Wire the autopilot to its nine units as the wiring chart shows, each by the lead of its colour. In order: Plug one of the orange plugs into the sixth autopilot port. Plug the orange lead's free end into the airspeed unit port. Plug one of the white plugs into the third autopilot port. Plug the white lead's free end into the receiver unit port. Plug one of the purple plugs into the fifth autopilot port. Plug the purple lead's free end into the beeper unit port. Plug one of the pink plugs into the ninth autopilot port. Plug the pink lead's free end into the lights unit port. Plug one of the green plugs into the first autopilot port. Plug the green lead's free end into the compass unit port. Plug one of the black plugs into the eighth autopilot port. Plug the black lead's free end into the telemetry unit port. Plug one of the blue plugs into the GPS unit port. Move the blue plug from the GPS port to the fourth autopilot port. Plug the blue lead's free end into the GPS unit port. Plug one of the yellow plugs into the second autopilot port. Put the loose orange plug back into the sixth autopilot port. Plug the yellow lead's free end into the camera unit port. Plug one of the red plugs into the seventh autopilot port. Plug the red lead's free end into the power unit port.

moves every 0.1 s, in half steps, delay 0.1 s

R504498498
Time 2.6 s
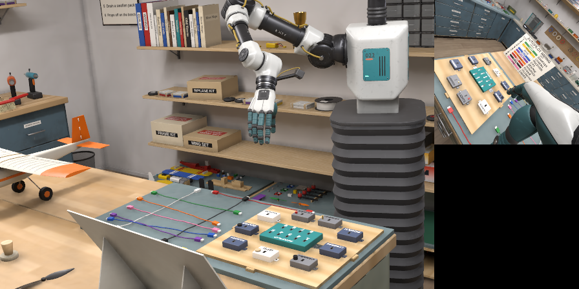C516 R531621696500600500471500404096t515488623i521606624m504606625r487607622l472604602e518530782

Rm500498500
Ri498500500m500481499r500489501l500498501
Ri496500500m500456485r500458494l502476507
Ri495500500m502444462r502436467l506446496
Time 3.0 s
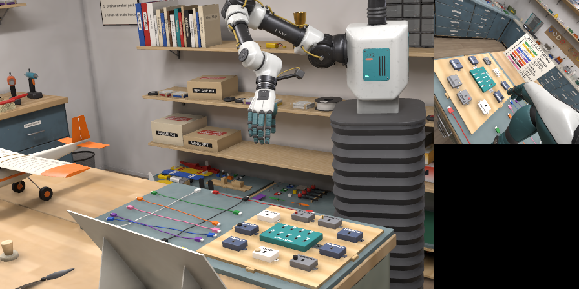C516 R531621696500600500471500404096t515488623i520606624m504595625r487600622l472603603e518529782

Rm502457456r503448447l507438468
Ri498500500m502481468r502476454l504461454
Rr501496475l502487462
Rm500499494r500500493l500501485
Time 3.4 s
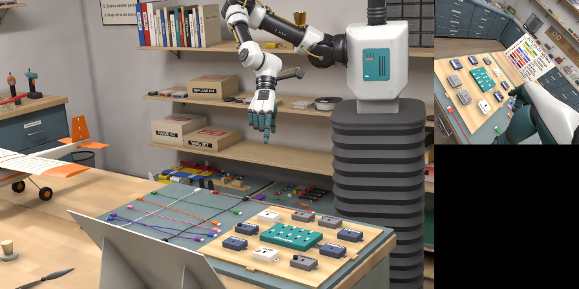C516 R531621696500600500471500404071t515488623i516604624m506544580r490540571l478538570e518529782

Rt500501500i499499500m500500495r500500497l501500495
R503486500t500511501i499489501l501500497
R503466500t500512501
R504462501t500514499i500485496r500500499l500500499
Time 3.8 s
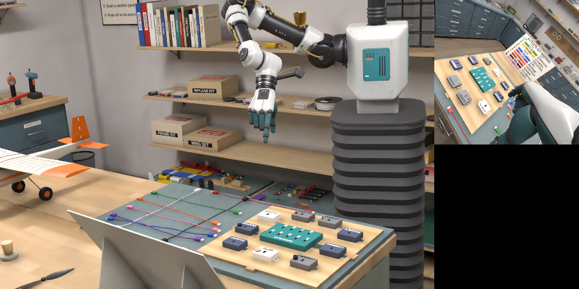C516 R531619696500600500471500404062t515494624i515598625m506544575r490540567l479539560e518530783

Rt500512494i500487489
Rt500513486i501486483
Rt500511485i501489487
Rt501511488i502490493
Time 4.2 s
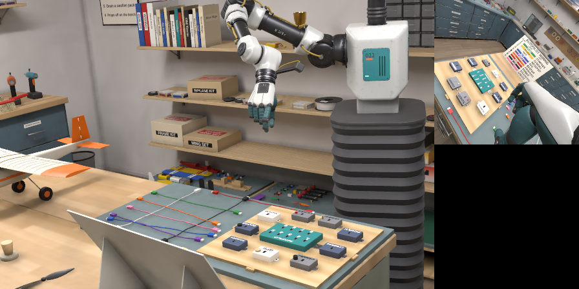C516 R531616696500600500471500404035t515511615i515580611m506544574r490540566l479539560e518530786

Rt501512494i501490498
Ri501495500
R504496498t501504499i501495500
R505496496i500498500
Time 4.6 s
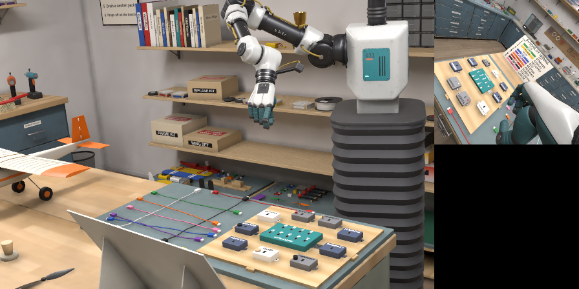C516 R531616696500600500471500404018t516524607i517570608m506544574r490540566l479539560e518530786

R505496496t500499500
Rt500502500
Rt500500499i501498499
Rt500504499i501494498m500500498r500500498l500501498
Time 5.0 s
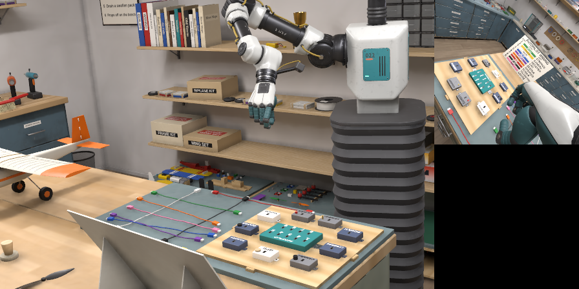C516 R532616695500600500471500404017t517524606i517568608m506544574r490540566l479539560e519529785

R503494500t500501500i500498500m501500500r500501500l500500499
R503484500t500504499i500497499m500500498r500500498l501500498e497496505
R504472498t500500501i499503501m500500501r500500501l501500501e497482505
R504462498e496468502
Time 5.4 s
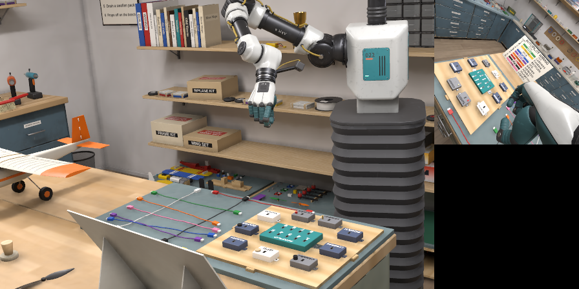C516 R531614696500600500471500404012t517527606i518565607m506544573r490540565l479539558e519529786

R504468498e496476502
Re493490503
hold
hold
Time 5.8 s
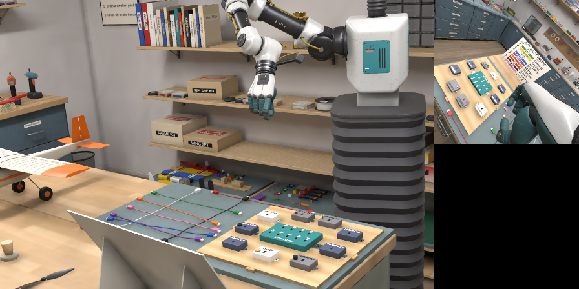C516 R532609695500600500471500404014t517526607i517567608m506544574r490540566l479539559e519522785

hold
hold
hold
B501497502
B504488507
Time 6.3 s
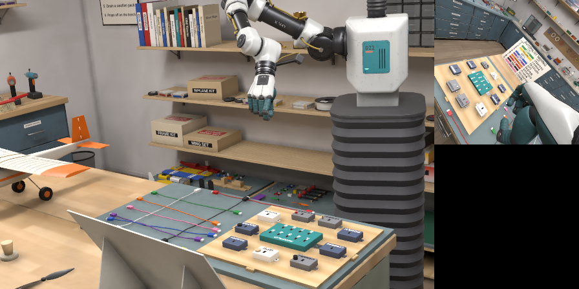C516 R531609695500600500471500404014t517526607i517567608m506544574r490540566l479539559e519523785

B509475514
B513463521
B517454527
B519449530
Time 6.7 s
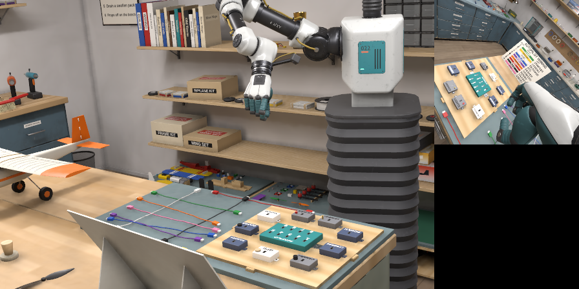C516 R527609692499600500475500403014t517526607i517567608m506544574r490540566l479539559e508524781

B519448530
R507496498 B517451528
B514459524
B511470518
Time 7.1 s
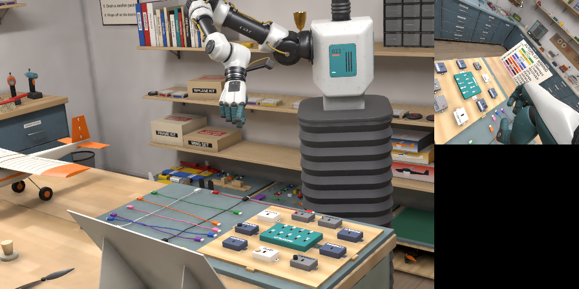C516 R508610681501600500483500401014t517526607i517567608m506544574r490540566l479539559e486523769

B506483510
hold
hold
hold
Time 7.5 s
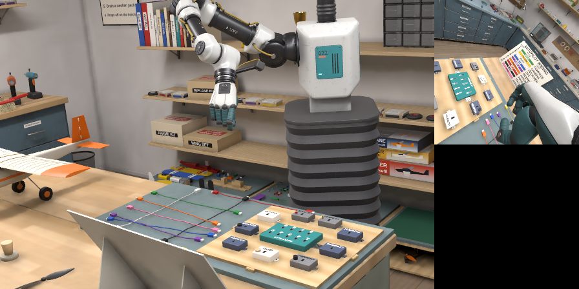C516 R503610676500600501487501401014t517526607i517567608m506544574r490540566l479539559e479521762

hold
hold
hold
hold
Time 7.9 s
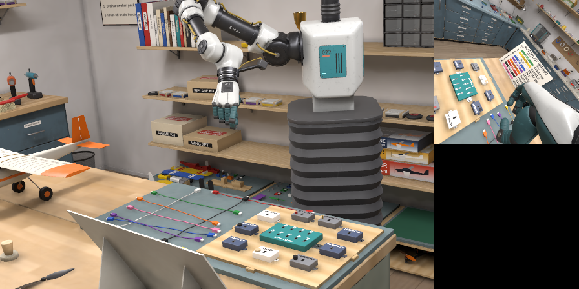C516 R504609677500600500486500401014t517526607i517567608m506544574r490540566l479539559e477523763

hold
hold
hold
hold
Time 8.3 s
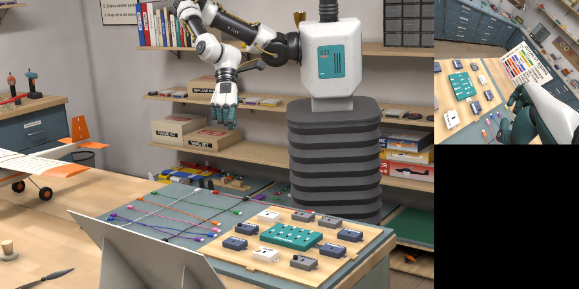C516 R504609676500600500486500401014t517526607i517567608m506544574r490540566l479539559e478522763

hold
R504498498500502497500
R507500498501506493500
R511500497501512487500
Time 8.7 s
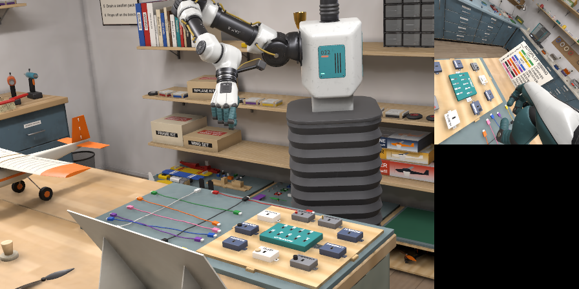C516 R504609676501600500486500401014t517526607i517567608m506544574r490540566l479539559e477523763

R514502497504516482500
R515502495504522476500
R517504494505526469500
R520502491506532465500
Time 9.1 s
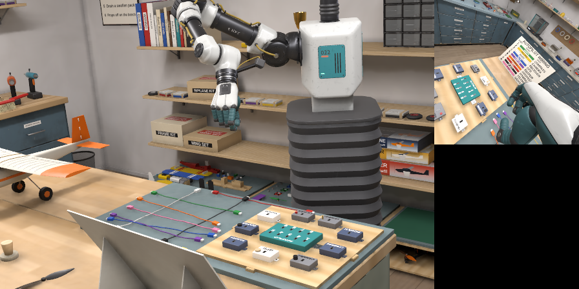C516 R506610676512599502476505403014t517526607i517567608m506544574r490540566l479539559e477524762

R520502488509536459500
R519498485509542456500
R518498481510548449500
R514496477510552446500
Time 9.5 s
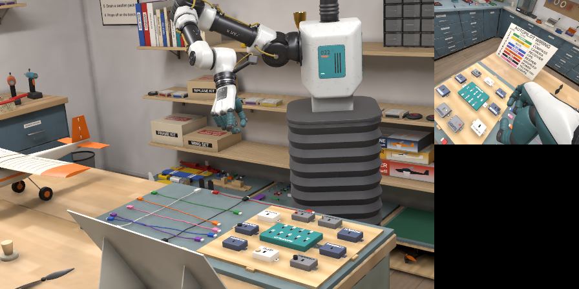C516 R510611674538592501457518412014t517526607i517567608m506544574r490540566l479539559e475527761

R509494473513556443500
R502490469513560440500
R495490465516564437500
R486490462517568433500
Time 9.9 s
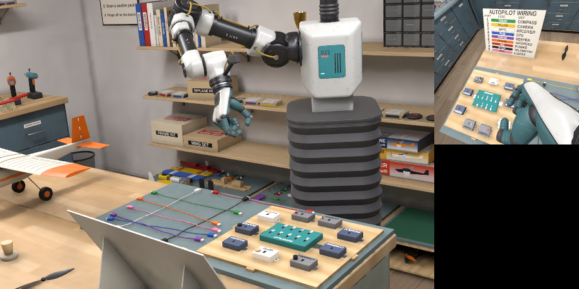C516 R513609668568572487440545435014t517526607i517567608m506544574r490540566l479539559e473532760

R475490457518574432500
R462492456520576430500
R448496456521578429500
R435500458523580427500
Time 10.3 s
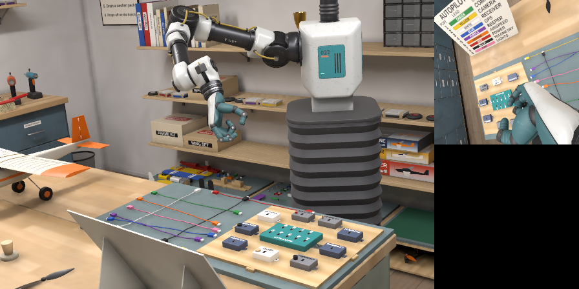C516 R509606659581540457446579472014t517526607i517567608m506544574r490540566l479539559e470538760

R423504462523582427500
R410508467521584426500
R395512471520588425500
R381516477518588423500
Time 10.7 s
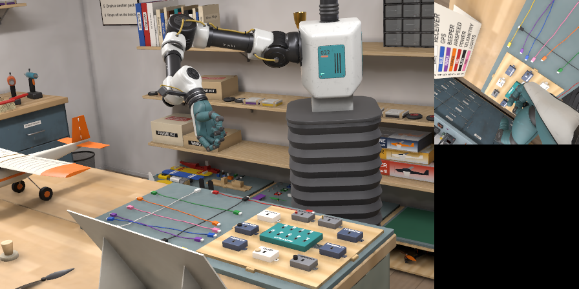C516 R493606650559514420486599506014t517526607i517567608m506544574r490540566l479539559e468545760

R365520487515592420500
R349522499511598422500
R335522513507604421500
R320524532501610418500
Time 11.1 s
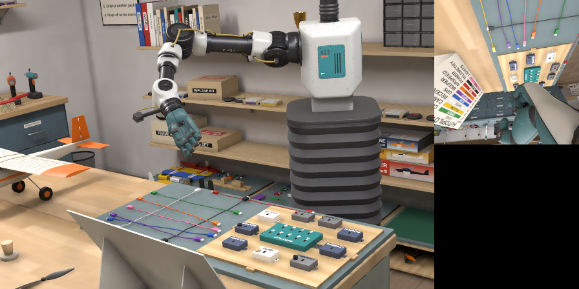C516 R465610645506506400544589508014t517526607i517567608m506544574r490540566l479539559e466553763

R310526556495616415500
R312532578491618417500
R327538594487616418500
R351548604484612421500
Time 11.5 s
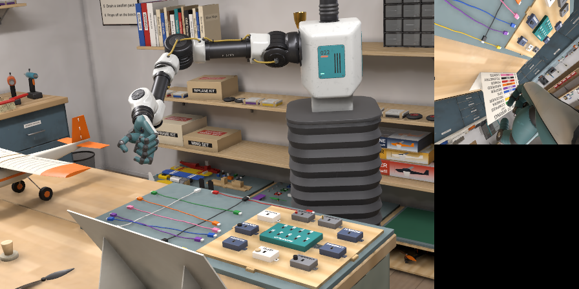C516 R425617655441521422574552458014t517526607i517567608m506544574r490540566l479539559e465562770

R379556609481604424500
R408566608481598427500
R436572602482590430500
R458574593483584434500
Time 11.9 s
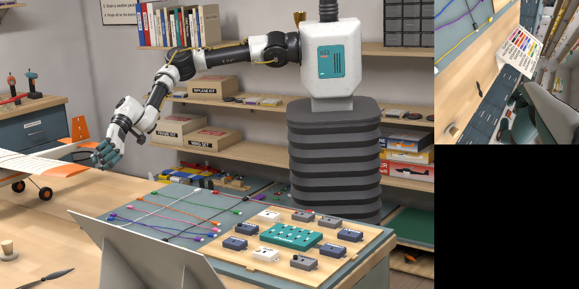C516 R398630677422554469543511410014t517526607i517567608m506544574r490540566l479539559e466574777

R479574580486576439500
R497570567487566444500
R510566556488556449500
R515558545491548458500
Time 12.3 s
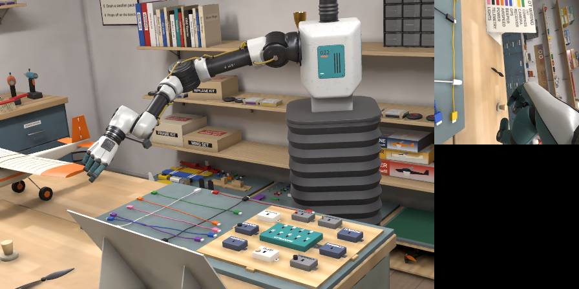C516 R393647694445583498493493401014t517526607i517567608m506544574r490540566l479539559e468584780

R521550536494542463500
R522540526494534469500
R519530521495526476500
R517520514497518483500
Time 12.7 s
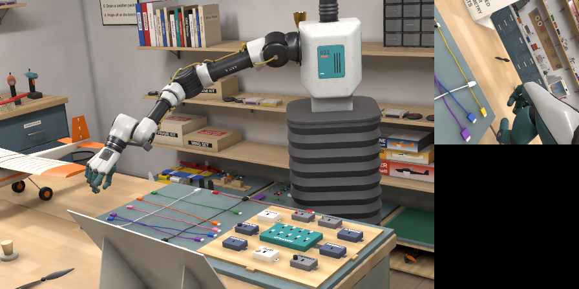C516 R396659702469595506462493408014t517526607i517567608m506544574r490540566l479539559e469590781

R513510507498510490500
hold
hold
hold
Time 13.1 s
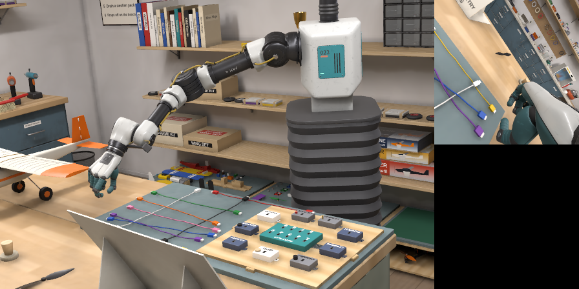C516 R398663703478597506454495411014t517526607i517567608m506544574r490540566l479539559e470592781

hold
hold
R506494503
R507492504
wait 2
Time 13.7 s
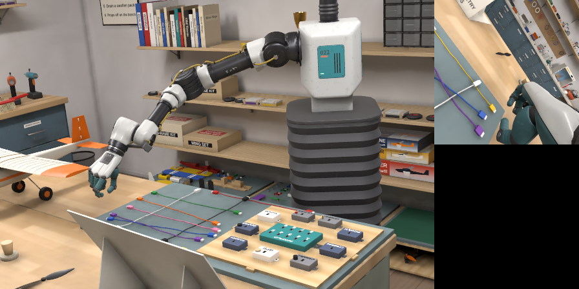C516 R398662703478597506454495411014t517526607i517567608m506544574r490540566l479539559e470591781

hold
R503520503501500499500
R504544504
R506560503
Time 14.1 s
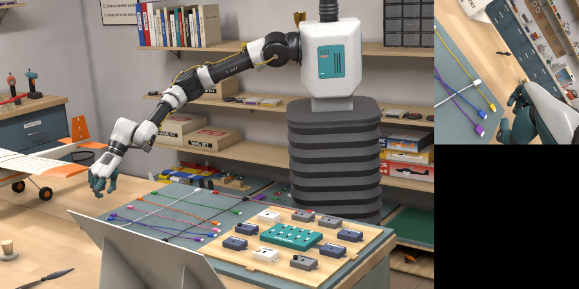C516 R398665704478597507454496411014t517526607i517567608m506544574r490540566l479539559e470592781

R506552500
R506532500
hold
hold
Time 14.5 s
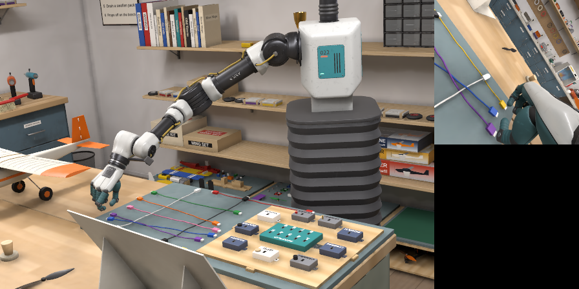C516 R398674704479597507454496411014t517526607i517567608m506544574r490540566l479539559e475605777

hold
R504514496501512501500
R507532490501522501500
R511546488499526501500
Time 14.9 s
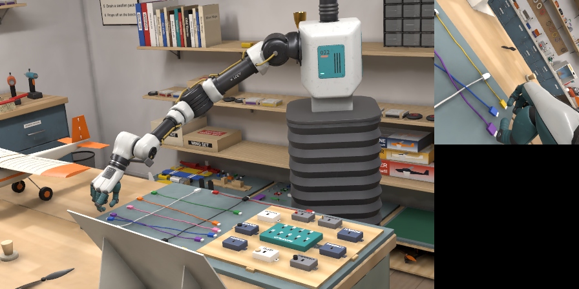C516 R398676704479597508450496413014t517526607i517567608m506544574r490540566l479539559e476606776

R508540491499520501500
R507532496499512501500
R506520497
hold
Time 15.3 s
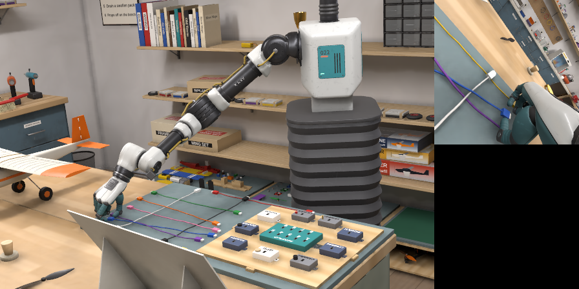C516 R399684702479597510440495420014t517526607i517567607m506544574r490540566l479539559e481616769

hold
R503504503t501500500
hold
Rt502500500
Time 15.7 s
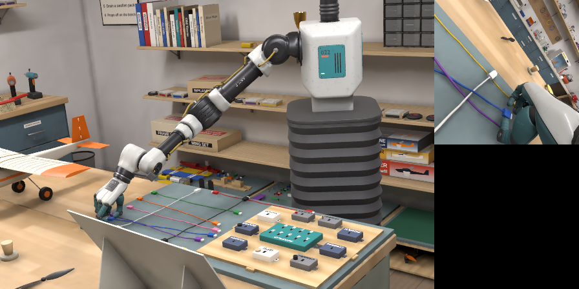C516 R400684702479597510440495420014t516526606i517567608m506544574r490540566l479539559e482616768

hold
Rt502504500i501496500
Rt501504500i501495500
hold
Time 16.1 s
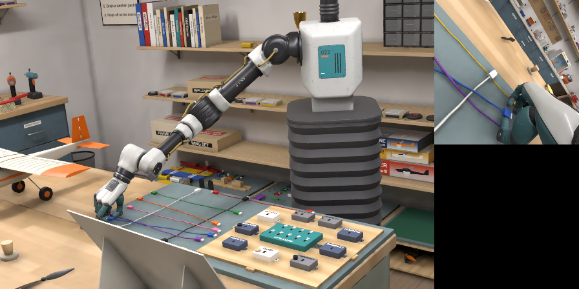C516 R399684702479597510440495420013t517527606i518566608m506544574r490540566l479539559e482616768

Ri500495500
Ri500495500
Rt500504500i500495500
Rt501499500i501495500
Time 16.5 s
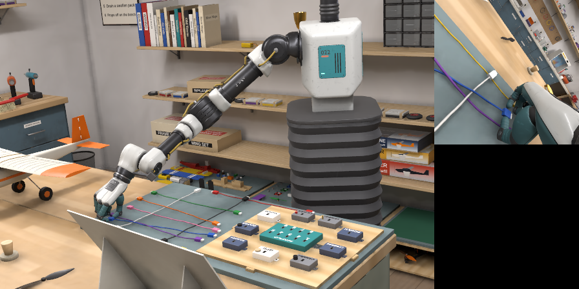C516 R399684702479597510440495420009t517529606i518562608m506544574r490540566l479539559e482616768

Rt500498500i500495500
hold
Ri500495500
Ri501495500
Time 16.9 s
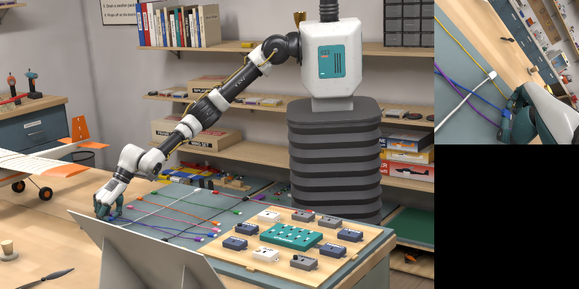C516 R399684701479597509440495420009t517527606i518559608m506544574r490540566l479539559e482616768

Ri501494500
Rt500502500i500498499
Rt501506499i501495497m500500498r500500498l500500498
Rt501510497i501492495m500500497r500500497
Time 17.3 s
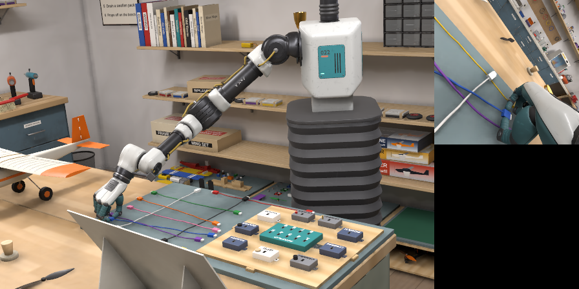C516 R399684701479597509440495420007t517528606i519556608m506544574r490540566l479539559e482616768

Rt502510497m500500497l501500497
Rt501509496i502490495m500500497r500500497
Rm500500497r500500497l501501498
Rt501509496i502489495m500500497l500500498
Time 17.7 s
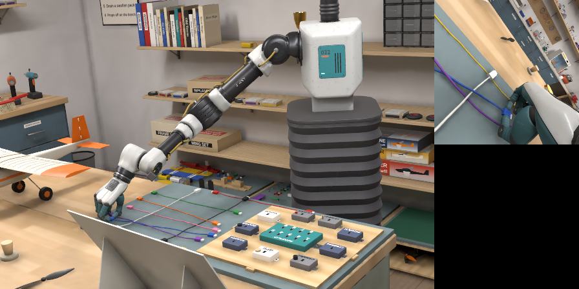C516 R400684702479597510440495420003t518532606i518557608m506544570r490540562l479539556e482616768

Rm500500497r500500497l500500498
hold
Rt501509495i502488494m500500497r500501497l500501498
R503492500503500500500
R501464496503496500500m500500497r500501498l500501498
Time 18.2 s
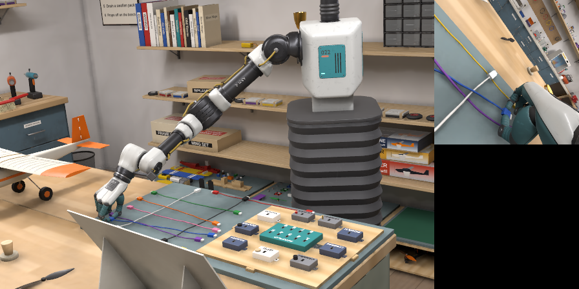C516 R400684702479597509440495420003t518532607i518557608m506544566r490540559l479540554e482616768

R501438479501488501500
R502430452501474501500m500501498r500501498l500501498
R511444428503466500500
R521462409503462500500
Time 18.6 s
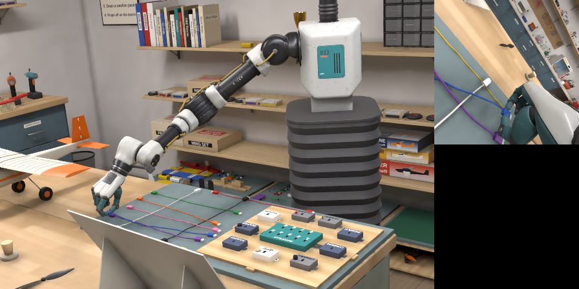C516 R399676698478597509447496415003t518532607i518557609m506544563r490541557l478541552e479612769

R535478403503462500500r499502499
R545490407501462501500
R558498417503462503500
R571504426503460503500
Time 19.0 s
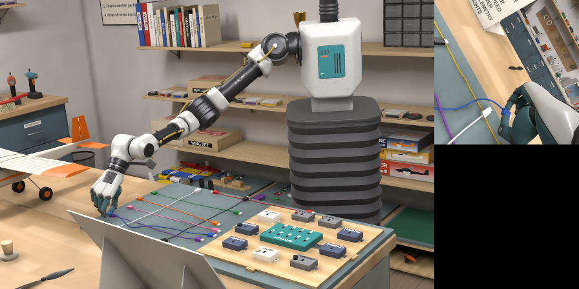C516 R404671680476597505470497405003t518532607i518557609m506545563r490543556l478542551e481613753

R578512439503462503500
R584518450501462501500
R576528464503466500500
R556540479501474499500
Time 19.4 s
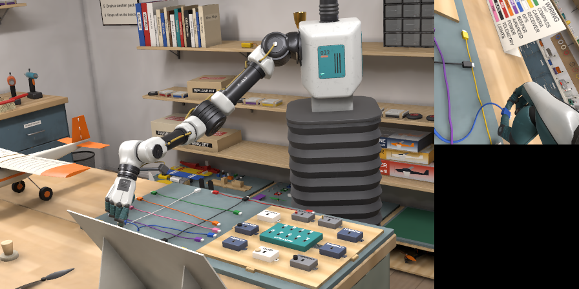C516 R418674666473596500496499400003t518532607i518557609m506545563r490543556l478542551e486616746

R529542489500484500500
R513538498
R504522501
R504510504
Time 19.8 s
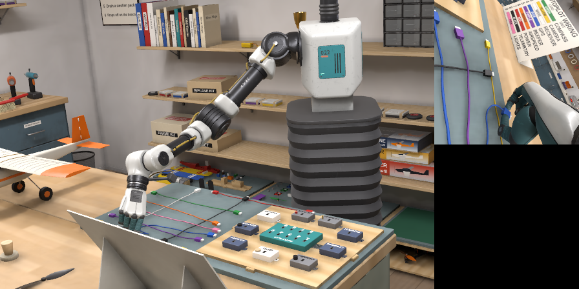C516 R425682663473596497509500400003t518532607i518557609m506545563r490543556l478542551e489618743

R503498503
hold
hold
hold
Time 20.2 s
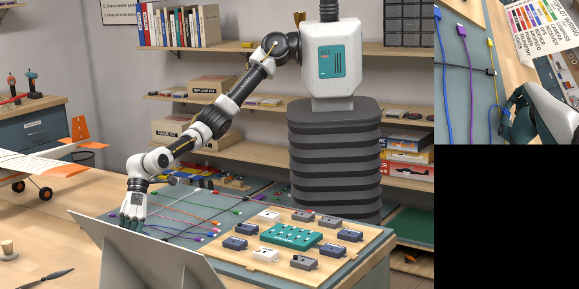C516 R425683663473596497509500400003t518533607i518557609m506545563r490543556l478542551e490618742

hold
Rt500509495r500500501
Rt500505497i501494496m500499504r500499504l500500502
Rt500500499i500503498m500500507r501496505l501498507
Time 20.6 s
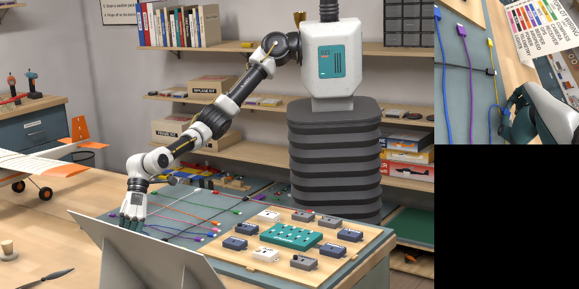C516 R425683663473596497509500400003t518533607i518557609m506545563r490543556l478542551e490618742

Rt499498500i499507499m500499510r500498508l501498505
Rt499497500i499507499r500499506l500499503
Ri499505500m500500505r500500504l500500502
Rt500497501i500501500r500500502
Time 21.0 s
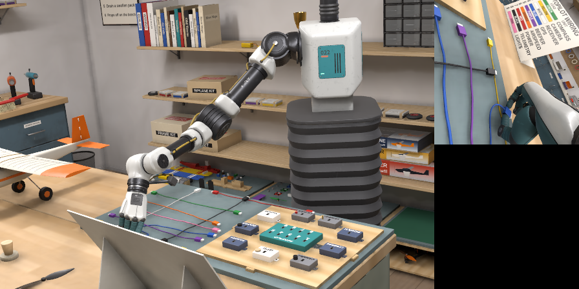C516 R425684663474596497509500400006t518532606i518563608m506543572r490540563l479540556e490618742

Rt500497501r500500502
R503494503r500500501l500500502
R503488503
R503476503
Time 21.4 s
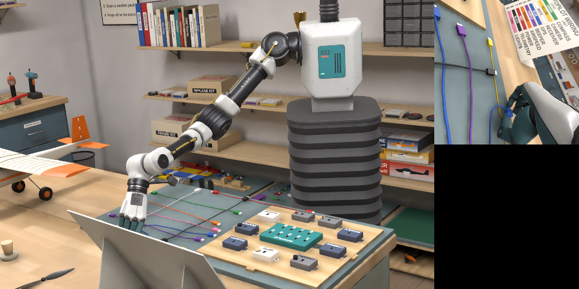C516 R425684662474596497509500400009t518530606i518564608m506544574r490540566l478540558e490618742

R503456503l501499501
R502440504t500501500
R500430508500502497500
R492430517497510494500
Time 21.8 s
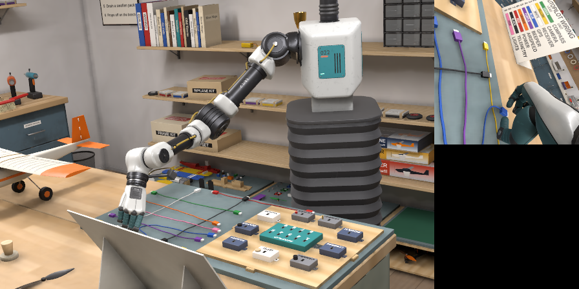C516 R425677663473596497509500400010t517529607i518564608m506544574r490540566l479539560e488618745

R484444529495520487500
R474462542494528483500t500501500
R468474547491532480500
R466480550491534480500
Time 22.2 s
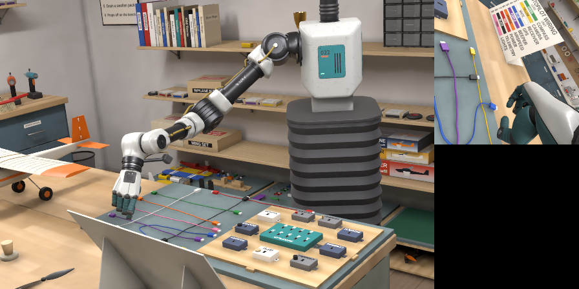C516 R422667668480598498497497400009t518530607i518564608m506544574r490540566l479539560e482614753

R467484549492534479500
R467486552494534480500
R467488552493532482500
R467488552493532482500
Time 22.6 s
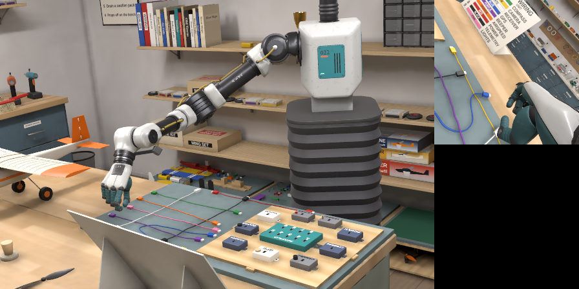C516 R415664677493600496474494404009t518530607i518564608m506544574r490540566l479539560e477609762

R467488552491534480500
R467490552492534479500
R467490552492534479500
R471490544494528483500
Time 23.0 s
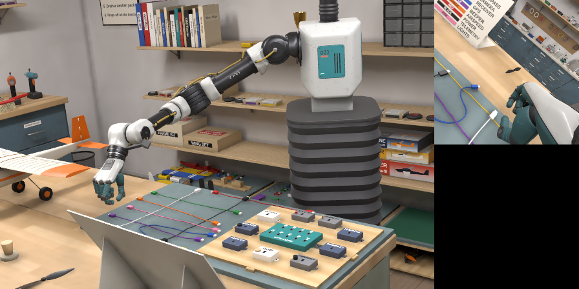C516 R408663687505599490453494412009t518530607i518564608m506544574r490540566l479539560e473603769

R485490527497516492500
hold
R506496500500502500500
hold
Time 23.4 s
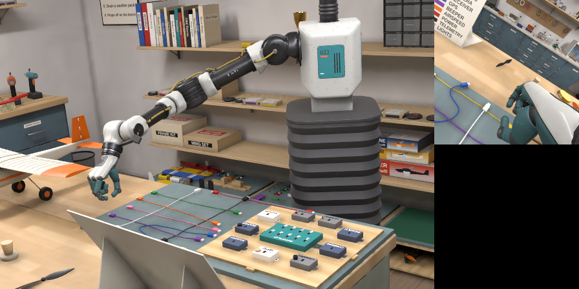C516 R404662692511598487441496419009t518530607i518564608m506544574r490540566l479539560e472599772

hold
R504496501
hold
hold
R504498501
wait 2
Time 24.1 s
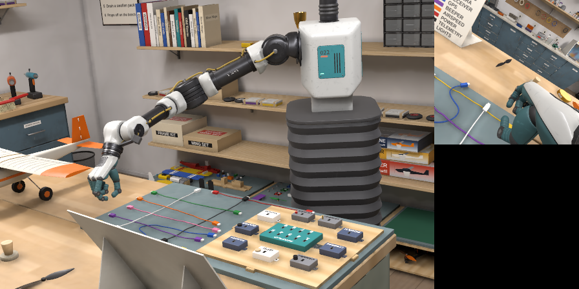C516 R404662692511598486441496419009t518530607i518564608m506544574r490540566l479539560e472599772

hold
B500501500
B502507498
B504517496
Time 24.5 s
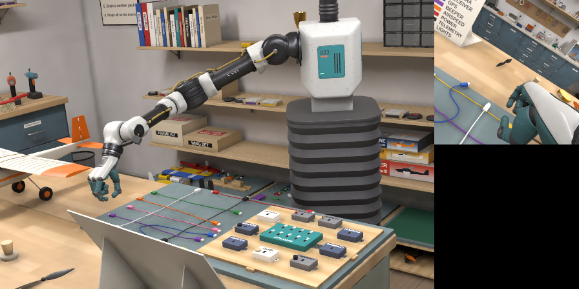C516 R405663692511598486441496419009t518530607i518564608m506544574r490540566l479539560e472599772

B506528494
B508538492
B511547489
R509492503 B513555487
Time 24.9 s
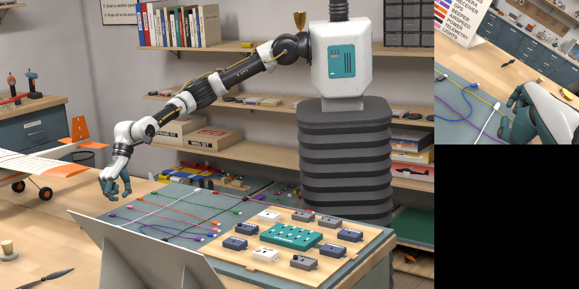C516 R415663691511598486439496421009t518530607i518564608m506544574r490540566l479539560e481598771

B514561486
R503496503500500500500 B515565485
B516568484
B517570483
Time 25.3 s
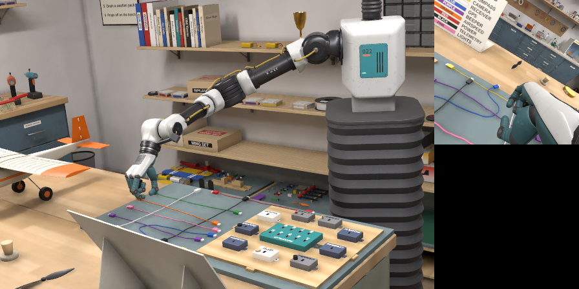C516 R437662689510598486436496423009t518530607i518564608m506544574r490540566l479539560e505598766

B516569484
R503498500 B516567485
B515564485
B513558486
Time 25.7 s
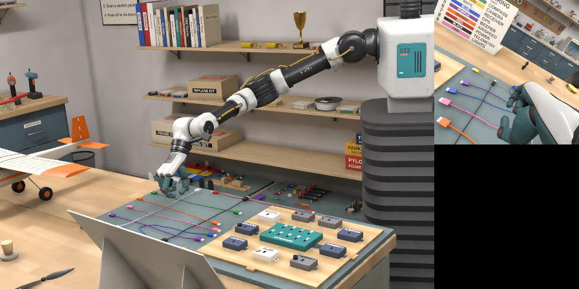C516 R460662686510598485433495426009t518530607i518564608m506544574r490540566l479539560e532599759

B511551488
B510544490
B508534492
B505524495
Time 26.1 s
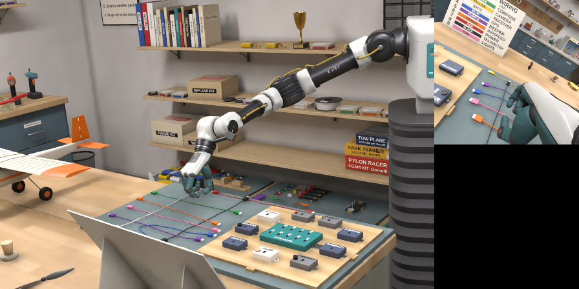C516 R477662683509598485430496428009t518530607i518564608m506544574r490540566l479539560e553599753

B503514497
hold
hold
hold
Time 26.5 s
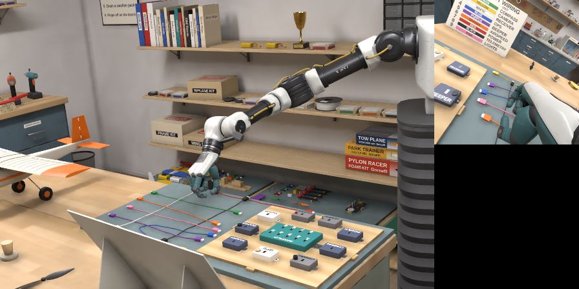C516 R481663682509598485430496429009t518530607i518564608m506544574r490540566l479539560e559599750

hold
hold
hold
hold
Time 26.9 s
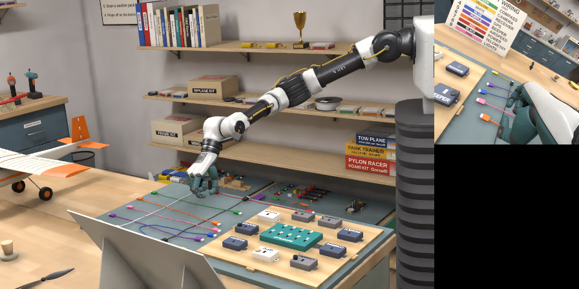C516 R481662682509598485430496429009t518530607i518564608m506544574r490540566l479539560e559599751

hold
hold
R505520496
R507542493500498500500
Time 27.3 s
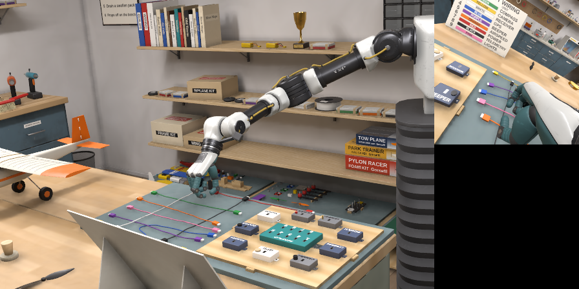C516 R481663682509598485430496429009t518530607i518564608m506544574r490540566l479539560e559599751

R509558494
R505552496
R506534499
hold
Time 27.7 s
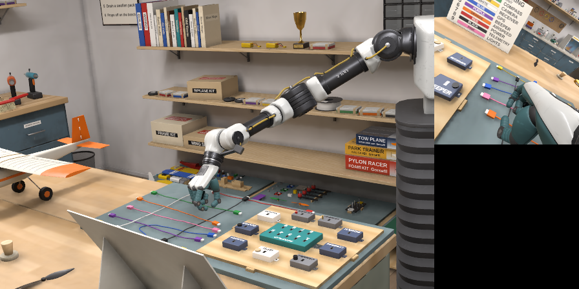C516 R481674681510598485431496428009t518530607i518564608m506544574r490540566l479539560e562606744

hold
hold
hold
hold
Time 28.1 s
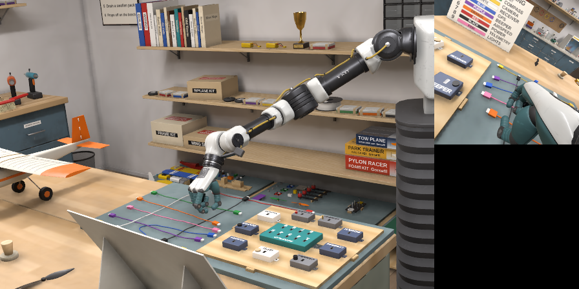C516 R481674681509598485430496428009t518530607i518564608m506544574r490540566l479539560e562607743

R504494501
R504492501
hold
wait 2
R511514491t499496500i499503500
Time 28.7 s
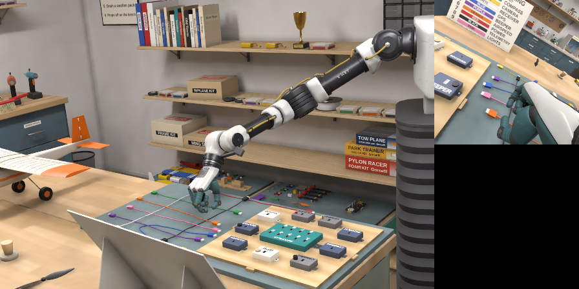C516 R481674681509598485430496428009t518530607i518564608m506544574r490540566l479539560e562607743

R519532484500502500500
R521544481
R515540486499504502500t500499500
R511532491
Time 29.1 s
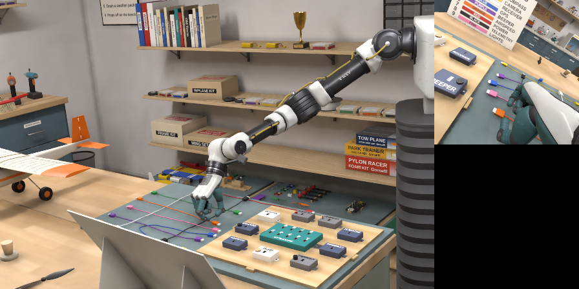C516 R483681678509598485430496429014t517527607i517567608m506544574r490540566l479539560e564610739

R507520497
R504506501500500500500
R506504502
hold
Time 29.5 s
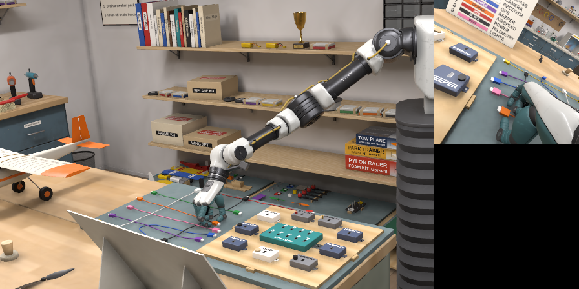C516 R484684678509598484429495430013t517527606i517567608m506544574r490540566l479539560e565612735

hold
Rt500504501i501495500
hold
Ri501495500
Ri501495500
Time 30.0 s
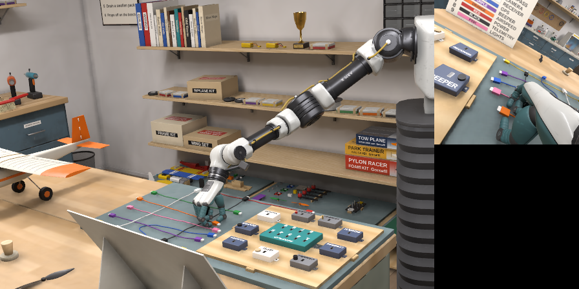C516 R484684678509598484429495430011t518528606i518564608m506544574r490540566l479539560e565612734

Rt499504500i500495500
Ri500495500
Rt499499500i500495500
Ri501495500
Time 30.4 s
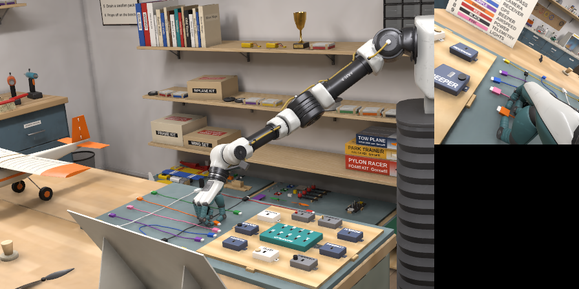C516 R484684678509598484429495430007t518529606i518558608m506544574r490540566l479539560e565612734

Rt500502500i501498499
Rt500507499i501497497m500500498r500500498l500501498
Rt500511497i501494495m500500497r500500497l500500497
Ri501492495l501500497
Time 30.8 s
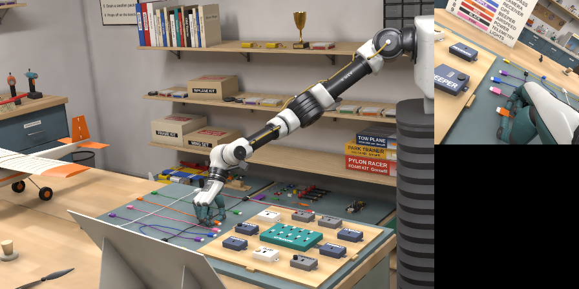C516 R484684678509598485429495430005t518530606i519556608m506544574r490540566l479539559e565612734

Rt500509496i502490494m500500497r500500497l501500497
R505502496m500500497r500500497
Rm500500497l500500498
Rm500500497r500500497l500500498
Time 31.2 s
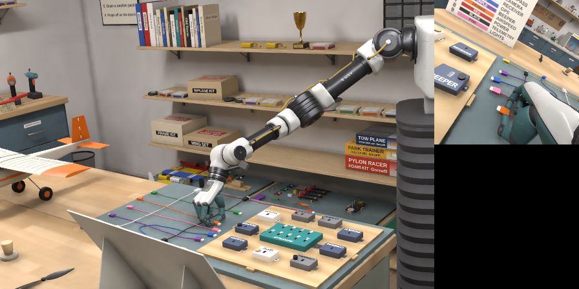C516 R484684678509598484429495430003t519533606i520557608m507544570r490540562l479539556e565612734

hold
Rm500500497r500501497l500501498
R507500497
R507494497i500489494m500500497l500501498
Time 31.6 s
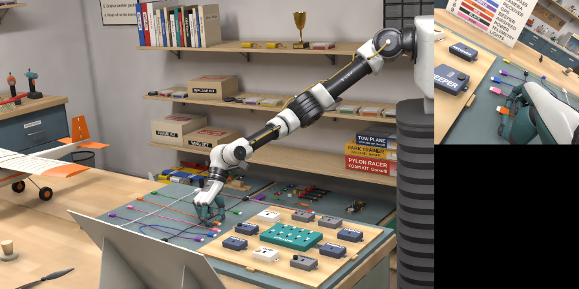C516 R484684678509598484429495430003t519533606i521557608m507544566r490540559l479540553e565612734

R507490497m500500497r499501498
R507486497
R506476499504498505500t500505497i501492496m500501498l500501499
R504466501512498514500t500502498i501494497r500502499
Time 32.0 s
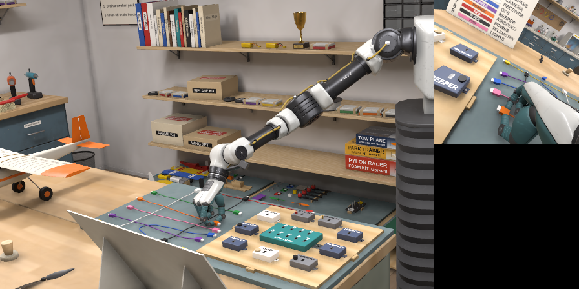C516 R484683677509598485429495430003t518533607i518557609m507544563r490541557l478541552e565612736

R508462496517498522500m500501500
R516468484519496526500m500500501r500501500
R521476473520496527500t500503498
R523486467523496526500i501493497
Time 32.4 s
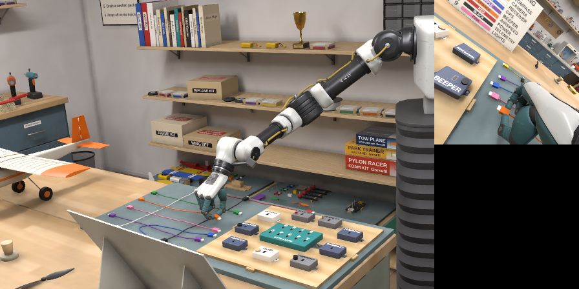C516 R485678676495600496432493427003t519533607i518557609m507545563r490543556l478542551e566614743

R523492465523496526500
R523496465520496527500
R521498466520496527500t499502498i501494497
R521504471520498527500
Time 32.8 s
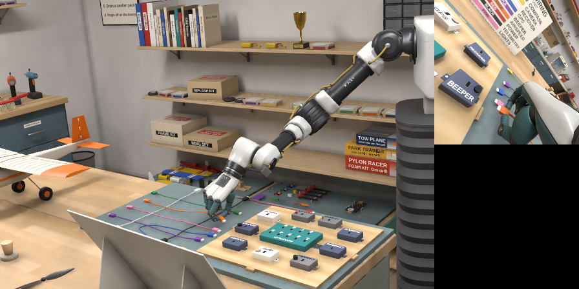C516 R488677670478597510435492425003t519533607i518557609m507545563r490543556l478542551e571620740

R517512476517498522500
R514522483509498511500t500503497
R511522491t500502498
R513512492
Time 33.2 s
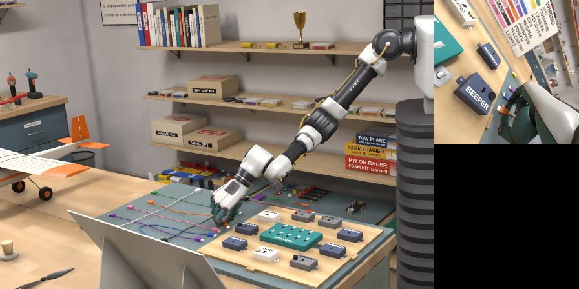C516 R490680666467592518437492423003t518533607i518557609m507545563r490543556l478542551e577626733

R516502492
R513494492497500498500
R512492494495500494500
R511492495493500493500t500503498i501493496
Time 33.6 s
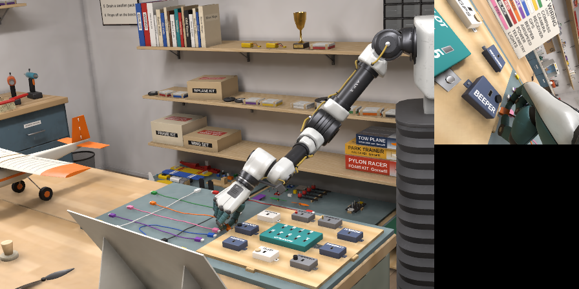C516 R492681664467593517436492423003t518533607i518557609m507545563r490543556l478542551e579628732

R508492496493500493500
R508492496493500493500t500502498
R508492496494500491500
R509490494494500491500
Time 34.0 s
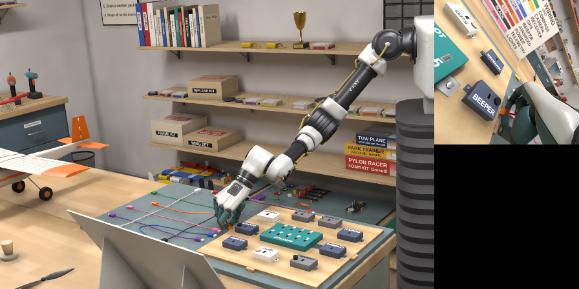C516 R494680663472595513436492423003t518533607i518557609m507545563r490543556l478542551e578627733

R509490494495500494500
R509492494495500494500
R506492499495500494500
R497490505t500504498
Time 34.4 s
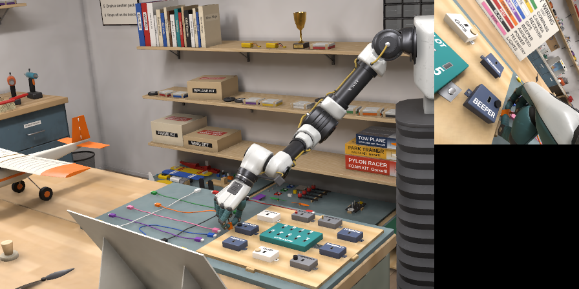C516 R495679662477597509436492424003t518533607i518557609m507545563r490543556l478542551e577626734

R494482508l500500501
R498472506
R500468503
hold
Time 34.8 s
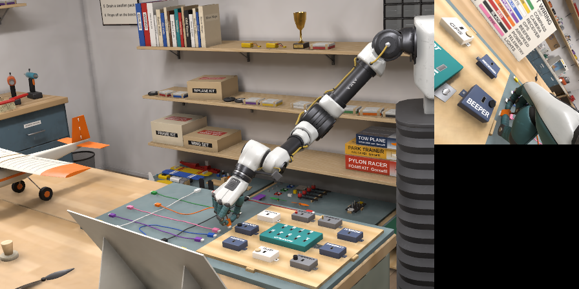C516 R494676663478597508436492424003t518533607i518557609m507545563r490543556l478542552e575624736

hold
R503496500
hold
hold
hold
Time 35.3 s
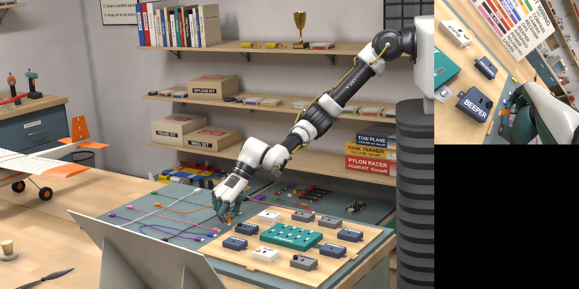C516 R494675663478597508436492424003t518533607i518557609m507545563r490543556l478542552e574623737

hold
R500498500
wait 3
R504464501t500505497i502492496m500500501l501500500
R504428501t500508495i502489494
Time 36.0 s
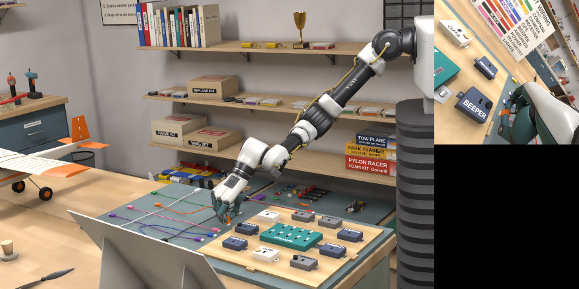C516 R494675663478597508436492424003t518533607i518557609m507545563r490543556l478542552e574623736

R502394501502500504500t501511494i503487492
R502386501503500502500t500510495i502487493m500500499
R504380498505500503500t501512493i503486491l500500499
R507380493506500502500t501514492i502484490
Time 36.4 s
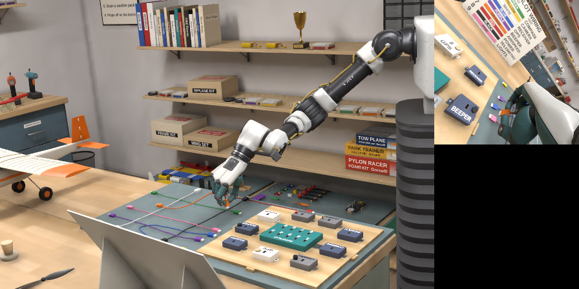C516 R494658663477597509436492424003t518533607i519557609m507545564r490543556l478542552e569617742

R515384482508498503500t501512493i498486491r500501499
R526394470505498503500t502514492i501484490
R549432449505498503500t502512493i502486491
R571476435505500503500t502510494i503488492
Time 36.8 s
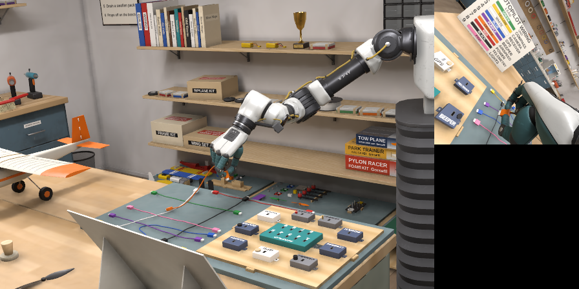C516 R496636660475596513437493423003t517533607i518557609m507545563r490543556l478542551e564610740

R587516432508500503500t501511494i503487492
R594538444507500505500t501513492i503485490
R597550456507500505500t500511494i502487492
R600556463507498505500t500510495i502488493
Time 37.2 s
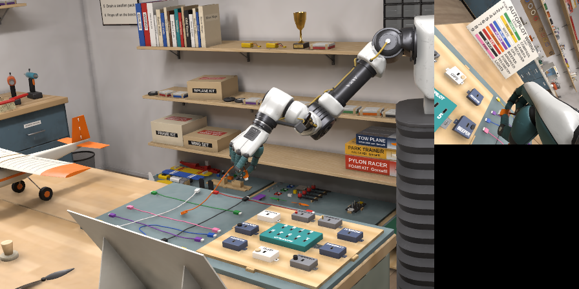C516 R511637648472595516437495423003t519533607i518557609m507545563r490543556l478542551e574622725

R599560467507498505500
R597560471505500503500
R597562471505500503500
R594562471507500505500t503510494i497488492
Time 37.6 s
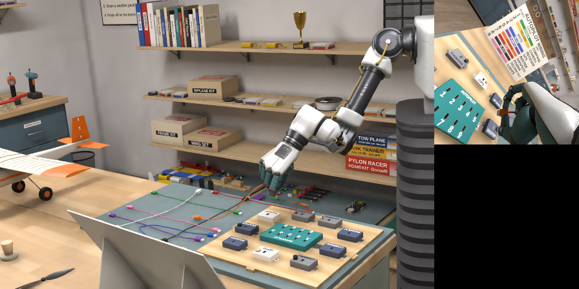C516 R529648641469593520437496422002t517533607i524556609m507545563r490543556l478542551e592634717

R588564472
R578566477505498503500
R551568487i502488493
R522564496
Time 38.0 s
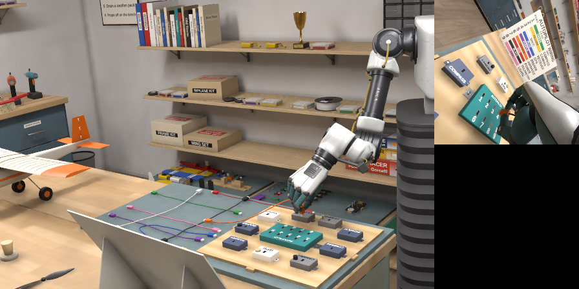C516 R546661636467592523438497422003t520533607i518557609m507545563r490543556l478542551e610641712

R504540501
hold
hold
hold
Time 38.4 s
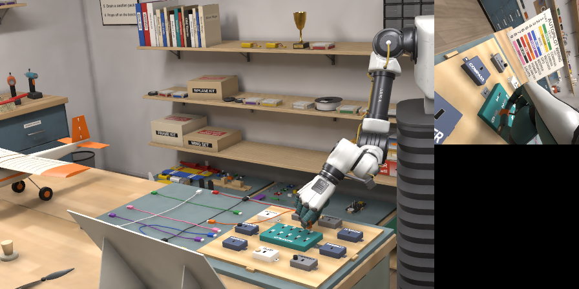C516 R549670635467591523438497422003t520533607i518557609m507545563r490543556l478542551e614643713

hold
R502498501
hold
hold
R503496500507498507500
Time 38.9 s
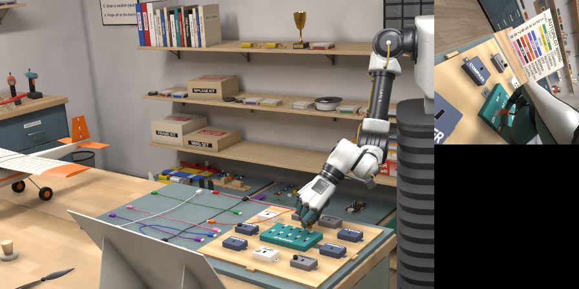C516 R549670635467591523438497422003t520533607i518556609m507545563r490543556l478542551e614643713

R503498500515494513500
R504500498522492518500t499510495
R503500500520492517500
R504498498514494512500
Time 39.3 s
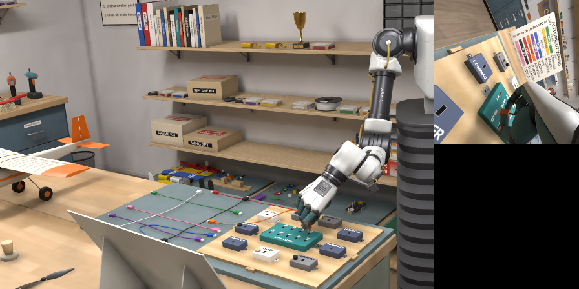C516 R549671635460587529441500420003t520533607i518556609m507545563r490543556l478542551e616643711

hold
hold
hold
hold
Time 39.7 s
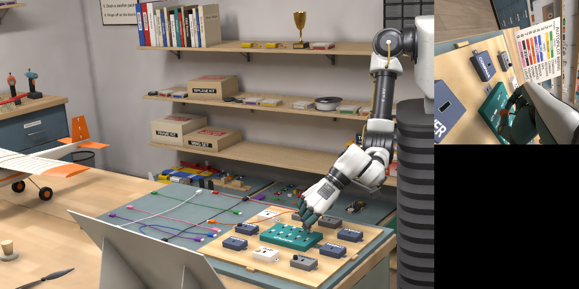C516 R548671635455583533443502418003t519533607i518557609m507545563r490543556l478542551e618642709

R502502501494502501500
R500506503492506501500
R502508504490508503500
R502506504491508506500
R504504501494508505500
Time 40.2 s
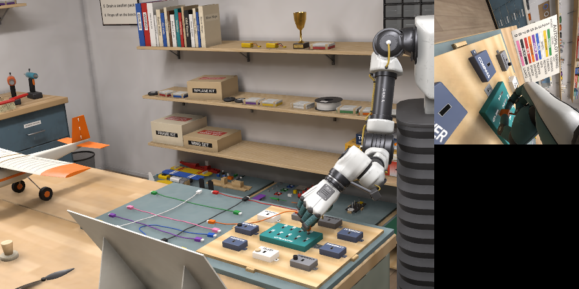C516 R548672635455584531440498420003t519533607i518557609m507545563r490543556l478542551e618643710

R504502501497508505500
R503502500497512505500t500512493i503486491
R502504501495516504500t500514492i503484490
R502506501496502502500t501516491i504482488
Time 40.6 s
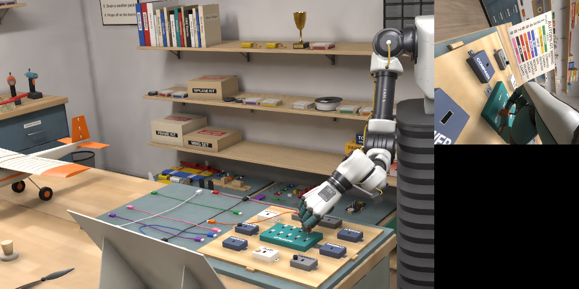C516 R549673635454583531436493424003t519533607i518557609m507545563r490543556l478542551e619643710

R502508501499488502500t501518489i504480486
R502510504502492501500t502520488i504479484
R502512504501506498500t503521487i505478483
R502512504501510498500
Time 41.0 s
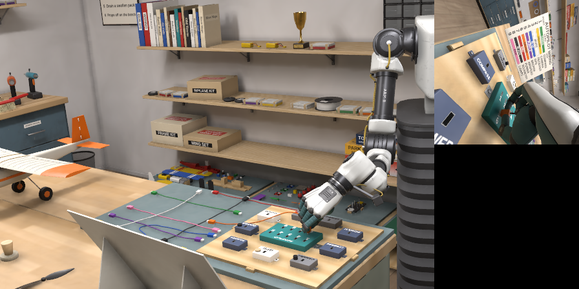C516 R548673635452583529437490423003t517533607i519557610m507545563r490543556l478542551e620644712

hold
hold
hold
R502508504501498498500
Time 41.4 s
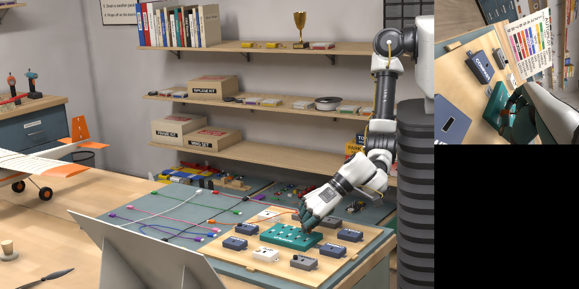C516 R549674635454583531433490426003t517533607i518557610m507545563r490543556l478542551e620643710

R503510502501496498500
R502512504
R502516504
R502518504
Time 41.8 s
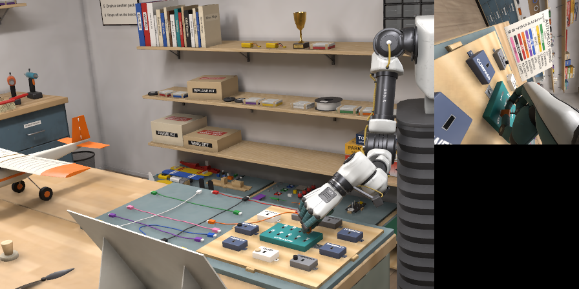C516 R549674635453583529435490425003t517533607i518557610m507545563r490543556l478542551e620643711

R502520504
hold
hold
hold
R503508502
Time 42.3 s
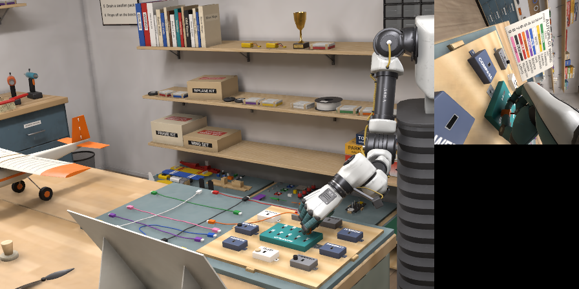C516 R549675635453583529435490425003t517533607i518558610m507545563r490543556l478542551e620643711

R503504502
R503500502
R502496504
hold
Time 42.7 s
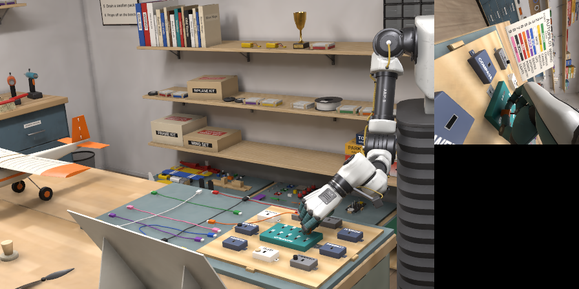C516 R549675635454583530435490425003t517533607i518557610m507545563r490543556l478542551e620643711

hold
hold
Rt502511494i502487492
Rt499500500i500499500
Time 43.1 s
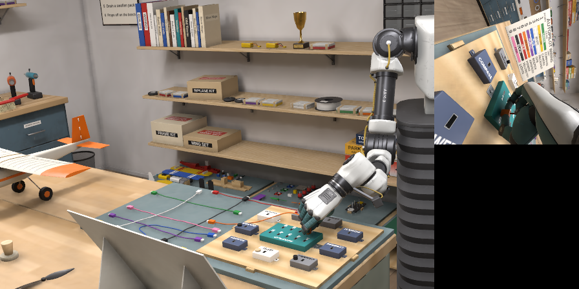C516 R549675635454583530435491425003t517533607i519557610m507545563r490543556l478542551e620644711

Rt499497500i498502500
R504498501t500495501i494505500
Rt500494500i497508499m500499503r500499502l500499501
Rt500497500i498507498m500500506r500496504l501498505
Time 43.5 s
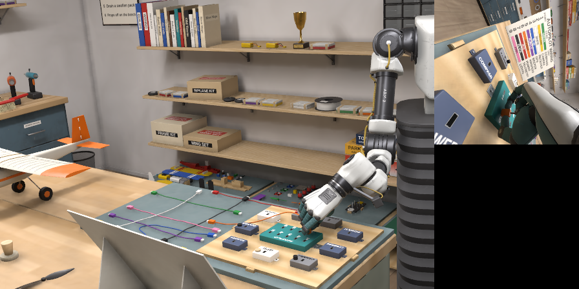C516 R549675635454583530435491425008t517530607i519560610m507545563r490543556l478542551e620644711

Rt500501499i498503498m500500506r500499505l500499504
Ri500500499m500500506r500499503l501498504
R498494503i500498500m500499505r500500506l501499504
R491492509m500499505l501499504
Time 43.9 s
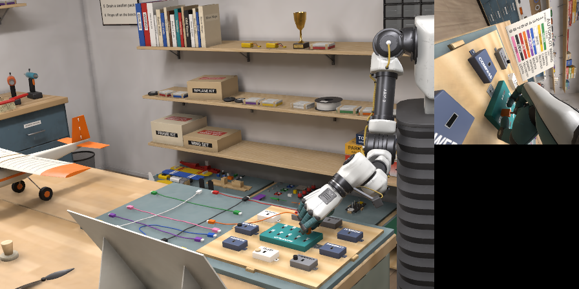C516 R549675635454583530435491425010t517529606i518565608m507544570r490541561l478539555e620643711

R490478510i500499500m499500504
R495456507m499500503r500500502
R491438509l500500501
R478436517
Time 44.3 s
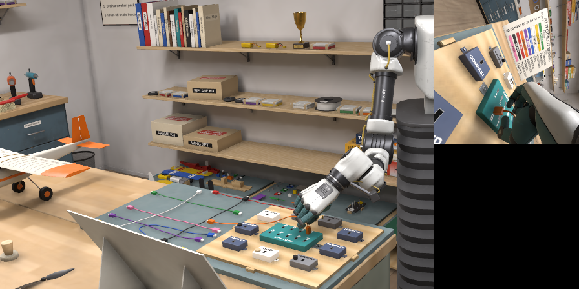C516 R547669637454583530435491425009t517530606i518564608m506543575r490540566l479539559e618643712

R451450534500498497500m500500499
R427470551496494492500
R408484565494490488500
R403490568494488488500
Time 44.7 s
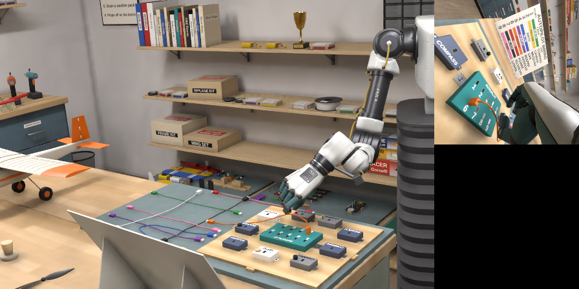C516 R536662644456585528436492423009t517530606i518564608m506543574r490540566l479539560e608642717

R403490568492488487500
R405492568492488487500
R404494567493488485500
R403496568493488485500
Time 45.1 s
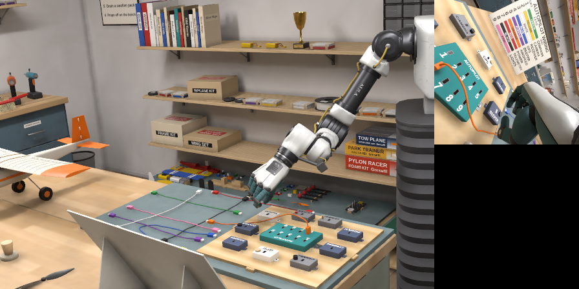C516 R517661657461590520442493418009t517530606i518564608m506543574r490540566l479539560e586634736

R403496568493490485500
R404498567492490487500
R404498567492488487500
R403500568493488485500
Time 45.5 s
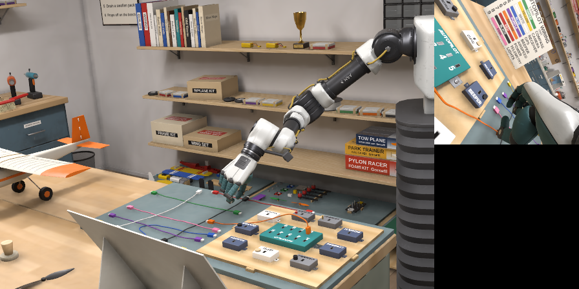C516 R498662670469594513448495415009t517530606i518564608m506543574r490540566l479539560e569615751

R409508563492490487500
R419522555492490487500
R445540540494492491500
R475554519
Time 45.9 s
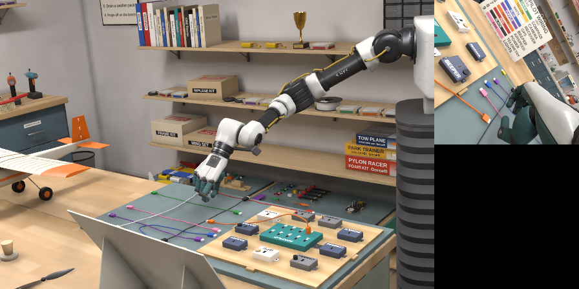C516 R480665682477597507454496411009t517530606i518564608m506543574r490540566l479539560e562604752

R500550503
R508528499
hold
R504496501500500500500
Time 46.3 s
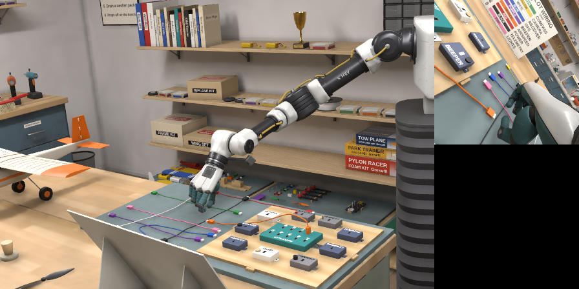C516 R478673683478597506455495411009t517530606i518564608m506543574r490540566l479539560e564609746

hold
hold
R511516495500506500500t500496500i499504499
R516534492500510500500
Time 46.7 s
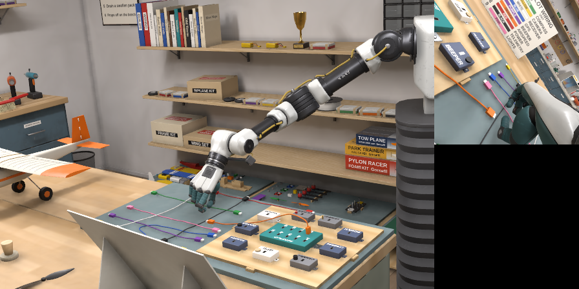C516 R478673683478597506455495411009t517530606i518564608m506543574r490540566l479539560e564609745

R519546491500510500500i500503500
R515540493502508501500
R510532497
R507522500
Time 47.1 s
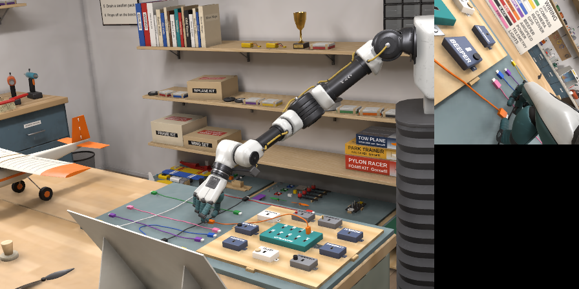C516 R480682681479597508450496414014t517526606i517568608m506543574r490540566l479539560e567615742

R504508501
hold
R504500501
Rt500500501
Ri499500500
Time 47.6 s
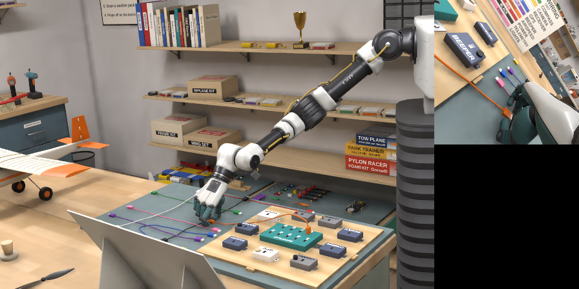C516 R480684681478597508449496414014t517526606i518568608m506543574r490540566l479539560e568616739

Rt500505500i500495500
hold
hold
Ri501495500
hold
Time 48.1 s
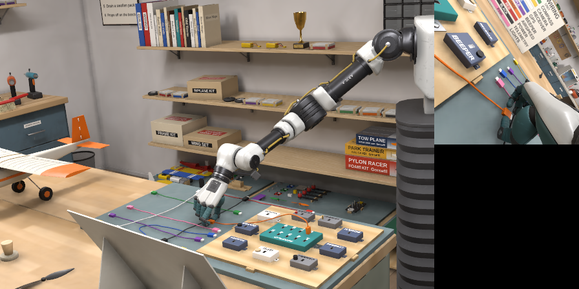C516 R480684681478597508449496414008t517530606i518564608m506543574r490540566l479539560e568616739

R506500502500500500500t500498500i500495500
Rt500496500i500495500
Ri500495500
Ri501495500
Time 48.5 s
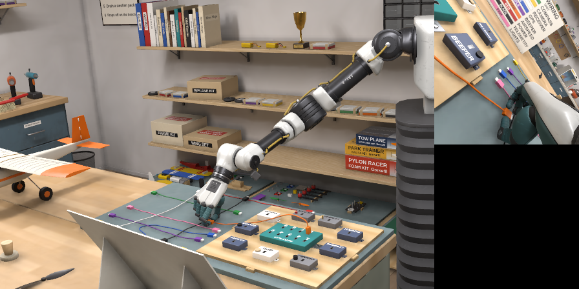C516 R480684681478597507449495414008t517528606i518561608m506543574r490540566l479539560e568616739

Ri501495500
Ri500495500
Ri500495500
Ri500495500
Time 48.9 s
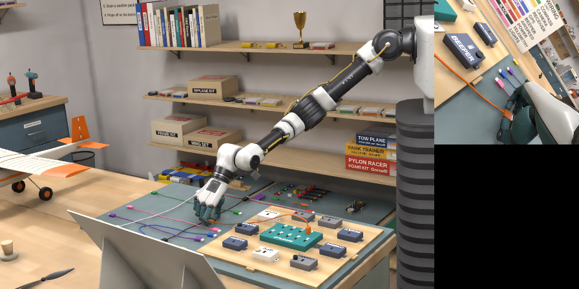C516 R480684681478597507449495414007t517527606i518556608m506543574r490540566l479539560e568616739

hold
Rt500502500i500498499
Rt501506499i501495497m500501498r500500498l500501498
Rt501509497i502492495m500500497r500500497l501500497
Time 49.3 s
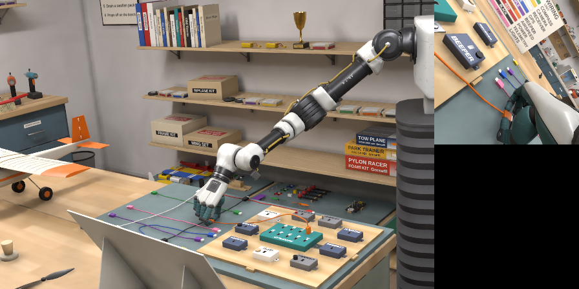C516 R480684681478597507449495414006t517528606i519555608m506543574r490540566l479539560e568616739

Rt501508497i502491495m500500497
Rm500500497r500500497l501501497
Rm500500497r500500497l501501497
Rm500500497
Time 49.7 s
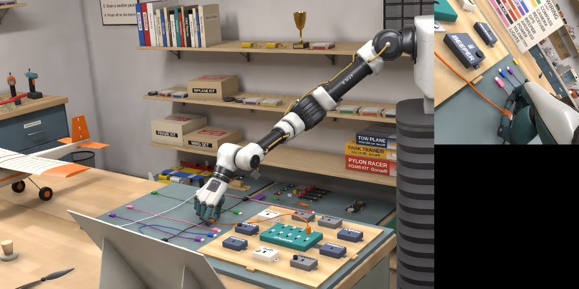C516 R480684681478597507449495414003t518532607i520556608m506543570r490540562l479540556e568616739

Rm500500497r500500497l500500498
hold
Rm501500497r500501497l500500498
hold
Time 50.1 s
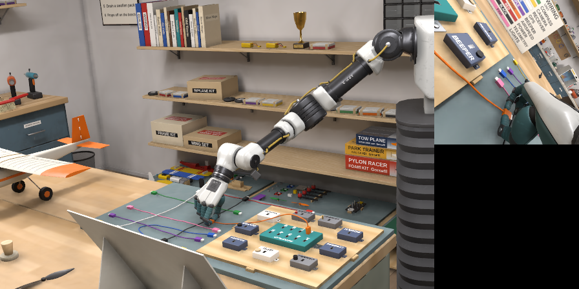C516 R480684681478597507449495414003t518532607i520556608m506543566r490540559l479540553e568616740

hold
Rt500503498i500494497
Rt500501500i500499500m499500501r500500501l500500501
Rt500498500i500502500
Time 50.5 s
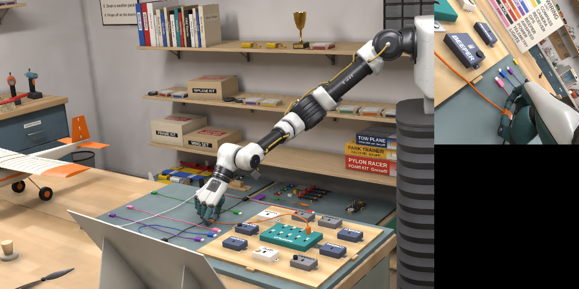C516 R480684681478597507449495414003t518532607i520557608m507543565r490541558l479540552e568616740

Rt500495501i500504500
Rt500493501i500508500m500500502r500499501l500500501
Ri499509500m500500505r500500503l500499503
Rt499494500i498508500m500500506r500500504l500499504
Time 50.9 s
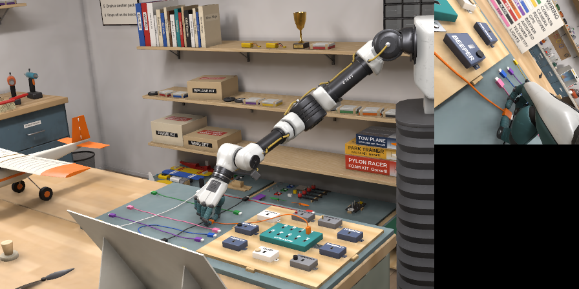C516 R480684681478597507449495414008t518529606i520561608m506543566r491541559l479540553e568616739

Ri498505500m500500506
R505500503t499499500i498500500m500500504r500499505l500500504
R502500504t500505500i500494499m500500501r499500502l501500502
R501500506t501511497i501488496m500500498r499500499l501501499
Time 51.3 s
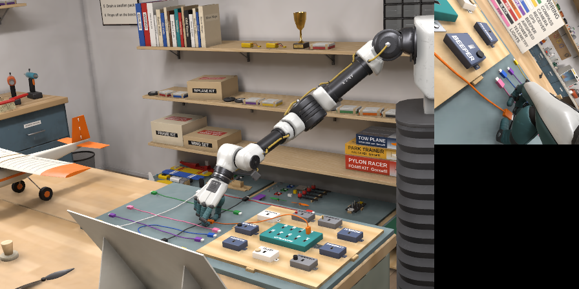C516 R480684681478597508449495414013t517527605i518566607m506543573r491540564l478539558e568616739

Rt502517494i503484492m500500497
Rt500499500i499503501m500501502r500500502l500500501
Ri499506503m500500502r500500502l500500502
Rt500495502i499507503
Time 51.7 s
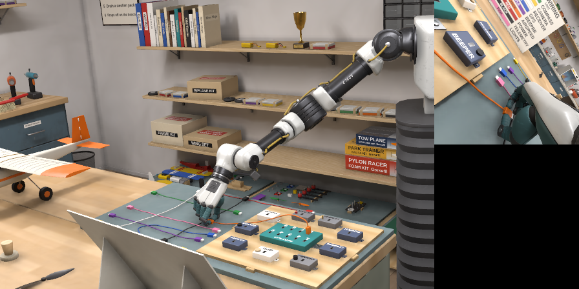C516 R480684682478597508449496414004t518533604i518560606m506543572r490540564l479539558e568616739

Rt499496502m500500501r500500501l500500501
Rt500501502i500498502
Rt500502501
Rt500503501i500496501
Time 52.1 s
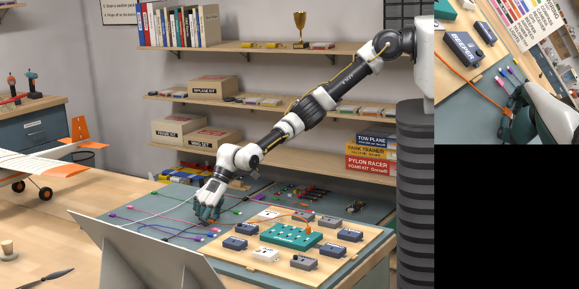C516 R480684681478597507449495414008t518530606i518563608m506543574r490540566l478539559e568616739

Rt500504500i500495500
Rt500504500i501495500
Ri501495500
Rt500499499i500498499
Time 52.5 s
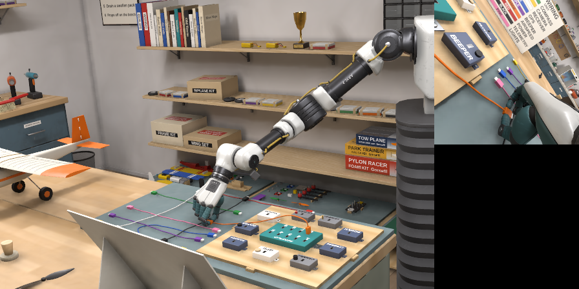C516 R480684681478597507450495414003t518534607i518561608m506543574r490540566l478539560e568616739

Rt501502498i501495497m500500499r500500499l501500499
Rt501506496i501492495m500500497r500500497l501500497
R505500503t501508496i502492496
Ri502491497m500500497r500500497
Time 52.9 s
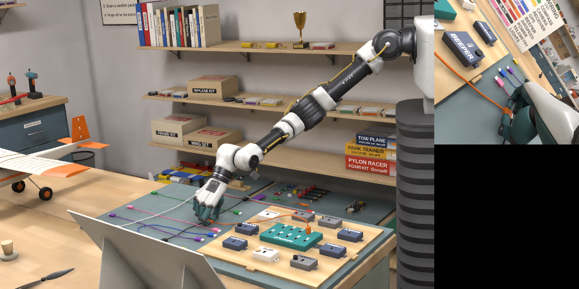C516 R480684681478597507449495414002t518534605i518559607m506543572r490540564l479539558e568616739

Rm500500497r500500497l501500498
Rm500500497l501500498
Rt501508497m500500497r500500497l500500498
Ri500491496m500500497r500501497l500500498
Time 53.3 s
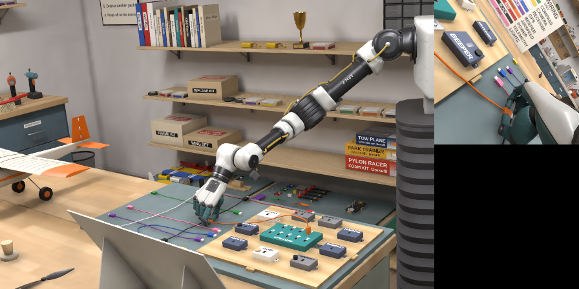C516 R480684681478597507449495414002t518534605i520559608m506543568r490540561l479539555e568616739

hold
R506498502m500500497r500501497l500501498
R506494502
R503488502
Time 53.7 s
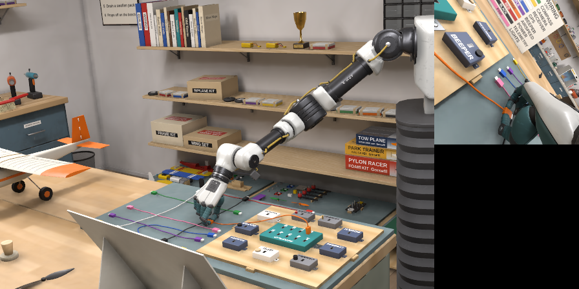C516 R480684681478597507449495414002t518534606i518559608m506543565r490541558l479540553e568616739

R503484502t500507496i501493496m500501498r500501499l500501499
R507476500499502502500t500504498i501496498l500501499
R518468498499506502500t500503498m500502499
R541466494498512503500m500501500r499501500
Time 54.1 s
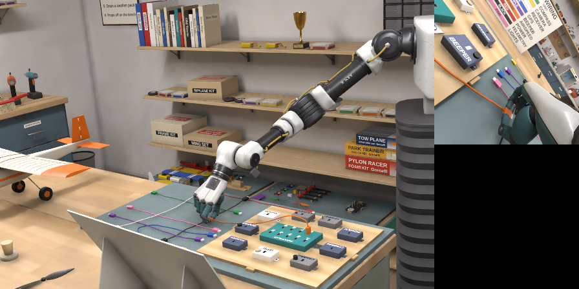C516 R480681681478597507449495414003t518534606i518559608m506544563r490542557l478541552e568615741

R569474490498516503500
R589484485497518505500
R600492483494520505500t501505498i501495497
R592498481494520505500i501494497
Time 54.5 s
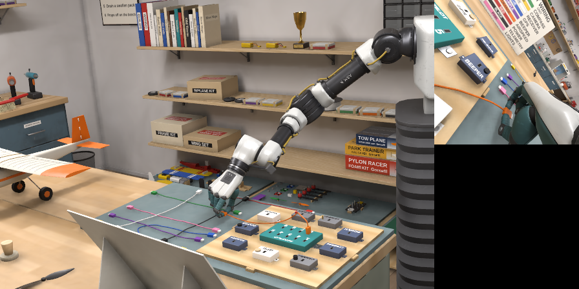C516 R493677679476597508440492420003t518534606i519559608m506545563r489543557l478541551e569615754

R575504484496518502500t500507497i501493496r500501499
R548510487497512500500
R525520493t500509496i501492495
R507524497503500502500
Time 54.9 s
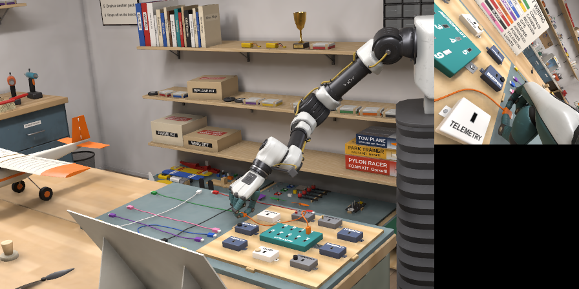C516 R506679677475597508432488427003t518534606i518559608m506545563r490543556l478541551e575620759

R500520500509500509500t501506497i501494497
R499512502512500514500t501503498i501496498
R500512503514500518500
R498514503514500518500t501504499i501494497
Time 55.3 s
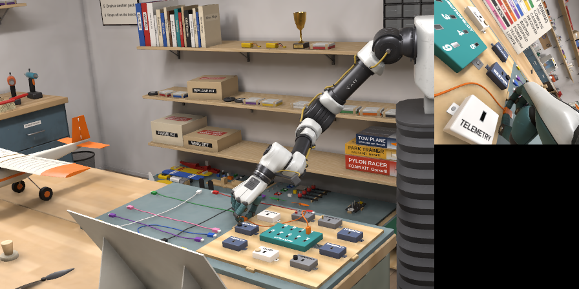C516 R506682677469594513433488427003t518534605i518559608m506545563r490543556l478541551e578625756

R498514503511500513500i501493496
Rt501505499i501492496
Rt502506498i502491495
R503492500t502508497i502491495
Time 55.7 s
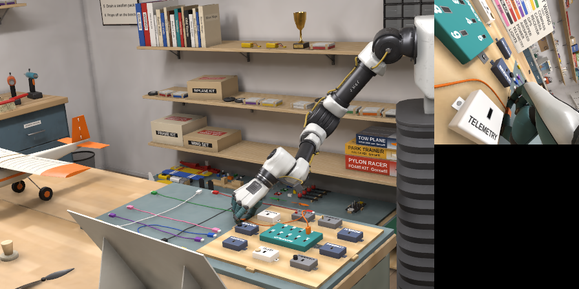C516 R505684677463591518434488426003t517534605i518559608m506545563r490543556l478541551e582628754

R502480501498500499500
R499462502i502490495
R499446502t501507497i501492496
R501434498t501504498i501494497l500501499
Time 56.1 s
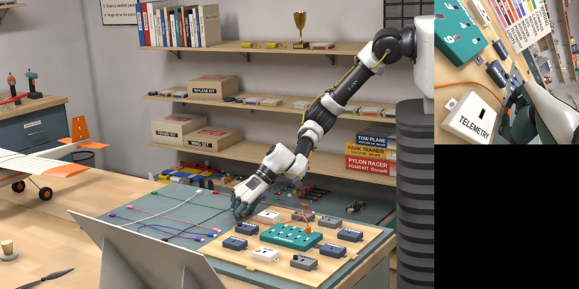C516 R505679678463591517434488426003t518534606i519559608m506545563r490543556l478541551e580626756

R501426498t501503499i500495498
R501424498l501500500
R502428501r500499500
R503448500
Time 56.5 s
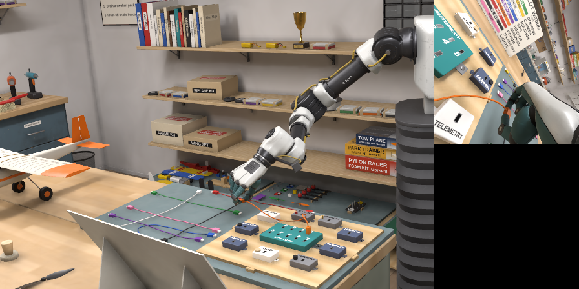C516 R505666678463591517434487426003t518534606i518558608m506545563r490543556l478542551e572616760

R503472500
hold
R501496498
hold
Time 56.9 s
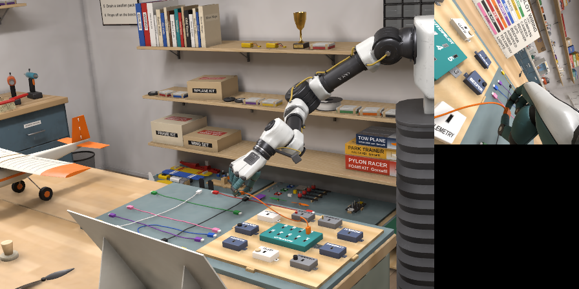C516 R505661678463591518434488426003t518534606i518558608m506545563r490543556l478542551e568609762

B500501500
B504509501
B509523503
R508494496500500500500 B514536505
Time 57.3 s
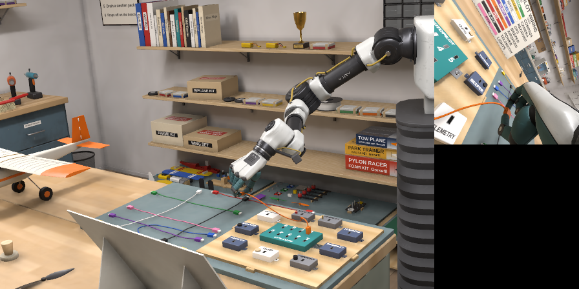C516 R506662677464592517434488426003t518534606i518558608m506545563r490543556l478542551e569609761

B516541506
B514535505
B509521503
hold
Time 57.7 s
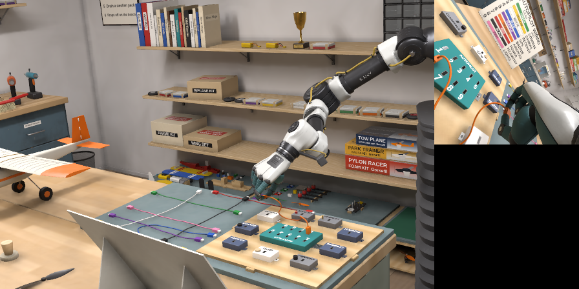C516 R522660662463591517435488425003t518533606i518558608m506545563r490543556l478542551e580609750

hold
hold
hold
hold
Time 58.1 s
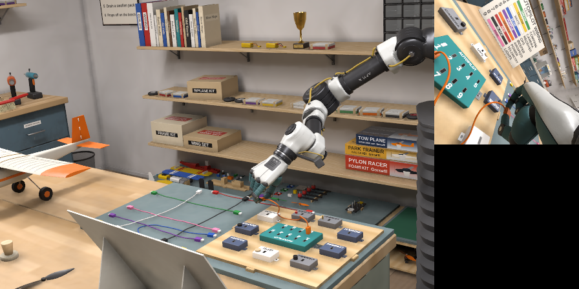C516 R519662664464592517435488425003t518533606i518558608m506545563r490543556l478542551e582608749

hold
hold
hold
hold
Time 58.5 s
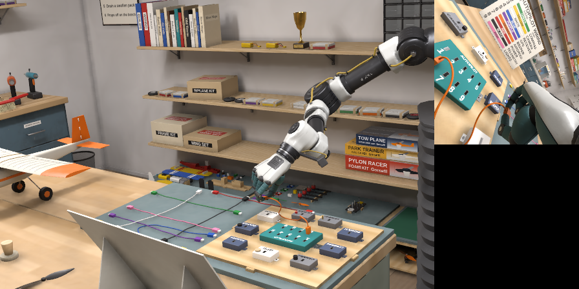C516 R521661663463591517435488425003t518533606i518558608m506545563r490543556l478542551e582608749

hold
hold
hold
R530496517502510501500
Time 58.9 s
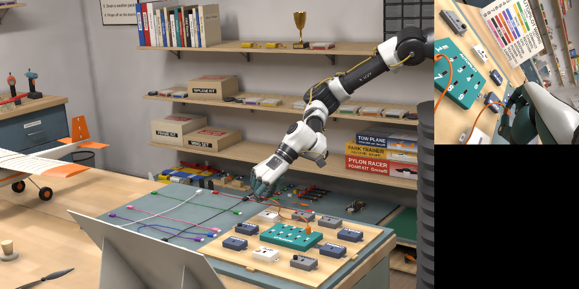C516 R520661663464592517435488425003t518533606i518558608m506545563r490543556l478542551e582608749

R556496536503520500500
R579498548503528500500
R589498548503528500500t499505498i501495496
R598498539500524497500t499506498i501494496
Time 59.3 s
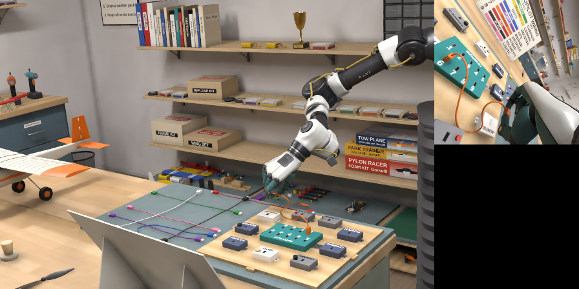C516 R531661670466591522426489434003t518533606i518558608m506545563r490543556l478542551e581604753

R605498530498518493500t500507497i502493495r500501500
R606498511493510490500i502492495
R606498494487502483500t501508496i502491495
R603498471483494480500t501509496
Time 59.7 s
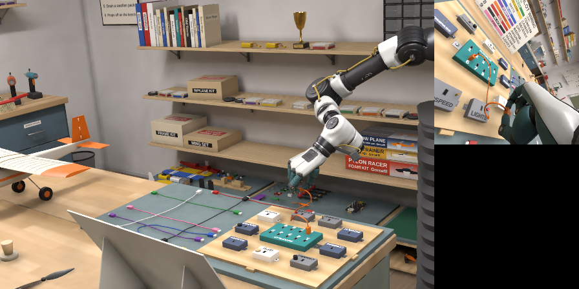C516 R551661675473594522419490442003t518534606i519558608m506545563r490543556l478542551e585607759

R599500456479488475500i501490495
R587504442476486475500
R579506436476484475500t501506498i501493497
R569510429476482475500t500505498i501494497
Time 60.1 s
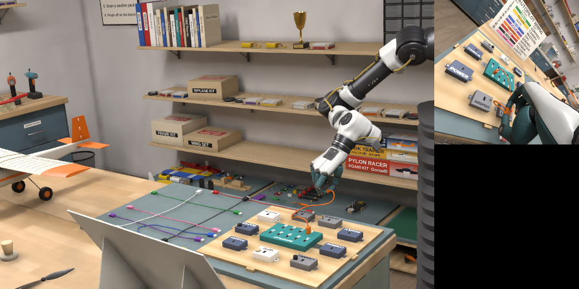C516 R570662666487599506422494437003t518534606i518558608m506545563r490543556l478542551e595619760

R560512425475482477500t500504498i501495497
R536522427479488482500t500505498
R512532437484494488500t500506497i501494496
R499546457490498493500t501507497i502493496
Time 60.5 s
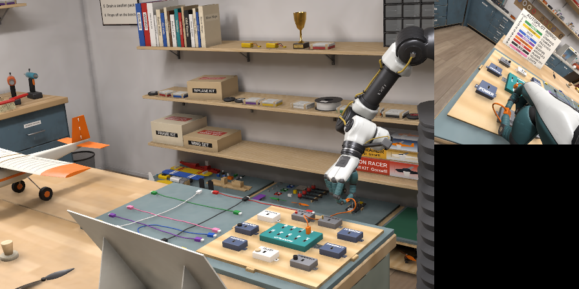C516 R580665652501600491428494431003t518534606i518558608m506545563r490543556l478542551e608633753

R499550482t501508497i502492495
R500536497t501509496i502491495
R502514501500500500500t501506498i501493496
Rt500504499i500495497
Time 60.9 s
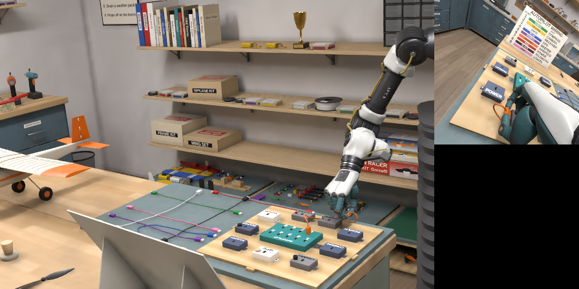C516 R579674648503599488428494431003t518534606i519558608m506545563r490543556l478542551e615638749

R503498500
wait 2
R501498498
R500500497
hold
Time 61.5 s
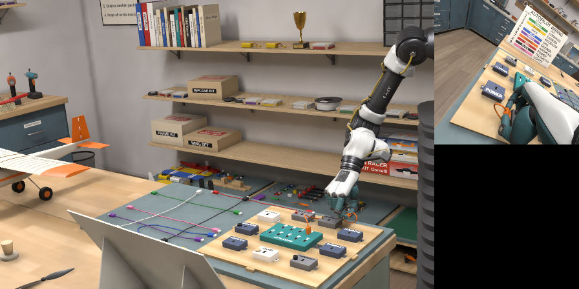C516 R579674648503599488428494431003t518534607i518558608m506545563r490543556l478542551e615638749

R502498497
hold
hold
R501498498
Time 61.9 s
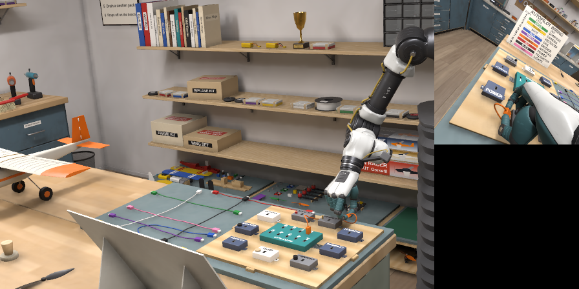C516 R579674648503599488428494431003t518534607i518558608m506545563r490543556l478542551e615638749

R501502498503498502500
R498506499510494510500
R497512498515490513500
R497514498518488516500
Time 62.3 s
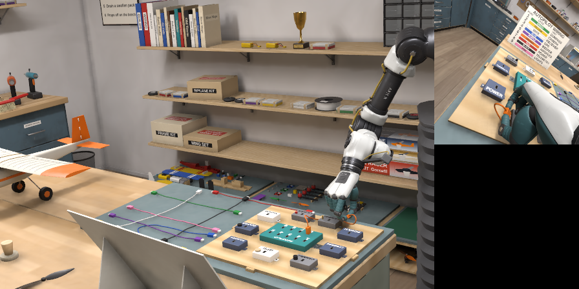C516 R578675648500600492430494429003t518534607i518558608m506545563r490543556l478542551e616639747

R494512501513490512500
R491506506507496508500
R488500509504498505500
R491496508507500508500
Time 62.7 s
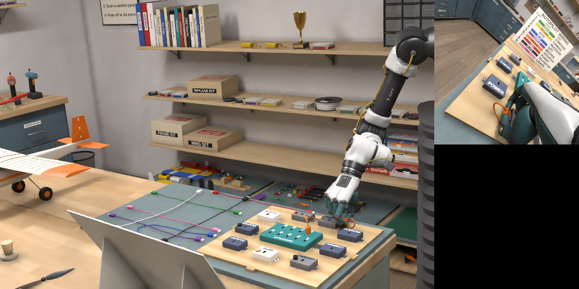C516 R577677649493600499434495425003t518533607i518558608m506545563r490543556l478542551e619641744

R495494506510500510500
R498492503511500513500t501504498i501496498m500500501
R497490500511500513500
R499490502511500513500
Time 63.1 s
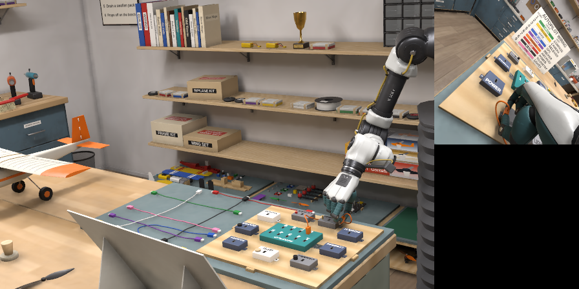C516 R575677651486599505435495424003t518533607i518558608m506545563r490543556l478542551e621642743

R498490503511500513500
R498492503511500513500
R496492502509500512500
R496494502509500512500
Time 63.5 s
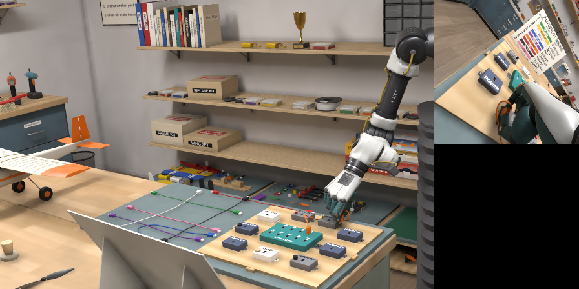C516 R574675652478597512435495424003t518533606i519558608m506545564r490543556l478542551e624644740

R498494503507500510500
R500496500505500506500
hold
hold
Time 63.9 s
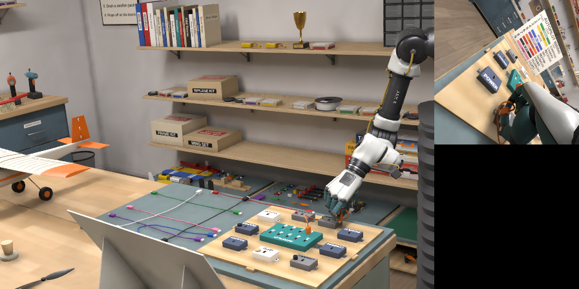C516 R573675652473595516436495424003t518534606i519558608m506545564r490543556l478542551e627645737

hold
R498498503
R496498505
hold
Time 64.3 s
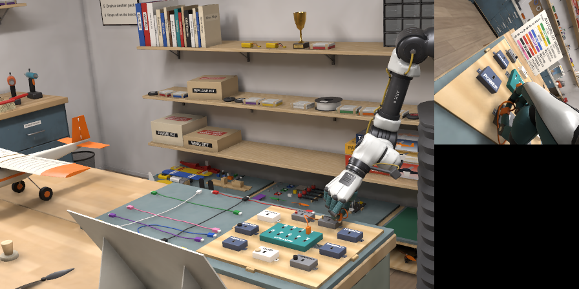C516 R573675653473595516436495424003t518534606i519558608m506545564r490543556l478542551e627645737

hold
hold
R505494496
R510490493
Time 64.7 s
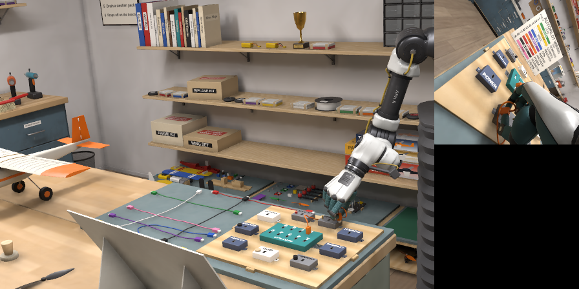C516 R572675653473595516436495424003t518534606i519558608m506545564r490543556l478542551e626645738

R509478494
R501468498
R481468509497500498500
R464480518494498491500
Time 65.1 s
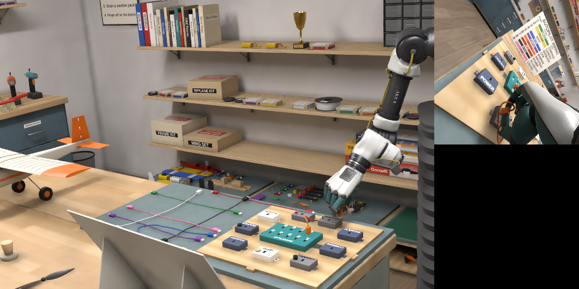C516 R573670652473595516436494424003t518534606i519558608m506545564r490543556l478542551e626645737

R459496522494498491500
R467506518494498491500
R486508509
hold
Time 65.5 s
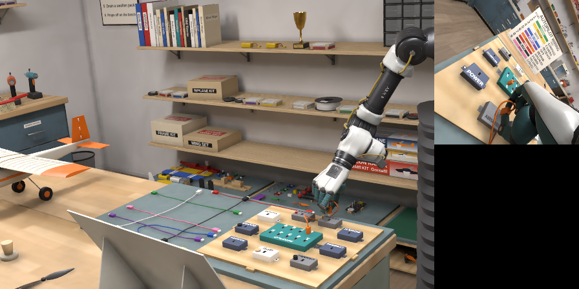C516 R566671656478597512436495423003t518534606i519558608m506545564r490543556l478542551e612637745

hold
hold
hold
R500508497498500499500
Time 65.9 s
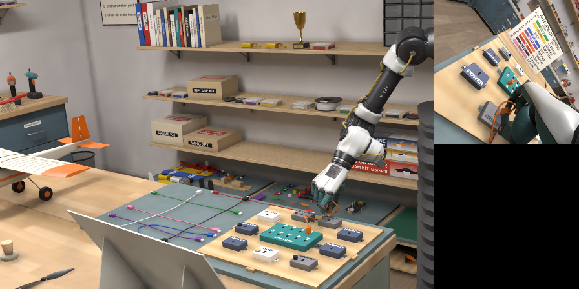C516 R566671656479597512436495423003t518534606i519558608m506545564r490543556l478542551e610636747

R500518497497502500500t500507497i501493497r500499501l500500501
R500518500t500510495i501491495
R503512500499502502500r500499500
Ri502490495m500500499r500501499l500500499
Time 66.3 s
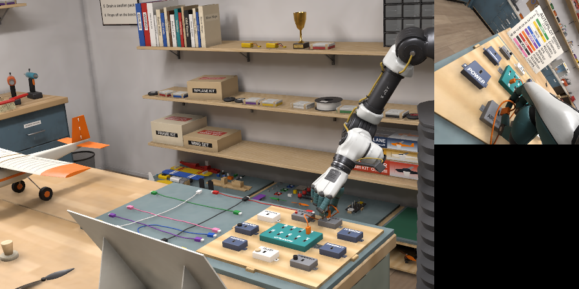C516 R566674656479597511436494424003t518534606i518558608m506545564r490542557l478542552e612637747

R505504496499502502500t501510495
R504502498499508502500t501511494i502489494
R503504500500512500500
R501506498500500500500t502513493i503487493
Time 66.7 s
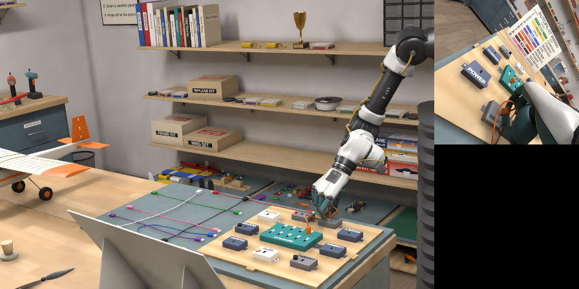C516 R566674656478597510433493426003t517534606i518558608m506545563r490543556l478542551e614638746

R502508497500486500500t502515492i503485491
R503510500500492500500t503517491i504484490
R504514498500506500500t503519489i504482488
R504516498501516498500t503521488i504480487
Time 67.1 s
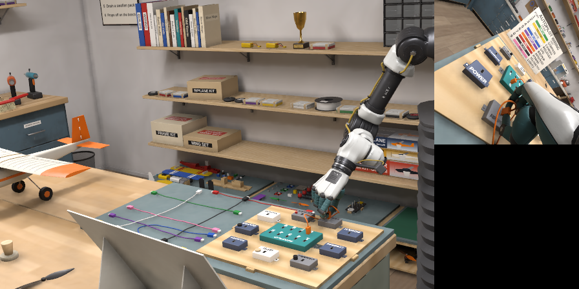C516 R566675656478597509435492424003t517534606i518558608m506545563r490543556l478542551e613638747

R505518496501514498500
R504518498501506498500t504521488
R504514498500496500500
hold
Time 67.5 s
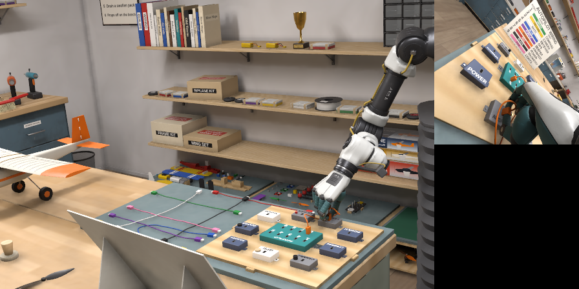C516 R566676656478597510431492428002t516534606i519559608m506545563r490543556l478542551e616640744

hold
R504514498
hold
hold
R503510500
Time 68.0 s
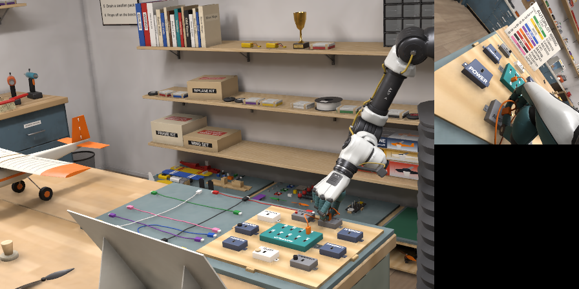C516 R566676656478597510432492427002t516534605i519559608m506545563r490543556l478542551e616640745

R503506500
R502502497
R504498498
hold
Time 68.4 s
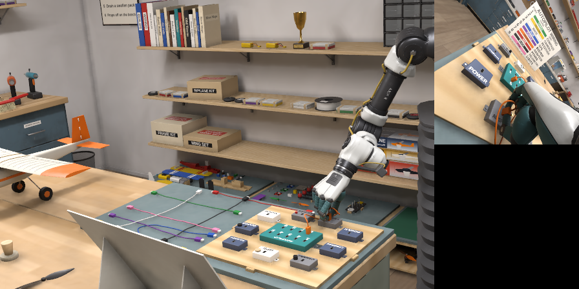C516 R566676656478597510432492427002t516534606i519558608m506545563r490543556l478542551e616639745

hold
Rt503516491i503484490
Rt501506497i501494497
Rt500499500i500501500
Rt500496501i500503500
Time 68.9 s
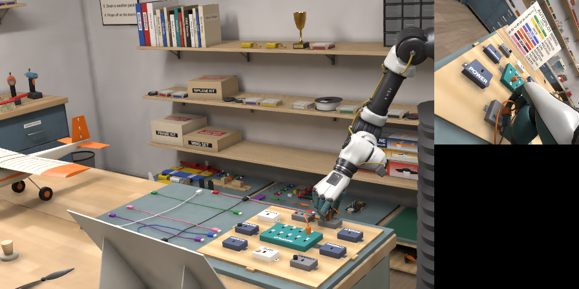C516 R566676656478597510432493427002t516535606i518559609m506545563r490543556l478542551e616640745

R501498498t500495501i500504500
R501498498i500503500
Rt501499500i500503500m500500501r500499501l500500501
Rm500499505r500498503l501499504
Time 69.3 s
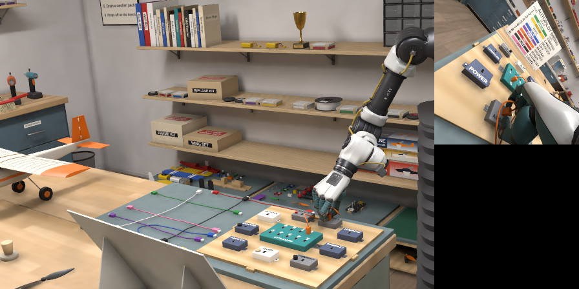C516 R566676656479597510432493427009t516530607i518563609m506545563r490543556l478542551e616639745

R501496498i499501499m500500506r500496505l500499503
R501490498t501500500m500500506r500498506l501498505
R501482498m500500506r500500504l500500503
R501464498m500499505r500500502l500500503
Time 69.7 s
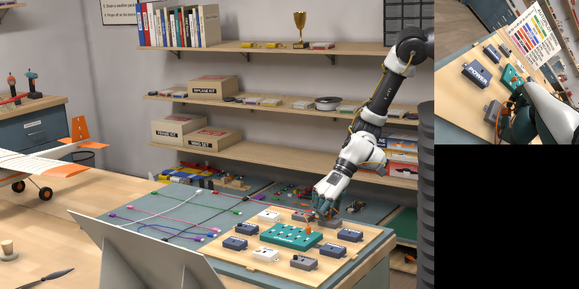C516 R566675656479597510432493427009t517530607i518564608m506545569r490540562l478540555e616639745

R501448498m500499504r500500502l500500502
R501434498r500500502
R503432500r500500502
R504452498r500500502l501500501
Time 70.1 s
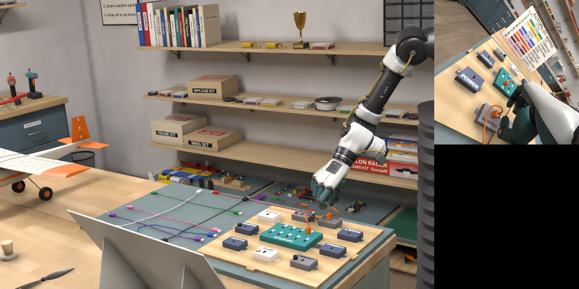C516 R566666656478597510432493427009t517530607i518564608m506543574r490540564l478540558e611637746

hold
R502496497
R501498498l500499501
hold
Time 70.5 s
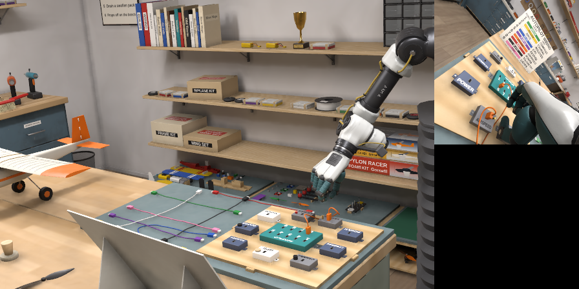C516 R566662656479597510432493427009t517530607i518564608m506543574r490540566l479540559e607635746

B500499500
B498497501
B496492502
B493488503
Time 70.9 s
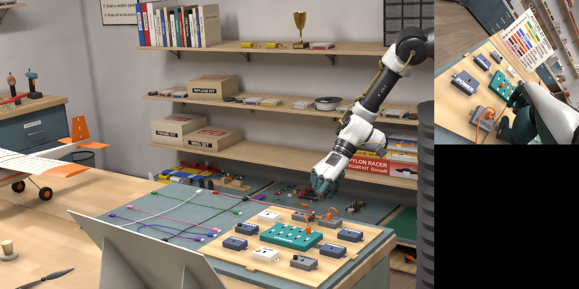C516 R566662656479597510432493427009t517530607i518564608m506543574r490540566l479539560e606634746

B491483504
B489480506
B488475507
B486472507
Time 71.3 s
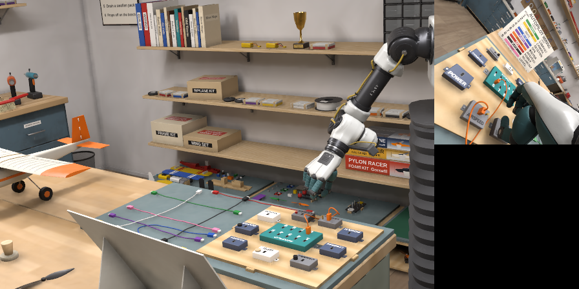C516 R560662660479597510433493426009t517530607i518564608m506543574r490540566l479539560e600634750

B484469508
B482467509
B481464509
B480462510
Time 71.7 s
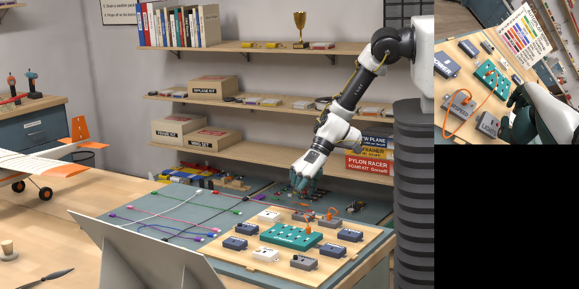C516 R551662667478597510435493424009t517530607i518564608m506543574r490540566l479539560e589634758

B480461510
B479459511
B479459510
B479458511
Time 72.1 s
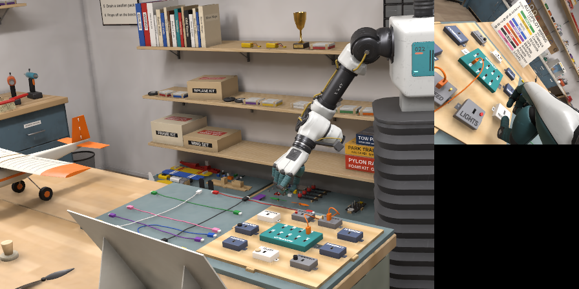C516 R539662675478597509437493423009t517530607i518564608m506543574r490540566l479539560e575634767

B479459511
B479460511
B480462510
B481463509
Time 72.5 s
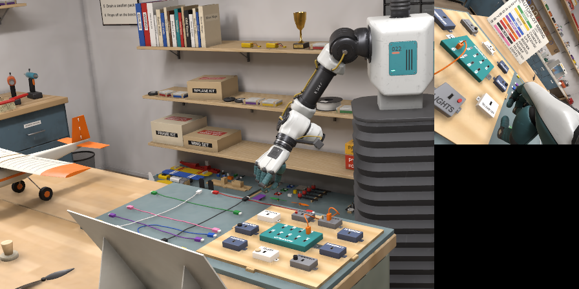C516 R526662683478597508440493421009t517530607i518564608m506543574r490540566l479539560e560635776

B482466508
B484468508
B485471508
B487474507
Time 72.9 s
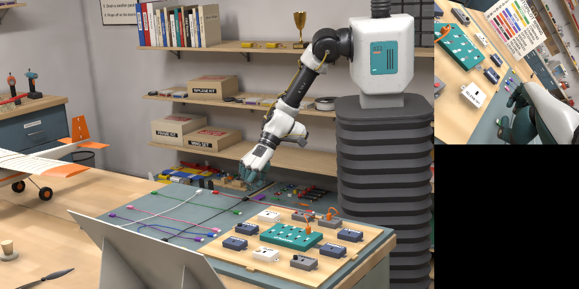C516 R516661690478597507442493419009t517530607i518564608m506543574r490540566l479539560e546635783

B488478506
B491482504
B493486503
B495491503
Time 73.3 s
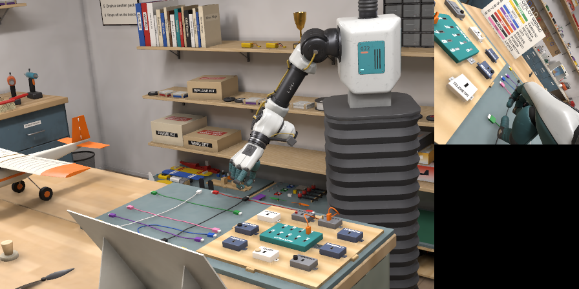C516 R509661694477597507443493418009t517530607i518564608m506543574r490540566l479539560e537635788

B497495502
hold
hold
hold
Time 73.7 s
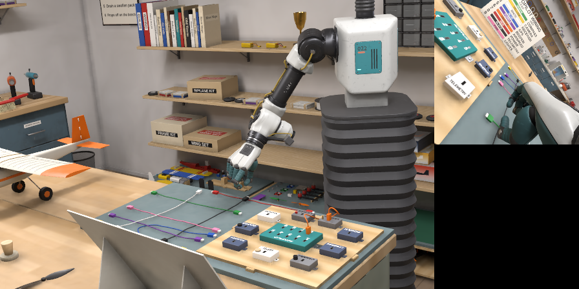C516 R507661695477597507443493418009t517530607i518564608m506543574r490540566l479539560e535635789

hold
hold
hold
hold
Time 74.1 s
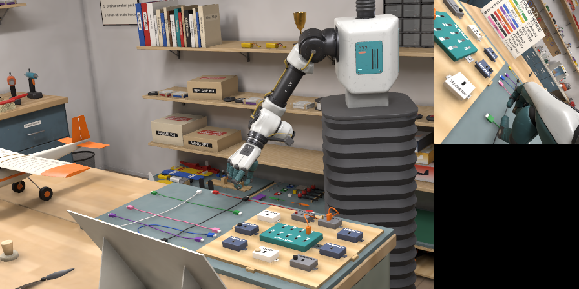C516 R507662694477597507443493418009t517530607i518564608m506543574r490540566l479539560e535635789

hold
R486498517501502501500
R471498536504504501500
R458498548513502498500
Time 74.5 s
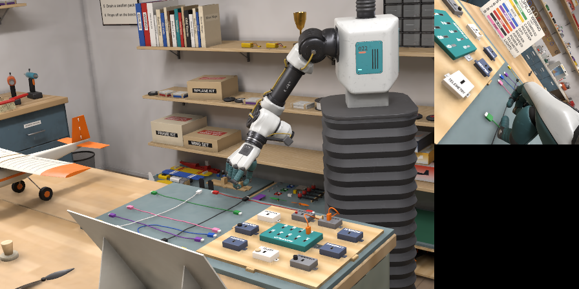C516 R506662696477597508443493418009t517530607i518564608m506543574r490540566l479539560e533633790

R457498544523498494500
R462498530530492493500
R470498513532486490500
R480500503531482488500
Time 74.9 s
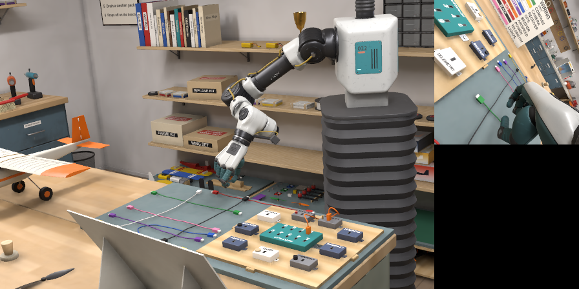C516 R497662705480596522445507417009t517530607i518564608m506543574r490540566l479539560e513611796

R483498500530478487500
R486498500527474487500
R484498499525472486500
R487500502521472484500
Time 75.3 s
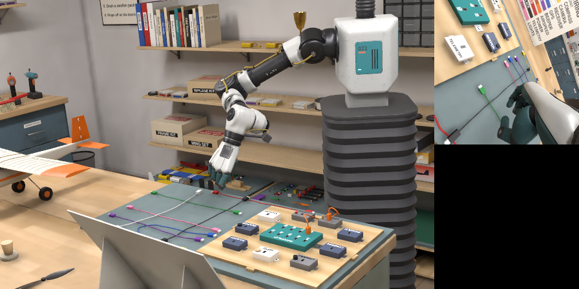C516 R494662706483591537460528413009t517530607i518564608m506543574r490540566l479539560e507603790

R487500504520472483500
R486498506520472483500
R486498506518470481500
R489498506514470480500
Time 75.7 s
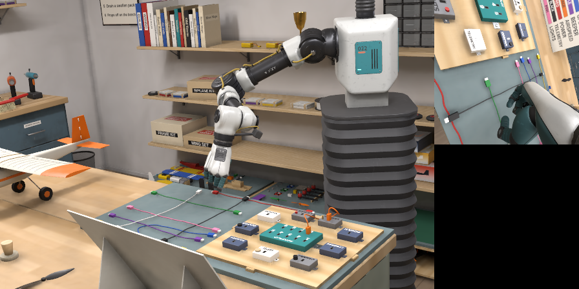C516 R491662707485587547481544412009t517530607i518564608m506543574r490540566l479539560e504600787

R487494507511470480500
R487496513511470480500
R485498516510470479500
R486498517508470477500
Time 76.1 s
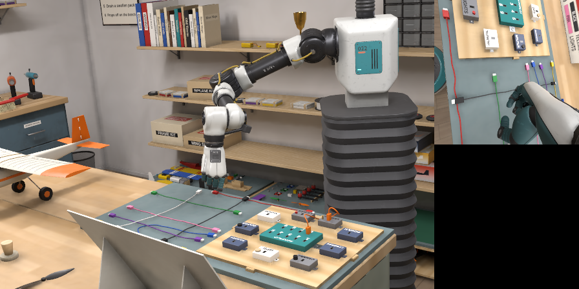C516 R488662710487585551506552415009t517530607i518564608m506543574r490540566l479539560e503596784

R487496516505470477500
R489494514503468477500
R489494514501470476500
R487496516498470476500
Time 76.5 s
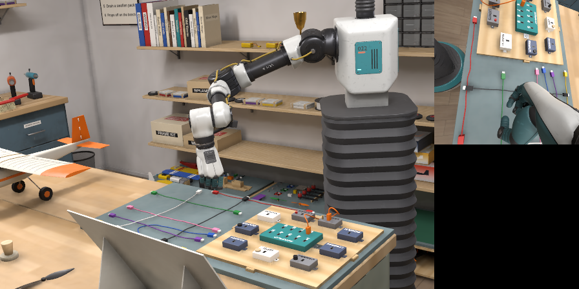C516 R485662713489585552532552421009t517530607i518564608m506543574r490540566l479539560e502594782

R487498518497470475500
R489496520494472475500
R490496518491472475500
R487494521488472475500
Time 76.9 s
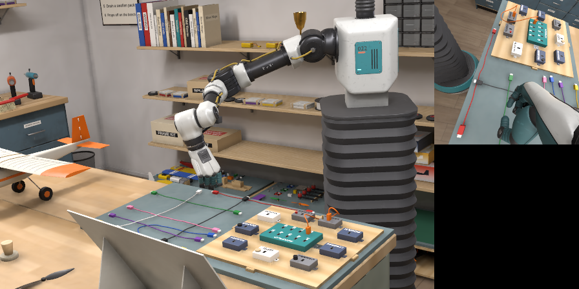C516 R483662716494588548555543428009t517530607i518564608m506543574r490540566l479539560e501593780

R487496524488472475500
R488494527487474476500
R488496530484474476500
R485494533481474476500
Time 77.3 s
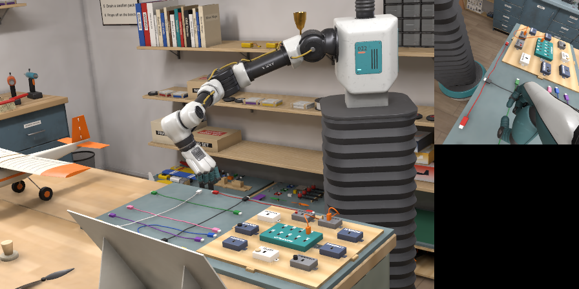C516 R480662720501592539573526437009t517530607i518564608m506543574r490540566l479539560e501593779

R483496537481476476500
R481496543480476478500
R476498550479478479500
R469498562477480480500
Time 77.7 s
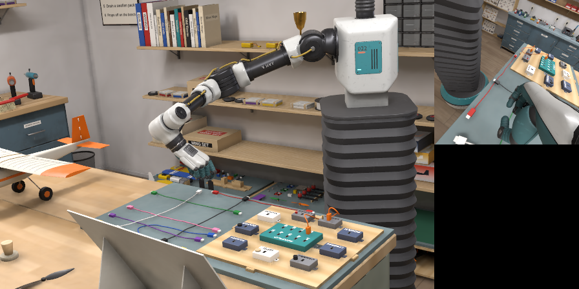C516 R476662727510596527585506448009t517530607i518564608m506543574r490540566l479539560e501592778

R465502575480482483500
R470516577484486493500
R484534565490492501500
R495546542494502509500
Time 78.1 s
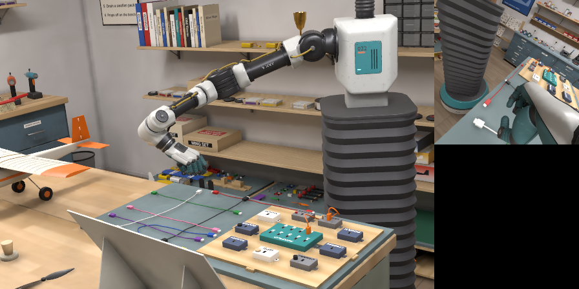C516 R469665740516597516590492458009t517530607i518564608m506543574r490540566l479539560e501593778

R506548520496508510500
R509532506
R507510501
hold
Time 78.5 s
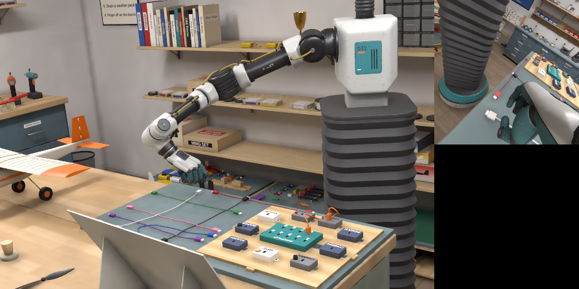C516 R469674744512598513589495455009t517530607i518564608m506543574r490540566l479539560e501594781

hold
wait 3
R510492501
hold
hold
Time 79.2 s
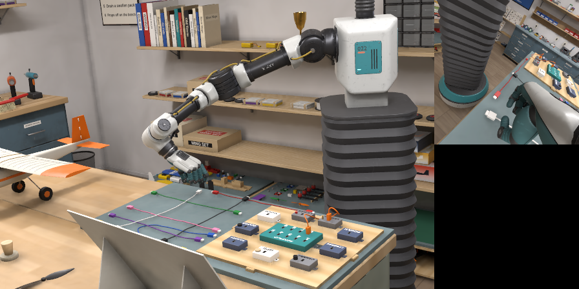C516 R469673744512598513589495455009t517530607i518564608m506543574r490540566l479539560e501594781

hold
R509516508499502501500t500496500i500503500
R513534518
R514546523501502501500
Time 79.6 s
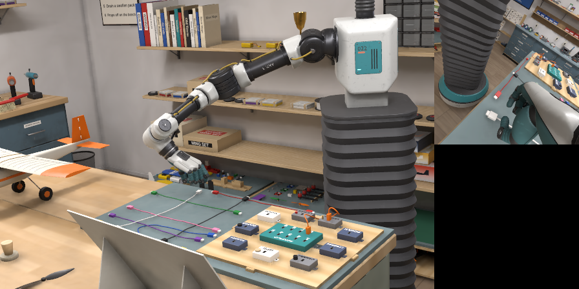C516 R469676745512598513589495455011t517528607i518566608m506543574r490540566l479539560e501593782

R510542515
R509534508
R509522503
R506508500
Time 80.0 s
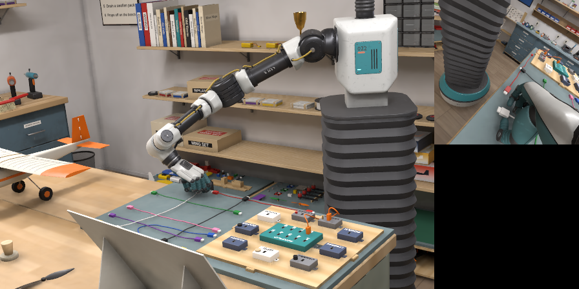C516 R470684748512598513589495454014t517526607i518567608m506544574r490540566l479539560e504600781

hold
hold
hold
Rt499504501i500495500
hold
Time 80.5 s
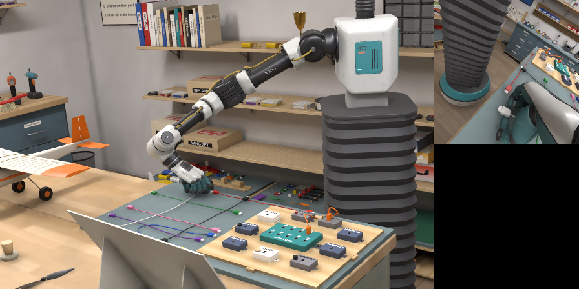C516 R470685748511598514589496454014t518527606i518567608m506544574r490540566l479539560e505602780

Ri500495500
Rt500503500i501495500
Rt500503500i501495500
Rt500499500i501495500
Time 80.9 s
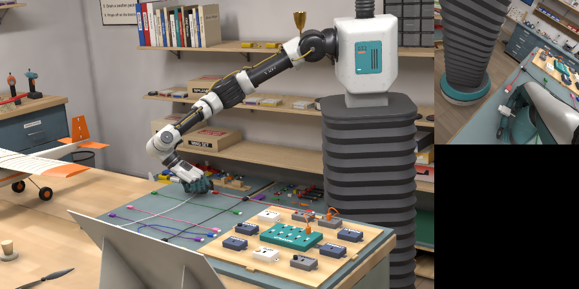C516 R470685748511598514589496454009t518529606i518562608m506544574r490540566l479539560e505602780

Ri500495500
Ri500495500
Rt499499501i500495500
hold
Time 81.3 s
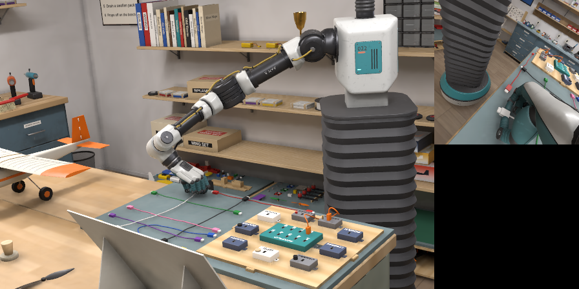C516 R470685748511598514589496454007t518528606i519555608m506543574r490540566l479539560e505602780

Rt500504500i501497498m500500499r500500499l500500499
Rt500508498i501495496m500500497r500500497l501500497
Rt500510496i502493494
Ri502491494m500500497r500500497l501501497
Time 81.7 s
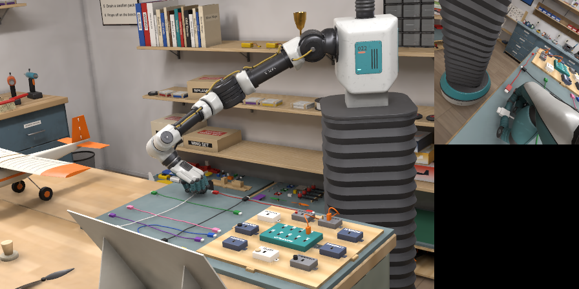C516 R470685748511598514589496454004t519531606i519556608m506544572r490540564l479539558e505602780

Rt500506497m500500497r500500497l501501497
Rt499505497i501490494m500500497
Rm500500497r500500497l500500498
Rm500500497r500500497l500500498
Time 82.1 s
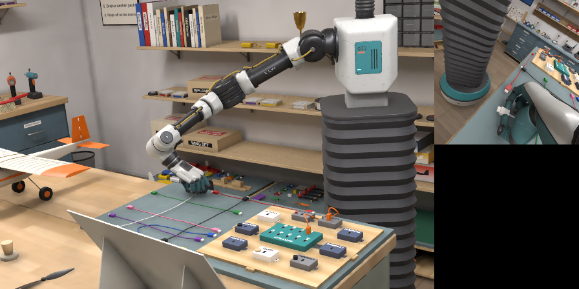C516 R470685748511598514589496454003t519532606i520557609m506544569r490540561l479540555e505602780

hold
Rm500500497r500501498l500501498
R510494499
R510490499
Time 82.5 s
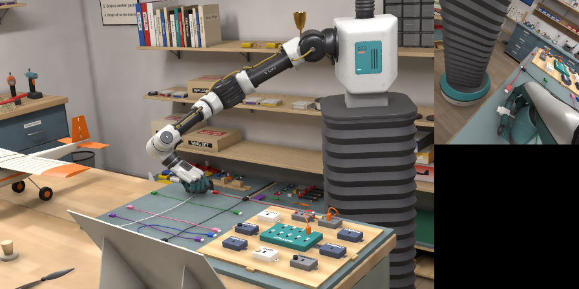C516 R470685748511598514589496454003t519533606i520557609m506544565r490540558l479540552e505602780

R508486500m500501498r499501499l500501499
R506476500t500501497i500492495
R503452497503494497500t500499499i500495497r499501499
R501428490504488493500i500494497r500501499
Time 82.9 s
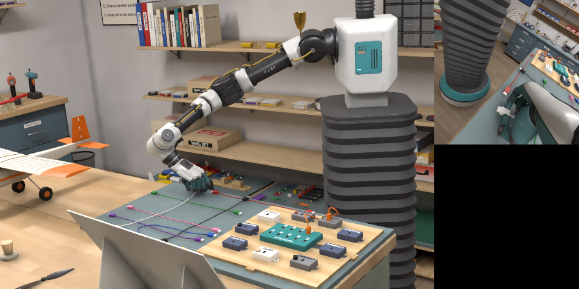C516 R471682747512598514589496454004t519532606i519557609m506545563r490541557l478541551e504599782

R505418472506486491500t499500499r500502499
R515422450507490496500t500502498
R526438425509496503500t499501498
R533456409510504510500
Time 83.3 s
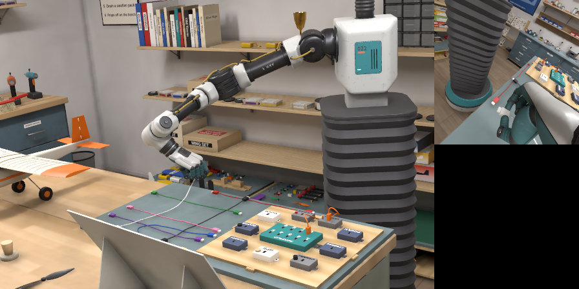C516 R471668741514597519592494461005t519531606i519556608m506545563r490543556l478541551e501594780

R539472404510514515500m500500501
R539482406509522523500t500502499
R539486415509526525500t500503499i501495497
R536490423507528527500t500504498i501494496
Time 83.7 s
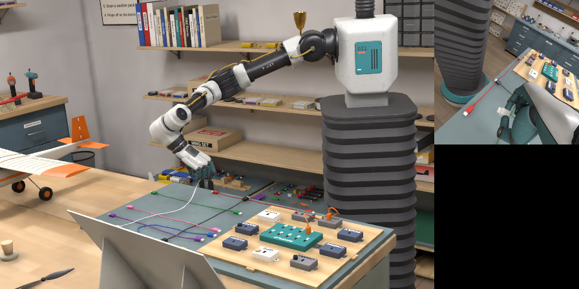C516 R478663723505597524588508453005t518530606i519556608m506545563r490543556l478541551e501593778

R535492430503532525500t500505498i501493496m500500499
R532494439500532525500t500505497i502492495
R529496447500532525500t500505496i502490494
R525496452499532524500t499505496
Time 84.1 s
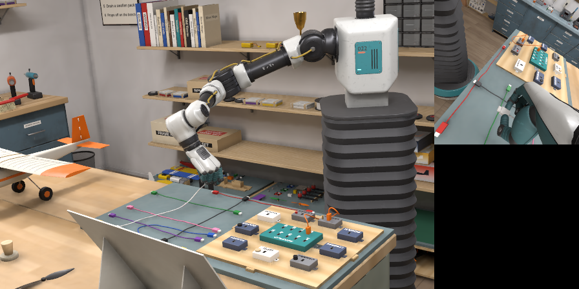C516 R483662709494596527574523436003t519532607i519557609m506545563r490543556l478541551e501594779

R526496453496534524500t499504497i501491495
R528496455492534523500t499501498i501494497m500501500
R531496454490532521500t499500498
R529496456486532520500
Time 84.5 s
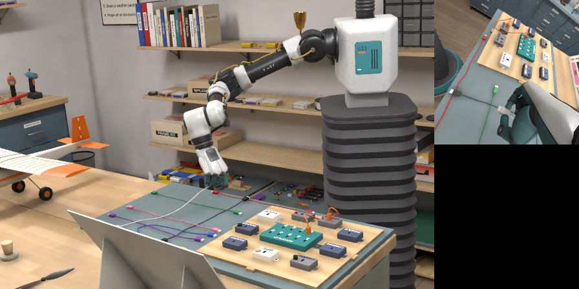C516 R488662700485595527553531421004t519532607i518557609m506545563r490543556l478541551e502596780

R529498453485532519500
R528500457483534517500
R528498457482534516500t499503498i501494497
R525496457482532516500t499502498i501495497
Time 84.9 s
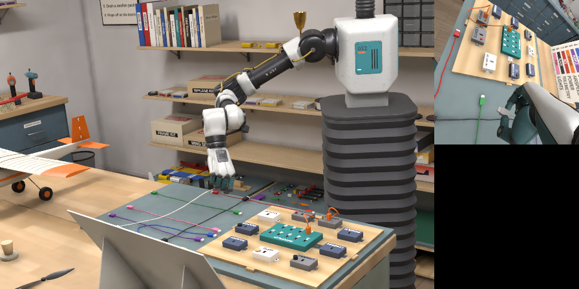C516 R493662691479595522530527409005t519531606i518556608m506545563r490543556l478541551e506604781

R525496457480532514500t499503498i501494497
R524498459482534513500t500504498i502493496
R522498460482534513500t500505497i502492495
R521498459483534511500i502491495
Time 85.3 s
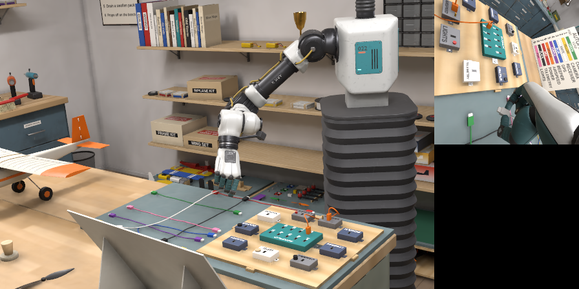C516 R497662683475596515507517402004t518532606i519556609m506545563r490543556l478541551e515618779

R521496459485536510500t499505496i501490494
R522498457486536509500t500505496
R522498455487536510500
R524500450490538510500
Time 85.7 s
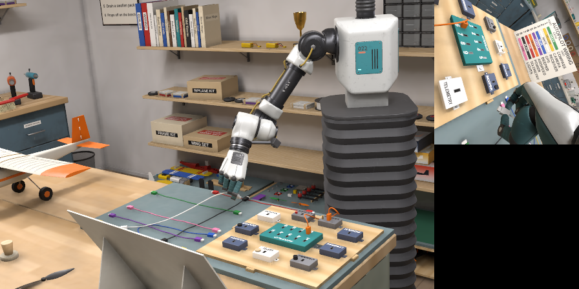C516 R501662675473596511482506402004t519533607i518557609m506545563r490543556l478541551e529632770

R526500445493538510500
R531500440496538513500
R536502429497538514500
R542504420499536516500
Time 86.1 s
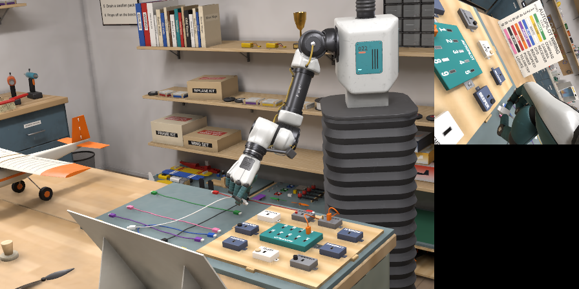C516 R505662664470594514457500410004t519533607i518557609m506545563r490543556l478541551e549641754

R543514419500530517500
R540528430500524514500
R526546456501518510500
R511554480501514507500
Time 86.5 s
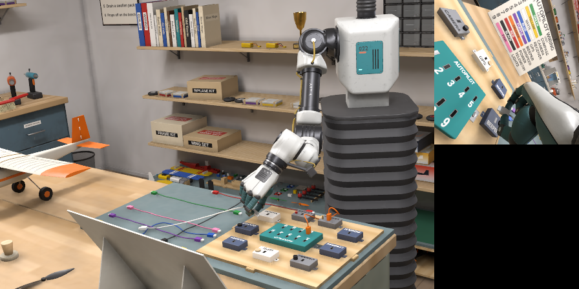C516 R513666649465591520440495420004t519533607i518557609m506545563r490543556l478541551e566638735

R501538499501508504500
Rt498502497i501493496
Rt498500498i501495497
Ri501494497
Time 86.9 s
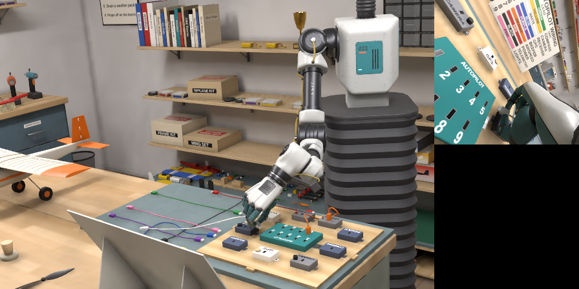C516 R513673648464590523437494423004t519532606i518557609m506545563r490543556l478541551e569637732

Rt499500498m500499501
hold
R501498501
R499500501
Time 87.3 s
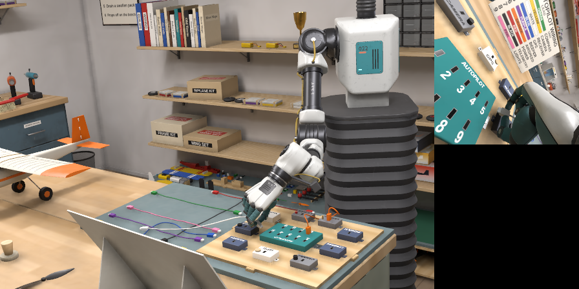C516 R513673648464590523437494423005t518531606i519556608m506545563r490543556l478541551e569637732

R497498503
hold
hold
hold
R507508499489496503500
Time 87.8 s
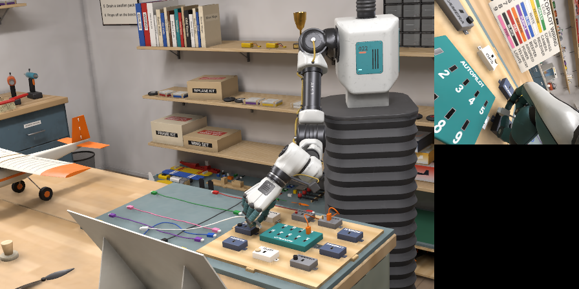C516 R513673648464590523437494423005t518530606i519556608m506544563r490543556l478541551e568637732

R511518494482490504500
R517518494484490504500t500502499
R517506491i501496498
R514498491496500499500
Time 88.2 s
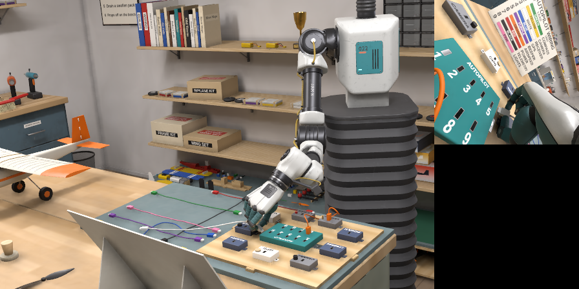C516 R514676647461591514440487421005t518530606i519556608m506544563r490543556l478541551e569639736

R511496491494500494500
R508492494493500493500
R508492497493500493500
R507492499493500493500
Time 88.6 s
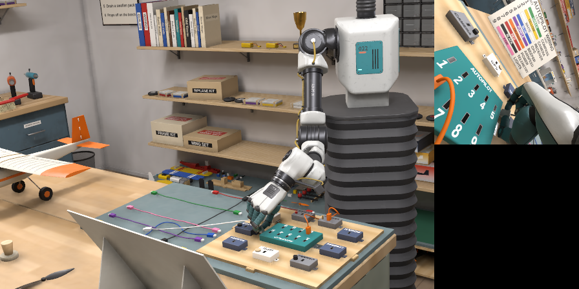C516 R516676645464593511440486421004t518531606i519556609m506544564r490543556l478541551e570639736

R507492499493500490500
R506492497493500490500
R507490496494500492500
R508492497493500493500
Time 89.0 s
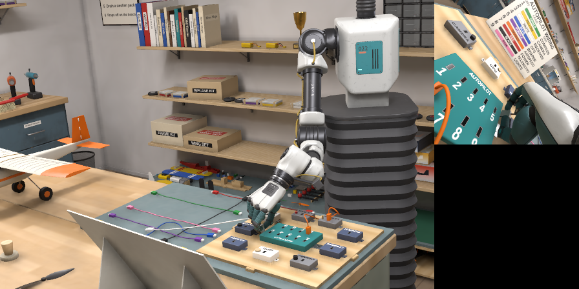C516 R517675644469595506439485422004t518531606i519556609m506544564r490543556l478541551e569639737

R508492497493500493500
R501492501t500503499i501494497
R496488507
R494476509
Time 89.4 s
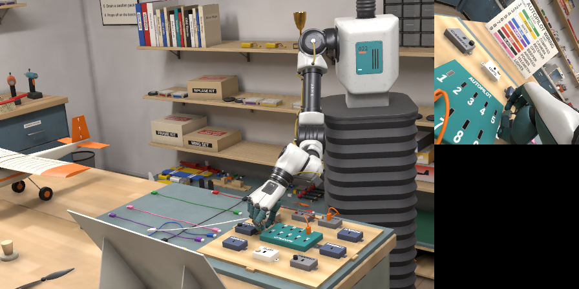C516 R518675643474596502439485422004t518531606i519556609m506544564r490543556l478541551e569640738

R497468506
R500474503t500503498i501492497
R501486501
hold
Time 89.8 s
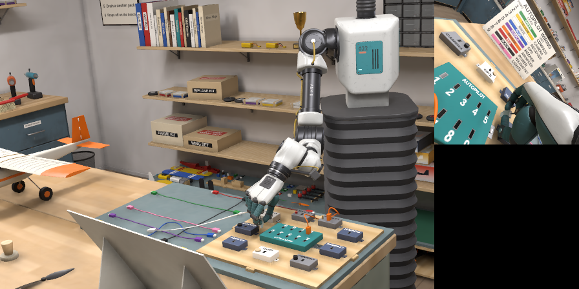C516 R517670644474596502439485422004t518532607i519556609m506544564r490543556l478541551e568640738

hold
hold
R508468497501500501500t500506496i502490494r500499501l500500501
R518444490504500501500t501509495i503487492
R546440470509500503500t501510494i503486491
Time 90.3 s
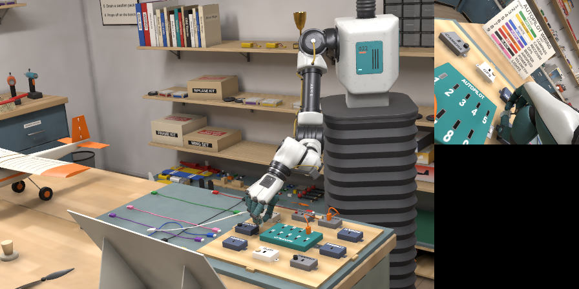C516 R517669644473596503439486422003t518532607i518556610m506544564r490543556l478542551e568639737

R570468454511500503500i503487492r500501499l500500499
R584494446511500506500i503486491m500501499
R576514451511500506500i503487492
R549536470509500503500
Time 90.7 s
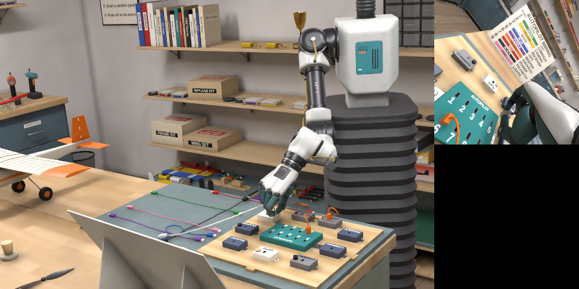C516 R528662637471595509439489422003t518532607i518556610m506545563r490543556l478542551e577634727

R520548489504500501500i503486491
R501538501
Rt500509494
hold
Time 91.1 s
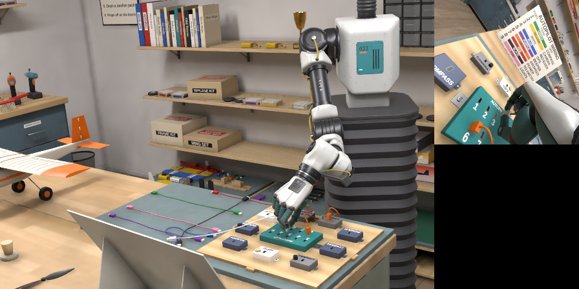C516 R534670633470594513439492421004t519532607i518556610m506545563r490543556l478541551e580632724

hold
hold
hold
R503506503506500503500
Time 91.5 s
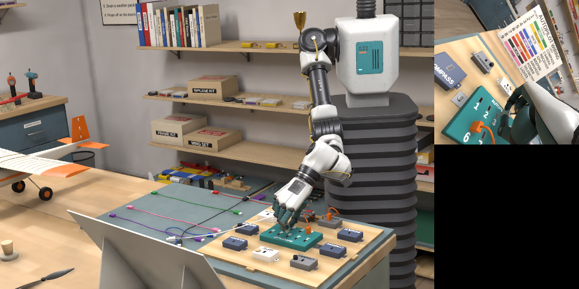C516 R534670632470594513439491421004t519532607i519556610m506545563r490543556l478541551e580632724

R503514503510498507500
R501516501507500507500
R501510501500502506500
hold
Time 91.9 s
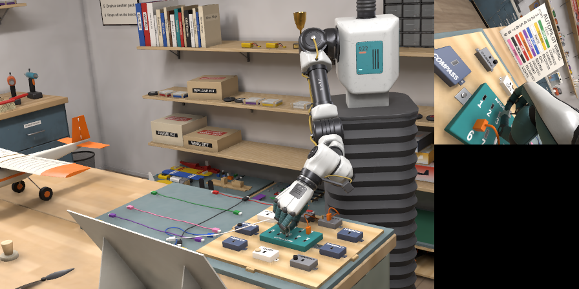C516 R534673633467593517440493421004t519532607i519556610m506545563r490543556l478541551e581631723

R504502501499502501500
R503502500499508501500t500511493i503485490
R501504501499512501500t500510494i503486491
R503506503499500501500t500512492i503484489
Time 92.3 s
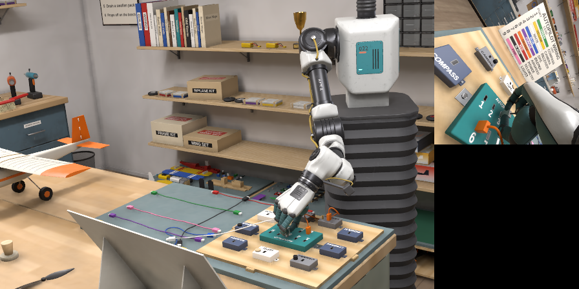C516 R534674633466593517438491422004t518532607i519556610m506545563r490543556l478541551e581630722

R501508504500486500500t501514491i504482487
R501510504500492500500t501516490i504480486
R500512506500506500500t503519488i505477483
R501512504500510500500t503521487i505476482
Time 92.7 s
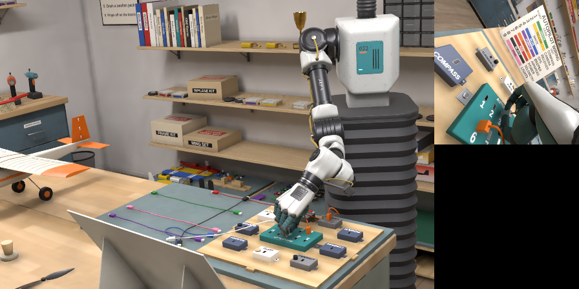C516 R534674633465592515440490421003t517533607i519557610m506545563r490543556l478541551e581631723

hold
hold
hold
hold
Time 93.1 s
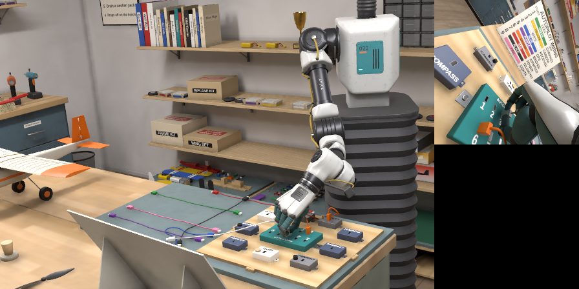C516 R534674632465592516436489424003t517533607i519557610m506545563r490543556l478541551e581630722

R500508506501502499500
R500510506
R500512506503508500500
R500516506503510500500
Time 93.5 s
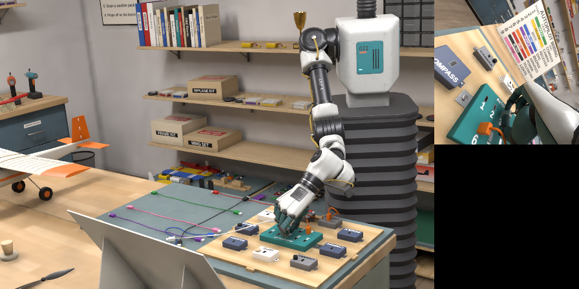C516 R534674633466593516436490424003t517533607i519557610m506545563r490543556l478541551e581630722

R500518506
R500520506
hold
hold
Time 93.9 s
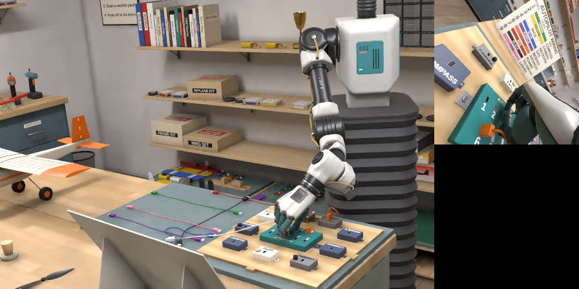C516 R534675633467593518433490427003t517533607i519557610m506545563r490543556l478541551e581629720

hold
R500510506
R500504506
R501500504
R501496504
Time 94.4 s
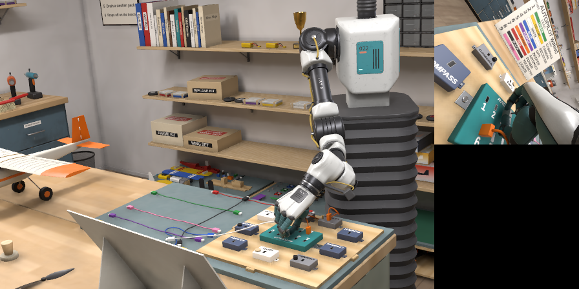C516 R534675633467593518433490427003t517533607i519557610m506545563r490543556l478541551e581629721

hold
hold
Rt502517491i504480487
Rt500506497i501493496
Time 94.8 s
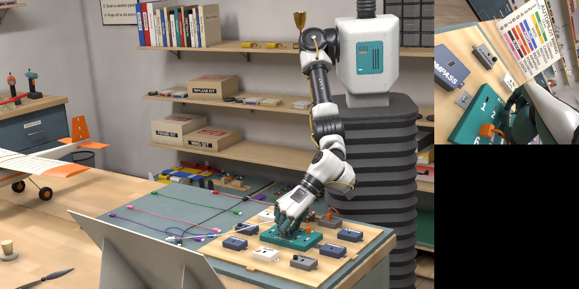C516 R534675633467593519433491427003t517533607i519557610m506545563r490543556l478541551e581629721

Rt500499500i500501500
Rt500496500i500503500
R501496504t500494500i500505500
Rt500492501i499509498m500499505r500498503l501499504
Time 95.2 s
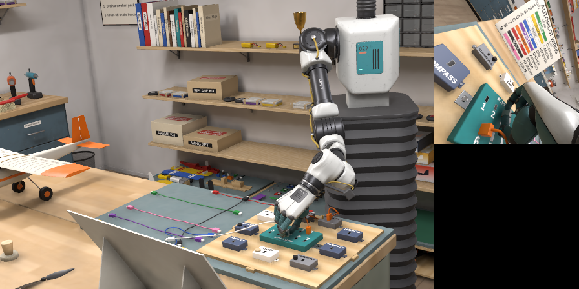C516 R534675633467593519433491427005t517532607i518558610m506545563r490543556l478541551e581629721

Rt500499499i499507497m500498507r500499503l500499503
Rt500503499i499503498m500498507r500498507l501498506
R501496501i500499499m500499508r500500504l500499503
R497494506i500498500m500500507r500500504l500500503
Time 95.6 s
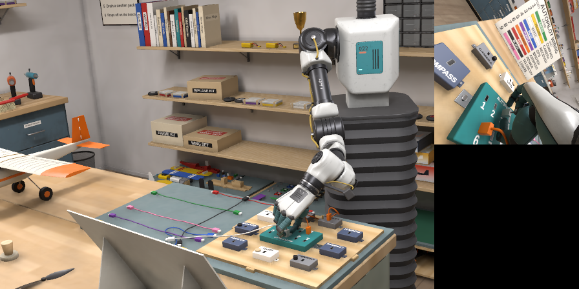C516 R534675633467592519432491427012t517527607i517566608m506543569r490542560l478540554e581629721

R490488510m500501507r500500502l500500502
R490466510i500499500r500500502
R493446507
R483442511m499500500r500499502l501500501
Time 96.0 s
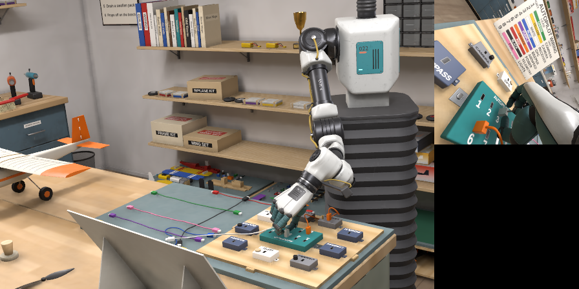C516 R532673634467592519433491427009t517530606i518564608m507543576r490541564l478539558e580630722

R463452520500498500500m500500498l501500501
R434468533500496500500
R414480542499494499500m500500498l500500501
R401488549500488497500
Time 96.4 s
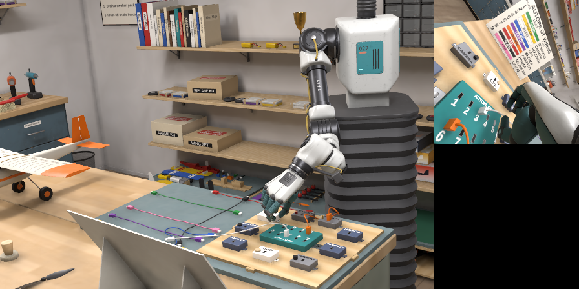C516 R526664637467593518434491426009t517530606i518564608m506544575r490540566l479539559e576632724

R401490549500480494500
R401492549500476494500
R401492549500474494500
R401492549499474496500
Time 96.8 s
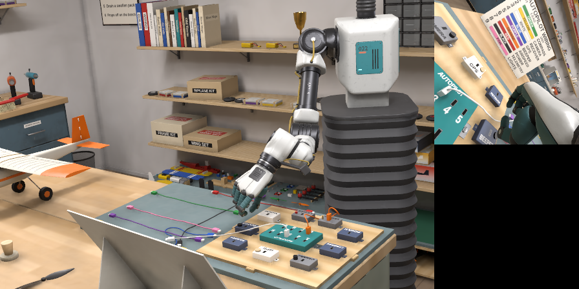C516 R506663647468594514442492419009t517530606i518564608m506544574r490540566l479539560e561636733

R403492548499474496500
R401492549500476494500
R400492548499476493500
R400492548499476493500
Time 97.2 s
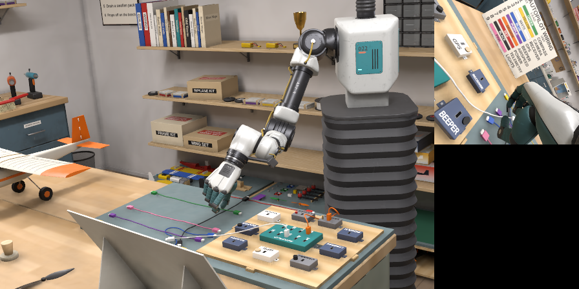C516 R486662655469595509457494410009t517530606i518564608m506544574r490540566l479539560e541634746

R401494549499474493500
R401492549499474493500
R403494550499476493500
R403494547499476493500
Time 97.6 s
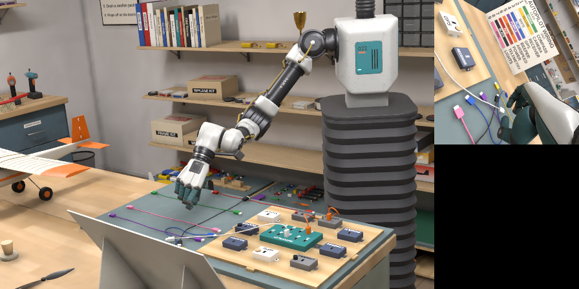C516 R467662664472596503473495404009t517530606i518564608m506544574r490540566l479539560e523624757

R407494546500476494500
R415492540499478496500
R432492535499482496500
R459494522
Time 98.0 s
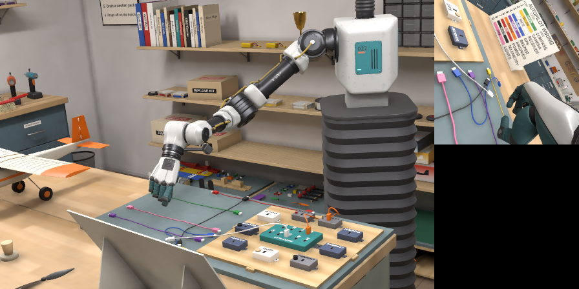C516 R448661673476597499488496401009t517530606i518564608m506544574r490540566l479539560e513613759

hold
R503498503500498500500
hold
R504496501
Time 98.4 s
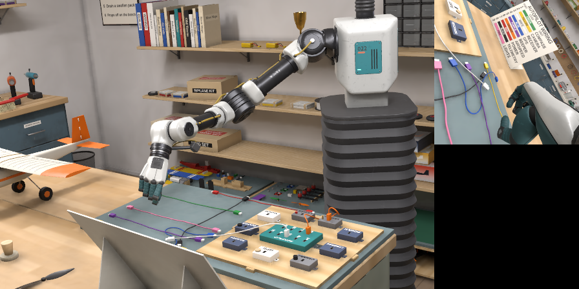C516 R442661675477597497493496400009t517530606i518564608m506544574r490540566l479539560e511609756

hold
B503501500
B512505500
B524511500
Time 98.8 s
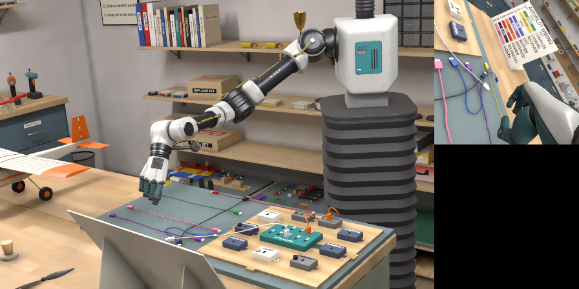C516 R442661675477597497493495400009t517530606i518564608m506544574r490540566l479539560e511609756

B533516499
B537518499
B535517500
B529513500
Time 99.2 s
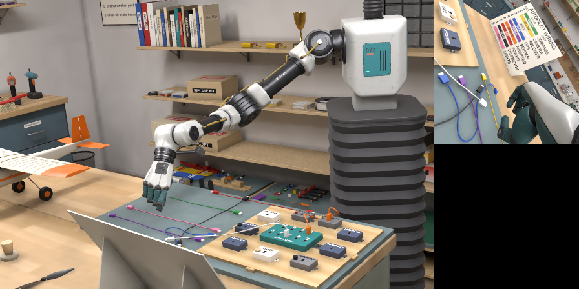C516 R447661660477597497493496400009t517530606i518564608m506544574r490540566l479539560e515609743

B517508500
hold
hold
hold
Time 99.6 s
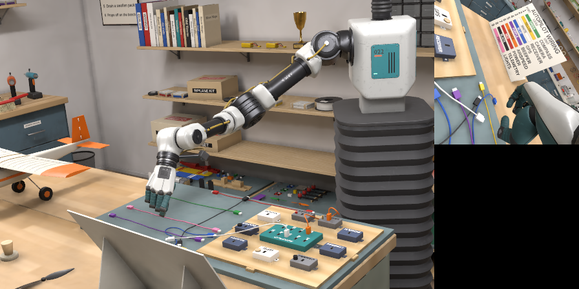C516 R449662654477597498493496400009t517530606i518564608m506544574r490540566l479539560e517609735

hold
hold
hold
hold
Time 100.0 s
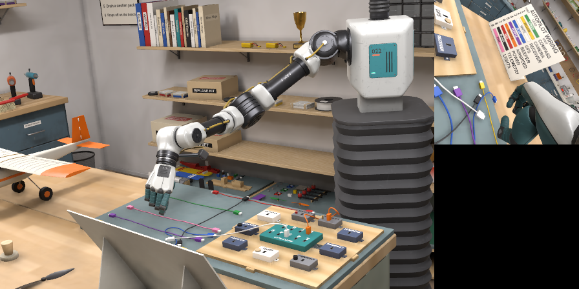C516 R449661655477597497493496400009t517530606i518564608m506544574r490540566l479539560e518609735

hold
hold
hold
hold
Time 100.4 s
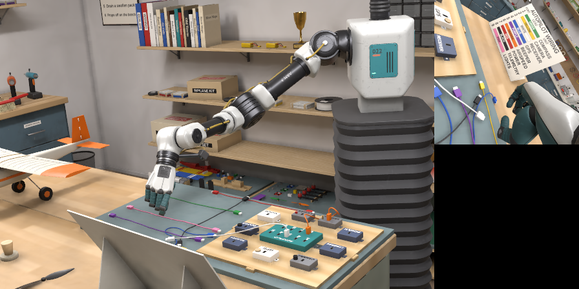C516 R449661654477597497493496400009t517530606i518564608m506544574r490540566l479539560e518609735

R506518503
R507542504
R507558504
R506550503
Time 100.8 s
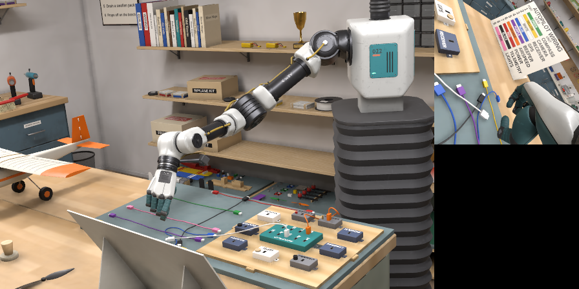C516 R449667655477597497493496400009t517530606i518564608m506544574r490540566l479539560e519610734

R506532503
hold
hold
hold
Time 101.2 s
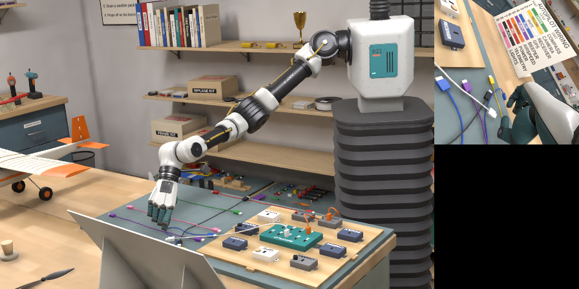C516 R449673655477597497493496400009t517530606i518564608m506544574r490540566l479539560e521612731

hold
hold
R504494501
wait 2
R510514501499498501500t500496500i500504500
R514532500
R516546501500498500500
R511540500500498500500
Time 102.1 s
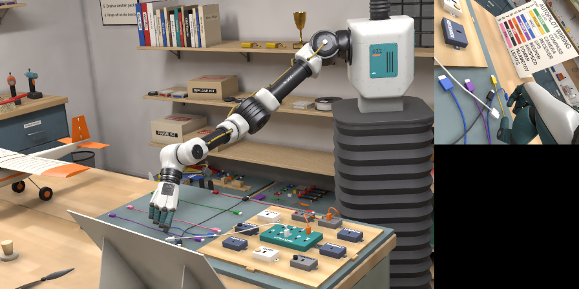C516 R450676655477597497494495400013t517527606i518567608m506544574r490540566l479539560e522613730

R510532501
R507518501
R506506503
hold
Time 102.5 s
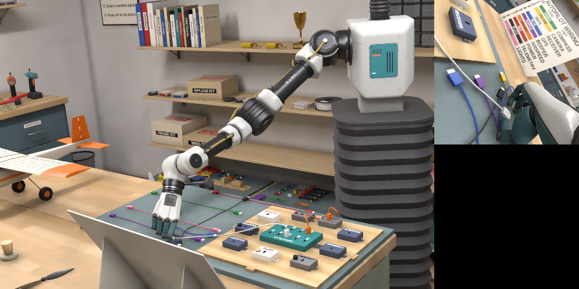C516 R451684654477597497495495400014t517526606i518568608m506544574r490540566l479539560e524612724

hold
hold
Rt501505501i500495500
hold
Ri500495500
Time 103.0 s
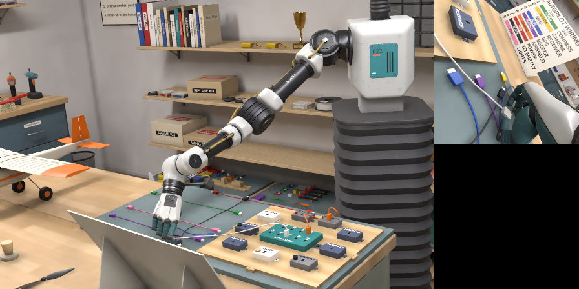C516 R451684654477597497495496400013t517527606i518567608m506544574r490540566l479539560e524611723

Ri500495500
Ri500495500
Rt500499500i501495500
Rt500498500i501495500
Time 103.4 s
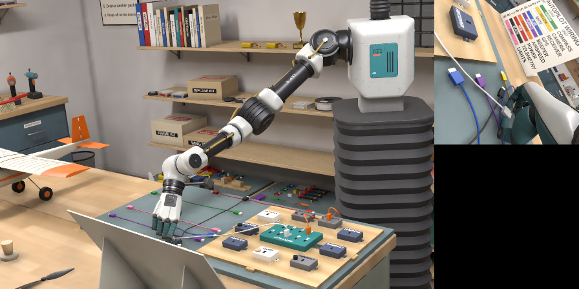C516 R451684655477597497495496400008t517530607i518561608m506543574r490540566l479539560e524611723

Ri501495500
Ri500495500
Ri500495500
Ri500495499
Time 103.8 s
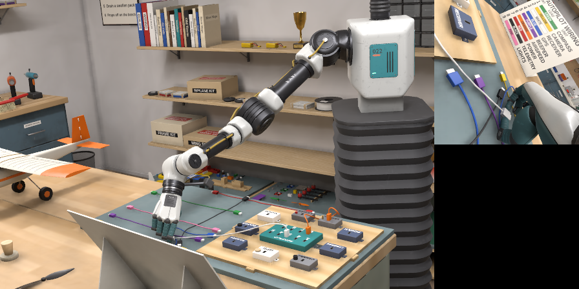C516 R451684654477597497495495400007t517528607i519556608m506543574r490540566l479539560e524611723

Ri501495499
Rt501504498i501497498
Rt501508497i501495496m500500497r500500498l500500498
Rt501511496i501491495r500500497l501500497
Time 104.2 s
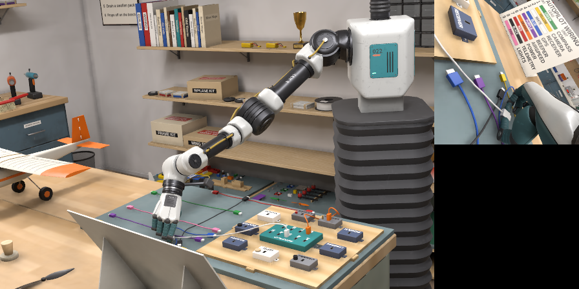C516 R451684654477597497495495400006t517528607i519554608m506543574r490540566l479539560e524611723

Rt501510496i502490495m500500497
Rt501509495i502488494m500500497r500500497l501501497
R506500503t501509494m500500497r500500497
R507502504500500500500m500500497l500500498
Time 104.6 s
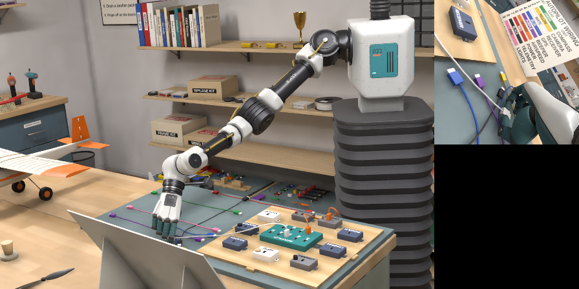C516 R451683654477597496495495400003t518532607i522555609m506544571r490540563l479540556e524611723

Rt501509495m500500497r500500497l500500498
hold
R510500504m500500497r500501497l500501498
R510496504
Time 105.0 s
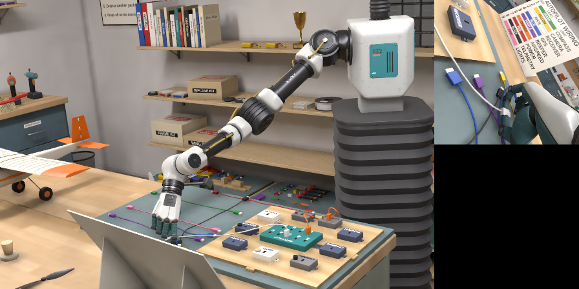C516 R450683654477597496495495400002t517533607i524555609m506544567r490540559l479540554e524611723

R510492504i497488493m500500497r500501498l500501498
R509488503
R506480503500502500500
R507470501500514503500t501507496i503488494m500501499r499501499l500501499
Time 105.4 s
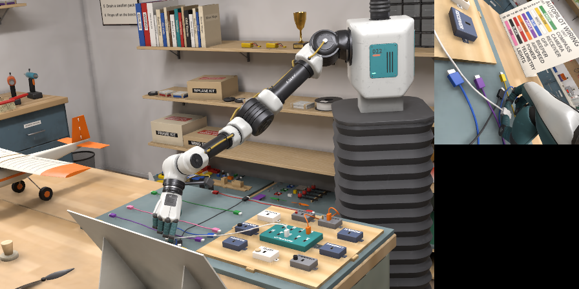C516 R451683654477597496495495400003t517532608i518556610m506544564r490541557l478541552e524613725

R513464498500526506500t500504496i502490495
R525468491497536509500r499502499
R535476484496540507500
R544486478496540507500t501505496i501490494
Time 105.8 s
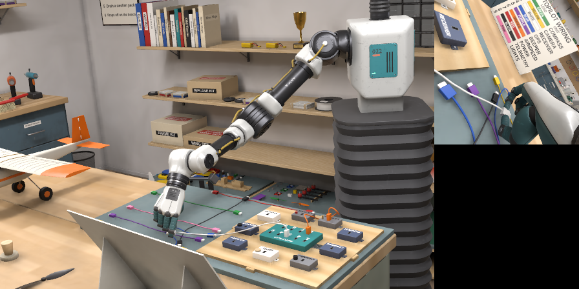C516 R453678654474597500481494402003t517532608i520556610m506545563r490542556l478542551e525618734

R544490476496540507500t501506496i502488493
R544496476497540509500t500507496
R541496476497540509500t500508495i501487492
R542494474497540509500t500509494i503486491
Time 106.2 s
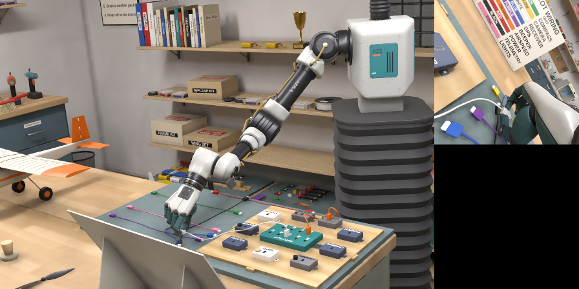C516 R460676650470595505456491411003t518532608i518556610m506545563r490543556l478542551e532626734

R542494477497540509500t501510494
R542496477497540509500t501509495i499488493
R542498477497540509500t501510494i502486491
R539502477497540509500
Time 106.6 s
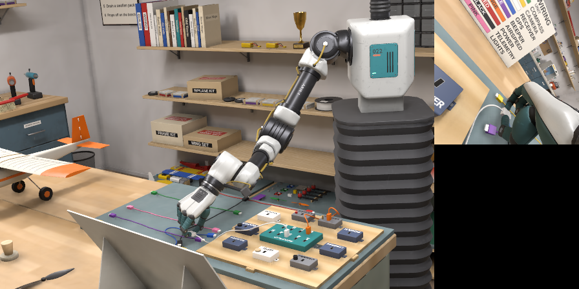C516 R468676645468594511434486426003t517532608i518556610m506545563r490543556l478542551e541630727

R537506480497536509500
R525514486497524506500
R513520496t500507496i502488493
R503518503501502501500t500504497i502490495
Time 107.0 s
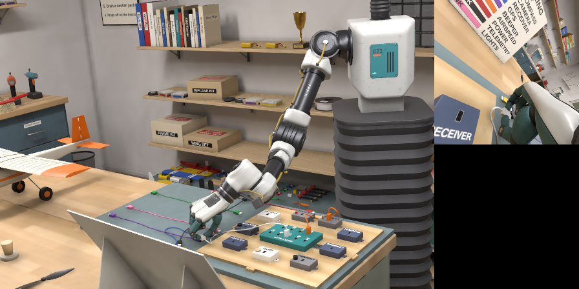C516 R475678641467593517419481444003t517532608i518556610m506545563r490543556l478542551e550631717

R501514504503500503500i500491495
R500510503i496493496
R501508501503498503500i499491495m500500501
R500508503503498503500t501505497i501489494
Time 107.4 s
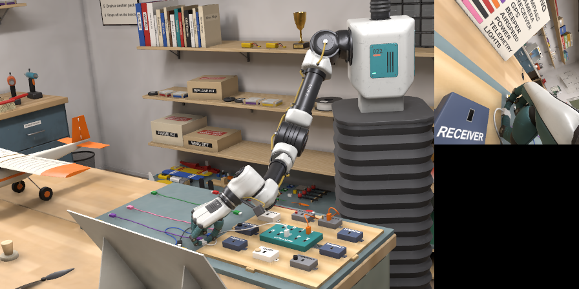C516 R475681641466592518419481444003t516532607i519556610m506545563r490543556l478542551e551631715

Rt501506496i502488493
Rt502507496i503487492m500500499
R500504503t502508495i503486491
R499492504t502509495i503485491
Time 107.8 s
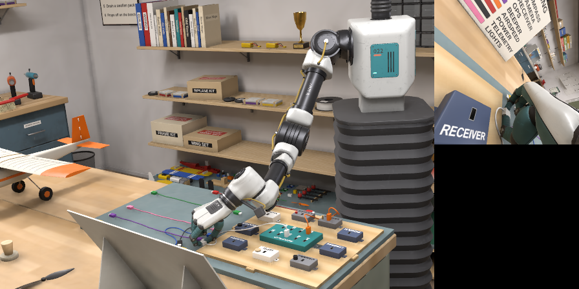C516 R475682641464591519420481443003t515532607i518556611m506545563r490543556l478542551e551630715

R497476506i503485490
R499448504499500499500
R504422499496500496500t501506496i502488492m500501500
R515404487490502487500t500504497i501490494
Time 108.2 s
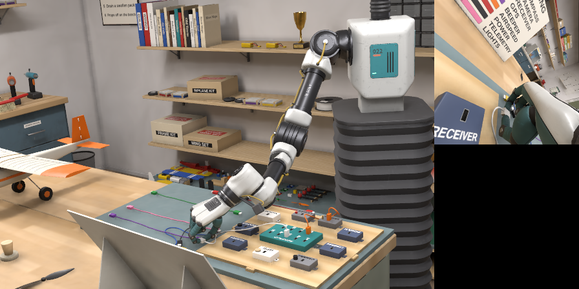C516 R474678641465592519420481444003t516532608i519556610m506545562r490543556l478542551e550631716

R529406473486502480500
R549432447483500478500
R566466430484500476500
R581494426484500476500m500499501
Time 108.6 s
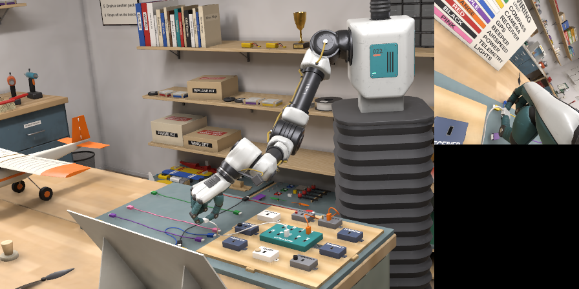C516 R479662636475596511417485446003t516532608i519556610m506545562r490543556l478542551e548629715

R593504434483502475500
R601510454481502476500l500499501
R600510475483500478500
R578518509483500478500
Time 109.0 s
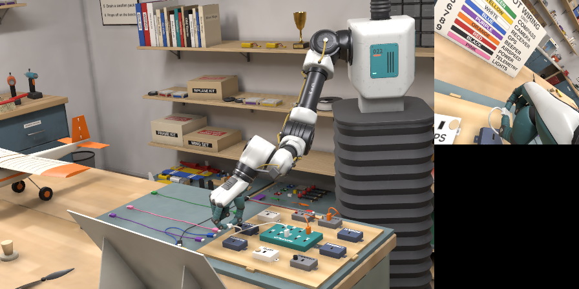C516 R497663622491600500415493448003t516532608i519556610m506544563r490543556l478542551e555628708

R546526536486500478500l501500500
R517542537489500483500
R504552518t500505496i502489493
R501540504t500504497i501490494
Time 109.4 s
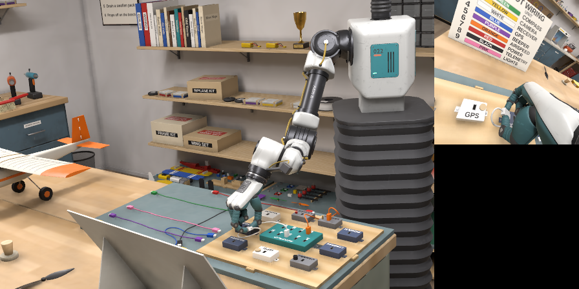C516 R508668626505599490415499448003t516532608i519556610m506544563r490543556l478542551e557635717

hold
R503498500
hold
hold
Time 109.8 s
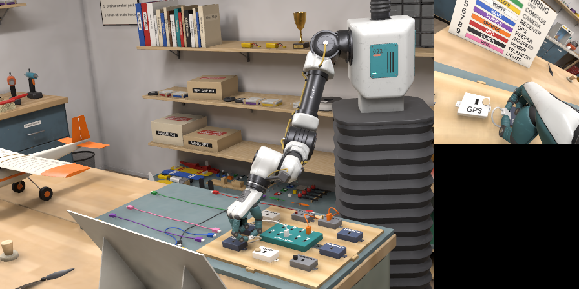C516 R508674626506599489415500448003t516532608i518556610m506544563r490543556l478542551e558635718

hold
hold
R500496500
R500496500
hold
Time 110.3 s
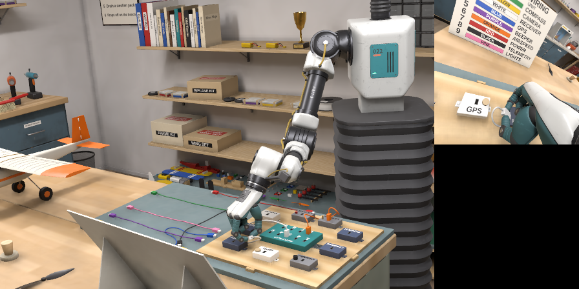C516 R508674626506599489415500448003t516532608i518556610m506544563r490543556l478542551e557635718

hold
R501470501504498504500
R499446504507494510500
R490434510511490517500
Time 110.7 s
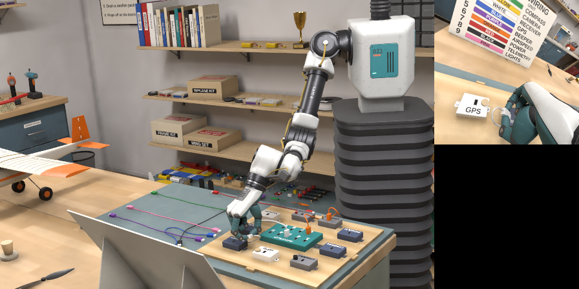C516 R507671626505599491415499447003t516532608i518556610m506544563r490543556l478542551e557635718

R479444521516486521500
R465460530517484525500
R455476540519484527500
R451494544520486525500
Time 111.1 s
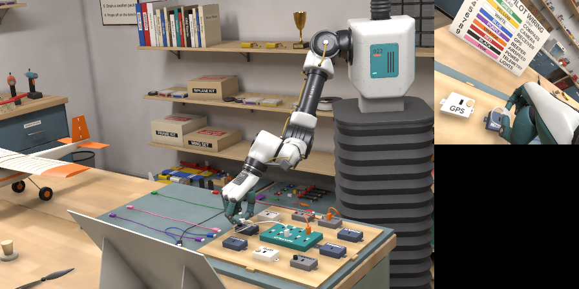C516 R502662630490600501421493439003t516532608i518556610m506544563r490543556l478542551e555634717

R451502542519486527500
R464522531517484525500
R478540523517484525500
R492552511514488520500
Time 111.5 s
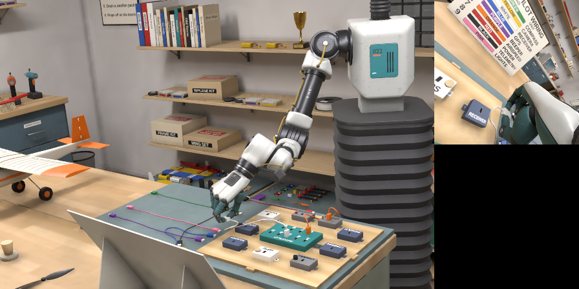C516 R492664638473596511429488430003t516532608i518556610m506544563r490543556l478542551e552635722

R500552506510492513500
R501532501504496507500
hold
R503498500
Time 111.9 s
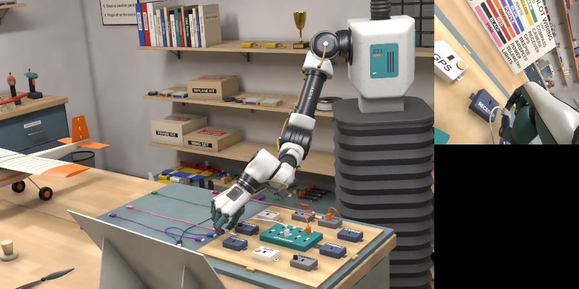C516 R491673639465592516434487426003t516532608i518556610m506544563r490543556l478542551e555637723

hold
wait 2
R503506503496498501500
R503516503494496503500
R503520503497496503500
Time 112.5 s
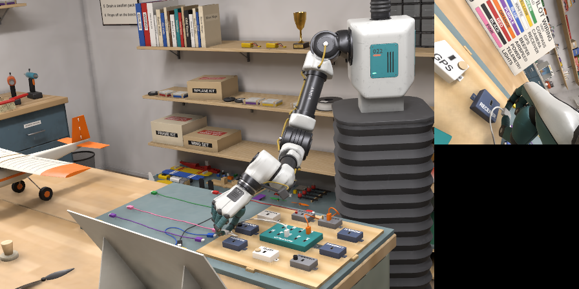C516 R491674638464592514435486426003t516532608i518556610m506544563r490543556l478542551e555637724

R503514503501498504500
R501510501503500506500
R500510503503500506500
R500510503503500503500t500505497i502489494
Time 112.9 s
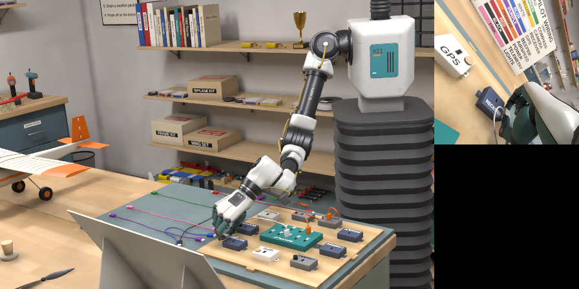C516 R491677639461591514436484425003t516532608i518556610m506544563r490543556l478542551e556638724

R500508503503500503500t501506496i503488493
Rt501507496i503487492
R503502503t501508495i502486491m500501499
R503490503t501508495
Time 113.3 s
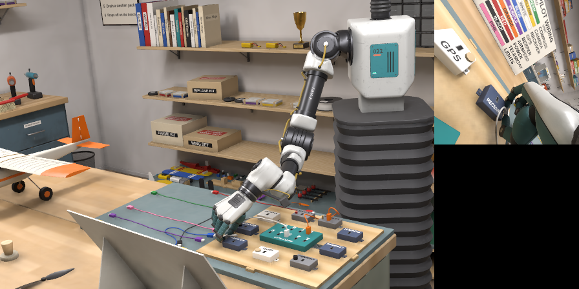C516 R490678639459590515436484425003t516533607i520556610m506544563r490543556l478542551e556638724

R501472504499500499500t502509495i502485491
R501446501496500493500t501509495
R506424497490500487500t501506496i500488493l500500499
R521420484483500480500t501503497i501490494
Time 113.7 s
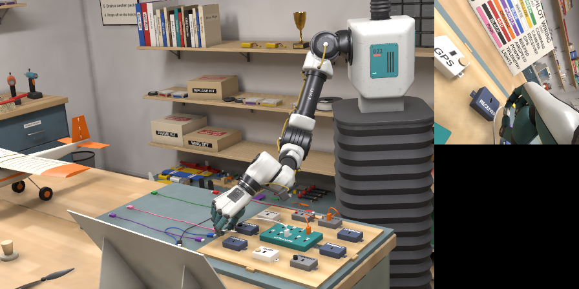C516 R490672639462592513436484425003t515533608i519556610m506545562r490543556l478542551e555638725

R542434471479502473500
R559458454477502469500m500499501l500500501
R569484447476502468500
R566516450476502468500
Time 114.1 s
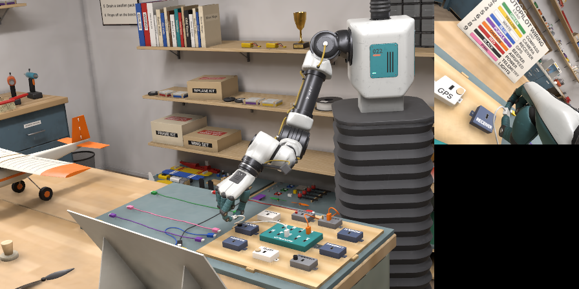C516 R499661632479598500433485428003t516532608i518556610m506545563r490543556l478542551e553636724

R552538461476502471500
R529556478481502476500t500504497l501500500
R511558494487500485500
R501538501493500493500t500505497i502488493
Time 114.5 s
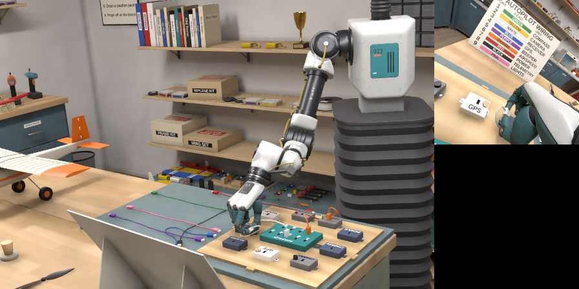C516 R508670625497599486429488430003t516532607i518556610m506544563r489543556l478542551e556637722

Rt500504497i502490494
R501498501499500499500
hold
R503496503500500500500
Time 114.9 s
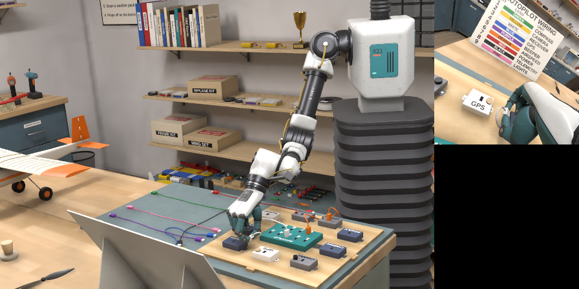C516 R508674624500599484429489430003t516532607i518556610m506544563r489543556l478542551e556637724

R501500501503500506500
R501506501510500513500
R501512501517500520500
R500514503521502521500
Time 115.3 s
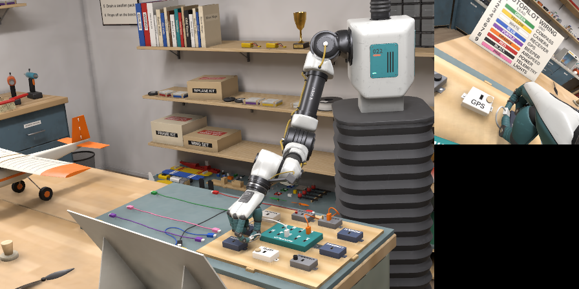C516 R508675625495599488430488430003t516532607i518556610m506544563r489543556l478542551e557638723

R496512504519502518500
R492506509
R492500511504500507500
R492496511504500507500
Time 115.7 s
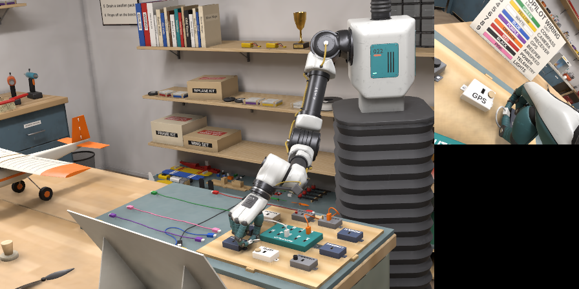C516 R506677626485599498430488429003t516532607i518556610m506544563r489543556l478542551e561637719

R494496509507500510500
R496494507507500510500t499505496i502488493
R496494507507500510500t501507495
R496492507510500510500t501508495
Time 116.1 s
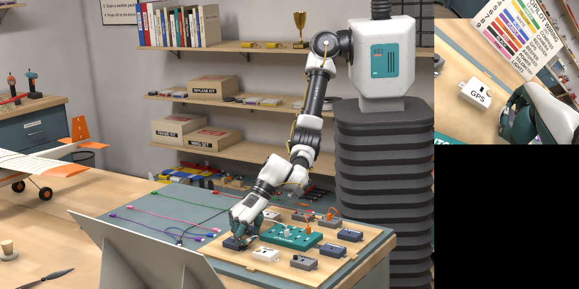C516 R505677627479598502431487429003t517532608i518556610m506544563r489543556l478542551e561637718

R496492507510500510500t501509495i503486492m500501499
R496492507509500511500t500510494i503486491
R496492507509500511500
R496492507509500511500
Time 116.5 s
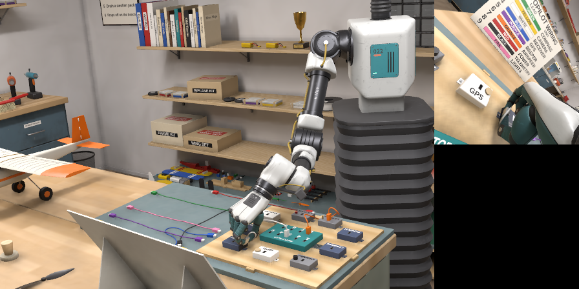C516 R504676628473596507432486428004t519532608i518556610m506545562r489543556l478542551e563637717

R497492506506500508500
R499494504
hold
hold
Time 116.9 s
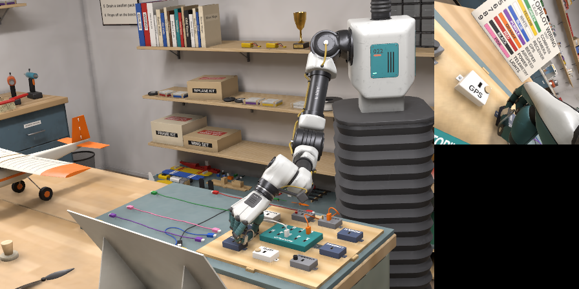C516 R504676628469594511433486427003t519532607i518556610m506545562r489543556l478542551e564637716

R499494504
R499492504
hold
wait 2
R499496504
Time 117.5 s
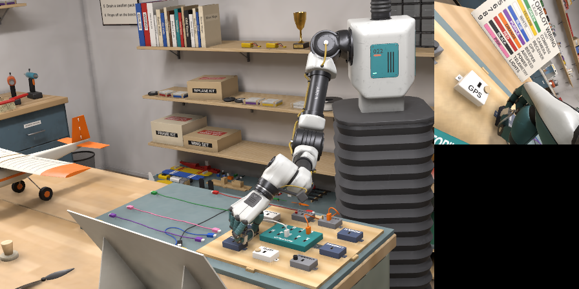C516 R504675628469594511433486427003t519532607i518556610m506545562r489543556l478542551e563637716

R497496506
hold
hold
hold
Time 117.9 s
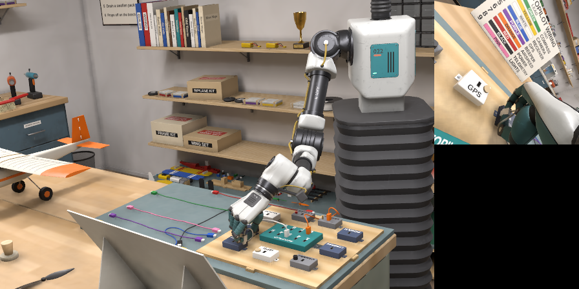C516 R503675628469594511433486427003t519532607i518556610m506545562r489543556l478542551e563637716

R501494501
R503488500
R503476500
R501466501
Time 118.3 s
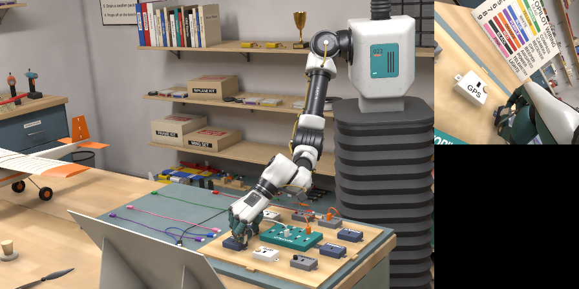C516 R503674628469594511433486427003t518532607i518556610m506545562r489543556l478542551e563637716

R490470507497498492500t500507496i502488494
R478480514493498485500t500504497i502491495
R469486520490496479500m500500501
R470492519488494475500
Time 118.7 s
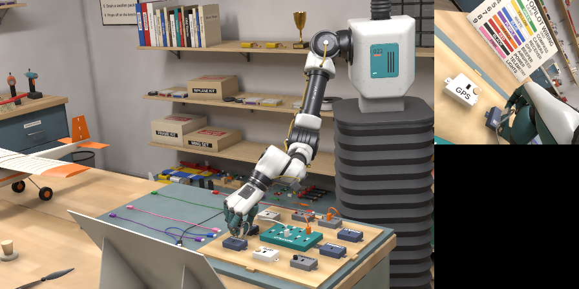C516 R500670630475596508433488427003t518532607i519556610m506545562r489543556l478542551e560636717

R478500514488494475500
R485508510490494479500
R494506506
R500500503496498496500
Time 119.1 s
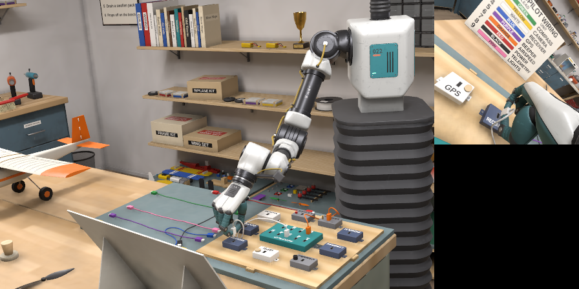C516 R497671632490599500434493425003t518532607i519556610m506545563r489543556l478542551e551635723

R504496501499500499500
R503496503m500499500
hold
R501502501500504500500t500507496i501488493m500499501r500499501
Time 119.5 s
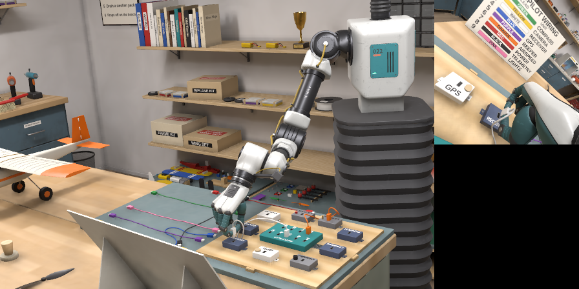C516 R497671632491600499434493425003t518532607i519556610m506545563r489543556l478542551e549634724

R501512501497510500500t500510494i502485491
R501516501496510499500m500501500
R500512503497506500500m500501499r500501499
R500506503
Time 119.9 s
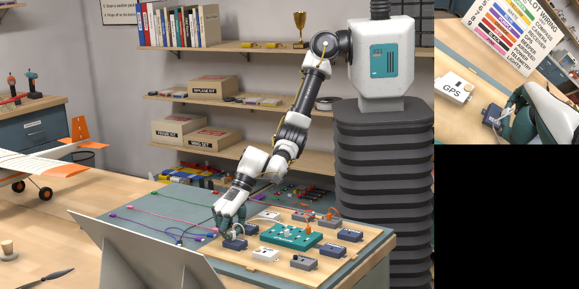C516 R496674632491600498431493428003t518532607i518556610m506545564r490542557l478542551e551635724

R504502501
R504502501500504500500
R503502503500510500500t501512493i504483489
R501504501500506500500t501515491i504481487
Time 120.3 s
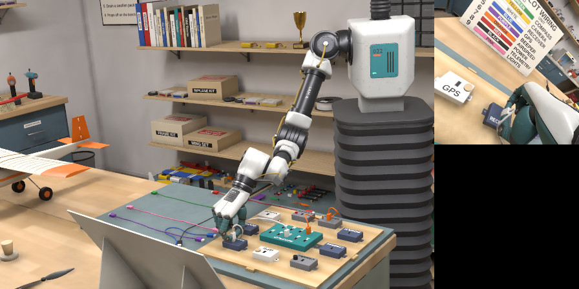C516 R496675632491600498429492430003t518532607i518556610m506545563r490543556l478542551e551635724

R503508500500490500500t502517490i505480486
R504510501t502519488i505478483
R507512501500498500500t502521487i505476482
R507514501503512500500t502521486i506475480
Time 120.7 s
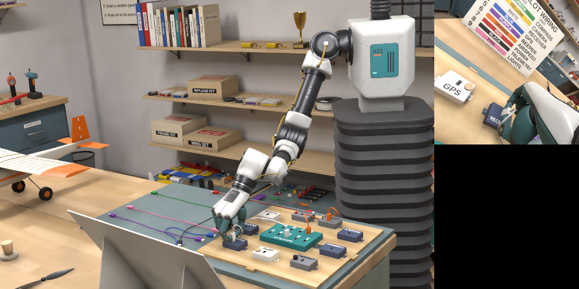C516 R496675632491600497431492428003t518533607i518556610m506545563r490543556l478542551e551635724

R507516501503516500500i506475481
R507518501
R507522501501500499500
R506524500501496499500
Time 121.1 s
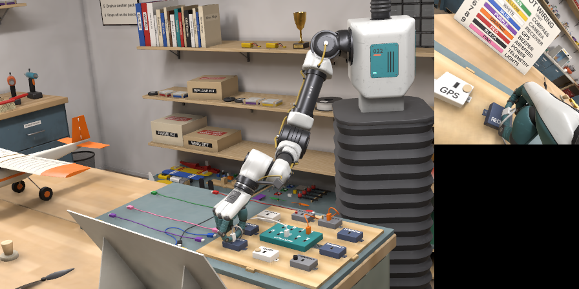C516 R497676632490599498426491433003t517533607i518557610m506545563r490543556l478542551e552635722

R504520501501496499500
hold
hold
R506510500
R506504500
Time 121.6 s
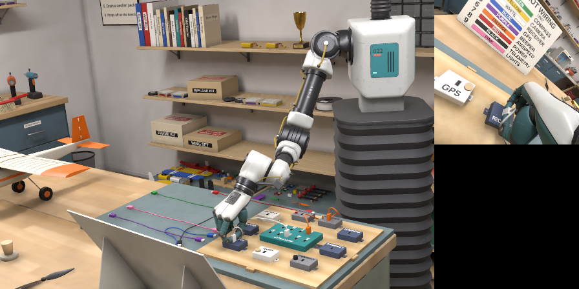C516 R497677632490599498428491431003t517533607i518557611m506545563r490543556l478542551e552635723

R506500500
R506496500
hold
hold
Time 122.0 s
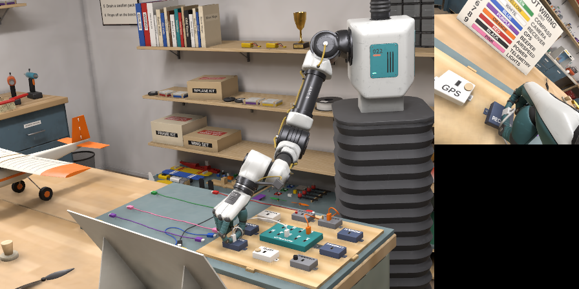C516 R497677632491600499428492431003t517533607i518556611m506545563r490543556l478542551e552635723

R504496501t503522487i506476482
Rt502517491i504482486m500500502r500499501l500499501
Rt501506497i501496493m500499504r500499504l501498503
Rt500498499i499506497m500499509r500496507l501498504
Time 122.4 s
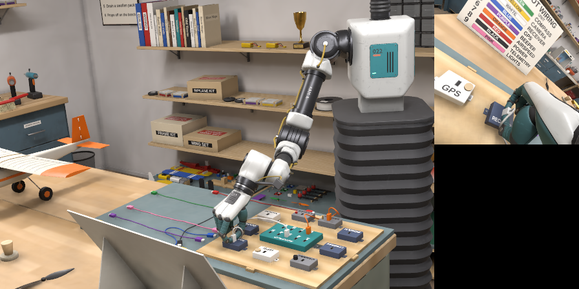C516 R497676632491600499428492431003t517533608i518556611m506545563r490543556l478541551e552635723

Rt500497499i499508497m500499505r500498508l501499507
R503494500t500496500i499507499m500500503
Rm500500502
Rt500499500i500501500r500500501
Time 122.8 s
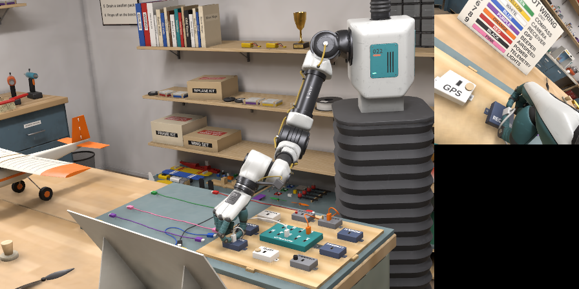C516 R497676632491600499428492431008t517530606i518564607m506544570r490540565l479539558e552635723

Rt500501500i500499500m500500502
R501490501m500500502
R501480501m500500502
R501462501
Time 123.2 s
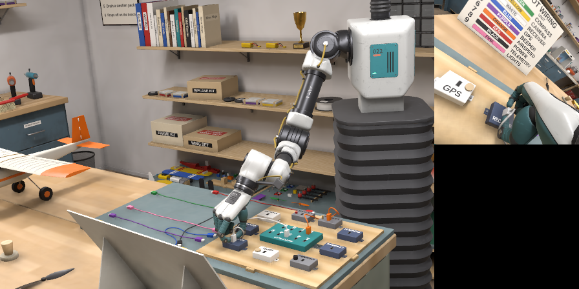C516 R497676632491600499428493431009t517530607i518564607m506544573r490540566l479539559e552635723

R500446503
R490436510499496499500
R475434523497492494500
R445452544494486489500
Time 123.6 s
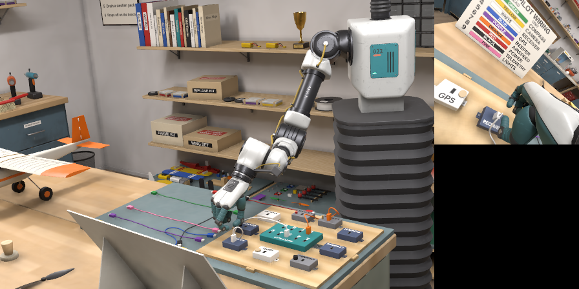C516 R496666633491600498429492430009t517530607i518564607m506544574r490540566l479539559e550634723

R419472563491480486500
R405490575491476483500
R403498576491474483500
R414514567490476485500
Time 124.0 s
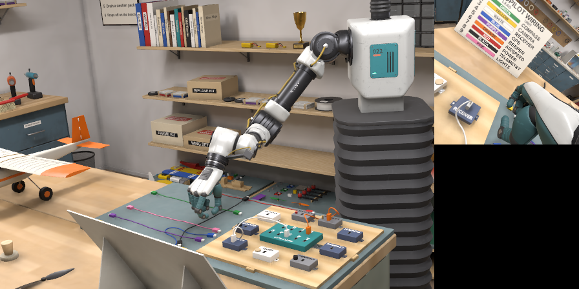C516 R480662644501600493438495421009t517530607i518564607m506544574r490540566l479540559e531626738

R430530554490478485500
R456548533491484489500
R485556513494490492500
R501542501
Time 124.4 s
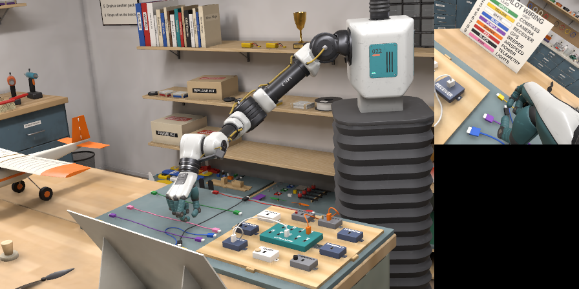C516 R468669653512599488449496414009t517530607i518564607m506544574r490540566l479540559e520615747

hold
R503498500
hold
hold
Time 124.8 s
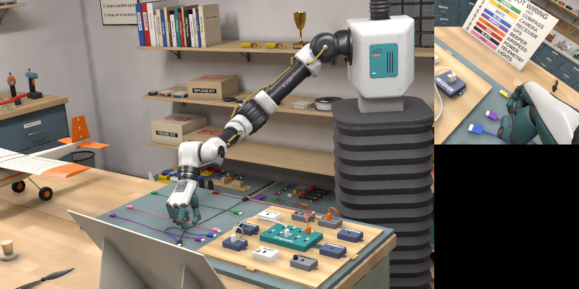C516 R469673653513598488450496414009t517530607i518564607m506544574r490540566l479540559e521617745

hold
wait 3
R513516496t500496500i500503500
R520534491499500501500
R523546491
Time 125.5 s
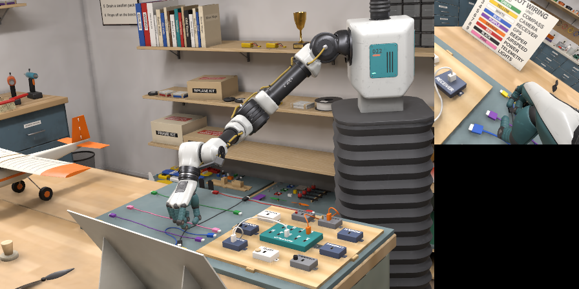C516 R469674653513598488450496414009t517530607i518565607m506544574r490540566l479540559e522618745

R517542494
R511534497
R506522497
hold
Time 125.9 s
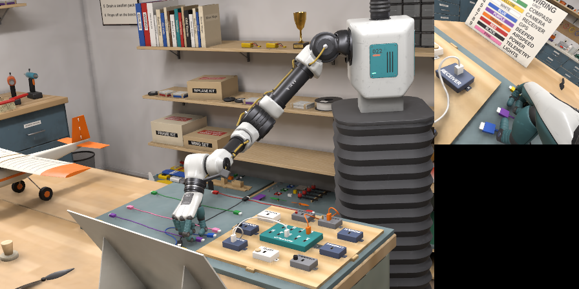C516 R472683651513598487450495414014t517527607i518567608m506544574r490540566l479540559e526622741

R503502503
hold
hold
Rt500504500i500495500
hold
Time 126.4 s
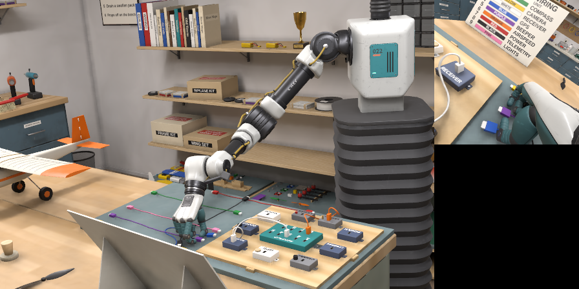C516 R472684651512598487450495414014t517527606i518567608m506544574r490540566l479540559e527623740

Ri500495500
Rt500504500i501495500
Ri501495500
Rt500504500i501495500
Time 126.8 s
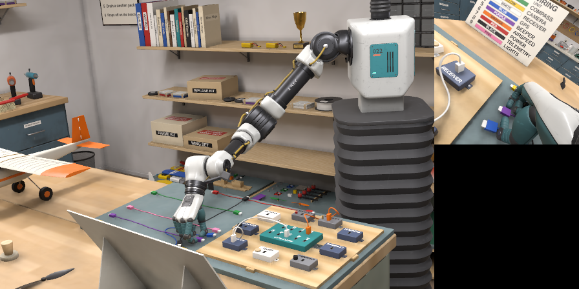C516 R472684651513598487450495414009t518529606i518562608m506544574r490540566l479540559e527623741

Rt500499500i500495500
Ri500495500
Rt500502500i500499499
Rt500506499i501496497m500500498r500500498l500500499
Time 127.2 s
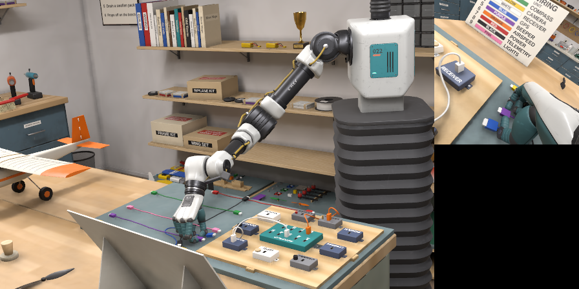C516 R472684651512598487450495414006t518529606i519556608m506544574r490540566l479540559e527623740

Rt500510497i501493495m500500497r500500497l500500497
Rt501510496i502491495
Rm500500497r500500497
Rt500510496m500500497r500500497l501501498
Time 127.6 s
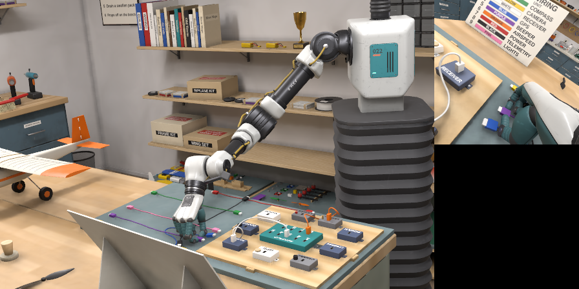C516 R472684651512598487450495414003t518532606i518557608m506544571r490540563l478540557e527623741

Ri501489494m500500497l501501498
Rm500500497r500500497l501501498
Rm500500497l500500498
Rm500500497r500501497l500500498
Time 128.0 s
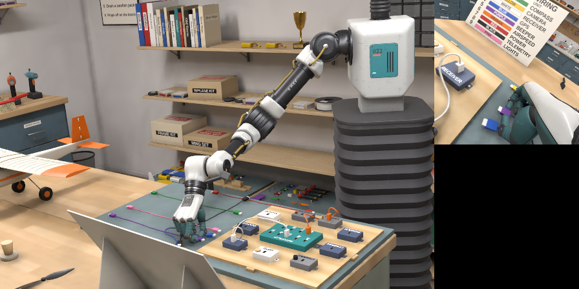C516 R472684651512598487450495414003t518533607i518557608m506544568r490540560l479540555e527623741

hold
R503500500m500500497r500501498l500501498
R503494500
R501490499
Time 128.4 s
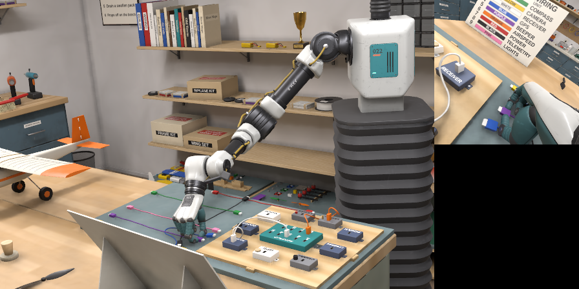C516 R472684651512598487450495414003t518533607i518557609m507544564r490541557l478541552e527623741

R501486499501500501500t501510495m500501499r500501499
R503480500506502508500t501507497i502491496
R504474501511504517500t500504498i501494497r500502499
R507472501516506524500
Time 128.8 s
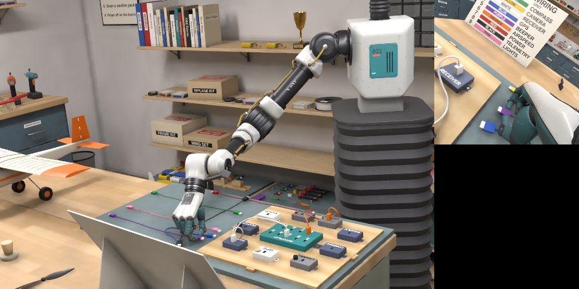C516 R472682651509599489449496414003t518533607i518557609m507545562r490542556l478541551e527623741

R507472499519506527500m500500501
R510476496520506528500t500505497i501493496
R513480490520508528500t500506497i501492496
R517486486519508527500t500505497i501493496
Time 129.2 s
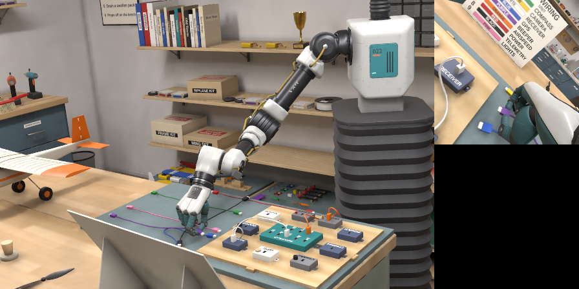C516 R472677651491600502446497416003t518533607i518557609m507545563r490543556l478541551e530626740

R521494484519508527500t500506497i501492496
R520500486520506528500t501507496i502491495m500500499
R518504487520506528500t501508496i502490495
R514512491516506521500t501507496i502491495
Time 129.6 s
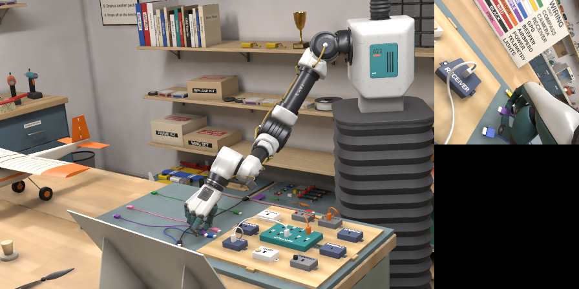C516 R475677648474595515443497418003t518533607i518557609m507545563r490543556l478541551e538631733

R513520493509504511500t500506497i501492496
R511522494t500504498i501494497
R513510490m500500501
R514500491499500499500
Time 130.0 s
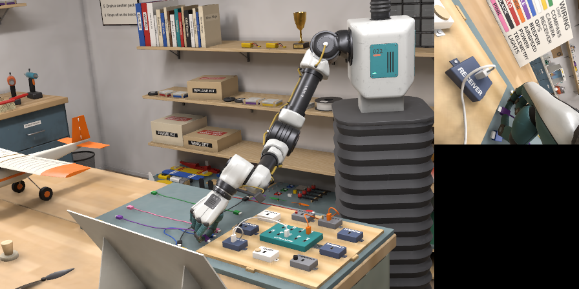C516 R477681647468592521441498419003t518533607i518557609m507545562r490543556l478541551e545633727

R513494493496498496500
R510494496494498494500
R508492497493500493500
R508492497493500493500
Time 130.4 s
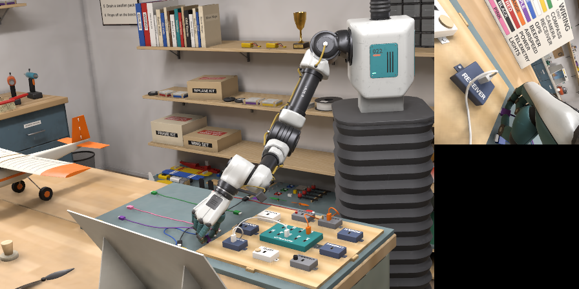C516 R478681645470594519441497419003t518533607i518557609m507545563r490543556l478541551e545633726

R508492497494500492500
R508492497494500492500
R508490494493500493500
R507492496493500493500
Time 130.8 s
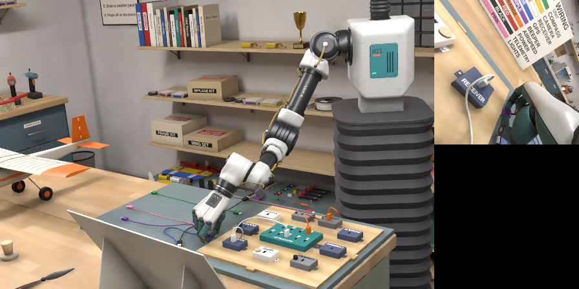C516 R480680644475596515441497419003t518533607i518557609m507545563r490543556l478541551e544633728

R507492496494500494500
R504492499496500493500
R499488504497500497500
R496480507
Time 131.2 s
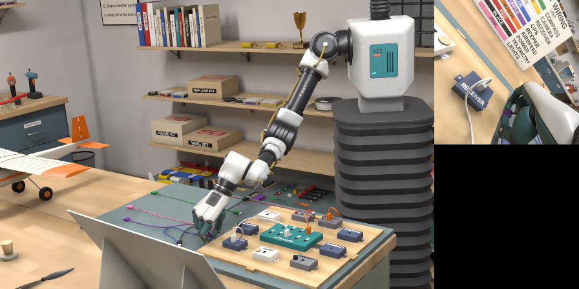C516 R480679643480597511441497419003t518533607i518557609m507545563r490543556l478541551e543632729

R497470506
R500470503
hold
R503492503
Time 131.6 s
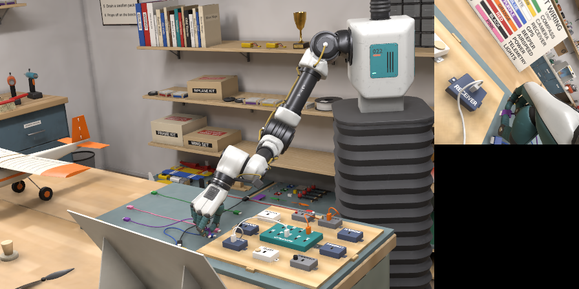C516 R480675644479597511441496419003t518533607i518557609m507545563r490543556l478541551e541632730

hold
hold
hold
R504466501501500501500t500506497i501492496r499500501
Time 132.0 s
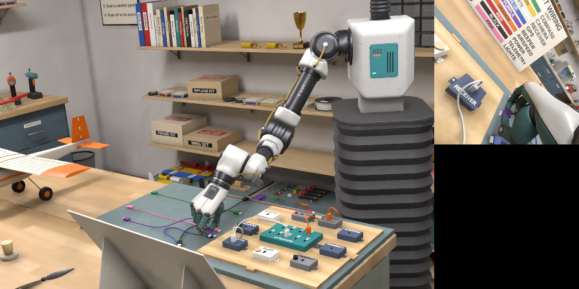C516 R480675644479597511441496419003t518533607i518557609m507545563r490543556l478541551e541631730

R514436500503500503500t501509495i502489494m500500501
R545424497506502508500t501512493i503487492
R582440496510502513500m500500499
R610464493510504515500t501514492i503485490m500500499r500500499
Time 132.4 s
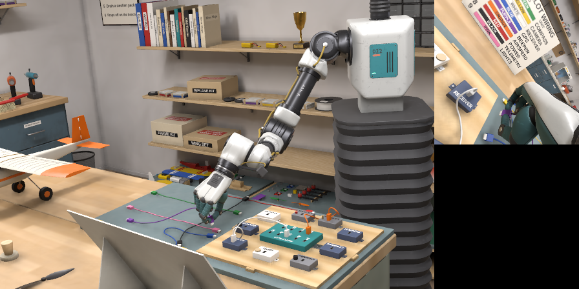C516 R484664644476596513441496420003t518533607i518557609m507545564r489543557l478541551e540631730

R622480493510502515500t502516491i504483489
R626494492511502514500t502518489i504481487
R622500493511502514500t502520488i504480486
R616508493510504515500t502522486i505478484
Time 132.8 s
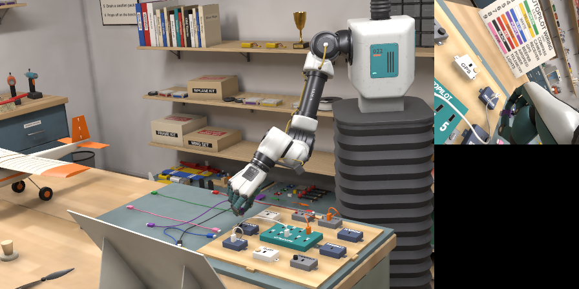C516 R507661643467592520440496420003t518533607i519557609m507545563r490543556l478541551e557639726

R603520495510504515500
R565538497509502511500
R528552500
R504540501t502520487i504480485
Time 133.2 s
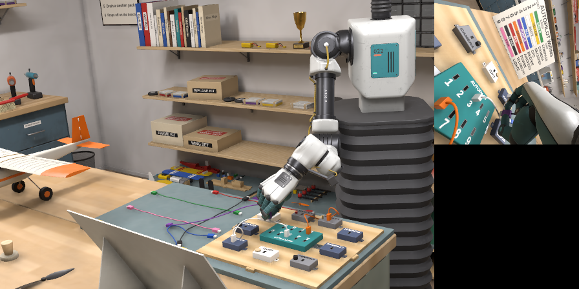C516 R523666642459587526438495421003t518533607i518557609m507545563r490543556l478541551e578643723

Rt502516490i504483488m500501499r500501499l500501499
R501500501t501512494i502487492m500501498
Rt501511494i502488492m500500499
hold
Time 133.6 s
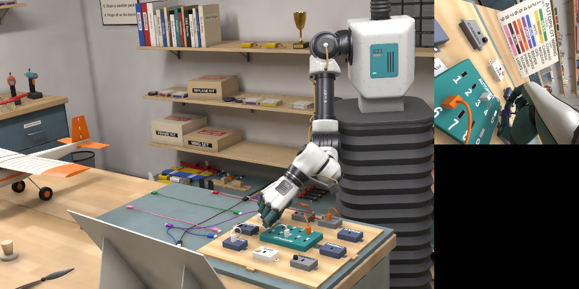C516 R523670642459587526439495421003t518533607i522557609m507546562r490543555l478542550e578643724

hold
hold
Rt503512493i495488492m500500501
Rt504513493
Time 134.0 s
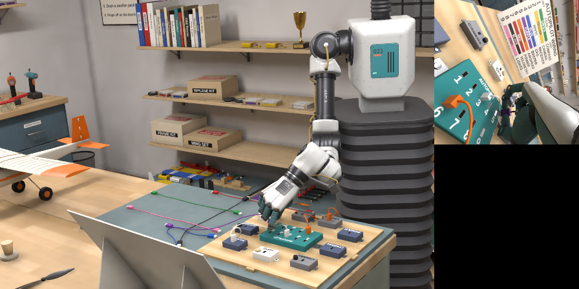C516 R523670642459588526439495421002t516533607i526555609m507545562r490544555l478542550e578643724

hold
hold
Rt502513492
hold
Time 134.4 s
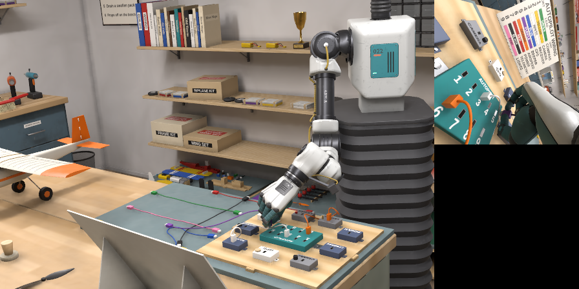C516 R523670642459587526439495421003t519533607i518557610m507545563r490544555l478542550e578643724

Rt501514492i503486491
hold
R501498501500502503500t501515492i503485490
R503500500499510513500
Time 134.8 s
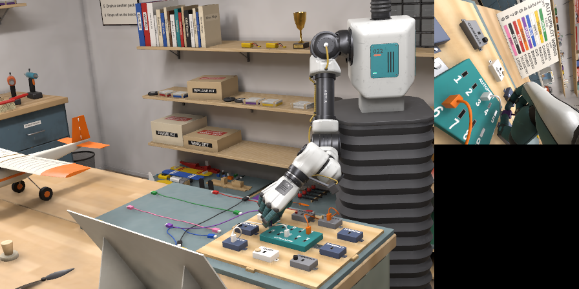C516 R523670642459587526439495421003t519533607i519557610m507545563r490544555l478542550e578643724

R503502500496518521500t502515491i503484489
R506502500495520526500t502516491
R504500501495518523500i503483489
R503498500497510514500t502517490
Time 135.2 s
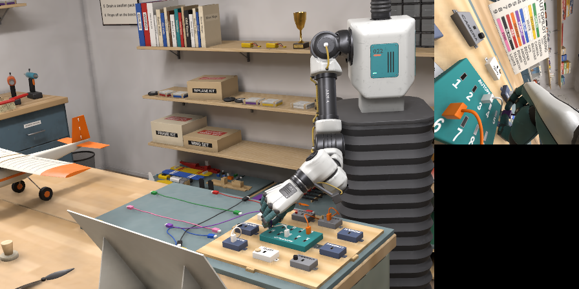C516 R523671642451582529432485429003t519533607i518557609m507545563r490544555l478542550e582643723

R501498501
Ri504483488
hold
hold
R503498500504490496500
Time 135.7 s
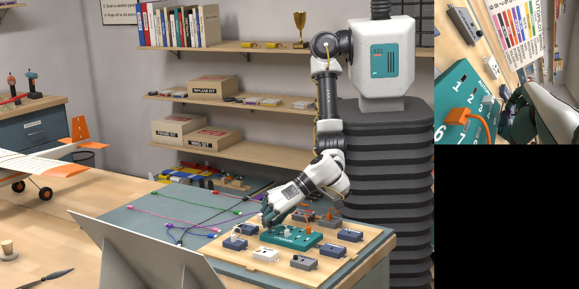C516 R523671642449580530430482431003t519533607i518557610m507545563r490544555l478542550e583643722

R504498499508480491500
R506498500510472490500
R506498500508472489500
R504498501510472487500
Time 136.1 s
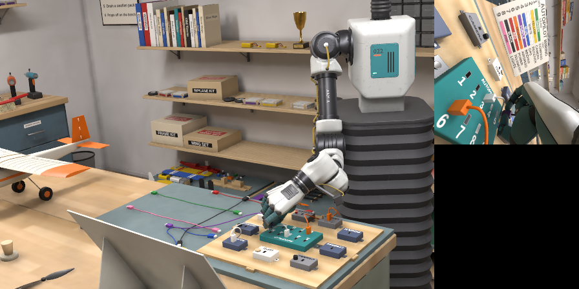C516 R523672642449581528438488423003t519533607i518557610m507545563r490544555l478542550e582643724

R503498500511474489500
R503500500507482493500
R503502500
R501504501497502503500
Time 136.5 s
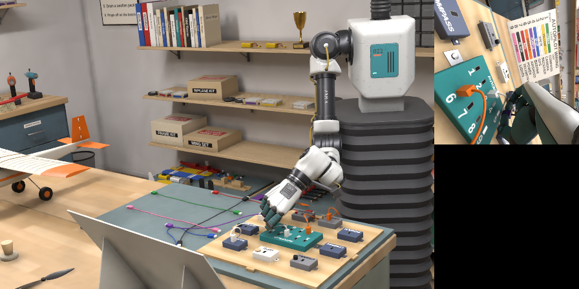C516 R524672642451583525451497413003t519533607i518557610m507545563r490544555l478542550e580644726

R501506501494506506500
R504504501494508506500
R506502500494508503500
R503502500496512501500
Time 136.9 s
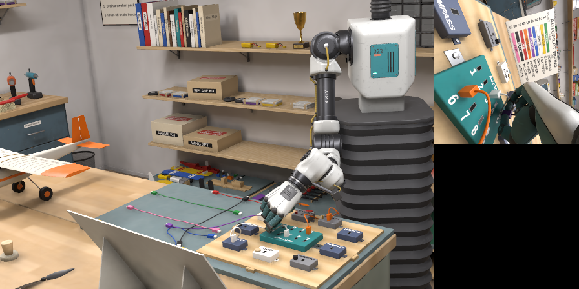C516 R523673642449583524449494414003t519533607i518557610m507545563r490544555l478542550e580644727

R500504500497514503500t501519489i504481487
R501506501497502503500t502521487i505479485
R503508503499488501500t502522486i505478483
R501510504500492500500
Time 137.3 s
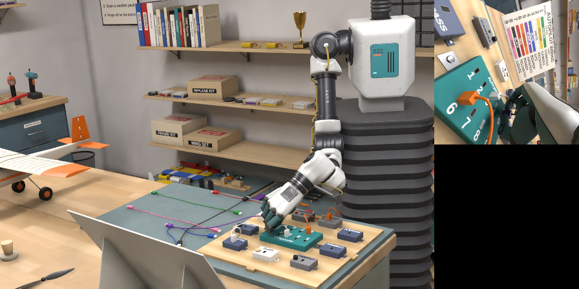C516 R523674641449582525444491418003t518533607i518557610m507545563r490544555l478542550e581644726

R500512503500506500500
R500512503
R501510501501506499500
hold
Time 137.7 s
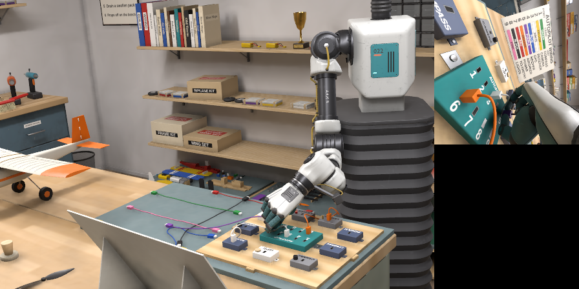C516 R524674642449582524444489418003t518533607i519557609m507545563r490544555l478542550e581644726

hold
R500510503
hold
R499512504
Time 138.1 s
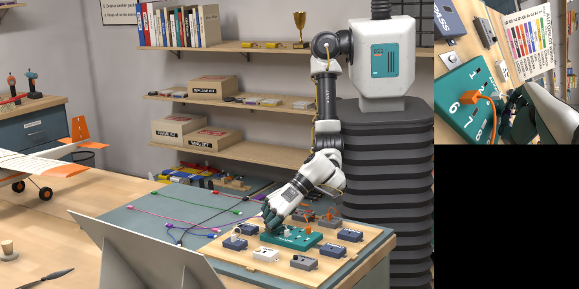C516 R524674642449583525444490418003t518533607i519557609m507545563r490544555l478542550e581644726

R499516504503502500500
R499518504
R500520503
hold
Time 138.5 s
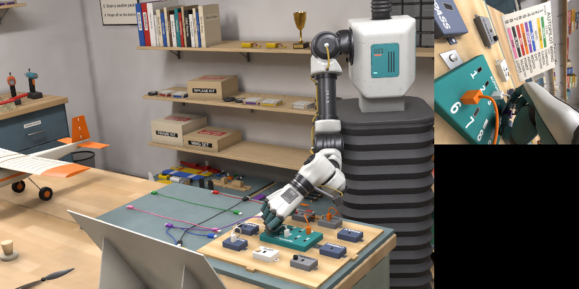C516 R523675642449582525443490418003t517533607i519557610m507545563r490544555l478542550e581644726

hold
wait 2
R500508503
R500504503
R500500503
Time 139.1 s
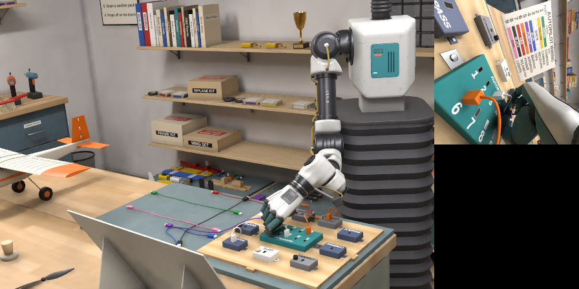C516 R523676642449582525443490418003t517533607i519557610m507545563r490544555l478542550e581644726

R500496503500500500500
hold
hold
Rt503517491i504482488
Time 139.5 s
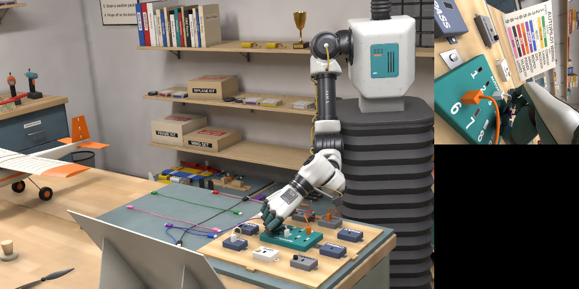C516 R523676642450583525443490418003t517533607i519557610m507545563r490544555l478542550e581644726

Rt501506497i501493496
Rt500499500i500501500
R500496503t500497500i500503500
Rt500494500i500506500
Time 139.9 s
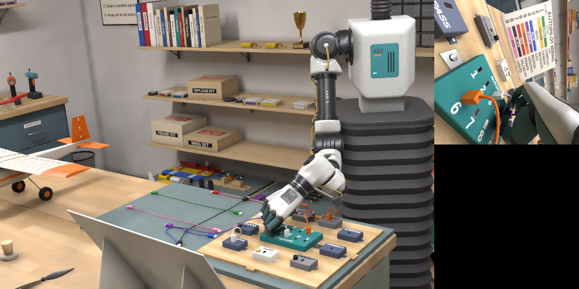C516 R523675642450582526443490418003t517533607i518557610m507545563r490544555l478542550e581644726

Rt500493501i499508499m500499505r500498504l500500503
Rt500498499i499505498m500499506r500499503l500499504
Rt500502499m500500506r500498507l501497506
Ri500499499m500500506r500499503l502496504
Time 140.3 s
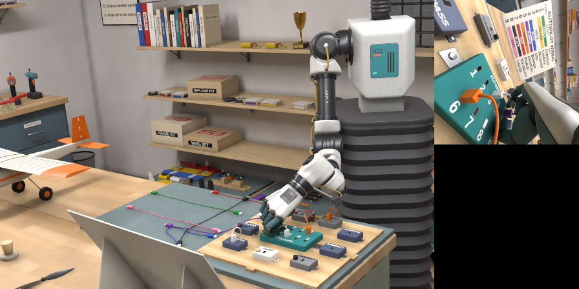C516 R523675642450582526443490418013t517527607i518565609m507544567r490542558l478542553e581644726

R496494507m500500505r500497504l501498504
R489488511t500501500m500499504r500498503
R489466511m500500502r500500504l500500502
R493444507m500500502r500500502l500500502
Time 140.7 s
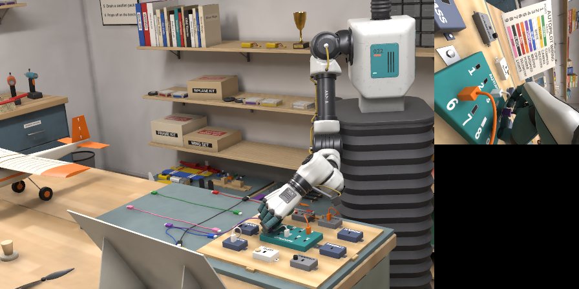C516 R522675643450582526443490418009t517530606i518564608m507544573r490539563l479539558e580645727

R487434510r500501502
R473438516
R445456530499500496500
R421474540496500490500
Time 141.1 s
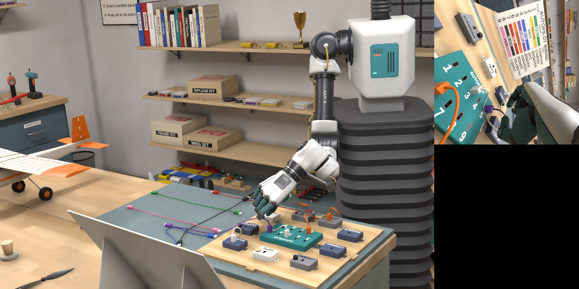C516 R519664645449582525443490418009t517530606i518564608m507544574r490540566l478539559e577644727

R404486552494500489500
R403488553493500487500
R403492553493500487500
R406492550493500487500
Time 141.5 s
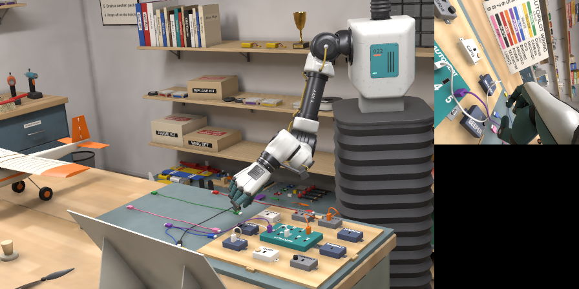C516 R501661654455587522443491419009t517530606i518564608m507544575r490540566l478539560e557642737

R406494550494502489500
R406494550494502489500
R406496550493500487500
R406496550493500487500
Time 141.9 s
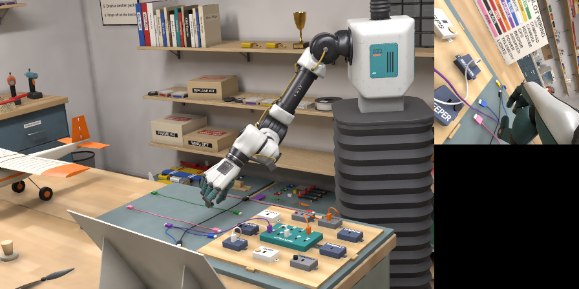C516 R483661663463591519442493419009t517530606i518564608m507544575r490540566l478539560e534631751

R402498552493500487500
R402500552493500487500
R403500550491500489500
R407502549491500489500
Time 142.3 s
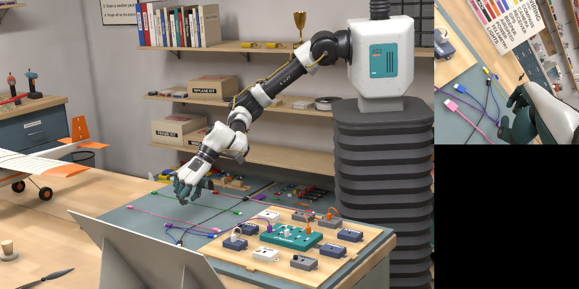C516 R464662673471595515441495419009t517530606i518564608m507544575r490540566l478539560e516610763

R421516543493500490500
R435532535494502492500
R466548520497502494500
R489552509
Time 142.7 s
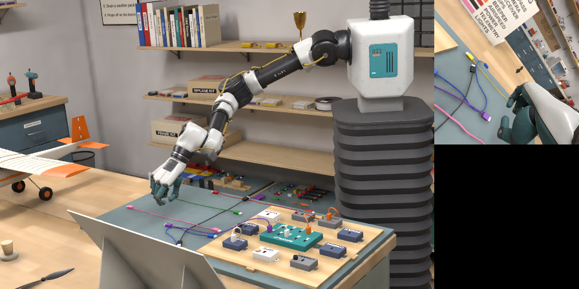C516 R448665681478597510441495420009t517530606i518564608m507544575r490540566l478539560e511600765

R503536500
hold
hold
R504496501
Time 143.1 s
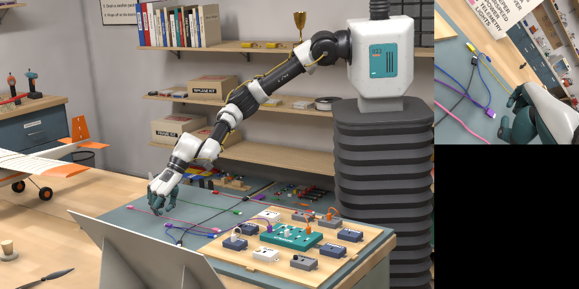C516 R446673682479597510440495420009t517530606i518564608m507544575r490540566l478539560e515608762

hold
R507508499500498500500t500496500i500504500
R511526494
R515542493500498500500
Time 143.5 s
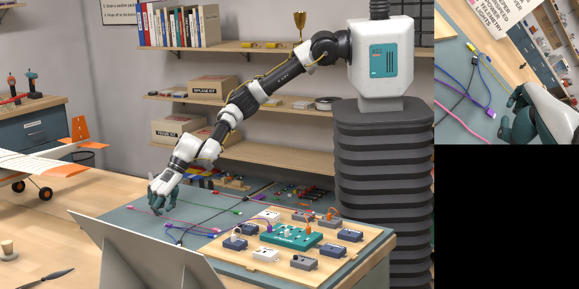C516 R446674682479597510440495420010t517529606i518565608m507544575r490540566l478539560e516609762

R515546493
R511538494
R508528497
R504514499
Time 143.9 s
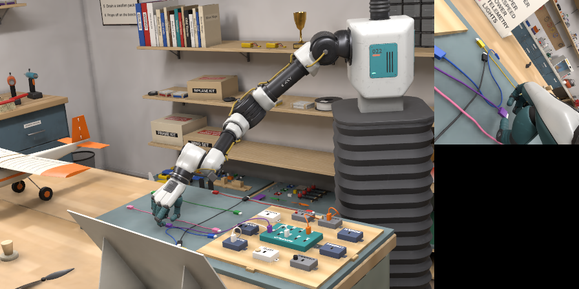C516 R448682681479597510441495419015t517526606i518568608m507544575r490540566l478539560e520617758

hold
R501502501
Ri499499500
Rt500500501
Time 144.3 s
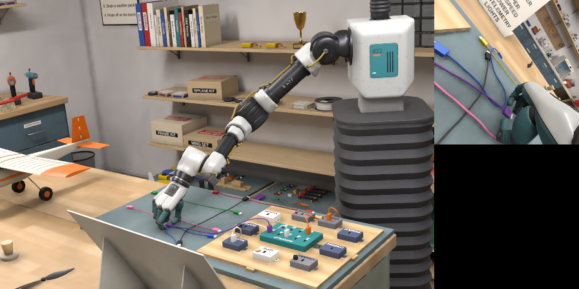C516 R448684680479597509441495419015t517526606i518568608m507544575r490540566l478539560e522618757

Rt500504501i500495500
hold
Ri501495500
Rt501504500i501495500
R500502500i501495500
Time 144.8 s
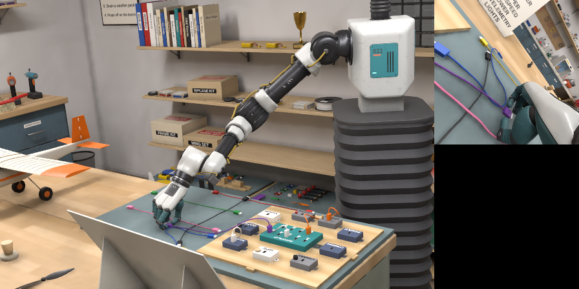C516 R449684681479597509441495419011t517528606i518563608m507544575r490540566l478539560e522618757

Ri500495500
R500502500500500500500t500498500i500495500
Ri500495500
Ri500495500
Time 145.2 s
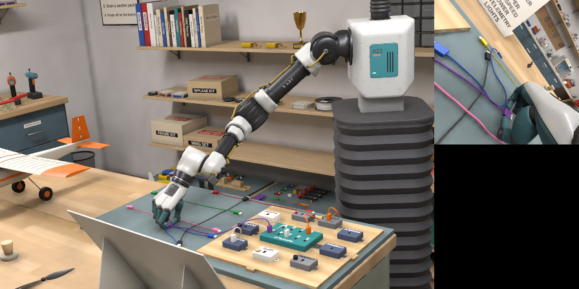C516 R448684680479597509441495419007t517529606i518558608m507544575r490540566l478539560e522618757

hold
Ri501495500
hold
Rt500503500i500498499m500500499r500500499
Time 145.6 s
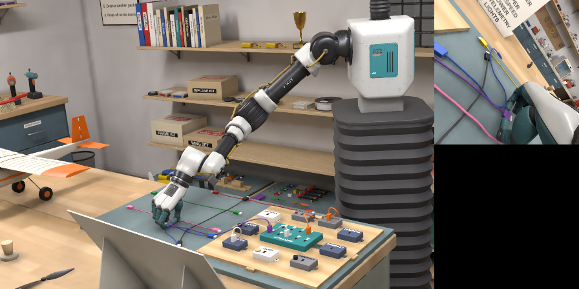C516 R448684680479597509441495419007t517527606i519555608m507544575r490540566l478539560e522618756

Rt501507498i501495497m500500497r500500497l501501498
Rt501510496i501493495
Rt501508497i502492495m500500497r500500497l501501497
Rm500500497r500500497
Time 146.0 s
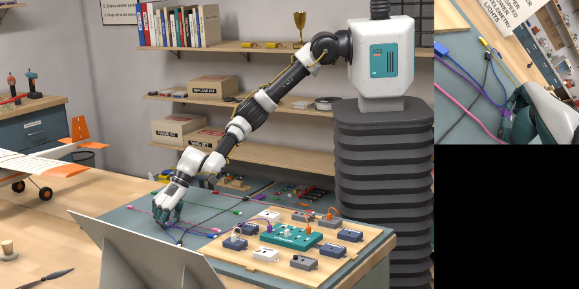C516 R448684680479597509441495419004t517531606i519556608m507544572r490540564l479540558e522618757

Rm500500497l500500498
Rt500504497m500500497r500500497l500500498
hold
Rm500500497r500501497l500501498
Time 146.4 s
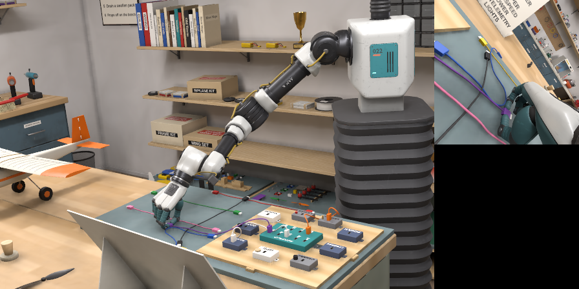C516 R448684681479597509441495419003t518532606i520556608m507544569r490540561l479540555e521618757

hold
Rm500500497r500501497l500501498
hold
Rm500500497r500501498l500501498
R504500499
R504496499
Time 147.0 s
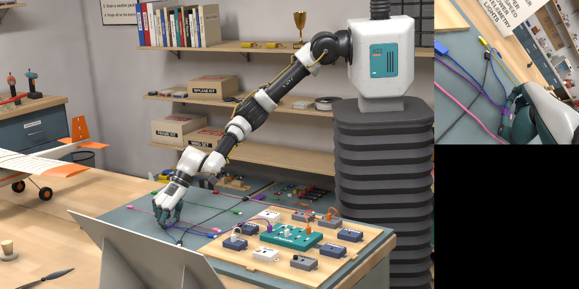C516 R448684681479597509441495419003t518532606i520556608m507544564r490542557l478542552e521618757

R504492499m500501499r499501499
R503486500
R503478500t500505497i500490496
R503464500t499502498i499492497
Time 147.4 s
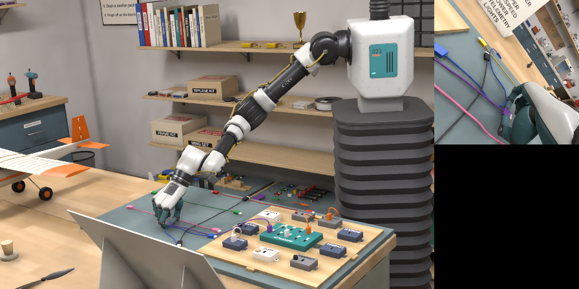C516 R448683680479597509441495419003t518532607i521556608m507545562r490543556l478542551e521617758

R508448497m500500501
R521432493499502501500
R541430484r500500501
R568436471500504503500t500503497
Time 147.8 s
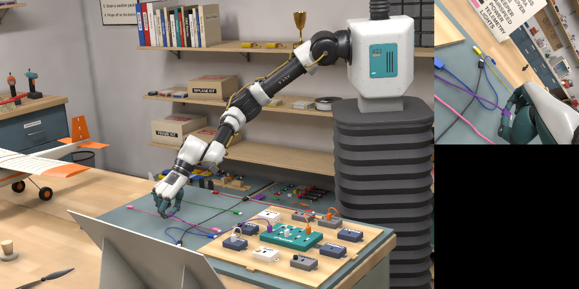C516 R450673680479597509441494420004t518532607i518556609m507545563r490543556l478542551e517611762

R586448461t500504497i502491496
R597460455500504500500t500505497i502490495r500501500
R601472454500504500500t500506496i502489494r500501499
R601484454500504500500t501507495i502488493
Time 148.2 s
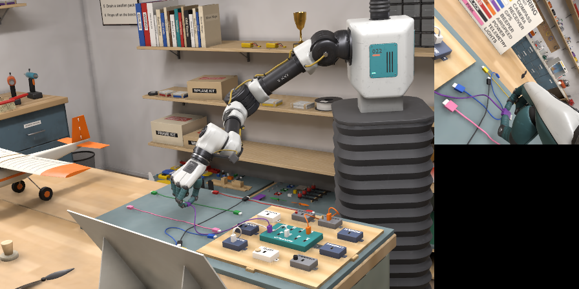C516 R467664672478597509439494421003t518532607i519556609m507545563r490543556l478542551e515608765

R601496454500504500500t501508495
R600508452500504500500t500507495m500500499
R590526457t500504496i502491495
R565550471500502503500t499503497i501492496
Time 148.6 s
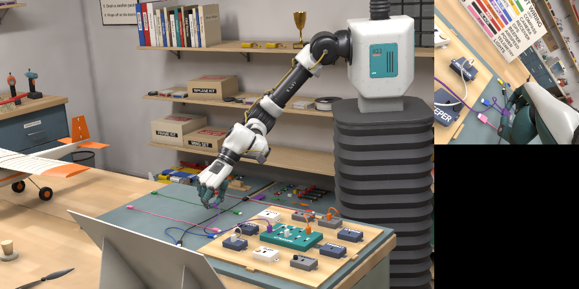C516 R486664663478597510437493423003t518532607i518556609m507545563r490543556l478542551e528625757

R537568485500502503500m500500501
R516566496
R504552499500502500500
R501538501
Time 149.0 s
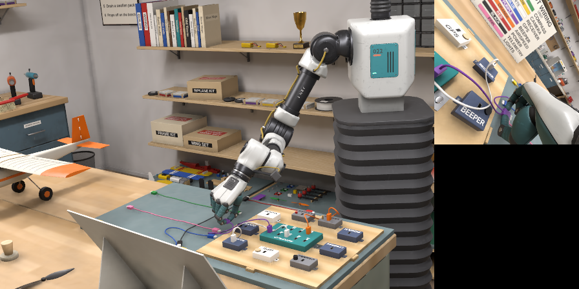C516 R493676660477597510436492424004t518532607i518556610m507545563r490543556l478542551e542636751

R503528500500502503500
R501520501506500508500
R501514501511500514500
R500512503516500518500r500500501
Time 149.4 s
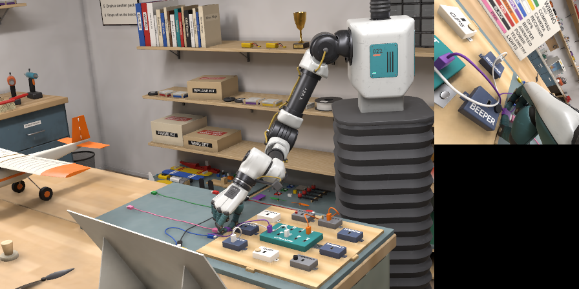C516 R492682660474596512436492424004t518532607i518556610m507545563r490543556l478542551e546639750

R500512503514500517500t500505497i502490495
R500512503510500513500t500506496i502489494r500499500
R500512503506500506500t501507496i503488493m500500499r500500499
Rt501508496i503487493
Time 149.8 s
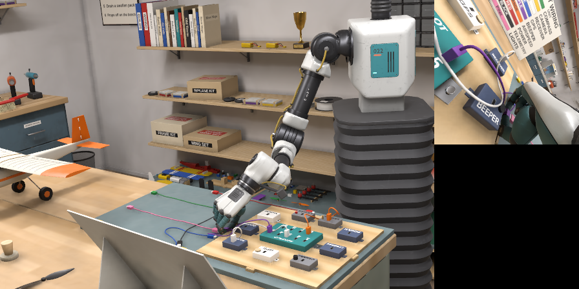C516 R492682661464591519436491423003t517532607i518557610m507545563r490543557l478542551e550641746

R499506504t502509495i502486492
R503496503
R500474503500500497500t502509495
R500446503494500494500
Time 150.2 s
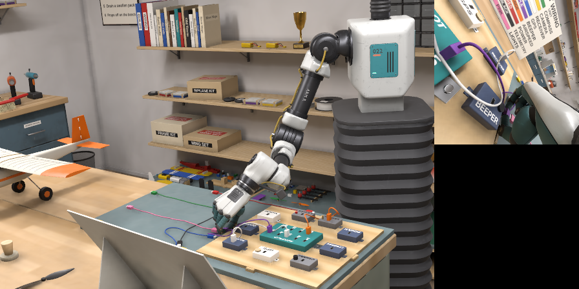C516 R491682661465591520436492423003t518533607i518557610m507545563r490543556l478542551e550641746

R506422500490500490500t500507496i502488493
R517408494486500483500t500504497i502490495
R535414484483500478500
R562438471481502473500t500505496i502489494
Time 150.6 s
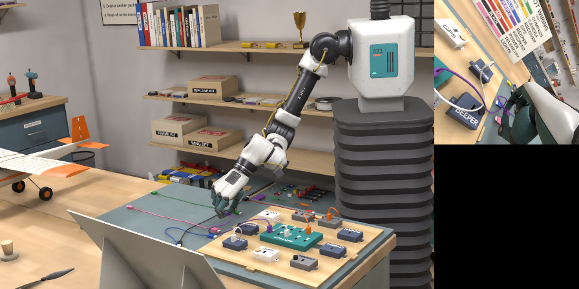C516 R493668660473595513436492424003t518533607i518556610m507545562r490543556l478542551e543637749

R582466460480502472500t500505497
R593486454480502472500t500504497i502490495
R587504457479500473500m500500501
R572528467480500475500
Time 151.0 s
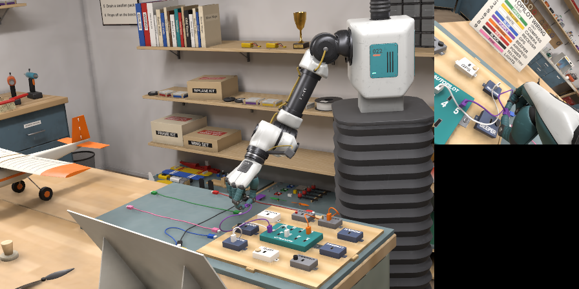C516 R509662652491600500433493426003t518532607i518556610m507545562r490543556l478542551e545638747

R549548478483502478500
R524558490490502485500
R508552497494500492500
R503530500
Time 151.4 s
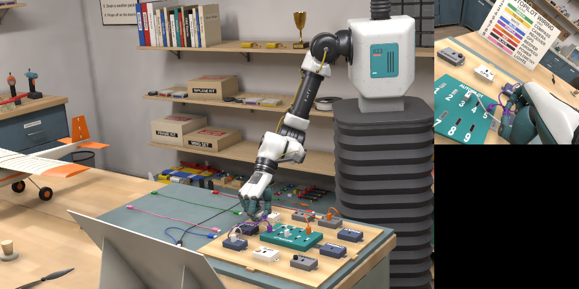C516 R518671648504599490432495427003t518532607i518556610m507545563r490543556l478542551e552641747

hold
hold
hold
R500502500503498508500
R500508500506496517500
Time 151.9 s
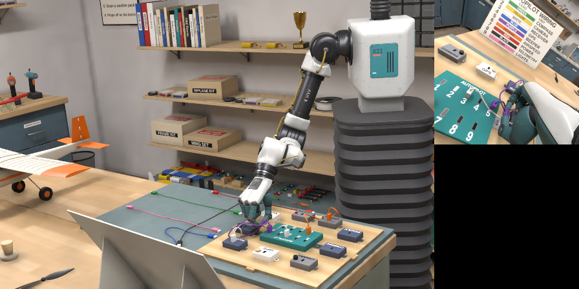C516 R518674648504599489432495427003t518532607i518556610m507545563r490543556l478542551e553642748

R500512500509496523500
R499512501510496521500
R493508504507498515500
R489504509
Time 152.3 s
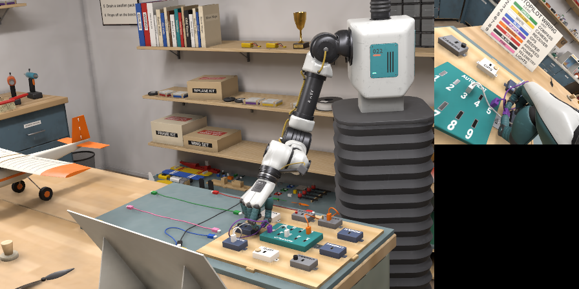C516 R517676648493600494435491425003t518532607i518556610m507545563r490543556l478542551e558644746

R489498509504500507500
R492494509507500510500
R496492507510500513500t499505497i502489494
R497492506510500513500t499506496
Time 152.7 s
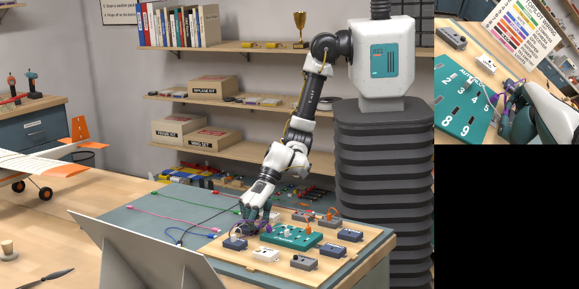C516 R515677649487599498436490424003t519532607i518556610m507545563r490543556l478542551e558644746

R499492504511500511500t499507496i502488493
R499492504511500511500t500508495i503487492m500500499
R496492504510500513500t500509494i503486491
R496492504510500513500t500508495i503487492
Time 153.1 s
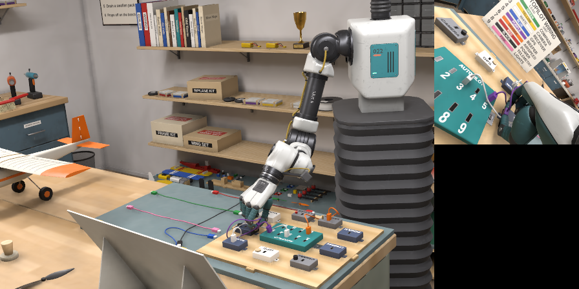C516 R514676650479598505437490423003t519532607i518556610m507545563r490543556l478542551e561645743

R497492506510500513500t500509495i503486492
R497492506509500511500i503487492
R499494504506500508500t499507496i502488493
Rt499506496i502489494
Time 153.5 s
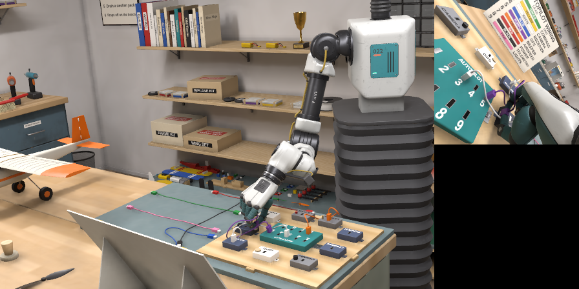C516 R513675651471595511438490422003t519532607i518556610m507545562r490543556l478542551e563645741

Rt499505497
Rt499504497i499491495
Rm500500501
hold
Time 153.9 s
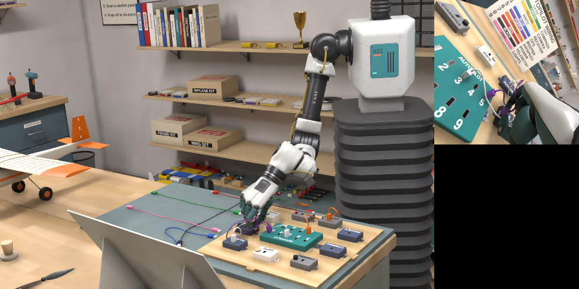C516 R512675651470595512438490422003t519532607i518556610m507545562r490543556l478542551e564645741

R500496503
R497496503
hold
Rt499505496i501490494
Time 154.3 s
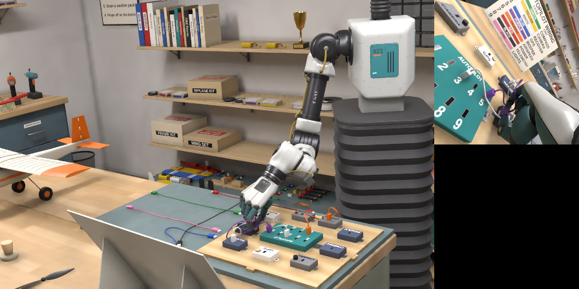C516 R512674652470595512438490422003t519532607i519556610m507545563r490543556l478542551e563645741

R500496503t499506496i501489493
Rt499507496i502488493
Rt500508495i503487492m500500499
R501496501t500510494i503486491
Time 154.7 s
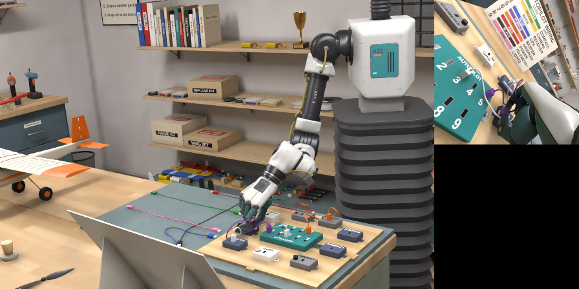C516 R512674652470595512438490422003t519532607i518556610m507545563r490543556l478542551e563645741

R506494497
R508488494
R508476494t499508495i502487492
R501468501499500499500t499505497i501490495
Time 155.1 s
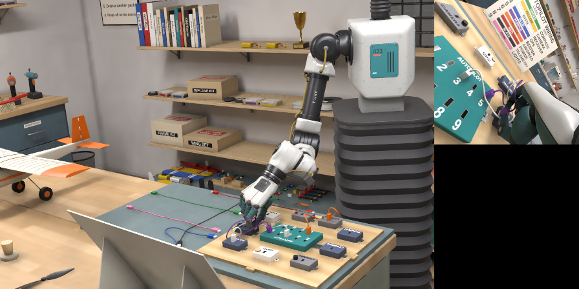C516 R512674651470595512438490422003t519532607i519556610m507545562r490543556l478542551e564645740

R479470513496498490500t500504497i501491495
R462482522494496483500t500504497m500500501
R458496523493496479500t500505497
R469506520494498480500
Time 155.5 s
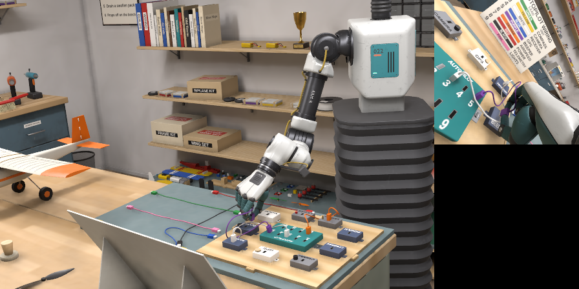C516 R509669653475596509438491422003t518532607i519556610m507545563r490543556l478542551e556643743

R485504510496498487500t500504497
R497500503
hold
hold
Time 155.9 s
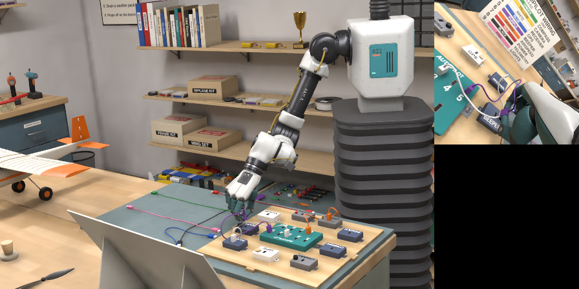C516 R505671655484598506439495421003t518532607i519556610m507545563r490543556l478542551e547639748

hold
hold
hold
R500500500
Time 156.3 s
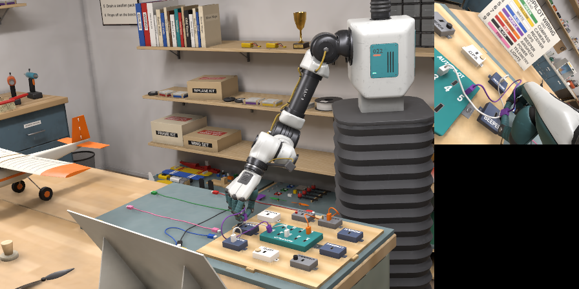C516 R505671655484598506439495421003t518532607i519556610m507545563r490543556l478542551e547639748

hold
hold
hold
R506502500497510500500t500505497i501490494r500500501
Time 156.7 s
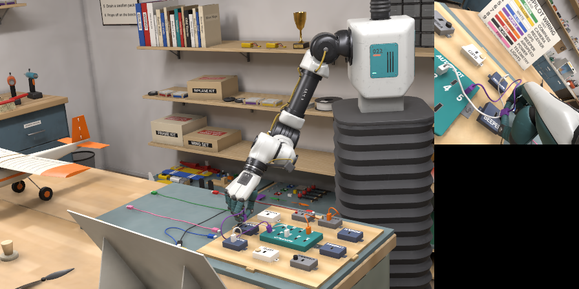C516 R505671655484598506439495421003t518532607i519556610m507545563r490543556l478542551e547639748

R507506501493518499500t500509495i501487492m500500501l501499501
R507508501494514500500t500510494i502485491
R504504501496506501500m500500499r500500499l501500500
R501504501l500501499
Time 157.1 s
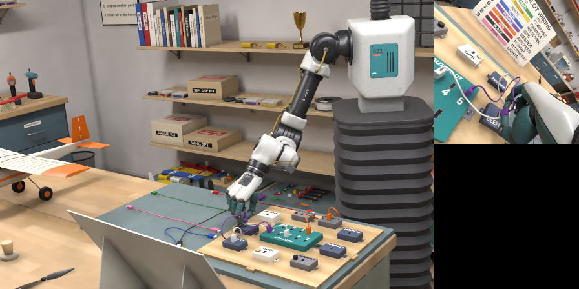C516 R506672655485599504433493426003t518532607i522556610m507545564r490543557l478541552e550640748

R501506501
hold
R504504499500502500500
R504502499500508500500
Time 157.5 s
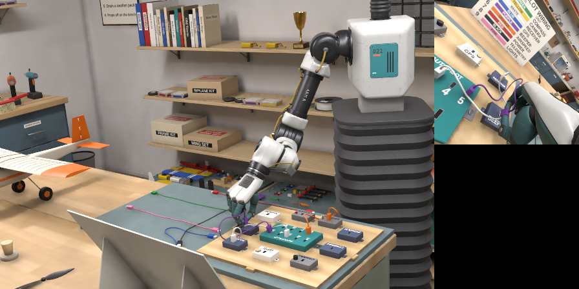C516 R506674655484599504432492427003t517533607i518556610m507545563r490543556l478542551e550641748

R503504500500510500500t501512494i503484490
R503506500500498500500t502514492i504482488
R504508499500486500500t502516490i504480486
R504510499501490499500t503518489i505479484
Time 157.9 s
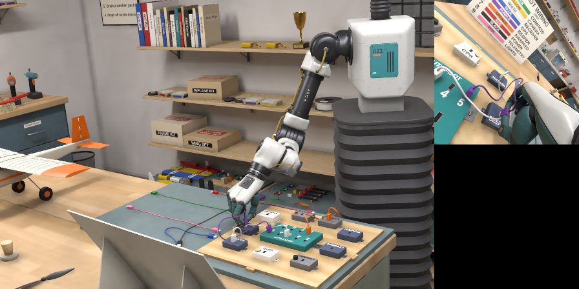C516 R506674655484599504430492429003t517533607i519556610m507545563r490543556l478542551e551641747

R506512500501506499500t503520488i505477483
R506516500501514499500t503522486i506475480
R507518499500514500500
R506518500501506499500
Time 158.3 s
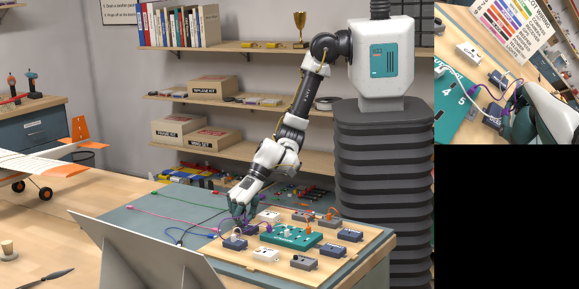C516 R506675655484599504430491429003t517533607i518556610m507545563r490543556l478542551e552641747

R506516500501498499500
R506514500501494499500
hold
hold
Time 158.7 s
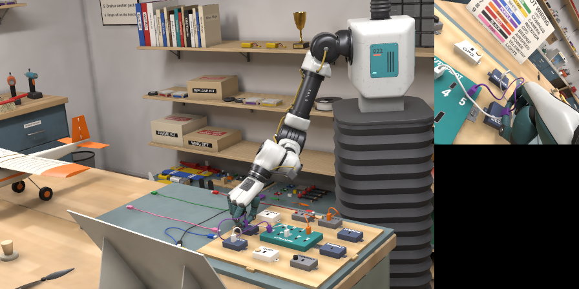C516 R506676655484599504430491430003t517533607i518556610m507545563r490543556l478542551e552642747

R506510500
R506504500
R506500500
R506496500
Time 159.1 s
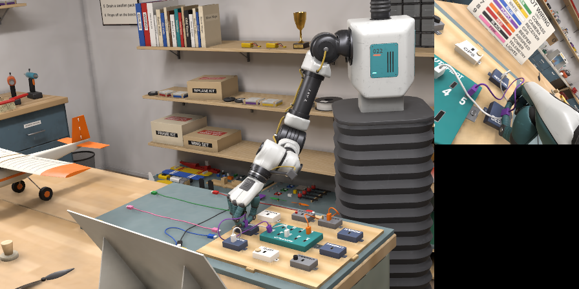C516 R506676655484599504430491429003t517533607i518556610m507545563r490543556l478542551e552642747

hold
R506496500
hold
hold
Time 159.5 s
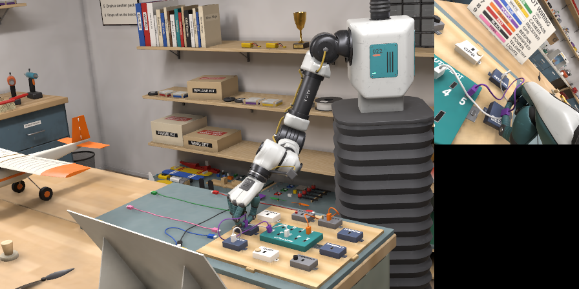C516 R506676655484599504430492429002t517533607i518556611m507545563r490543556l478542551e552642747

Rt503520487i505477483m500500501r500500501l500500501
Rt502512493i503488490m500499505r500498503l501498502
Rt501501498i500502496m500498508r500498507l501499505
Rt501497500i500507497m500500506r500499505l501498504
Rt501496501i500508498m500500504r500499503l500499503
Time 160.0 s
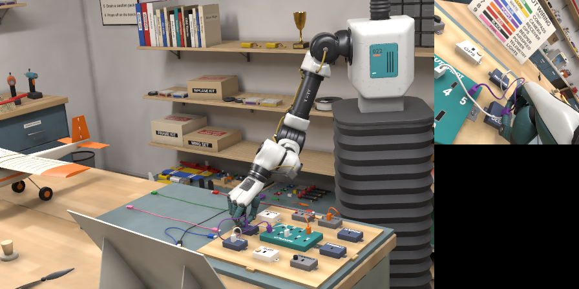C516 R506676655485599505430492429002t517533606i518558609m507543569r490541561l479541554e552642747

Rt500496501i499506499m499500502r500500502l500500502
Rt500498500i499503500m499500504r500500502l500500502
Rt500500499i500499500r500500502
R501492499r500500502l500500502
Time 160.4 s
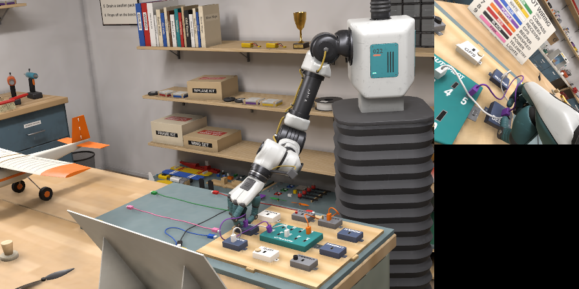C516 R506675655485599504430492429010t517529607i517565608m506543573r490541564l478540557e552642747

R503486500r500500502
R503472500r500500502l500500501
R503456500
R490446499
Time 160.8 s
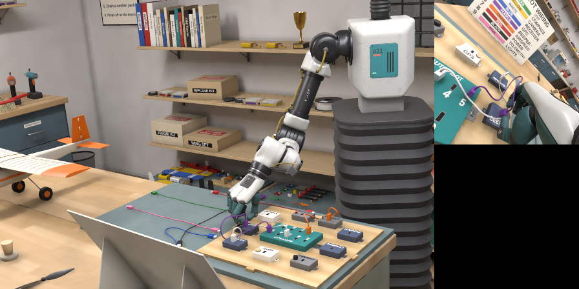C516 R507672655485599504430492429009t518530606i518564608m506544574r490541566l478540559e552641747

R470446499l501499501
R445460499499494496500
R418474498493486487500
R395484498488480480500
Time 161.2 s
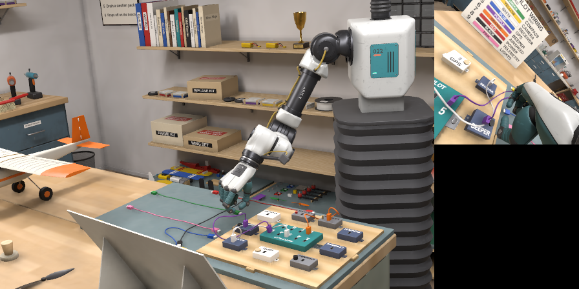C516 R499664655486599503431493428009t518530606i518564608m506544574r490541566l479539560e544637747

R388488500487478479500
R390488498486478478500
R391490497486478478500
R395490495486478480500
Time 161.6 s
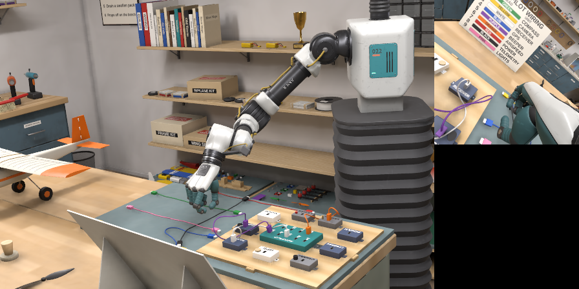C516 R478663654501600495442496419009t518530606i518564608m506544574r490541566l479539560e523620752

R405490497487482482500
R435492498490486487500
R469494500
hold
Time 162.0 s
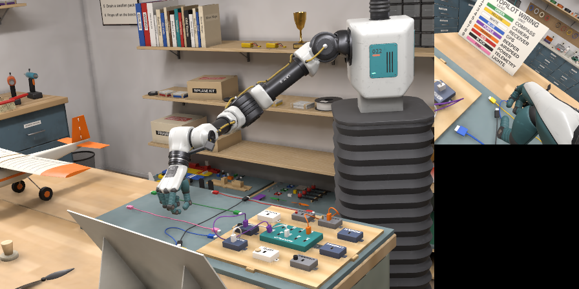C516 R462662653513598488452496413009t518530606i518564608m506544574r490541566l479539560e517611744

hold
hold
hold
hold
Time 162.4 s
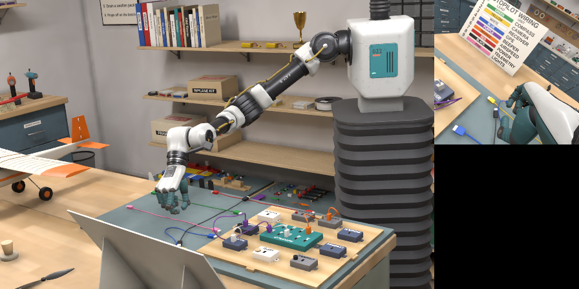C516 R462662653513598488452496413009t518530606i518564608m506544574r490541566l479539560e517610744

R504496499
R506496500
hold
hold
hold
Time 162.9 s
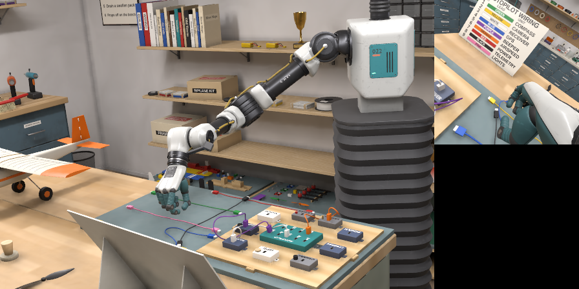C516 R462662653513598488452496413009t518530606i518564608m506544574r490541566l479539560e517611744

B500501499
B501509494
B503523486
B506539476
B507551469
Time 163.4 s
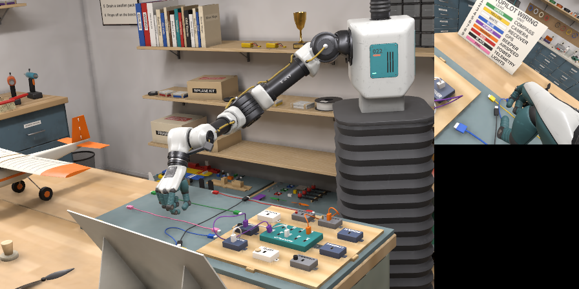C516 R463662655513598488450496413009t518530606i518564608m506544574r490541566l479539560e521611745

B508555466
B507551468
R495502503 B506542473
B504527482
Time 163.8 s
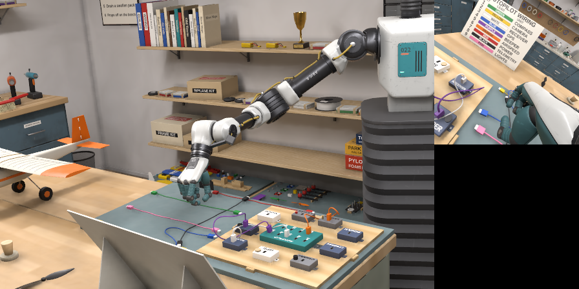C516 R478660664511599487443495418009t518530606i518564608m506544574r490541566l479539560e541611750

hold
hold
hold
hold
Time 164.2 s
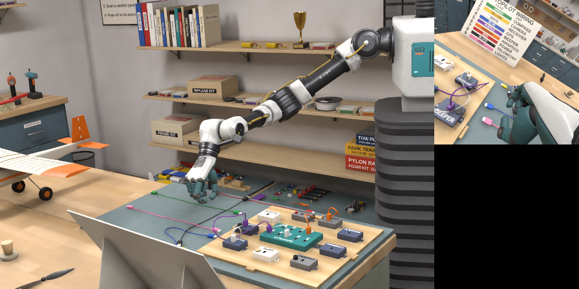C516 R481661667511598486440495420009t518530606i518564608m506544574r490541566l479539560e548611749

hold
hold
hold
hold
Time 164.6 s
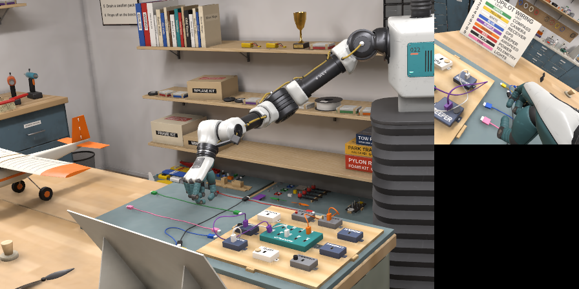C516 R481661668511598486440495420009t518530606i518564608m506544574r490541566l479539560e547611750

hold
R502524501
R503546500
R506560499
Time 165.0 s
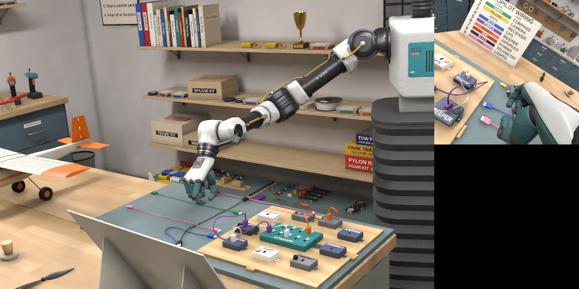C516 R480663668511598486440496420009t518530606i518564608m506544574r490541566l479539560e548611750

R506552499
R506534499
hold
hold
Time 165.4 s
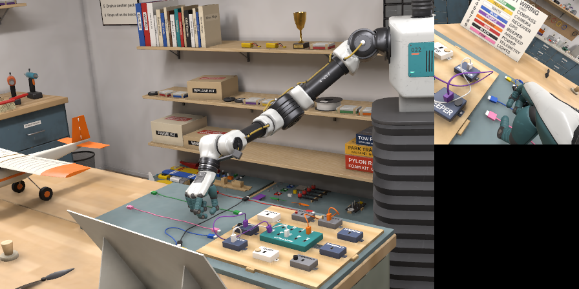C516 R481674667511598486440496420009t518530606i518564608m506544574r490541566l479539560e551615745

hold
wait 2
R503494502
hold
R503494502
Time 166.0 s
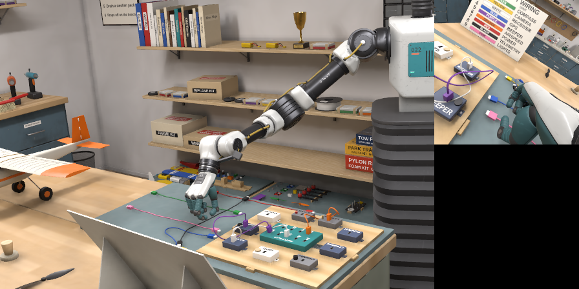C516 R481674667511598486440496420009t518530606i518564608m506544574r490541566l479539560e551615745

hold
hold
R512514497500502500500t499496500i499504500
R519534491500504500500
R523546489498506499500
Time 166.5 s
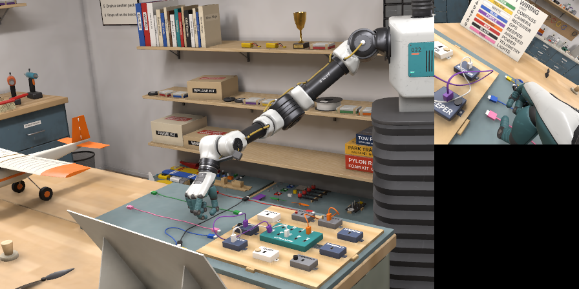C516 R481674667511598486440495420010t517529606i518564608m506544574r490541566l479539560e551616745

R517542490t500499500
R514532495
R508522499
R504510501
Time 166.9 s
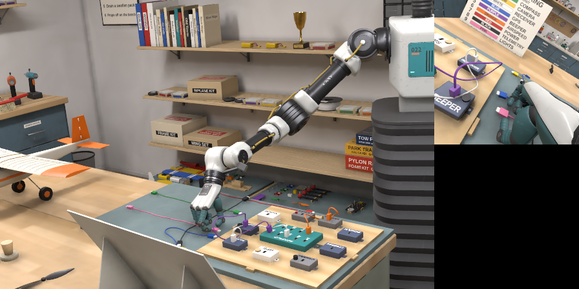C516 R484683665511598485438495422015t517526606i517568608m506544574r490541566l479539560e555620741

hold
hold
Rt500504501i500495500
hold
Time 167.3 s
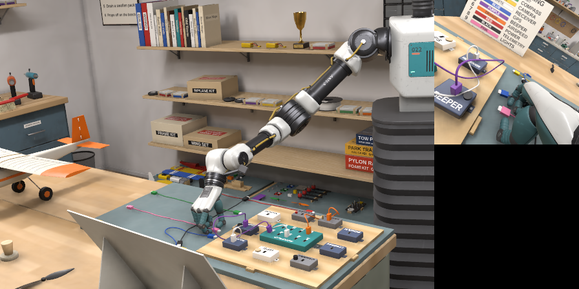C516 R484684665511598485438495422014t517527606i517568608m506544574r490541566l479539560e555620740

hold
Rt500504500i501495500
Ri501495500
Rt500504500i501495500
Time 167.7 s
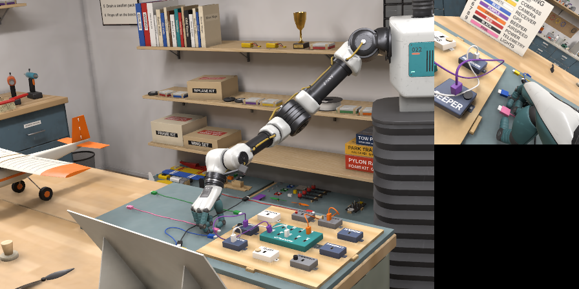C516 R484684666511598485438495422011t518528606i518563608m506544574r490541566l479539560e555620740

Rt500499500i501495500
Ri500495500
Ri500495500
Ri500495500
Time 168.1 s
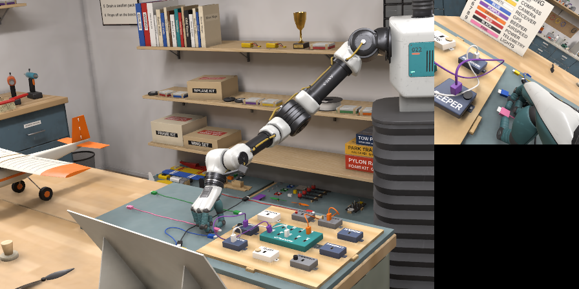C516 R484684666511598485438495422007t518528606i519557608m506544574r490541566l479539560e555620740

Rt500502500i501498498
Rt500506499i501496497m500500498r500500498l500500498
Rt500509497i501493495m500500497r500500497l500500497
Rt500508497i501492495l501500497
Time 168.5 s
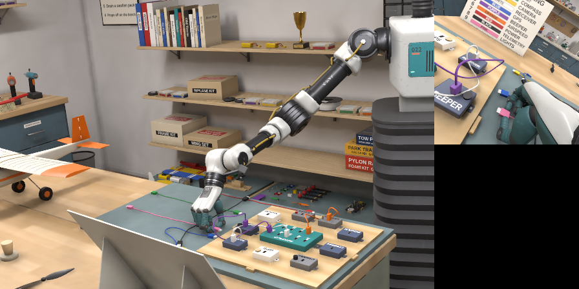C516 R484684666511598485438495422005t518529606i519555608m506544574r490540566l479539559e555620740

Rt500508497i502488494m500500497r500500497l501501497
Ri502488494m500500497r500500497
Rt500507496m500500497l500500498
Rm500500497r500500497l500500498
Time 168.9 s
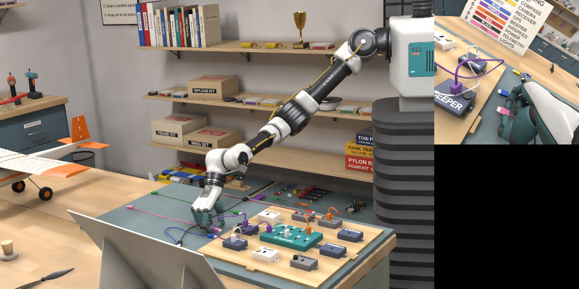C516 R484684666511598485438495422003t518532606i522556609m506544570r490540562l479540555e555620740

hold
Ri495489492m500500497r500500497l500501498
hold
R503498500t502507496i496488492m501500497r500501498l500501498
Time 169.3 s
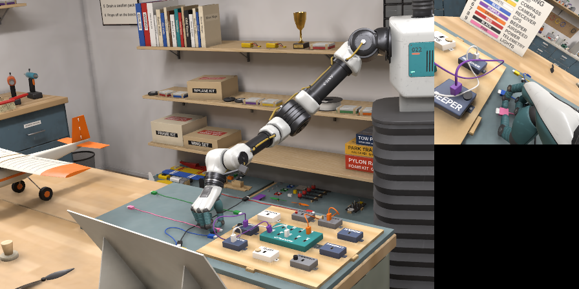C516 R484684665511598485438495422002t518533607i525556610m506544566r490540559l479540553e555620740

R503494500
R502488501
R504484501502502501500t501506495i502489493m500501499r499501499l500501499
R503478502507506508500t500503496i502492495
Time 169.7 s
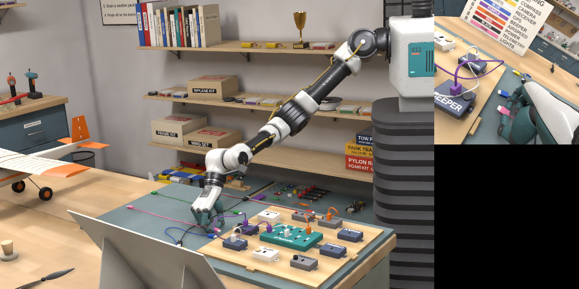C516 R484684665511598485438495422003t519533607i518557609m507544564r491541557l479541551e555620741

R506476502514514518500t499501498i501494497r499501499
R507474500518518526500r500501499
R508474499520520530500t499502498i502492496
R510474497520520530500t500503497i502491495
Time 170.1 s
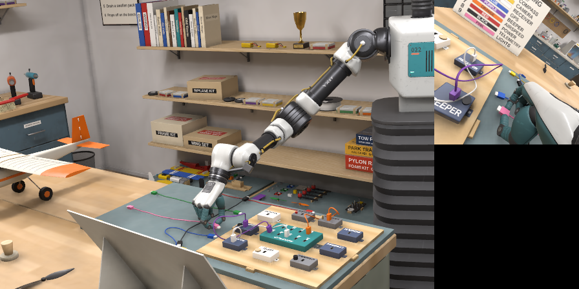C516 R484680666501600492432495427004t519532607i518556609m507545563r490542556l478542551e557623744

R514478495522520531500t500505497r500501500
R518484496522520531500i501490494
R522490494520520530500t499507496i501489494
R522498494521522528500t499507495i502488493
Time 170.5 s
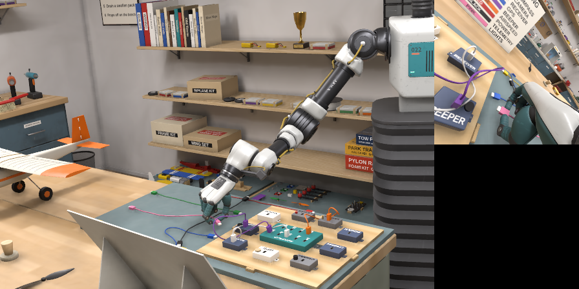C516 R485676666481598507424490435003t519532607i519556609m507545563r490543556l478542551e564628741

R519504494521522528500i502489494
R518514493516514522500
R514522495509506512500
R512520494
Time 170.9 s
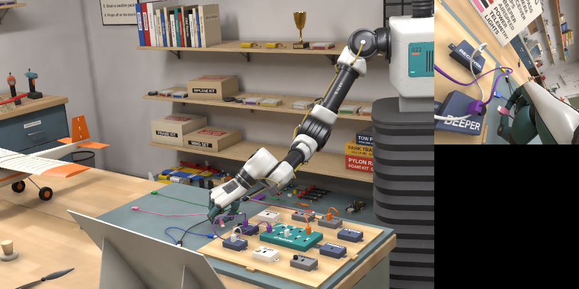C516 R488677665466591523418484444003t519532607i518557609m507545563r490543556l478542551e572633733

R513510492t499503497i502492495r500500499
R514500491498500499500t499501497i502493496
R513494492495500496500
R508492496493500492500r500500501l500500501
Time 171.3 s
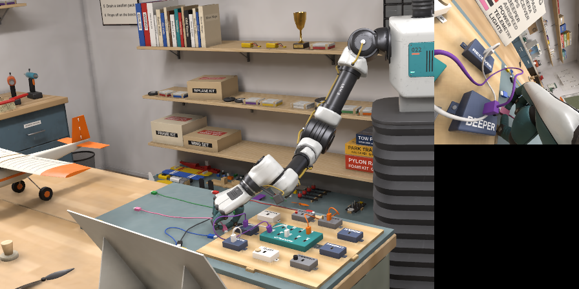C516 R490681663465591524418484445003t519532607i519557609m507545563r490543556l478542551e574634730

R507492498493500490500t499502498
R507492498493500490500
R508490496492500491500
R508492496492500491500
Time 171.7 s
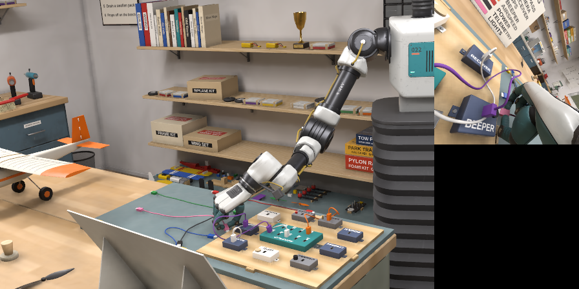C516 R491680662471594520417486446004t518532606i520556609m507545563r490543557l478542551e573634731

R508492496490500490500
R508492496493500490500
R510492497493500490500
R506490499495500494500
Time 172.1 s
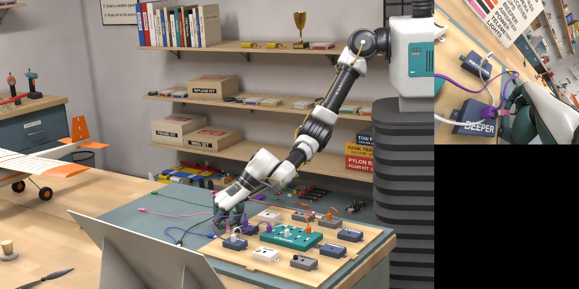C516 R492679661477596515417488446004t517532606i520556609m507545563r490543557l478542551e572633733

R496490505
R494480508498500499500
R496468505
R500470503
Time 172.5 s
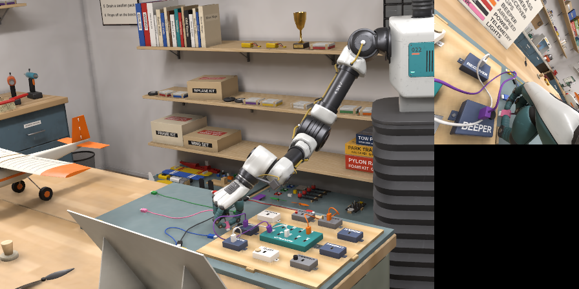C516 R492678662480597512416489447004t517532606i520556609m507545563r490543557l478542551e570633734

hold
R502494501
hold
hold
hold
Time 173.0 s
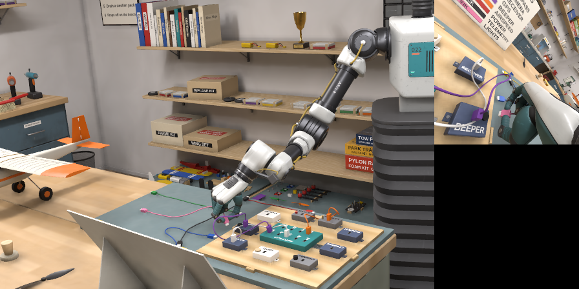C516 R492674662480597512416490447004t517532606i520556609m507545563r490543557l478542551e569632735

R502462501
R503428500502498501500t501506498i501490495m500500501
R504396501505494506500t501509496i501487493
R512388501511490508500
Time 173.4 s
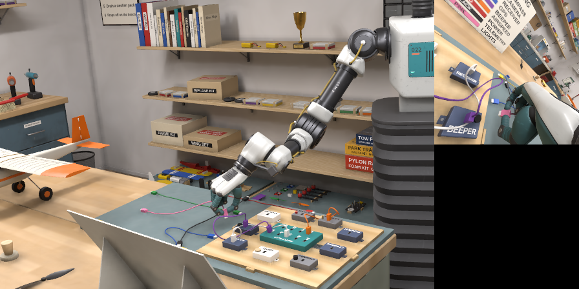C516 R492666662479597512417489446003t518532606i520556610m507545563r490543557l478542551e567631736

R528386503513488509500t501510495i501486491r500500499
R550398502513488509500t501512493i500484489m500500499
R580432502512488511500t501514492i500483488l500500499
R606472498512488511500t502516490i504480485
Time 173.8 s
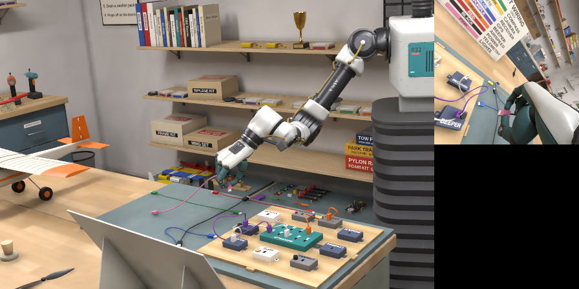C516 R498646662472594518422488439003t518533607i518556610m507545563r490543556l478542551e564628737

R617510487513488509500t501518488i505479483
R613532471514488511500t502520487i506477482
R600554455514488511500
R586566444514488511500
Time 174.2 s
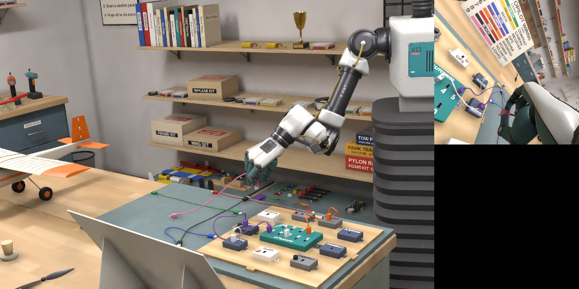C516 R519648659463590523428488431003t518533607i518556610m507545563r490543556l478542551e579638734

R572572443513490509500t501516489i505480485
R561576451511490508500t500512492i504484489m500501499r499501499
R539574471505492506500t499508494i503487491
R518568489
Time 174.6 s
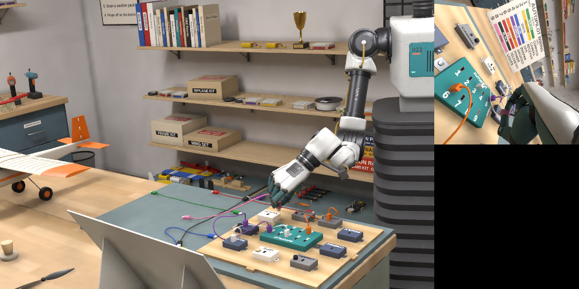C516 R531662649456585528434490426003t519533607i518556610m507545562r490543556l478542551e598643725

R504542501t499509494i503486491
R500514503500500500500t500508494
R502498501i503486491m500499501
hold
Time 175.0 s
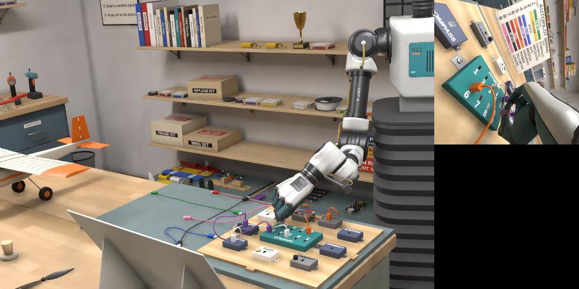C516 R532670649455585528435489425003t518533607i519557610m507546562r489544555l478542550e602644725

hold
hold
R500470503496498495500
R494448508492496487500
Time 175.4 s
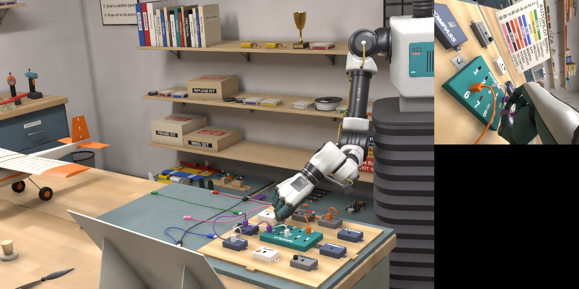C516 R532670648455585527435490425003t518533607i519557610m507545563r489544555l478542550e602644725

R477444525488496479500t499509494i503485490
R462464542486494475500t499508494i502486491
R458496546486494472500t499509494i503485490
R467522538486494472500t500508495i502486491
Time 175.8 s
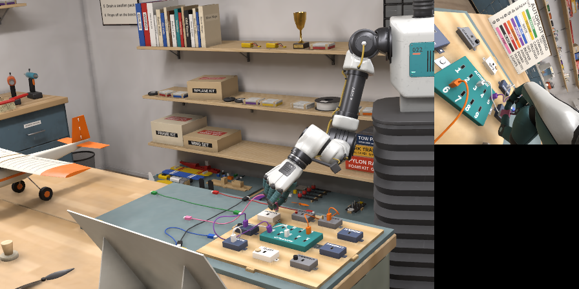C516 R527662653466592519436492423003t517533607i520557610m507545563r489544555l478542550e592643731

R483542523488496476500
R496546509492496484500
R504532501496498492500
hold
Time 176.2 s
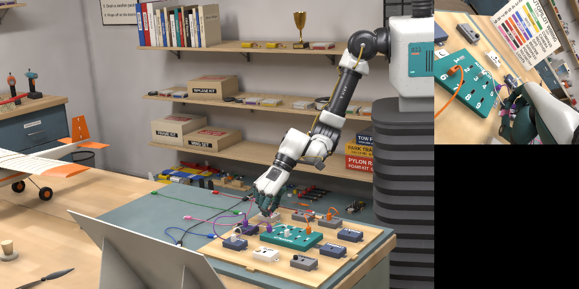C516 R524670657480597511438496422003t517533607i520557610m507545563r489544555l478542550e581640742

hold
hold
hold
hold
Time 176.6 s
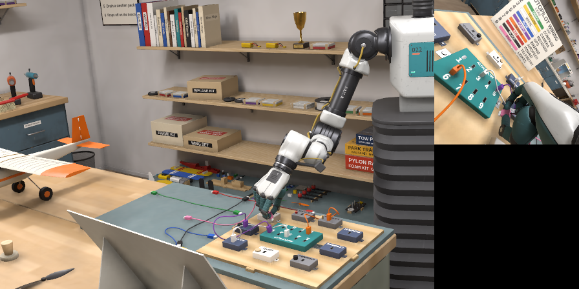C516 R525671657480597511438496422003t517533607i520557610m507545563r489544555l478542550e581640742

hold
R501498498
hold
hold
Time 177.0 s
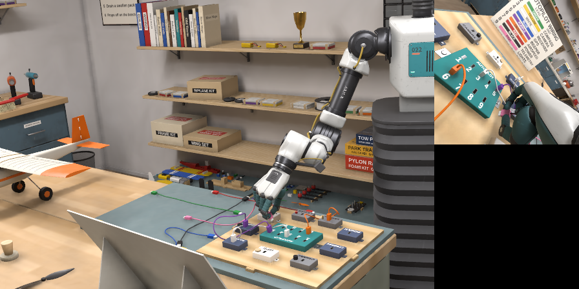C516 R524671657480597511438496422003t517533607i520557610m507545563r489544555l478542550e581640742

hold
hold
hold
hold
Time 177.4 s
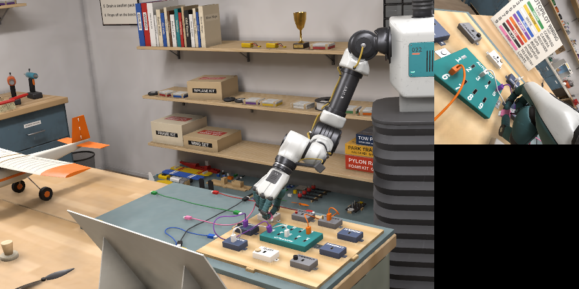C516 R524671657480597511438496422003t517533607i520557610m507545563r489544555l478542550e581640742

hold
R506510499494512505500
R510520497488522509500
R516520495492520507500t501509494i502485490
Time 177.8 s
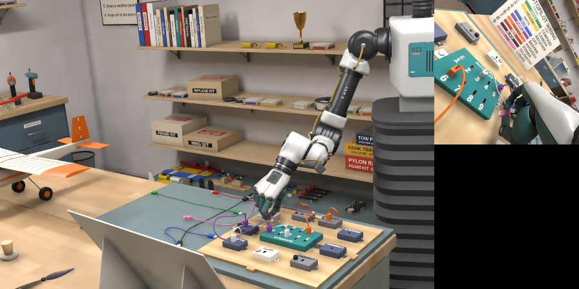C516 R525673656479597510434493425003t517533607i520557610m507545563r489544555l478542550e582641742

R517506490t501508495i501486491
R516498489499502502500i502486491
R512500491
R510498493t502512493i501483489
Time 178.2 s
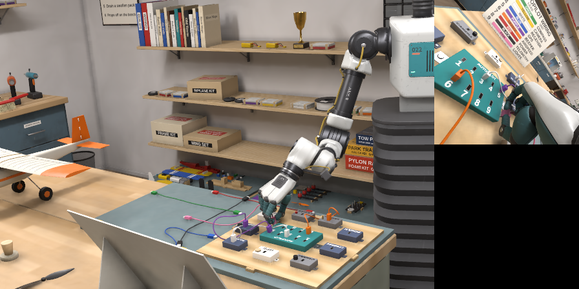C516 R527675655477597509430490430003t516533607i519557610m507545563r489544555l478542550e588643740

R509496494t503514492i504481488
R503492500t503516490i504479485
R498488503t504518489i505477484
R496476505t504520487i506476481
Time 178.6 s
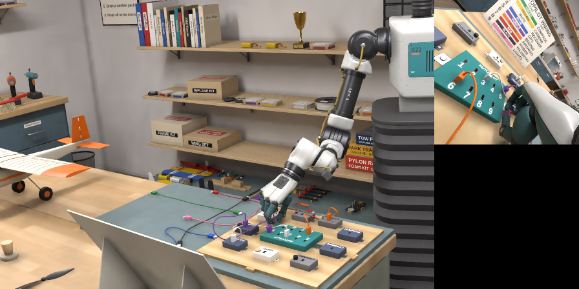C516 R527675654477597508430490430003t516533607i519557611m507545563r489544555l478542550e589643739

R499468504t503517490i504479485m500501499
R500474503t502512493i503483489
Rt502510494i503485490
hold
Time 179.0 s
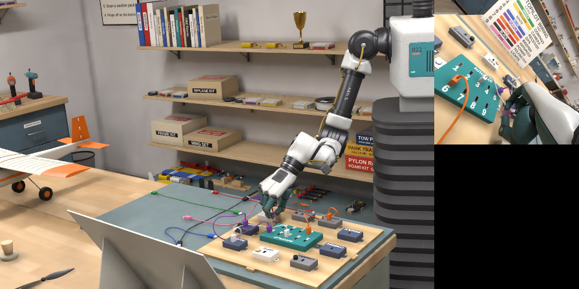C516 R527670655477597508430489429003t517533607i519556611m507546562r489544555l478542550e587643740

R501496498
hold
R503496500
hold
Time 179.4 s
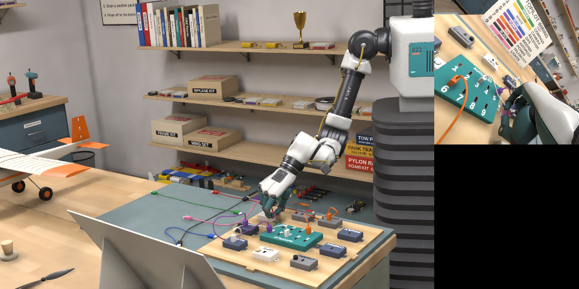C516 R527670655477597508430489429003t517533607i519556611m507546562r489544555l478542550e587643740

R515492486503500502500
R528488469509498504500
R535492459512496507500
R532502464514496505500
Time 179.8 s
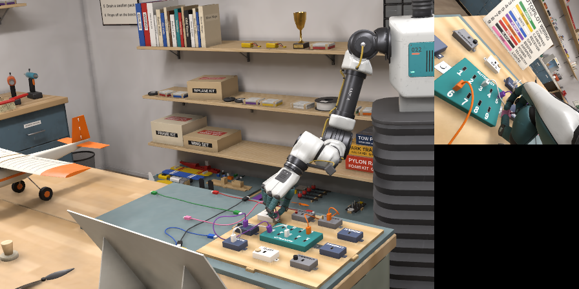C516 R530669651475596512431491429003t517533607i519556611m507546562r489544555l478542550e590643736

R520506480
R509502492
R502498501
hold
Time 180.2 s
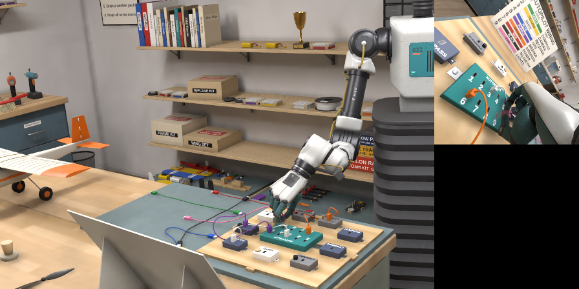C516 R533670648474595516432493427003t517533607i519556611m507546562r489544555l478542550e595643728

hold
hold
R503506500501498508500
R504514501502498514500
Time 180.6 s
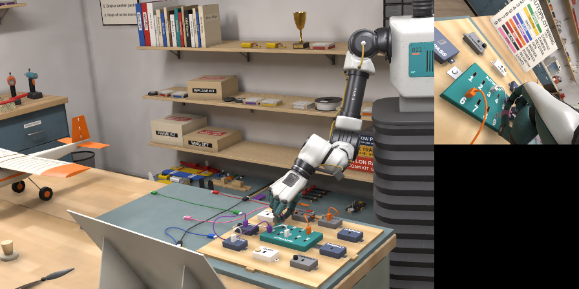C516 R533670648473595516432493427003t517533607i519556611m507546562r489544555l478542550e595643728

R503516502502498514500
R500508503
R502504501
R504504501500502500500
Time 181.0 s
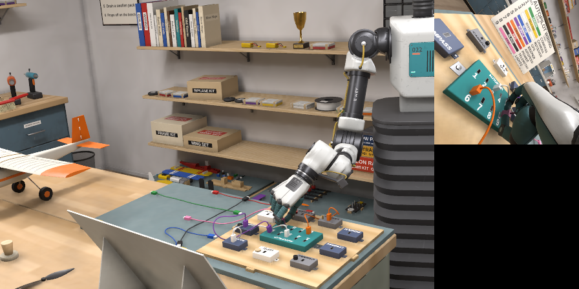C516 R533673648466593516433489426003t518533607i519556611m507546562r489544555l478542550e598644729

R503504500500508500500
R502504501500510500500t502513493i503483489m500499501
R502506501500498500500t502515492i503481487
R503508502500486500500t502517490i504479485
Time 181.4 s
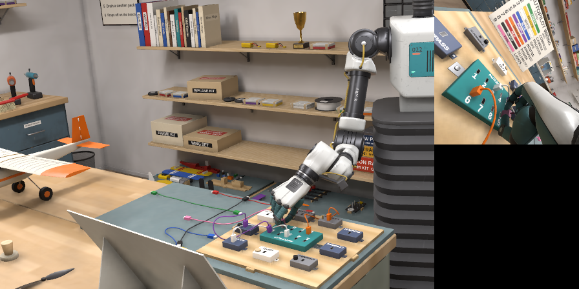C516 R533673648467593517430488429003t517533607i518556611m507545562r489544555l478542550e599644728

R503512502500492500500t502519488i505477483
R502514504501506498500t503521487i506476482
R502514501501510498500t503522486i506475480
hold
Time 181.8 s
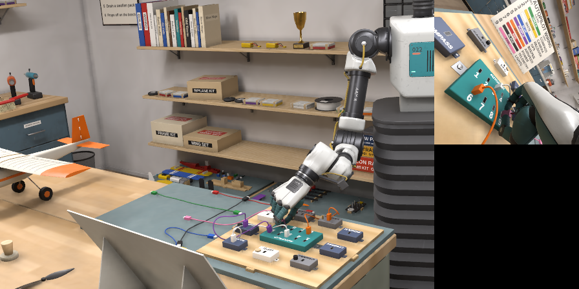C516 R533674648466593516432488428003t517533607i518557611m507545563r489544555l478542550e598644729

R503510502
hold
hold
hold
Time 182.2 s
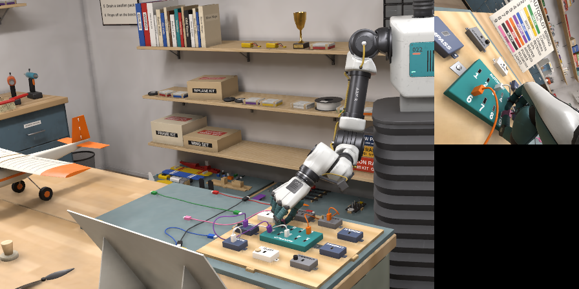C516 R533674648466593516431488428003t516533607i518557611m507545563r489544555l478542550e599644729

R503510502501498498500
R503514502501500498500
R503516502501502498500
R503520502
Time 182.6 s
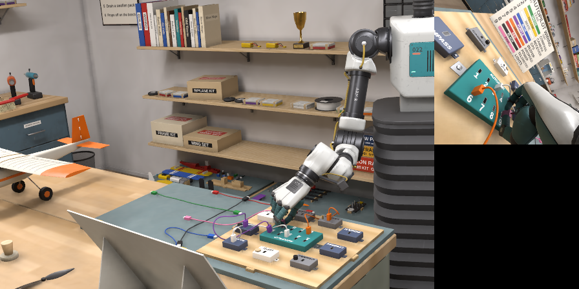C516 R533675648467593516431488428003t516533607i518557611m507545563r489544555l478542550e598644729

R503516502
hold
hold
R503510502
R503504502
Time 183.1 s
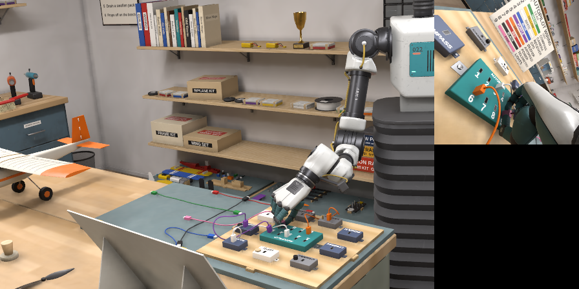C516 R533675648466593516431488429003t516533607i518557611m507545563r489544555l478542550e599644729

R503500502
R503496502
hold
R503496502
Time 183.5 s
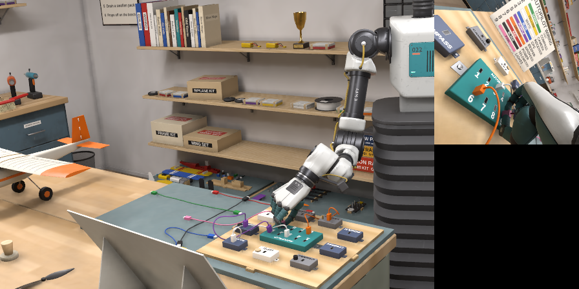C516 R533675648467593517431489429003t517533607i518556611m507545563r489544555l478542550e599644729

Rt503520487i505476482
Rt504521486i506476481
Rt504522486i506475480
Ri505476482
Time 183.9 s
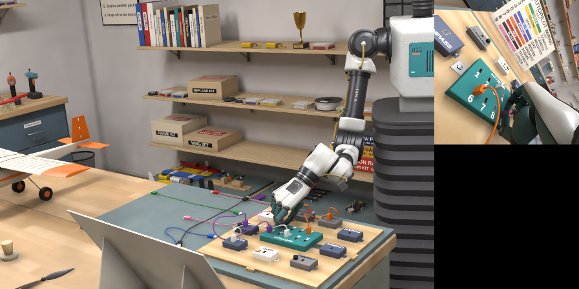C516 R533675648467593517431489429003t517533607i518556611m507545563r489544555l478542550e599644729

Rt503520488i505478483m500500501r500499501l501499501
Rt502510495i502490491m500499505r501498503
Rt501500498i500503496m500499506r501496507l501497506
Rt501497499i500507497m500498508r500498509l501498508
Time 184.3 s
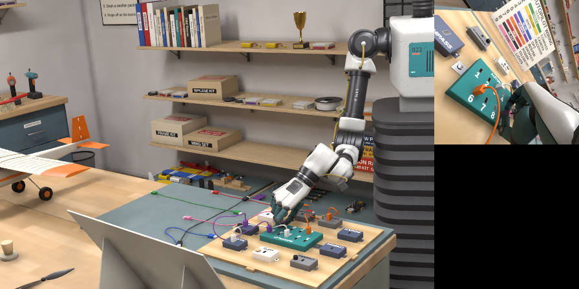C516 R533675648467593517431489429002t517533607i518557610m507544565r490542557l478541551e599644729

Ri500507498m499500506
Rt500496500i499506499m499500508
Rt500499500i500502500m499501507r500500502
Rl500500501
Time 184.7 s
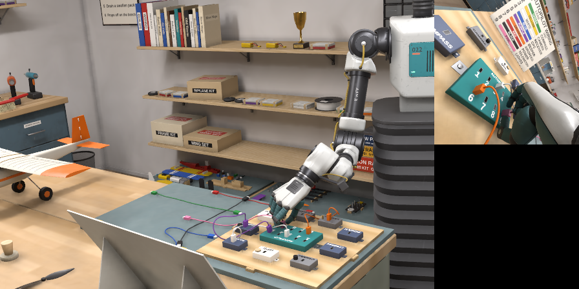C516 R533675648467593517431489429009t518529606i518565607m506543574r490540565l479539559e599644729

R498496503
R491492508i500499500m500501502
R491476508
R494452505m500501501
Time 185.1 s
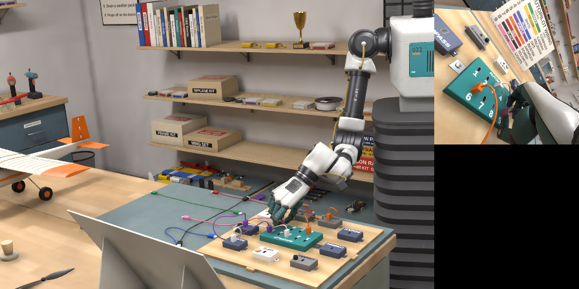C516 R532674649467593517431489429009t518530606i518565608m506543577r490540566l479539560e598644730

R490436507
R479438515m500500498
R456456530500498500500
R431470543500496497500m500500498
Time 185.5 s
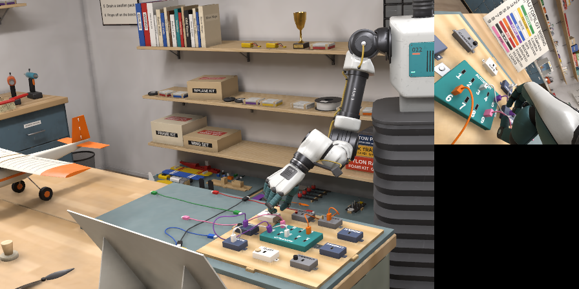C516 R529664651467593517431489429009t518530606i518564608m506544577r490540566l479539560e594643730

R415484554499494494500m500500498
R410488558499494494500
R409492560499494494500
R412492559498494496500
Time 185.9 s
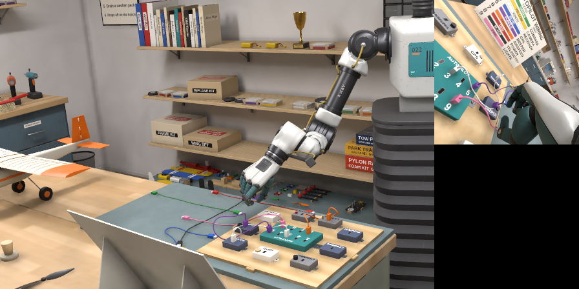C516 R512661661469594516433491426009t518530606i518564608m506544574r490540566l479539560e577638741

R410494558498492496500
R411496556499492494500
R410496558499494494500
R410496558496494495500
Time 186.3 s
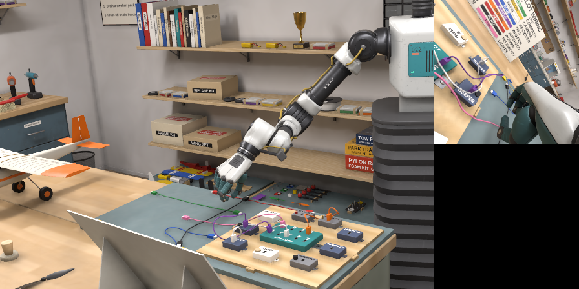C516 R494661672472595513437493423009t518530606i518564608m506544574r490540566l479539560e559625756

R410496558496492495500
R410496558499492494500
R411498556499494494500
R410502558498494496500
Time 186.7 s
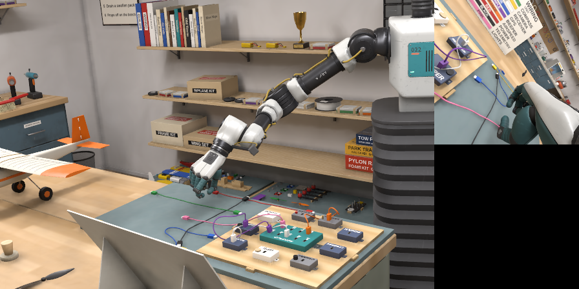C516 R476662684476596511441494420009t518530606i518564608m506544574r490540566l479539560e549610764

R420512551498494496500
R434526543500494497500
R458544526500496497500
R483554513
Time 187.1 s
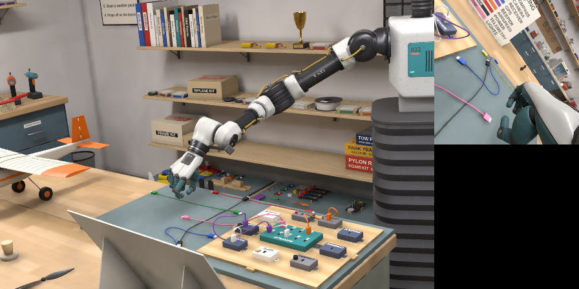C516 R461666693478597509444495418009t518530606i518564608m506544574r490540566l479539560e546606761

R502544501
hold
hold
R504496501
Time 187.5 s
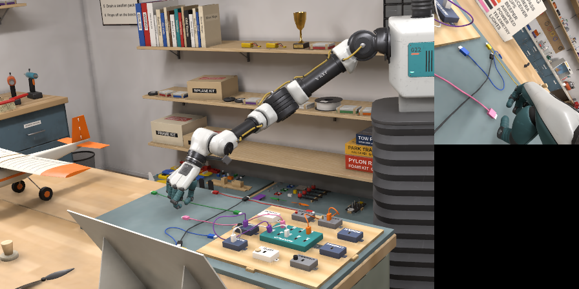C516 R459673694478597509444495417009t518530606i518564608m506544574r490540566l479539560e548611755

hold
R504502501t499496500i499503500
R507516498
R511536496500502500500i499503500
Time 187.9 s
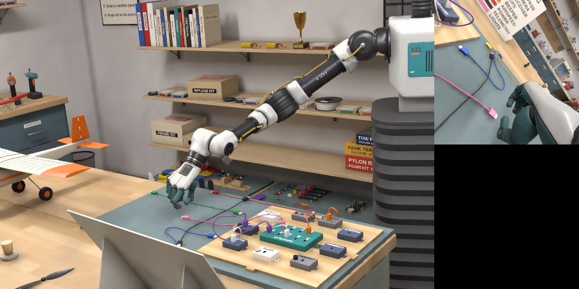C516 R459674694478597509444495417011t517528606i518565608m506544574r490540566l479539560e548611754

R512544494t500499500
R511542496
R507530498500500500500
R504520501
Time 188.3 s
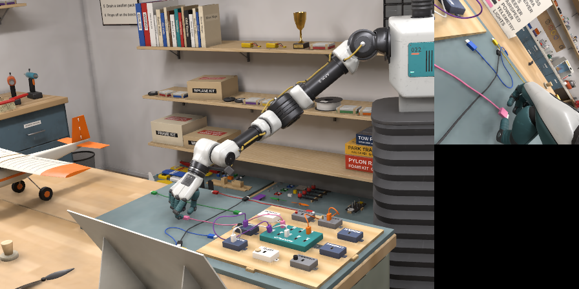C516 R461683693479597509443495418014t517526606i517568608m506544574r490540566l479539560e551615749

hold
hold
hold
R504500501t501504501i501495500
hold
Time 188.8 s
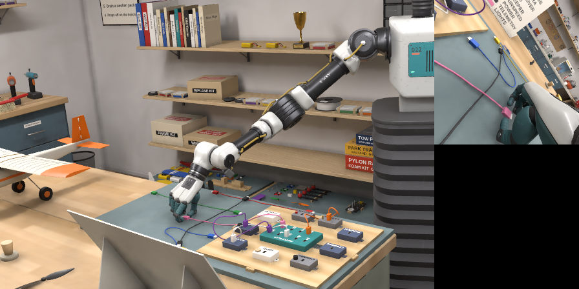C516 R461684693479597509443495418014t517526606i517568607m506544574r490540566l479539560e551616746

hold
Ri500495500
Rt500504500i500495500
Ri500495500
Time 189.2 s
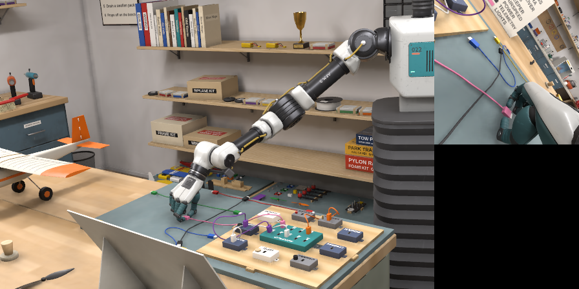C516 R461684693479597509443496418010t517528606i518563608m506544574r490540566l479539560e551616746

Rt500499500i500495500
Ri500495500
hold
Ri500495500
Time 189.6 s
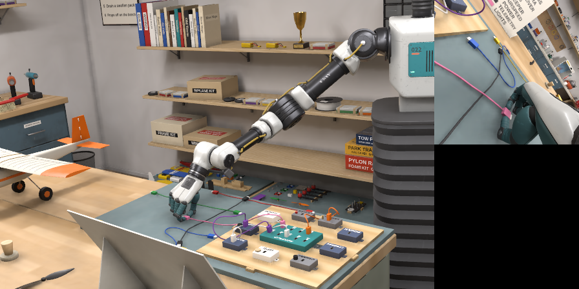C516 R460684692479597509443495418007t517529606i518558608m506544574r490540566l479539560e551616746

R508502503
Ri500495500
Ri500497500
Rt501504499i501496498m500500499r500500499l500500499
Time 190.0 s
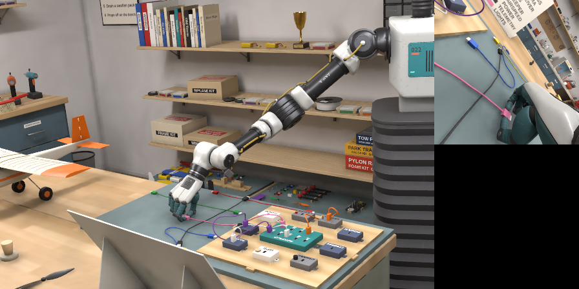C516 R460684692478597509443495418007t517528606i519556608m506544574r490540566l479539560e551616746

Rt501508497i501493496m500500497r500500497l501500497
Rt501510496i502491494
Ri502491495m500500497r500500497
Rm500500497r500500497l501500497
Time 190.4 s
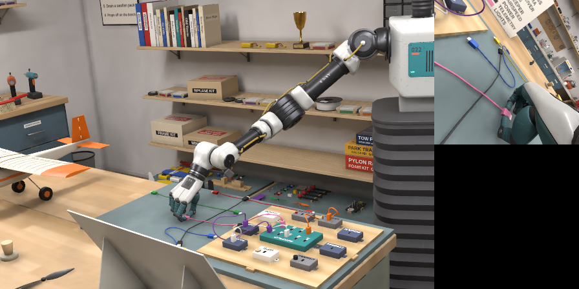C516 R460684692479597509443495418004t517531606i519556608m506544572r490540564l479539557e551616746

Rm500500497
Rt500505496m500500497r500500497
Rm500500497r500500497l500500498
hold
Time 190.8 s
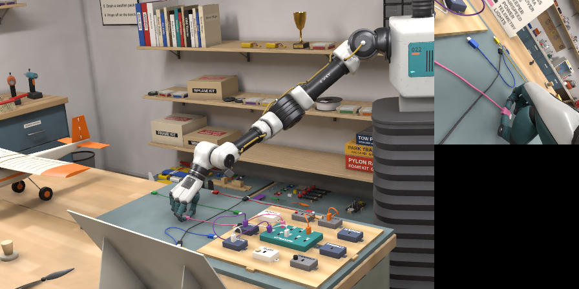C516 R460684693479597509443495418003t518532607i520557608m506544568r490540561l479539555e551616746

R506500502m500500497r500501497l500501498
R506494502
R506490502
R504486501m500501498r500501499l500501499
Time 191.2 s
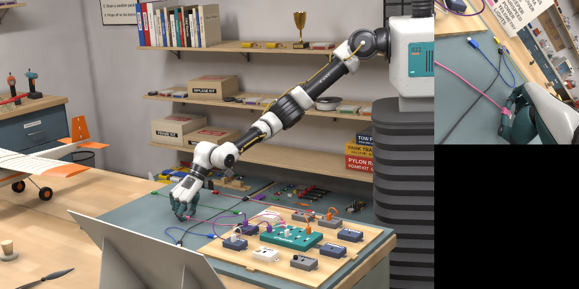C516 R461684693479597509443495418003t518533607i520557608m506544565r490541558l479540552e551616747

R504472501t499502497i500492496
R504458501499502502500t500499498i500495497
R513442499i500494497r499501499l500501499
R525432493l500501500
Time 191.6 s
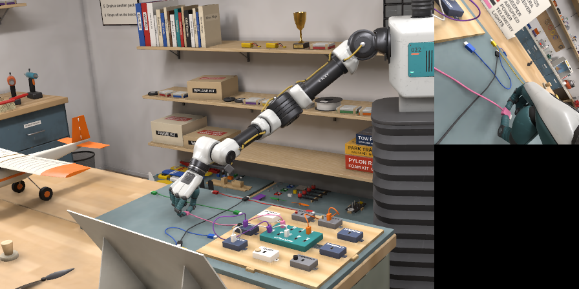C516 R461679693478597509443495418004t518531606i519556608m506545563r490541557l479541551e550615750

R547430483502502501500m500500501r499501500
R572436473502504501500t499503499r500501500
R592452466t499504498i501494497
R600464462500502500500t499505497i501493496m500500499r500501499
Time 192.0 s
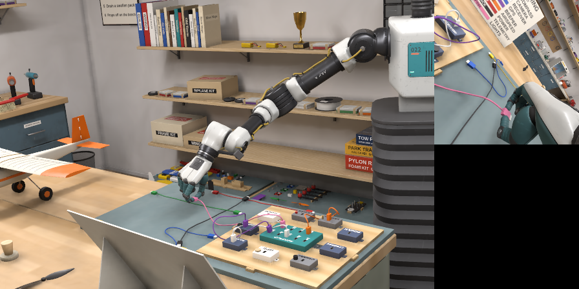C516 R471667689477597510441495419005t518531606i519556608m506545563r490542557l478542551e548609763

R603476462499502502500t500505497i502491495
R603486462499504502500t500506496i502490494l500500499
R603500462500504500500
R601512460
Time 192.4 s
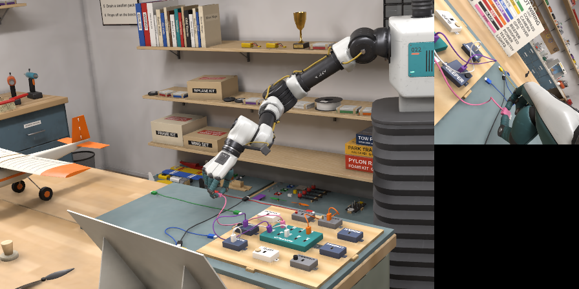C516 R490663682476597510440493420004t518532607i518557609m506545562r490543556l478542551e549608770

R581534468502502501500
R557558477502502501500
R528570489t499502497i502492496m500501500
R512562497500502500500t498500498i501495497
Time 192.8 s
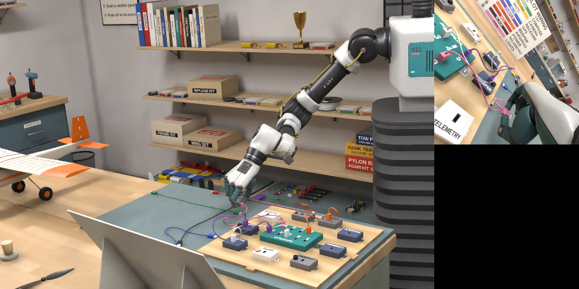C516 R504671676476597511438494421003t518532607i518557609m506545562r490543556l478542551e560624765

R503546500i501494497
R503536500m500500501l501500501
R501524498502500504500t500501499
R502516501507500510500
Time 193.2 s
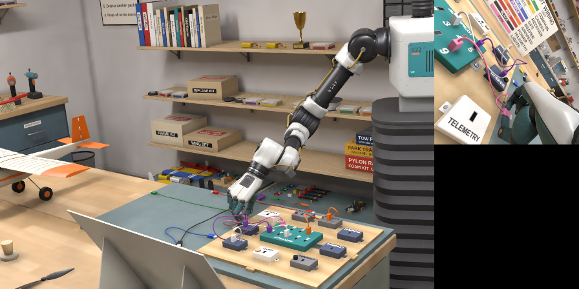C516 R505680676476597511438494422005t517531606i519556608m506545563r490543556l478542551e567631762

R502512501511500516500
R503510500514500518500t501504498i501494497
R502510501514500515500i501493497
R500506500508500509500t501506497i502492496
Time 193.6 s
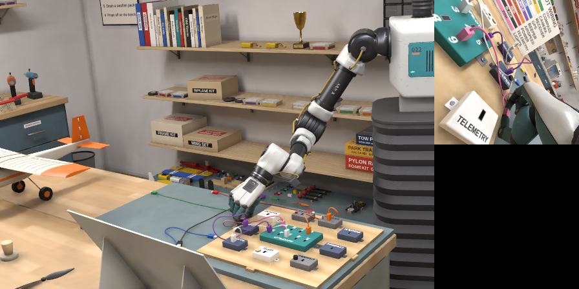C516 R504683676467593518439493421004t517531607i519556608m506545563r490543556l478542551e571635758

R499506502505500504500t501507497i502491496
Rt501508496i502489495
R502500501t501509495i502488494m500500499
R500486503500500497500
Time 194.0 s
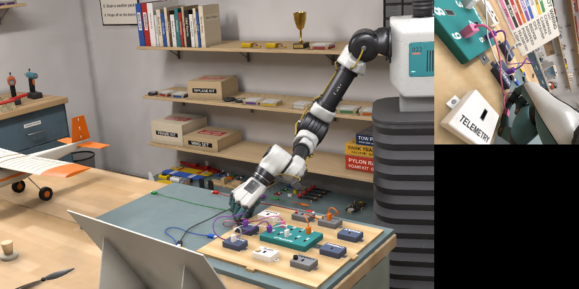C516 R504682676464591520439493421004t518532607i519556609m506545563r490543556l478542551e573636757

R499464502498500496500i503487493
R499440502496500495500t500508495i502488494
R513426502493498490500t500505496i502491495l500500499
R532420504487496483500t500504497i502492496
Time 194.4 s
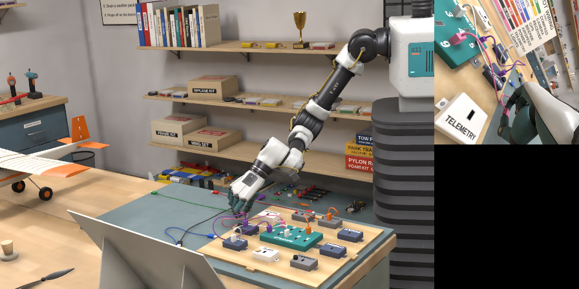C516 R504675677467593518439493421004t518532608i518556610m506545562r490543556l478542551e569633760

R557430507485492477500m500500501l500499500
R576448509483492475500t499505496i501491495
R580466509485492477500t500506496i501490494
R575474506487494478500t500507496i502489494l500501500
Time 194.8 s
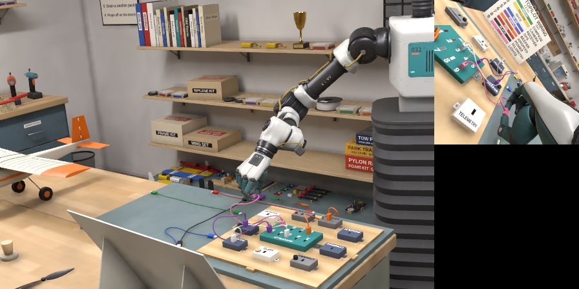C516 R515664678479598507442493419004t518532607i518556610m506545563r490543556l478541551e558620772

R555482503490496483500t500508495i502488493
R530492500t500509495i502487493
Rt501510494i499487492m500500499
Rt502506496i495491494
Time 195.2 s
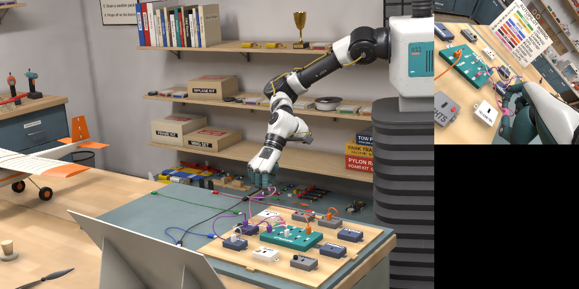C516 R525661679488599501443494418002t516533607i524555610m506545563r490543556l478542551e550606779

Rt503504497i498492495
hold
Rm500500501
Rt500504497
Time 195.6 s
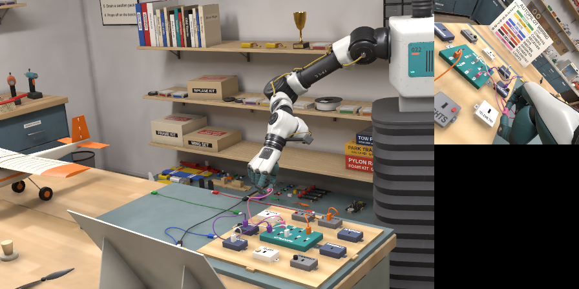C516 R524661679488599501443494418004t519532608i518556610m506545562r490543556l478542551e550606779

R502498497
hold
hold
hold
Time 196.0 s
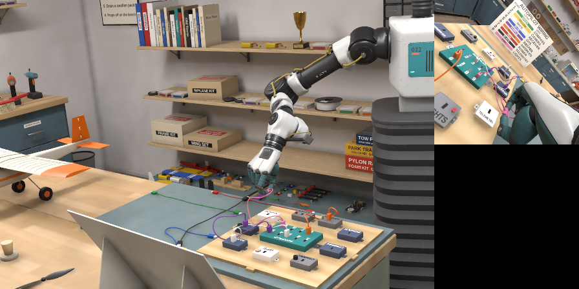C516 R525662678488599501443494418004t519532608i518556610m506545563r490543556l478542551e551607778

B500502499
B503510493
B508524483
B514539473
B518548466
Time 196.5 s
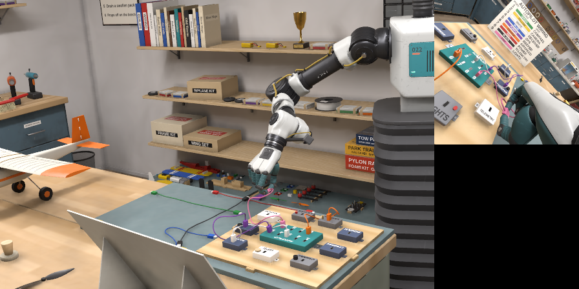C516 R526662680489599501441494419004t519532608i518556610m506545563r490543556l478542551e556607778

B519551464
B516546468
B512534476
B506518487
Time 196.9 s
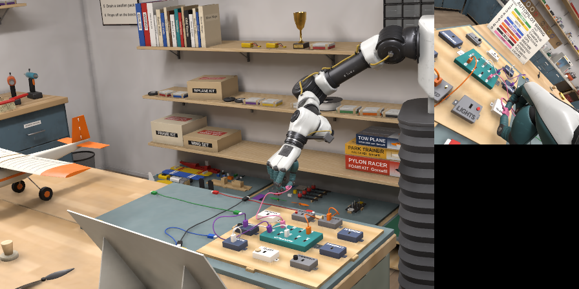C516 R540661679488599502434494425004t519532608i518556610m506545563r490543556l478542551e577607776

R486504508
hold
hold
hold
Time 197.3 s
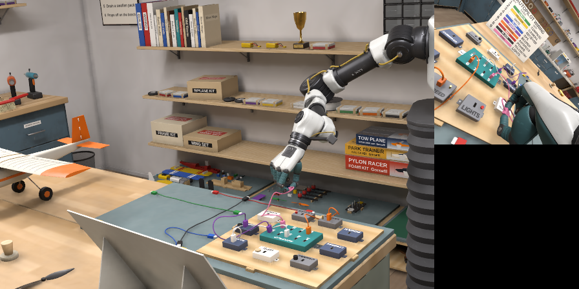C516 R540662680489599503432494427004t519532608i518556610m506545563r490543556l478542551e581606775

hold
hold
hold
hold
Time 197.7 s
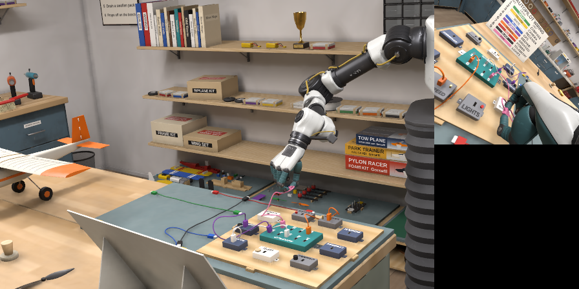C516 R542661680489599503432494427004t519532608i518556610m506545563r490543556l478542551e581606775

Rt499504497r500500501l501499501
hold
hold
R534496496498500499500
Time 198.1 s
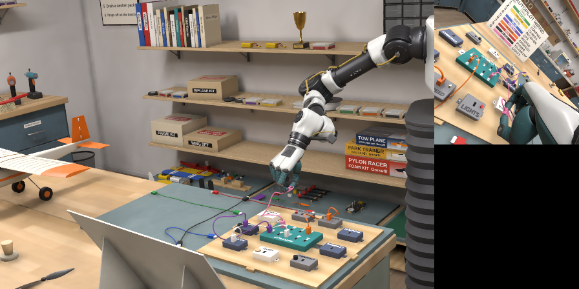C516 R541662680489599503432494427004t519532608i518556610m506545563r490543557l478541551e581606775

R564498491497498496500
R585502478495498493500
R587506461491498491500
R579510438488496489500
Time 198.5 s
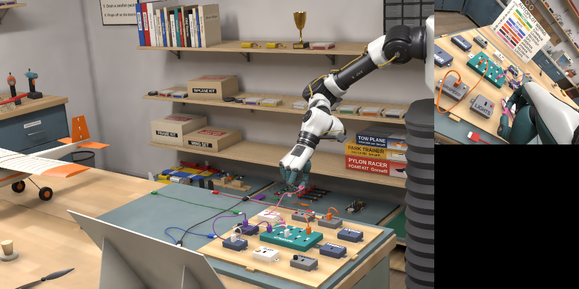C516 R550662679491600501433494426004t519532608i518556610m506545563r490543557l478541552e587613776

R568514421489496487500
R533520427491496488500
R496526448491496488500
R478542477491496491500t499505496i502491495
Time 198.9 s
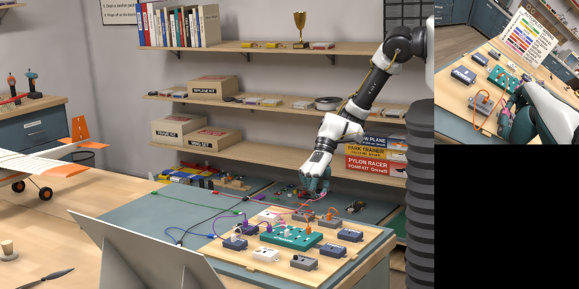C516 R563664665499600493434494425004t519532608i518556610m506545563r490543557l478541552e606637761

R485552494t499507496i502490495r500500499
R499542502497500496500i502489494l500501499
R504518500498500499500
Rt500505496i502491495
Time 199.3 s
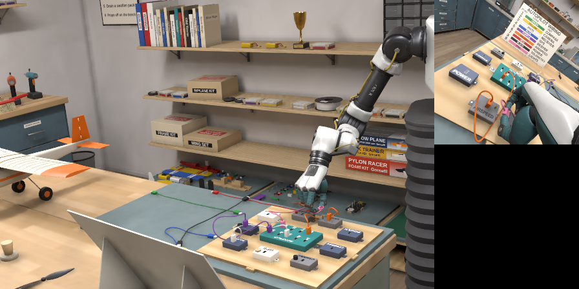C516 R560674663504599489435494424004t518532608i518556610m506545563r490543556l478541551e607638759

hold
hold
R500504500506498510500t499505497l501500501
R498510499512498520500
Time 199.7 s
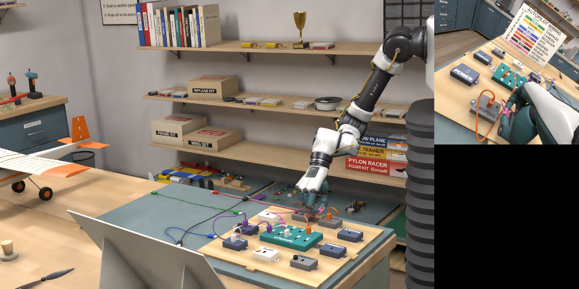C516 R561674662504599489435494424004t519532608i519556610m506545563r490543556l478542551e607638759

R498514499515496526500
R498512499514496525500
R495510504508498518500
R492504507
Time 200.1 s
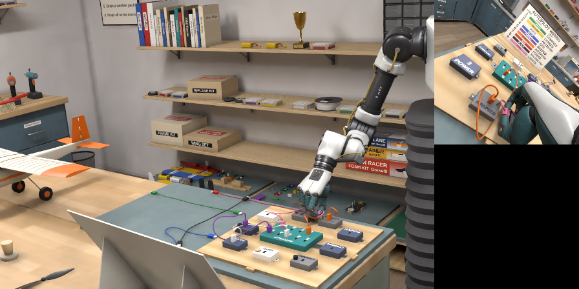C516 R559676663489599497438491422004t518532608i519556610m506545563r490543556l478542551e615643754

R489498508503500506500
R492496507507500508500
R494496506509500509500t500506496i502490495
R497494505509500509500t500507496i502489494
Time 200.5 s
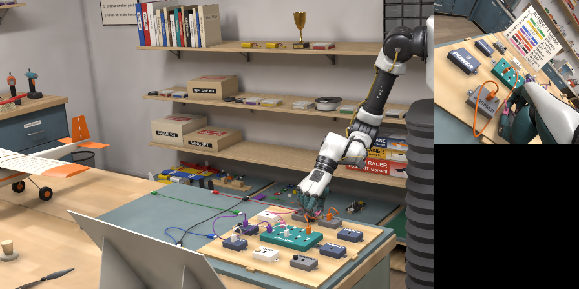C516 R557677664483599500438489422004t518532608i519556610m506545563r490543556l478542551e616643754

R498494504509500509500t500508495
R498492504510500510500t500509495i500488493l500500499
R496492503509500512500t500510494i500487492m500500499
R496492503508500511500
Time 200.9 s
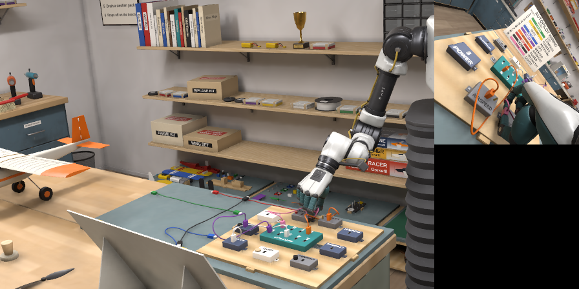C516 R557676665477597505439490421003t519532608i521556610m506545563r490543556l478542551e618644752

R496494503508500511500
R496494503509500509500t499511494
Rt499509495
Rt499508495i502489493
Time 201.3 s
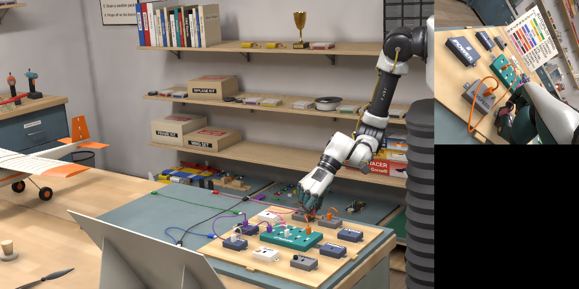C516 R555675666471595511440490421003t519532608i518556610m506545562r490543556l478542551e621645749

R502496501t500509495i503488493
Rt500510494i503487492
Rt500511494
R499496502
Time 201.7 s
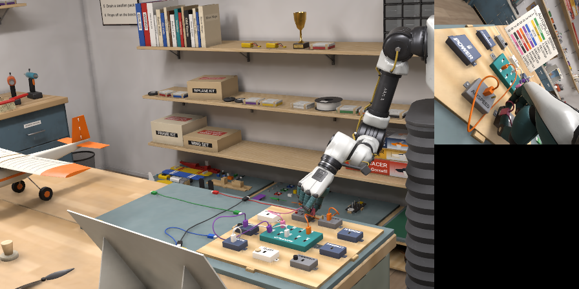C516 R555675666470595512440491421003t519532608i518556610m506545562r490543556l478542551e621645749

R496496503
R495496504
hold
hold
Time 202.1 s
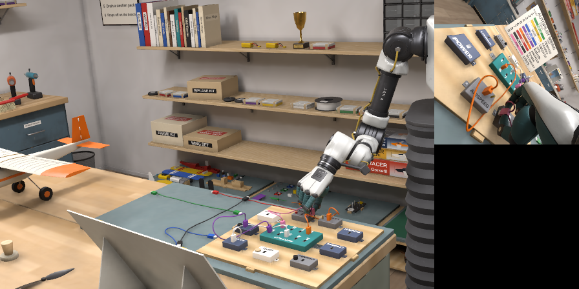C516 R555675666470595512440491421003t519532608i518555610m506545562r490543556l478542551e620645750

hold
R504494497
R507488495
R508476493
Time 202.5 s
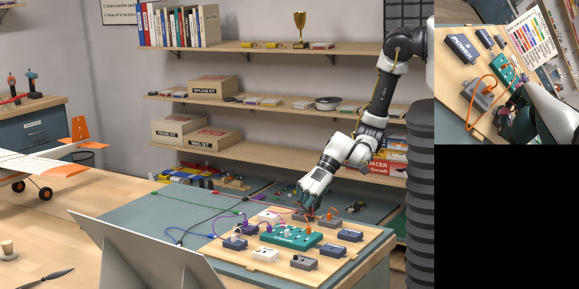C516 R555675667470595512440491421003t519532608i518555610m506545562r490543556l478542551e620645750

R502468496t499507496i502489494
R482470508500500496500t499505497i502491496
R463478519501500489500m500500501
R458494523500502487500i502491495l500500501
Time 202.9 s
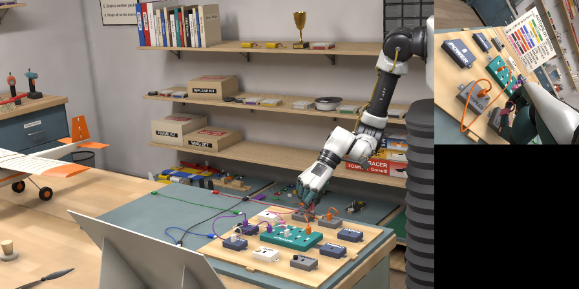C516 R554670666471595511440491421003t518532608i518556610m506545562r490543556l478542551e618644750

R468506517500502487500
R484508509
hold
hold
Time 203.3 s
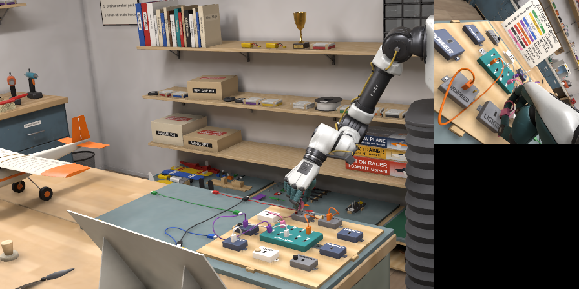C516 R548671670479597512439496421003t518532608i519556610m506545563r490543556l478542551e607639755

hold
hold
R503504499491506495500
R505510498481512492500
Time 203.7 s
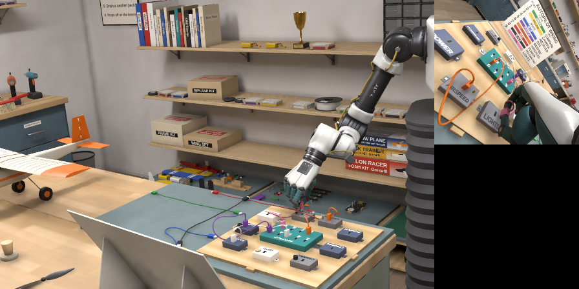C516 R548671670478597512439496421003t518532608i519556610m506545563r490543556l478542551e606639755

R507510499483512493500
R504506500
R503504499
R500506500
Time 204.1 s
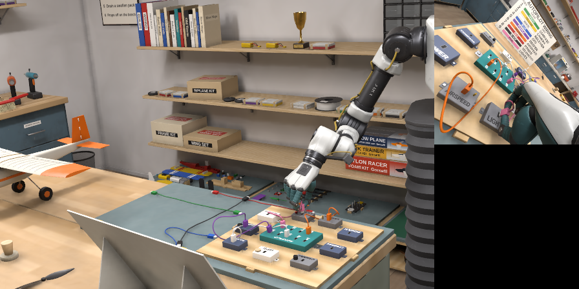C516 R549673670483598504434492426003t518532608i519556610m506545563r490543556l478542551e607638758

R501506498
R504504497
hold
Rt500506496i501490494
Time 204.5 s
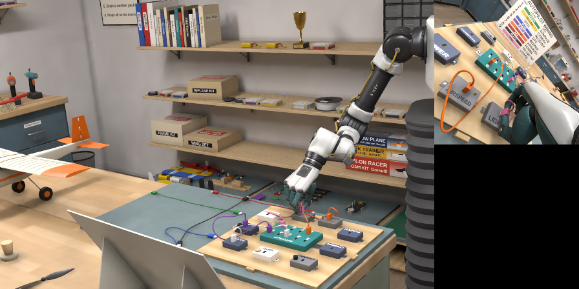C516 R548674670483598505434492426003t518532608i519556610m506545563r490543556l478542551e607638758

Rt501507496i502489494l501500500
Rt501508495i503488493
Rt501509495i503487493
Rt501510494i499487492
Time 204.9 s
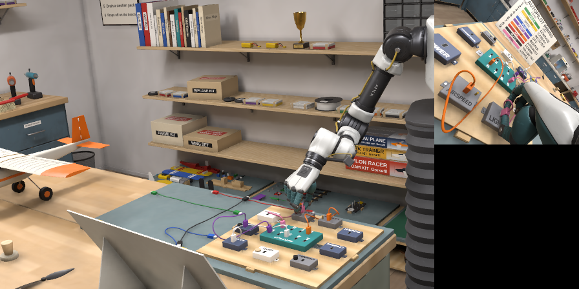C516 R549674670483598504434492426003t518532607i523556610m506545563r490543556l478542551e608639757

Rt502515491i498483488
Rt503522486i506477482
R500500500i506476482
Ri506476481
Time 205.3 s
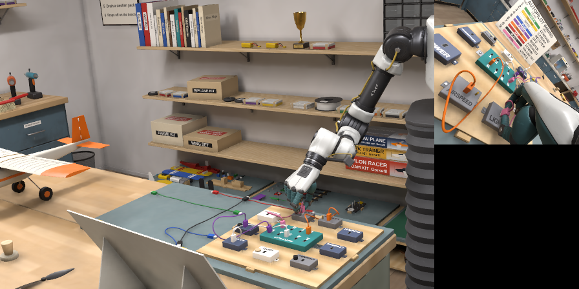C516 R549674670483598505434492426003t518533607i518556610m506545563r490543556l478542551e608639757

hold
R501502498
R501504498
R503506499
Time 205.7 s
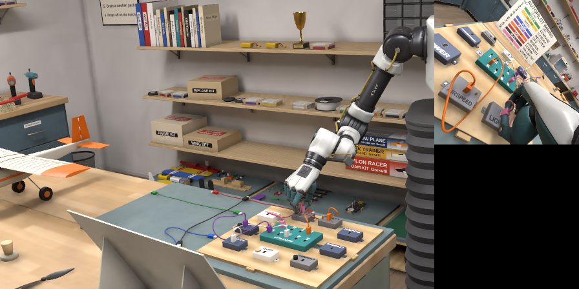C516 R549674670483598504434492426003t518533607i518556610m506545563r490543556l478542551e607638758

R503510499
R505512498
R505512498
hold
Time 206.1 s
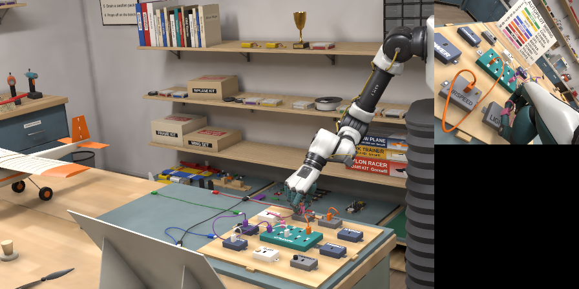C516 R549675670482598504434491426003t518533607i518556610m506545563r490543556l478542551e608639757

hold
R503510499501502498500
R502510501501504498500
R502514501501506498500
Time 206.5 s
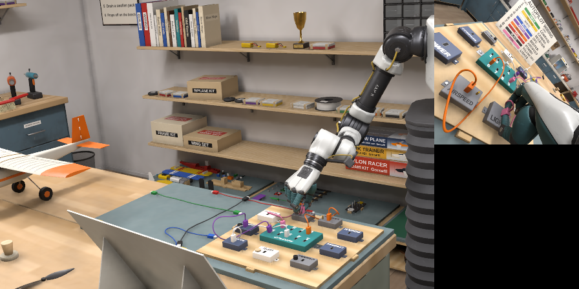C516 R549675670482598504434491426003t517533607i518556610m506545563r490543556l478542551e608639757

R503516499503506499500
R503518499
R503516499
R503516499500500500500
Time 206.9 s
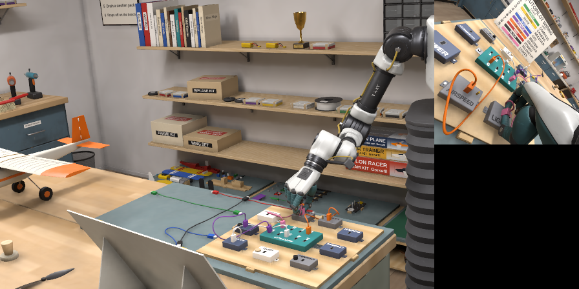C516 R549676670483598505431492428003t517533607i518556610m506545563r490543556l478542551e609640756

hold
hold
R503510499
R503506499
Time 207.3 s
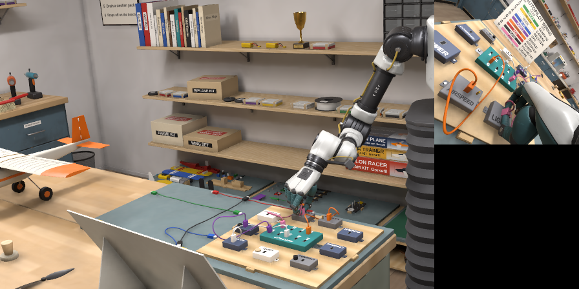C516 R549676670482598504432491428003t517533607i518556610m506545563r490543556l478542551e610640756

R503500499
R503498499
R503496499
hold
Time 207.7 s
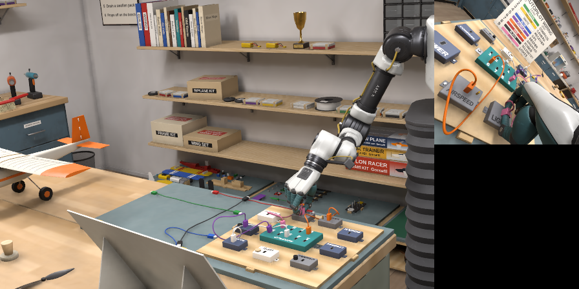C516 R549676670483598505431492428003t517533607i518556610m506545563r490543556l478542551e609640756

Rt503521487i506477483m500500499l500500499
Rt502516490i504481487r500501499
Rt501512493i503485490m500500498
Rt501510494i503487491m500500499
Rt501505497i501495494m500499505r500498504l501498503
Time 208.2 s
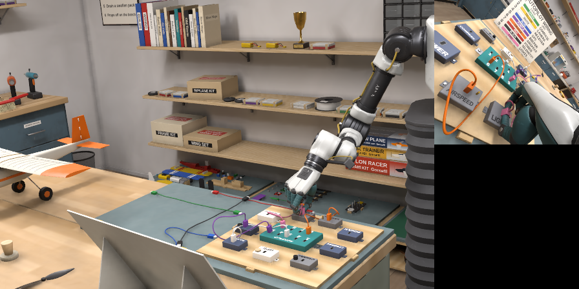C516 R549676670483598505431492428003t518533608i519556610m506545562r490544555l478542550e609640756

Rt500499500i499504497m500497508r500497508l501498506
Rt500497499i499507498m500499508r500497509l501497509
Ri499507499
Rt500497500i499505500m500500503r500499503
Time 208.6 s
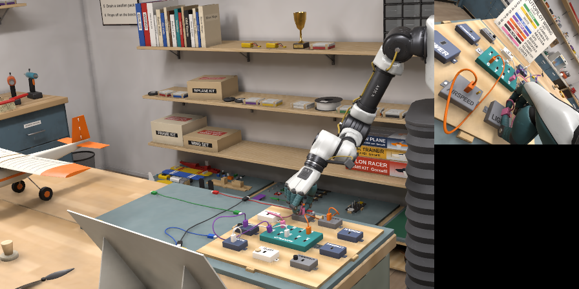C516 R549676670483598505431492428006t517531607i518561608m506543569r490540564l479539558e609640757

R501498498t500499500i500502500m500500502r500500502
Rm500500502
R503494499t500501499i500499500m500500502
R503488499t500501500m500500502
R503474499m500500502
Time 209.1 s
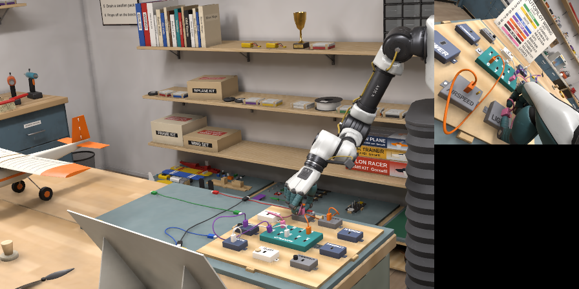C516 R549676670483598505431492428009t517529607i518564608m506543572r490540566l479539560e609640756

R501456498
R497442494
R486438483503498499500
R470448463504498500500
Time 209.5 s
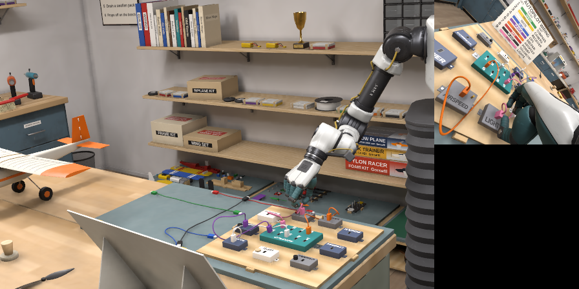C516 R549669670483598505431491428008t517530607i518564608m506543574r490540566l479539560e606638757

R448464440508496502500
R433482423511494501500
R426492414512494502500
R427498417510494503500
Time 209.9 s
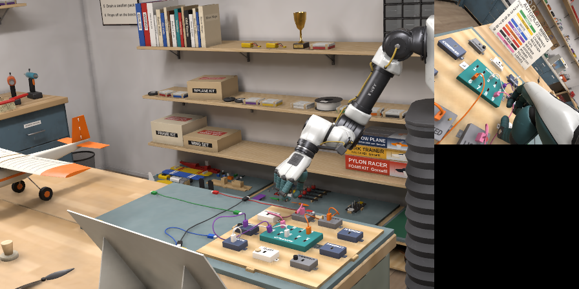C516 R539661660482598509433495426008t517530607i518564608m506543574r490540566l479539560e601637741

R430500419510494503500
R443508437507494504500
R464524458505496503500
R483530482
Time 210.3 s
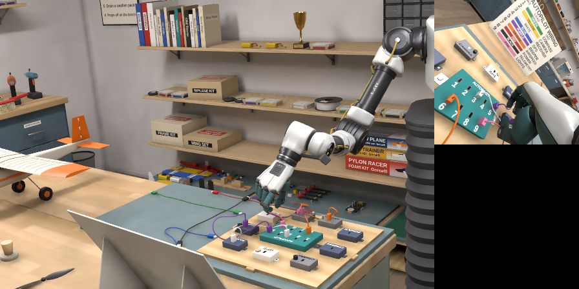C516 R525662645481597515436500423008t517530607i518564608m506543574r490540566l479539560e598633717

R497518494
hold
hold
hold
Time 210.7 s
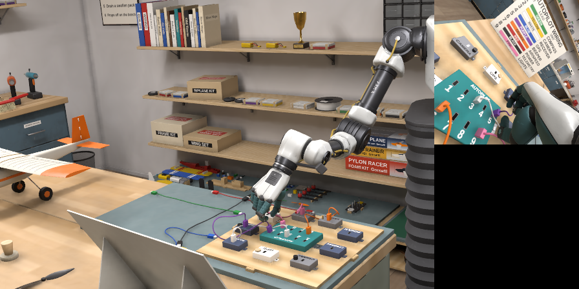C516 R523666642480597516437500422008t517530607i518564608m506543574r490540566l479539560e599632713

hold
R501496503
hold
R503494504
hold
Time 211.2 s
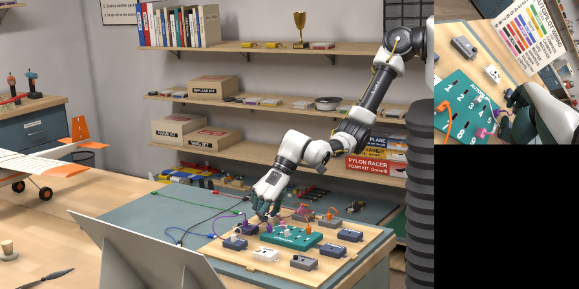C516 R523666642480597516437500422008t517530607i518564608m506543574r490540566l479539560e598632714

hold
hold
R500518500t500498500i500502500
R498538499
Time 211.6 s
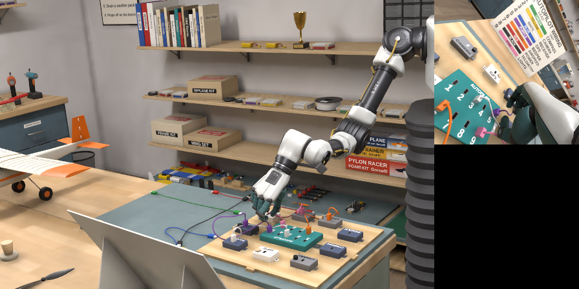C516 R523666642480597516437500422008t517530607i518564608m506543574r490540566l479539560e598632714

R498546499
R501534498
R503520499
hold
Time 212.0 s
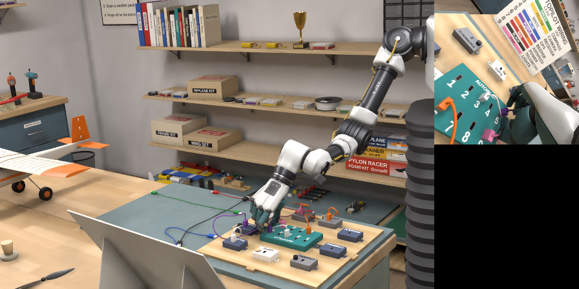C516 R522674642480597516437500422011t517528607i518566608m506543574r490540566l479539560e600632713

hold
hold
R504502502502500501500t500505500i500495500
hold
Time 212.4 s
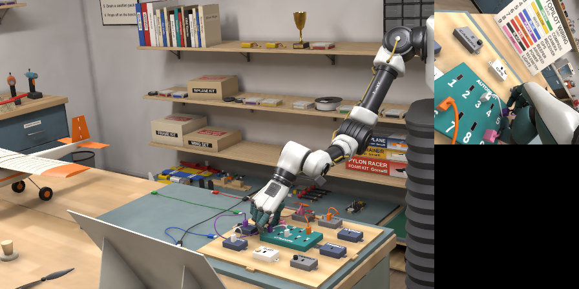C516 R522675642480597516437500422011t517528607i518566608m506543574r490540566l479539560e600632713

R504500500i500495500
Ri501495500
Ri501495500
Rt501503499i501495500
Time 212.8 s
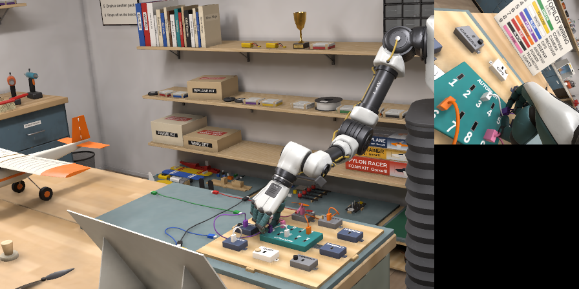C516 R522675642480596517437500422005t517532607i518560608m506543574r490540566l479539560e600632712

Rt501504499i500500499
R504498502t501503498i500497498
Rt501507496i501493496m500500498r500500497l500501498
Rt501510494i502490495m500500497l501500497
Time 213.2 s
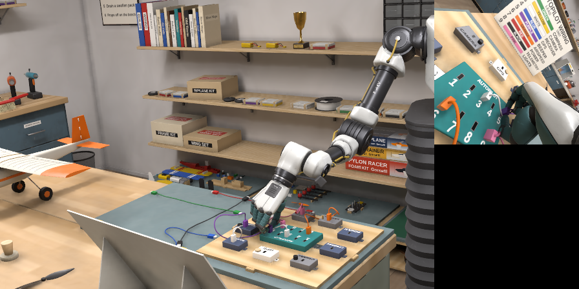C516 R522675642480596517437500422004t517532607i518558608m506543574r490540566l479539560e600632712

Ri502490495m500500497r500500497
Rt501510495m500500497r500500497l501500497
Rm500500497r500500497
Rm500500497r500500497l500500497
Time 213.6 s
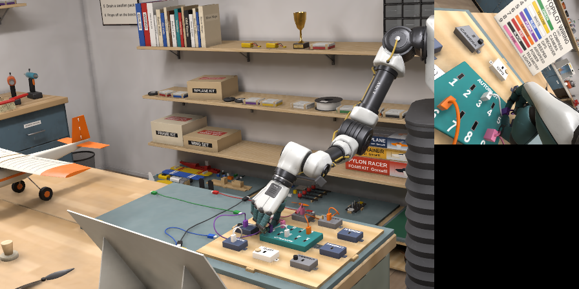C516 R522675642480596517437500422003t517533607i519557607m506544570r490540562l479539556e600632712

Rm500500497r500500497l500500498
hold
Rm500500497r500501497l500501498
hold
hold
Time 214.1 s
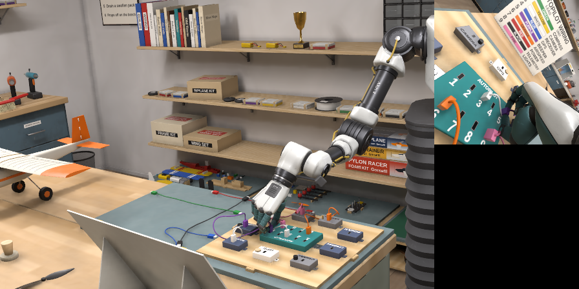C516 R522675642480596517437500422003t517533607i519557608m506544566r490540558l479540553e600632712

R502498501490498506500t501512493i502488494m500501498r499501499l500501499
R503498504482494513500t502519489i503483489r499502499
R502498505476492519500t503522487i504480487l500501499
R502498505477492517500t503522486i504480486l500501499
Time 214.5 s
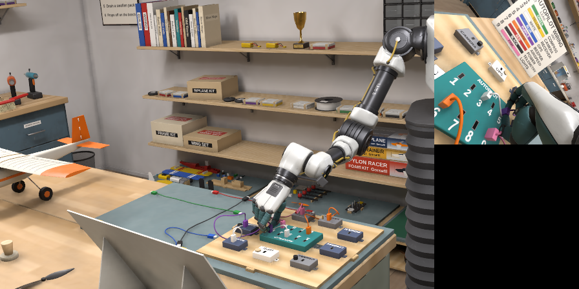C516 R522675642475596509439491421003t517533607i519557608m506545564r490542557l478541552e601634716

R503502504484494512500
R502506501493498505500i504480486m500500499
R503508499
R503512499
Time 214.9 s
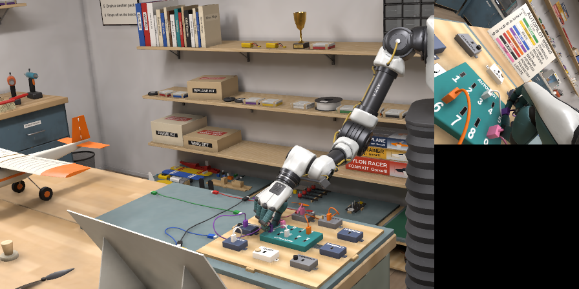C516 R522675642468595499442480421003t517533607i519557608m506545563r490543556l478542551e602637723

R503516499
R503518499
hold
hold
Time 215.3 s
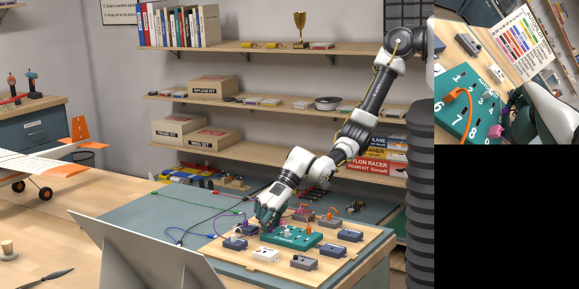C516 R522676642468595499442480421003t517533607i518557608m506545562r490543556l478542551e602637723

R503510499
R503504499
R503500499
R503496499
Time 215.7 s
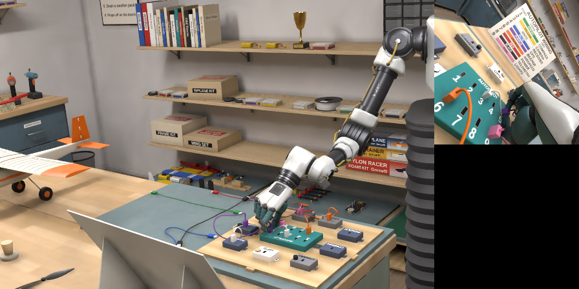C516 R522675642468595499442480421003t517533607i518557608m506545562r490543556l478542551e602637723

hold
R503496499
hold
hold
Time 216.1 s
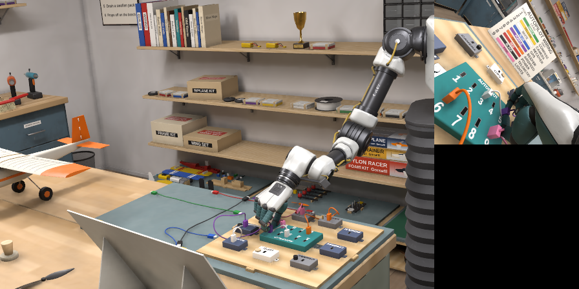C516 R522675642468595500442481421002t517533607i518557608m506545562r490543556l478542551e602637723

Rt503521487i504481487m500500501l500500501
Rt502512493i502490493m500499505r500500503l501498502
Rt501501498i500502498m500498508r500498508l501497505
R503496499t501497500i499507499m500500506r500499506l501498507
Rt501496501i499507500m500500504r500499503
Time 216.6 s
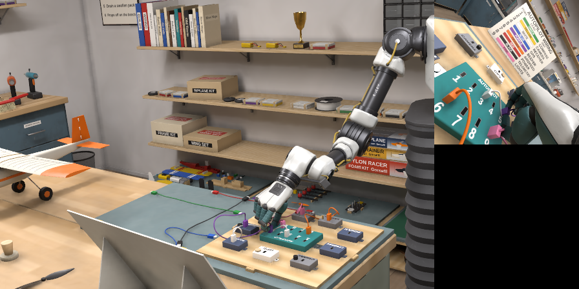C516 R522675642468595500442481421002t517533607i518559608m506543568r490541561l479539554e602637723

Rt501495501i499506500m500500504r500500502
Rt501497499i500502500m500500504r500500502l500500502
Rt501498499i500499500m500501507
R502496501r500500502
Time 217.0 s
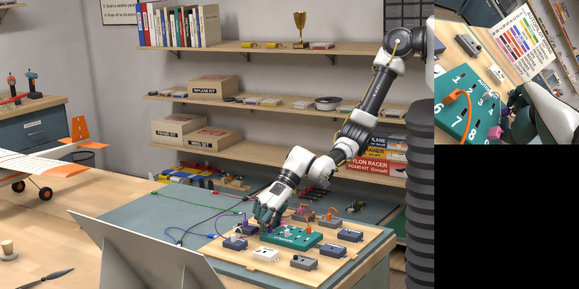C516 R522675642468595500442480421010t517529606i518565608m506543573r490541564l478539559e602637723

R501494503
R501478503t501500500m499501502r500499501
R501454503m499500501
R497436510t501501500m499500500
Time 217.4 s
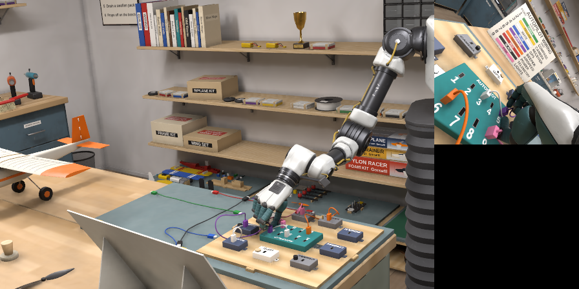C516 R522673642468595500442480421010t518529606i518564608m506544577r490541566l478539560e602637723

R490434527499500497500t500501500m500500498
R477448556498500492500t499501500m500500498
R463466585495498484500m501500498
R455482605494498478500m500499498
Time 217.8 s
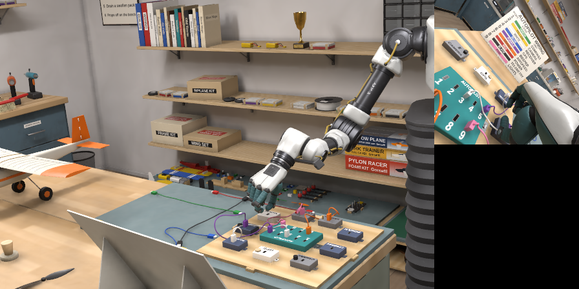C516 R519663649471596499441481421009t518530606i518563608m506544576r490540566l478539560e596634730

R451488612493498476500
R451492612491500475500
R451494612491500475500
R454498607493500476500
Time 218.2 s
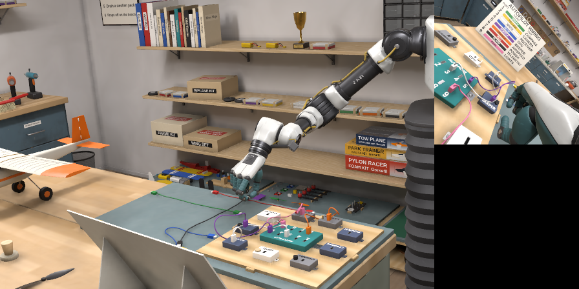C516 R510662670487599493440487421008t517530606i518563608m506543574r490540566l478539560e581619754

R457498602494498477500
R460502595494498478500
R461514588494500478500
R467532578493500480500
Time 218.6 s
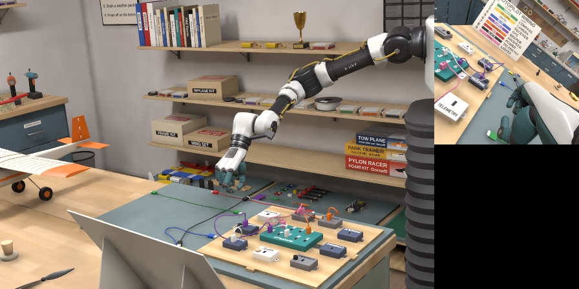C516 R501663690502599489439492421008t517530606i518563608m506543574r490540566l478539560e572596768

R482550545494500485500
R499556515498500492500
R508540498
hold
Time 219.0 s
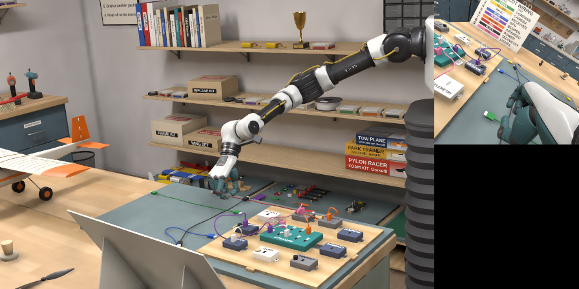C516 R497673698511598486439495421008t517530606i518563608m506543574r490540566l478539560e572599764

hold
R504494500500500500500
hold
hold
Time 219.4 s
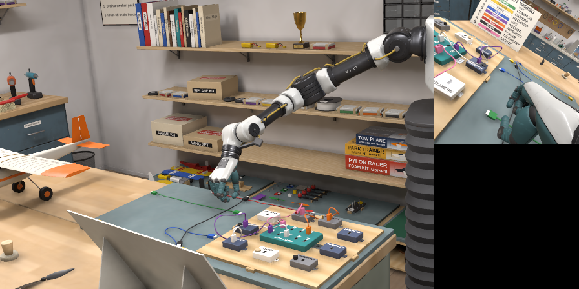C516 R498673698511598486439496421008t517530606i518563608m506543574r490540566l478539560e573602763

hold
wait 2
R505496498
hold
hold
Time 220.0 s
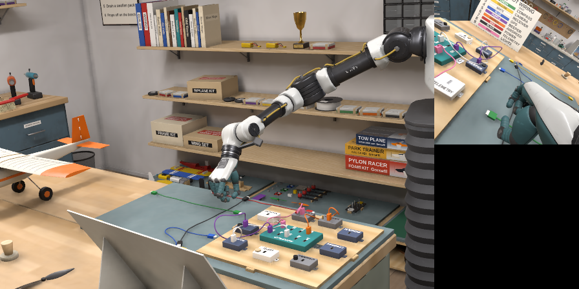C516 R498673698511598486439496421008t517530606i518563608m506543574r490540566l478539560e573602763

R505498498t500499500i500502500
R512514495500502500500t500496500i500504500
R517534489500506500500
R520546488500508500500
R517544489
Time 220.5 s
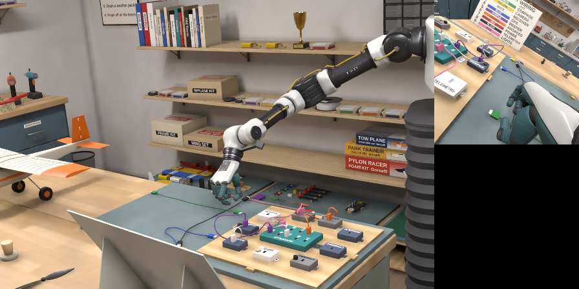C516 R499677697511598486437496422013t517527606i518567608m506543574r490540566l478539560e574604763

R510534494
R506522497
R503510499
hold
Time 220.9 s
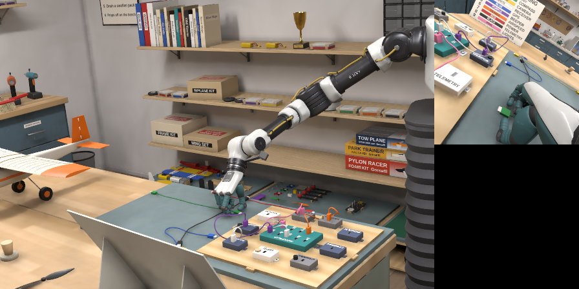C516 R501684695510598485436496424014t517526606i518567608m506543574r490540566l478539560e577611759

hold
Rt500504501i500495500
hold
Ri500495500
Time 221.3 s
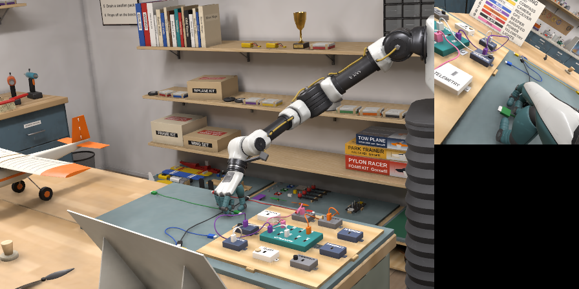C516 R501684695510598486436496424013t518526605i518567608m506543574r490540566l478539560e577611759

Rt500504501i501495500
R504502497i501495500
Rt500504500i501495500
Rt499499500i500495500
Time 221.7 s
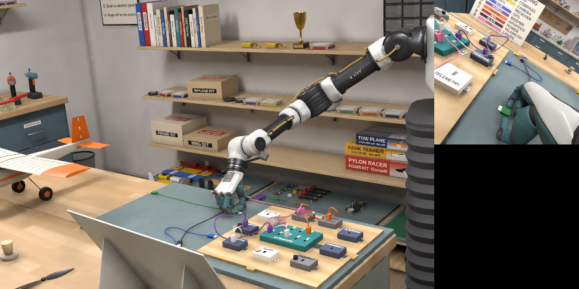C516 R501684696510598486436496424009t518528606i518560608m506543574r490540566l478539560e577611759

Ri500495500
Ri500495500
Ri501495499
Rt500504500i501497498l501500499
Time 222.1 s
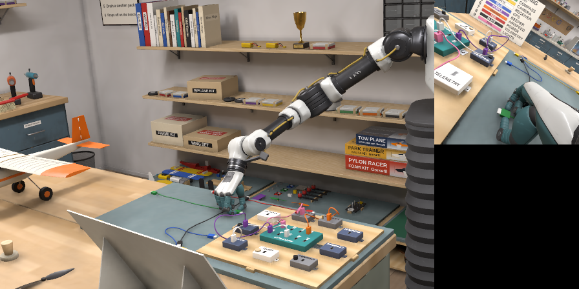C516 R501684695510598486436496424007t517527606i519555608m506543574r490540566l478539560e577611759

Rt500508498i501495496m500500497r500500497l501500497
Rt501511497i501493495
Rt500508496m500500497r500500497
Rt500506496i502490493m500500497r500500497l501500497
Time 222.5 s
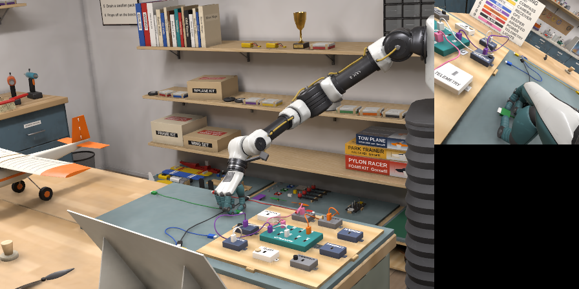C516 R501684696510598486436496424003t518531606i518556609m506543572r490540564l479539557e577611759

Ri502490494m500500497
Rm500500497r500500497
Rm500500497r500501497l500500498
R502500496
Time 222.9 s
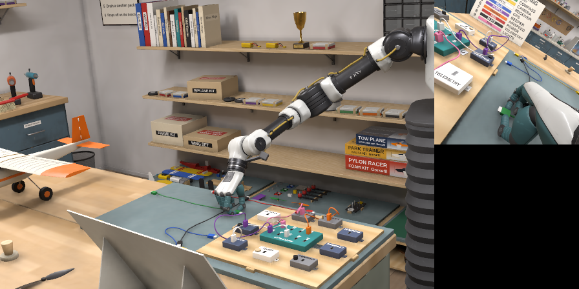C516 R501684696510598486436496424003t518532606i518557609m506543568r490540561l479539555e577611759

R502494496m500500497r500501497l500501498
R502490496500502500500
R502486496t499503497i502491495m500501498r500501498
R503478499503500506500t499500498i501493496m500501498l500501499
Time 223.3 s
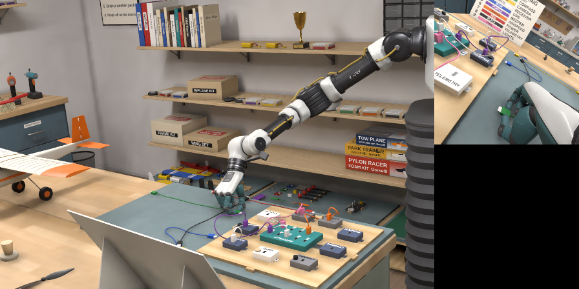C516 R501684695510598486435496424003t518532607i518557609m506543565r490541558l479540552e577611760

R504470500510498515500t499499498i501494496r500501499
R510466499518498521500m500501499r499502499l500501499
R517468489521498525500
R524476481522498526500i501495498
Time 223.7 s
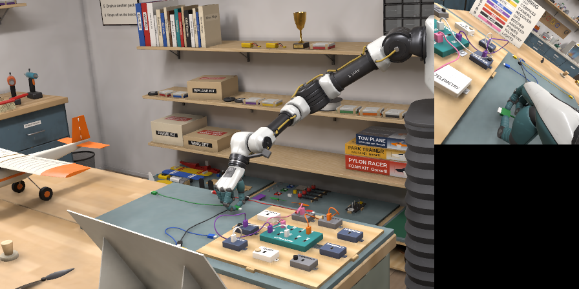C516 R501680695503600492436495423005t518530606i519556608m506544563r490542556l478541551e577608764

R527486476522496526500t500502499
R528492474522496528500t499503499i501494497
R529496475520498527500t500502499i501496498
R528500477520498527500
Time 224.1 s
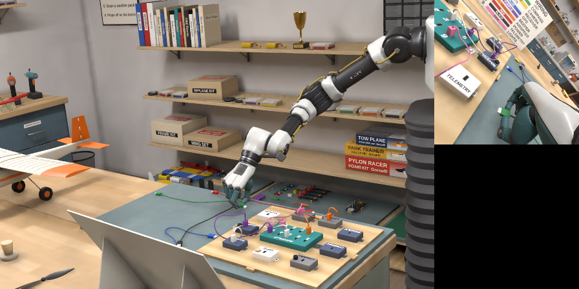C516 R505677692485599506439496421005t518530606i519556608m506545563r490543556l478541551e580612766

R526504478522498526500i501495497
R521512482518498521500
R516520488509498512500t499501499
R513522493
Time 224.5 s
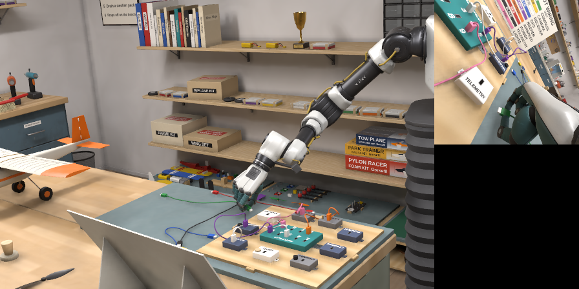C516 R509678688469593519440496420005t518531606i519556608m506545563r490543556l478541551e587623761

R512514491
R513502489498500499500m500500501
R512496491497500496500
R511494492495500493500
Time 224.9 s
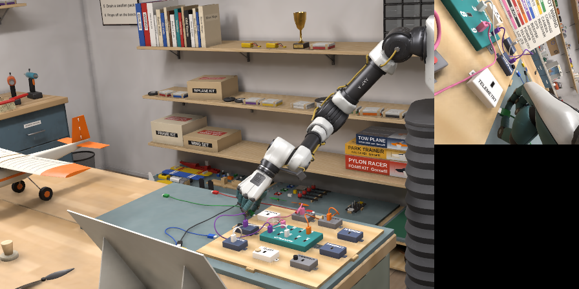C516 R511681687468593519441496420005t517530606i519556608m506545563r490543556l478541551e590626759

R510494494495500493500
R507492495495500493500
R507490495494500494500
R507490495493500492500
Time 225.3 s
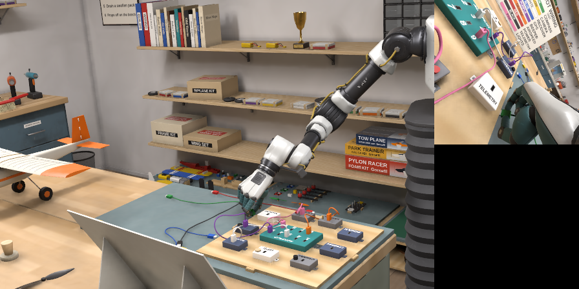C516 R512681686472595516440496420005t517530606i519556608m506545564r490543556l478541551e589625760

R508492493493500492500
R507492495495500493500
R508494493495500493500
R504492497494500494500t501504498i501494497
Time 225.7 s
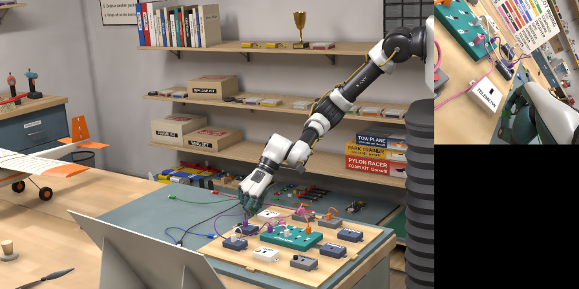C516 R514680684477596512440496420005t517530606i519556608m506545564r490543556l478541551e588623761

R498490504
R494482506
R498472504
R500470500
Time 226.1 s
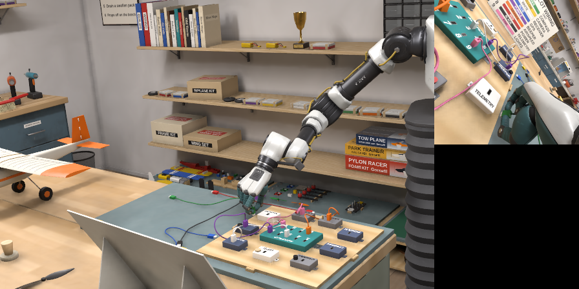C516 R513678685479597510440495420004t518531607i518556609m506545564r490543556l478541551e586621763

hold
hold
R503496499
hold
R503490499t500505497i501492496r500500501l500500501
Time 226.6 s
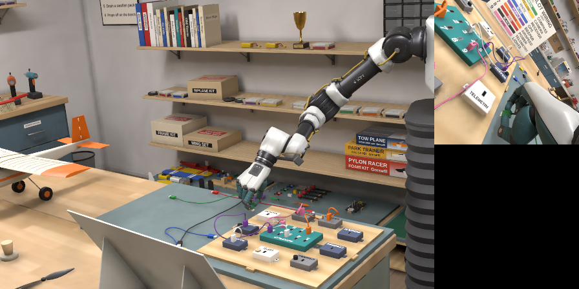C516 R513675685479597510440495420004t518531607i518556609m506545564r490543556l478541551e584618765

R503464495t500508496i502489494
R508436486502500501500t501509495i503487493
R524430456504500502500t501510495m500500499r500500499l500500499
R543446425503500504500t501510494
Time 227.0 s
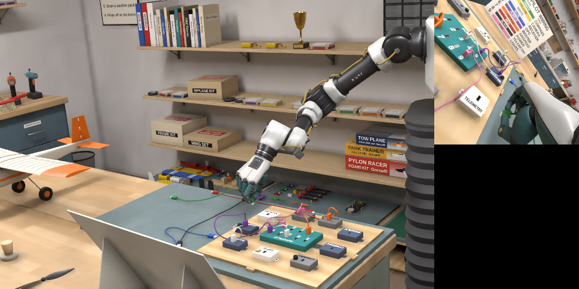C516 R514667683479597510440495420003t518532607i518556609m506545564r490543557l478541552e582614766

R553466401503500504500t500511493i503485491
R556480392504500505500t500510494i503486492
R557490390504502505500
R560494389504502505500t501511493i503485491
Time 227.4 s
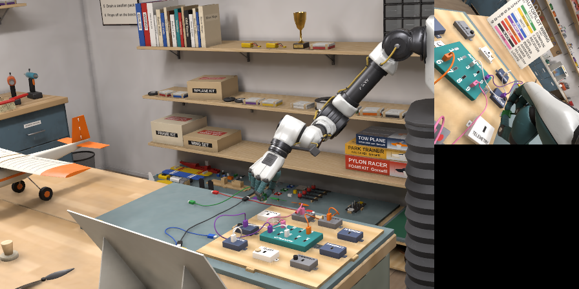C516 R523661665476596512440495420003t518532607i519556610m506545563r490543556l478541551e589628749

R559496391504500505500t501510494i503486492
R559496391503500506500
R560498394503500506500
R559500395503500506500
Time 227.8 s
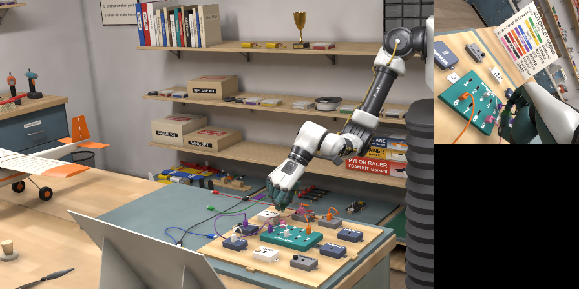C516 R534661644473595515439495421003t518532608i518556610m506545563r490543556l478541551e603637722

R556508401503500506500
R548518410
R533538443501500503500
R513550480
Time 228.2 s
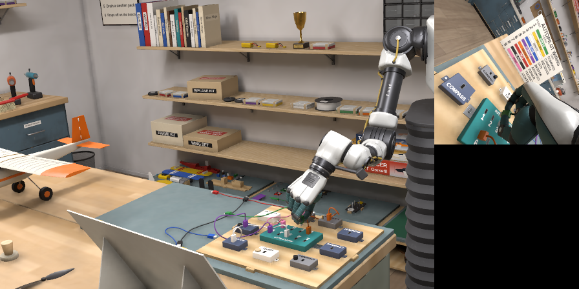C516 R544664625471594517439495421003t518532608i518556610m506545563r490543556l478541551e616635701

R504540502t500511493i503486491
Rt500510494i503487492
R502498501t500511494i503486492
hold
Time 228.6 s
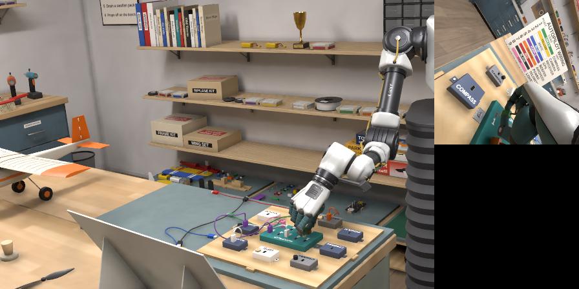C516 R544670624470594517440495420003t518532608i518556610m506545563r490543556l478541551e618635700

hold
hold
R504504502502498501500
R504510502501496503500
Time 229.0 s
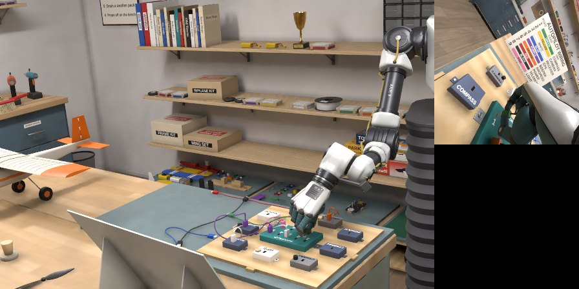C516 R545671623470594517440495420003t518532608i518556610m506545563r490543556l478541551e618635700

R504514502498498504500
R504508502
R504504502496502503500
R504502500499504502500
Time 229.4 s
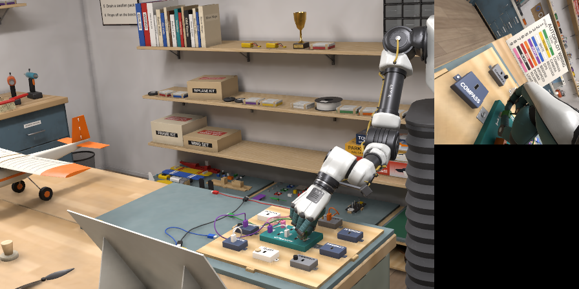C516 R545673624468593516441494420003t518532608i518556610m506545563r490543556l478541551e619636701

R504502500499510502500
R503502499497514501500t501512493i503485491
R502504501497502501500t502514492i504483489
R504506502499486502500t502516490i504481487
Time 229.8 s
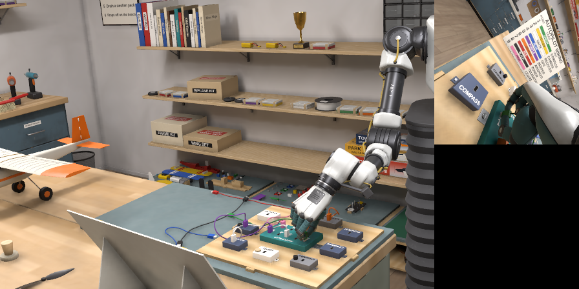C516 R545674623468593516436492424003t517532608i518556610m506545563r490543556l478541551e619636700

R503510504500490500500t503518489i505479485
R503512504500504500500t503520487i505477483
R503512504500510500500t503522485i506476481
R504510502
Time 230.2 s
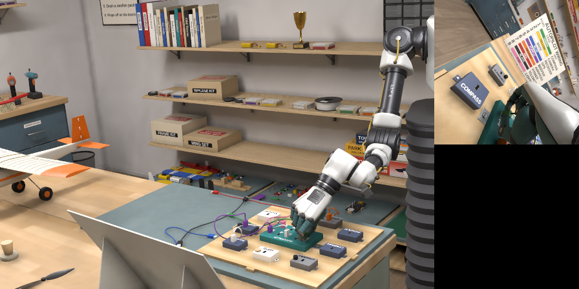C516 R545674623467593515438491422003t517532607i518556610m506545563r490543556l478541551e619637701

hold
Rt503522486
hold
hold
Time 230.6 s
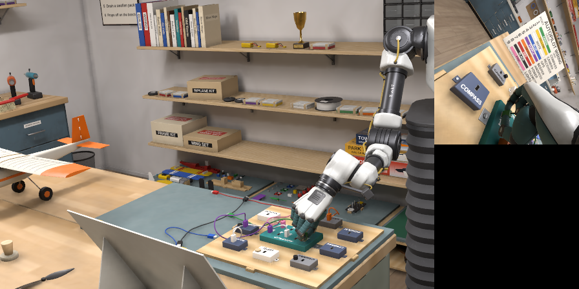C516 R545674623467593515437490423003t517533608i518556610m506545563r490543556l478541551e620637701

R501508503
R501510503501502498500
R500514504503506499500
R503516504
R503520504
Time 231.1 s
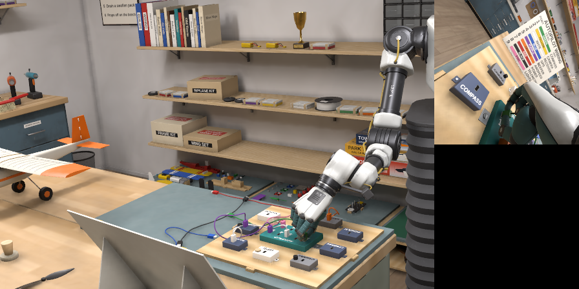C516 R545674623467593516436490424003t517533608i518556610m506545563r490543556l478541551e620636700

R502520505501500498500
hold
hold
R503508504
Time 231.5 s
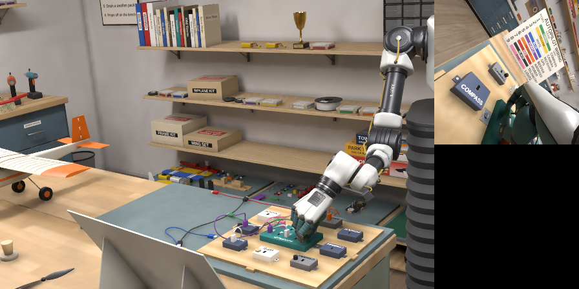C516 R545675624468593516435490424003t517533608i518556610m506545563r490543556l478541551e620636700

R503504504
R503498504
R503494504
hold
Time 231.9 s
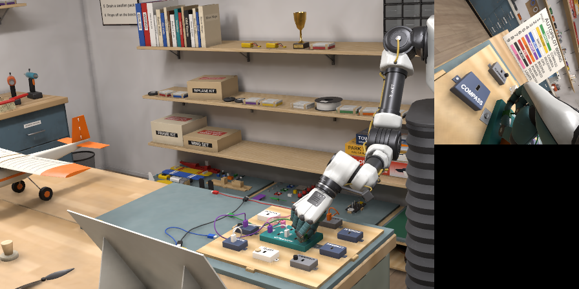C516 R545675624468593516435491424003t517533608i518556610m506545563r490543556l478541551e620636700

hold
Rt503522486i505477482
Rt502517490i504482487m500500502r500499502l501500501
Rt501507496i501496494m500499506r500499504l501498506
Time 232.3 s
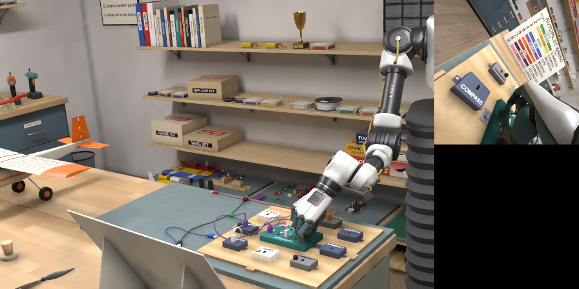C516 R545675624468593517435491424003t517533608i518556610m506545563r490543556l478541551e620636700

Rt500498500i499506497m500497509r500497507l501498505
Rt500497499i499508498m500499509r500498508l501498507
Ri499507499m500501506r500499505
Rm500502506l500500503
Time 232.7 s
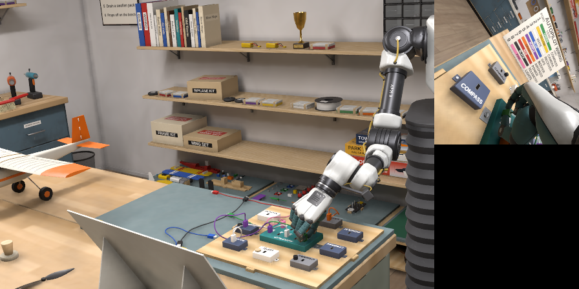C516 R545675624468593517435491424005t517531607i518561607m506542571r490540563l478539557e620637701

Ri500501500m500501505r500500501
R500496500i500499500
R495494504
R491488509l501500500
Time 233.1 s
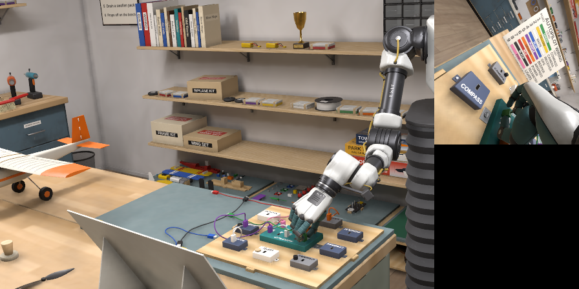C516 R545675624468593517435491424009t517530607i518565608m506543576r490540566l478539559e620636701

R493466508
R496444507m500501500
R491434518t500501500m500500499
R478440536m500500498
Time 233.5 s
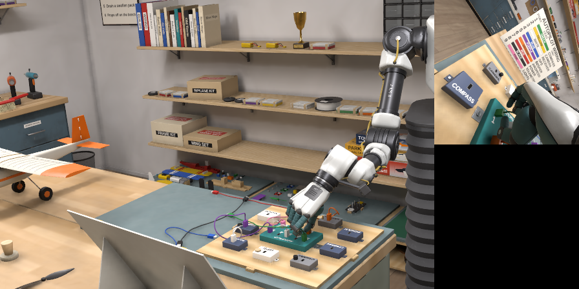C516 R543670625468593517435491424009t517530607i518564608m506544577r490540566l479539560e618636701

R457458563499504497500
R441474584497508496500
R432488597498510495500m500500499
R430492601498510495500
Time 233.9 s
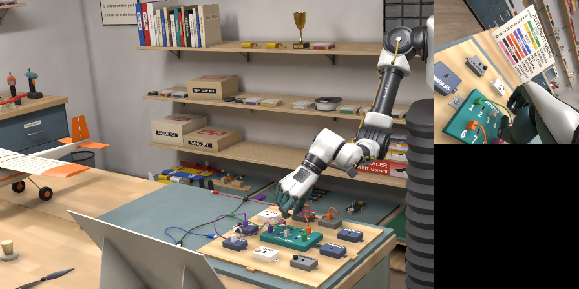C516 R536662635470594516434491426009t518530607i518564608m506544575r490540566l479539560e611637709

R433492598497510496500
R433494598497510496500
R434494596496510495500
R431494599497510494500
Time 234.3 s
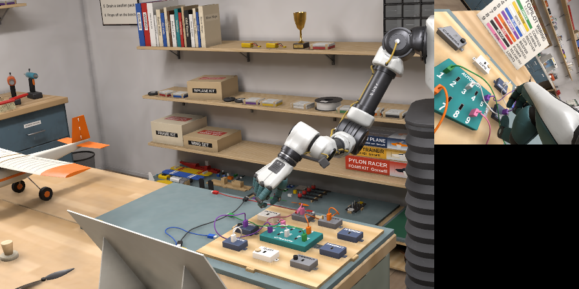C516 R522661655474595517429492430008t517531607i518564607m506544574r490540566l479539560e598635727

R430496601498512495500
R431498599497510496500
R432500597497510496500
R434502596497510496500
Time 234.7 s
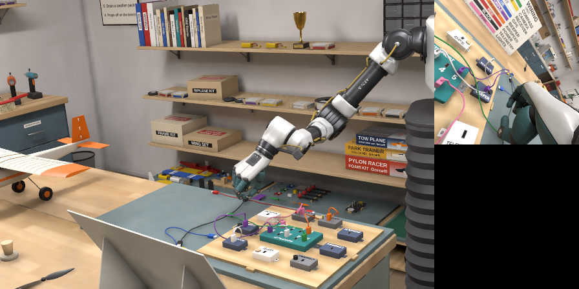C516 R508661674478596517424494436008t517531607i518564607m506544574r490540566l479539560e586625746

R440514586497510496500
R449530573497508496500
R471548546497506496500
R490554518
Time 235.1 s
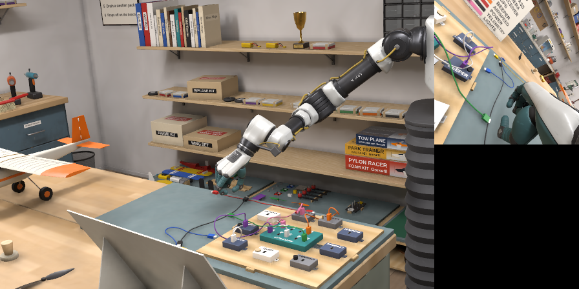C516 R496665691482597516420495441008t517531607i518564607m506544574r490540566l479539560e579615757

R504542500
hold
hold
hold
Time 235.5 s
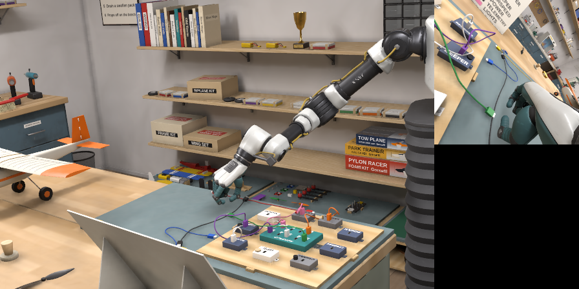C516 R494673693483597516419495442008t517531607i518564607m506544574r490540566l479539560e581618755

hold
hold
R500498500
hold
hold
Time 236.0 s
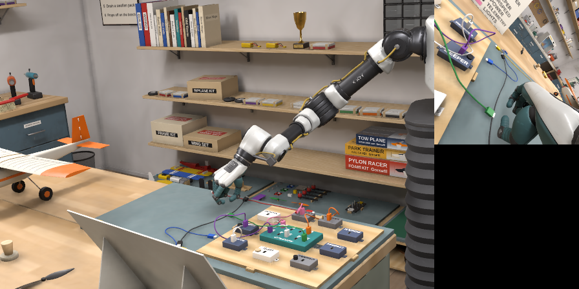C516 R494673694483597516419495442008t517531607i518564607m506544574r490540566l479539560e581618755

hold
R507516495t500496500i500504500
R511536488500502500500
R513548484
R510542485
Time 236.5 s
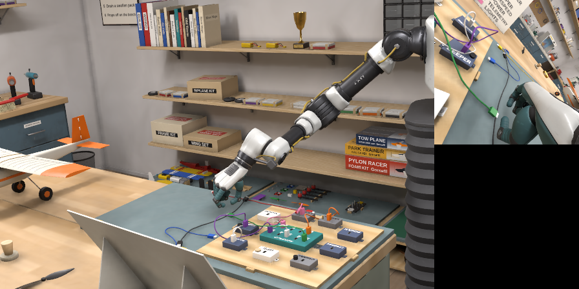C516 R495677693484597516419496442012t517528607i518567608m506544574r490540566l479539560e583621753

R508534493
R504520497
R502508501
hold
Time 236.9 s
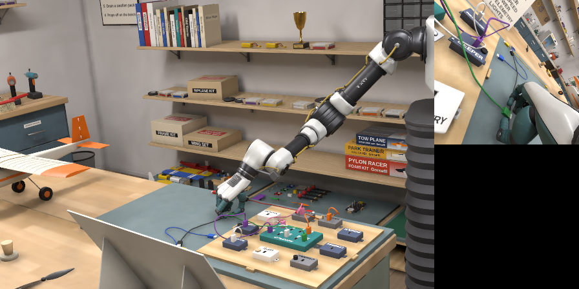C516 R496684691484597516418496442014t517527606i518568608m506544574r490540566l479539560e586625748

hold
Rt500505500i500495500
hold
Ri500495500
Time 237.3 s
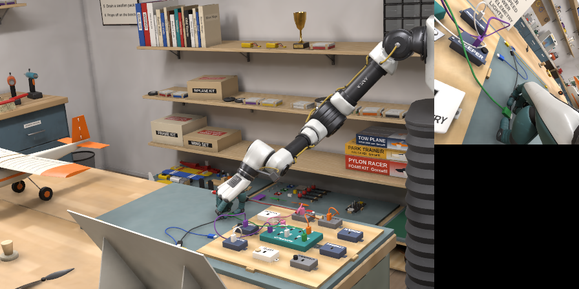C516 R496684691483597516418495442013t517527606i518567608m506544574r490540566l479539560e586625747

Ri500495500
Ri501495500
Ri501495500
Rt500503500i500495500
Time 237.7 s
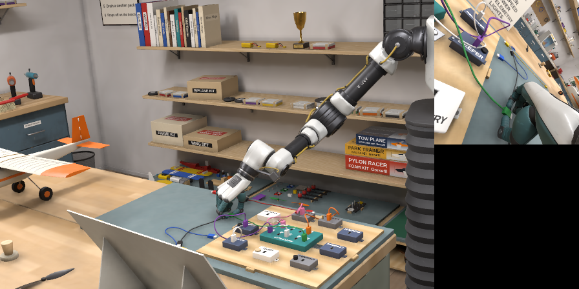C516 R496684691483597516418495442006t517531606i518561608m506544574r490540566l479539560e586625747

Ri500495500
Rt500499500i500499500
Rt501502498i501497498m500500499r500500499l500500499
Rt501506496i501494496m500500497r500500497l500500497
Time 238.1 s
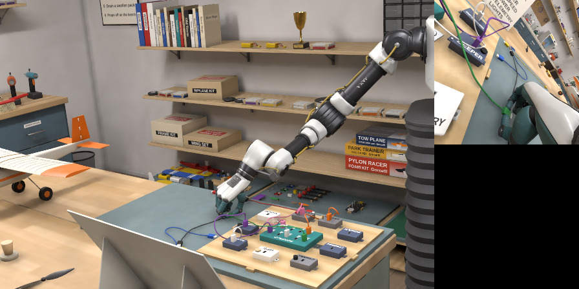C516 R496684691483597516418495442004t517532607i518559608m506544574r490540566l479539560e586625747

Rt501509496i501492496
Rm500500497r500500497
Rt501508497i502491496m500500497r500500497l501501497
Rm500500497
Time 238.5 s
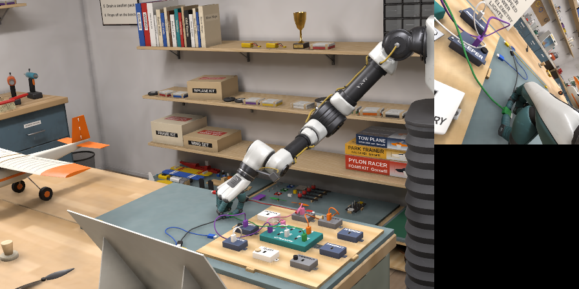C516 R496684691483597516418495442003t517533606i518559607m506544571r490540563l479539557e586625747

Rt501508496m500500497r500500497
Rm500500497r500501497l500500498
hold
R504498500m500500497r500501498l500500498
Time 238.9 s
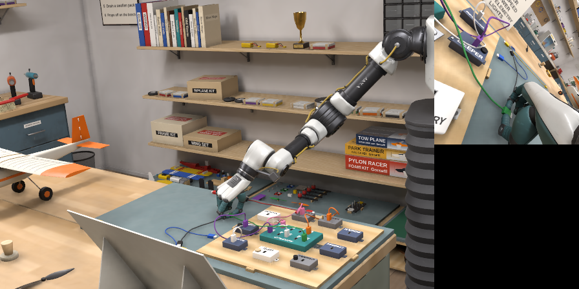C516 R496684691483597516418495442003t518534606i519558607m507544567r490540559l479540554e586625747

R504494500
R504488500
R502484501t501506497i501492496m500501498r500501499l500501499
R502476501t500504498i500495497
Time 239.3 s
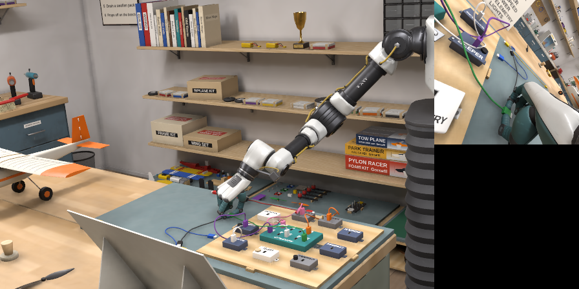C516 R496684691483597516418495442003t518534606i519558608m507544565r490541558l479540552e586625748

R503464499502498501500t500503499i500496498l500501499
R503448495501496503500r499502499
R500434487501492503500
R498428470501490503500
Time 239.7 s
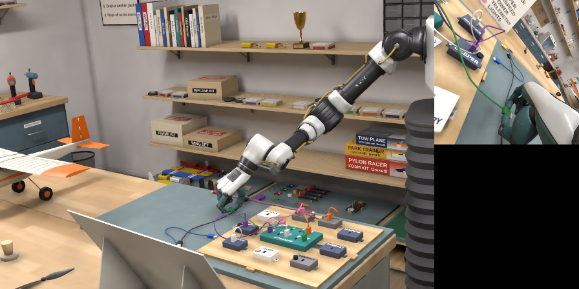C516 R496678691482597516419495441003t518533606i519558608m507545563r490542557l478541551e584623751

R495430445502488501500
R495442420499488502500
R493460408501488503500
R493484403501488503500
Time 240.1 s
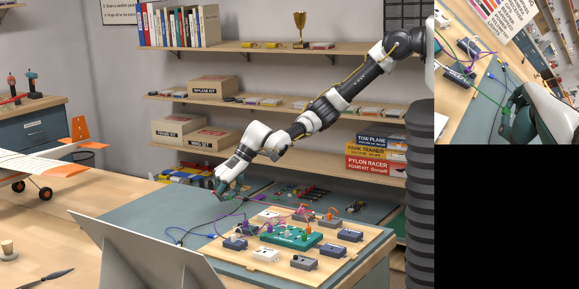C516 R495665681480597515424494436003t518533606i519558608m507545563r489543556l478541551e581621746

R492508405501488503500
R497534426501488503500t500504498i501494498
R500556454500490504500t500505497i501494497
R502564483500492504500t500506497i501493496
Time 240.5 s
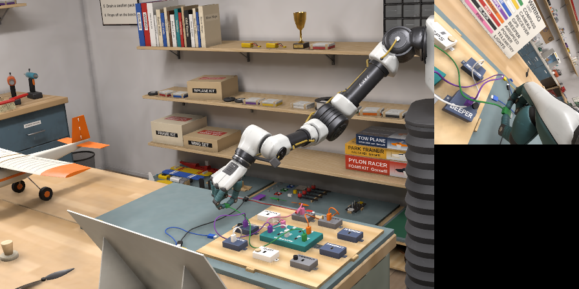C516 R493666663478596514429494430003t518533606i519558608m507545563r489543556l478541551e584622724

R504558497500494504500t501507496i501492495l500501500
R504544502501494503500t501508496i502491495
R504532502t501505498i501494497
R504522502501500503500t500503498i501496498
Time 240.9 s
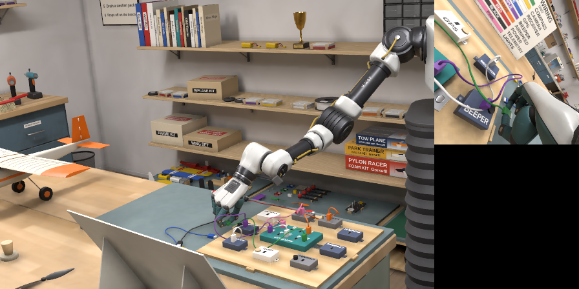C516 R493678661475596513433493426003t517533606i518558608m507545563r489543556l478542551e586623718

R504518502505500507500
R504514502509500512500
R504510502512500516500
R504508502510500515500i501494497
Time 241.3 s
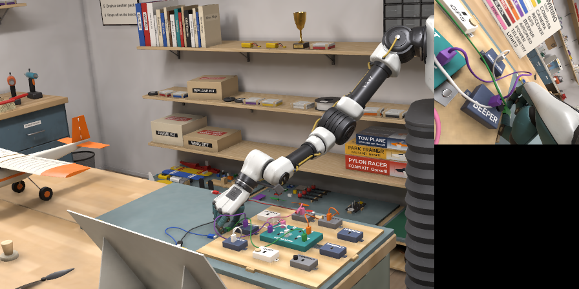C516 R492682661471594516434492426003t517534606i519559608m507545563r489543556l478542551e587623715

R503510504509500509500t501504498i501493497
R502510505504500505500t501505498i501492496
Rt501506497i501491495
R502502505t502507497i502490495
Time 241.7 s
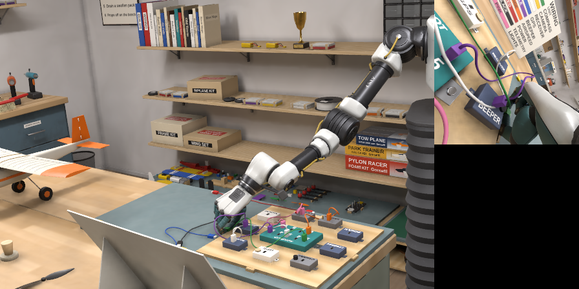C516 R492682661465591521434492425003t517534606i518559608m507545563r489543556l478542551e589624713

R499490506499500497500
R499466506
R500438504
R512416495498500499500t500505498i500493496
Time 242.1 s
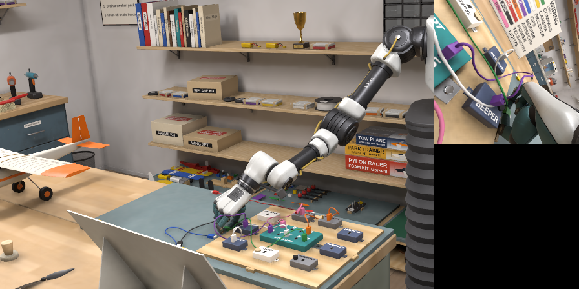C516 R491681662466592521434492425003t518534606i519558608m507545563r489543556l478542551e588624715

R528406478496502495500t500502499i500495498
R545418458493502492500t500503498i500495497
R561442437491500491500t500504498i501494497
R572470425491500488500t500505497i501493496
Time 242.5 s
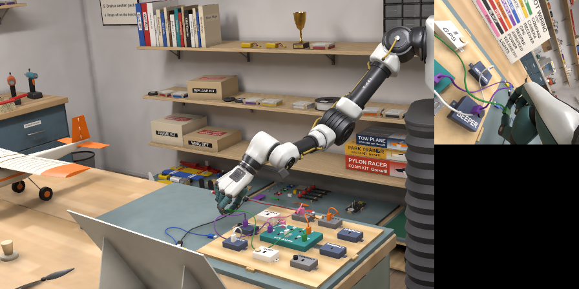C516 R496665658468593518433492426003t518533606i518558608m507545563r489543556l478542551e587625719

R575484420491500488500t500503498i501495497
R577490421492500489500
R579494422492500489500
R580494423491500488500
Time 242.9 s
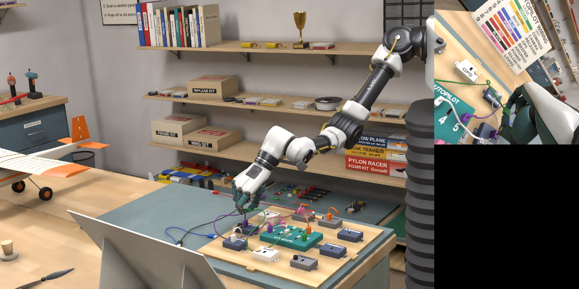C516 R510661643475596513433492426003t518533606i518558608m507545563r489543556l478542551e593627712

R580496423491500486500
R580496423491500488500
R582498424491500488500
R583498427491502488500
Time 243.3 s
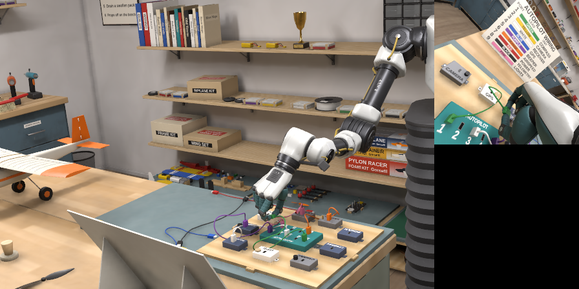C516 R525661627483598507432494427003t518533606i518558608m507545563r489543556l478542551e601628702

R585496427491500488500
R585496430491500488500
R588498434492500489500
R591504440492500489500
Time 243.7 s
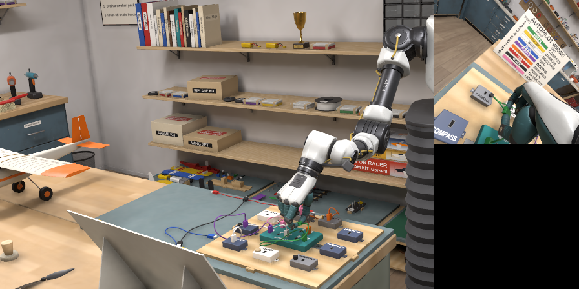C516 R542661612491600501432494427003t518533606i518558608m507545563r489543556l478542551e610627693

R596506445490500490500
R598508457490500490500
R602506471491500488500
R585512494492500489500
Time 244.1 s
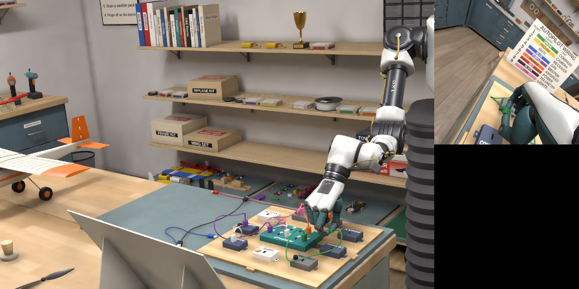C516 R560663601498600495431495428003t518533606i518558608m507545563r489543556l478542551e621628688

R555526521493502492500
R523542533496500495500
R506554523497500496500t500502499
R500544509l501499501
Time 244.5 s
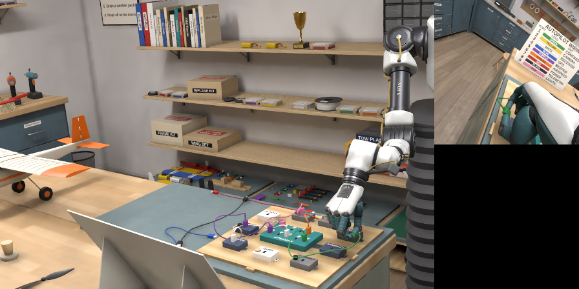C516 R572668603504599490430496428003t518533606i518558608m507545563r489543556l478542551e628634692

R502524501m500500501
hold
hold
hold
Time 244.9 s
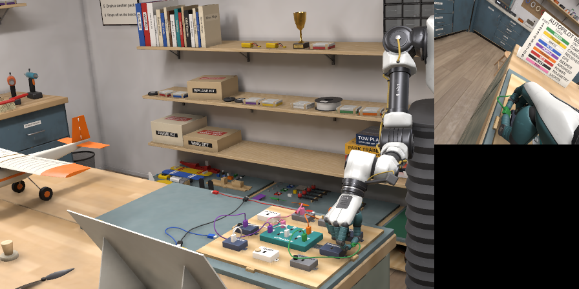C516 R572675603505599490430496428003t518533606i518558608m507545564r489543556l478541552e628635694

hold
hold
R498508504499492502500
R494518506496486503500
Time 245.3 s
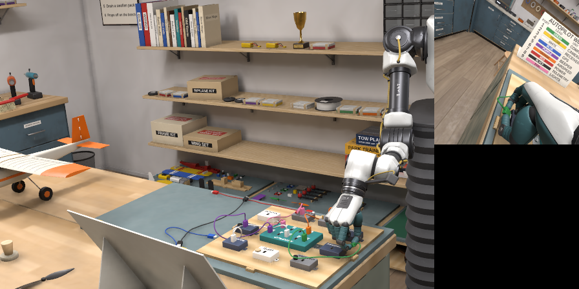C516 R572675603505599490431496428003t518533606i518558608m507545564r489543556l478541552e628635694

R490518510497488501500
R490506510499494502500
R491496509506498510500
R493494508515500519500
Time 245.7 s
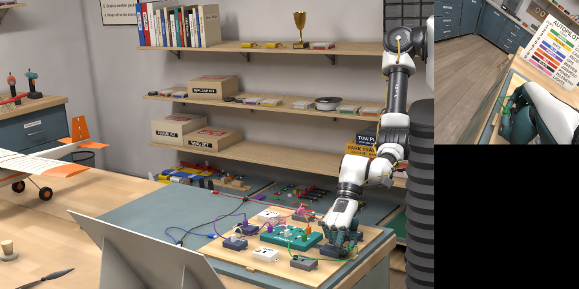C516 R570678605504599489436494423003t518533606i518558608m507545564r489543556l478541552e626636696

R497492505519500524500
R498490504521500525500
R500490504521500525500
R500490504521500525500
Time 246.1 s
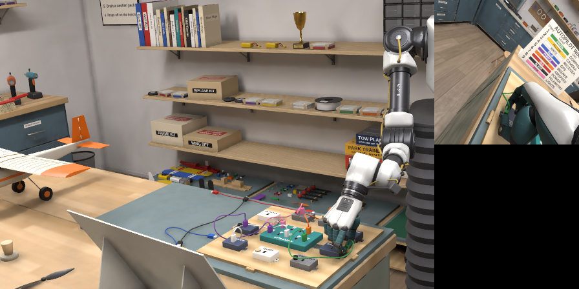C516 R568677606489599502437494423003t518533607i518558608m507545564r489543556l478541552e629635693

R500490504521500525500
R498490504519500524500
R501492503512500516500
R502494501505500507500
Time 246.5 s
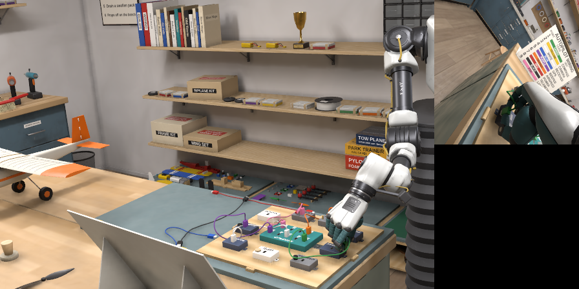C516 R567675607474595515438495422003t518533607i518558607m507545564r489543556l478541552e632633690

hold
hold
hold
R507494499
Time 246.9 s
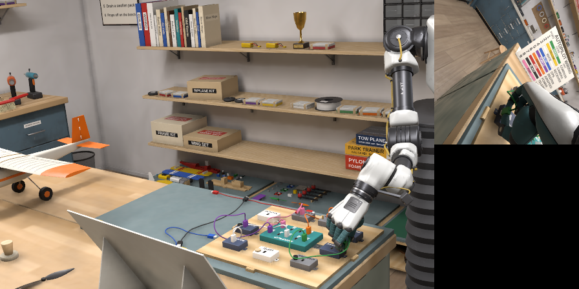C516 R567675607472595516438495422003t518533607i518558607m507545564r489543556l478541552e632632689

R512490495
R510478494
R503468499498500499500
R489470508493500492500
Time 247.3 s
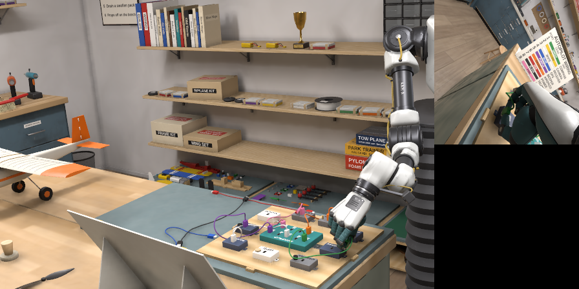C516 R568673606472595516438495422003t518533607i518558607m507545564r489543556l478541552e633632689

R474482518486500483500
R465488522481500476500
R465492522479500475500
R473500517479500475500
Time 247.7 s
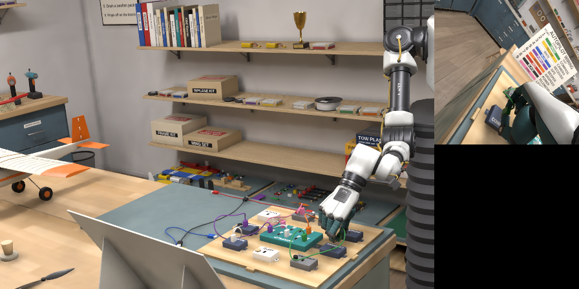C516 R563670609483598506437494423003t518533607i518558607m507545564r489543556l478541552e628633692

R482508513482500479500t499503498
R492506507489500487500
hold
hold
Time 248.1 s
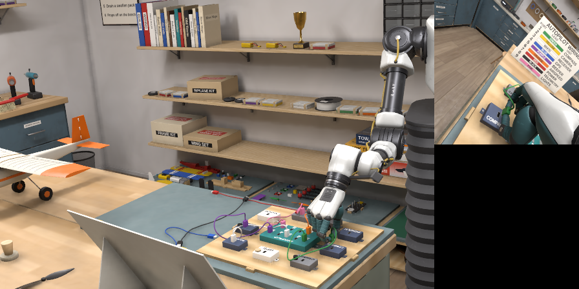C516 R560672611495600496436494423003t517533606i518558607m507545564r489543556l478541552e622635697

hold
hold
R504504500496506498500
R504512500494512499500t500505497i502493497r500499501
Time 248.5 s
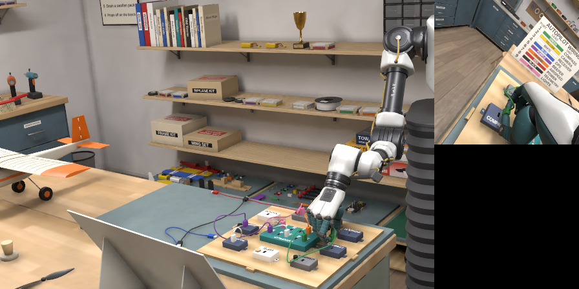C516 R560672611495600496436494423003t517533606i518558608m507545564r489543556l478541552e621635697

R504512500t500508496i502491495
R503506499m500500499r500500499
R502504501t500510495i501490494l500501499
R501506503
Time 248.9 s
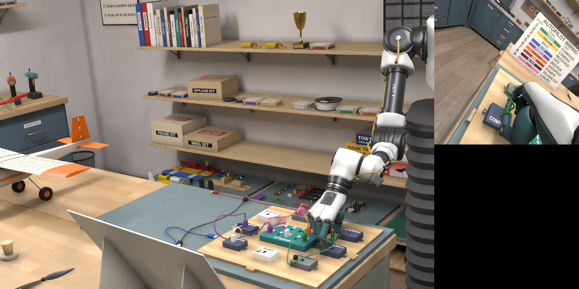C516 R560674610496600494432493427003t517534606i519558608m507545564r490543557l478541552e622636698

R504504502
R504502500500502500500t501511495i502488494
R504502500500508500500t502513493i503486492
R504504502500510500500t502515492i503485491
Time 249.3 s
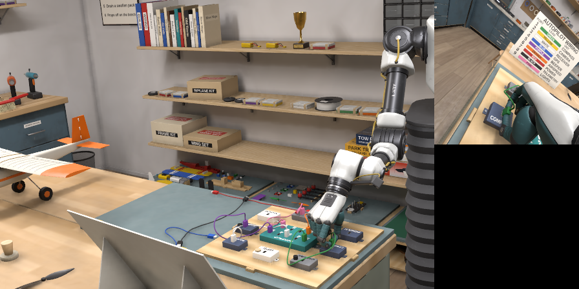C516 R560675610496600494432492427003t516534606i518558608m507545563r490543556l478542551e623636698

R504506500500498500500t503517490i504483489
R504510500500486500500t503519489i504481488
R507512499501492498500t503521487i504480486
R507514499501506498500
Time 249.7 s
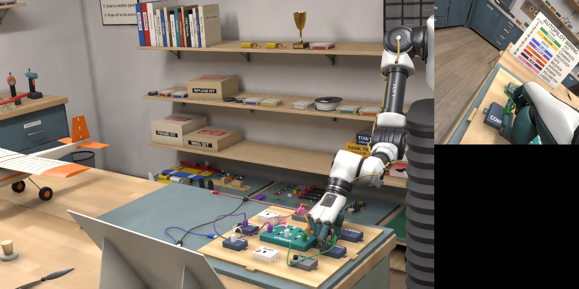C516 R560675610495600493433492426003t516534606i518558608m507545563r490543556l478542551e622636698

R509516500501514498500
R509518500500512500500
R509522500503504499500
R507522499503498499500
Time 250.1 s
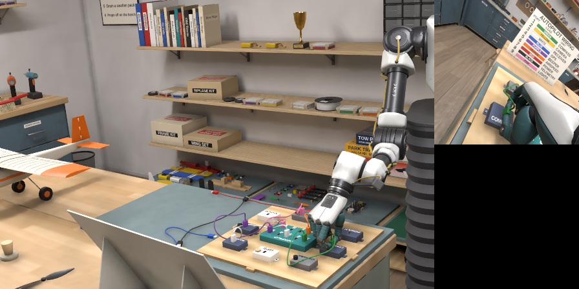C516 R560677611495600493428492431003t516534606i519558608m507545563r490543556l478542551e623636697

R507516499501496498500
hold
hold
R507512499
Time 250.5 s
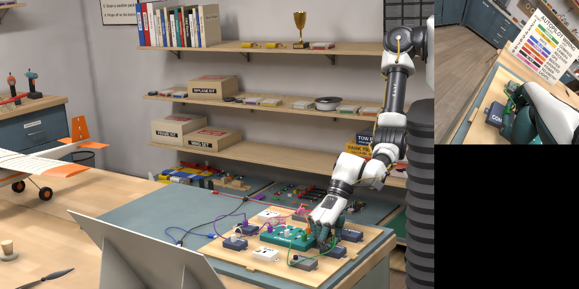C516 R560677611495600493429491430003t516534606i519558608m507545563r490543556l478542551e623636697

R507506499
R507500499
R508496498
hold
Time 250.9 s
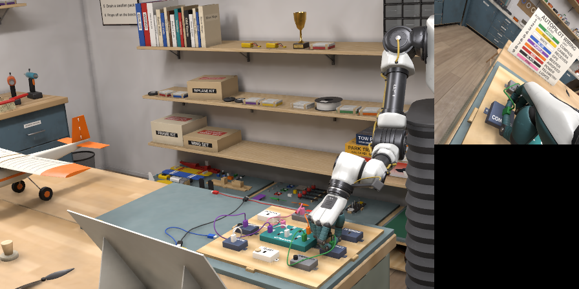C516 R560677610495600494429492430003t516534606i519558608m507545563r490543556l478542551e623636698

hold
Rt503516491i503484490
Rt501506497i501494497
Rt500499500i500501500
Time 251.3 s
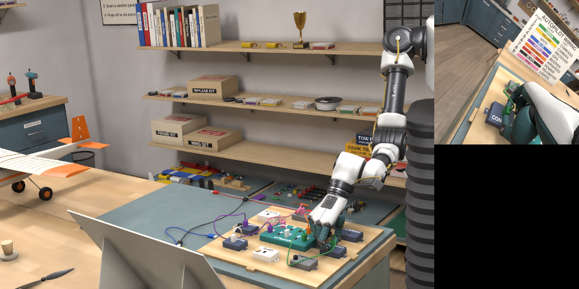C516 R560677610495600494429492430003t516534606i519558608m507545563r490543556l478542551e623636697

Rt500496501i500503500
Rt500495501i500504500
hold
Rt500499499i499503500m500500501r500500501l500500501
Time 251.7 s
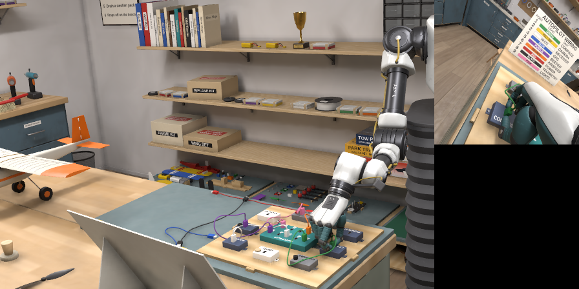C516 R561677610496600494429493430008t516530607i519561608m507545563r490543556l478542551e624636697

Rt501501499m500499505r500498504l501498503
R501494503m500499506l500499502
R502488501m500500506r501497504l501498505
R502480501t501500500m500500506r501498504
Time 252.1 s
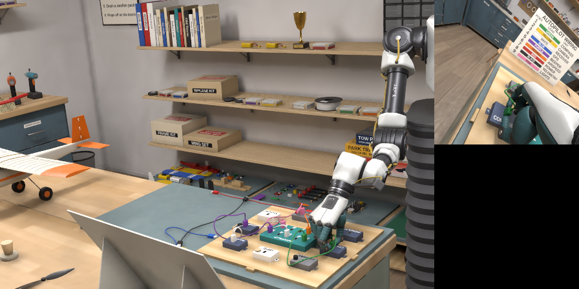C516 R561677610496600494429493430009t517530606i518564608m507544568r490541559l478541553e624636697

R504464502l500500503
R504450502m500499504r500500502l500500503
R502446501r500500502l500500502
R503450499r499501503l501499503
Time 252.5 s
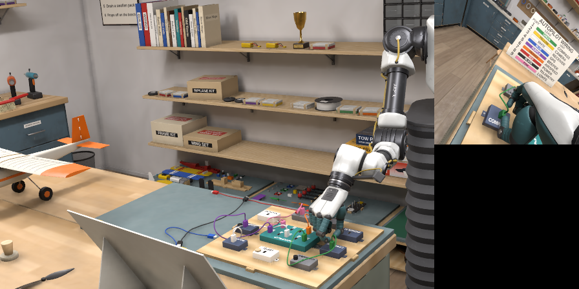C516 R561670610496600494429492430009t517530606i518564608m507543574r491539563l478540558e623636697

R502454501r500500502l501500501
R503458499l501499501
R502474501r500500501
hold
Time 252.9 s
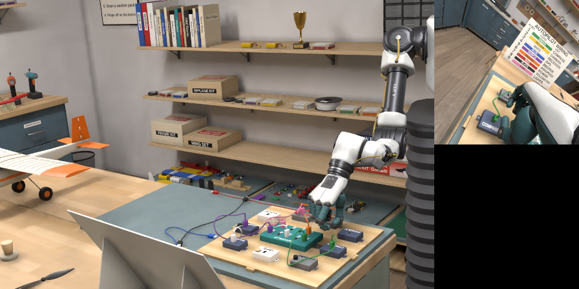C516 R561662610496600494429492430008t517530606i518564608m507543574r491540565l479539560e623635696

R504496502
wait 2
B499498501
B497492505
B494483510
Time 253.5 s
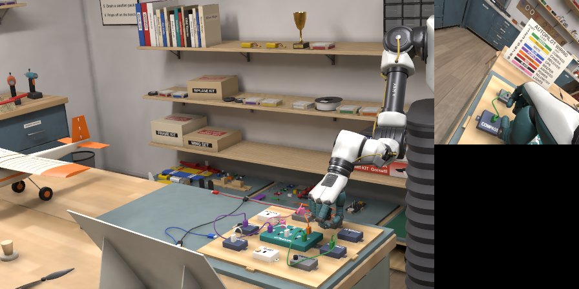C516 R561662610496600494429493429008t517530606i518564608m507543574r490540566l479539560e623634696

B491473514
B489466518
B487460522
B486458523
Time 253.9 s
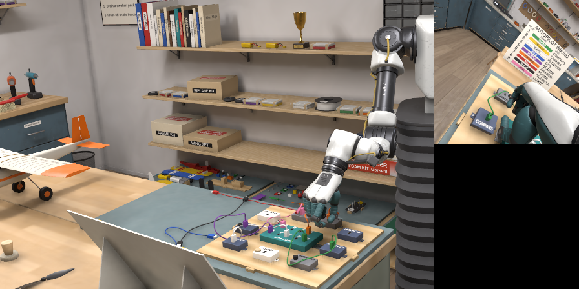C516 R557661613496600494433492426008t517530606i518564608m507543574r490540566l479539560e616635700

B486457524
B487460522
B488464520
B490470516
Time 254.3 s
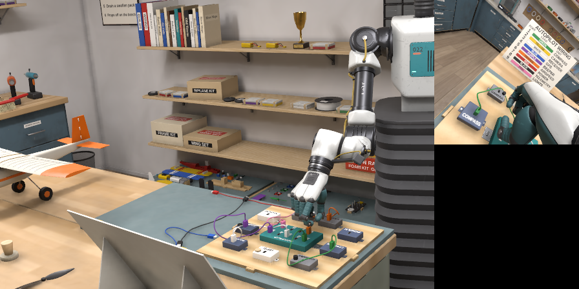C516 R550662617497600493438493422008t517530606i518564608m507543574r490540566l479539560e604634707

B493479512
B496488507
hold
hold
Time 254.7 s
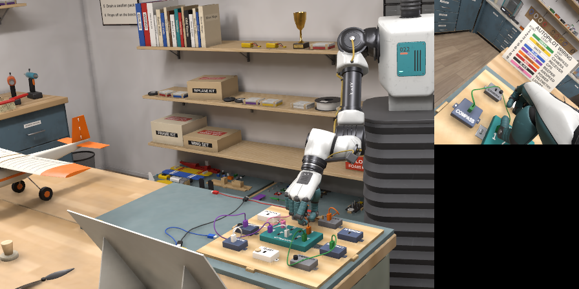C516 R547662618497600493440493420008t517530606i518564608m507543574r490540566l479539560e597634711

R503496500
hold
hold
hold
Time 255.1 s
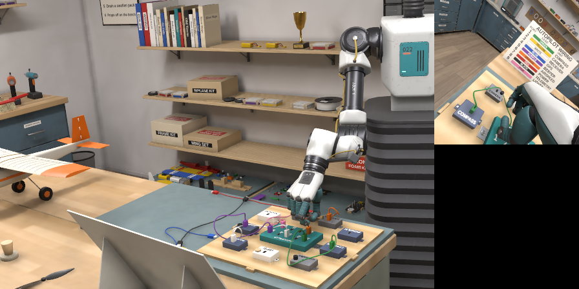C516 R548662618496600493440493420008t517530606i518564608m507543574r490540566l479539560e597634711

hold
hold
hold
R490496530
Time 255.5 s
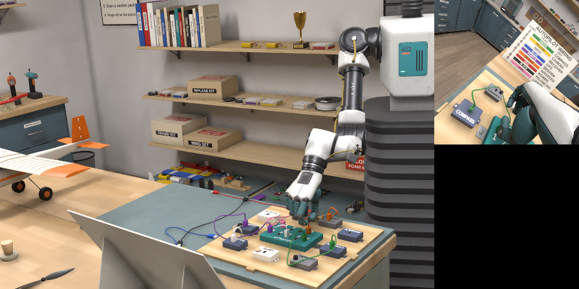C516 R548662618497600493440493420008t517530606i518564608m507543574r490540566l479539560e597634711

R476496562500498500500
R468498581501486498500
R471496576500474497500
R473496570502464497500
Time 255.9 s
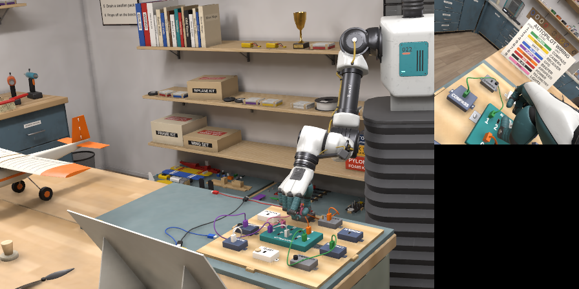C516 R543662629497600493444493417008t517530606i518564608m507543574r490540566l479539560e592638719

R474496568502462497500
R474496565502460497500
R474496568501460496500
R476496567502460494500
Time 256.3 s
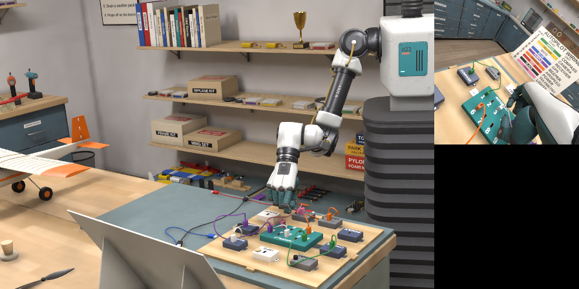C516 R538662642501600494467495406008t517530606i518564608m507543574r490540566l479539560e578639735

R474496568502460494500
R474496568502460494500
R474496568501460496500
R474496568501460496500
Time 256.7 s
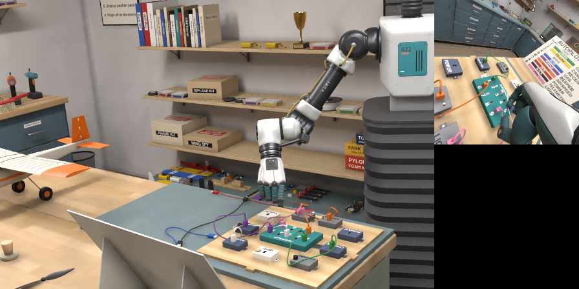C516 R533662655505600497494497400008t517530606i518564608m507543574r490540566l479539560e560631752

R474496565501460496500
R473496567502460494500
R473496567502462494500
R473496567501462496500
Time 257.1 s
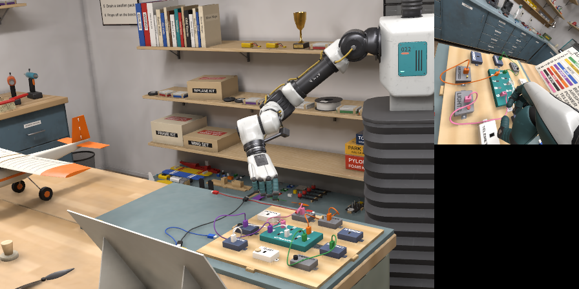C516 R528662668508600499521498402008t517530606i518564608m507543574r490540566l479539560e545616766

R473496567502462497500
R473496567502460497500
R474496565502460494500
R476496567502460494500
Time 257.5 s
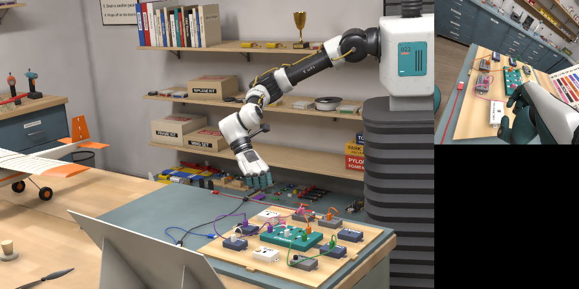C516 R522662682510599503546498411008t517530606i518564608m507543574r490540566l479539560e537600772

R476498567502460494500
R477498568502460497500
R477498568502460497500
R477498568502460497500
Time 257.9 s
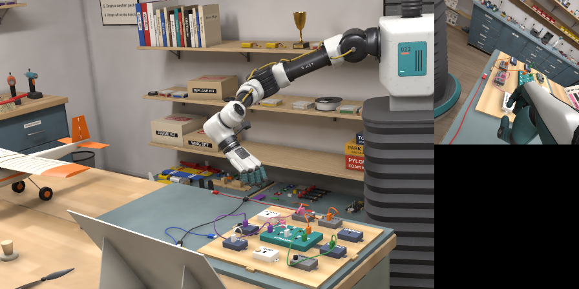C516 R517662695511599506568497426008t517530606i518564608m507543574r490540566l479539560e535594772

R477500568504460495500
R477502568504460495500
R478504566502462497500
R480516560502464497500
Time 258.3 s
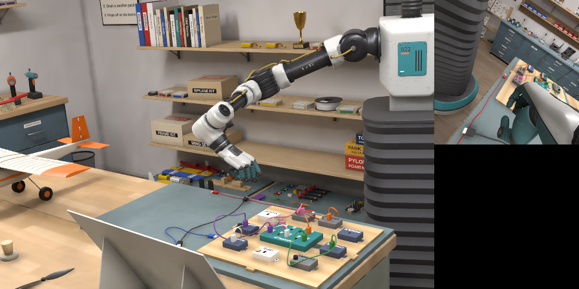C516 R512663708512599511585496447008t517530606i518564608m507543574r490540566l479539560e535595770

R485528551504470498500
R493546530504482498500
R499554512503492500500
R504538501
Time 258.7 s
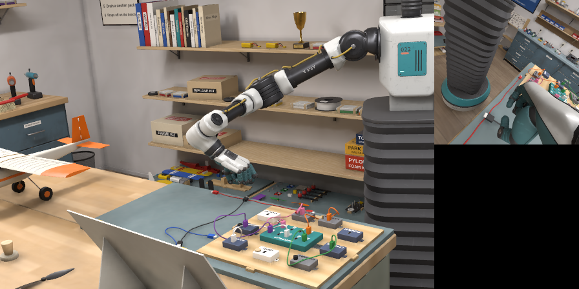C516 R509669717511598514592494462008t517530606i518564608m507543574r490540566l479539560e537601766

R506516499
hold
hold
hold
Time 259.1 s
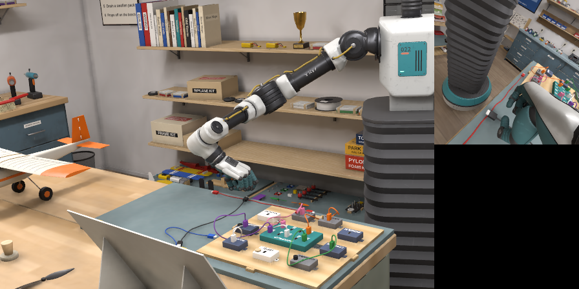C516 R509673716511598514593495463008t517530606i518564608m507543574r490540566l479539560e539606763

R506516509500506503500t500496500i500504499
R510534517500512503500
R510546520500512503500
R509544514499510502500
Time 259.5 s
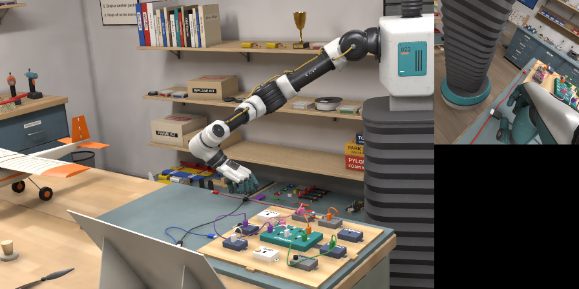C516 R510678718511598514591496458013t517527606i518567607m507543574r490540566l479539560e539606765

R508534509
R506522502
R503508500
R503502500
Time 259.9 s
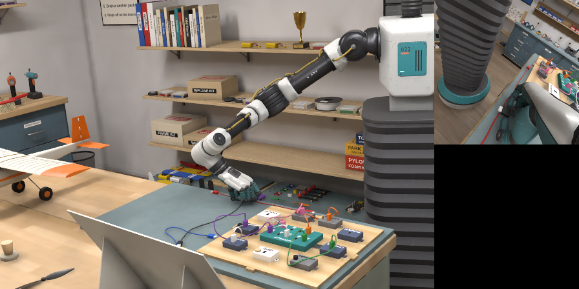C516 R510685720511599513589496455014t518527606i518568607m507543574r490540566l479539560e541609765

hold
Rt499499501
hold
Rt499504501i500496500
hold
R506500499i500496501
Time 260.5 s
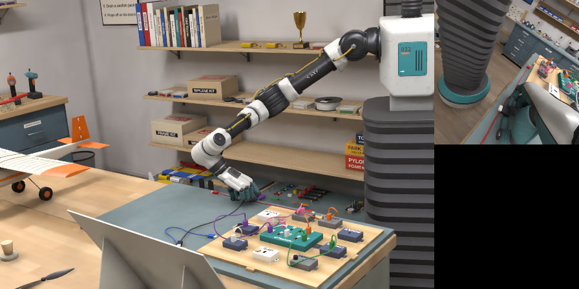C516 R510685720510599513589497455012t518528606i518566607m507543574r490540566l479539560e541610765

Ri501496501
Ri501495500
Rt500499501i501495500
Rt499498501i500495500
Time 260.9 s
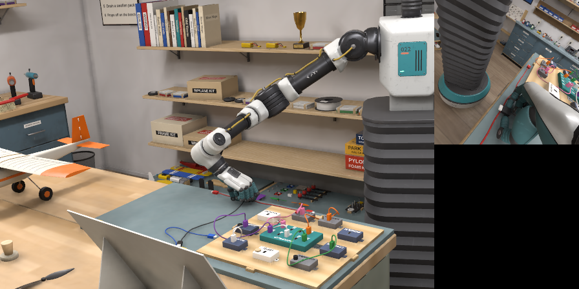C516 R510685720510599513589497455008t518529606i518561608m507543574r490540566l479539560e541610765

Rt499498500i500495500
Ri500495500
Ri500495500
Ri500499500
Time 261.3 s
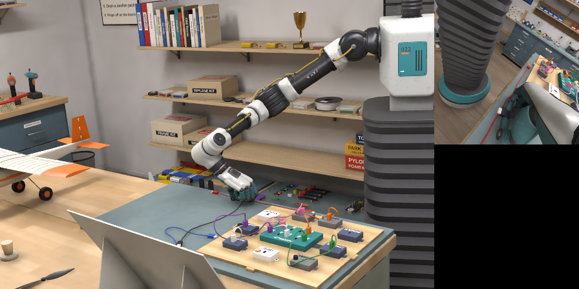C516 R510685720510599513589497455007t518527605i519555608m507543574r490540566l479539560e541610765

Rt500504500i501497498m500500499r500501499l500501499
Rt500508498i501494495m500500497r500500497l500500497
Rt500510497i502492494
Ri502492495m500500497r500500497l501500497
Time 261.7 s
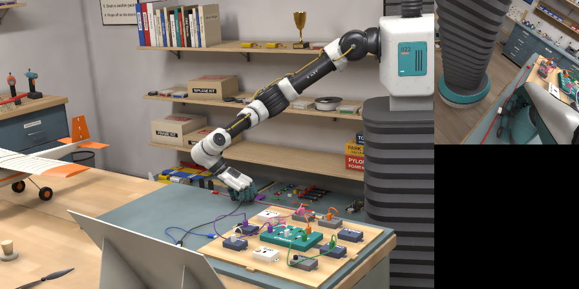C516 R510685720510599513589497455003t518531606i519555607m507543572r490540564l479539558e541610765

Rt500507497i502489495m500500497r500500497l501501497
Ri501489495m500500497r500500497
Rm500500497r500500497l500500498
Rm500500497r500500497l500500498
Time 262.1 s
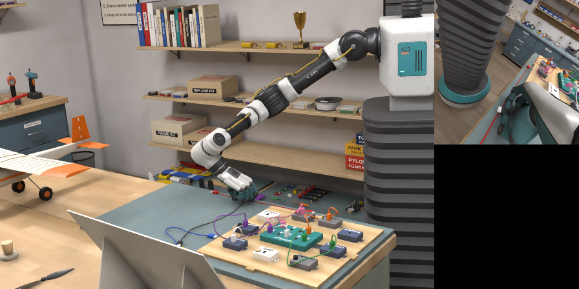C516 R510685720510599513589497455002t519533606i521556609m507543569r490540561l479540555e541610765

hold
R507496500m500500497r500501498l500501498
R507492500
R506486499
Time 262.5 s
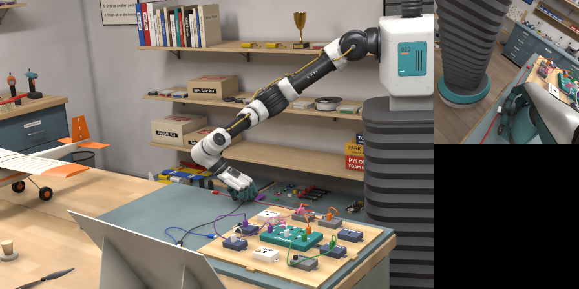C516 R510684720511599513589496455002t519533607i521556609m507543565r491540558l479540553e541610765

R503478500t499502497i499491495m500501498r499501499l500501499
R501458498500498500500t499500498i498493496
R501436498501496498500r499501499
R498418496504496501500i501493496m500501500r500502499
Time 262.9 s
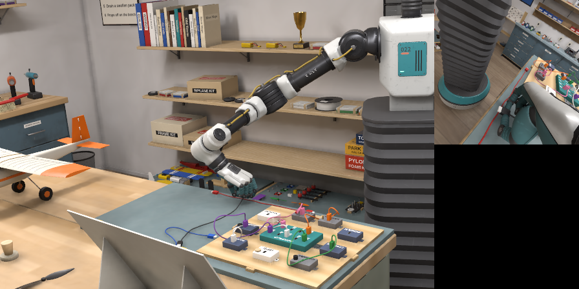C516 R510679720511599513590496456003t518532606i518556609m507544563r490541557l478541551e540607767

R495410494508498503500
R492402484515500506500
R492402477520504510500
R494414471525510513500
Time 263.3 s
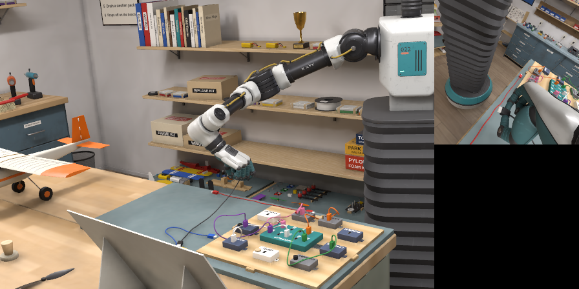C516 R508662718508598520590502457004t518531606i519555609m507545563r490543556l478541551e535596770

R497428470527516517500
R499446472526520522500
R501454476523524522500
R502464477519526524500
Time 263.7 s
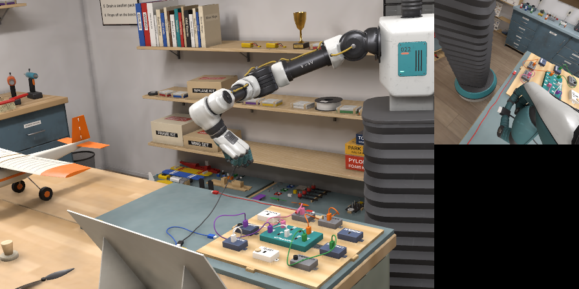C516 R507649713499593537584521449004t518531606i519555609m507545563r490543556l478541551e533592767

R504468478515526524500
R504472478514528525500
R504474478512528524500
R504480478509530524500
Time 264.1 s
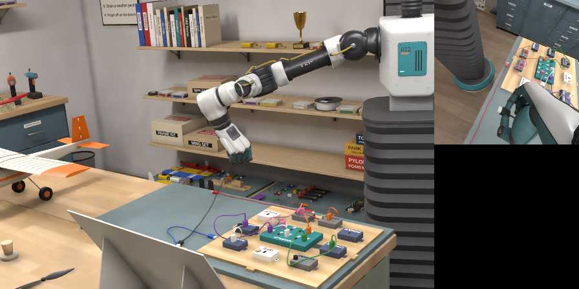C516 R506643709492588547568539438004t518531606i519555609m507545563r490543556l478541551e533592766

R505484479508530523500
R504486481507530525500
R505486479505530524500
R507488480502530524500
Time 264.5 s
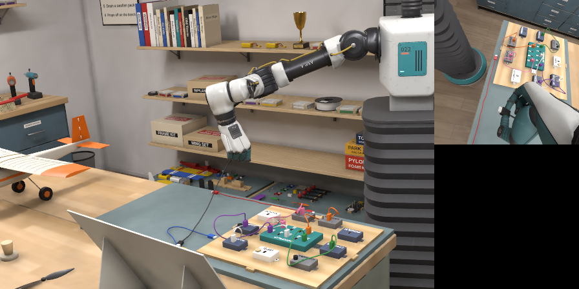C516 R507641705489584554547552429004t518531606i519555609m507545563r490543556l478541551e533593766

R507492483501530523500
R506496485499532524500
R507498483498532523500
R509498482495532524500
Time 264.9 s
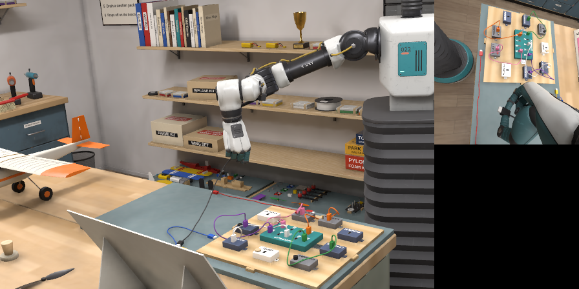C516 R507640702488582557522558421004t518531606i519555609m507545563r490543556l478541551e534593767

R509498482495530524500
R509500482492530524500
R510504483491530523500
R509506484489530522500i501494497
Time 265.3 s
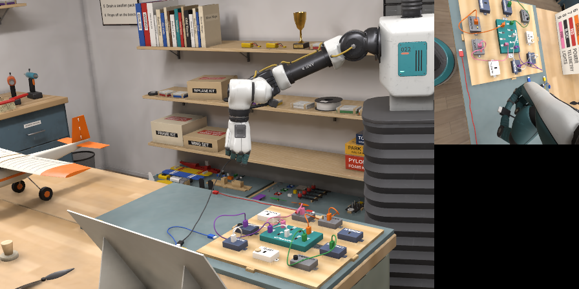C516 R509640698487582556496556417004t518531606i519555609m507545563r490543556l478541551e535596767

R510506483486530522500
R511508486486528522500
R510510487485528524500
R508514489483528523500
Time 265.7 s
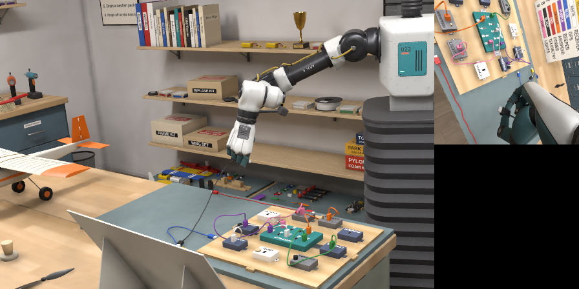C516 R510642695485585551472546416004t518531606i519555609m507545563r490543556l478541551e536599769

R508514489481526523500i501493497
R510520490479524522500i501494497
R510526490476522522500
R511532488473520520500
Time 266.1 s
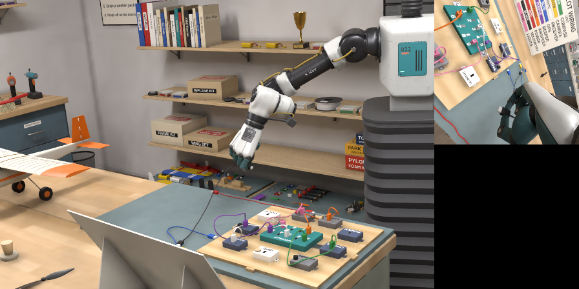C516 R511646693481589542451528417004t518531606i519555609m507545563r490543556l478541551e540605772

R512538484472518521500
R513552480472518521500i501493496
R511566476475518521500t500503498
R509576474483518520500t500504497i502492495
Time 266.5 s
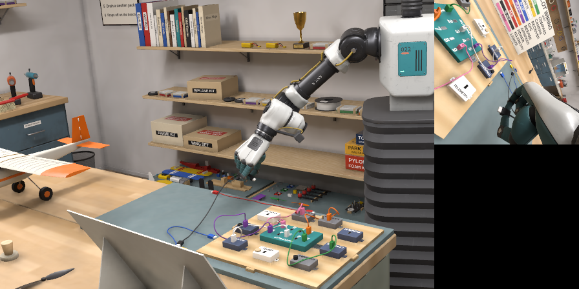C516 R513655689473592527438505421004t518531606i519555609m507545563r490543556l478541551e550620774

R508578476493518517500t500505497i502491495
R507576483499516512500t499506496i502490494m500500499
R506564492501514508500t500507496i502489494
R503540500t499505497i501491495
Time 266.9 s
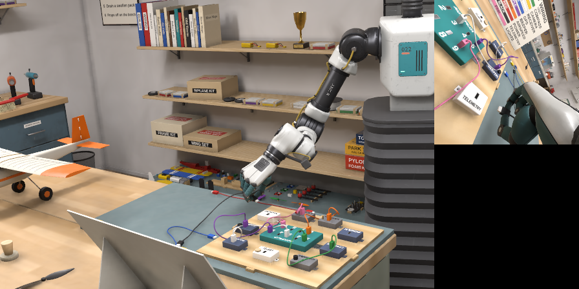C516 R514670685468591526430495429003t519532606i518556609m507545563r490543556l478541551e571638766

Rt499501498i501493497
Ri500494497
Ri501493496m500500501
Rt499501498
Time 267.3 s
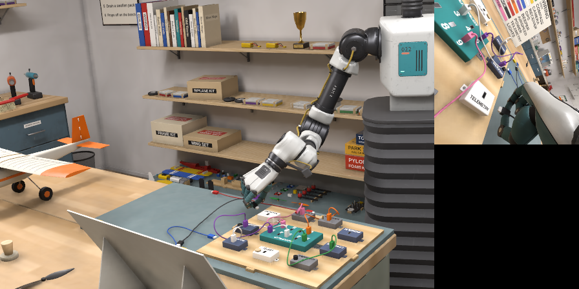C516 R513674685467590527428494431004t518532606i518556609m507545562r490543556l478541551e575640764

R505504496501496498500
R509516492502488497500
R514520488502486497500
R517514487
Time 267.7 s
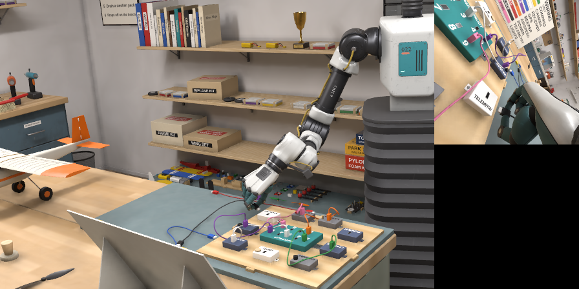C516 R514676684467591526431496428004t518531606i519555609m507545563r490543556l478541551e575641764

R516502489498498499500
R513494490496500495500
R510490493493500492500
R508490493493500490500
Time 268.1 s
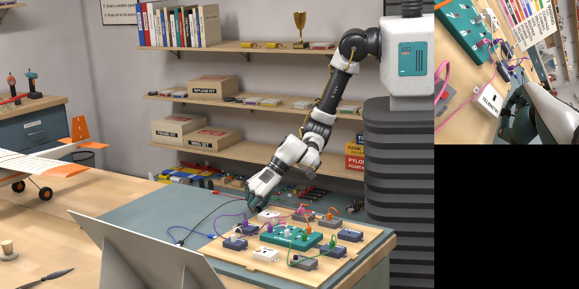C516 R517677683468592525433497426004t517531606i518555609m507545563r490543556l478541551e577642763

R506490495492500491500
R506490495492500491500
R508490496492500491500
R509490494493500490500t501503499
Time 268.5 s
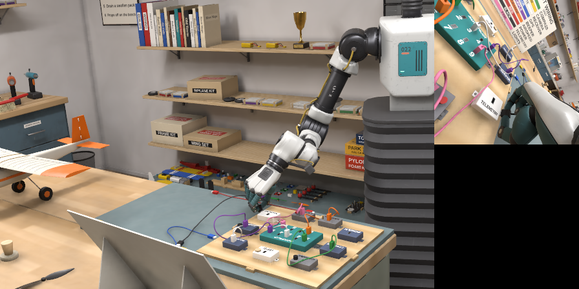C516 R518676682474595519433497426004t517531606i518556609m507545563r490543556l478541551e575640765

R509490494493500490500
R510492493493500490500
R505492496493500492500t500504498i501492496
R497492500
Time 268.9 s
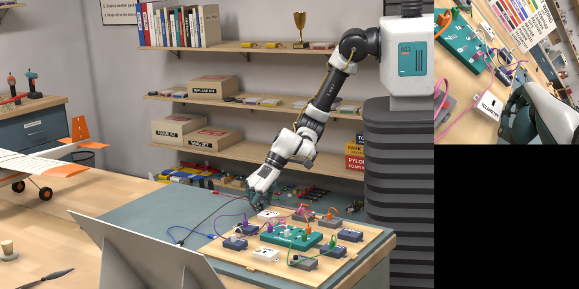C516 R520675680481597515432498426004t518531607i518556609m507545563r490543556l478541551e572638767

R494484505
R498472503
R499470502
R503480500
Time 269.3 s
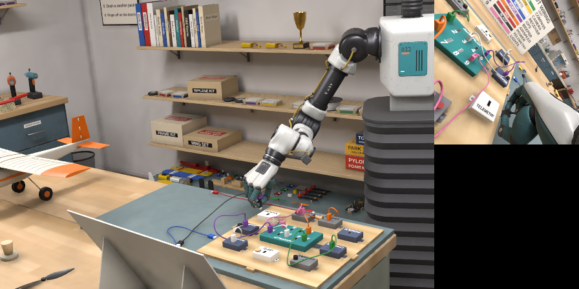C516 R519671681482597513432497426004t518532607i518556610m507545563r490543556l478541551e568636769

hold
hold
R501498498
R501496498500502500500t500505497i502490495r500500501
R504480498502510501500t501508495i503487493m500500501
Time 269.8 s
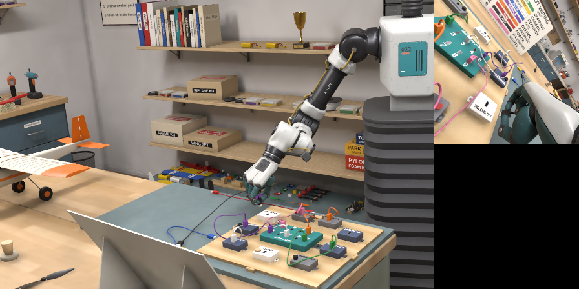C516 R518670681482597513432497426003t518532607i518556610m507545563r490543556l478541551e567635769

R510462497502520504500t501510494i503486492
R518458493502530507500m500500499r500500499
R527470490504536508500t500512493i503485490m500500499
R534482485504540508500t501514492i504483489
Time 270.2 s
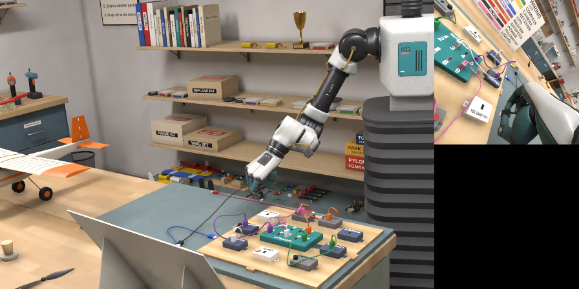C516 R520664681481597517422496437003t518532608i518556610m507545563r490543557l478541551e570638764

R536486485504542508500t501516490i504481487
R539488484504542508500t501518489i504479485
R537488487504538508500t502520487i505477483
R524492491504524505500t502522485i505476481
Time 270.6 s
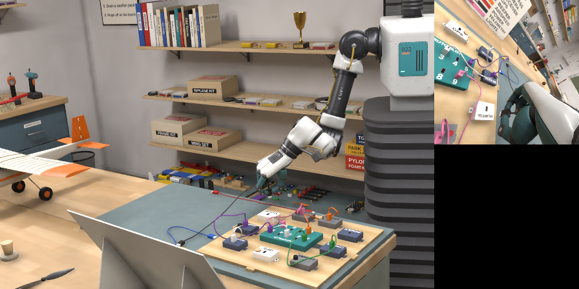C516 R527662678482595524408493461003t518532608i519556610m507545563r490543556l478541551e584644748

R511496496t502520487i505477483
R503498500502502501500t501516490i504481486m500500499r499501499l500501499
Rt501512493i503484490m500501498
Rt500511493i503485490m500500499
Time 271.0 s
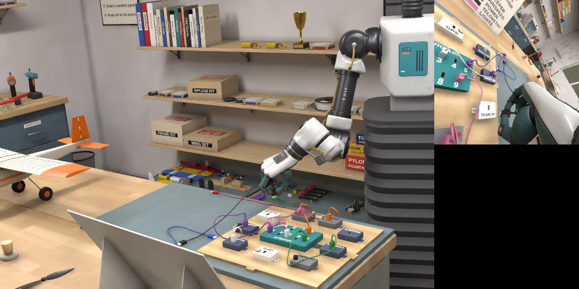C516 R529661677483595527406492468003t518532608i518556610m507545563r490543556l478542551e590645742

hold
hold
B499498503
B497493511
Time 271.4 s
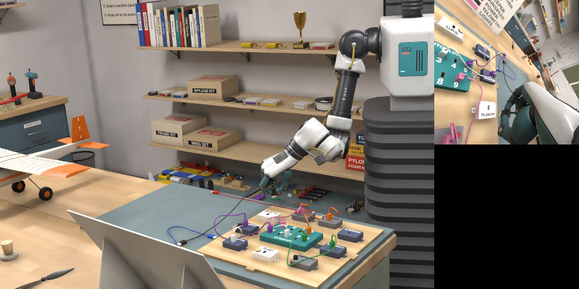C516 R529661677482595527406492468003t518532608i518556610m507545562r489543555l478542550e590645741

B494486522
B491480533
B488473544
B486468552
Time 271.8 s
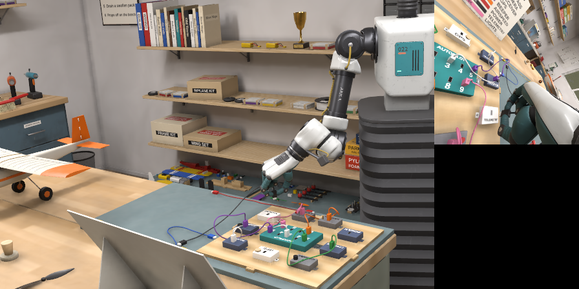C516 R529661672480595526408492461003t518532608i518556610m507545562r489543555l478542550e586645741

B484464559
B483461564
B483458568
B483458567
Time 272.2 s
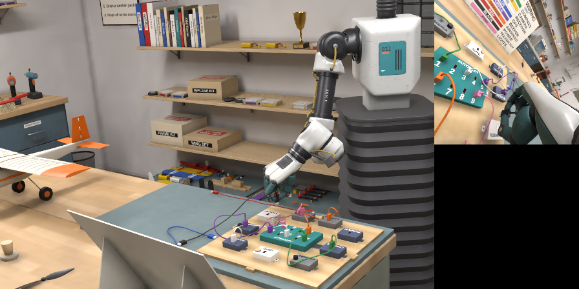C516 R530661662477595522416492446003t518532608i518556610m507545562r489543555l478542550e575645739

B483459567
B484462562
B486465557
B487468551
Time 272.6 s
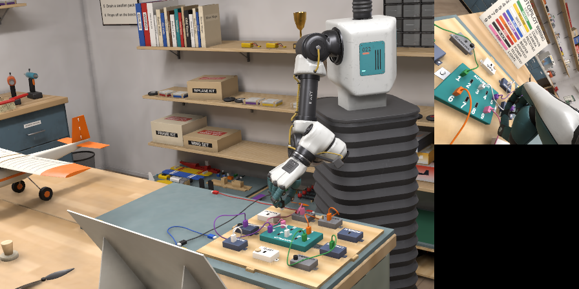C516 R533661651473595517428492431003t518532608i518556610m507545562r489543555l478542550e563645735

B489474542
B491481531
B494488520
hold
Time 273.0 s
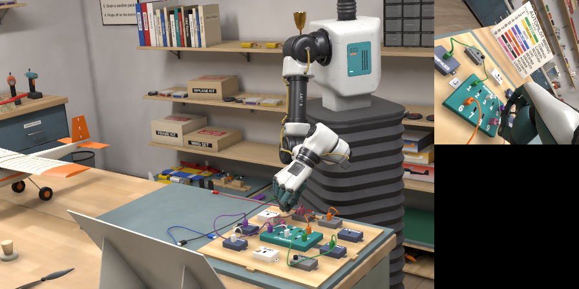C516 R536661644471595514436492424003t518532608i518556610m507545562r489543555l478542550e556645731

hold
hold
hold
hold
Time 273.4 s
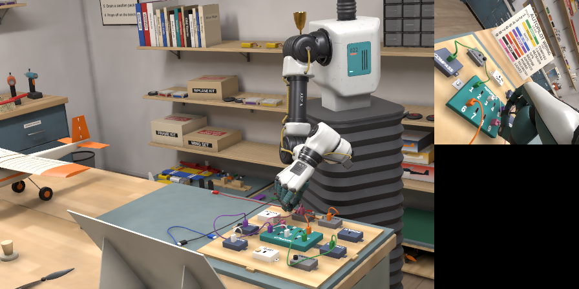C516 R538661644471595514437492423003t518532608i518556610m507545562r489543555l478542550e556645730

hold
hold
hold
hold
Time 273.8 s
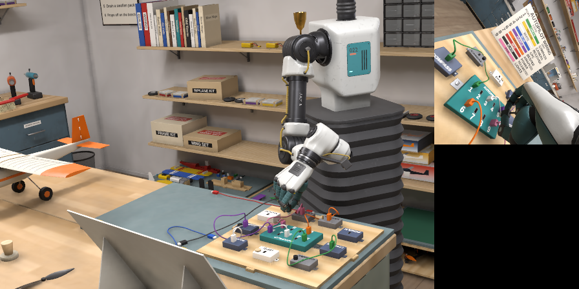C516 R537661644471595514436492423003t518532608i518556610m507545562r489543555l478542550e555645730

R508514499
R512530497
R511544500500498500500
R504542500
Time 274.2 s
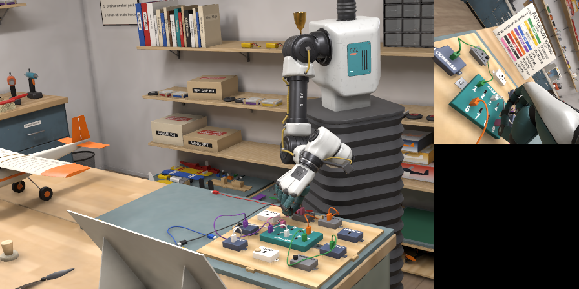C516 R538665643471595514436492423003t518532608i518556610m507545562r489543555l478542550e556645731

R501528502
hold
hold
hold
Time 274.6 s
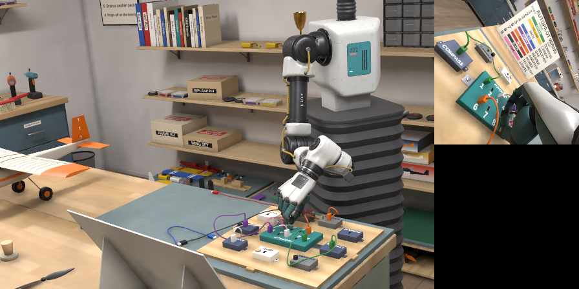C516 R538670643471595513437492423003t518532608i518556610m507545562r489543555l478542550e557646733

R503496501
hold
R503498501501500504500
R503504503504498511500
R505508502507496517500
R505508502
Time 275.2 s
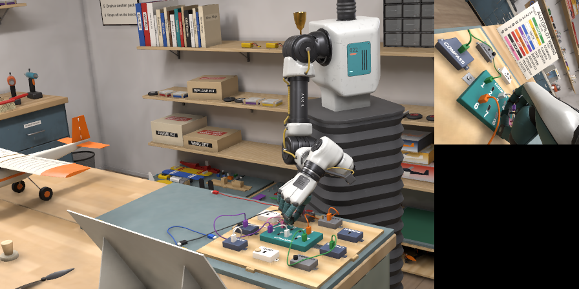C516 R538671644467593515438490422003t518532608i518556610m507545562r489543555l478542550e558646733

R503506501500498506500
R499504503499500503500
R499504503
R503504501
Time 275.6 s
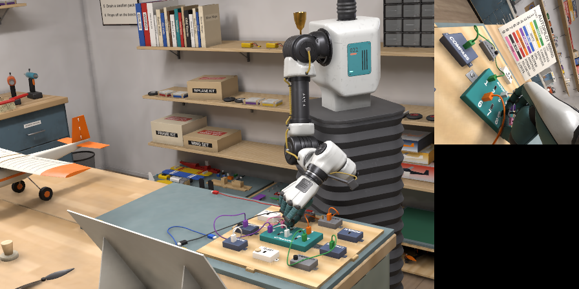C516 R538673644462591516439489421003t518532608i518556610m507545562r489543555l478542550e560646733

R504502499500502500500
R504502500500508500500
R503502501500510500500t501512492i503483489m500500501
R503506501500496500500t501515491i504481487l500499501
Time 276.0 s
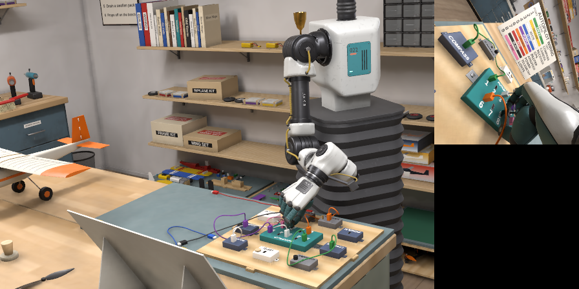C516 R538673644463591517437488423003t518532608i518556610m507545562r489543555l478542550e561646733

R503508501500486500500t502517490i504480486
R501508504500494500500t502519488i504478483
R501510504500506500500t503521487i505476482l501500500
R503510503500510500500t503522486i505475480
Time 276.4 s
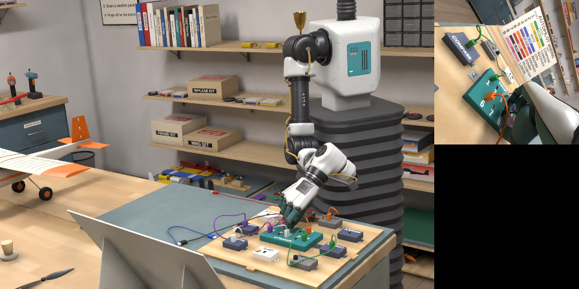C516 R538674643462591515440488421003t517533607i519556610m507545563r489543555l477541551e560647734

hold
Ri506475480
hold
hold
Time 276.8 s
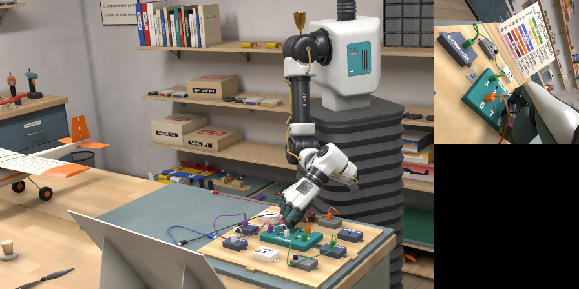C516 R538674643463591516437487423003t517533607i518556611m507545563r489543555l478542551e561646733

R501510504
hold
R500512506502502499500
R500516506502508499500
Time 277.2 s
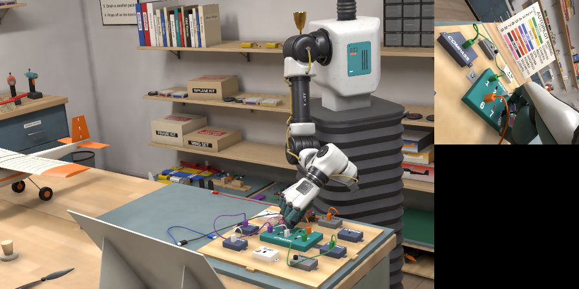C516 R538674643463591516437487423003t516533607i518556611m507545563r489543555l478542551e561646733

R501518504
R501518504502502499500
R501514504
R502514506502498499500
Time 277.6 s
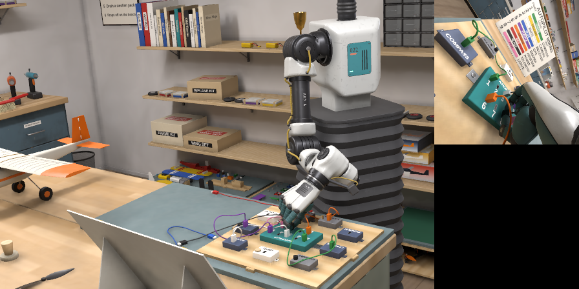C516 R538675644463592517435487425003t516533607i518556611m507545563r489543555l478542551e561646732

hold
hold
R506512504
hold
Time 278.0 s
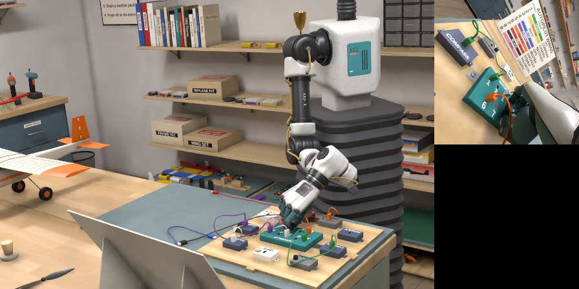C516 R538675644463592516435487425003t516533607i518557611m507545563r489543555l478542551e561646732

R508508503
R506504504
R506500504
R504496505
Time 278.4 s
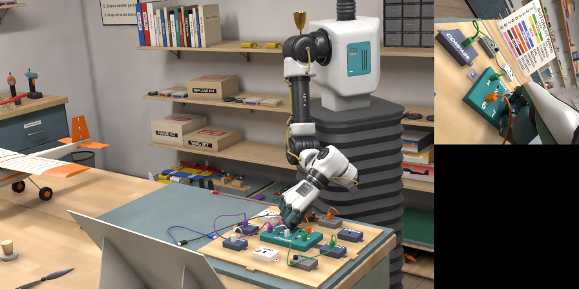C516 R538675644463592517435488425003t516533607i518556611m507545563r489543555l478542551e561646732

hold
R504496505
hold
hold
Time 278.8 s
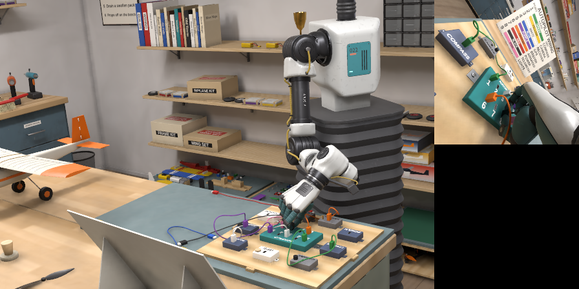C516 R538675644464592517435488425003t517533608i518556611m507545563r489543555l478542551e561646732

Rt503520487i505477483m500500501r500499501l500500501
Rt502512493i503488490m500499505r501498504l501499503
Rt501502498i500502496m500499509r501498507l501498507
Rt500497499i499507497m499501508r500498508l501498505
Ri499507498m499500504r500499506
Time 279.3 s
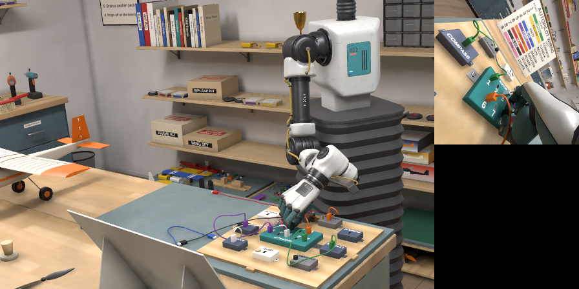C516 R538675644464591517435488425002t517533607i518558610m507544567r490541559l478540554e561646732

Rt500496500i499506498m499500504r500499503l500500502
Rm500500504r500500502
Rt501500500i500501500m500500505l500500502
R497496503t500501500i500499501m500500505
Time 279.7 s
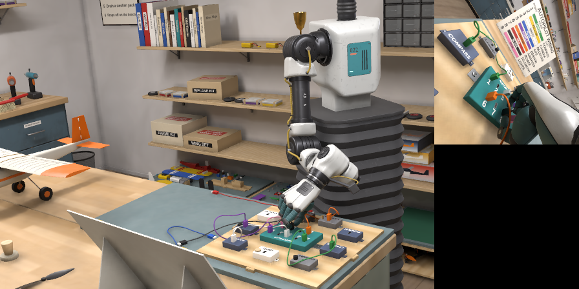C516 R539675644464592517435488425010t517529606i518565607m506544573r490540565l478539558e562646733

R492494507
R490480508i500498501
R494456507m500500501
R491440499i500499500l501500501
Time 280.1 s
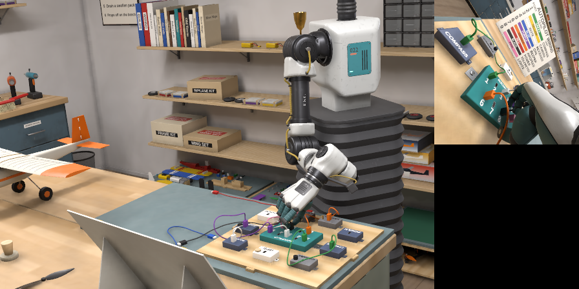C516 R538674645464592517435488425009t517530606i518565608m506543577r490540566l478539559e560646733

R478440489500498500500m500499498
R463456483502490499500
R450472477501478497500m500500498
R443486477502468495500
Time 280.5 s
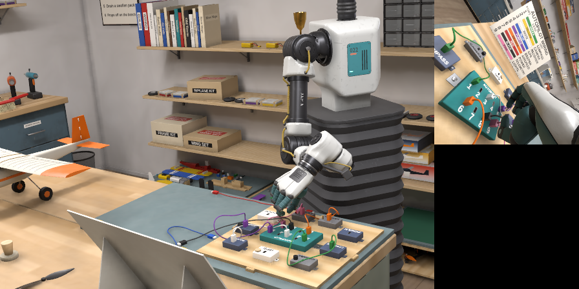C516 R533664643463592517437489423008t517531606i518564608m506543576r490540566l479539560e555645730

R441490476502464495500m500501499
R443492477502464495500
R445492475500464494500
R445492477500464494500
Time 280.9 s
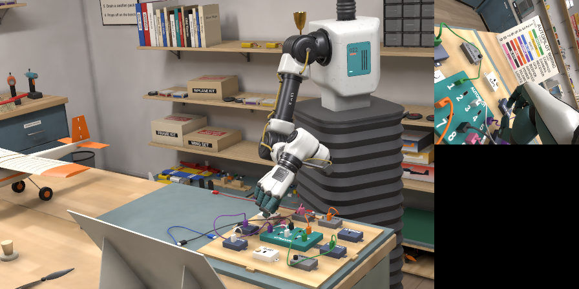C516 R522662638463592510455492411008t517531606i518564608m506543575r490540566l479539560e537641731

R443492476500464494500
R443494476500464494500
R443494476501464493500
R443494476501464493500
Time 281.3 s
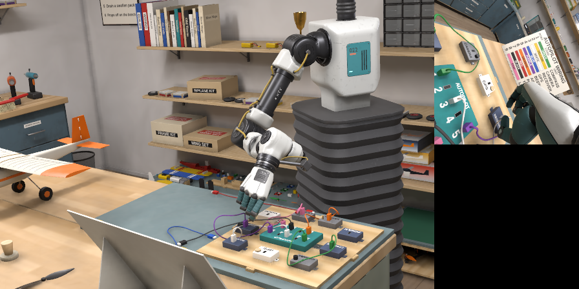C516 R511662633466594502478494403008t517531606i518564608m506544574r490540566l479539560e516629734

R443492476500464496500
R456494481500470496500
R478494489
hold
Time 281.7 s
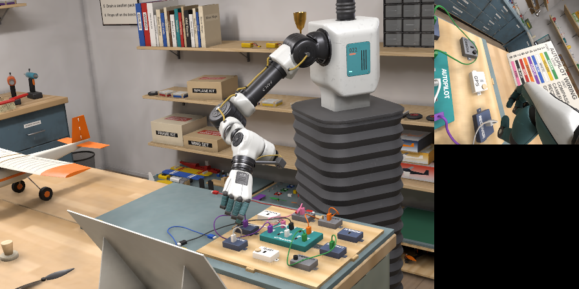C516 R500661628469595495501496400008t517531606i518564608m506544574r490540566l479539560e501614734

hold
hold
B499500500
B492498500
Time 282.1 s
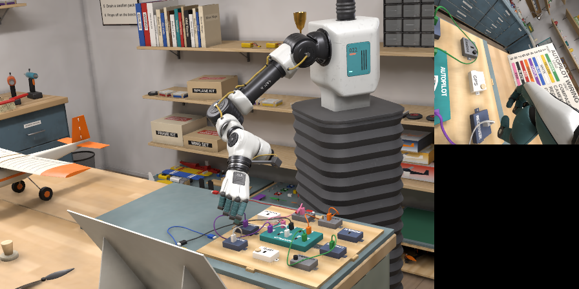C516 R499661627470595495503495400008t517531606i518564608m506544574r490540566l479539560e500612734

B480496500
B466493500
B456492499
B450490499
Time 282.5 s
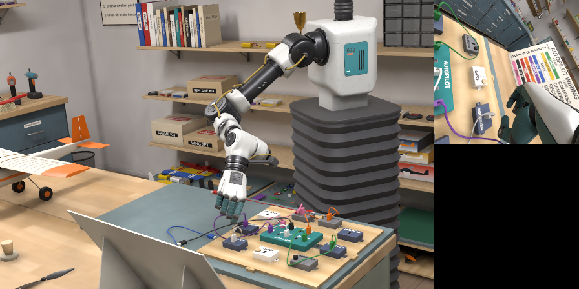C516 R496662632470595495503496400008t517531606i518564608m506544574r490540566l479539560e496611741

B450490500
R504496498 B455491500
R504500494500500500500 B466494500
B480496500
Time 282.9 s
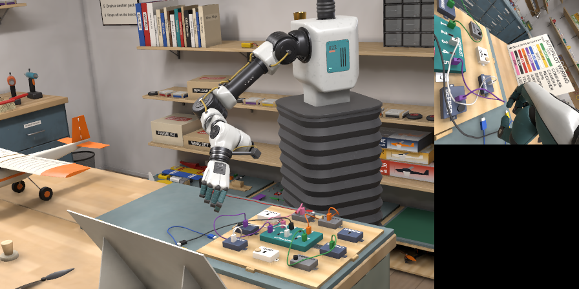C516 R486661653470595494503495400008t517531606i518564608m506544574r490540566l479539560e487612759

hold
hold
hold
hold
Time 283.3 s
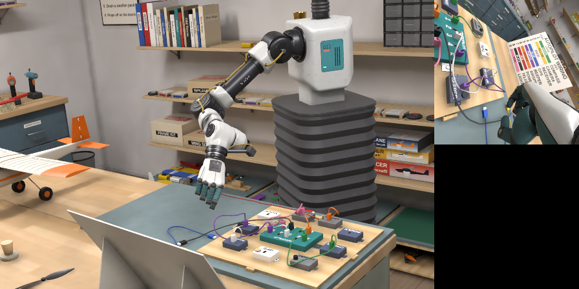C516 R484661657470595495503495400008t517531606i518564608m506544574r490540566l479539560e485613763

R499494507
hold
hold
hold
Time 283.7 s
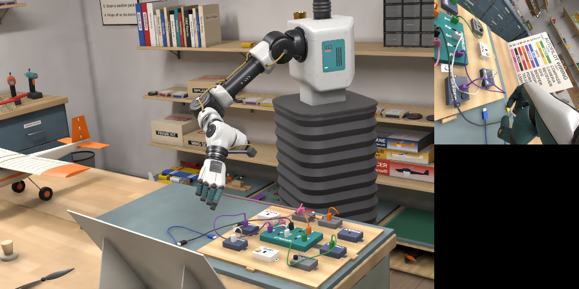C516 R484661657470595494503495400008t517531606i518564608m506544574r490540566l479539560e484612763

hold
R478498487500492500500
R450498477501484497500
R429496468502474495500
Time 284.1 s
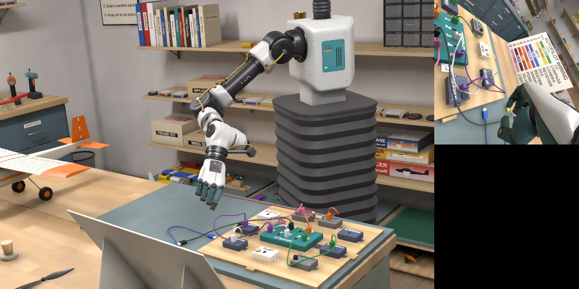C516 R483661656470595494504495400008t517531606i518564608m506544574r490540566l479539560e484612763

R429496468502468495500
R429498468500464496500
R434500471500464496500
R447510476500466496500
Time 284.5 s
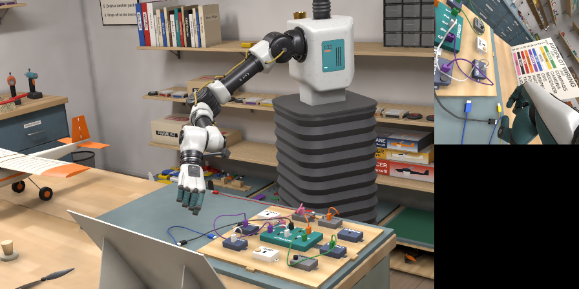C516 R468662649475596490524497403008t517531606i518564608m506544574r490540566l479539560e483606757

R460524482500468496500
R476540488500470496500
R491550495501476497500
R504548500499482498500
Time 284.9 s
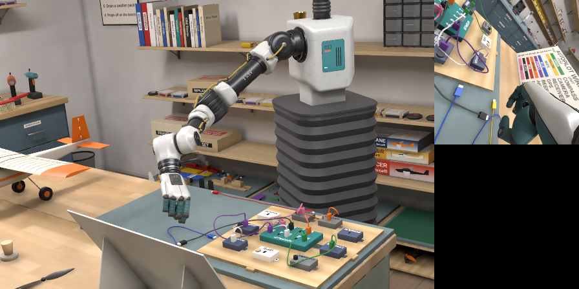C516 R459666645481597486544496410008t517531606i518564608m506544574r490540566l479539560e490607744

R506528504
hold
R502494506501500502500
hold
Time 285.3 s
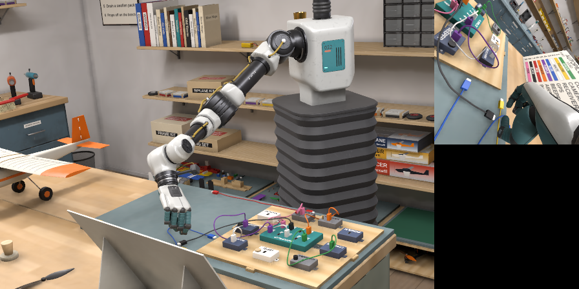C516 R459674644483597484551495414008t517531606i518564608m506544574r490540566l479539560e495607736

hold
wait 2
R505494507
R506492509
hold
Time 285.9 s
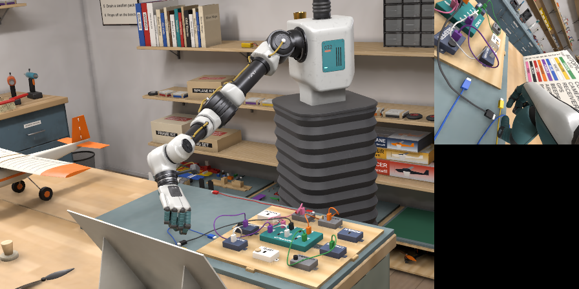C516 R459673644483597485551495414008t517531606i518564608m506544574r490540566l479539560e495607737

hold
hold
R508516510500504500500t500496500i499504500
R512536513500506500500
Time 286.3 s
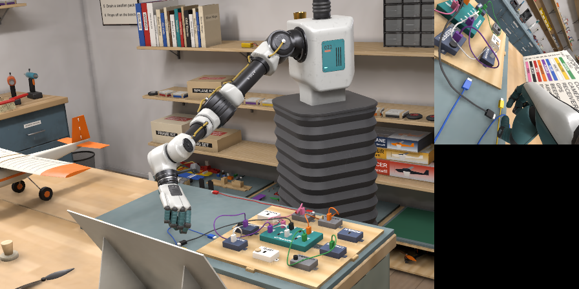C516 R459673645483597485551495414008t517531606i518564608m506544574r490540566l479539560e494607738

R515548516500508500500
R511542511
R508534510
R507520506
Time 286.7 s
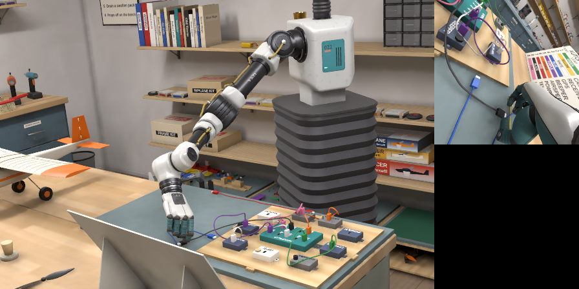C516 R461681646482597485547495412014t517527606i517568608m506544574r490540566l479539560e496611739

R506506504
hold
hold
Rt501505501i501495500
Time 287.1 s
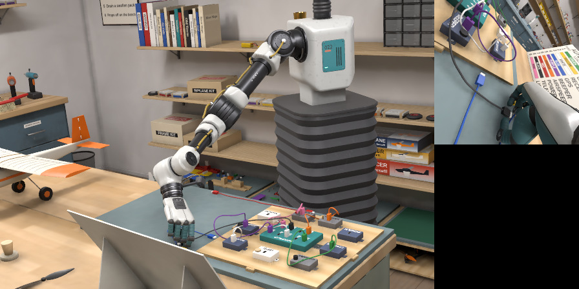C516 R461684647482597485547495412014t517527606i517568608m506544574r490540566l479539560e498610736

hold
hold
Rt500504500i500495500
Ri500495500
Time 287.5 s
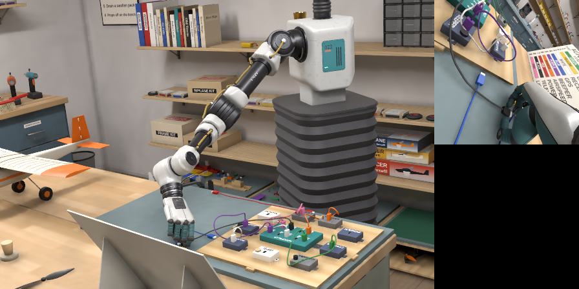C516 R460684647482597485547496412010t517529607i518564608m506544574r490540566l479539560e498610736

Ri500495500
Rt501503500i501495500
Rt501504500i501495500
Ri501495500
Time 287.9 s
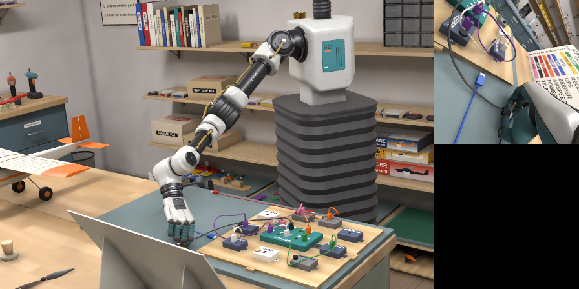C516 R461684646482597485547495412006t517531606i518559608m506544574r490540566l479539560e499610736

Rt500501499i500499499
Rt501504498i501496498m500500498r500500498l500500498
Rt501507496i501492495m500500497r500500497
Rt501508497i501491496m500500497l500500497
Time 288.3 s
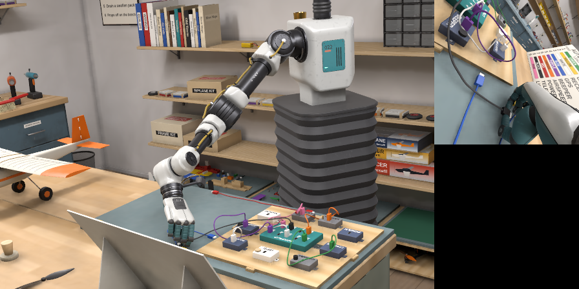C516 R461684646482597485547495412004t517532606i519559607m506544574r490540566l479539559e499610736

Rt501508497i502490496m500500497r500500497l501500497
Rm500500497r500500497
Rm500500497l501501498
Rt500508496m500500497r500500497l500500498
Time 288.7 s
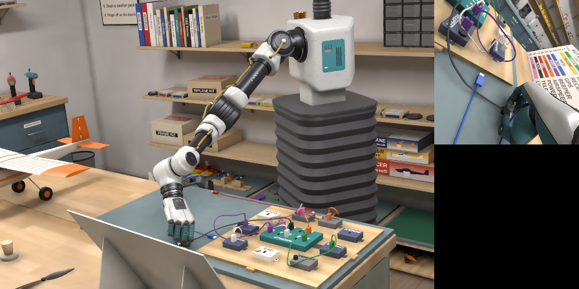C516 R461684646482597485547495412003t518533606i519558608m506544570r490540562l479539556e499610736

hold
R506500509m500500497r500501497l500500498
R506494509
R506490509m500500497r500501498l500501498
R505486507
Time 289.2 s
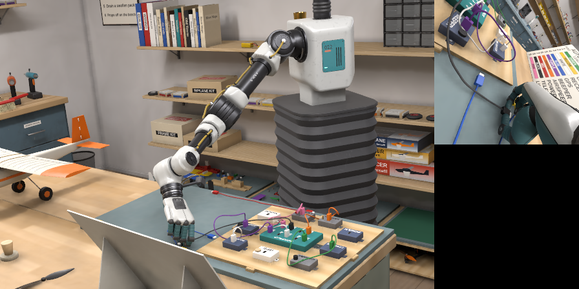C516 R461684646482597485547495412002t518534606i520558608m506544566r490541558l479540553e498610736

R502474506501508502500t500506497i500492495m500501498r499501498
R501460504501520502500t500503498i500494497m500501498l500501499
R505448507499530503500i500495497m500501499
R509442507498534501500t500502498r500501500
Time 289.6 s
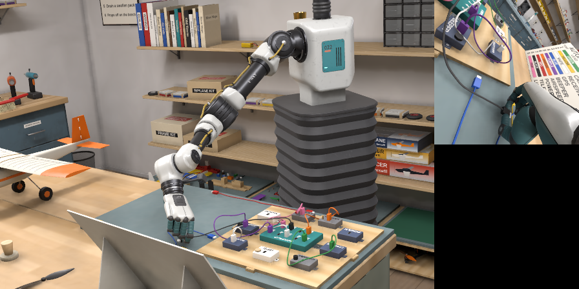C516 R461680647481597487542496409003t518533606i519558608m506545563r490542556l478541552e495612742

R519444510498538501500t500503498
R530446510498538501500t500504498i501494496r500501500
R539454512499540503500t500505498i501493496
R545460514498540501500t500506497i501492495
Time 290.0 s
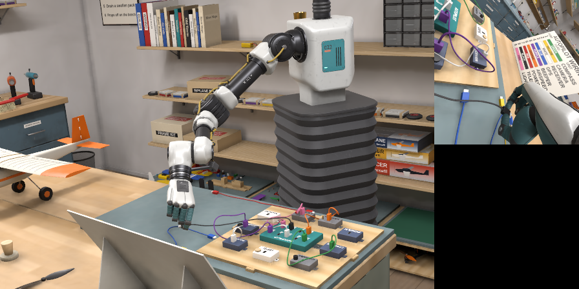C516 R463670648477597491519495402003t518534606i519558608m506545563r490542556l478542551e488612753

R549468515498540501500t500507497i501491495
R554474517498538501500t501508496i502490494
R555482519499538503500
R555488519499538503500
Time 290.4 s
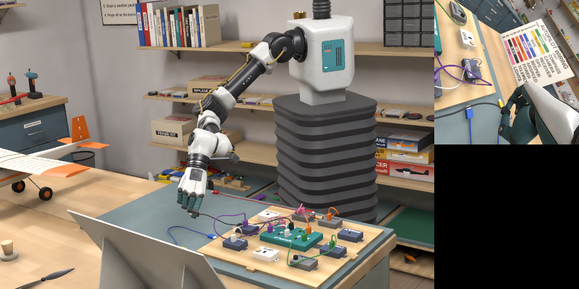C516 R472664651475597496494494400003t518533606i518558608m506545563r490543556l478542551e488614758

R557494518499540503500t500508496
R556500516500538500500
R552512516500538500500
R545526514499538503500
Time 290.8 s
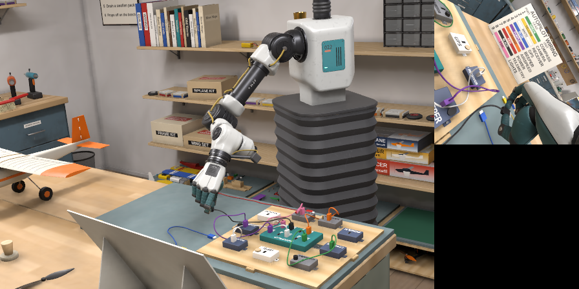C516 R483663655473596502468493406003t518533606i520558608m506545563r490543556l478542551e496624758

R532540511499538503500
R518550508501538502500
R508552503501538502500t500506497i500492495
R503552503499536503500t500503499i500494497r500501499
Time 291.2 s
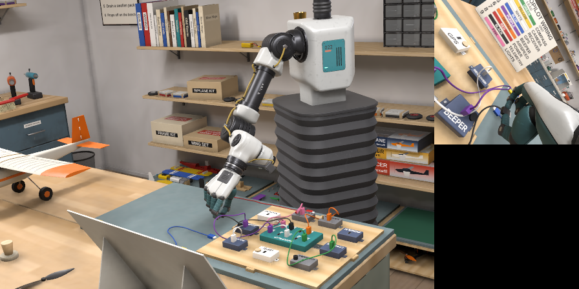C516 R489670657474596508445492417003t518533606i520558608m506545563r490543556l478542551e511633754

R503544501499526503500t500502499i500495497
R503534503501514502500
R503524501501504504500
R501518502506500509500t500504498i501494498r500499501
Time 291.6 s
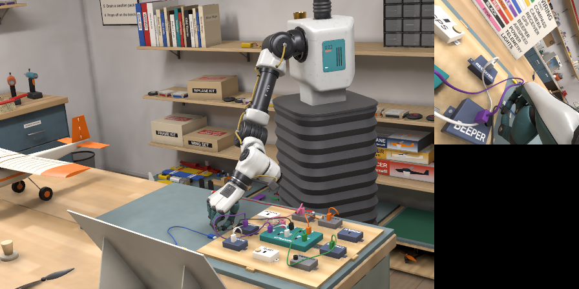C516 R489680657475596513430492429003t518533606i519558608m506545563r490543556l478542551e520636750

R501512502509500511500
R501510504512500514500
R501508504512500514500t500505498i501493497
R501508504t500506497i501493496r500501499
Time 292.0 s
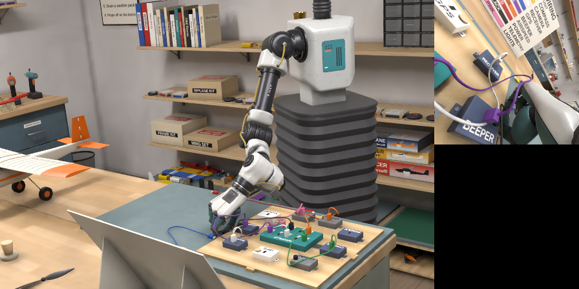C516 R489682658469593518431491428003t518533606i519558609m506545563r490542557l478542551e524636748

R501502502504500505500t501507497i501492496
Rt501508496i501491495
R499494503500500500500t502509496i502490494
R500482504i502489494
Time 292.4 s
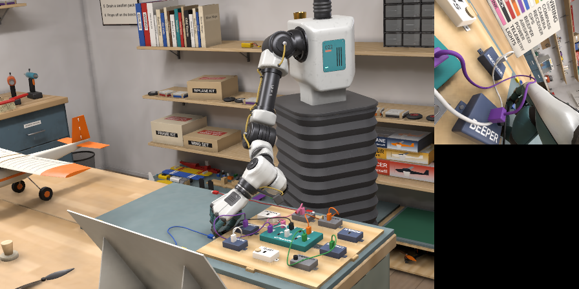C516 R489683658465591522431490428003t517534606i518558609m506545563r490543556l478542551e527636746

R500458504497500497500
R501432504496500495500t501507497i502492496
R513414506493500492500t500504498i501495497
R536408509490500485500
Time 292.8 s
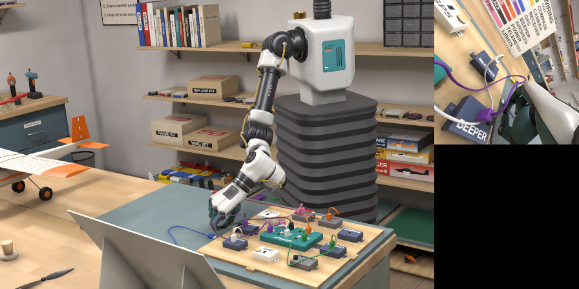C516 R489677658467592520431490428003t518533607i518558609m506545563r490543556l478542551e523636747

R565422517485500480500t500505498
R591444522484500476500t500506497i501493496
R608472527484502476500t500507497
R614488527484502476500t501508496i502491495
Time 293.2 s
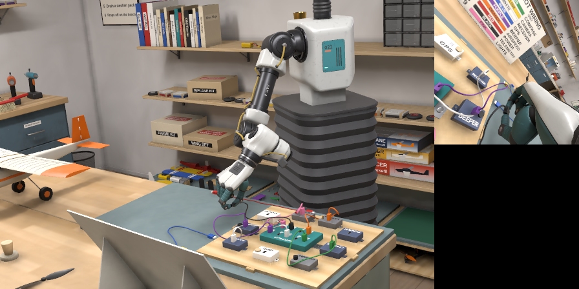C516 R500663661478597511430492429003t518533606i518558608m506545563r490543556l478542551e520636751

R617498528484502476500t501509496
R614502527484500476500t501510495i502490494
R605514525482500477500
R589532522483500479500
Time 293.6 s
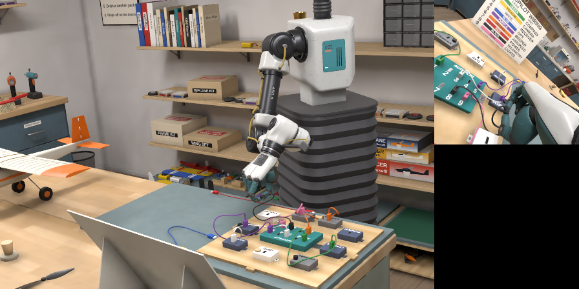C516 R522662665493600500428495430003t518533606i519558608m506545563r490543556l478542551e532643757

R561552517488502481500t501509496i502491495
R532562509493500488500t500506497i501493497
R510554503t500505497i501494497
R500528500t500504498
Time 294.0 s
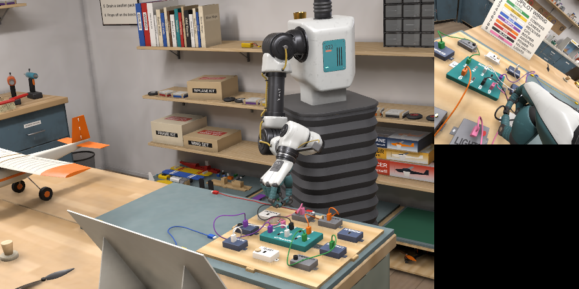C516 R535671668505599491428498431003t518533606i518558609m506545563r490543556l478542551e540647766

hold
hold
hold
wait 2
R502498499
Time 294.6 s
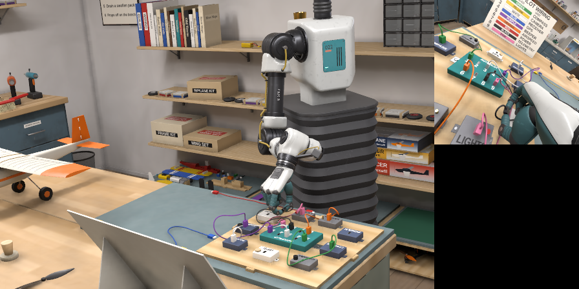C516 R535674668506599491428498431003t518533606i518558609m506545563r490543556l478542551e540647767

R501500497
hold
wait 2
R501498502504498511500
R501502502512494523500
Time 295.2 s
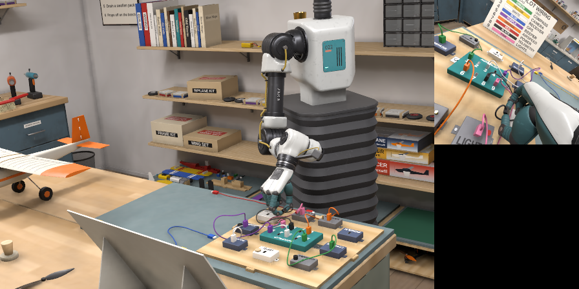C516 R535675668506599491428498431003t518533606i518558609m506545563r490543556l478542551e540647767

R503506501516492530500
R503506501516492530500
R501506502516492530500
R499506503514492529500
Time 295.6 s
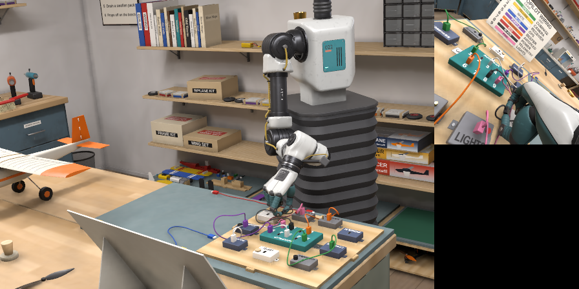C516 R534676668489599500432492427003t518533606i518558609m506545563r490543556l478542551e547647764

R496504506510496520500
R491502510504498509500
R489498511501500504500
R491496510501500504500t500505498r500500501
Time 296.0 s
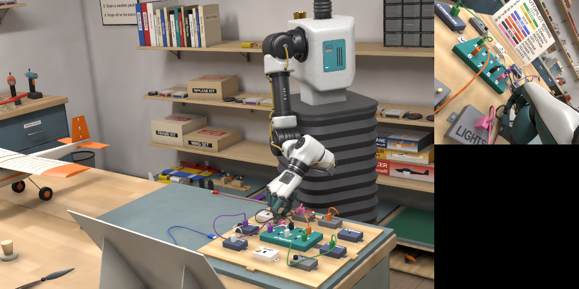C516 R533677669476597506436489424003t518533606i518558609m506545563r490543556l478542551e550647763

R493494509504500505500t500506497i501493496
R494494507505500507500t500507497i502492496r499500500
R494494507505500507500t500508496i502491495
R496494506504500505500t500509496i502490495
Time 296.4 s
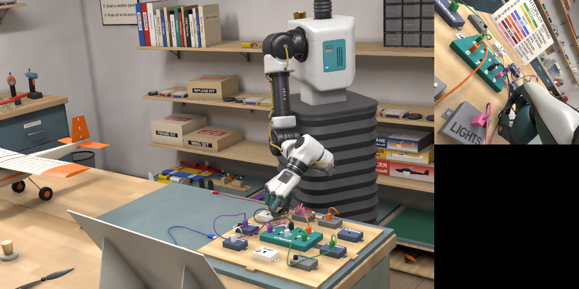C516 R532677670473596508436488424003t518533606i518558608m506545563r490543557l478542551e550647764

R496492506504500505500t500510495i501489494
R496492506504502505500
hold
hold
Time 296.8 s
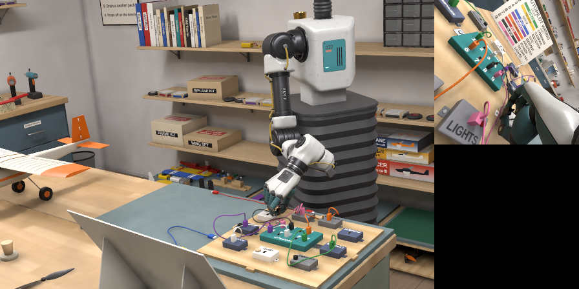C516 R531676671469595511437488424003t518533606i518558608m506545563r489543556l478542551e550647763

hold
R504494500
R507488497
R509476496t500509496i502491495
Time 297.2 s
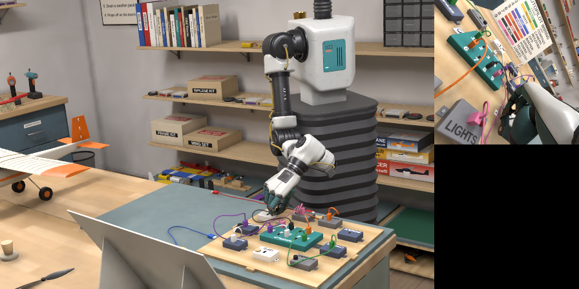C516 R531676671469594512436488424003t518533606i518558608m506545563r489543556l478542551e550647763

R504468499499498498500t500506498i501493497r500500499
R488472507496498491500t500505498i501494497
R472482516491498482500
R465490521488500477500r500500501
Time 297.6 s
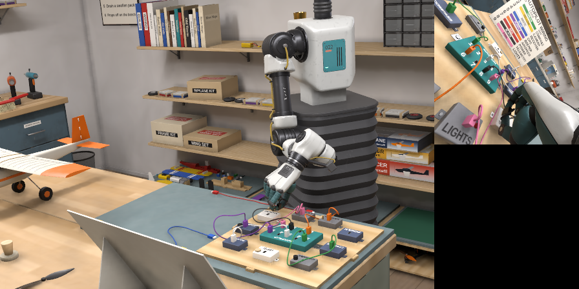C516 R531671671471595510437489423003t518533607i518558609m506545563r489543556l478542551e550646762

R467492520485498474500
R474500517488498475500
R482508514488498477500
R492508507
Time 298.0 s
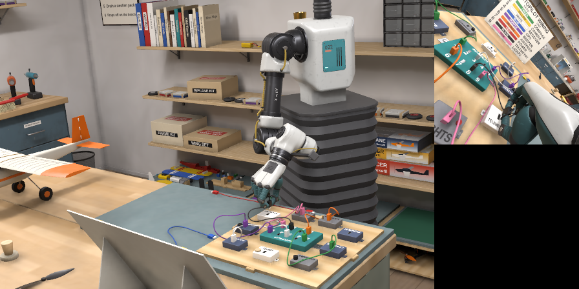C516 R525671674487599502436493423003t518533607i518558609m506545563r490543557l478542551e534646768

R497504503496500495500
hold
R503498501500500500500
hold
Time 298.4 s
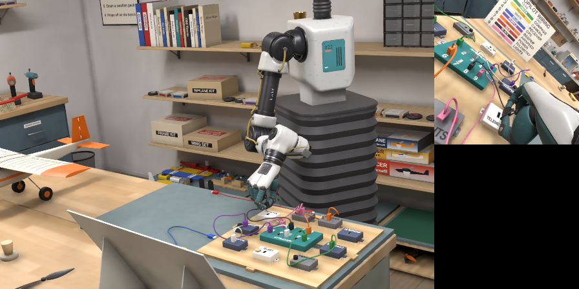C516 R524672675493600498436494424003t518533607i518558609m506545563r490543557l478542551e529645771

R502502499t501508496i502491495m500500501l500500501
R504510499499502503500t501511495i502489494
R504516500498502505500r500500499
R503512501m500500499l501500499
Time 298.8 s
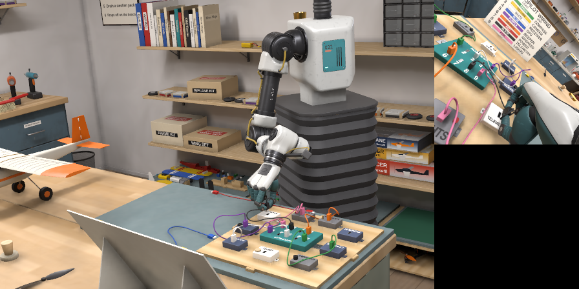C516 R524673674493600498436494424003t518533607i518558609m506545564r490543557l478542552e530646771

R503508501
R504502499
R504504500500504500500
R503504501500510500500t502512494i503488493
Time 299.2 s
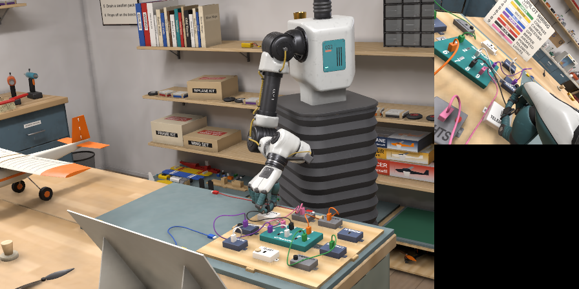C516 R524675674491600498435492424003t517533607i518558609m506545563r490543556l478541551e531646772

R503506501500506500500t502514492i503486491
R504508499500490500500t502516491i502484489
R504508499t502518490i499483489
R503510501502498499500t503520489i502480487
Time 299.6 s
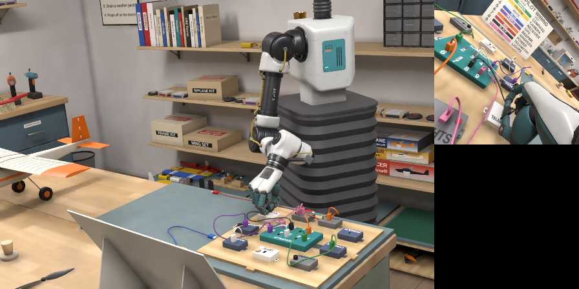C516 R524676674491600497434492425003t517534606i521558609m506545563r490543556l478541551e532646772

R504514500502512499500t504522487i503478485
R504516500502514499500
R504520500
R503520501502500499500
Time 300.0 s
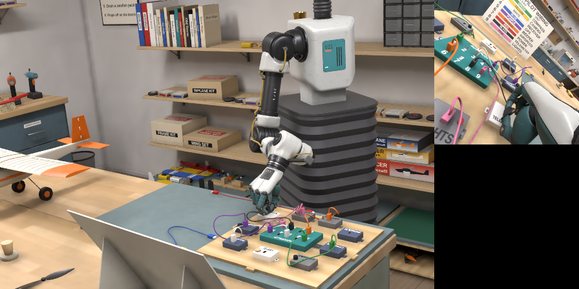C516 R524676674491600497432492427003t516534606i519558609m506545563r490543556l478541551e533646771

R503518501502496499500
hold
hold
R501516504
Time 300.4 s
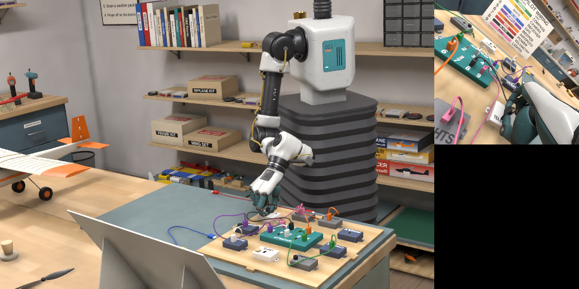C516 R524677674491600497433492426003t515534606i519558609m506545563r490543556l478541551e533646772

R502516506
R502510506503500501500
R502506506
R501500504
R503496503
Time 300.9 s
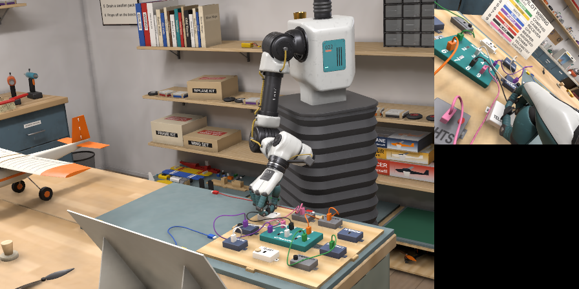C516 R524677674491600497433492426003t516534606i519558609m506545563r490543556l478541551e533647772

hold
R503496503
hold
hold
Rt504520488i504480485m500500501l500500501
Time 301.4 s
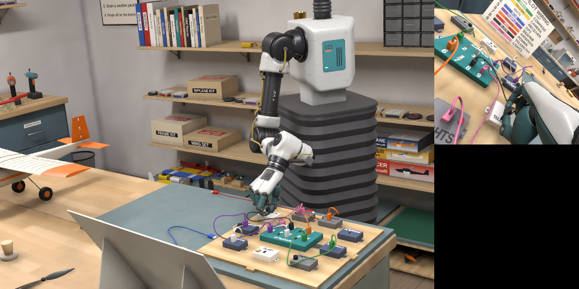C516 R524677674491600498433493426002t516534606i519558610m506545563r490543556l478541551e533647772

Rt503511494i502489491m500499505r500498503
Rt502500499i500501497m500499509r500499505l501498505
Rt502496501i499505498m500501508r500498506l501498508
Rt501495502i499506499m500500504
Rt501494502m500500502r500500502
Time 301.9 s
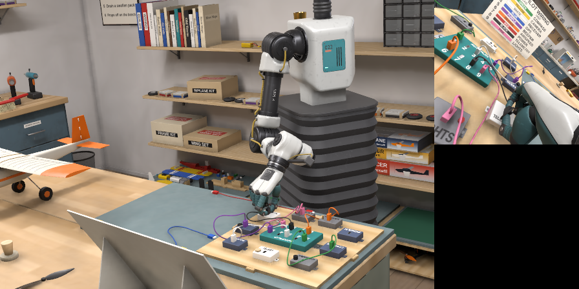C516 R524677675491600498433493426003t517534606i518561608m506544570r490541561l479540555e533647772

Rt501495500m500500502r500500502
Ri500499500m500500502r500500502
R502496499i500499500r500500502
R502488499m500499501r500500502
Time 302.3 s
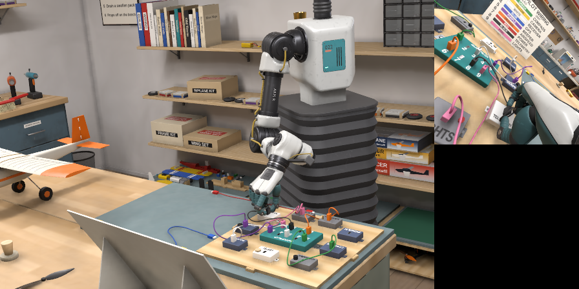C516 R525677675491600498433493426011t518529606i517565608m506544573r490541564l479539559e533647772

R502472499
R503454501t499501500
R496442500t499502500
R487436494499500498500
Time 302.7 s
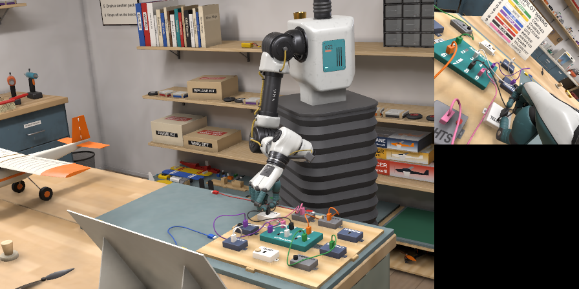C516 R525673674491600498433493426011t518528606i518564608m506543574r490541566l479539559e533646771

R464444486497500497500
R435462477495500493500t500501500
R410480469494500491500
R400488465494500490500
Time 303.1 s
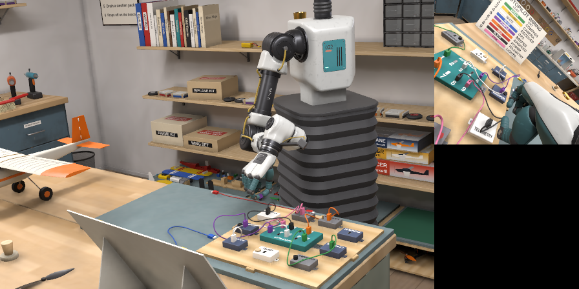C516 R518663672493600496433493426009t517530606i518564608m506543574r490541566l479539559e521642767

R402492466492502490500
R402494466491502489500
R404496465491502489500
R401498464492500490500
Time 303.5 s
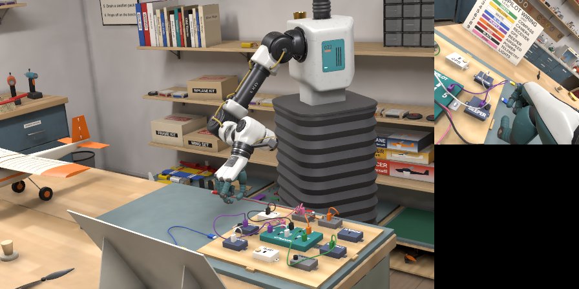C516 R499662665500600492432494427008t517530606i518564608m506543574r490541566l479539559e496626766

R412512469492500490500
R427530475492500490500
R452546483493500492500
R479554491
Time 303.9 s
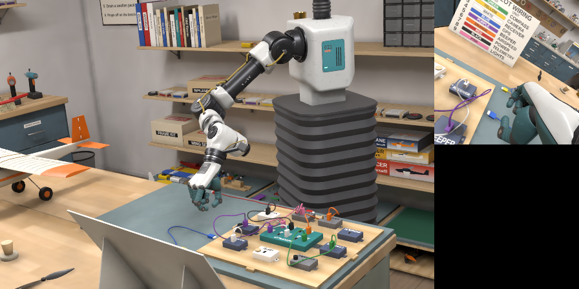C516 R481664658508599487431496427008t517530606i518564608m506543574r490541566l479539559e485614764

R497546499
R505526502
hold
hold
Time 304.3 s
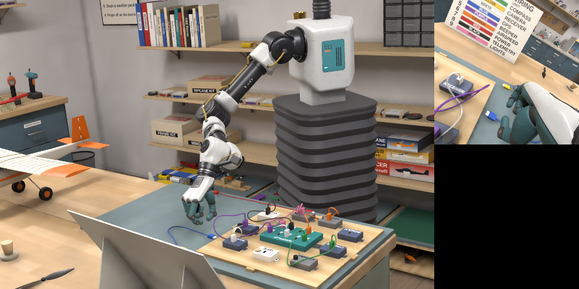C516 R478673657510598485431496427008t517530606i518564608m506543574r490541566l479539559e490619764

hold
R509516494500504500500t500496500i500504500
R515536490500506500500
R519548488500506500500
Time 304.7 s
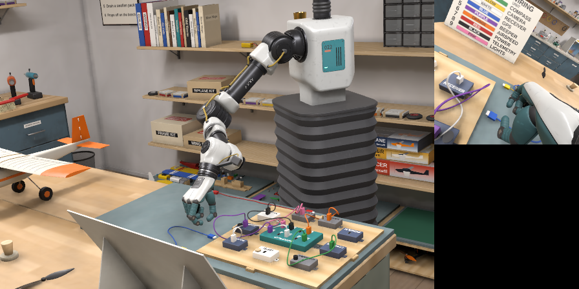C516 R478674657509598485431495428009t517530606i518565608m506543574r490541566l479539559e491620764

R516544491500506500500
R509534496
R504524500
hold
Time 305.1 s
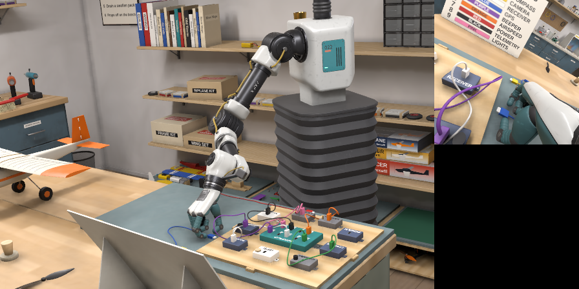C516 R481683655509598485428496431014t517526606i518568608m506543574r490541566l479539559e500628761

hold
hold
Rt500504501i500495500
hold
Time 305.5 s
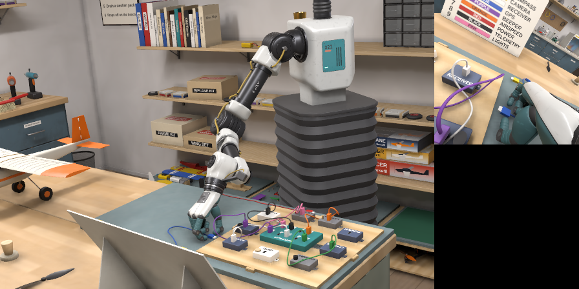C516 R481684655509598484428496431014t517527605i518568608m506543574r490541566l479539559e501629760

Ri500495500
R500504500i500495500
Rt500503500i501495500
Rt500504500i501495500
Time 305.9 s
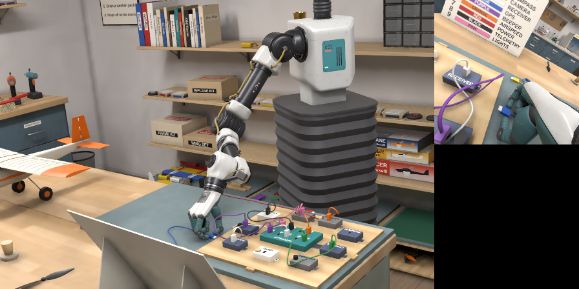C516 R482684655509598484428496431009t517528606i518561608m506543574r490541566l479539559e501629760

Rt500499500i501495500
Ri500495500
Ri500495500
Ri501495500
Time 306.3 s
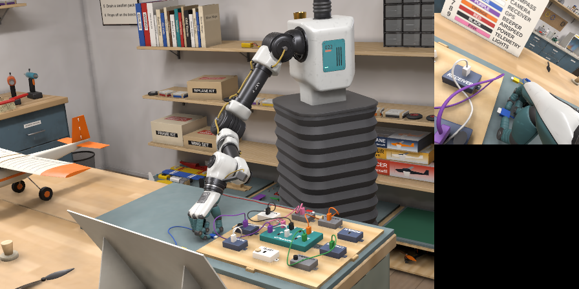C516 R481684655509598484428496431006t517528605i519556608m506543574r490541566l479539559e501629760

Rt500503500i500497498
Rt500507498i501495496m500500497r500500497l500500498
Rt501510497i502493494
Ri502492494m500500497r500500497l501500497
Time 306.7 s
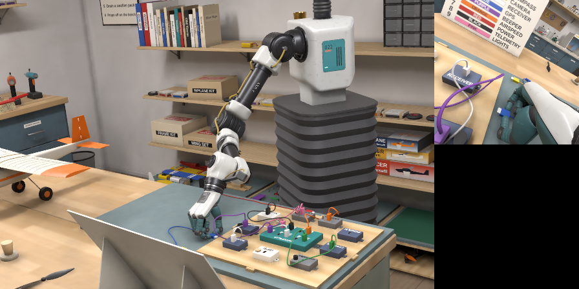C516 R481684655509598484428496431004t518530606i519555608m506543572r490541564l479539558e501629760

Rt500506497i501490494m500500497r500500497
Ri500490494m500500497l501501498
Rm500500497r500500497l500500498
hold
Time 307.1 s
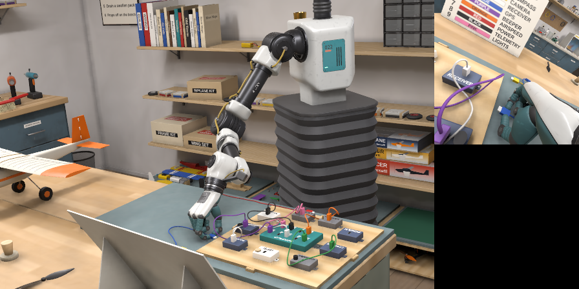C516 R481684655509598484428496431003t518532606i518557609m506543569r490541561l479540556e501629760

R500500500m500500497r500501497l500500498
R500496500
R500492500m500500497r500501497l500501498
R503486501
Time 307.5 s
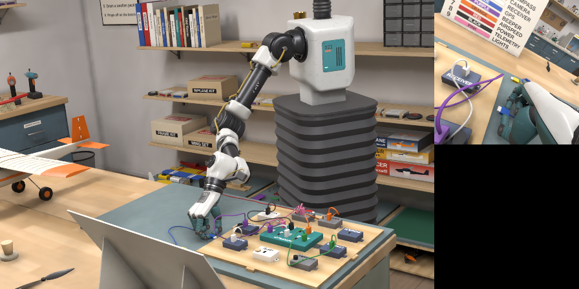C516 R481684655509598484428496431002t519533606i520557609m506543565r490541558l479540553e501629760

R504482500504498505500t499501498i501492496m500501498r500501498l500501498
R504478500514494514500t499499499i500494497
R504478500522492521500i500494496m500501499r500501499l500501499
R504478499523490525500
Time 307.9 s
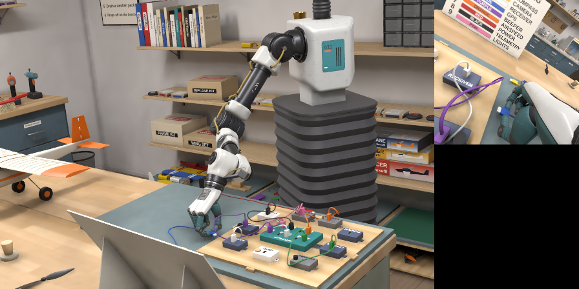C516 R481681655504599490430496429004t518531606i519556609m506544563r490542556l478541551e501628759

R502480499523490525500
R502480499525492524500
R503482497525492524500
R506484493525490524500
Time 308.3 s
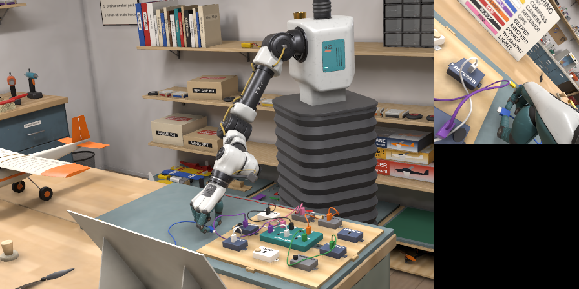C516 R480678655487599506435496424005t518531606i519556608m506545563r490542556l478542551e507630754

R505492491523490525500
R506500493524492527500
R507510495519494520500
R509520496511496511500
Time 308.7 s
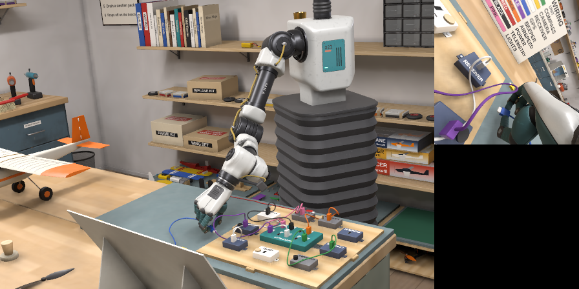C516 R480677654470593520440498420005t518531606i519556608m506545563r490542556l478542551e516631746

R509522494
R512514493
R513500490497500499500
R514494492494500496500t500503499i501494498m500500501r499500501
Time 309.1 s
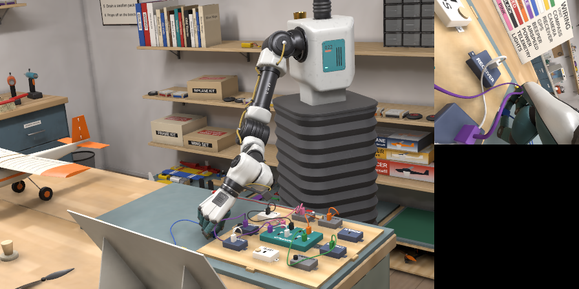C516 R482681652468592523441499419005t518531606i519556608m506545563r490542556l478542551e521632742

R511494496493500494500
R508492499493500492500
R507492497494500491500t500505497i501492496
R507492497493500492500t500506496i502491495m500500499r500501499
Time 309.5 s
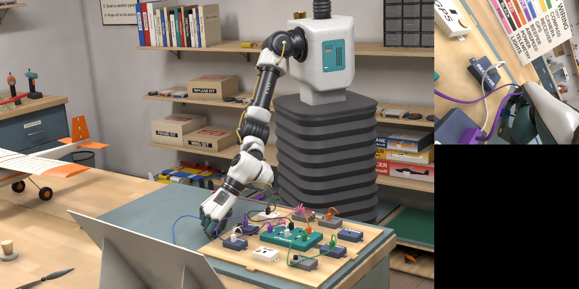C516 R484680651472594519441498419004t518531607i518556609m506545564r489542557l478542551e521632742

R507492495493500492500t500504497i502492496
R507492497493500492500
R507492495494500491500t500504497i501491495
R509492494493500492500t500505497i501490495
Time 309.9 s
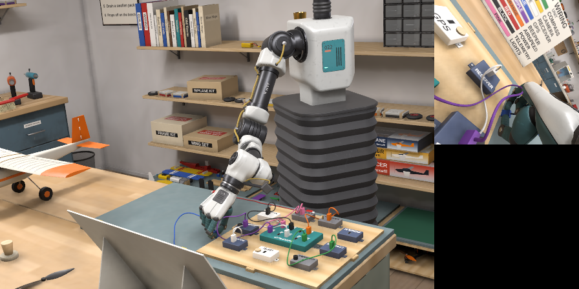C516 R485680650477596515441498419003t518533607i519557610m506545563r490543556l478542551e519632744

R506492498495500493500t500504498i501491496
R498490505497500497500
R495482509i501491495
R496470506
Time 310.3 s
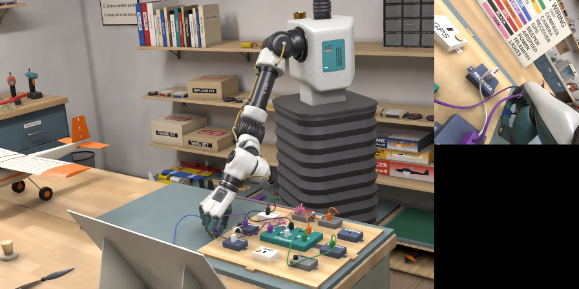C516 R485679650480597512441498419003t517532607i519556610m506545563r490543556l478542551e517632745

R500470504m500500501
R501480502
hold
hold
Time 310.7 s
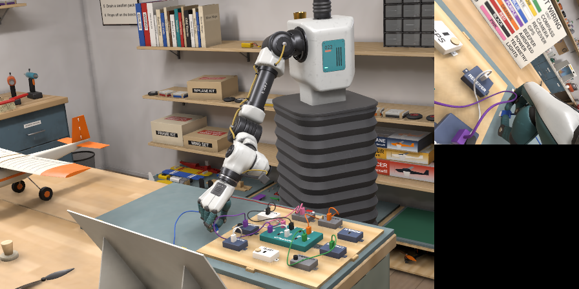C516 R485675650480597512441498419003t518532607i518556610m506544564r490543556l478542551e515631746

hold
R501464502t501507496i503488494r500499501l501500501
R501430502502502499500t501510494i503486491r500500501
R500402500t501512493i502485490
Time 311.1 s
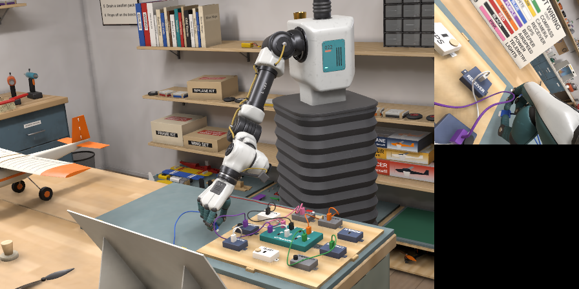C516 R485672650480597512441498419003t518532608i523555610m506545564r490543557l478542551e514631746

R502396499503504501500t501513492i497485490m500500499r500501499
R503390501t502515491i502482488l500500499
R507390506501502504500t502516490i504481486
R510392513500500506500t502518489i504479485
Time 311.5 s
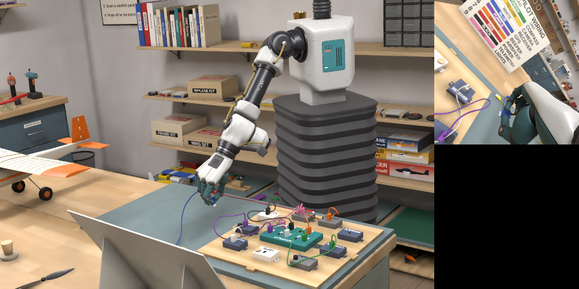C516 R485652650480597513439498421003t517533607i519556610m506545563r490543556l478542551e510626742

R515390522500498511500t503520487i505477483
R524396531499496513500t503522485i506476481m500501500
R534402540500494517500
R547416552499490520500
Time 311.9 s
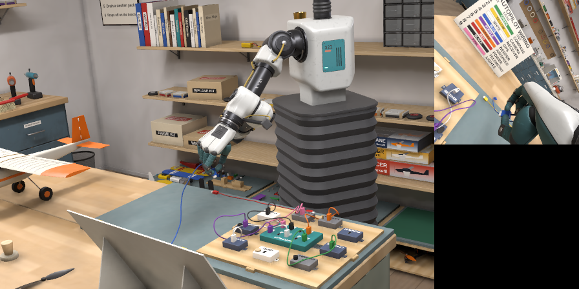C516 R488632655472595512441493420003t518533607i518556610m506545563r490543556l478542551e506622741

R560434562498486522500i506476481
R569454574495484524500
R575472580494482522500
R581488582492484516500
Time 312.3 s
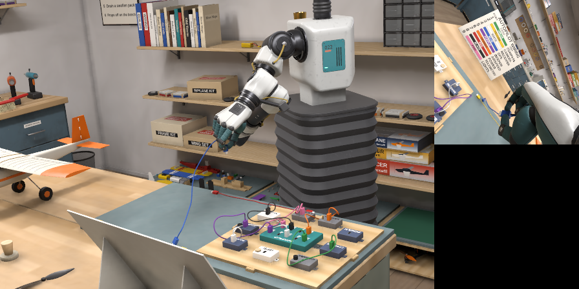C516 R498620667458590506450482415003t518533608i518556610m506545563r490543556l478542551e508626744

R580504575492486507500
R580528558499496496500
R576550534506504489500
R567568495514512488500
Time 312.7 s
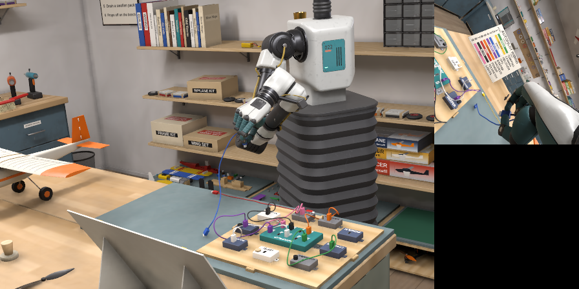C516 R513622680455589499457477413003t518533608i518556610m506545563r490543556l478542551e521638753

R553574461517516489500
R539572432517516493500
R527566418514516498500
R518558411512514504500
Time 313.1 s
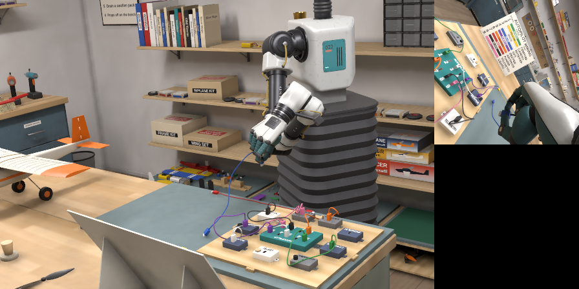C516 R522636672461591513447489416003t518533608i518556610m506545563r490543556l478542551e541642750

R513556409509512505500
R511554409507508506500
R509554410502506506500
R508556413500502504500
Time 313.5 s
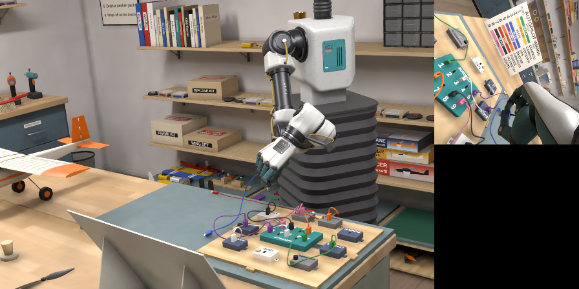C516 R525648654459588523441494420003t518533608i518556610m506545563r490543556l478542551e550636738

R507560415499500503500
R507562426
R508562439
R505562464496502500500
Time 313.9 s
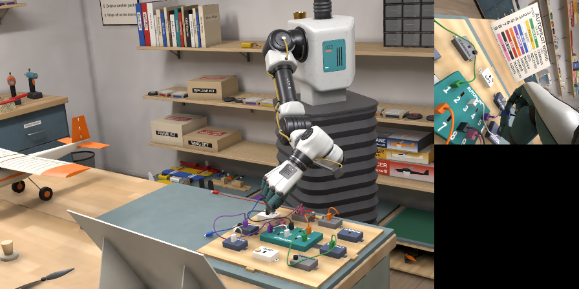C516 R526660638458588524440493420003t519533608i518556610m506545563r490543556l478542551e555627727

R502556484498506501500
R501538497t501522485
R501512502498502501500
Rt502521486i506476482
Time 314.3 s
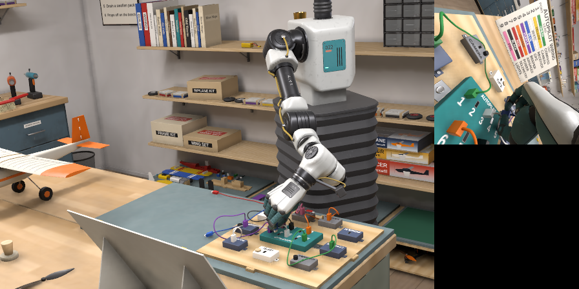C516 R526670634458587525438493422003t519533608i518556611m506545563r490543556l478542551e557622722

Rt501517489i505480486m500500499r500500499
Rt500512493i503484490m500500498l500501499
Ri503485490m500500499
hold
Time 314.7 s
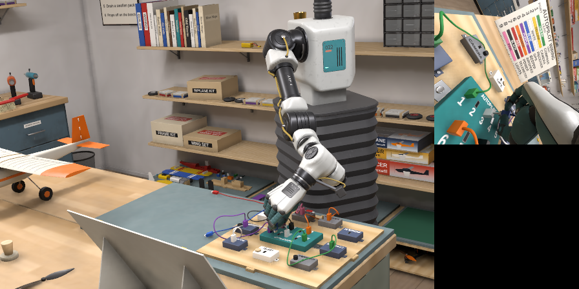C516 R526670634458588525438492422003t518532608i519556611m506545562r490543555l478542550e557622722

Rm500500501l500499500
hold
hold
R509490511503500507500t501513492i502483489l501500501
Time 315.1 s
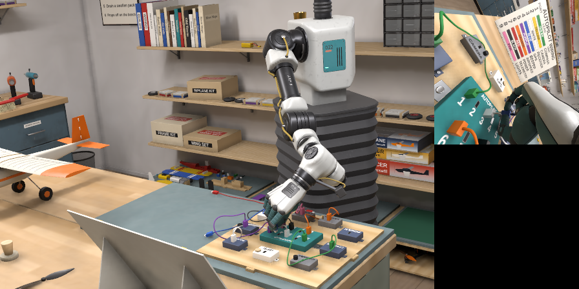C516 R526670634458588525438492422003t518533608i519556611m506545562r490543555l477542550e557622722

R516486517506500515500
R518494517507500519500t501514492
R512504513506500519500i503483488
hold
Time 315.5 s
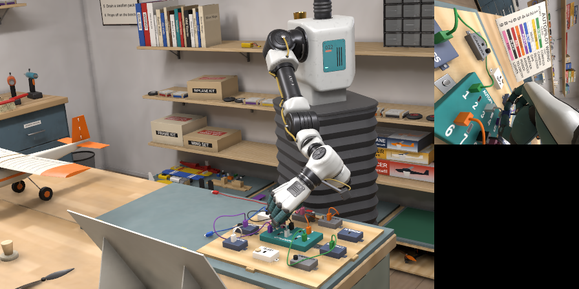C516 R528669637451582528439489422003t517533608i519556611m506545562r490543555l478542551e560622723

R503500503502498506500
R501496502
hold
hold
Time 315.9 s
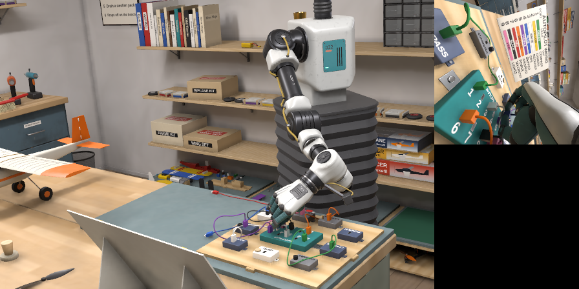C516 R528670637447580529440488421003t517532608i518556611m506545562r490543555l478542551e561622722

hold
hold
R501496504
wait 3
R503502501498498494500
R503508501497498488500
R501510502498498490500
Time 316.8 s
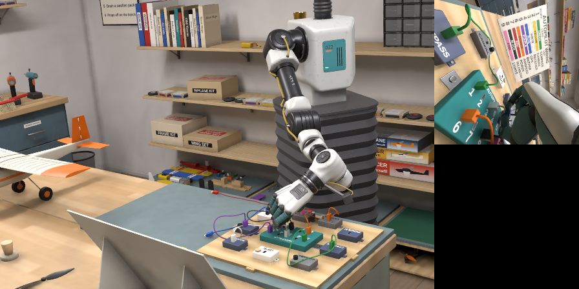C516 R529670637449581528440489421003t517532608i518556611m506545562r490543555l478542551e561622722

R501506504
R501506504
R501506504498502501500
hold
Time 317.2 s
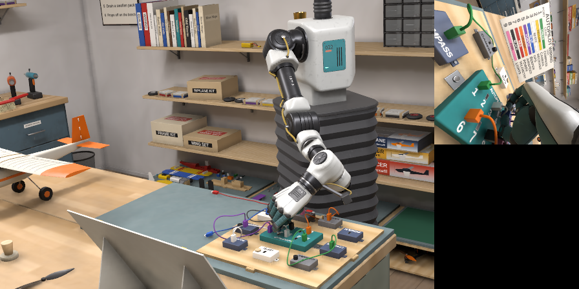C516 R529672637451583527440491421003t517532608i518556611m506545562r490543555l478542551e560623723

R503504503498502501500t502513492i503484489
R503504501498508501500t503515491i504482487
R501506504498512501500t503517490i504480486
R502508506499500503500t504519489i504478484
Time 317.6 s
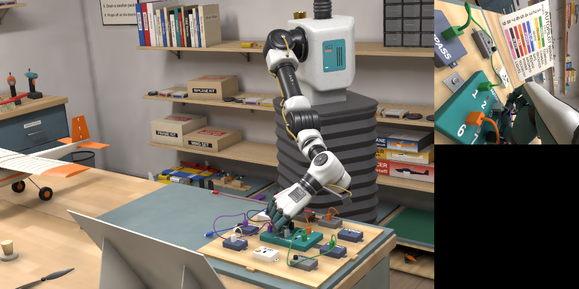C516 R529673637452583528437490423003t516533607i519556611m506545562r490543555l478542551e560621722

R505510507499486503500t504521487i505476482
R503512507498492501500t505522485i506475480
R502512510500506500500
R501512508
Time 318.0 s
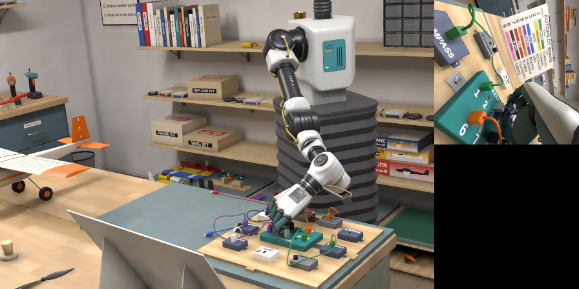C516 R529673637451583526439489421003t515533607i518556611m506545562r490543555l478542551e560623723

R503512507501506502500
hold
hold
hold
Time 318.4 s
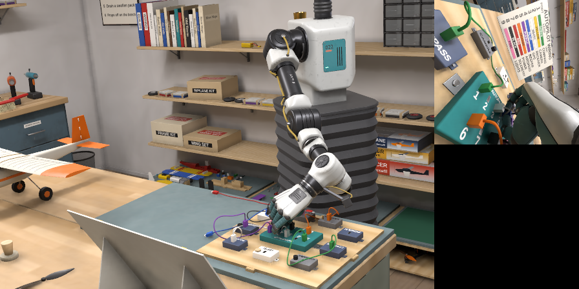C516 R529674637452583527437489424003t515533607i518557611m506545562r490543555l478542551e561620721

R504506509501504502500
R504502509501506502500
R506504510500494500500
R506506510500482500500
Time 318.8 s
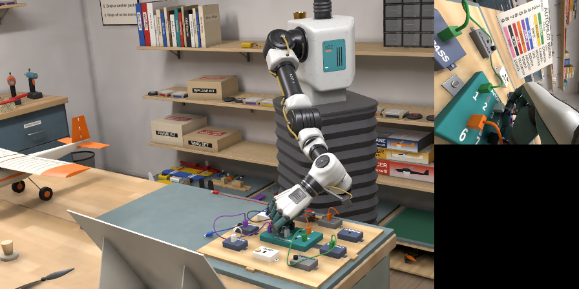C516 R529674637453583529435489425003t515533607i518557611m506545562r490543555l478542551e561619720

R504508511500486500500
R503512512501500502500
R504512509501506502500
R504512509
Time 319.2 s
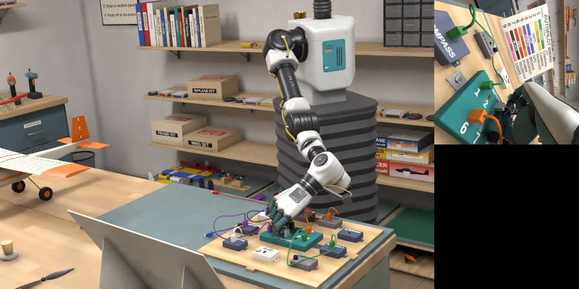C516 R529674637451583525440489421003t515534607i518557611m506545562r490543555l478542551e560623723

hold
hold
R504500509
R504490511
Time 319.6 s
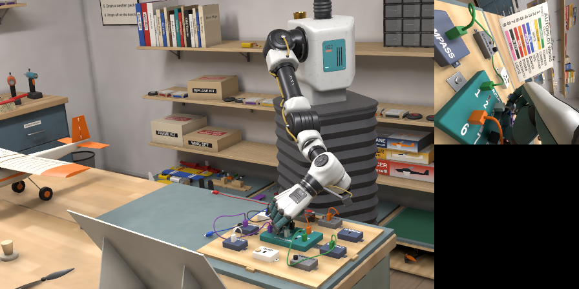C516 R529674637451583526439489421002t515534607i518557611m506545562r490543555l478542551e560622723

R504480509
R503472507
R501474504t505521486i506475480
R501486504t504517490i505479485m500500499l500500499
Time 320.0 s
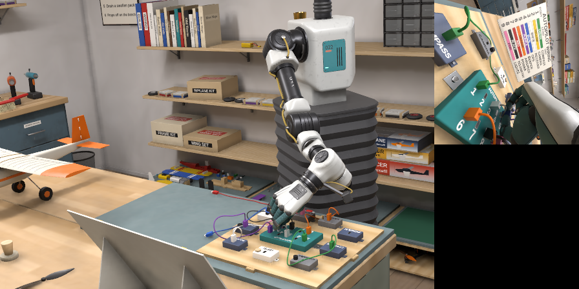C516 R529670638451583526439489421003t515533608i518556611m506545562r490543555l478542551e560624724

Rt504512493i504483489r500501499
Rt503511493i503484489
hold
Rm500500501r500500501l500500501
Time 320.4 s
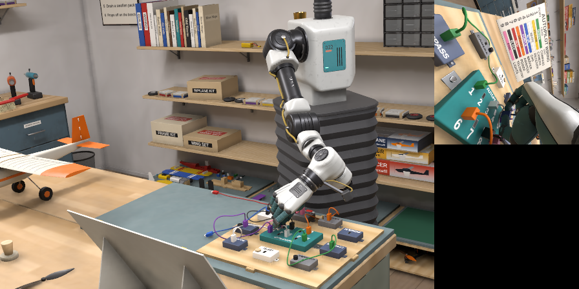C516 R529670638451583526439489421003t517533608i519556611m506545561r490544555l478542550e560624724

hold
hold
R500502500498506505500t502513493i503483489l501500500
R497508497497510508500
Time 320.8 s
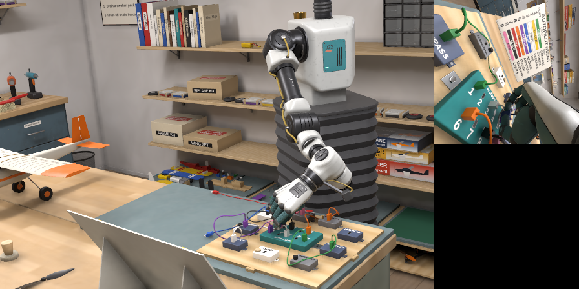C516 R529670638451583526439489422003t517533608i519556611m506545562r490544556l477542551e560624724

R499508496497508508500t502514492i503483488
R500506500i504482488
R501504504
R500504504
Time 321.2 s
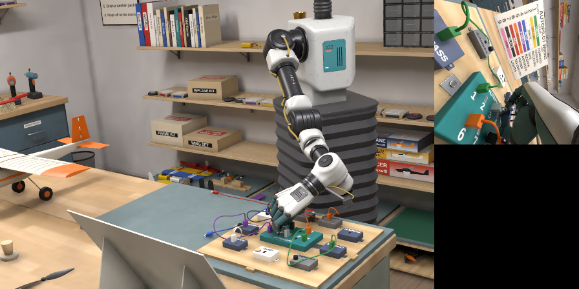C516 R529672637449581527436485425003t517533608i518556611m506545562r490544556l478542551e562621721

R500504504
R503504503500502500500t502515491i504481487
R503504503500508500500t503518489i505479485
R503504503500510500500t503519488i505478483
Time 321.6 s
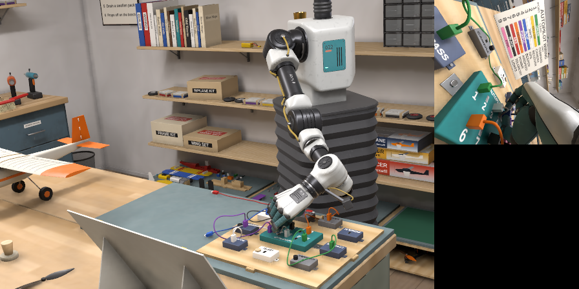C516 R528673637449581528435485425003t516533608i518556611m506545562r490544556l478542551e562620721

R502506506500498500500t504521486i506476481
R502508506500486500500t504523484i506475479
R501510508500492500500t504523485
R501512508500504500500i506474479
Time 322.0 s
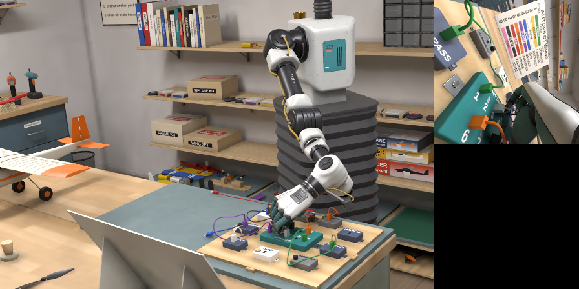C516 R529673637449582527437485424003t515533607i518556611m506545562r490544556l478542551e562619720

R501512508501508502500t505522485
hold
hold
hold
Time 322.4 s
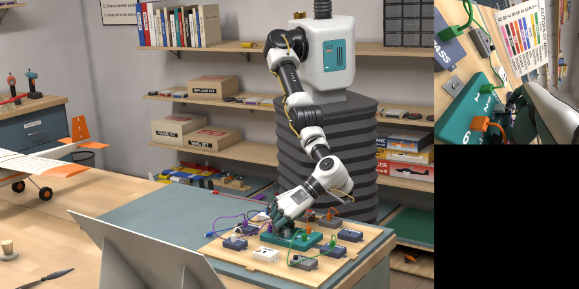C516 R529674637449581528434485426003t515534607i518557611m506545562r490544556l478542551e562617719

R501510508500498500500
R502512510502496499500
R502514510
R502518510501498502500
R502520510
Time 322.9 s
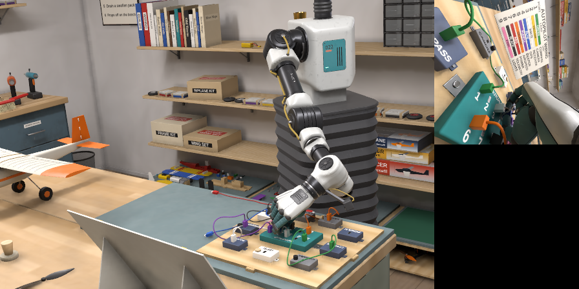C516 R529674637449582528435485425002t515534607i518557611m506545562r490544556l478542551e562618720

R502524510
hold
hold
hold
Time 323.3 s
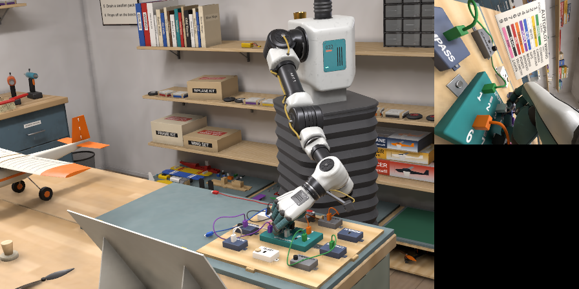C516 R529675637449582527435485425001t513535606i518557612m506545562r490544556l478542551e562618719

R500504511
R500490511
R500478511
R500470511
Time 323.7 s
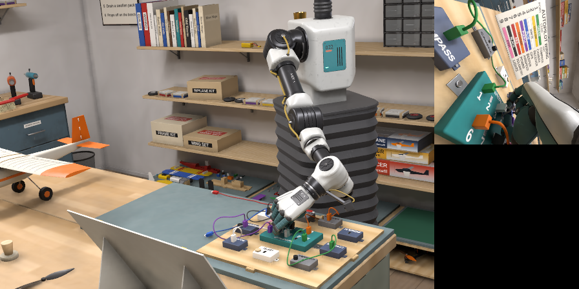C516 R529674637449582528435485425002t514535606i519557612m506545562r490544556l478542551e562619720

R501472508
hold
hold
hold
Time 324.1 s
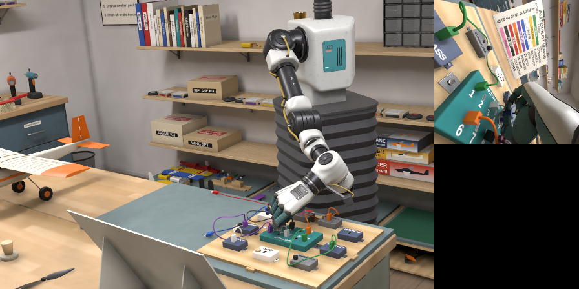C516 R529671638449581528436485425002t514535607i519557612m506545562r490544556l478542551e562621722

hold
hold
hold
R501496502
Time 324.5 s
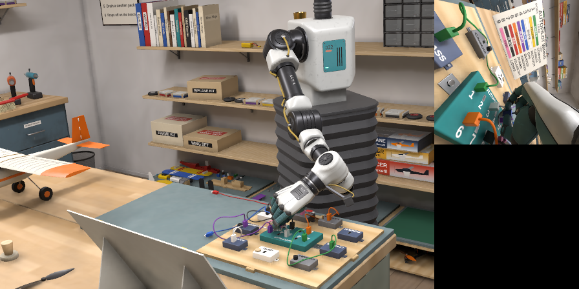C516 R529671637449581528436485425002t514535607i519557612m506545562r490544556l478542551e562621722

R501496502
hold
hold
R497484499t505519488i505475480
R494472496t505517489i505477482
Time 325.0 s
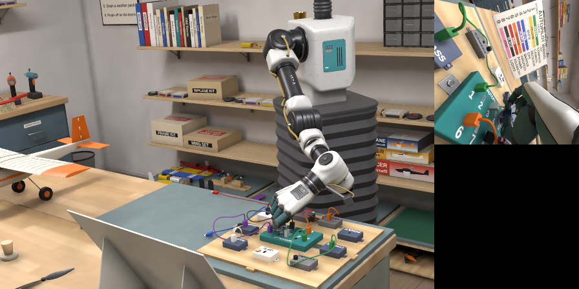C516 R529671637449581528436485425002t514535607i519557612m506545562r490544556l478542551e562621722

R492458490t504515491i504479484
R492458490t504513492i504480486
R495468493i504481487
Rt504512493i504482488
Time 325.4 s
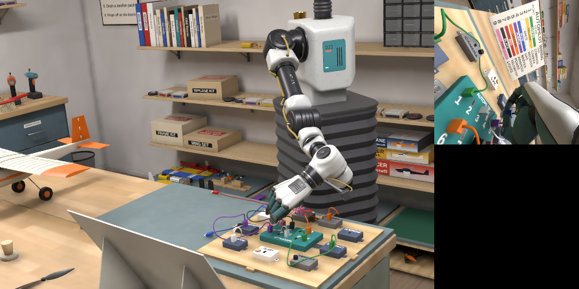C516 R527665636449581528436485425002t514534607i518557612m506545562r490544556l478542551e561620720

hold
R501494504t504511493i504483488
Rt503511493i504483489
Ri504484489
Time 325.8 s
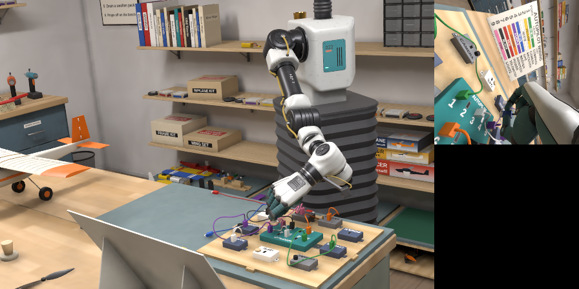C516 R527663635449581528436485425003t515534607i518557612m506545562r490544556l478542551e561619720

hold
R488492507500496500500
R466484512500490500500
R443482519500482500500
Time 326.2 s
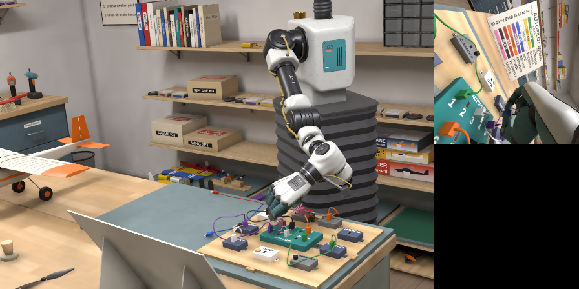C516 R527663635448581527436485425003t515534607i518557612m506545562r490544556l478542551e560620721

R429486522502474499500
R427492523502470499500
R431494521501468502500
R451494518501476502500
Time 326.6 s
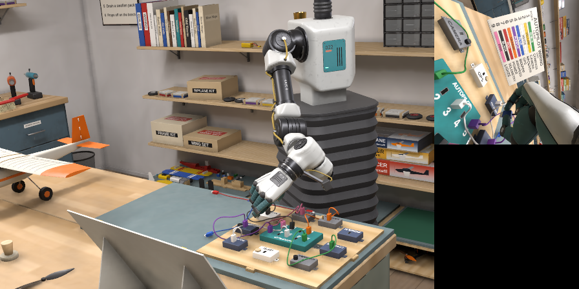C516 R514661638445581520449486415003t515534607i518557612m506545562r490544556l478542551e549630730

hold
R497494503
Rt501511493i503484490
hold
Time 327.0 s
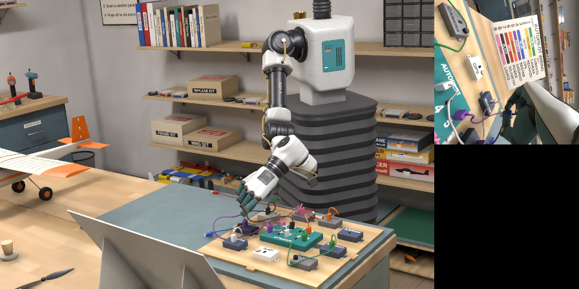C516 R507661640443581514458486410003t515534607i518557612m506545562r490544556l478542551e542633735

hold
B501501499
B506503497
B515507494
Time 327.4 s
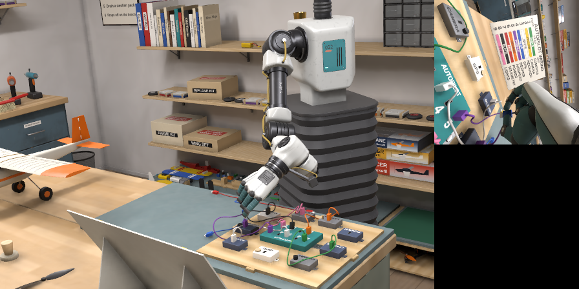C516 R507661640443581514458486410001t514535606i520556612m506545562r490544556l478542551e542633735

Rt502507497i501485490 B524511490
Rt502502501i501488491 B532514487
Rt504498505i501490492 B539517484
Rt503496506r500499500l500500501 B544519483
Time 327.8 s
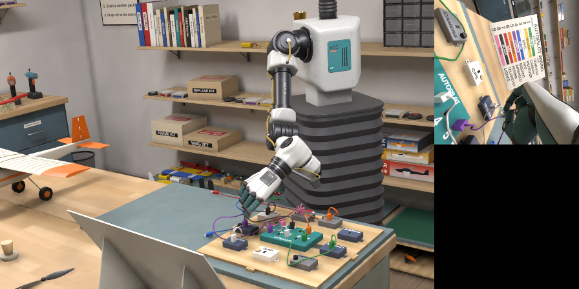C516 R509660636443581516455486412000t515542599i520554612m506545562r490544556l478542551e547633728

Rm500499501 B547520481
B547520481
B546520481
B542519483
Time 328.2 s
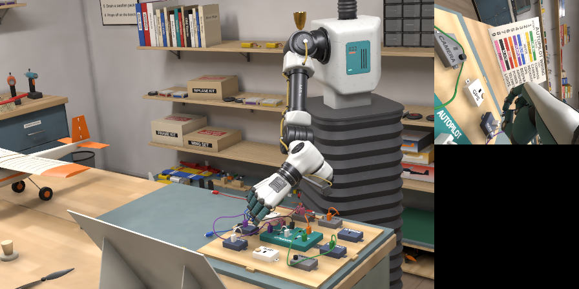C516 R514661624444581519451486414000t516541599i522554612m506545563r490543556l478542551e556633715

B536517485
B530514487
B523510490
B513506495
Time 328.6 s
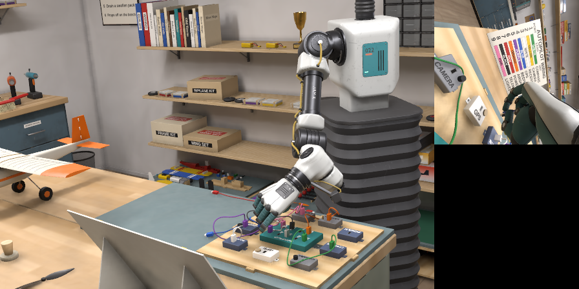C516 R517661614445581521447486416000t516541599i522554612m506544563r490543556l478542551e563633704

hold
hold
hold
hold
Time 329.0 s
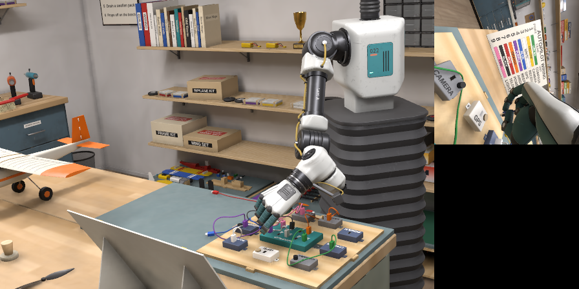C516 R517661613445581522446486417000t516541599i522554612m506544563r490543556l478542551e564633702

hold
hold
hold
hold
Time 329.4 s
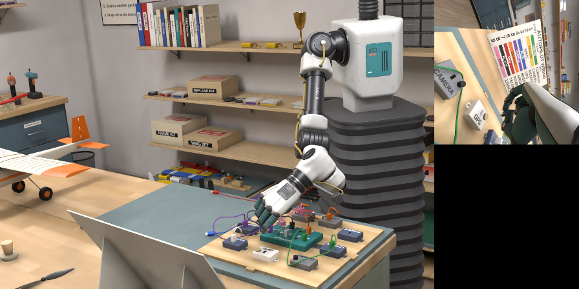C516 R518661612445581522446486417000t516541599i522554612m506544563r490543556l478542551e565633701

hold
hold
hold
R502516499
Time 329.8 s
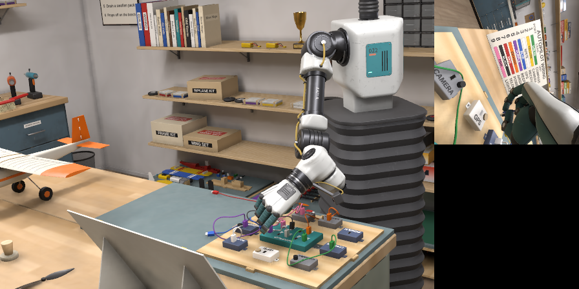C516 R518661613445581522446486417000t516541599i522554612m506544563r490543556l478542551e565633702

R500536496
R501548497
R500542500498500501500
R502526503
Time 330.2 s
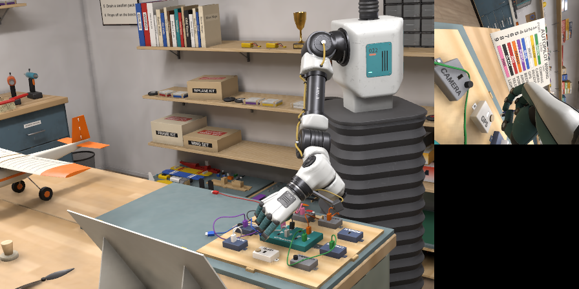C516 R517667612445581522446486417000t516541599i522554612m506544563r490543556l478542551e565633701

R502510503
hold
hold
hold
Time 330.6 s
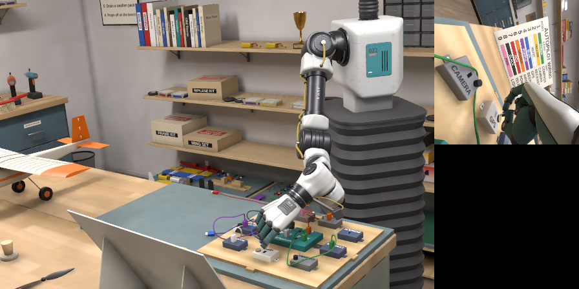C516 R517670612445581521446485417000t516541599i522554612m506544563r490543556l478542551e566633701

hold
hold
hold
hold
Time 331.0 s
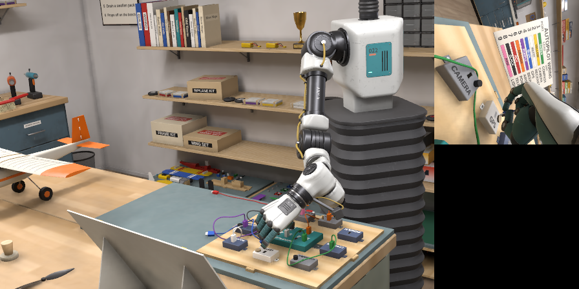C516 R517670612445581521446485417000t516541599i522554612m506544563r490543556l478542551e566633701

R502472503502496499500
R502450503502492496500
R503446501504482491500
R504462502506472487500
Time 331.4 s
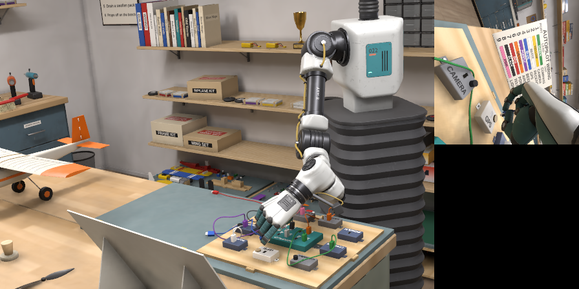C516 R517666612445581521448486416000t516541599i522554612m506544563r490543556l478542551e565633702

R505474504509464483500
R506474503509464483500
R511476503508464482500t502497506i499491492
R514476504508464482500
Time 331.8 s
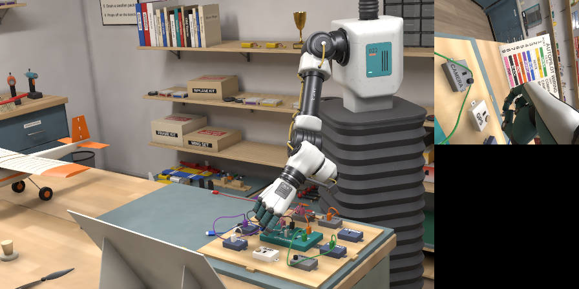C516 R518661612450585514466496406000t516542599i522554612m506544563r490543556l478542551e559634706

R517480506509464483500
R518482508509464483500i501490491
R520484507509464483500t502498505i501489490
R520484507508466482500i500488490
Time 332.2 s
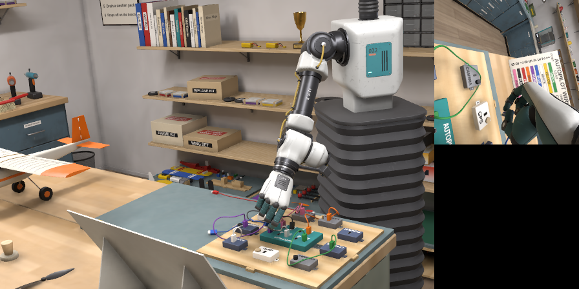C516 R521658612457590508490504401000t517542599i521554613m506544563r490543556l478542551e551633709

R520486507510466481500t501501502i496490490m500501499
R523486508511464482500t502502503i500486488
R523488508509464483500i503485488
R523488508508464482500l501500499
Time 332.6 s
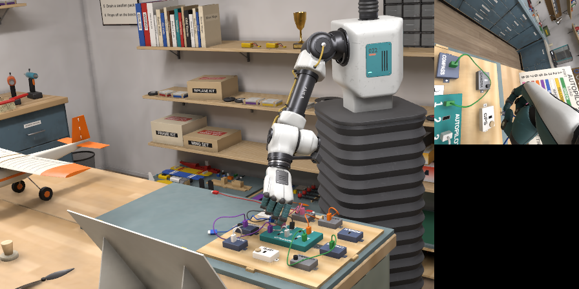C516 R525656613466594504515510402000t518543599i520554612m506545563r490543556l478542551e544630710

R523490508508464482500
R522488506508464482500
R522490506508464482500
R523490508511464482500
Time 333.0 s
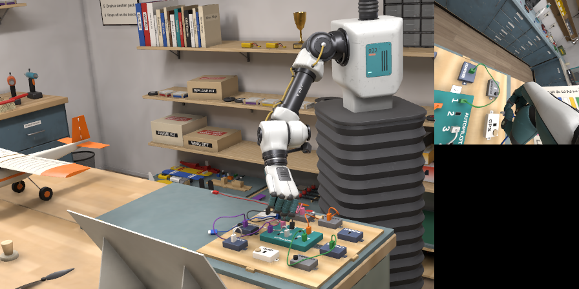C516 R530655614476597503540512409000t518544599i518554613m506545562r490543556l478542551e537626710

R523492508511464482500
R523490508509466483500
R523492508508466482500
R525492507508464482500t501497505i503488489
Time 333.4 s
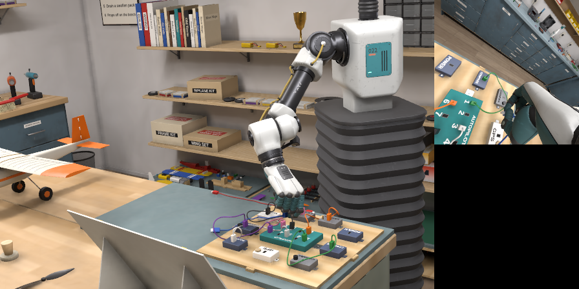C516 R534654615486599505562512422000t518544599i518554613m507545562r490543556l478542550e535622707

R523492508509464483500t500495506i502490491
R524490509509464483500m500500501l500500501
R526490508511464482500
R526490508511464482500
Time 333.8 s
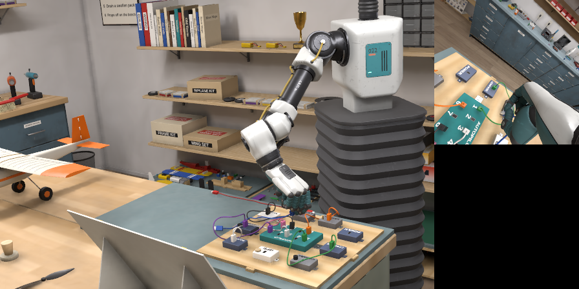C516 R539653616496600508580508440000t518543599i518554613m507545562r490543556l478542551e536618701

R525492507509466483500
R521492509507468484500
R516492507505478488500
hold
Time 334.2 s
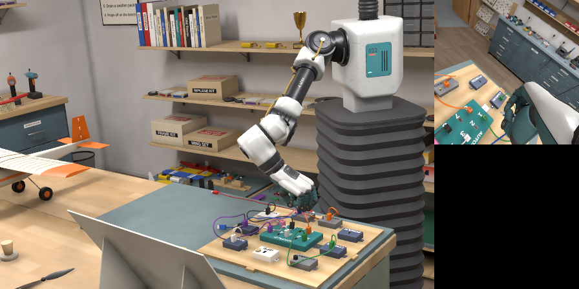C516 R544652618505599515592501461000t517543599i518554613m507545563r490543556l478542551e540613693

hold
R502496503
hold
hold
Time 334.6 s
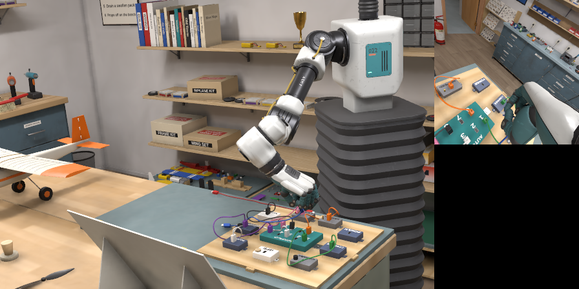C516 R544652618507599516594499465000t517543599i518554613m507545563r490543556l478542551e541612691

hold
R504496502
R505496504
hold
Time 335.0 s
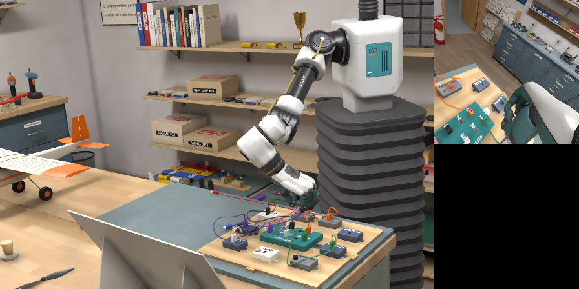C516 R545652618507598516593499465000t517543599i518554613m507545563r490543556l478542551e541612691

hold
hold
B500500499
B499501491
B496503477
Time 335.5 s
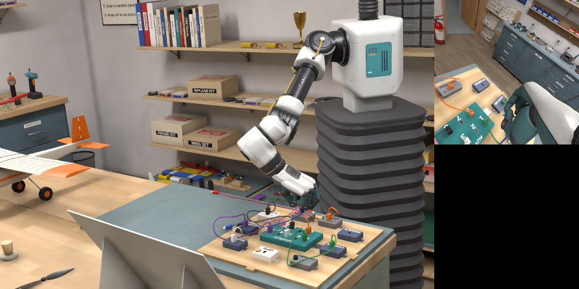C516 R545652618507599516593499464000t517543599i518554613m507545563r490543556l478542551e541612692

B493505461
B491507446
B490509435
B489510429
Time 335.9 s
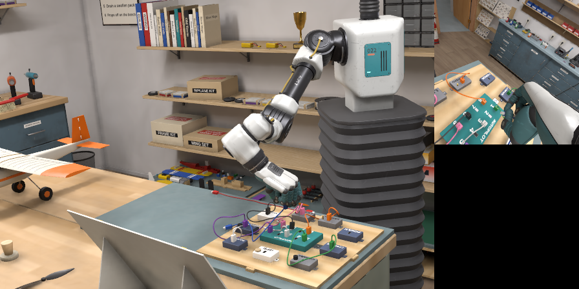C516 R532652629508598515589500455000t517543599i518554613m507545563r490543556l478542551e536613703

B488510427
B489509429
B490508437
B492507447
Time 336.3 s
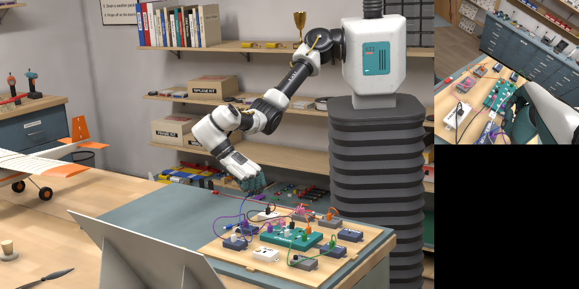C516 R512651656511599513578499438000t517543599i518554613m507545563r490543556l478542551e530613727

B494505461
B496503478
hold
hold
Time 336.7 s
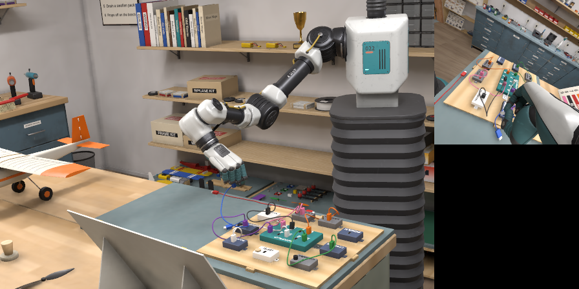C516 R503651673513599511570499429000t517543599i518554613m507545563r490543556l478542551e529612741

hold
B500500500
hold
hold
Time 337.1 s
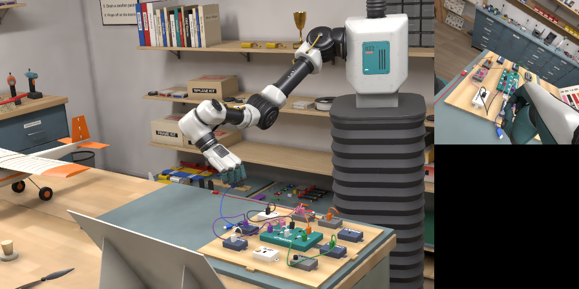C516 R502652673513598512570499429000t517543599i518554613m507545563r490543556l478542551e529612741

hold
hold
hold
hold
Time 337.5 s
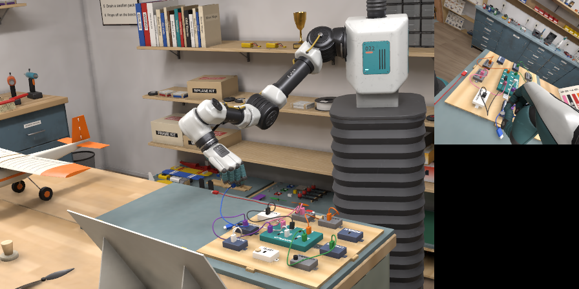C516 R502652673513599512570499429000t517543599i518554613m507545563r490543556l478542551e529612742

R492488521
R479482546
R463486575
R459494591
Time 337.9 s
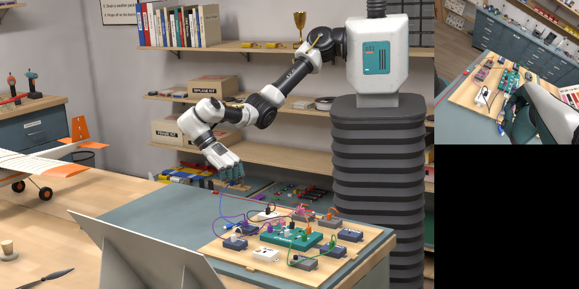C516 R500650677512599512571500429000t517543599i518554613m507545563r490543556l478542551e527612745

R454498600
R456500599
R454504598
R456508599r500500501
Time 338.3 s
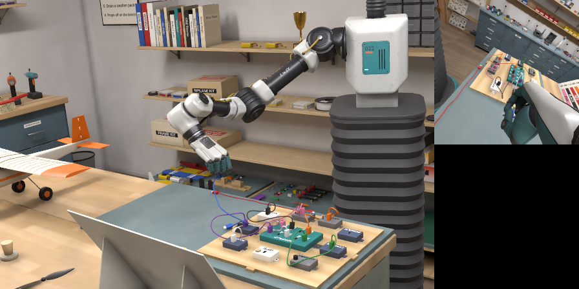C516 R491650695512599512571500429000t517543599i518554613m507545563r490543556l478542551e519610763

R457516597500498500500
R457528593
R465552579i502492492
R475572558
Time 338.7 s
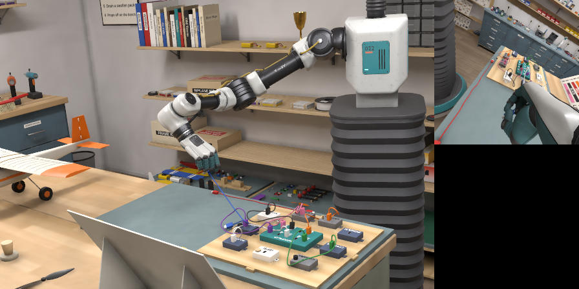C516 R482654713512599512571499430000t517543599i518554613m507545563r490543557l478542551e514603778

R489588532
R499592512i502491492
R504584501t501497505i503490491r499500499
R506568499t501498505i503489490
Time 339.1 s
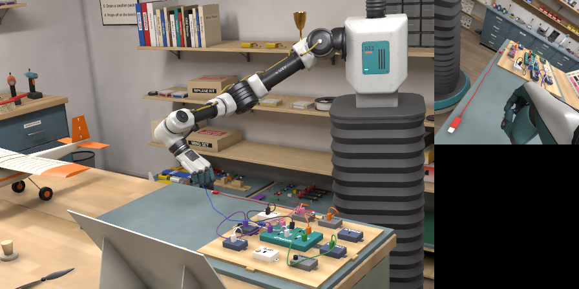C516 R478671721513598511571499430000t517543599i518555613m507545563r490543557l478542551e516608775

R503548500t501499505i502488490
R504530501t501500504
R504512501t501503500i501490492m500500499l500500499
Rt501504499
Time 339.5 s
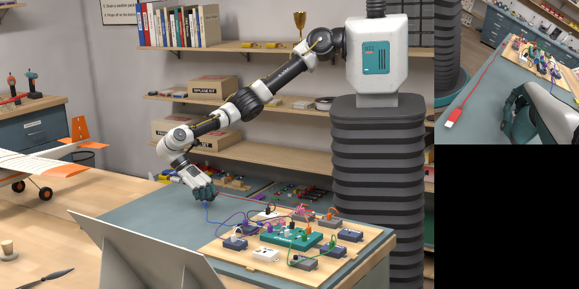C516 R478682721513598512571499430000t517540603i521551609m507545563r489543556l478542551e519611765

Rt501505499
hold
hold
hold
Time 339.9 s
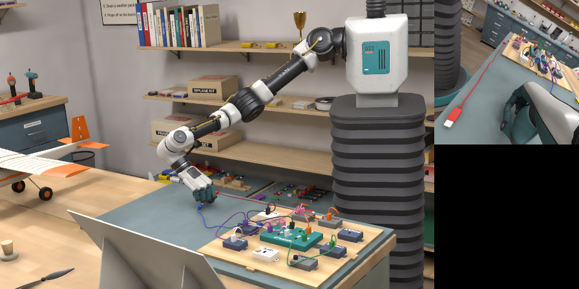C516 R478683721512599512571499430000t517540603i519550608m507545562r489543556l478542551e519611765

Rt501501500i501495496m500501498r500501498l500501499
R508494503t500498502i500498498m500500499r500501499l501500500
Rm500499502r500500502l501499502
Rm500498505r500499504l501498503
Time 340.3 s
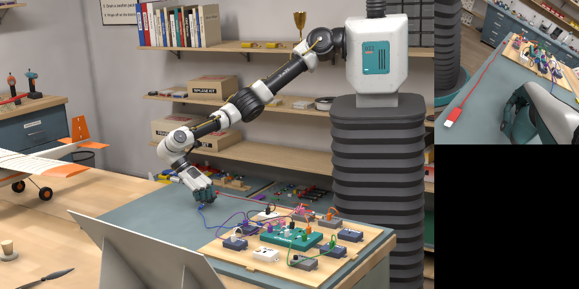C516 R478683721512599512571499430000t517540604i519550608m507546561r490543555l477542550e519611765

Rt501499501m500499505l501499503
Rm500499504r500499503l501499502
hold
Rl500500501
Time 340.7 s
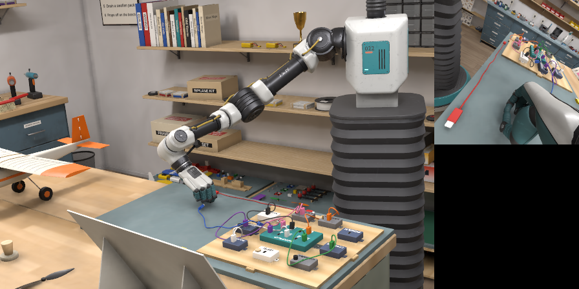C516 R478683721512599512571499430000t518538605i519550608m507544566r490542559l478541553e519611766

Rl500500501
hold
hold
hold
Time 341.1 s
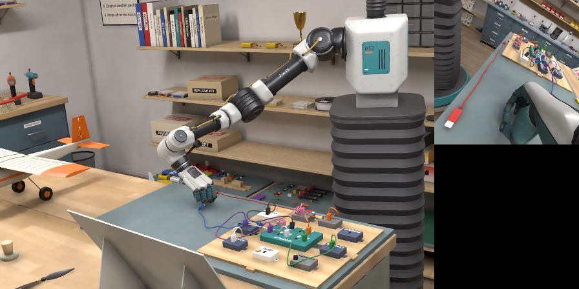C516 R478683721512599512571499430000t518538605i519550608m507543567r490542560l478540555e519611766

hold
hold
hold
hold
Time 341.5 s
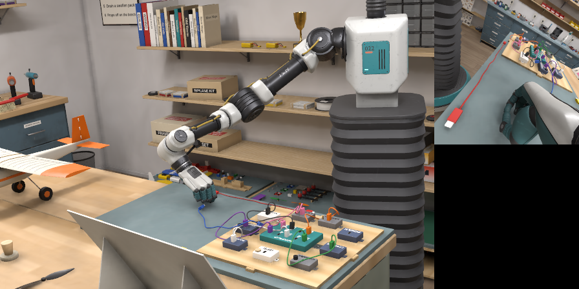C516 R478683721512599512571499430000t518538605i519550608m507543567r490542560l478540555e519611766

hold
hold
hold
hold
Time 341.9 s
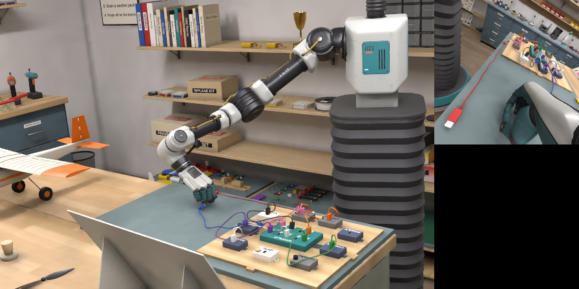C516 R478683721512599512571499430000t518538605i519550608m507543567r490542560l478540555e519611766

Rm500500501
Rt500499501i500501499m500500502r500499501l501500501
Rt500495502i499507500m500499503r500499503l500500502
Rt500493502i499512500m500499504r500498504
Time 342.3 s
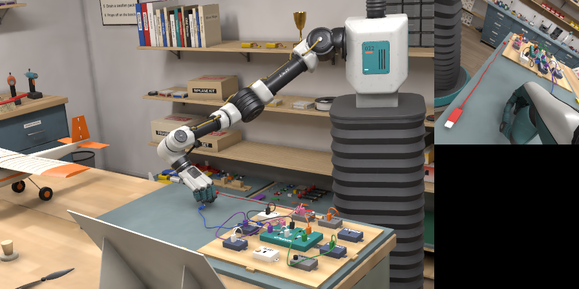C516 R478683721512599512571499430000t518538605i519550608m507543568r490541560l478540555e519611766

Rt500493502i499512501m500499504l500500502
Rt500496500i499508500m500500502r500500502
Rm499501503r500500502l500500502
hold
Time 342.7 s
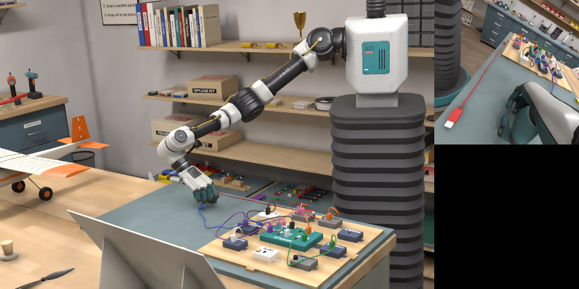C516 R478683721512599512571499430007t518531607i518563608m507542572r490540564l478540557e519611766

R503494502r500500501
R503488502l501499501
R504482501
R504466501
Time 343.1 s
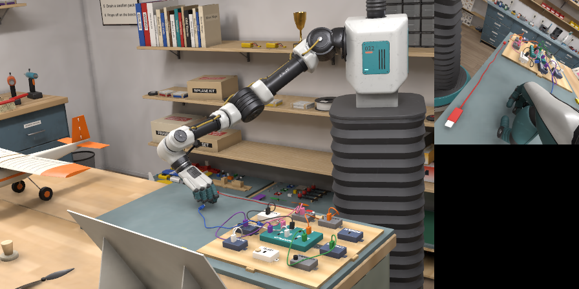C516 R478682721512599512571499430008t518530606i518564608m506543574r490540566l478540559e519611766

R506450502
R507434497
R513426489
R527436463
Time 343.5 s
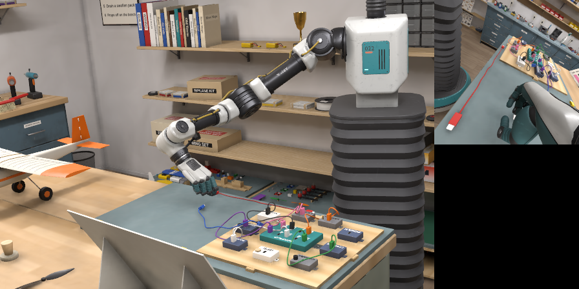C516 R478674721512599512571500430008t518530606i518564608m506543574r490540566l479539559e517609773

R544450436498498499500
R558466413498496496500
R561476406498496496500
R562482404497498498500
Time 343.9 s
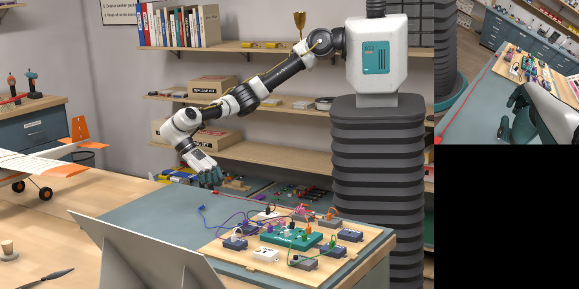C516 R485665711513599511572499431008t518530606i518564608m506543574r490540566l479539559e517609773

R560486407497498498500
R555486417
R548488431498498499500
R532490456
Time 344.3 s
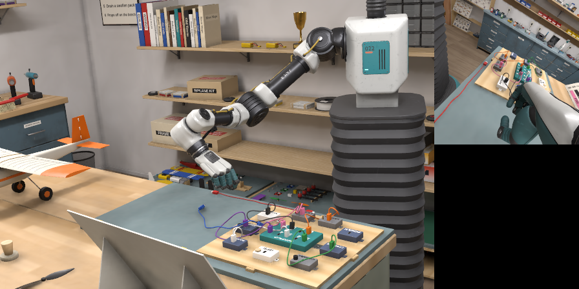C516 R496662692515598510573496432008t518530606i518564608m506543574r490540566l479539559e523615760

R517494480
hold
hold
hold
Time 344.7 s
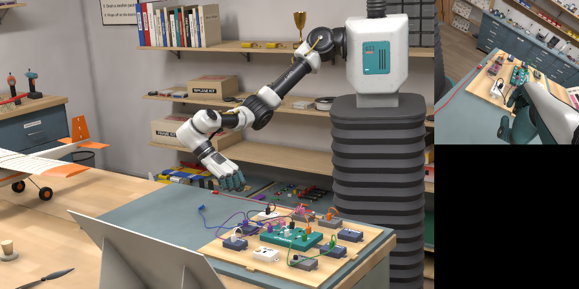C516 R500661686515598510573496432008t518530606i518564608m506543574r490540566l479539559e526616755

hold
hold
R502498501
hold
hold
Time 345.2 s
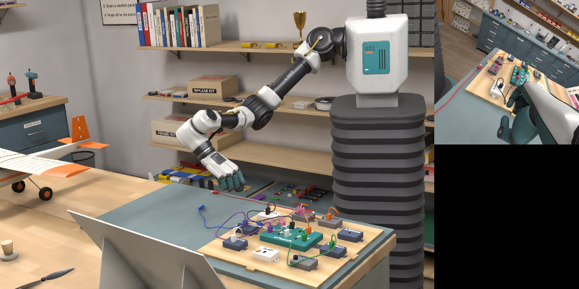C516 R500662686515598510573496432008t518530606i518564608m506543574r490540566l479539559e526616755

hold
B502502500
B509508500
B520518500
R506498495500500500500 B530527501
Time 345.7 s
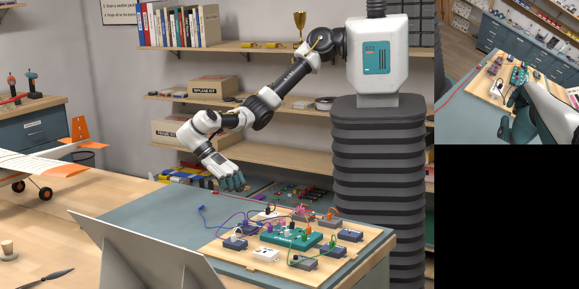C516 R501661685515598509573495432008t518530606i518564608m506543574r490540566l479539559e526616754

B537533502
B540536502
B538535502
B531528502
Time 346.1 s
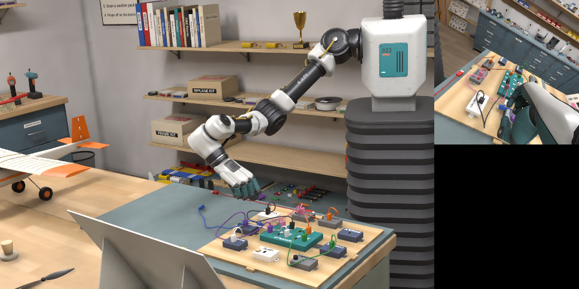C516 R511662664515598510574496433008t518530606i518564608m506543574r490540566l479539559e535616736

B522519501
B510509500
R497496510
hold
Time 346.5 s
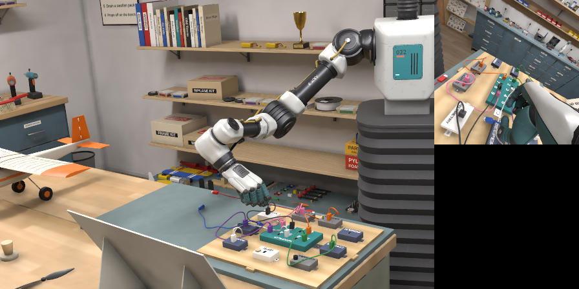C516 R516662655515598510574496433008t518530606i518564608m506543574r490540566l479539559e540616725

hold
hold
hold
hold
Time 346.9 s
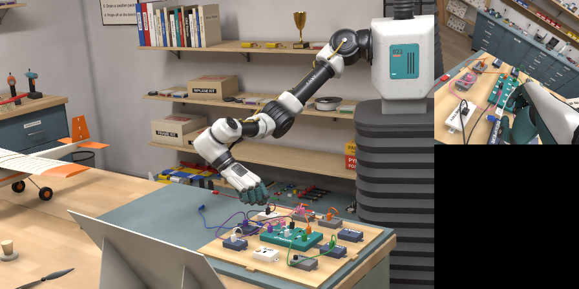C516 R515662656515598509574495433008t518530606i518564608m506543574r490540566l479539559e540616725

hold
hold
hold
hold
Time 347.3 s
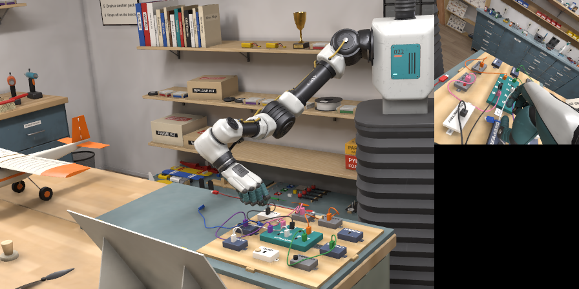C516 R515662656515598509574495433008t518530606i518564608m506543574r490540566l479539559e540616725

R506510499
R505522496
R504532498
R503528500
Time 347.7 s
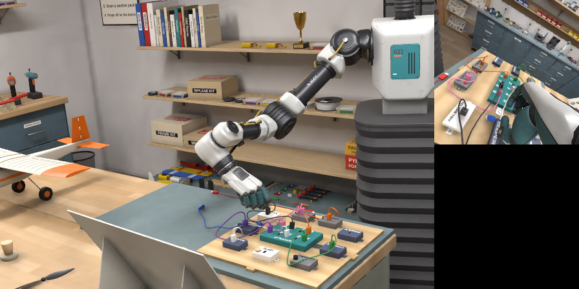C516 R516665655515598510574495433008t518530606i518564608m506543574r490540566l479539559e541617724

R503518502
hold
hold
hold
R508514506500504500500t499496500i499503500
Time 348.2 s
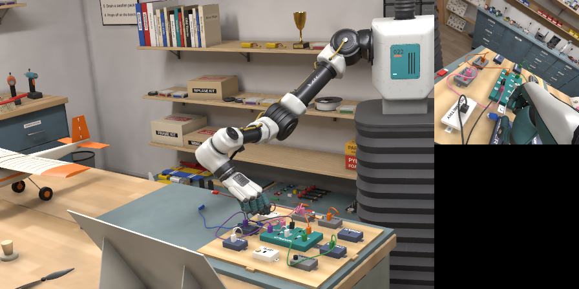C516 R515669655515598509574495433008t518530606i518564608m506543574r490540566l479539559e542617722

R513534512502508501500
R515546513502510501500t500497500
R512542511500508500500t500499500i500501500
R508532506
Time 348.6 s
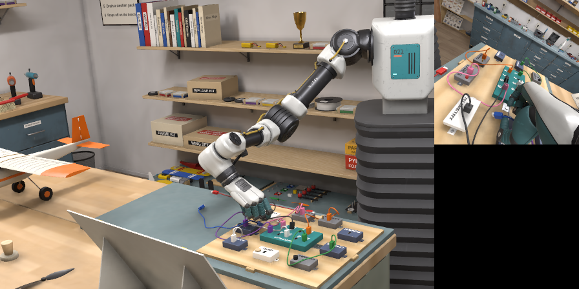C516 R517674657515598510571496430013t517527606i517567608m506543574r490540566l479539559e544620725

R505522504
hold
hold
R503496502
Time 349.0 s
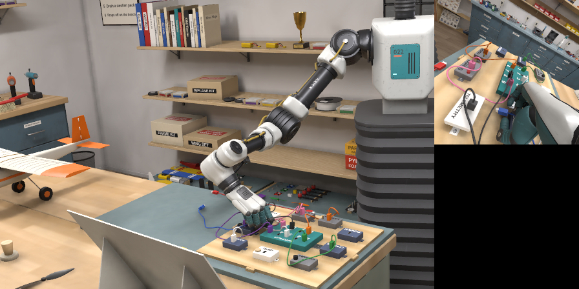C516 R518680657516598509570496428014t517527606i517567608m506543574r490540566l479539559e545621725

hold
hold
Rt500502500i500498500
Rt500505500i500495500
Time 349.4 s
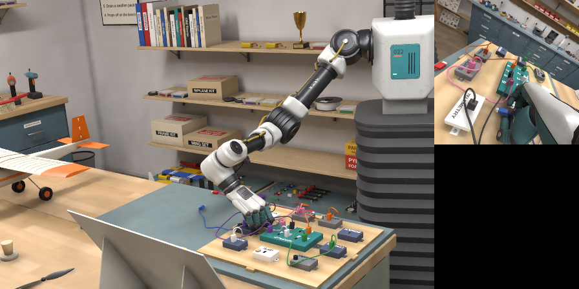C516 R518680657516598509570496428014t517527606i517567608m506543574r490540566l479539559e545621725

hold
Ri501495500
Ri501495500
Rt501501500i501495500
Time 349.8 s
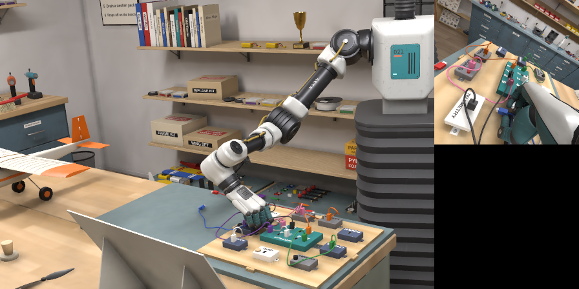C516 R518680657515598509570496428007t517531606i518563608m506543574r490540566l479539559e545621725

Rt500497500i500495500
Ri500495500
Ri501495500
Ri501494500
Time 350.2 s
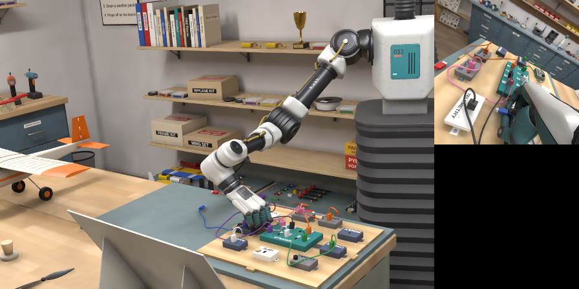C516 R518680657515598509570496428005t517530606i518557608m506543574r490540566l479539559e545621725

Rt500499500i501494499
Ri500495499
Ri500495498
Rt500504499i500498498m500501499
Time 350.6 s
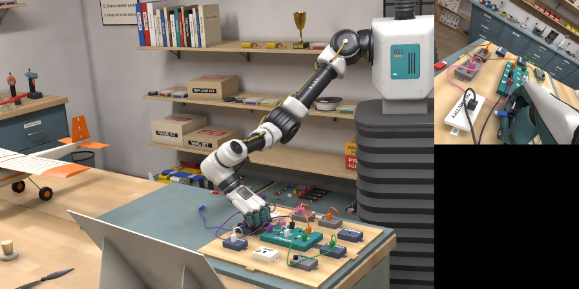C516 R518680657515598509570496428004t517528606i519551608m506543574r490540566l479539559e545621725

Rt501508497i501495496m500500497r500500497l500500498
Rt501511496i502493495l501500497
Rt501509496i502491494m500500497r500500497
Rm500500497r500500497l501501497
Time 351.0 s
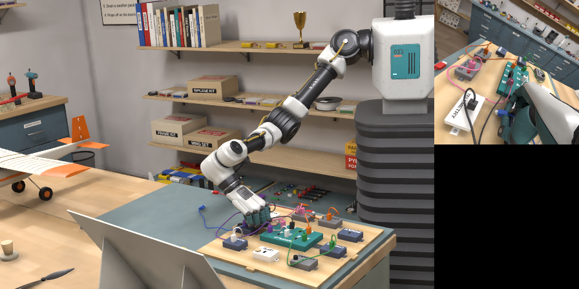C516 R518680657516598509570496428000t518532607i519552608m506543572r490540564l479539558e545621725

Rm500500497r500500497
Ri502489493m500500497l500500498
Rm500500497r500500497l500500498
hold
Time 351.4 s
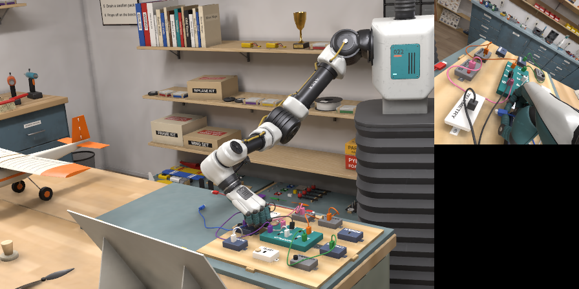C516 R518680657516598509570496428000t518533607i519553609m506543569r490540561l479540555e545621725

Rt500504498i501492496
Rt500501499i500498499m500500501r500500501l500500501
Rt500498500i499501500
Rt500496501i498504500
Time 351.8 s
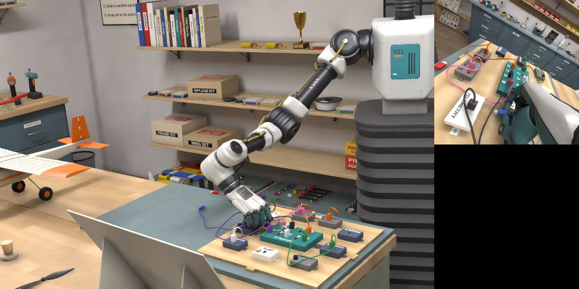C516 R518680657515598509570496428000t518533607i521552609m506543567r490540559l479540553e545621725

Rt500493501i499508500m500500501r500500501l501500501
Rt499492500i498512499m500500504r500500502l500500502
Rt499498499i498508499m500500505
Rt500503499m500500505r500500502
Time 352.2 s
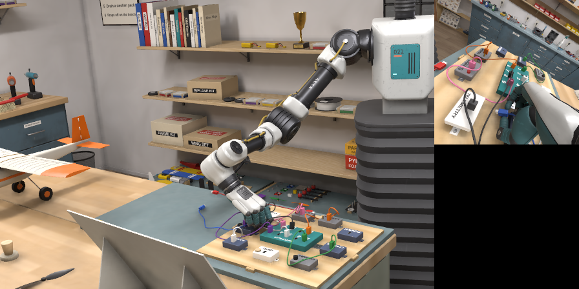C516 R518680657516598509570496428010t518527608i519560609m506543569r490539561l479540555e545621725

Rt500505499r500500502l500500502
R503488500i500499500r500500502
R503478500r500500502
R502458501r500500502l500500501
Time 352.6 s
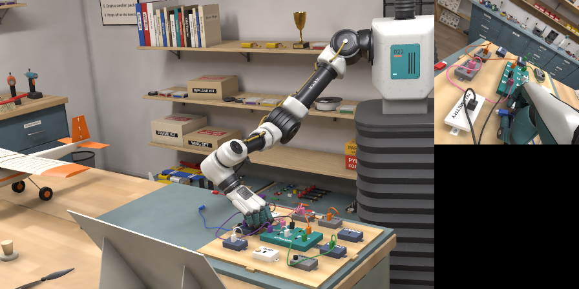C516 R518679657516598509570496428009t518530606i518565608m506543573r490539564l478540557e545621725

R503446502
R503434502m500500501r500501501l501500501
R498436499r500501501l501499502
R490446490l501500501
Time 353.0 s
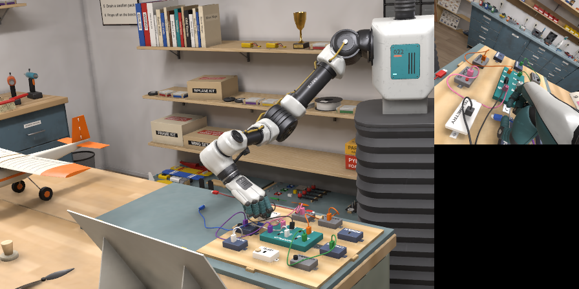C516 R518670657515598509570496429008t517530606i518564608m506543574r490540565l478540558e542620729

R485468484l500499501
R491504486
R498528493
R503526500
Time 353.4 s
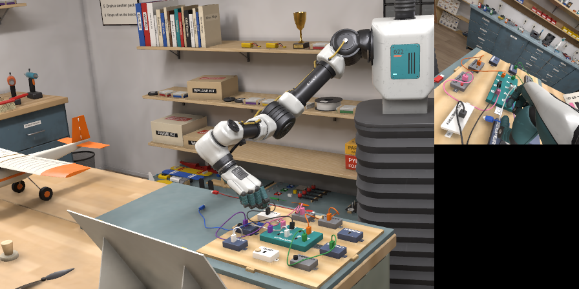C516 R515664655516598509570495428008t517530606i518564608m506543574r490540566l479539560e541617725

hold
hold
hold
R509516512499494502500t500498500i500502499
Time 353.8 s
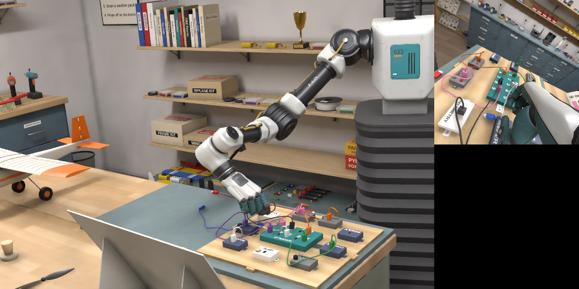C516 R515668655516598509570496429008t517530606i518564608m506543574r490540566l479539560e542617724

R516536519499490502500t500496500i500504499
R518550523500488500500
R514546518500490500500
R510536510
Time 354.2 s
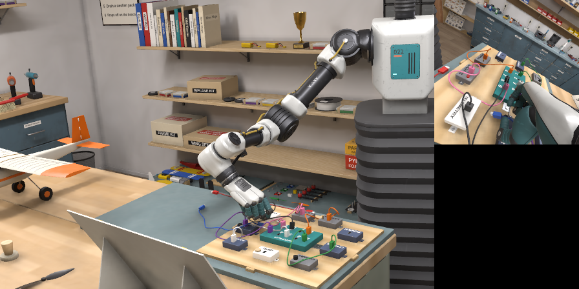C516 R517674657515598510573496432013t517527606i518567607m506543574r490540566l479539560e543620724

R506524505
R503510502
hold
hold
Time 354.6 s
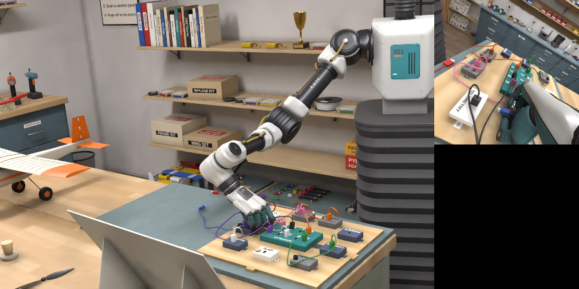C516 R518680658515598510575495434014t518526606i518568607m506543574r490540566l479539560e545621723

Rt500505500i500496501
hold
Ri500495500
Ri500495500
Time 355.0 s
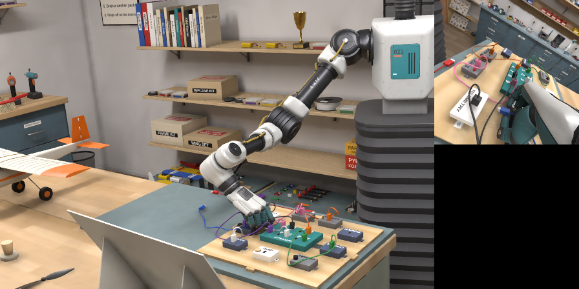C516 R518680659515598510575495434009t518530606i518565608m506543574r490540566l479539560e545621723

Rt500501500i501495500
Rt500501500i501495500
Rt500502500i501495500
Rt500503500i500495500
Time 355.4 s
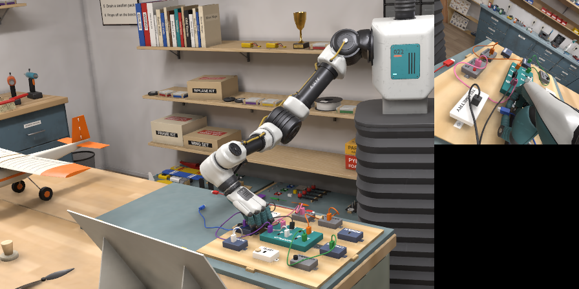C516 R518681659514598510575496434004t518532606i519559608m506543574r490540566l479539560e545621723

Rt500503500i500495500
Rt500503500i500495499
Rt500500499i500498498
Rt500504498i501494497m500500498r500500498l500501498
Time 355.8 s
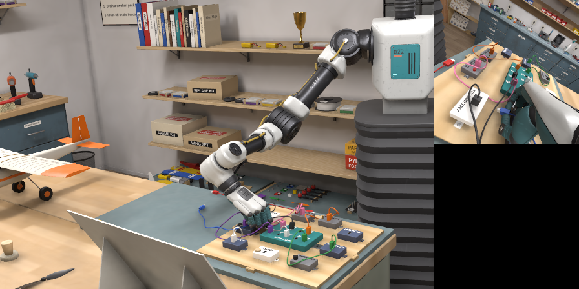C516 R518681659514598510575496434000t517535607i519555609m506543574r490540566l479539560e545621723

Rt501508496i502491495m500500497r500500497l501500497
Rt501510496i502490495m500500497
Rt501510495m500500497r500500497l501501497
Rm500500497r500500497l501501497
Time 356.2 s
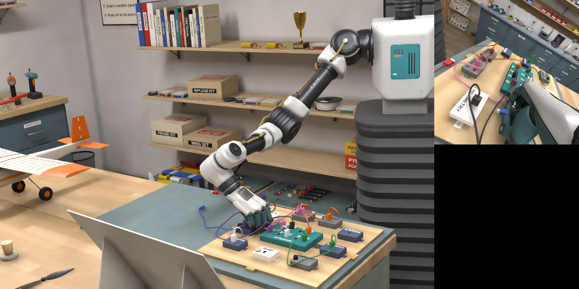C516 R518681659514598510575496434000t517535606i519554608m506543571r490540563l479539557e545621723

Ri501490494m500500497
Rm500500497r500500497l500500498
hold
Rt501510495m500500497r500500497l500500498
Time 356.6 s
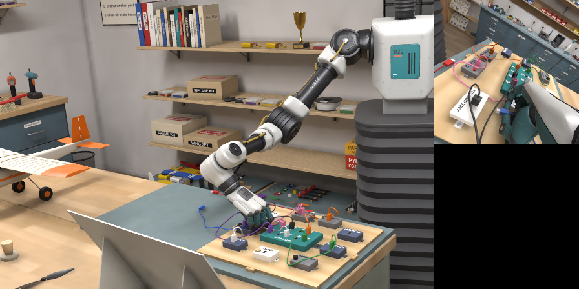C516 R518681659514598510575496434000t517535606i522554608m506543568r491540560l479540554e545621723

hold
Rm500500497r499501498l500501498
hold
hold
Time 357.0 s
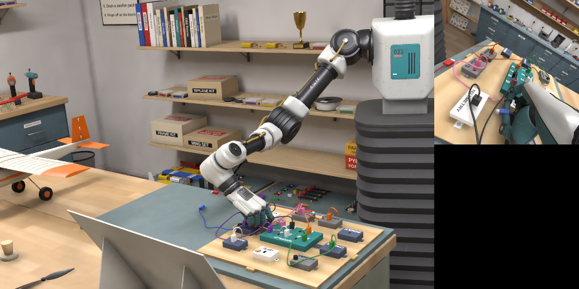C516 R518681659514598510575496434000t517535606i522554608m506543565r490541557l479541552e545621723

R502492501m500501499r500501499l500501499
R502486501
R503482500
R503480502m500501499r500502499
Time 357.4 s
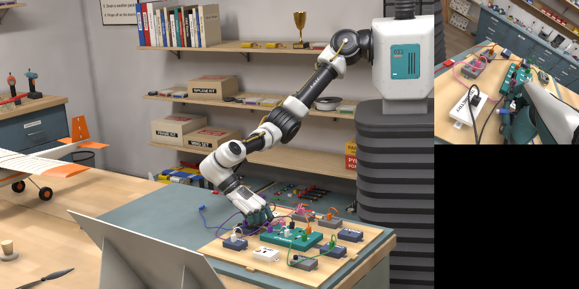C516 R518679658514598510575496434000t517535606i522554608m506544563r490541556l478542551e545620723

R503464502499506502500
R502448501499514504500
R501444498500524507500
R500450497498532509500
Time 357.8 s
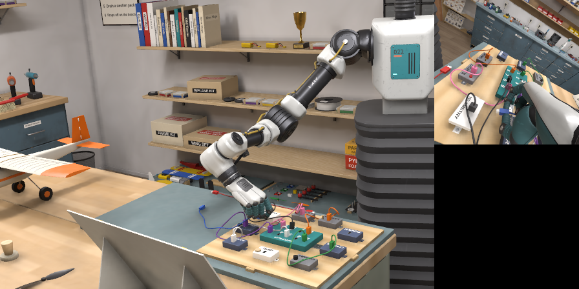C516 R517672658513599509571497430000t517535606i522554608m506545562r490543556l478542551e543620728

R499458492497538510500
R497464483497540510500
R496470475497540510500
R494476468497540510500
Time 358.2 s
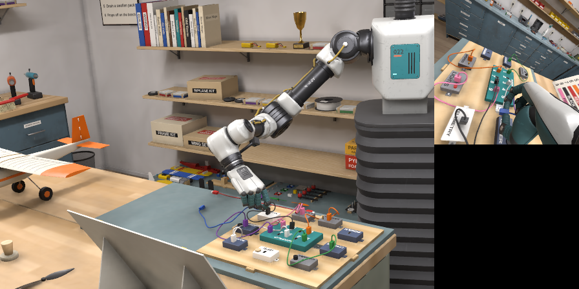C516 R516665656508600505551500414000t517535606i522554609m506545562r490543556l478542551e540620739

R493482465497540510500
R493488462497540510500
R493490462497540510500
R492492464499540512500
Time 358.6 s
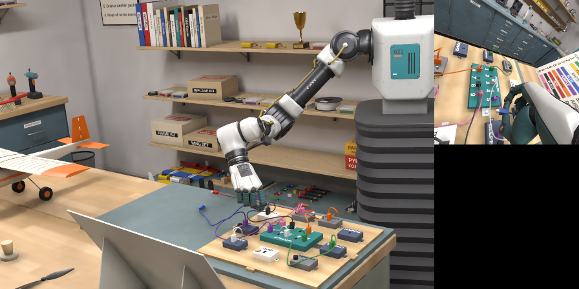C516 R514662649503600502526501404000t517535606i522554609m506545562r490543556l478542551e542622740

R493492462499540512500
R493496462499538512500
R493496462497538510500
R492498464499540512500
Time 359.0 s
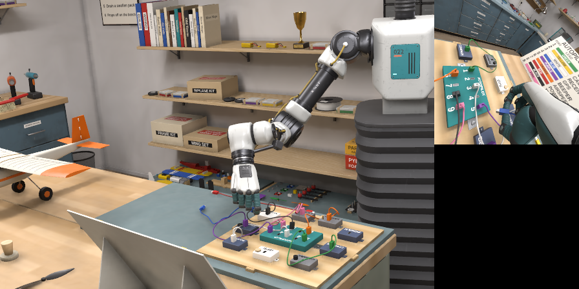C516 R512662641496600501500501400000t517535606i522554609m506545562r490543556l478542551e548627735

R491496461498540513500
R493498462498540513500
R493498462498540513500
R494500464499540512500
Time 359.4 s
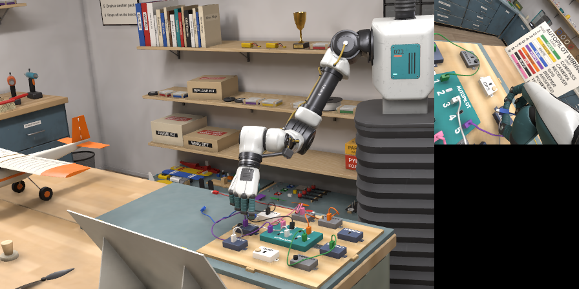C516 R510662634490599502473499404000t517535606i522554609m506545562r490543556l478542551e557632726

R493500462499540512500
R492502464499540512500
R493504465499540512500
R494510468499540512500
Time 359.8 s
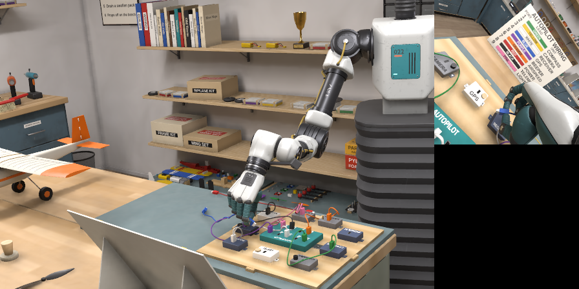C516 R507662627484599504448495415000t517535606i522554609m506545562r490543556l478542551e566633714

R498520479499540512500
R502530491499536512500
R504544501500528510500
R503546502500518507500
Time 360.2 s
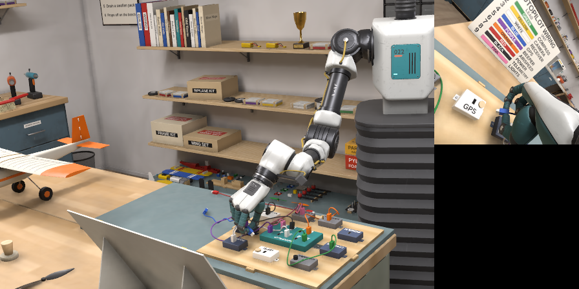C516 R506667623479597508429490431000t517535606i522554609m506545562r490543556l478542551e573631705

R503534502
R502512501499502502500
hold
hold
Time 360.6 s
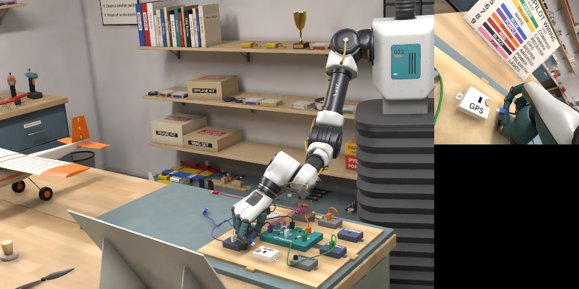C516 R506673623477597509425489435000t517535606i522554609m506545562r490543556l478542551e575632704

R503496502
hold
hold
hold
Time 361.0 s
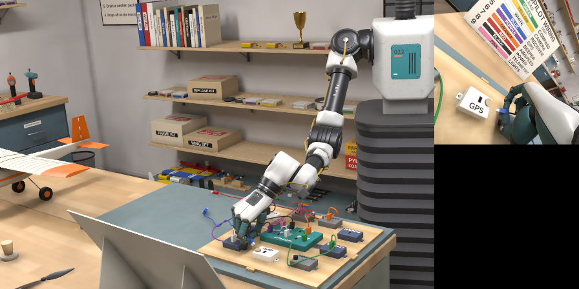C516 R506673623477597509425489435000t517535606i522554609m506545562r490543556l478542551e575632704

hold
R504510498
R508520496
R513520492
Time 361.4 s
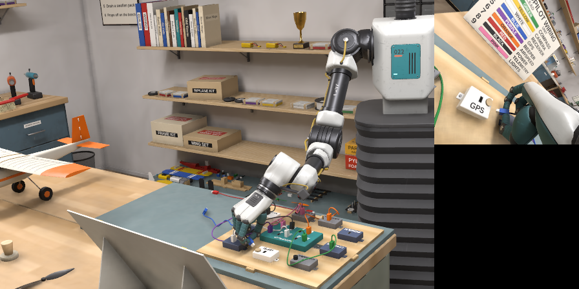C516 R507675623477597510425489435000t517535606i522554609m506545562r490543556l478542551e575632704

R514506491
R513496492
R512492494
R512490494
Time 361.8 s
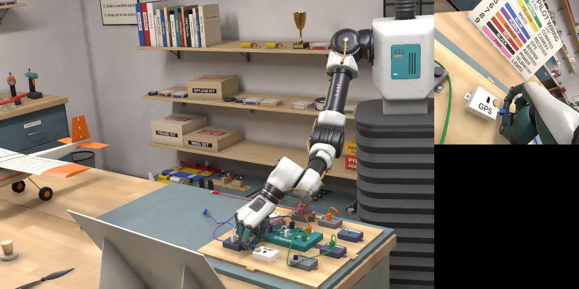C516 R508677621477597510425489435000t517535606i522554609m506545562r490543556l478542551e577631703

R512490494
R512490494
R513490492
R513490492
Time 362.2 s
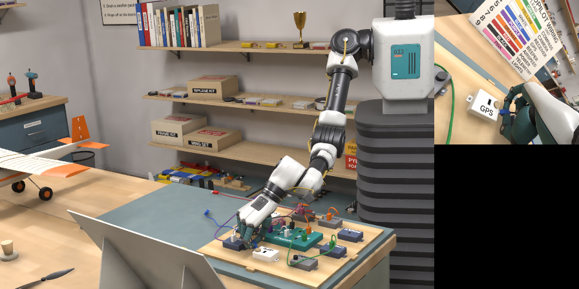C516 R510675620477597509425489435000t516535606i522554609m506545562r490543556l478542551e578631702

R511490495
R503490500
R496486505
R496474505
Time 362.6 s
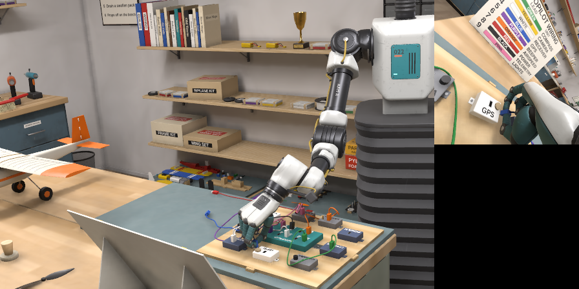C516 R511675619477597510425489435000t516535606i522554609m506545562r490543556l478542551e578631702

R499466504
R502472504
R503486502500502500500
hold
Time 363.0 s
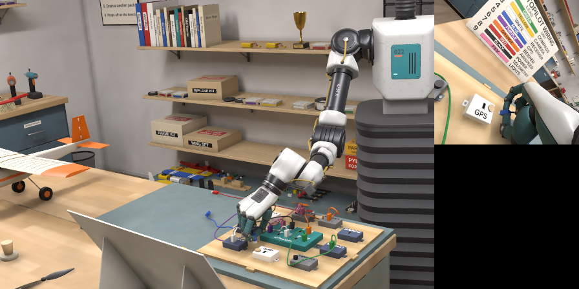C516 R510670620477597509425488435000t516535606i522554609m506545562r490543556l478542551e577631702

hold
R502496501
hold
hold
R502496501
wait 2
R505494496500486500500t503515492i499485490m500500501r500500501l500500501
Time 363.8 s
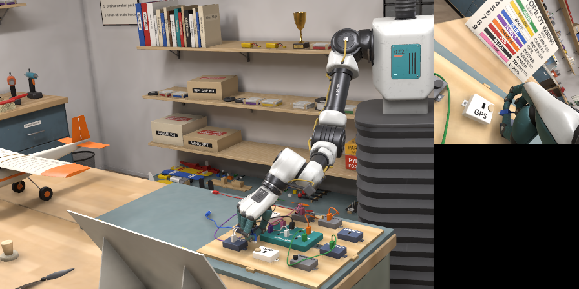C516 R510670620477597510425489435000t516535606i522554609m506545562r490543556l478542551e577631702

R509492492500472503500t504521487i501480485
R512492491500464503500
R510494493499462504500t505522486i503479483r500500499
R509494494499460504500l500500499
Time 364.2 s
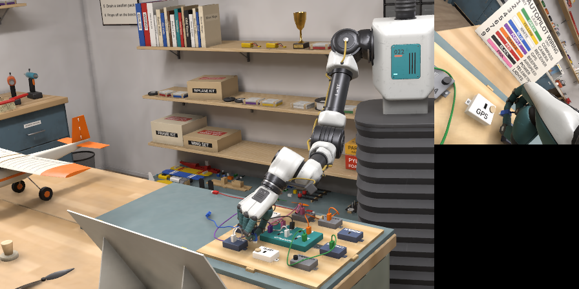C516 R511670618475597507435488425000t515536606i519554609m506545563r490543557l478542552e577632704

R509494494500458503500
R508494493500458503500
R508494493500460503500
R508496496500460503500
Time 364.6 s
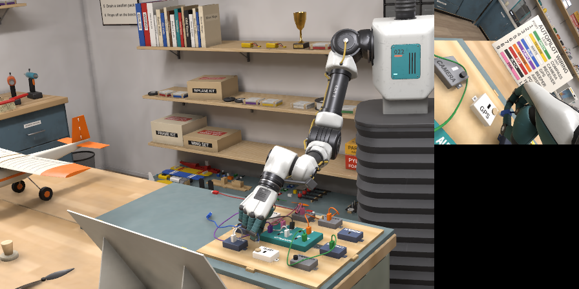C516 R512669616472596499458487410000t515536606i519554610m506545563r490543556l478542551e574633708

R509494494499460502500
R509494494499460502500
R508492493499460504500
R509492494499460504500
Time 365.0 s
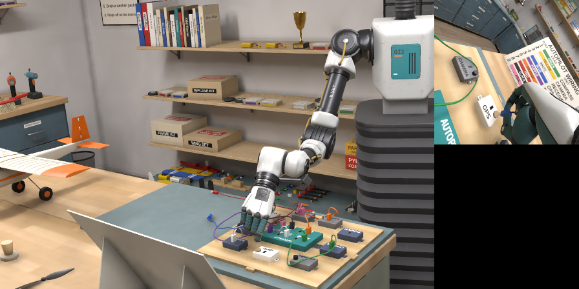C516 R513669615471595492484487402000t515536606i519554610m506545563r490543556l478542551e571633710

R509492494500460503500
R509494494500460503500
R506494495500460503500
R508496496500460503500
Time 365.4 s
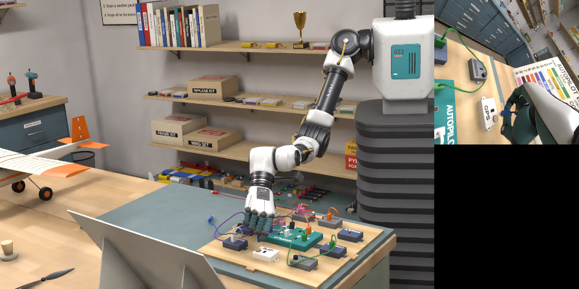C516 R514668613471595484511487402000t515536606i519554610m506545563r490543556l478542551e566631711

R508494496500460503500
R511496495500460503500
R508496496500460503500
R508498496500460503500
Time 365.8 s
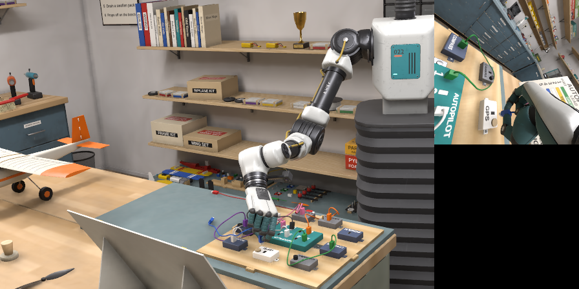C516 R516668612474594477538488408000t515536606i519554610m506545563r490543556l478542551e561627710

R507500498500458503500
R506504499500462503500
R503508500500466503500
R503506502500478500500
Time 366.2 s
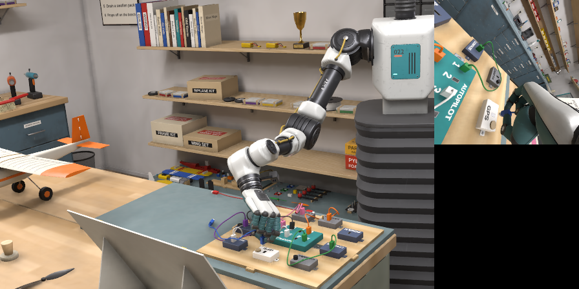C516 R517669610479594471561490422000t515536606i519554610m506545563r490543556l478542551e558621705

hold
hold
hold
hold
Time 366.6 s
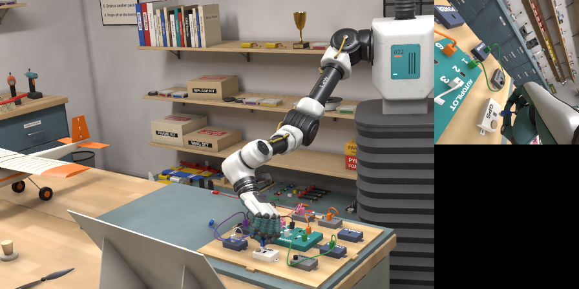C516 R517670610482594469569490428000t515536606i519554610m506545563r490543556l478542551e556618702

hold
R505504504501496498500
R508510506501492496500
R508510506500492497500
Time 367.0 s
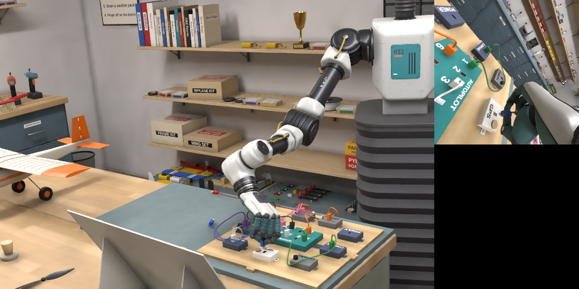C516 R517671611483594470569490428000t515536606i519554610m506545563r490543556l478542551e556618702

R505504504498496499500
R503502502
R500502503
R503504502
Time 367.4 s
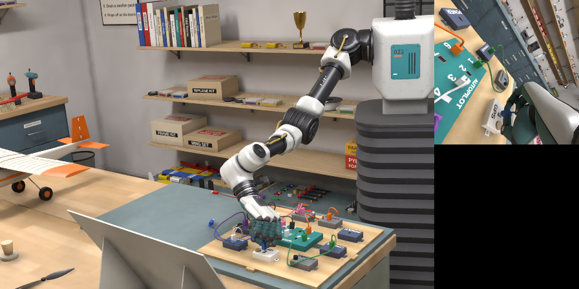C516 R517673611485594469571488431000t515536606i519554610m506545563r490543556l478542551e556616701

R504502501
R504504501500506500500
R503504502500510500500
R503506502500500500500
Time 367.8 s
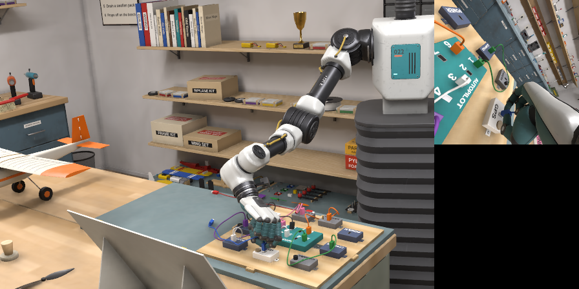C516 R517674611485594469570488430000t515536606i519554609m506545563r490543556l478542551e556616700

R504510505502486501500
R504512505503490500500
R504514505501504498500
R504512505500510500500
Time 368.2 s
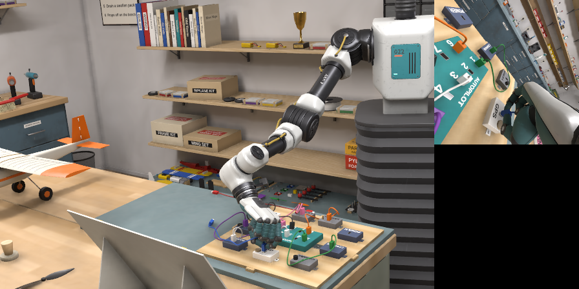C516 R517674611486594468573488432000t515536606i519554609m506545563r490543556l478542551e556614698

hold
hold
hold
R505510506
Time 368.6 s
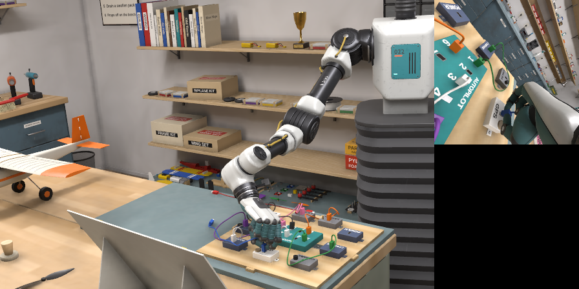C516 R517675611484594468570488429000t515536606i519555609m506545563r490543556l478542551e556616700

hold
R504514508
R504516508501502498500
R505520506
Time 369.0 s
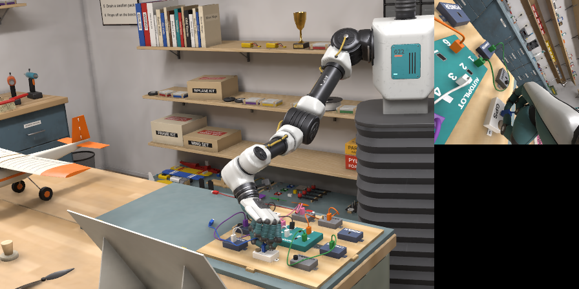C516 R517675611484594469570488429000t515536606i519555609m506545563r490543556l478542551e556617701

R505518506
R505518506503500500500
hold
hold
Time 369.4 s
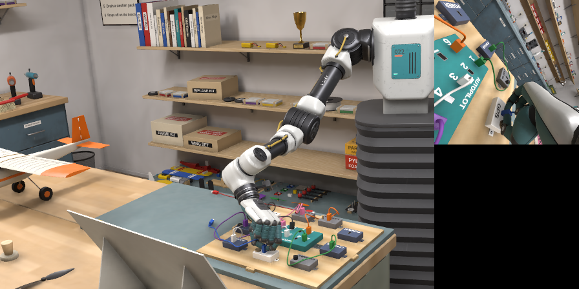C516 R517675611484593468569487429000t514536606i519555609m506545563r490543556l478542551e556617700

R504516508
hold
R503510510
R504504508
R504500508
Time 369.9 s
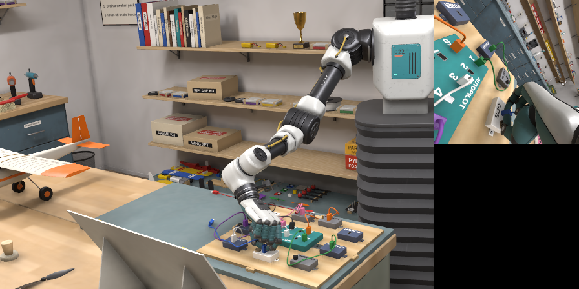C516 R517675611484594468569488429000t514536606i519555609m506545563r490543556l478542551e556617701

R504496508
hold
R505496506
hold
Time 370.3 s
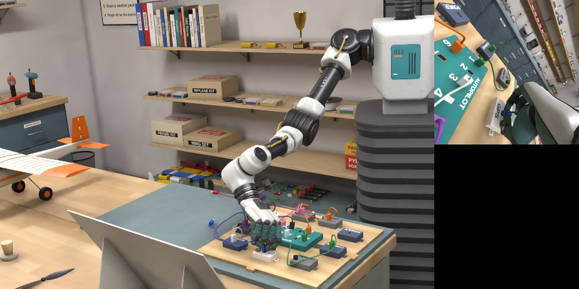C516 R517675611485594469569488429000t514536606i519555610m506545563r490543556l478542551e556618702

hold
Rt505520487i504480484r499500501l501500501
Rt504510494i502491492m500499504r500499504l501499504
Rt503499500i499504497m500499509r500498508l501498506
Rt503494500i499509498m500500508r500498505l501498507
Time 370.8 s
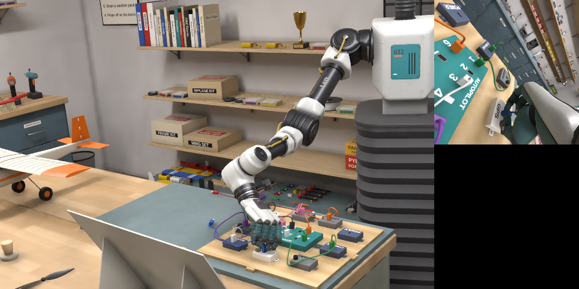C516 R517675611484594469569488429000t515536606i520554610m506545564r490543557l478542552e556618702

Rt502493501i496510499m500500508r500500502
Rt501493501i497508500m500500507r500500502l500499503
Rt500498500i498502500m500500506
Ri500499500m500500504
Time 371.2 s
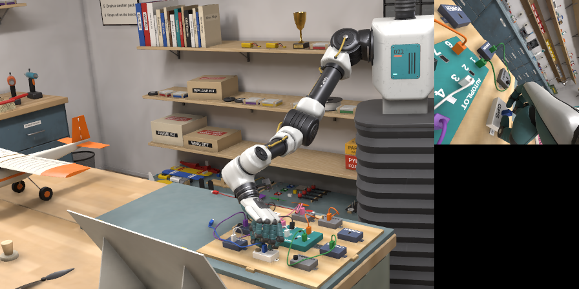C516 R518675612485594469569488429009t517530607i518564607m506544574r490541562l479539559e556618702

R502494501r500500502
R502486501i500499500
R503472502
R503454502r500499501
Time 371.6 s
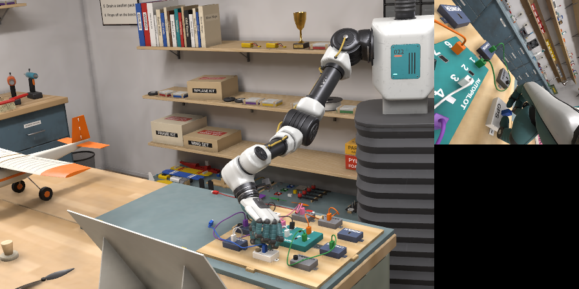C516 R517675612485594469569488429009t517530606i518564608m506543577r490541565l478539559e556618702

R499442512m500500499
R490440527m500500498
R482454544500508500500
R479472552501522498500m500500498
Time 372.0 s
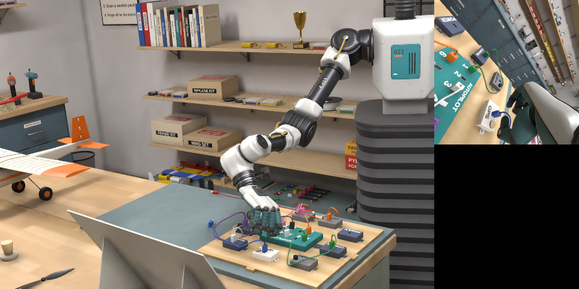C516 R517665614484594469569488428009t517530606i518564608m506543576r490540566l478539559e554620707

R477486555501534498500
R479490556502538497500
R480492555501538498500
R480494555501538498500
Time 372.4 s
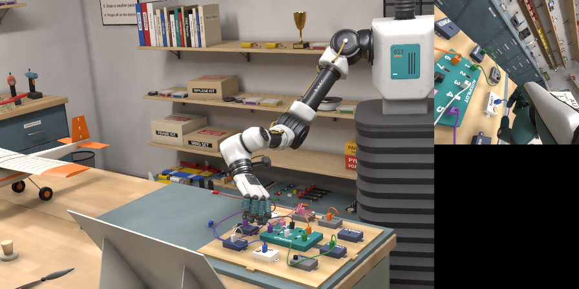C516 R512662624480594474554488417009t517530606i518564608m506543575r490540566l478539559e551625721

R477496555501538498500
R476494557501540498500
R477496555501538498500
R479496556501538498500
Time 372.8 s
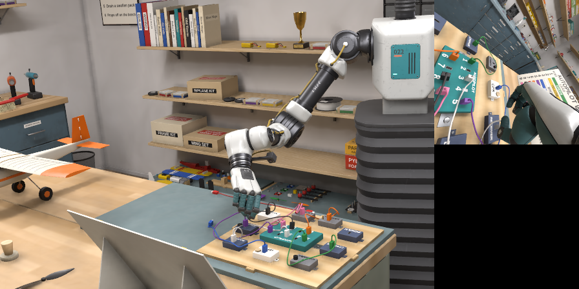C516 R507661635475595480530488405009t517530606i518564608m506543575r490540566l478539559e548628735

R479496556502538497500
R480496555502540497500
R478496553501540498500
R478498553501538498500
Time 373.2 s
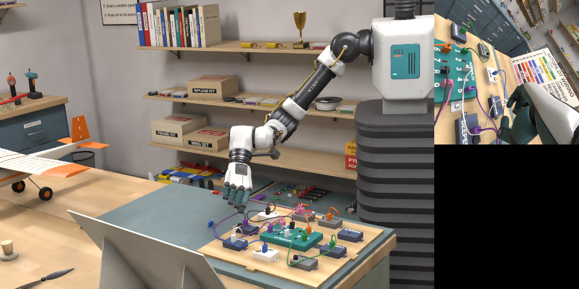C516 R502661646473596488505489401009t517530606i518564608m506543575r490540566l478539559e546626748

R477496555501538498500
R477498555501540498500
R478496553501540498500
R477498555502540497500
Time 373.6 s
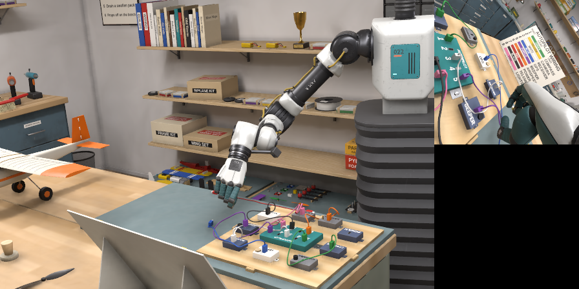C516 R497661657473596496478489403009t517530606i518564608m506543575r490540566l478539559e543623758

R479498556502538497500
R479498556501538498500
R478498553501538498500
R478498553501540498500
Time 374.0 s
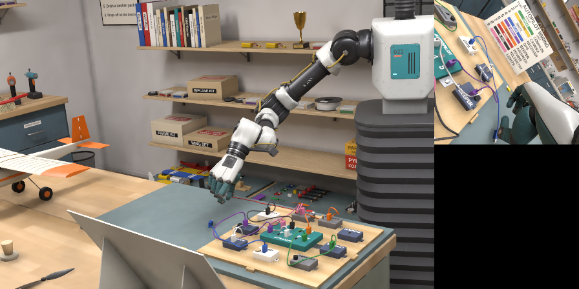C516 R493661669474597503454491412009t517530606i518564608m506543575r490540566l478539559e540617765

R478498553502540497500
R478498553501538498500
R478498553501538498500
R478500553502540497500
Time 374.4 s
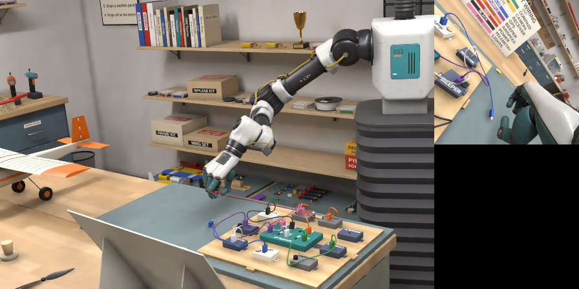C516 R488662679478597510432492427009t517530606i518564608m506543575r490540566l478539559e536610771

R478500553502540497500
R478502553502540497500
R480508550503536500500
R484522543502534497500
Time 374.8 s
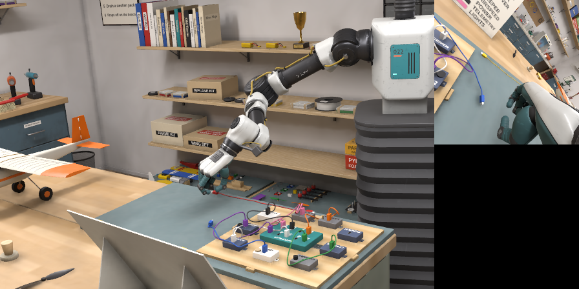C516 R484662690484597516415494447009t517530606i518564608m506543575r490540566l478539559e532601773

R489538532501526498500
R497552515501514498500
R502548504
R504528498
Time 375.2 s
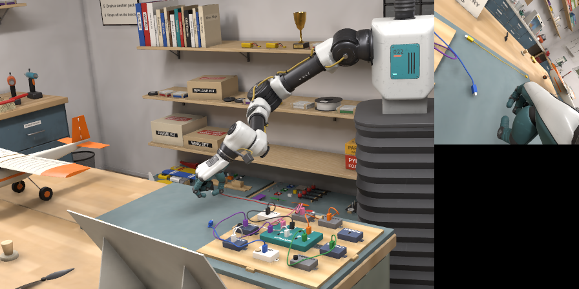C516 R481669697488597519407496463009t517530606i518564608m506543575r490540566l478539559e537610773

hold
hold
hold
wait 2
R502498497
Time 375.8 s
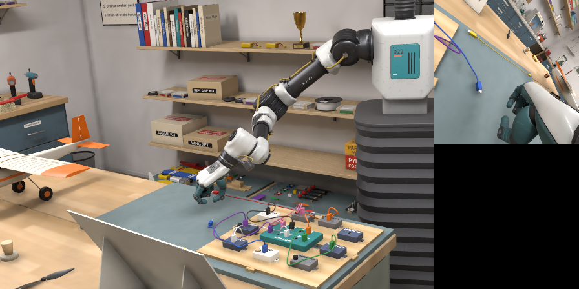C516 R481673697488597520407496463009t517530606i518564608m506543575r490540566l478539559e540615771

hold
hold
hold
R501490508501488498500t500496500i500504500
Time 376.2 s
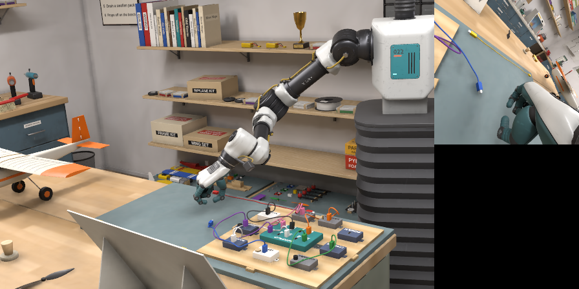C516 R481673696488597520407496463009t517530606i518564608m506543575r490540566l478539559e541616771

R503486517501474496500
R507488515504466488500t500497500
R508494506507468483500
R502496497513470479500
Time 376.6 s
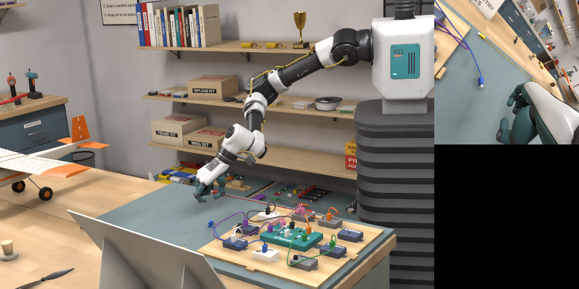C516 R482672699490597520414501448014t517526606i518568608m506543575r490540566l478539559e533601776

R499496492515470479500
R496498492515470479500
R496498495513470479500
R497498498510468480500
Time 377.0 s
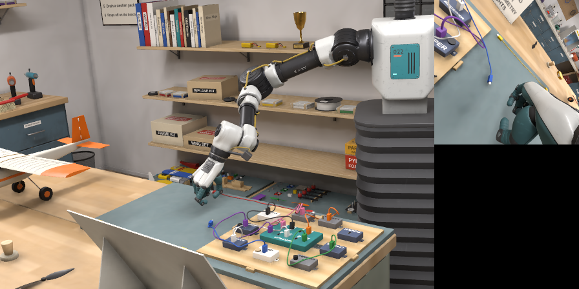C516 R481672698498596528428518433014t517526606i518568608m506543575r490540566l478539559e529594773

R498496496507466480500
R498496499504466481500
R500498503503466482500
R499496504502464484500
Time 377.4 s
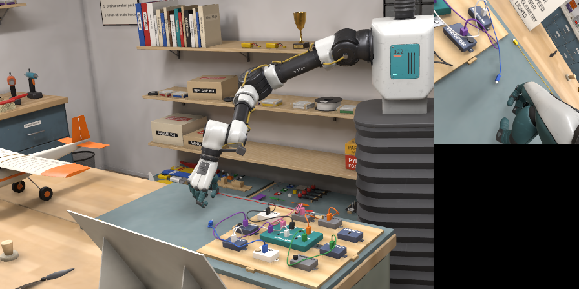C516 R481673698504595532448530420014t517526606i518568608m506543575r490540566l478539559e528594770

R500496503499464484500
R500494503496464485500
R503494502495464484500
R504494505493464485500
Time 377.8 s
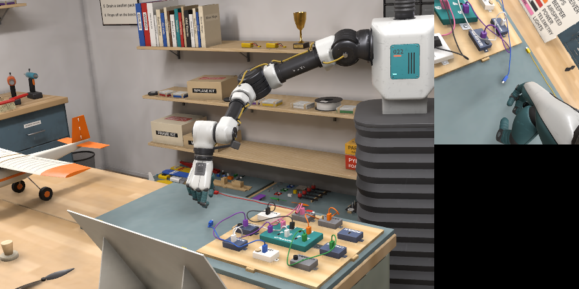C516 R480672699506594533472533410014t517526606i518568608m506543575r490540566l478539559e527593768

R506498509491464486500
R505496514489464487500
R505494511487464488500
R506494509485464489500
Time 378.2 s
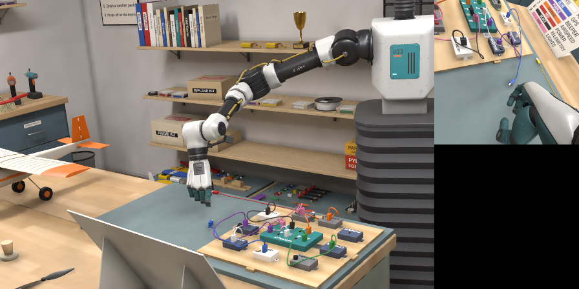C516 R481672700507596528498529404014t517526606i518568608m506543575r490540566l478539559e527593766

R507496510484466488500
R509494512483466490500
R509494514482468491500
R511494518480468493500
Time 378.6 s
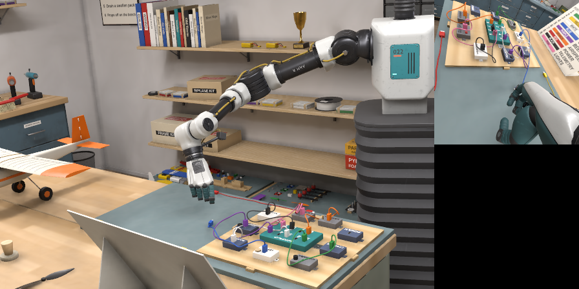C516 R482672702509598519522517404014t517526606i518568608m506543575r490540566l478539559e527594765

R513494522482466491500
R517492525482464491500
R521494525486464492500
R518494523490464493500
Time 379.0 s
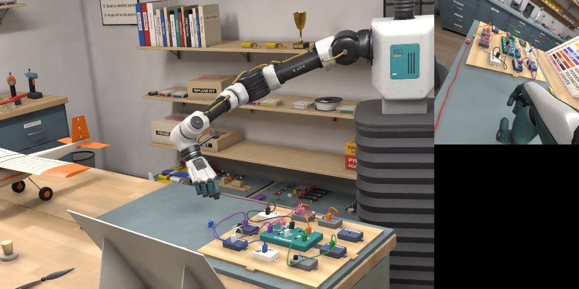C516 R484672706511599509544503410014t517526606i518568608m506543575r490540566l478539559e526594763

R513496519493462492500
R511496513496462492500
R510496510499464492500
R511496505500476493500
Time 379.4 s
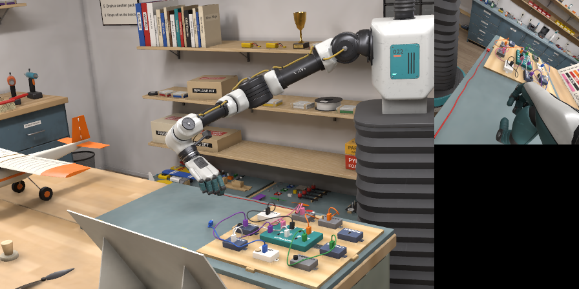C516 R485672709514599507565496424014t517526606i518568608m506543575r490540566l478539559e527599758

hold
hold
hold
hold
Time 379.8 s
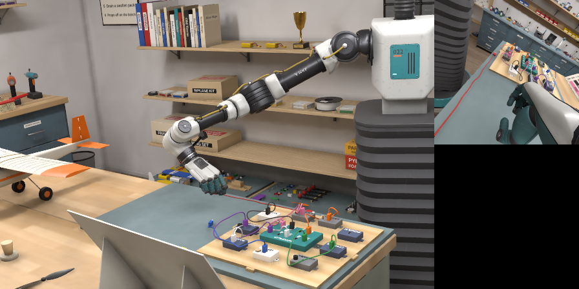C516 R486672709516598508571495429014t517526606i518568608m506543575r490540566l478539559e528602751

hold
hold
R507492500
R509492502
hold
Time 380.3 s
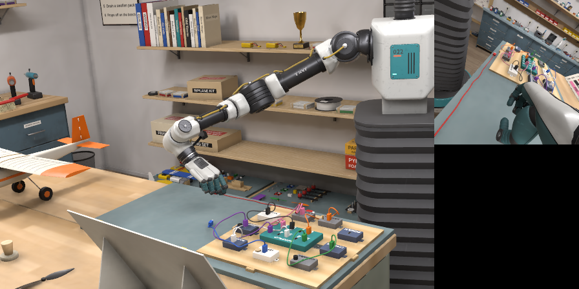C516 R486672709516598509571495429014t517526606i518568608m506543575r490540566l478539559e528602751

hold
hold
hold
B498497505
B495492515
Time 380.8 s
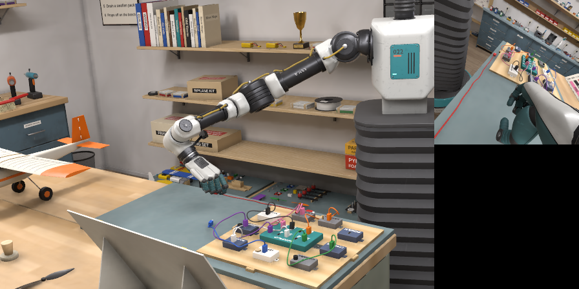C516 R486671710516598509571495429014t517526606i518568608m506543575r490540566l478539559e528601752

B490486526
B487480535
B484475543
B482472549
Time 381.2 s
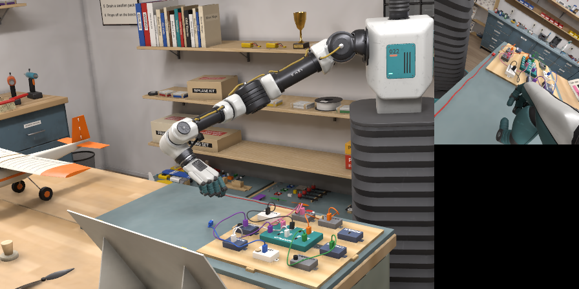C516 R484671702515598510576495435014t517526606i518568608m506543575r490540566l478539559e523601749

B480469554
B479467558
B479467558
B480469556
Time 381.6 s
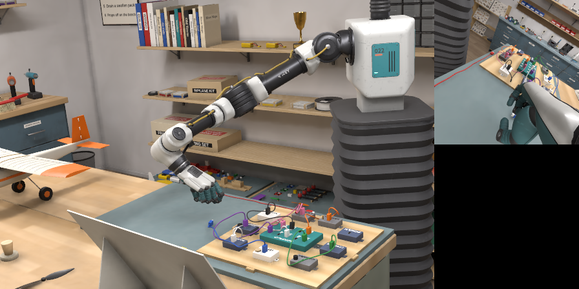C516 R481671689513598512585495448014t517526606i518568608m506543575r490540566l478539559e513601741

B482472551
B483474545
B486479537
B490484528
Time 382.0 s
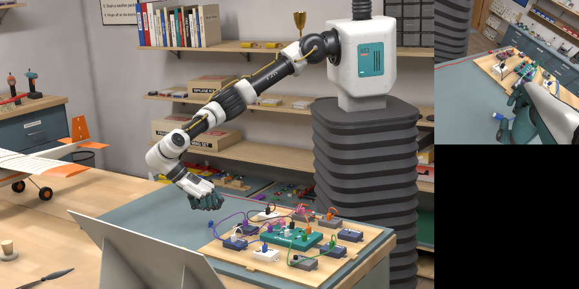C516 R480672676511598514592495461014t517526606i518568608m506543575r490540566l478539559e504601731

B494490518
hold
hold
hold
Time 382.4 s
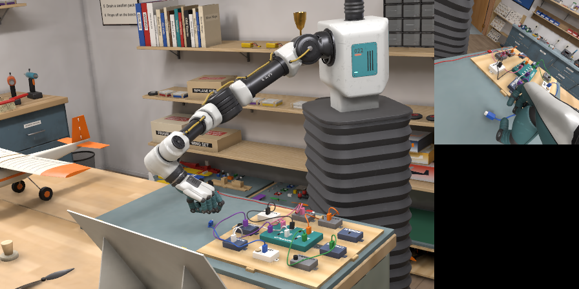C516 R480672671511598514593495465014t517526606i518568608m506543575r490540566l478539559e500601728

hold
hold
hold
hold
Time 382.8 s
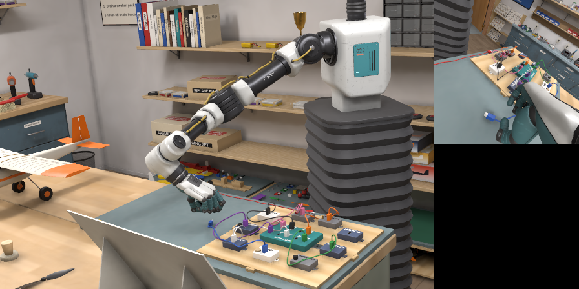C516 R481671671511598514593495465014t517526606i518568608m506543575r490540566l478539559e501601727

hold
hold
hold
R507502505
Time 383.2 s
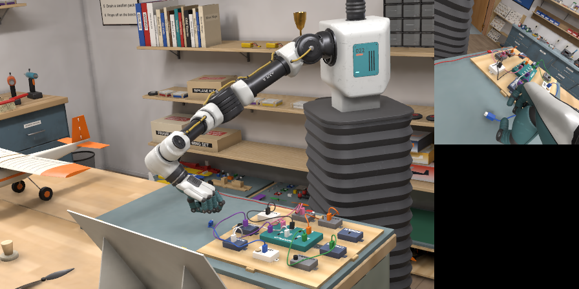C516 R480671671511598514593495465014t517526606i518568608m506543575r490540566l478539559e501601727

R508510507501500502500
hold
R505502504
hold
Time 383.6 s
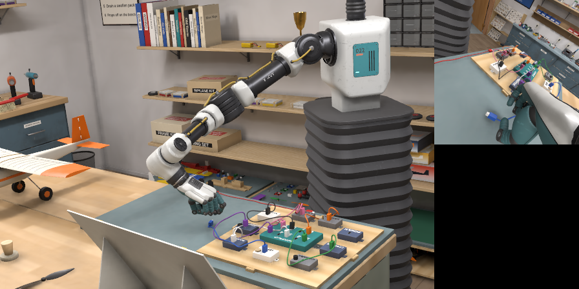C516 R481673672510598515593496465014t517526606i518568608m506543575r490540566l478539559e501602728

hold
hold
R507514512
R507532521498502501500
R508546526
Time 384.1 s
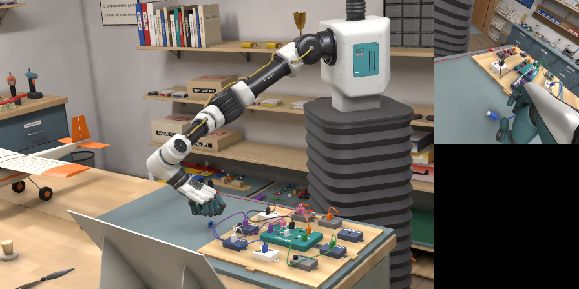C516 R481676673510598515593496464014t517526606i518568608m506543575r490540566l478539559e501603728

R505542518
R506532510
R506520503
R506508503
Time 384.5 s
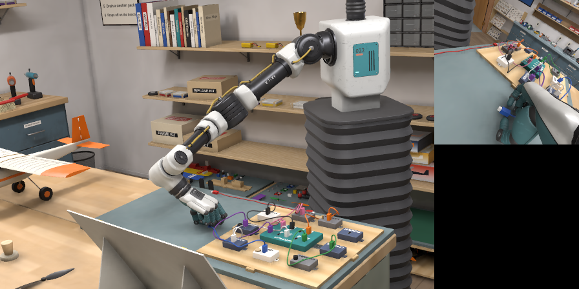C516 R481684676510598514593495464014t517526606i518568608m506543575r490540566l478539559e504607727

hold
Rt499500501
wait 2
Rt500504501i500495500
hold
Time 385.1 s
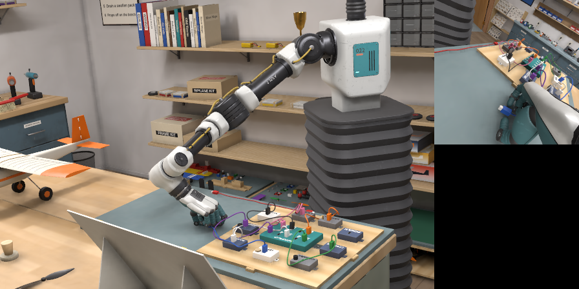C516 R481685676510599514593496464014t518527606i518568608m506543575r490540566l478539559e505607726

Ri500495500
Rt500504500i501495500
Ri501495500
Rt500499500i501495500
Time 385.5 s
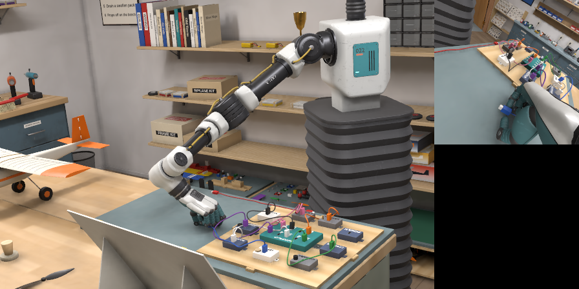C516 R481684676510599514593496464009t518528606i518562608m506543574r490540566l478539559e504607726

Ri500495500
Ri500495500
Ri500495500
Ri500495500
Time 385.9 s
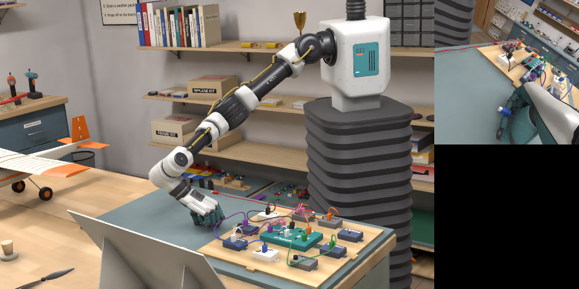C516 R481685675510599514593496464007t518528606i519556608m506543574r490540566l478539559e504607726

Rt500503500i501498499m500500499
Rt500507499i501496497m500500497r500501498l501501498
Rt500510497i501493495r500500497
Rt500509497i501493495m500500497l501501497
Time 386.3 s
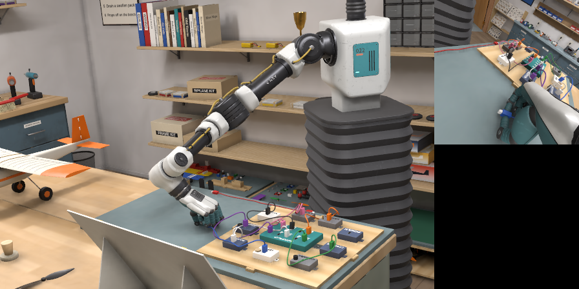C516 R481685676510599514593496464002t518530605i519552607m506543573r490540566l479539559e505607726

Rt500508497i502490495m500500497r500500497
Rm500500497r500500497l500500498
Rm500500497r500500497l500500498
Ri502490494m500500497r500500497l500500498
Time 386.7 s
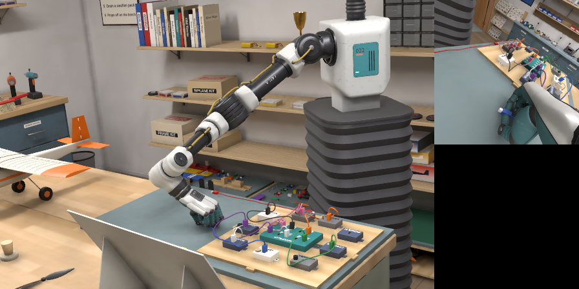C516 R481684676510599514593496464000t518533606i519553608m507543569r490540562l479540556e504607726

hold
Rt500505498i501492496m500500498l500500499
Rt500502499i501497499m500500501r500500501
Rt500499500i500501500l500500501
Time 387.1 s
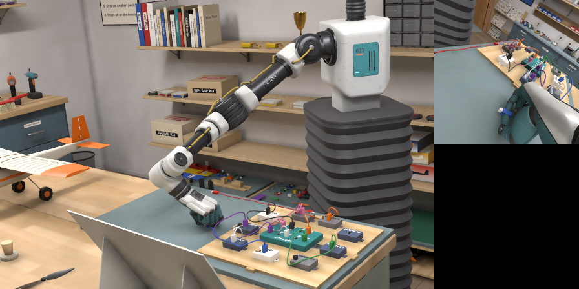C516 R481684676510599514593496464000t518533607i519553608m507544566r490540559l479540554e504607726

Rt500496501i500503500
Rt500494502i499505500
Rt500492501i499511499m500500502r500500502l500500502
Rt499492501i499509499m500500505
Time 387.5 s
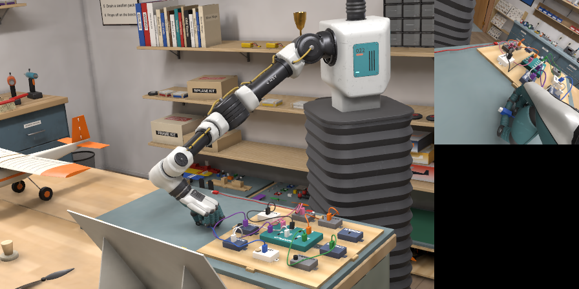C516 R481684675510599514593496464004t519531606i519557608m507544568r490540561l478540555e505607726

Rt498492501i499505500r500500502
R502496503t498493501m500500504r500500502l500500502
R502490503r500500502
R502482503r500500502l500500502
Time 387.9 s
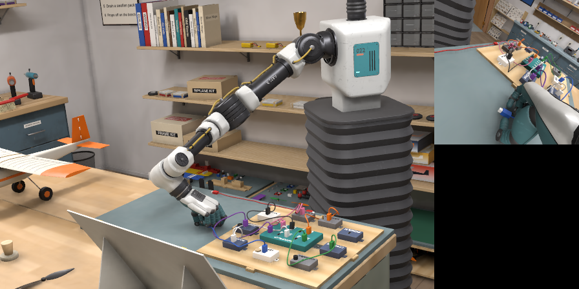C516 R482684675510599514593496464013t518525606i518564608m507543573r490540563l478540557e505607725

R502464503t499498501r500500502
R504444503t500506499l501499502
R505432502502500499500t501508500
R507426496
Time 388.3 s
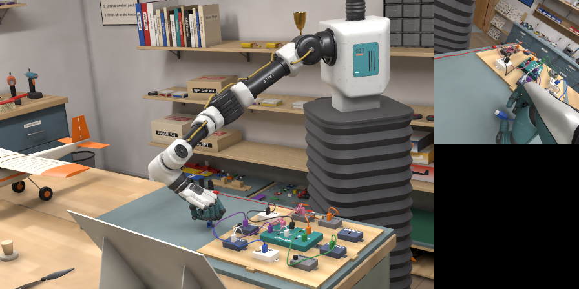C516 R481678675510599514593496464014t517525606i518564608m507543574r490540565l479539559e501604730

R515428478504506503500
R522436458507516508500
R532454443507526512500
R535468436506532515500
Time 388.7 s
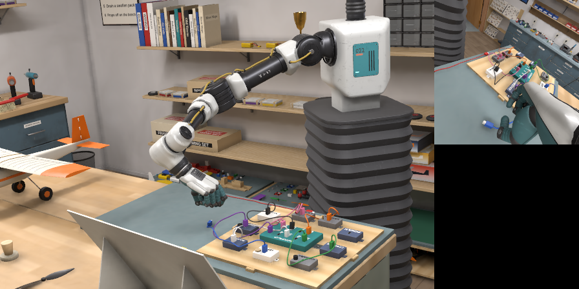C516 R484665670508598517591500458009t517530607i518564608m507543574r491540566l479539560e496595734

R536482441504534516500
R531488446503536517500
R526492453503536517500
R525492458501536518500
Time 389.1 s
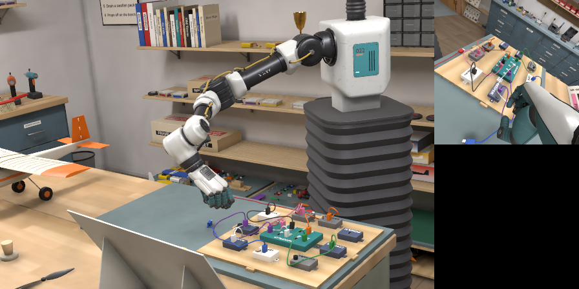C516 R489662658502598519578511439009t517530607i518564608m507543574r491540566l479539560e495593734

R524494461500536516500
R523496464498536517500
R524496466497536515500
R525496467494536515500
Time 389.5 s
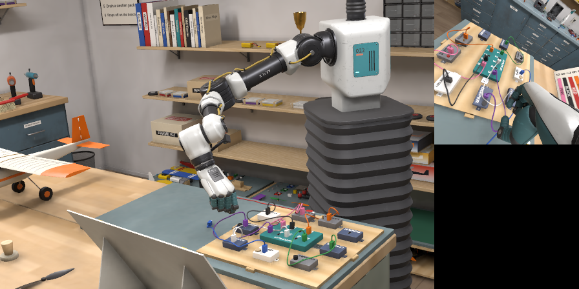C516 R493662651495598520559519422009t517530607i518564608m507543574r491540566l479539560e495595735

R527496466493536513500
R525496467492536514500
R525496467491536512500
R524496470491536512500
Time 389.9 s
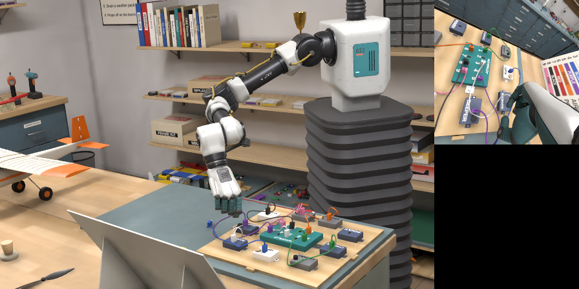C516 R498661644491598517537519409009t517530607i518564608m507543574r491540566l479539560e497599736

R524496470490536510500
R523496468490536510500
R522498469490536510500
R522498469490538510500
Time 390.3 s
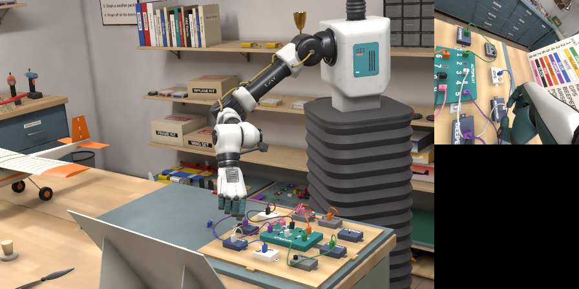C516 R502661638489598513512515402009t517530607i518564608m507543574r491540566l479539560e503610736

R520498470492536509500
R520498470492536509500
R520498470493538508500
R522498469494538510500
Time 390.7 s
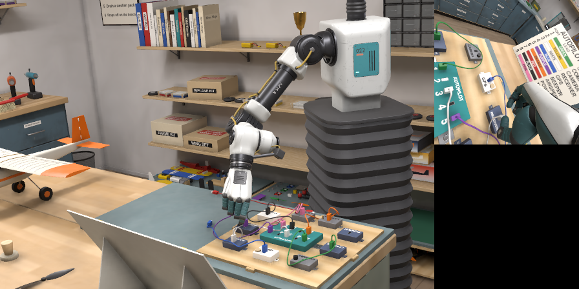C516 R505661631486598511487509401009t518530607i518564608m507543574r491540566l479539560e514622731

R521496468496538509500
R524498466496538509500
R525498463499538510500
R529500461500538512500
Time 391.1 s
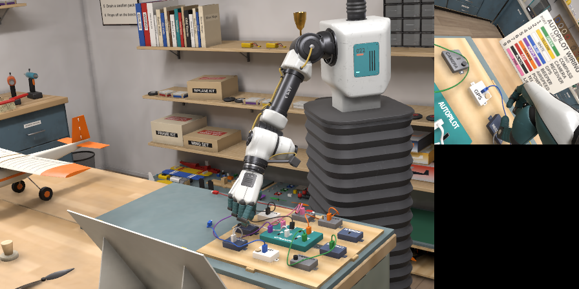C516 R509661625484598512461505408009t518530607i518564608m507543574r491540566l479539560e530631721

R534498454500536512500
R536502450498534513500
R530514456499524510500
R522528469501516506500
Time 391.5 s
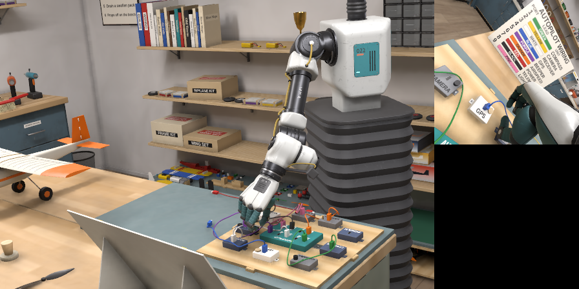C516 R515662616481597516440501420009t518530607i518564608m507543574r491540566l479539560e548631708

R511522487
hold
hold
R502496503
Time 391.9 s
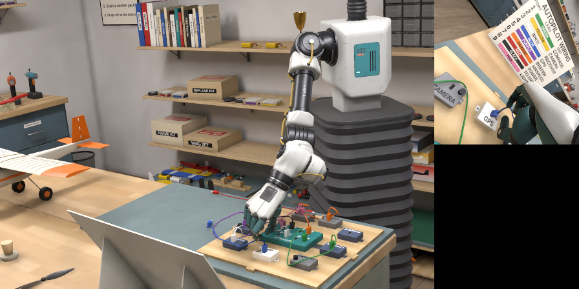C516 R517666613480596517436501423009t518530607i518564608m507543574r491540566l479539560e554629702

hold
hold
R501496502
R498498501
hold
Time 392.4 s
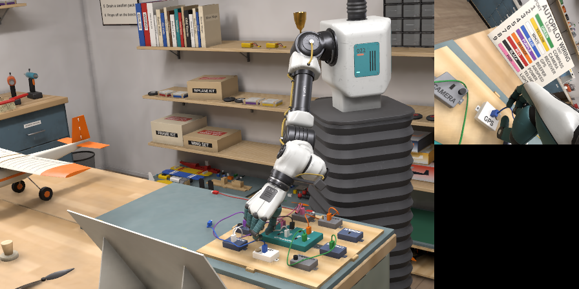C516 R517666613480596517437500423009t518530607i518564608m507543574r491540566l479539560e554630702

hold
hold
R501510502498500501500t500498500i500502500
R502524503
R502536503i500501499
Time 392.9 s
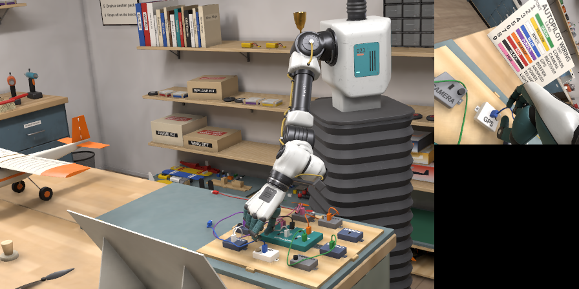C516 R516667612480596517437500423009t518530607i517564608m507543574r491540566l479539560e554629702

R502536503
R500530504497500499500
R502522503
R500512504
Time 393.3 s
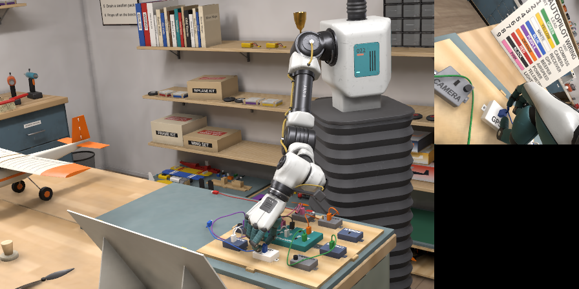C516 R516674612480597516437500423011t517528606i518565607m507543574r491540566l479539560e555630703

hold
hold
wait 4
R502494503
hold
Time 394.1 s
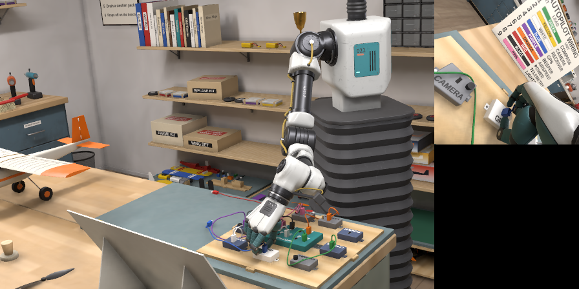C516 R516676613480597516437499423011t517528607i518565607m507543574r491540566l479539560e554631704

hold
R501496502
hold
Rt500505500i500496501
hold
Ri501495500
Rt500499500i501494500
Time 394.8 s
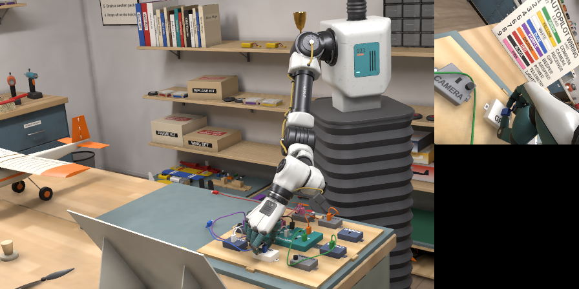C516 R516676613480597516436499423007t517531607i518563608m507543574r491540566l479539560e554631704

Rt500497500i501494500
Ri500495500
Rt500502499i500498499
Rt501507498i501495497m500500499r500501499l500500498
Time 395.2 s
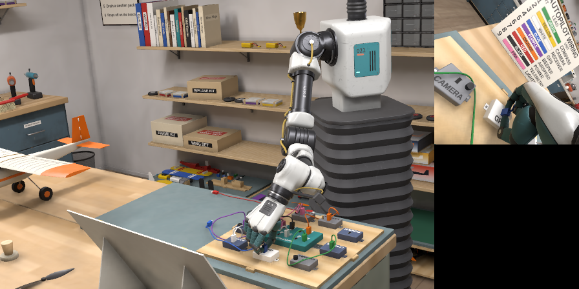C516 R516676613480597516437499423006t517530607i518557609m507543574r491540566l479539560e554631704

Rt501510496i502492495m500500497r500500497l500500497
Rt501510496i502491495l501500497
Rt501510496i502490495m500500497r499500497l501500497
Rm500500497r500500497
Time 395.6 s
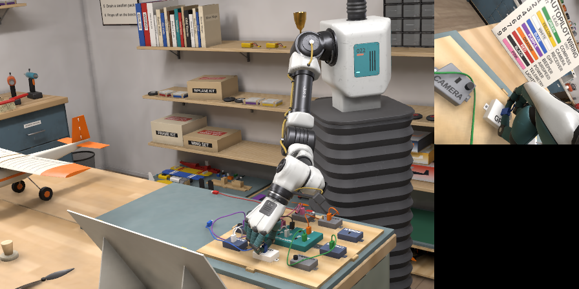C516 R516676613480597516436499423003t518533606i519557608m507543571r491540563l479539557e554631704

Rm500500497l500500498
Rt501510495i501489494m500500497r500500497l500500498
hold
Rm500500497r500500497l500501498
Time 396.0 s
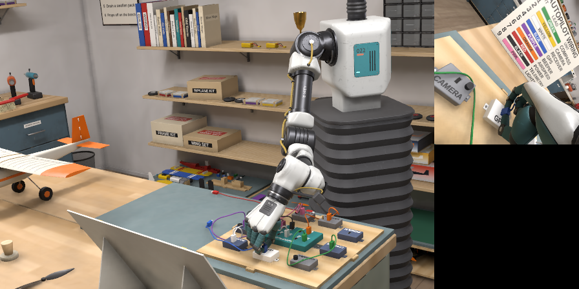C516 R516676613480597516436499423002t518533606i520557609m507543568r491540560l479539555e554631704

R503496501t501515492i500484490m500500497r500501498
R504494503t502521487i501479485
R504490503m500501498l500501499
R502486503t503522487i503478484r499501499
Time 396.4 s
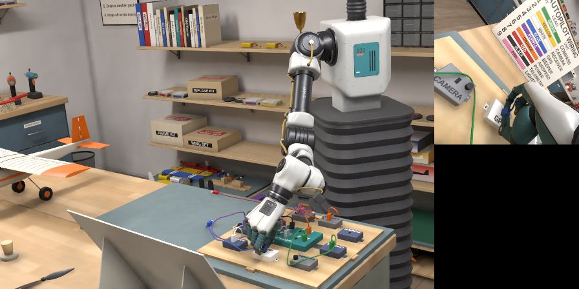C516 R516676613480597516436499423002t517534606i520557609m507544564r491541558l479540553e554631704

R501478502l500501499
R499472503t503522486i504477483m500501499l500501499
R501462502i505477483r500501499
R502460503
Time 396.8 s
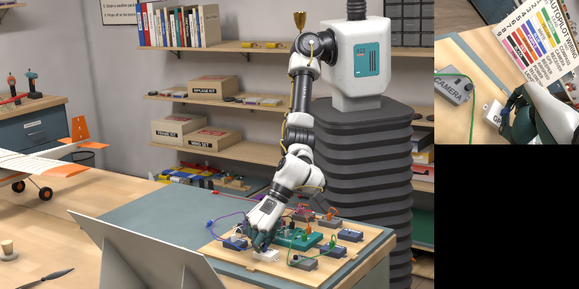C516 R516674613480597516436499423002t517534607i519557610m507545563r490541557l478541552e554631704

R504470503
R501484502
hold
hold
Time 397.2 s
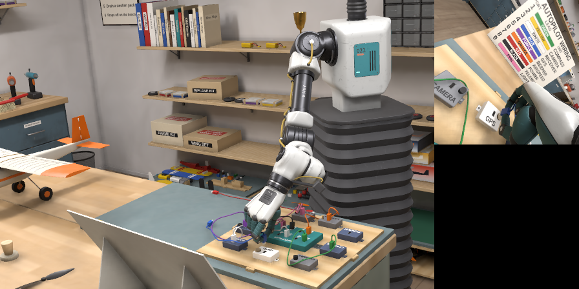C516 R516668613480597515436499423002t517534607i518557610m507545563r490542556l478542551e553630704

hold
hold
hold
hold
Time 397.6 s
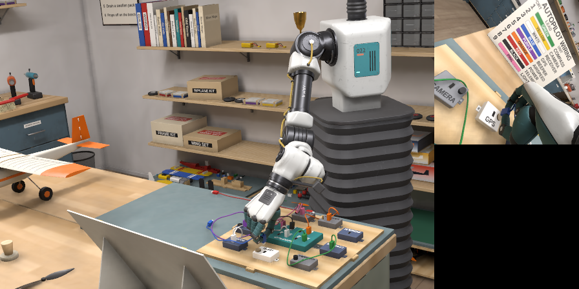C516 R516668613480597516436499423002t517534607i518557610m507545563r490542556l478542551e553630704

hold
R504496503
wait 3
R506472515
R514450533498500501500
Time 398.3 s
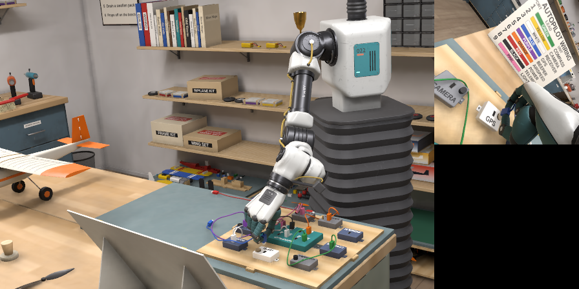C516 R516668613480597516436499423002t517534607i518557610m507545563r490542556l478542551e553630704

R527450565494498501500
R540474592493498499500
R544500606493496499500
R541516596493496499500
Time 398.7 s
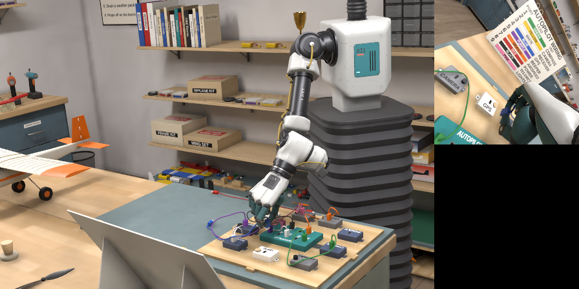C516 R521661623479597512437496422002t517534607i518557610m507545563r490542556l478542551e551637714

R528540562495498498500
R512554525
R502542503499500498500
R502518499
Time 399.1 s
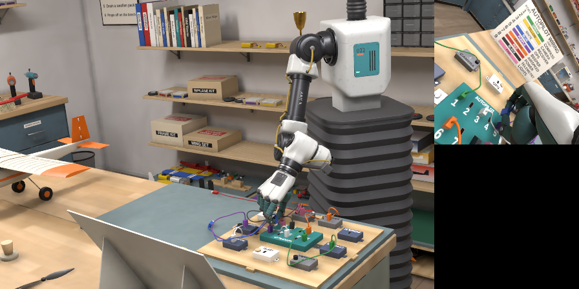C516 R526668636480598508438493421002t517534607i518557610m507545563r490542556l478542551e551643729

hold
hold
hold
hold
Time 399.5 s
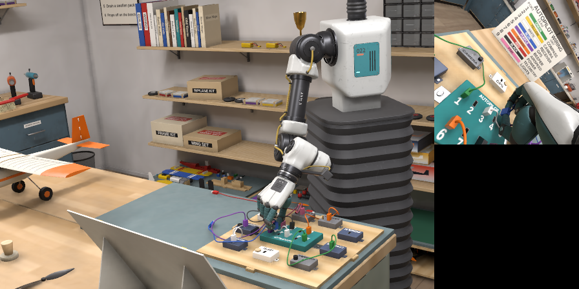C516 R526670636480598507439494421002t517534607i518557610m507545563r490542556l478542551e551643730

hold
hold
hold
hold
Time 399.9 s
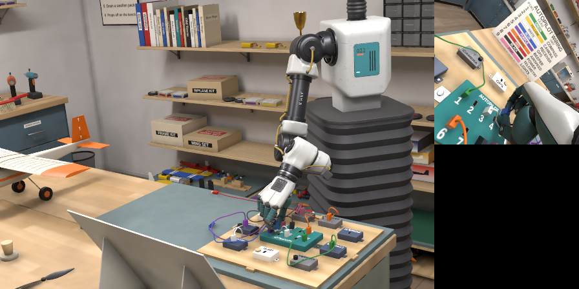C516 R526670636480598507439494421002t517534607i518557610m507545563r490542556l478542551e551643730

hold
hold
hold
hold
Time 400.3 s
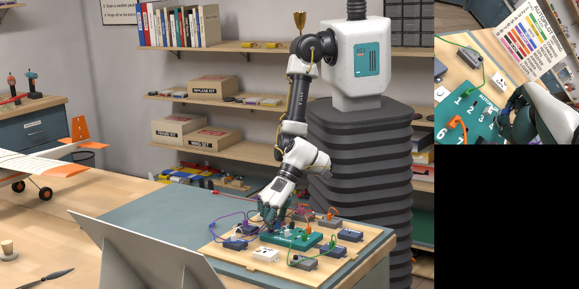C516 R526670636480598507439494421002t517534607i518557610m507545563r490542556l478542551e551643730

hold
R503498501
R503498501503500501500
R504504500
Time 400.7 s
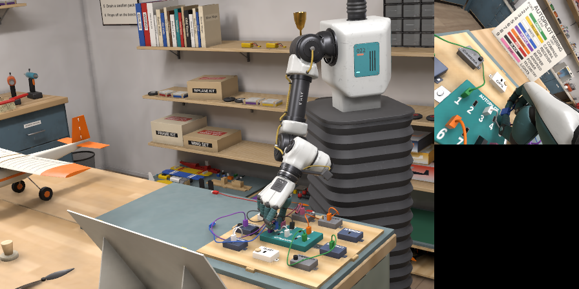C516 R526670636480598507439494421002t517534607i518557610m507545563r490542556l478542551e551643730

R503510501
R503512501
R502510503
R508504509
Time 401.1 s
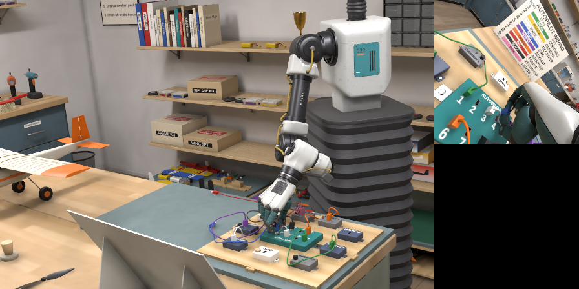C516 R526672636480598509439494421002t517534607i518557610m507545563r490542556l478542551e552643730

R513500515
R516496521
R516496521
R517498522
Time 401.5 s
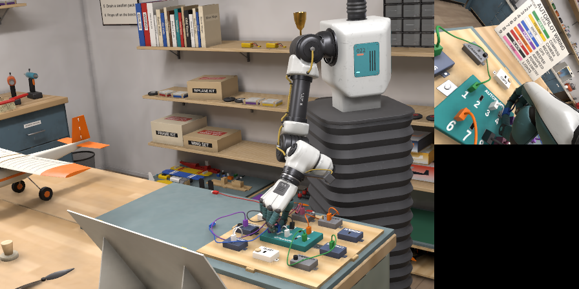C516 R528673638480598509439494421002t517534607i518557610m507545563r490542556l478542551e553644732

R517498518500502500500
R508496507
R495494491
R487492482
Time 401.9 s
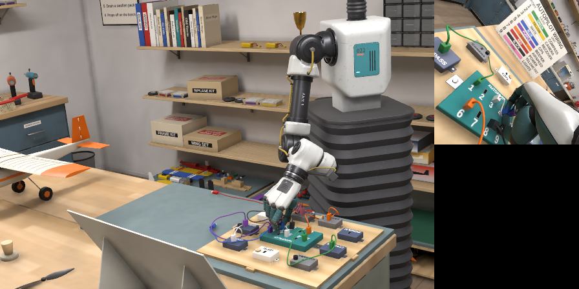C516 R531673641480598509438494422002t517534607i518557610m507545563r490542556l478542551e555645735

R487492482
R493494488
hold
hold
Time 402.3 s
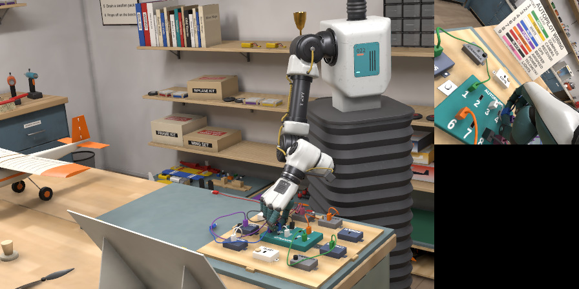C516 R528673638480598509438494422002t517534607i518557610m507545563r490542556l478542551e553644732

hold
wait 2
R502496499
hold
hold
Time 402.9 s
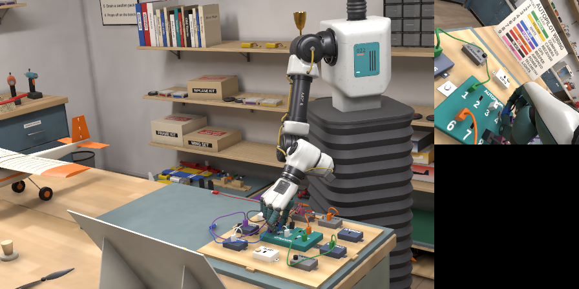C516 R528673638480598509438494422002t517534607i518557610m507545563r490542556l478542551e553644731

hold
R501500502499498498500
R502504503501498497500
R500506504
R500504504500502500500
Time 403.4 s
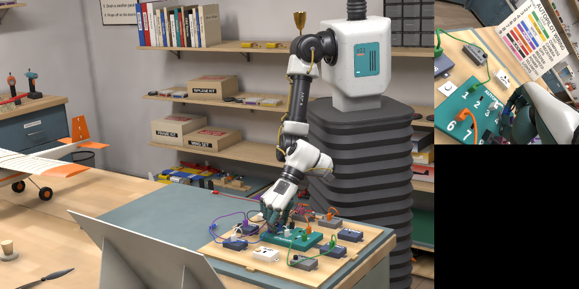C516 R528673638481598508439495421002t517534607i518557610m507545563r490542556l478542551e553644732

R503504501
R504504500498502501500
R504504500498508501500
R503504501500512500500
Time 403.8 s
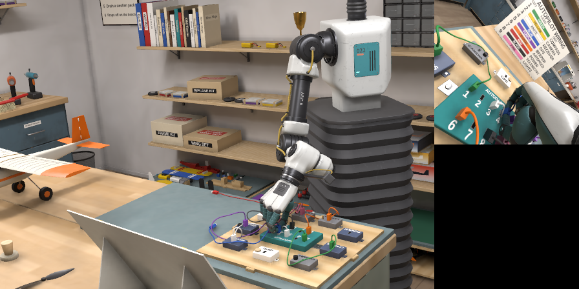C516 R528674638481598508438495422002t517534607i518557610m507545563r490542556l478542551e553644732

R503508501500500500500
R504510500500486500500
R504512500500490500500
R505514502502506499500
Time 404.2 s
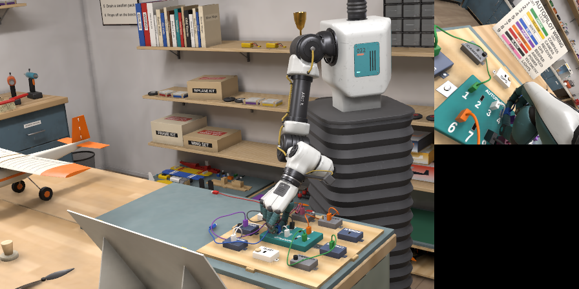C516 R528674638480598508438494422002t516534607i518558610m507545563r490542556l478542551e553644732

R507518501502514499500
R507520501502514499500
R507520501502504499500
R507518501502496499500
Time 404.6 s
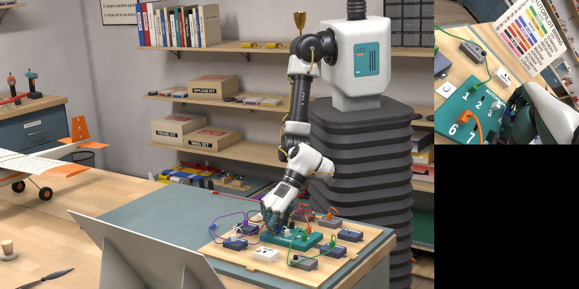C516 R528676638481598509433494426002t516534606i518558610m507545563r490542556l478542551e555644731

hold
hold
hold
R509516500
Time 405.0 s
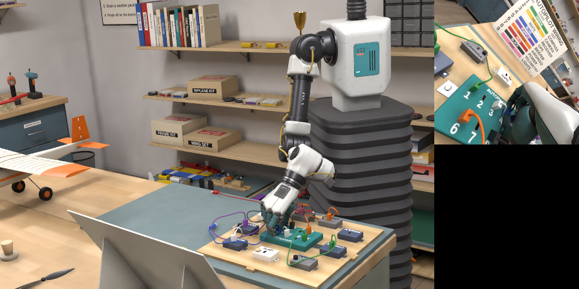C516 R528676638481598508435493425002t516534606i518558610m507545563r490542556l478542551e555645731

hold
R509510500
R509506500
R509500500
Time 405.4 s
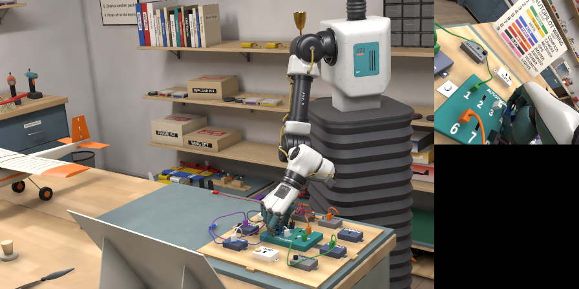C516 R528676638481598508435493425002t515534606i518558610m507545563r490542556l478542551e555645731

R509498500
R507496501
hold
hold
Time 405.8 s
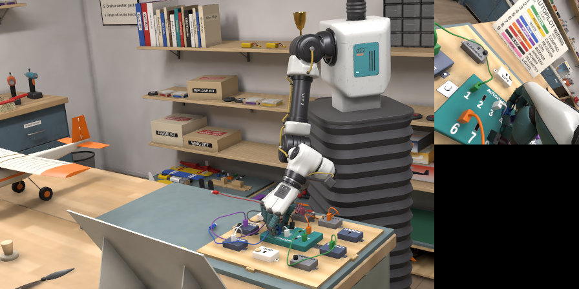C516 R528676638481598509435494425002t516534607i518558610m507545563r490542556l478542551e555645731

Rr500501500
Rt504516490i504483487m500499503r500500501l500499501
Rt502505496i501495494m500498507r500499503l501497503
Rt502497501i500505498m499500508r500498508l501498507
Rt502495501i500506498m500499508r500499505
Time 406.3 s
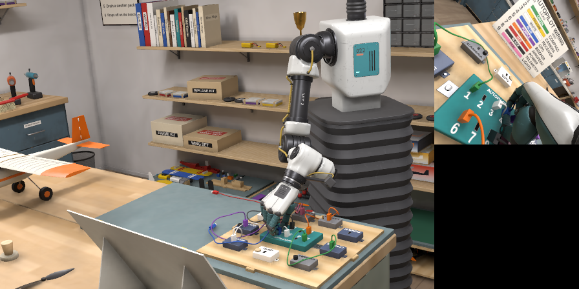C516 R528676638481598509435494425002t516534606i518558610m507544566r490542557l478540552e555645731

Rt501494502i499506499m500500506l500500505
Rt501496501r500500502l500500502
Rt501497500i500501500r500499503
Ri500499500r500500502l500500501
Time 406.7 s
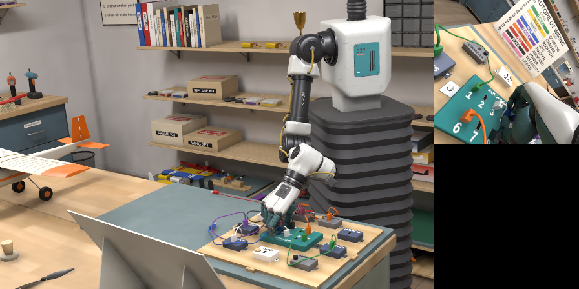C516 R529676638481598509435495424009t517530607i518565607m507543574r490541563l479539559e555645731

R499496503r500500502
R497490506
R497468506t501499500
R497444504
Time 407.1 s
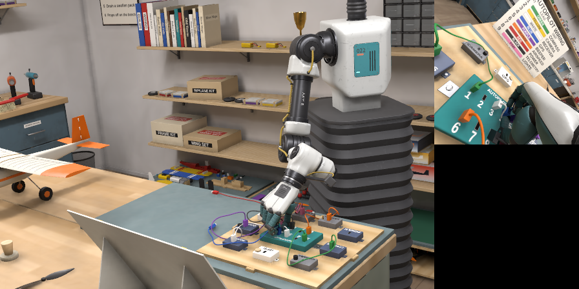C516 R529675638482598509435495424010t518529606i518564607m507544574r490540566l478539560e554645731

R491434505497492499500t500501500
R481440511498486497500
R465460520500474496500t499502500
R456474525501468493500
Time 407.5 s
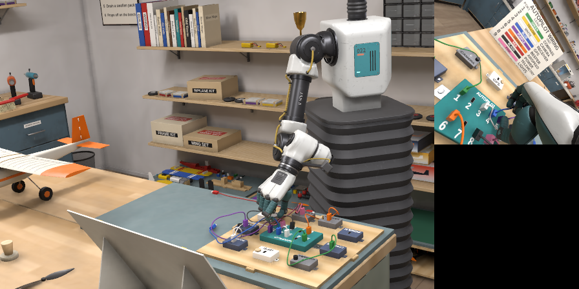C516 R526665639482598507438494422010t518529607i518564608m507544574r490540566l478539560e548643732

R456486525502462492500
R462490522505462493500
R469494518508462493500
R472494516510462494500
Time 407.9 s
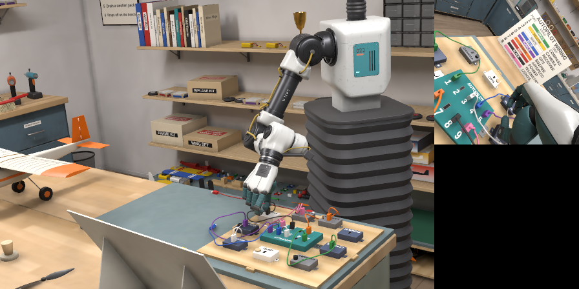C516 R518662643485599505458498409008t517530606i518564607m507544574r490540566l478539560e525634741

R475494509512464493500
R476496507515464494500
R476498507517466493500
R476500507517466493500
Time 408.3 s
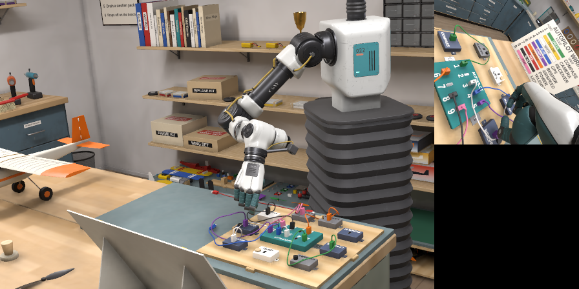C516 R513662646487599510482507402008t517530606i518564607m507544574r490540566l478539560e507618744

R474498508516466491500
R473496506516466491500
R473494506515466489500
R473496506514466488500
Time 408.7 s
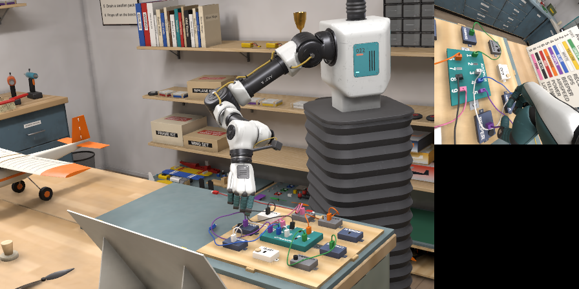C516 R507662648488598518506519402008t517530606i518564607m507544574r490540566l478539560e498603742

R473496509513466486500
R472498511511466487500
R473498513508464486500
R473498513506464483500
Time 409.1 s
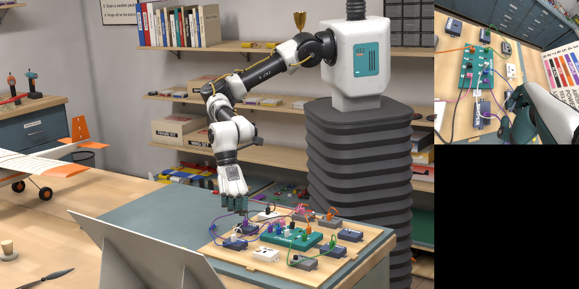C516 R502662650492597524530526408008t517530606i518564607m507544574r490540566l478539560e495596739

R476496514504464482500
R478496515501466481500
R475496521496466481500
R471496526495466480500
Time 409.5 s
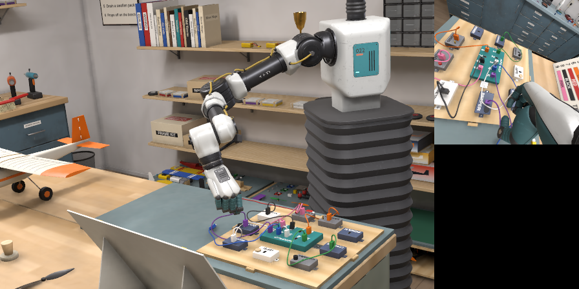C516 R496662652497597525554523419008t517530606i518564607m507544574r490540566l478539560e495595736

R467496530494466481500
R468498532491468480500
R462500538486470480500
R456502543485470481500
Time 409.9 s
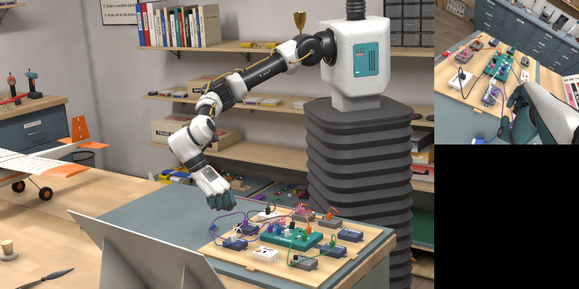C516 R490662657505598521573511432008t517530606i518564607m507544574r490540566l478539560e496595734

R454516544485472486500
R462536542489478488500
R480550530494486494500
R496550514
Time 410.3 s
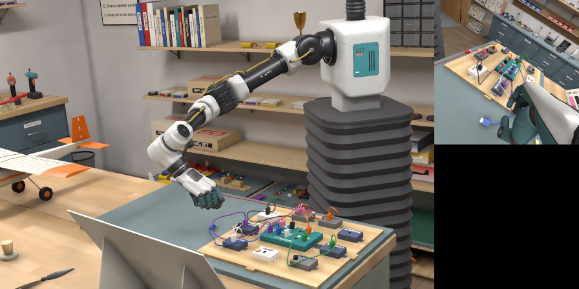C516 R481666664513598513584496446008t517530606i518564607m507544574r490540566l478539560e498597730

R505532504
hold
hold
R505496504500500500500
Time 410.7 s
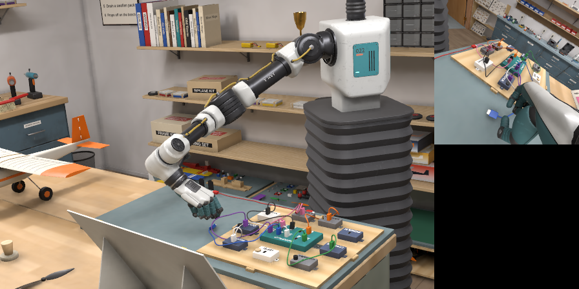C516 R480674666513598513586495449008t517530606i518564607m507544574r490540566l478539560e502603725

hold
hold
hold
hold
hold
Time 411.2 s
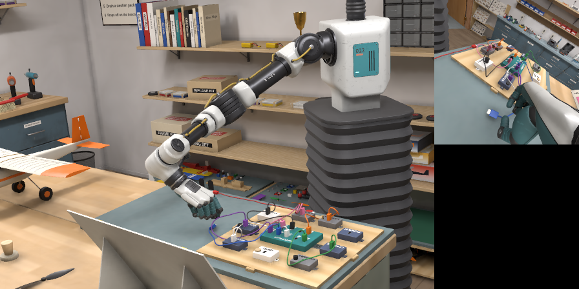C516 R480674666513598513586495449008t517530606i518564607m507544574r490540566l478539560e502603725

R507492505
hold
hold
hold
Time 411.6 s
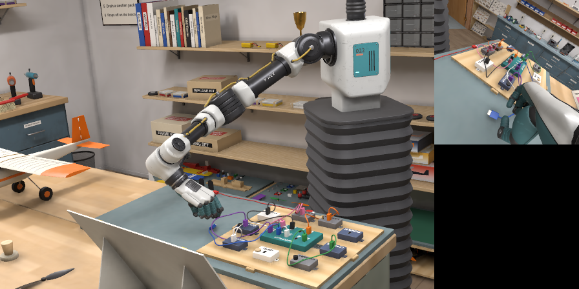C516 R481673666513598513586495449008t517530606i518564607m507544574r490540566l478539560e502602726

R509512508498498501500t500496500i500504500
R515530514
R517542518499496503500
R514540513
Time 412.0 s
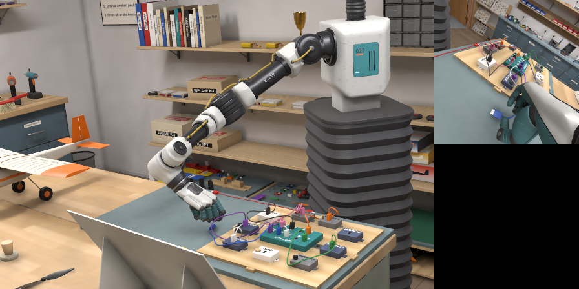C516 R482678667513598512586495450013t517527606i518567607m507544574r490540566l478539560e502604727

R509530508
R506518503
R504506503
hold
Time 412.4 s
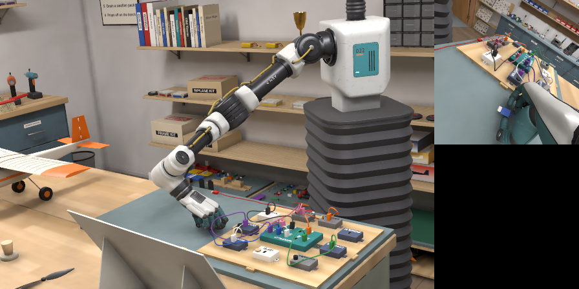C516 R482684668512599512587495451014t517526606i518568607m507544574r490540566l478539560e505607725

hold
hold
Rt500505500i500495500
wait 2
Ri500495500
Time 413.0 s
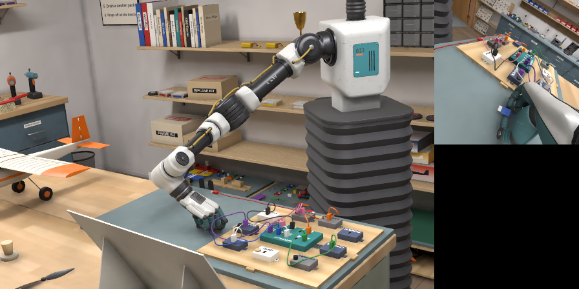C516 R482684668512599512587496451009t517530606i518564608m507544574r490540566l478539560e505607724

Rt500501500
Rt500497500i501495500
Rt500499499i500499499
Rt501504498i501495498m500500498r500500498l501500498
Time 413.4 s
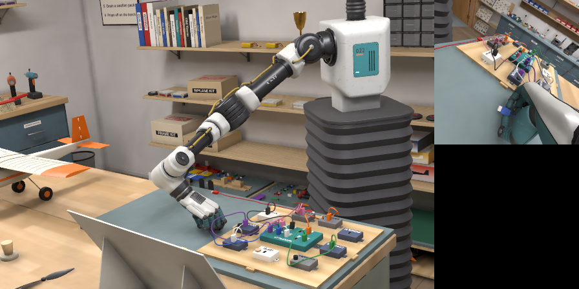C516 R483684668512599512587496451006t517531607i518560608m507544574r490540566l478539560e505607724

Rt501509496i501493496m500500497r500500497
Rt501510496i502492496m500500497l501500497
Ri502492496m500500497r500500497l501500497
Rt500506498i501494498m500500497r500500497
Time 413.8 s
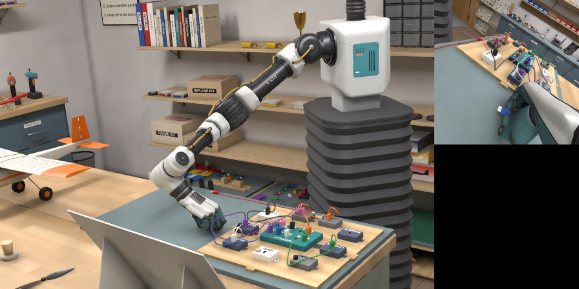C516 R482684668512599512587496451003t518533605i519558607m507544572r490540564l479539558e505607724

Rm500500497r500500497l500500498
R506496503m500500497r500500497l500500498
Rm500500497r500501498l500501498
Rt501503499i501495498
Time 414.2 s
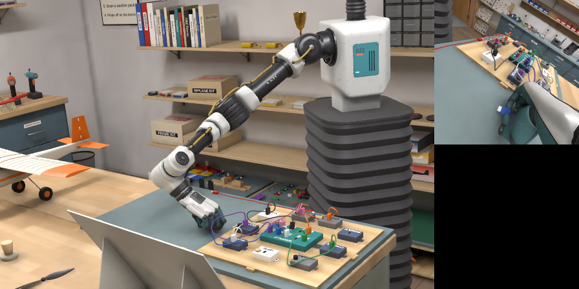C516 R482684668512599512587496451002t518534605i518558608m507544568r490540560l479539555e505607724

Rt500501500i500498499m500500501r500500501l500500501
Rt500499500i500501500m500500502
Rt500496501i500503500
Rt500496501
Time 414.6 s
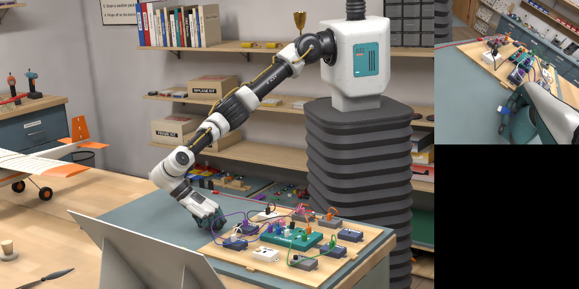C516 R482684668512599512587496451003t518534606i518559608m507544568r491540560l479540555e505607725

hold
Rt500500499i500502500m500500501r500500501l500500501
R505498504t500501500i499502500m500500503r500500502l500500502
R505500504m500500504r499501503l500500503
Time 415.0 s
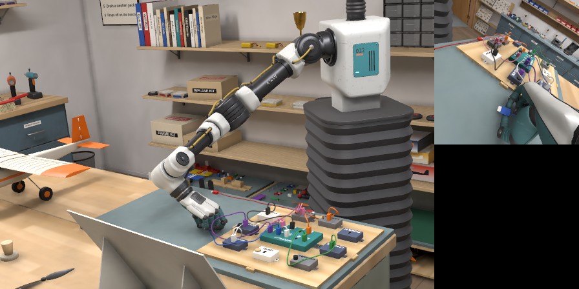C516 R483684668512599512587496451008t518530606i518562608m507544569r491540561l479539555e505607724

R506500503m500500504r499501503l500500502
Rt500499501r500500502l500500502
Rr500500502
hold
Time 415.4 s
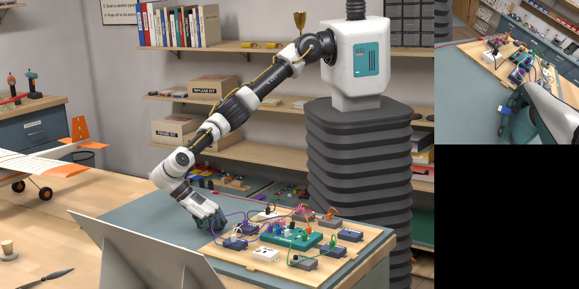C516 R482685669512599512587496451007t518531606i518564608m507544573r490541564l478539558e505608724

Rr500500501l501500501
Rt500504501i501495500m499500501r500500501
hold
Ri501494500m500500501
Rt500500499i500498499
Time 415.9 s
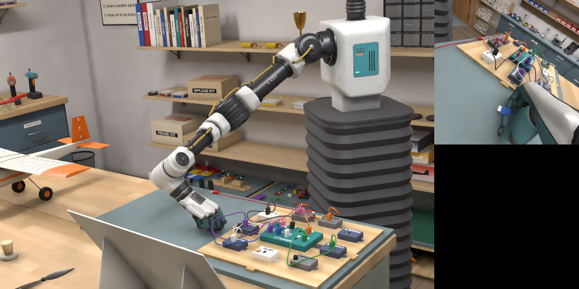C516 R482684669512599512587496451005t518532606i518560609m506543574r490541566l479539559e505607724

Rt500504498i500496497m500500498r500500499l500500499
Rt501507496i501493495m500500497r500500497l500500497
Rt501509496i502493495m500500497
Rt501509497i502492496m500500497r500500497
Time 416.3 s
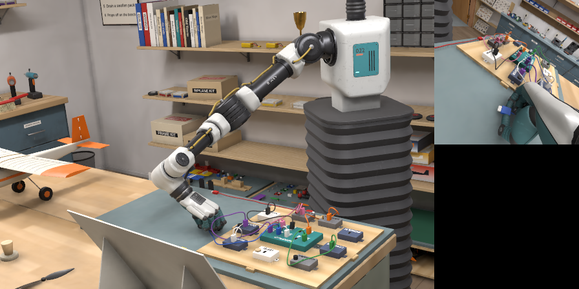C516 R482685669512599512587496451002t518534605i518558607m506544572r490541564l479539558e505608724

Rm500500497r500500497l501501498
Rm500500497l501501498
Rm500500497r500500497l501501498
R505496502m500500497r500500497l500500498
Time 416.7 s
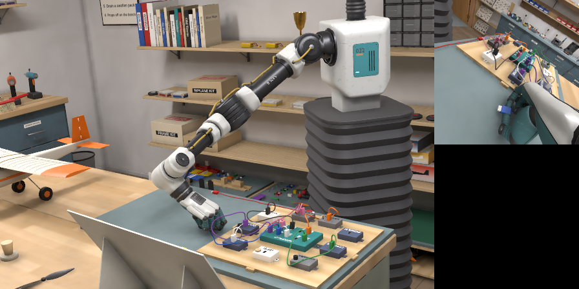C516 R483685669512599512587496451001t518535605i519558607m506544568r490541561l479540555e506608724

R505492502
R505488502i501491496m500500497r500501497l500500498
R504482503t500506498i500493496m500500497l500501498
R504476503t501503500i500495498
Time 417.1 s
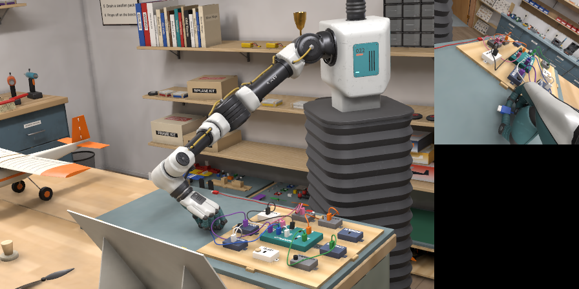C516 R483684668512599512587496451001t518535605i519558608m506544565r490541558l479540553e505607724

R504456503502498499500t501502500i500496498m500501499r499501499
R500434500r499502499
R494418494503502501500
R489418488504510503500t500504498r500501500
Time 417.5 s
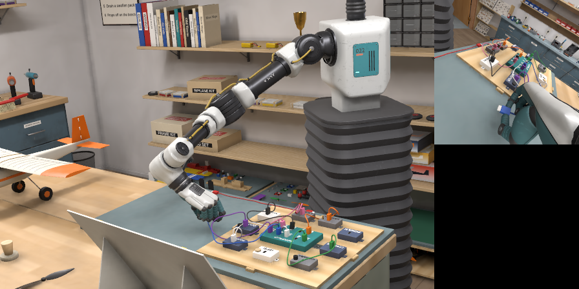C516 R482675668512598513587496451003t518534606i518559608m506544563r490543556l478541551e502604728

R483430478504522507500
R476446470502532512500t500503498
R472462463501536513500
R473476465500536512500
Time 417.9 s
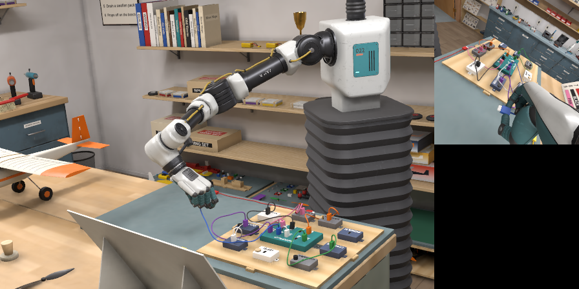C516 R478664663509599514579502438003t518534606i518559608m506545563r490543556l478541551e496595732

R473488465500538512500
R474494466501538513500
R478496464499538514500
R483496461498536513500t500504498i501495497
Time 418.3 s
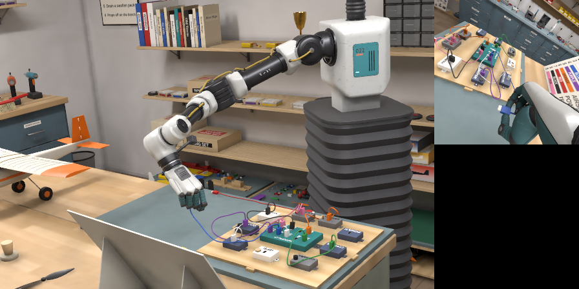C516 R471662656504599513560508421003t518534606i518559608m506545563r490543556l478541551e496593732

R489496460498536513500t500505498i501494497
R494498457498536513500t500506498
R503498452498538513500t500507497i501493496
R512498447497538511500t501508497i502492496r500500499
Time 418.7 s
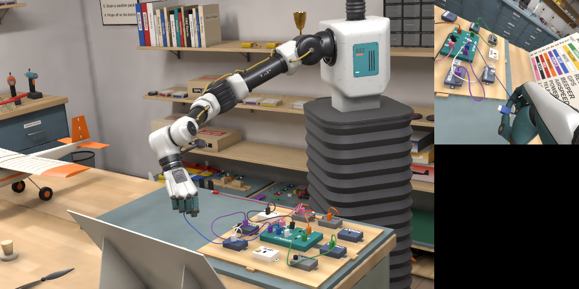C516 R468662647499599512538511408002t518534606i518558608m506545563r490543556l478541551e497595731

R522496446497538511500i502491495m500501499
R530496447495536512500t501509496
R539496451496536514500i501490495l500501499
R543496455498536513500
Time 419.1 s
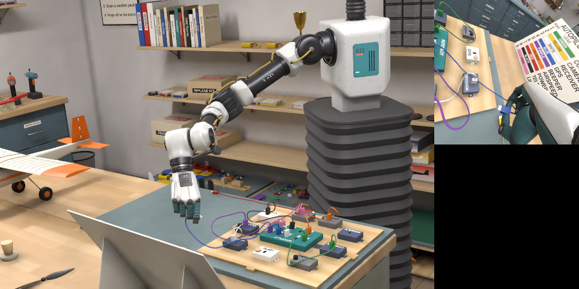C516 R472662637495599510514511402002t518535605i519558608m506545562r490543556l478541551e500602729

R548496459498538513500t501508497i502491496
R548496464498538513500t501507497i502492496
R551498469496536514500
R552496473496536514500t501509496i501490494
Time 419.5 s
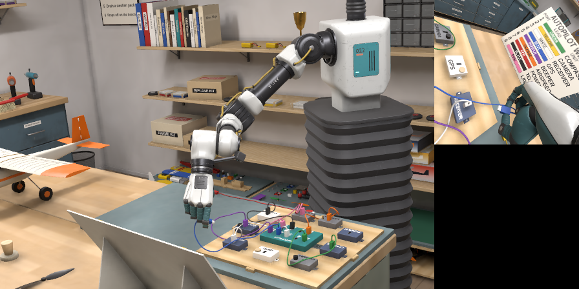C516 R481662629490599511488510401002t518535606i519558608m506546562r490543556l478542551e508612726

R554498481498538513500
R554496486497538511500
R557498491497536511500
R558498493497536511500
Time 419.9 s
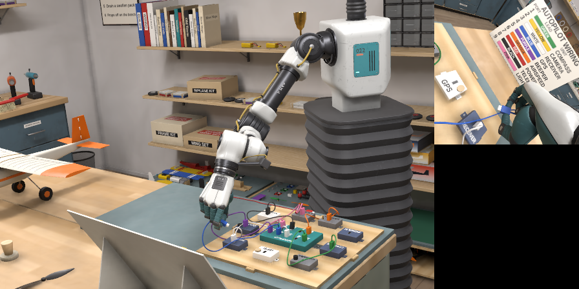C516 R491661624486598511463505407002t518535606i519558608m506546562r490543556l478542551e519622721

R562500495497536511500
R564504496497538511500
R557524500497536511500
R547544501499532510500
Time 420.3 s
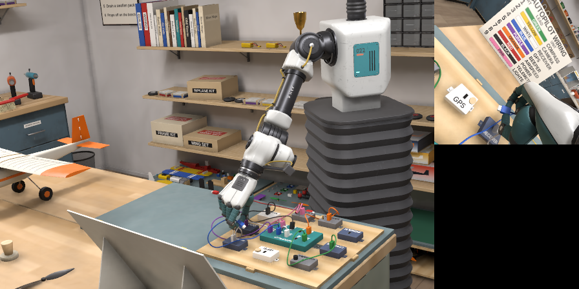C516 R502662623482598513441500419002t518535606i519558608m506546562r490543556l478542551e534630716

R527560503501522506500
R513556502500514504500t501507497i501492495
R502536503t500504499i500495497
R502514503501502502500t500503499
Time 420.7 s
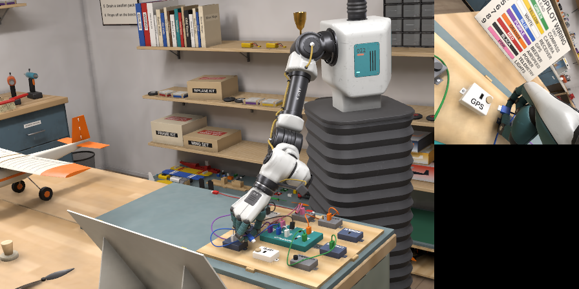C516 R507674623481597516430498429002t518535606i518558608m506546562r490543556l478542551e545634713

R499498503i501495498m500499501r500500501l500499501
hold
Rt500504498
hold
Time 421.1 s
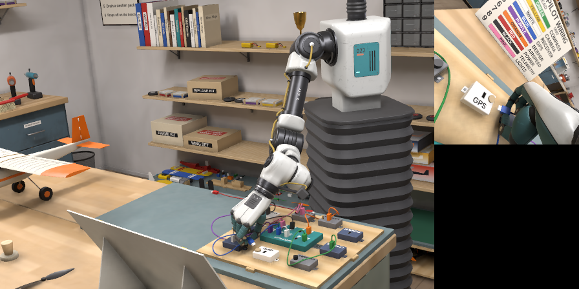C516 R507675624480597516430498429003t518534606i518558608m506545563r490543556l478541551e546634713

hold
R498496501
hold
R498496501
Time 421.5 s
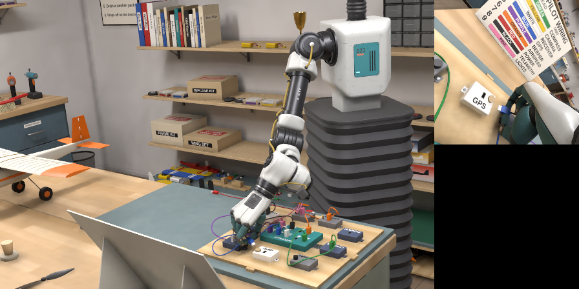C516 R507675623480597516430498429002t518534606i518558609m506545563r490543557l478541551e546634713

hold
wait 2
R507508501496494500500
R512516498493486499500
R518516495493488499500
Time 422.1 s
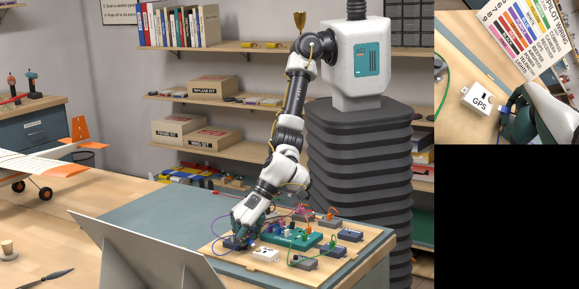C516 R507676623480597514432497427002t518534606i518558609m506545563r490543557l478541551e546634713

R516504491
R516496491
R512492493
R510490494t500505499i501494497l501500500
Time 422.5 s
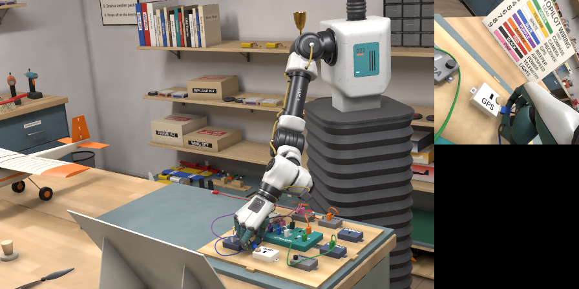C516 R509677621480597511434495425002t518534606i518558609m506545563r490543557l478541551e547635714

R507488496t500504499
R507488496
R509488495i501495497
R510488494
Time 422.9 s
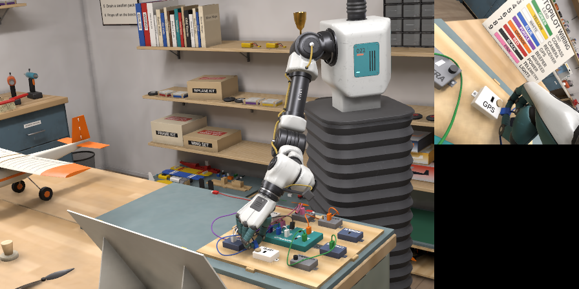C516 R510676620480597511434495425003t517534606i518558608m506545563r490543557l478541551e548635713

R511490496
R510492497
R508492498499500498500
R503490501t501506497i501494497
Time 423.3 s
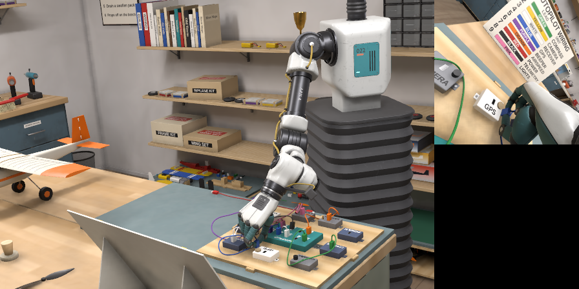C516 R512675619480597511434495425003t517534607i518558608m506545563r490543557l478541551e549635712

R497488506t501505498
R497478506
R498468505
R499472503
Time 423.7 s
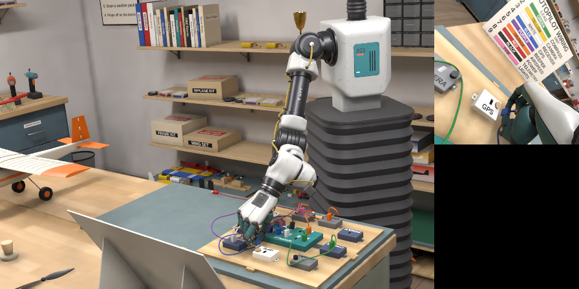C516 R512672619480597511434495425003t517533607i518558608m506545563r490543557l478541551e548635712

hold
R501494502
hold
hold
R516492484500498504500t501508496i501493496m500500501
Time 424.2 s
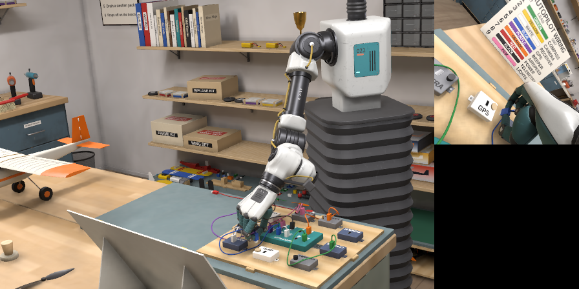C516 R511670619480597511434495425003t517533607i518558608m506545563r490543557l478541551e547634712

R528490468499496507500t502511495i502490495
R532496463499496507500i502490494m500501500
R524506473499498507500
R513508486m500500499r500500499
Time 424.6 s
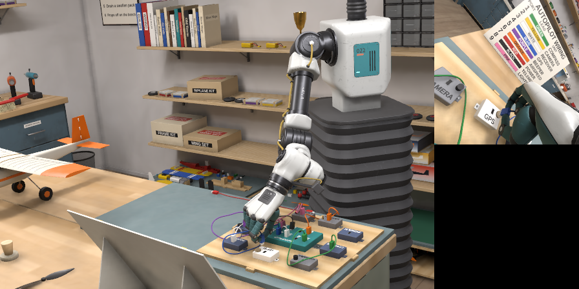C516 R516670614476597511436493424003t517534607i518558608m506545564r490543557l478541551e552633708

hold
hold
hold
R502496503500498500500
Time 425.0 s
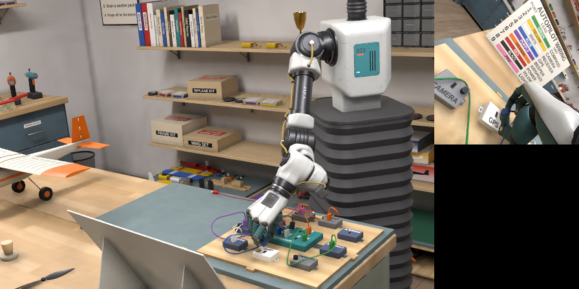C516 R516671613475596510436492423003t518534607i518558608m506545563r490543556l478541551e555632706

R502502503503494501500
R500508504503492501500
R500508504503494501500
R500506504
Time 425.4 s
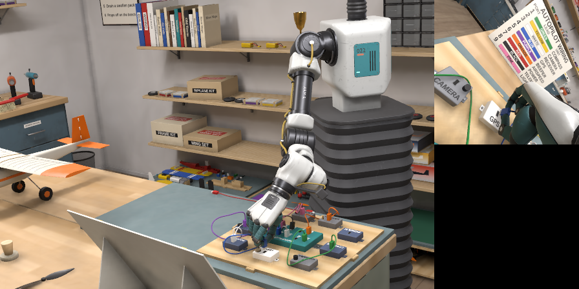C516 R516672613474596511439493421003t518534607i518558608m506545563r490543556l478541551e554633707

R500504504
R500504504498500501500
R503504501
R504502500498502501500t501512494i502489494
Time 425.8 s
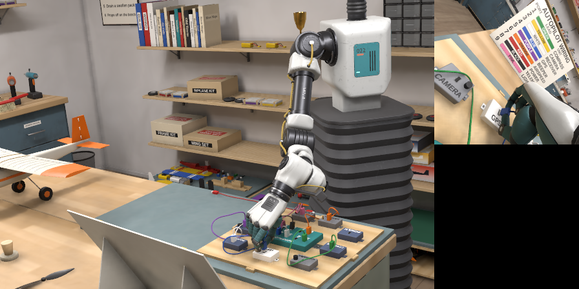C516 R516674613474596511440492421003t518534607i518558608m506545563r490543556l478541551e554633707

R504502500498510501500t501511494i502490494l500501499
R504502503499512503500t502513493i503488493
R504504503501500502500t502515492i503486491
R504508503500486500500t502517491i502484490
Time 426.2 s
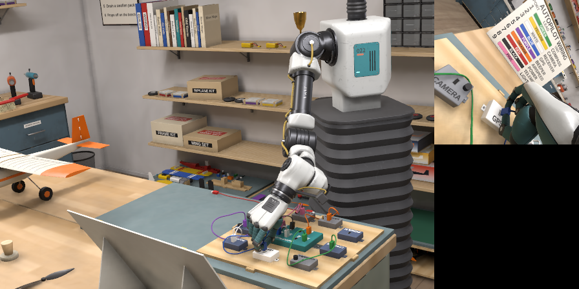C516 R516674613473596511436491424002t517534606i522558608m506545563r490543556l478542551e555633706

R504510503500492500500t503519489i499483488
R502512503500506500500t504521488i502480487
R504514503502514499500t504521487i504479485
R504516503502512499500
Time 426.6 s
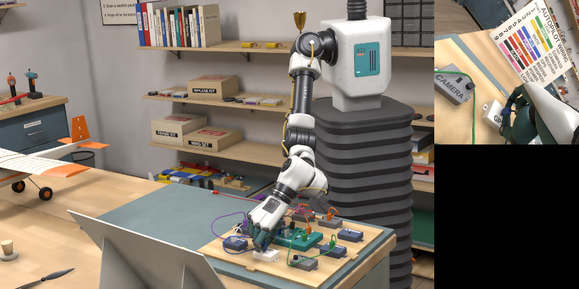C516 R516675613473596510437491423002t516534606i519558609m506545563r490543556l478542550e555633707

R504518503
R502520503502498499500
R502514503
R502512503500496500500
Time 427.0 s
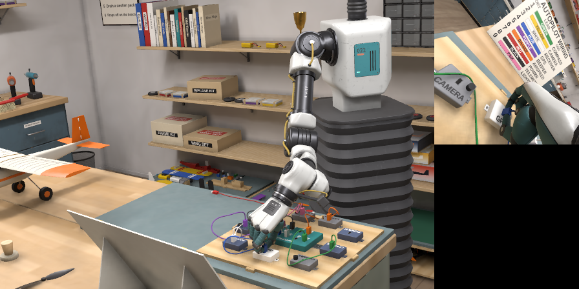C516 R517676613474596511435491424002t516534606i518558608m506545563r490543556l478542550e556632705

hold
hold
R502508503
R502502503
R502498503
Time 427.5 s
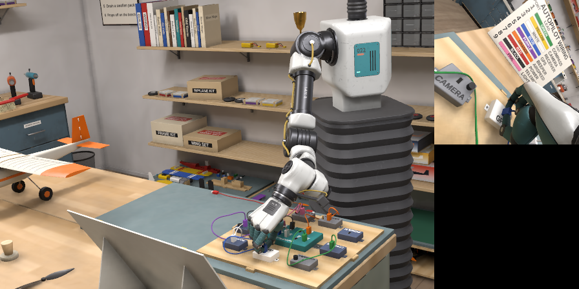C516 R517676613474596510436490424002t516534606i518558608m506545563r490543556l478542550e556633706

R502494503
hold
hold
Rt504518490i504482488
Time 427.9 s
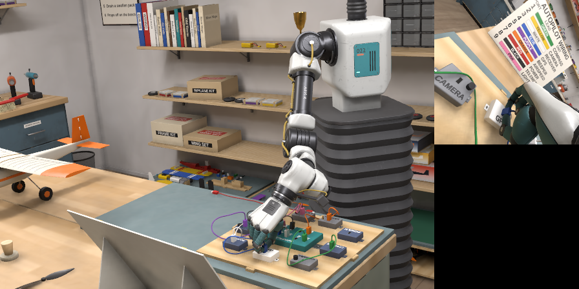C516 R516676613474596511436491424002t516534606i518558609m506545563r490543556l478542550e556633706

Rt503514493i503486492m500501499r499501499
Rt502511495i502489494
R505496504
hold
Rt502512494i502488493m500499501
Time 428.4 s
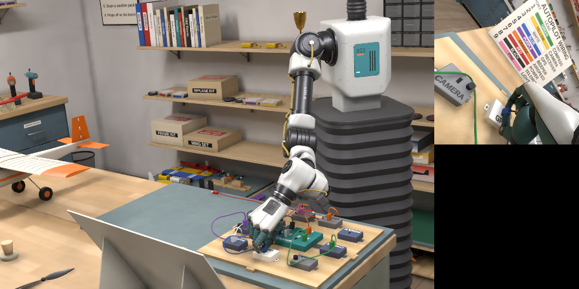C516 R517676613474596511436491424003t516534606i518558609m506546562r489544555l478542550e556633706

Rt502514493i503486491r500500501
Rt503516491i504484489
Rt503518490i504482488
Rt503520488i504480486
Rt503518489i504482487m500500501l501499501
Rt502510495i502490493m500499505r500499502l501498502
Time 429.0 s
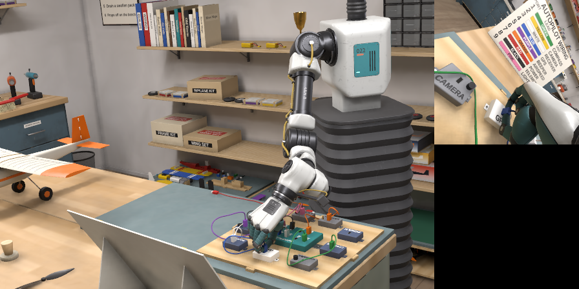C516 R517676613474596511436491424002t517535606i518559609m506545562r490543556l478542550e556633707

R504496503t501500499i500500498m500501507r500499505l501499505
Rt501495501i499505499m500499510r500498505l501498508
Rt501494501i499505499m500499509
Ri499504499m500500505r500500502
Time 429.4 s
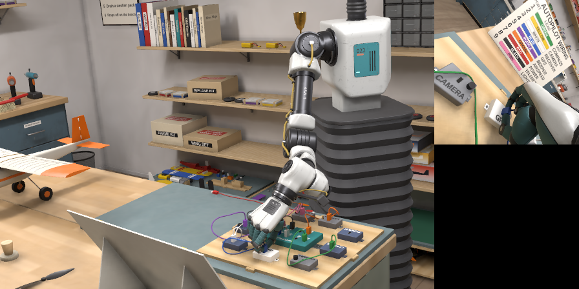C516 R517676613474596511436491424004t517534606i518561608m506544569r490542560l479540555e556633707

Rt500498500m500500505r500500502
Rt500500499i500500501l500500501
R501494502i500499500r500500502
R501488502i500499500r500500502
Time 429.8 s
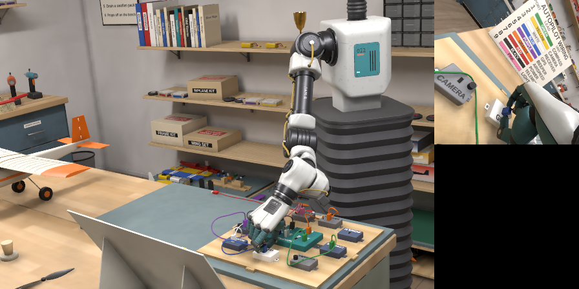C516 R517676613474596511436491424010t518529607i518565608m506543576r490541563l479539559e556633707

R501474502
R499458503m499501501r500499501
R493444504r500499501
R483438510m500500498
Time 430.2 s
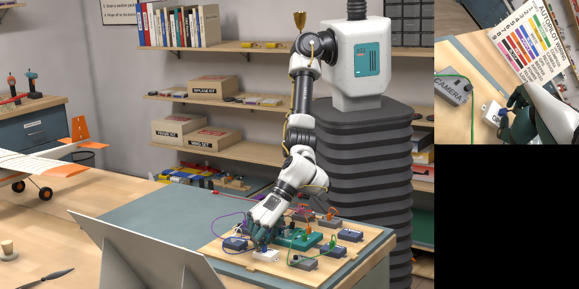C516 R517672613474596511436491424009t518530606i518564608m506543577r490541565l478539560e555633707

R459446521497500495500
R430464535494500490500
R406480546489500485500m500500499
R400488550487500482500
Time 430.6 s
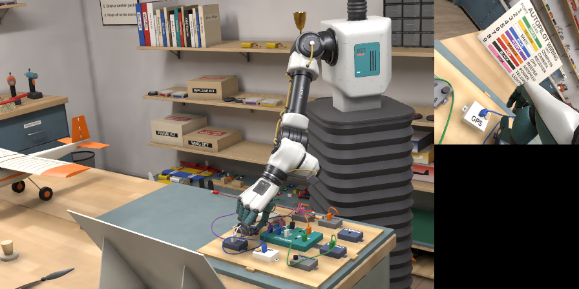C516 R509662616477597509436491424009t518530606i518564608m506543575r490540566l478539560e547632709

R400490550487500482500
R400492550487500482500
R401494549486500483500
R400496547486498483500
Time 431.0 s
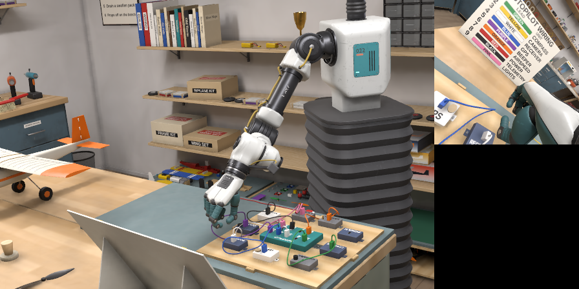C516 R490662625488599501435493424009t518530606i518564608m506543575r490540566l478539560e523627723

R399498548486498480500
R399500548486500480500
R406508546487500482500
R421524540487500485500
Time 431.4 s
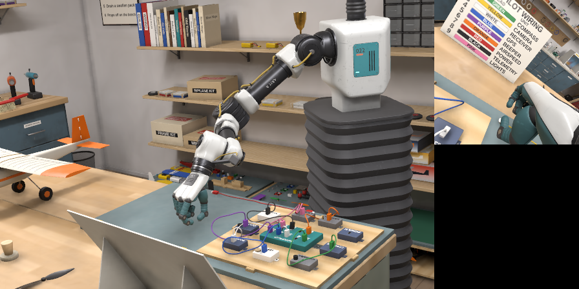C516 R470662634501600492435494424009t518530606i518564608m506543575r490540566l478539560e503610737

R444540527489500488500
R472554516493500492500
R496548505
R505528502
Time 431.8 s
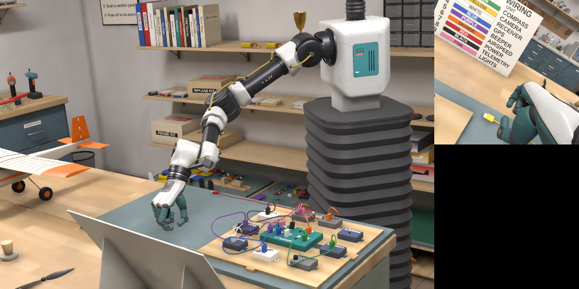C516 R458669639510598485435495425009t518530606i518564608m506543575r490540566l478539560e500606739

hold
hold
hold
R509516495500502500500t499497500i499504500
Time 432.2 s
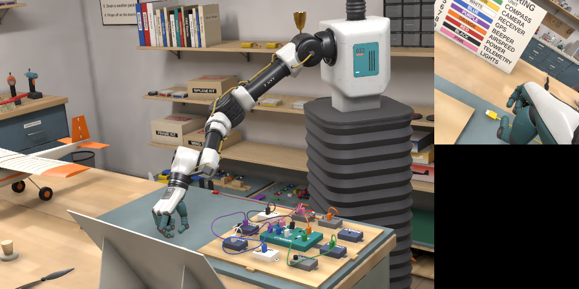C516 R458673639510598485435495424009t518530606i518564608m506543575r490540566l478539560e502609738

R516534488
R522548485502504499500i500503500
R516544488
R511534496
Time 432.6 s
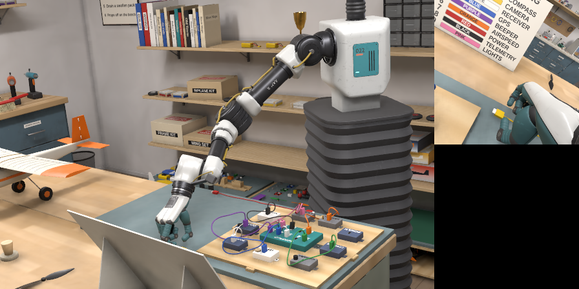C516 R461680637510598485433496426014t517527606i517568608m506543575r490540566l478539560e507615735

R507522501
R504508503
hold
Rt500499501
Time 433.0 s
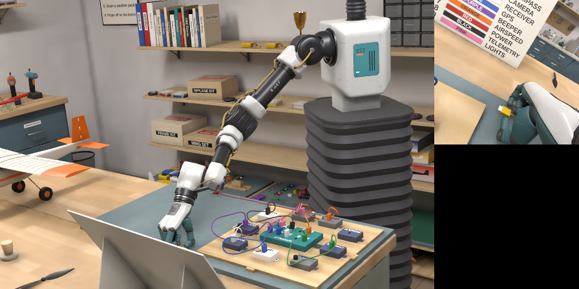C516 R462684637510598485433496426013t517527605i518568608m506543575r490540566l478539560e511619732

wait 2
Rt500504501i500495500
hold
Ri500495500
Ri501495500
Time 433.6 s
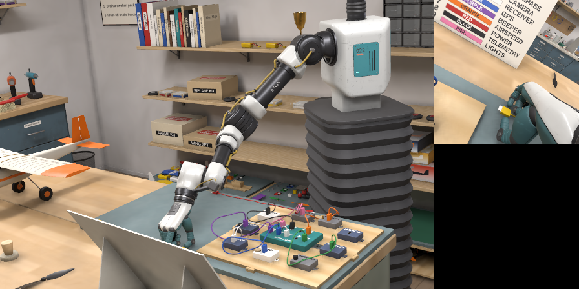C516 R462684637510598485433496426011t517528606i518564608m506543575r490540566l478539560e511619732

Ri501495500
Rt500499500i501495500
Ri500495500
Ri500495500
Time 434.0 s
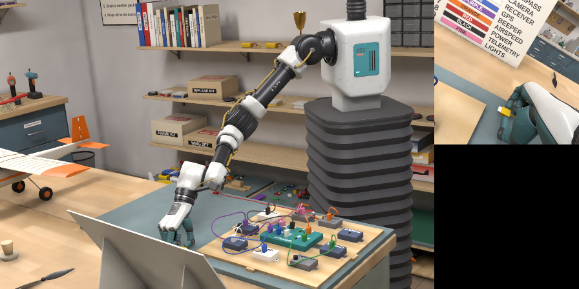C516 R462684637510598485433496426007t517529606i519559608m506543574r490540566l478539560e511619732

Ri500495500
Ri501495500
Rt500503500i500497498m500500499
Rt500507498i501495496m500500497r500500497l501500497
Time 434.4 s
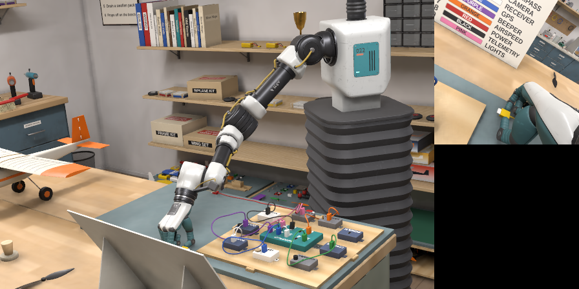C516 R461684637510598485433496426006t517528606i519554609m506543574r490540566l478539560e511619732

Rt501510497i502493494
Rm500500497r500500497
Rt500506497i502490494m500500497r500500497l501500497
Rm500500497
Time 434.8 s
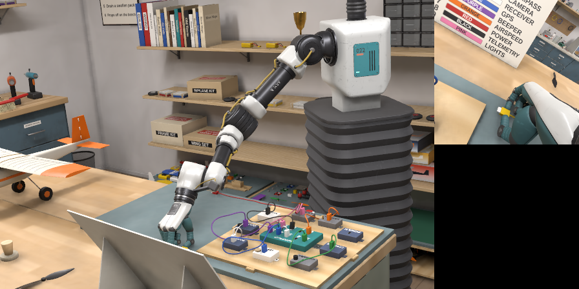C516 R461684637510598485433496426003t518532606i520556609m506543571r490540563l479539557e511619732

Ri500490494m500500497r500500497
Rm500500497r500501497l500500498
hold
Rm500500497r500501497l500500498
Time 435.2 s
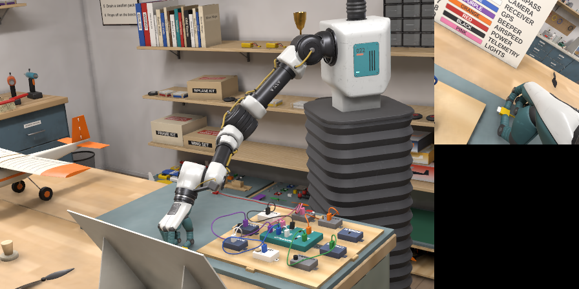C516 R461684637510598485433496426003t518532606i520557609m506543568r490540560l479539554e511619732

R502498499
R502492499
R502488499m500501498r500501499l500501499
R503482501501500502500t500503497i501491495
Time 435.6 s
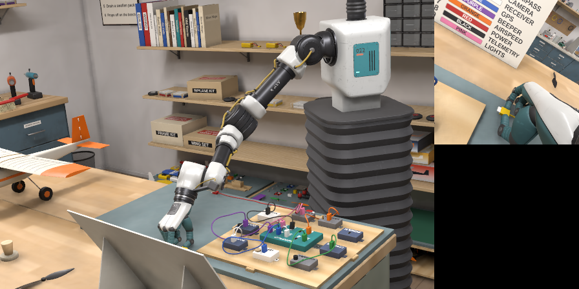C516 R461684637510598485433496426002t518533607i520557609m506543565r490541557l479539552e510618732

R504474503508500509500t500500498i500494496m500501498
R506466503515500519500t499499498m500501499r499501499l500501499
R512464505519500526500
R521470509520500528500m500500501r500501500l500501500
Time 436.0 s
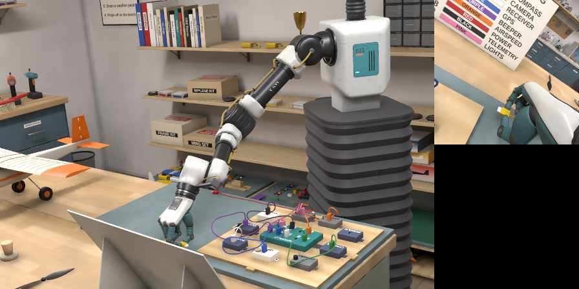C516 R461680637502600492433495426005t518531606i519556608m506545563r490542556l478541551e509618733

R527480512522500527500t500502499
R533488514522500527500t500503499i500494497
R533492514522500527500t501504498i501493496
R536498514522500527500t500505498i501492496m500500499
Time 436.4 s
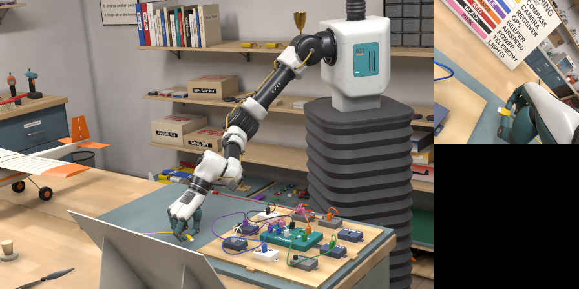C516 R466676640484599506434494425004t518531606i518556608m506545564r490543556l478541551e512621733

R533502514520502528500t500505497i502491495l500500499
R530508513519502526500t499506496i502490494
R522516506514500517500t499504496i502490494r499500499
R513522499t499503497i502492495
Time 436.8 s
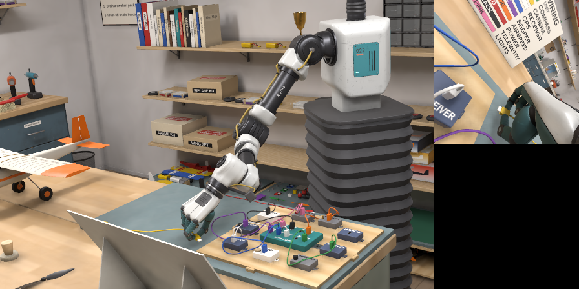C516 R471677643467593518435492424003t519532607i518557609m506545563r490543556l478541551e520628732

R510518494t498500498i501494497
R514508492
R514498492496500497500t499500498l501500501
R512494493494500494500t500503499i501493497m500500501r500500501
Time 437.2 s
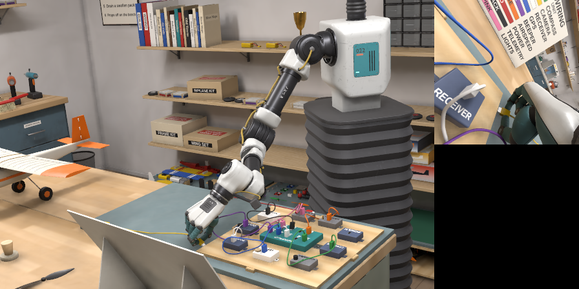C516 R473681641466592520435493424004t517531606i518556609m506545563r489543556l478541551e524630729

R509492495493500492500
R509492495493500492500
R507492496493500492500t501504498i502492496
R507492496493500492500t501505497i502491495
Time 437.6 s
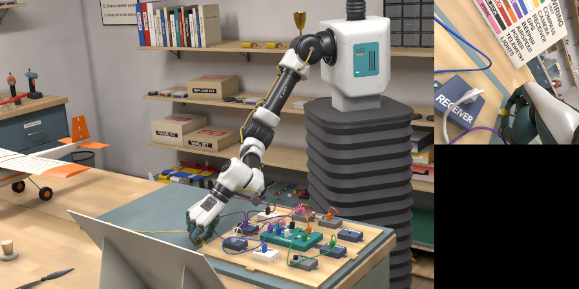C516 R474680640470594516435493424004t517532607i518556610m506545563r490543557l478541551e523630730

R507492496493500492500t501504498i502491496
R509492495493500492500t501504497i501491495
R509492495493500492500t501505497i501490495r500500499
R507494496493500492500t500504497i501491495
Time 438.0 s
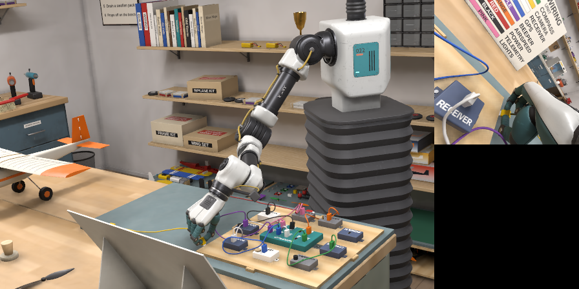C516 R475679639476596512435493425003t517532607i519556610m506545564r490543557l478541551e521629731

R501492502t501505497i502490495m500500499
R497488506i502491495
R495476507t501504497
R497468504
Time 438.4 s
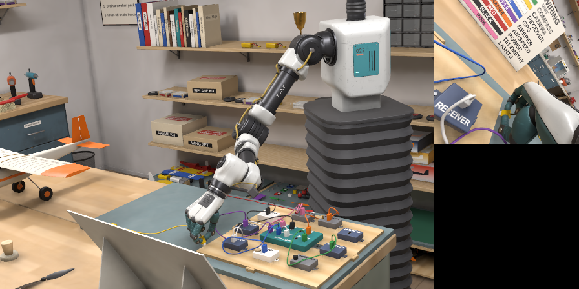C516 R475678639478597510435493425003t518532607i519556610m506545563r490543556l478541551e519628732

R501472502m500500501
hold
hold
hold
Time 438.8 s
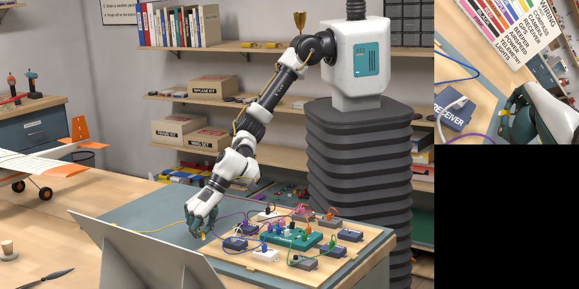C516 R475674640478597510434493425003t518532607i519556610m506545563r490543556l478541551e517626733

hold
hold
R502498499
R501498497
hold
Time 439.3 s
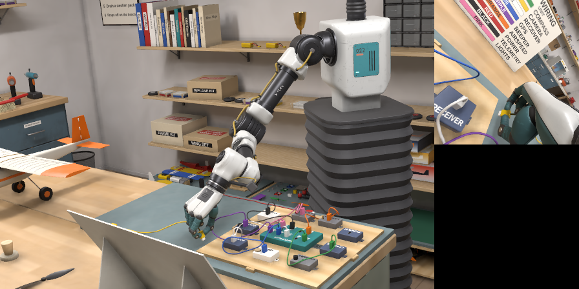C516 R475675640478597510434493425003t518532607i519556610m506545564r490543556l478541551e517626733

hold
hold
R507466501t500507496i502488493r500500501
R515436498501500502500t500510494i502486491
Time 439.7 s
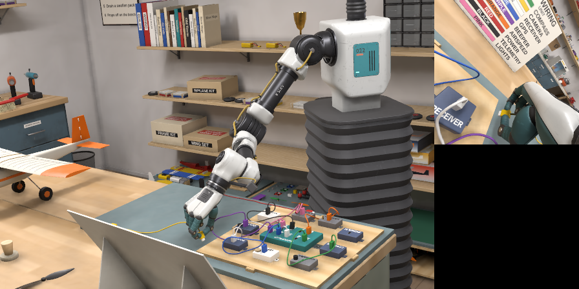C516 R475675639478597510434493425003t518532607i519556610m506545564r490543556l478541551e517626733

R544428493504500507500t500512493i502485490r500501500
R580444487509500511500m500500499
R608466483512500514500r500500499
R616478478512500514500t501514492i502483488
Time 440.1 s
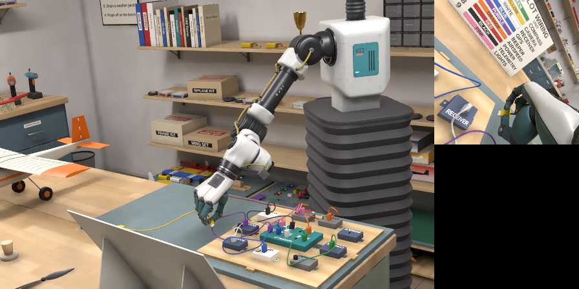C516 R485663638474596513435492425003t518533607i520556610m506545563r490543557l478541551e518626732

R619490479512500514500t502516491i503481487
R617492480512500514500t502518489i503479485
R618496482512500514500t503520488i505477483l500500499
R617498480512498516500t503522486i506476481
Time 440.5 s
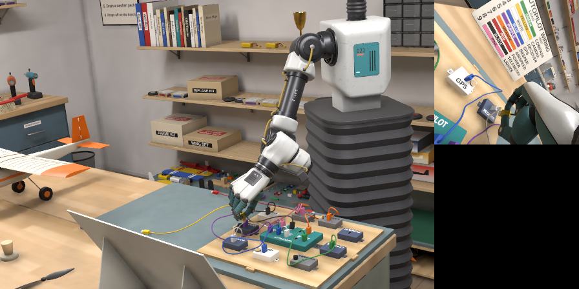C516 R507661634465591520436492424003t518532608i519556610m506545563r490543556l478541551e540637722

R617500480512498516500t503520487i505477483
R617502480511500515500t502518489i505479485
R608508483511500512500t501516490i504481486r500501499l500501500
R595518485511500512500i504482487
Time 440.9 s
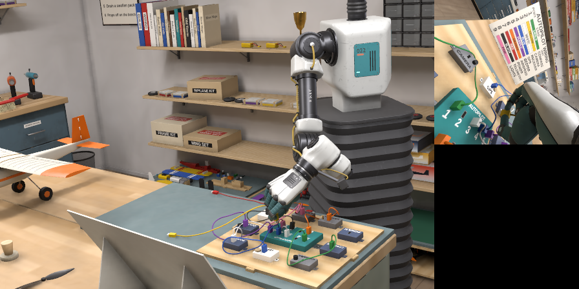C516 R529661630456586527437491423003t518532608i518556610m506545563r490543556l478541551e564639714

R561536493t501512493i504485490m500501499
R527548499502500503500t501511493i503485490
R502538503t501512493
Rt500511494i503486491
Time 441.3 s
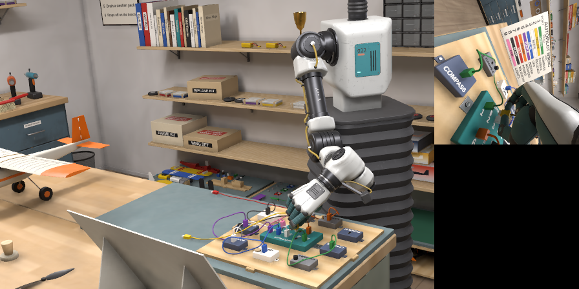C516 R539669628452582531437492423004t518532608i518556610m506546562r490544555l478542550e576638712

Rm500500501
hold
hold
hold
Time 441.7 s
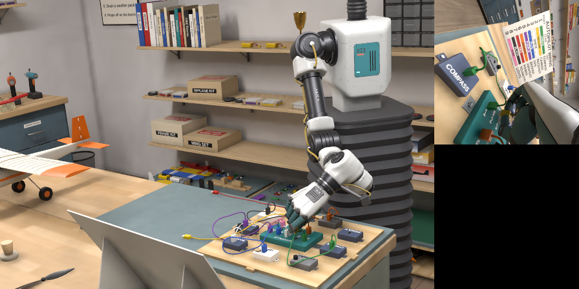C516 R539670629452582530437492423003t518532608i519556610m506546563r490544555l478542550e576638712

R504504500507500508500
R504510500512500514500
R504510500
R501506502
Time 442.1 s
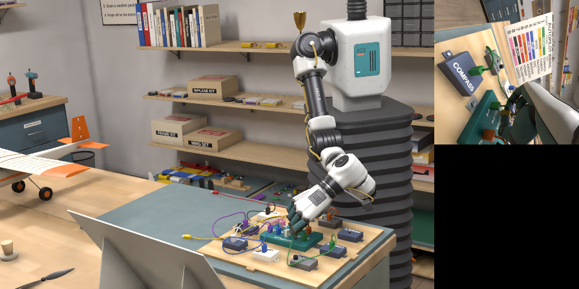C516 R539671628448578534438492422003t518532608i519556610m506546563r490544555l478542550e577637711

R501504502499502503500
R500504504497504504500
R502504503
R504504503498502501500t502513493i503483489
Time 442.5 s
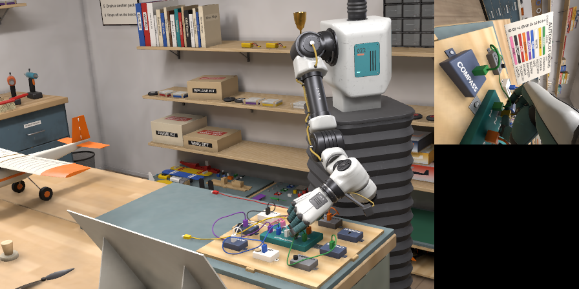C516 R539672628447577535436491423003t517533608i519556611m506546563r490544555l478542550e577637710

R504504503498508501500t503515491i504481487
R504506503497512502500t503517489i504479485
R503508505498502501500t504519488i505477483
R505510504498488501500t505521486i506476481
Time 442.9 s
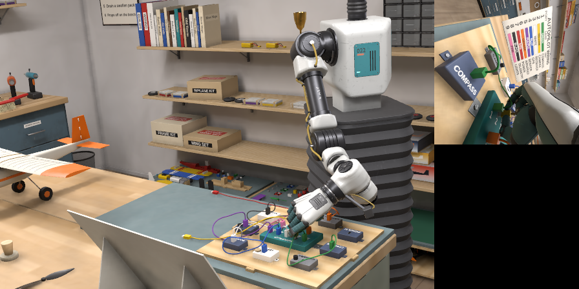C516 R539673628448577537433489427003t516533607i518556611m506546563r490544555l478542550e578636708

R504512507500492500500t505522486i506475480
R504514507500504500500
R504514507500508500500
hold
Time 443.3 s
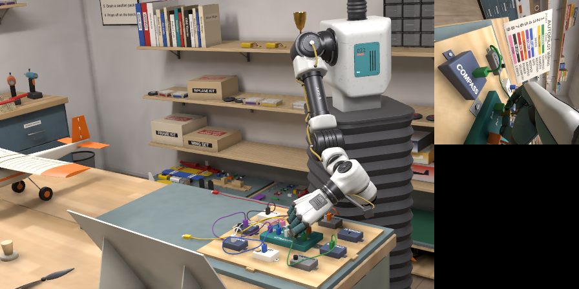C516 R539673628448577535434490425003t515533607i518557611m506546563r490544555l478542550e577636709

R504512507501502502500
hold
hold
hold
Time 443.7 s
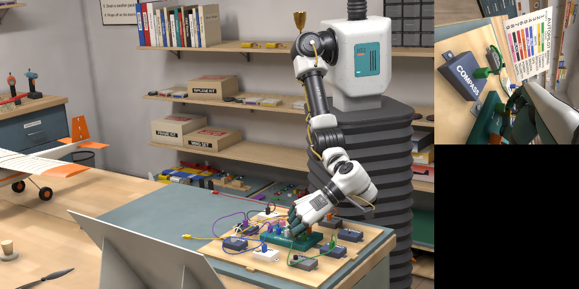C516 R539674628448577536433489426003t515533607i518557611m506546563r490544555l478542550e578636708

hold
R503506505500504500500
R504500507500506500500
R504502507500494500500
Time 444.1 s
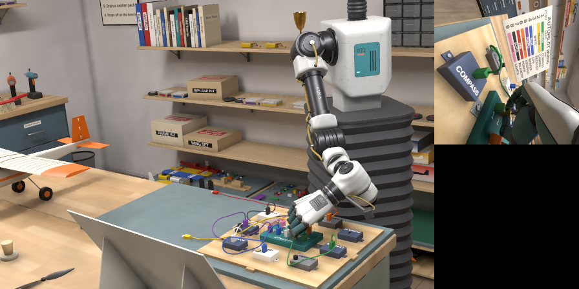C516 R539673628448577537432489427003t515533607i518557611m506546563r490544555l478542550e578636708

R506504506500480500500
R505508509500486500500
R503510510500500500500
R502512508
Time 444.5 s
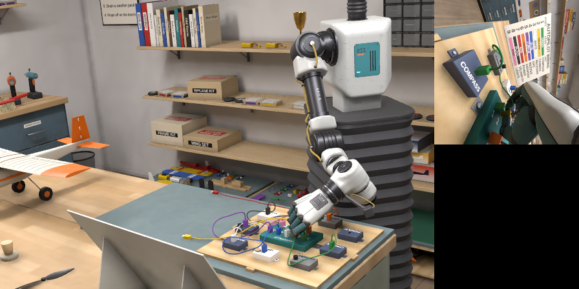C516 R539673628446577533437489423003t516533607i518557611m506546563r490544555l478542550e577638711

hold
R504510507
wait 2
R504510507501506502500
R505510509501512502500
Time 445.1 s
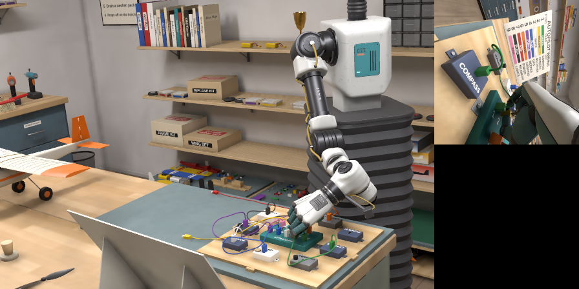C516 R539674628447577534436489424003t515533607i518557611m506546563r490544555l478542550e577637710

R504512507500518500500
R504516507500518500500
R504518507
R505520509502502499500
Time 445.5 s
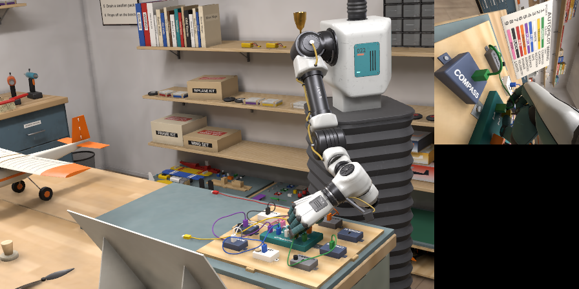C516 R539674628450577539429488431003t515533607i518557611m506546563r490544555l478542550e578634706

R503520510502498499500
hold
hold
R503518510
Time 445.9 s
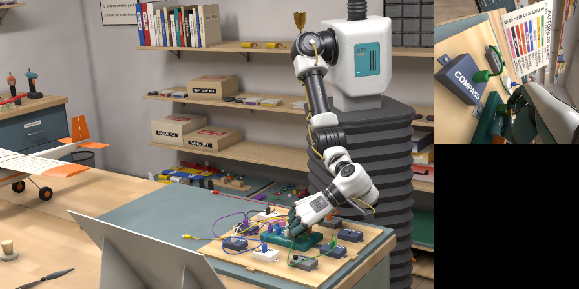C516 R539674628450577539428488431003t514534607i518557611m506546563r490544555l478542550e578634706

hold
R503514510502492499500
R503508510502480499500
R504506511502476499500
R504510511501480502500
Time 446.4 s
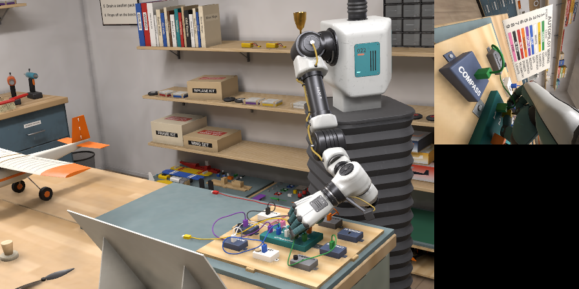C516 R539674628448578535434489426003t514534607i518557611m506546563r490544555l478542550e578636708

R503514510501488502500
R503516510
R501518511500500500500
hold
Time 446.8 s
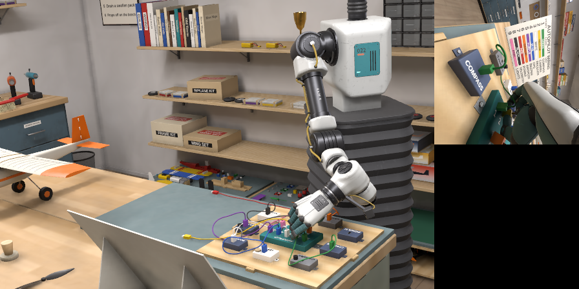C516 R540674628445577532439489422002t514534607i518557611m506546563r490544555l478542550e577638712

hold
R502510508492506502500t506519488i506475481
R503502505483510503500t505516491i505478484
R503500505486510503500t505513493i504481487
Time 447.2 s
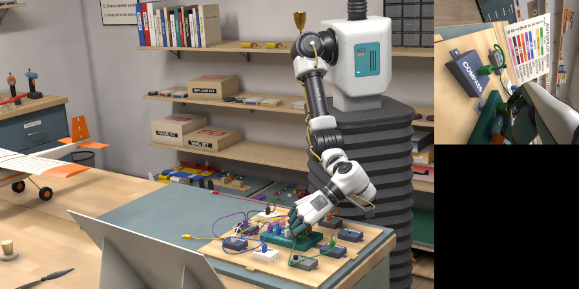C516 R539674628446578531436486424002t514534607i518557611m506546563r490544555l478542550e577638712

R503502505491504500500t505511494i504482488
R503502505491500496500t504510494i503484489
R503502505486496487500t504509495i503485490
R501502506482496485500t504508495
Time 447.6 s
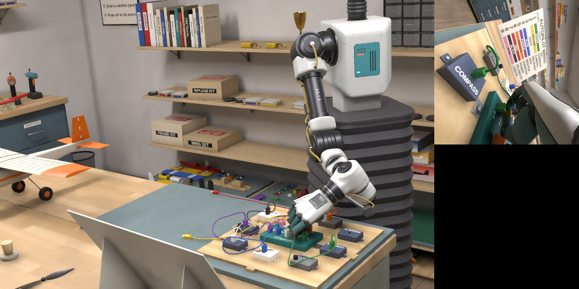C516 R539674628449581527434482427003t514534607i519557611m506546563r490544555l478542550e577639713

R501502506481494483500i502486491
R501502506481494483500t503508496
R501502506482494480500t503507496
R500502504482496480500i501487492
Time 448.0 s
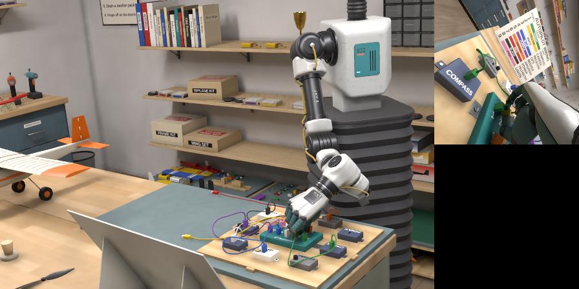C516 R540674628458589515434481427003t515533607i520557611m506546563r490544555l478542550e575641718

R502502503483496482500
R504502503489496488500
hold
hold
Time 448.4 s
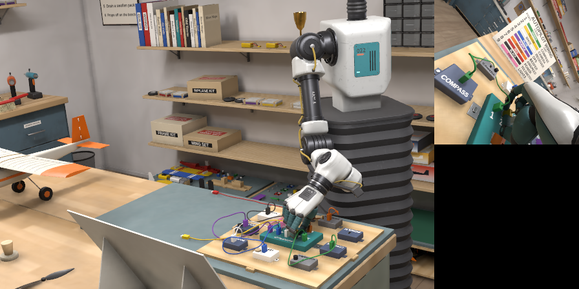C516 R540675628467594506434481427002t515533607i521556611m506546563r490544555l478542550e571643723

hold
R503500501503500501500t503512494i500483489m500499501r500499501l501499501
R504500500506500503500t504519489i502477483
R504502500t505521486i503475480
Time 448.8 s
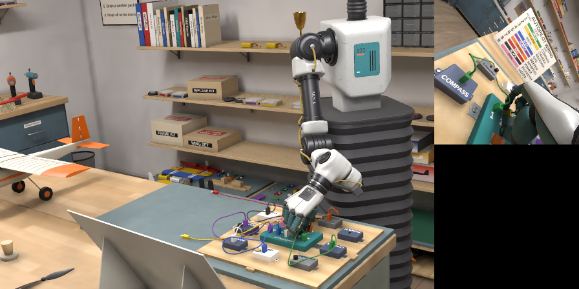C516 R540675628467594506434482427002t515533607i520556611m506545563r490543556l478542551e571644723

R503504501t505522486
R502506503i505474479
R500510504m500500499
R500512504
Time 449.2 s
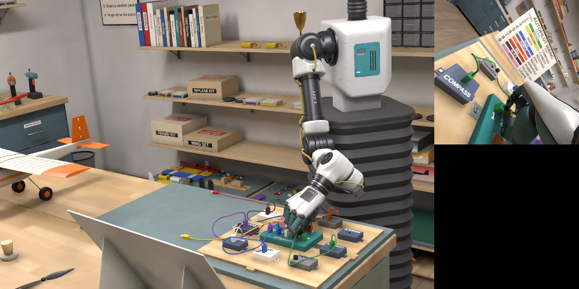C516 R540675628466594508434482427002t514534607i519557611m506545563r490543557l478541551e572643722

R500516504
hold
hold
hold
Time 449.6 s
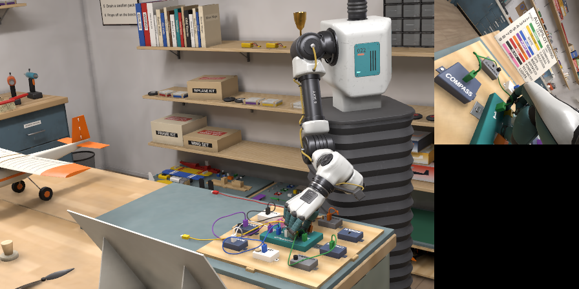C516 R540676628466594508435482427002t513534607i519557611m506545562r490543557l478541551e572643722

R500504504
R500500504
R500498504
R500496504
R500494504
hold
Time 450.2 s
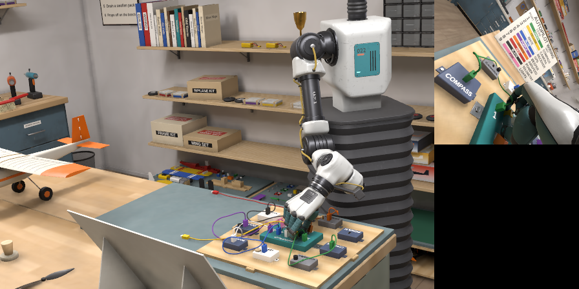C516 R540676628466594508434483426002t514534607i519557611m506545562r490543557l478541551e572643722

hold
Rt506520487i505477481m500500501
Rt505511494i502488490m500499505r500498502l500500503
Rt504501499i500502495m500498508r500498507l501498507
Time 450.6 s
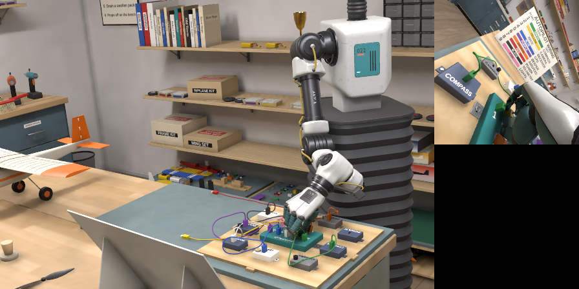C516 R540676628466594508434483426002t514534607i519557611m506545563r490543557l478541551e572643722

Rt503496501i499507497m500500507r500499505l500499505
Rt503495501i498508497m500500508r500499503
Rt502495501i498506499m500501508r500500502l500500502
Rt501498499i499502500m500501507
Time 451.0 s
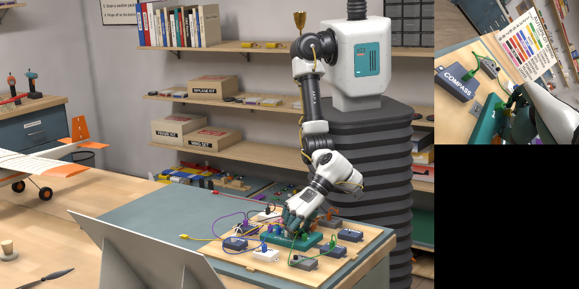C516 R540675628466594508434483426008t518530608i518564607m506543572r490541562l478540557e572643722

Rt500500499m500501505r500500502
R497496502t499501499m499501503r500500502
R491494505i500499500r500500502l501500501
R487480505
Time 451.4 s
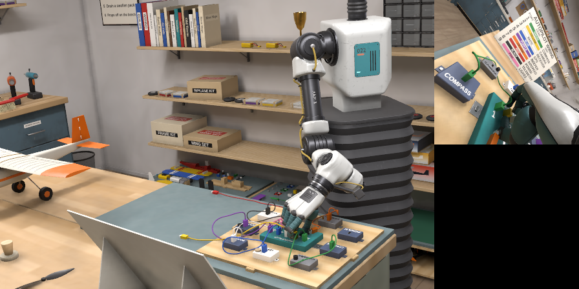C516 R540675628466594508435482427010t518530607i518565608m506543577r490540565l478540559e572643722

R491456505m500500501
R503442505501500497500l500499500
R519446513505498493500m500500499
R534462520509496488500m500500497
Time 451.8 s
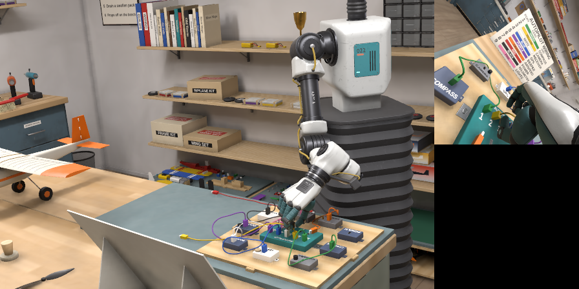C516 R539668629467594508434483426009t517530606i518564608m506543578r490540566l479539559e570643722

R548476528511494482500
R548492528511496482500
R536506523510496485500m500500499
R522512515508498491500
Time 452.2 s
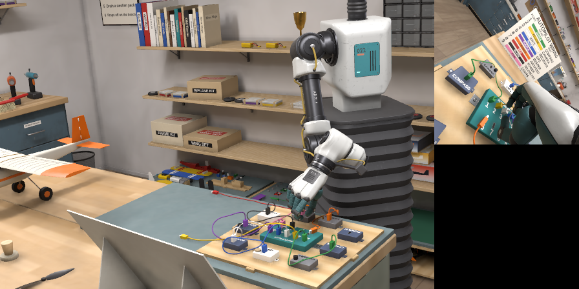C516 R547664634477596514436495424009t517530606i518564608m506544575r490540566l479539559e574643722

R511506508504498495500
hold
hold
hold
R488490502499492503500t500496500i499504500
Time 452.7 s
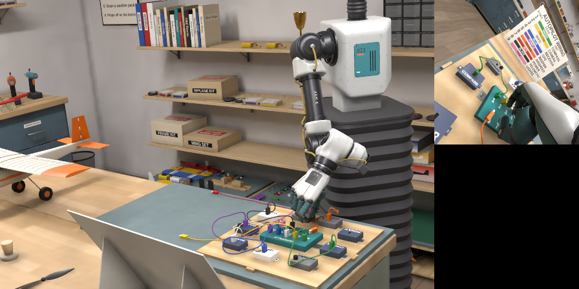C516 R549666635480597516437500423009t517530606i518564608m506544574r490540566l479539559e575643723

R474486503500484504500
R470486503499474507500i500503500
R476492502498466508500
R480494502499462510500
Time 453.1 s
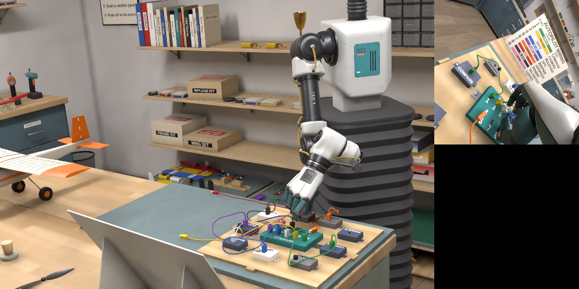C516 R544664635475596513447498416014t517526606i517568608m506544574r490540566l479539559e570644724

R481494504499462510500
R481494504499462510500
R481496504499460510500
R480496502499460510500
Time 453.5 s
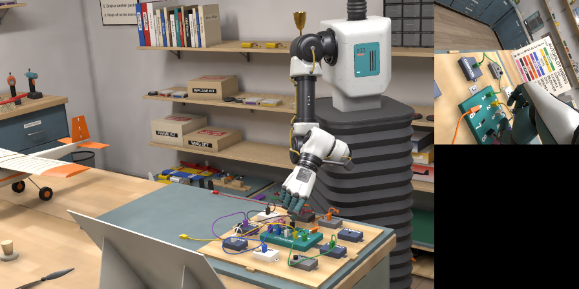C516 R540664635466594505471494405014t517526606i518568608m506544574r490540566l479539559e563646731

R482496501499462510500
R482496501498462508500
R483496503498462508500
R481498504499462510500
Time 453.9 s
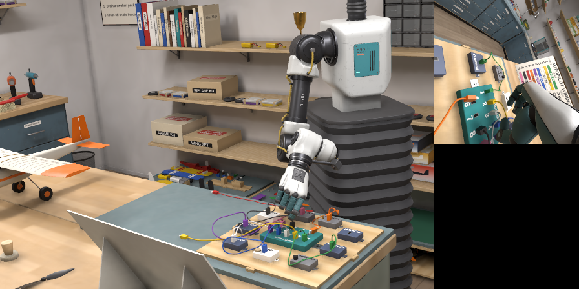C516 R536664635460591494497492400014t517526606i518568608m506544574r490540566l479539559e554646736

R480498502499462510500
R480496502500460509500
R480494502500460509500
R483496503499462510500
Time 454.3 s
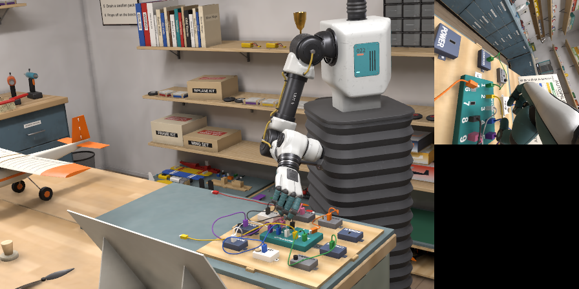C516 R532663635457589483524493403014t517526606i518568608m506544574r490540566l479539559e541643742

R483498503498462508500
R482496501498462508500
R482496501499464507500
R489496501498476505500
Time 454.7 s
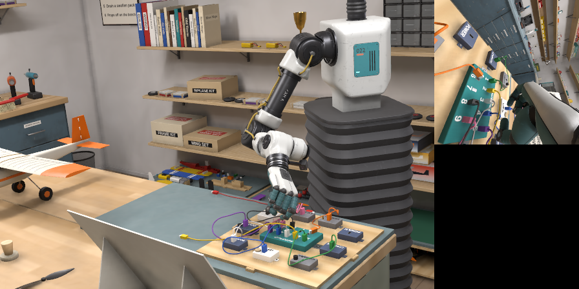C516 R528663635457585471548494413014t517526606i518568608m506544574r490540566l479539559e526636746

hold
hold
hold
R502498499
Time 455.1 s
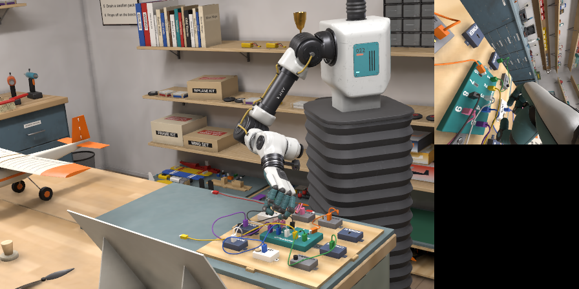C516 R527663635458585467555495417014t517526606i518568608m506544574r490540566l479539559e521632748

B500501500
B503509500
B507524499
R509496500501500502500 B511539498
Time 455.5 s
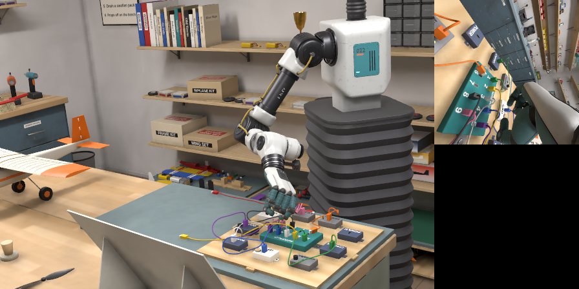C516 R528663635459585467555494417014t517526606i518568608m506544574r490540566l479539559e522632747

B513547498
B513546498
B510536498
B505520499
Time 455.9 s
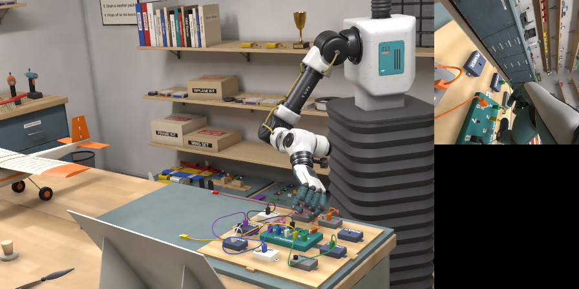C516 R549662633457584467554495416014t517526606i518568608m506544574r490540566l479539559e540633746

hold
hold
hold
hold
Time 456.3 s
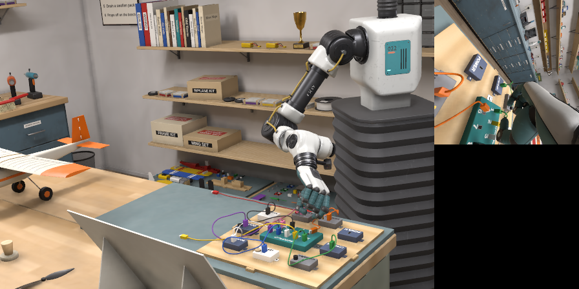C516 R548664633458585468554495416014t517526606i518568608m506544574r490540566l479539559e544631745

hold
hold
hold
hold
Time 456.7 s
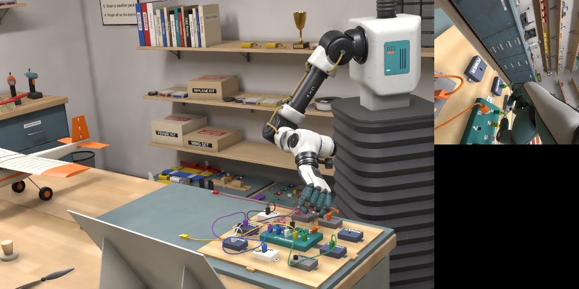C516 R550663633458584468554495416014t517526606i518568608m506544574r490540566l479539559e545632745

hold
hold
R503504501
R504510500
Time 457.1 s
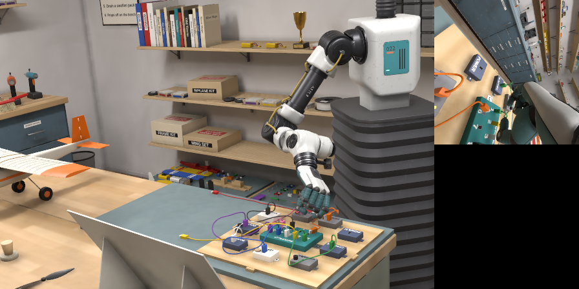C516 R549663633458585468554495416014t517526606i518568608m506544574r490540566l479539559e544632745

hold
R502502499
hold
hold
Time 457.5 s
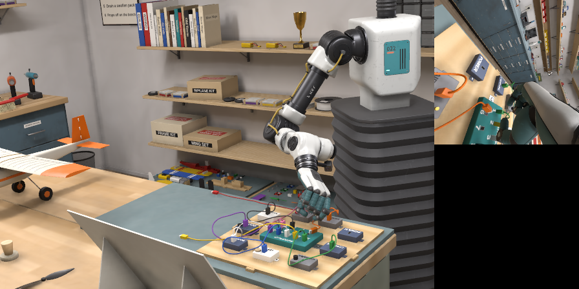C516 R550665632458585468554495416014t517526606i518568608m506544574r490540566l479539559e546633746

hold
R510516506501496502500
R518536508501492502500
R519548510501492502500
R516544507500494500500
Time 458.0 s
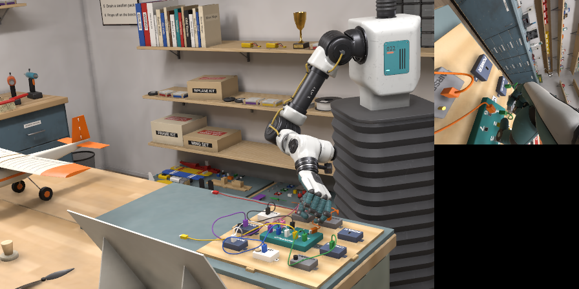C516 R551668633458585467556496417014t517526606i518568608m506544574r490540566l479539559e548634747

R509534504
R505524501
R503510501
hold
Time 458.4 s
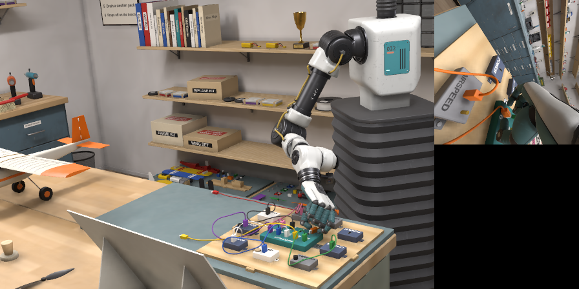C516 R553676634459585466558496419014t517526606i518568608m506544574r490540566l479539559e552637748

hold
Rt500505500i500495500
hold
Rt501504500i501495500
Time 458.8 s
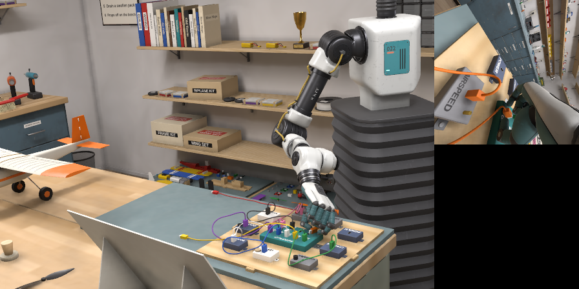C516 R553676634459585466558496419011t517528606i517566608m506544574r490540566l479539559e552637748

R502498499t501502500i501495500
Ri501495500
Rt500498500i500495500
Rt500496500i500495500
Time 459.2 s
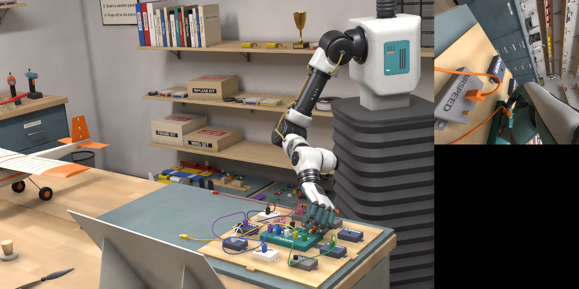C516 R553676634459585466558496419005t517531606i519560608m506543574r490540566l479539559e552637748

Ri500495500
Ri501495500
Ri501495500
Ri500499500
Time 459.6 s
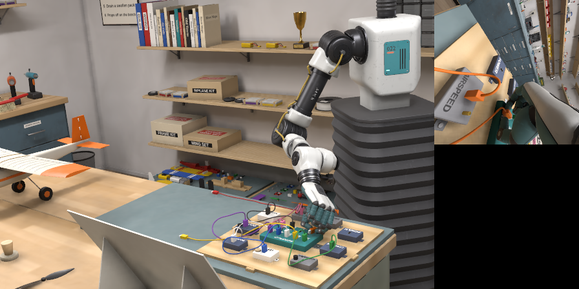C516 R553676634459585466558495419007t517528606i519555608m506543574r490540566l479539559e552637748

Rt500505499i500497498m500500499r500500499
Rt501509497i501494496m500500497r500500497l501501498
Rt501510496i502492495
Rt501505498i501496498m500500497r500500497l501501497
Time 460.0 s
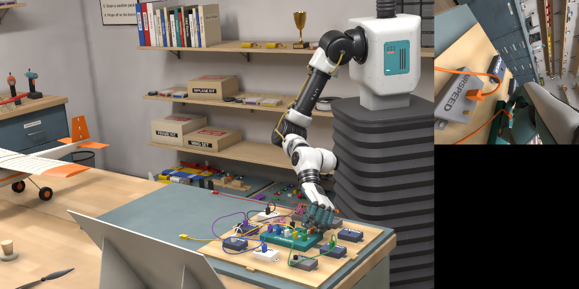C516 R553676634459585466558496419001t517532606i519553607m506543572r490540564l479539558e552637748

Ri500494497m500500497r500500497
Rt500504497m500500497l500500498
Rt500503498i501493496m500500497r500500497l500500498
R502500499t500504497i502492495m500500497l500500498
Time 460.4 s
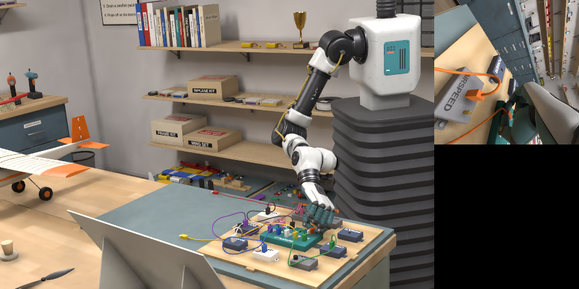C516 R553676634459585466558496419000t518534606i519554608m506543569r490540561l479540555e552637748

Rt500505497i502491495m500500497r500501497l500501498
Rm500500497l500501498
Rm500500497r500501498l500501498
Rm500501498r500501498l500501498
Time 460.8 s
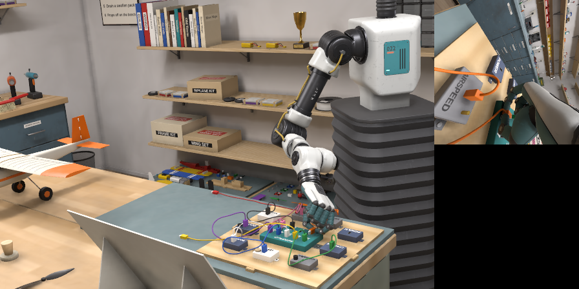C516 R553676634459584466558495419000t518534606i522553607m506544565r490541558l479541553e552637748

R504494502
R504472502501504497500
R504456502500510493500t500504496i498492495m500501499r499501499
R505454501499520487500t500501498i498495497
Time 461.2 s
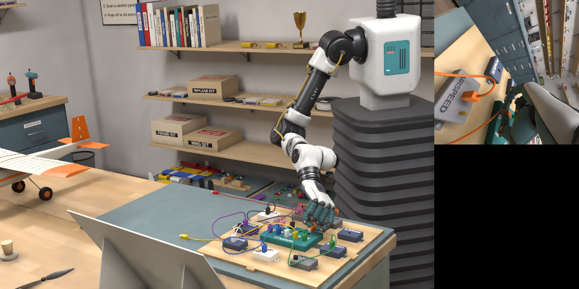C516 R553673634460585466557495418000t518534607i522553608m506544563r490542556l478542551e551637748

R509468504499528482500t500499499i498496498
R512474505498534480500
R514478508500534479500m500500501
R518482511500532479500t500502499i501495498
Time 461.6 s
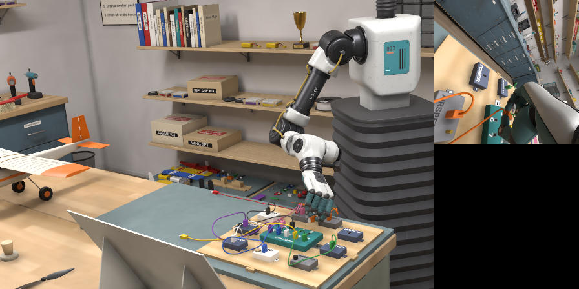C516 R554667635464590473540488409002t518532606i519553607m506545563r490543556l478542551e550636748

R519486512500532479500t500504498
R520488511498532480500
R520488511500532479500
R521490513500532479500
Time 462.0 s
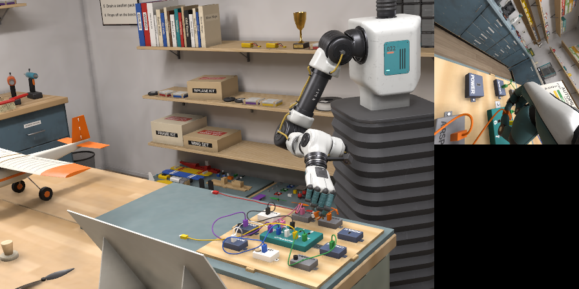C516 R558665638473594479517484403001t518533607i519553608m506545563r490543556l478542551e554638748

R521490513500534479500
R521492513498534480500
R523492512498532480500
R524494514500532479500
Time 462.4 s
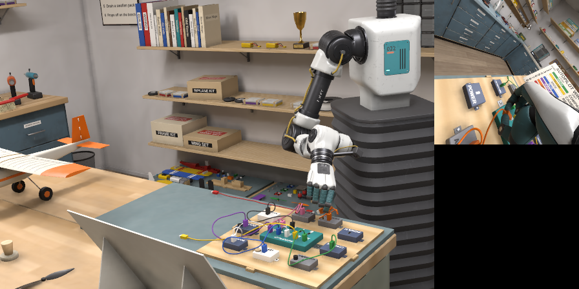C516 R562664641482597484492482402001t518533607i519553608m506545563r490543556l478542551e561642749

R522492515500532479500
R521492513500532479500
R521494513500532479500
R521494513500532479500
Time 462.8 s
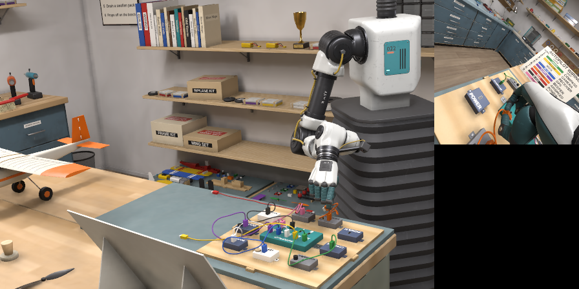C516 R566663644493599486469484406001t518533607i519553608m506545563r490543556l478542551e568645749

R522494515500532479500t499502498i501494496r500500501
R524492514500532479500
R524494514500532479500
R524494514500532479500
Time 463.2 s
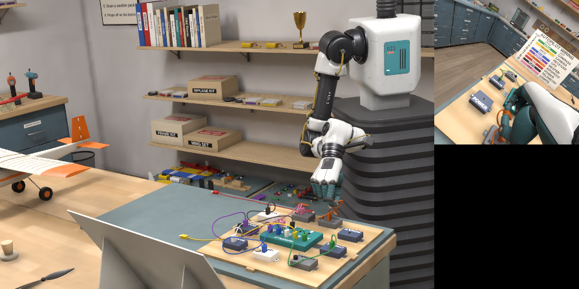C516 R571662646505599485448490415001t518533607i519553608m506545563r490542557l478542551e575647749

R521494513500532479500
R521494513498532480500
R520494511499528482500
R514496508
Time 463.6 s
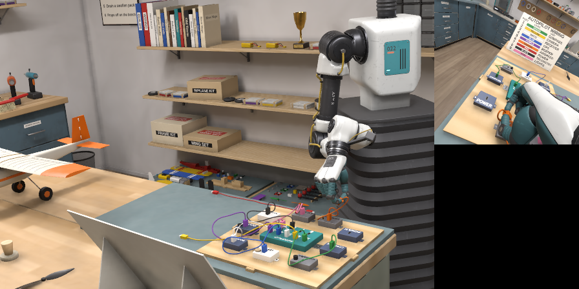C516 R575662649515597482430498429001t518533607i519553608m506545563r490542557l478542551e582648749

R506496503500506496500
hold
hold
hold
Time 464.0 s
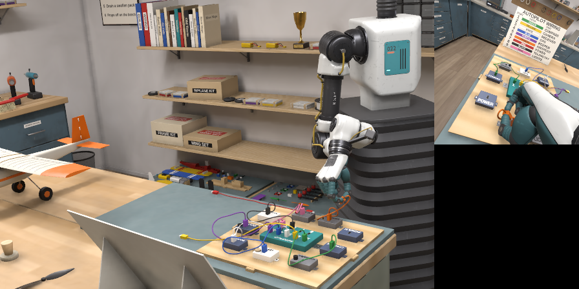C516 R576662650518597481426500432001t518533607i519553608m506545563r490542557l478542551e585649749

B505505501
B514512501
R507498496 B521518502
B520516502
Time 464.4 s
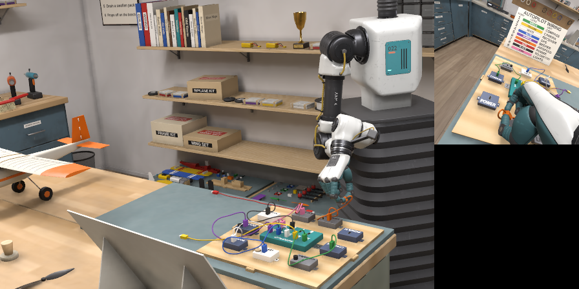C516 R579661648518597481427500432001t518533607i519553608m506545563r490542557l478542551e587649747

B512509501
hold
hold
hold
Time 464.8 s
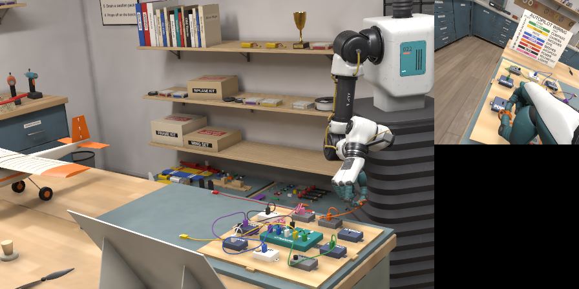C516 R585662641517597482427500432001t518533607i519553608m506545563r490542557l478542551e592648741

hold
hold
hold
hold
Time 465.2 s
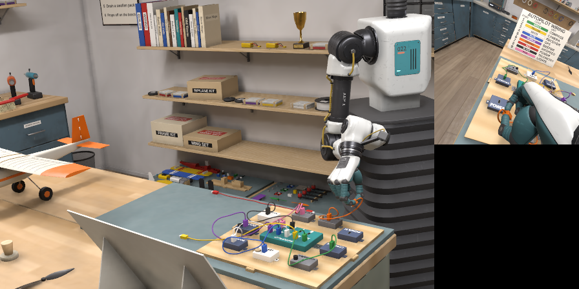C516 R584661643518597481427500432001t518533607i519553608m506545563r490542557l478542551e592649742

hold
hold
hold
hold
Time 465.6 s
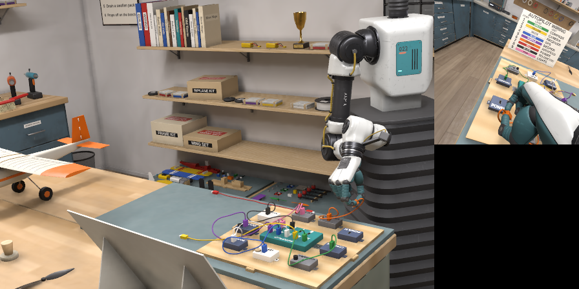C516 R584662642518597481427500432001t518533607i519553608m506545563r490542557l478542551e592649742

hold
R518502476500498500500
R531508450501496497500
R540512429500494496500
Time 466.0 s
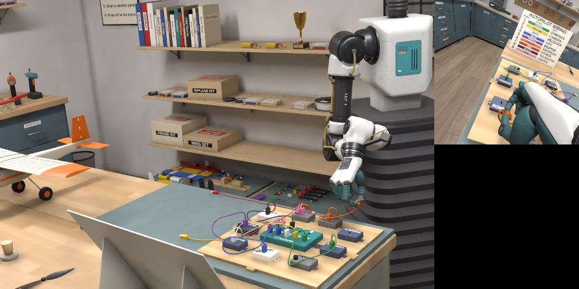C516 R586662640518597482427501431001t518533607i519553608m506545563r490542557l478542551e593649741

R537512424498496497500t500504498i501494497
R514516432498500501500
R492524445498506505500t500505497i501493496r500500499
R482538469t501506496i502491495r500501499
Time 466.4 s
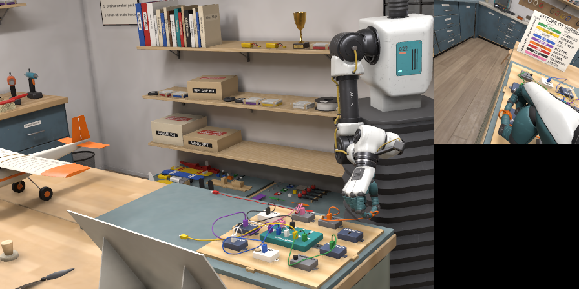C516 R590666626519596482428501430001t518534607i519553608m506545563r490542557l478542551e600648729

R491544489499504503500t501505497i502492496m500500499
R499532503t501506496i502491495
R502512503500502500500t500504498i500493497
hold
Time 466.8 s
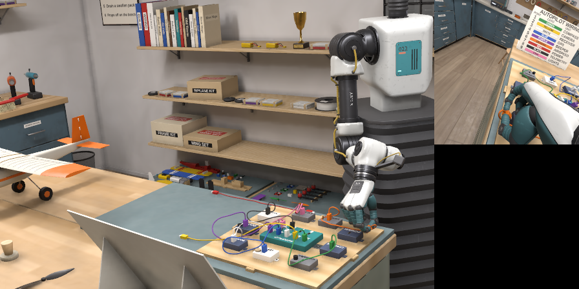C516 R588673623517597481427500432000t518534607i522552609m506545563r490543556l478542551e600647727

Rm500500501
Rt500505497i500493496
R501506502496502500500r500500501
R496520505488506500500t500504497m500499501r500499501l500500501
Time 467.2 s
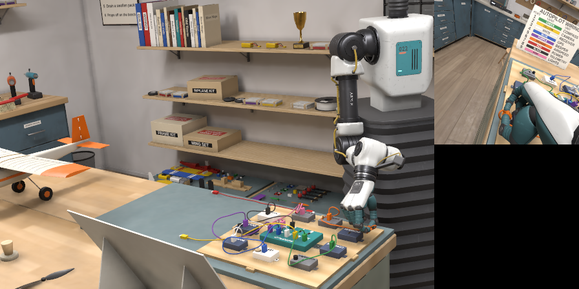C516 R588673623517597481426500432000t517534607i520553609m506545563r490543556l478542551e600647727

R492526509486508499500i500494496m500499502
R488516511t500503498r500499501l501499502
R488502511501502506500m500500502r500500502
R490494510512500516500r500500502
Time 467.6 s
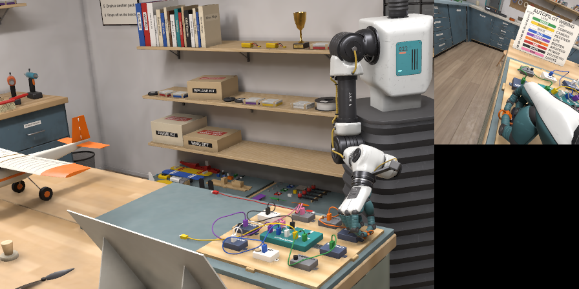C516 R586677624517595474424496435000t518534607i519553609m506544565r490542558l478541553e598648732

R492492509520500523500t500504497
R495490507522500527500t500503498i501494497
R496490505523500528500
R498490504523500528500m500500501l500500501
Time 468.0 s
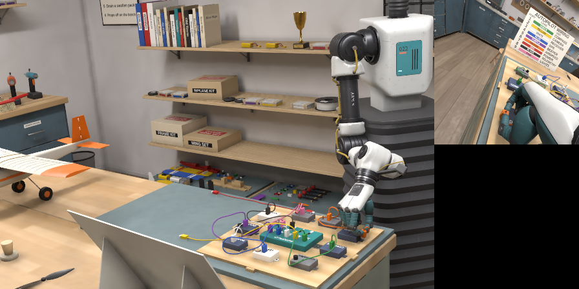C516 R584676626502599486425492435000t519533607i519553609m506544566r490542559l479541553e602648729

R498490504523500528500
R498490504523500528500
R501490502517500522500
hold
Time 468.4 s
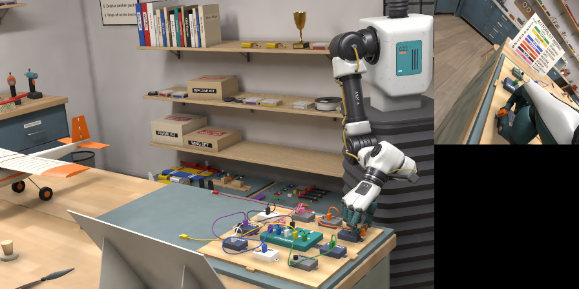C516 R582675627483599502426489433000t519533607i519553609m506544567r490542559l478541554e608646723

R502496503502500503500
hold
hold
hold
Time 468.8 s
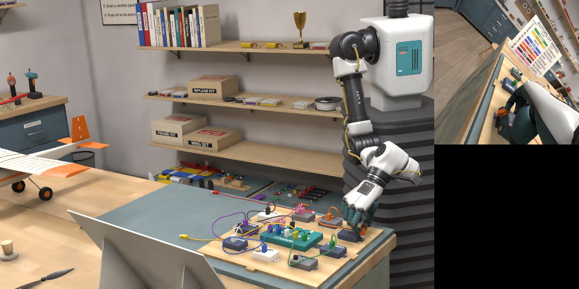C516 R582675628480598504427488433000t519533607i519553609m506544567r490542559l478541554e609646721

R507496496
R512490493
R510474494
R504458500500498500500
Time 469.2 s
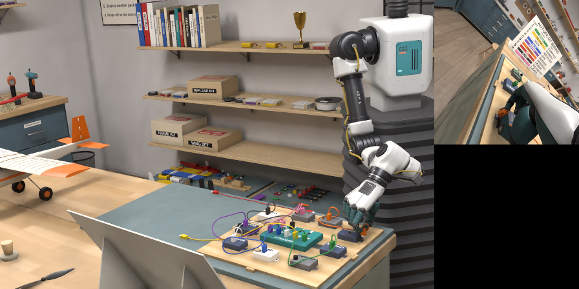C516 R584674627481598504427488433000t518533607i519553609m506544567r490542559l478541554e610645720

R501456502500490500500
R501464502502478499500
R501478502502468499500
R502484499502464499500
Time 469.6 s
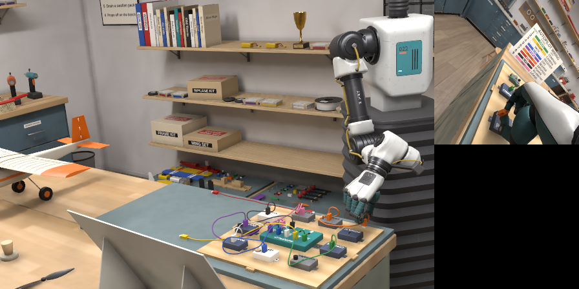C516 R584667627481598503433489426000t518533607i519553609m506544567r490542559l478541554e610645720

R503488501499462498500
R504488500499460498500
R504490500499460498500
R506490499502460499500
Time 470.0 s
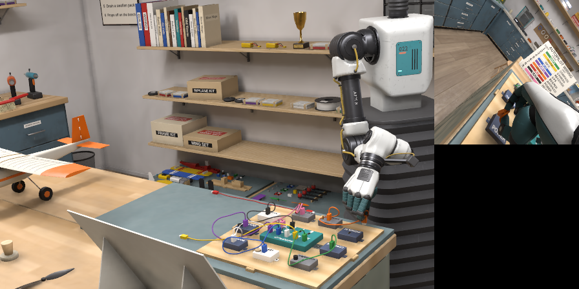C516 R584665626481598498455489412000t518533607i519553609m506544567r490542559l478541554e605647724

R507492501502460499500
R507492501501460497500
R507494501501462497500
R509492500501462497500
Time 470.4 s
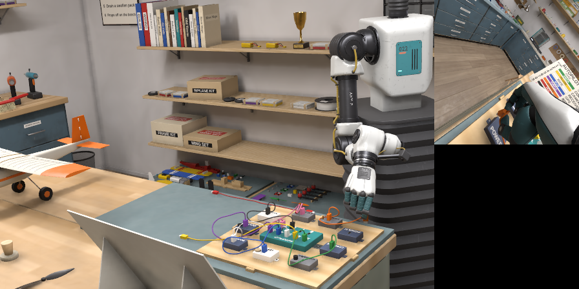C516 R585664626483598494480490403000t518533607i519553609m506544567r490542559l478541554e599647726

R509492500501460497500r500499500
R509494500501460497500
R509494500502460499500
R511494499502460499500
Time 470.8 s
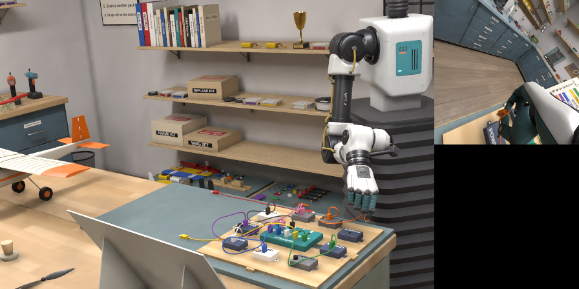C516 R586663625486599491506491401000t518533607i519553609m506544567r490541560l478541554e590647728

R511494499499460498500
R509494500501460497500t499504498i501494496
R509496500501460497500i501493496
R508494498501462497500t500505497m500500499r500501499l500500499
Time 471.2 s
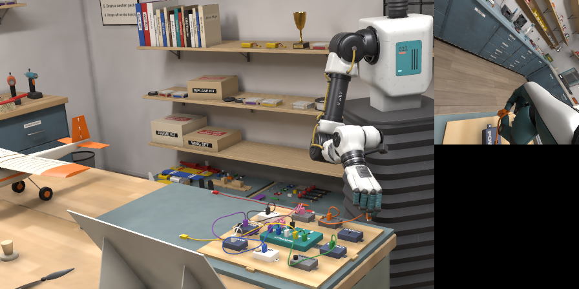C516 R588663625490599488532492406000t518534607i519553609m506544567r490541560l478541554e580645727

R509494500501462497500i502492495m500500498r500501498l500501498
R509494500501462497500m500500497
R511494499501460497500t500503498i501494496m500500499
R511496499501460497500m500500501l501499500
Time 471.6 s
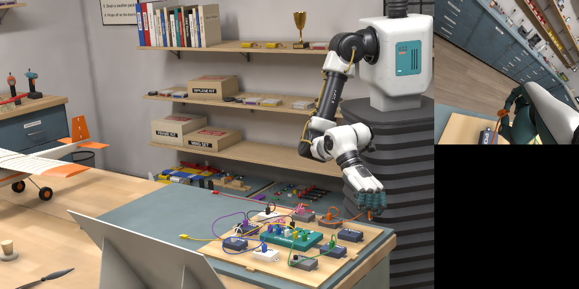C516 R590662625494599486556492417000t518534607i521553609m506544564r490542558l478541552e571641726

R511494499502460499500t500504498i500493496r500500501
R509496500502460499500t500503498i501494497l501499501
R511494499501460497500m500500501
R512496500501460497500m500500501r500499501l500500501
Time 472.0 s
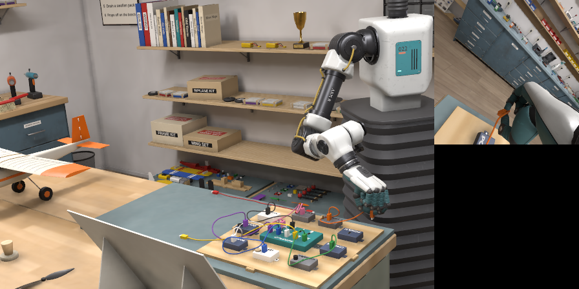C516 R592662624499599486576492435000t518534607i519553609m506544566r490542559l479540553e566637721

R511494499501460497500l500500501
R509494500502460499500m500500501
R509494500501462497500r500500501
R510494501501464497500
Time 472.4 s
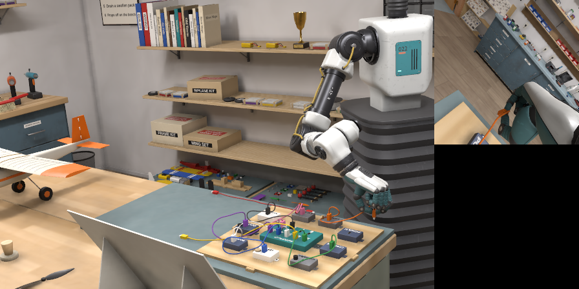C516 R593662624503599487590491458000t518534607i519553609m506544567r490541559l479540554e564634715

R507496501502476499500m500500501
R505496502500488500500
hold
hold
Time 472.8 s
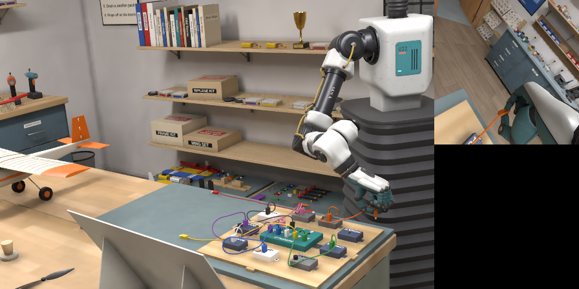C516 R594661624506599488595491472000t518534607i519553609m506544568r490541560l479540554e565632711

hold
B501500496
B504500485
B508500469
B513500453
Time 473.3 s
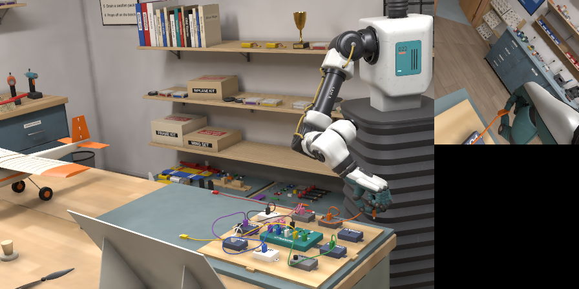C516 R592661624506599488595491470000t518534607i519553609m506544568r490541560l479540554e564632712

B516499441
B518499433
B519498427
B519499427
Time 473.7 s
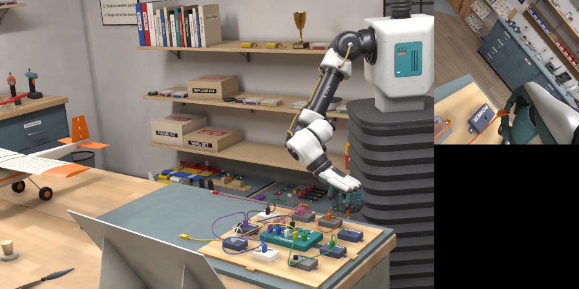C516 R573661628504599487589491455000t518534607i519553609m506544568r490541560l479540554e559632719

B518499433
B515499442
B512499454
B508500469
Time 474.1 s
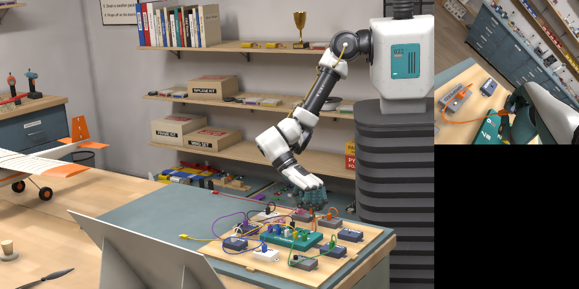C516 R551662637501599487579491439000t518534607i519553609m506544568r490541560l479540554e555632729

hold
hold
hold
B500500499
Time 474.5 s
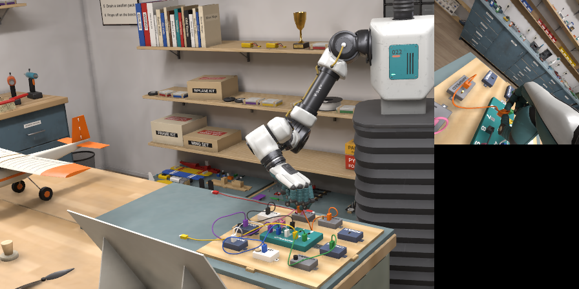C516 R545661641501599486575491435000t518534607i519553609m506544568r490541560l479540554e554632733

hold
hold
R511498481
R523500462
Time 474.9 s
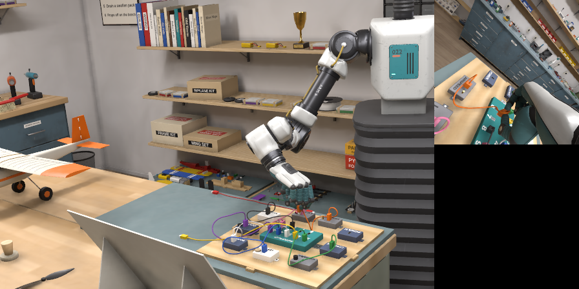C516 R545661641501599487575491435000t518534607i519553609m506544568r490541560l479540554e554632733

R530510452
R525524459
R516536477
R508540493
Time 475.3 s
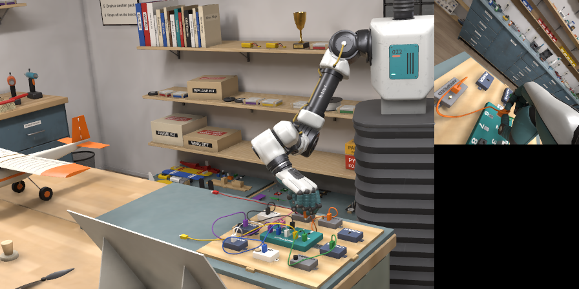C516 R549664633501599487575491435000t518534607i519553609m506544568r490541560l479540554e561635724

R502526501
R500510503
hold
hold
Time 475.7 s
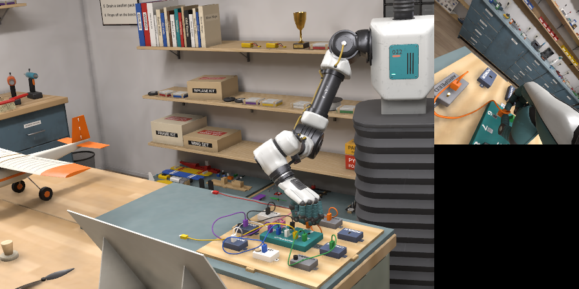C516 R549670632501599487575491435000t518534607i519553609m506544568r490541560l479540554e563636723

hold
hold
R503504502496504505500t500504498i501493496l500500501
R503512502493506510500t501507496i502490494
R504514505t501511494i503487491m500500498r500501498l500500499
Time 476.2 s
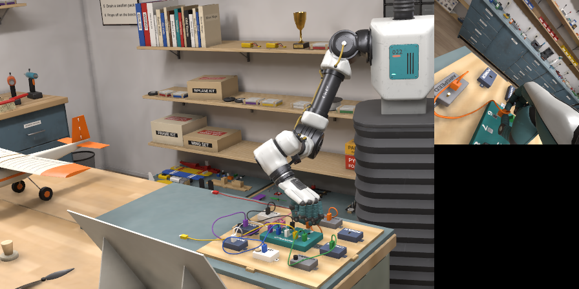C516 R549670632500599486575491434000t518534607i519553609m506544568r490541560l479540554e563636723

R502508504495502504500m500500497l500501498
R502504501r500501497
R504502498m500500497l501501498
R503502500500506500500
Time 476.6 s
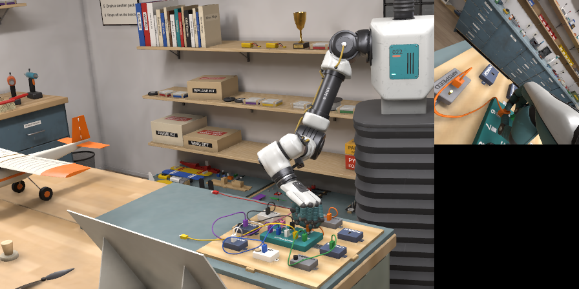C516 R549673633496598482573491433000t518534607i519553609m506544565r490542558l478541553e565638726

R502504501500510500500t501513493i503486490m500501498r499501498l500501498
R503506502500500500500t502515491i504484488
R503508502500486500500t502517490i504482486
R504510505502492501500t502519489i505480485
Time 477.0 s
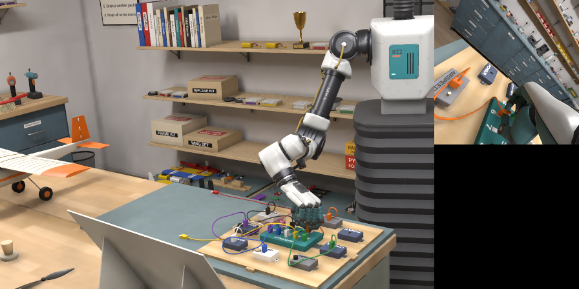C516 R549673632495598482571491431000t518534607i519553609m506545563r490543556l478542551e566638726

R504512505502504501500t502521487i505479483
R504512505501510498500t502522486i505478482
R504510505501506498500
hold
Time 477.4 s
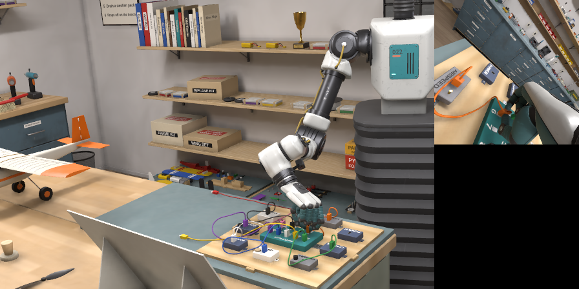C516 R549674632495598482572491431000t518534606i519553609m506545563r490543556l478542551e566638726

hold
hold
hold
hold
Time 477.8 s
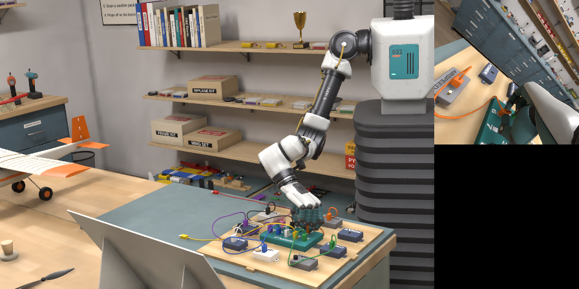C516 R549674632495598482572491431000t518534606i519553609m506545563r490543556l478542551e566638726

hold
hold
hold
R505508506
R505510506
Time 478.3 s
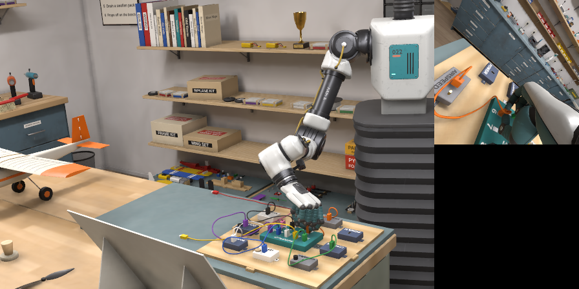C516 R549674632495598482572491431000t518535606i519553609m506545563r490543556l478542551e566638727

R505512506503506500500
R505516506503510500500
R505518506
R505520506500500500500
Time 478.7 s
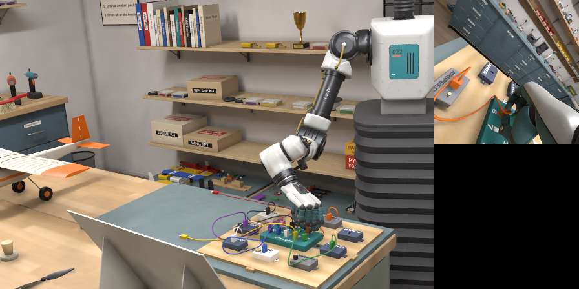C516 R549674633494598483569491428000t517535606i519553609m506545563r490543556l478542551e566639727

R504516505
hold
R505514506503500500500t504521487
hold
hold
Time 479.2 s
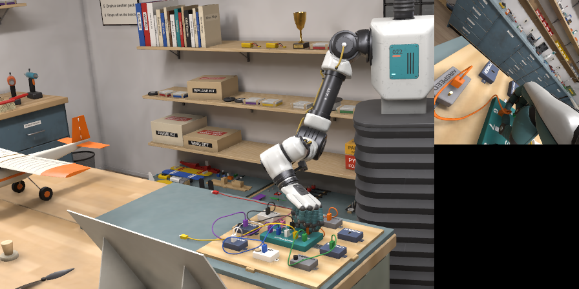C516 R549675633494598482569491428000t518535606i519553609m506545563r490543556l478542551e567639728

R505508506
R505504506
R507506508503504500500
R507510508501512498500
R507514508
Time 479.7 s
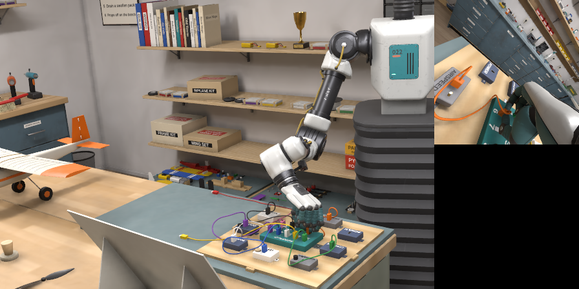C516 R549675633494598483569491428000t518535606i519553609m506545563r490543556l478542551e567639728

R507516508501502498500
hold
R507516508503498500500
hold
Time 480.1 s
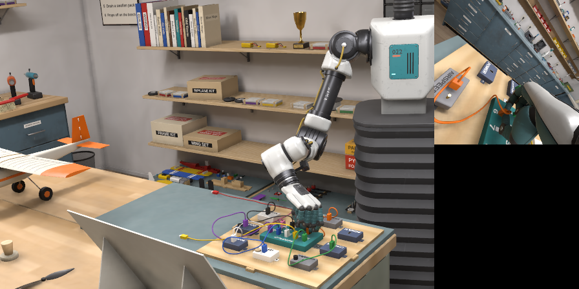C516 R549675633494598482566491426000t517535606i519553609m506545563r490543556l478542551e567639728

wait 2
R507516510
R507510510
R507504510
R509500509
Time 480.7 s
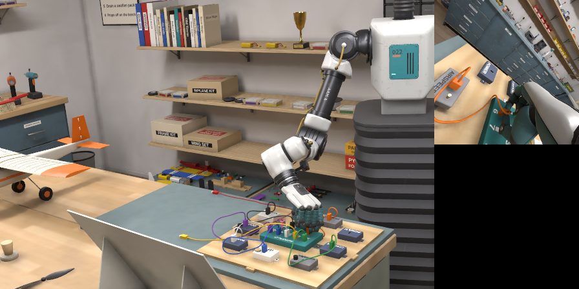C516 R549675633494598482567491426000t517535607i519553609m506545563r490543556l478542551e567639729

R507496508
R507496508t503521486
R507496508
hold
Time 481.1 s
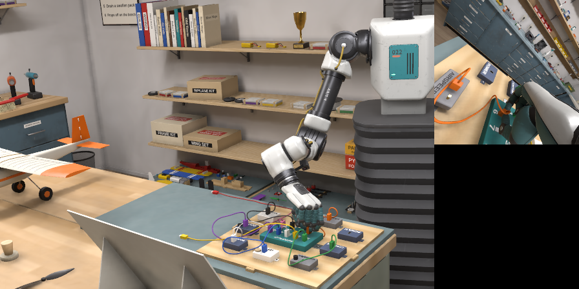C516 R549674633494598483567491426000t518535607i519553610m506545563r490543556l478542551e567639729

hold
Rt502517490i504482486
Rt500506497i501493496
Rt500499500i500501500
Rt500496500i500503500
Rt501494501i500505500
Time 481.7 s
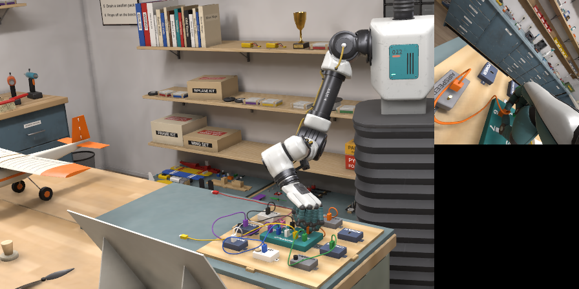C516 R550674633494598483566491426000t517534607i519554610m506545563r490543556l478542551e567639729

Rt501491500i499512498m500499505r500498504l501498503
Rt500497500i499510498m500499506r500499503l501497504
Rt500501499i499505498m500500506r500498507l500498504
Rt500504499m500500506r500500504l501498504
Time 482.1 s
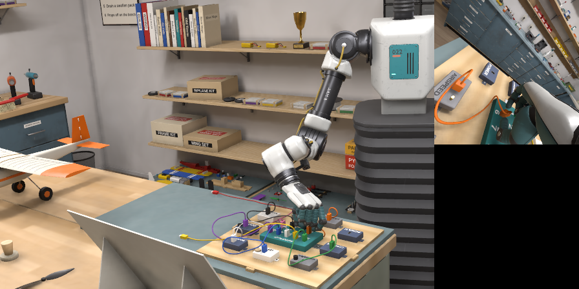C516 R550674634494598483566491426013t518526607i518564608m506544567r490542558l478540553e567640729

R503490500m500500505r500499503
R502480501i500499500m500499504r500500502l501499503
R502462501m500500502r500500502
R499450502r500500502
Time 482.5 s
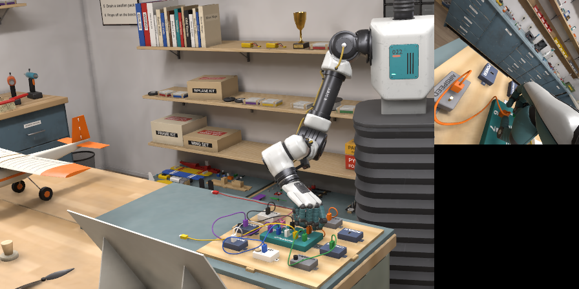C516 R550673634494598483566491426009t518530606i518565608m506544573r490541563l479538557e567639729

R481446506m500500501r500500502l500500501
R457452511500502500500l500501501
R433466518502514501500r500499501
R419480523502528501500
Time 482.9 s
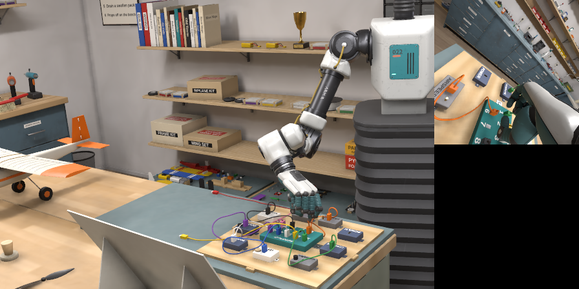C516 R546664635494598483566491426009t518530606i518564608m507543574r490541565l479538559e561636730

R414490526500538503500
R412492525500540503500
R412494525502540504500
R412496525502540504500
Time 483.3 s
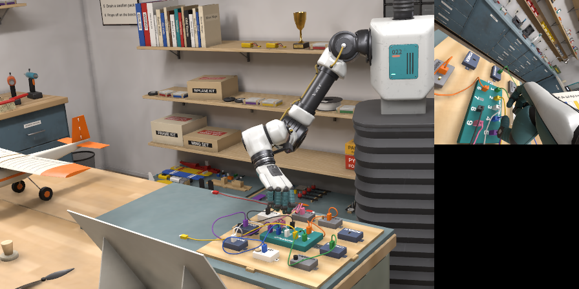C516 R529662639490598486549493413009t518530606i518564608m507543574r490540566l478539559e551631737

R412498525502540504500
R412496525500540503500
R411496524499540504500
R412496525501540506500
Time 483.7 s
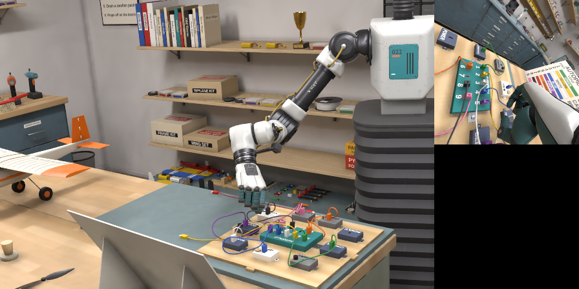C516 R511662644485598491524494403009t518530606i518564608m507543574r490540566l478539559e545627743

R412498525502540504500
R412496525502540504500
R412498525502540504500
R414498524502540504500
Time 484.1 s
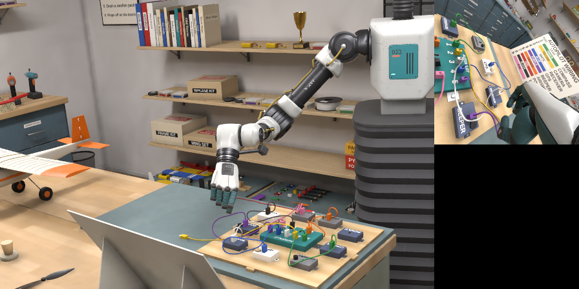C516 R493662649481598496497495400009t518530606i518564608m507543574r490540566l478539559e541623744

R414498524502540504500
R412500525502540504500
R414500526502540504500
R416504523501540506500
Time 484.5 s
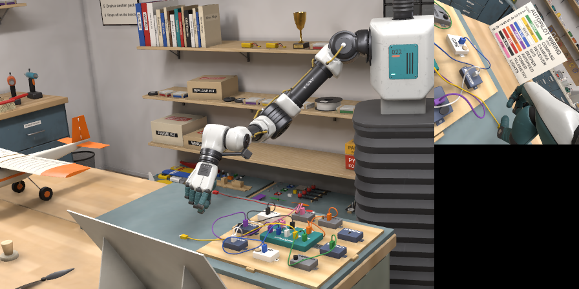C516 R475662654480598503470496405009t518530606i518564608m507543574r490540566l479539559e540621740

R425514522501538506500
R438530517502532504500
R465546511500520503500
R489554505
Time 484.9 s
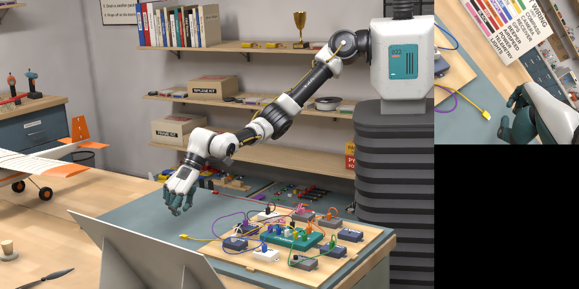C516 R460665659479597509447496415009t518530606i518564608m507543574r490540566l478539559e540619731

R504540501
R506514499
hold
hold
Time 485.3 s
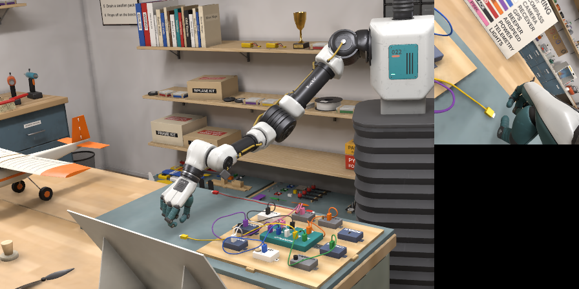C516 R458673659479597509444496417009t518530606i518564608m507543574r490540566l478539559e542620727

R503496502
hold
R506506499t500496500i500503500
R514524495500502500500
R519540491
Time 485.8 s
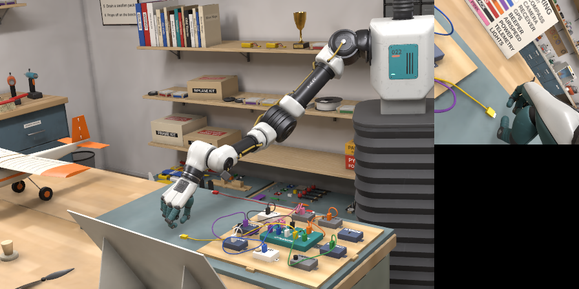C516 R458675659479597509444496417011t518529606i518565608m507543574r490540566l478539559e542620727

R518542493
R514536495
R508526499
R504514501
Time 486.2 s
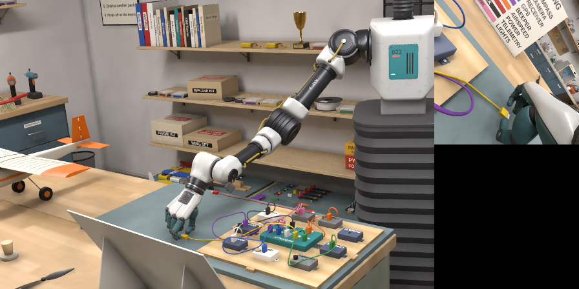C516 R461683658479597510444496418014t518526606i518567608m507543574r490540566l478539559e545622724

R503504502
hold
Rt499500501i499501500
hold
Rt500504501i500496500
hold
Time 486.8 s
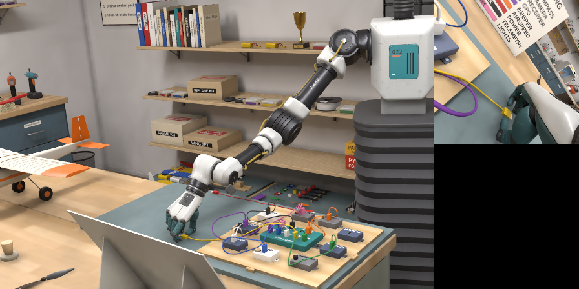C516 R461684657479597509444496418014t517527606i517567607m507543574r490540566l478539559e545622722

Rt500505500
Ri501495500
hold
Ri501495500
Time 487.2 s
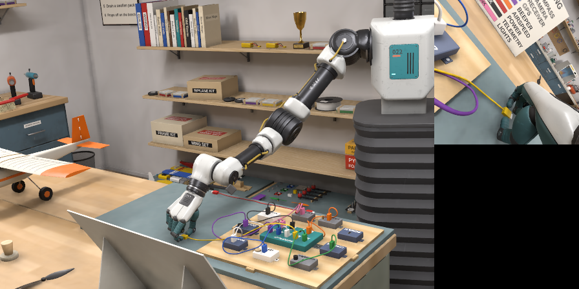C516 R461684658479597509444496418009t517529606i518563607m507543574r490540566l478539559e545622722

Rt500497500i500495500
hold
Ri500496501
Ri501496501
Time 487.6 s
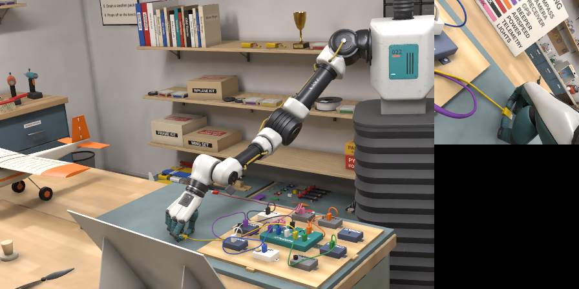C516 R460684657479597509444495418008t517529606i518559607m507543574r490540566l478539559e545622722

Ri500495501
Ri501495500
Ri500495500
Rt500501500i500498499
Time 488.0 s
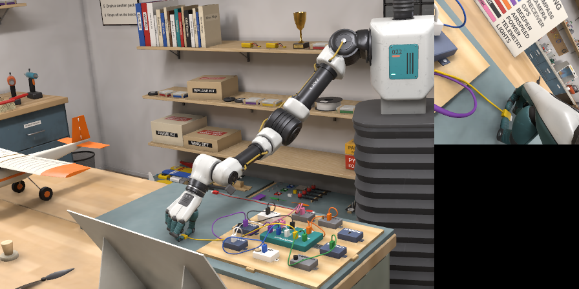C516 R460684657479597509444495418007t517527606i519556608m507543574r490540566l478539559e545622722

Rt501505499i501495497m500500498r500501499l500500499
Rt501509497i501493495m500500497r500500497l501500497
Rt501509497i502492496m500500497
Rt501507497m500500497r500500497
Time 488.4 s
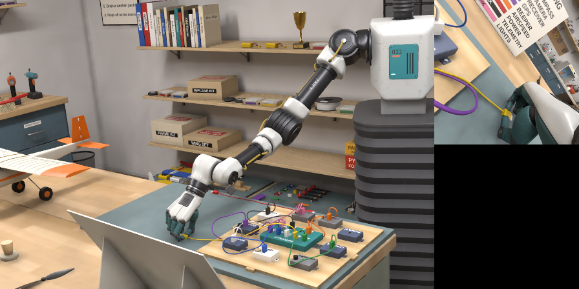C516 R461684657479597509444495418004t517531606i519556608m507544572r490540564l479539557e545622722

Ri502490495m500500497r500500497l501501498
Rm500500497l501500498
Rm500500497r500500497l500500498
Rt500504496m500500497l500500498
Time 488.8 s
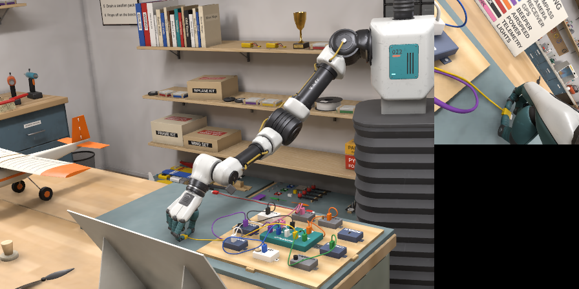C516 R461684657479597509444495418003t518532607i519557608m507544568r490540561l479540555e545622722

R502502504m500500497r500501497l500500498
R502496504
R502492504m500500497r500501498l500501498
R503488502
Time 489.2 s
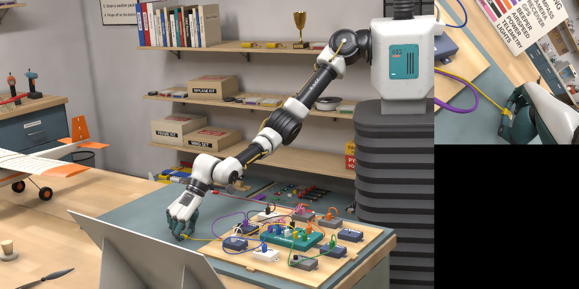C516 R461684657479597509444496418003t518532607i519557608m507544565r490541558l479540553e545622722

R503476502500502500500t499501498i501492496m500501498r500501498
R504458501t499499498i500494497l500501499
R510440500499504502500i501494497r499502499
R521424498499504502500l500501500
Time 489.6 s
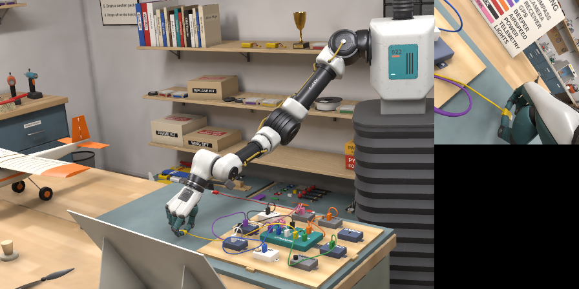C516 R461679658479597509443496418005t517531606i519556608m507544563r490542556l478541551e545622725

R542420493500506503500
R568426485499506502500t500503499i501495497
R591448477499506502500i501494497
R604476477499506502500t500505498i501493496
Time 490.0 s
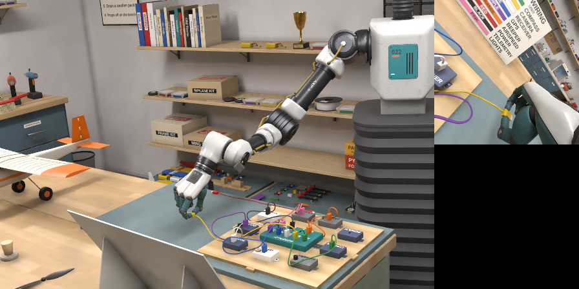C516 R470665656478597509440494420005t517530606i519555608m507545563r490543556l478542551e544624732

R593514478500506500500t500505497i501492495
R562554486500506500500t500506496i501491494
R532572494500504500500i502489494
R514570498499504502500t500502497i502492496
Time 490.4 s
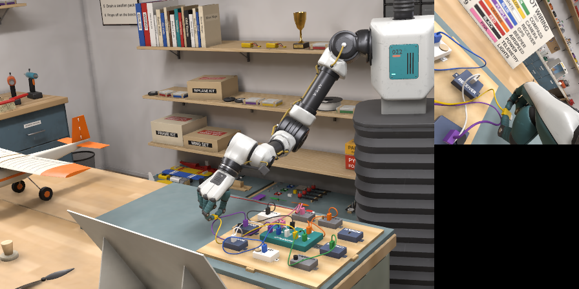C516 R485670652477597510437493423004t518532607i518557609m507545563r490543556l478542551e552632734

R506550499t500503498i501492497
R503536500
R502524501502500504500i501492497
R502516501509500509500
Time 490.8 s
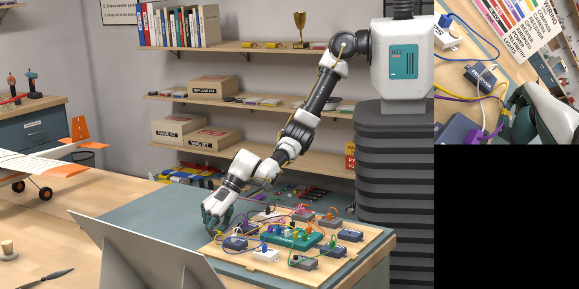C516 R486680652477597510436492424003t518532607i518556609m507545563r490543556l478542551e557635732

R500512503514500515500
R500512503516500519500t500504497i502491495
R500514503513500517500t500505497i502490495
R500510503509500511500t500506496i502489494
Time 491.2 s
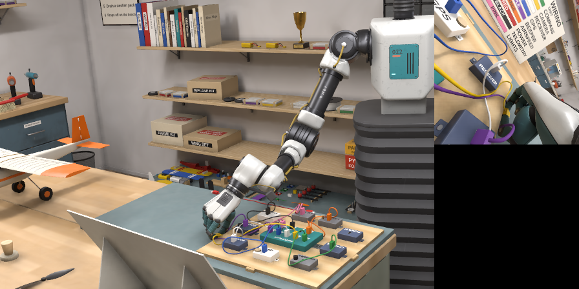C516 R485682652467593518436492423003t518532607i518556610m507545563r490543556l478542551e560636729

Rt501507496i502488494
R500508503503500502500t501508495i503487493
R500498503t501509495i503486492
R502484504500500497500
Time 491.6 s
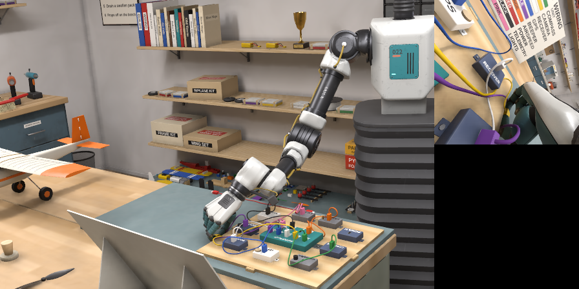C516 R484683652464591520437492423003t518532607i518556610m507545563r490543556l478542551e562636728

R500460503
R502432501t501508495i503487493
R512416494497500498500t500505497i502490495
R532410484495500494500t500504497i502491495
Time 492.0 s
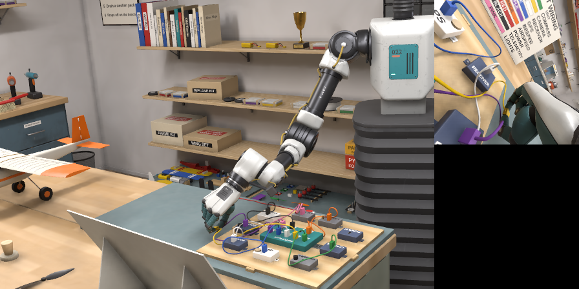C516 R484675653465592520437492423003t518532608i518556610m507545563r490543556l478542551e560636729

R554420467493502490500
R576444454491502489500t500505496i502490494
R590472442491500489500t500506496i502489494
R596488439491500489500t500504497i502491495
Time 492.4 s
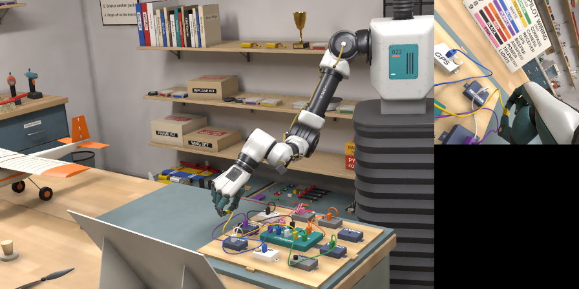C516 R495662646471595515436492424003t518532608i519556610m507545563r490543556l478542551e561635727

R595492438491500489500
R595496441491500486500
R596496436491500486500i500491495m500500501
R593496437489502487500
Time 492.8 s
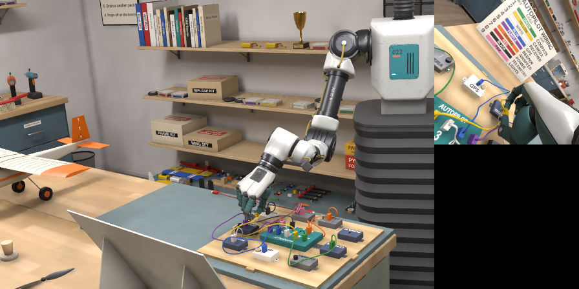C516 R514661633480598508435493424003t518532607i520556610m507545563r490543556l478542551e573638717

R591498435491502489500
R591498435489500487500
R589498432489500487500
R588498430489500487500
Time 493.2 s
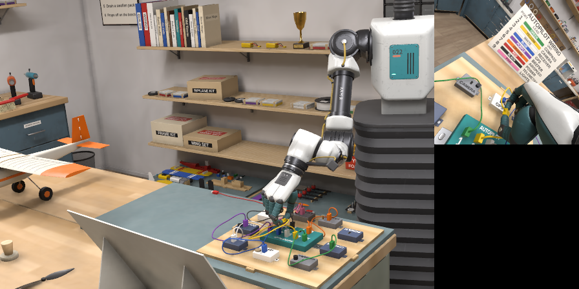C516 R532662620488599502434494425003t518532608i519556610m507545564r490543556l478542551e586637707

R584500425491500489500
R581504423489500487500
R571508416488500489500
R560510410488500489500
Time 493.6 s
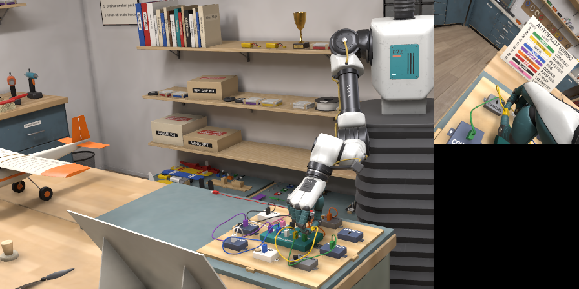C516 R548663605496600496433494426003t518532608i519556610m507545564r490543556l478542551e596633698

R534514419490500490500t500505497i501490495
R498520442493502490500t500506496i501489494m500500499
R475532470493502492500t500507495i502488493
R477546491t500508495
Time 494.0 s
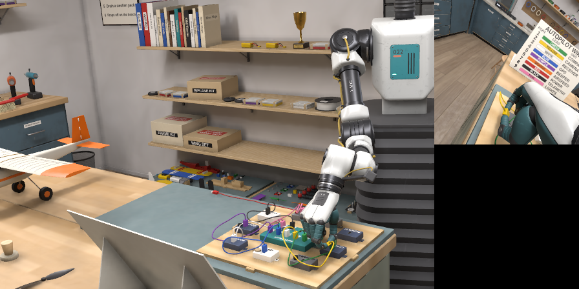C516 R553667590503600491432495426003t518532608i518556610m507545563r490543556l478542551e597625689

R493546502t500509495i503487492
R499524504t500508495
Rt500505497i502490495m500501500
R502496501i502491495
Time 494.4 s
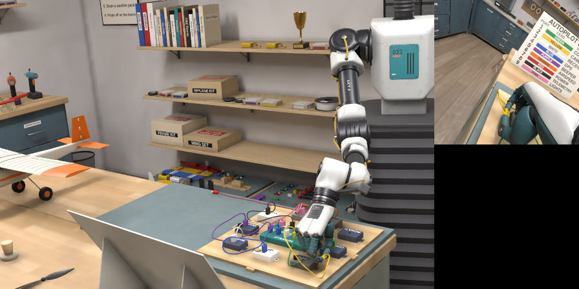C516 R551674589504599489432495427003t518532608i518556610m507545563r490543556l478542551e594624688

hold
R502498501502500501500m500500501
R500502503507498510500t500504497
R500508503512496521500
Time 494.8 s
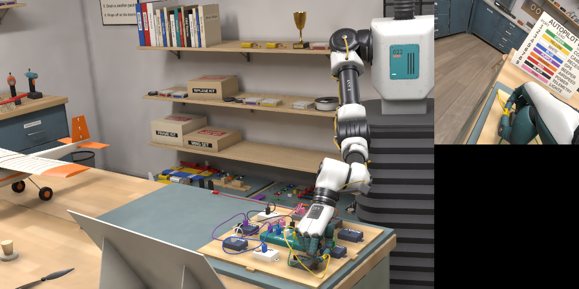C516 R551674589504599490432495427004t518532608i519556610m507545563r490543556l478542551e594624688

R500512503514494528500
R499512504514496528500
R494508508510498517500
R492502511504498508500
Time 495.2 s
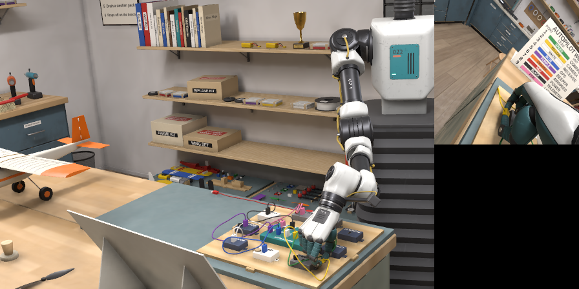C516 R550677590487599499436491424004t518532608i519556610m507545564r490543556l478542551e595621685

R489498512504500505500
R492494511507500508500t500505497i502490495
R494492508507500510500t500506496i502489494
R495492506507500510500t499507495i501488493m500500499
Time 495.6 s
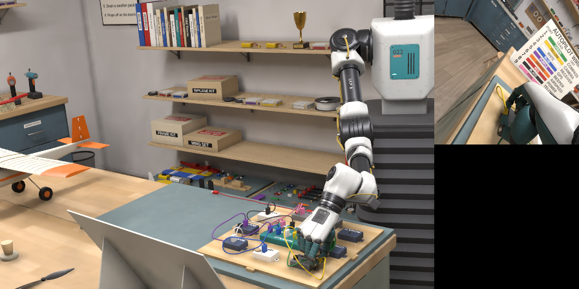C516 R548677591483598502436491423003t519532608i520556610m507545564r490543556l478542551e595621685

R498492506507500510500t500508495
R496490505509500509500t499509495i498487492
R498492506509500509500t500510494
R495492506507500510500
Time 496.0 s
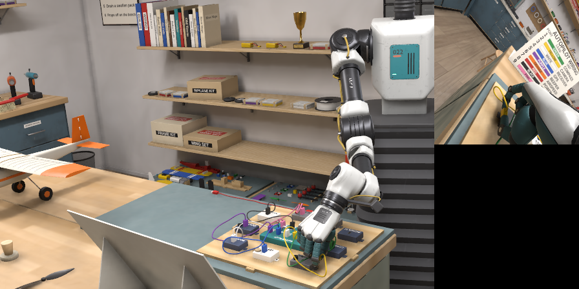C516 R547676592477597507437491423003t518532608i523555610m507545563r490543556l478542551e596620684

R494492508509500511500t500510494i499486491
R494492508507500510500
R495492506505500506500
R498494506
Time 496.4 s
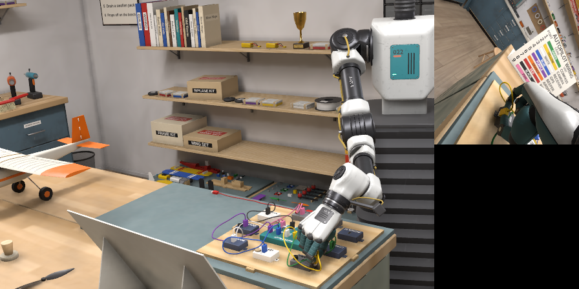C516 R546675593470595512438490422003t519532608i520556610m507545563r490543556l478542551e596618683

hold
hold
hold
hold
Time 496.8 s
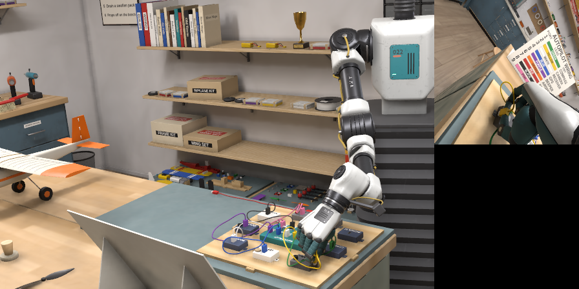C516 R545675593470595512438490422003t519532608i520556610m507545563r490543556l478542551e596618683

R498496506
R494494508
hold
hold
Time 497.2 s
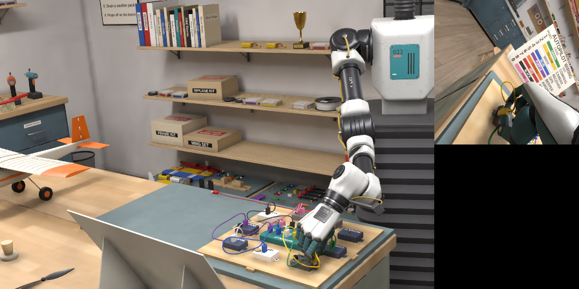C516 R545675594470595512438491422003t519532608i520556610m507545563r490543556l478542551e596619683

hold
R502494501
R506488499
R507476498
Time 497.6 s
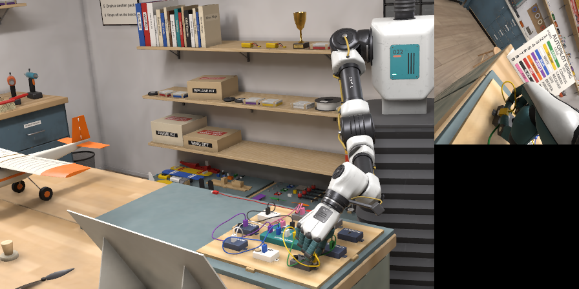C516 R545674594470595513438491422003t519532608i520556610m507545563r490543556l478542551e596619683

R502466501t500509495i501487492
R483468513496500492500t500505496i501490494
R465478521492498484500t500504497i500491495
R458494524490496480500
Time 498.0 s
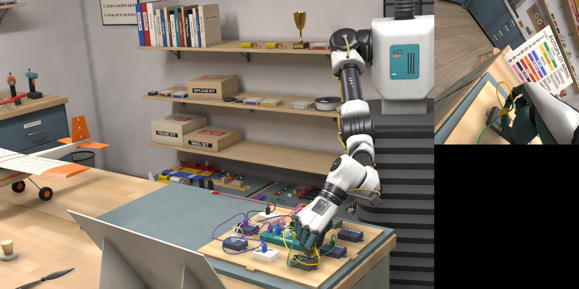C516 R543670595473596511438491422003t518532607i520556610m507545563r490543556l478542551e596620684

R469506519491496481500m500500501
R485506511
hold
hold
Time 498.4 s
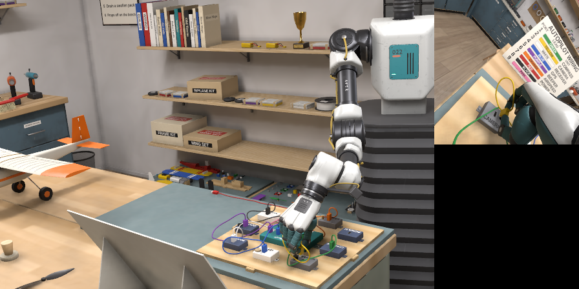C516 R538671597482598506438494421003t518532608i518556610m507545563r490543556l478542551e591624688

R504496501
hold
Rt499505496i502490494r500500501
R503502502495500494500t500508495i503487492
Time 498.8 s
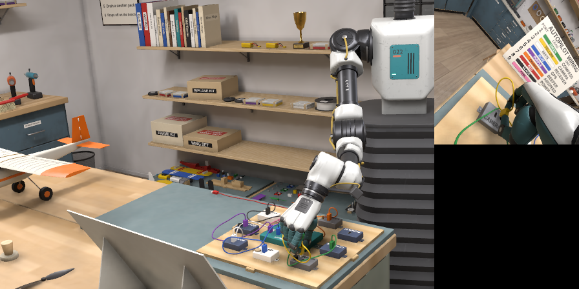C516 R538671597482598506438494421003t518532608i518556610m507545564r490543556l478542551e591624688

R504508501491502486500t500510494i503485491
R504510501491502486500r500500499
R502506501m500500499
R500504503
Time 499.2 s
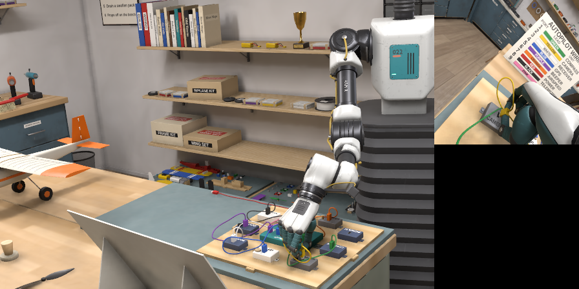C516 R539673597490599501437494422003t517532607i519556610m507545564r490543557l478542551e590624689

R500504503
R503504502
R504504501
R504504501500504500500t500512493i503483489
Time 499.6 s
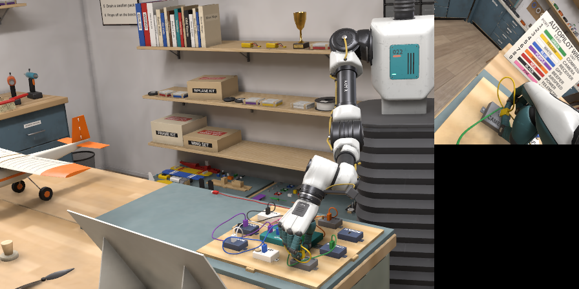C516 R538674597490599501437494422003t517533607i519556610m507545563r490543556l478542551e589625689

R503504502500510500500t501515491i504481487
R503506502500502500500t501517490i504479485
R504510501500488500500t502519488i505478483
R504512501500488500500t503520487i506476481
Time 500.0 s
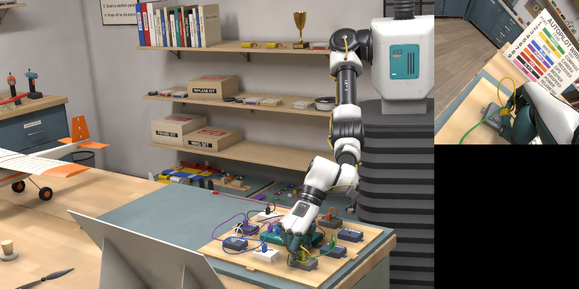C516 R539674597490599501436494423003t516533607i518556610m507545563r490543556l478542551e590624689

R506514502500502500500t503521486i506475480
R507518500501514498500
R509520501503514500500
R509524501
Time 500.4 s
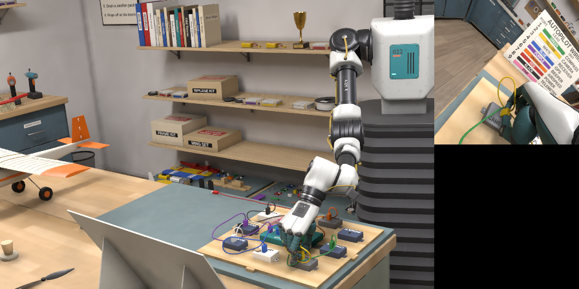C516 R539674597490599500435494425003t516533607i518556610m507545563r490543556l478542551e589624689

R507526500501498498500
hold
R506518502501496498500
hold
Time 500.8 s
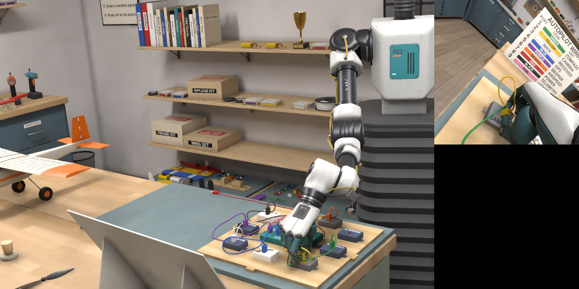C516 R539676597490599500434493425003t516533607i518556610m507545563r490543556l478542551e589624689

hold
R507512500
R507506500503502500500
R509508501503506500500
R509512501501512498500
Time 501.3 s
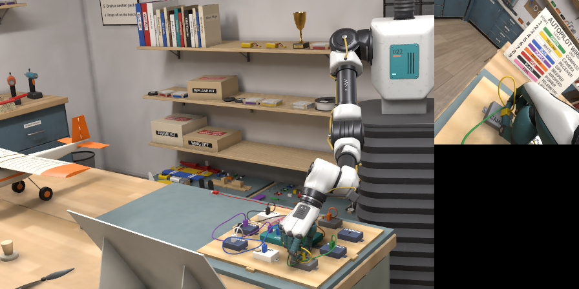C516 R539675597490599501435494425003t516533607i518556610m507545563r490543556l478542551e590624689

R509516501501508498500
R507518500501502498500
hold
hold
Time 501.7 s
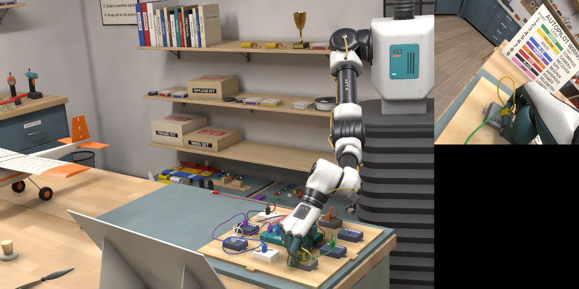C516 R539676597490599501431493428003t516533607i518556610m507545563r490543556l478542551e590623688

R506512502503496500500
R508506503503494500500
R509508501503502500500
R509512501501512498500
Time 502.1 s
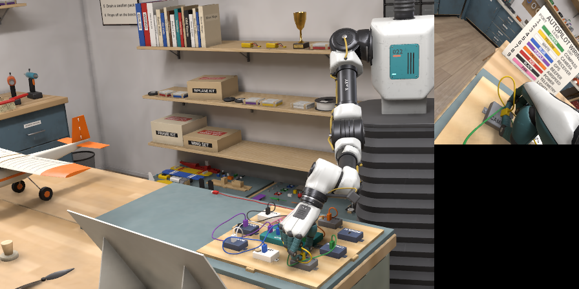C516 R539675597489599501433494426003t516533607i518556610m507545563r490543556l478542551e590624688

R509516501
R509518501501502498500
hold
hold
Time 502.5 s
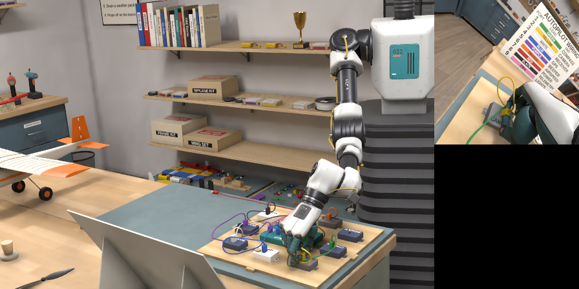C516 R539676597489599501430493429003t516533607i518556610m507545563r490543556l478542551e590623688

R508512503501486498500
R508506503501474498500
R509508501503474500500
R509512501503484500500
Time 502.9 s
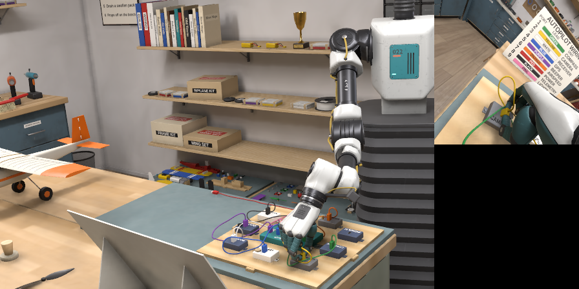C516 R539675597490599500436493424003t517533607i518556610m507545563r490543556l478542551e590625689

R509516501
R509518501
hold
hold
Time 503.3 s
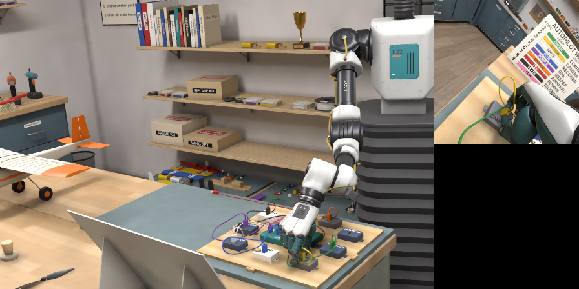C516 R539675597489599500441493420003t517533607i518556610m507545563r490543556l478542551e589625690

R509512501
R509506501
R509500501
R509496501501500498500
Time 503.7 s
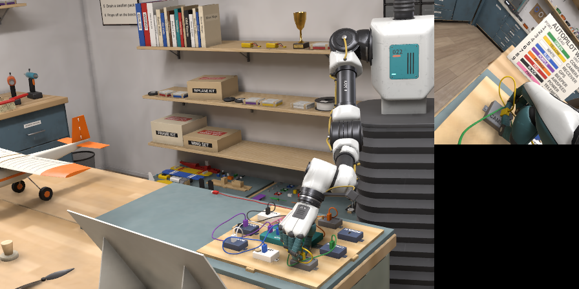C516 R539675597489599500441494420003t517533607i518556610m507545563r490543556l478542551e589625690

Rt503522486i506475481
hold
hold
Rt502512493i503486491
Rt500500499i500499500
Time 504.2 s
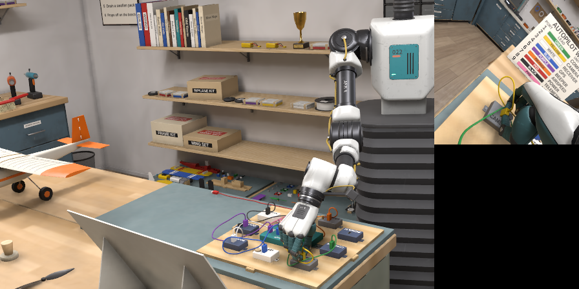C516 R539675597490599501441494420003t517533608i518556610m507545563r490543556l478542551e589625690

Rt500498500i500502500
Rt500495501i500504500
Rt500492501i499509498m500499503r500499502l500499501
Rt500495500i499508497m500499506r500499504l500500503
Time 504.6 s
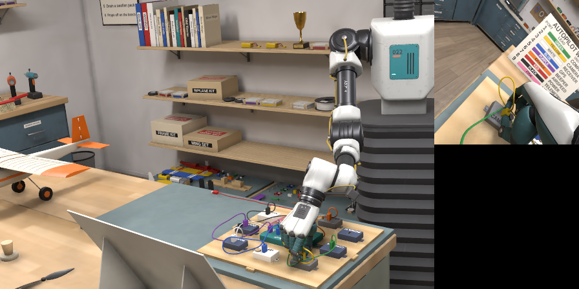C516 R540675597490600501441495420006t517531608i518559611m507545563r490543556l478542551e589625690

Rt500501498i499505497l500499504
Rt500504498i500500499m500500506r500499506l501497504
R502492501i500498500m500500506r500499505l501498505
R502484501r500499505
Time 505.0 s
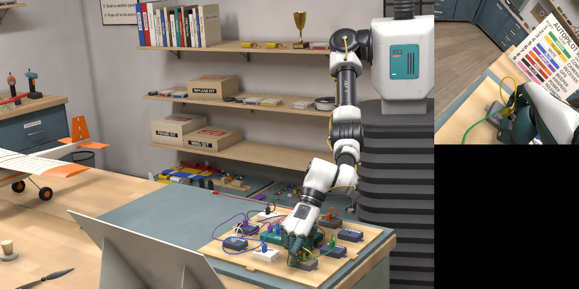C516 R540676597490600501441495419012t517528607i517566608m507544569r490541561l478540555e590625690

R502470501r500500502
R503454502r500500502l500500502
R497448510t501501500
R487450528
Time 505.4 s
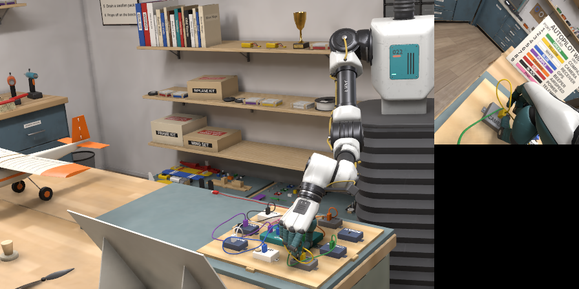C516 R539671597490600501441495420009t517530606i517564608m507544573r490541565l478539559e590625690

R472464552502498501500m500500501
R459476574502496501500l501500500
R451486588500492503500
R446488594502488504500
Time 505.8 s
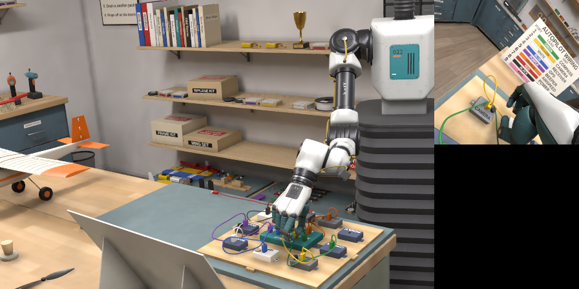C516 R535664605489599501442494419009t518531606i517564608m507544574r490541566l478539560e587630696

R449492594504486505500
R449492594504486505500
R449494594502486504500
R446492594502486504500
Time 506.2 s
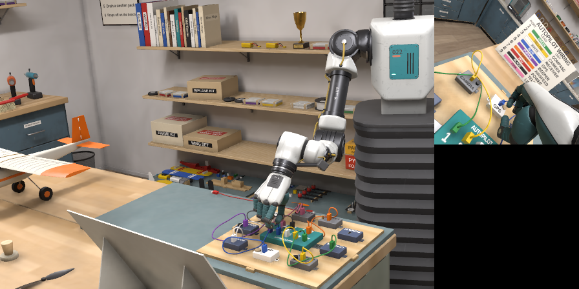C516 R524663623486599501449494414008t518531606i517564608m507544574r490541566l479539560e578638712

R447494593505486504500
R446494594505486504500
R447494593502486504500
R447494593502488504500
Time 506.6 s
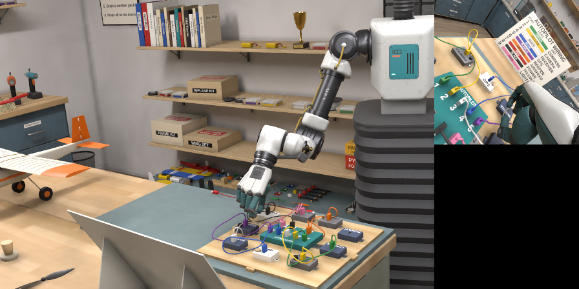C516 R513662642483599502458494410008t518531606i517564608m507544574r490541566l479539560e563638732

R453494585502488504500
R459492577502490504500
R473494554500492503500
R487496528502496501500
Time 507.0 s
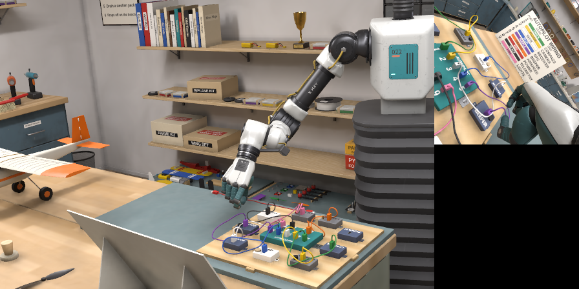C516 R503662659480598501466494406008t518531606i517564608m507544574r490541566l479539560e546628756

hold
hold
hold
hold
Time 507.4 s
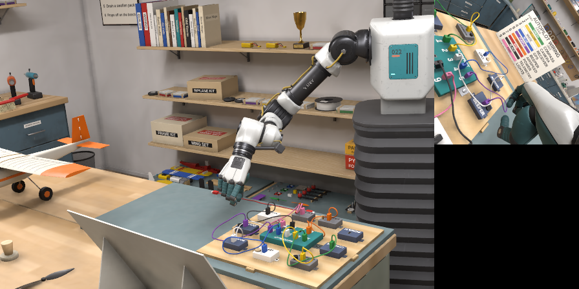C516 R501661662480598501468495406008t518531606i517564608m507544574r490541566l479539560e542623761

hold
B500500496
B500500485
B500500469
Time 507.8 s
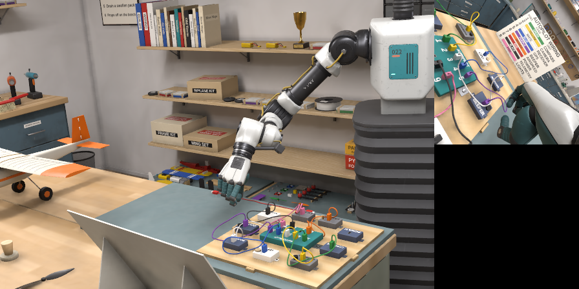C516 R501662662480598502467495406008t518531606i517564608m507544574r490541566l479539560e543623761

B500500453
B499501440
R502496501 B499501432
B499501428
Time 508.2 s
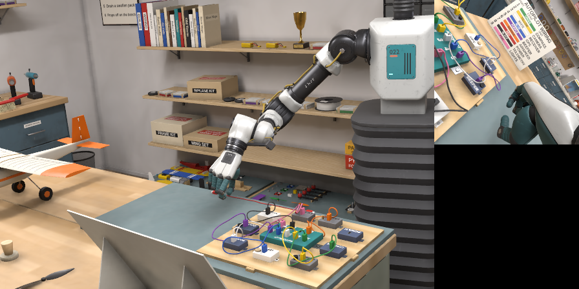C516 R493662680480598504456495410008t518531606i517564608m507544574r490541566l479539560e546623773

B499500429
B499500434
B500501443
B500501457
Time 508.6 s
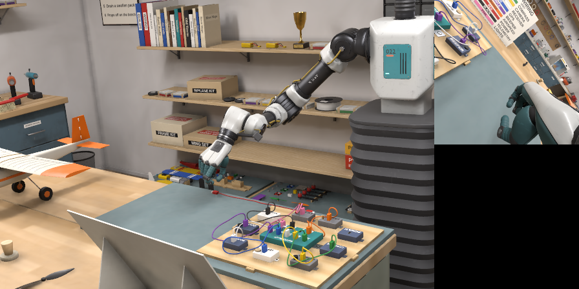C516 R485661713481598508439495421008t518531606i517564608m507544574r490541566l479539560e556623793

B500500473
hold
hold
hold
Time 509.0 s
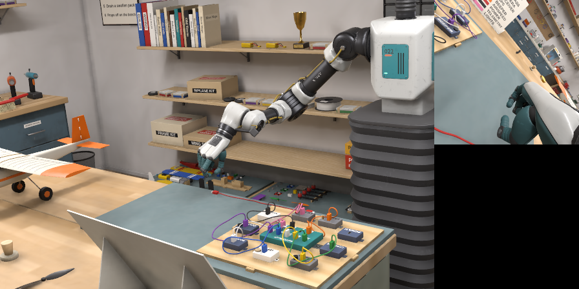C516 R484661727482598509432495427008t518531606i517564608m507544574r490541566l479539560e561623800

hold
hold
R499496524
R495498550502500502500
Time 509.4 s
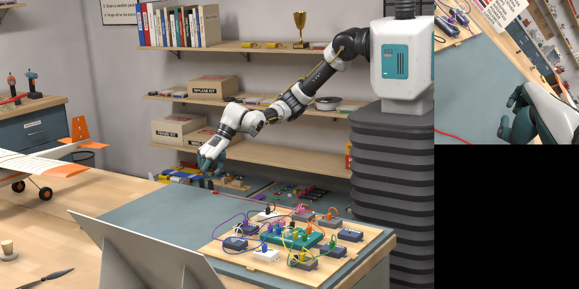C516 R484662727482598510432495427008t518531606i517564608m507544574r490541566l479539560e561623800

R490500572505498503500
R488506575508496502500
R492522566508494500500
R497542551504494499500
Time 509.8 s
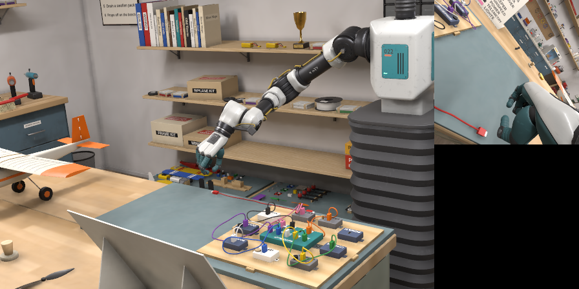C516 R482662739481597512433496426008t518531606i517564608m507544574r490541566l479539560e557607814

R504552529498492500500
R505548513496492501500
R505530505
R504512501498498502500
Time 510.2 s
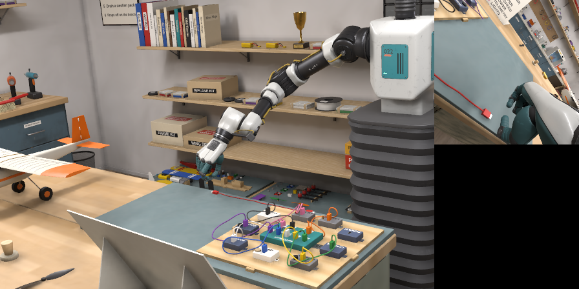C516 R481671746480597512437496422008t518531606i517564608m507544574r490541566l479539560e558604817

hold
hold
hold
R507516495502510500500t499496500i499503500
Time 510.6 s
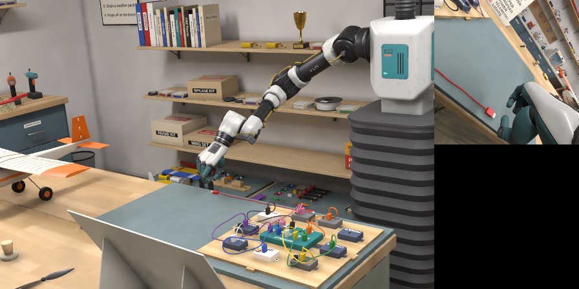C516 R482673746479597510438495422008t518531606i517564608m507544574r490541566l479539560e559606817

R512536490502520500500
R515548487500524500500i500503499
R511542488500518500500t500498500
R508534493500510500500
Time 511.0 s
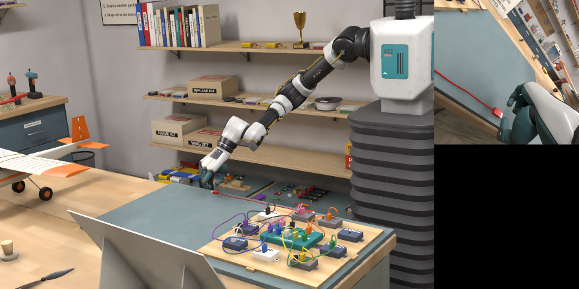C516 R483679745481597513430495429013t517527606i517567608m507544574r490541566l479539560e565618812

R503522497502504500500
R502510498
R500502498
hold
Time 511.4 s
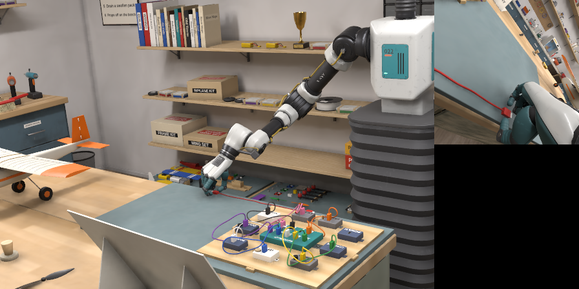C516 R484684744481597514427496432015t517526606i517568607m507544574r490541566l479539560e569624808

Ri500500501
Rt501500501
Rt501504501i500496501
Ri500495500
Rt501505500
Ri501495500
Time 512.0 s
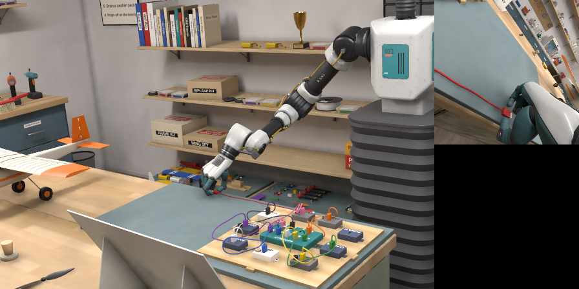C516 R484684744481597514427496432012t517527606i518564608m507544574r490541566l479539560e569624807

Ri501495500
Rt500499500
Ri500495500
Rt500497500i500495500
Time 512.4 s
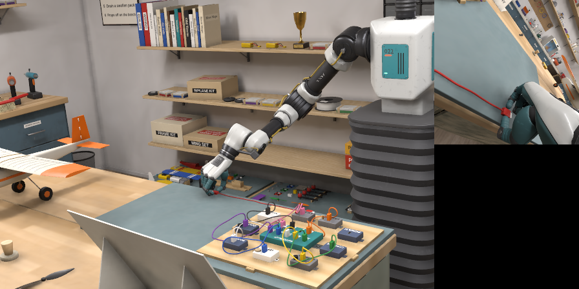C516 R484684744481597514427496432008t517529606i518560608m507544574r490541566l479539560e569624807

hold
Ri500495500
hold
Ri500495500
hold
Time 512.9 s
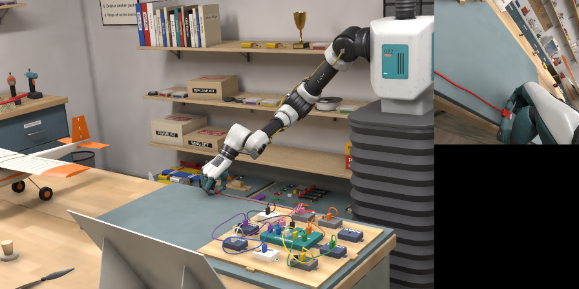C516 R483684744481597514427495432008t517527606i519556608m507544574r490541566l479539560e569624807

Ri500498500
Rt500504499i500497498m499500499r500500499l500500499
Rt501507498i501494497m500500497r500500497l500500497
Rt501510497i502492496l501500497
Rt501507497i502492495m500500497r500500497
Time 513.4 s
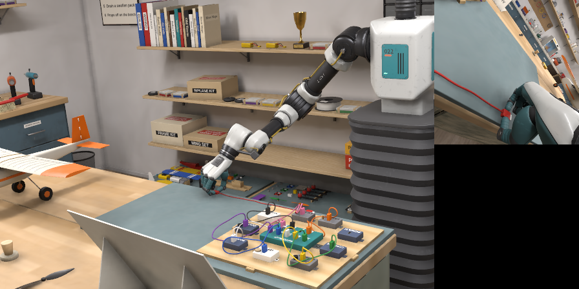C516 R484684744481597514427496432005t517529606i519555607m506544573r490541565l479539559e569624807

Rm500500497r500500497l501501497
Rm500500497
Rt499504497m500500497r500500497
Rm500500497r500500497l500500498
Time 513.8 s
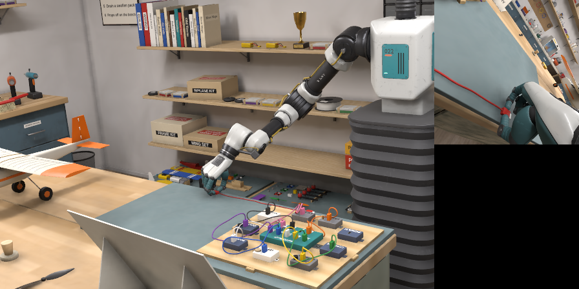C516 R484684744481597514427495432003t519532606i520556608m506544569r490540561l479540555e569624807

hold
R500502500m500500497r500501497l500500498
R483488511
R461474526502498500500m500500497r500501498l500501498
R433472545504494501500
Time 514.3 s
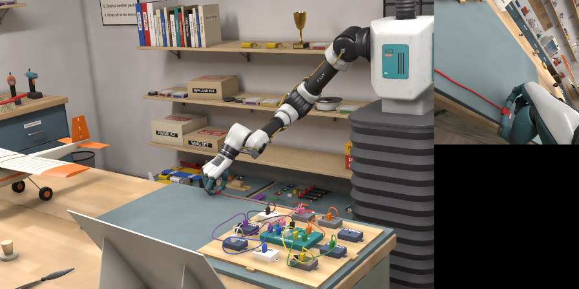C516 R483684745481597514427496432003t519532606i520557608m506544565r490541558l479540552e568623808

R418482558506490501500t499500498i500492496m500501498r500501499
R409490562506490501500t499498499i499494497l500501499
R408492564506490501500t499499498i500493496r499501499
R408494564506490501500t499502498i500493496r499501499l500501500
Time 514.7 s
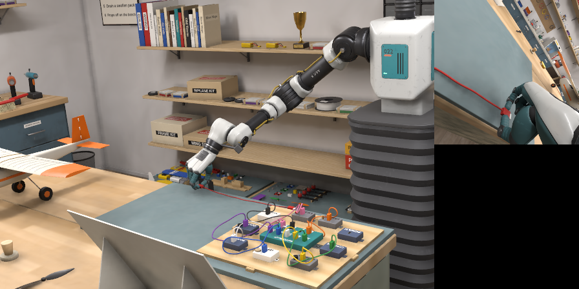C516 R468681756480597516431498428005t518531606i519556608m506545563r490542556l478541551e559615808

R412496563506490501500t499504498i501493496
R423496553505492503500t500505498i502492496
R439500544503494503500t500506497i502491495
R466510525i502490494
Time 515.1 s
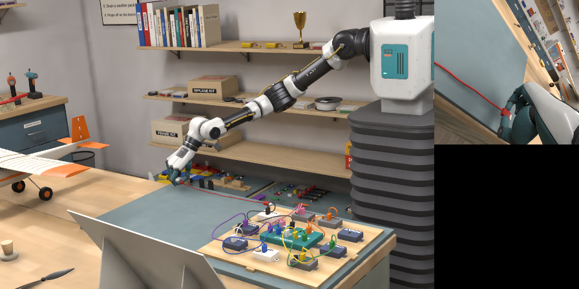C516 R450680768479596518435500424005t518531607i519556608m506545563r490543556l478542551e550614797

R488516510
R502512500
Rt499501497i501493495
Rt498499498i501495497
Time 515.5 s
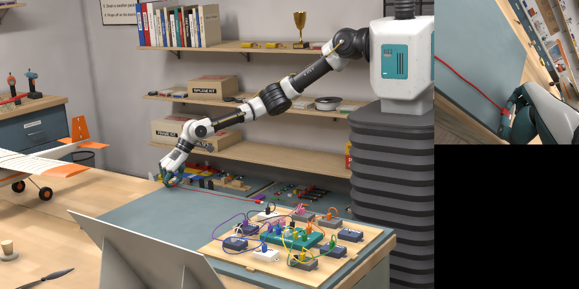C516 R445683771478596518436500423004t519532607i519556609m506545563r490543556l478542551e546614789

Ri501494496
Rm500500501
Ri501495497r500500501
hold
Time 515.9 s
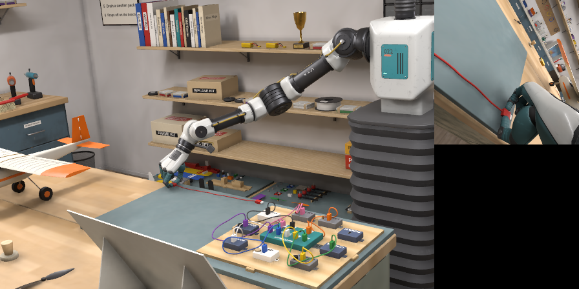C516 R445683771478596518436500423005t517530606i519555608m506545563r490543556l478542551e546614789

R506492499
hold
hold
hold
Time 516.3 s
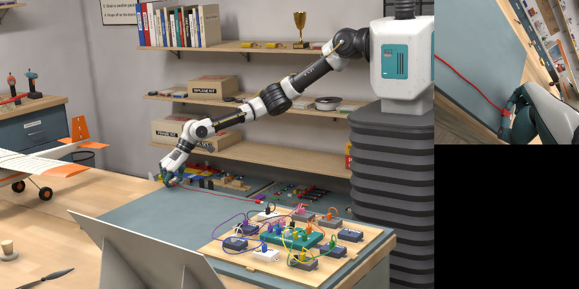C516 R445683771478596518436500423005t517530606i519555608m506545563r490543557l478542551e547614790

Ri501497498
Rt500501500i500499500
Rt500499500i500501500
Rt499496500i499503500
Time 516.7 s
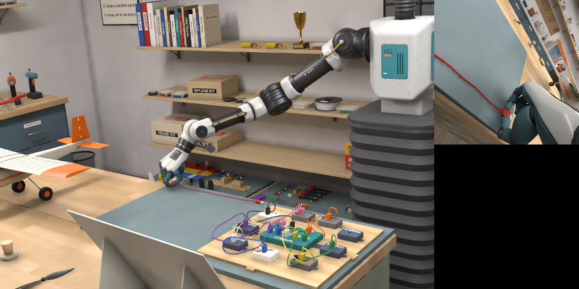C516 R445683772478596518436500423006t517530606i519556608m506545563r490543557l478542551e547614790

Rt500496500
Ri500502500
Rt500502500i499506500m500499504r500498503l500500502
R504488499t500504500m500500506r500497504l501498505
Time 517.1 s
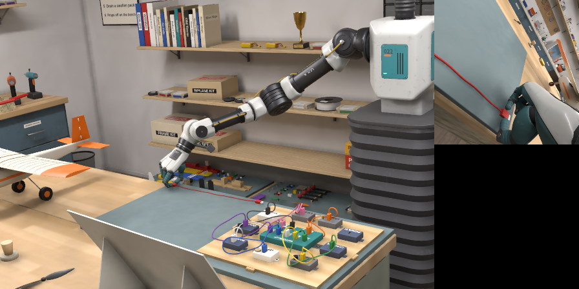C516 R445683772478596518436500423011t517526606i518558608m506545564r490543557l478542551e547614790

R504480499m500500506r500498507l501497505
R504462499m500500506l501498505
R504446499m500499505l500500503
R508432492r500500502l500500502
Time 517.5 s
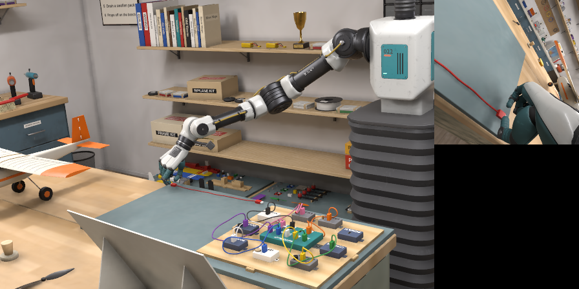C516 R445679771477596518436500423009t517530606i518564608m507544571r490540564l479539557e547613792

R513430476r500500502l500500502
R524444446
R534458419m500500501
R540474400t501500500
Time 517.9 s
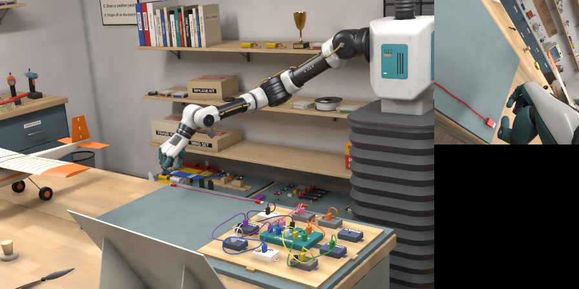C516 R448668765477596518436500423009t517530606i518564608m507544574r490540566l478539559e548608800

R541482396
R542488393
R542490395500500498500
R541490396
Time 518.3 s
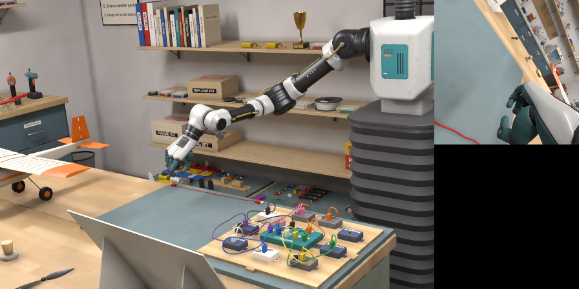C516 R455665745478596518436500423009t518530606i518564608m507543574r490540566l478539559e551615795

R542490395498498498500
R541490396
R541490396
R541492396
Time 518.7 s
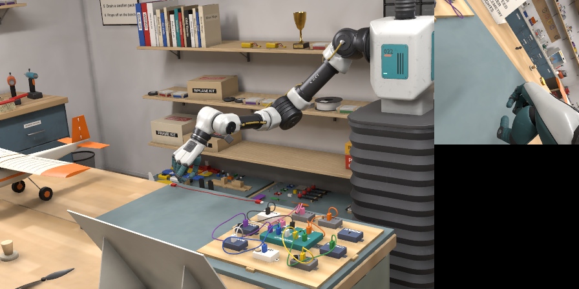C516 R463663725479596518437500423009t518530606i518564608m507543574r490540566l478539559e554625781

R542492394
R542492394
R543492397
R543492399498500500500
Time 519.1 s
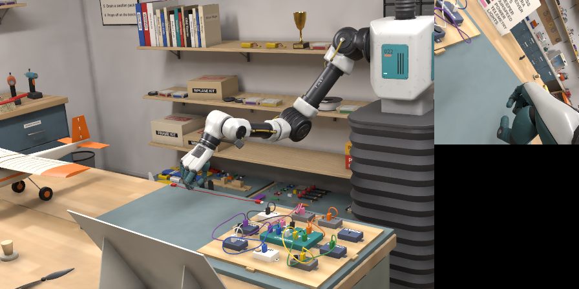C516 R471662704479596518437500423009t518530606i518564608m507543574r490540566l478539559e558631762

R543494397
R541492398
R540492400500500498500
R536492412
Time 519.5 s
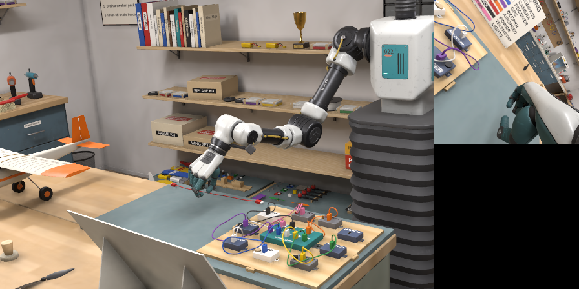C516 R478662684479596517437500423009t518530606i518564608m507543574r490540566l478539559e564632743

R533492425
R520494455
R510494482
hold
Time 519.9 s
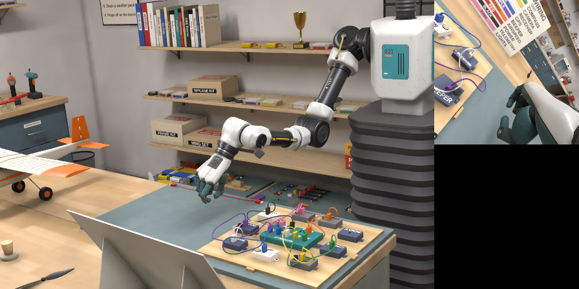C516 R483661672480596517436501423009t518530606i518564608m507543574r490540566l478539559e568630731

hold
hold
hold
R502498500
R502500500
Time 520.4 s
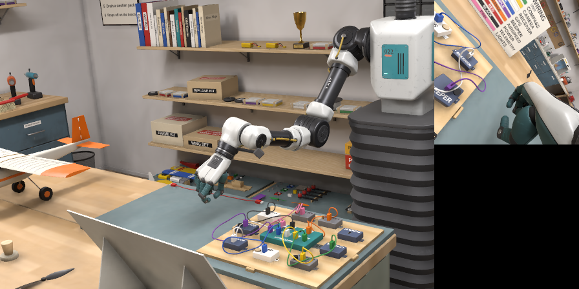C516 R483661672480597517436500423009t518530606i518564608m507543574r490540566l478539559e569630730

hold
hold
hold
hold
B499506500
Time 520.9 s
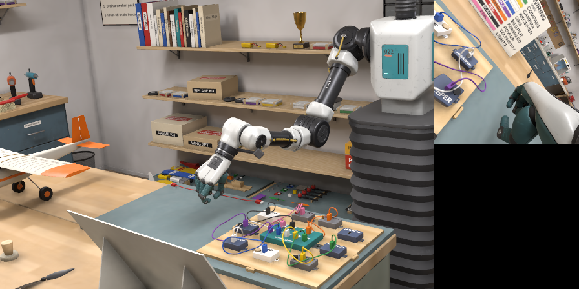C516 R483661672480597517437500423009t518530606i518564608m507543574r490540566l478539559e568630731

B497515500
B494526500
B492536500
B490545500
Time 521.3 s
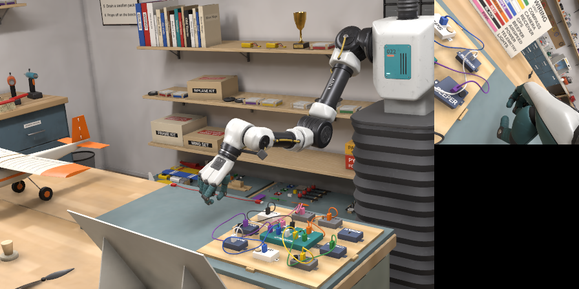C516 R487662670480597517436501423009t518530606i518564608m507543574r490540566l478539559e574630728

B489552500
B488556500
B487558500
R497498503 B487559500
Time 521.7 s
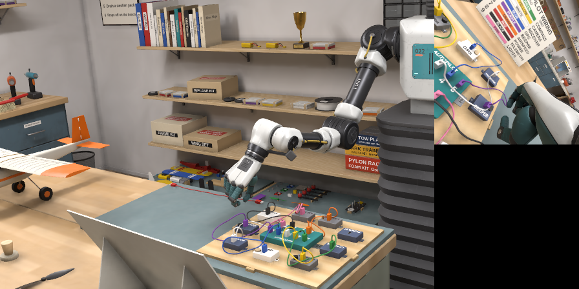C516 R507661659480596517437500423009t518530606i518564608m507543574r490540566l478539559e592630718

B488555500
B489551500
B491544500
B492536500
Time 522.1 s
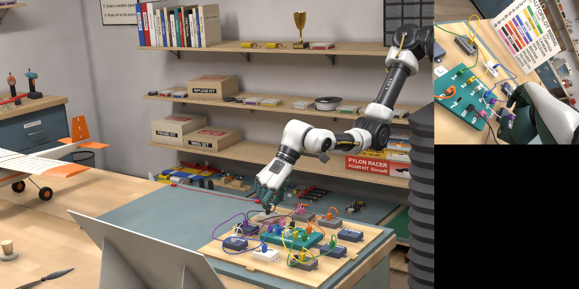C516 R528661649480596517437500423009t518530606i518564608m507543574r490540566l478539559e613630708

B495524500
B497513500
hold
hold
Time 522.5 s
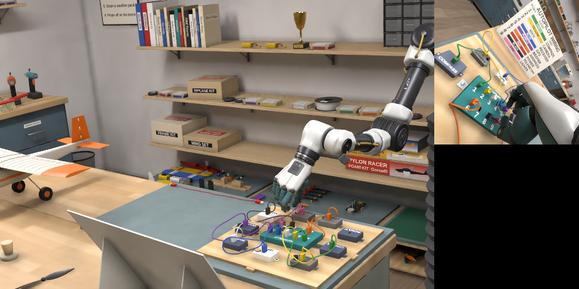C516 R539661643480596517436500423009t518530606i518564608m507543574r490540566l478539559e623630703

hold
hold
hold
hold
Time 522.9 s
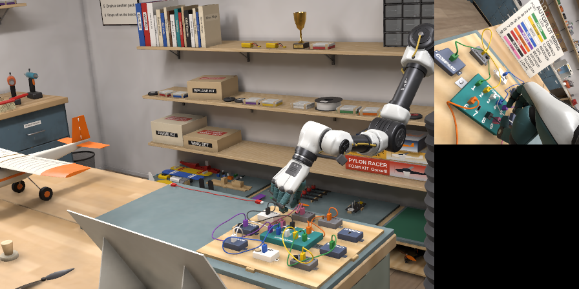C516 R537662644480597517436501423009t518530606i518564608m507543574r490540566l478539559e623630703

hold
hold
hold
hold
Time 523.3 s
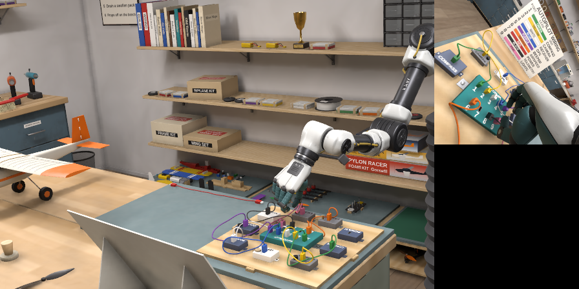C516 R538661644480597517436500423009t518530606i518564608m507543574r490540566l478539559e623630703

hold
R504514501
R503532503
R503530505
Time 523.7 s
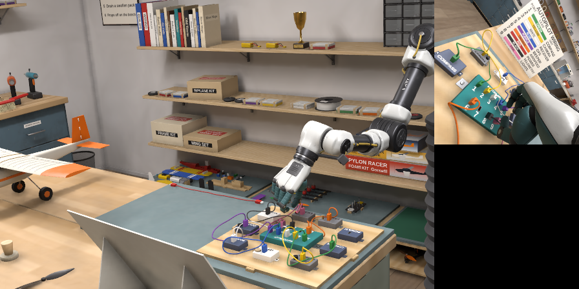C516 R538662644480596517436500423009t518530606i518564608m507543574r490540566l478539559e623630703

R502510502498500502500
hold
hold
hold
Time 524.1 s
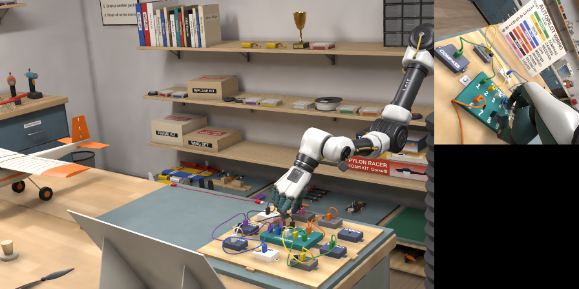C516 R538667644480597516437500423009t518530606i518564608m507543574r490540566l478539559e624631704

hold
R503510503t500499500i500502500
R503524505
R503536507
R503534505
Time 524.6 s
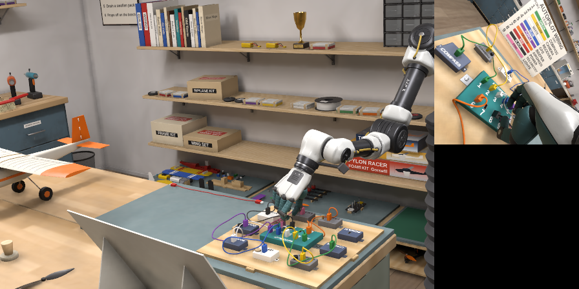C516 R538669645480597516437500423010t518529606i518565608m507544574r490540566l478539559e624631704

R503530503
R504520501
R504510499
hold
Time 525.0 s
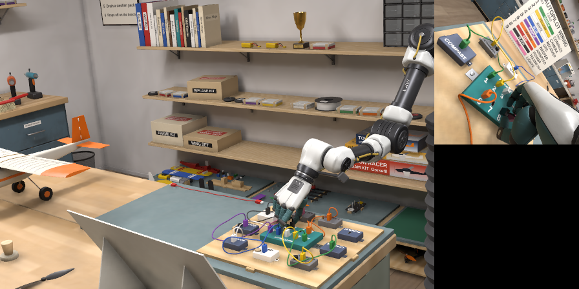C516 R538675645480597516436500423011t518529606i518566608m507544574r490540566l478539559e625632705

hold
Ri500499499
hold
Rt500505500i501495500
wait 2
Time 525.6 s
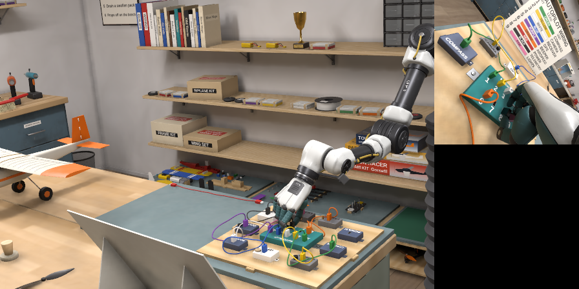C516 R538676645480597516436499423010t518529606i518565607m507544574r490540566l478539559e625632705

Rt500497500i501495500
R502498500i501495500
Ri501495500
Ri500497500
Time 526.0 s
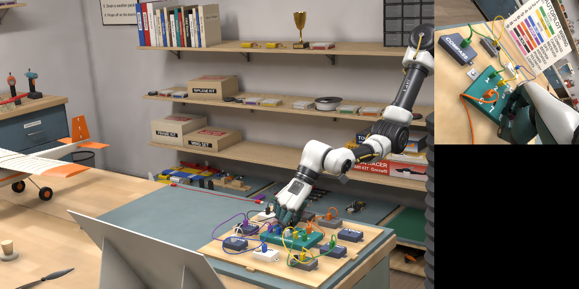C516 R538676645480597516436499423007t518530606i519560608m507544574r490540566l478539559e625632705

Rt500504499i500497498m500500499
Rt501508497i501493496m500500497r500500497l501500498
Rt501511496i502491494
Ri502490494m500500497l501500497
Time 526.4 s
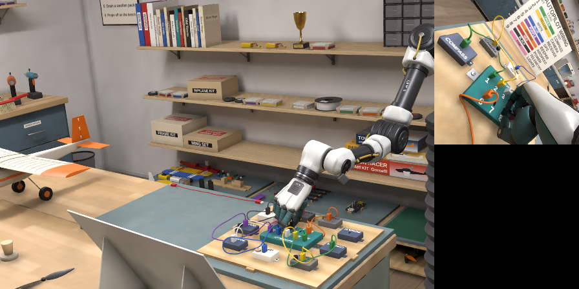C516 R538676645480597516436499423005t518531606i518559608m507544573r490540565l478539559e625632705

Rm500500497r500500497l501500497
Rt500508497m500500497
Ri502489494m500500497r500500497l500500498
Rm500500497r500501497l500500498
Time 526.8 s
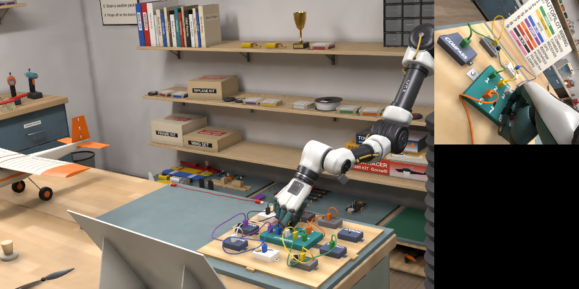C516 R538676645480597516436499423003t518534605i518559608m507544570r490540562l479540555e625632705

hold
Rm500500497r500501497l500501498
hold
R504496501502498498500t501512494i503485491m500500497r500501498
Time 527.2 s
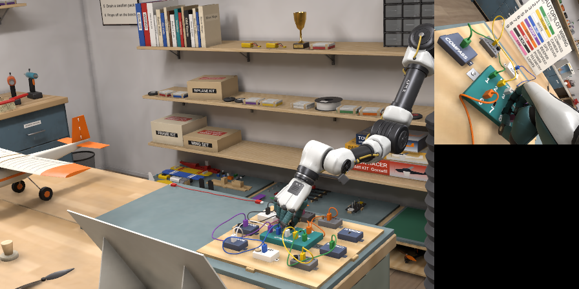C516 R538676645480597516436499423002t518534605i518559609m507544567r490541558l478540553e625632705

R502496498503490497500t502518490i505479486m500500497l500501499
R502498498503486495500t502519489i505478485r500501499l500501499
R504502499m500501498r500501499l500501499
R506506499i505477484
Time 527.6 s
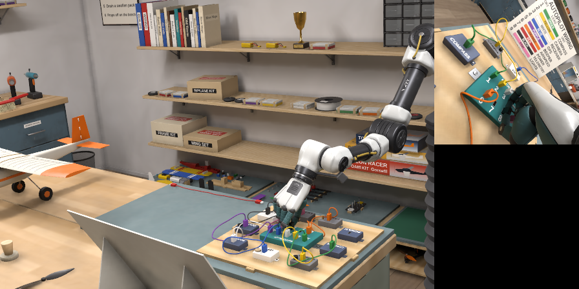C516 R538676645481597516441502419002t518535605i518559609m507544564r490542557l478541552e624631705

R506510499t502519489r500501499
R506512499500498498500
R506514499
R506516501
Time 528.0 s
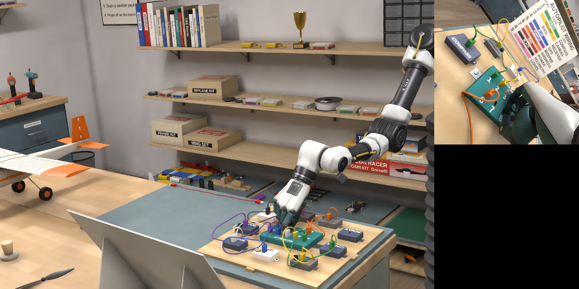C516 R538676645481597516442502419002t517535605i518559609m507545563r490543556l478542551e623631704

hold
hold
R508510500
R508504500
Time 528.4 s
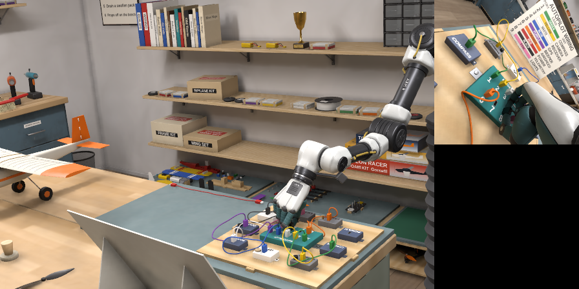C516 R538676645481597515442501418002t517535605i518559609m507545563r490543556l478542551e623631705

R508500500
R506496499
R506494499502500500500
Rt503520488
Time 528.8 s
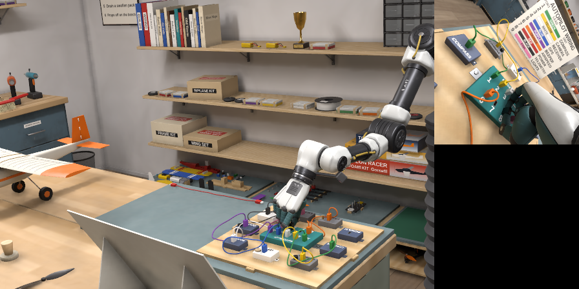C516 R538676645482597516442502419002t517535605i518559610m507545563r490543556l478542551e623631705

hold
hold
Rt503518489i505479484m500499500r500500501
Rt502510495i503488491m500498504r500500503l501499503
Rt501499500i501500497m500500506r500498508l501497505
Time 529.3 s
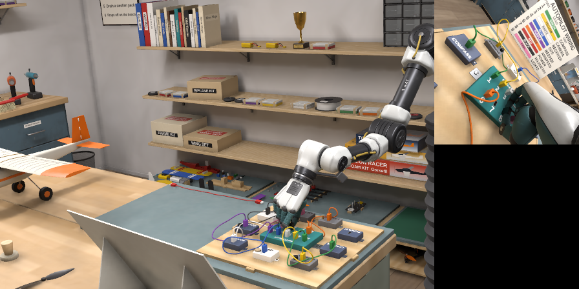C516 R538676645481597516442502419002t517535606i518559610m507545563r490543556l478542551e624631705

Rt500495501i499505498m500498508r500499506l500498504
Rt499494502i497505498m500499509
Ri498505499m499500508r500500502l500500502
Rt500499500m499501507r500500502
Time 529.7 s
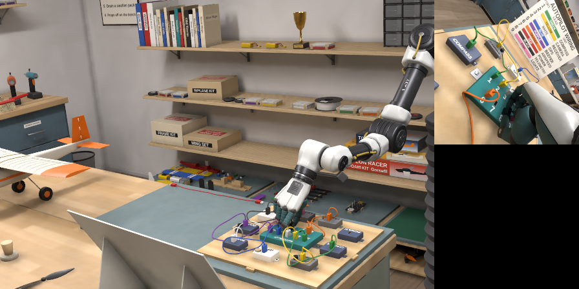C516 R538676645481597516442502419008t517530607i518563608m507543573r490541563l478539556e624631705

R502498500
R502496502r500500502l501500502
R499492504r500499501
R497476503r500499501
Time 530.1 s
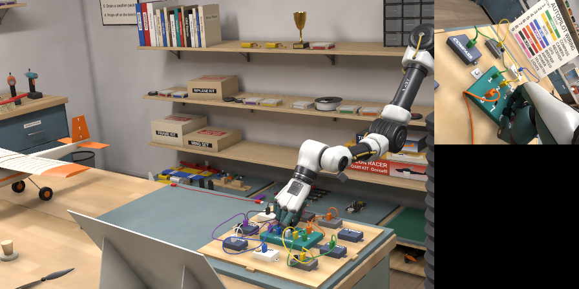C516 R538676645481597516442502419010t517530606i517566608m506543578r490541565l479539558e624631705

R500452502i499499500l500500501
R498436508i500498500m500500497
R495434521
R487448548497500497500
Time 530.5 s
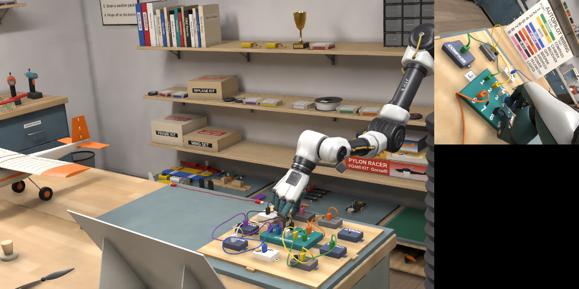C516 R537668646481597516442502419009t518530606i517565608m506543576r490540566l479539559e623631705

R479464577493500492500
R472480600490500488500
R468488608487500487500
R468492608487502487500
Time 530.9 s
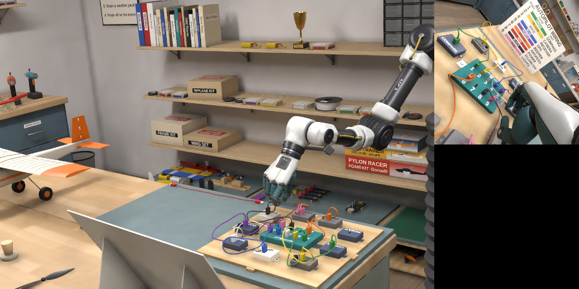C516 R533662661486598512442502418009t518530606i518564608m506543575r490540566l479539559e617631718

R470494608487502487500
R470494606487502487500
R470496606487500487500
R468496608487500487500
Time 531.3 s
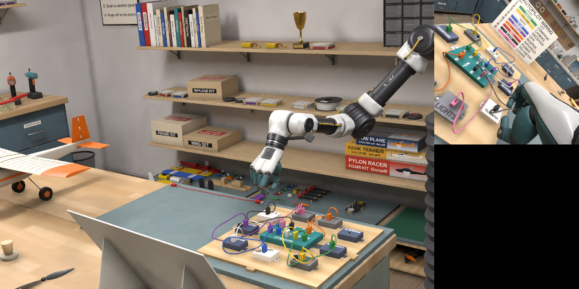C516 R527662682495600503441499419009t518530606i518564608m506543575r490540566l479539559e609627742

R468498610487500487500
R470498608487502487500
R470500606487502487500
R472510598487500487500
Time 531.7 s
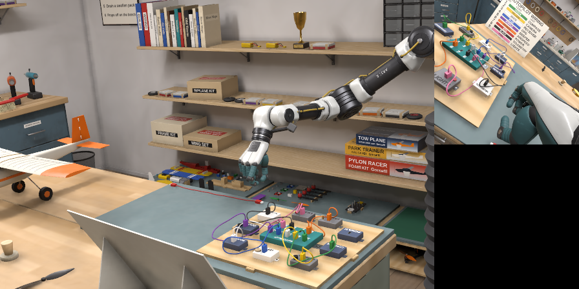C516 R520662703504600494441497419009t518530606i518564608m506543575r490540566l479539559e603615762

R478526583486500489500
R486542556490500492500
R494552525
R503546505
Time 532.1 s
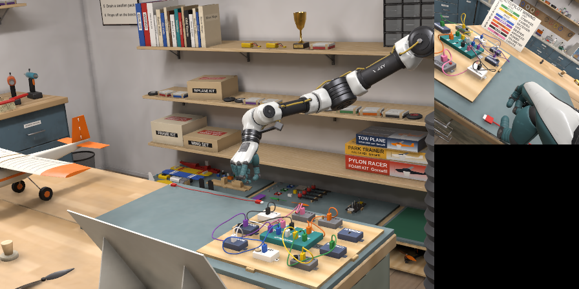C516 R516668717511598486441495420009t518530606i518564608m506543575r490540566l479539559e600608767

R505524497
hold
hold
hold
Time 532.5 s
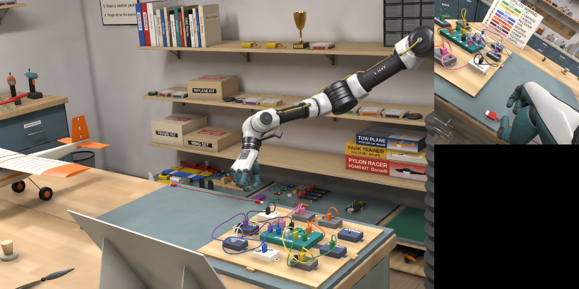C516 R516673717511598486441495420009t518530606i518564608m506543575r490540566l479539559e600611763

hold
hold
R505496497
hold
hold
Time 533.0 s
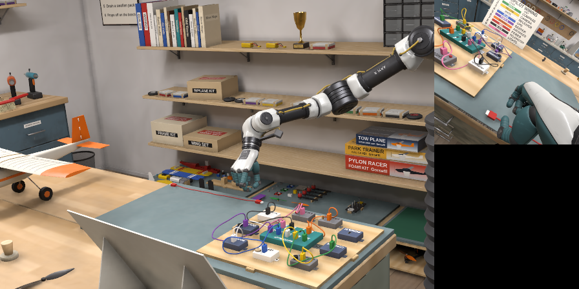C516 R516673717511598486441495419009t518530606i518564608m506543575r490540566l479539559e600611763

hold
R513514495500512500500t500496500i500503500
R521534490500524498500
R525548487500528498500
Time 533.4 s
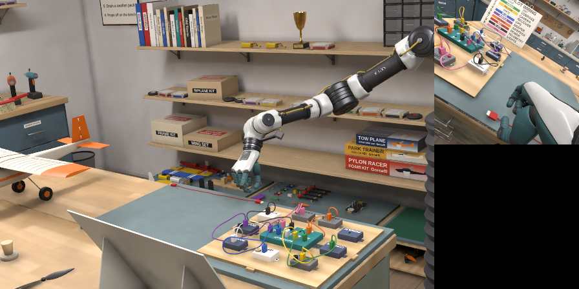C516 R517675716510598486437496422011t518528606i518566608m506543575r490540566l479539559e601611764

R519542490500522500500
R512534492500512502500
R507524497
R502512498
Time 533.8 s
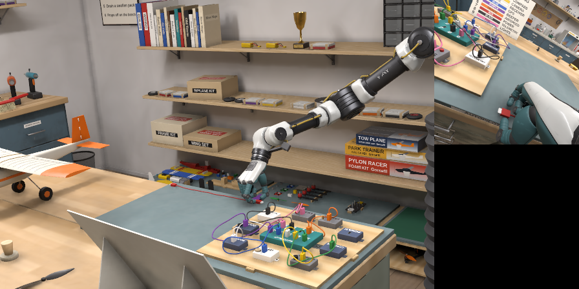C516 R520684715509598484428496431014t518526606i518567608m506543575r490540566l479539559e606617765

R502502498500500500500
Rt499500501
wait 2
Rt499505501i500495500
Rt500505501
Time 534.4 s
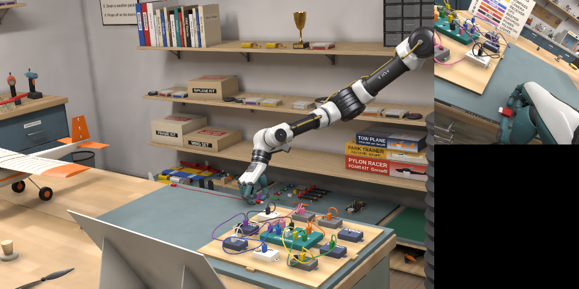C516 R520684715509598484428496431014t518526606i518567608m506543575r490540566l479539559e606618764

Ri500495500
Rt500504500i501495500
Ri501495500
Rt499500500i500495500
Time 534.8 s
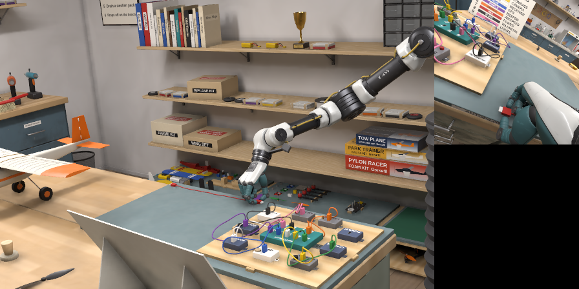C516 R520684715509598484428496431009t518528607i518562608m506543575r490540566l479539559e606618764

Rt499498500i500495500
Ri500495500
Ri501495499
Ri501495500
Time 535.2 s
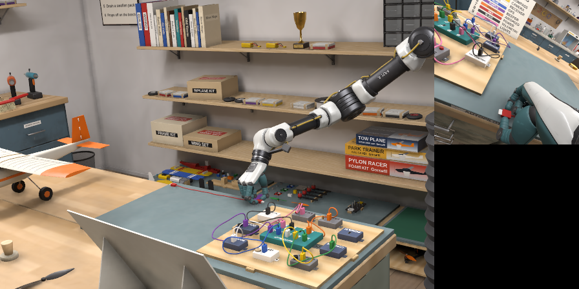C516 R520684715509598484428496431007t518527606i518556608m506543575r490540566l479539559e606618764

Rt500504500i501497498m500500499
Rt500508498i501495496m500500497r500500497l500500498
Rt500510497i501493494l501500497
R503502497m500500497
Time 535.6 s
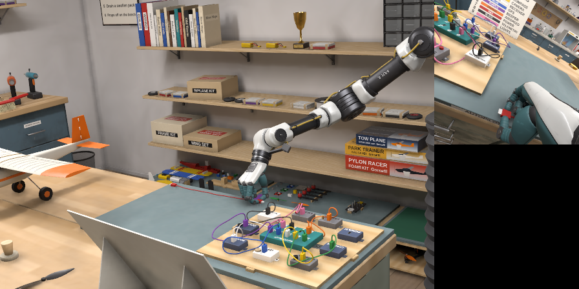C516 R520684715509598485428496431004t519530606i519555608m506543573r490540564l479539558e606618764

Ri502490494m500500497r500500497l501501497
Rt499505497m500500497
Rm500500497r500500497l500500498
Rm500500497r500500497l500500498
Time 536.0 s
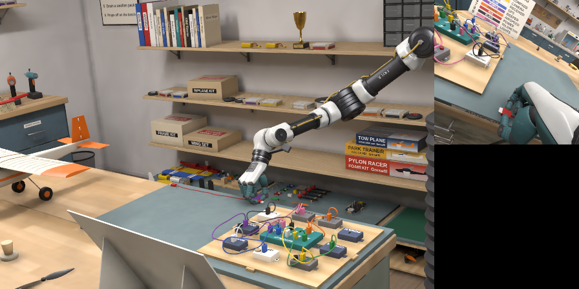C516 R520684715509598484428495431003t519532607i518557609m506543569r490540561l479540555e606618764

hold
Rm500500497r500501497l500501498
R501498496
R501494496m500500497l500501498
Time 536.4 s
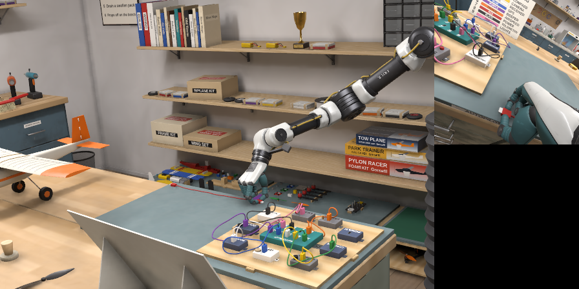C516 R520684715509598484428495431003t519532607i518557609m506543566r491541558l479540553e606618764

R501488496m500501498r499501499
R502482498502500502500t499503497i502491495l500501499
R503472497508498508500t498500498i501493496m500501499r499501499
R504464493517496516500t498499498i501494496r500502499
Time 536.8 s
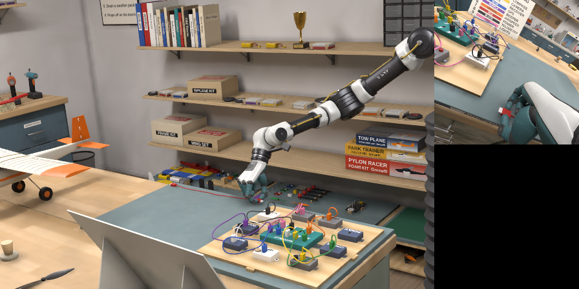C516 R519683715508599485428495431003t519532607i519557609m506544563r490542557l478541551e606617765

R505466479522494523500
R503474466523494526500r500501500
R502486453523494526500i501494497
R501492451523494526500i501495497
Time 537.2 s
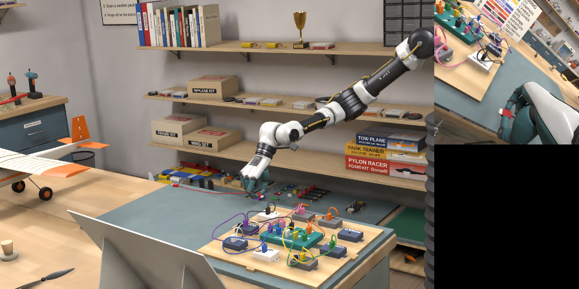C516 R519677711494600499431495428005t517530606i519556608m506545563r490543556l478542551e608619767

R501496451525494528500
R502498453525494528500
R502500455525494526500t500502499
R503506460522496523500t500501499i501495498
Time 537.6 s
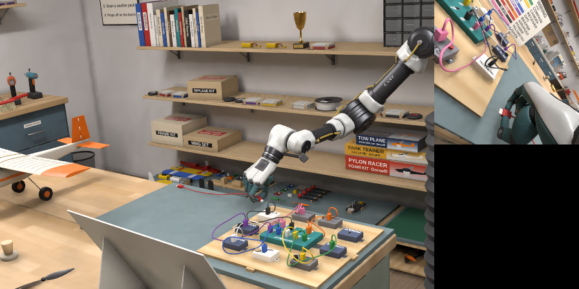C516 R518677702476596514435495424005t517530606i519555608m506545563r490543556l478542551e613628757

R504516472515498516500
R509524486507498508500
R512518492
R514508491t499502499m500500501
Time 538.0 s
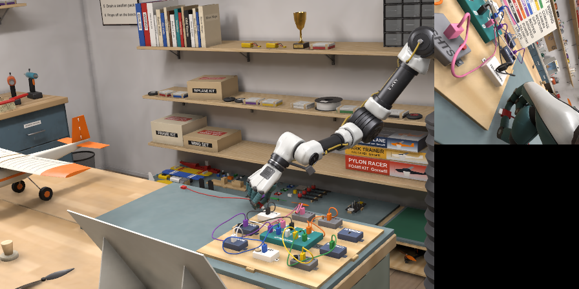C516 R519680698467592522437496423005t518530606i519555608m506545563r490543556l478542551e617633748

R514498491497500497500
R512496492495500495500
R510494494493500492500
R507494495493500492500
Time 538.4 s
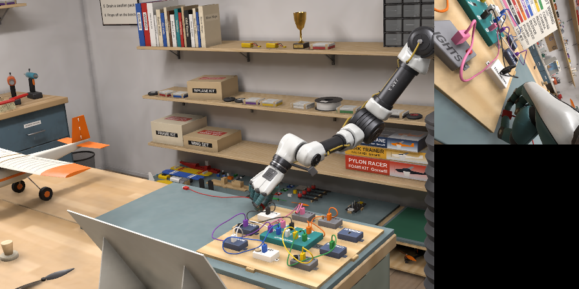C516 R521681696469593520437495423005t517530606i519555608m506545564r490543556l478542551e618634748

R507492495493500492500
R507492495493500492500
R507492495493500492500
R507492495493500492500
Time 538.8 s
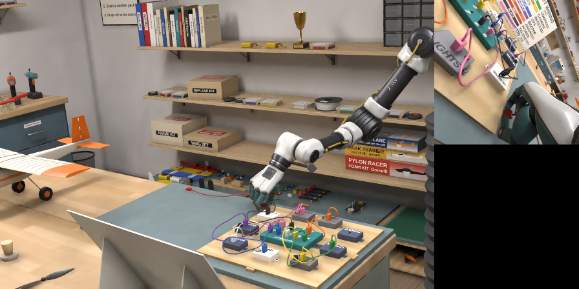C516 R522681695474595516437495423005t517530606i519555608m506545564r490543556l478542551e617633749

R507492495492500492500
R505492495493500492500t501504498i501494497
R500492502495500495500
R495488505
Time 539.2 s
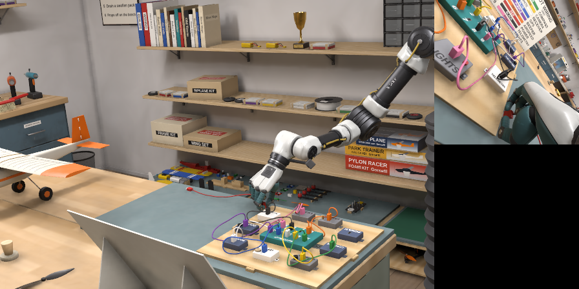C516 R522680694479597511436495423004t517531606i519556609m506545564r490543556l478542551e615632750

R495478505
R499468504
R502472500
hold
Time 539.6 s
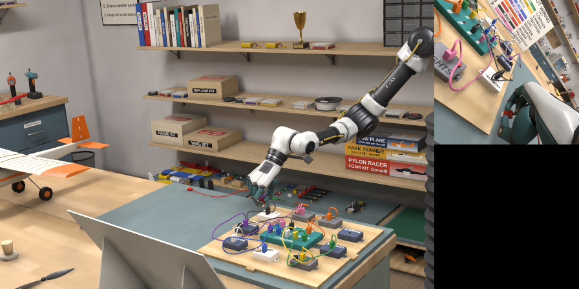C516 R521676695479597510436495423004t518531607i519556609m506545564r490543556l478542551e614630751

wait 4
R502496500
hold
R500496500
hold
hold
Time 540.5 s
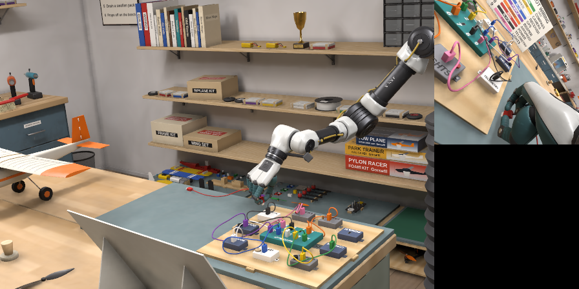C516 R521675695480597510436495423004t518531607i519556609m506545564r490543556l478542551e613630752

hold
R504468499t500505498i501491496l500500501
R506438491502500500500t500508496i502488494r500500501
R516426465503500503500t501510495i503487493
R529440433505498505500i503486492m500500499r500500499l500500499
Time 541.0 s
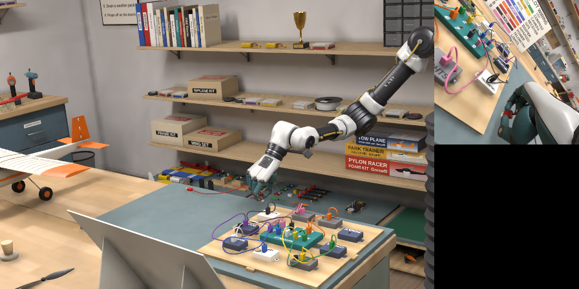C516 R521670695479597511436495423004t518532607i518556610m506545564r490543557l478542552e612628753

R539458406505498507500t501511494i502485491
R543474397505498507500
R544488395505498507500t500511493
R544494395507498508500
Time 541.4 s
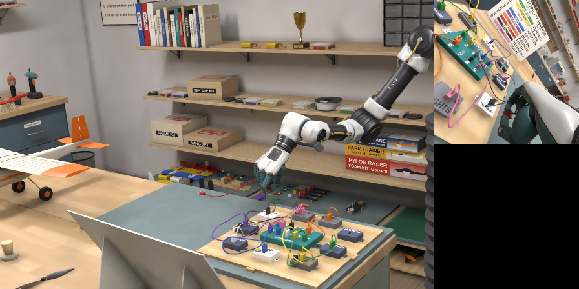C516 R527662680475596513437495422003t518532608i519556610m506545563r490543556l478542551e616633740

R544496395507498508500
R545496397505498507500
R545498397504498509500
R545502399504498509500
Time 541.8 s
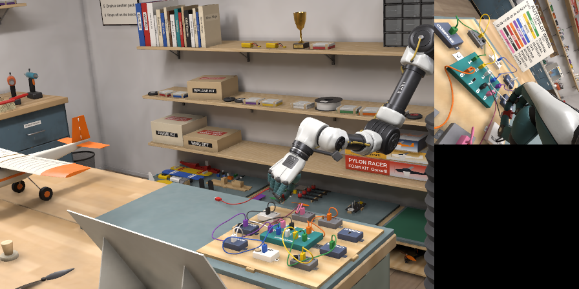C516 R535661659471594516439495421003t518532608i519556610m506545563r490543556l478542551e624636718

R541512407504498509500
R533524423505498507500
R522542454
R510550482
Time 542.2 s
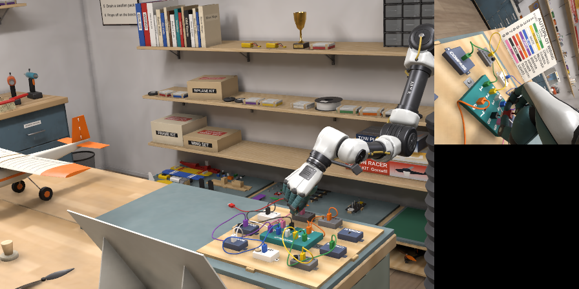C516 R543664641466592519440494420003t518532608i519556610m506545563r490543556l478542551e632634702

R502536500t501512493i502485490m500501500
R502514502
hold
hold
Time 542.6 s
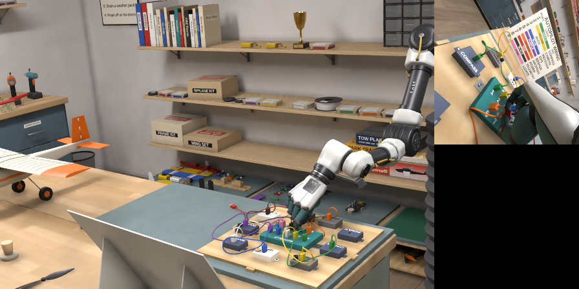C516 R543671639465592519440494420003t518532608i520556610m506545563r490543556l478542551e633634701

hold
R502500500501506506500
R502506500500508510500
R504508501
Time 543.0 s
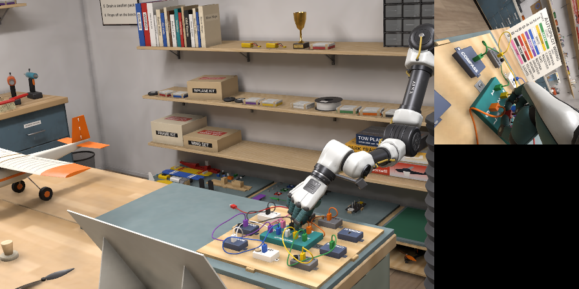C516 R543671639464591520439493421003t518532608i520556610m506545563r490543556l478542551e634635701

R504504501499502504500
R502504500500502502500
R502506500500504502500
R502504498
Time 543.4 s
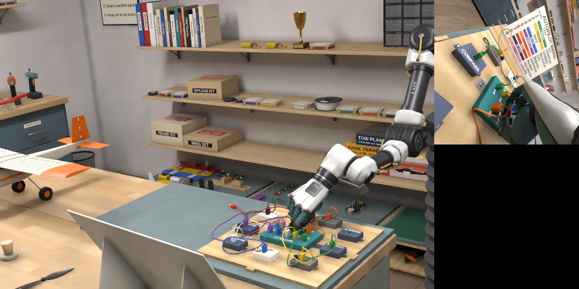C516 R543673639462590521437491423003t518532608i520556610m506545563r490543556l478542551e635635701

R504502499498504502500
R504502501498508502500t502513492i502484489
R504504501498512502500t503515491i503482487
R504506501500500500500t503517489i504480485
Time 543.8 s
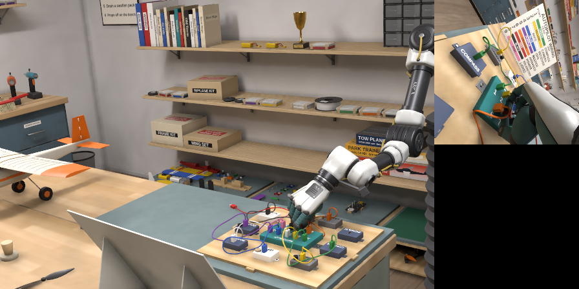C516 R543674639461590521435489425003t518532608i520556610m506545563r490543556l478542551e636635700

R504508501500486500500t503519487i505478483
R502512502500490500500t503521486i506477482
R502514502500506500500
hold
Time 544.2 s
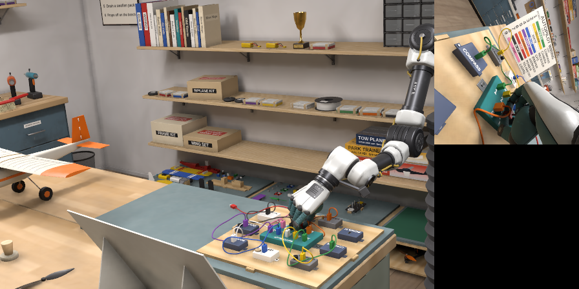C516 R543674639460590519437488423004t519532608i518556610m506545563r490543556l478542551e636636701

hold
hold
R500508500502506498500
R500504498502508498500
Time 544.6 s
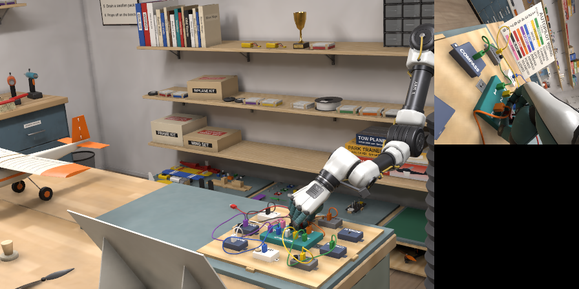C516 R543674639460590520434488426004t518532608i518556610m506545563r490543556l478542551e636635701

R500506498500496498500
R502508498500480500500
R502512500500486500500
R500514500500500500500
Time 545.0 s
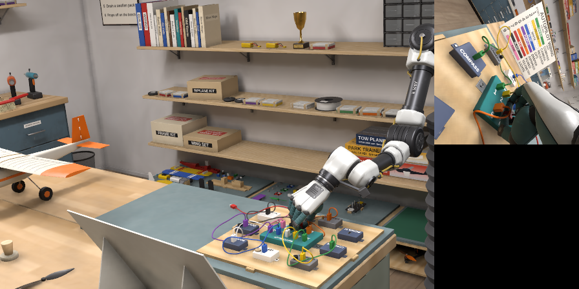C516 R543674639460590520436488424004t519532608i518556610m506545563r490543556l478542551e636636701

R500514498500506498500
hold
hold
R500502500
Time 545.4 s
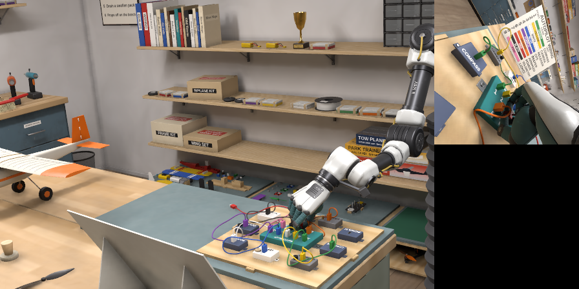C516 R543674639460590520436488424004t519532608i518556610m506545563r490543556l478542551e636635701

R500490500
R500478500
R502470498
R504474499t501518488i505480485m500500499
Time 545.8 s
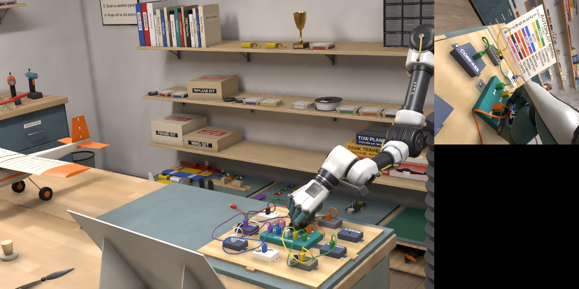C516 R543673639461590520436489424004t520532608i518556610m506545563r490543556l478542551e636636701

Rt500513491i503484489r500501499l500501499
R504494501t500510494i503487492
hold
Rl501499500
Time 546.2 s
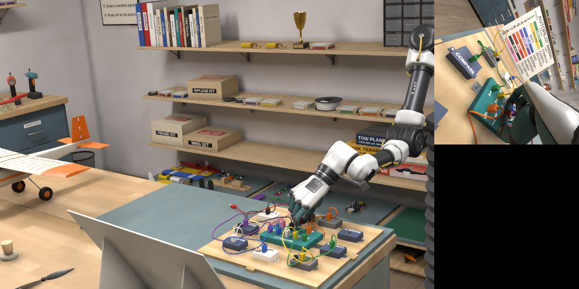C516 R543670639461590520436489424004t519532608i519556610m506545562r490543555l477543550e636635701

hold
R502504500507494495500
R502514500517482489500
R502514498517482489500
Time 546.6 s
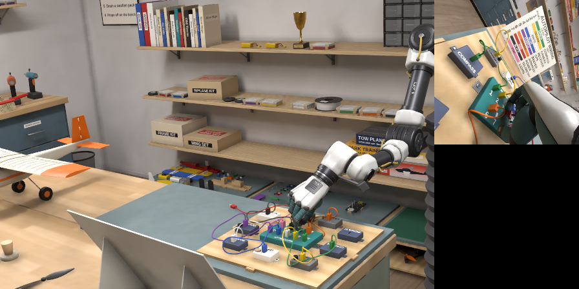C516 R543671639462590522438492422004t519532608i518556610m506545562r490544555l478542550e635635700

hold
hold
R504496501500498500500
hold
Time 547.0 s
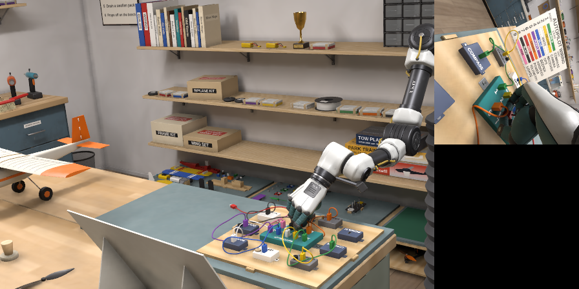C516 R543673639464590524443499418004t519532608i518556610m506545562r490544555l478542550e633633699

R502498502500500500500
R502498500500500500500
R502498500501496496500
R502498500501492494500
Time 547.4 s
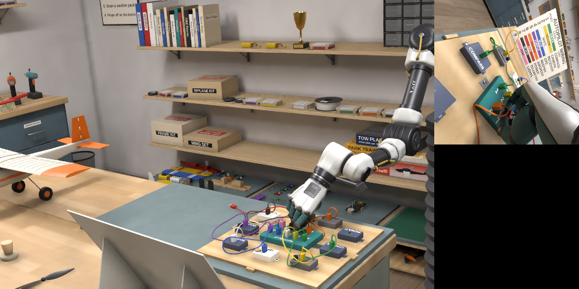C516 R543674639464590524443500418004t519532608i518556610m506545562r490544555l478542550e633633699

R502500502
R502502502
R504502501
R504502501t499510493i503486491m500500501r500500501l500500501
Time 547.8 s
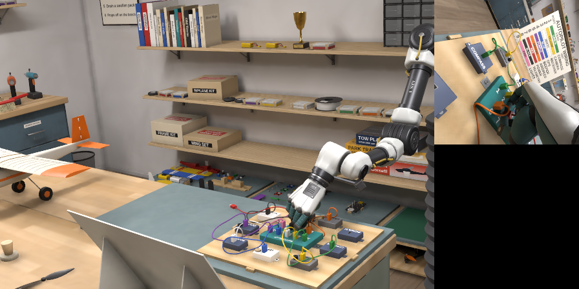C516 R543674639465591523446501416004t519532608i518556610m506545562r490544555l478542550e632633700

R502502500500508500500t499513492i503484490
R502504500t500515490i504482488
R504504501500496500500t500517489i504481486
R504506501500486498500t500519487i504479484
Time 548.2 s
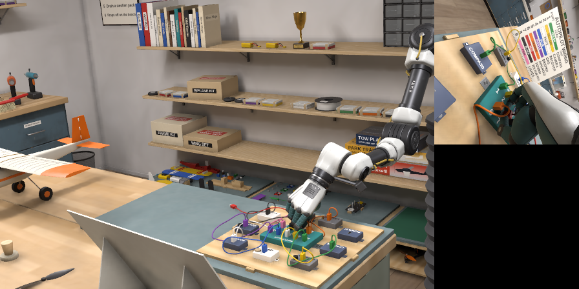C516 R543674639466591524443501418004t519532608i519556610m506545563r490544556l478542551e632633699

R502508500500494498500t501521486i505477482
R502508500500506498500
R502508500502510500500
hold
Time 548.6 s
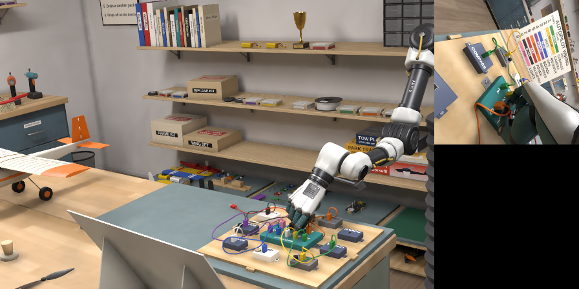C516 R543674639466591523445501416003t519532608i519556610m506545563r490544556l478542551e632633700

hold
R502500500500498498500
R502494500500494498500
R502492498
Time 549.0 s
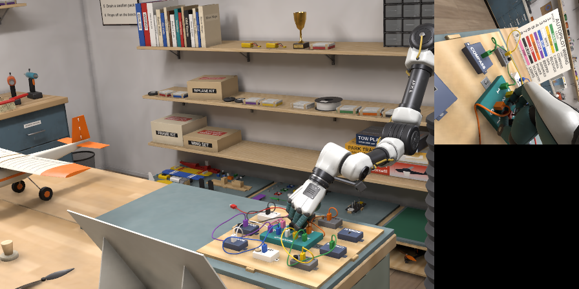C516 R543674639466591523445501417003t519532608i519556610m506545563r490544556l478542551e632633699

R500494498
hold
R502500500t501519487i505479484
hold
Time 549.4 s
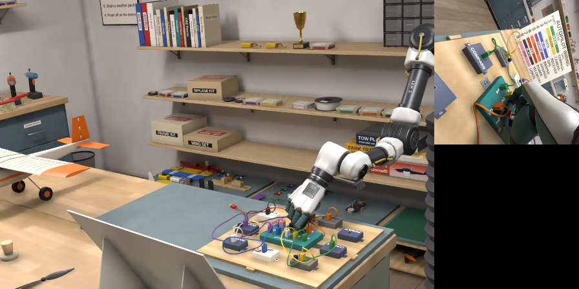C516 R543674639466591523446501416003t519532608i519556610m506545563r490544556l478542551e632633699

R502502500t500515490i504482487m500500499r499500499
Rt500517488i505480485
R502502500t500519487i505479484
R502504500500504500500t501521485i506477482
R502506500500506500500m500500501
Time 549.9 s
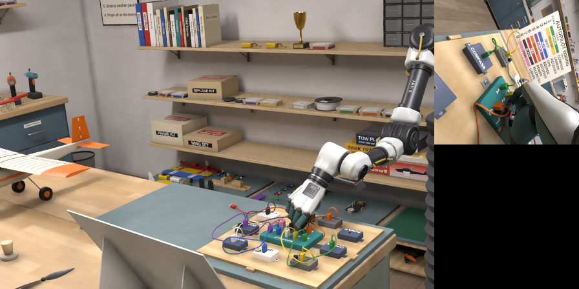C516 R543674639466591523446501416003t519532608i518556610m506545562r489543555l478542551e632633699

R502508500502500500500
R502508500502492500500
R502508500500490498500
hold
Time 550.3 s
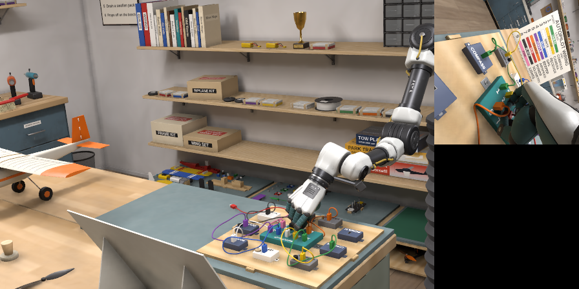C516 R543674639465591523447501415003t519532608i518556610m506545563r489543555l478542551e632633699

hold
hold
R502502500502504500500
R502496500502506500500
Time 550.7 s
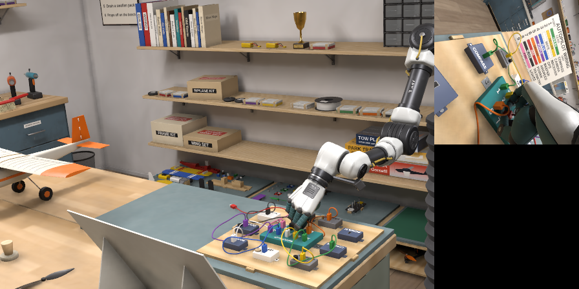C516 R543674639465591522449501414003t519532608i518556610m506545563r489543555l478542551e631633700

hold
R502498500
R504500501
hold
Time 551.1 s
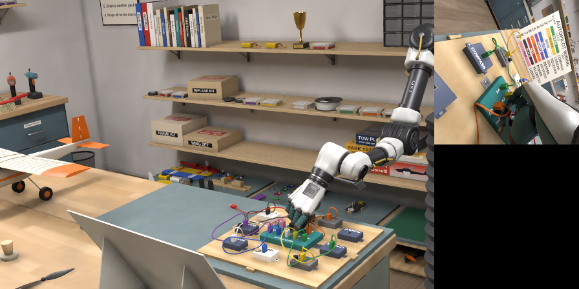C516 R543674639466591523446501416003t519532608i518556610m506545563r489543555l478542551e632633699

hold
R502502502
R502502500500496500500
R504504501500494500500
R502504500500502500500
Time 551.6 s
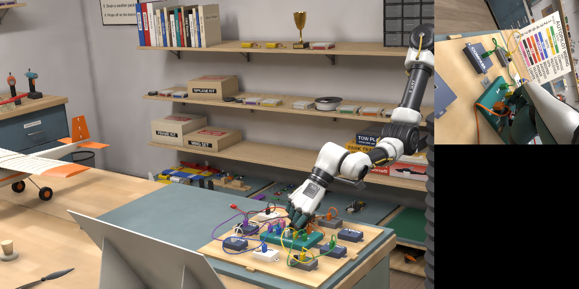C516 R543674639465591523447501415003t519532608i518556610m506545563r489543555l478542551e632633700

R502506500500512498500
R502506500500508498500
R502508500500498500500
hold
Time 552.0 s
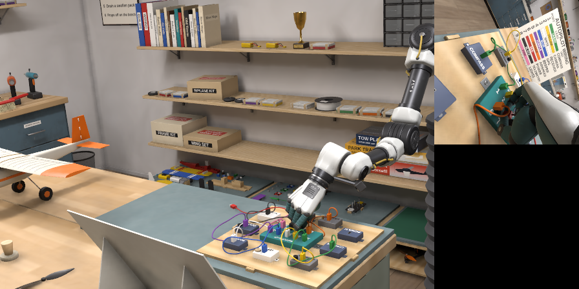C516 R543674639466591524444501417003t519532608i518556610m506545563r489543555l478542551e632633699

hold
R502508500
hold
hold
R502500500
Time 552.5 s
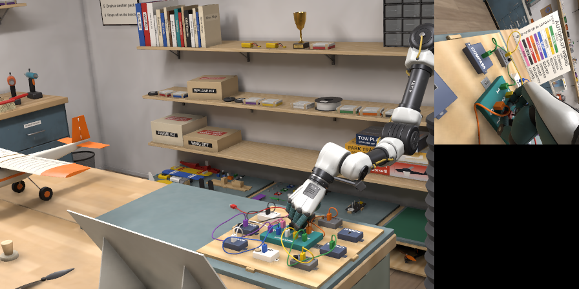C516 R543674639465591523446500416003t519532608i518556610m506545563r489543555l478542551e632633700

R504496501502500498500
Rt500521485
hold
R504498501t499519486i505478483
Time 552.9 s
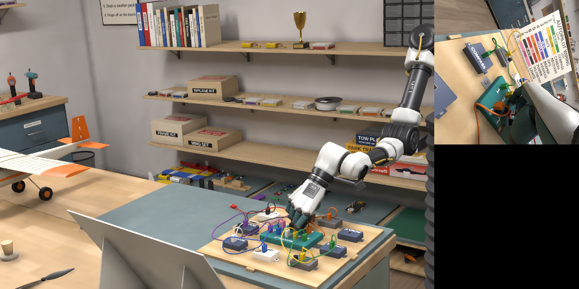C516 R543674639466591524446502416003t519532608i518556610m506545563r489543555l478542551e632633699

R504500501t499518487i505479484
Rt498514490i504482488m500500499l500501499
R502502502t498513491i503483489
R502504502t499515490i504481487l501500500
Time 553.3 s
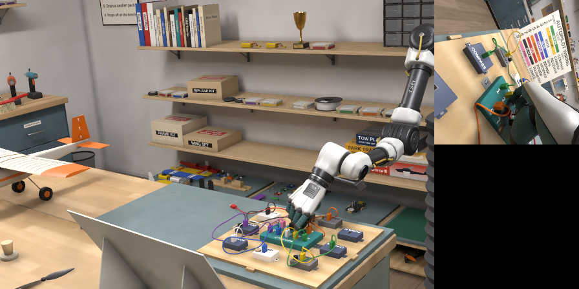C516 R543674639466591523446501416003t518532608i518556610m506545562r489543555l477542550e632633699

Rt500517488i504479485
Rt501519487i504478483m500500501
R502504502t502521486i505476481
hold
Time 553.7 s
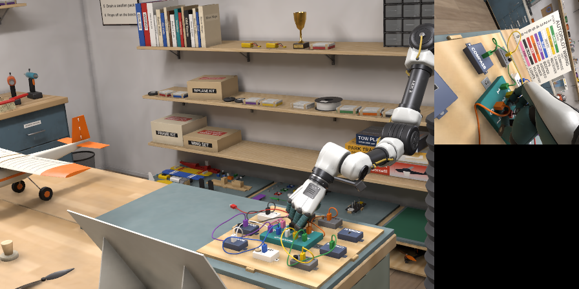C516 R543674639466591523446501416003t517533608i519556610m506545562r489543555l478542550e632633700

hold
R503502503494502507500
R503502503491504512500
R503502503488506518500
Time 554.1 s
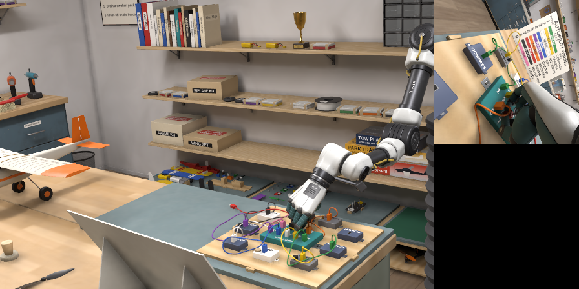C516 R544674639463591521445498416003t517533608i519556610m506545563r489543555l478542550e632634700

R503504503488508518500
R502504502491510512500
R502504500497510505500
R502506500500500502500
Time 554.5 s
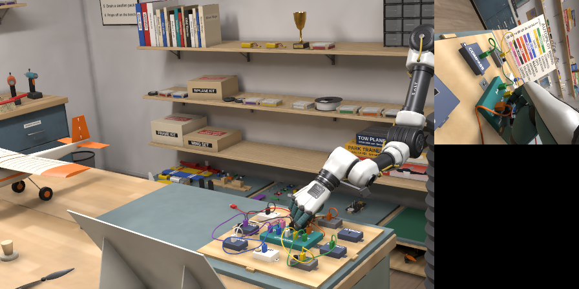C516 R544674639456588517442487420003t517533608i519556611m506545563r489543555l478542550e637637703

R502506502500488500500
R502506502500490500500
R500508502500500500500
hold
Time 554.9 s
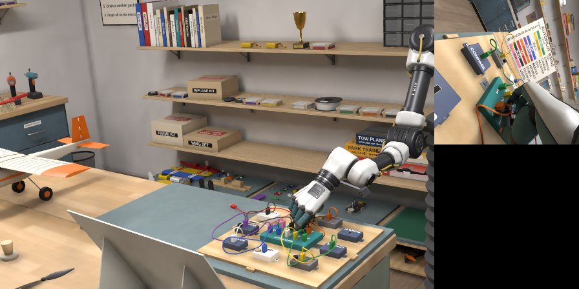C516 R544674639455588515445486418003t517533608i519556611m506545563r489543555l478542550e637637704

hold
hold
R500504502500504498500
R500502502500510498500
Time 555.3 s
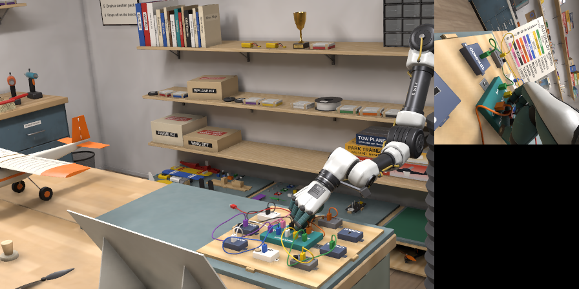C516 R544674639455588516443486419003t517533608i519556611m506545563r489543555l478542550e637637703

R500502500502514500500
R502502500502518500500
R502504500502518500500
R502504500500516500500
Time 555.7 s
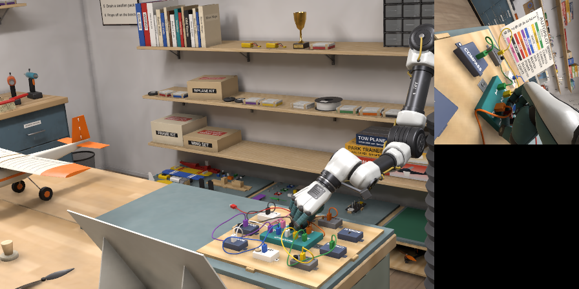C516 R544674639458588521436487425003t517533608i519556611m506545563r489543555l478542550e637636702

R502506500500506500500
R502508502500498500500
R502508502500494500500
R502510502500494500500t504520486
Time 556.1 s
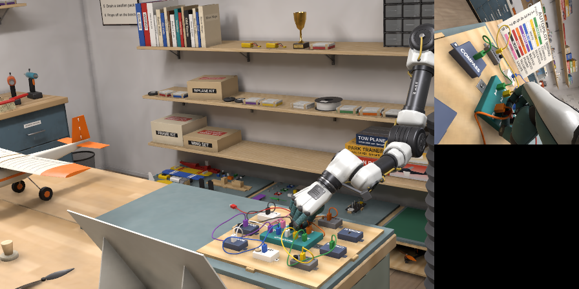C516 R544675639458588522433486427003t516533608i519556611m506545563r489543555l478542550e637636700

hold
hold
R502510502502502498500
R502512502502504498500
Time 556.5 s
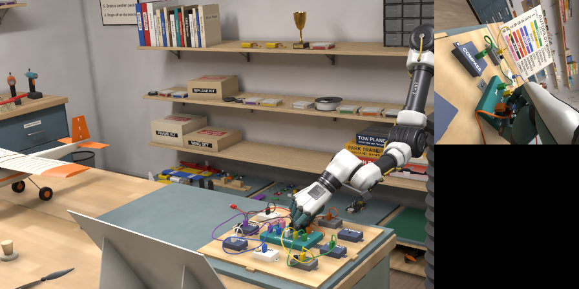C516 R544675639457588521435486425003t517533608i519556611m506545563r489543555l478542550e637636701

R502514502500500498500
R502516502500494500500
R501516504500498500500
R502516502502504500500
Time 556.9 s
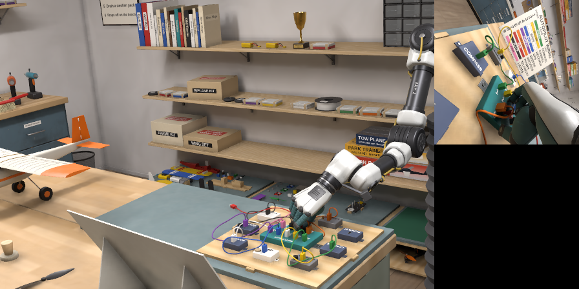C516 R544676639457588520436486425003t517533608i519556611m506545563r489543555l478542550e637636701

hold
hold
hold
R502506502
R502502502
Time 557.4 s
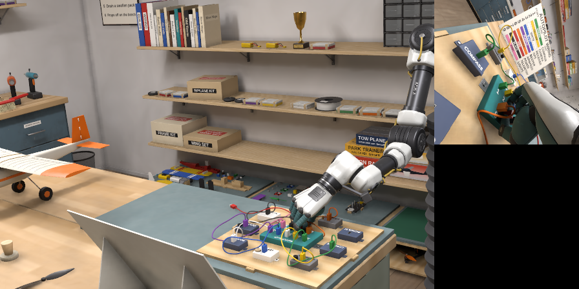C516 R544676639457588521434486426003t517533608i519556611m506545563r489543555l478542550e637636701

R502498502
R502496502
hold
R502496502
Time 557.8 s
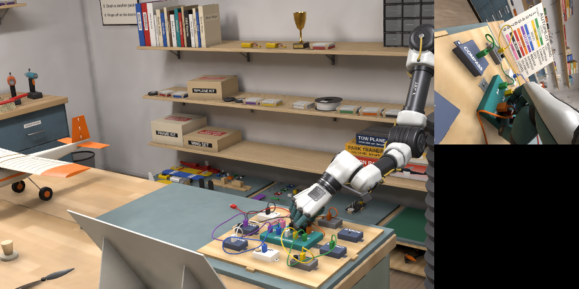C516 R544676639458588522434486426003t517533608i519556611m506545563r489543555l478542550e637636701

hold
hold
Rt502511494i502486491
Rt499500500i500499500
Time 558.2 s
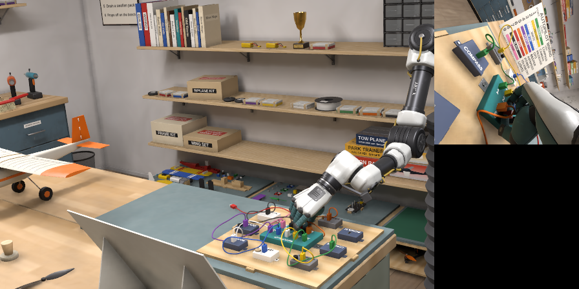C516 R544676639458588522434486426003t518533608i519556611m506545563r489543555l478542550e637636701

Rt499498500i499502500
Rt499495501i499504500
Rt500492499i499510498m500499503r500499502l500499501
Rt500495499i499509497m500499506r500498506l501498505
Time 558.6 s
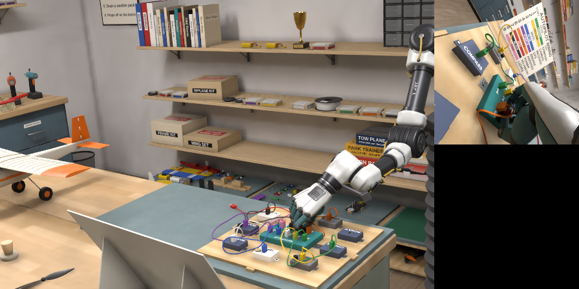C516 R544676639458588522434486426007t517529608i519558610m506545563r489543555l478542551e637636701

Ri498509497r500498504l500499504
R500496498t500502499m500500507r500498506l501498506
R496496501t500504499i499503499m500500508r500500504
R490494506m500500508l501499504
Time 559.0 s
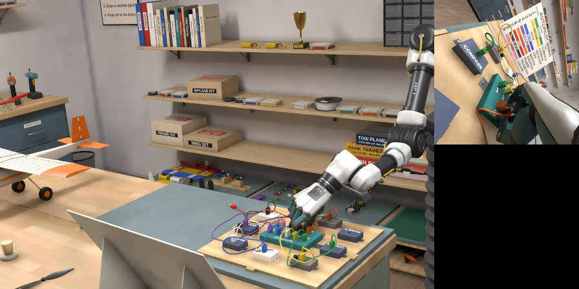C516 R543676640457588522434486426014t517527607i517566607m506544570r490541562l478539556e637636701

R488478508t500503500i499500500m500500507r500500502
R493452505i500497501r500500502
R493438513
R486442534i500497501m500499500r500499501
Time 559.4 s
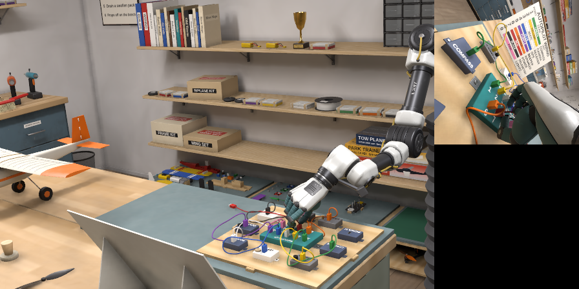C516 R541670641457588522434486426010t517530606i517566607m506544578r490541565l479539559e636636702

R476458562500502498500i500498500m500499498
R463474586r500499501
R455486601498504498500m500500498
R452490608497508495500
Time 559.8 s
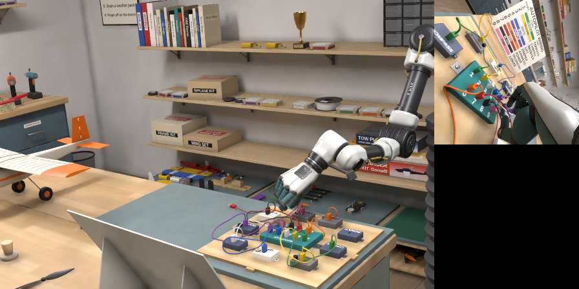C516 R536664654458588522433487427008t517530607i518564608m506543576r490540566l479539559e632637709

R452490608495512493500m500501499
R452490606495512493500m500501499
R452492608495512493500
R454492609495512493500
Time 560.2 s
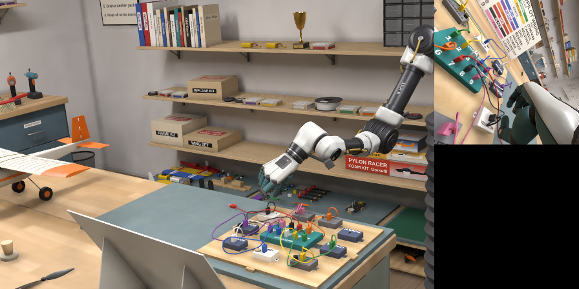C516 R526663675464591522428488432008t517530607i518564608m506544575r490540566l479539559e623637726

R454492609495514493500
R454492609495514493500
R452494608495514493500
R452494608495512493500
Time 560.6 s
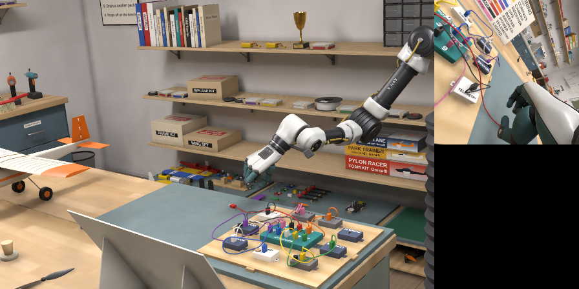C516 R516662696471593522421490439008t517530607i518564608m506544575r490540566l479539559e615632744

R452494606495512495500
R452492606495512495500
R454494609495514493500
R451492610495514493500
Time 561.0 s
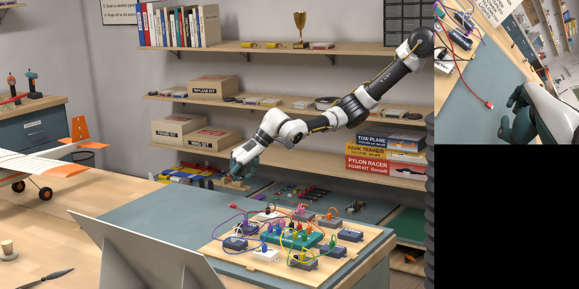C516 R507662717477595521416491446008t517530607i518564608m506544575r490540566l479539559e608623759

R452492608495512493500
R452492606495512493500
R458494597495512495500
R463494586497510495500
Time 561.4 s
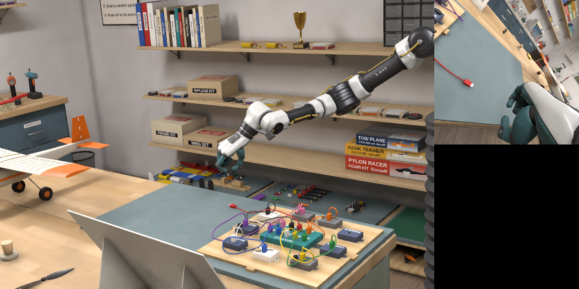C516 R497662738484597519411494454008t517530607i518564608m506544575r490540566l479539559e603613766

R474494564498508498500
R489494530
R501496506
R504496499500500500500
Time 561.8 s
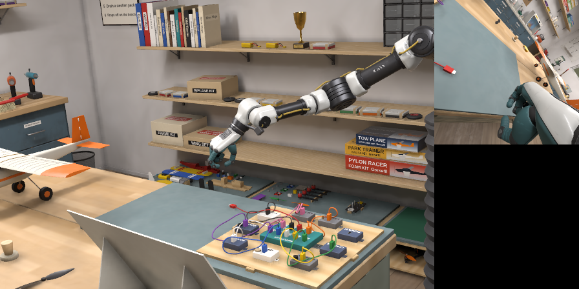C516 R492662748486597518409495458008t517530607i518564608m506544575r490540566l479539559e599608765

hold
hold
B500501501
B501506511
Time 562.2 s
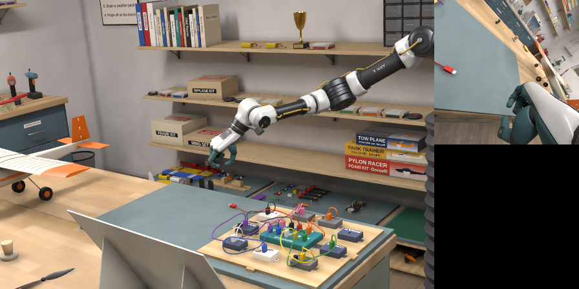C516 R492662749487597518409495458008t517530607i518564608m506544575r490540566l479539559e599608765

B501515528
B502522543
B502525546
B502521538
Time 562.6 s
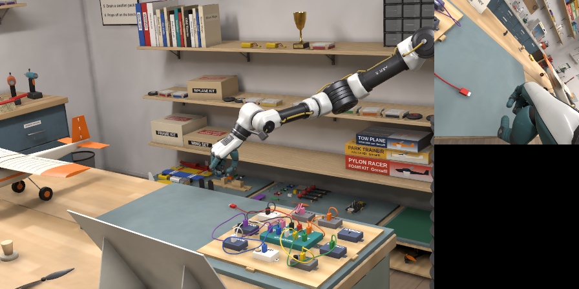C516 R494662726485597517413495450008t517530607i518564608m506544575r490540566l479539559e600608755

B501512522
hold
hold
hold
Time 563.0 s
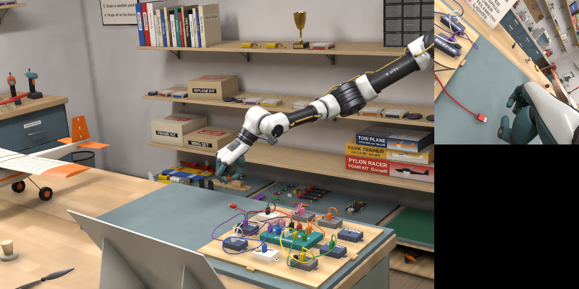C516 R497661711484597517416495446008t517530607i518564608m506544575r490540566l479539559e600608742

hold
hold
hold
hold
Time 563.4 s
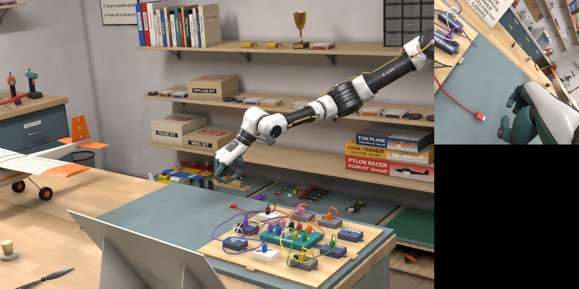C516 R496662711484597516416495446008t517530607i518564608m506544575r490540566l479539559e600608743

hold
hold
hold
R506518502
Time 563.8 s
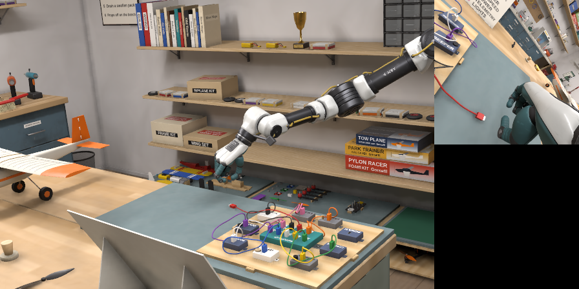C516 R497662712484597516416495446008t517530607i518564608m506544575r490540566l479539559e600608743

R507542503
R507556503
R506550500
R504532500
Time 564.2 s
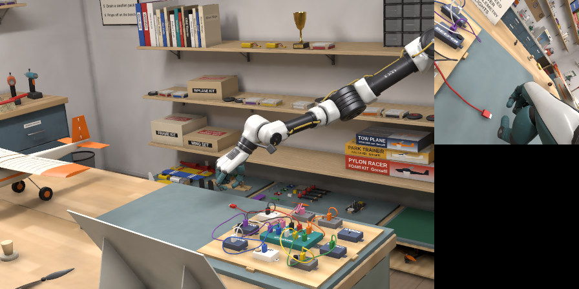C516 R497670712484597516416495446008t517530607i518564608m506544575r490540566l479539559e601611740

hold
R504496500
hold
hold
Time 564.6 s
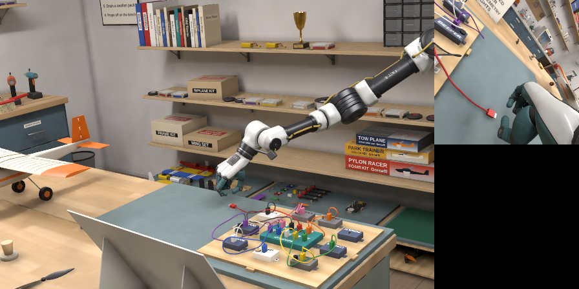C516 R497673712484597516416495446008t517530607i518564608m506544575r490540566l479539559e602612737

R508514495502490501500t500496500i500504500
R511534489502482501500
R513548488500480500500
R510542491499484502500
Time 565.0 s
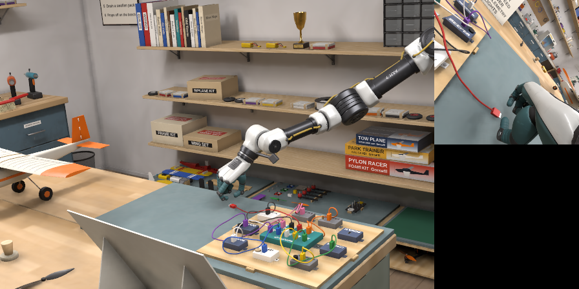C516 R498678711483597516421496439013t517527606i518567608m506544575r490540566l479539559e601613735

R508530495
R508520496
hold
hold
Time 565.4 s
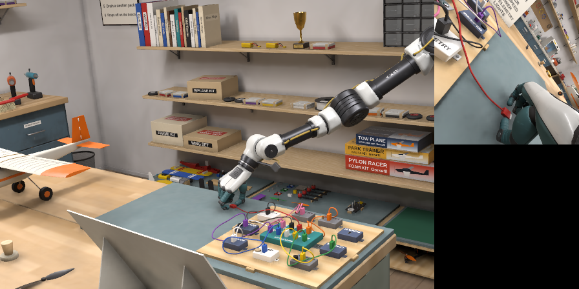C516 R498684710481597515424495435014t517527606i518568608m506544575r490540566l479539559e600612728

R508500501
hold
Rt501499501
Ri500499500
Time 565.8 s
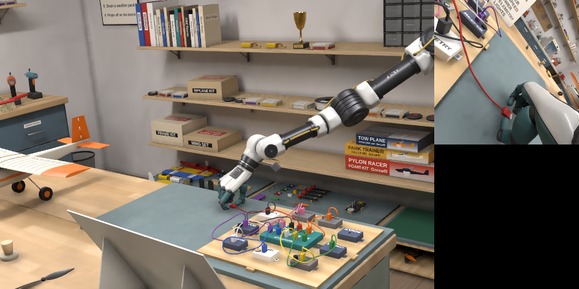C516 R498684710481597515424495435014t517527606i518568608m506544575r490540566l479539559e600612727

Rt501504501i500495500
hold
Ri500495500
Ri501495500
Ri501495500
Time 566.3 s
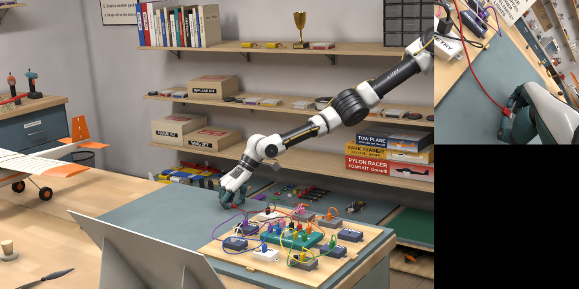C516 R498684710481597515424495435010t517529606i518563608m506544575r490540566l479539559e600612727

Rt500499500i500495500
Rt500498500i500495500
Ri500495500
Ri500495500
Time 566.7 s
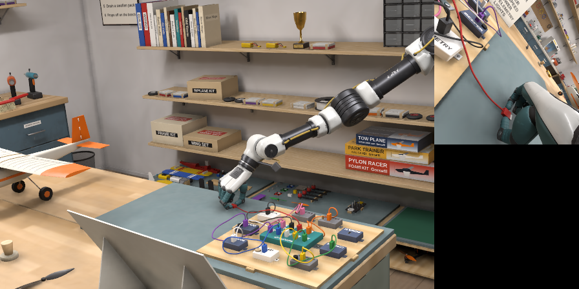C516 R498684710481597515424495435008t517528606i518558608m506544575r490540566l479539559e600612727

Ri500495500
hold
R510502502501500498500t500502499i500498499m500500499
Rt501506498i501495497m500500497r500501498l500500498
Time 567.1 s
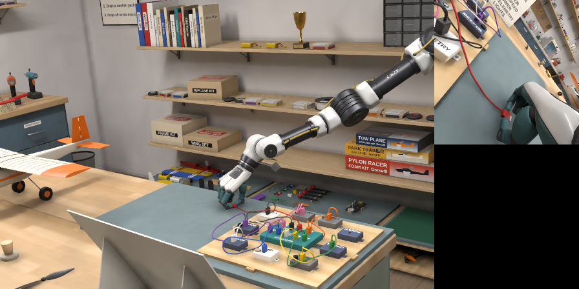C516 R497684710481597514424495435007t517527606i519555608m506544575r490540566l479539559e600612727

Rt501510497i502492495r500500497l501500497
R510500502m500500497
Ri502490495m500500497r500500497l501501497
Rm500500497r500500497
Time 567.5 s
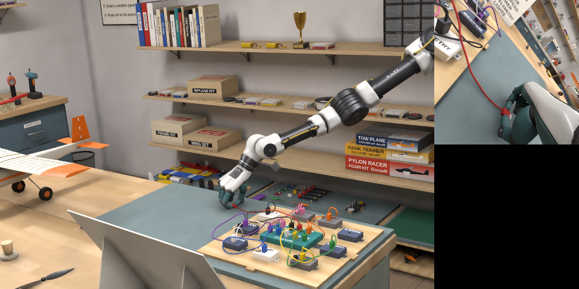C516 R498684710481597514424495435003t518532607i520556608m506544571r490540563l479539556e600611726

Rt500506496m500500497l500500498
Rm500500497r500500497l500500498
hold
R511498498m500500497r500501497l500501498
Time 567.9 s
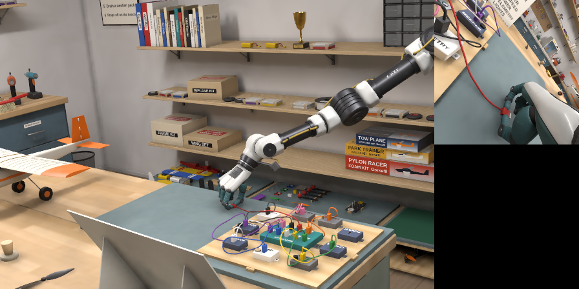C516 R497684710481597514424495435003t518532607i522556608m507544567r490540560l479540554e600611726

R511494498
R510488497m500500497r500501498l500501498
R507482498
R506466500t501504496i498490494m500501498r500501499l500501499
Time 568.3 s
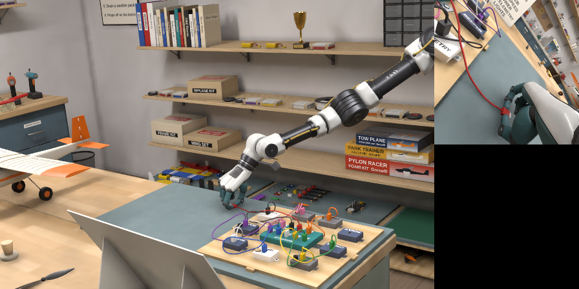C516 R498683710482597515424496435002t518533607i523556609m507544564r490541557l478541552e600612729

R508448501501498503500t501501498i497493496r500501499
R517430496501496503500t501500498i498494497
R527418485500496504500r500501499
R547422464500496504500i501492496
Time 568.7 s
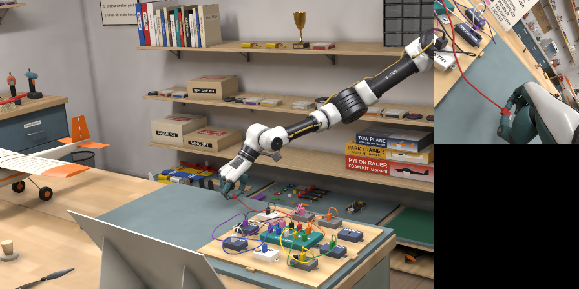C516 R499673709480597515425495434004t519531607i519556609m507545563r490542556l478542551e602613738

R566436448501496503500t499503498i501492496
R582464435501494503500t499505497i501491495
R585492433501494503500i502491495
R566534448501494503500t499506496i502490494
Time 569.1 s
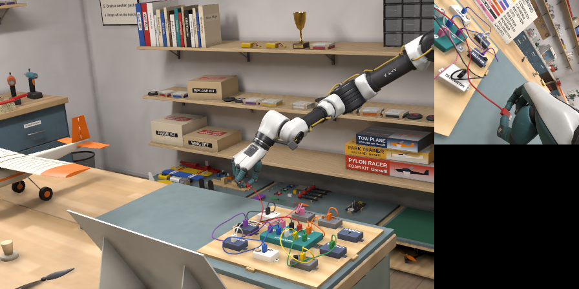C516 R512663699477596515427493432004t519531607i518556609m507545563r490542556l478542551e605609754

R540564468501496503500t499506495
R518574485501496503500r499501500
R507562494t499503496i502492495
R503544499t499500498i501494497
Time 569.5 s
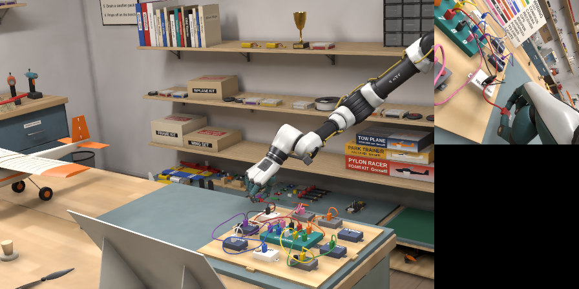C516 R519675693475596515429493429004t519532607i518556609m507545563r490543556l478542551e611618752

R503532499501500503500
R503520499504500506500i501493496
R502514501507500509500m500500501
R502510501508500512500
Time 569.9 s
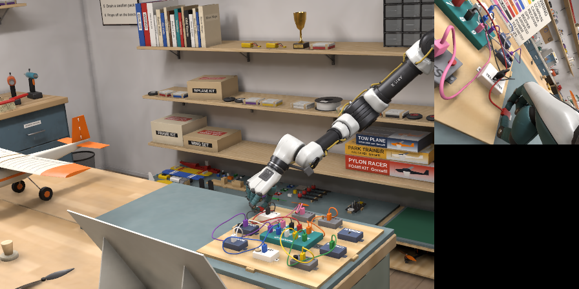C516 R519681693473595517430492429005t518530607i519555608m507545563r489543556l478542551e614623748

R502510501510500512500t500503498
R502508501509500510500t500504498
R502504501i502492496m500500499
Rt500505497i502491495
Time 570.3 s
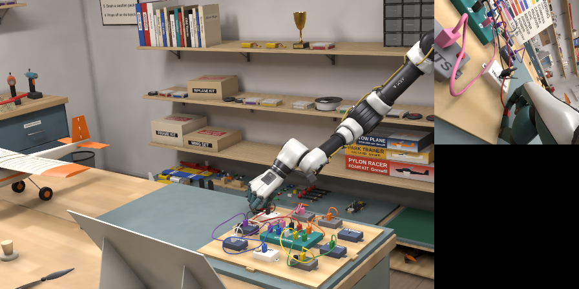C516 R518683694466591522431492429004t518531607i519556608m507545564r489543556l478542551e616626745

R502500501t500506496i502489494
R500486500i501489493
R499470502498500499500
R500446500497502497500t500504496i501490494
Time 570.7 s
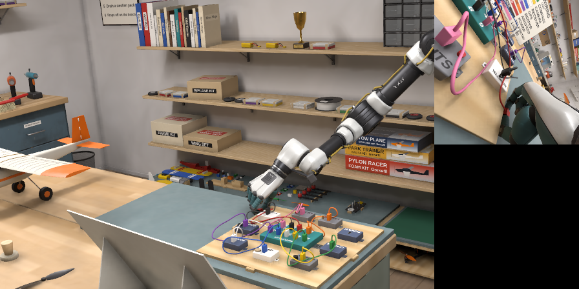C516 R518682694466591522431492429004t518532607i519556609m507545563r489543556l478542551e616626745

R503432497494502493500t500501497i502493496r500500499
R509428486489506485500t499500498i501494497
R517434477481508478500i501493496r501500500
R525448462478510473500m500500501
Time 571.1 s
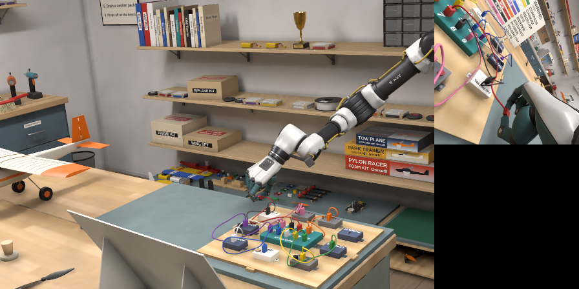C516 R519671693473595518428492431005t518531607i519556609m507545563r490543556l478542551e612620751

R533460451476510472500
R539470442476510472500t500502498r499500500
R540476440476510472500
R539480442476510472500
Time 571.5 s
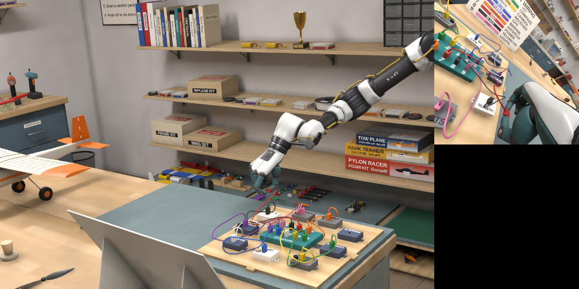C516 R526664683491600503423495437005t517530607i519555608m507545563r490543556l478542551e608615752

R537482448479510475500
R525488467487506484500
R512492485
hold
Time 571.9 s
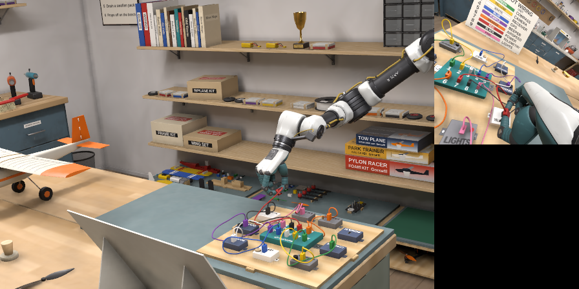C516 R532661674505600492419499441005t517530607i519555608m507545563r489543556l478542551e607616749

hold
B500501501
B501505511
B503512528
B504519544
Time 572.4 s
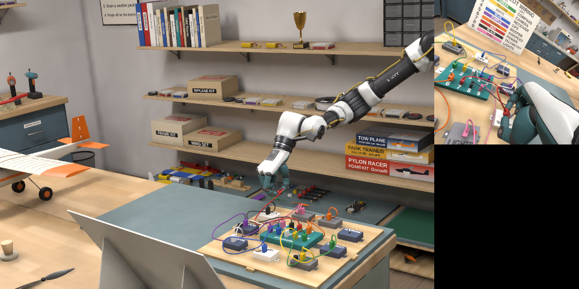C516 R533662670506599491420499440005t517530607i519555608m507545563r489543556l478542551e607616747

B505521548
R505496494 B504516538
B502508520
hold
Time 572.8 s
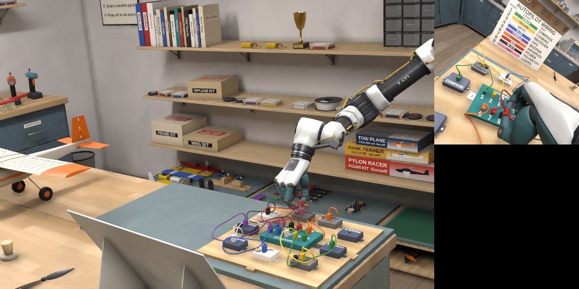C516 R545661642506600493428499431005t517530607i519555608m507545563r489543556l478542551e608616729

Rt500504498i501494497
hold
hold
hold
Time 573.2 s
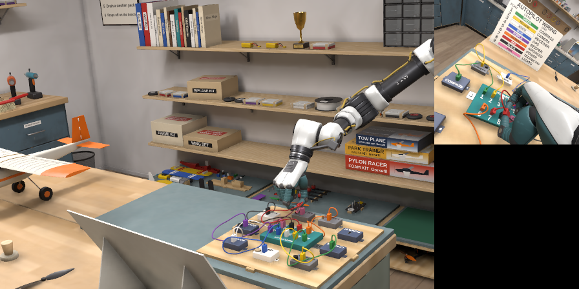C516 R543662644507599492428499431004t518531607i518556609m507545563r489543556l478542551e608615728

hold
hold
hold
hold
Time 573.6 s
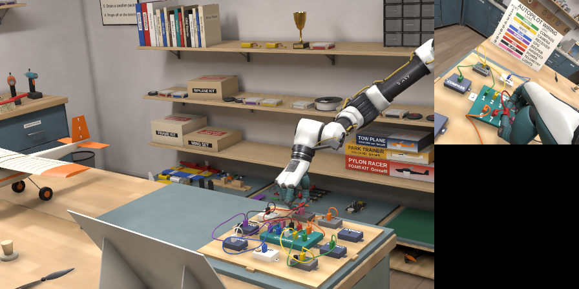C516 R544661643506600492428499431004t518531607i518556609m507545564r489543556l478542551e608616728

hold
hold
hold
hold
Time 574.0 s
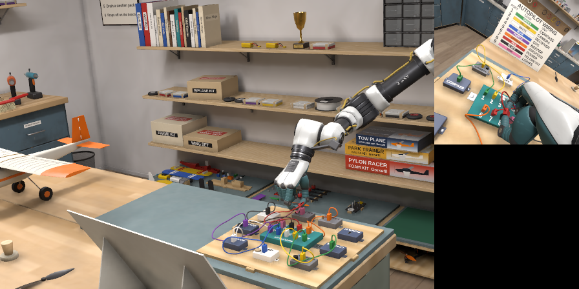C516 R544661643507599492428499431004t518531607i518556609m507545564r489543556l478542551e608616728

hold
R524498481
R547498460
R569498440t500504497i501492496
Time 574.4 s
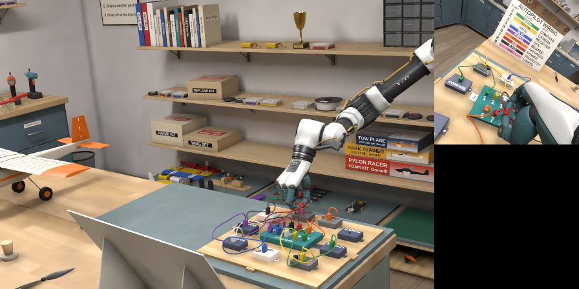C516 R546662641507599492428499431004t518531607i518556609m507545564r489543556l478542551e609616727

R579498434
R586500433
R590502435
R593504442
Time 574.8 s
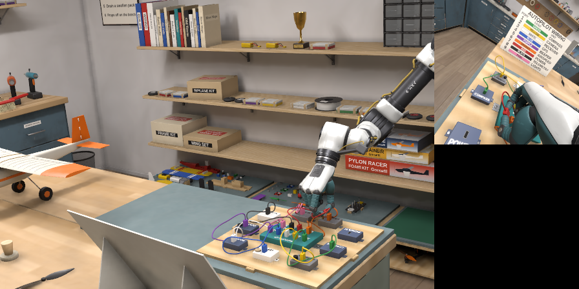C516 R562662629506599492428499431004t518532607i518556609m507545564r489543556l478542551e617627718

R597508451
R603508465
R597508485t500504497i502491496
R571518511
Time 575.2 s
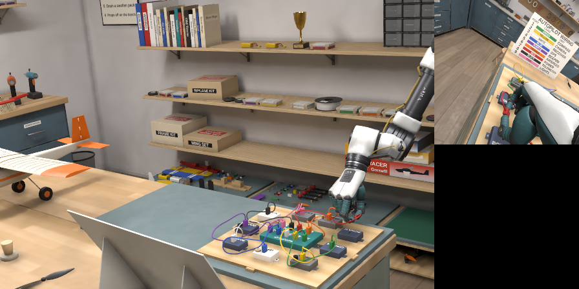C516 R580664620506599492428499431004t518532607i518556609m507545564r489543556l478542551e632638708

R537532532
R511546531t500506496i501490495
R503552515t500504497i501491496
R501536503
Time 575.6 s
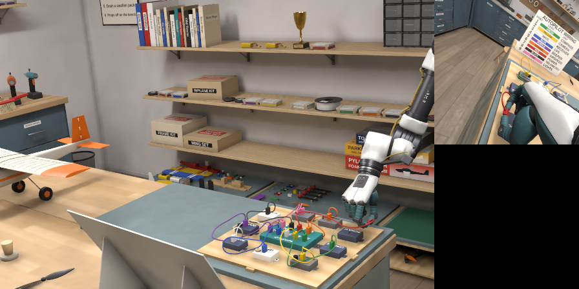C516 R587671625506599492428499431004t518532608i518556610m507545564r489543556l478542551e639642713

hold
Rt500505497
hold
hold
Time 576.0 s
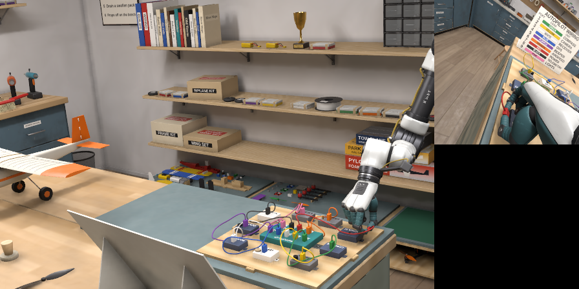C516 R587674625506599492428499431003t518532608i519556610m507545564r489543556l478542551e641643714

R501502498505496512500
R501508498509492525500
R503512499511490534500
R502512501510490533500
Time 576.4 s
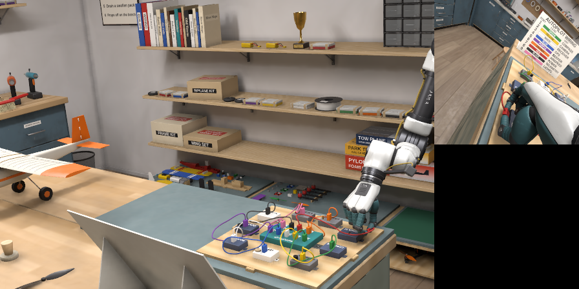C516 R586676625497600496431495428003t518532608i519556610m507545564r489543556l478542551e644644712

R497508505506494522500
R491502509504498509500i501491495
R488498509504500505500
R492496507505500507500
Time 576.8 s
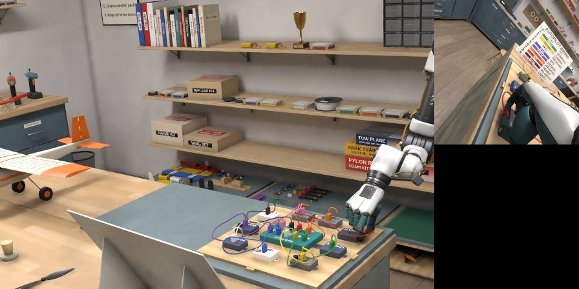C516 R585677626484599500434489425004t519532608i519556610m507545564r489543556l478542551e649646712

R494496506507500508500t499506496i502490494
R497494505509500509500t499507496i502489494
R497492505509500509500t499508495i502488493m500500499
R498492504509500509500t500509495
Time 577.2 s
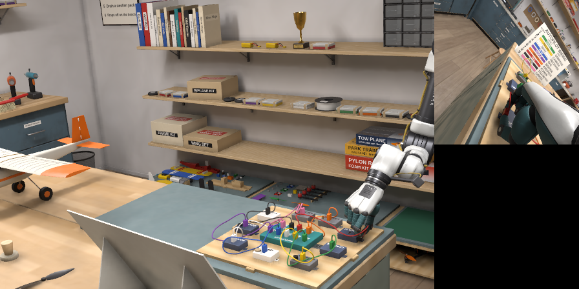C516 R584676627479598504435489425004t519532608i518556610m507545564r489543556l478542551e650646711

R498492504507500508500t500510494i502487492
R496492503506500510500t500509495i496489493
R495492504508500511500t500510494i496488492
R495492504509500509500t500511494i503486492
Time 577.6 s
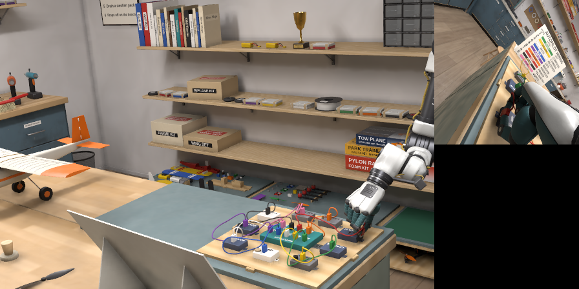C516 R583676627473596509436488424003t519532608i518556610m507545563r489543556l478542551e651646709

Rt500510494i503487492
Rt500511494i503486491
hold
hold
R506494497
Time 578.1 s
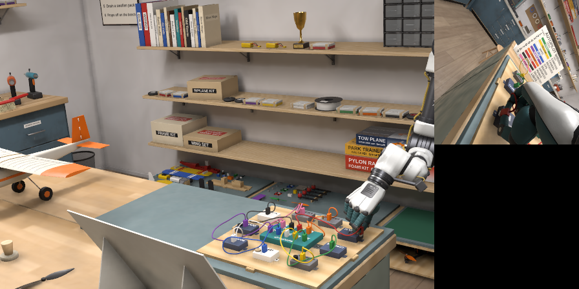C516 R582675628470595512436489424003t519532608i518555610m507545563r489543556l478542551e652646708

R510488494
R510476494
R503466499498500499500t500508495i503489493
R481470510494500490500t500505497i502491495
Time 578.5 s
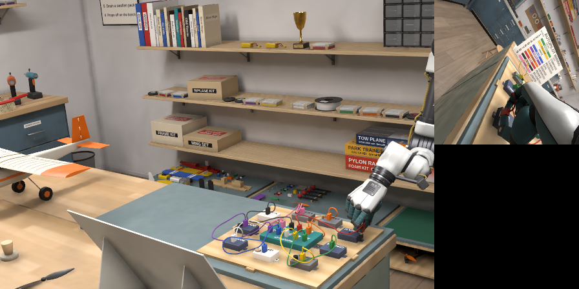C516 R583672627470595511436489424003t518532608i518555610m507545563r489543556l478542551e653647707

R461480522490498481500
R456496526488496473500
R465506522489496474500
R483506511492498482500m500500501
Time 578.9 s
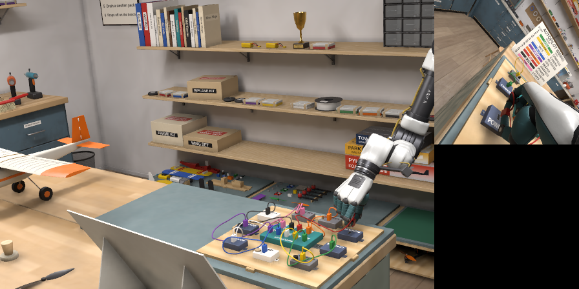C516 R577670631483598505436493424003t518532608i519556610m507545563r489543556l478542551e641643714

R496500503
hold
hold
hold
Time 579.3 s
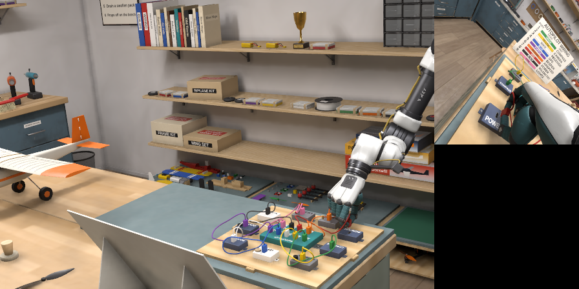C516 R575671631488599502436494423003t518532608i519556610m507545563r489543556l478542551e635640718

R500506500492502493500
R497512501486502488500t500508495i502488493r500500501l501500501
R499514502487502491500t500511494i502486491
R500508500r501500500
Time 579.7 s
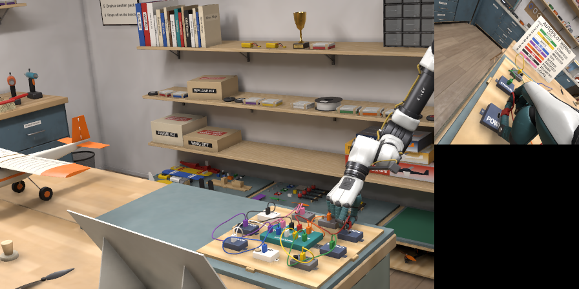C516 R575673631493600497435493424003t518532608i518556610m507545564r490543557l478542551e634639720

R503506499r500500499l500500499
R501504498i502485491m500500499
R503504499
R504504497t501512493i502484490
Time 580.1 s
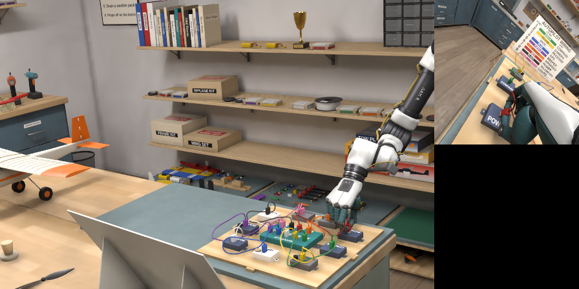C516 R575674631493600495435492425003t517532608i519556610m507545563r490543556l478542551e633638721

R503504499500506500500t502514491i504483488
R502506501501510498500t502516490i504481486
R503510499501500498500t502518489i505479485
R504512497502486501500t502520487i505477483
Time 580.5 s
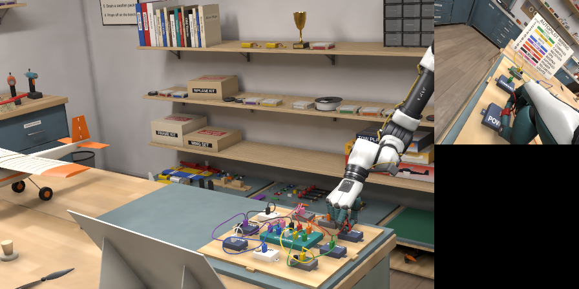C516 R575675631493600495432492427003t517532607i519556610m507545563r490543556l478542551e634639721

R505514498500490500500t503522486i506476481
R505516498501506498500
R505520498501516498500
R506522497503514499500
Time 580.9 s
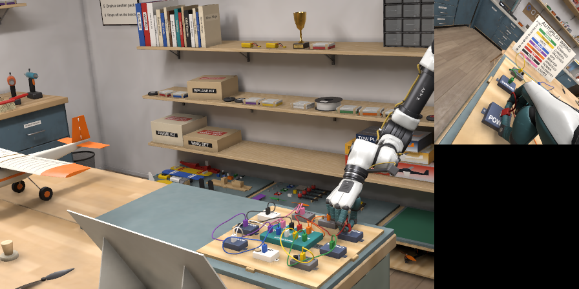C516 R575675631493600495434491426003t517533607i518556610m507545563r490543556l478542551e634639721

R506522497503504499500
R506524497501498498500
R504518497501496498500
R504518497
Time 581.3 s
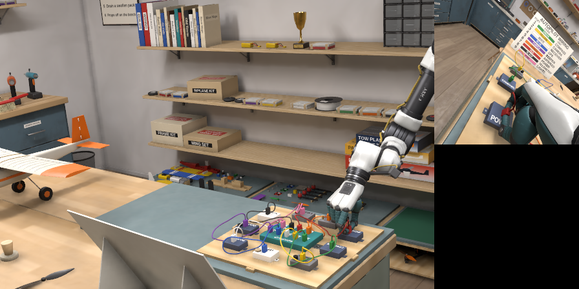C516 R575676631492600495432491427003t517533607i518556610m507545563r490543556l478542551e636640720

hold
hold
R504512497
R504506497
R504502497
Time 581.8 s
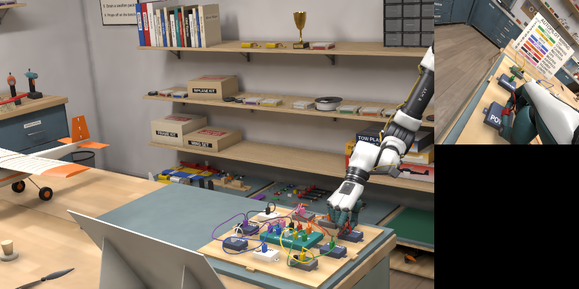C516 R575676631493600495432492427003t517533607i518556610m507545563r490543556l478542551e635640720

R504498497
hold
R504498497
hold
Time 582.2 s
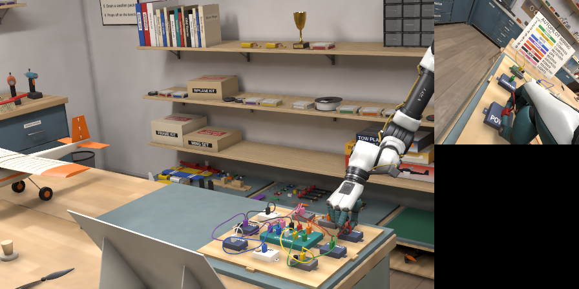C516 R575676631493600496432492427003t517533608i518556610m507545563r490543556l478542551e635640720

hold
Rt503520487i505478483m500500501l500500501
R504498497t502512493i503489491m500499505r500499502l501499503
Rt501502498i500503496m500498508r500498507l501498507
Rt501497500i500508498m500499506r500498505l501498504
Ri499508498m500500504
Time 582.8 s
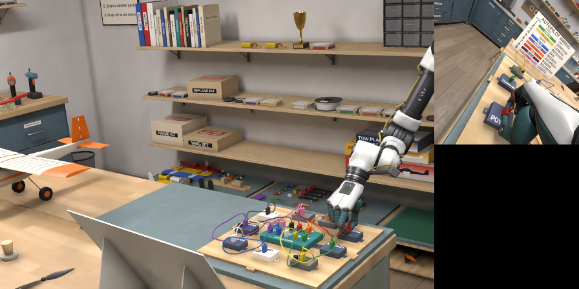C516 R576676631493600496432493427002t517533607i518557609m507543567r490541559l478540554e635640720

Rt500496501i499507500m500500502r500500502l500500502
Rt500498499i499502500m500500504l500500503
Rt500500499r500500502
R503494499i500498500r500500502
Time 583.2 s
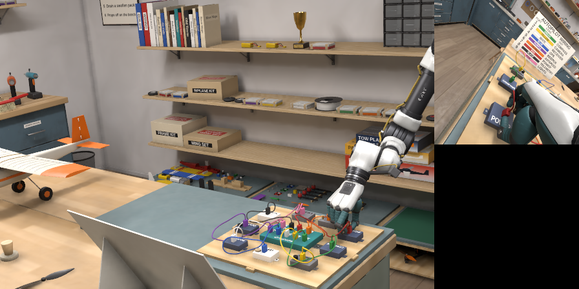C516 R576676631493600496432492427010t518529607i517565608m507543572r490541563l478539558e635640720

R503486499r500500502l501500501
R503472499i500499500r500500502
R503456499
R501434498
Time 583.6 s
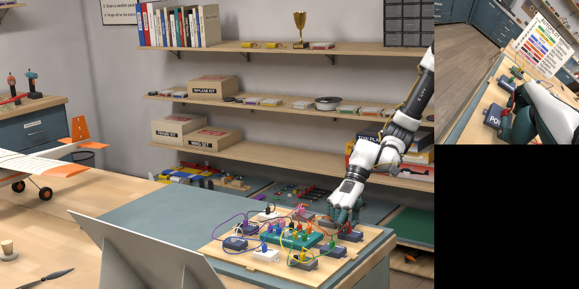C516 R576674631494600496432493427009t518530606i518564608m507543574r490541565l479539559e635639720

R501412498
R502420501
R503452499
R503486499
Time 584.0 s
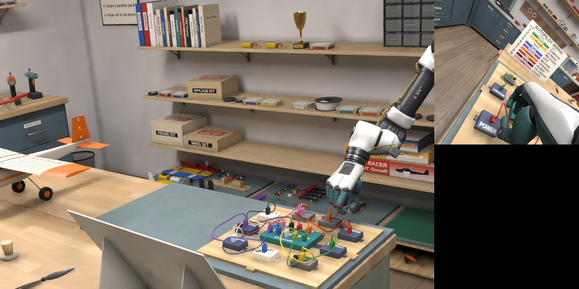C516 R576660631493600496432492427009t518530606i518564608m507543574r490541566l479539560e629636721

hold
hold
hold
R485474506t499494500i499506500
R466452511502500501500t498487501i498514500
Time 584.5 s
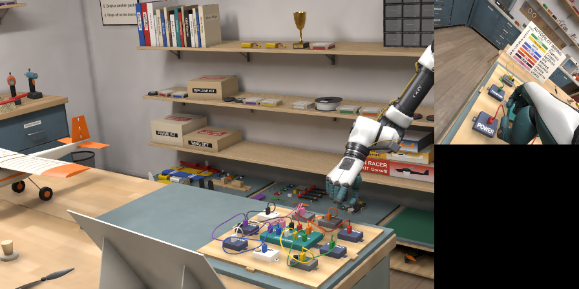C516 R576659631494600496432493427009t518530606i518564608m507543574r490541566l479539560e628635721

R439438519504498502500t497487501
R423442524505498503500
R412442527507498504500t500497500
R410442528507498504500
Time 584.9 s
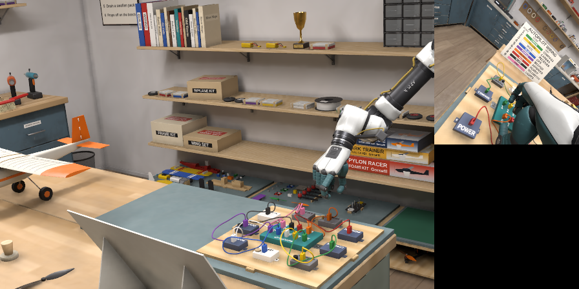C516 R565649635492600498433493426028t515517607i516577608m507543574r490541566l479539560e616624725

R410444528507498504500
R409444530507498504500
R411446529507498504500
R409444530507496504500
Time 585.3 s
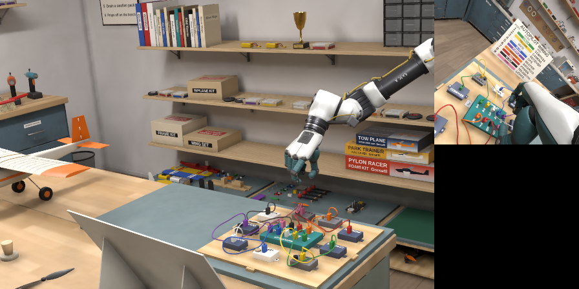C516 R547639640490600503434496425029t516516607i516578608m507543574r490541566l479539560e605610727

R410446528507496504500
R409446530507498504500
R410448528507498504500
R411446529507498504500
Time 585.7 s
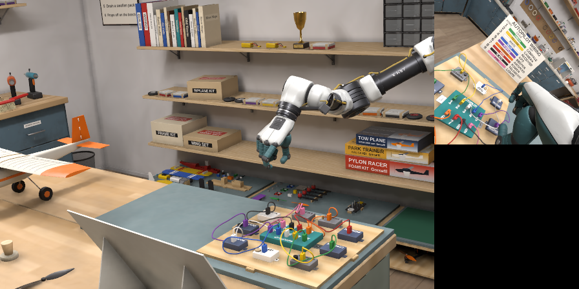C516 R528629646488599507436498423029t516516607i516578608m507543574r490541566l479539560e600604720

R422452526
R438460521503500504500
R464476512503500504500
R488488505
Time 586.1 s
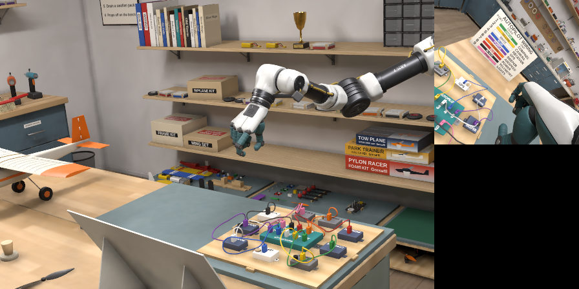C516 R512620652487599510437500423029t516516607i516578608m507543574r490541566l479539560e597598706

hold
hold
hold
hold
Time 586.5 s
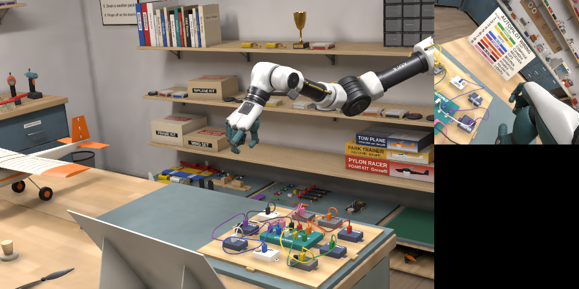C516 R510619652486598511437500423029t516516607i516578608m507543574r490541566l479539560e597597704

hold
R506496501
hold
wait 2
R520520488t501506499i501495500
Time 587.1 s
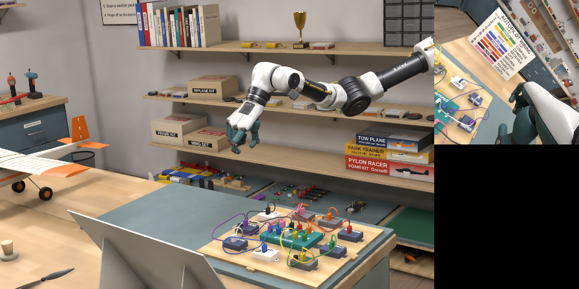C516 R510619652486598511437500423029t516516607i516578608m507543574r490541566l479539560e597597704

R539546474t501511499i501489500
R556572460501500503500t501507500i501496500
R561578456503500504500t500505498i500496498m500500499r500500499l500500499
R565584451504500505500t500498500i501496500m500500501r500500501l500499500
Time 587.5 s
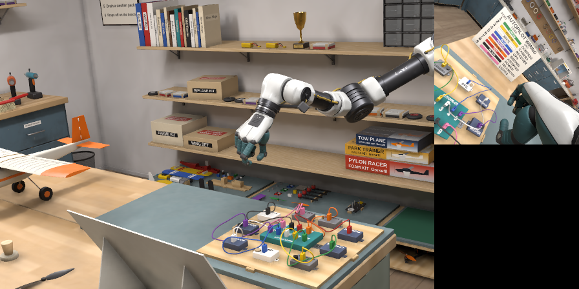C516 R517629647485598512437499423017t517525607i517571608m507543574r490541566l479539560e599603707

R563586450504500505500t500498500l500499500
R564588449504500505500t500501501i500497501r500500501l500500501
R563586450504500505500t501503500i500499500
R564584453t500503499i500496499m500500499r500500499l500501500
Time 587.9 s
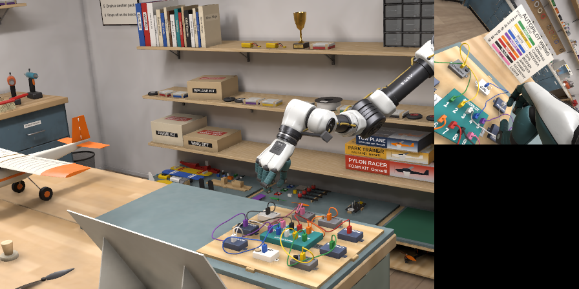C516 R529647637482597514436500423015t517525607i517566608m507543575r490540566l479539560e607616704

R557582458503500504500t501509496i502490495m500500497r500500497l501500498
R541576470503500504500t500502499i500498499m500500499r500500499l500500499
R526562482t500500501i499504501m500500501r500500501
R513536493l500500501
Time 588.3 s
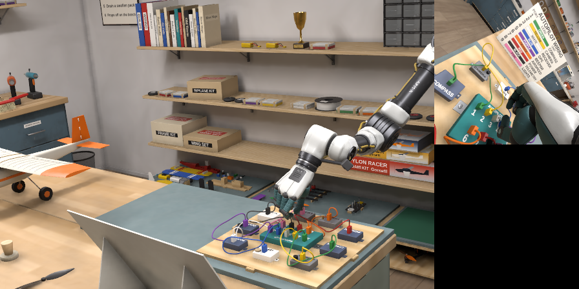C516 R538663630480597516436500423006t518531605i518561605m507543573r490540565l479539559e617626698

Rr500500501
R504500502
hold
hold
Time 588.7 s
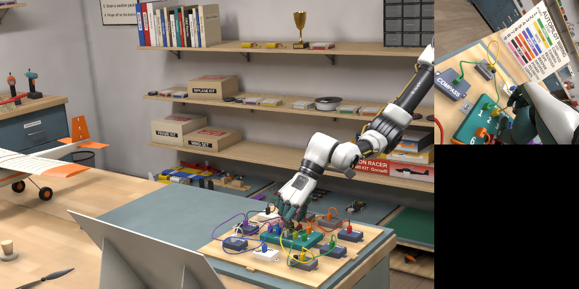C516 R539666629480597516436500423012t517528606i517566608m507543574r490540566l479539559e619628697

R501516498i500499500
R499536497
R499546497
R500534500
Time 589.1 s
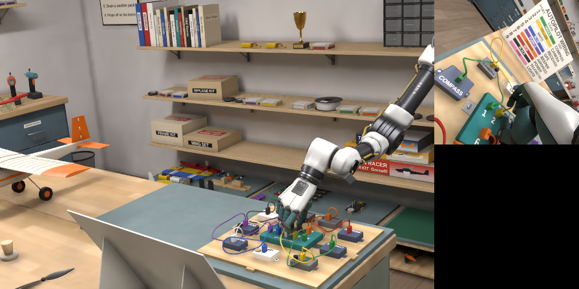C516 R539671629480597516436500423011t517528606i517566608m507543574r490540566l479539560e620628696

R503520499499498502500
hold
Rm499500500
hold
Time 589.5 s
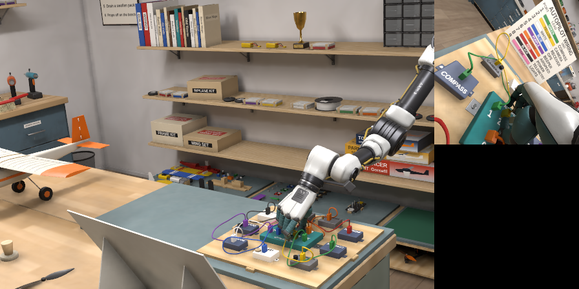C516 R539675628480597516437499422011t517528606i517566608m507543574r490540566l479539560e621629695

Rm499501500
Rt500504500i500497500
Rt500505500i500495500
hold
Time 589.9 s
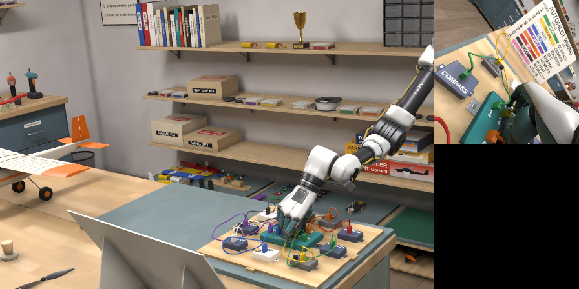C516 R539675628480597516437499422010t517530607i518565608m506544574r490540566l479539560e621629695

Rt500499500i501495500m501500501
Rt500497500i501495500
Ri501495500
Ri500495500
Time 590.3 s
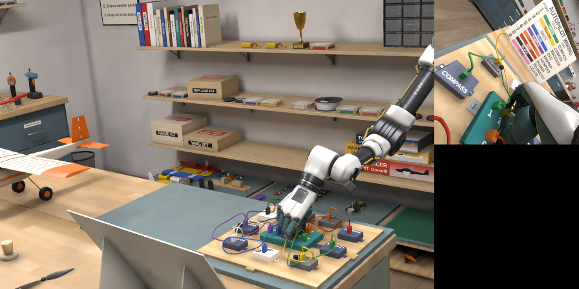C516 R539675628480597516437499422007t517530607i519559608m507544574r490540566l479539560e621629695

Rt500501500i500499500
R504496502t500504498i500497498m500500499r500500499l500500499
Rt501508497i501494496m500500497r500500497l501500497
Rt501510496i502491495
Rt501509496i502491495m500500497r500500497
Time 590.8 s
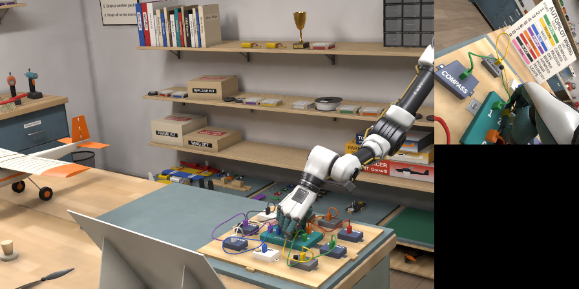C516 R539675628480597516437499422004t517531606i518557608m507544573r490540565l479539558e621629695

Rt501509496i502490495m500500497r500500497l501500497
Rt501509496m500500497
Rm500500497r500500497
Rt501510495i502489494m500500497r500500497l500500498
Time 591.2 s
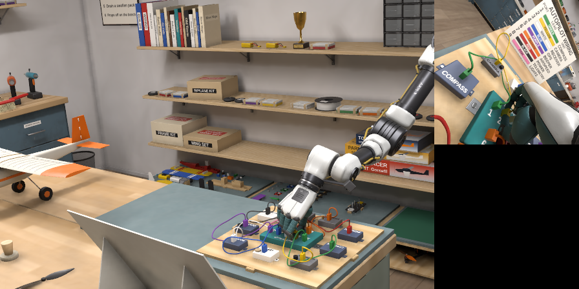C516 R539675629480597516437499422003t518533607i519557608m507544570r490540561l479539555e621629695

hold
Rm500500497r500501497l500501498
hold
R504498502495504504500t501515492i500484490m500500497l500501499
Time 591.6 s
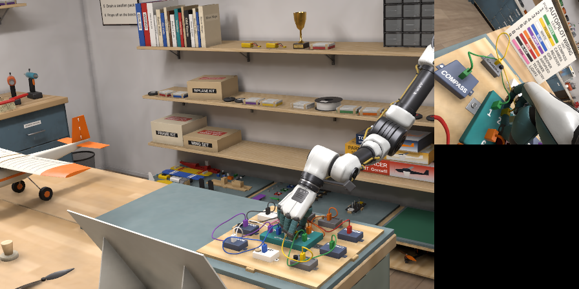C516 R539675629480597516437499422003t518533606i522557609m507544566r490540559l479539553e621629695

R505496503488510514500t502521487i501479485r500501499l500501499
R507498504485510515500
R505502503490506510500i504478484r499501499l500501499
R504504502t503522486m500501499r499501499
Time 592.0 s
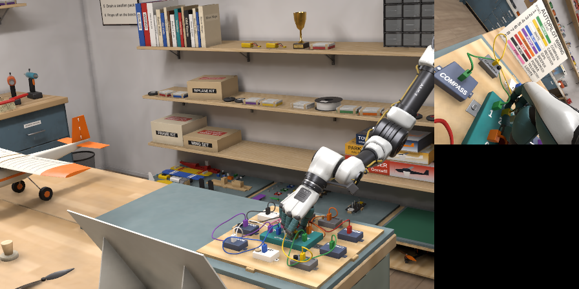C516 R539675629474596511434491425003t517533607i519557609m507544564r490541557l479541551e623631699

R504508500
R504512502
R504516502
hold
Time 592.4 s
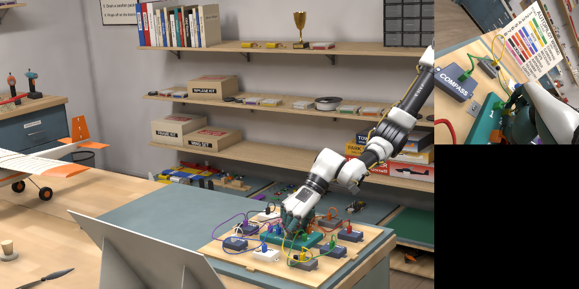C516 R539675629473596509434488426003t516534607i518558609m507545563r490542556l478541551e624632699

R504514502
hold
hold
R504508502
R504504502
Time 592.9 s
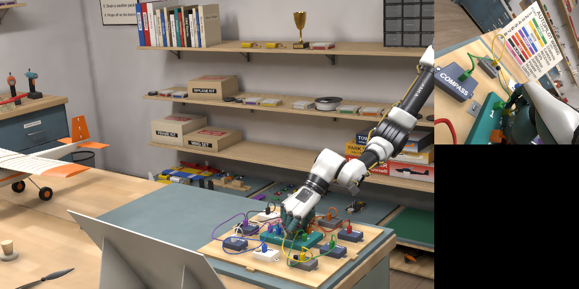C516 R539676629472596509434488426003t516534607i518558609m507545563r490542556l478541551e624632699

R504498502
R504494502
hold
hold
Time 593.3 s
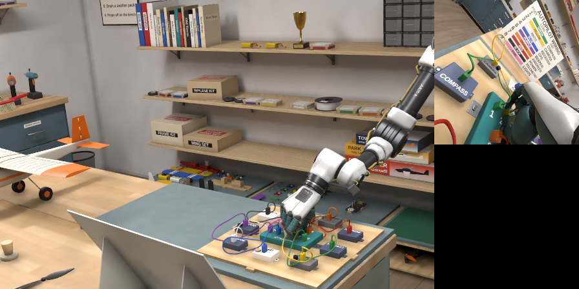C516 R539675629473596510433489426003t516534607i518558609m507545563r490542556l478541551e624632700

hold
hold
Rt504520488i505479485m500499501r500501500l500500501
Rt503511494i502489492m500499505r500499502l501499503
Rt502500500i500501497m500497508r500499505l501498507
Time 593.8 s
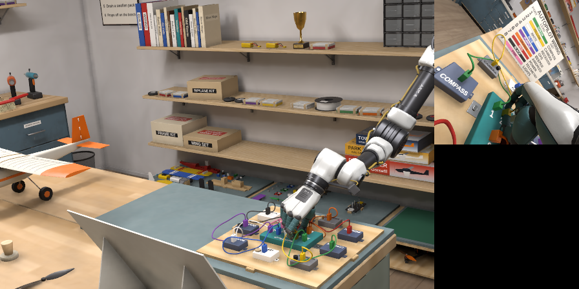C516 R539675629473596510433489426003t516534607i518558609m507545563r490542556l478541551e624632700

Rt502497499i500506498m499499507r500498509l500499505
Rt501496500i499507499l500499503
Rt501496500i499506500m500501504l500500502
Rt501497500i500502500r500500502
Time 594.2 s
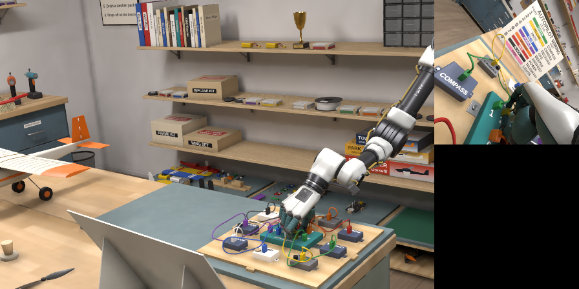C516 R539675629473596510433489426006t517532606i518562607m506543571r490540564l478540557e624632700

Rt501498500m500501504
R502494501i500499500m500501504l500500501
R498492504i500499500
R497478505m500500502
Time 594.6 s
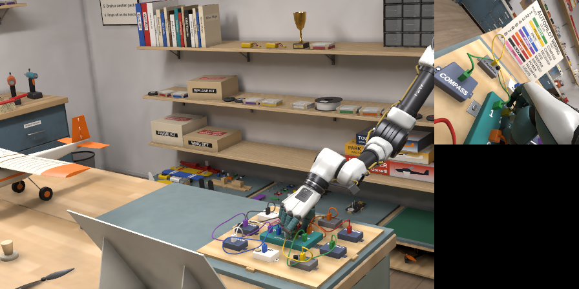C516 R539675629473596510433489426010t517529606i518565608m506544575r490540566l478540558e624632700

R498454504l501500501
R501426503t500501500m500500499
R502408501m500500498
R502418501
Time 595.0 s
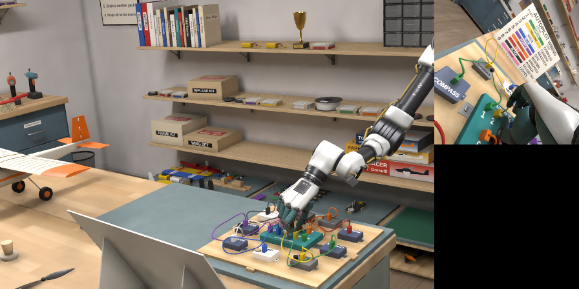C516 R538668629473596510433489426010t518529606i518564608m506544576r490540566l479539559e622630702

R503450499
hold
hold
hold
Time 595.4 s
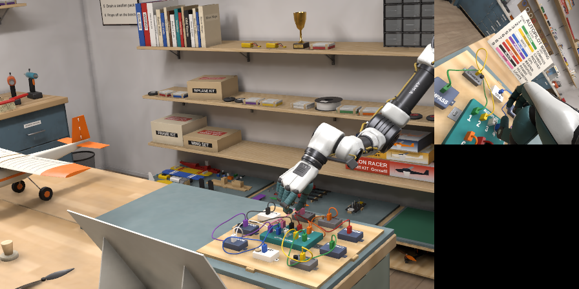C516 R538658629473596510433489426009t518530606i518564608m506544575r490540566l479539559e619628703

hold
R493474508t499494500i499506500
R483448518501500498500t497487501i498514500
R466426529500498496500
R456424540502496492500
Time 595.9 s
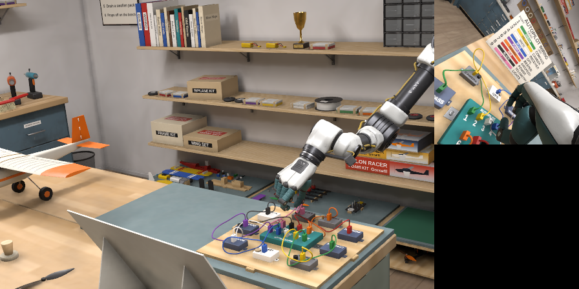C516 R537654631473596510433489426017t517524607i517570608m506544575r490540566l479539559e616626704

R447422546500496491500t500497500
R445422547500496491500
R445424547500496491500
R446422546501496489500
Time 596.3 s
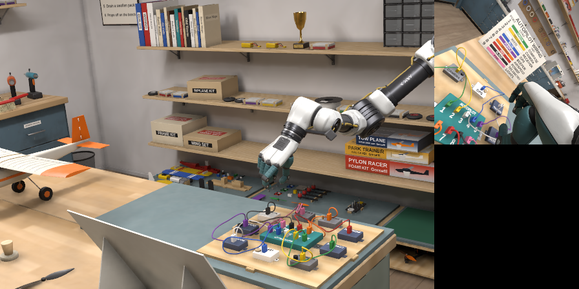C516 R527640639478597510435493425029t516517607i516578608m506544575r490540566l479539559e606615709

R447424546503498490500
R448426545502498492500
R453434540501498494500
R460444535
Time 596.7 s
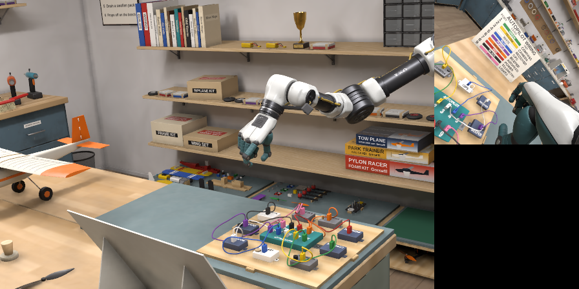C516 R516626648485598511436499423029t516516607i516578608m506544575r490540566l479539559e599603708

R480466521
hold
hold
hold
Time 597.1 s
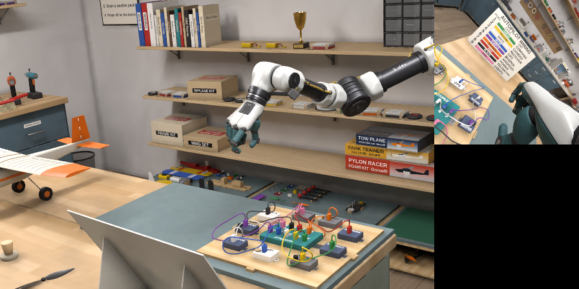C516 R510619652486598511437500423029t516516607i516578608m506544575r490540566l479539559e597597704

R523516492t501506499i501494500
R543538484t501508499i500497499
R560558478501498503500t501510498i501492498m500500498r500500498l500500499
R566564475503500504500t500503500i500495500m500499500r500500499l500499500
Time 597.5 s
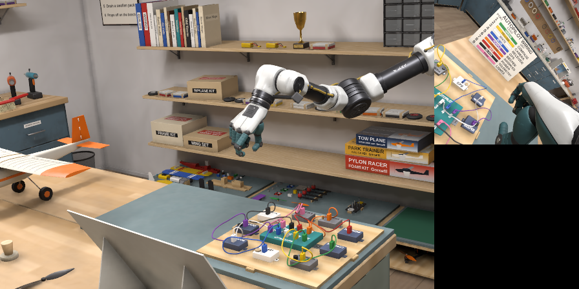C516 R514623651486598511436500423023t516521607i516574608m506544575r490540566l479539559e598600708

R570570472503500504500t500499500
R572574469503500504500i500496501m500500501r500500501l500500501
R572574469t500501500i500496500
R572574469504500502500t500503500
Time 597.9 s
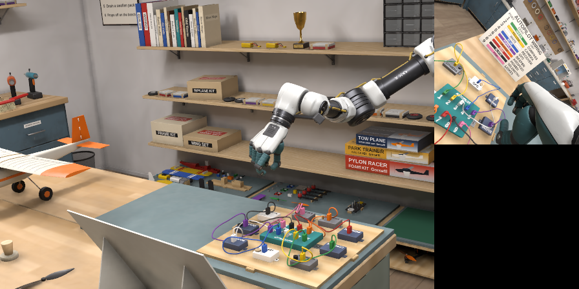C516 R526636645483598513437499423018t517523606i517569608m506543574r490540566l479539559e603610714

R571574470505500503500t501504500
R571574470504500505500t501505498i501494498m500500499r500500499l501500499
R568570471503500504500t501511496i502488495m500500497r500500497l501500497
R564570474503500504500t500501500i500498500m499500500r500500499l501500500
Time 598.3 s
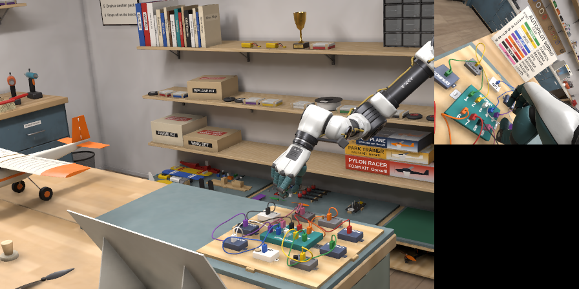C516 R540651639481597515437500423012t517527606i518565607m506544574r490540566l478539560e612622713

R545562481t500498502i499505502m500500501r500500501l500500501
R526556489
R511534497
hold
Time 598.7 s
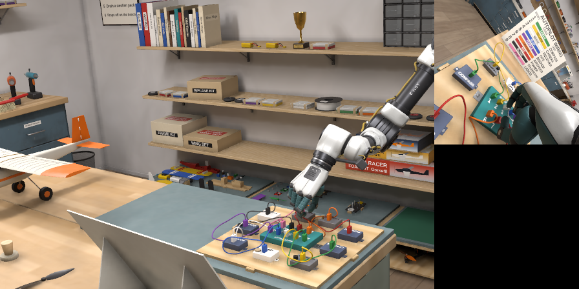C516 R549664635480597516437499423010t518529606i518565607m506544574r490540566l479539559e621631710

hold
hold
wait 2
R500496500
hold
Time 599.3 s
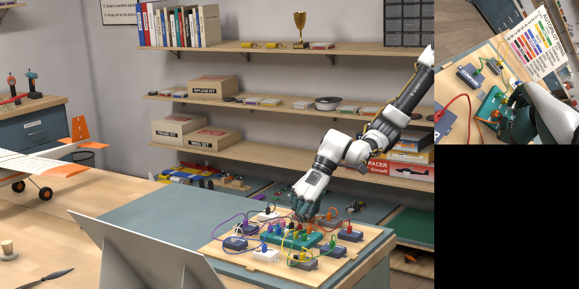C516 R549666635480597516437499423012t518528607i517566607m506544574r490540566l479539560e622631710

hold
hold
R503508499
R503524499
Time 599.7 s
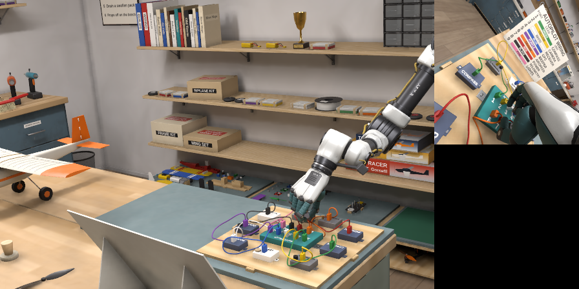C516 R549666635480597516437499423012t518528607i517566607m506544574r490540566l479539560e622631710

R504536500
R504536502
R504528502
R502520501
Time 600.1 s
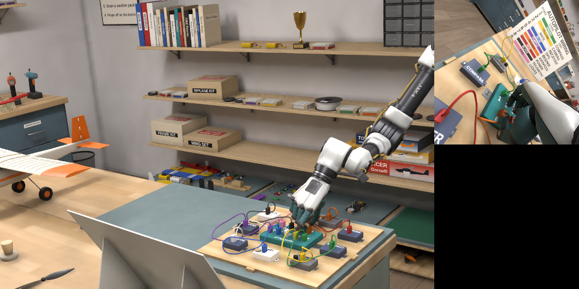C516 R549673635480597516437500423011t518528606i517566607m506544574r490540566l479539560e624633709

R502510501
Ri500499500
hold
hold
Rt500505500i500495500
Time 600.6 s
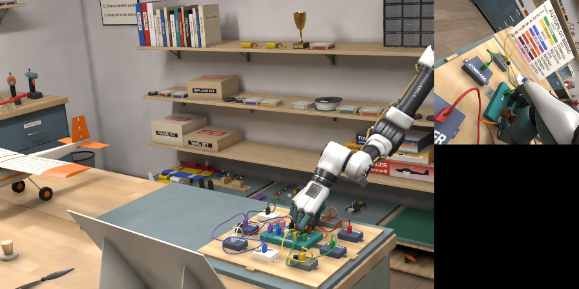C516 R549675635480597516437499423011t517529606i517566608m506544574r490540566l479539560e625633708

hold
Rt500503500
Rt501497500i501495500
Ri501495500
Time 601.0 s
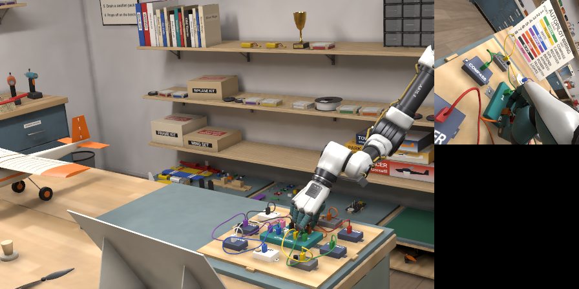C516 R549675635480597516437499423006t517532606i518562608m506544574r490540566l479539560e625633708

Ri501495500
Rt500499501i501495500
Ri501495500
R504498500i501494500
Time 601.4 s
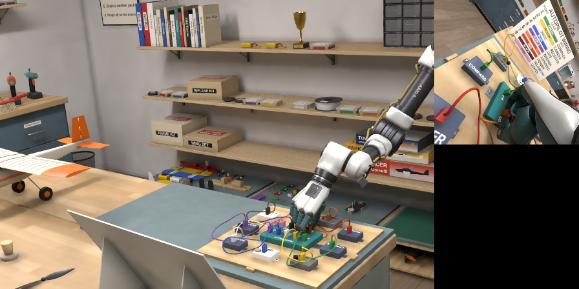C516 R549675635480597516437499423006t518529606i519557609m506544574r490540566l479539560e625633708

Rt500504499i500496498r500500499l500500499
Rt501508497i501493495m500500497r500500497l500500497
Rt501511496i502489493l501500497
Rt501510496m500500497r500500497
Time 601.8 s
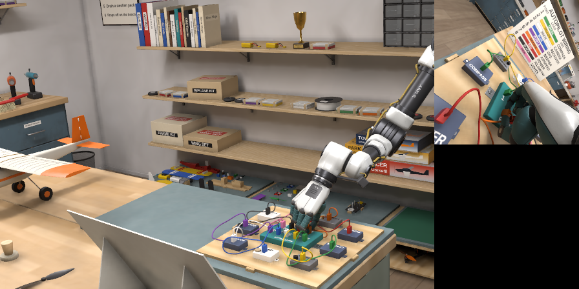C516 R549675635480597516437499423003t518532606i519557609m507544573r490540564l478539558e625633708

Rm500500497r500500497l501501498
Rm500500497l501501498
Rm500500497r500500497l500500498
R507500499503498499500t501508496i498487492m500500497r500500497l500500498
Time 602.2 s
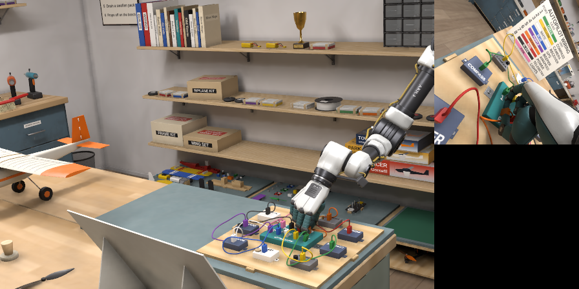C516 R548675635479597516436499423002t518534606i523557610m507544569r490540561l479540555e624633708

hold
Rm500500497r500501497l500501498
R507502499
Rt501509496i496487492m500500497l500501498
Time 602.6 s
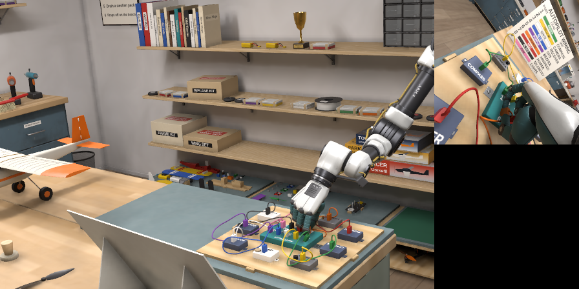C516 R548675635480597516436499423002t518534606i525557610m507544566r490541558l478540553e624633708

hold
Rm500501498r500501499l500501499
R504500502500502500500t502511494i500484490
R502498501497512505500t503518489i502478484m500501500r499502500
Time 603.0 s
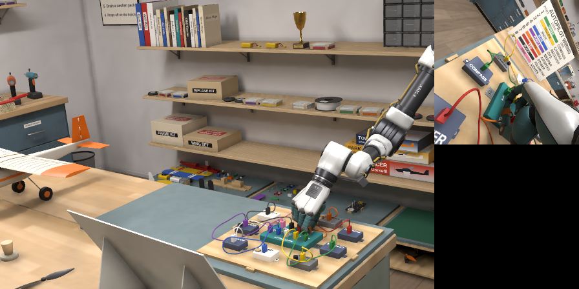C516 R549675635480597516437500423002t517534606i521557610m507544563r490541557l478542551e625633708

R501496503495520509500t503520488i503476482r499501500
R501494503492526510500
R501494503493526510500t504521487i506475481r500501499
R501498503496518507500
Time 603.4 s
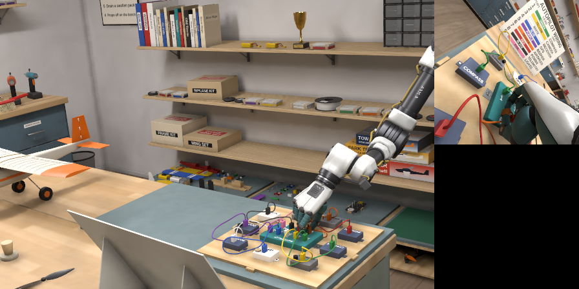C516 R549675635478596515427494432002t517534606i519558611m507545563r490542557l478542551e627635707

R502502501
R502506501
R502508501
R501512503500500500500
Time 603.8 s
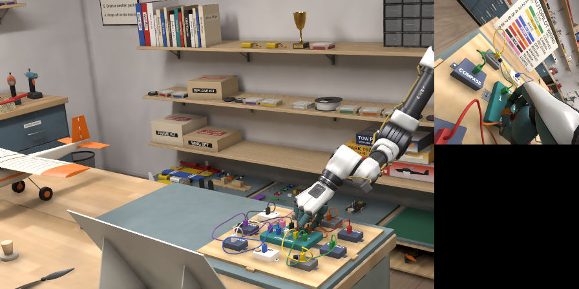C516 R549675635476596515424491436002t516534606i518558611m507545563r490543556l478542551e629636706

R501514503
hold
hold
R502508501
R502502501
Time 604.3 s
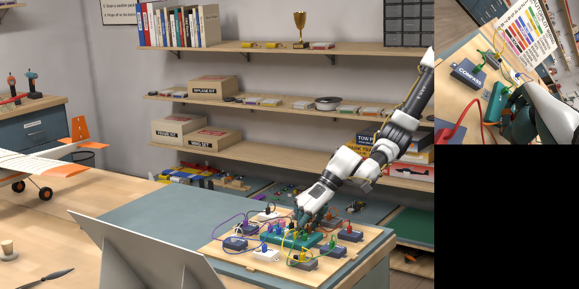C516 R549675635475596514424490436002t516534606i518558611m507545563r490543556l478542551e629636706

R502498501
R504494502
hold
hold
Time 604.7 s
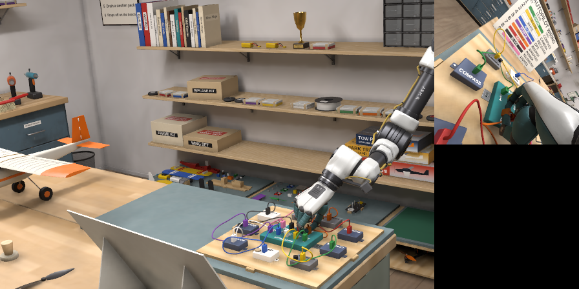C516 R549675635476596515424491436002t516534606i518558611m507545563r490543556l478542551e629636707

Rt504521487i506476482
Rt503516491i504482486m500499502r500499502l500499501
Rt502505498i501495494m500500506r500499503l501499502
Rt502497501i500505497m500499510r500498508l501498507
R502494501t501496500i499506497m500499509r500498507
R502494501t501495500i499506498l500499505
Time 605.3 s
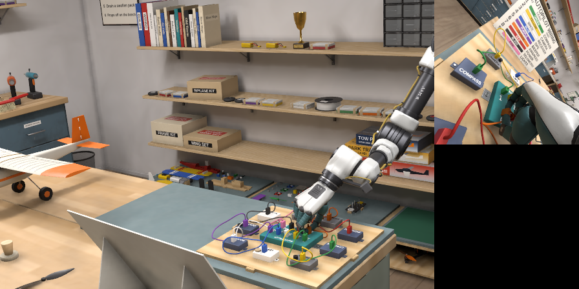C516 R549675635476596515423491436003t517534606i518559609m507544569r490542560l478540554e629636707

Rr500499503l500499502
Ri500502501l500500501
Rl501500501
R499494502t501499501
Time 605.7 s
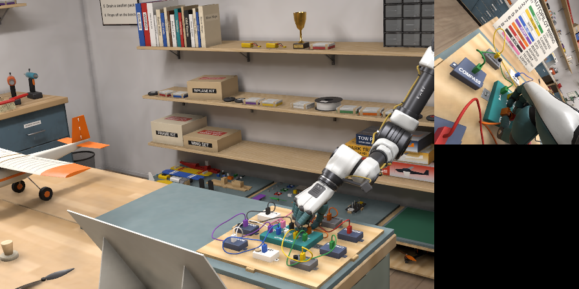C516 R549675636476596515424491436009t518530606i518564607m507543574r490540565l478539559e629636707

R498488504t500499501
R499466502
R501446498
R499432490501494498500t500501500i500499500
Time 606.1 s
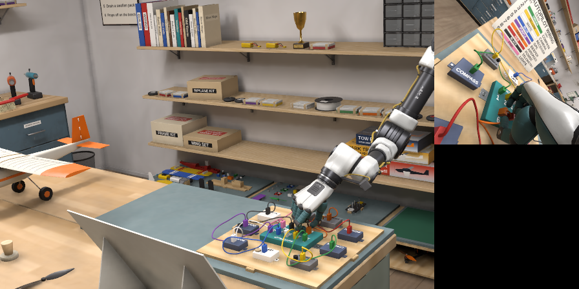C516 R548673636476596515424491436010t518529607i518565608m507543574r490540566l479539559e628635708

R494436481505488496500
R487456457507480492500
R479482438507476490500
R483512443507478492500
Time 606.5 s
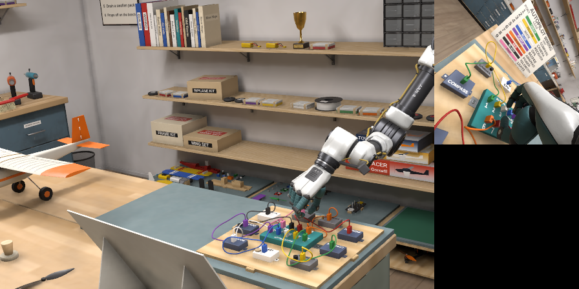C516 R547662632477596516428494431009t518530607i518564608m507543574r490540566l479539559e623632704

R491528466505484496500
R501526489502492496500
hold
hold
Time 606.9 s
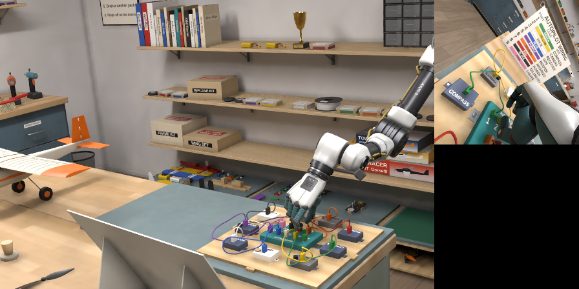C516 R544666624480596517436500423009t518530607i518564608m507543574r490540566l479539559e623629694

hold
hold
R501518498t500499500i500502500
R501540498
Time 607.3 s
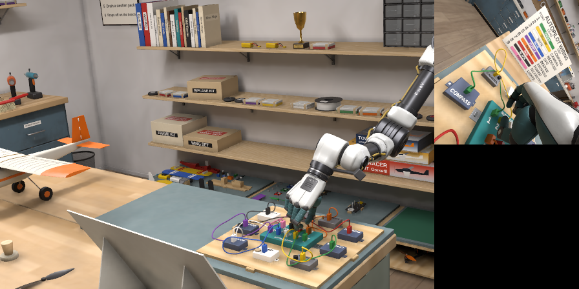C516 R544666624480597516437500423009t518530607i518564608m507543574r490540566l479539559e623629694

R502548501
R502536501501500503500
R502520501
hold
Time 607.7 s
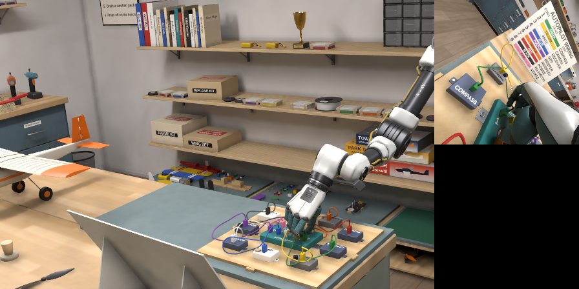C516 R544674624480597517437500423010t518529606i518566608m507543574r490540566l479539559e624630693

hold
hold
Rt500505500i500495500
hold
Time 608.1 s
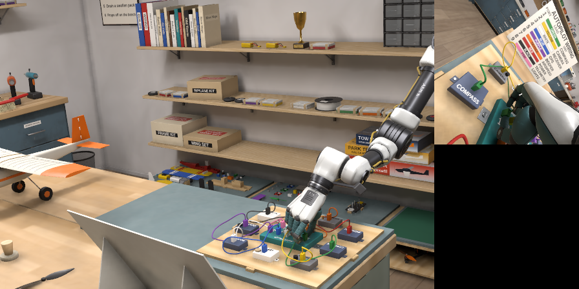C516 R544675624479596517437500423010t518529606i518566608m507543574r490540566l479539559e625631692

Ri500495500
Rt500498500i501495500
Ri501495500
Ri501495500
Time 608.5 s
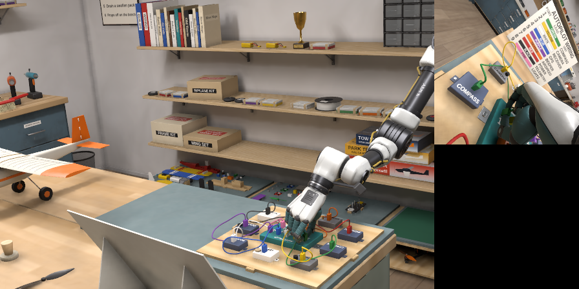C516 R544675624479596517437500423005t518531607i518560608m507543574r490540566l479539559e625631692

Ri501494500
Rt500503499i500498499
Rt500507497i500495496m500500498r500501498l500500498
Rt501511496i501491494m500500497r500500497
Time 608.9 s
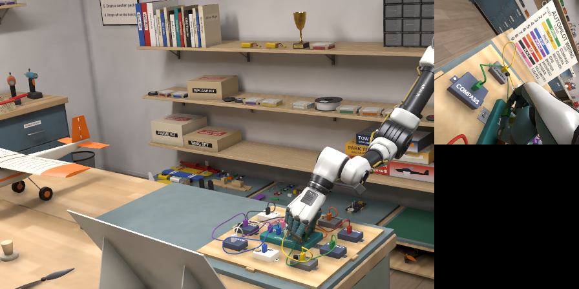C516 R544675624479596517437500423005t518529607i519556609m507543574r490540566l479539559e625631692

Rt501510495m500500497l501500497
Rt501510495m500500497r500500497
Ri502489494m500500497r500500497l501500498
Rm500500497l500500498
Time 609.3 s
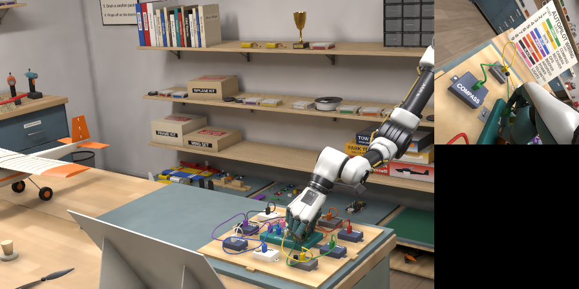C516 R544675624479596517437500423003t518532607i518557609m507544571r490540562l479539556e625631692

Rm500500497r500500497l500500498
R502498501497500501500t501512493i503487492m500500497l500500498
R502498501489498496500t502519489i504481487m500500497r500501497l500501498
R501500503481498494500t502522487i505479485m500500497l500501498
R502502501484498496500m500500497r500501498
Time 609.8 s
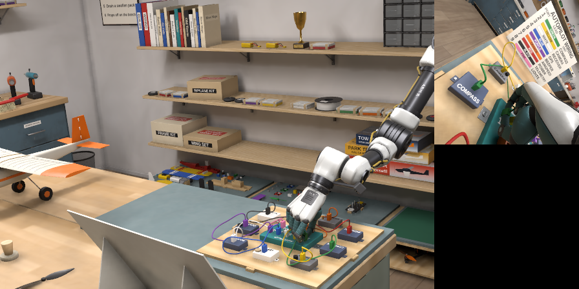C516 R544675624480597514437498422003t518533607i518557609m507544567r490540559l479540553e624631694

R504506500t503522486i505478484r500501498l500501499
R505510498m500501498l500501499
R505514498
R505516498r499501499l500501499
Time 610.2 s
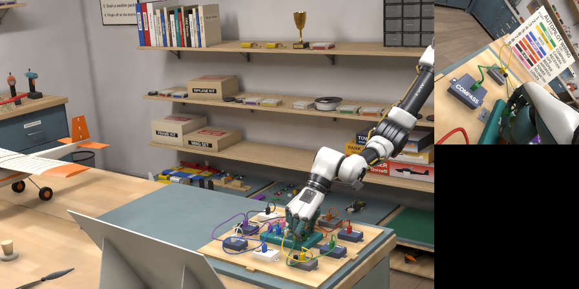C516 R544676624481598507438493422003t517533607i518557609m507544563r490541557l478541552e624631697

R505516498
hold
R505516498
hold
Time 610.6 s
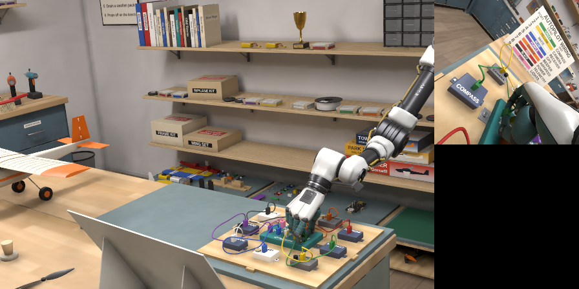C516 R544676624481598506438493422003t517533607i518557609m507545563r490542556l478542551e624631697

hold
R505510498
R505504498
R505500498
R505496498
hold
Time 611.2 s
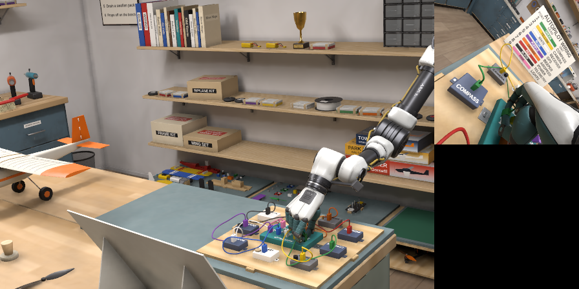C516 R544676624481598507438494422003t517533607i518557609m507545563r490542556l478542551e624631697

R505496498
hold
hold
R505496498t501512494i502487493
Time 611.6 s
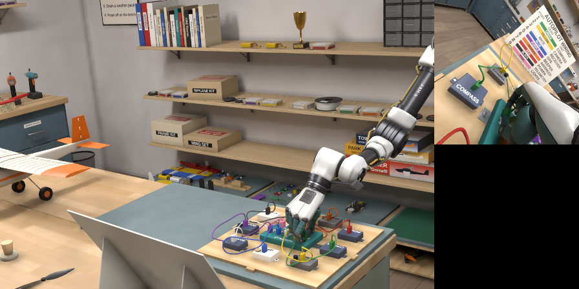C516 R544676624482598507438494422003t517533607i518557609m507545563r490542556l478542551e624631697

Rt499500500i500499500
Rt499497500i498502500
Rt500495500i494505499
Rt501494500i498508499m500499503r500499502l500499501
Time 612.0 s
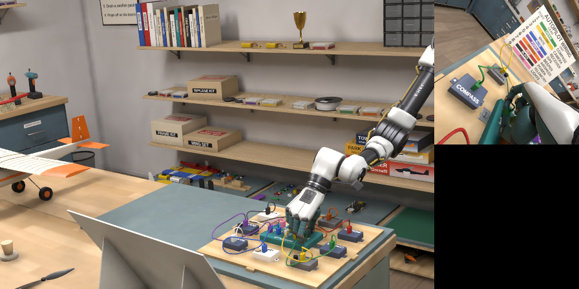C516 R544676624482598507437494422004t516532608i520558610m507545563r490542556l478542551e624631697

Rt501496499i498507498m500499507r500498506l501498505
Rt501501499i499503499m500498507r500499505l500499503
Rt500503499m500499507l501498506
R501494503m499500507r500500502
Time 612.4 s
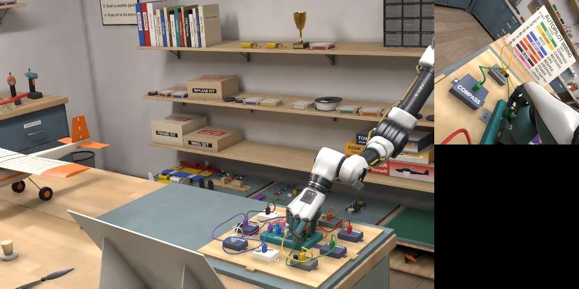C516 R545676624482598507438494422012t517527607i517565608m507544568r490540560l478540554e624631697

R498492504m499501506r500500502
R498478504m499501505r500500502l500500502
R499454502m500501503r500500502
R497434505499500497500m500501501r500500502
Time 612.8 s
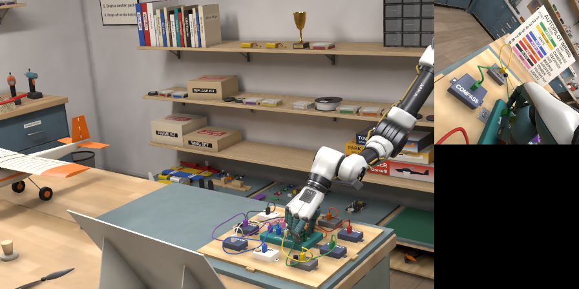C516 R544675624482598507437494422009t518530606i518564608m506543575r490540563l478539558e623631698

R490428510502500492500m500500499r500500502l501500501
R476442523503500486500m500500498r500500502
R453464540505502482500
R447496546505502482500
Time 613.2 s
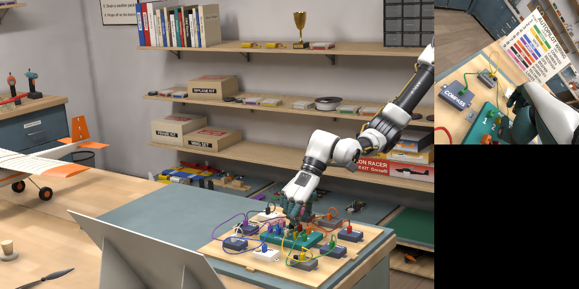C516 R542663626486599508437498422009t517530606i518564608m506544575r490540565l479539560e618627699

R460522535503502486500
R483530518501500489500
hold
hold
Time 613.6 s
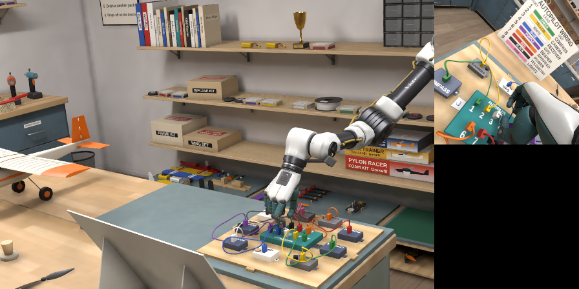C516 R534666633497599510437506423009t517530606i518564608m506544575r490540566l479539560e612621698

R504496500
hold
R502500501t500498500i500501500
R502516501
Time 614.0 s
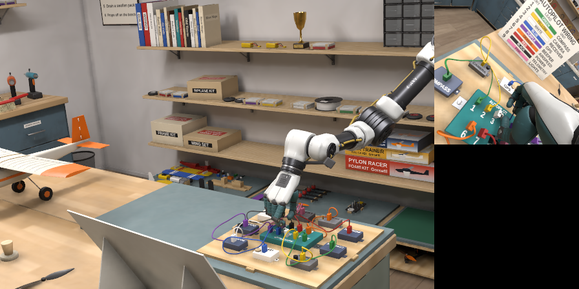C516 R534667633497599510437506423009t517530606i518564608m506544575r490540566l479539560e612620698

R502536501
R504544502
R502534501
R504518502501500503500
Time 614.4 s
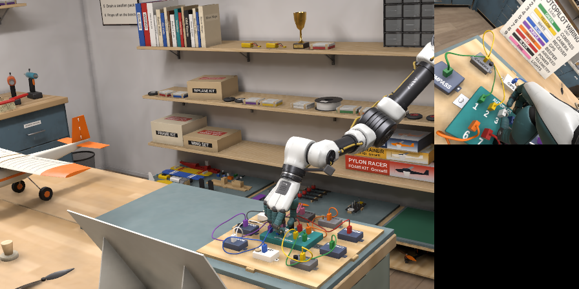C516 R534673633498599511437507423011t517528606i518565608m506544575r490540566l479539560e613621696

hold
hold
hold
hold
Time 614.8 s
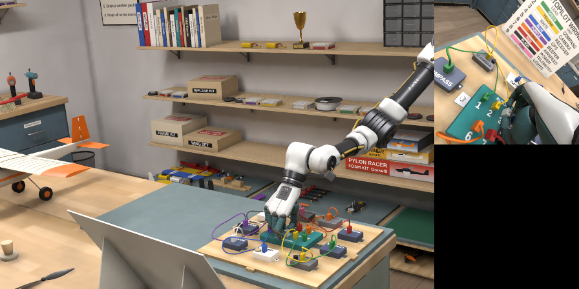C516 R534675633497599511437506423011t517528606i518565608m506544575r490540566l479539560e614622695

hold
R503498504
hold
Rt500500501
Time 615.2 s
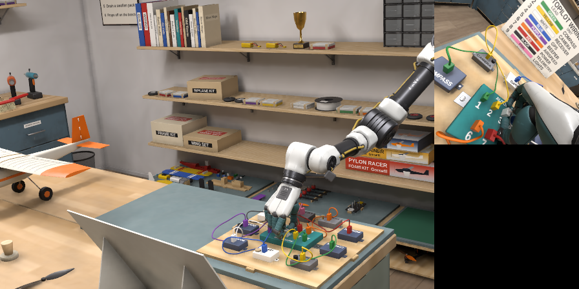C516 R534675633497599511437506423011t518528606i518565608m506544575r490540566l479539560e614622695

hold
hold
Rt500505500i501495500
hold
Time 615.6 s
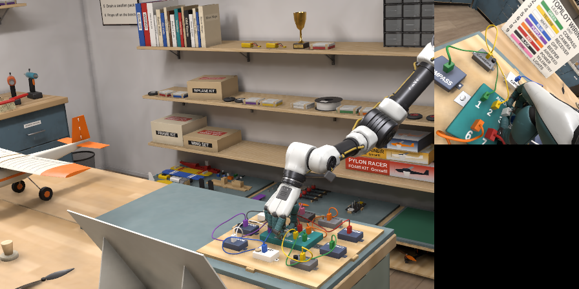C516 R534676633497599511437506423011t518528607i518565608m506544575r490540566l479539560e614622695

Ri501495500
Ri500495500
Rt499502500i500495500
Rt499498499i500498499
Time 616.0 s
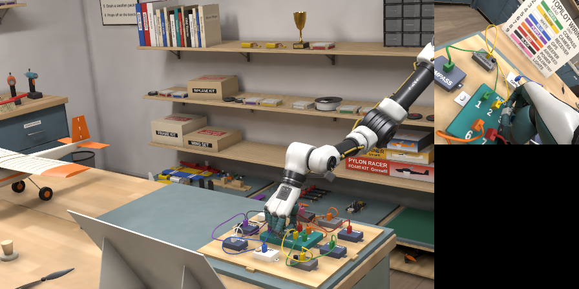C516 R534676633496599511437506423004t518533607i518559609m506544575r490540566l479539560e614622696

Rt500503497i501495497m500500498r500500498l500500499
Rt500504497i501494497m500500497r500500497l500500497
Ri501495498m500500497l501500497
Ri501494498m500500497r500500497
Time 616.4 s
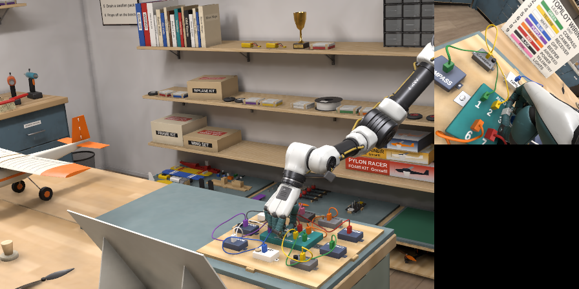C516 R534676633496599511437506423003t518533606i518558608m506544572r490540564l479539558e614622696

Rm500500497r500500497l501501497
Rm500500497
Rt500505498i501493497m500500497r500500497
Rt500507497i501491495m500500497r500501497l500500498
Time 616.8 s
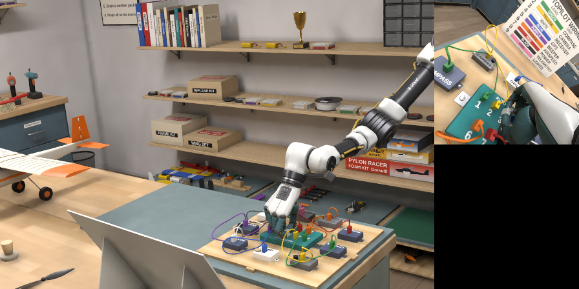C516 R534676633496599511437506423003t518534606i519558609m506544569r490540561l479540555e614622696

R503498504494500506500t501513494i502486492m500500497
R504500505491498513500t502519489i504481487m500500497r500501498l500501498
R507502504491498513500t502517491i503482489r500501498
R508506502t502519489i501481487m500501498l500501498
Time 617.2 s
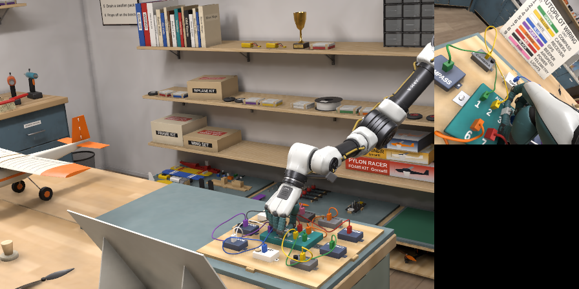C516 R533676633491599507437500422002t518534606i521558609m506544565r490541558l479541553e615623699

R506510501t503521487i503478484r500501498
R504514500l500501499
R504516500m500501499
R506518501501500498500r499501499
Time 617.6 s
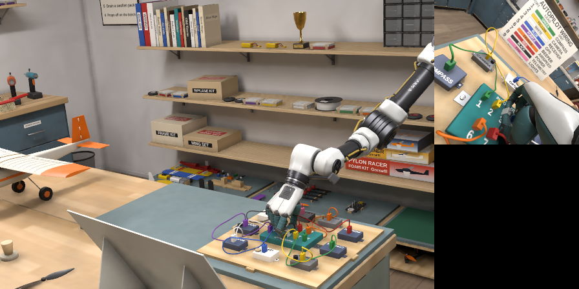C516 R534676633489599506437497422003t518534606i519558609m506545564r490542556l478542551e615625700

R506520501
hold
hold
hold
R506512501
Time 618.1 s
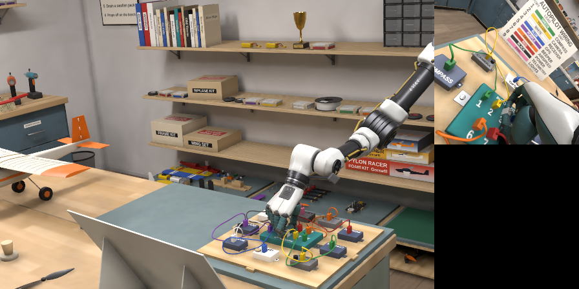C516 R534676633489599505437497422003t518534606i519558609m506546563r489543556l478542551e615625700

R506506501
R506502501
R506498501
hold
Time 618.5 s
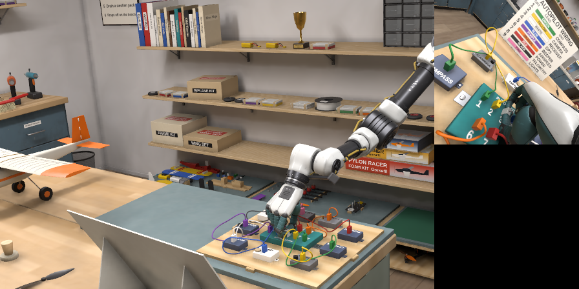C516 R534676633490599506437498422003t518534606i519558609m506546563r489543556l478542551e615625700

hold
R506498501i504478485
Rt502516491i503484489m500499502r500499502l500499501
Rt500505498i500496496m500498507r500499504l501499503
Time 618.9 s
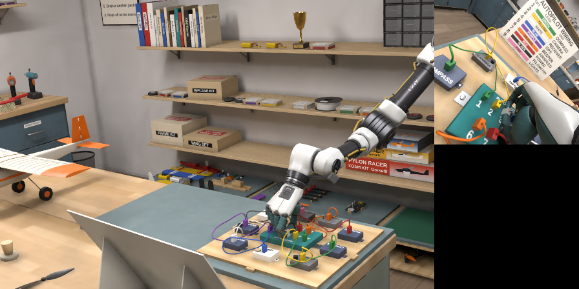C516 R534676633490599506437498422003t518534606i519558609m506546563r489543556l478542551e615625701

Rt500497501i499504498m500499507r501497507l501498507
Rt500495502i499506499m500498506r500498508l501498506
Rt500495502i499506500m500500502
Rt500496499m500500502l500499502
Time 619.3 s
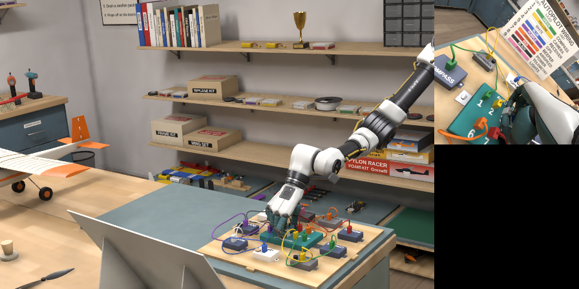C516 R534676634490599506437499422007t518531607i518563608m506543570r490540564l479539558e616625701

Ri500501500m500500502r500500502l500500502
Ri500499500m500500504
R500492500m500500502
R499486502m500501502r500501501
R499464502t499500500
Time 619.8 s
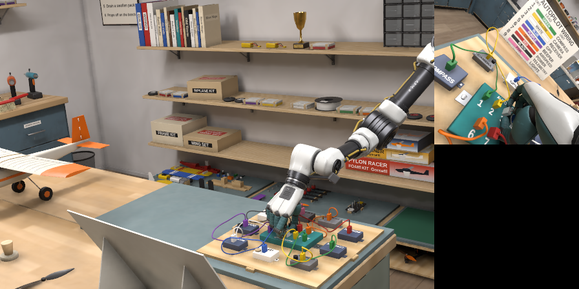C516 R534676634490599506437498422010t518529606i518565608m506543573r490540566l478539560e616625701

R501440503t499501500
R501414503r500500499
R504408502
R504432502
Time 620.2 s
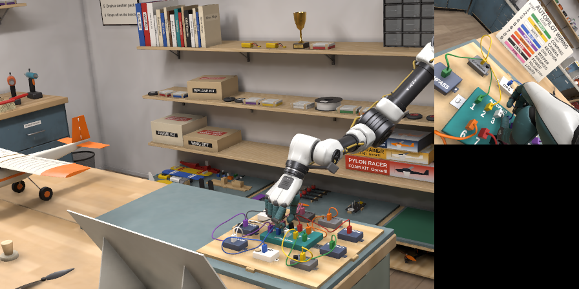C516 R534667634490599506437498422010t517529606i518564608m506544574r490541567l478539560e613623704

hold
hold
hold
R503496499
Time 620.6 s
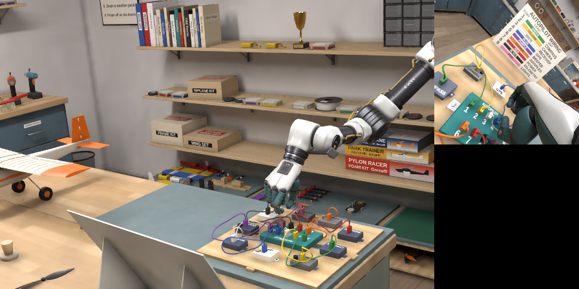C516 R534659634490599506437498422009t517530606i518564608m506544574r490540566l478539560e611621705

hold
hold
R503496499
R504496497
hold
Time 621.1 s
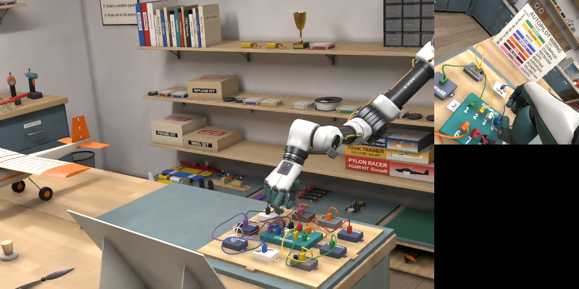C516 R534659634490599506437498422009t517530606i518564608m506544574r490540566l478539560e611621705

hold
hold
R493466510t500494501i499506500
R481436517502500501500t498487501i498513499
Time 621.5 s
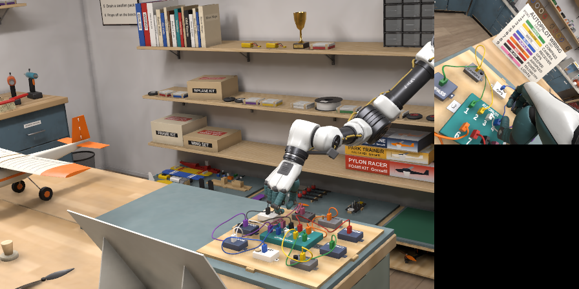C516 R534658633490599506437499422010t517530606i518564608m506544574r490540566l478539560e611621704

R465412531503500504500t498488501
R456410540t499492500
R447406546503502504500
R446406548505502503500i500501500
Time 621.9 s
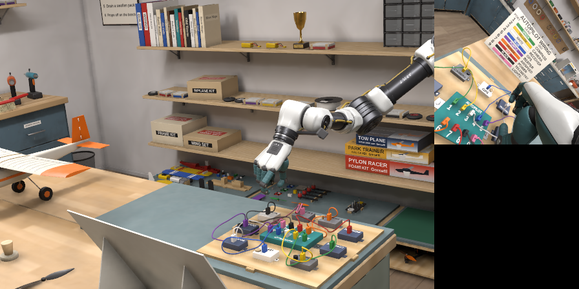C516 R526643639488599507437499422029t515517607i516577607m506544574r490540566l478539560e606614707

R446408548505500503500
R447408546503500504500
R452418542503500504500
R462432536
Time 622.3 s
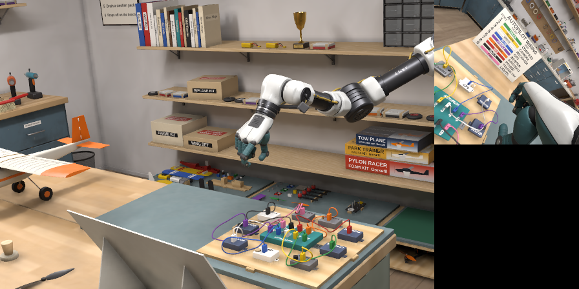C516 R515626649486599510437499423029t516516607i516578607m506544574r490540566l478539560e599603707

R480458521
hold
R504494502
hold
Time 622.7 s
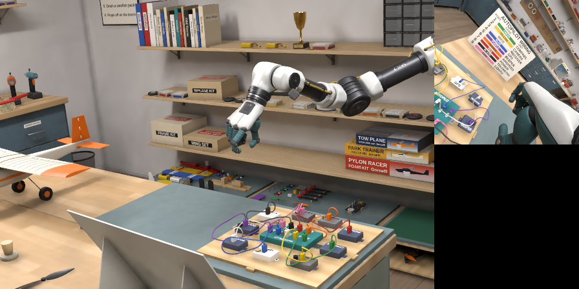C516 R510619652486598511437500422029t516516607i516578607m506544574r490540566l478539560e597597705

hold
hold
hold
hold
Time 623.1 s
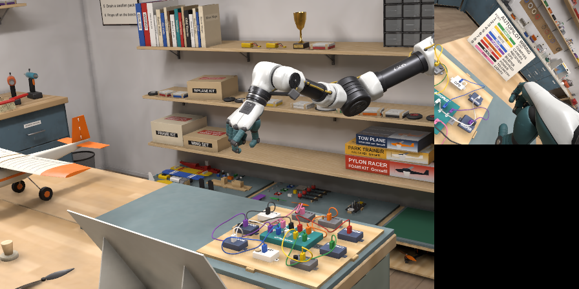C516 R510619652486598511437499423029t516516607i516578607m506544574r490540566l478539560e597597705

hold
hold
hold
hold
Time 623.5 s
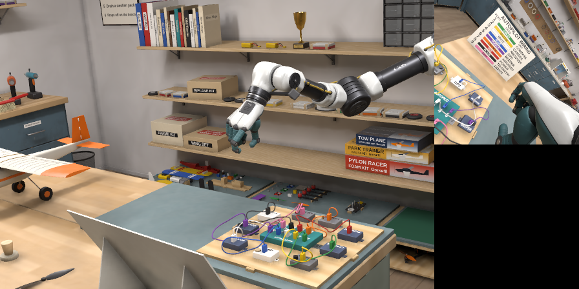C516 R510619652486598511437499423029t516516607i516578607m506544574r490540566l478539560e597597705

done
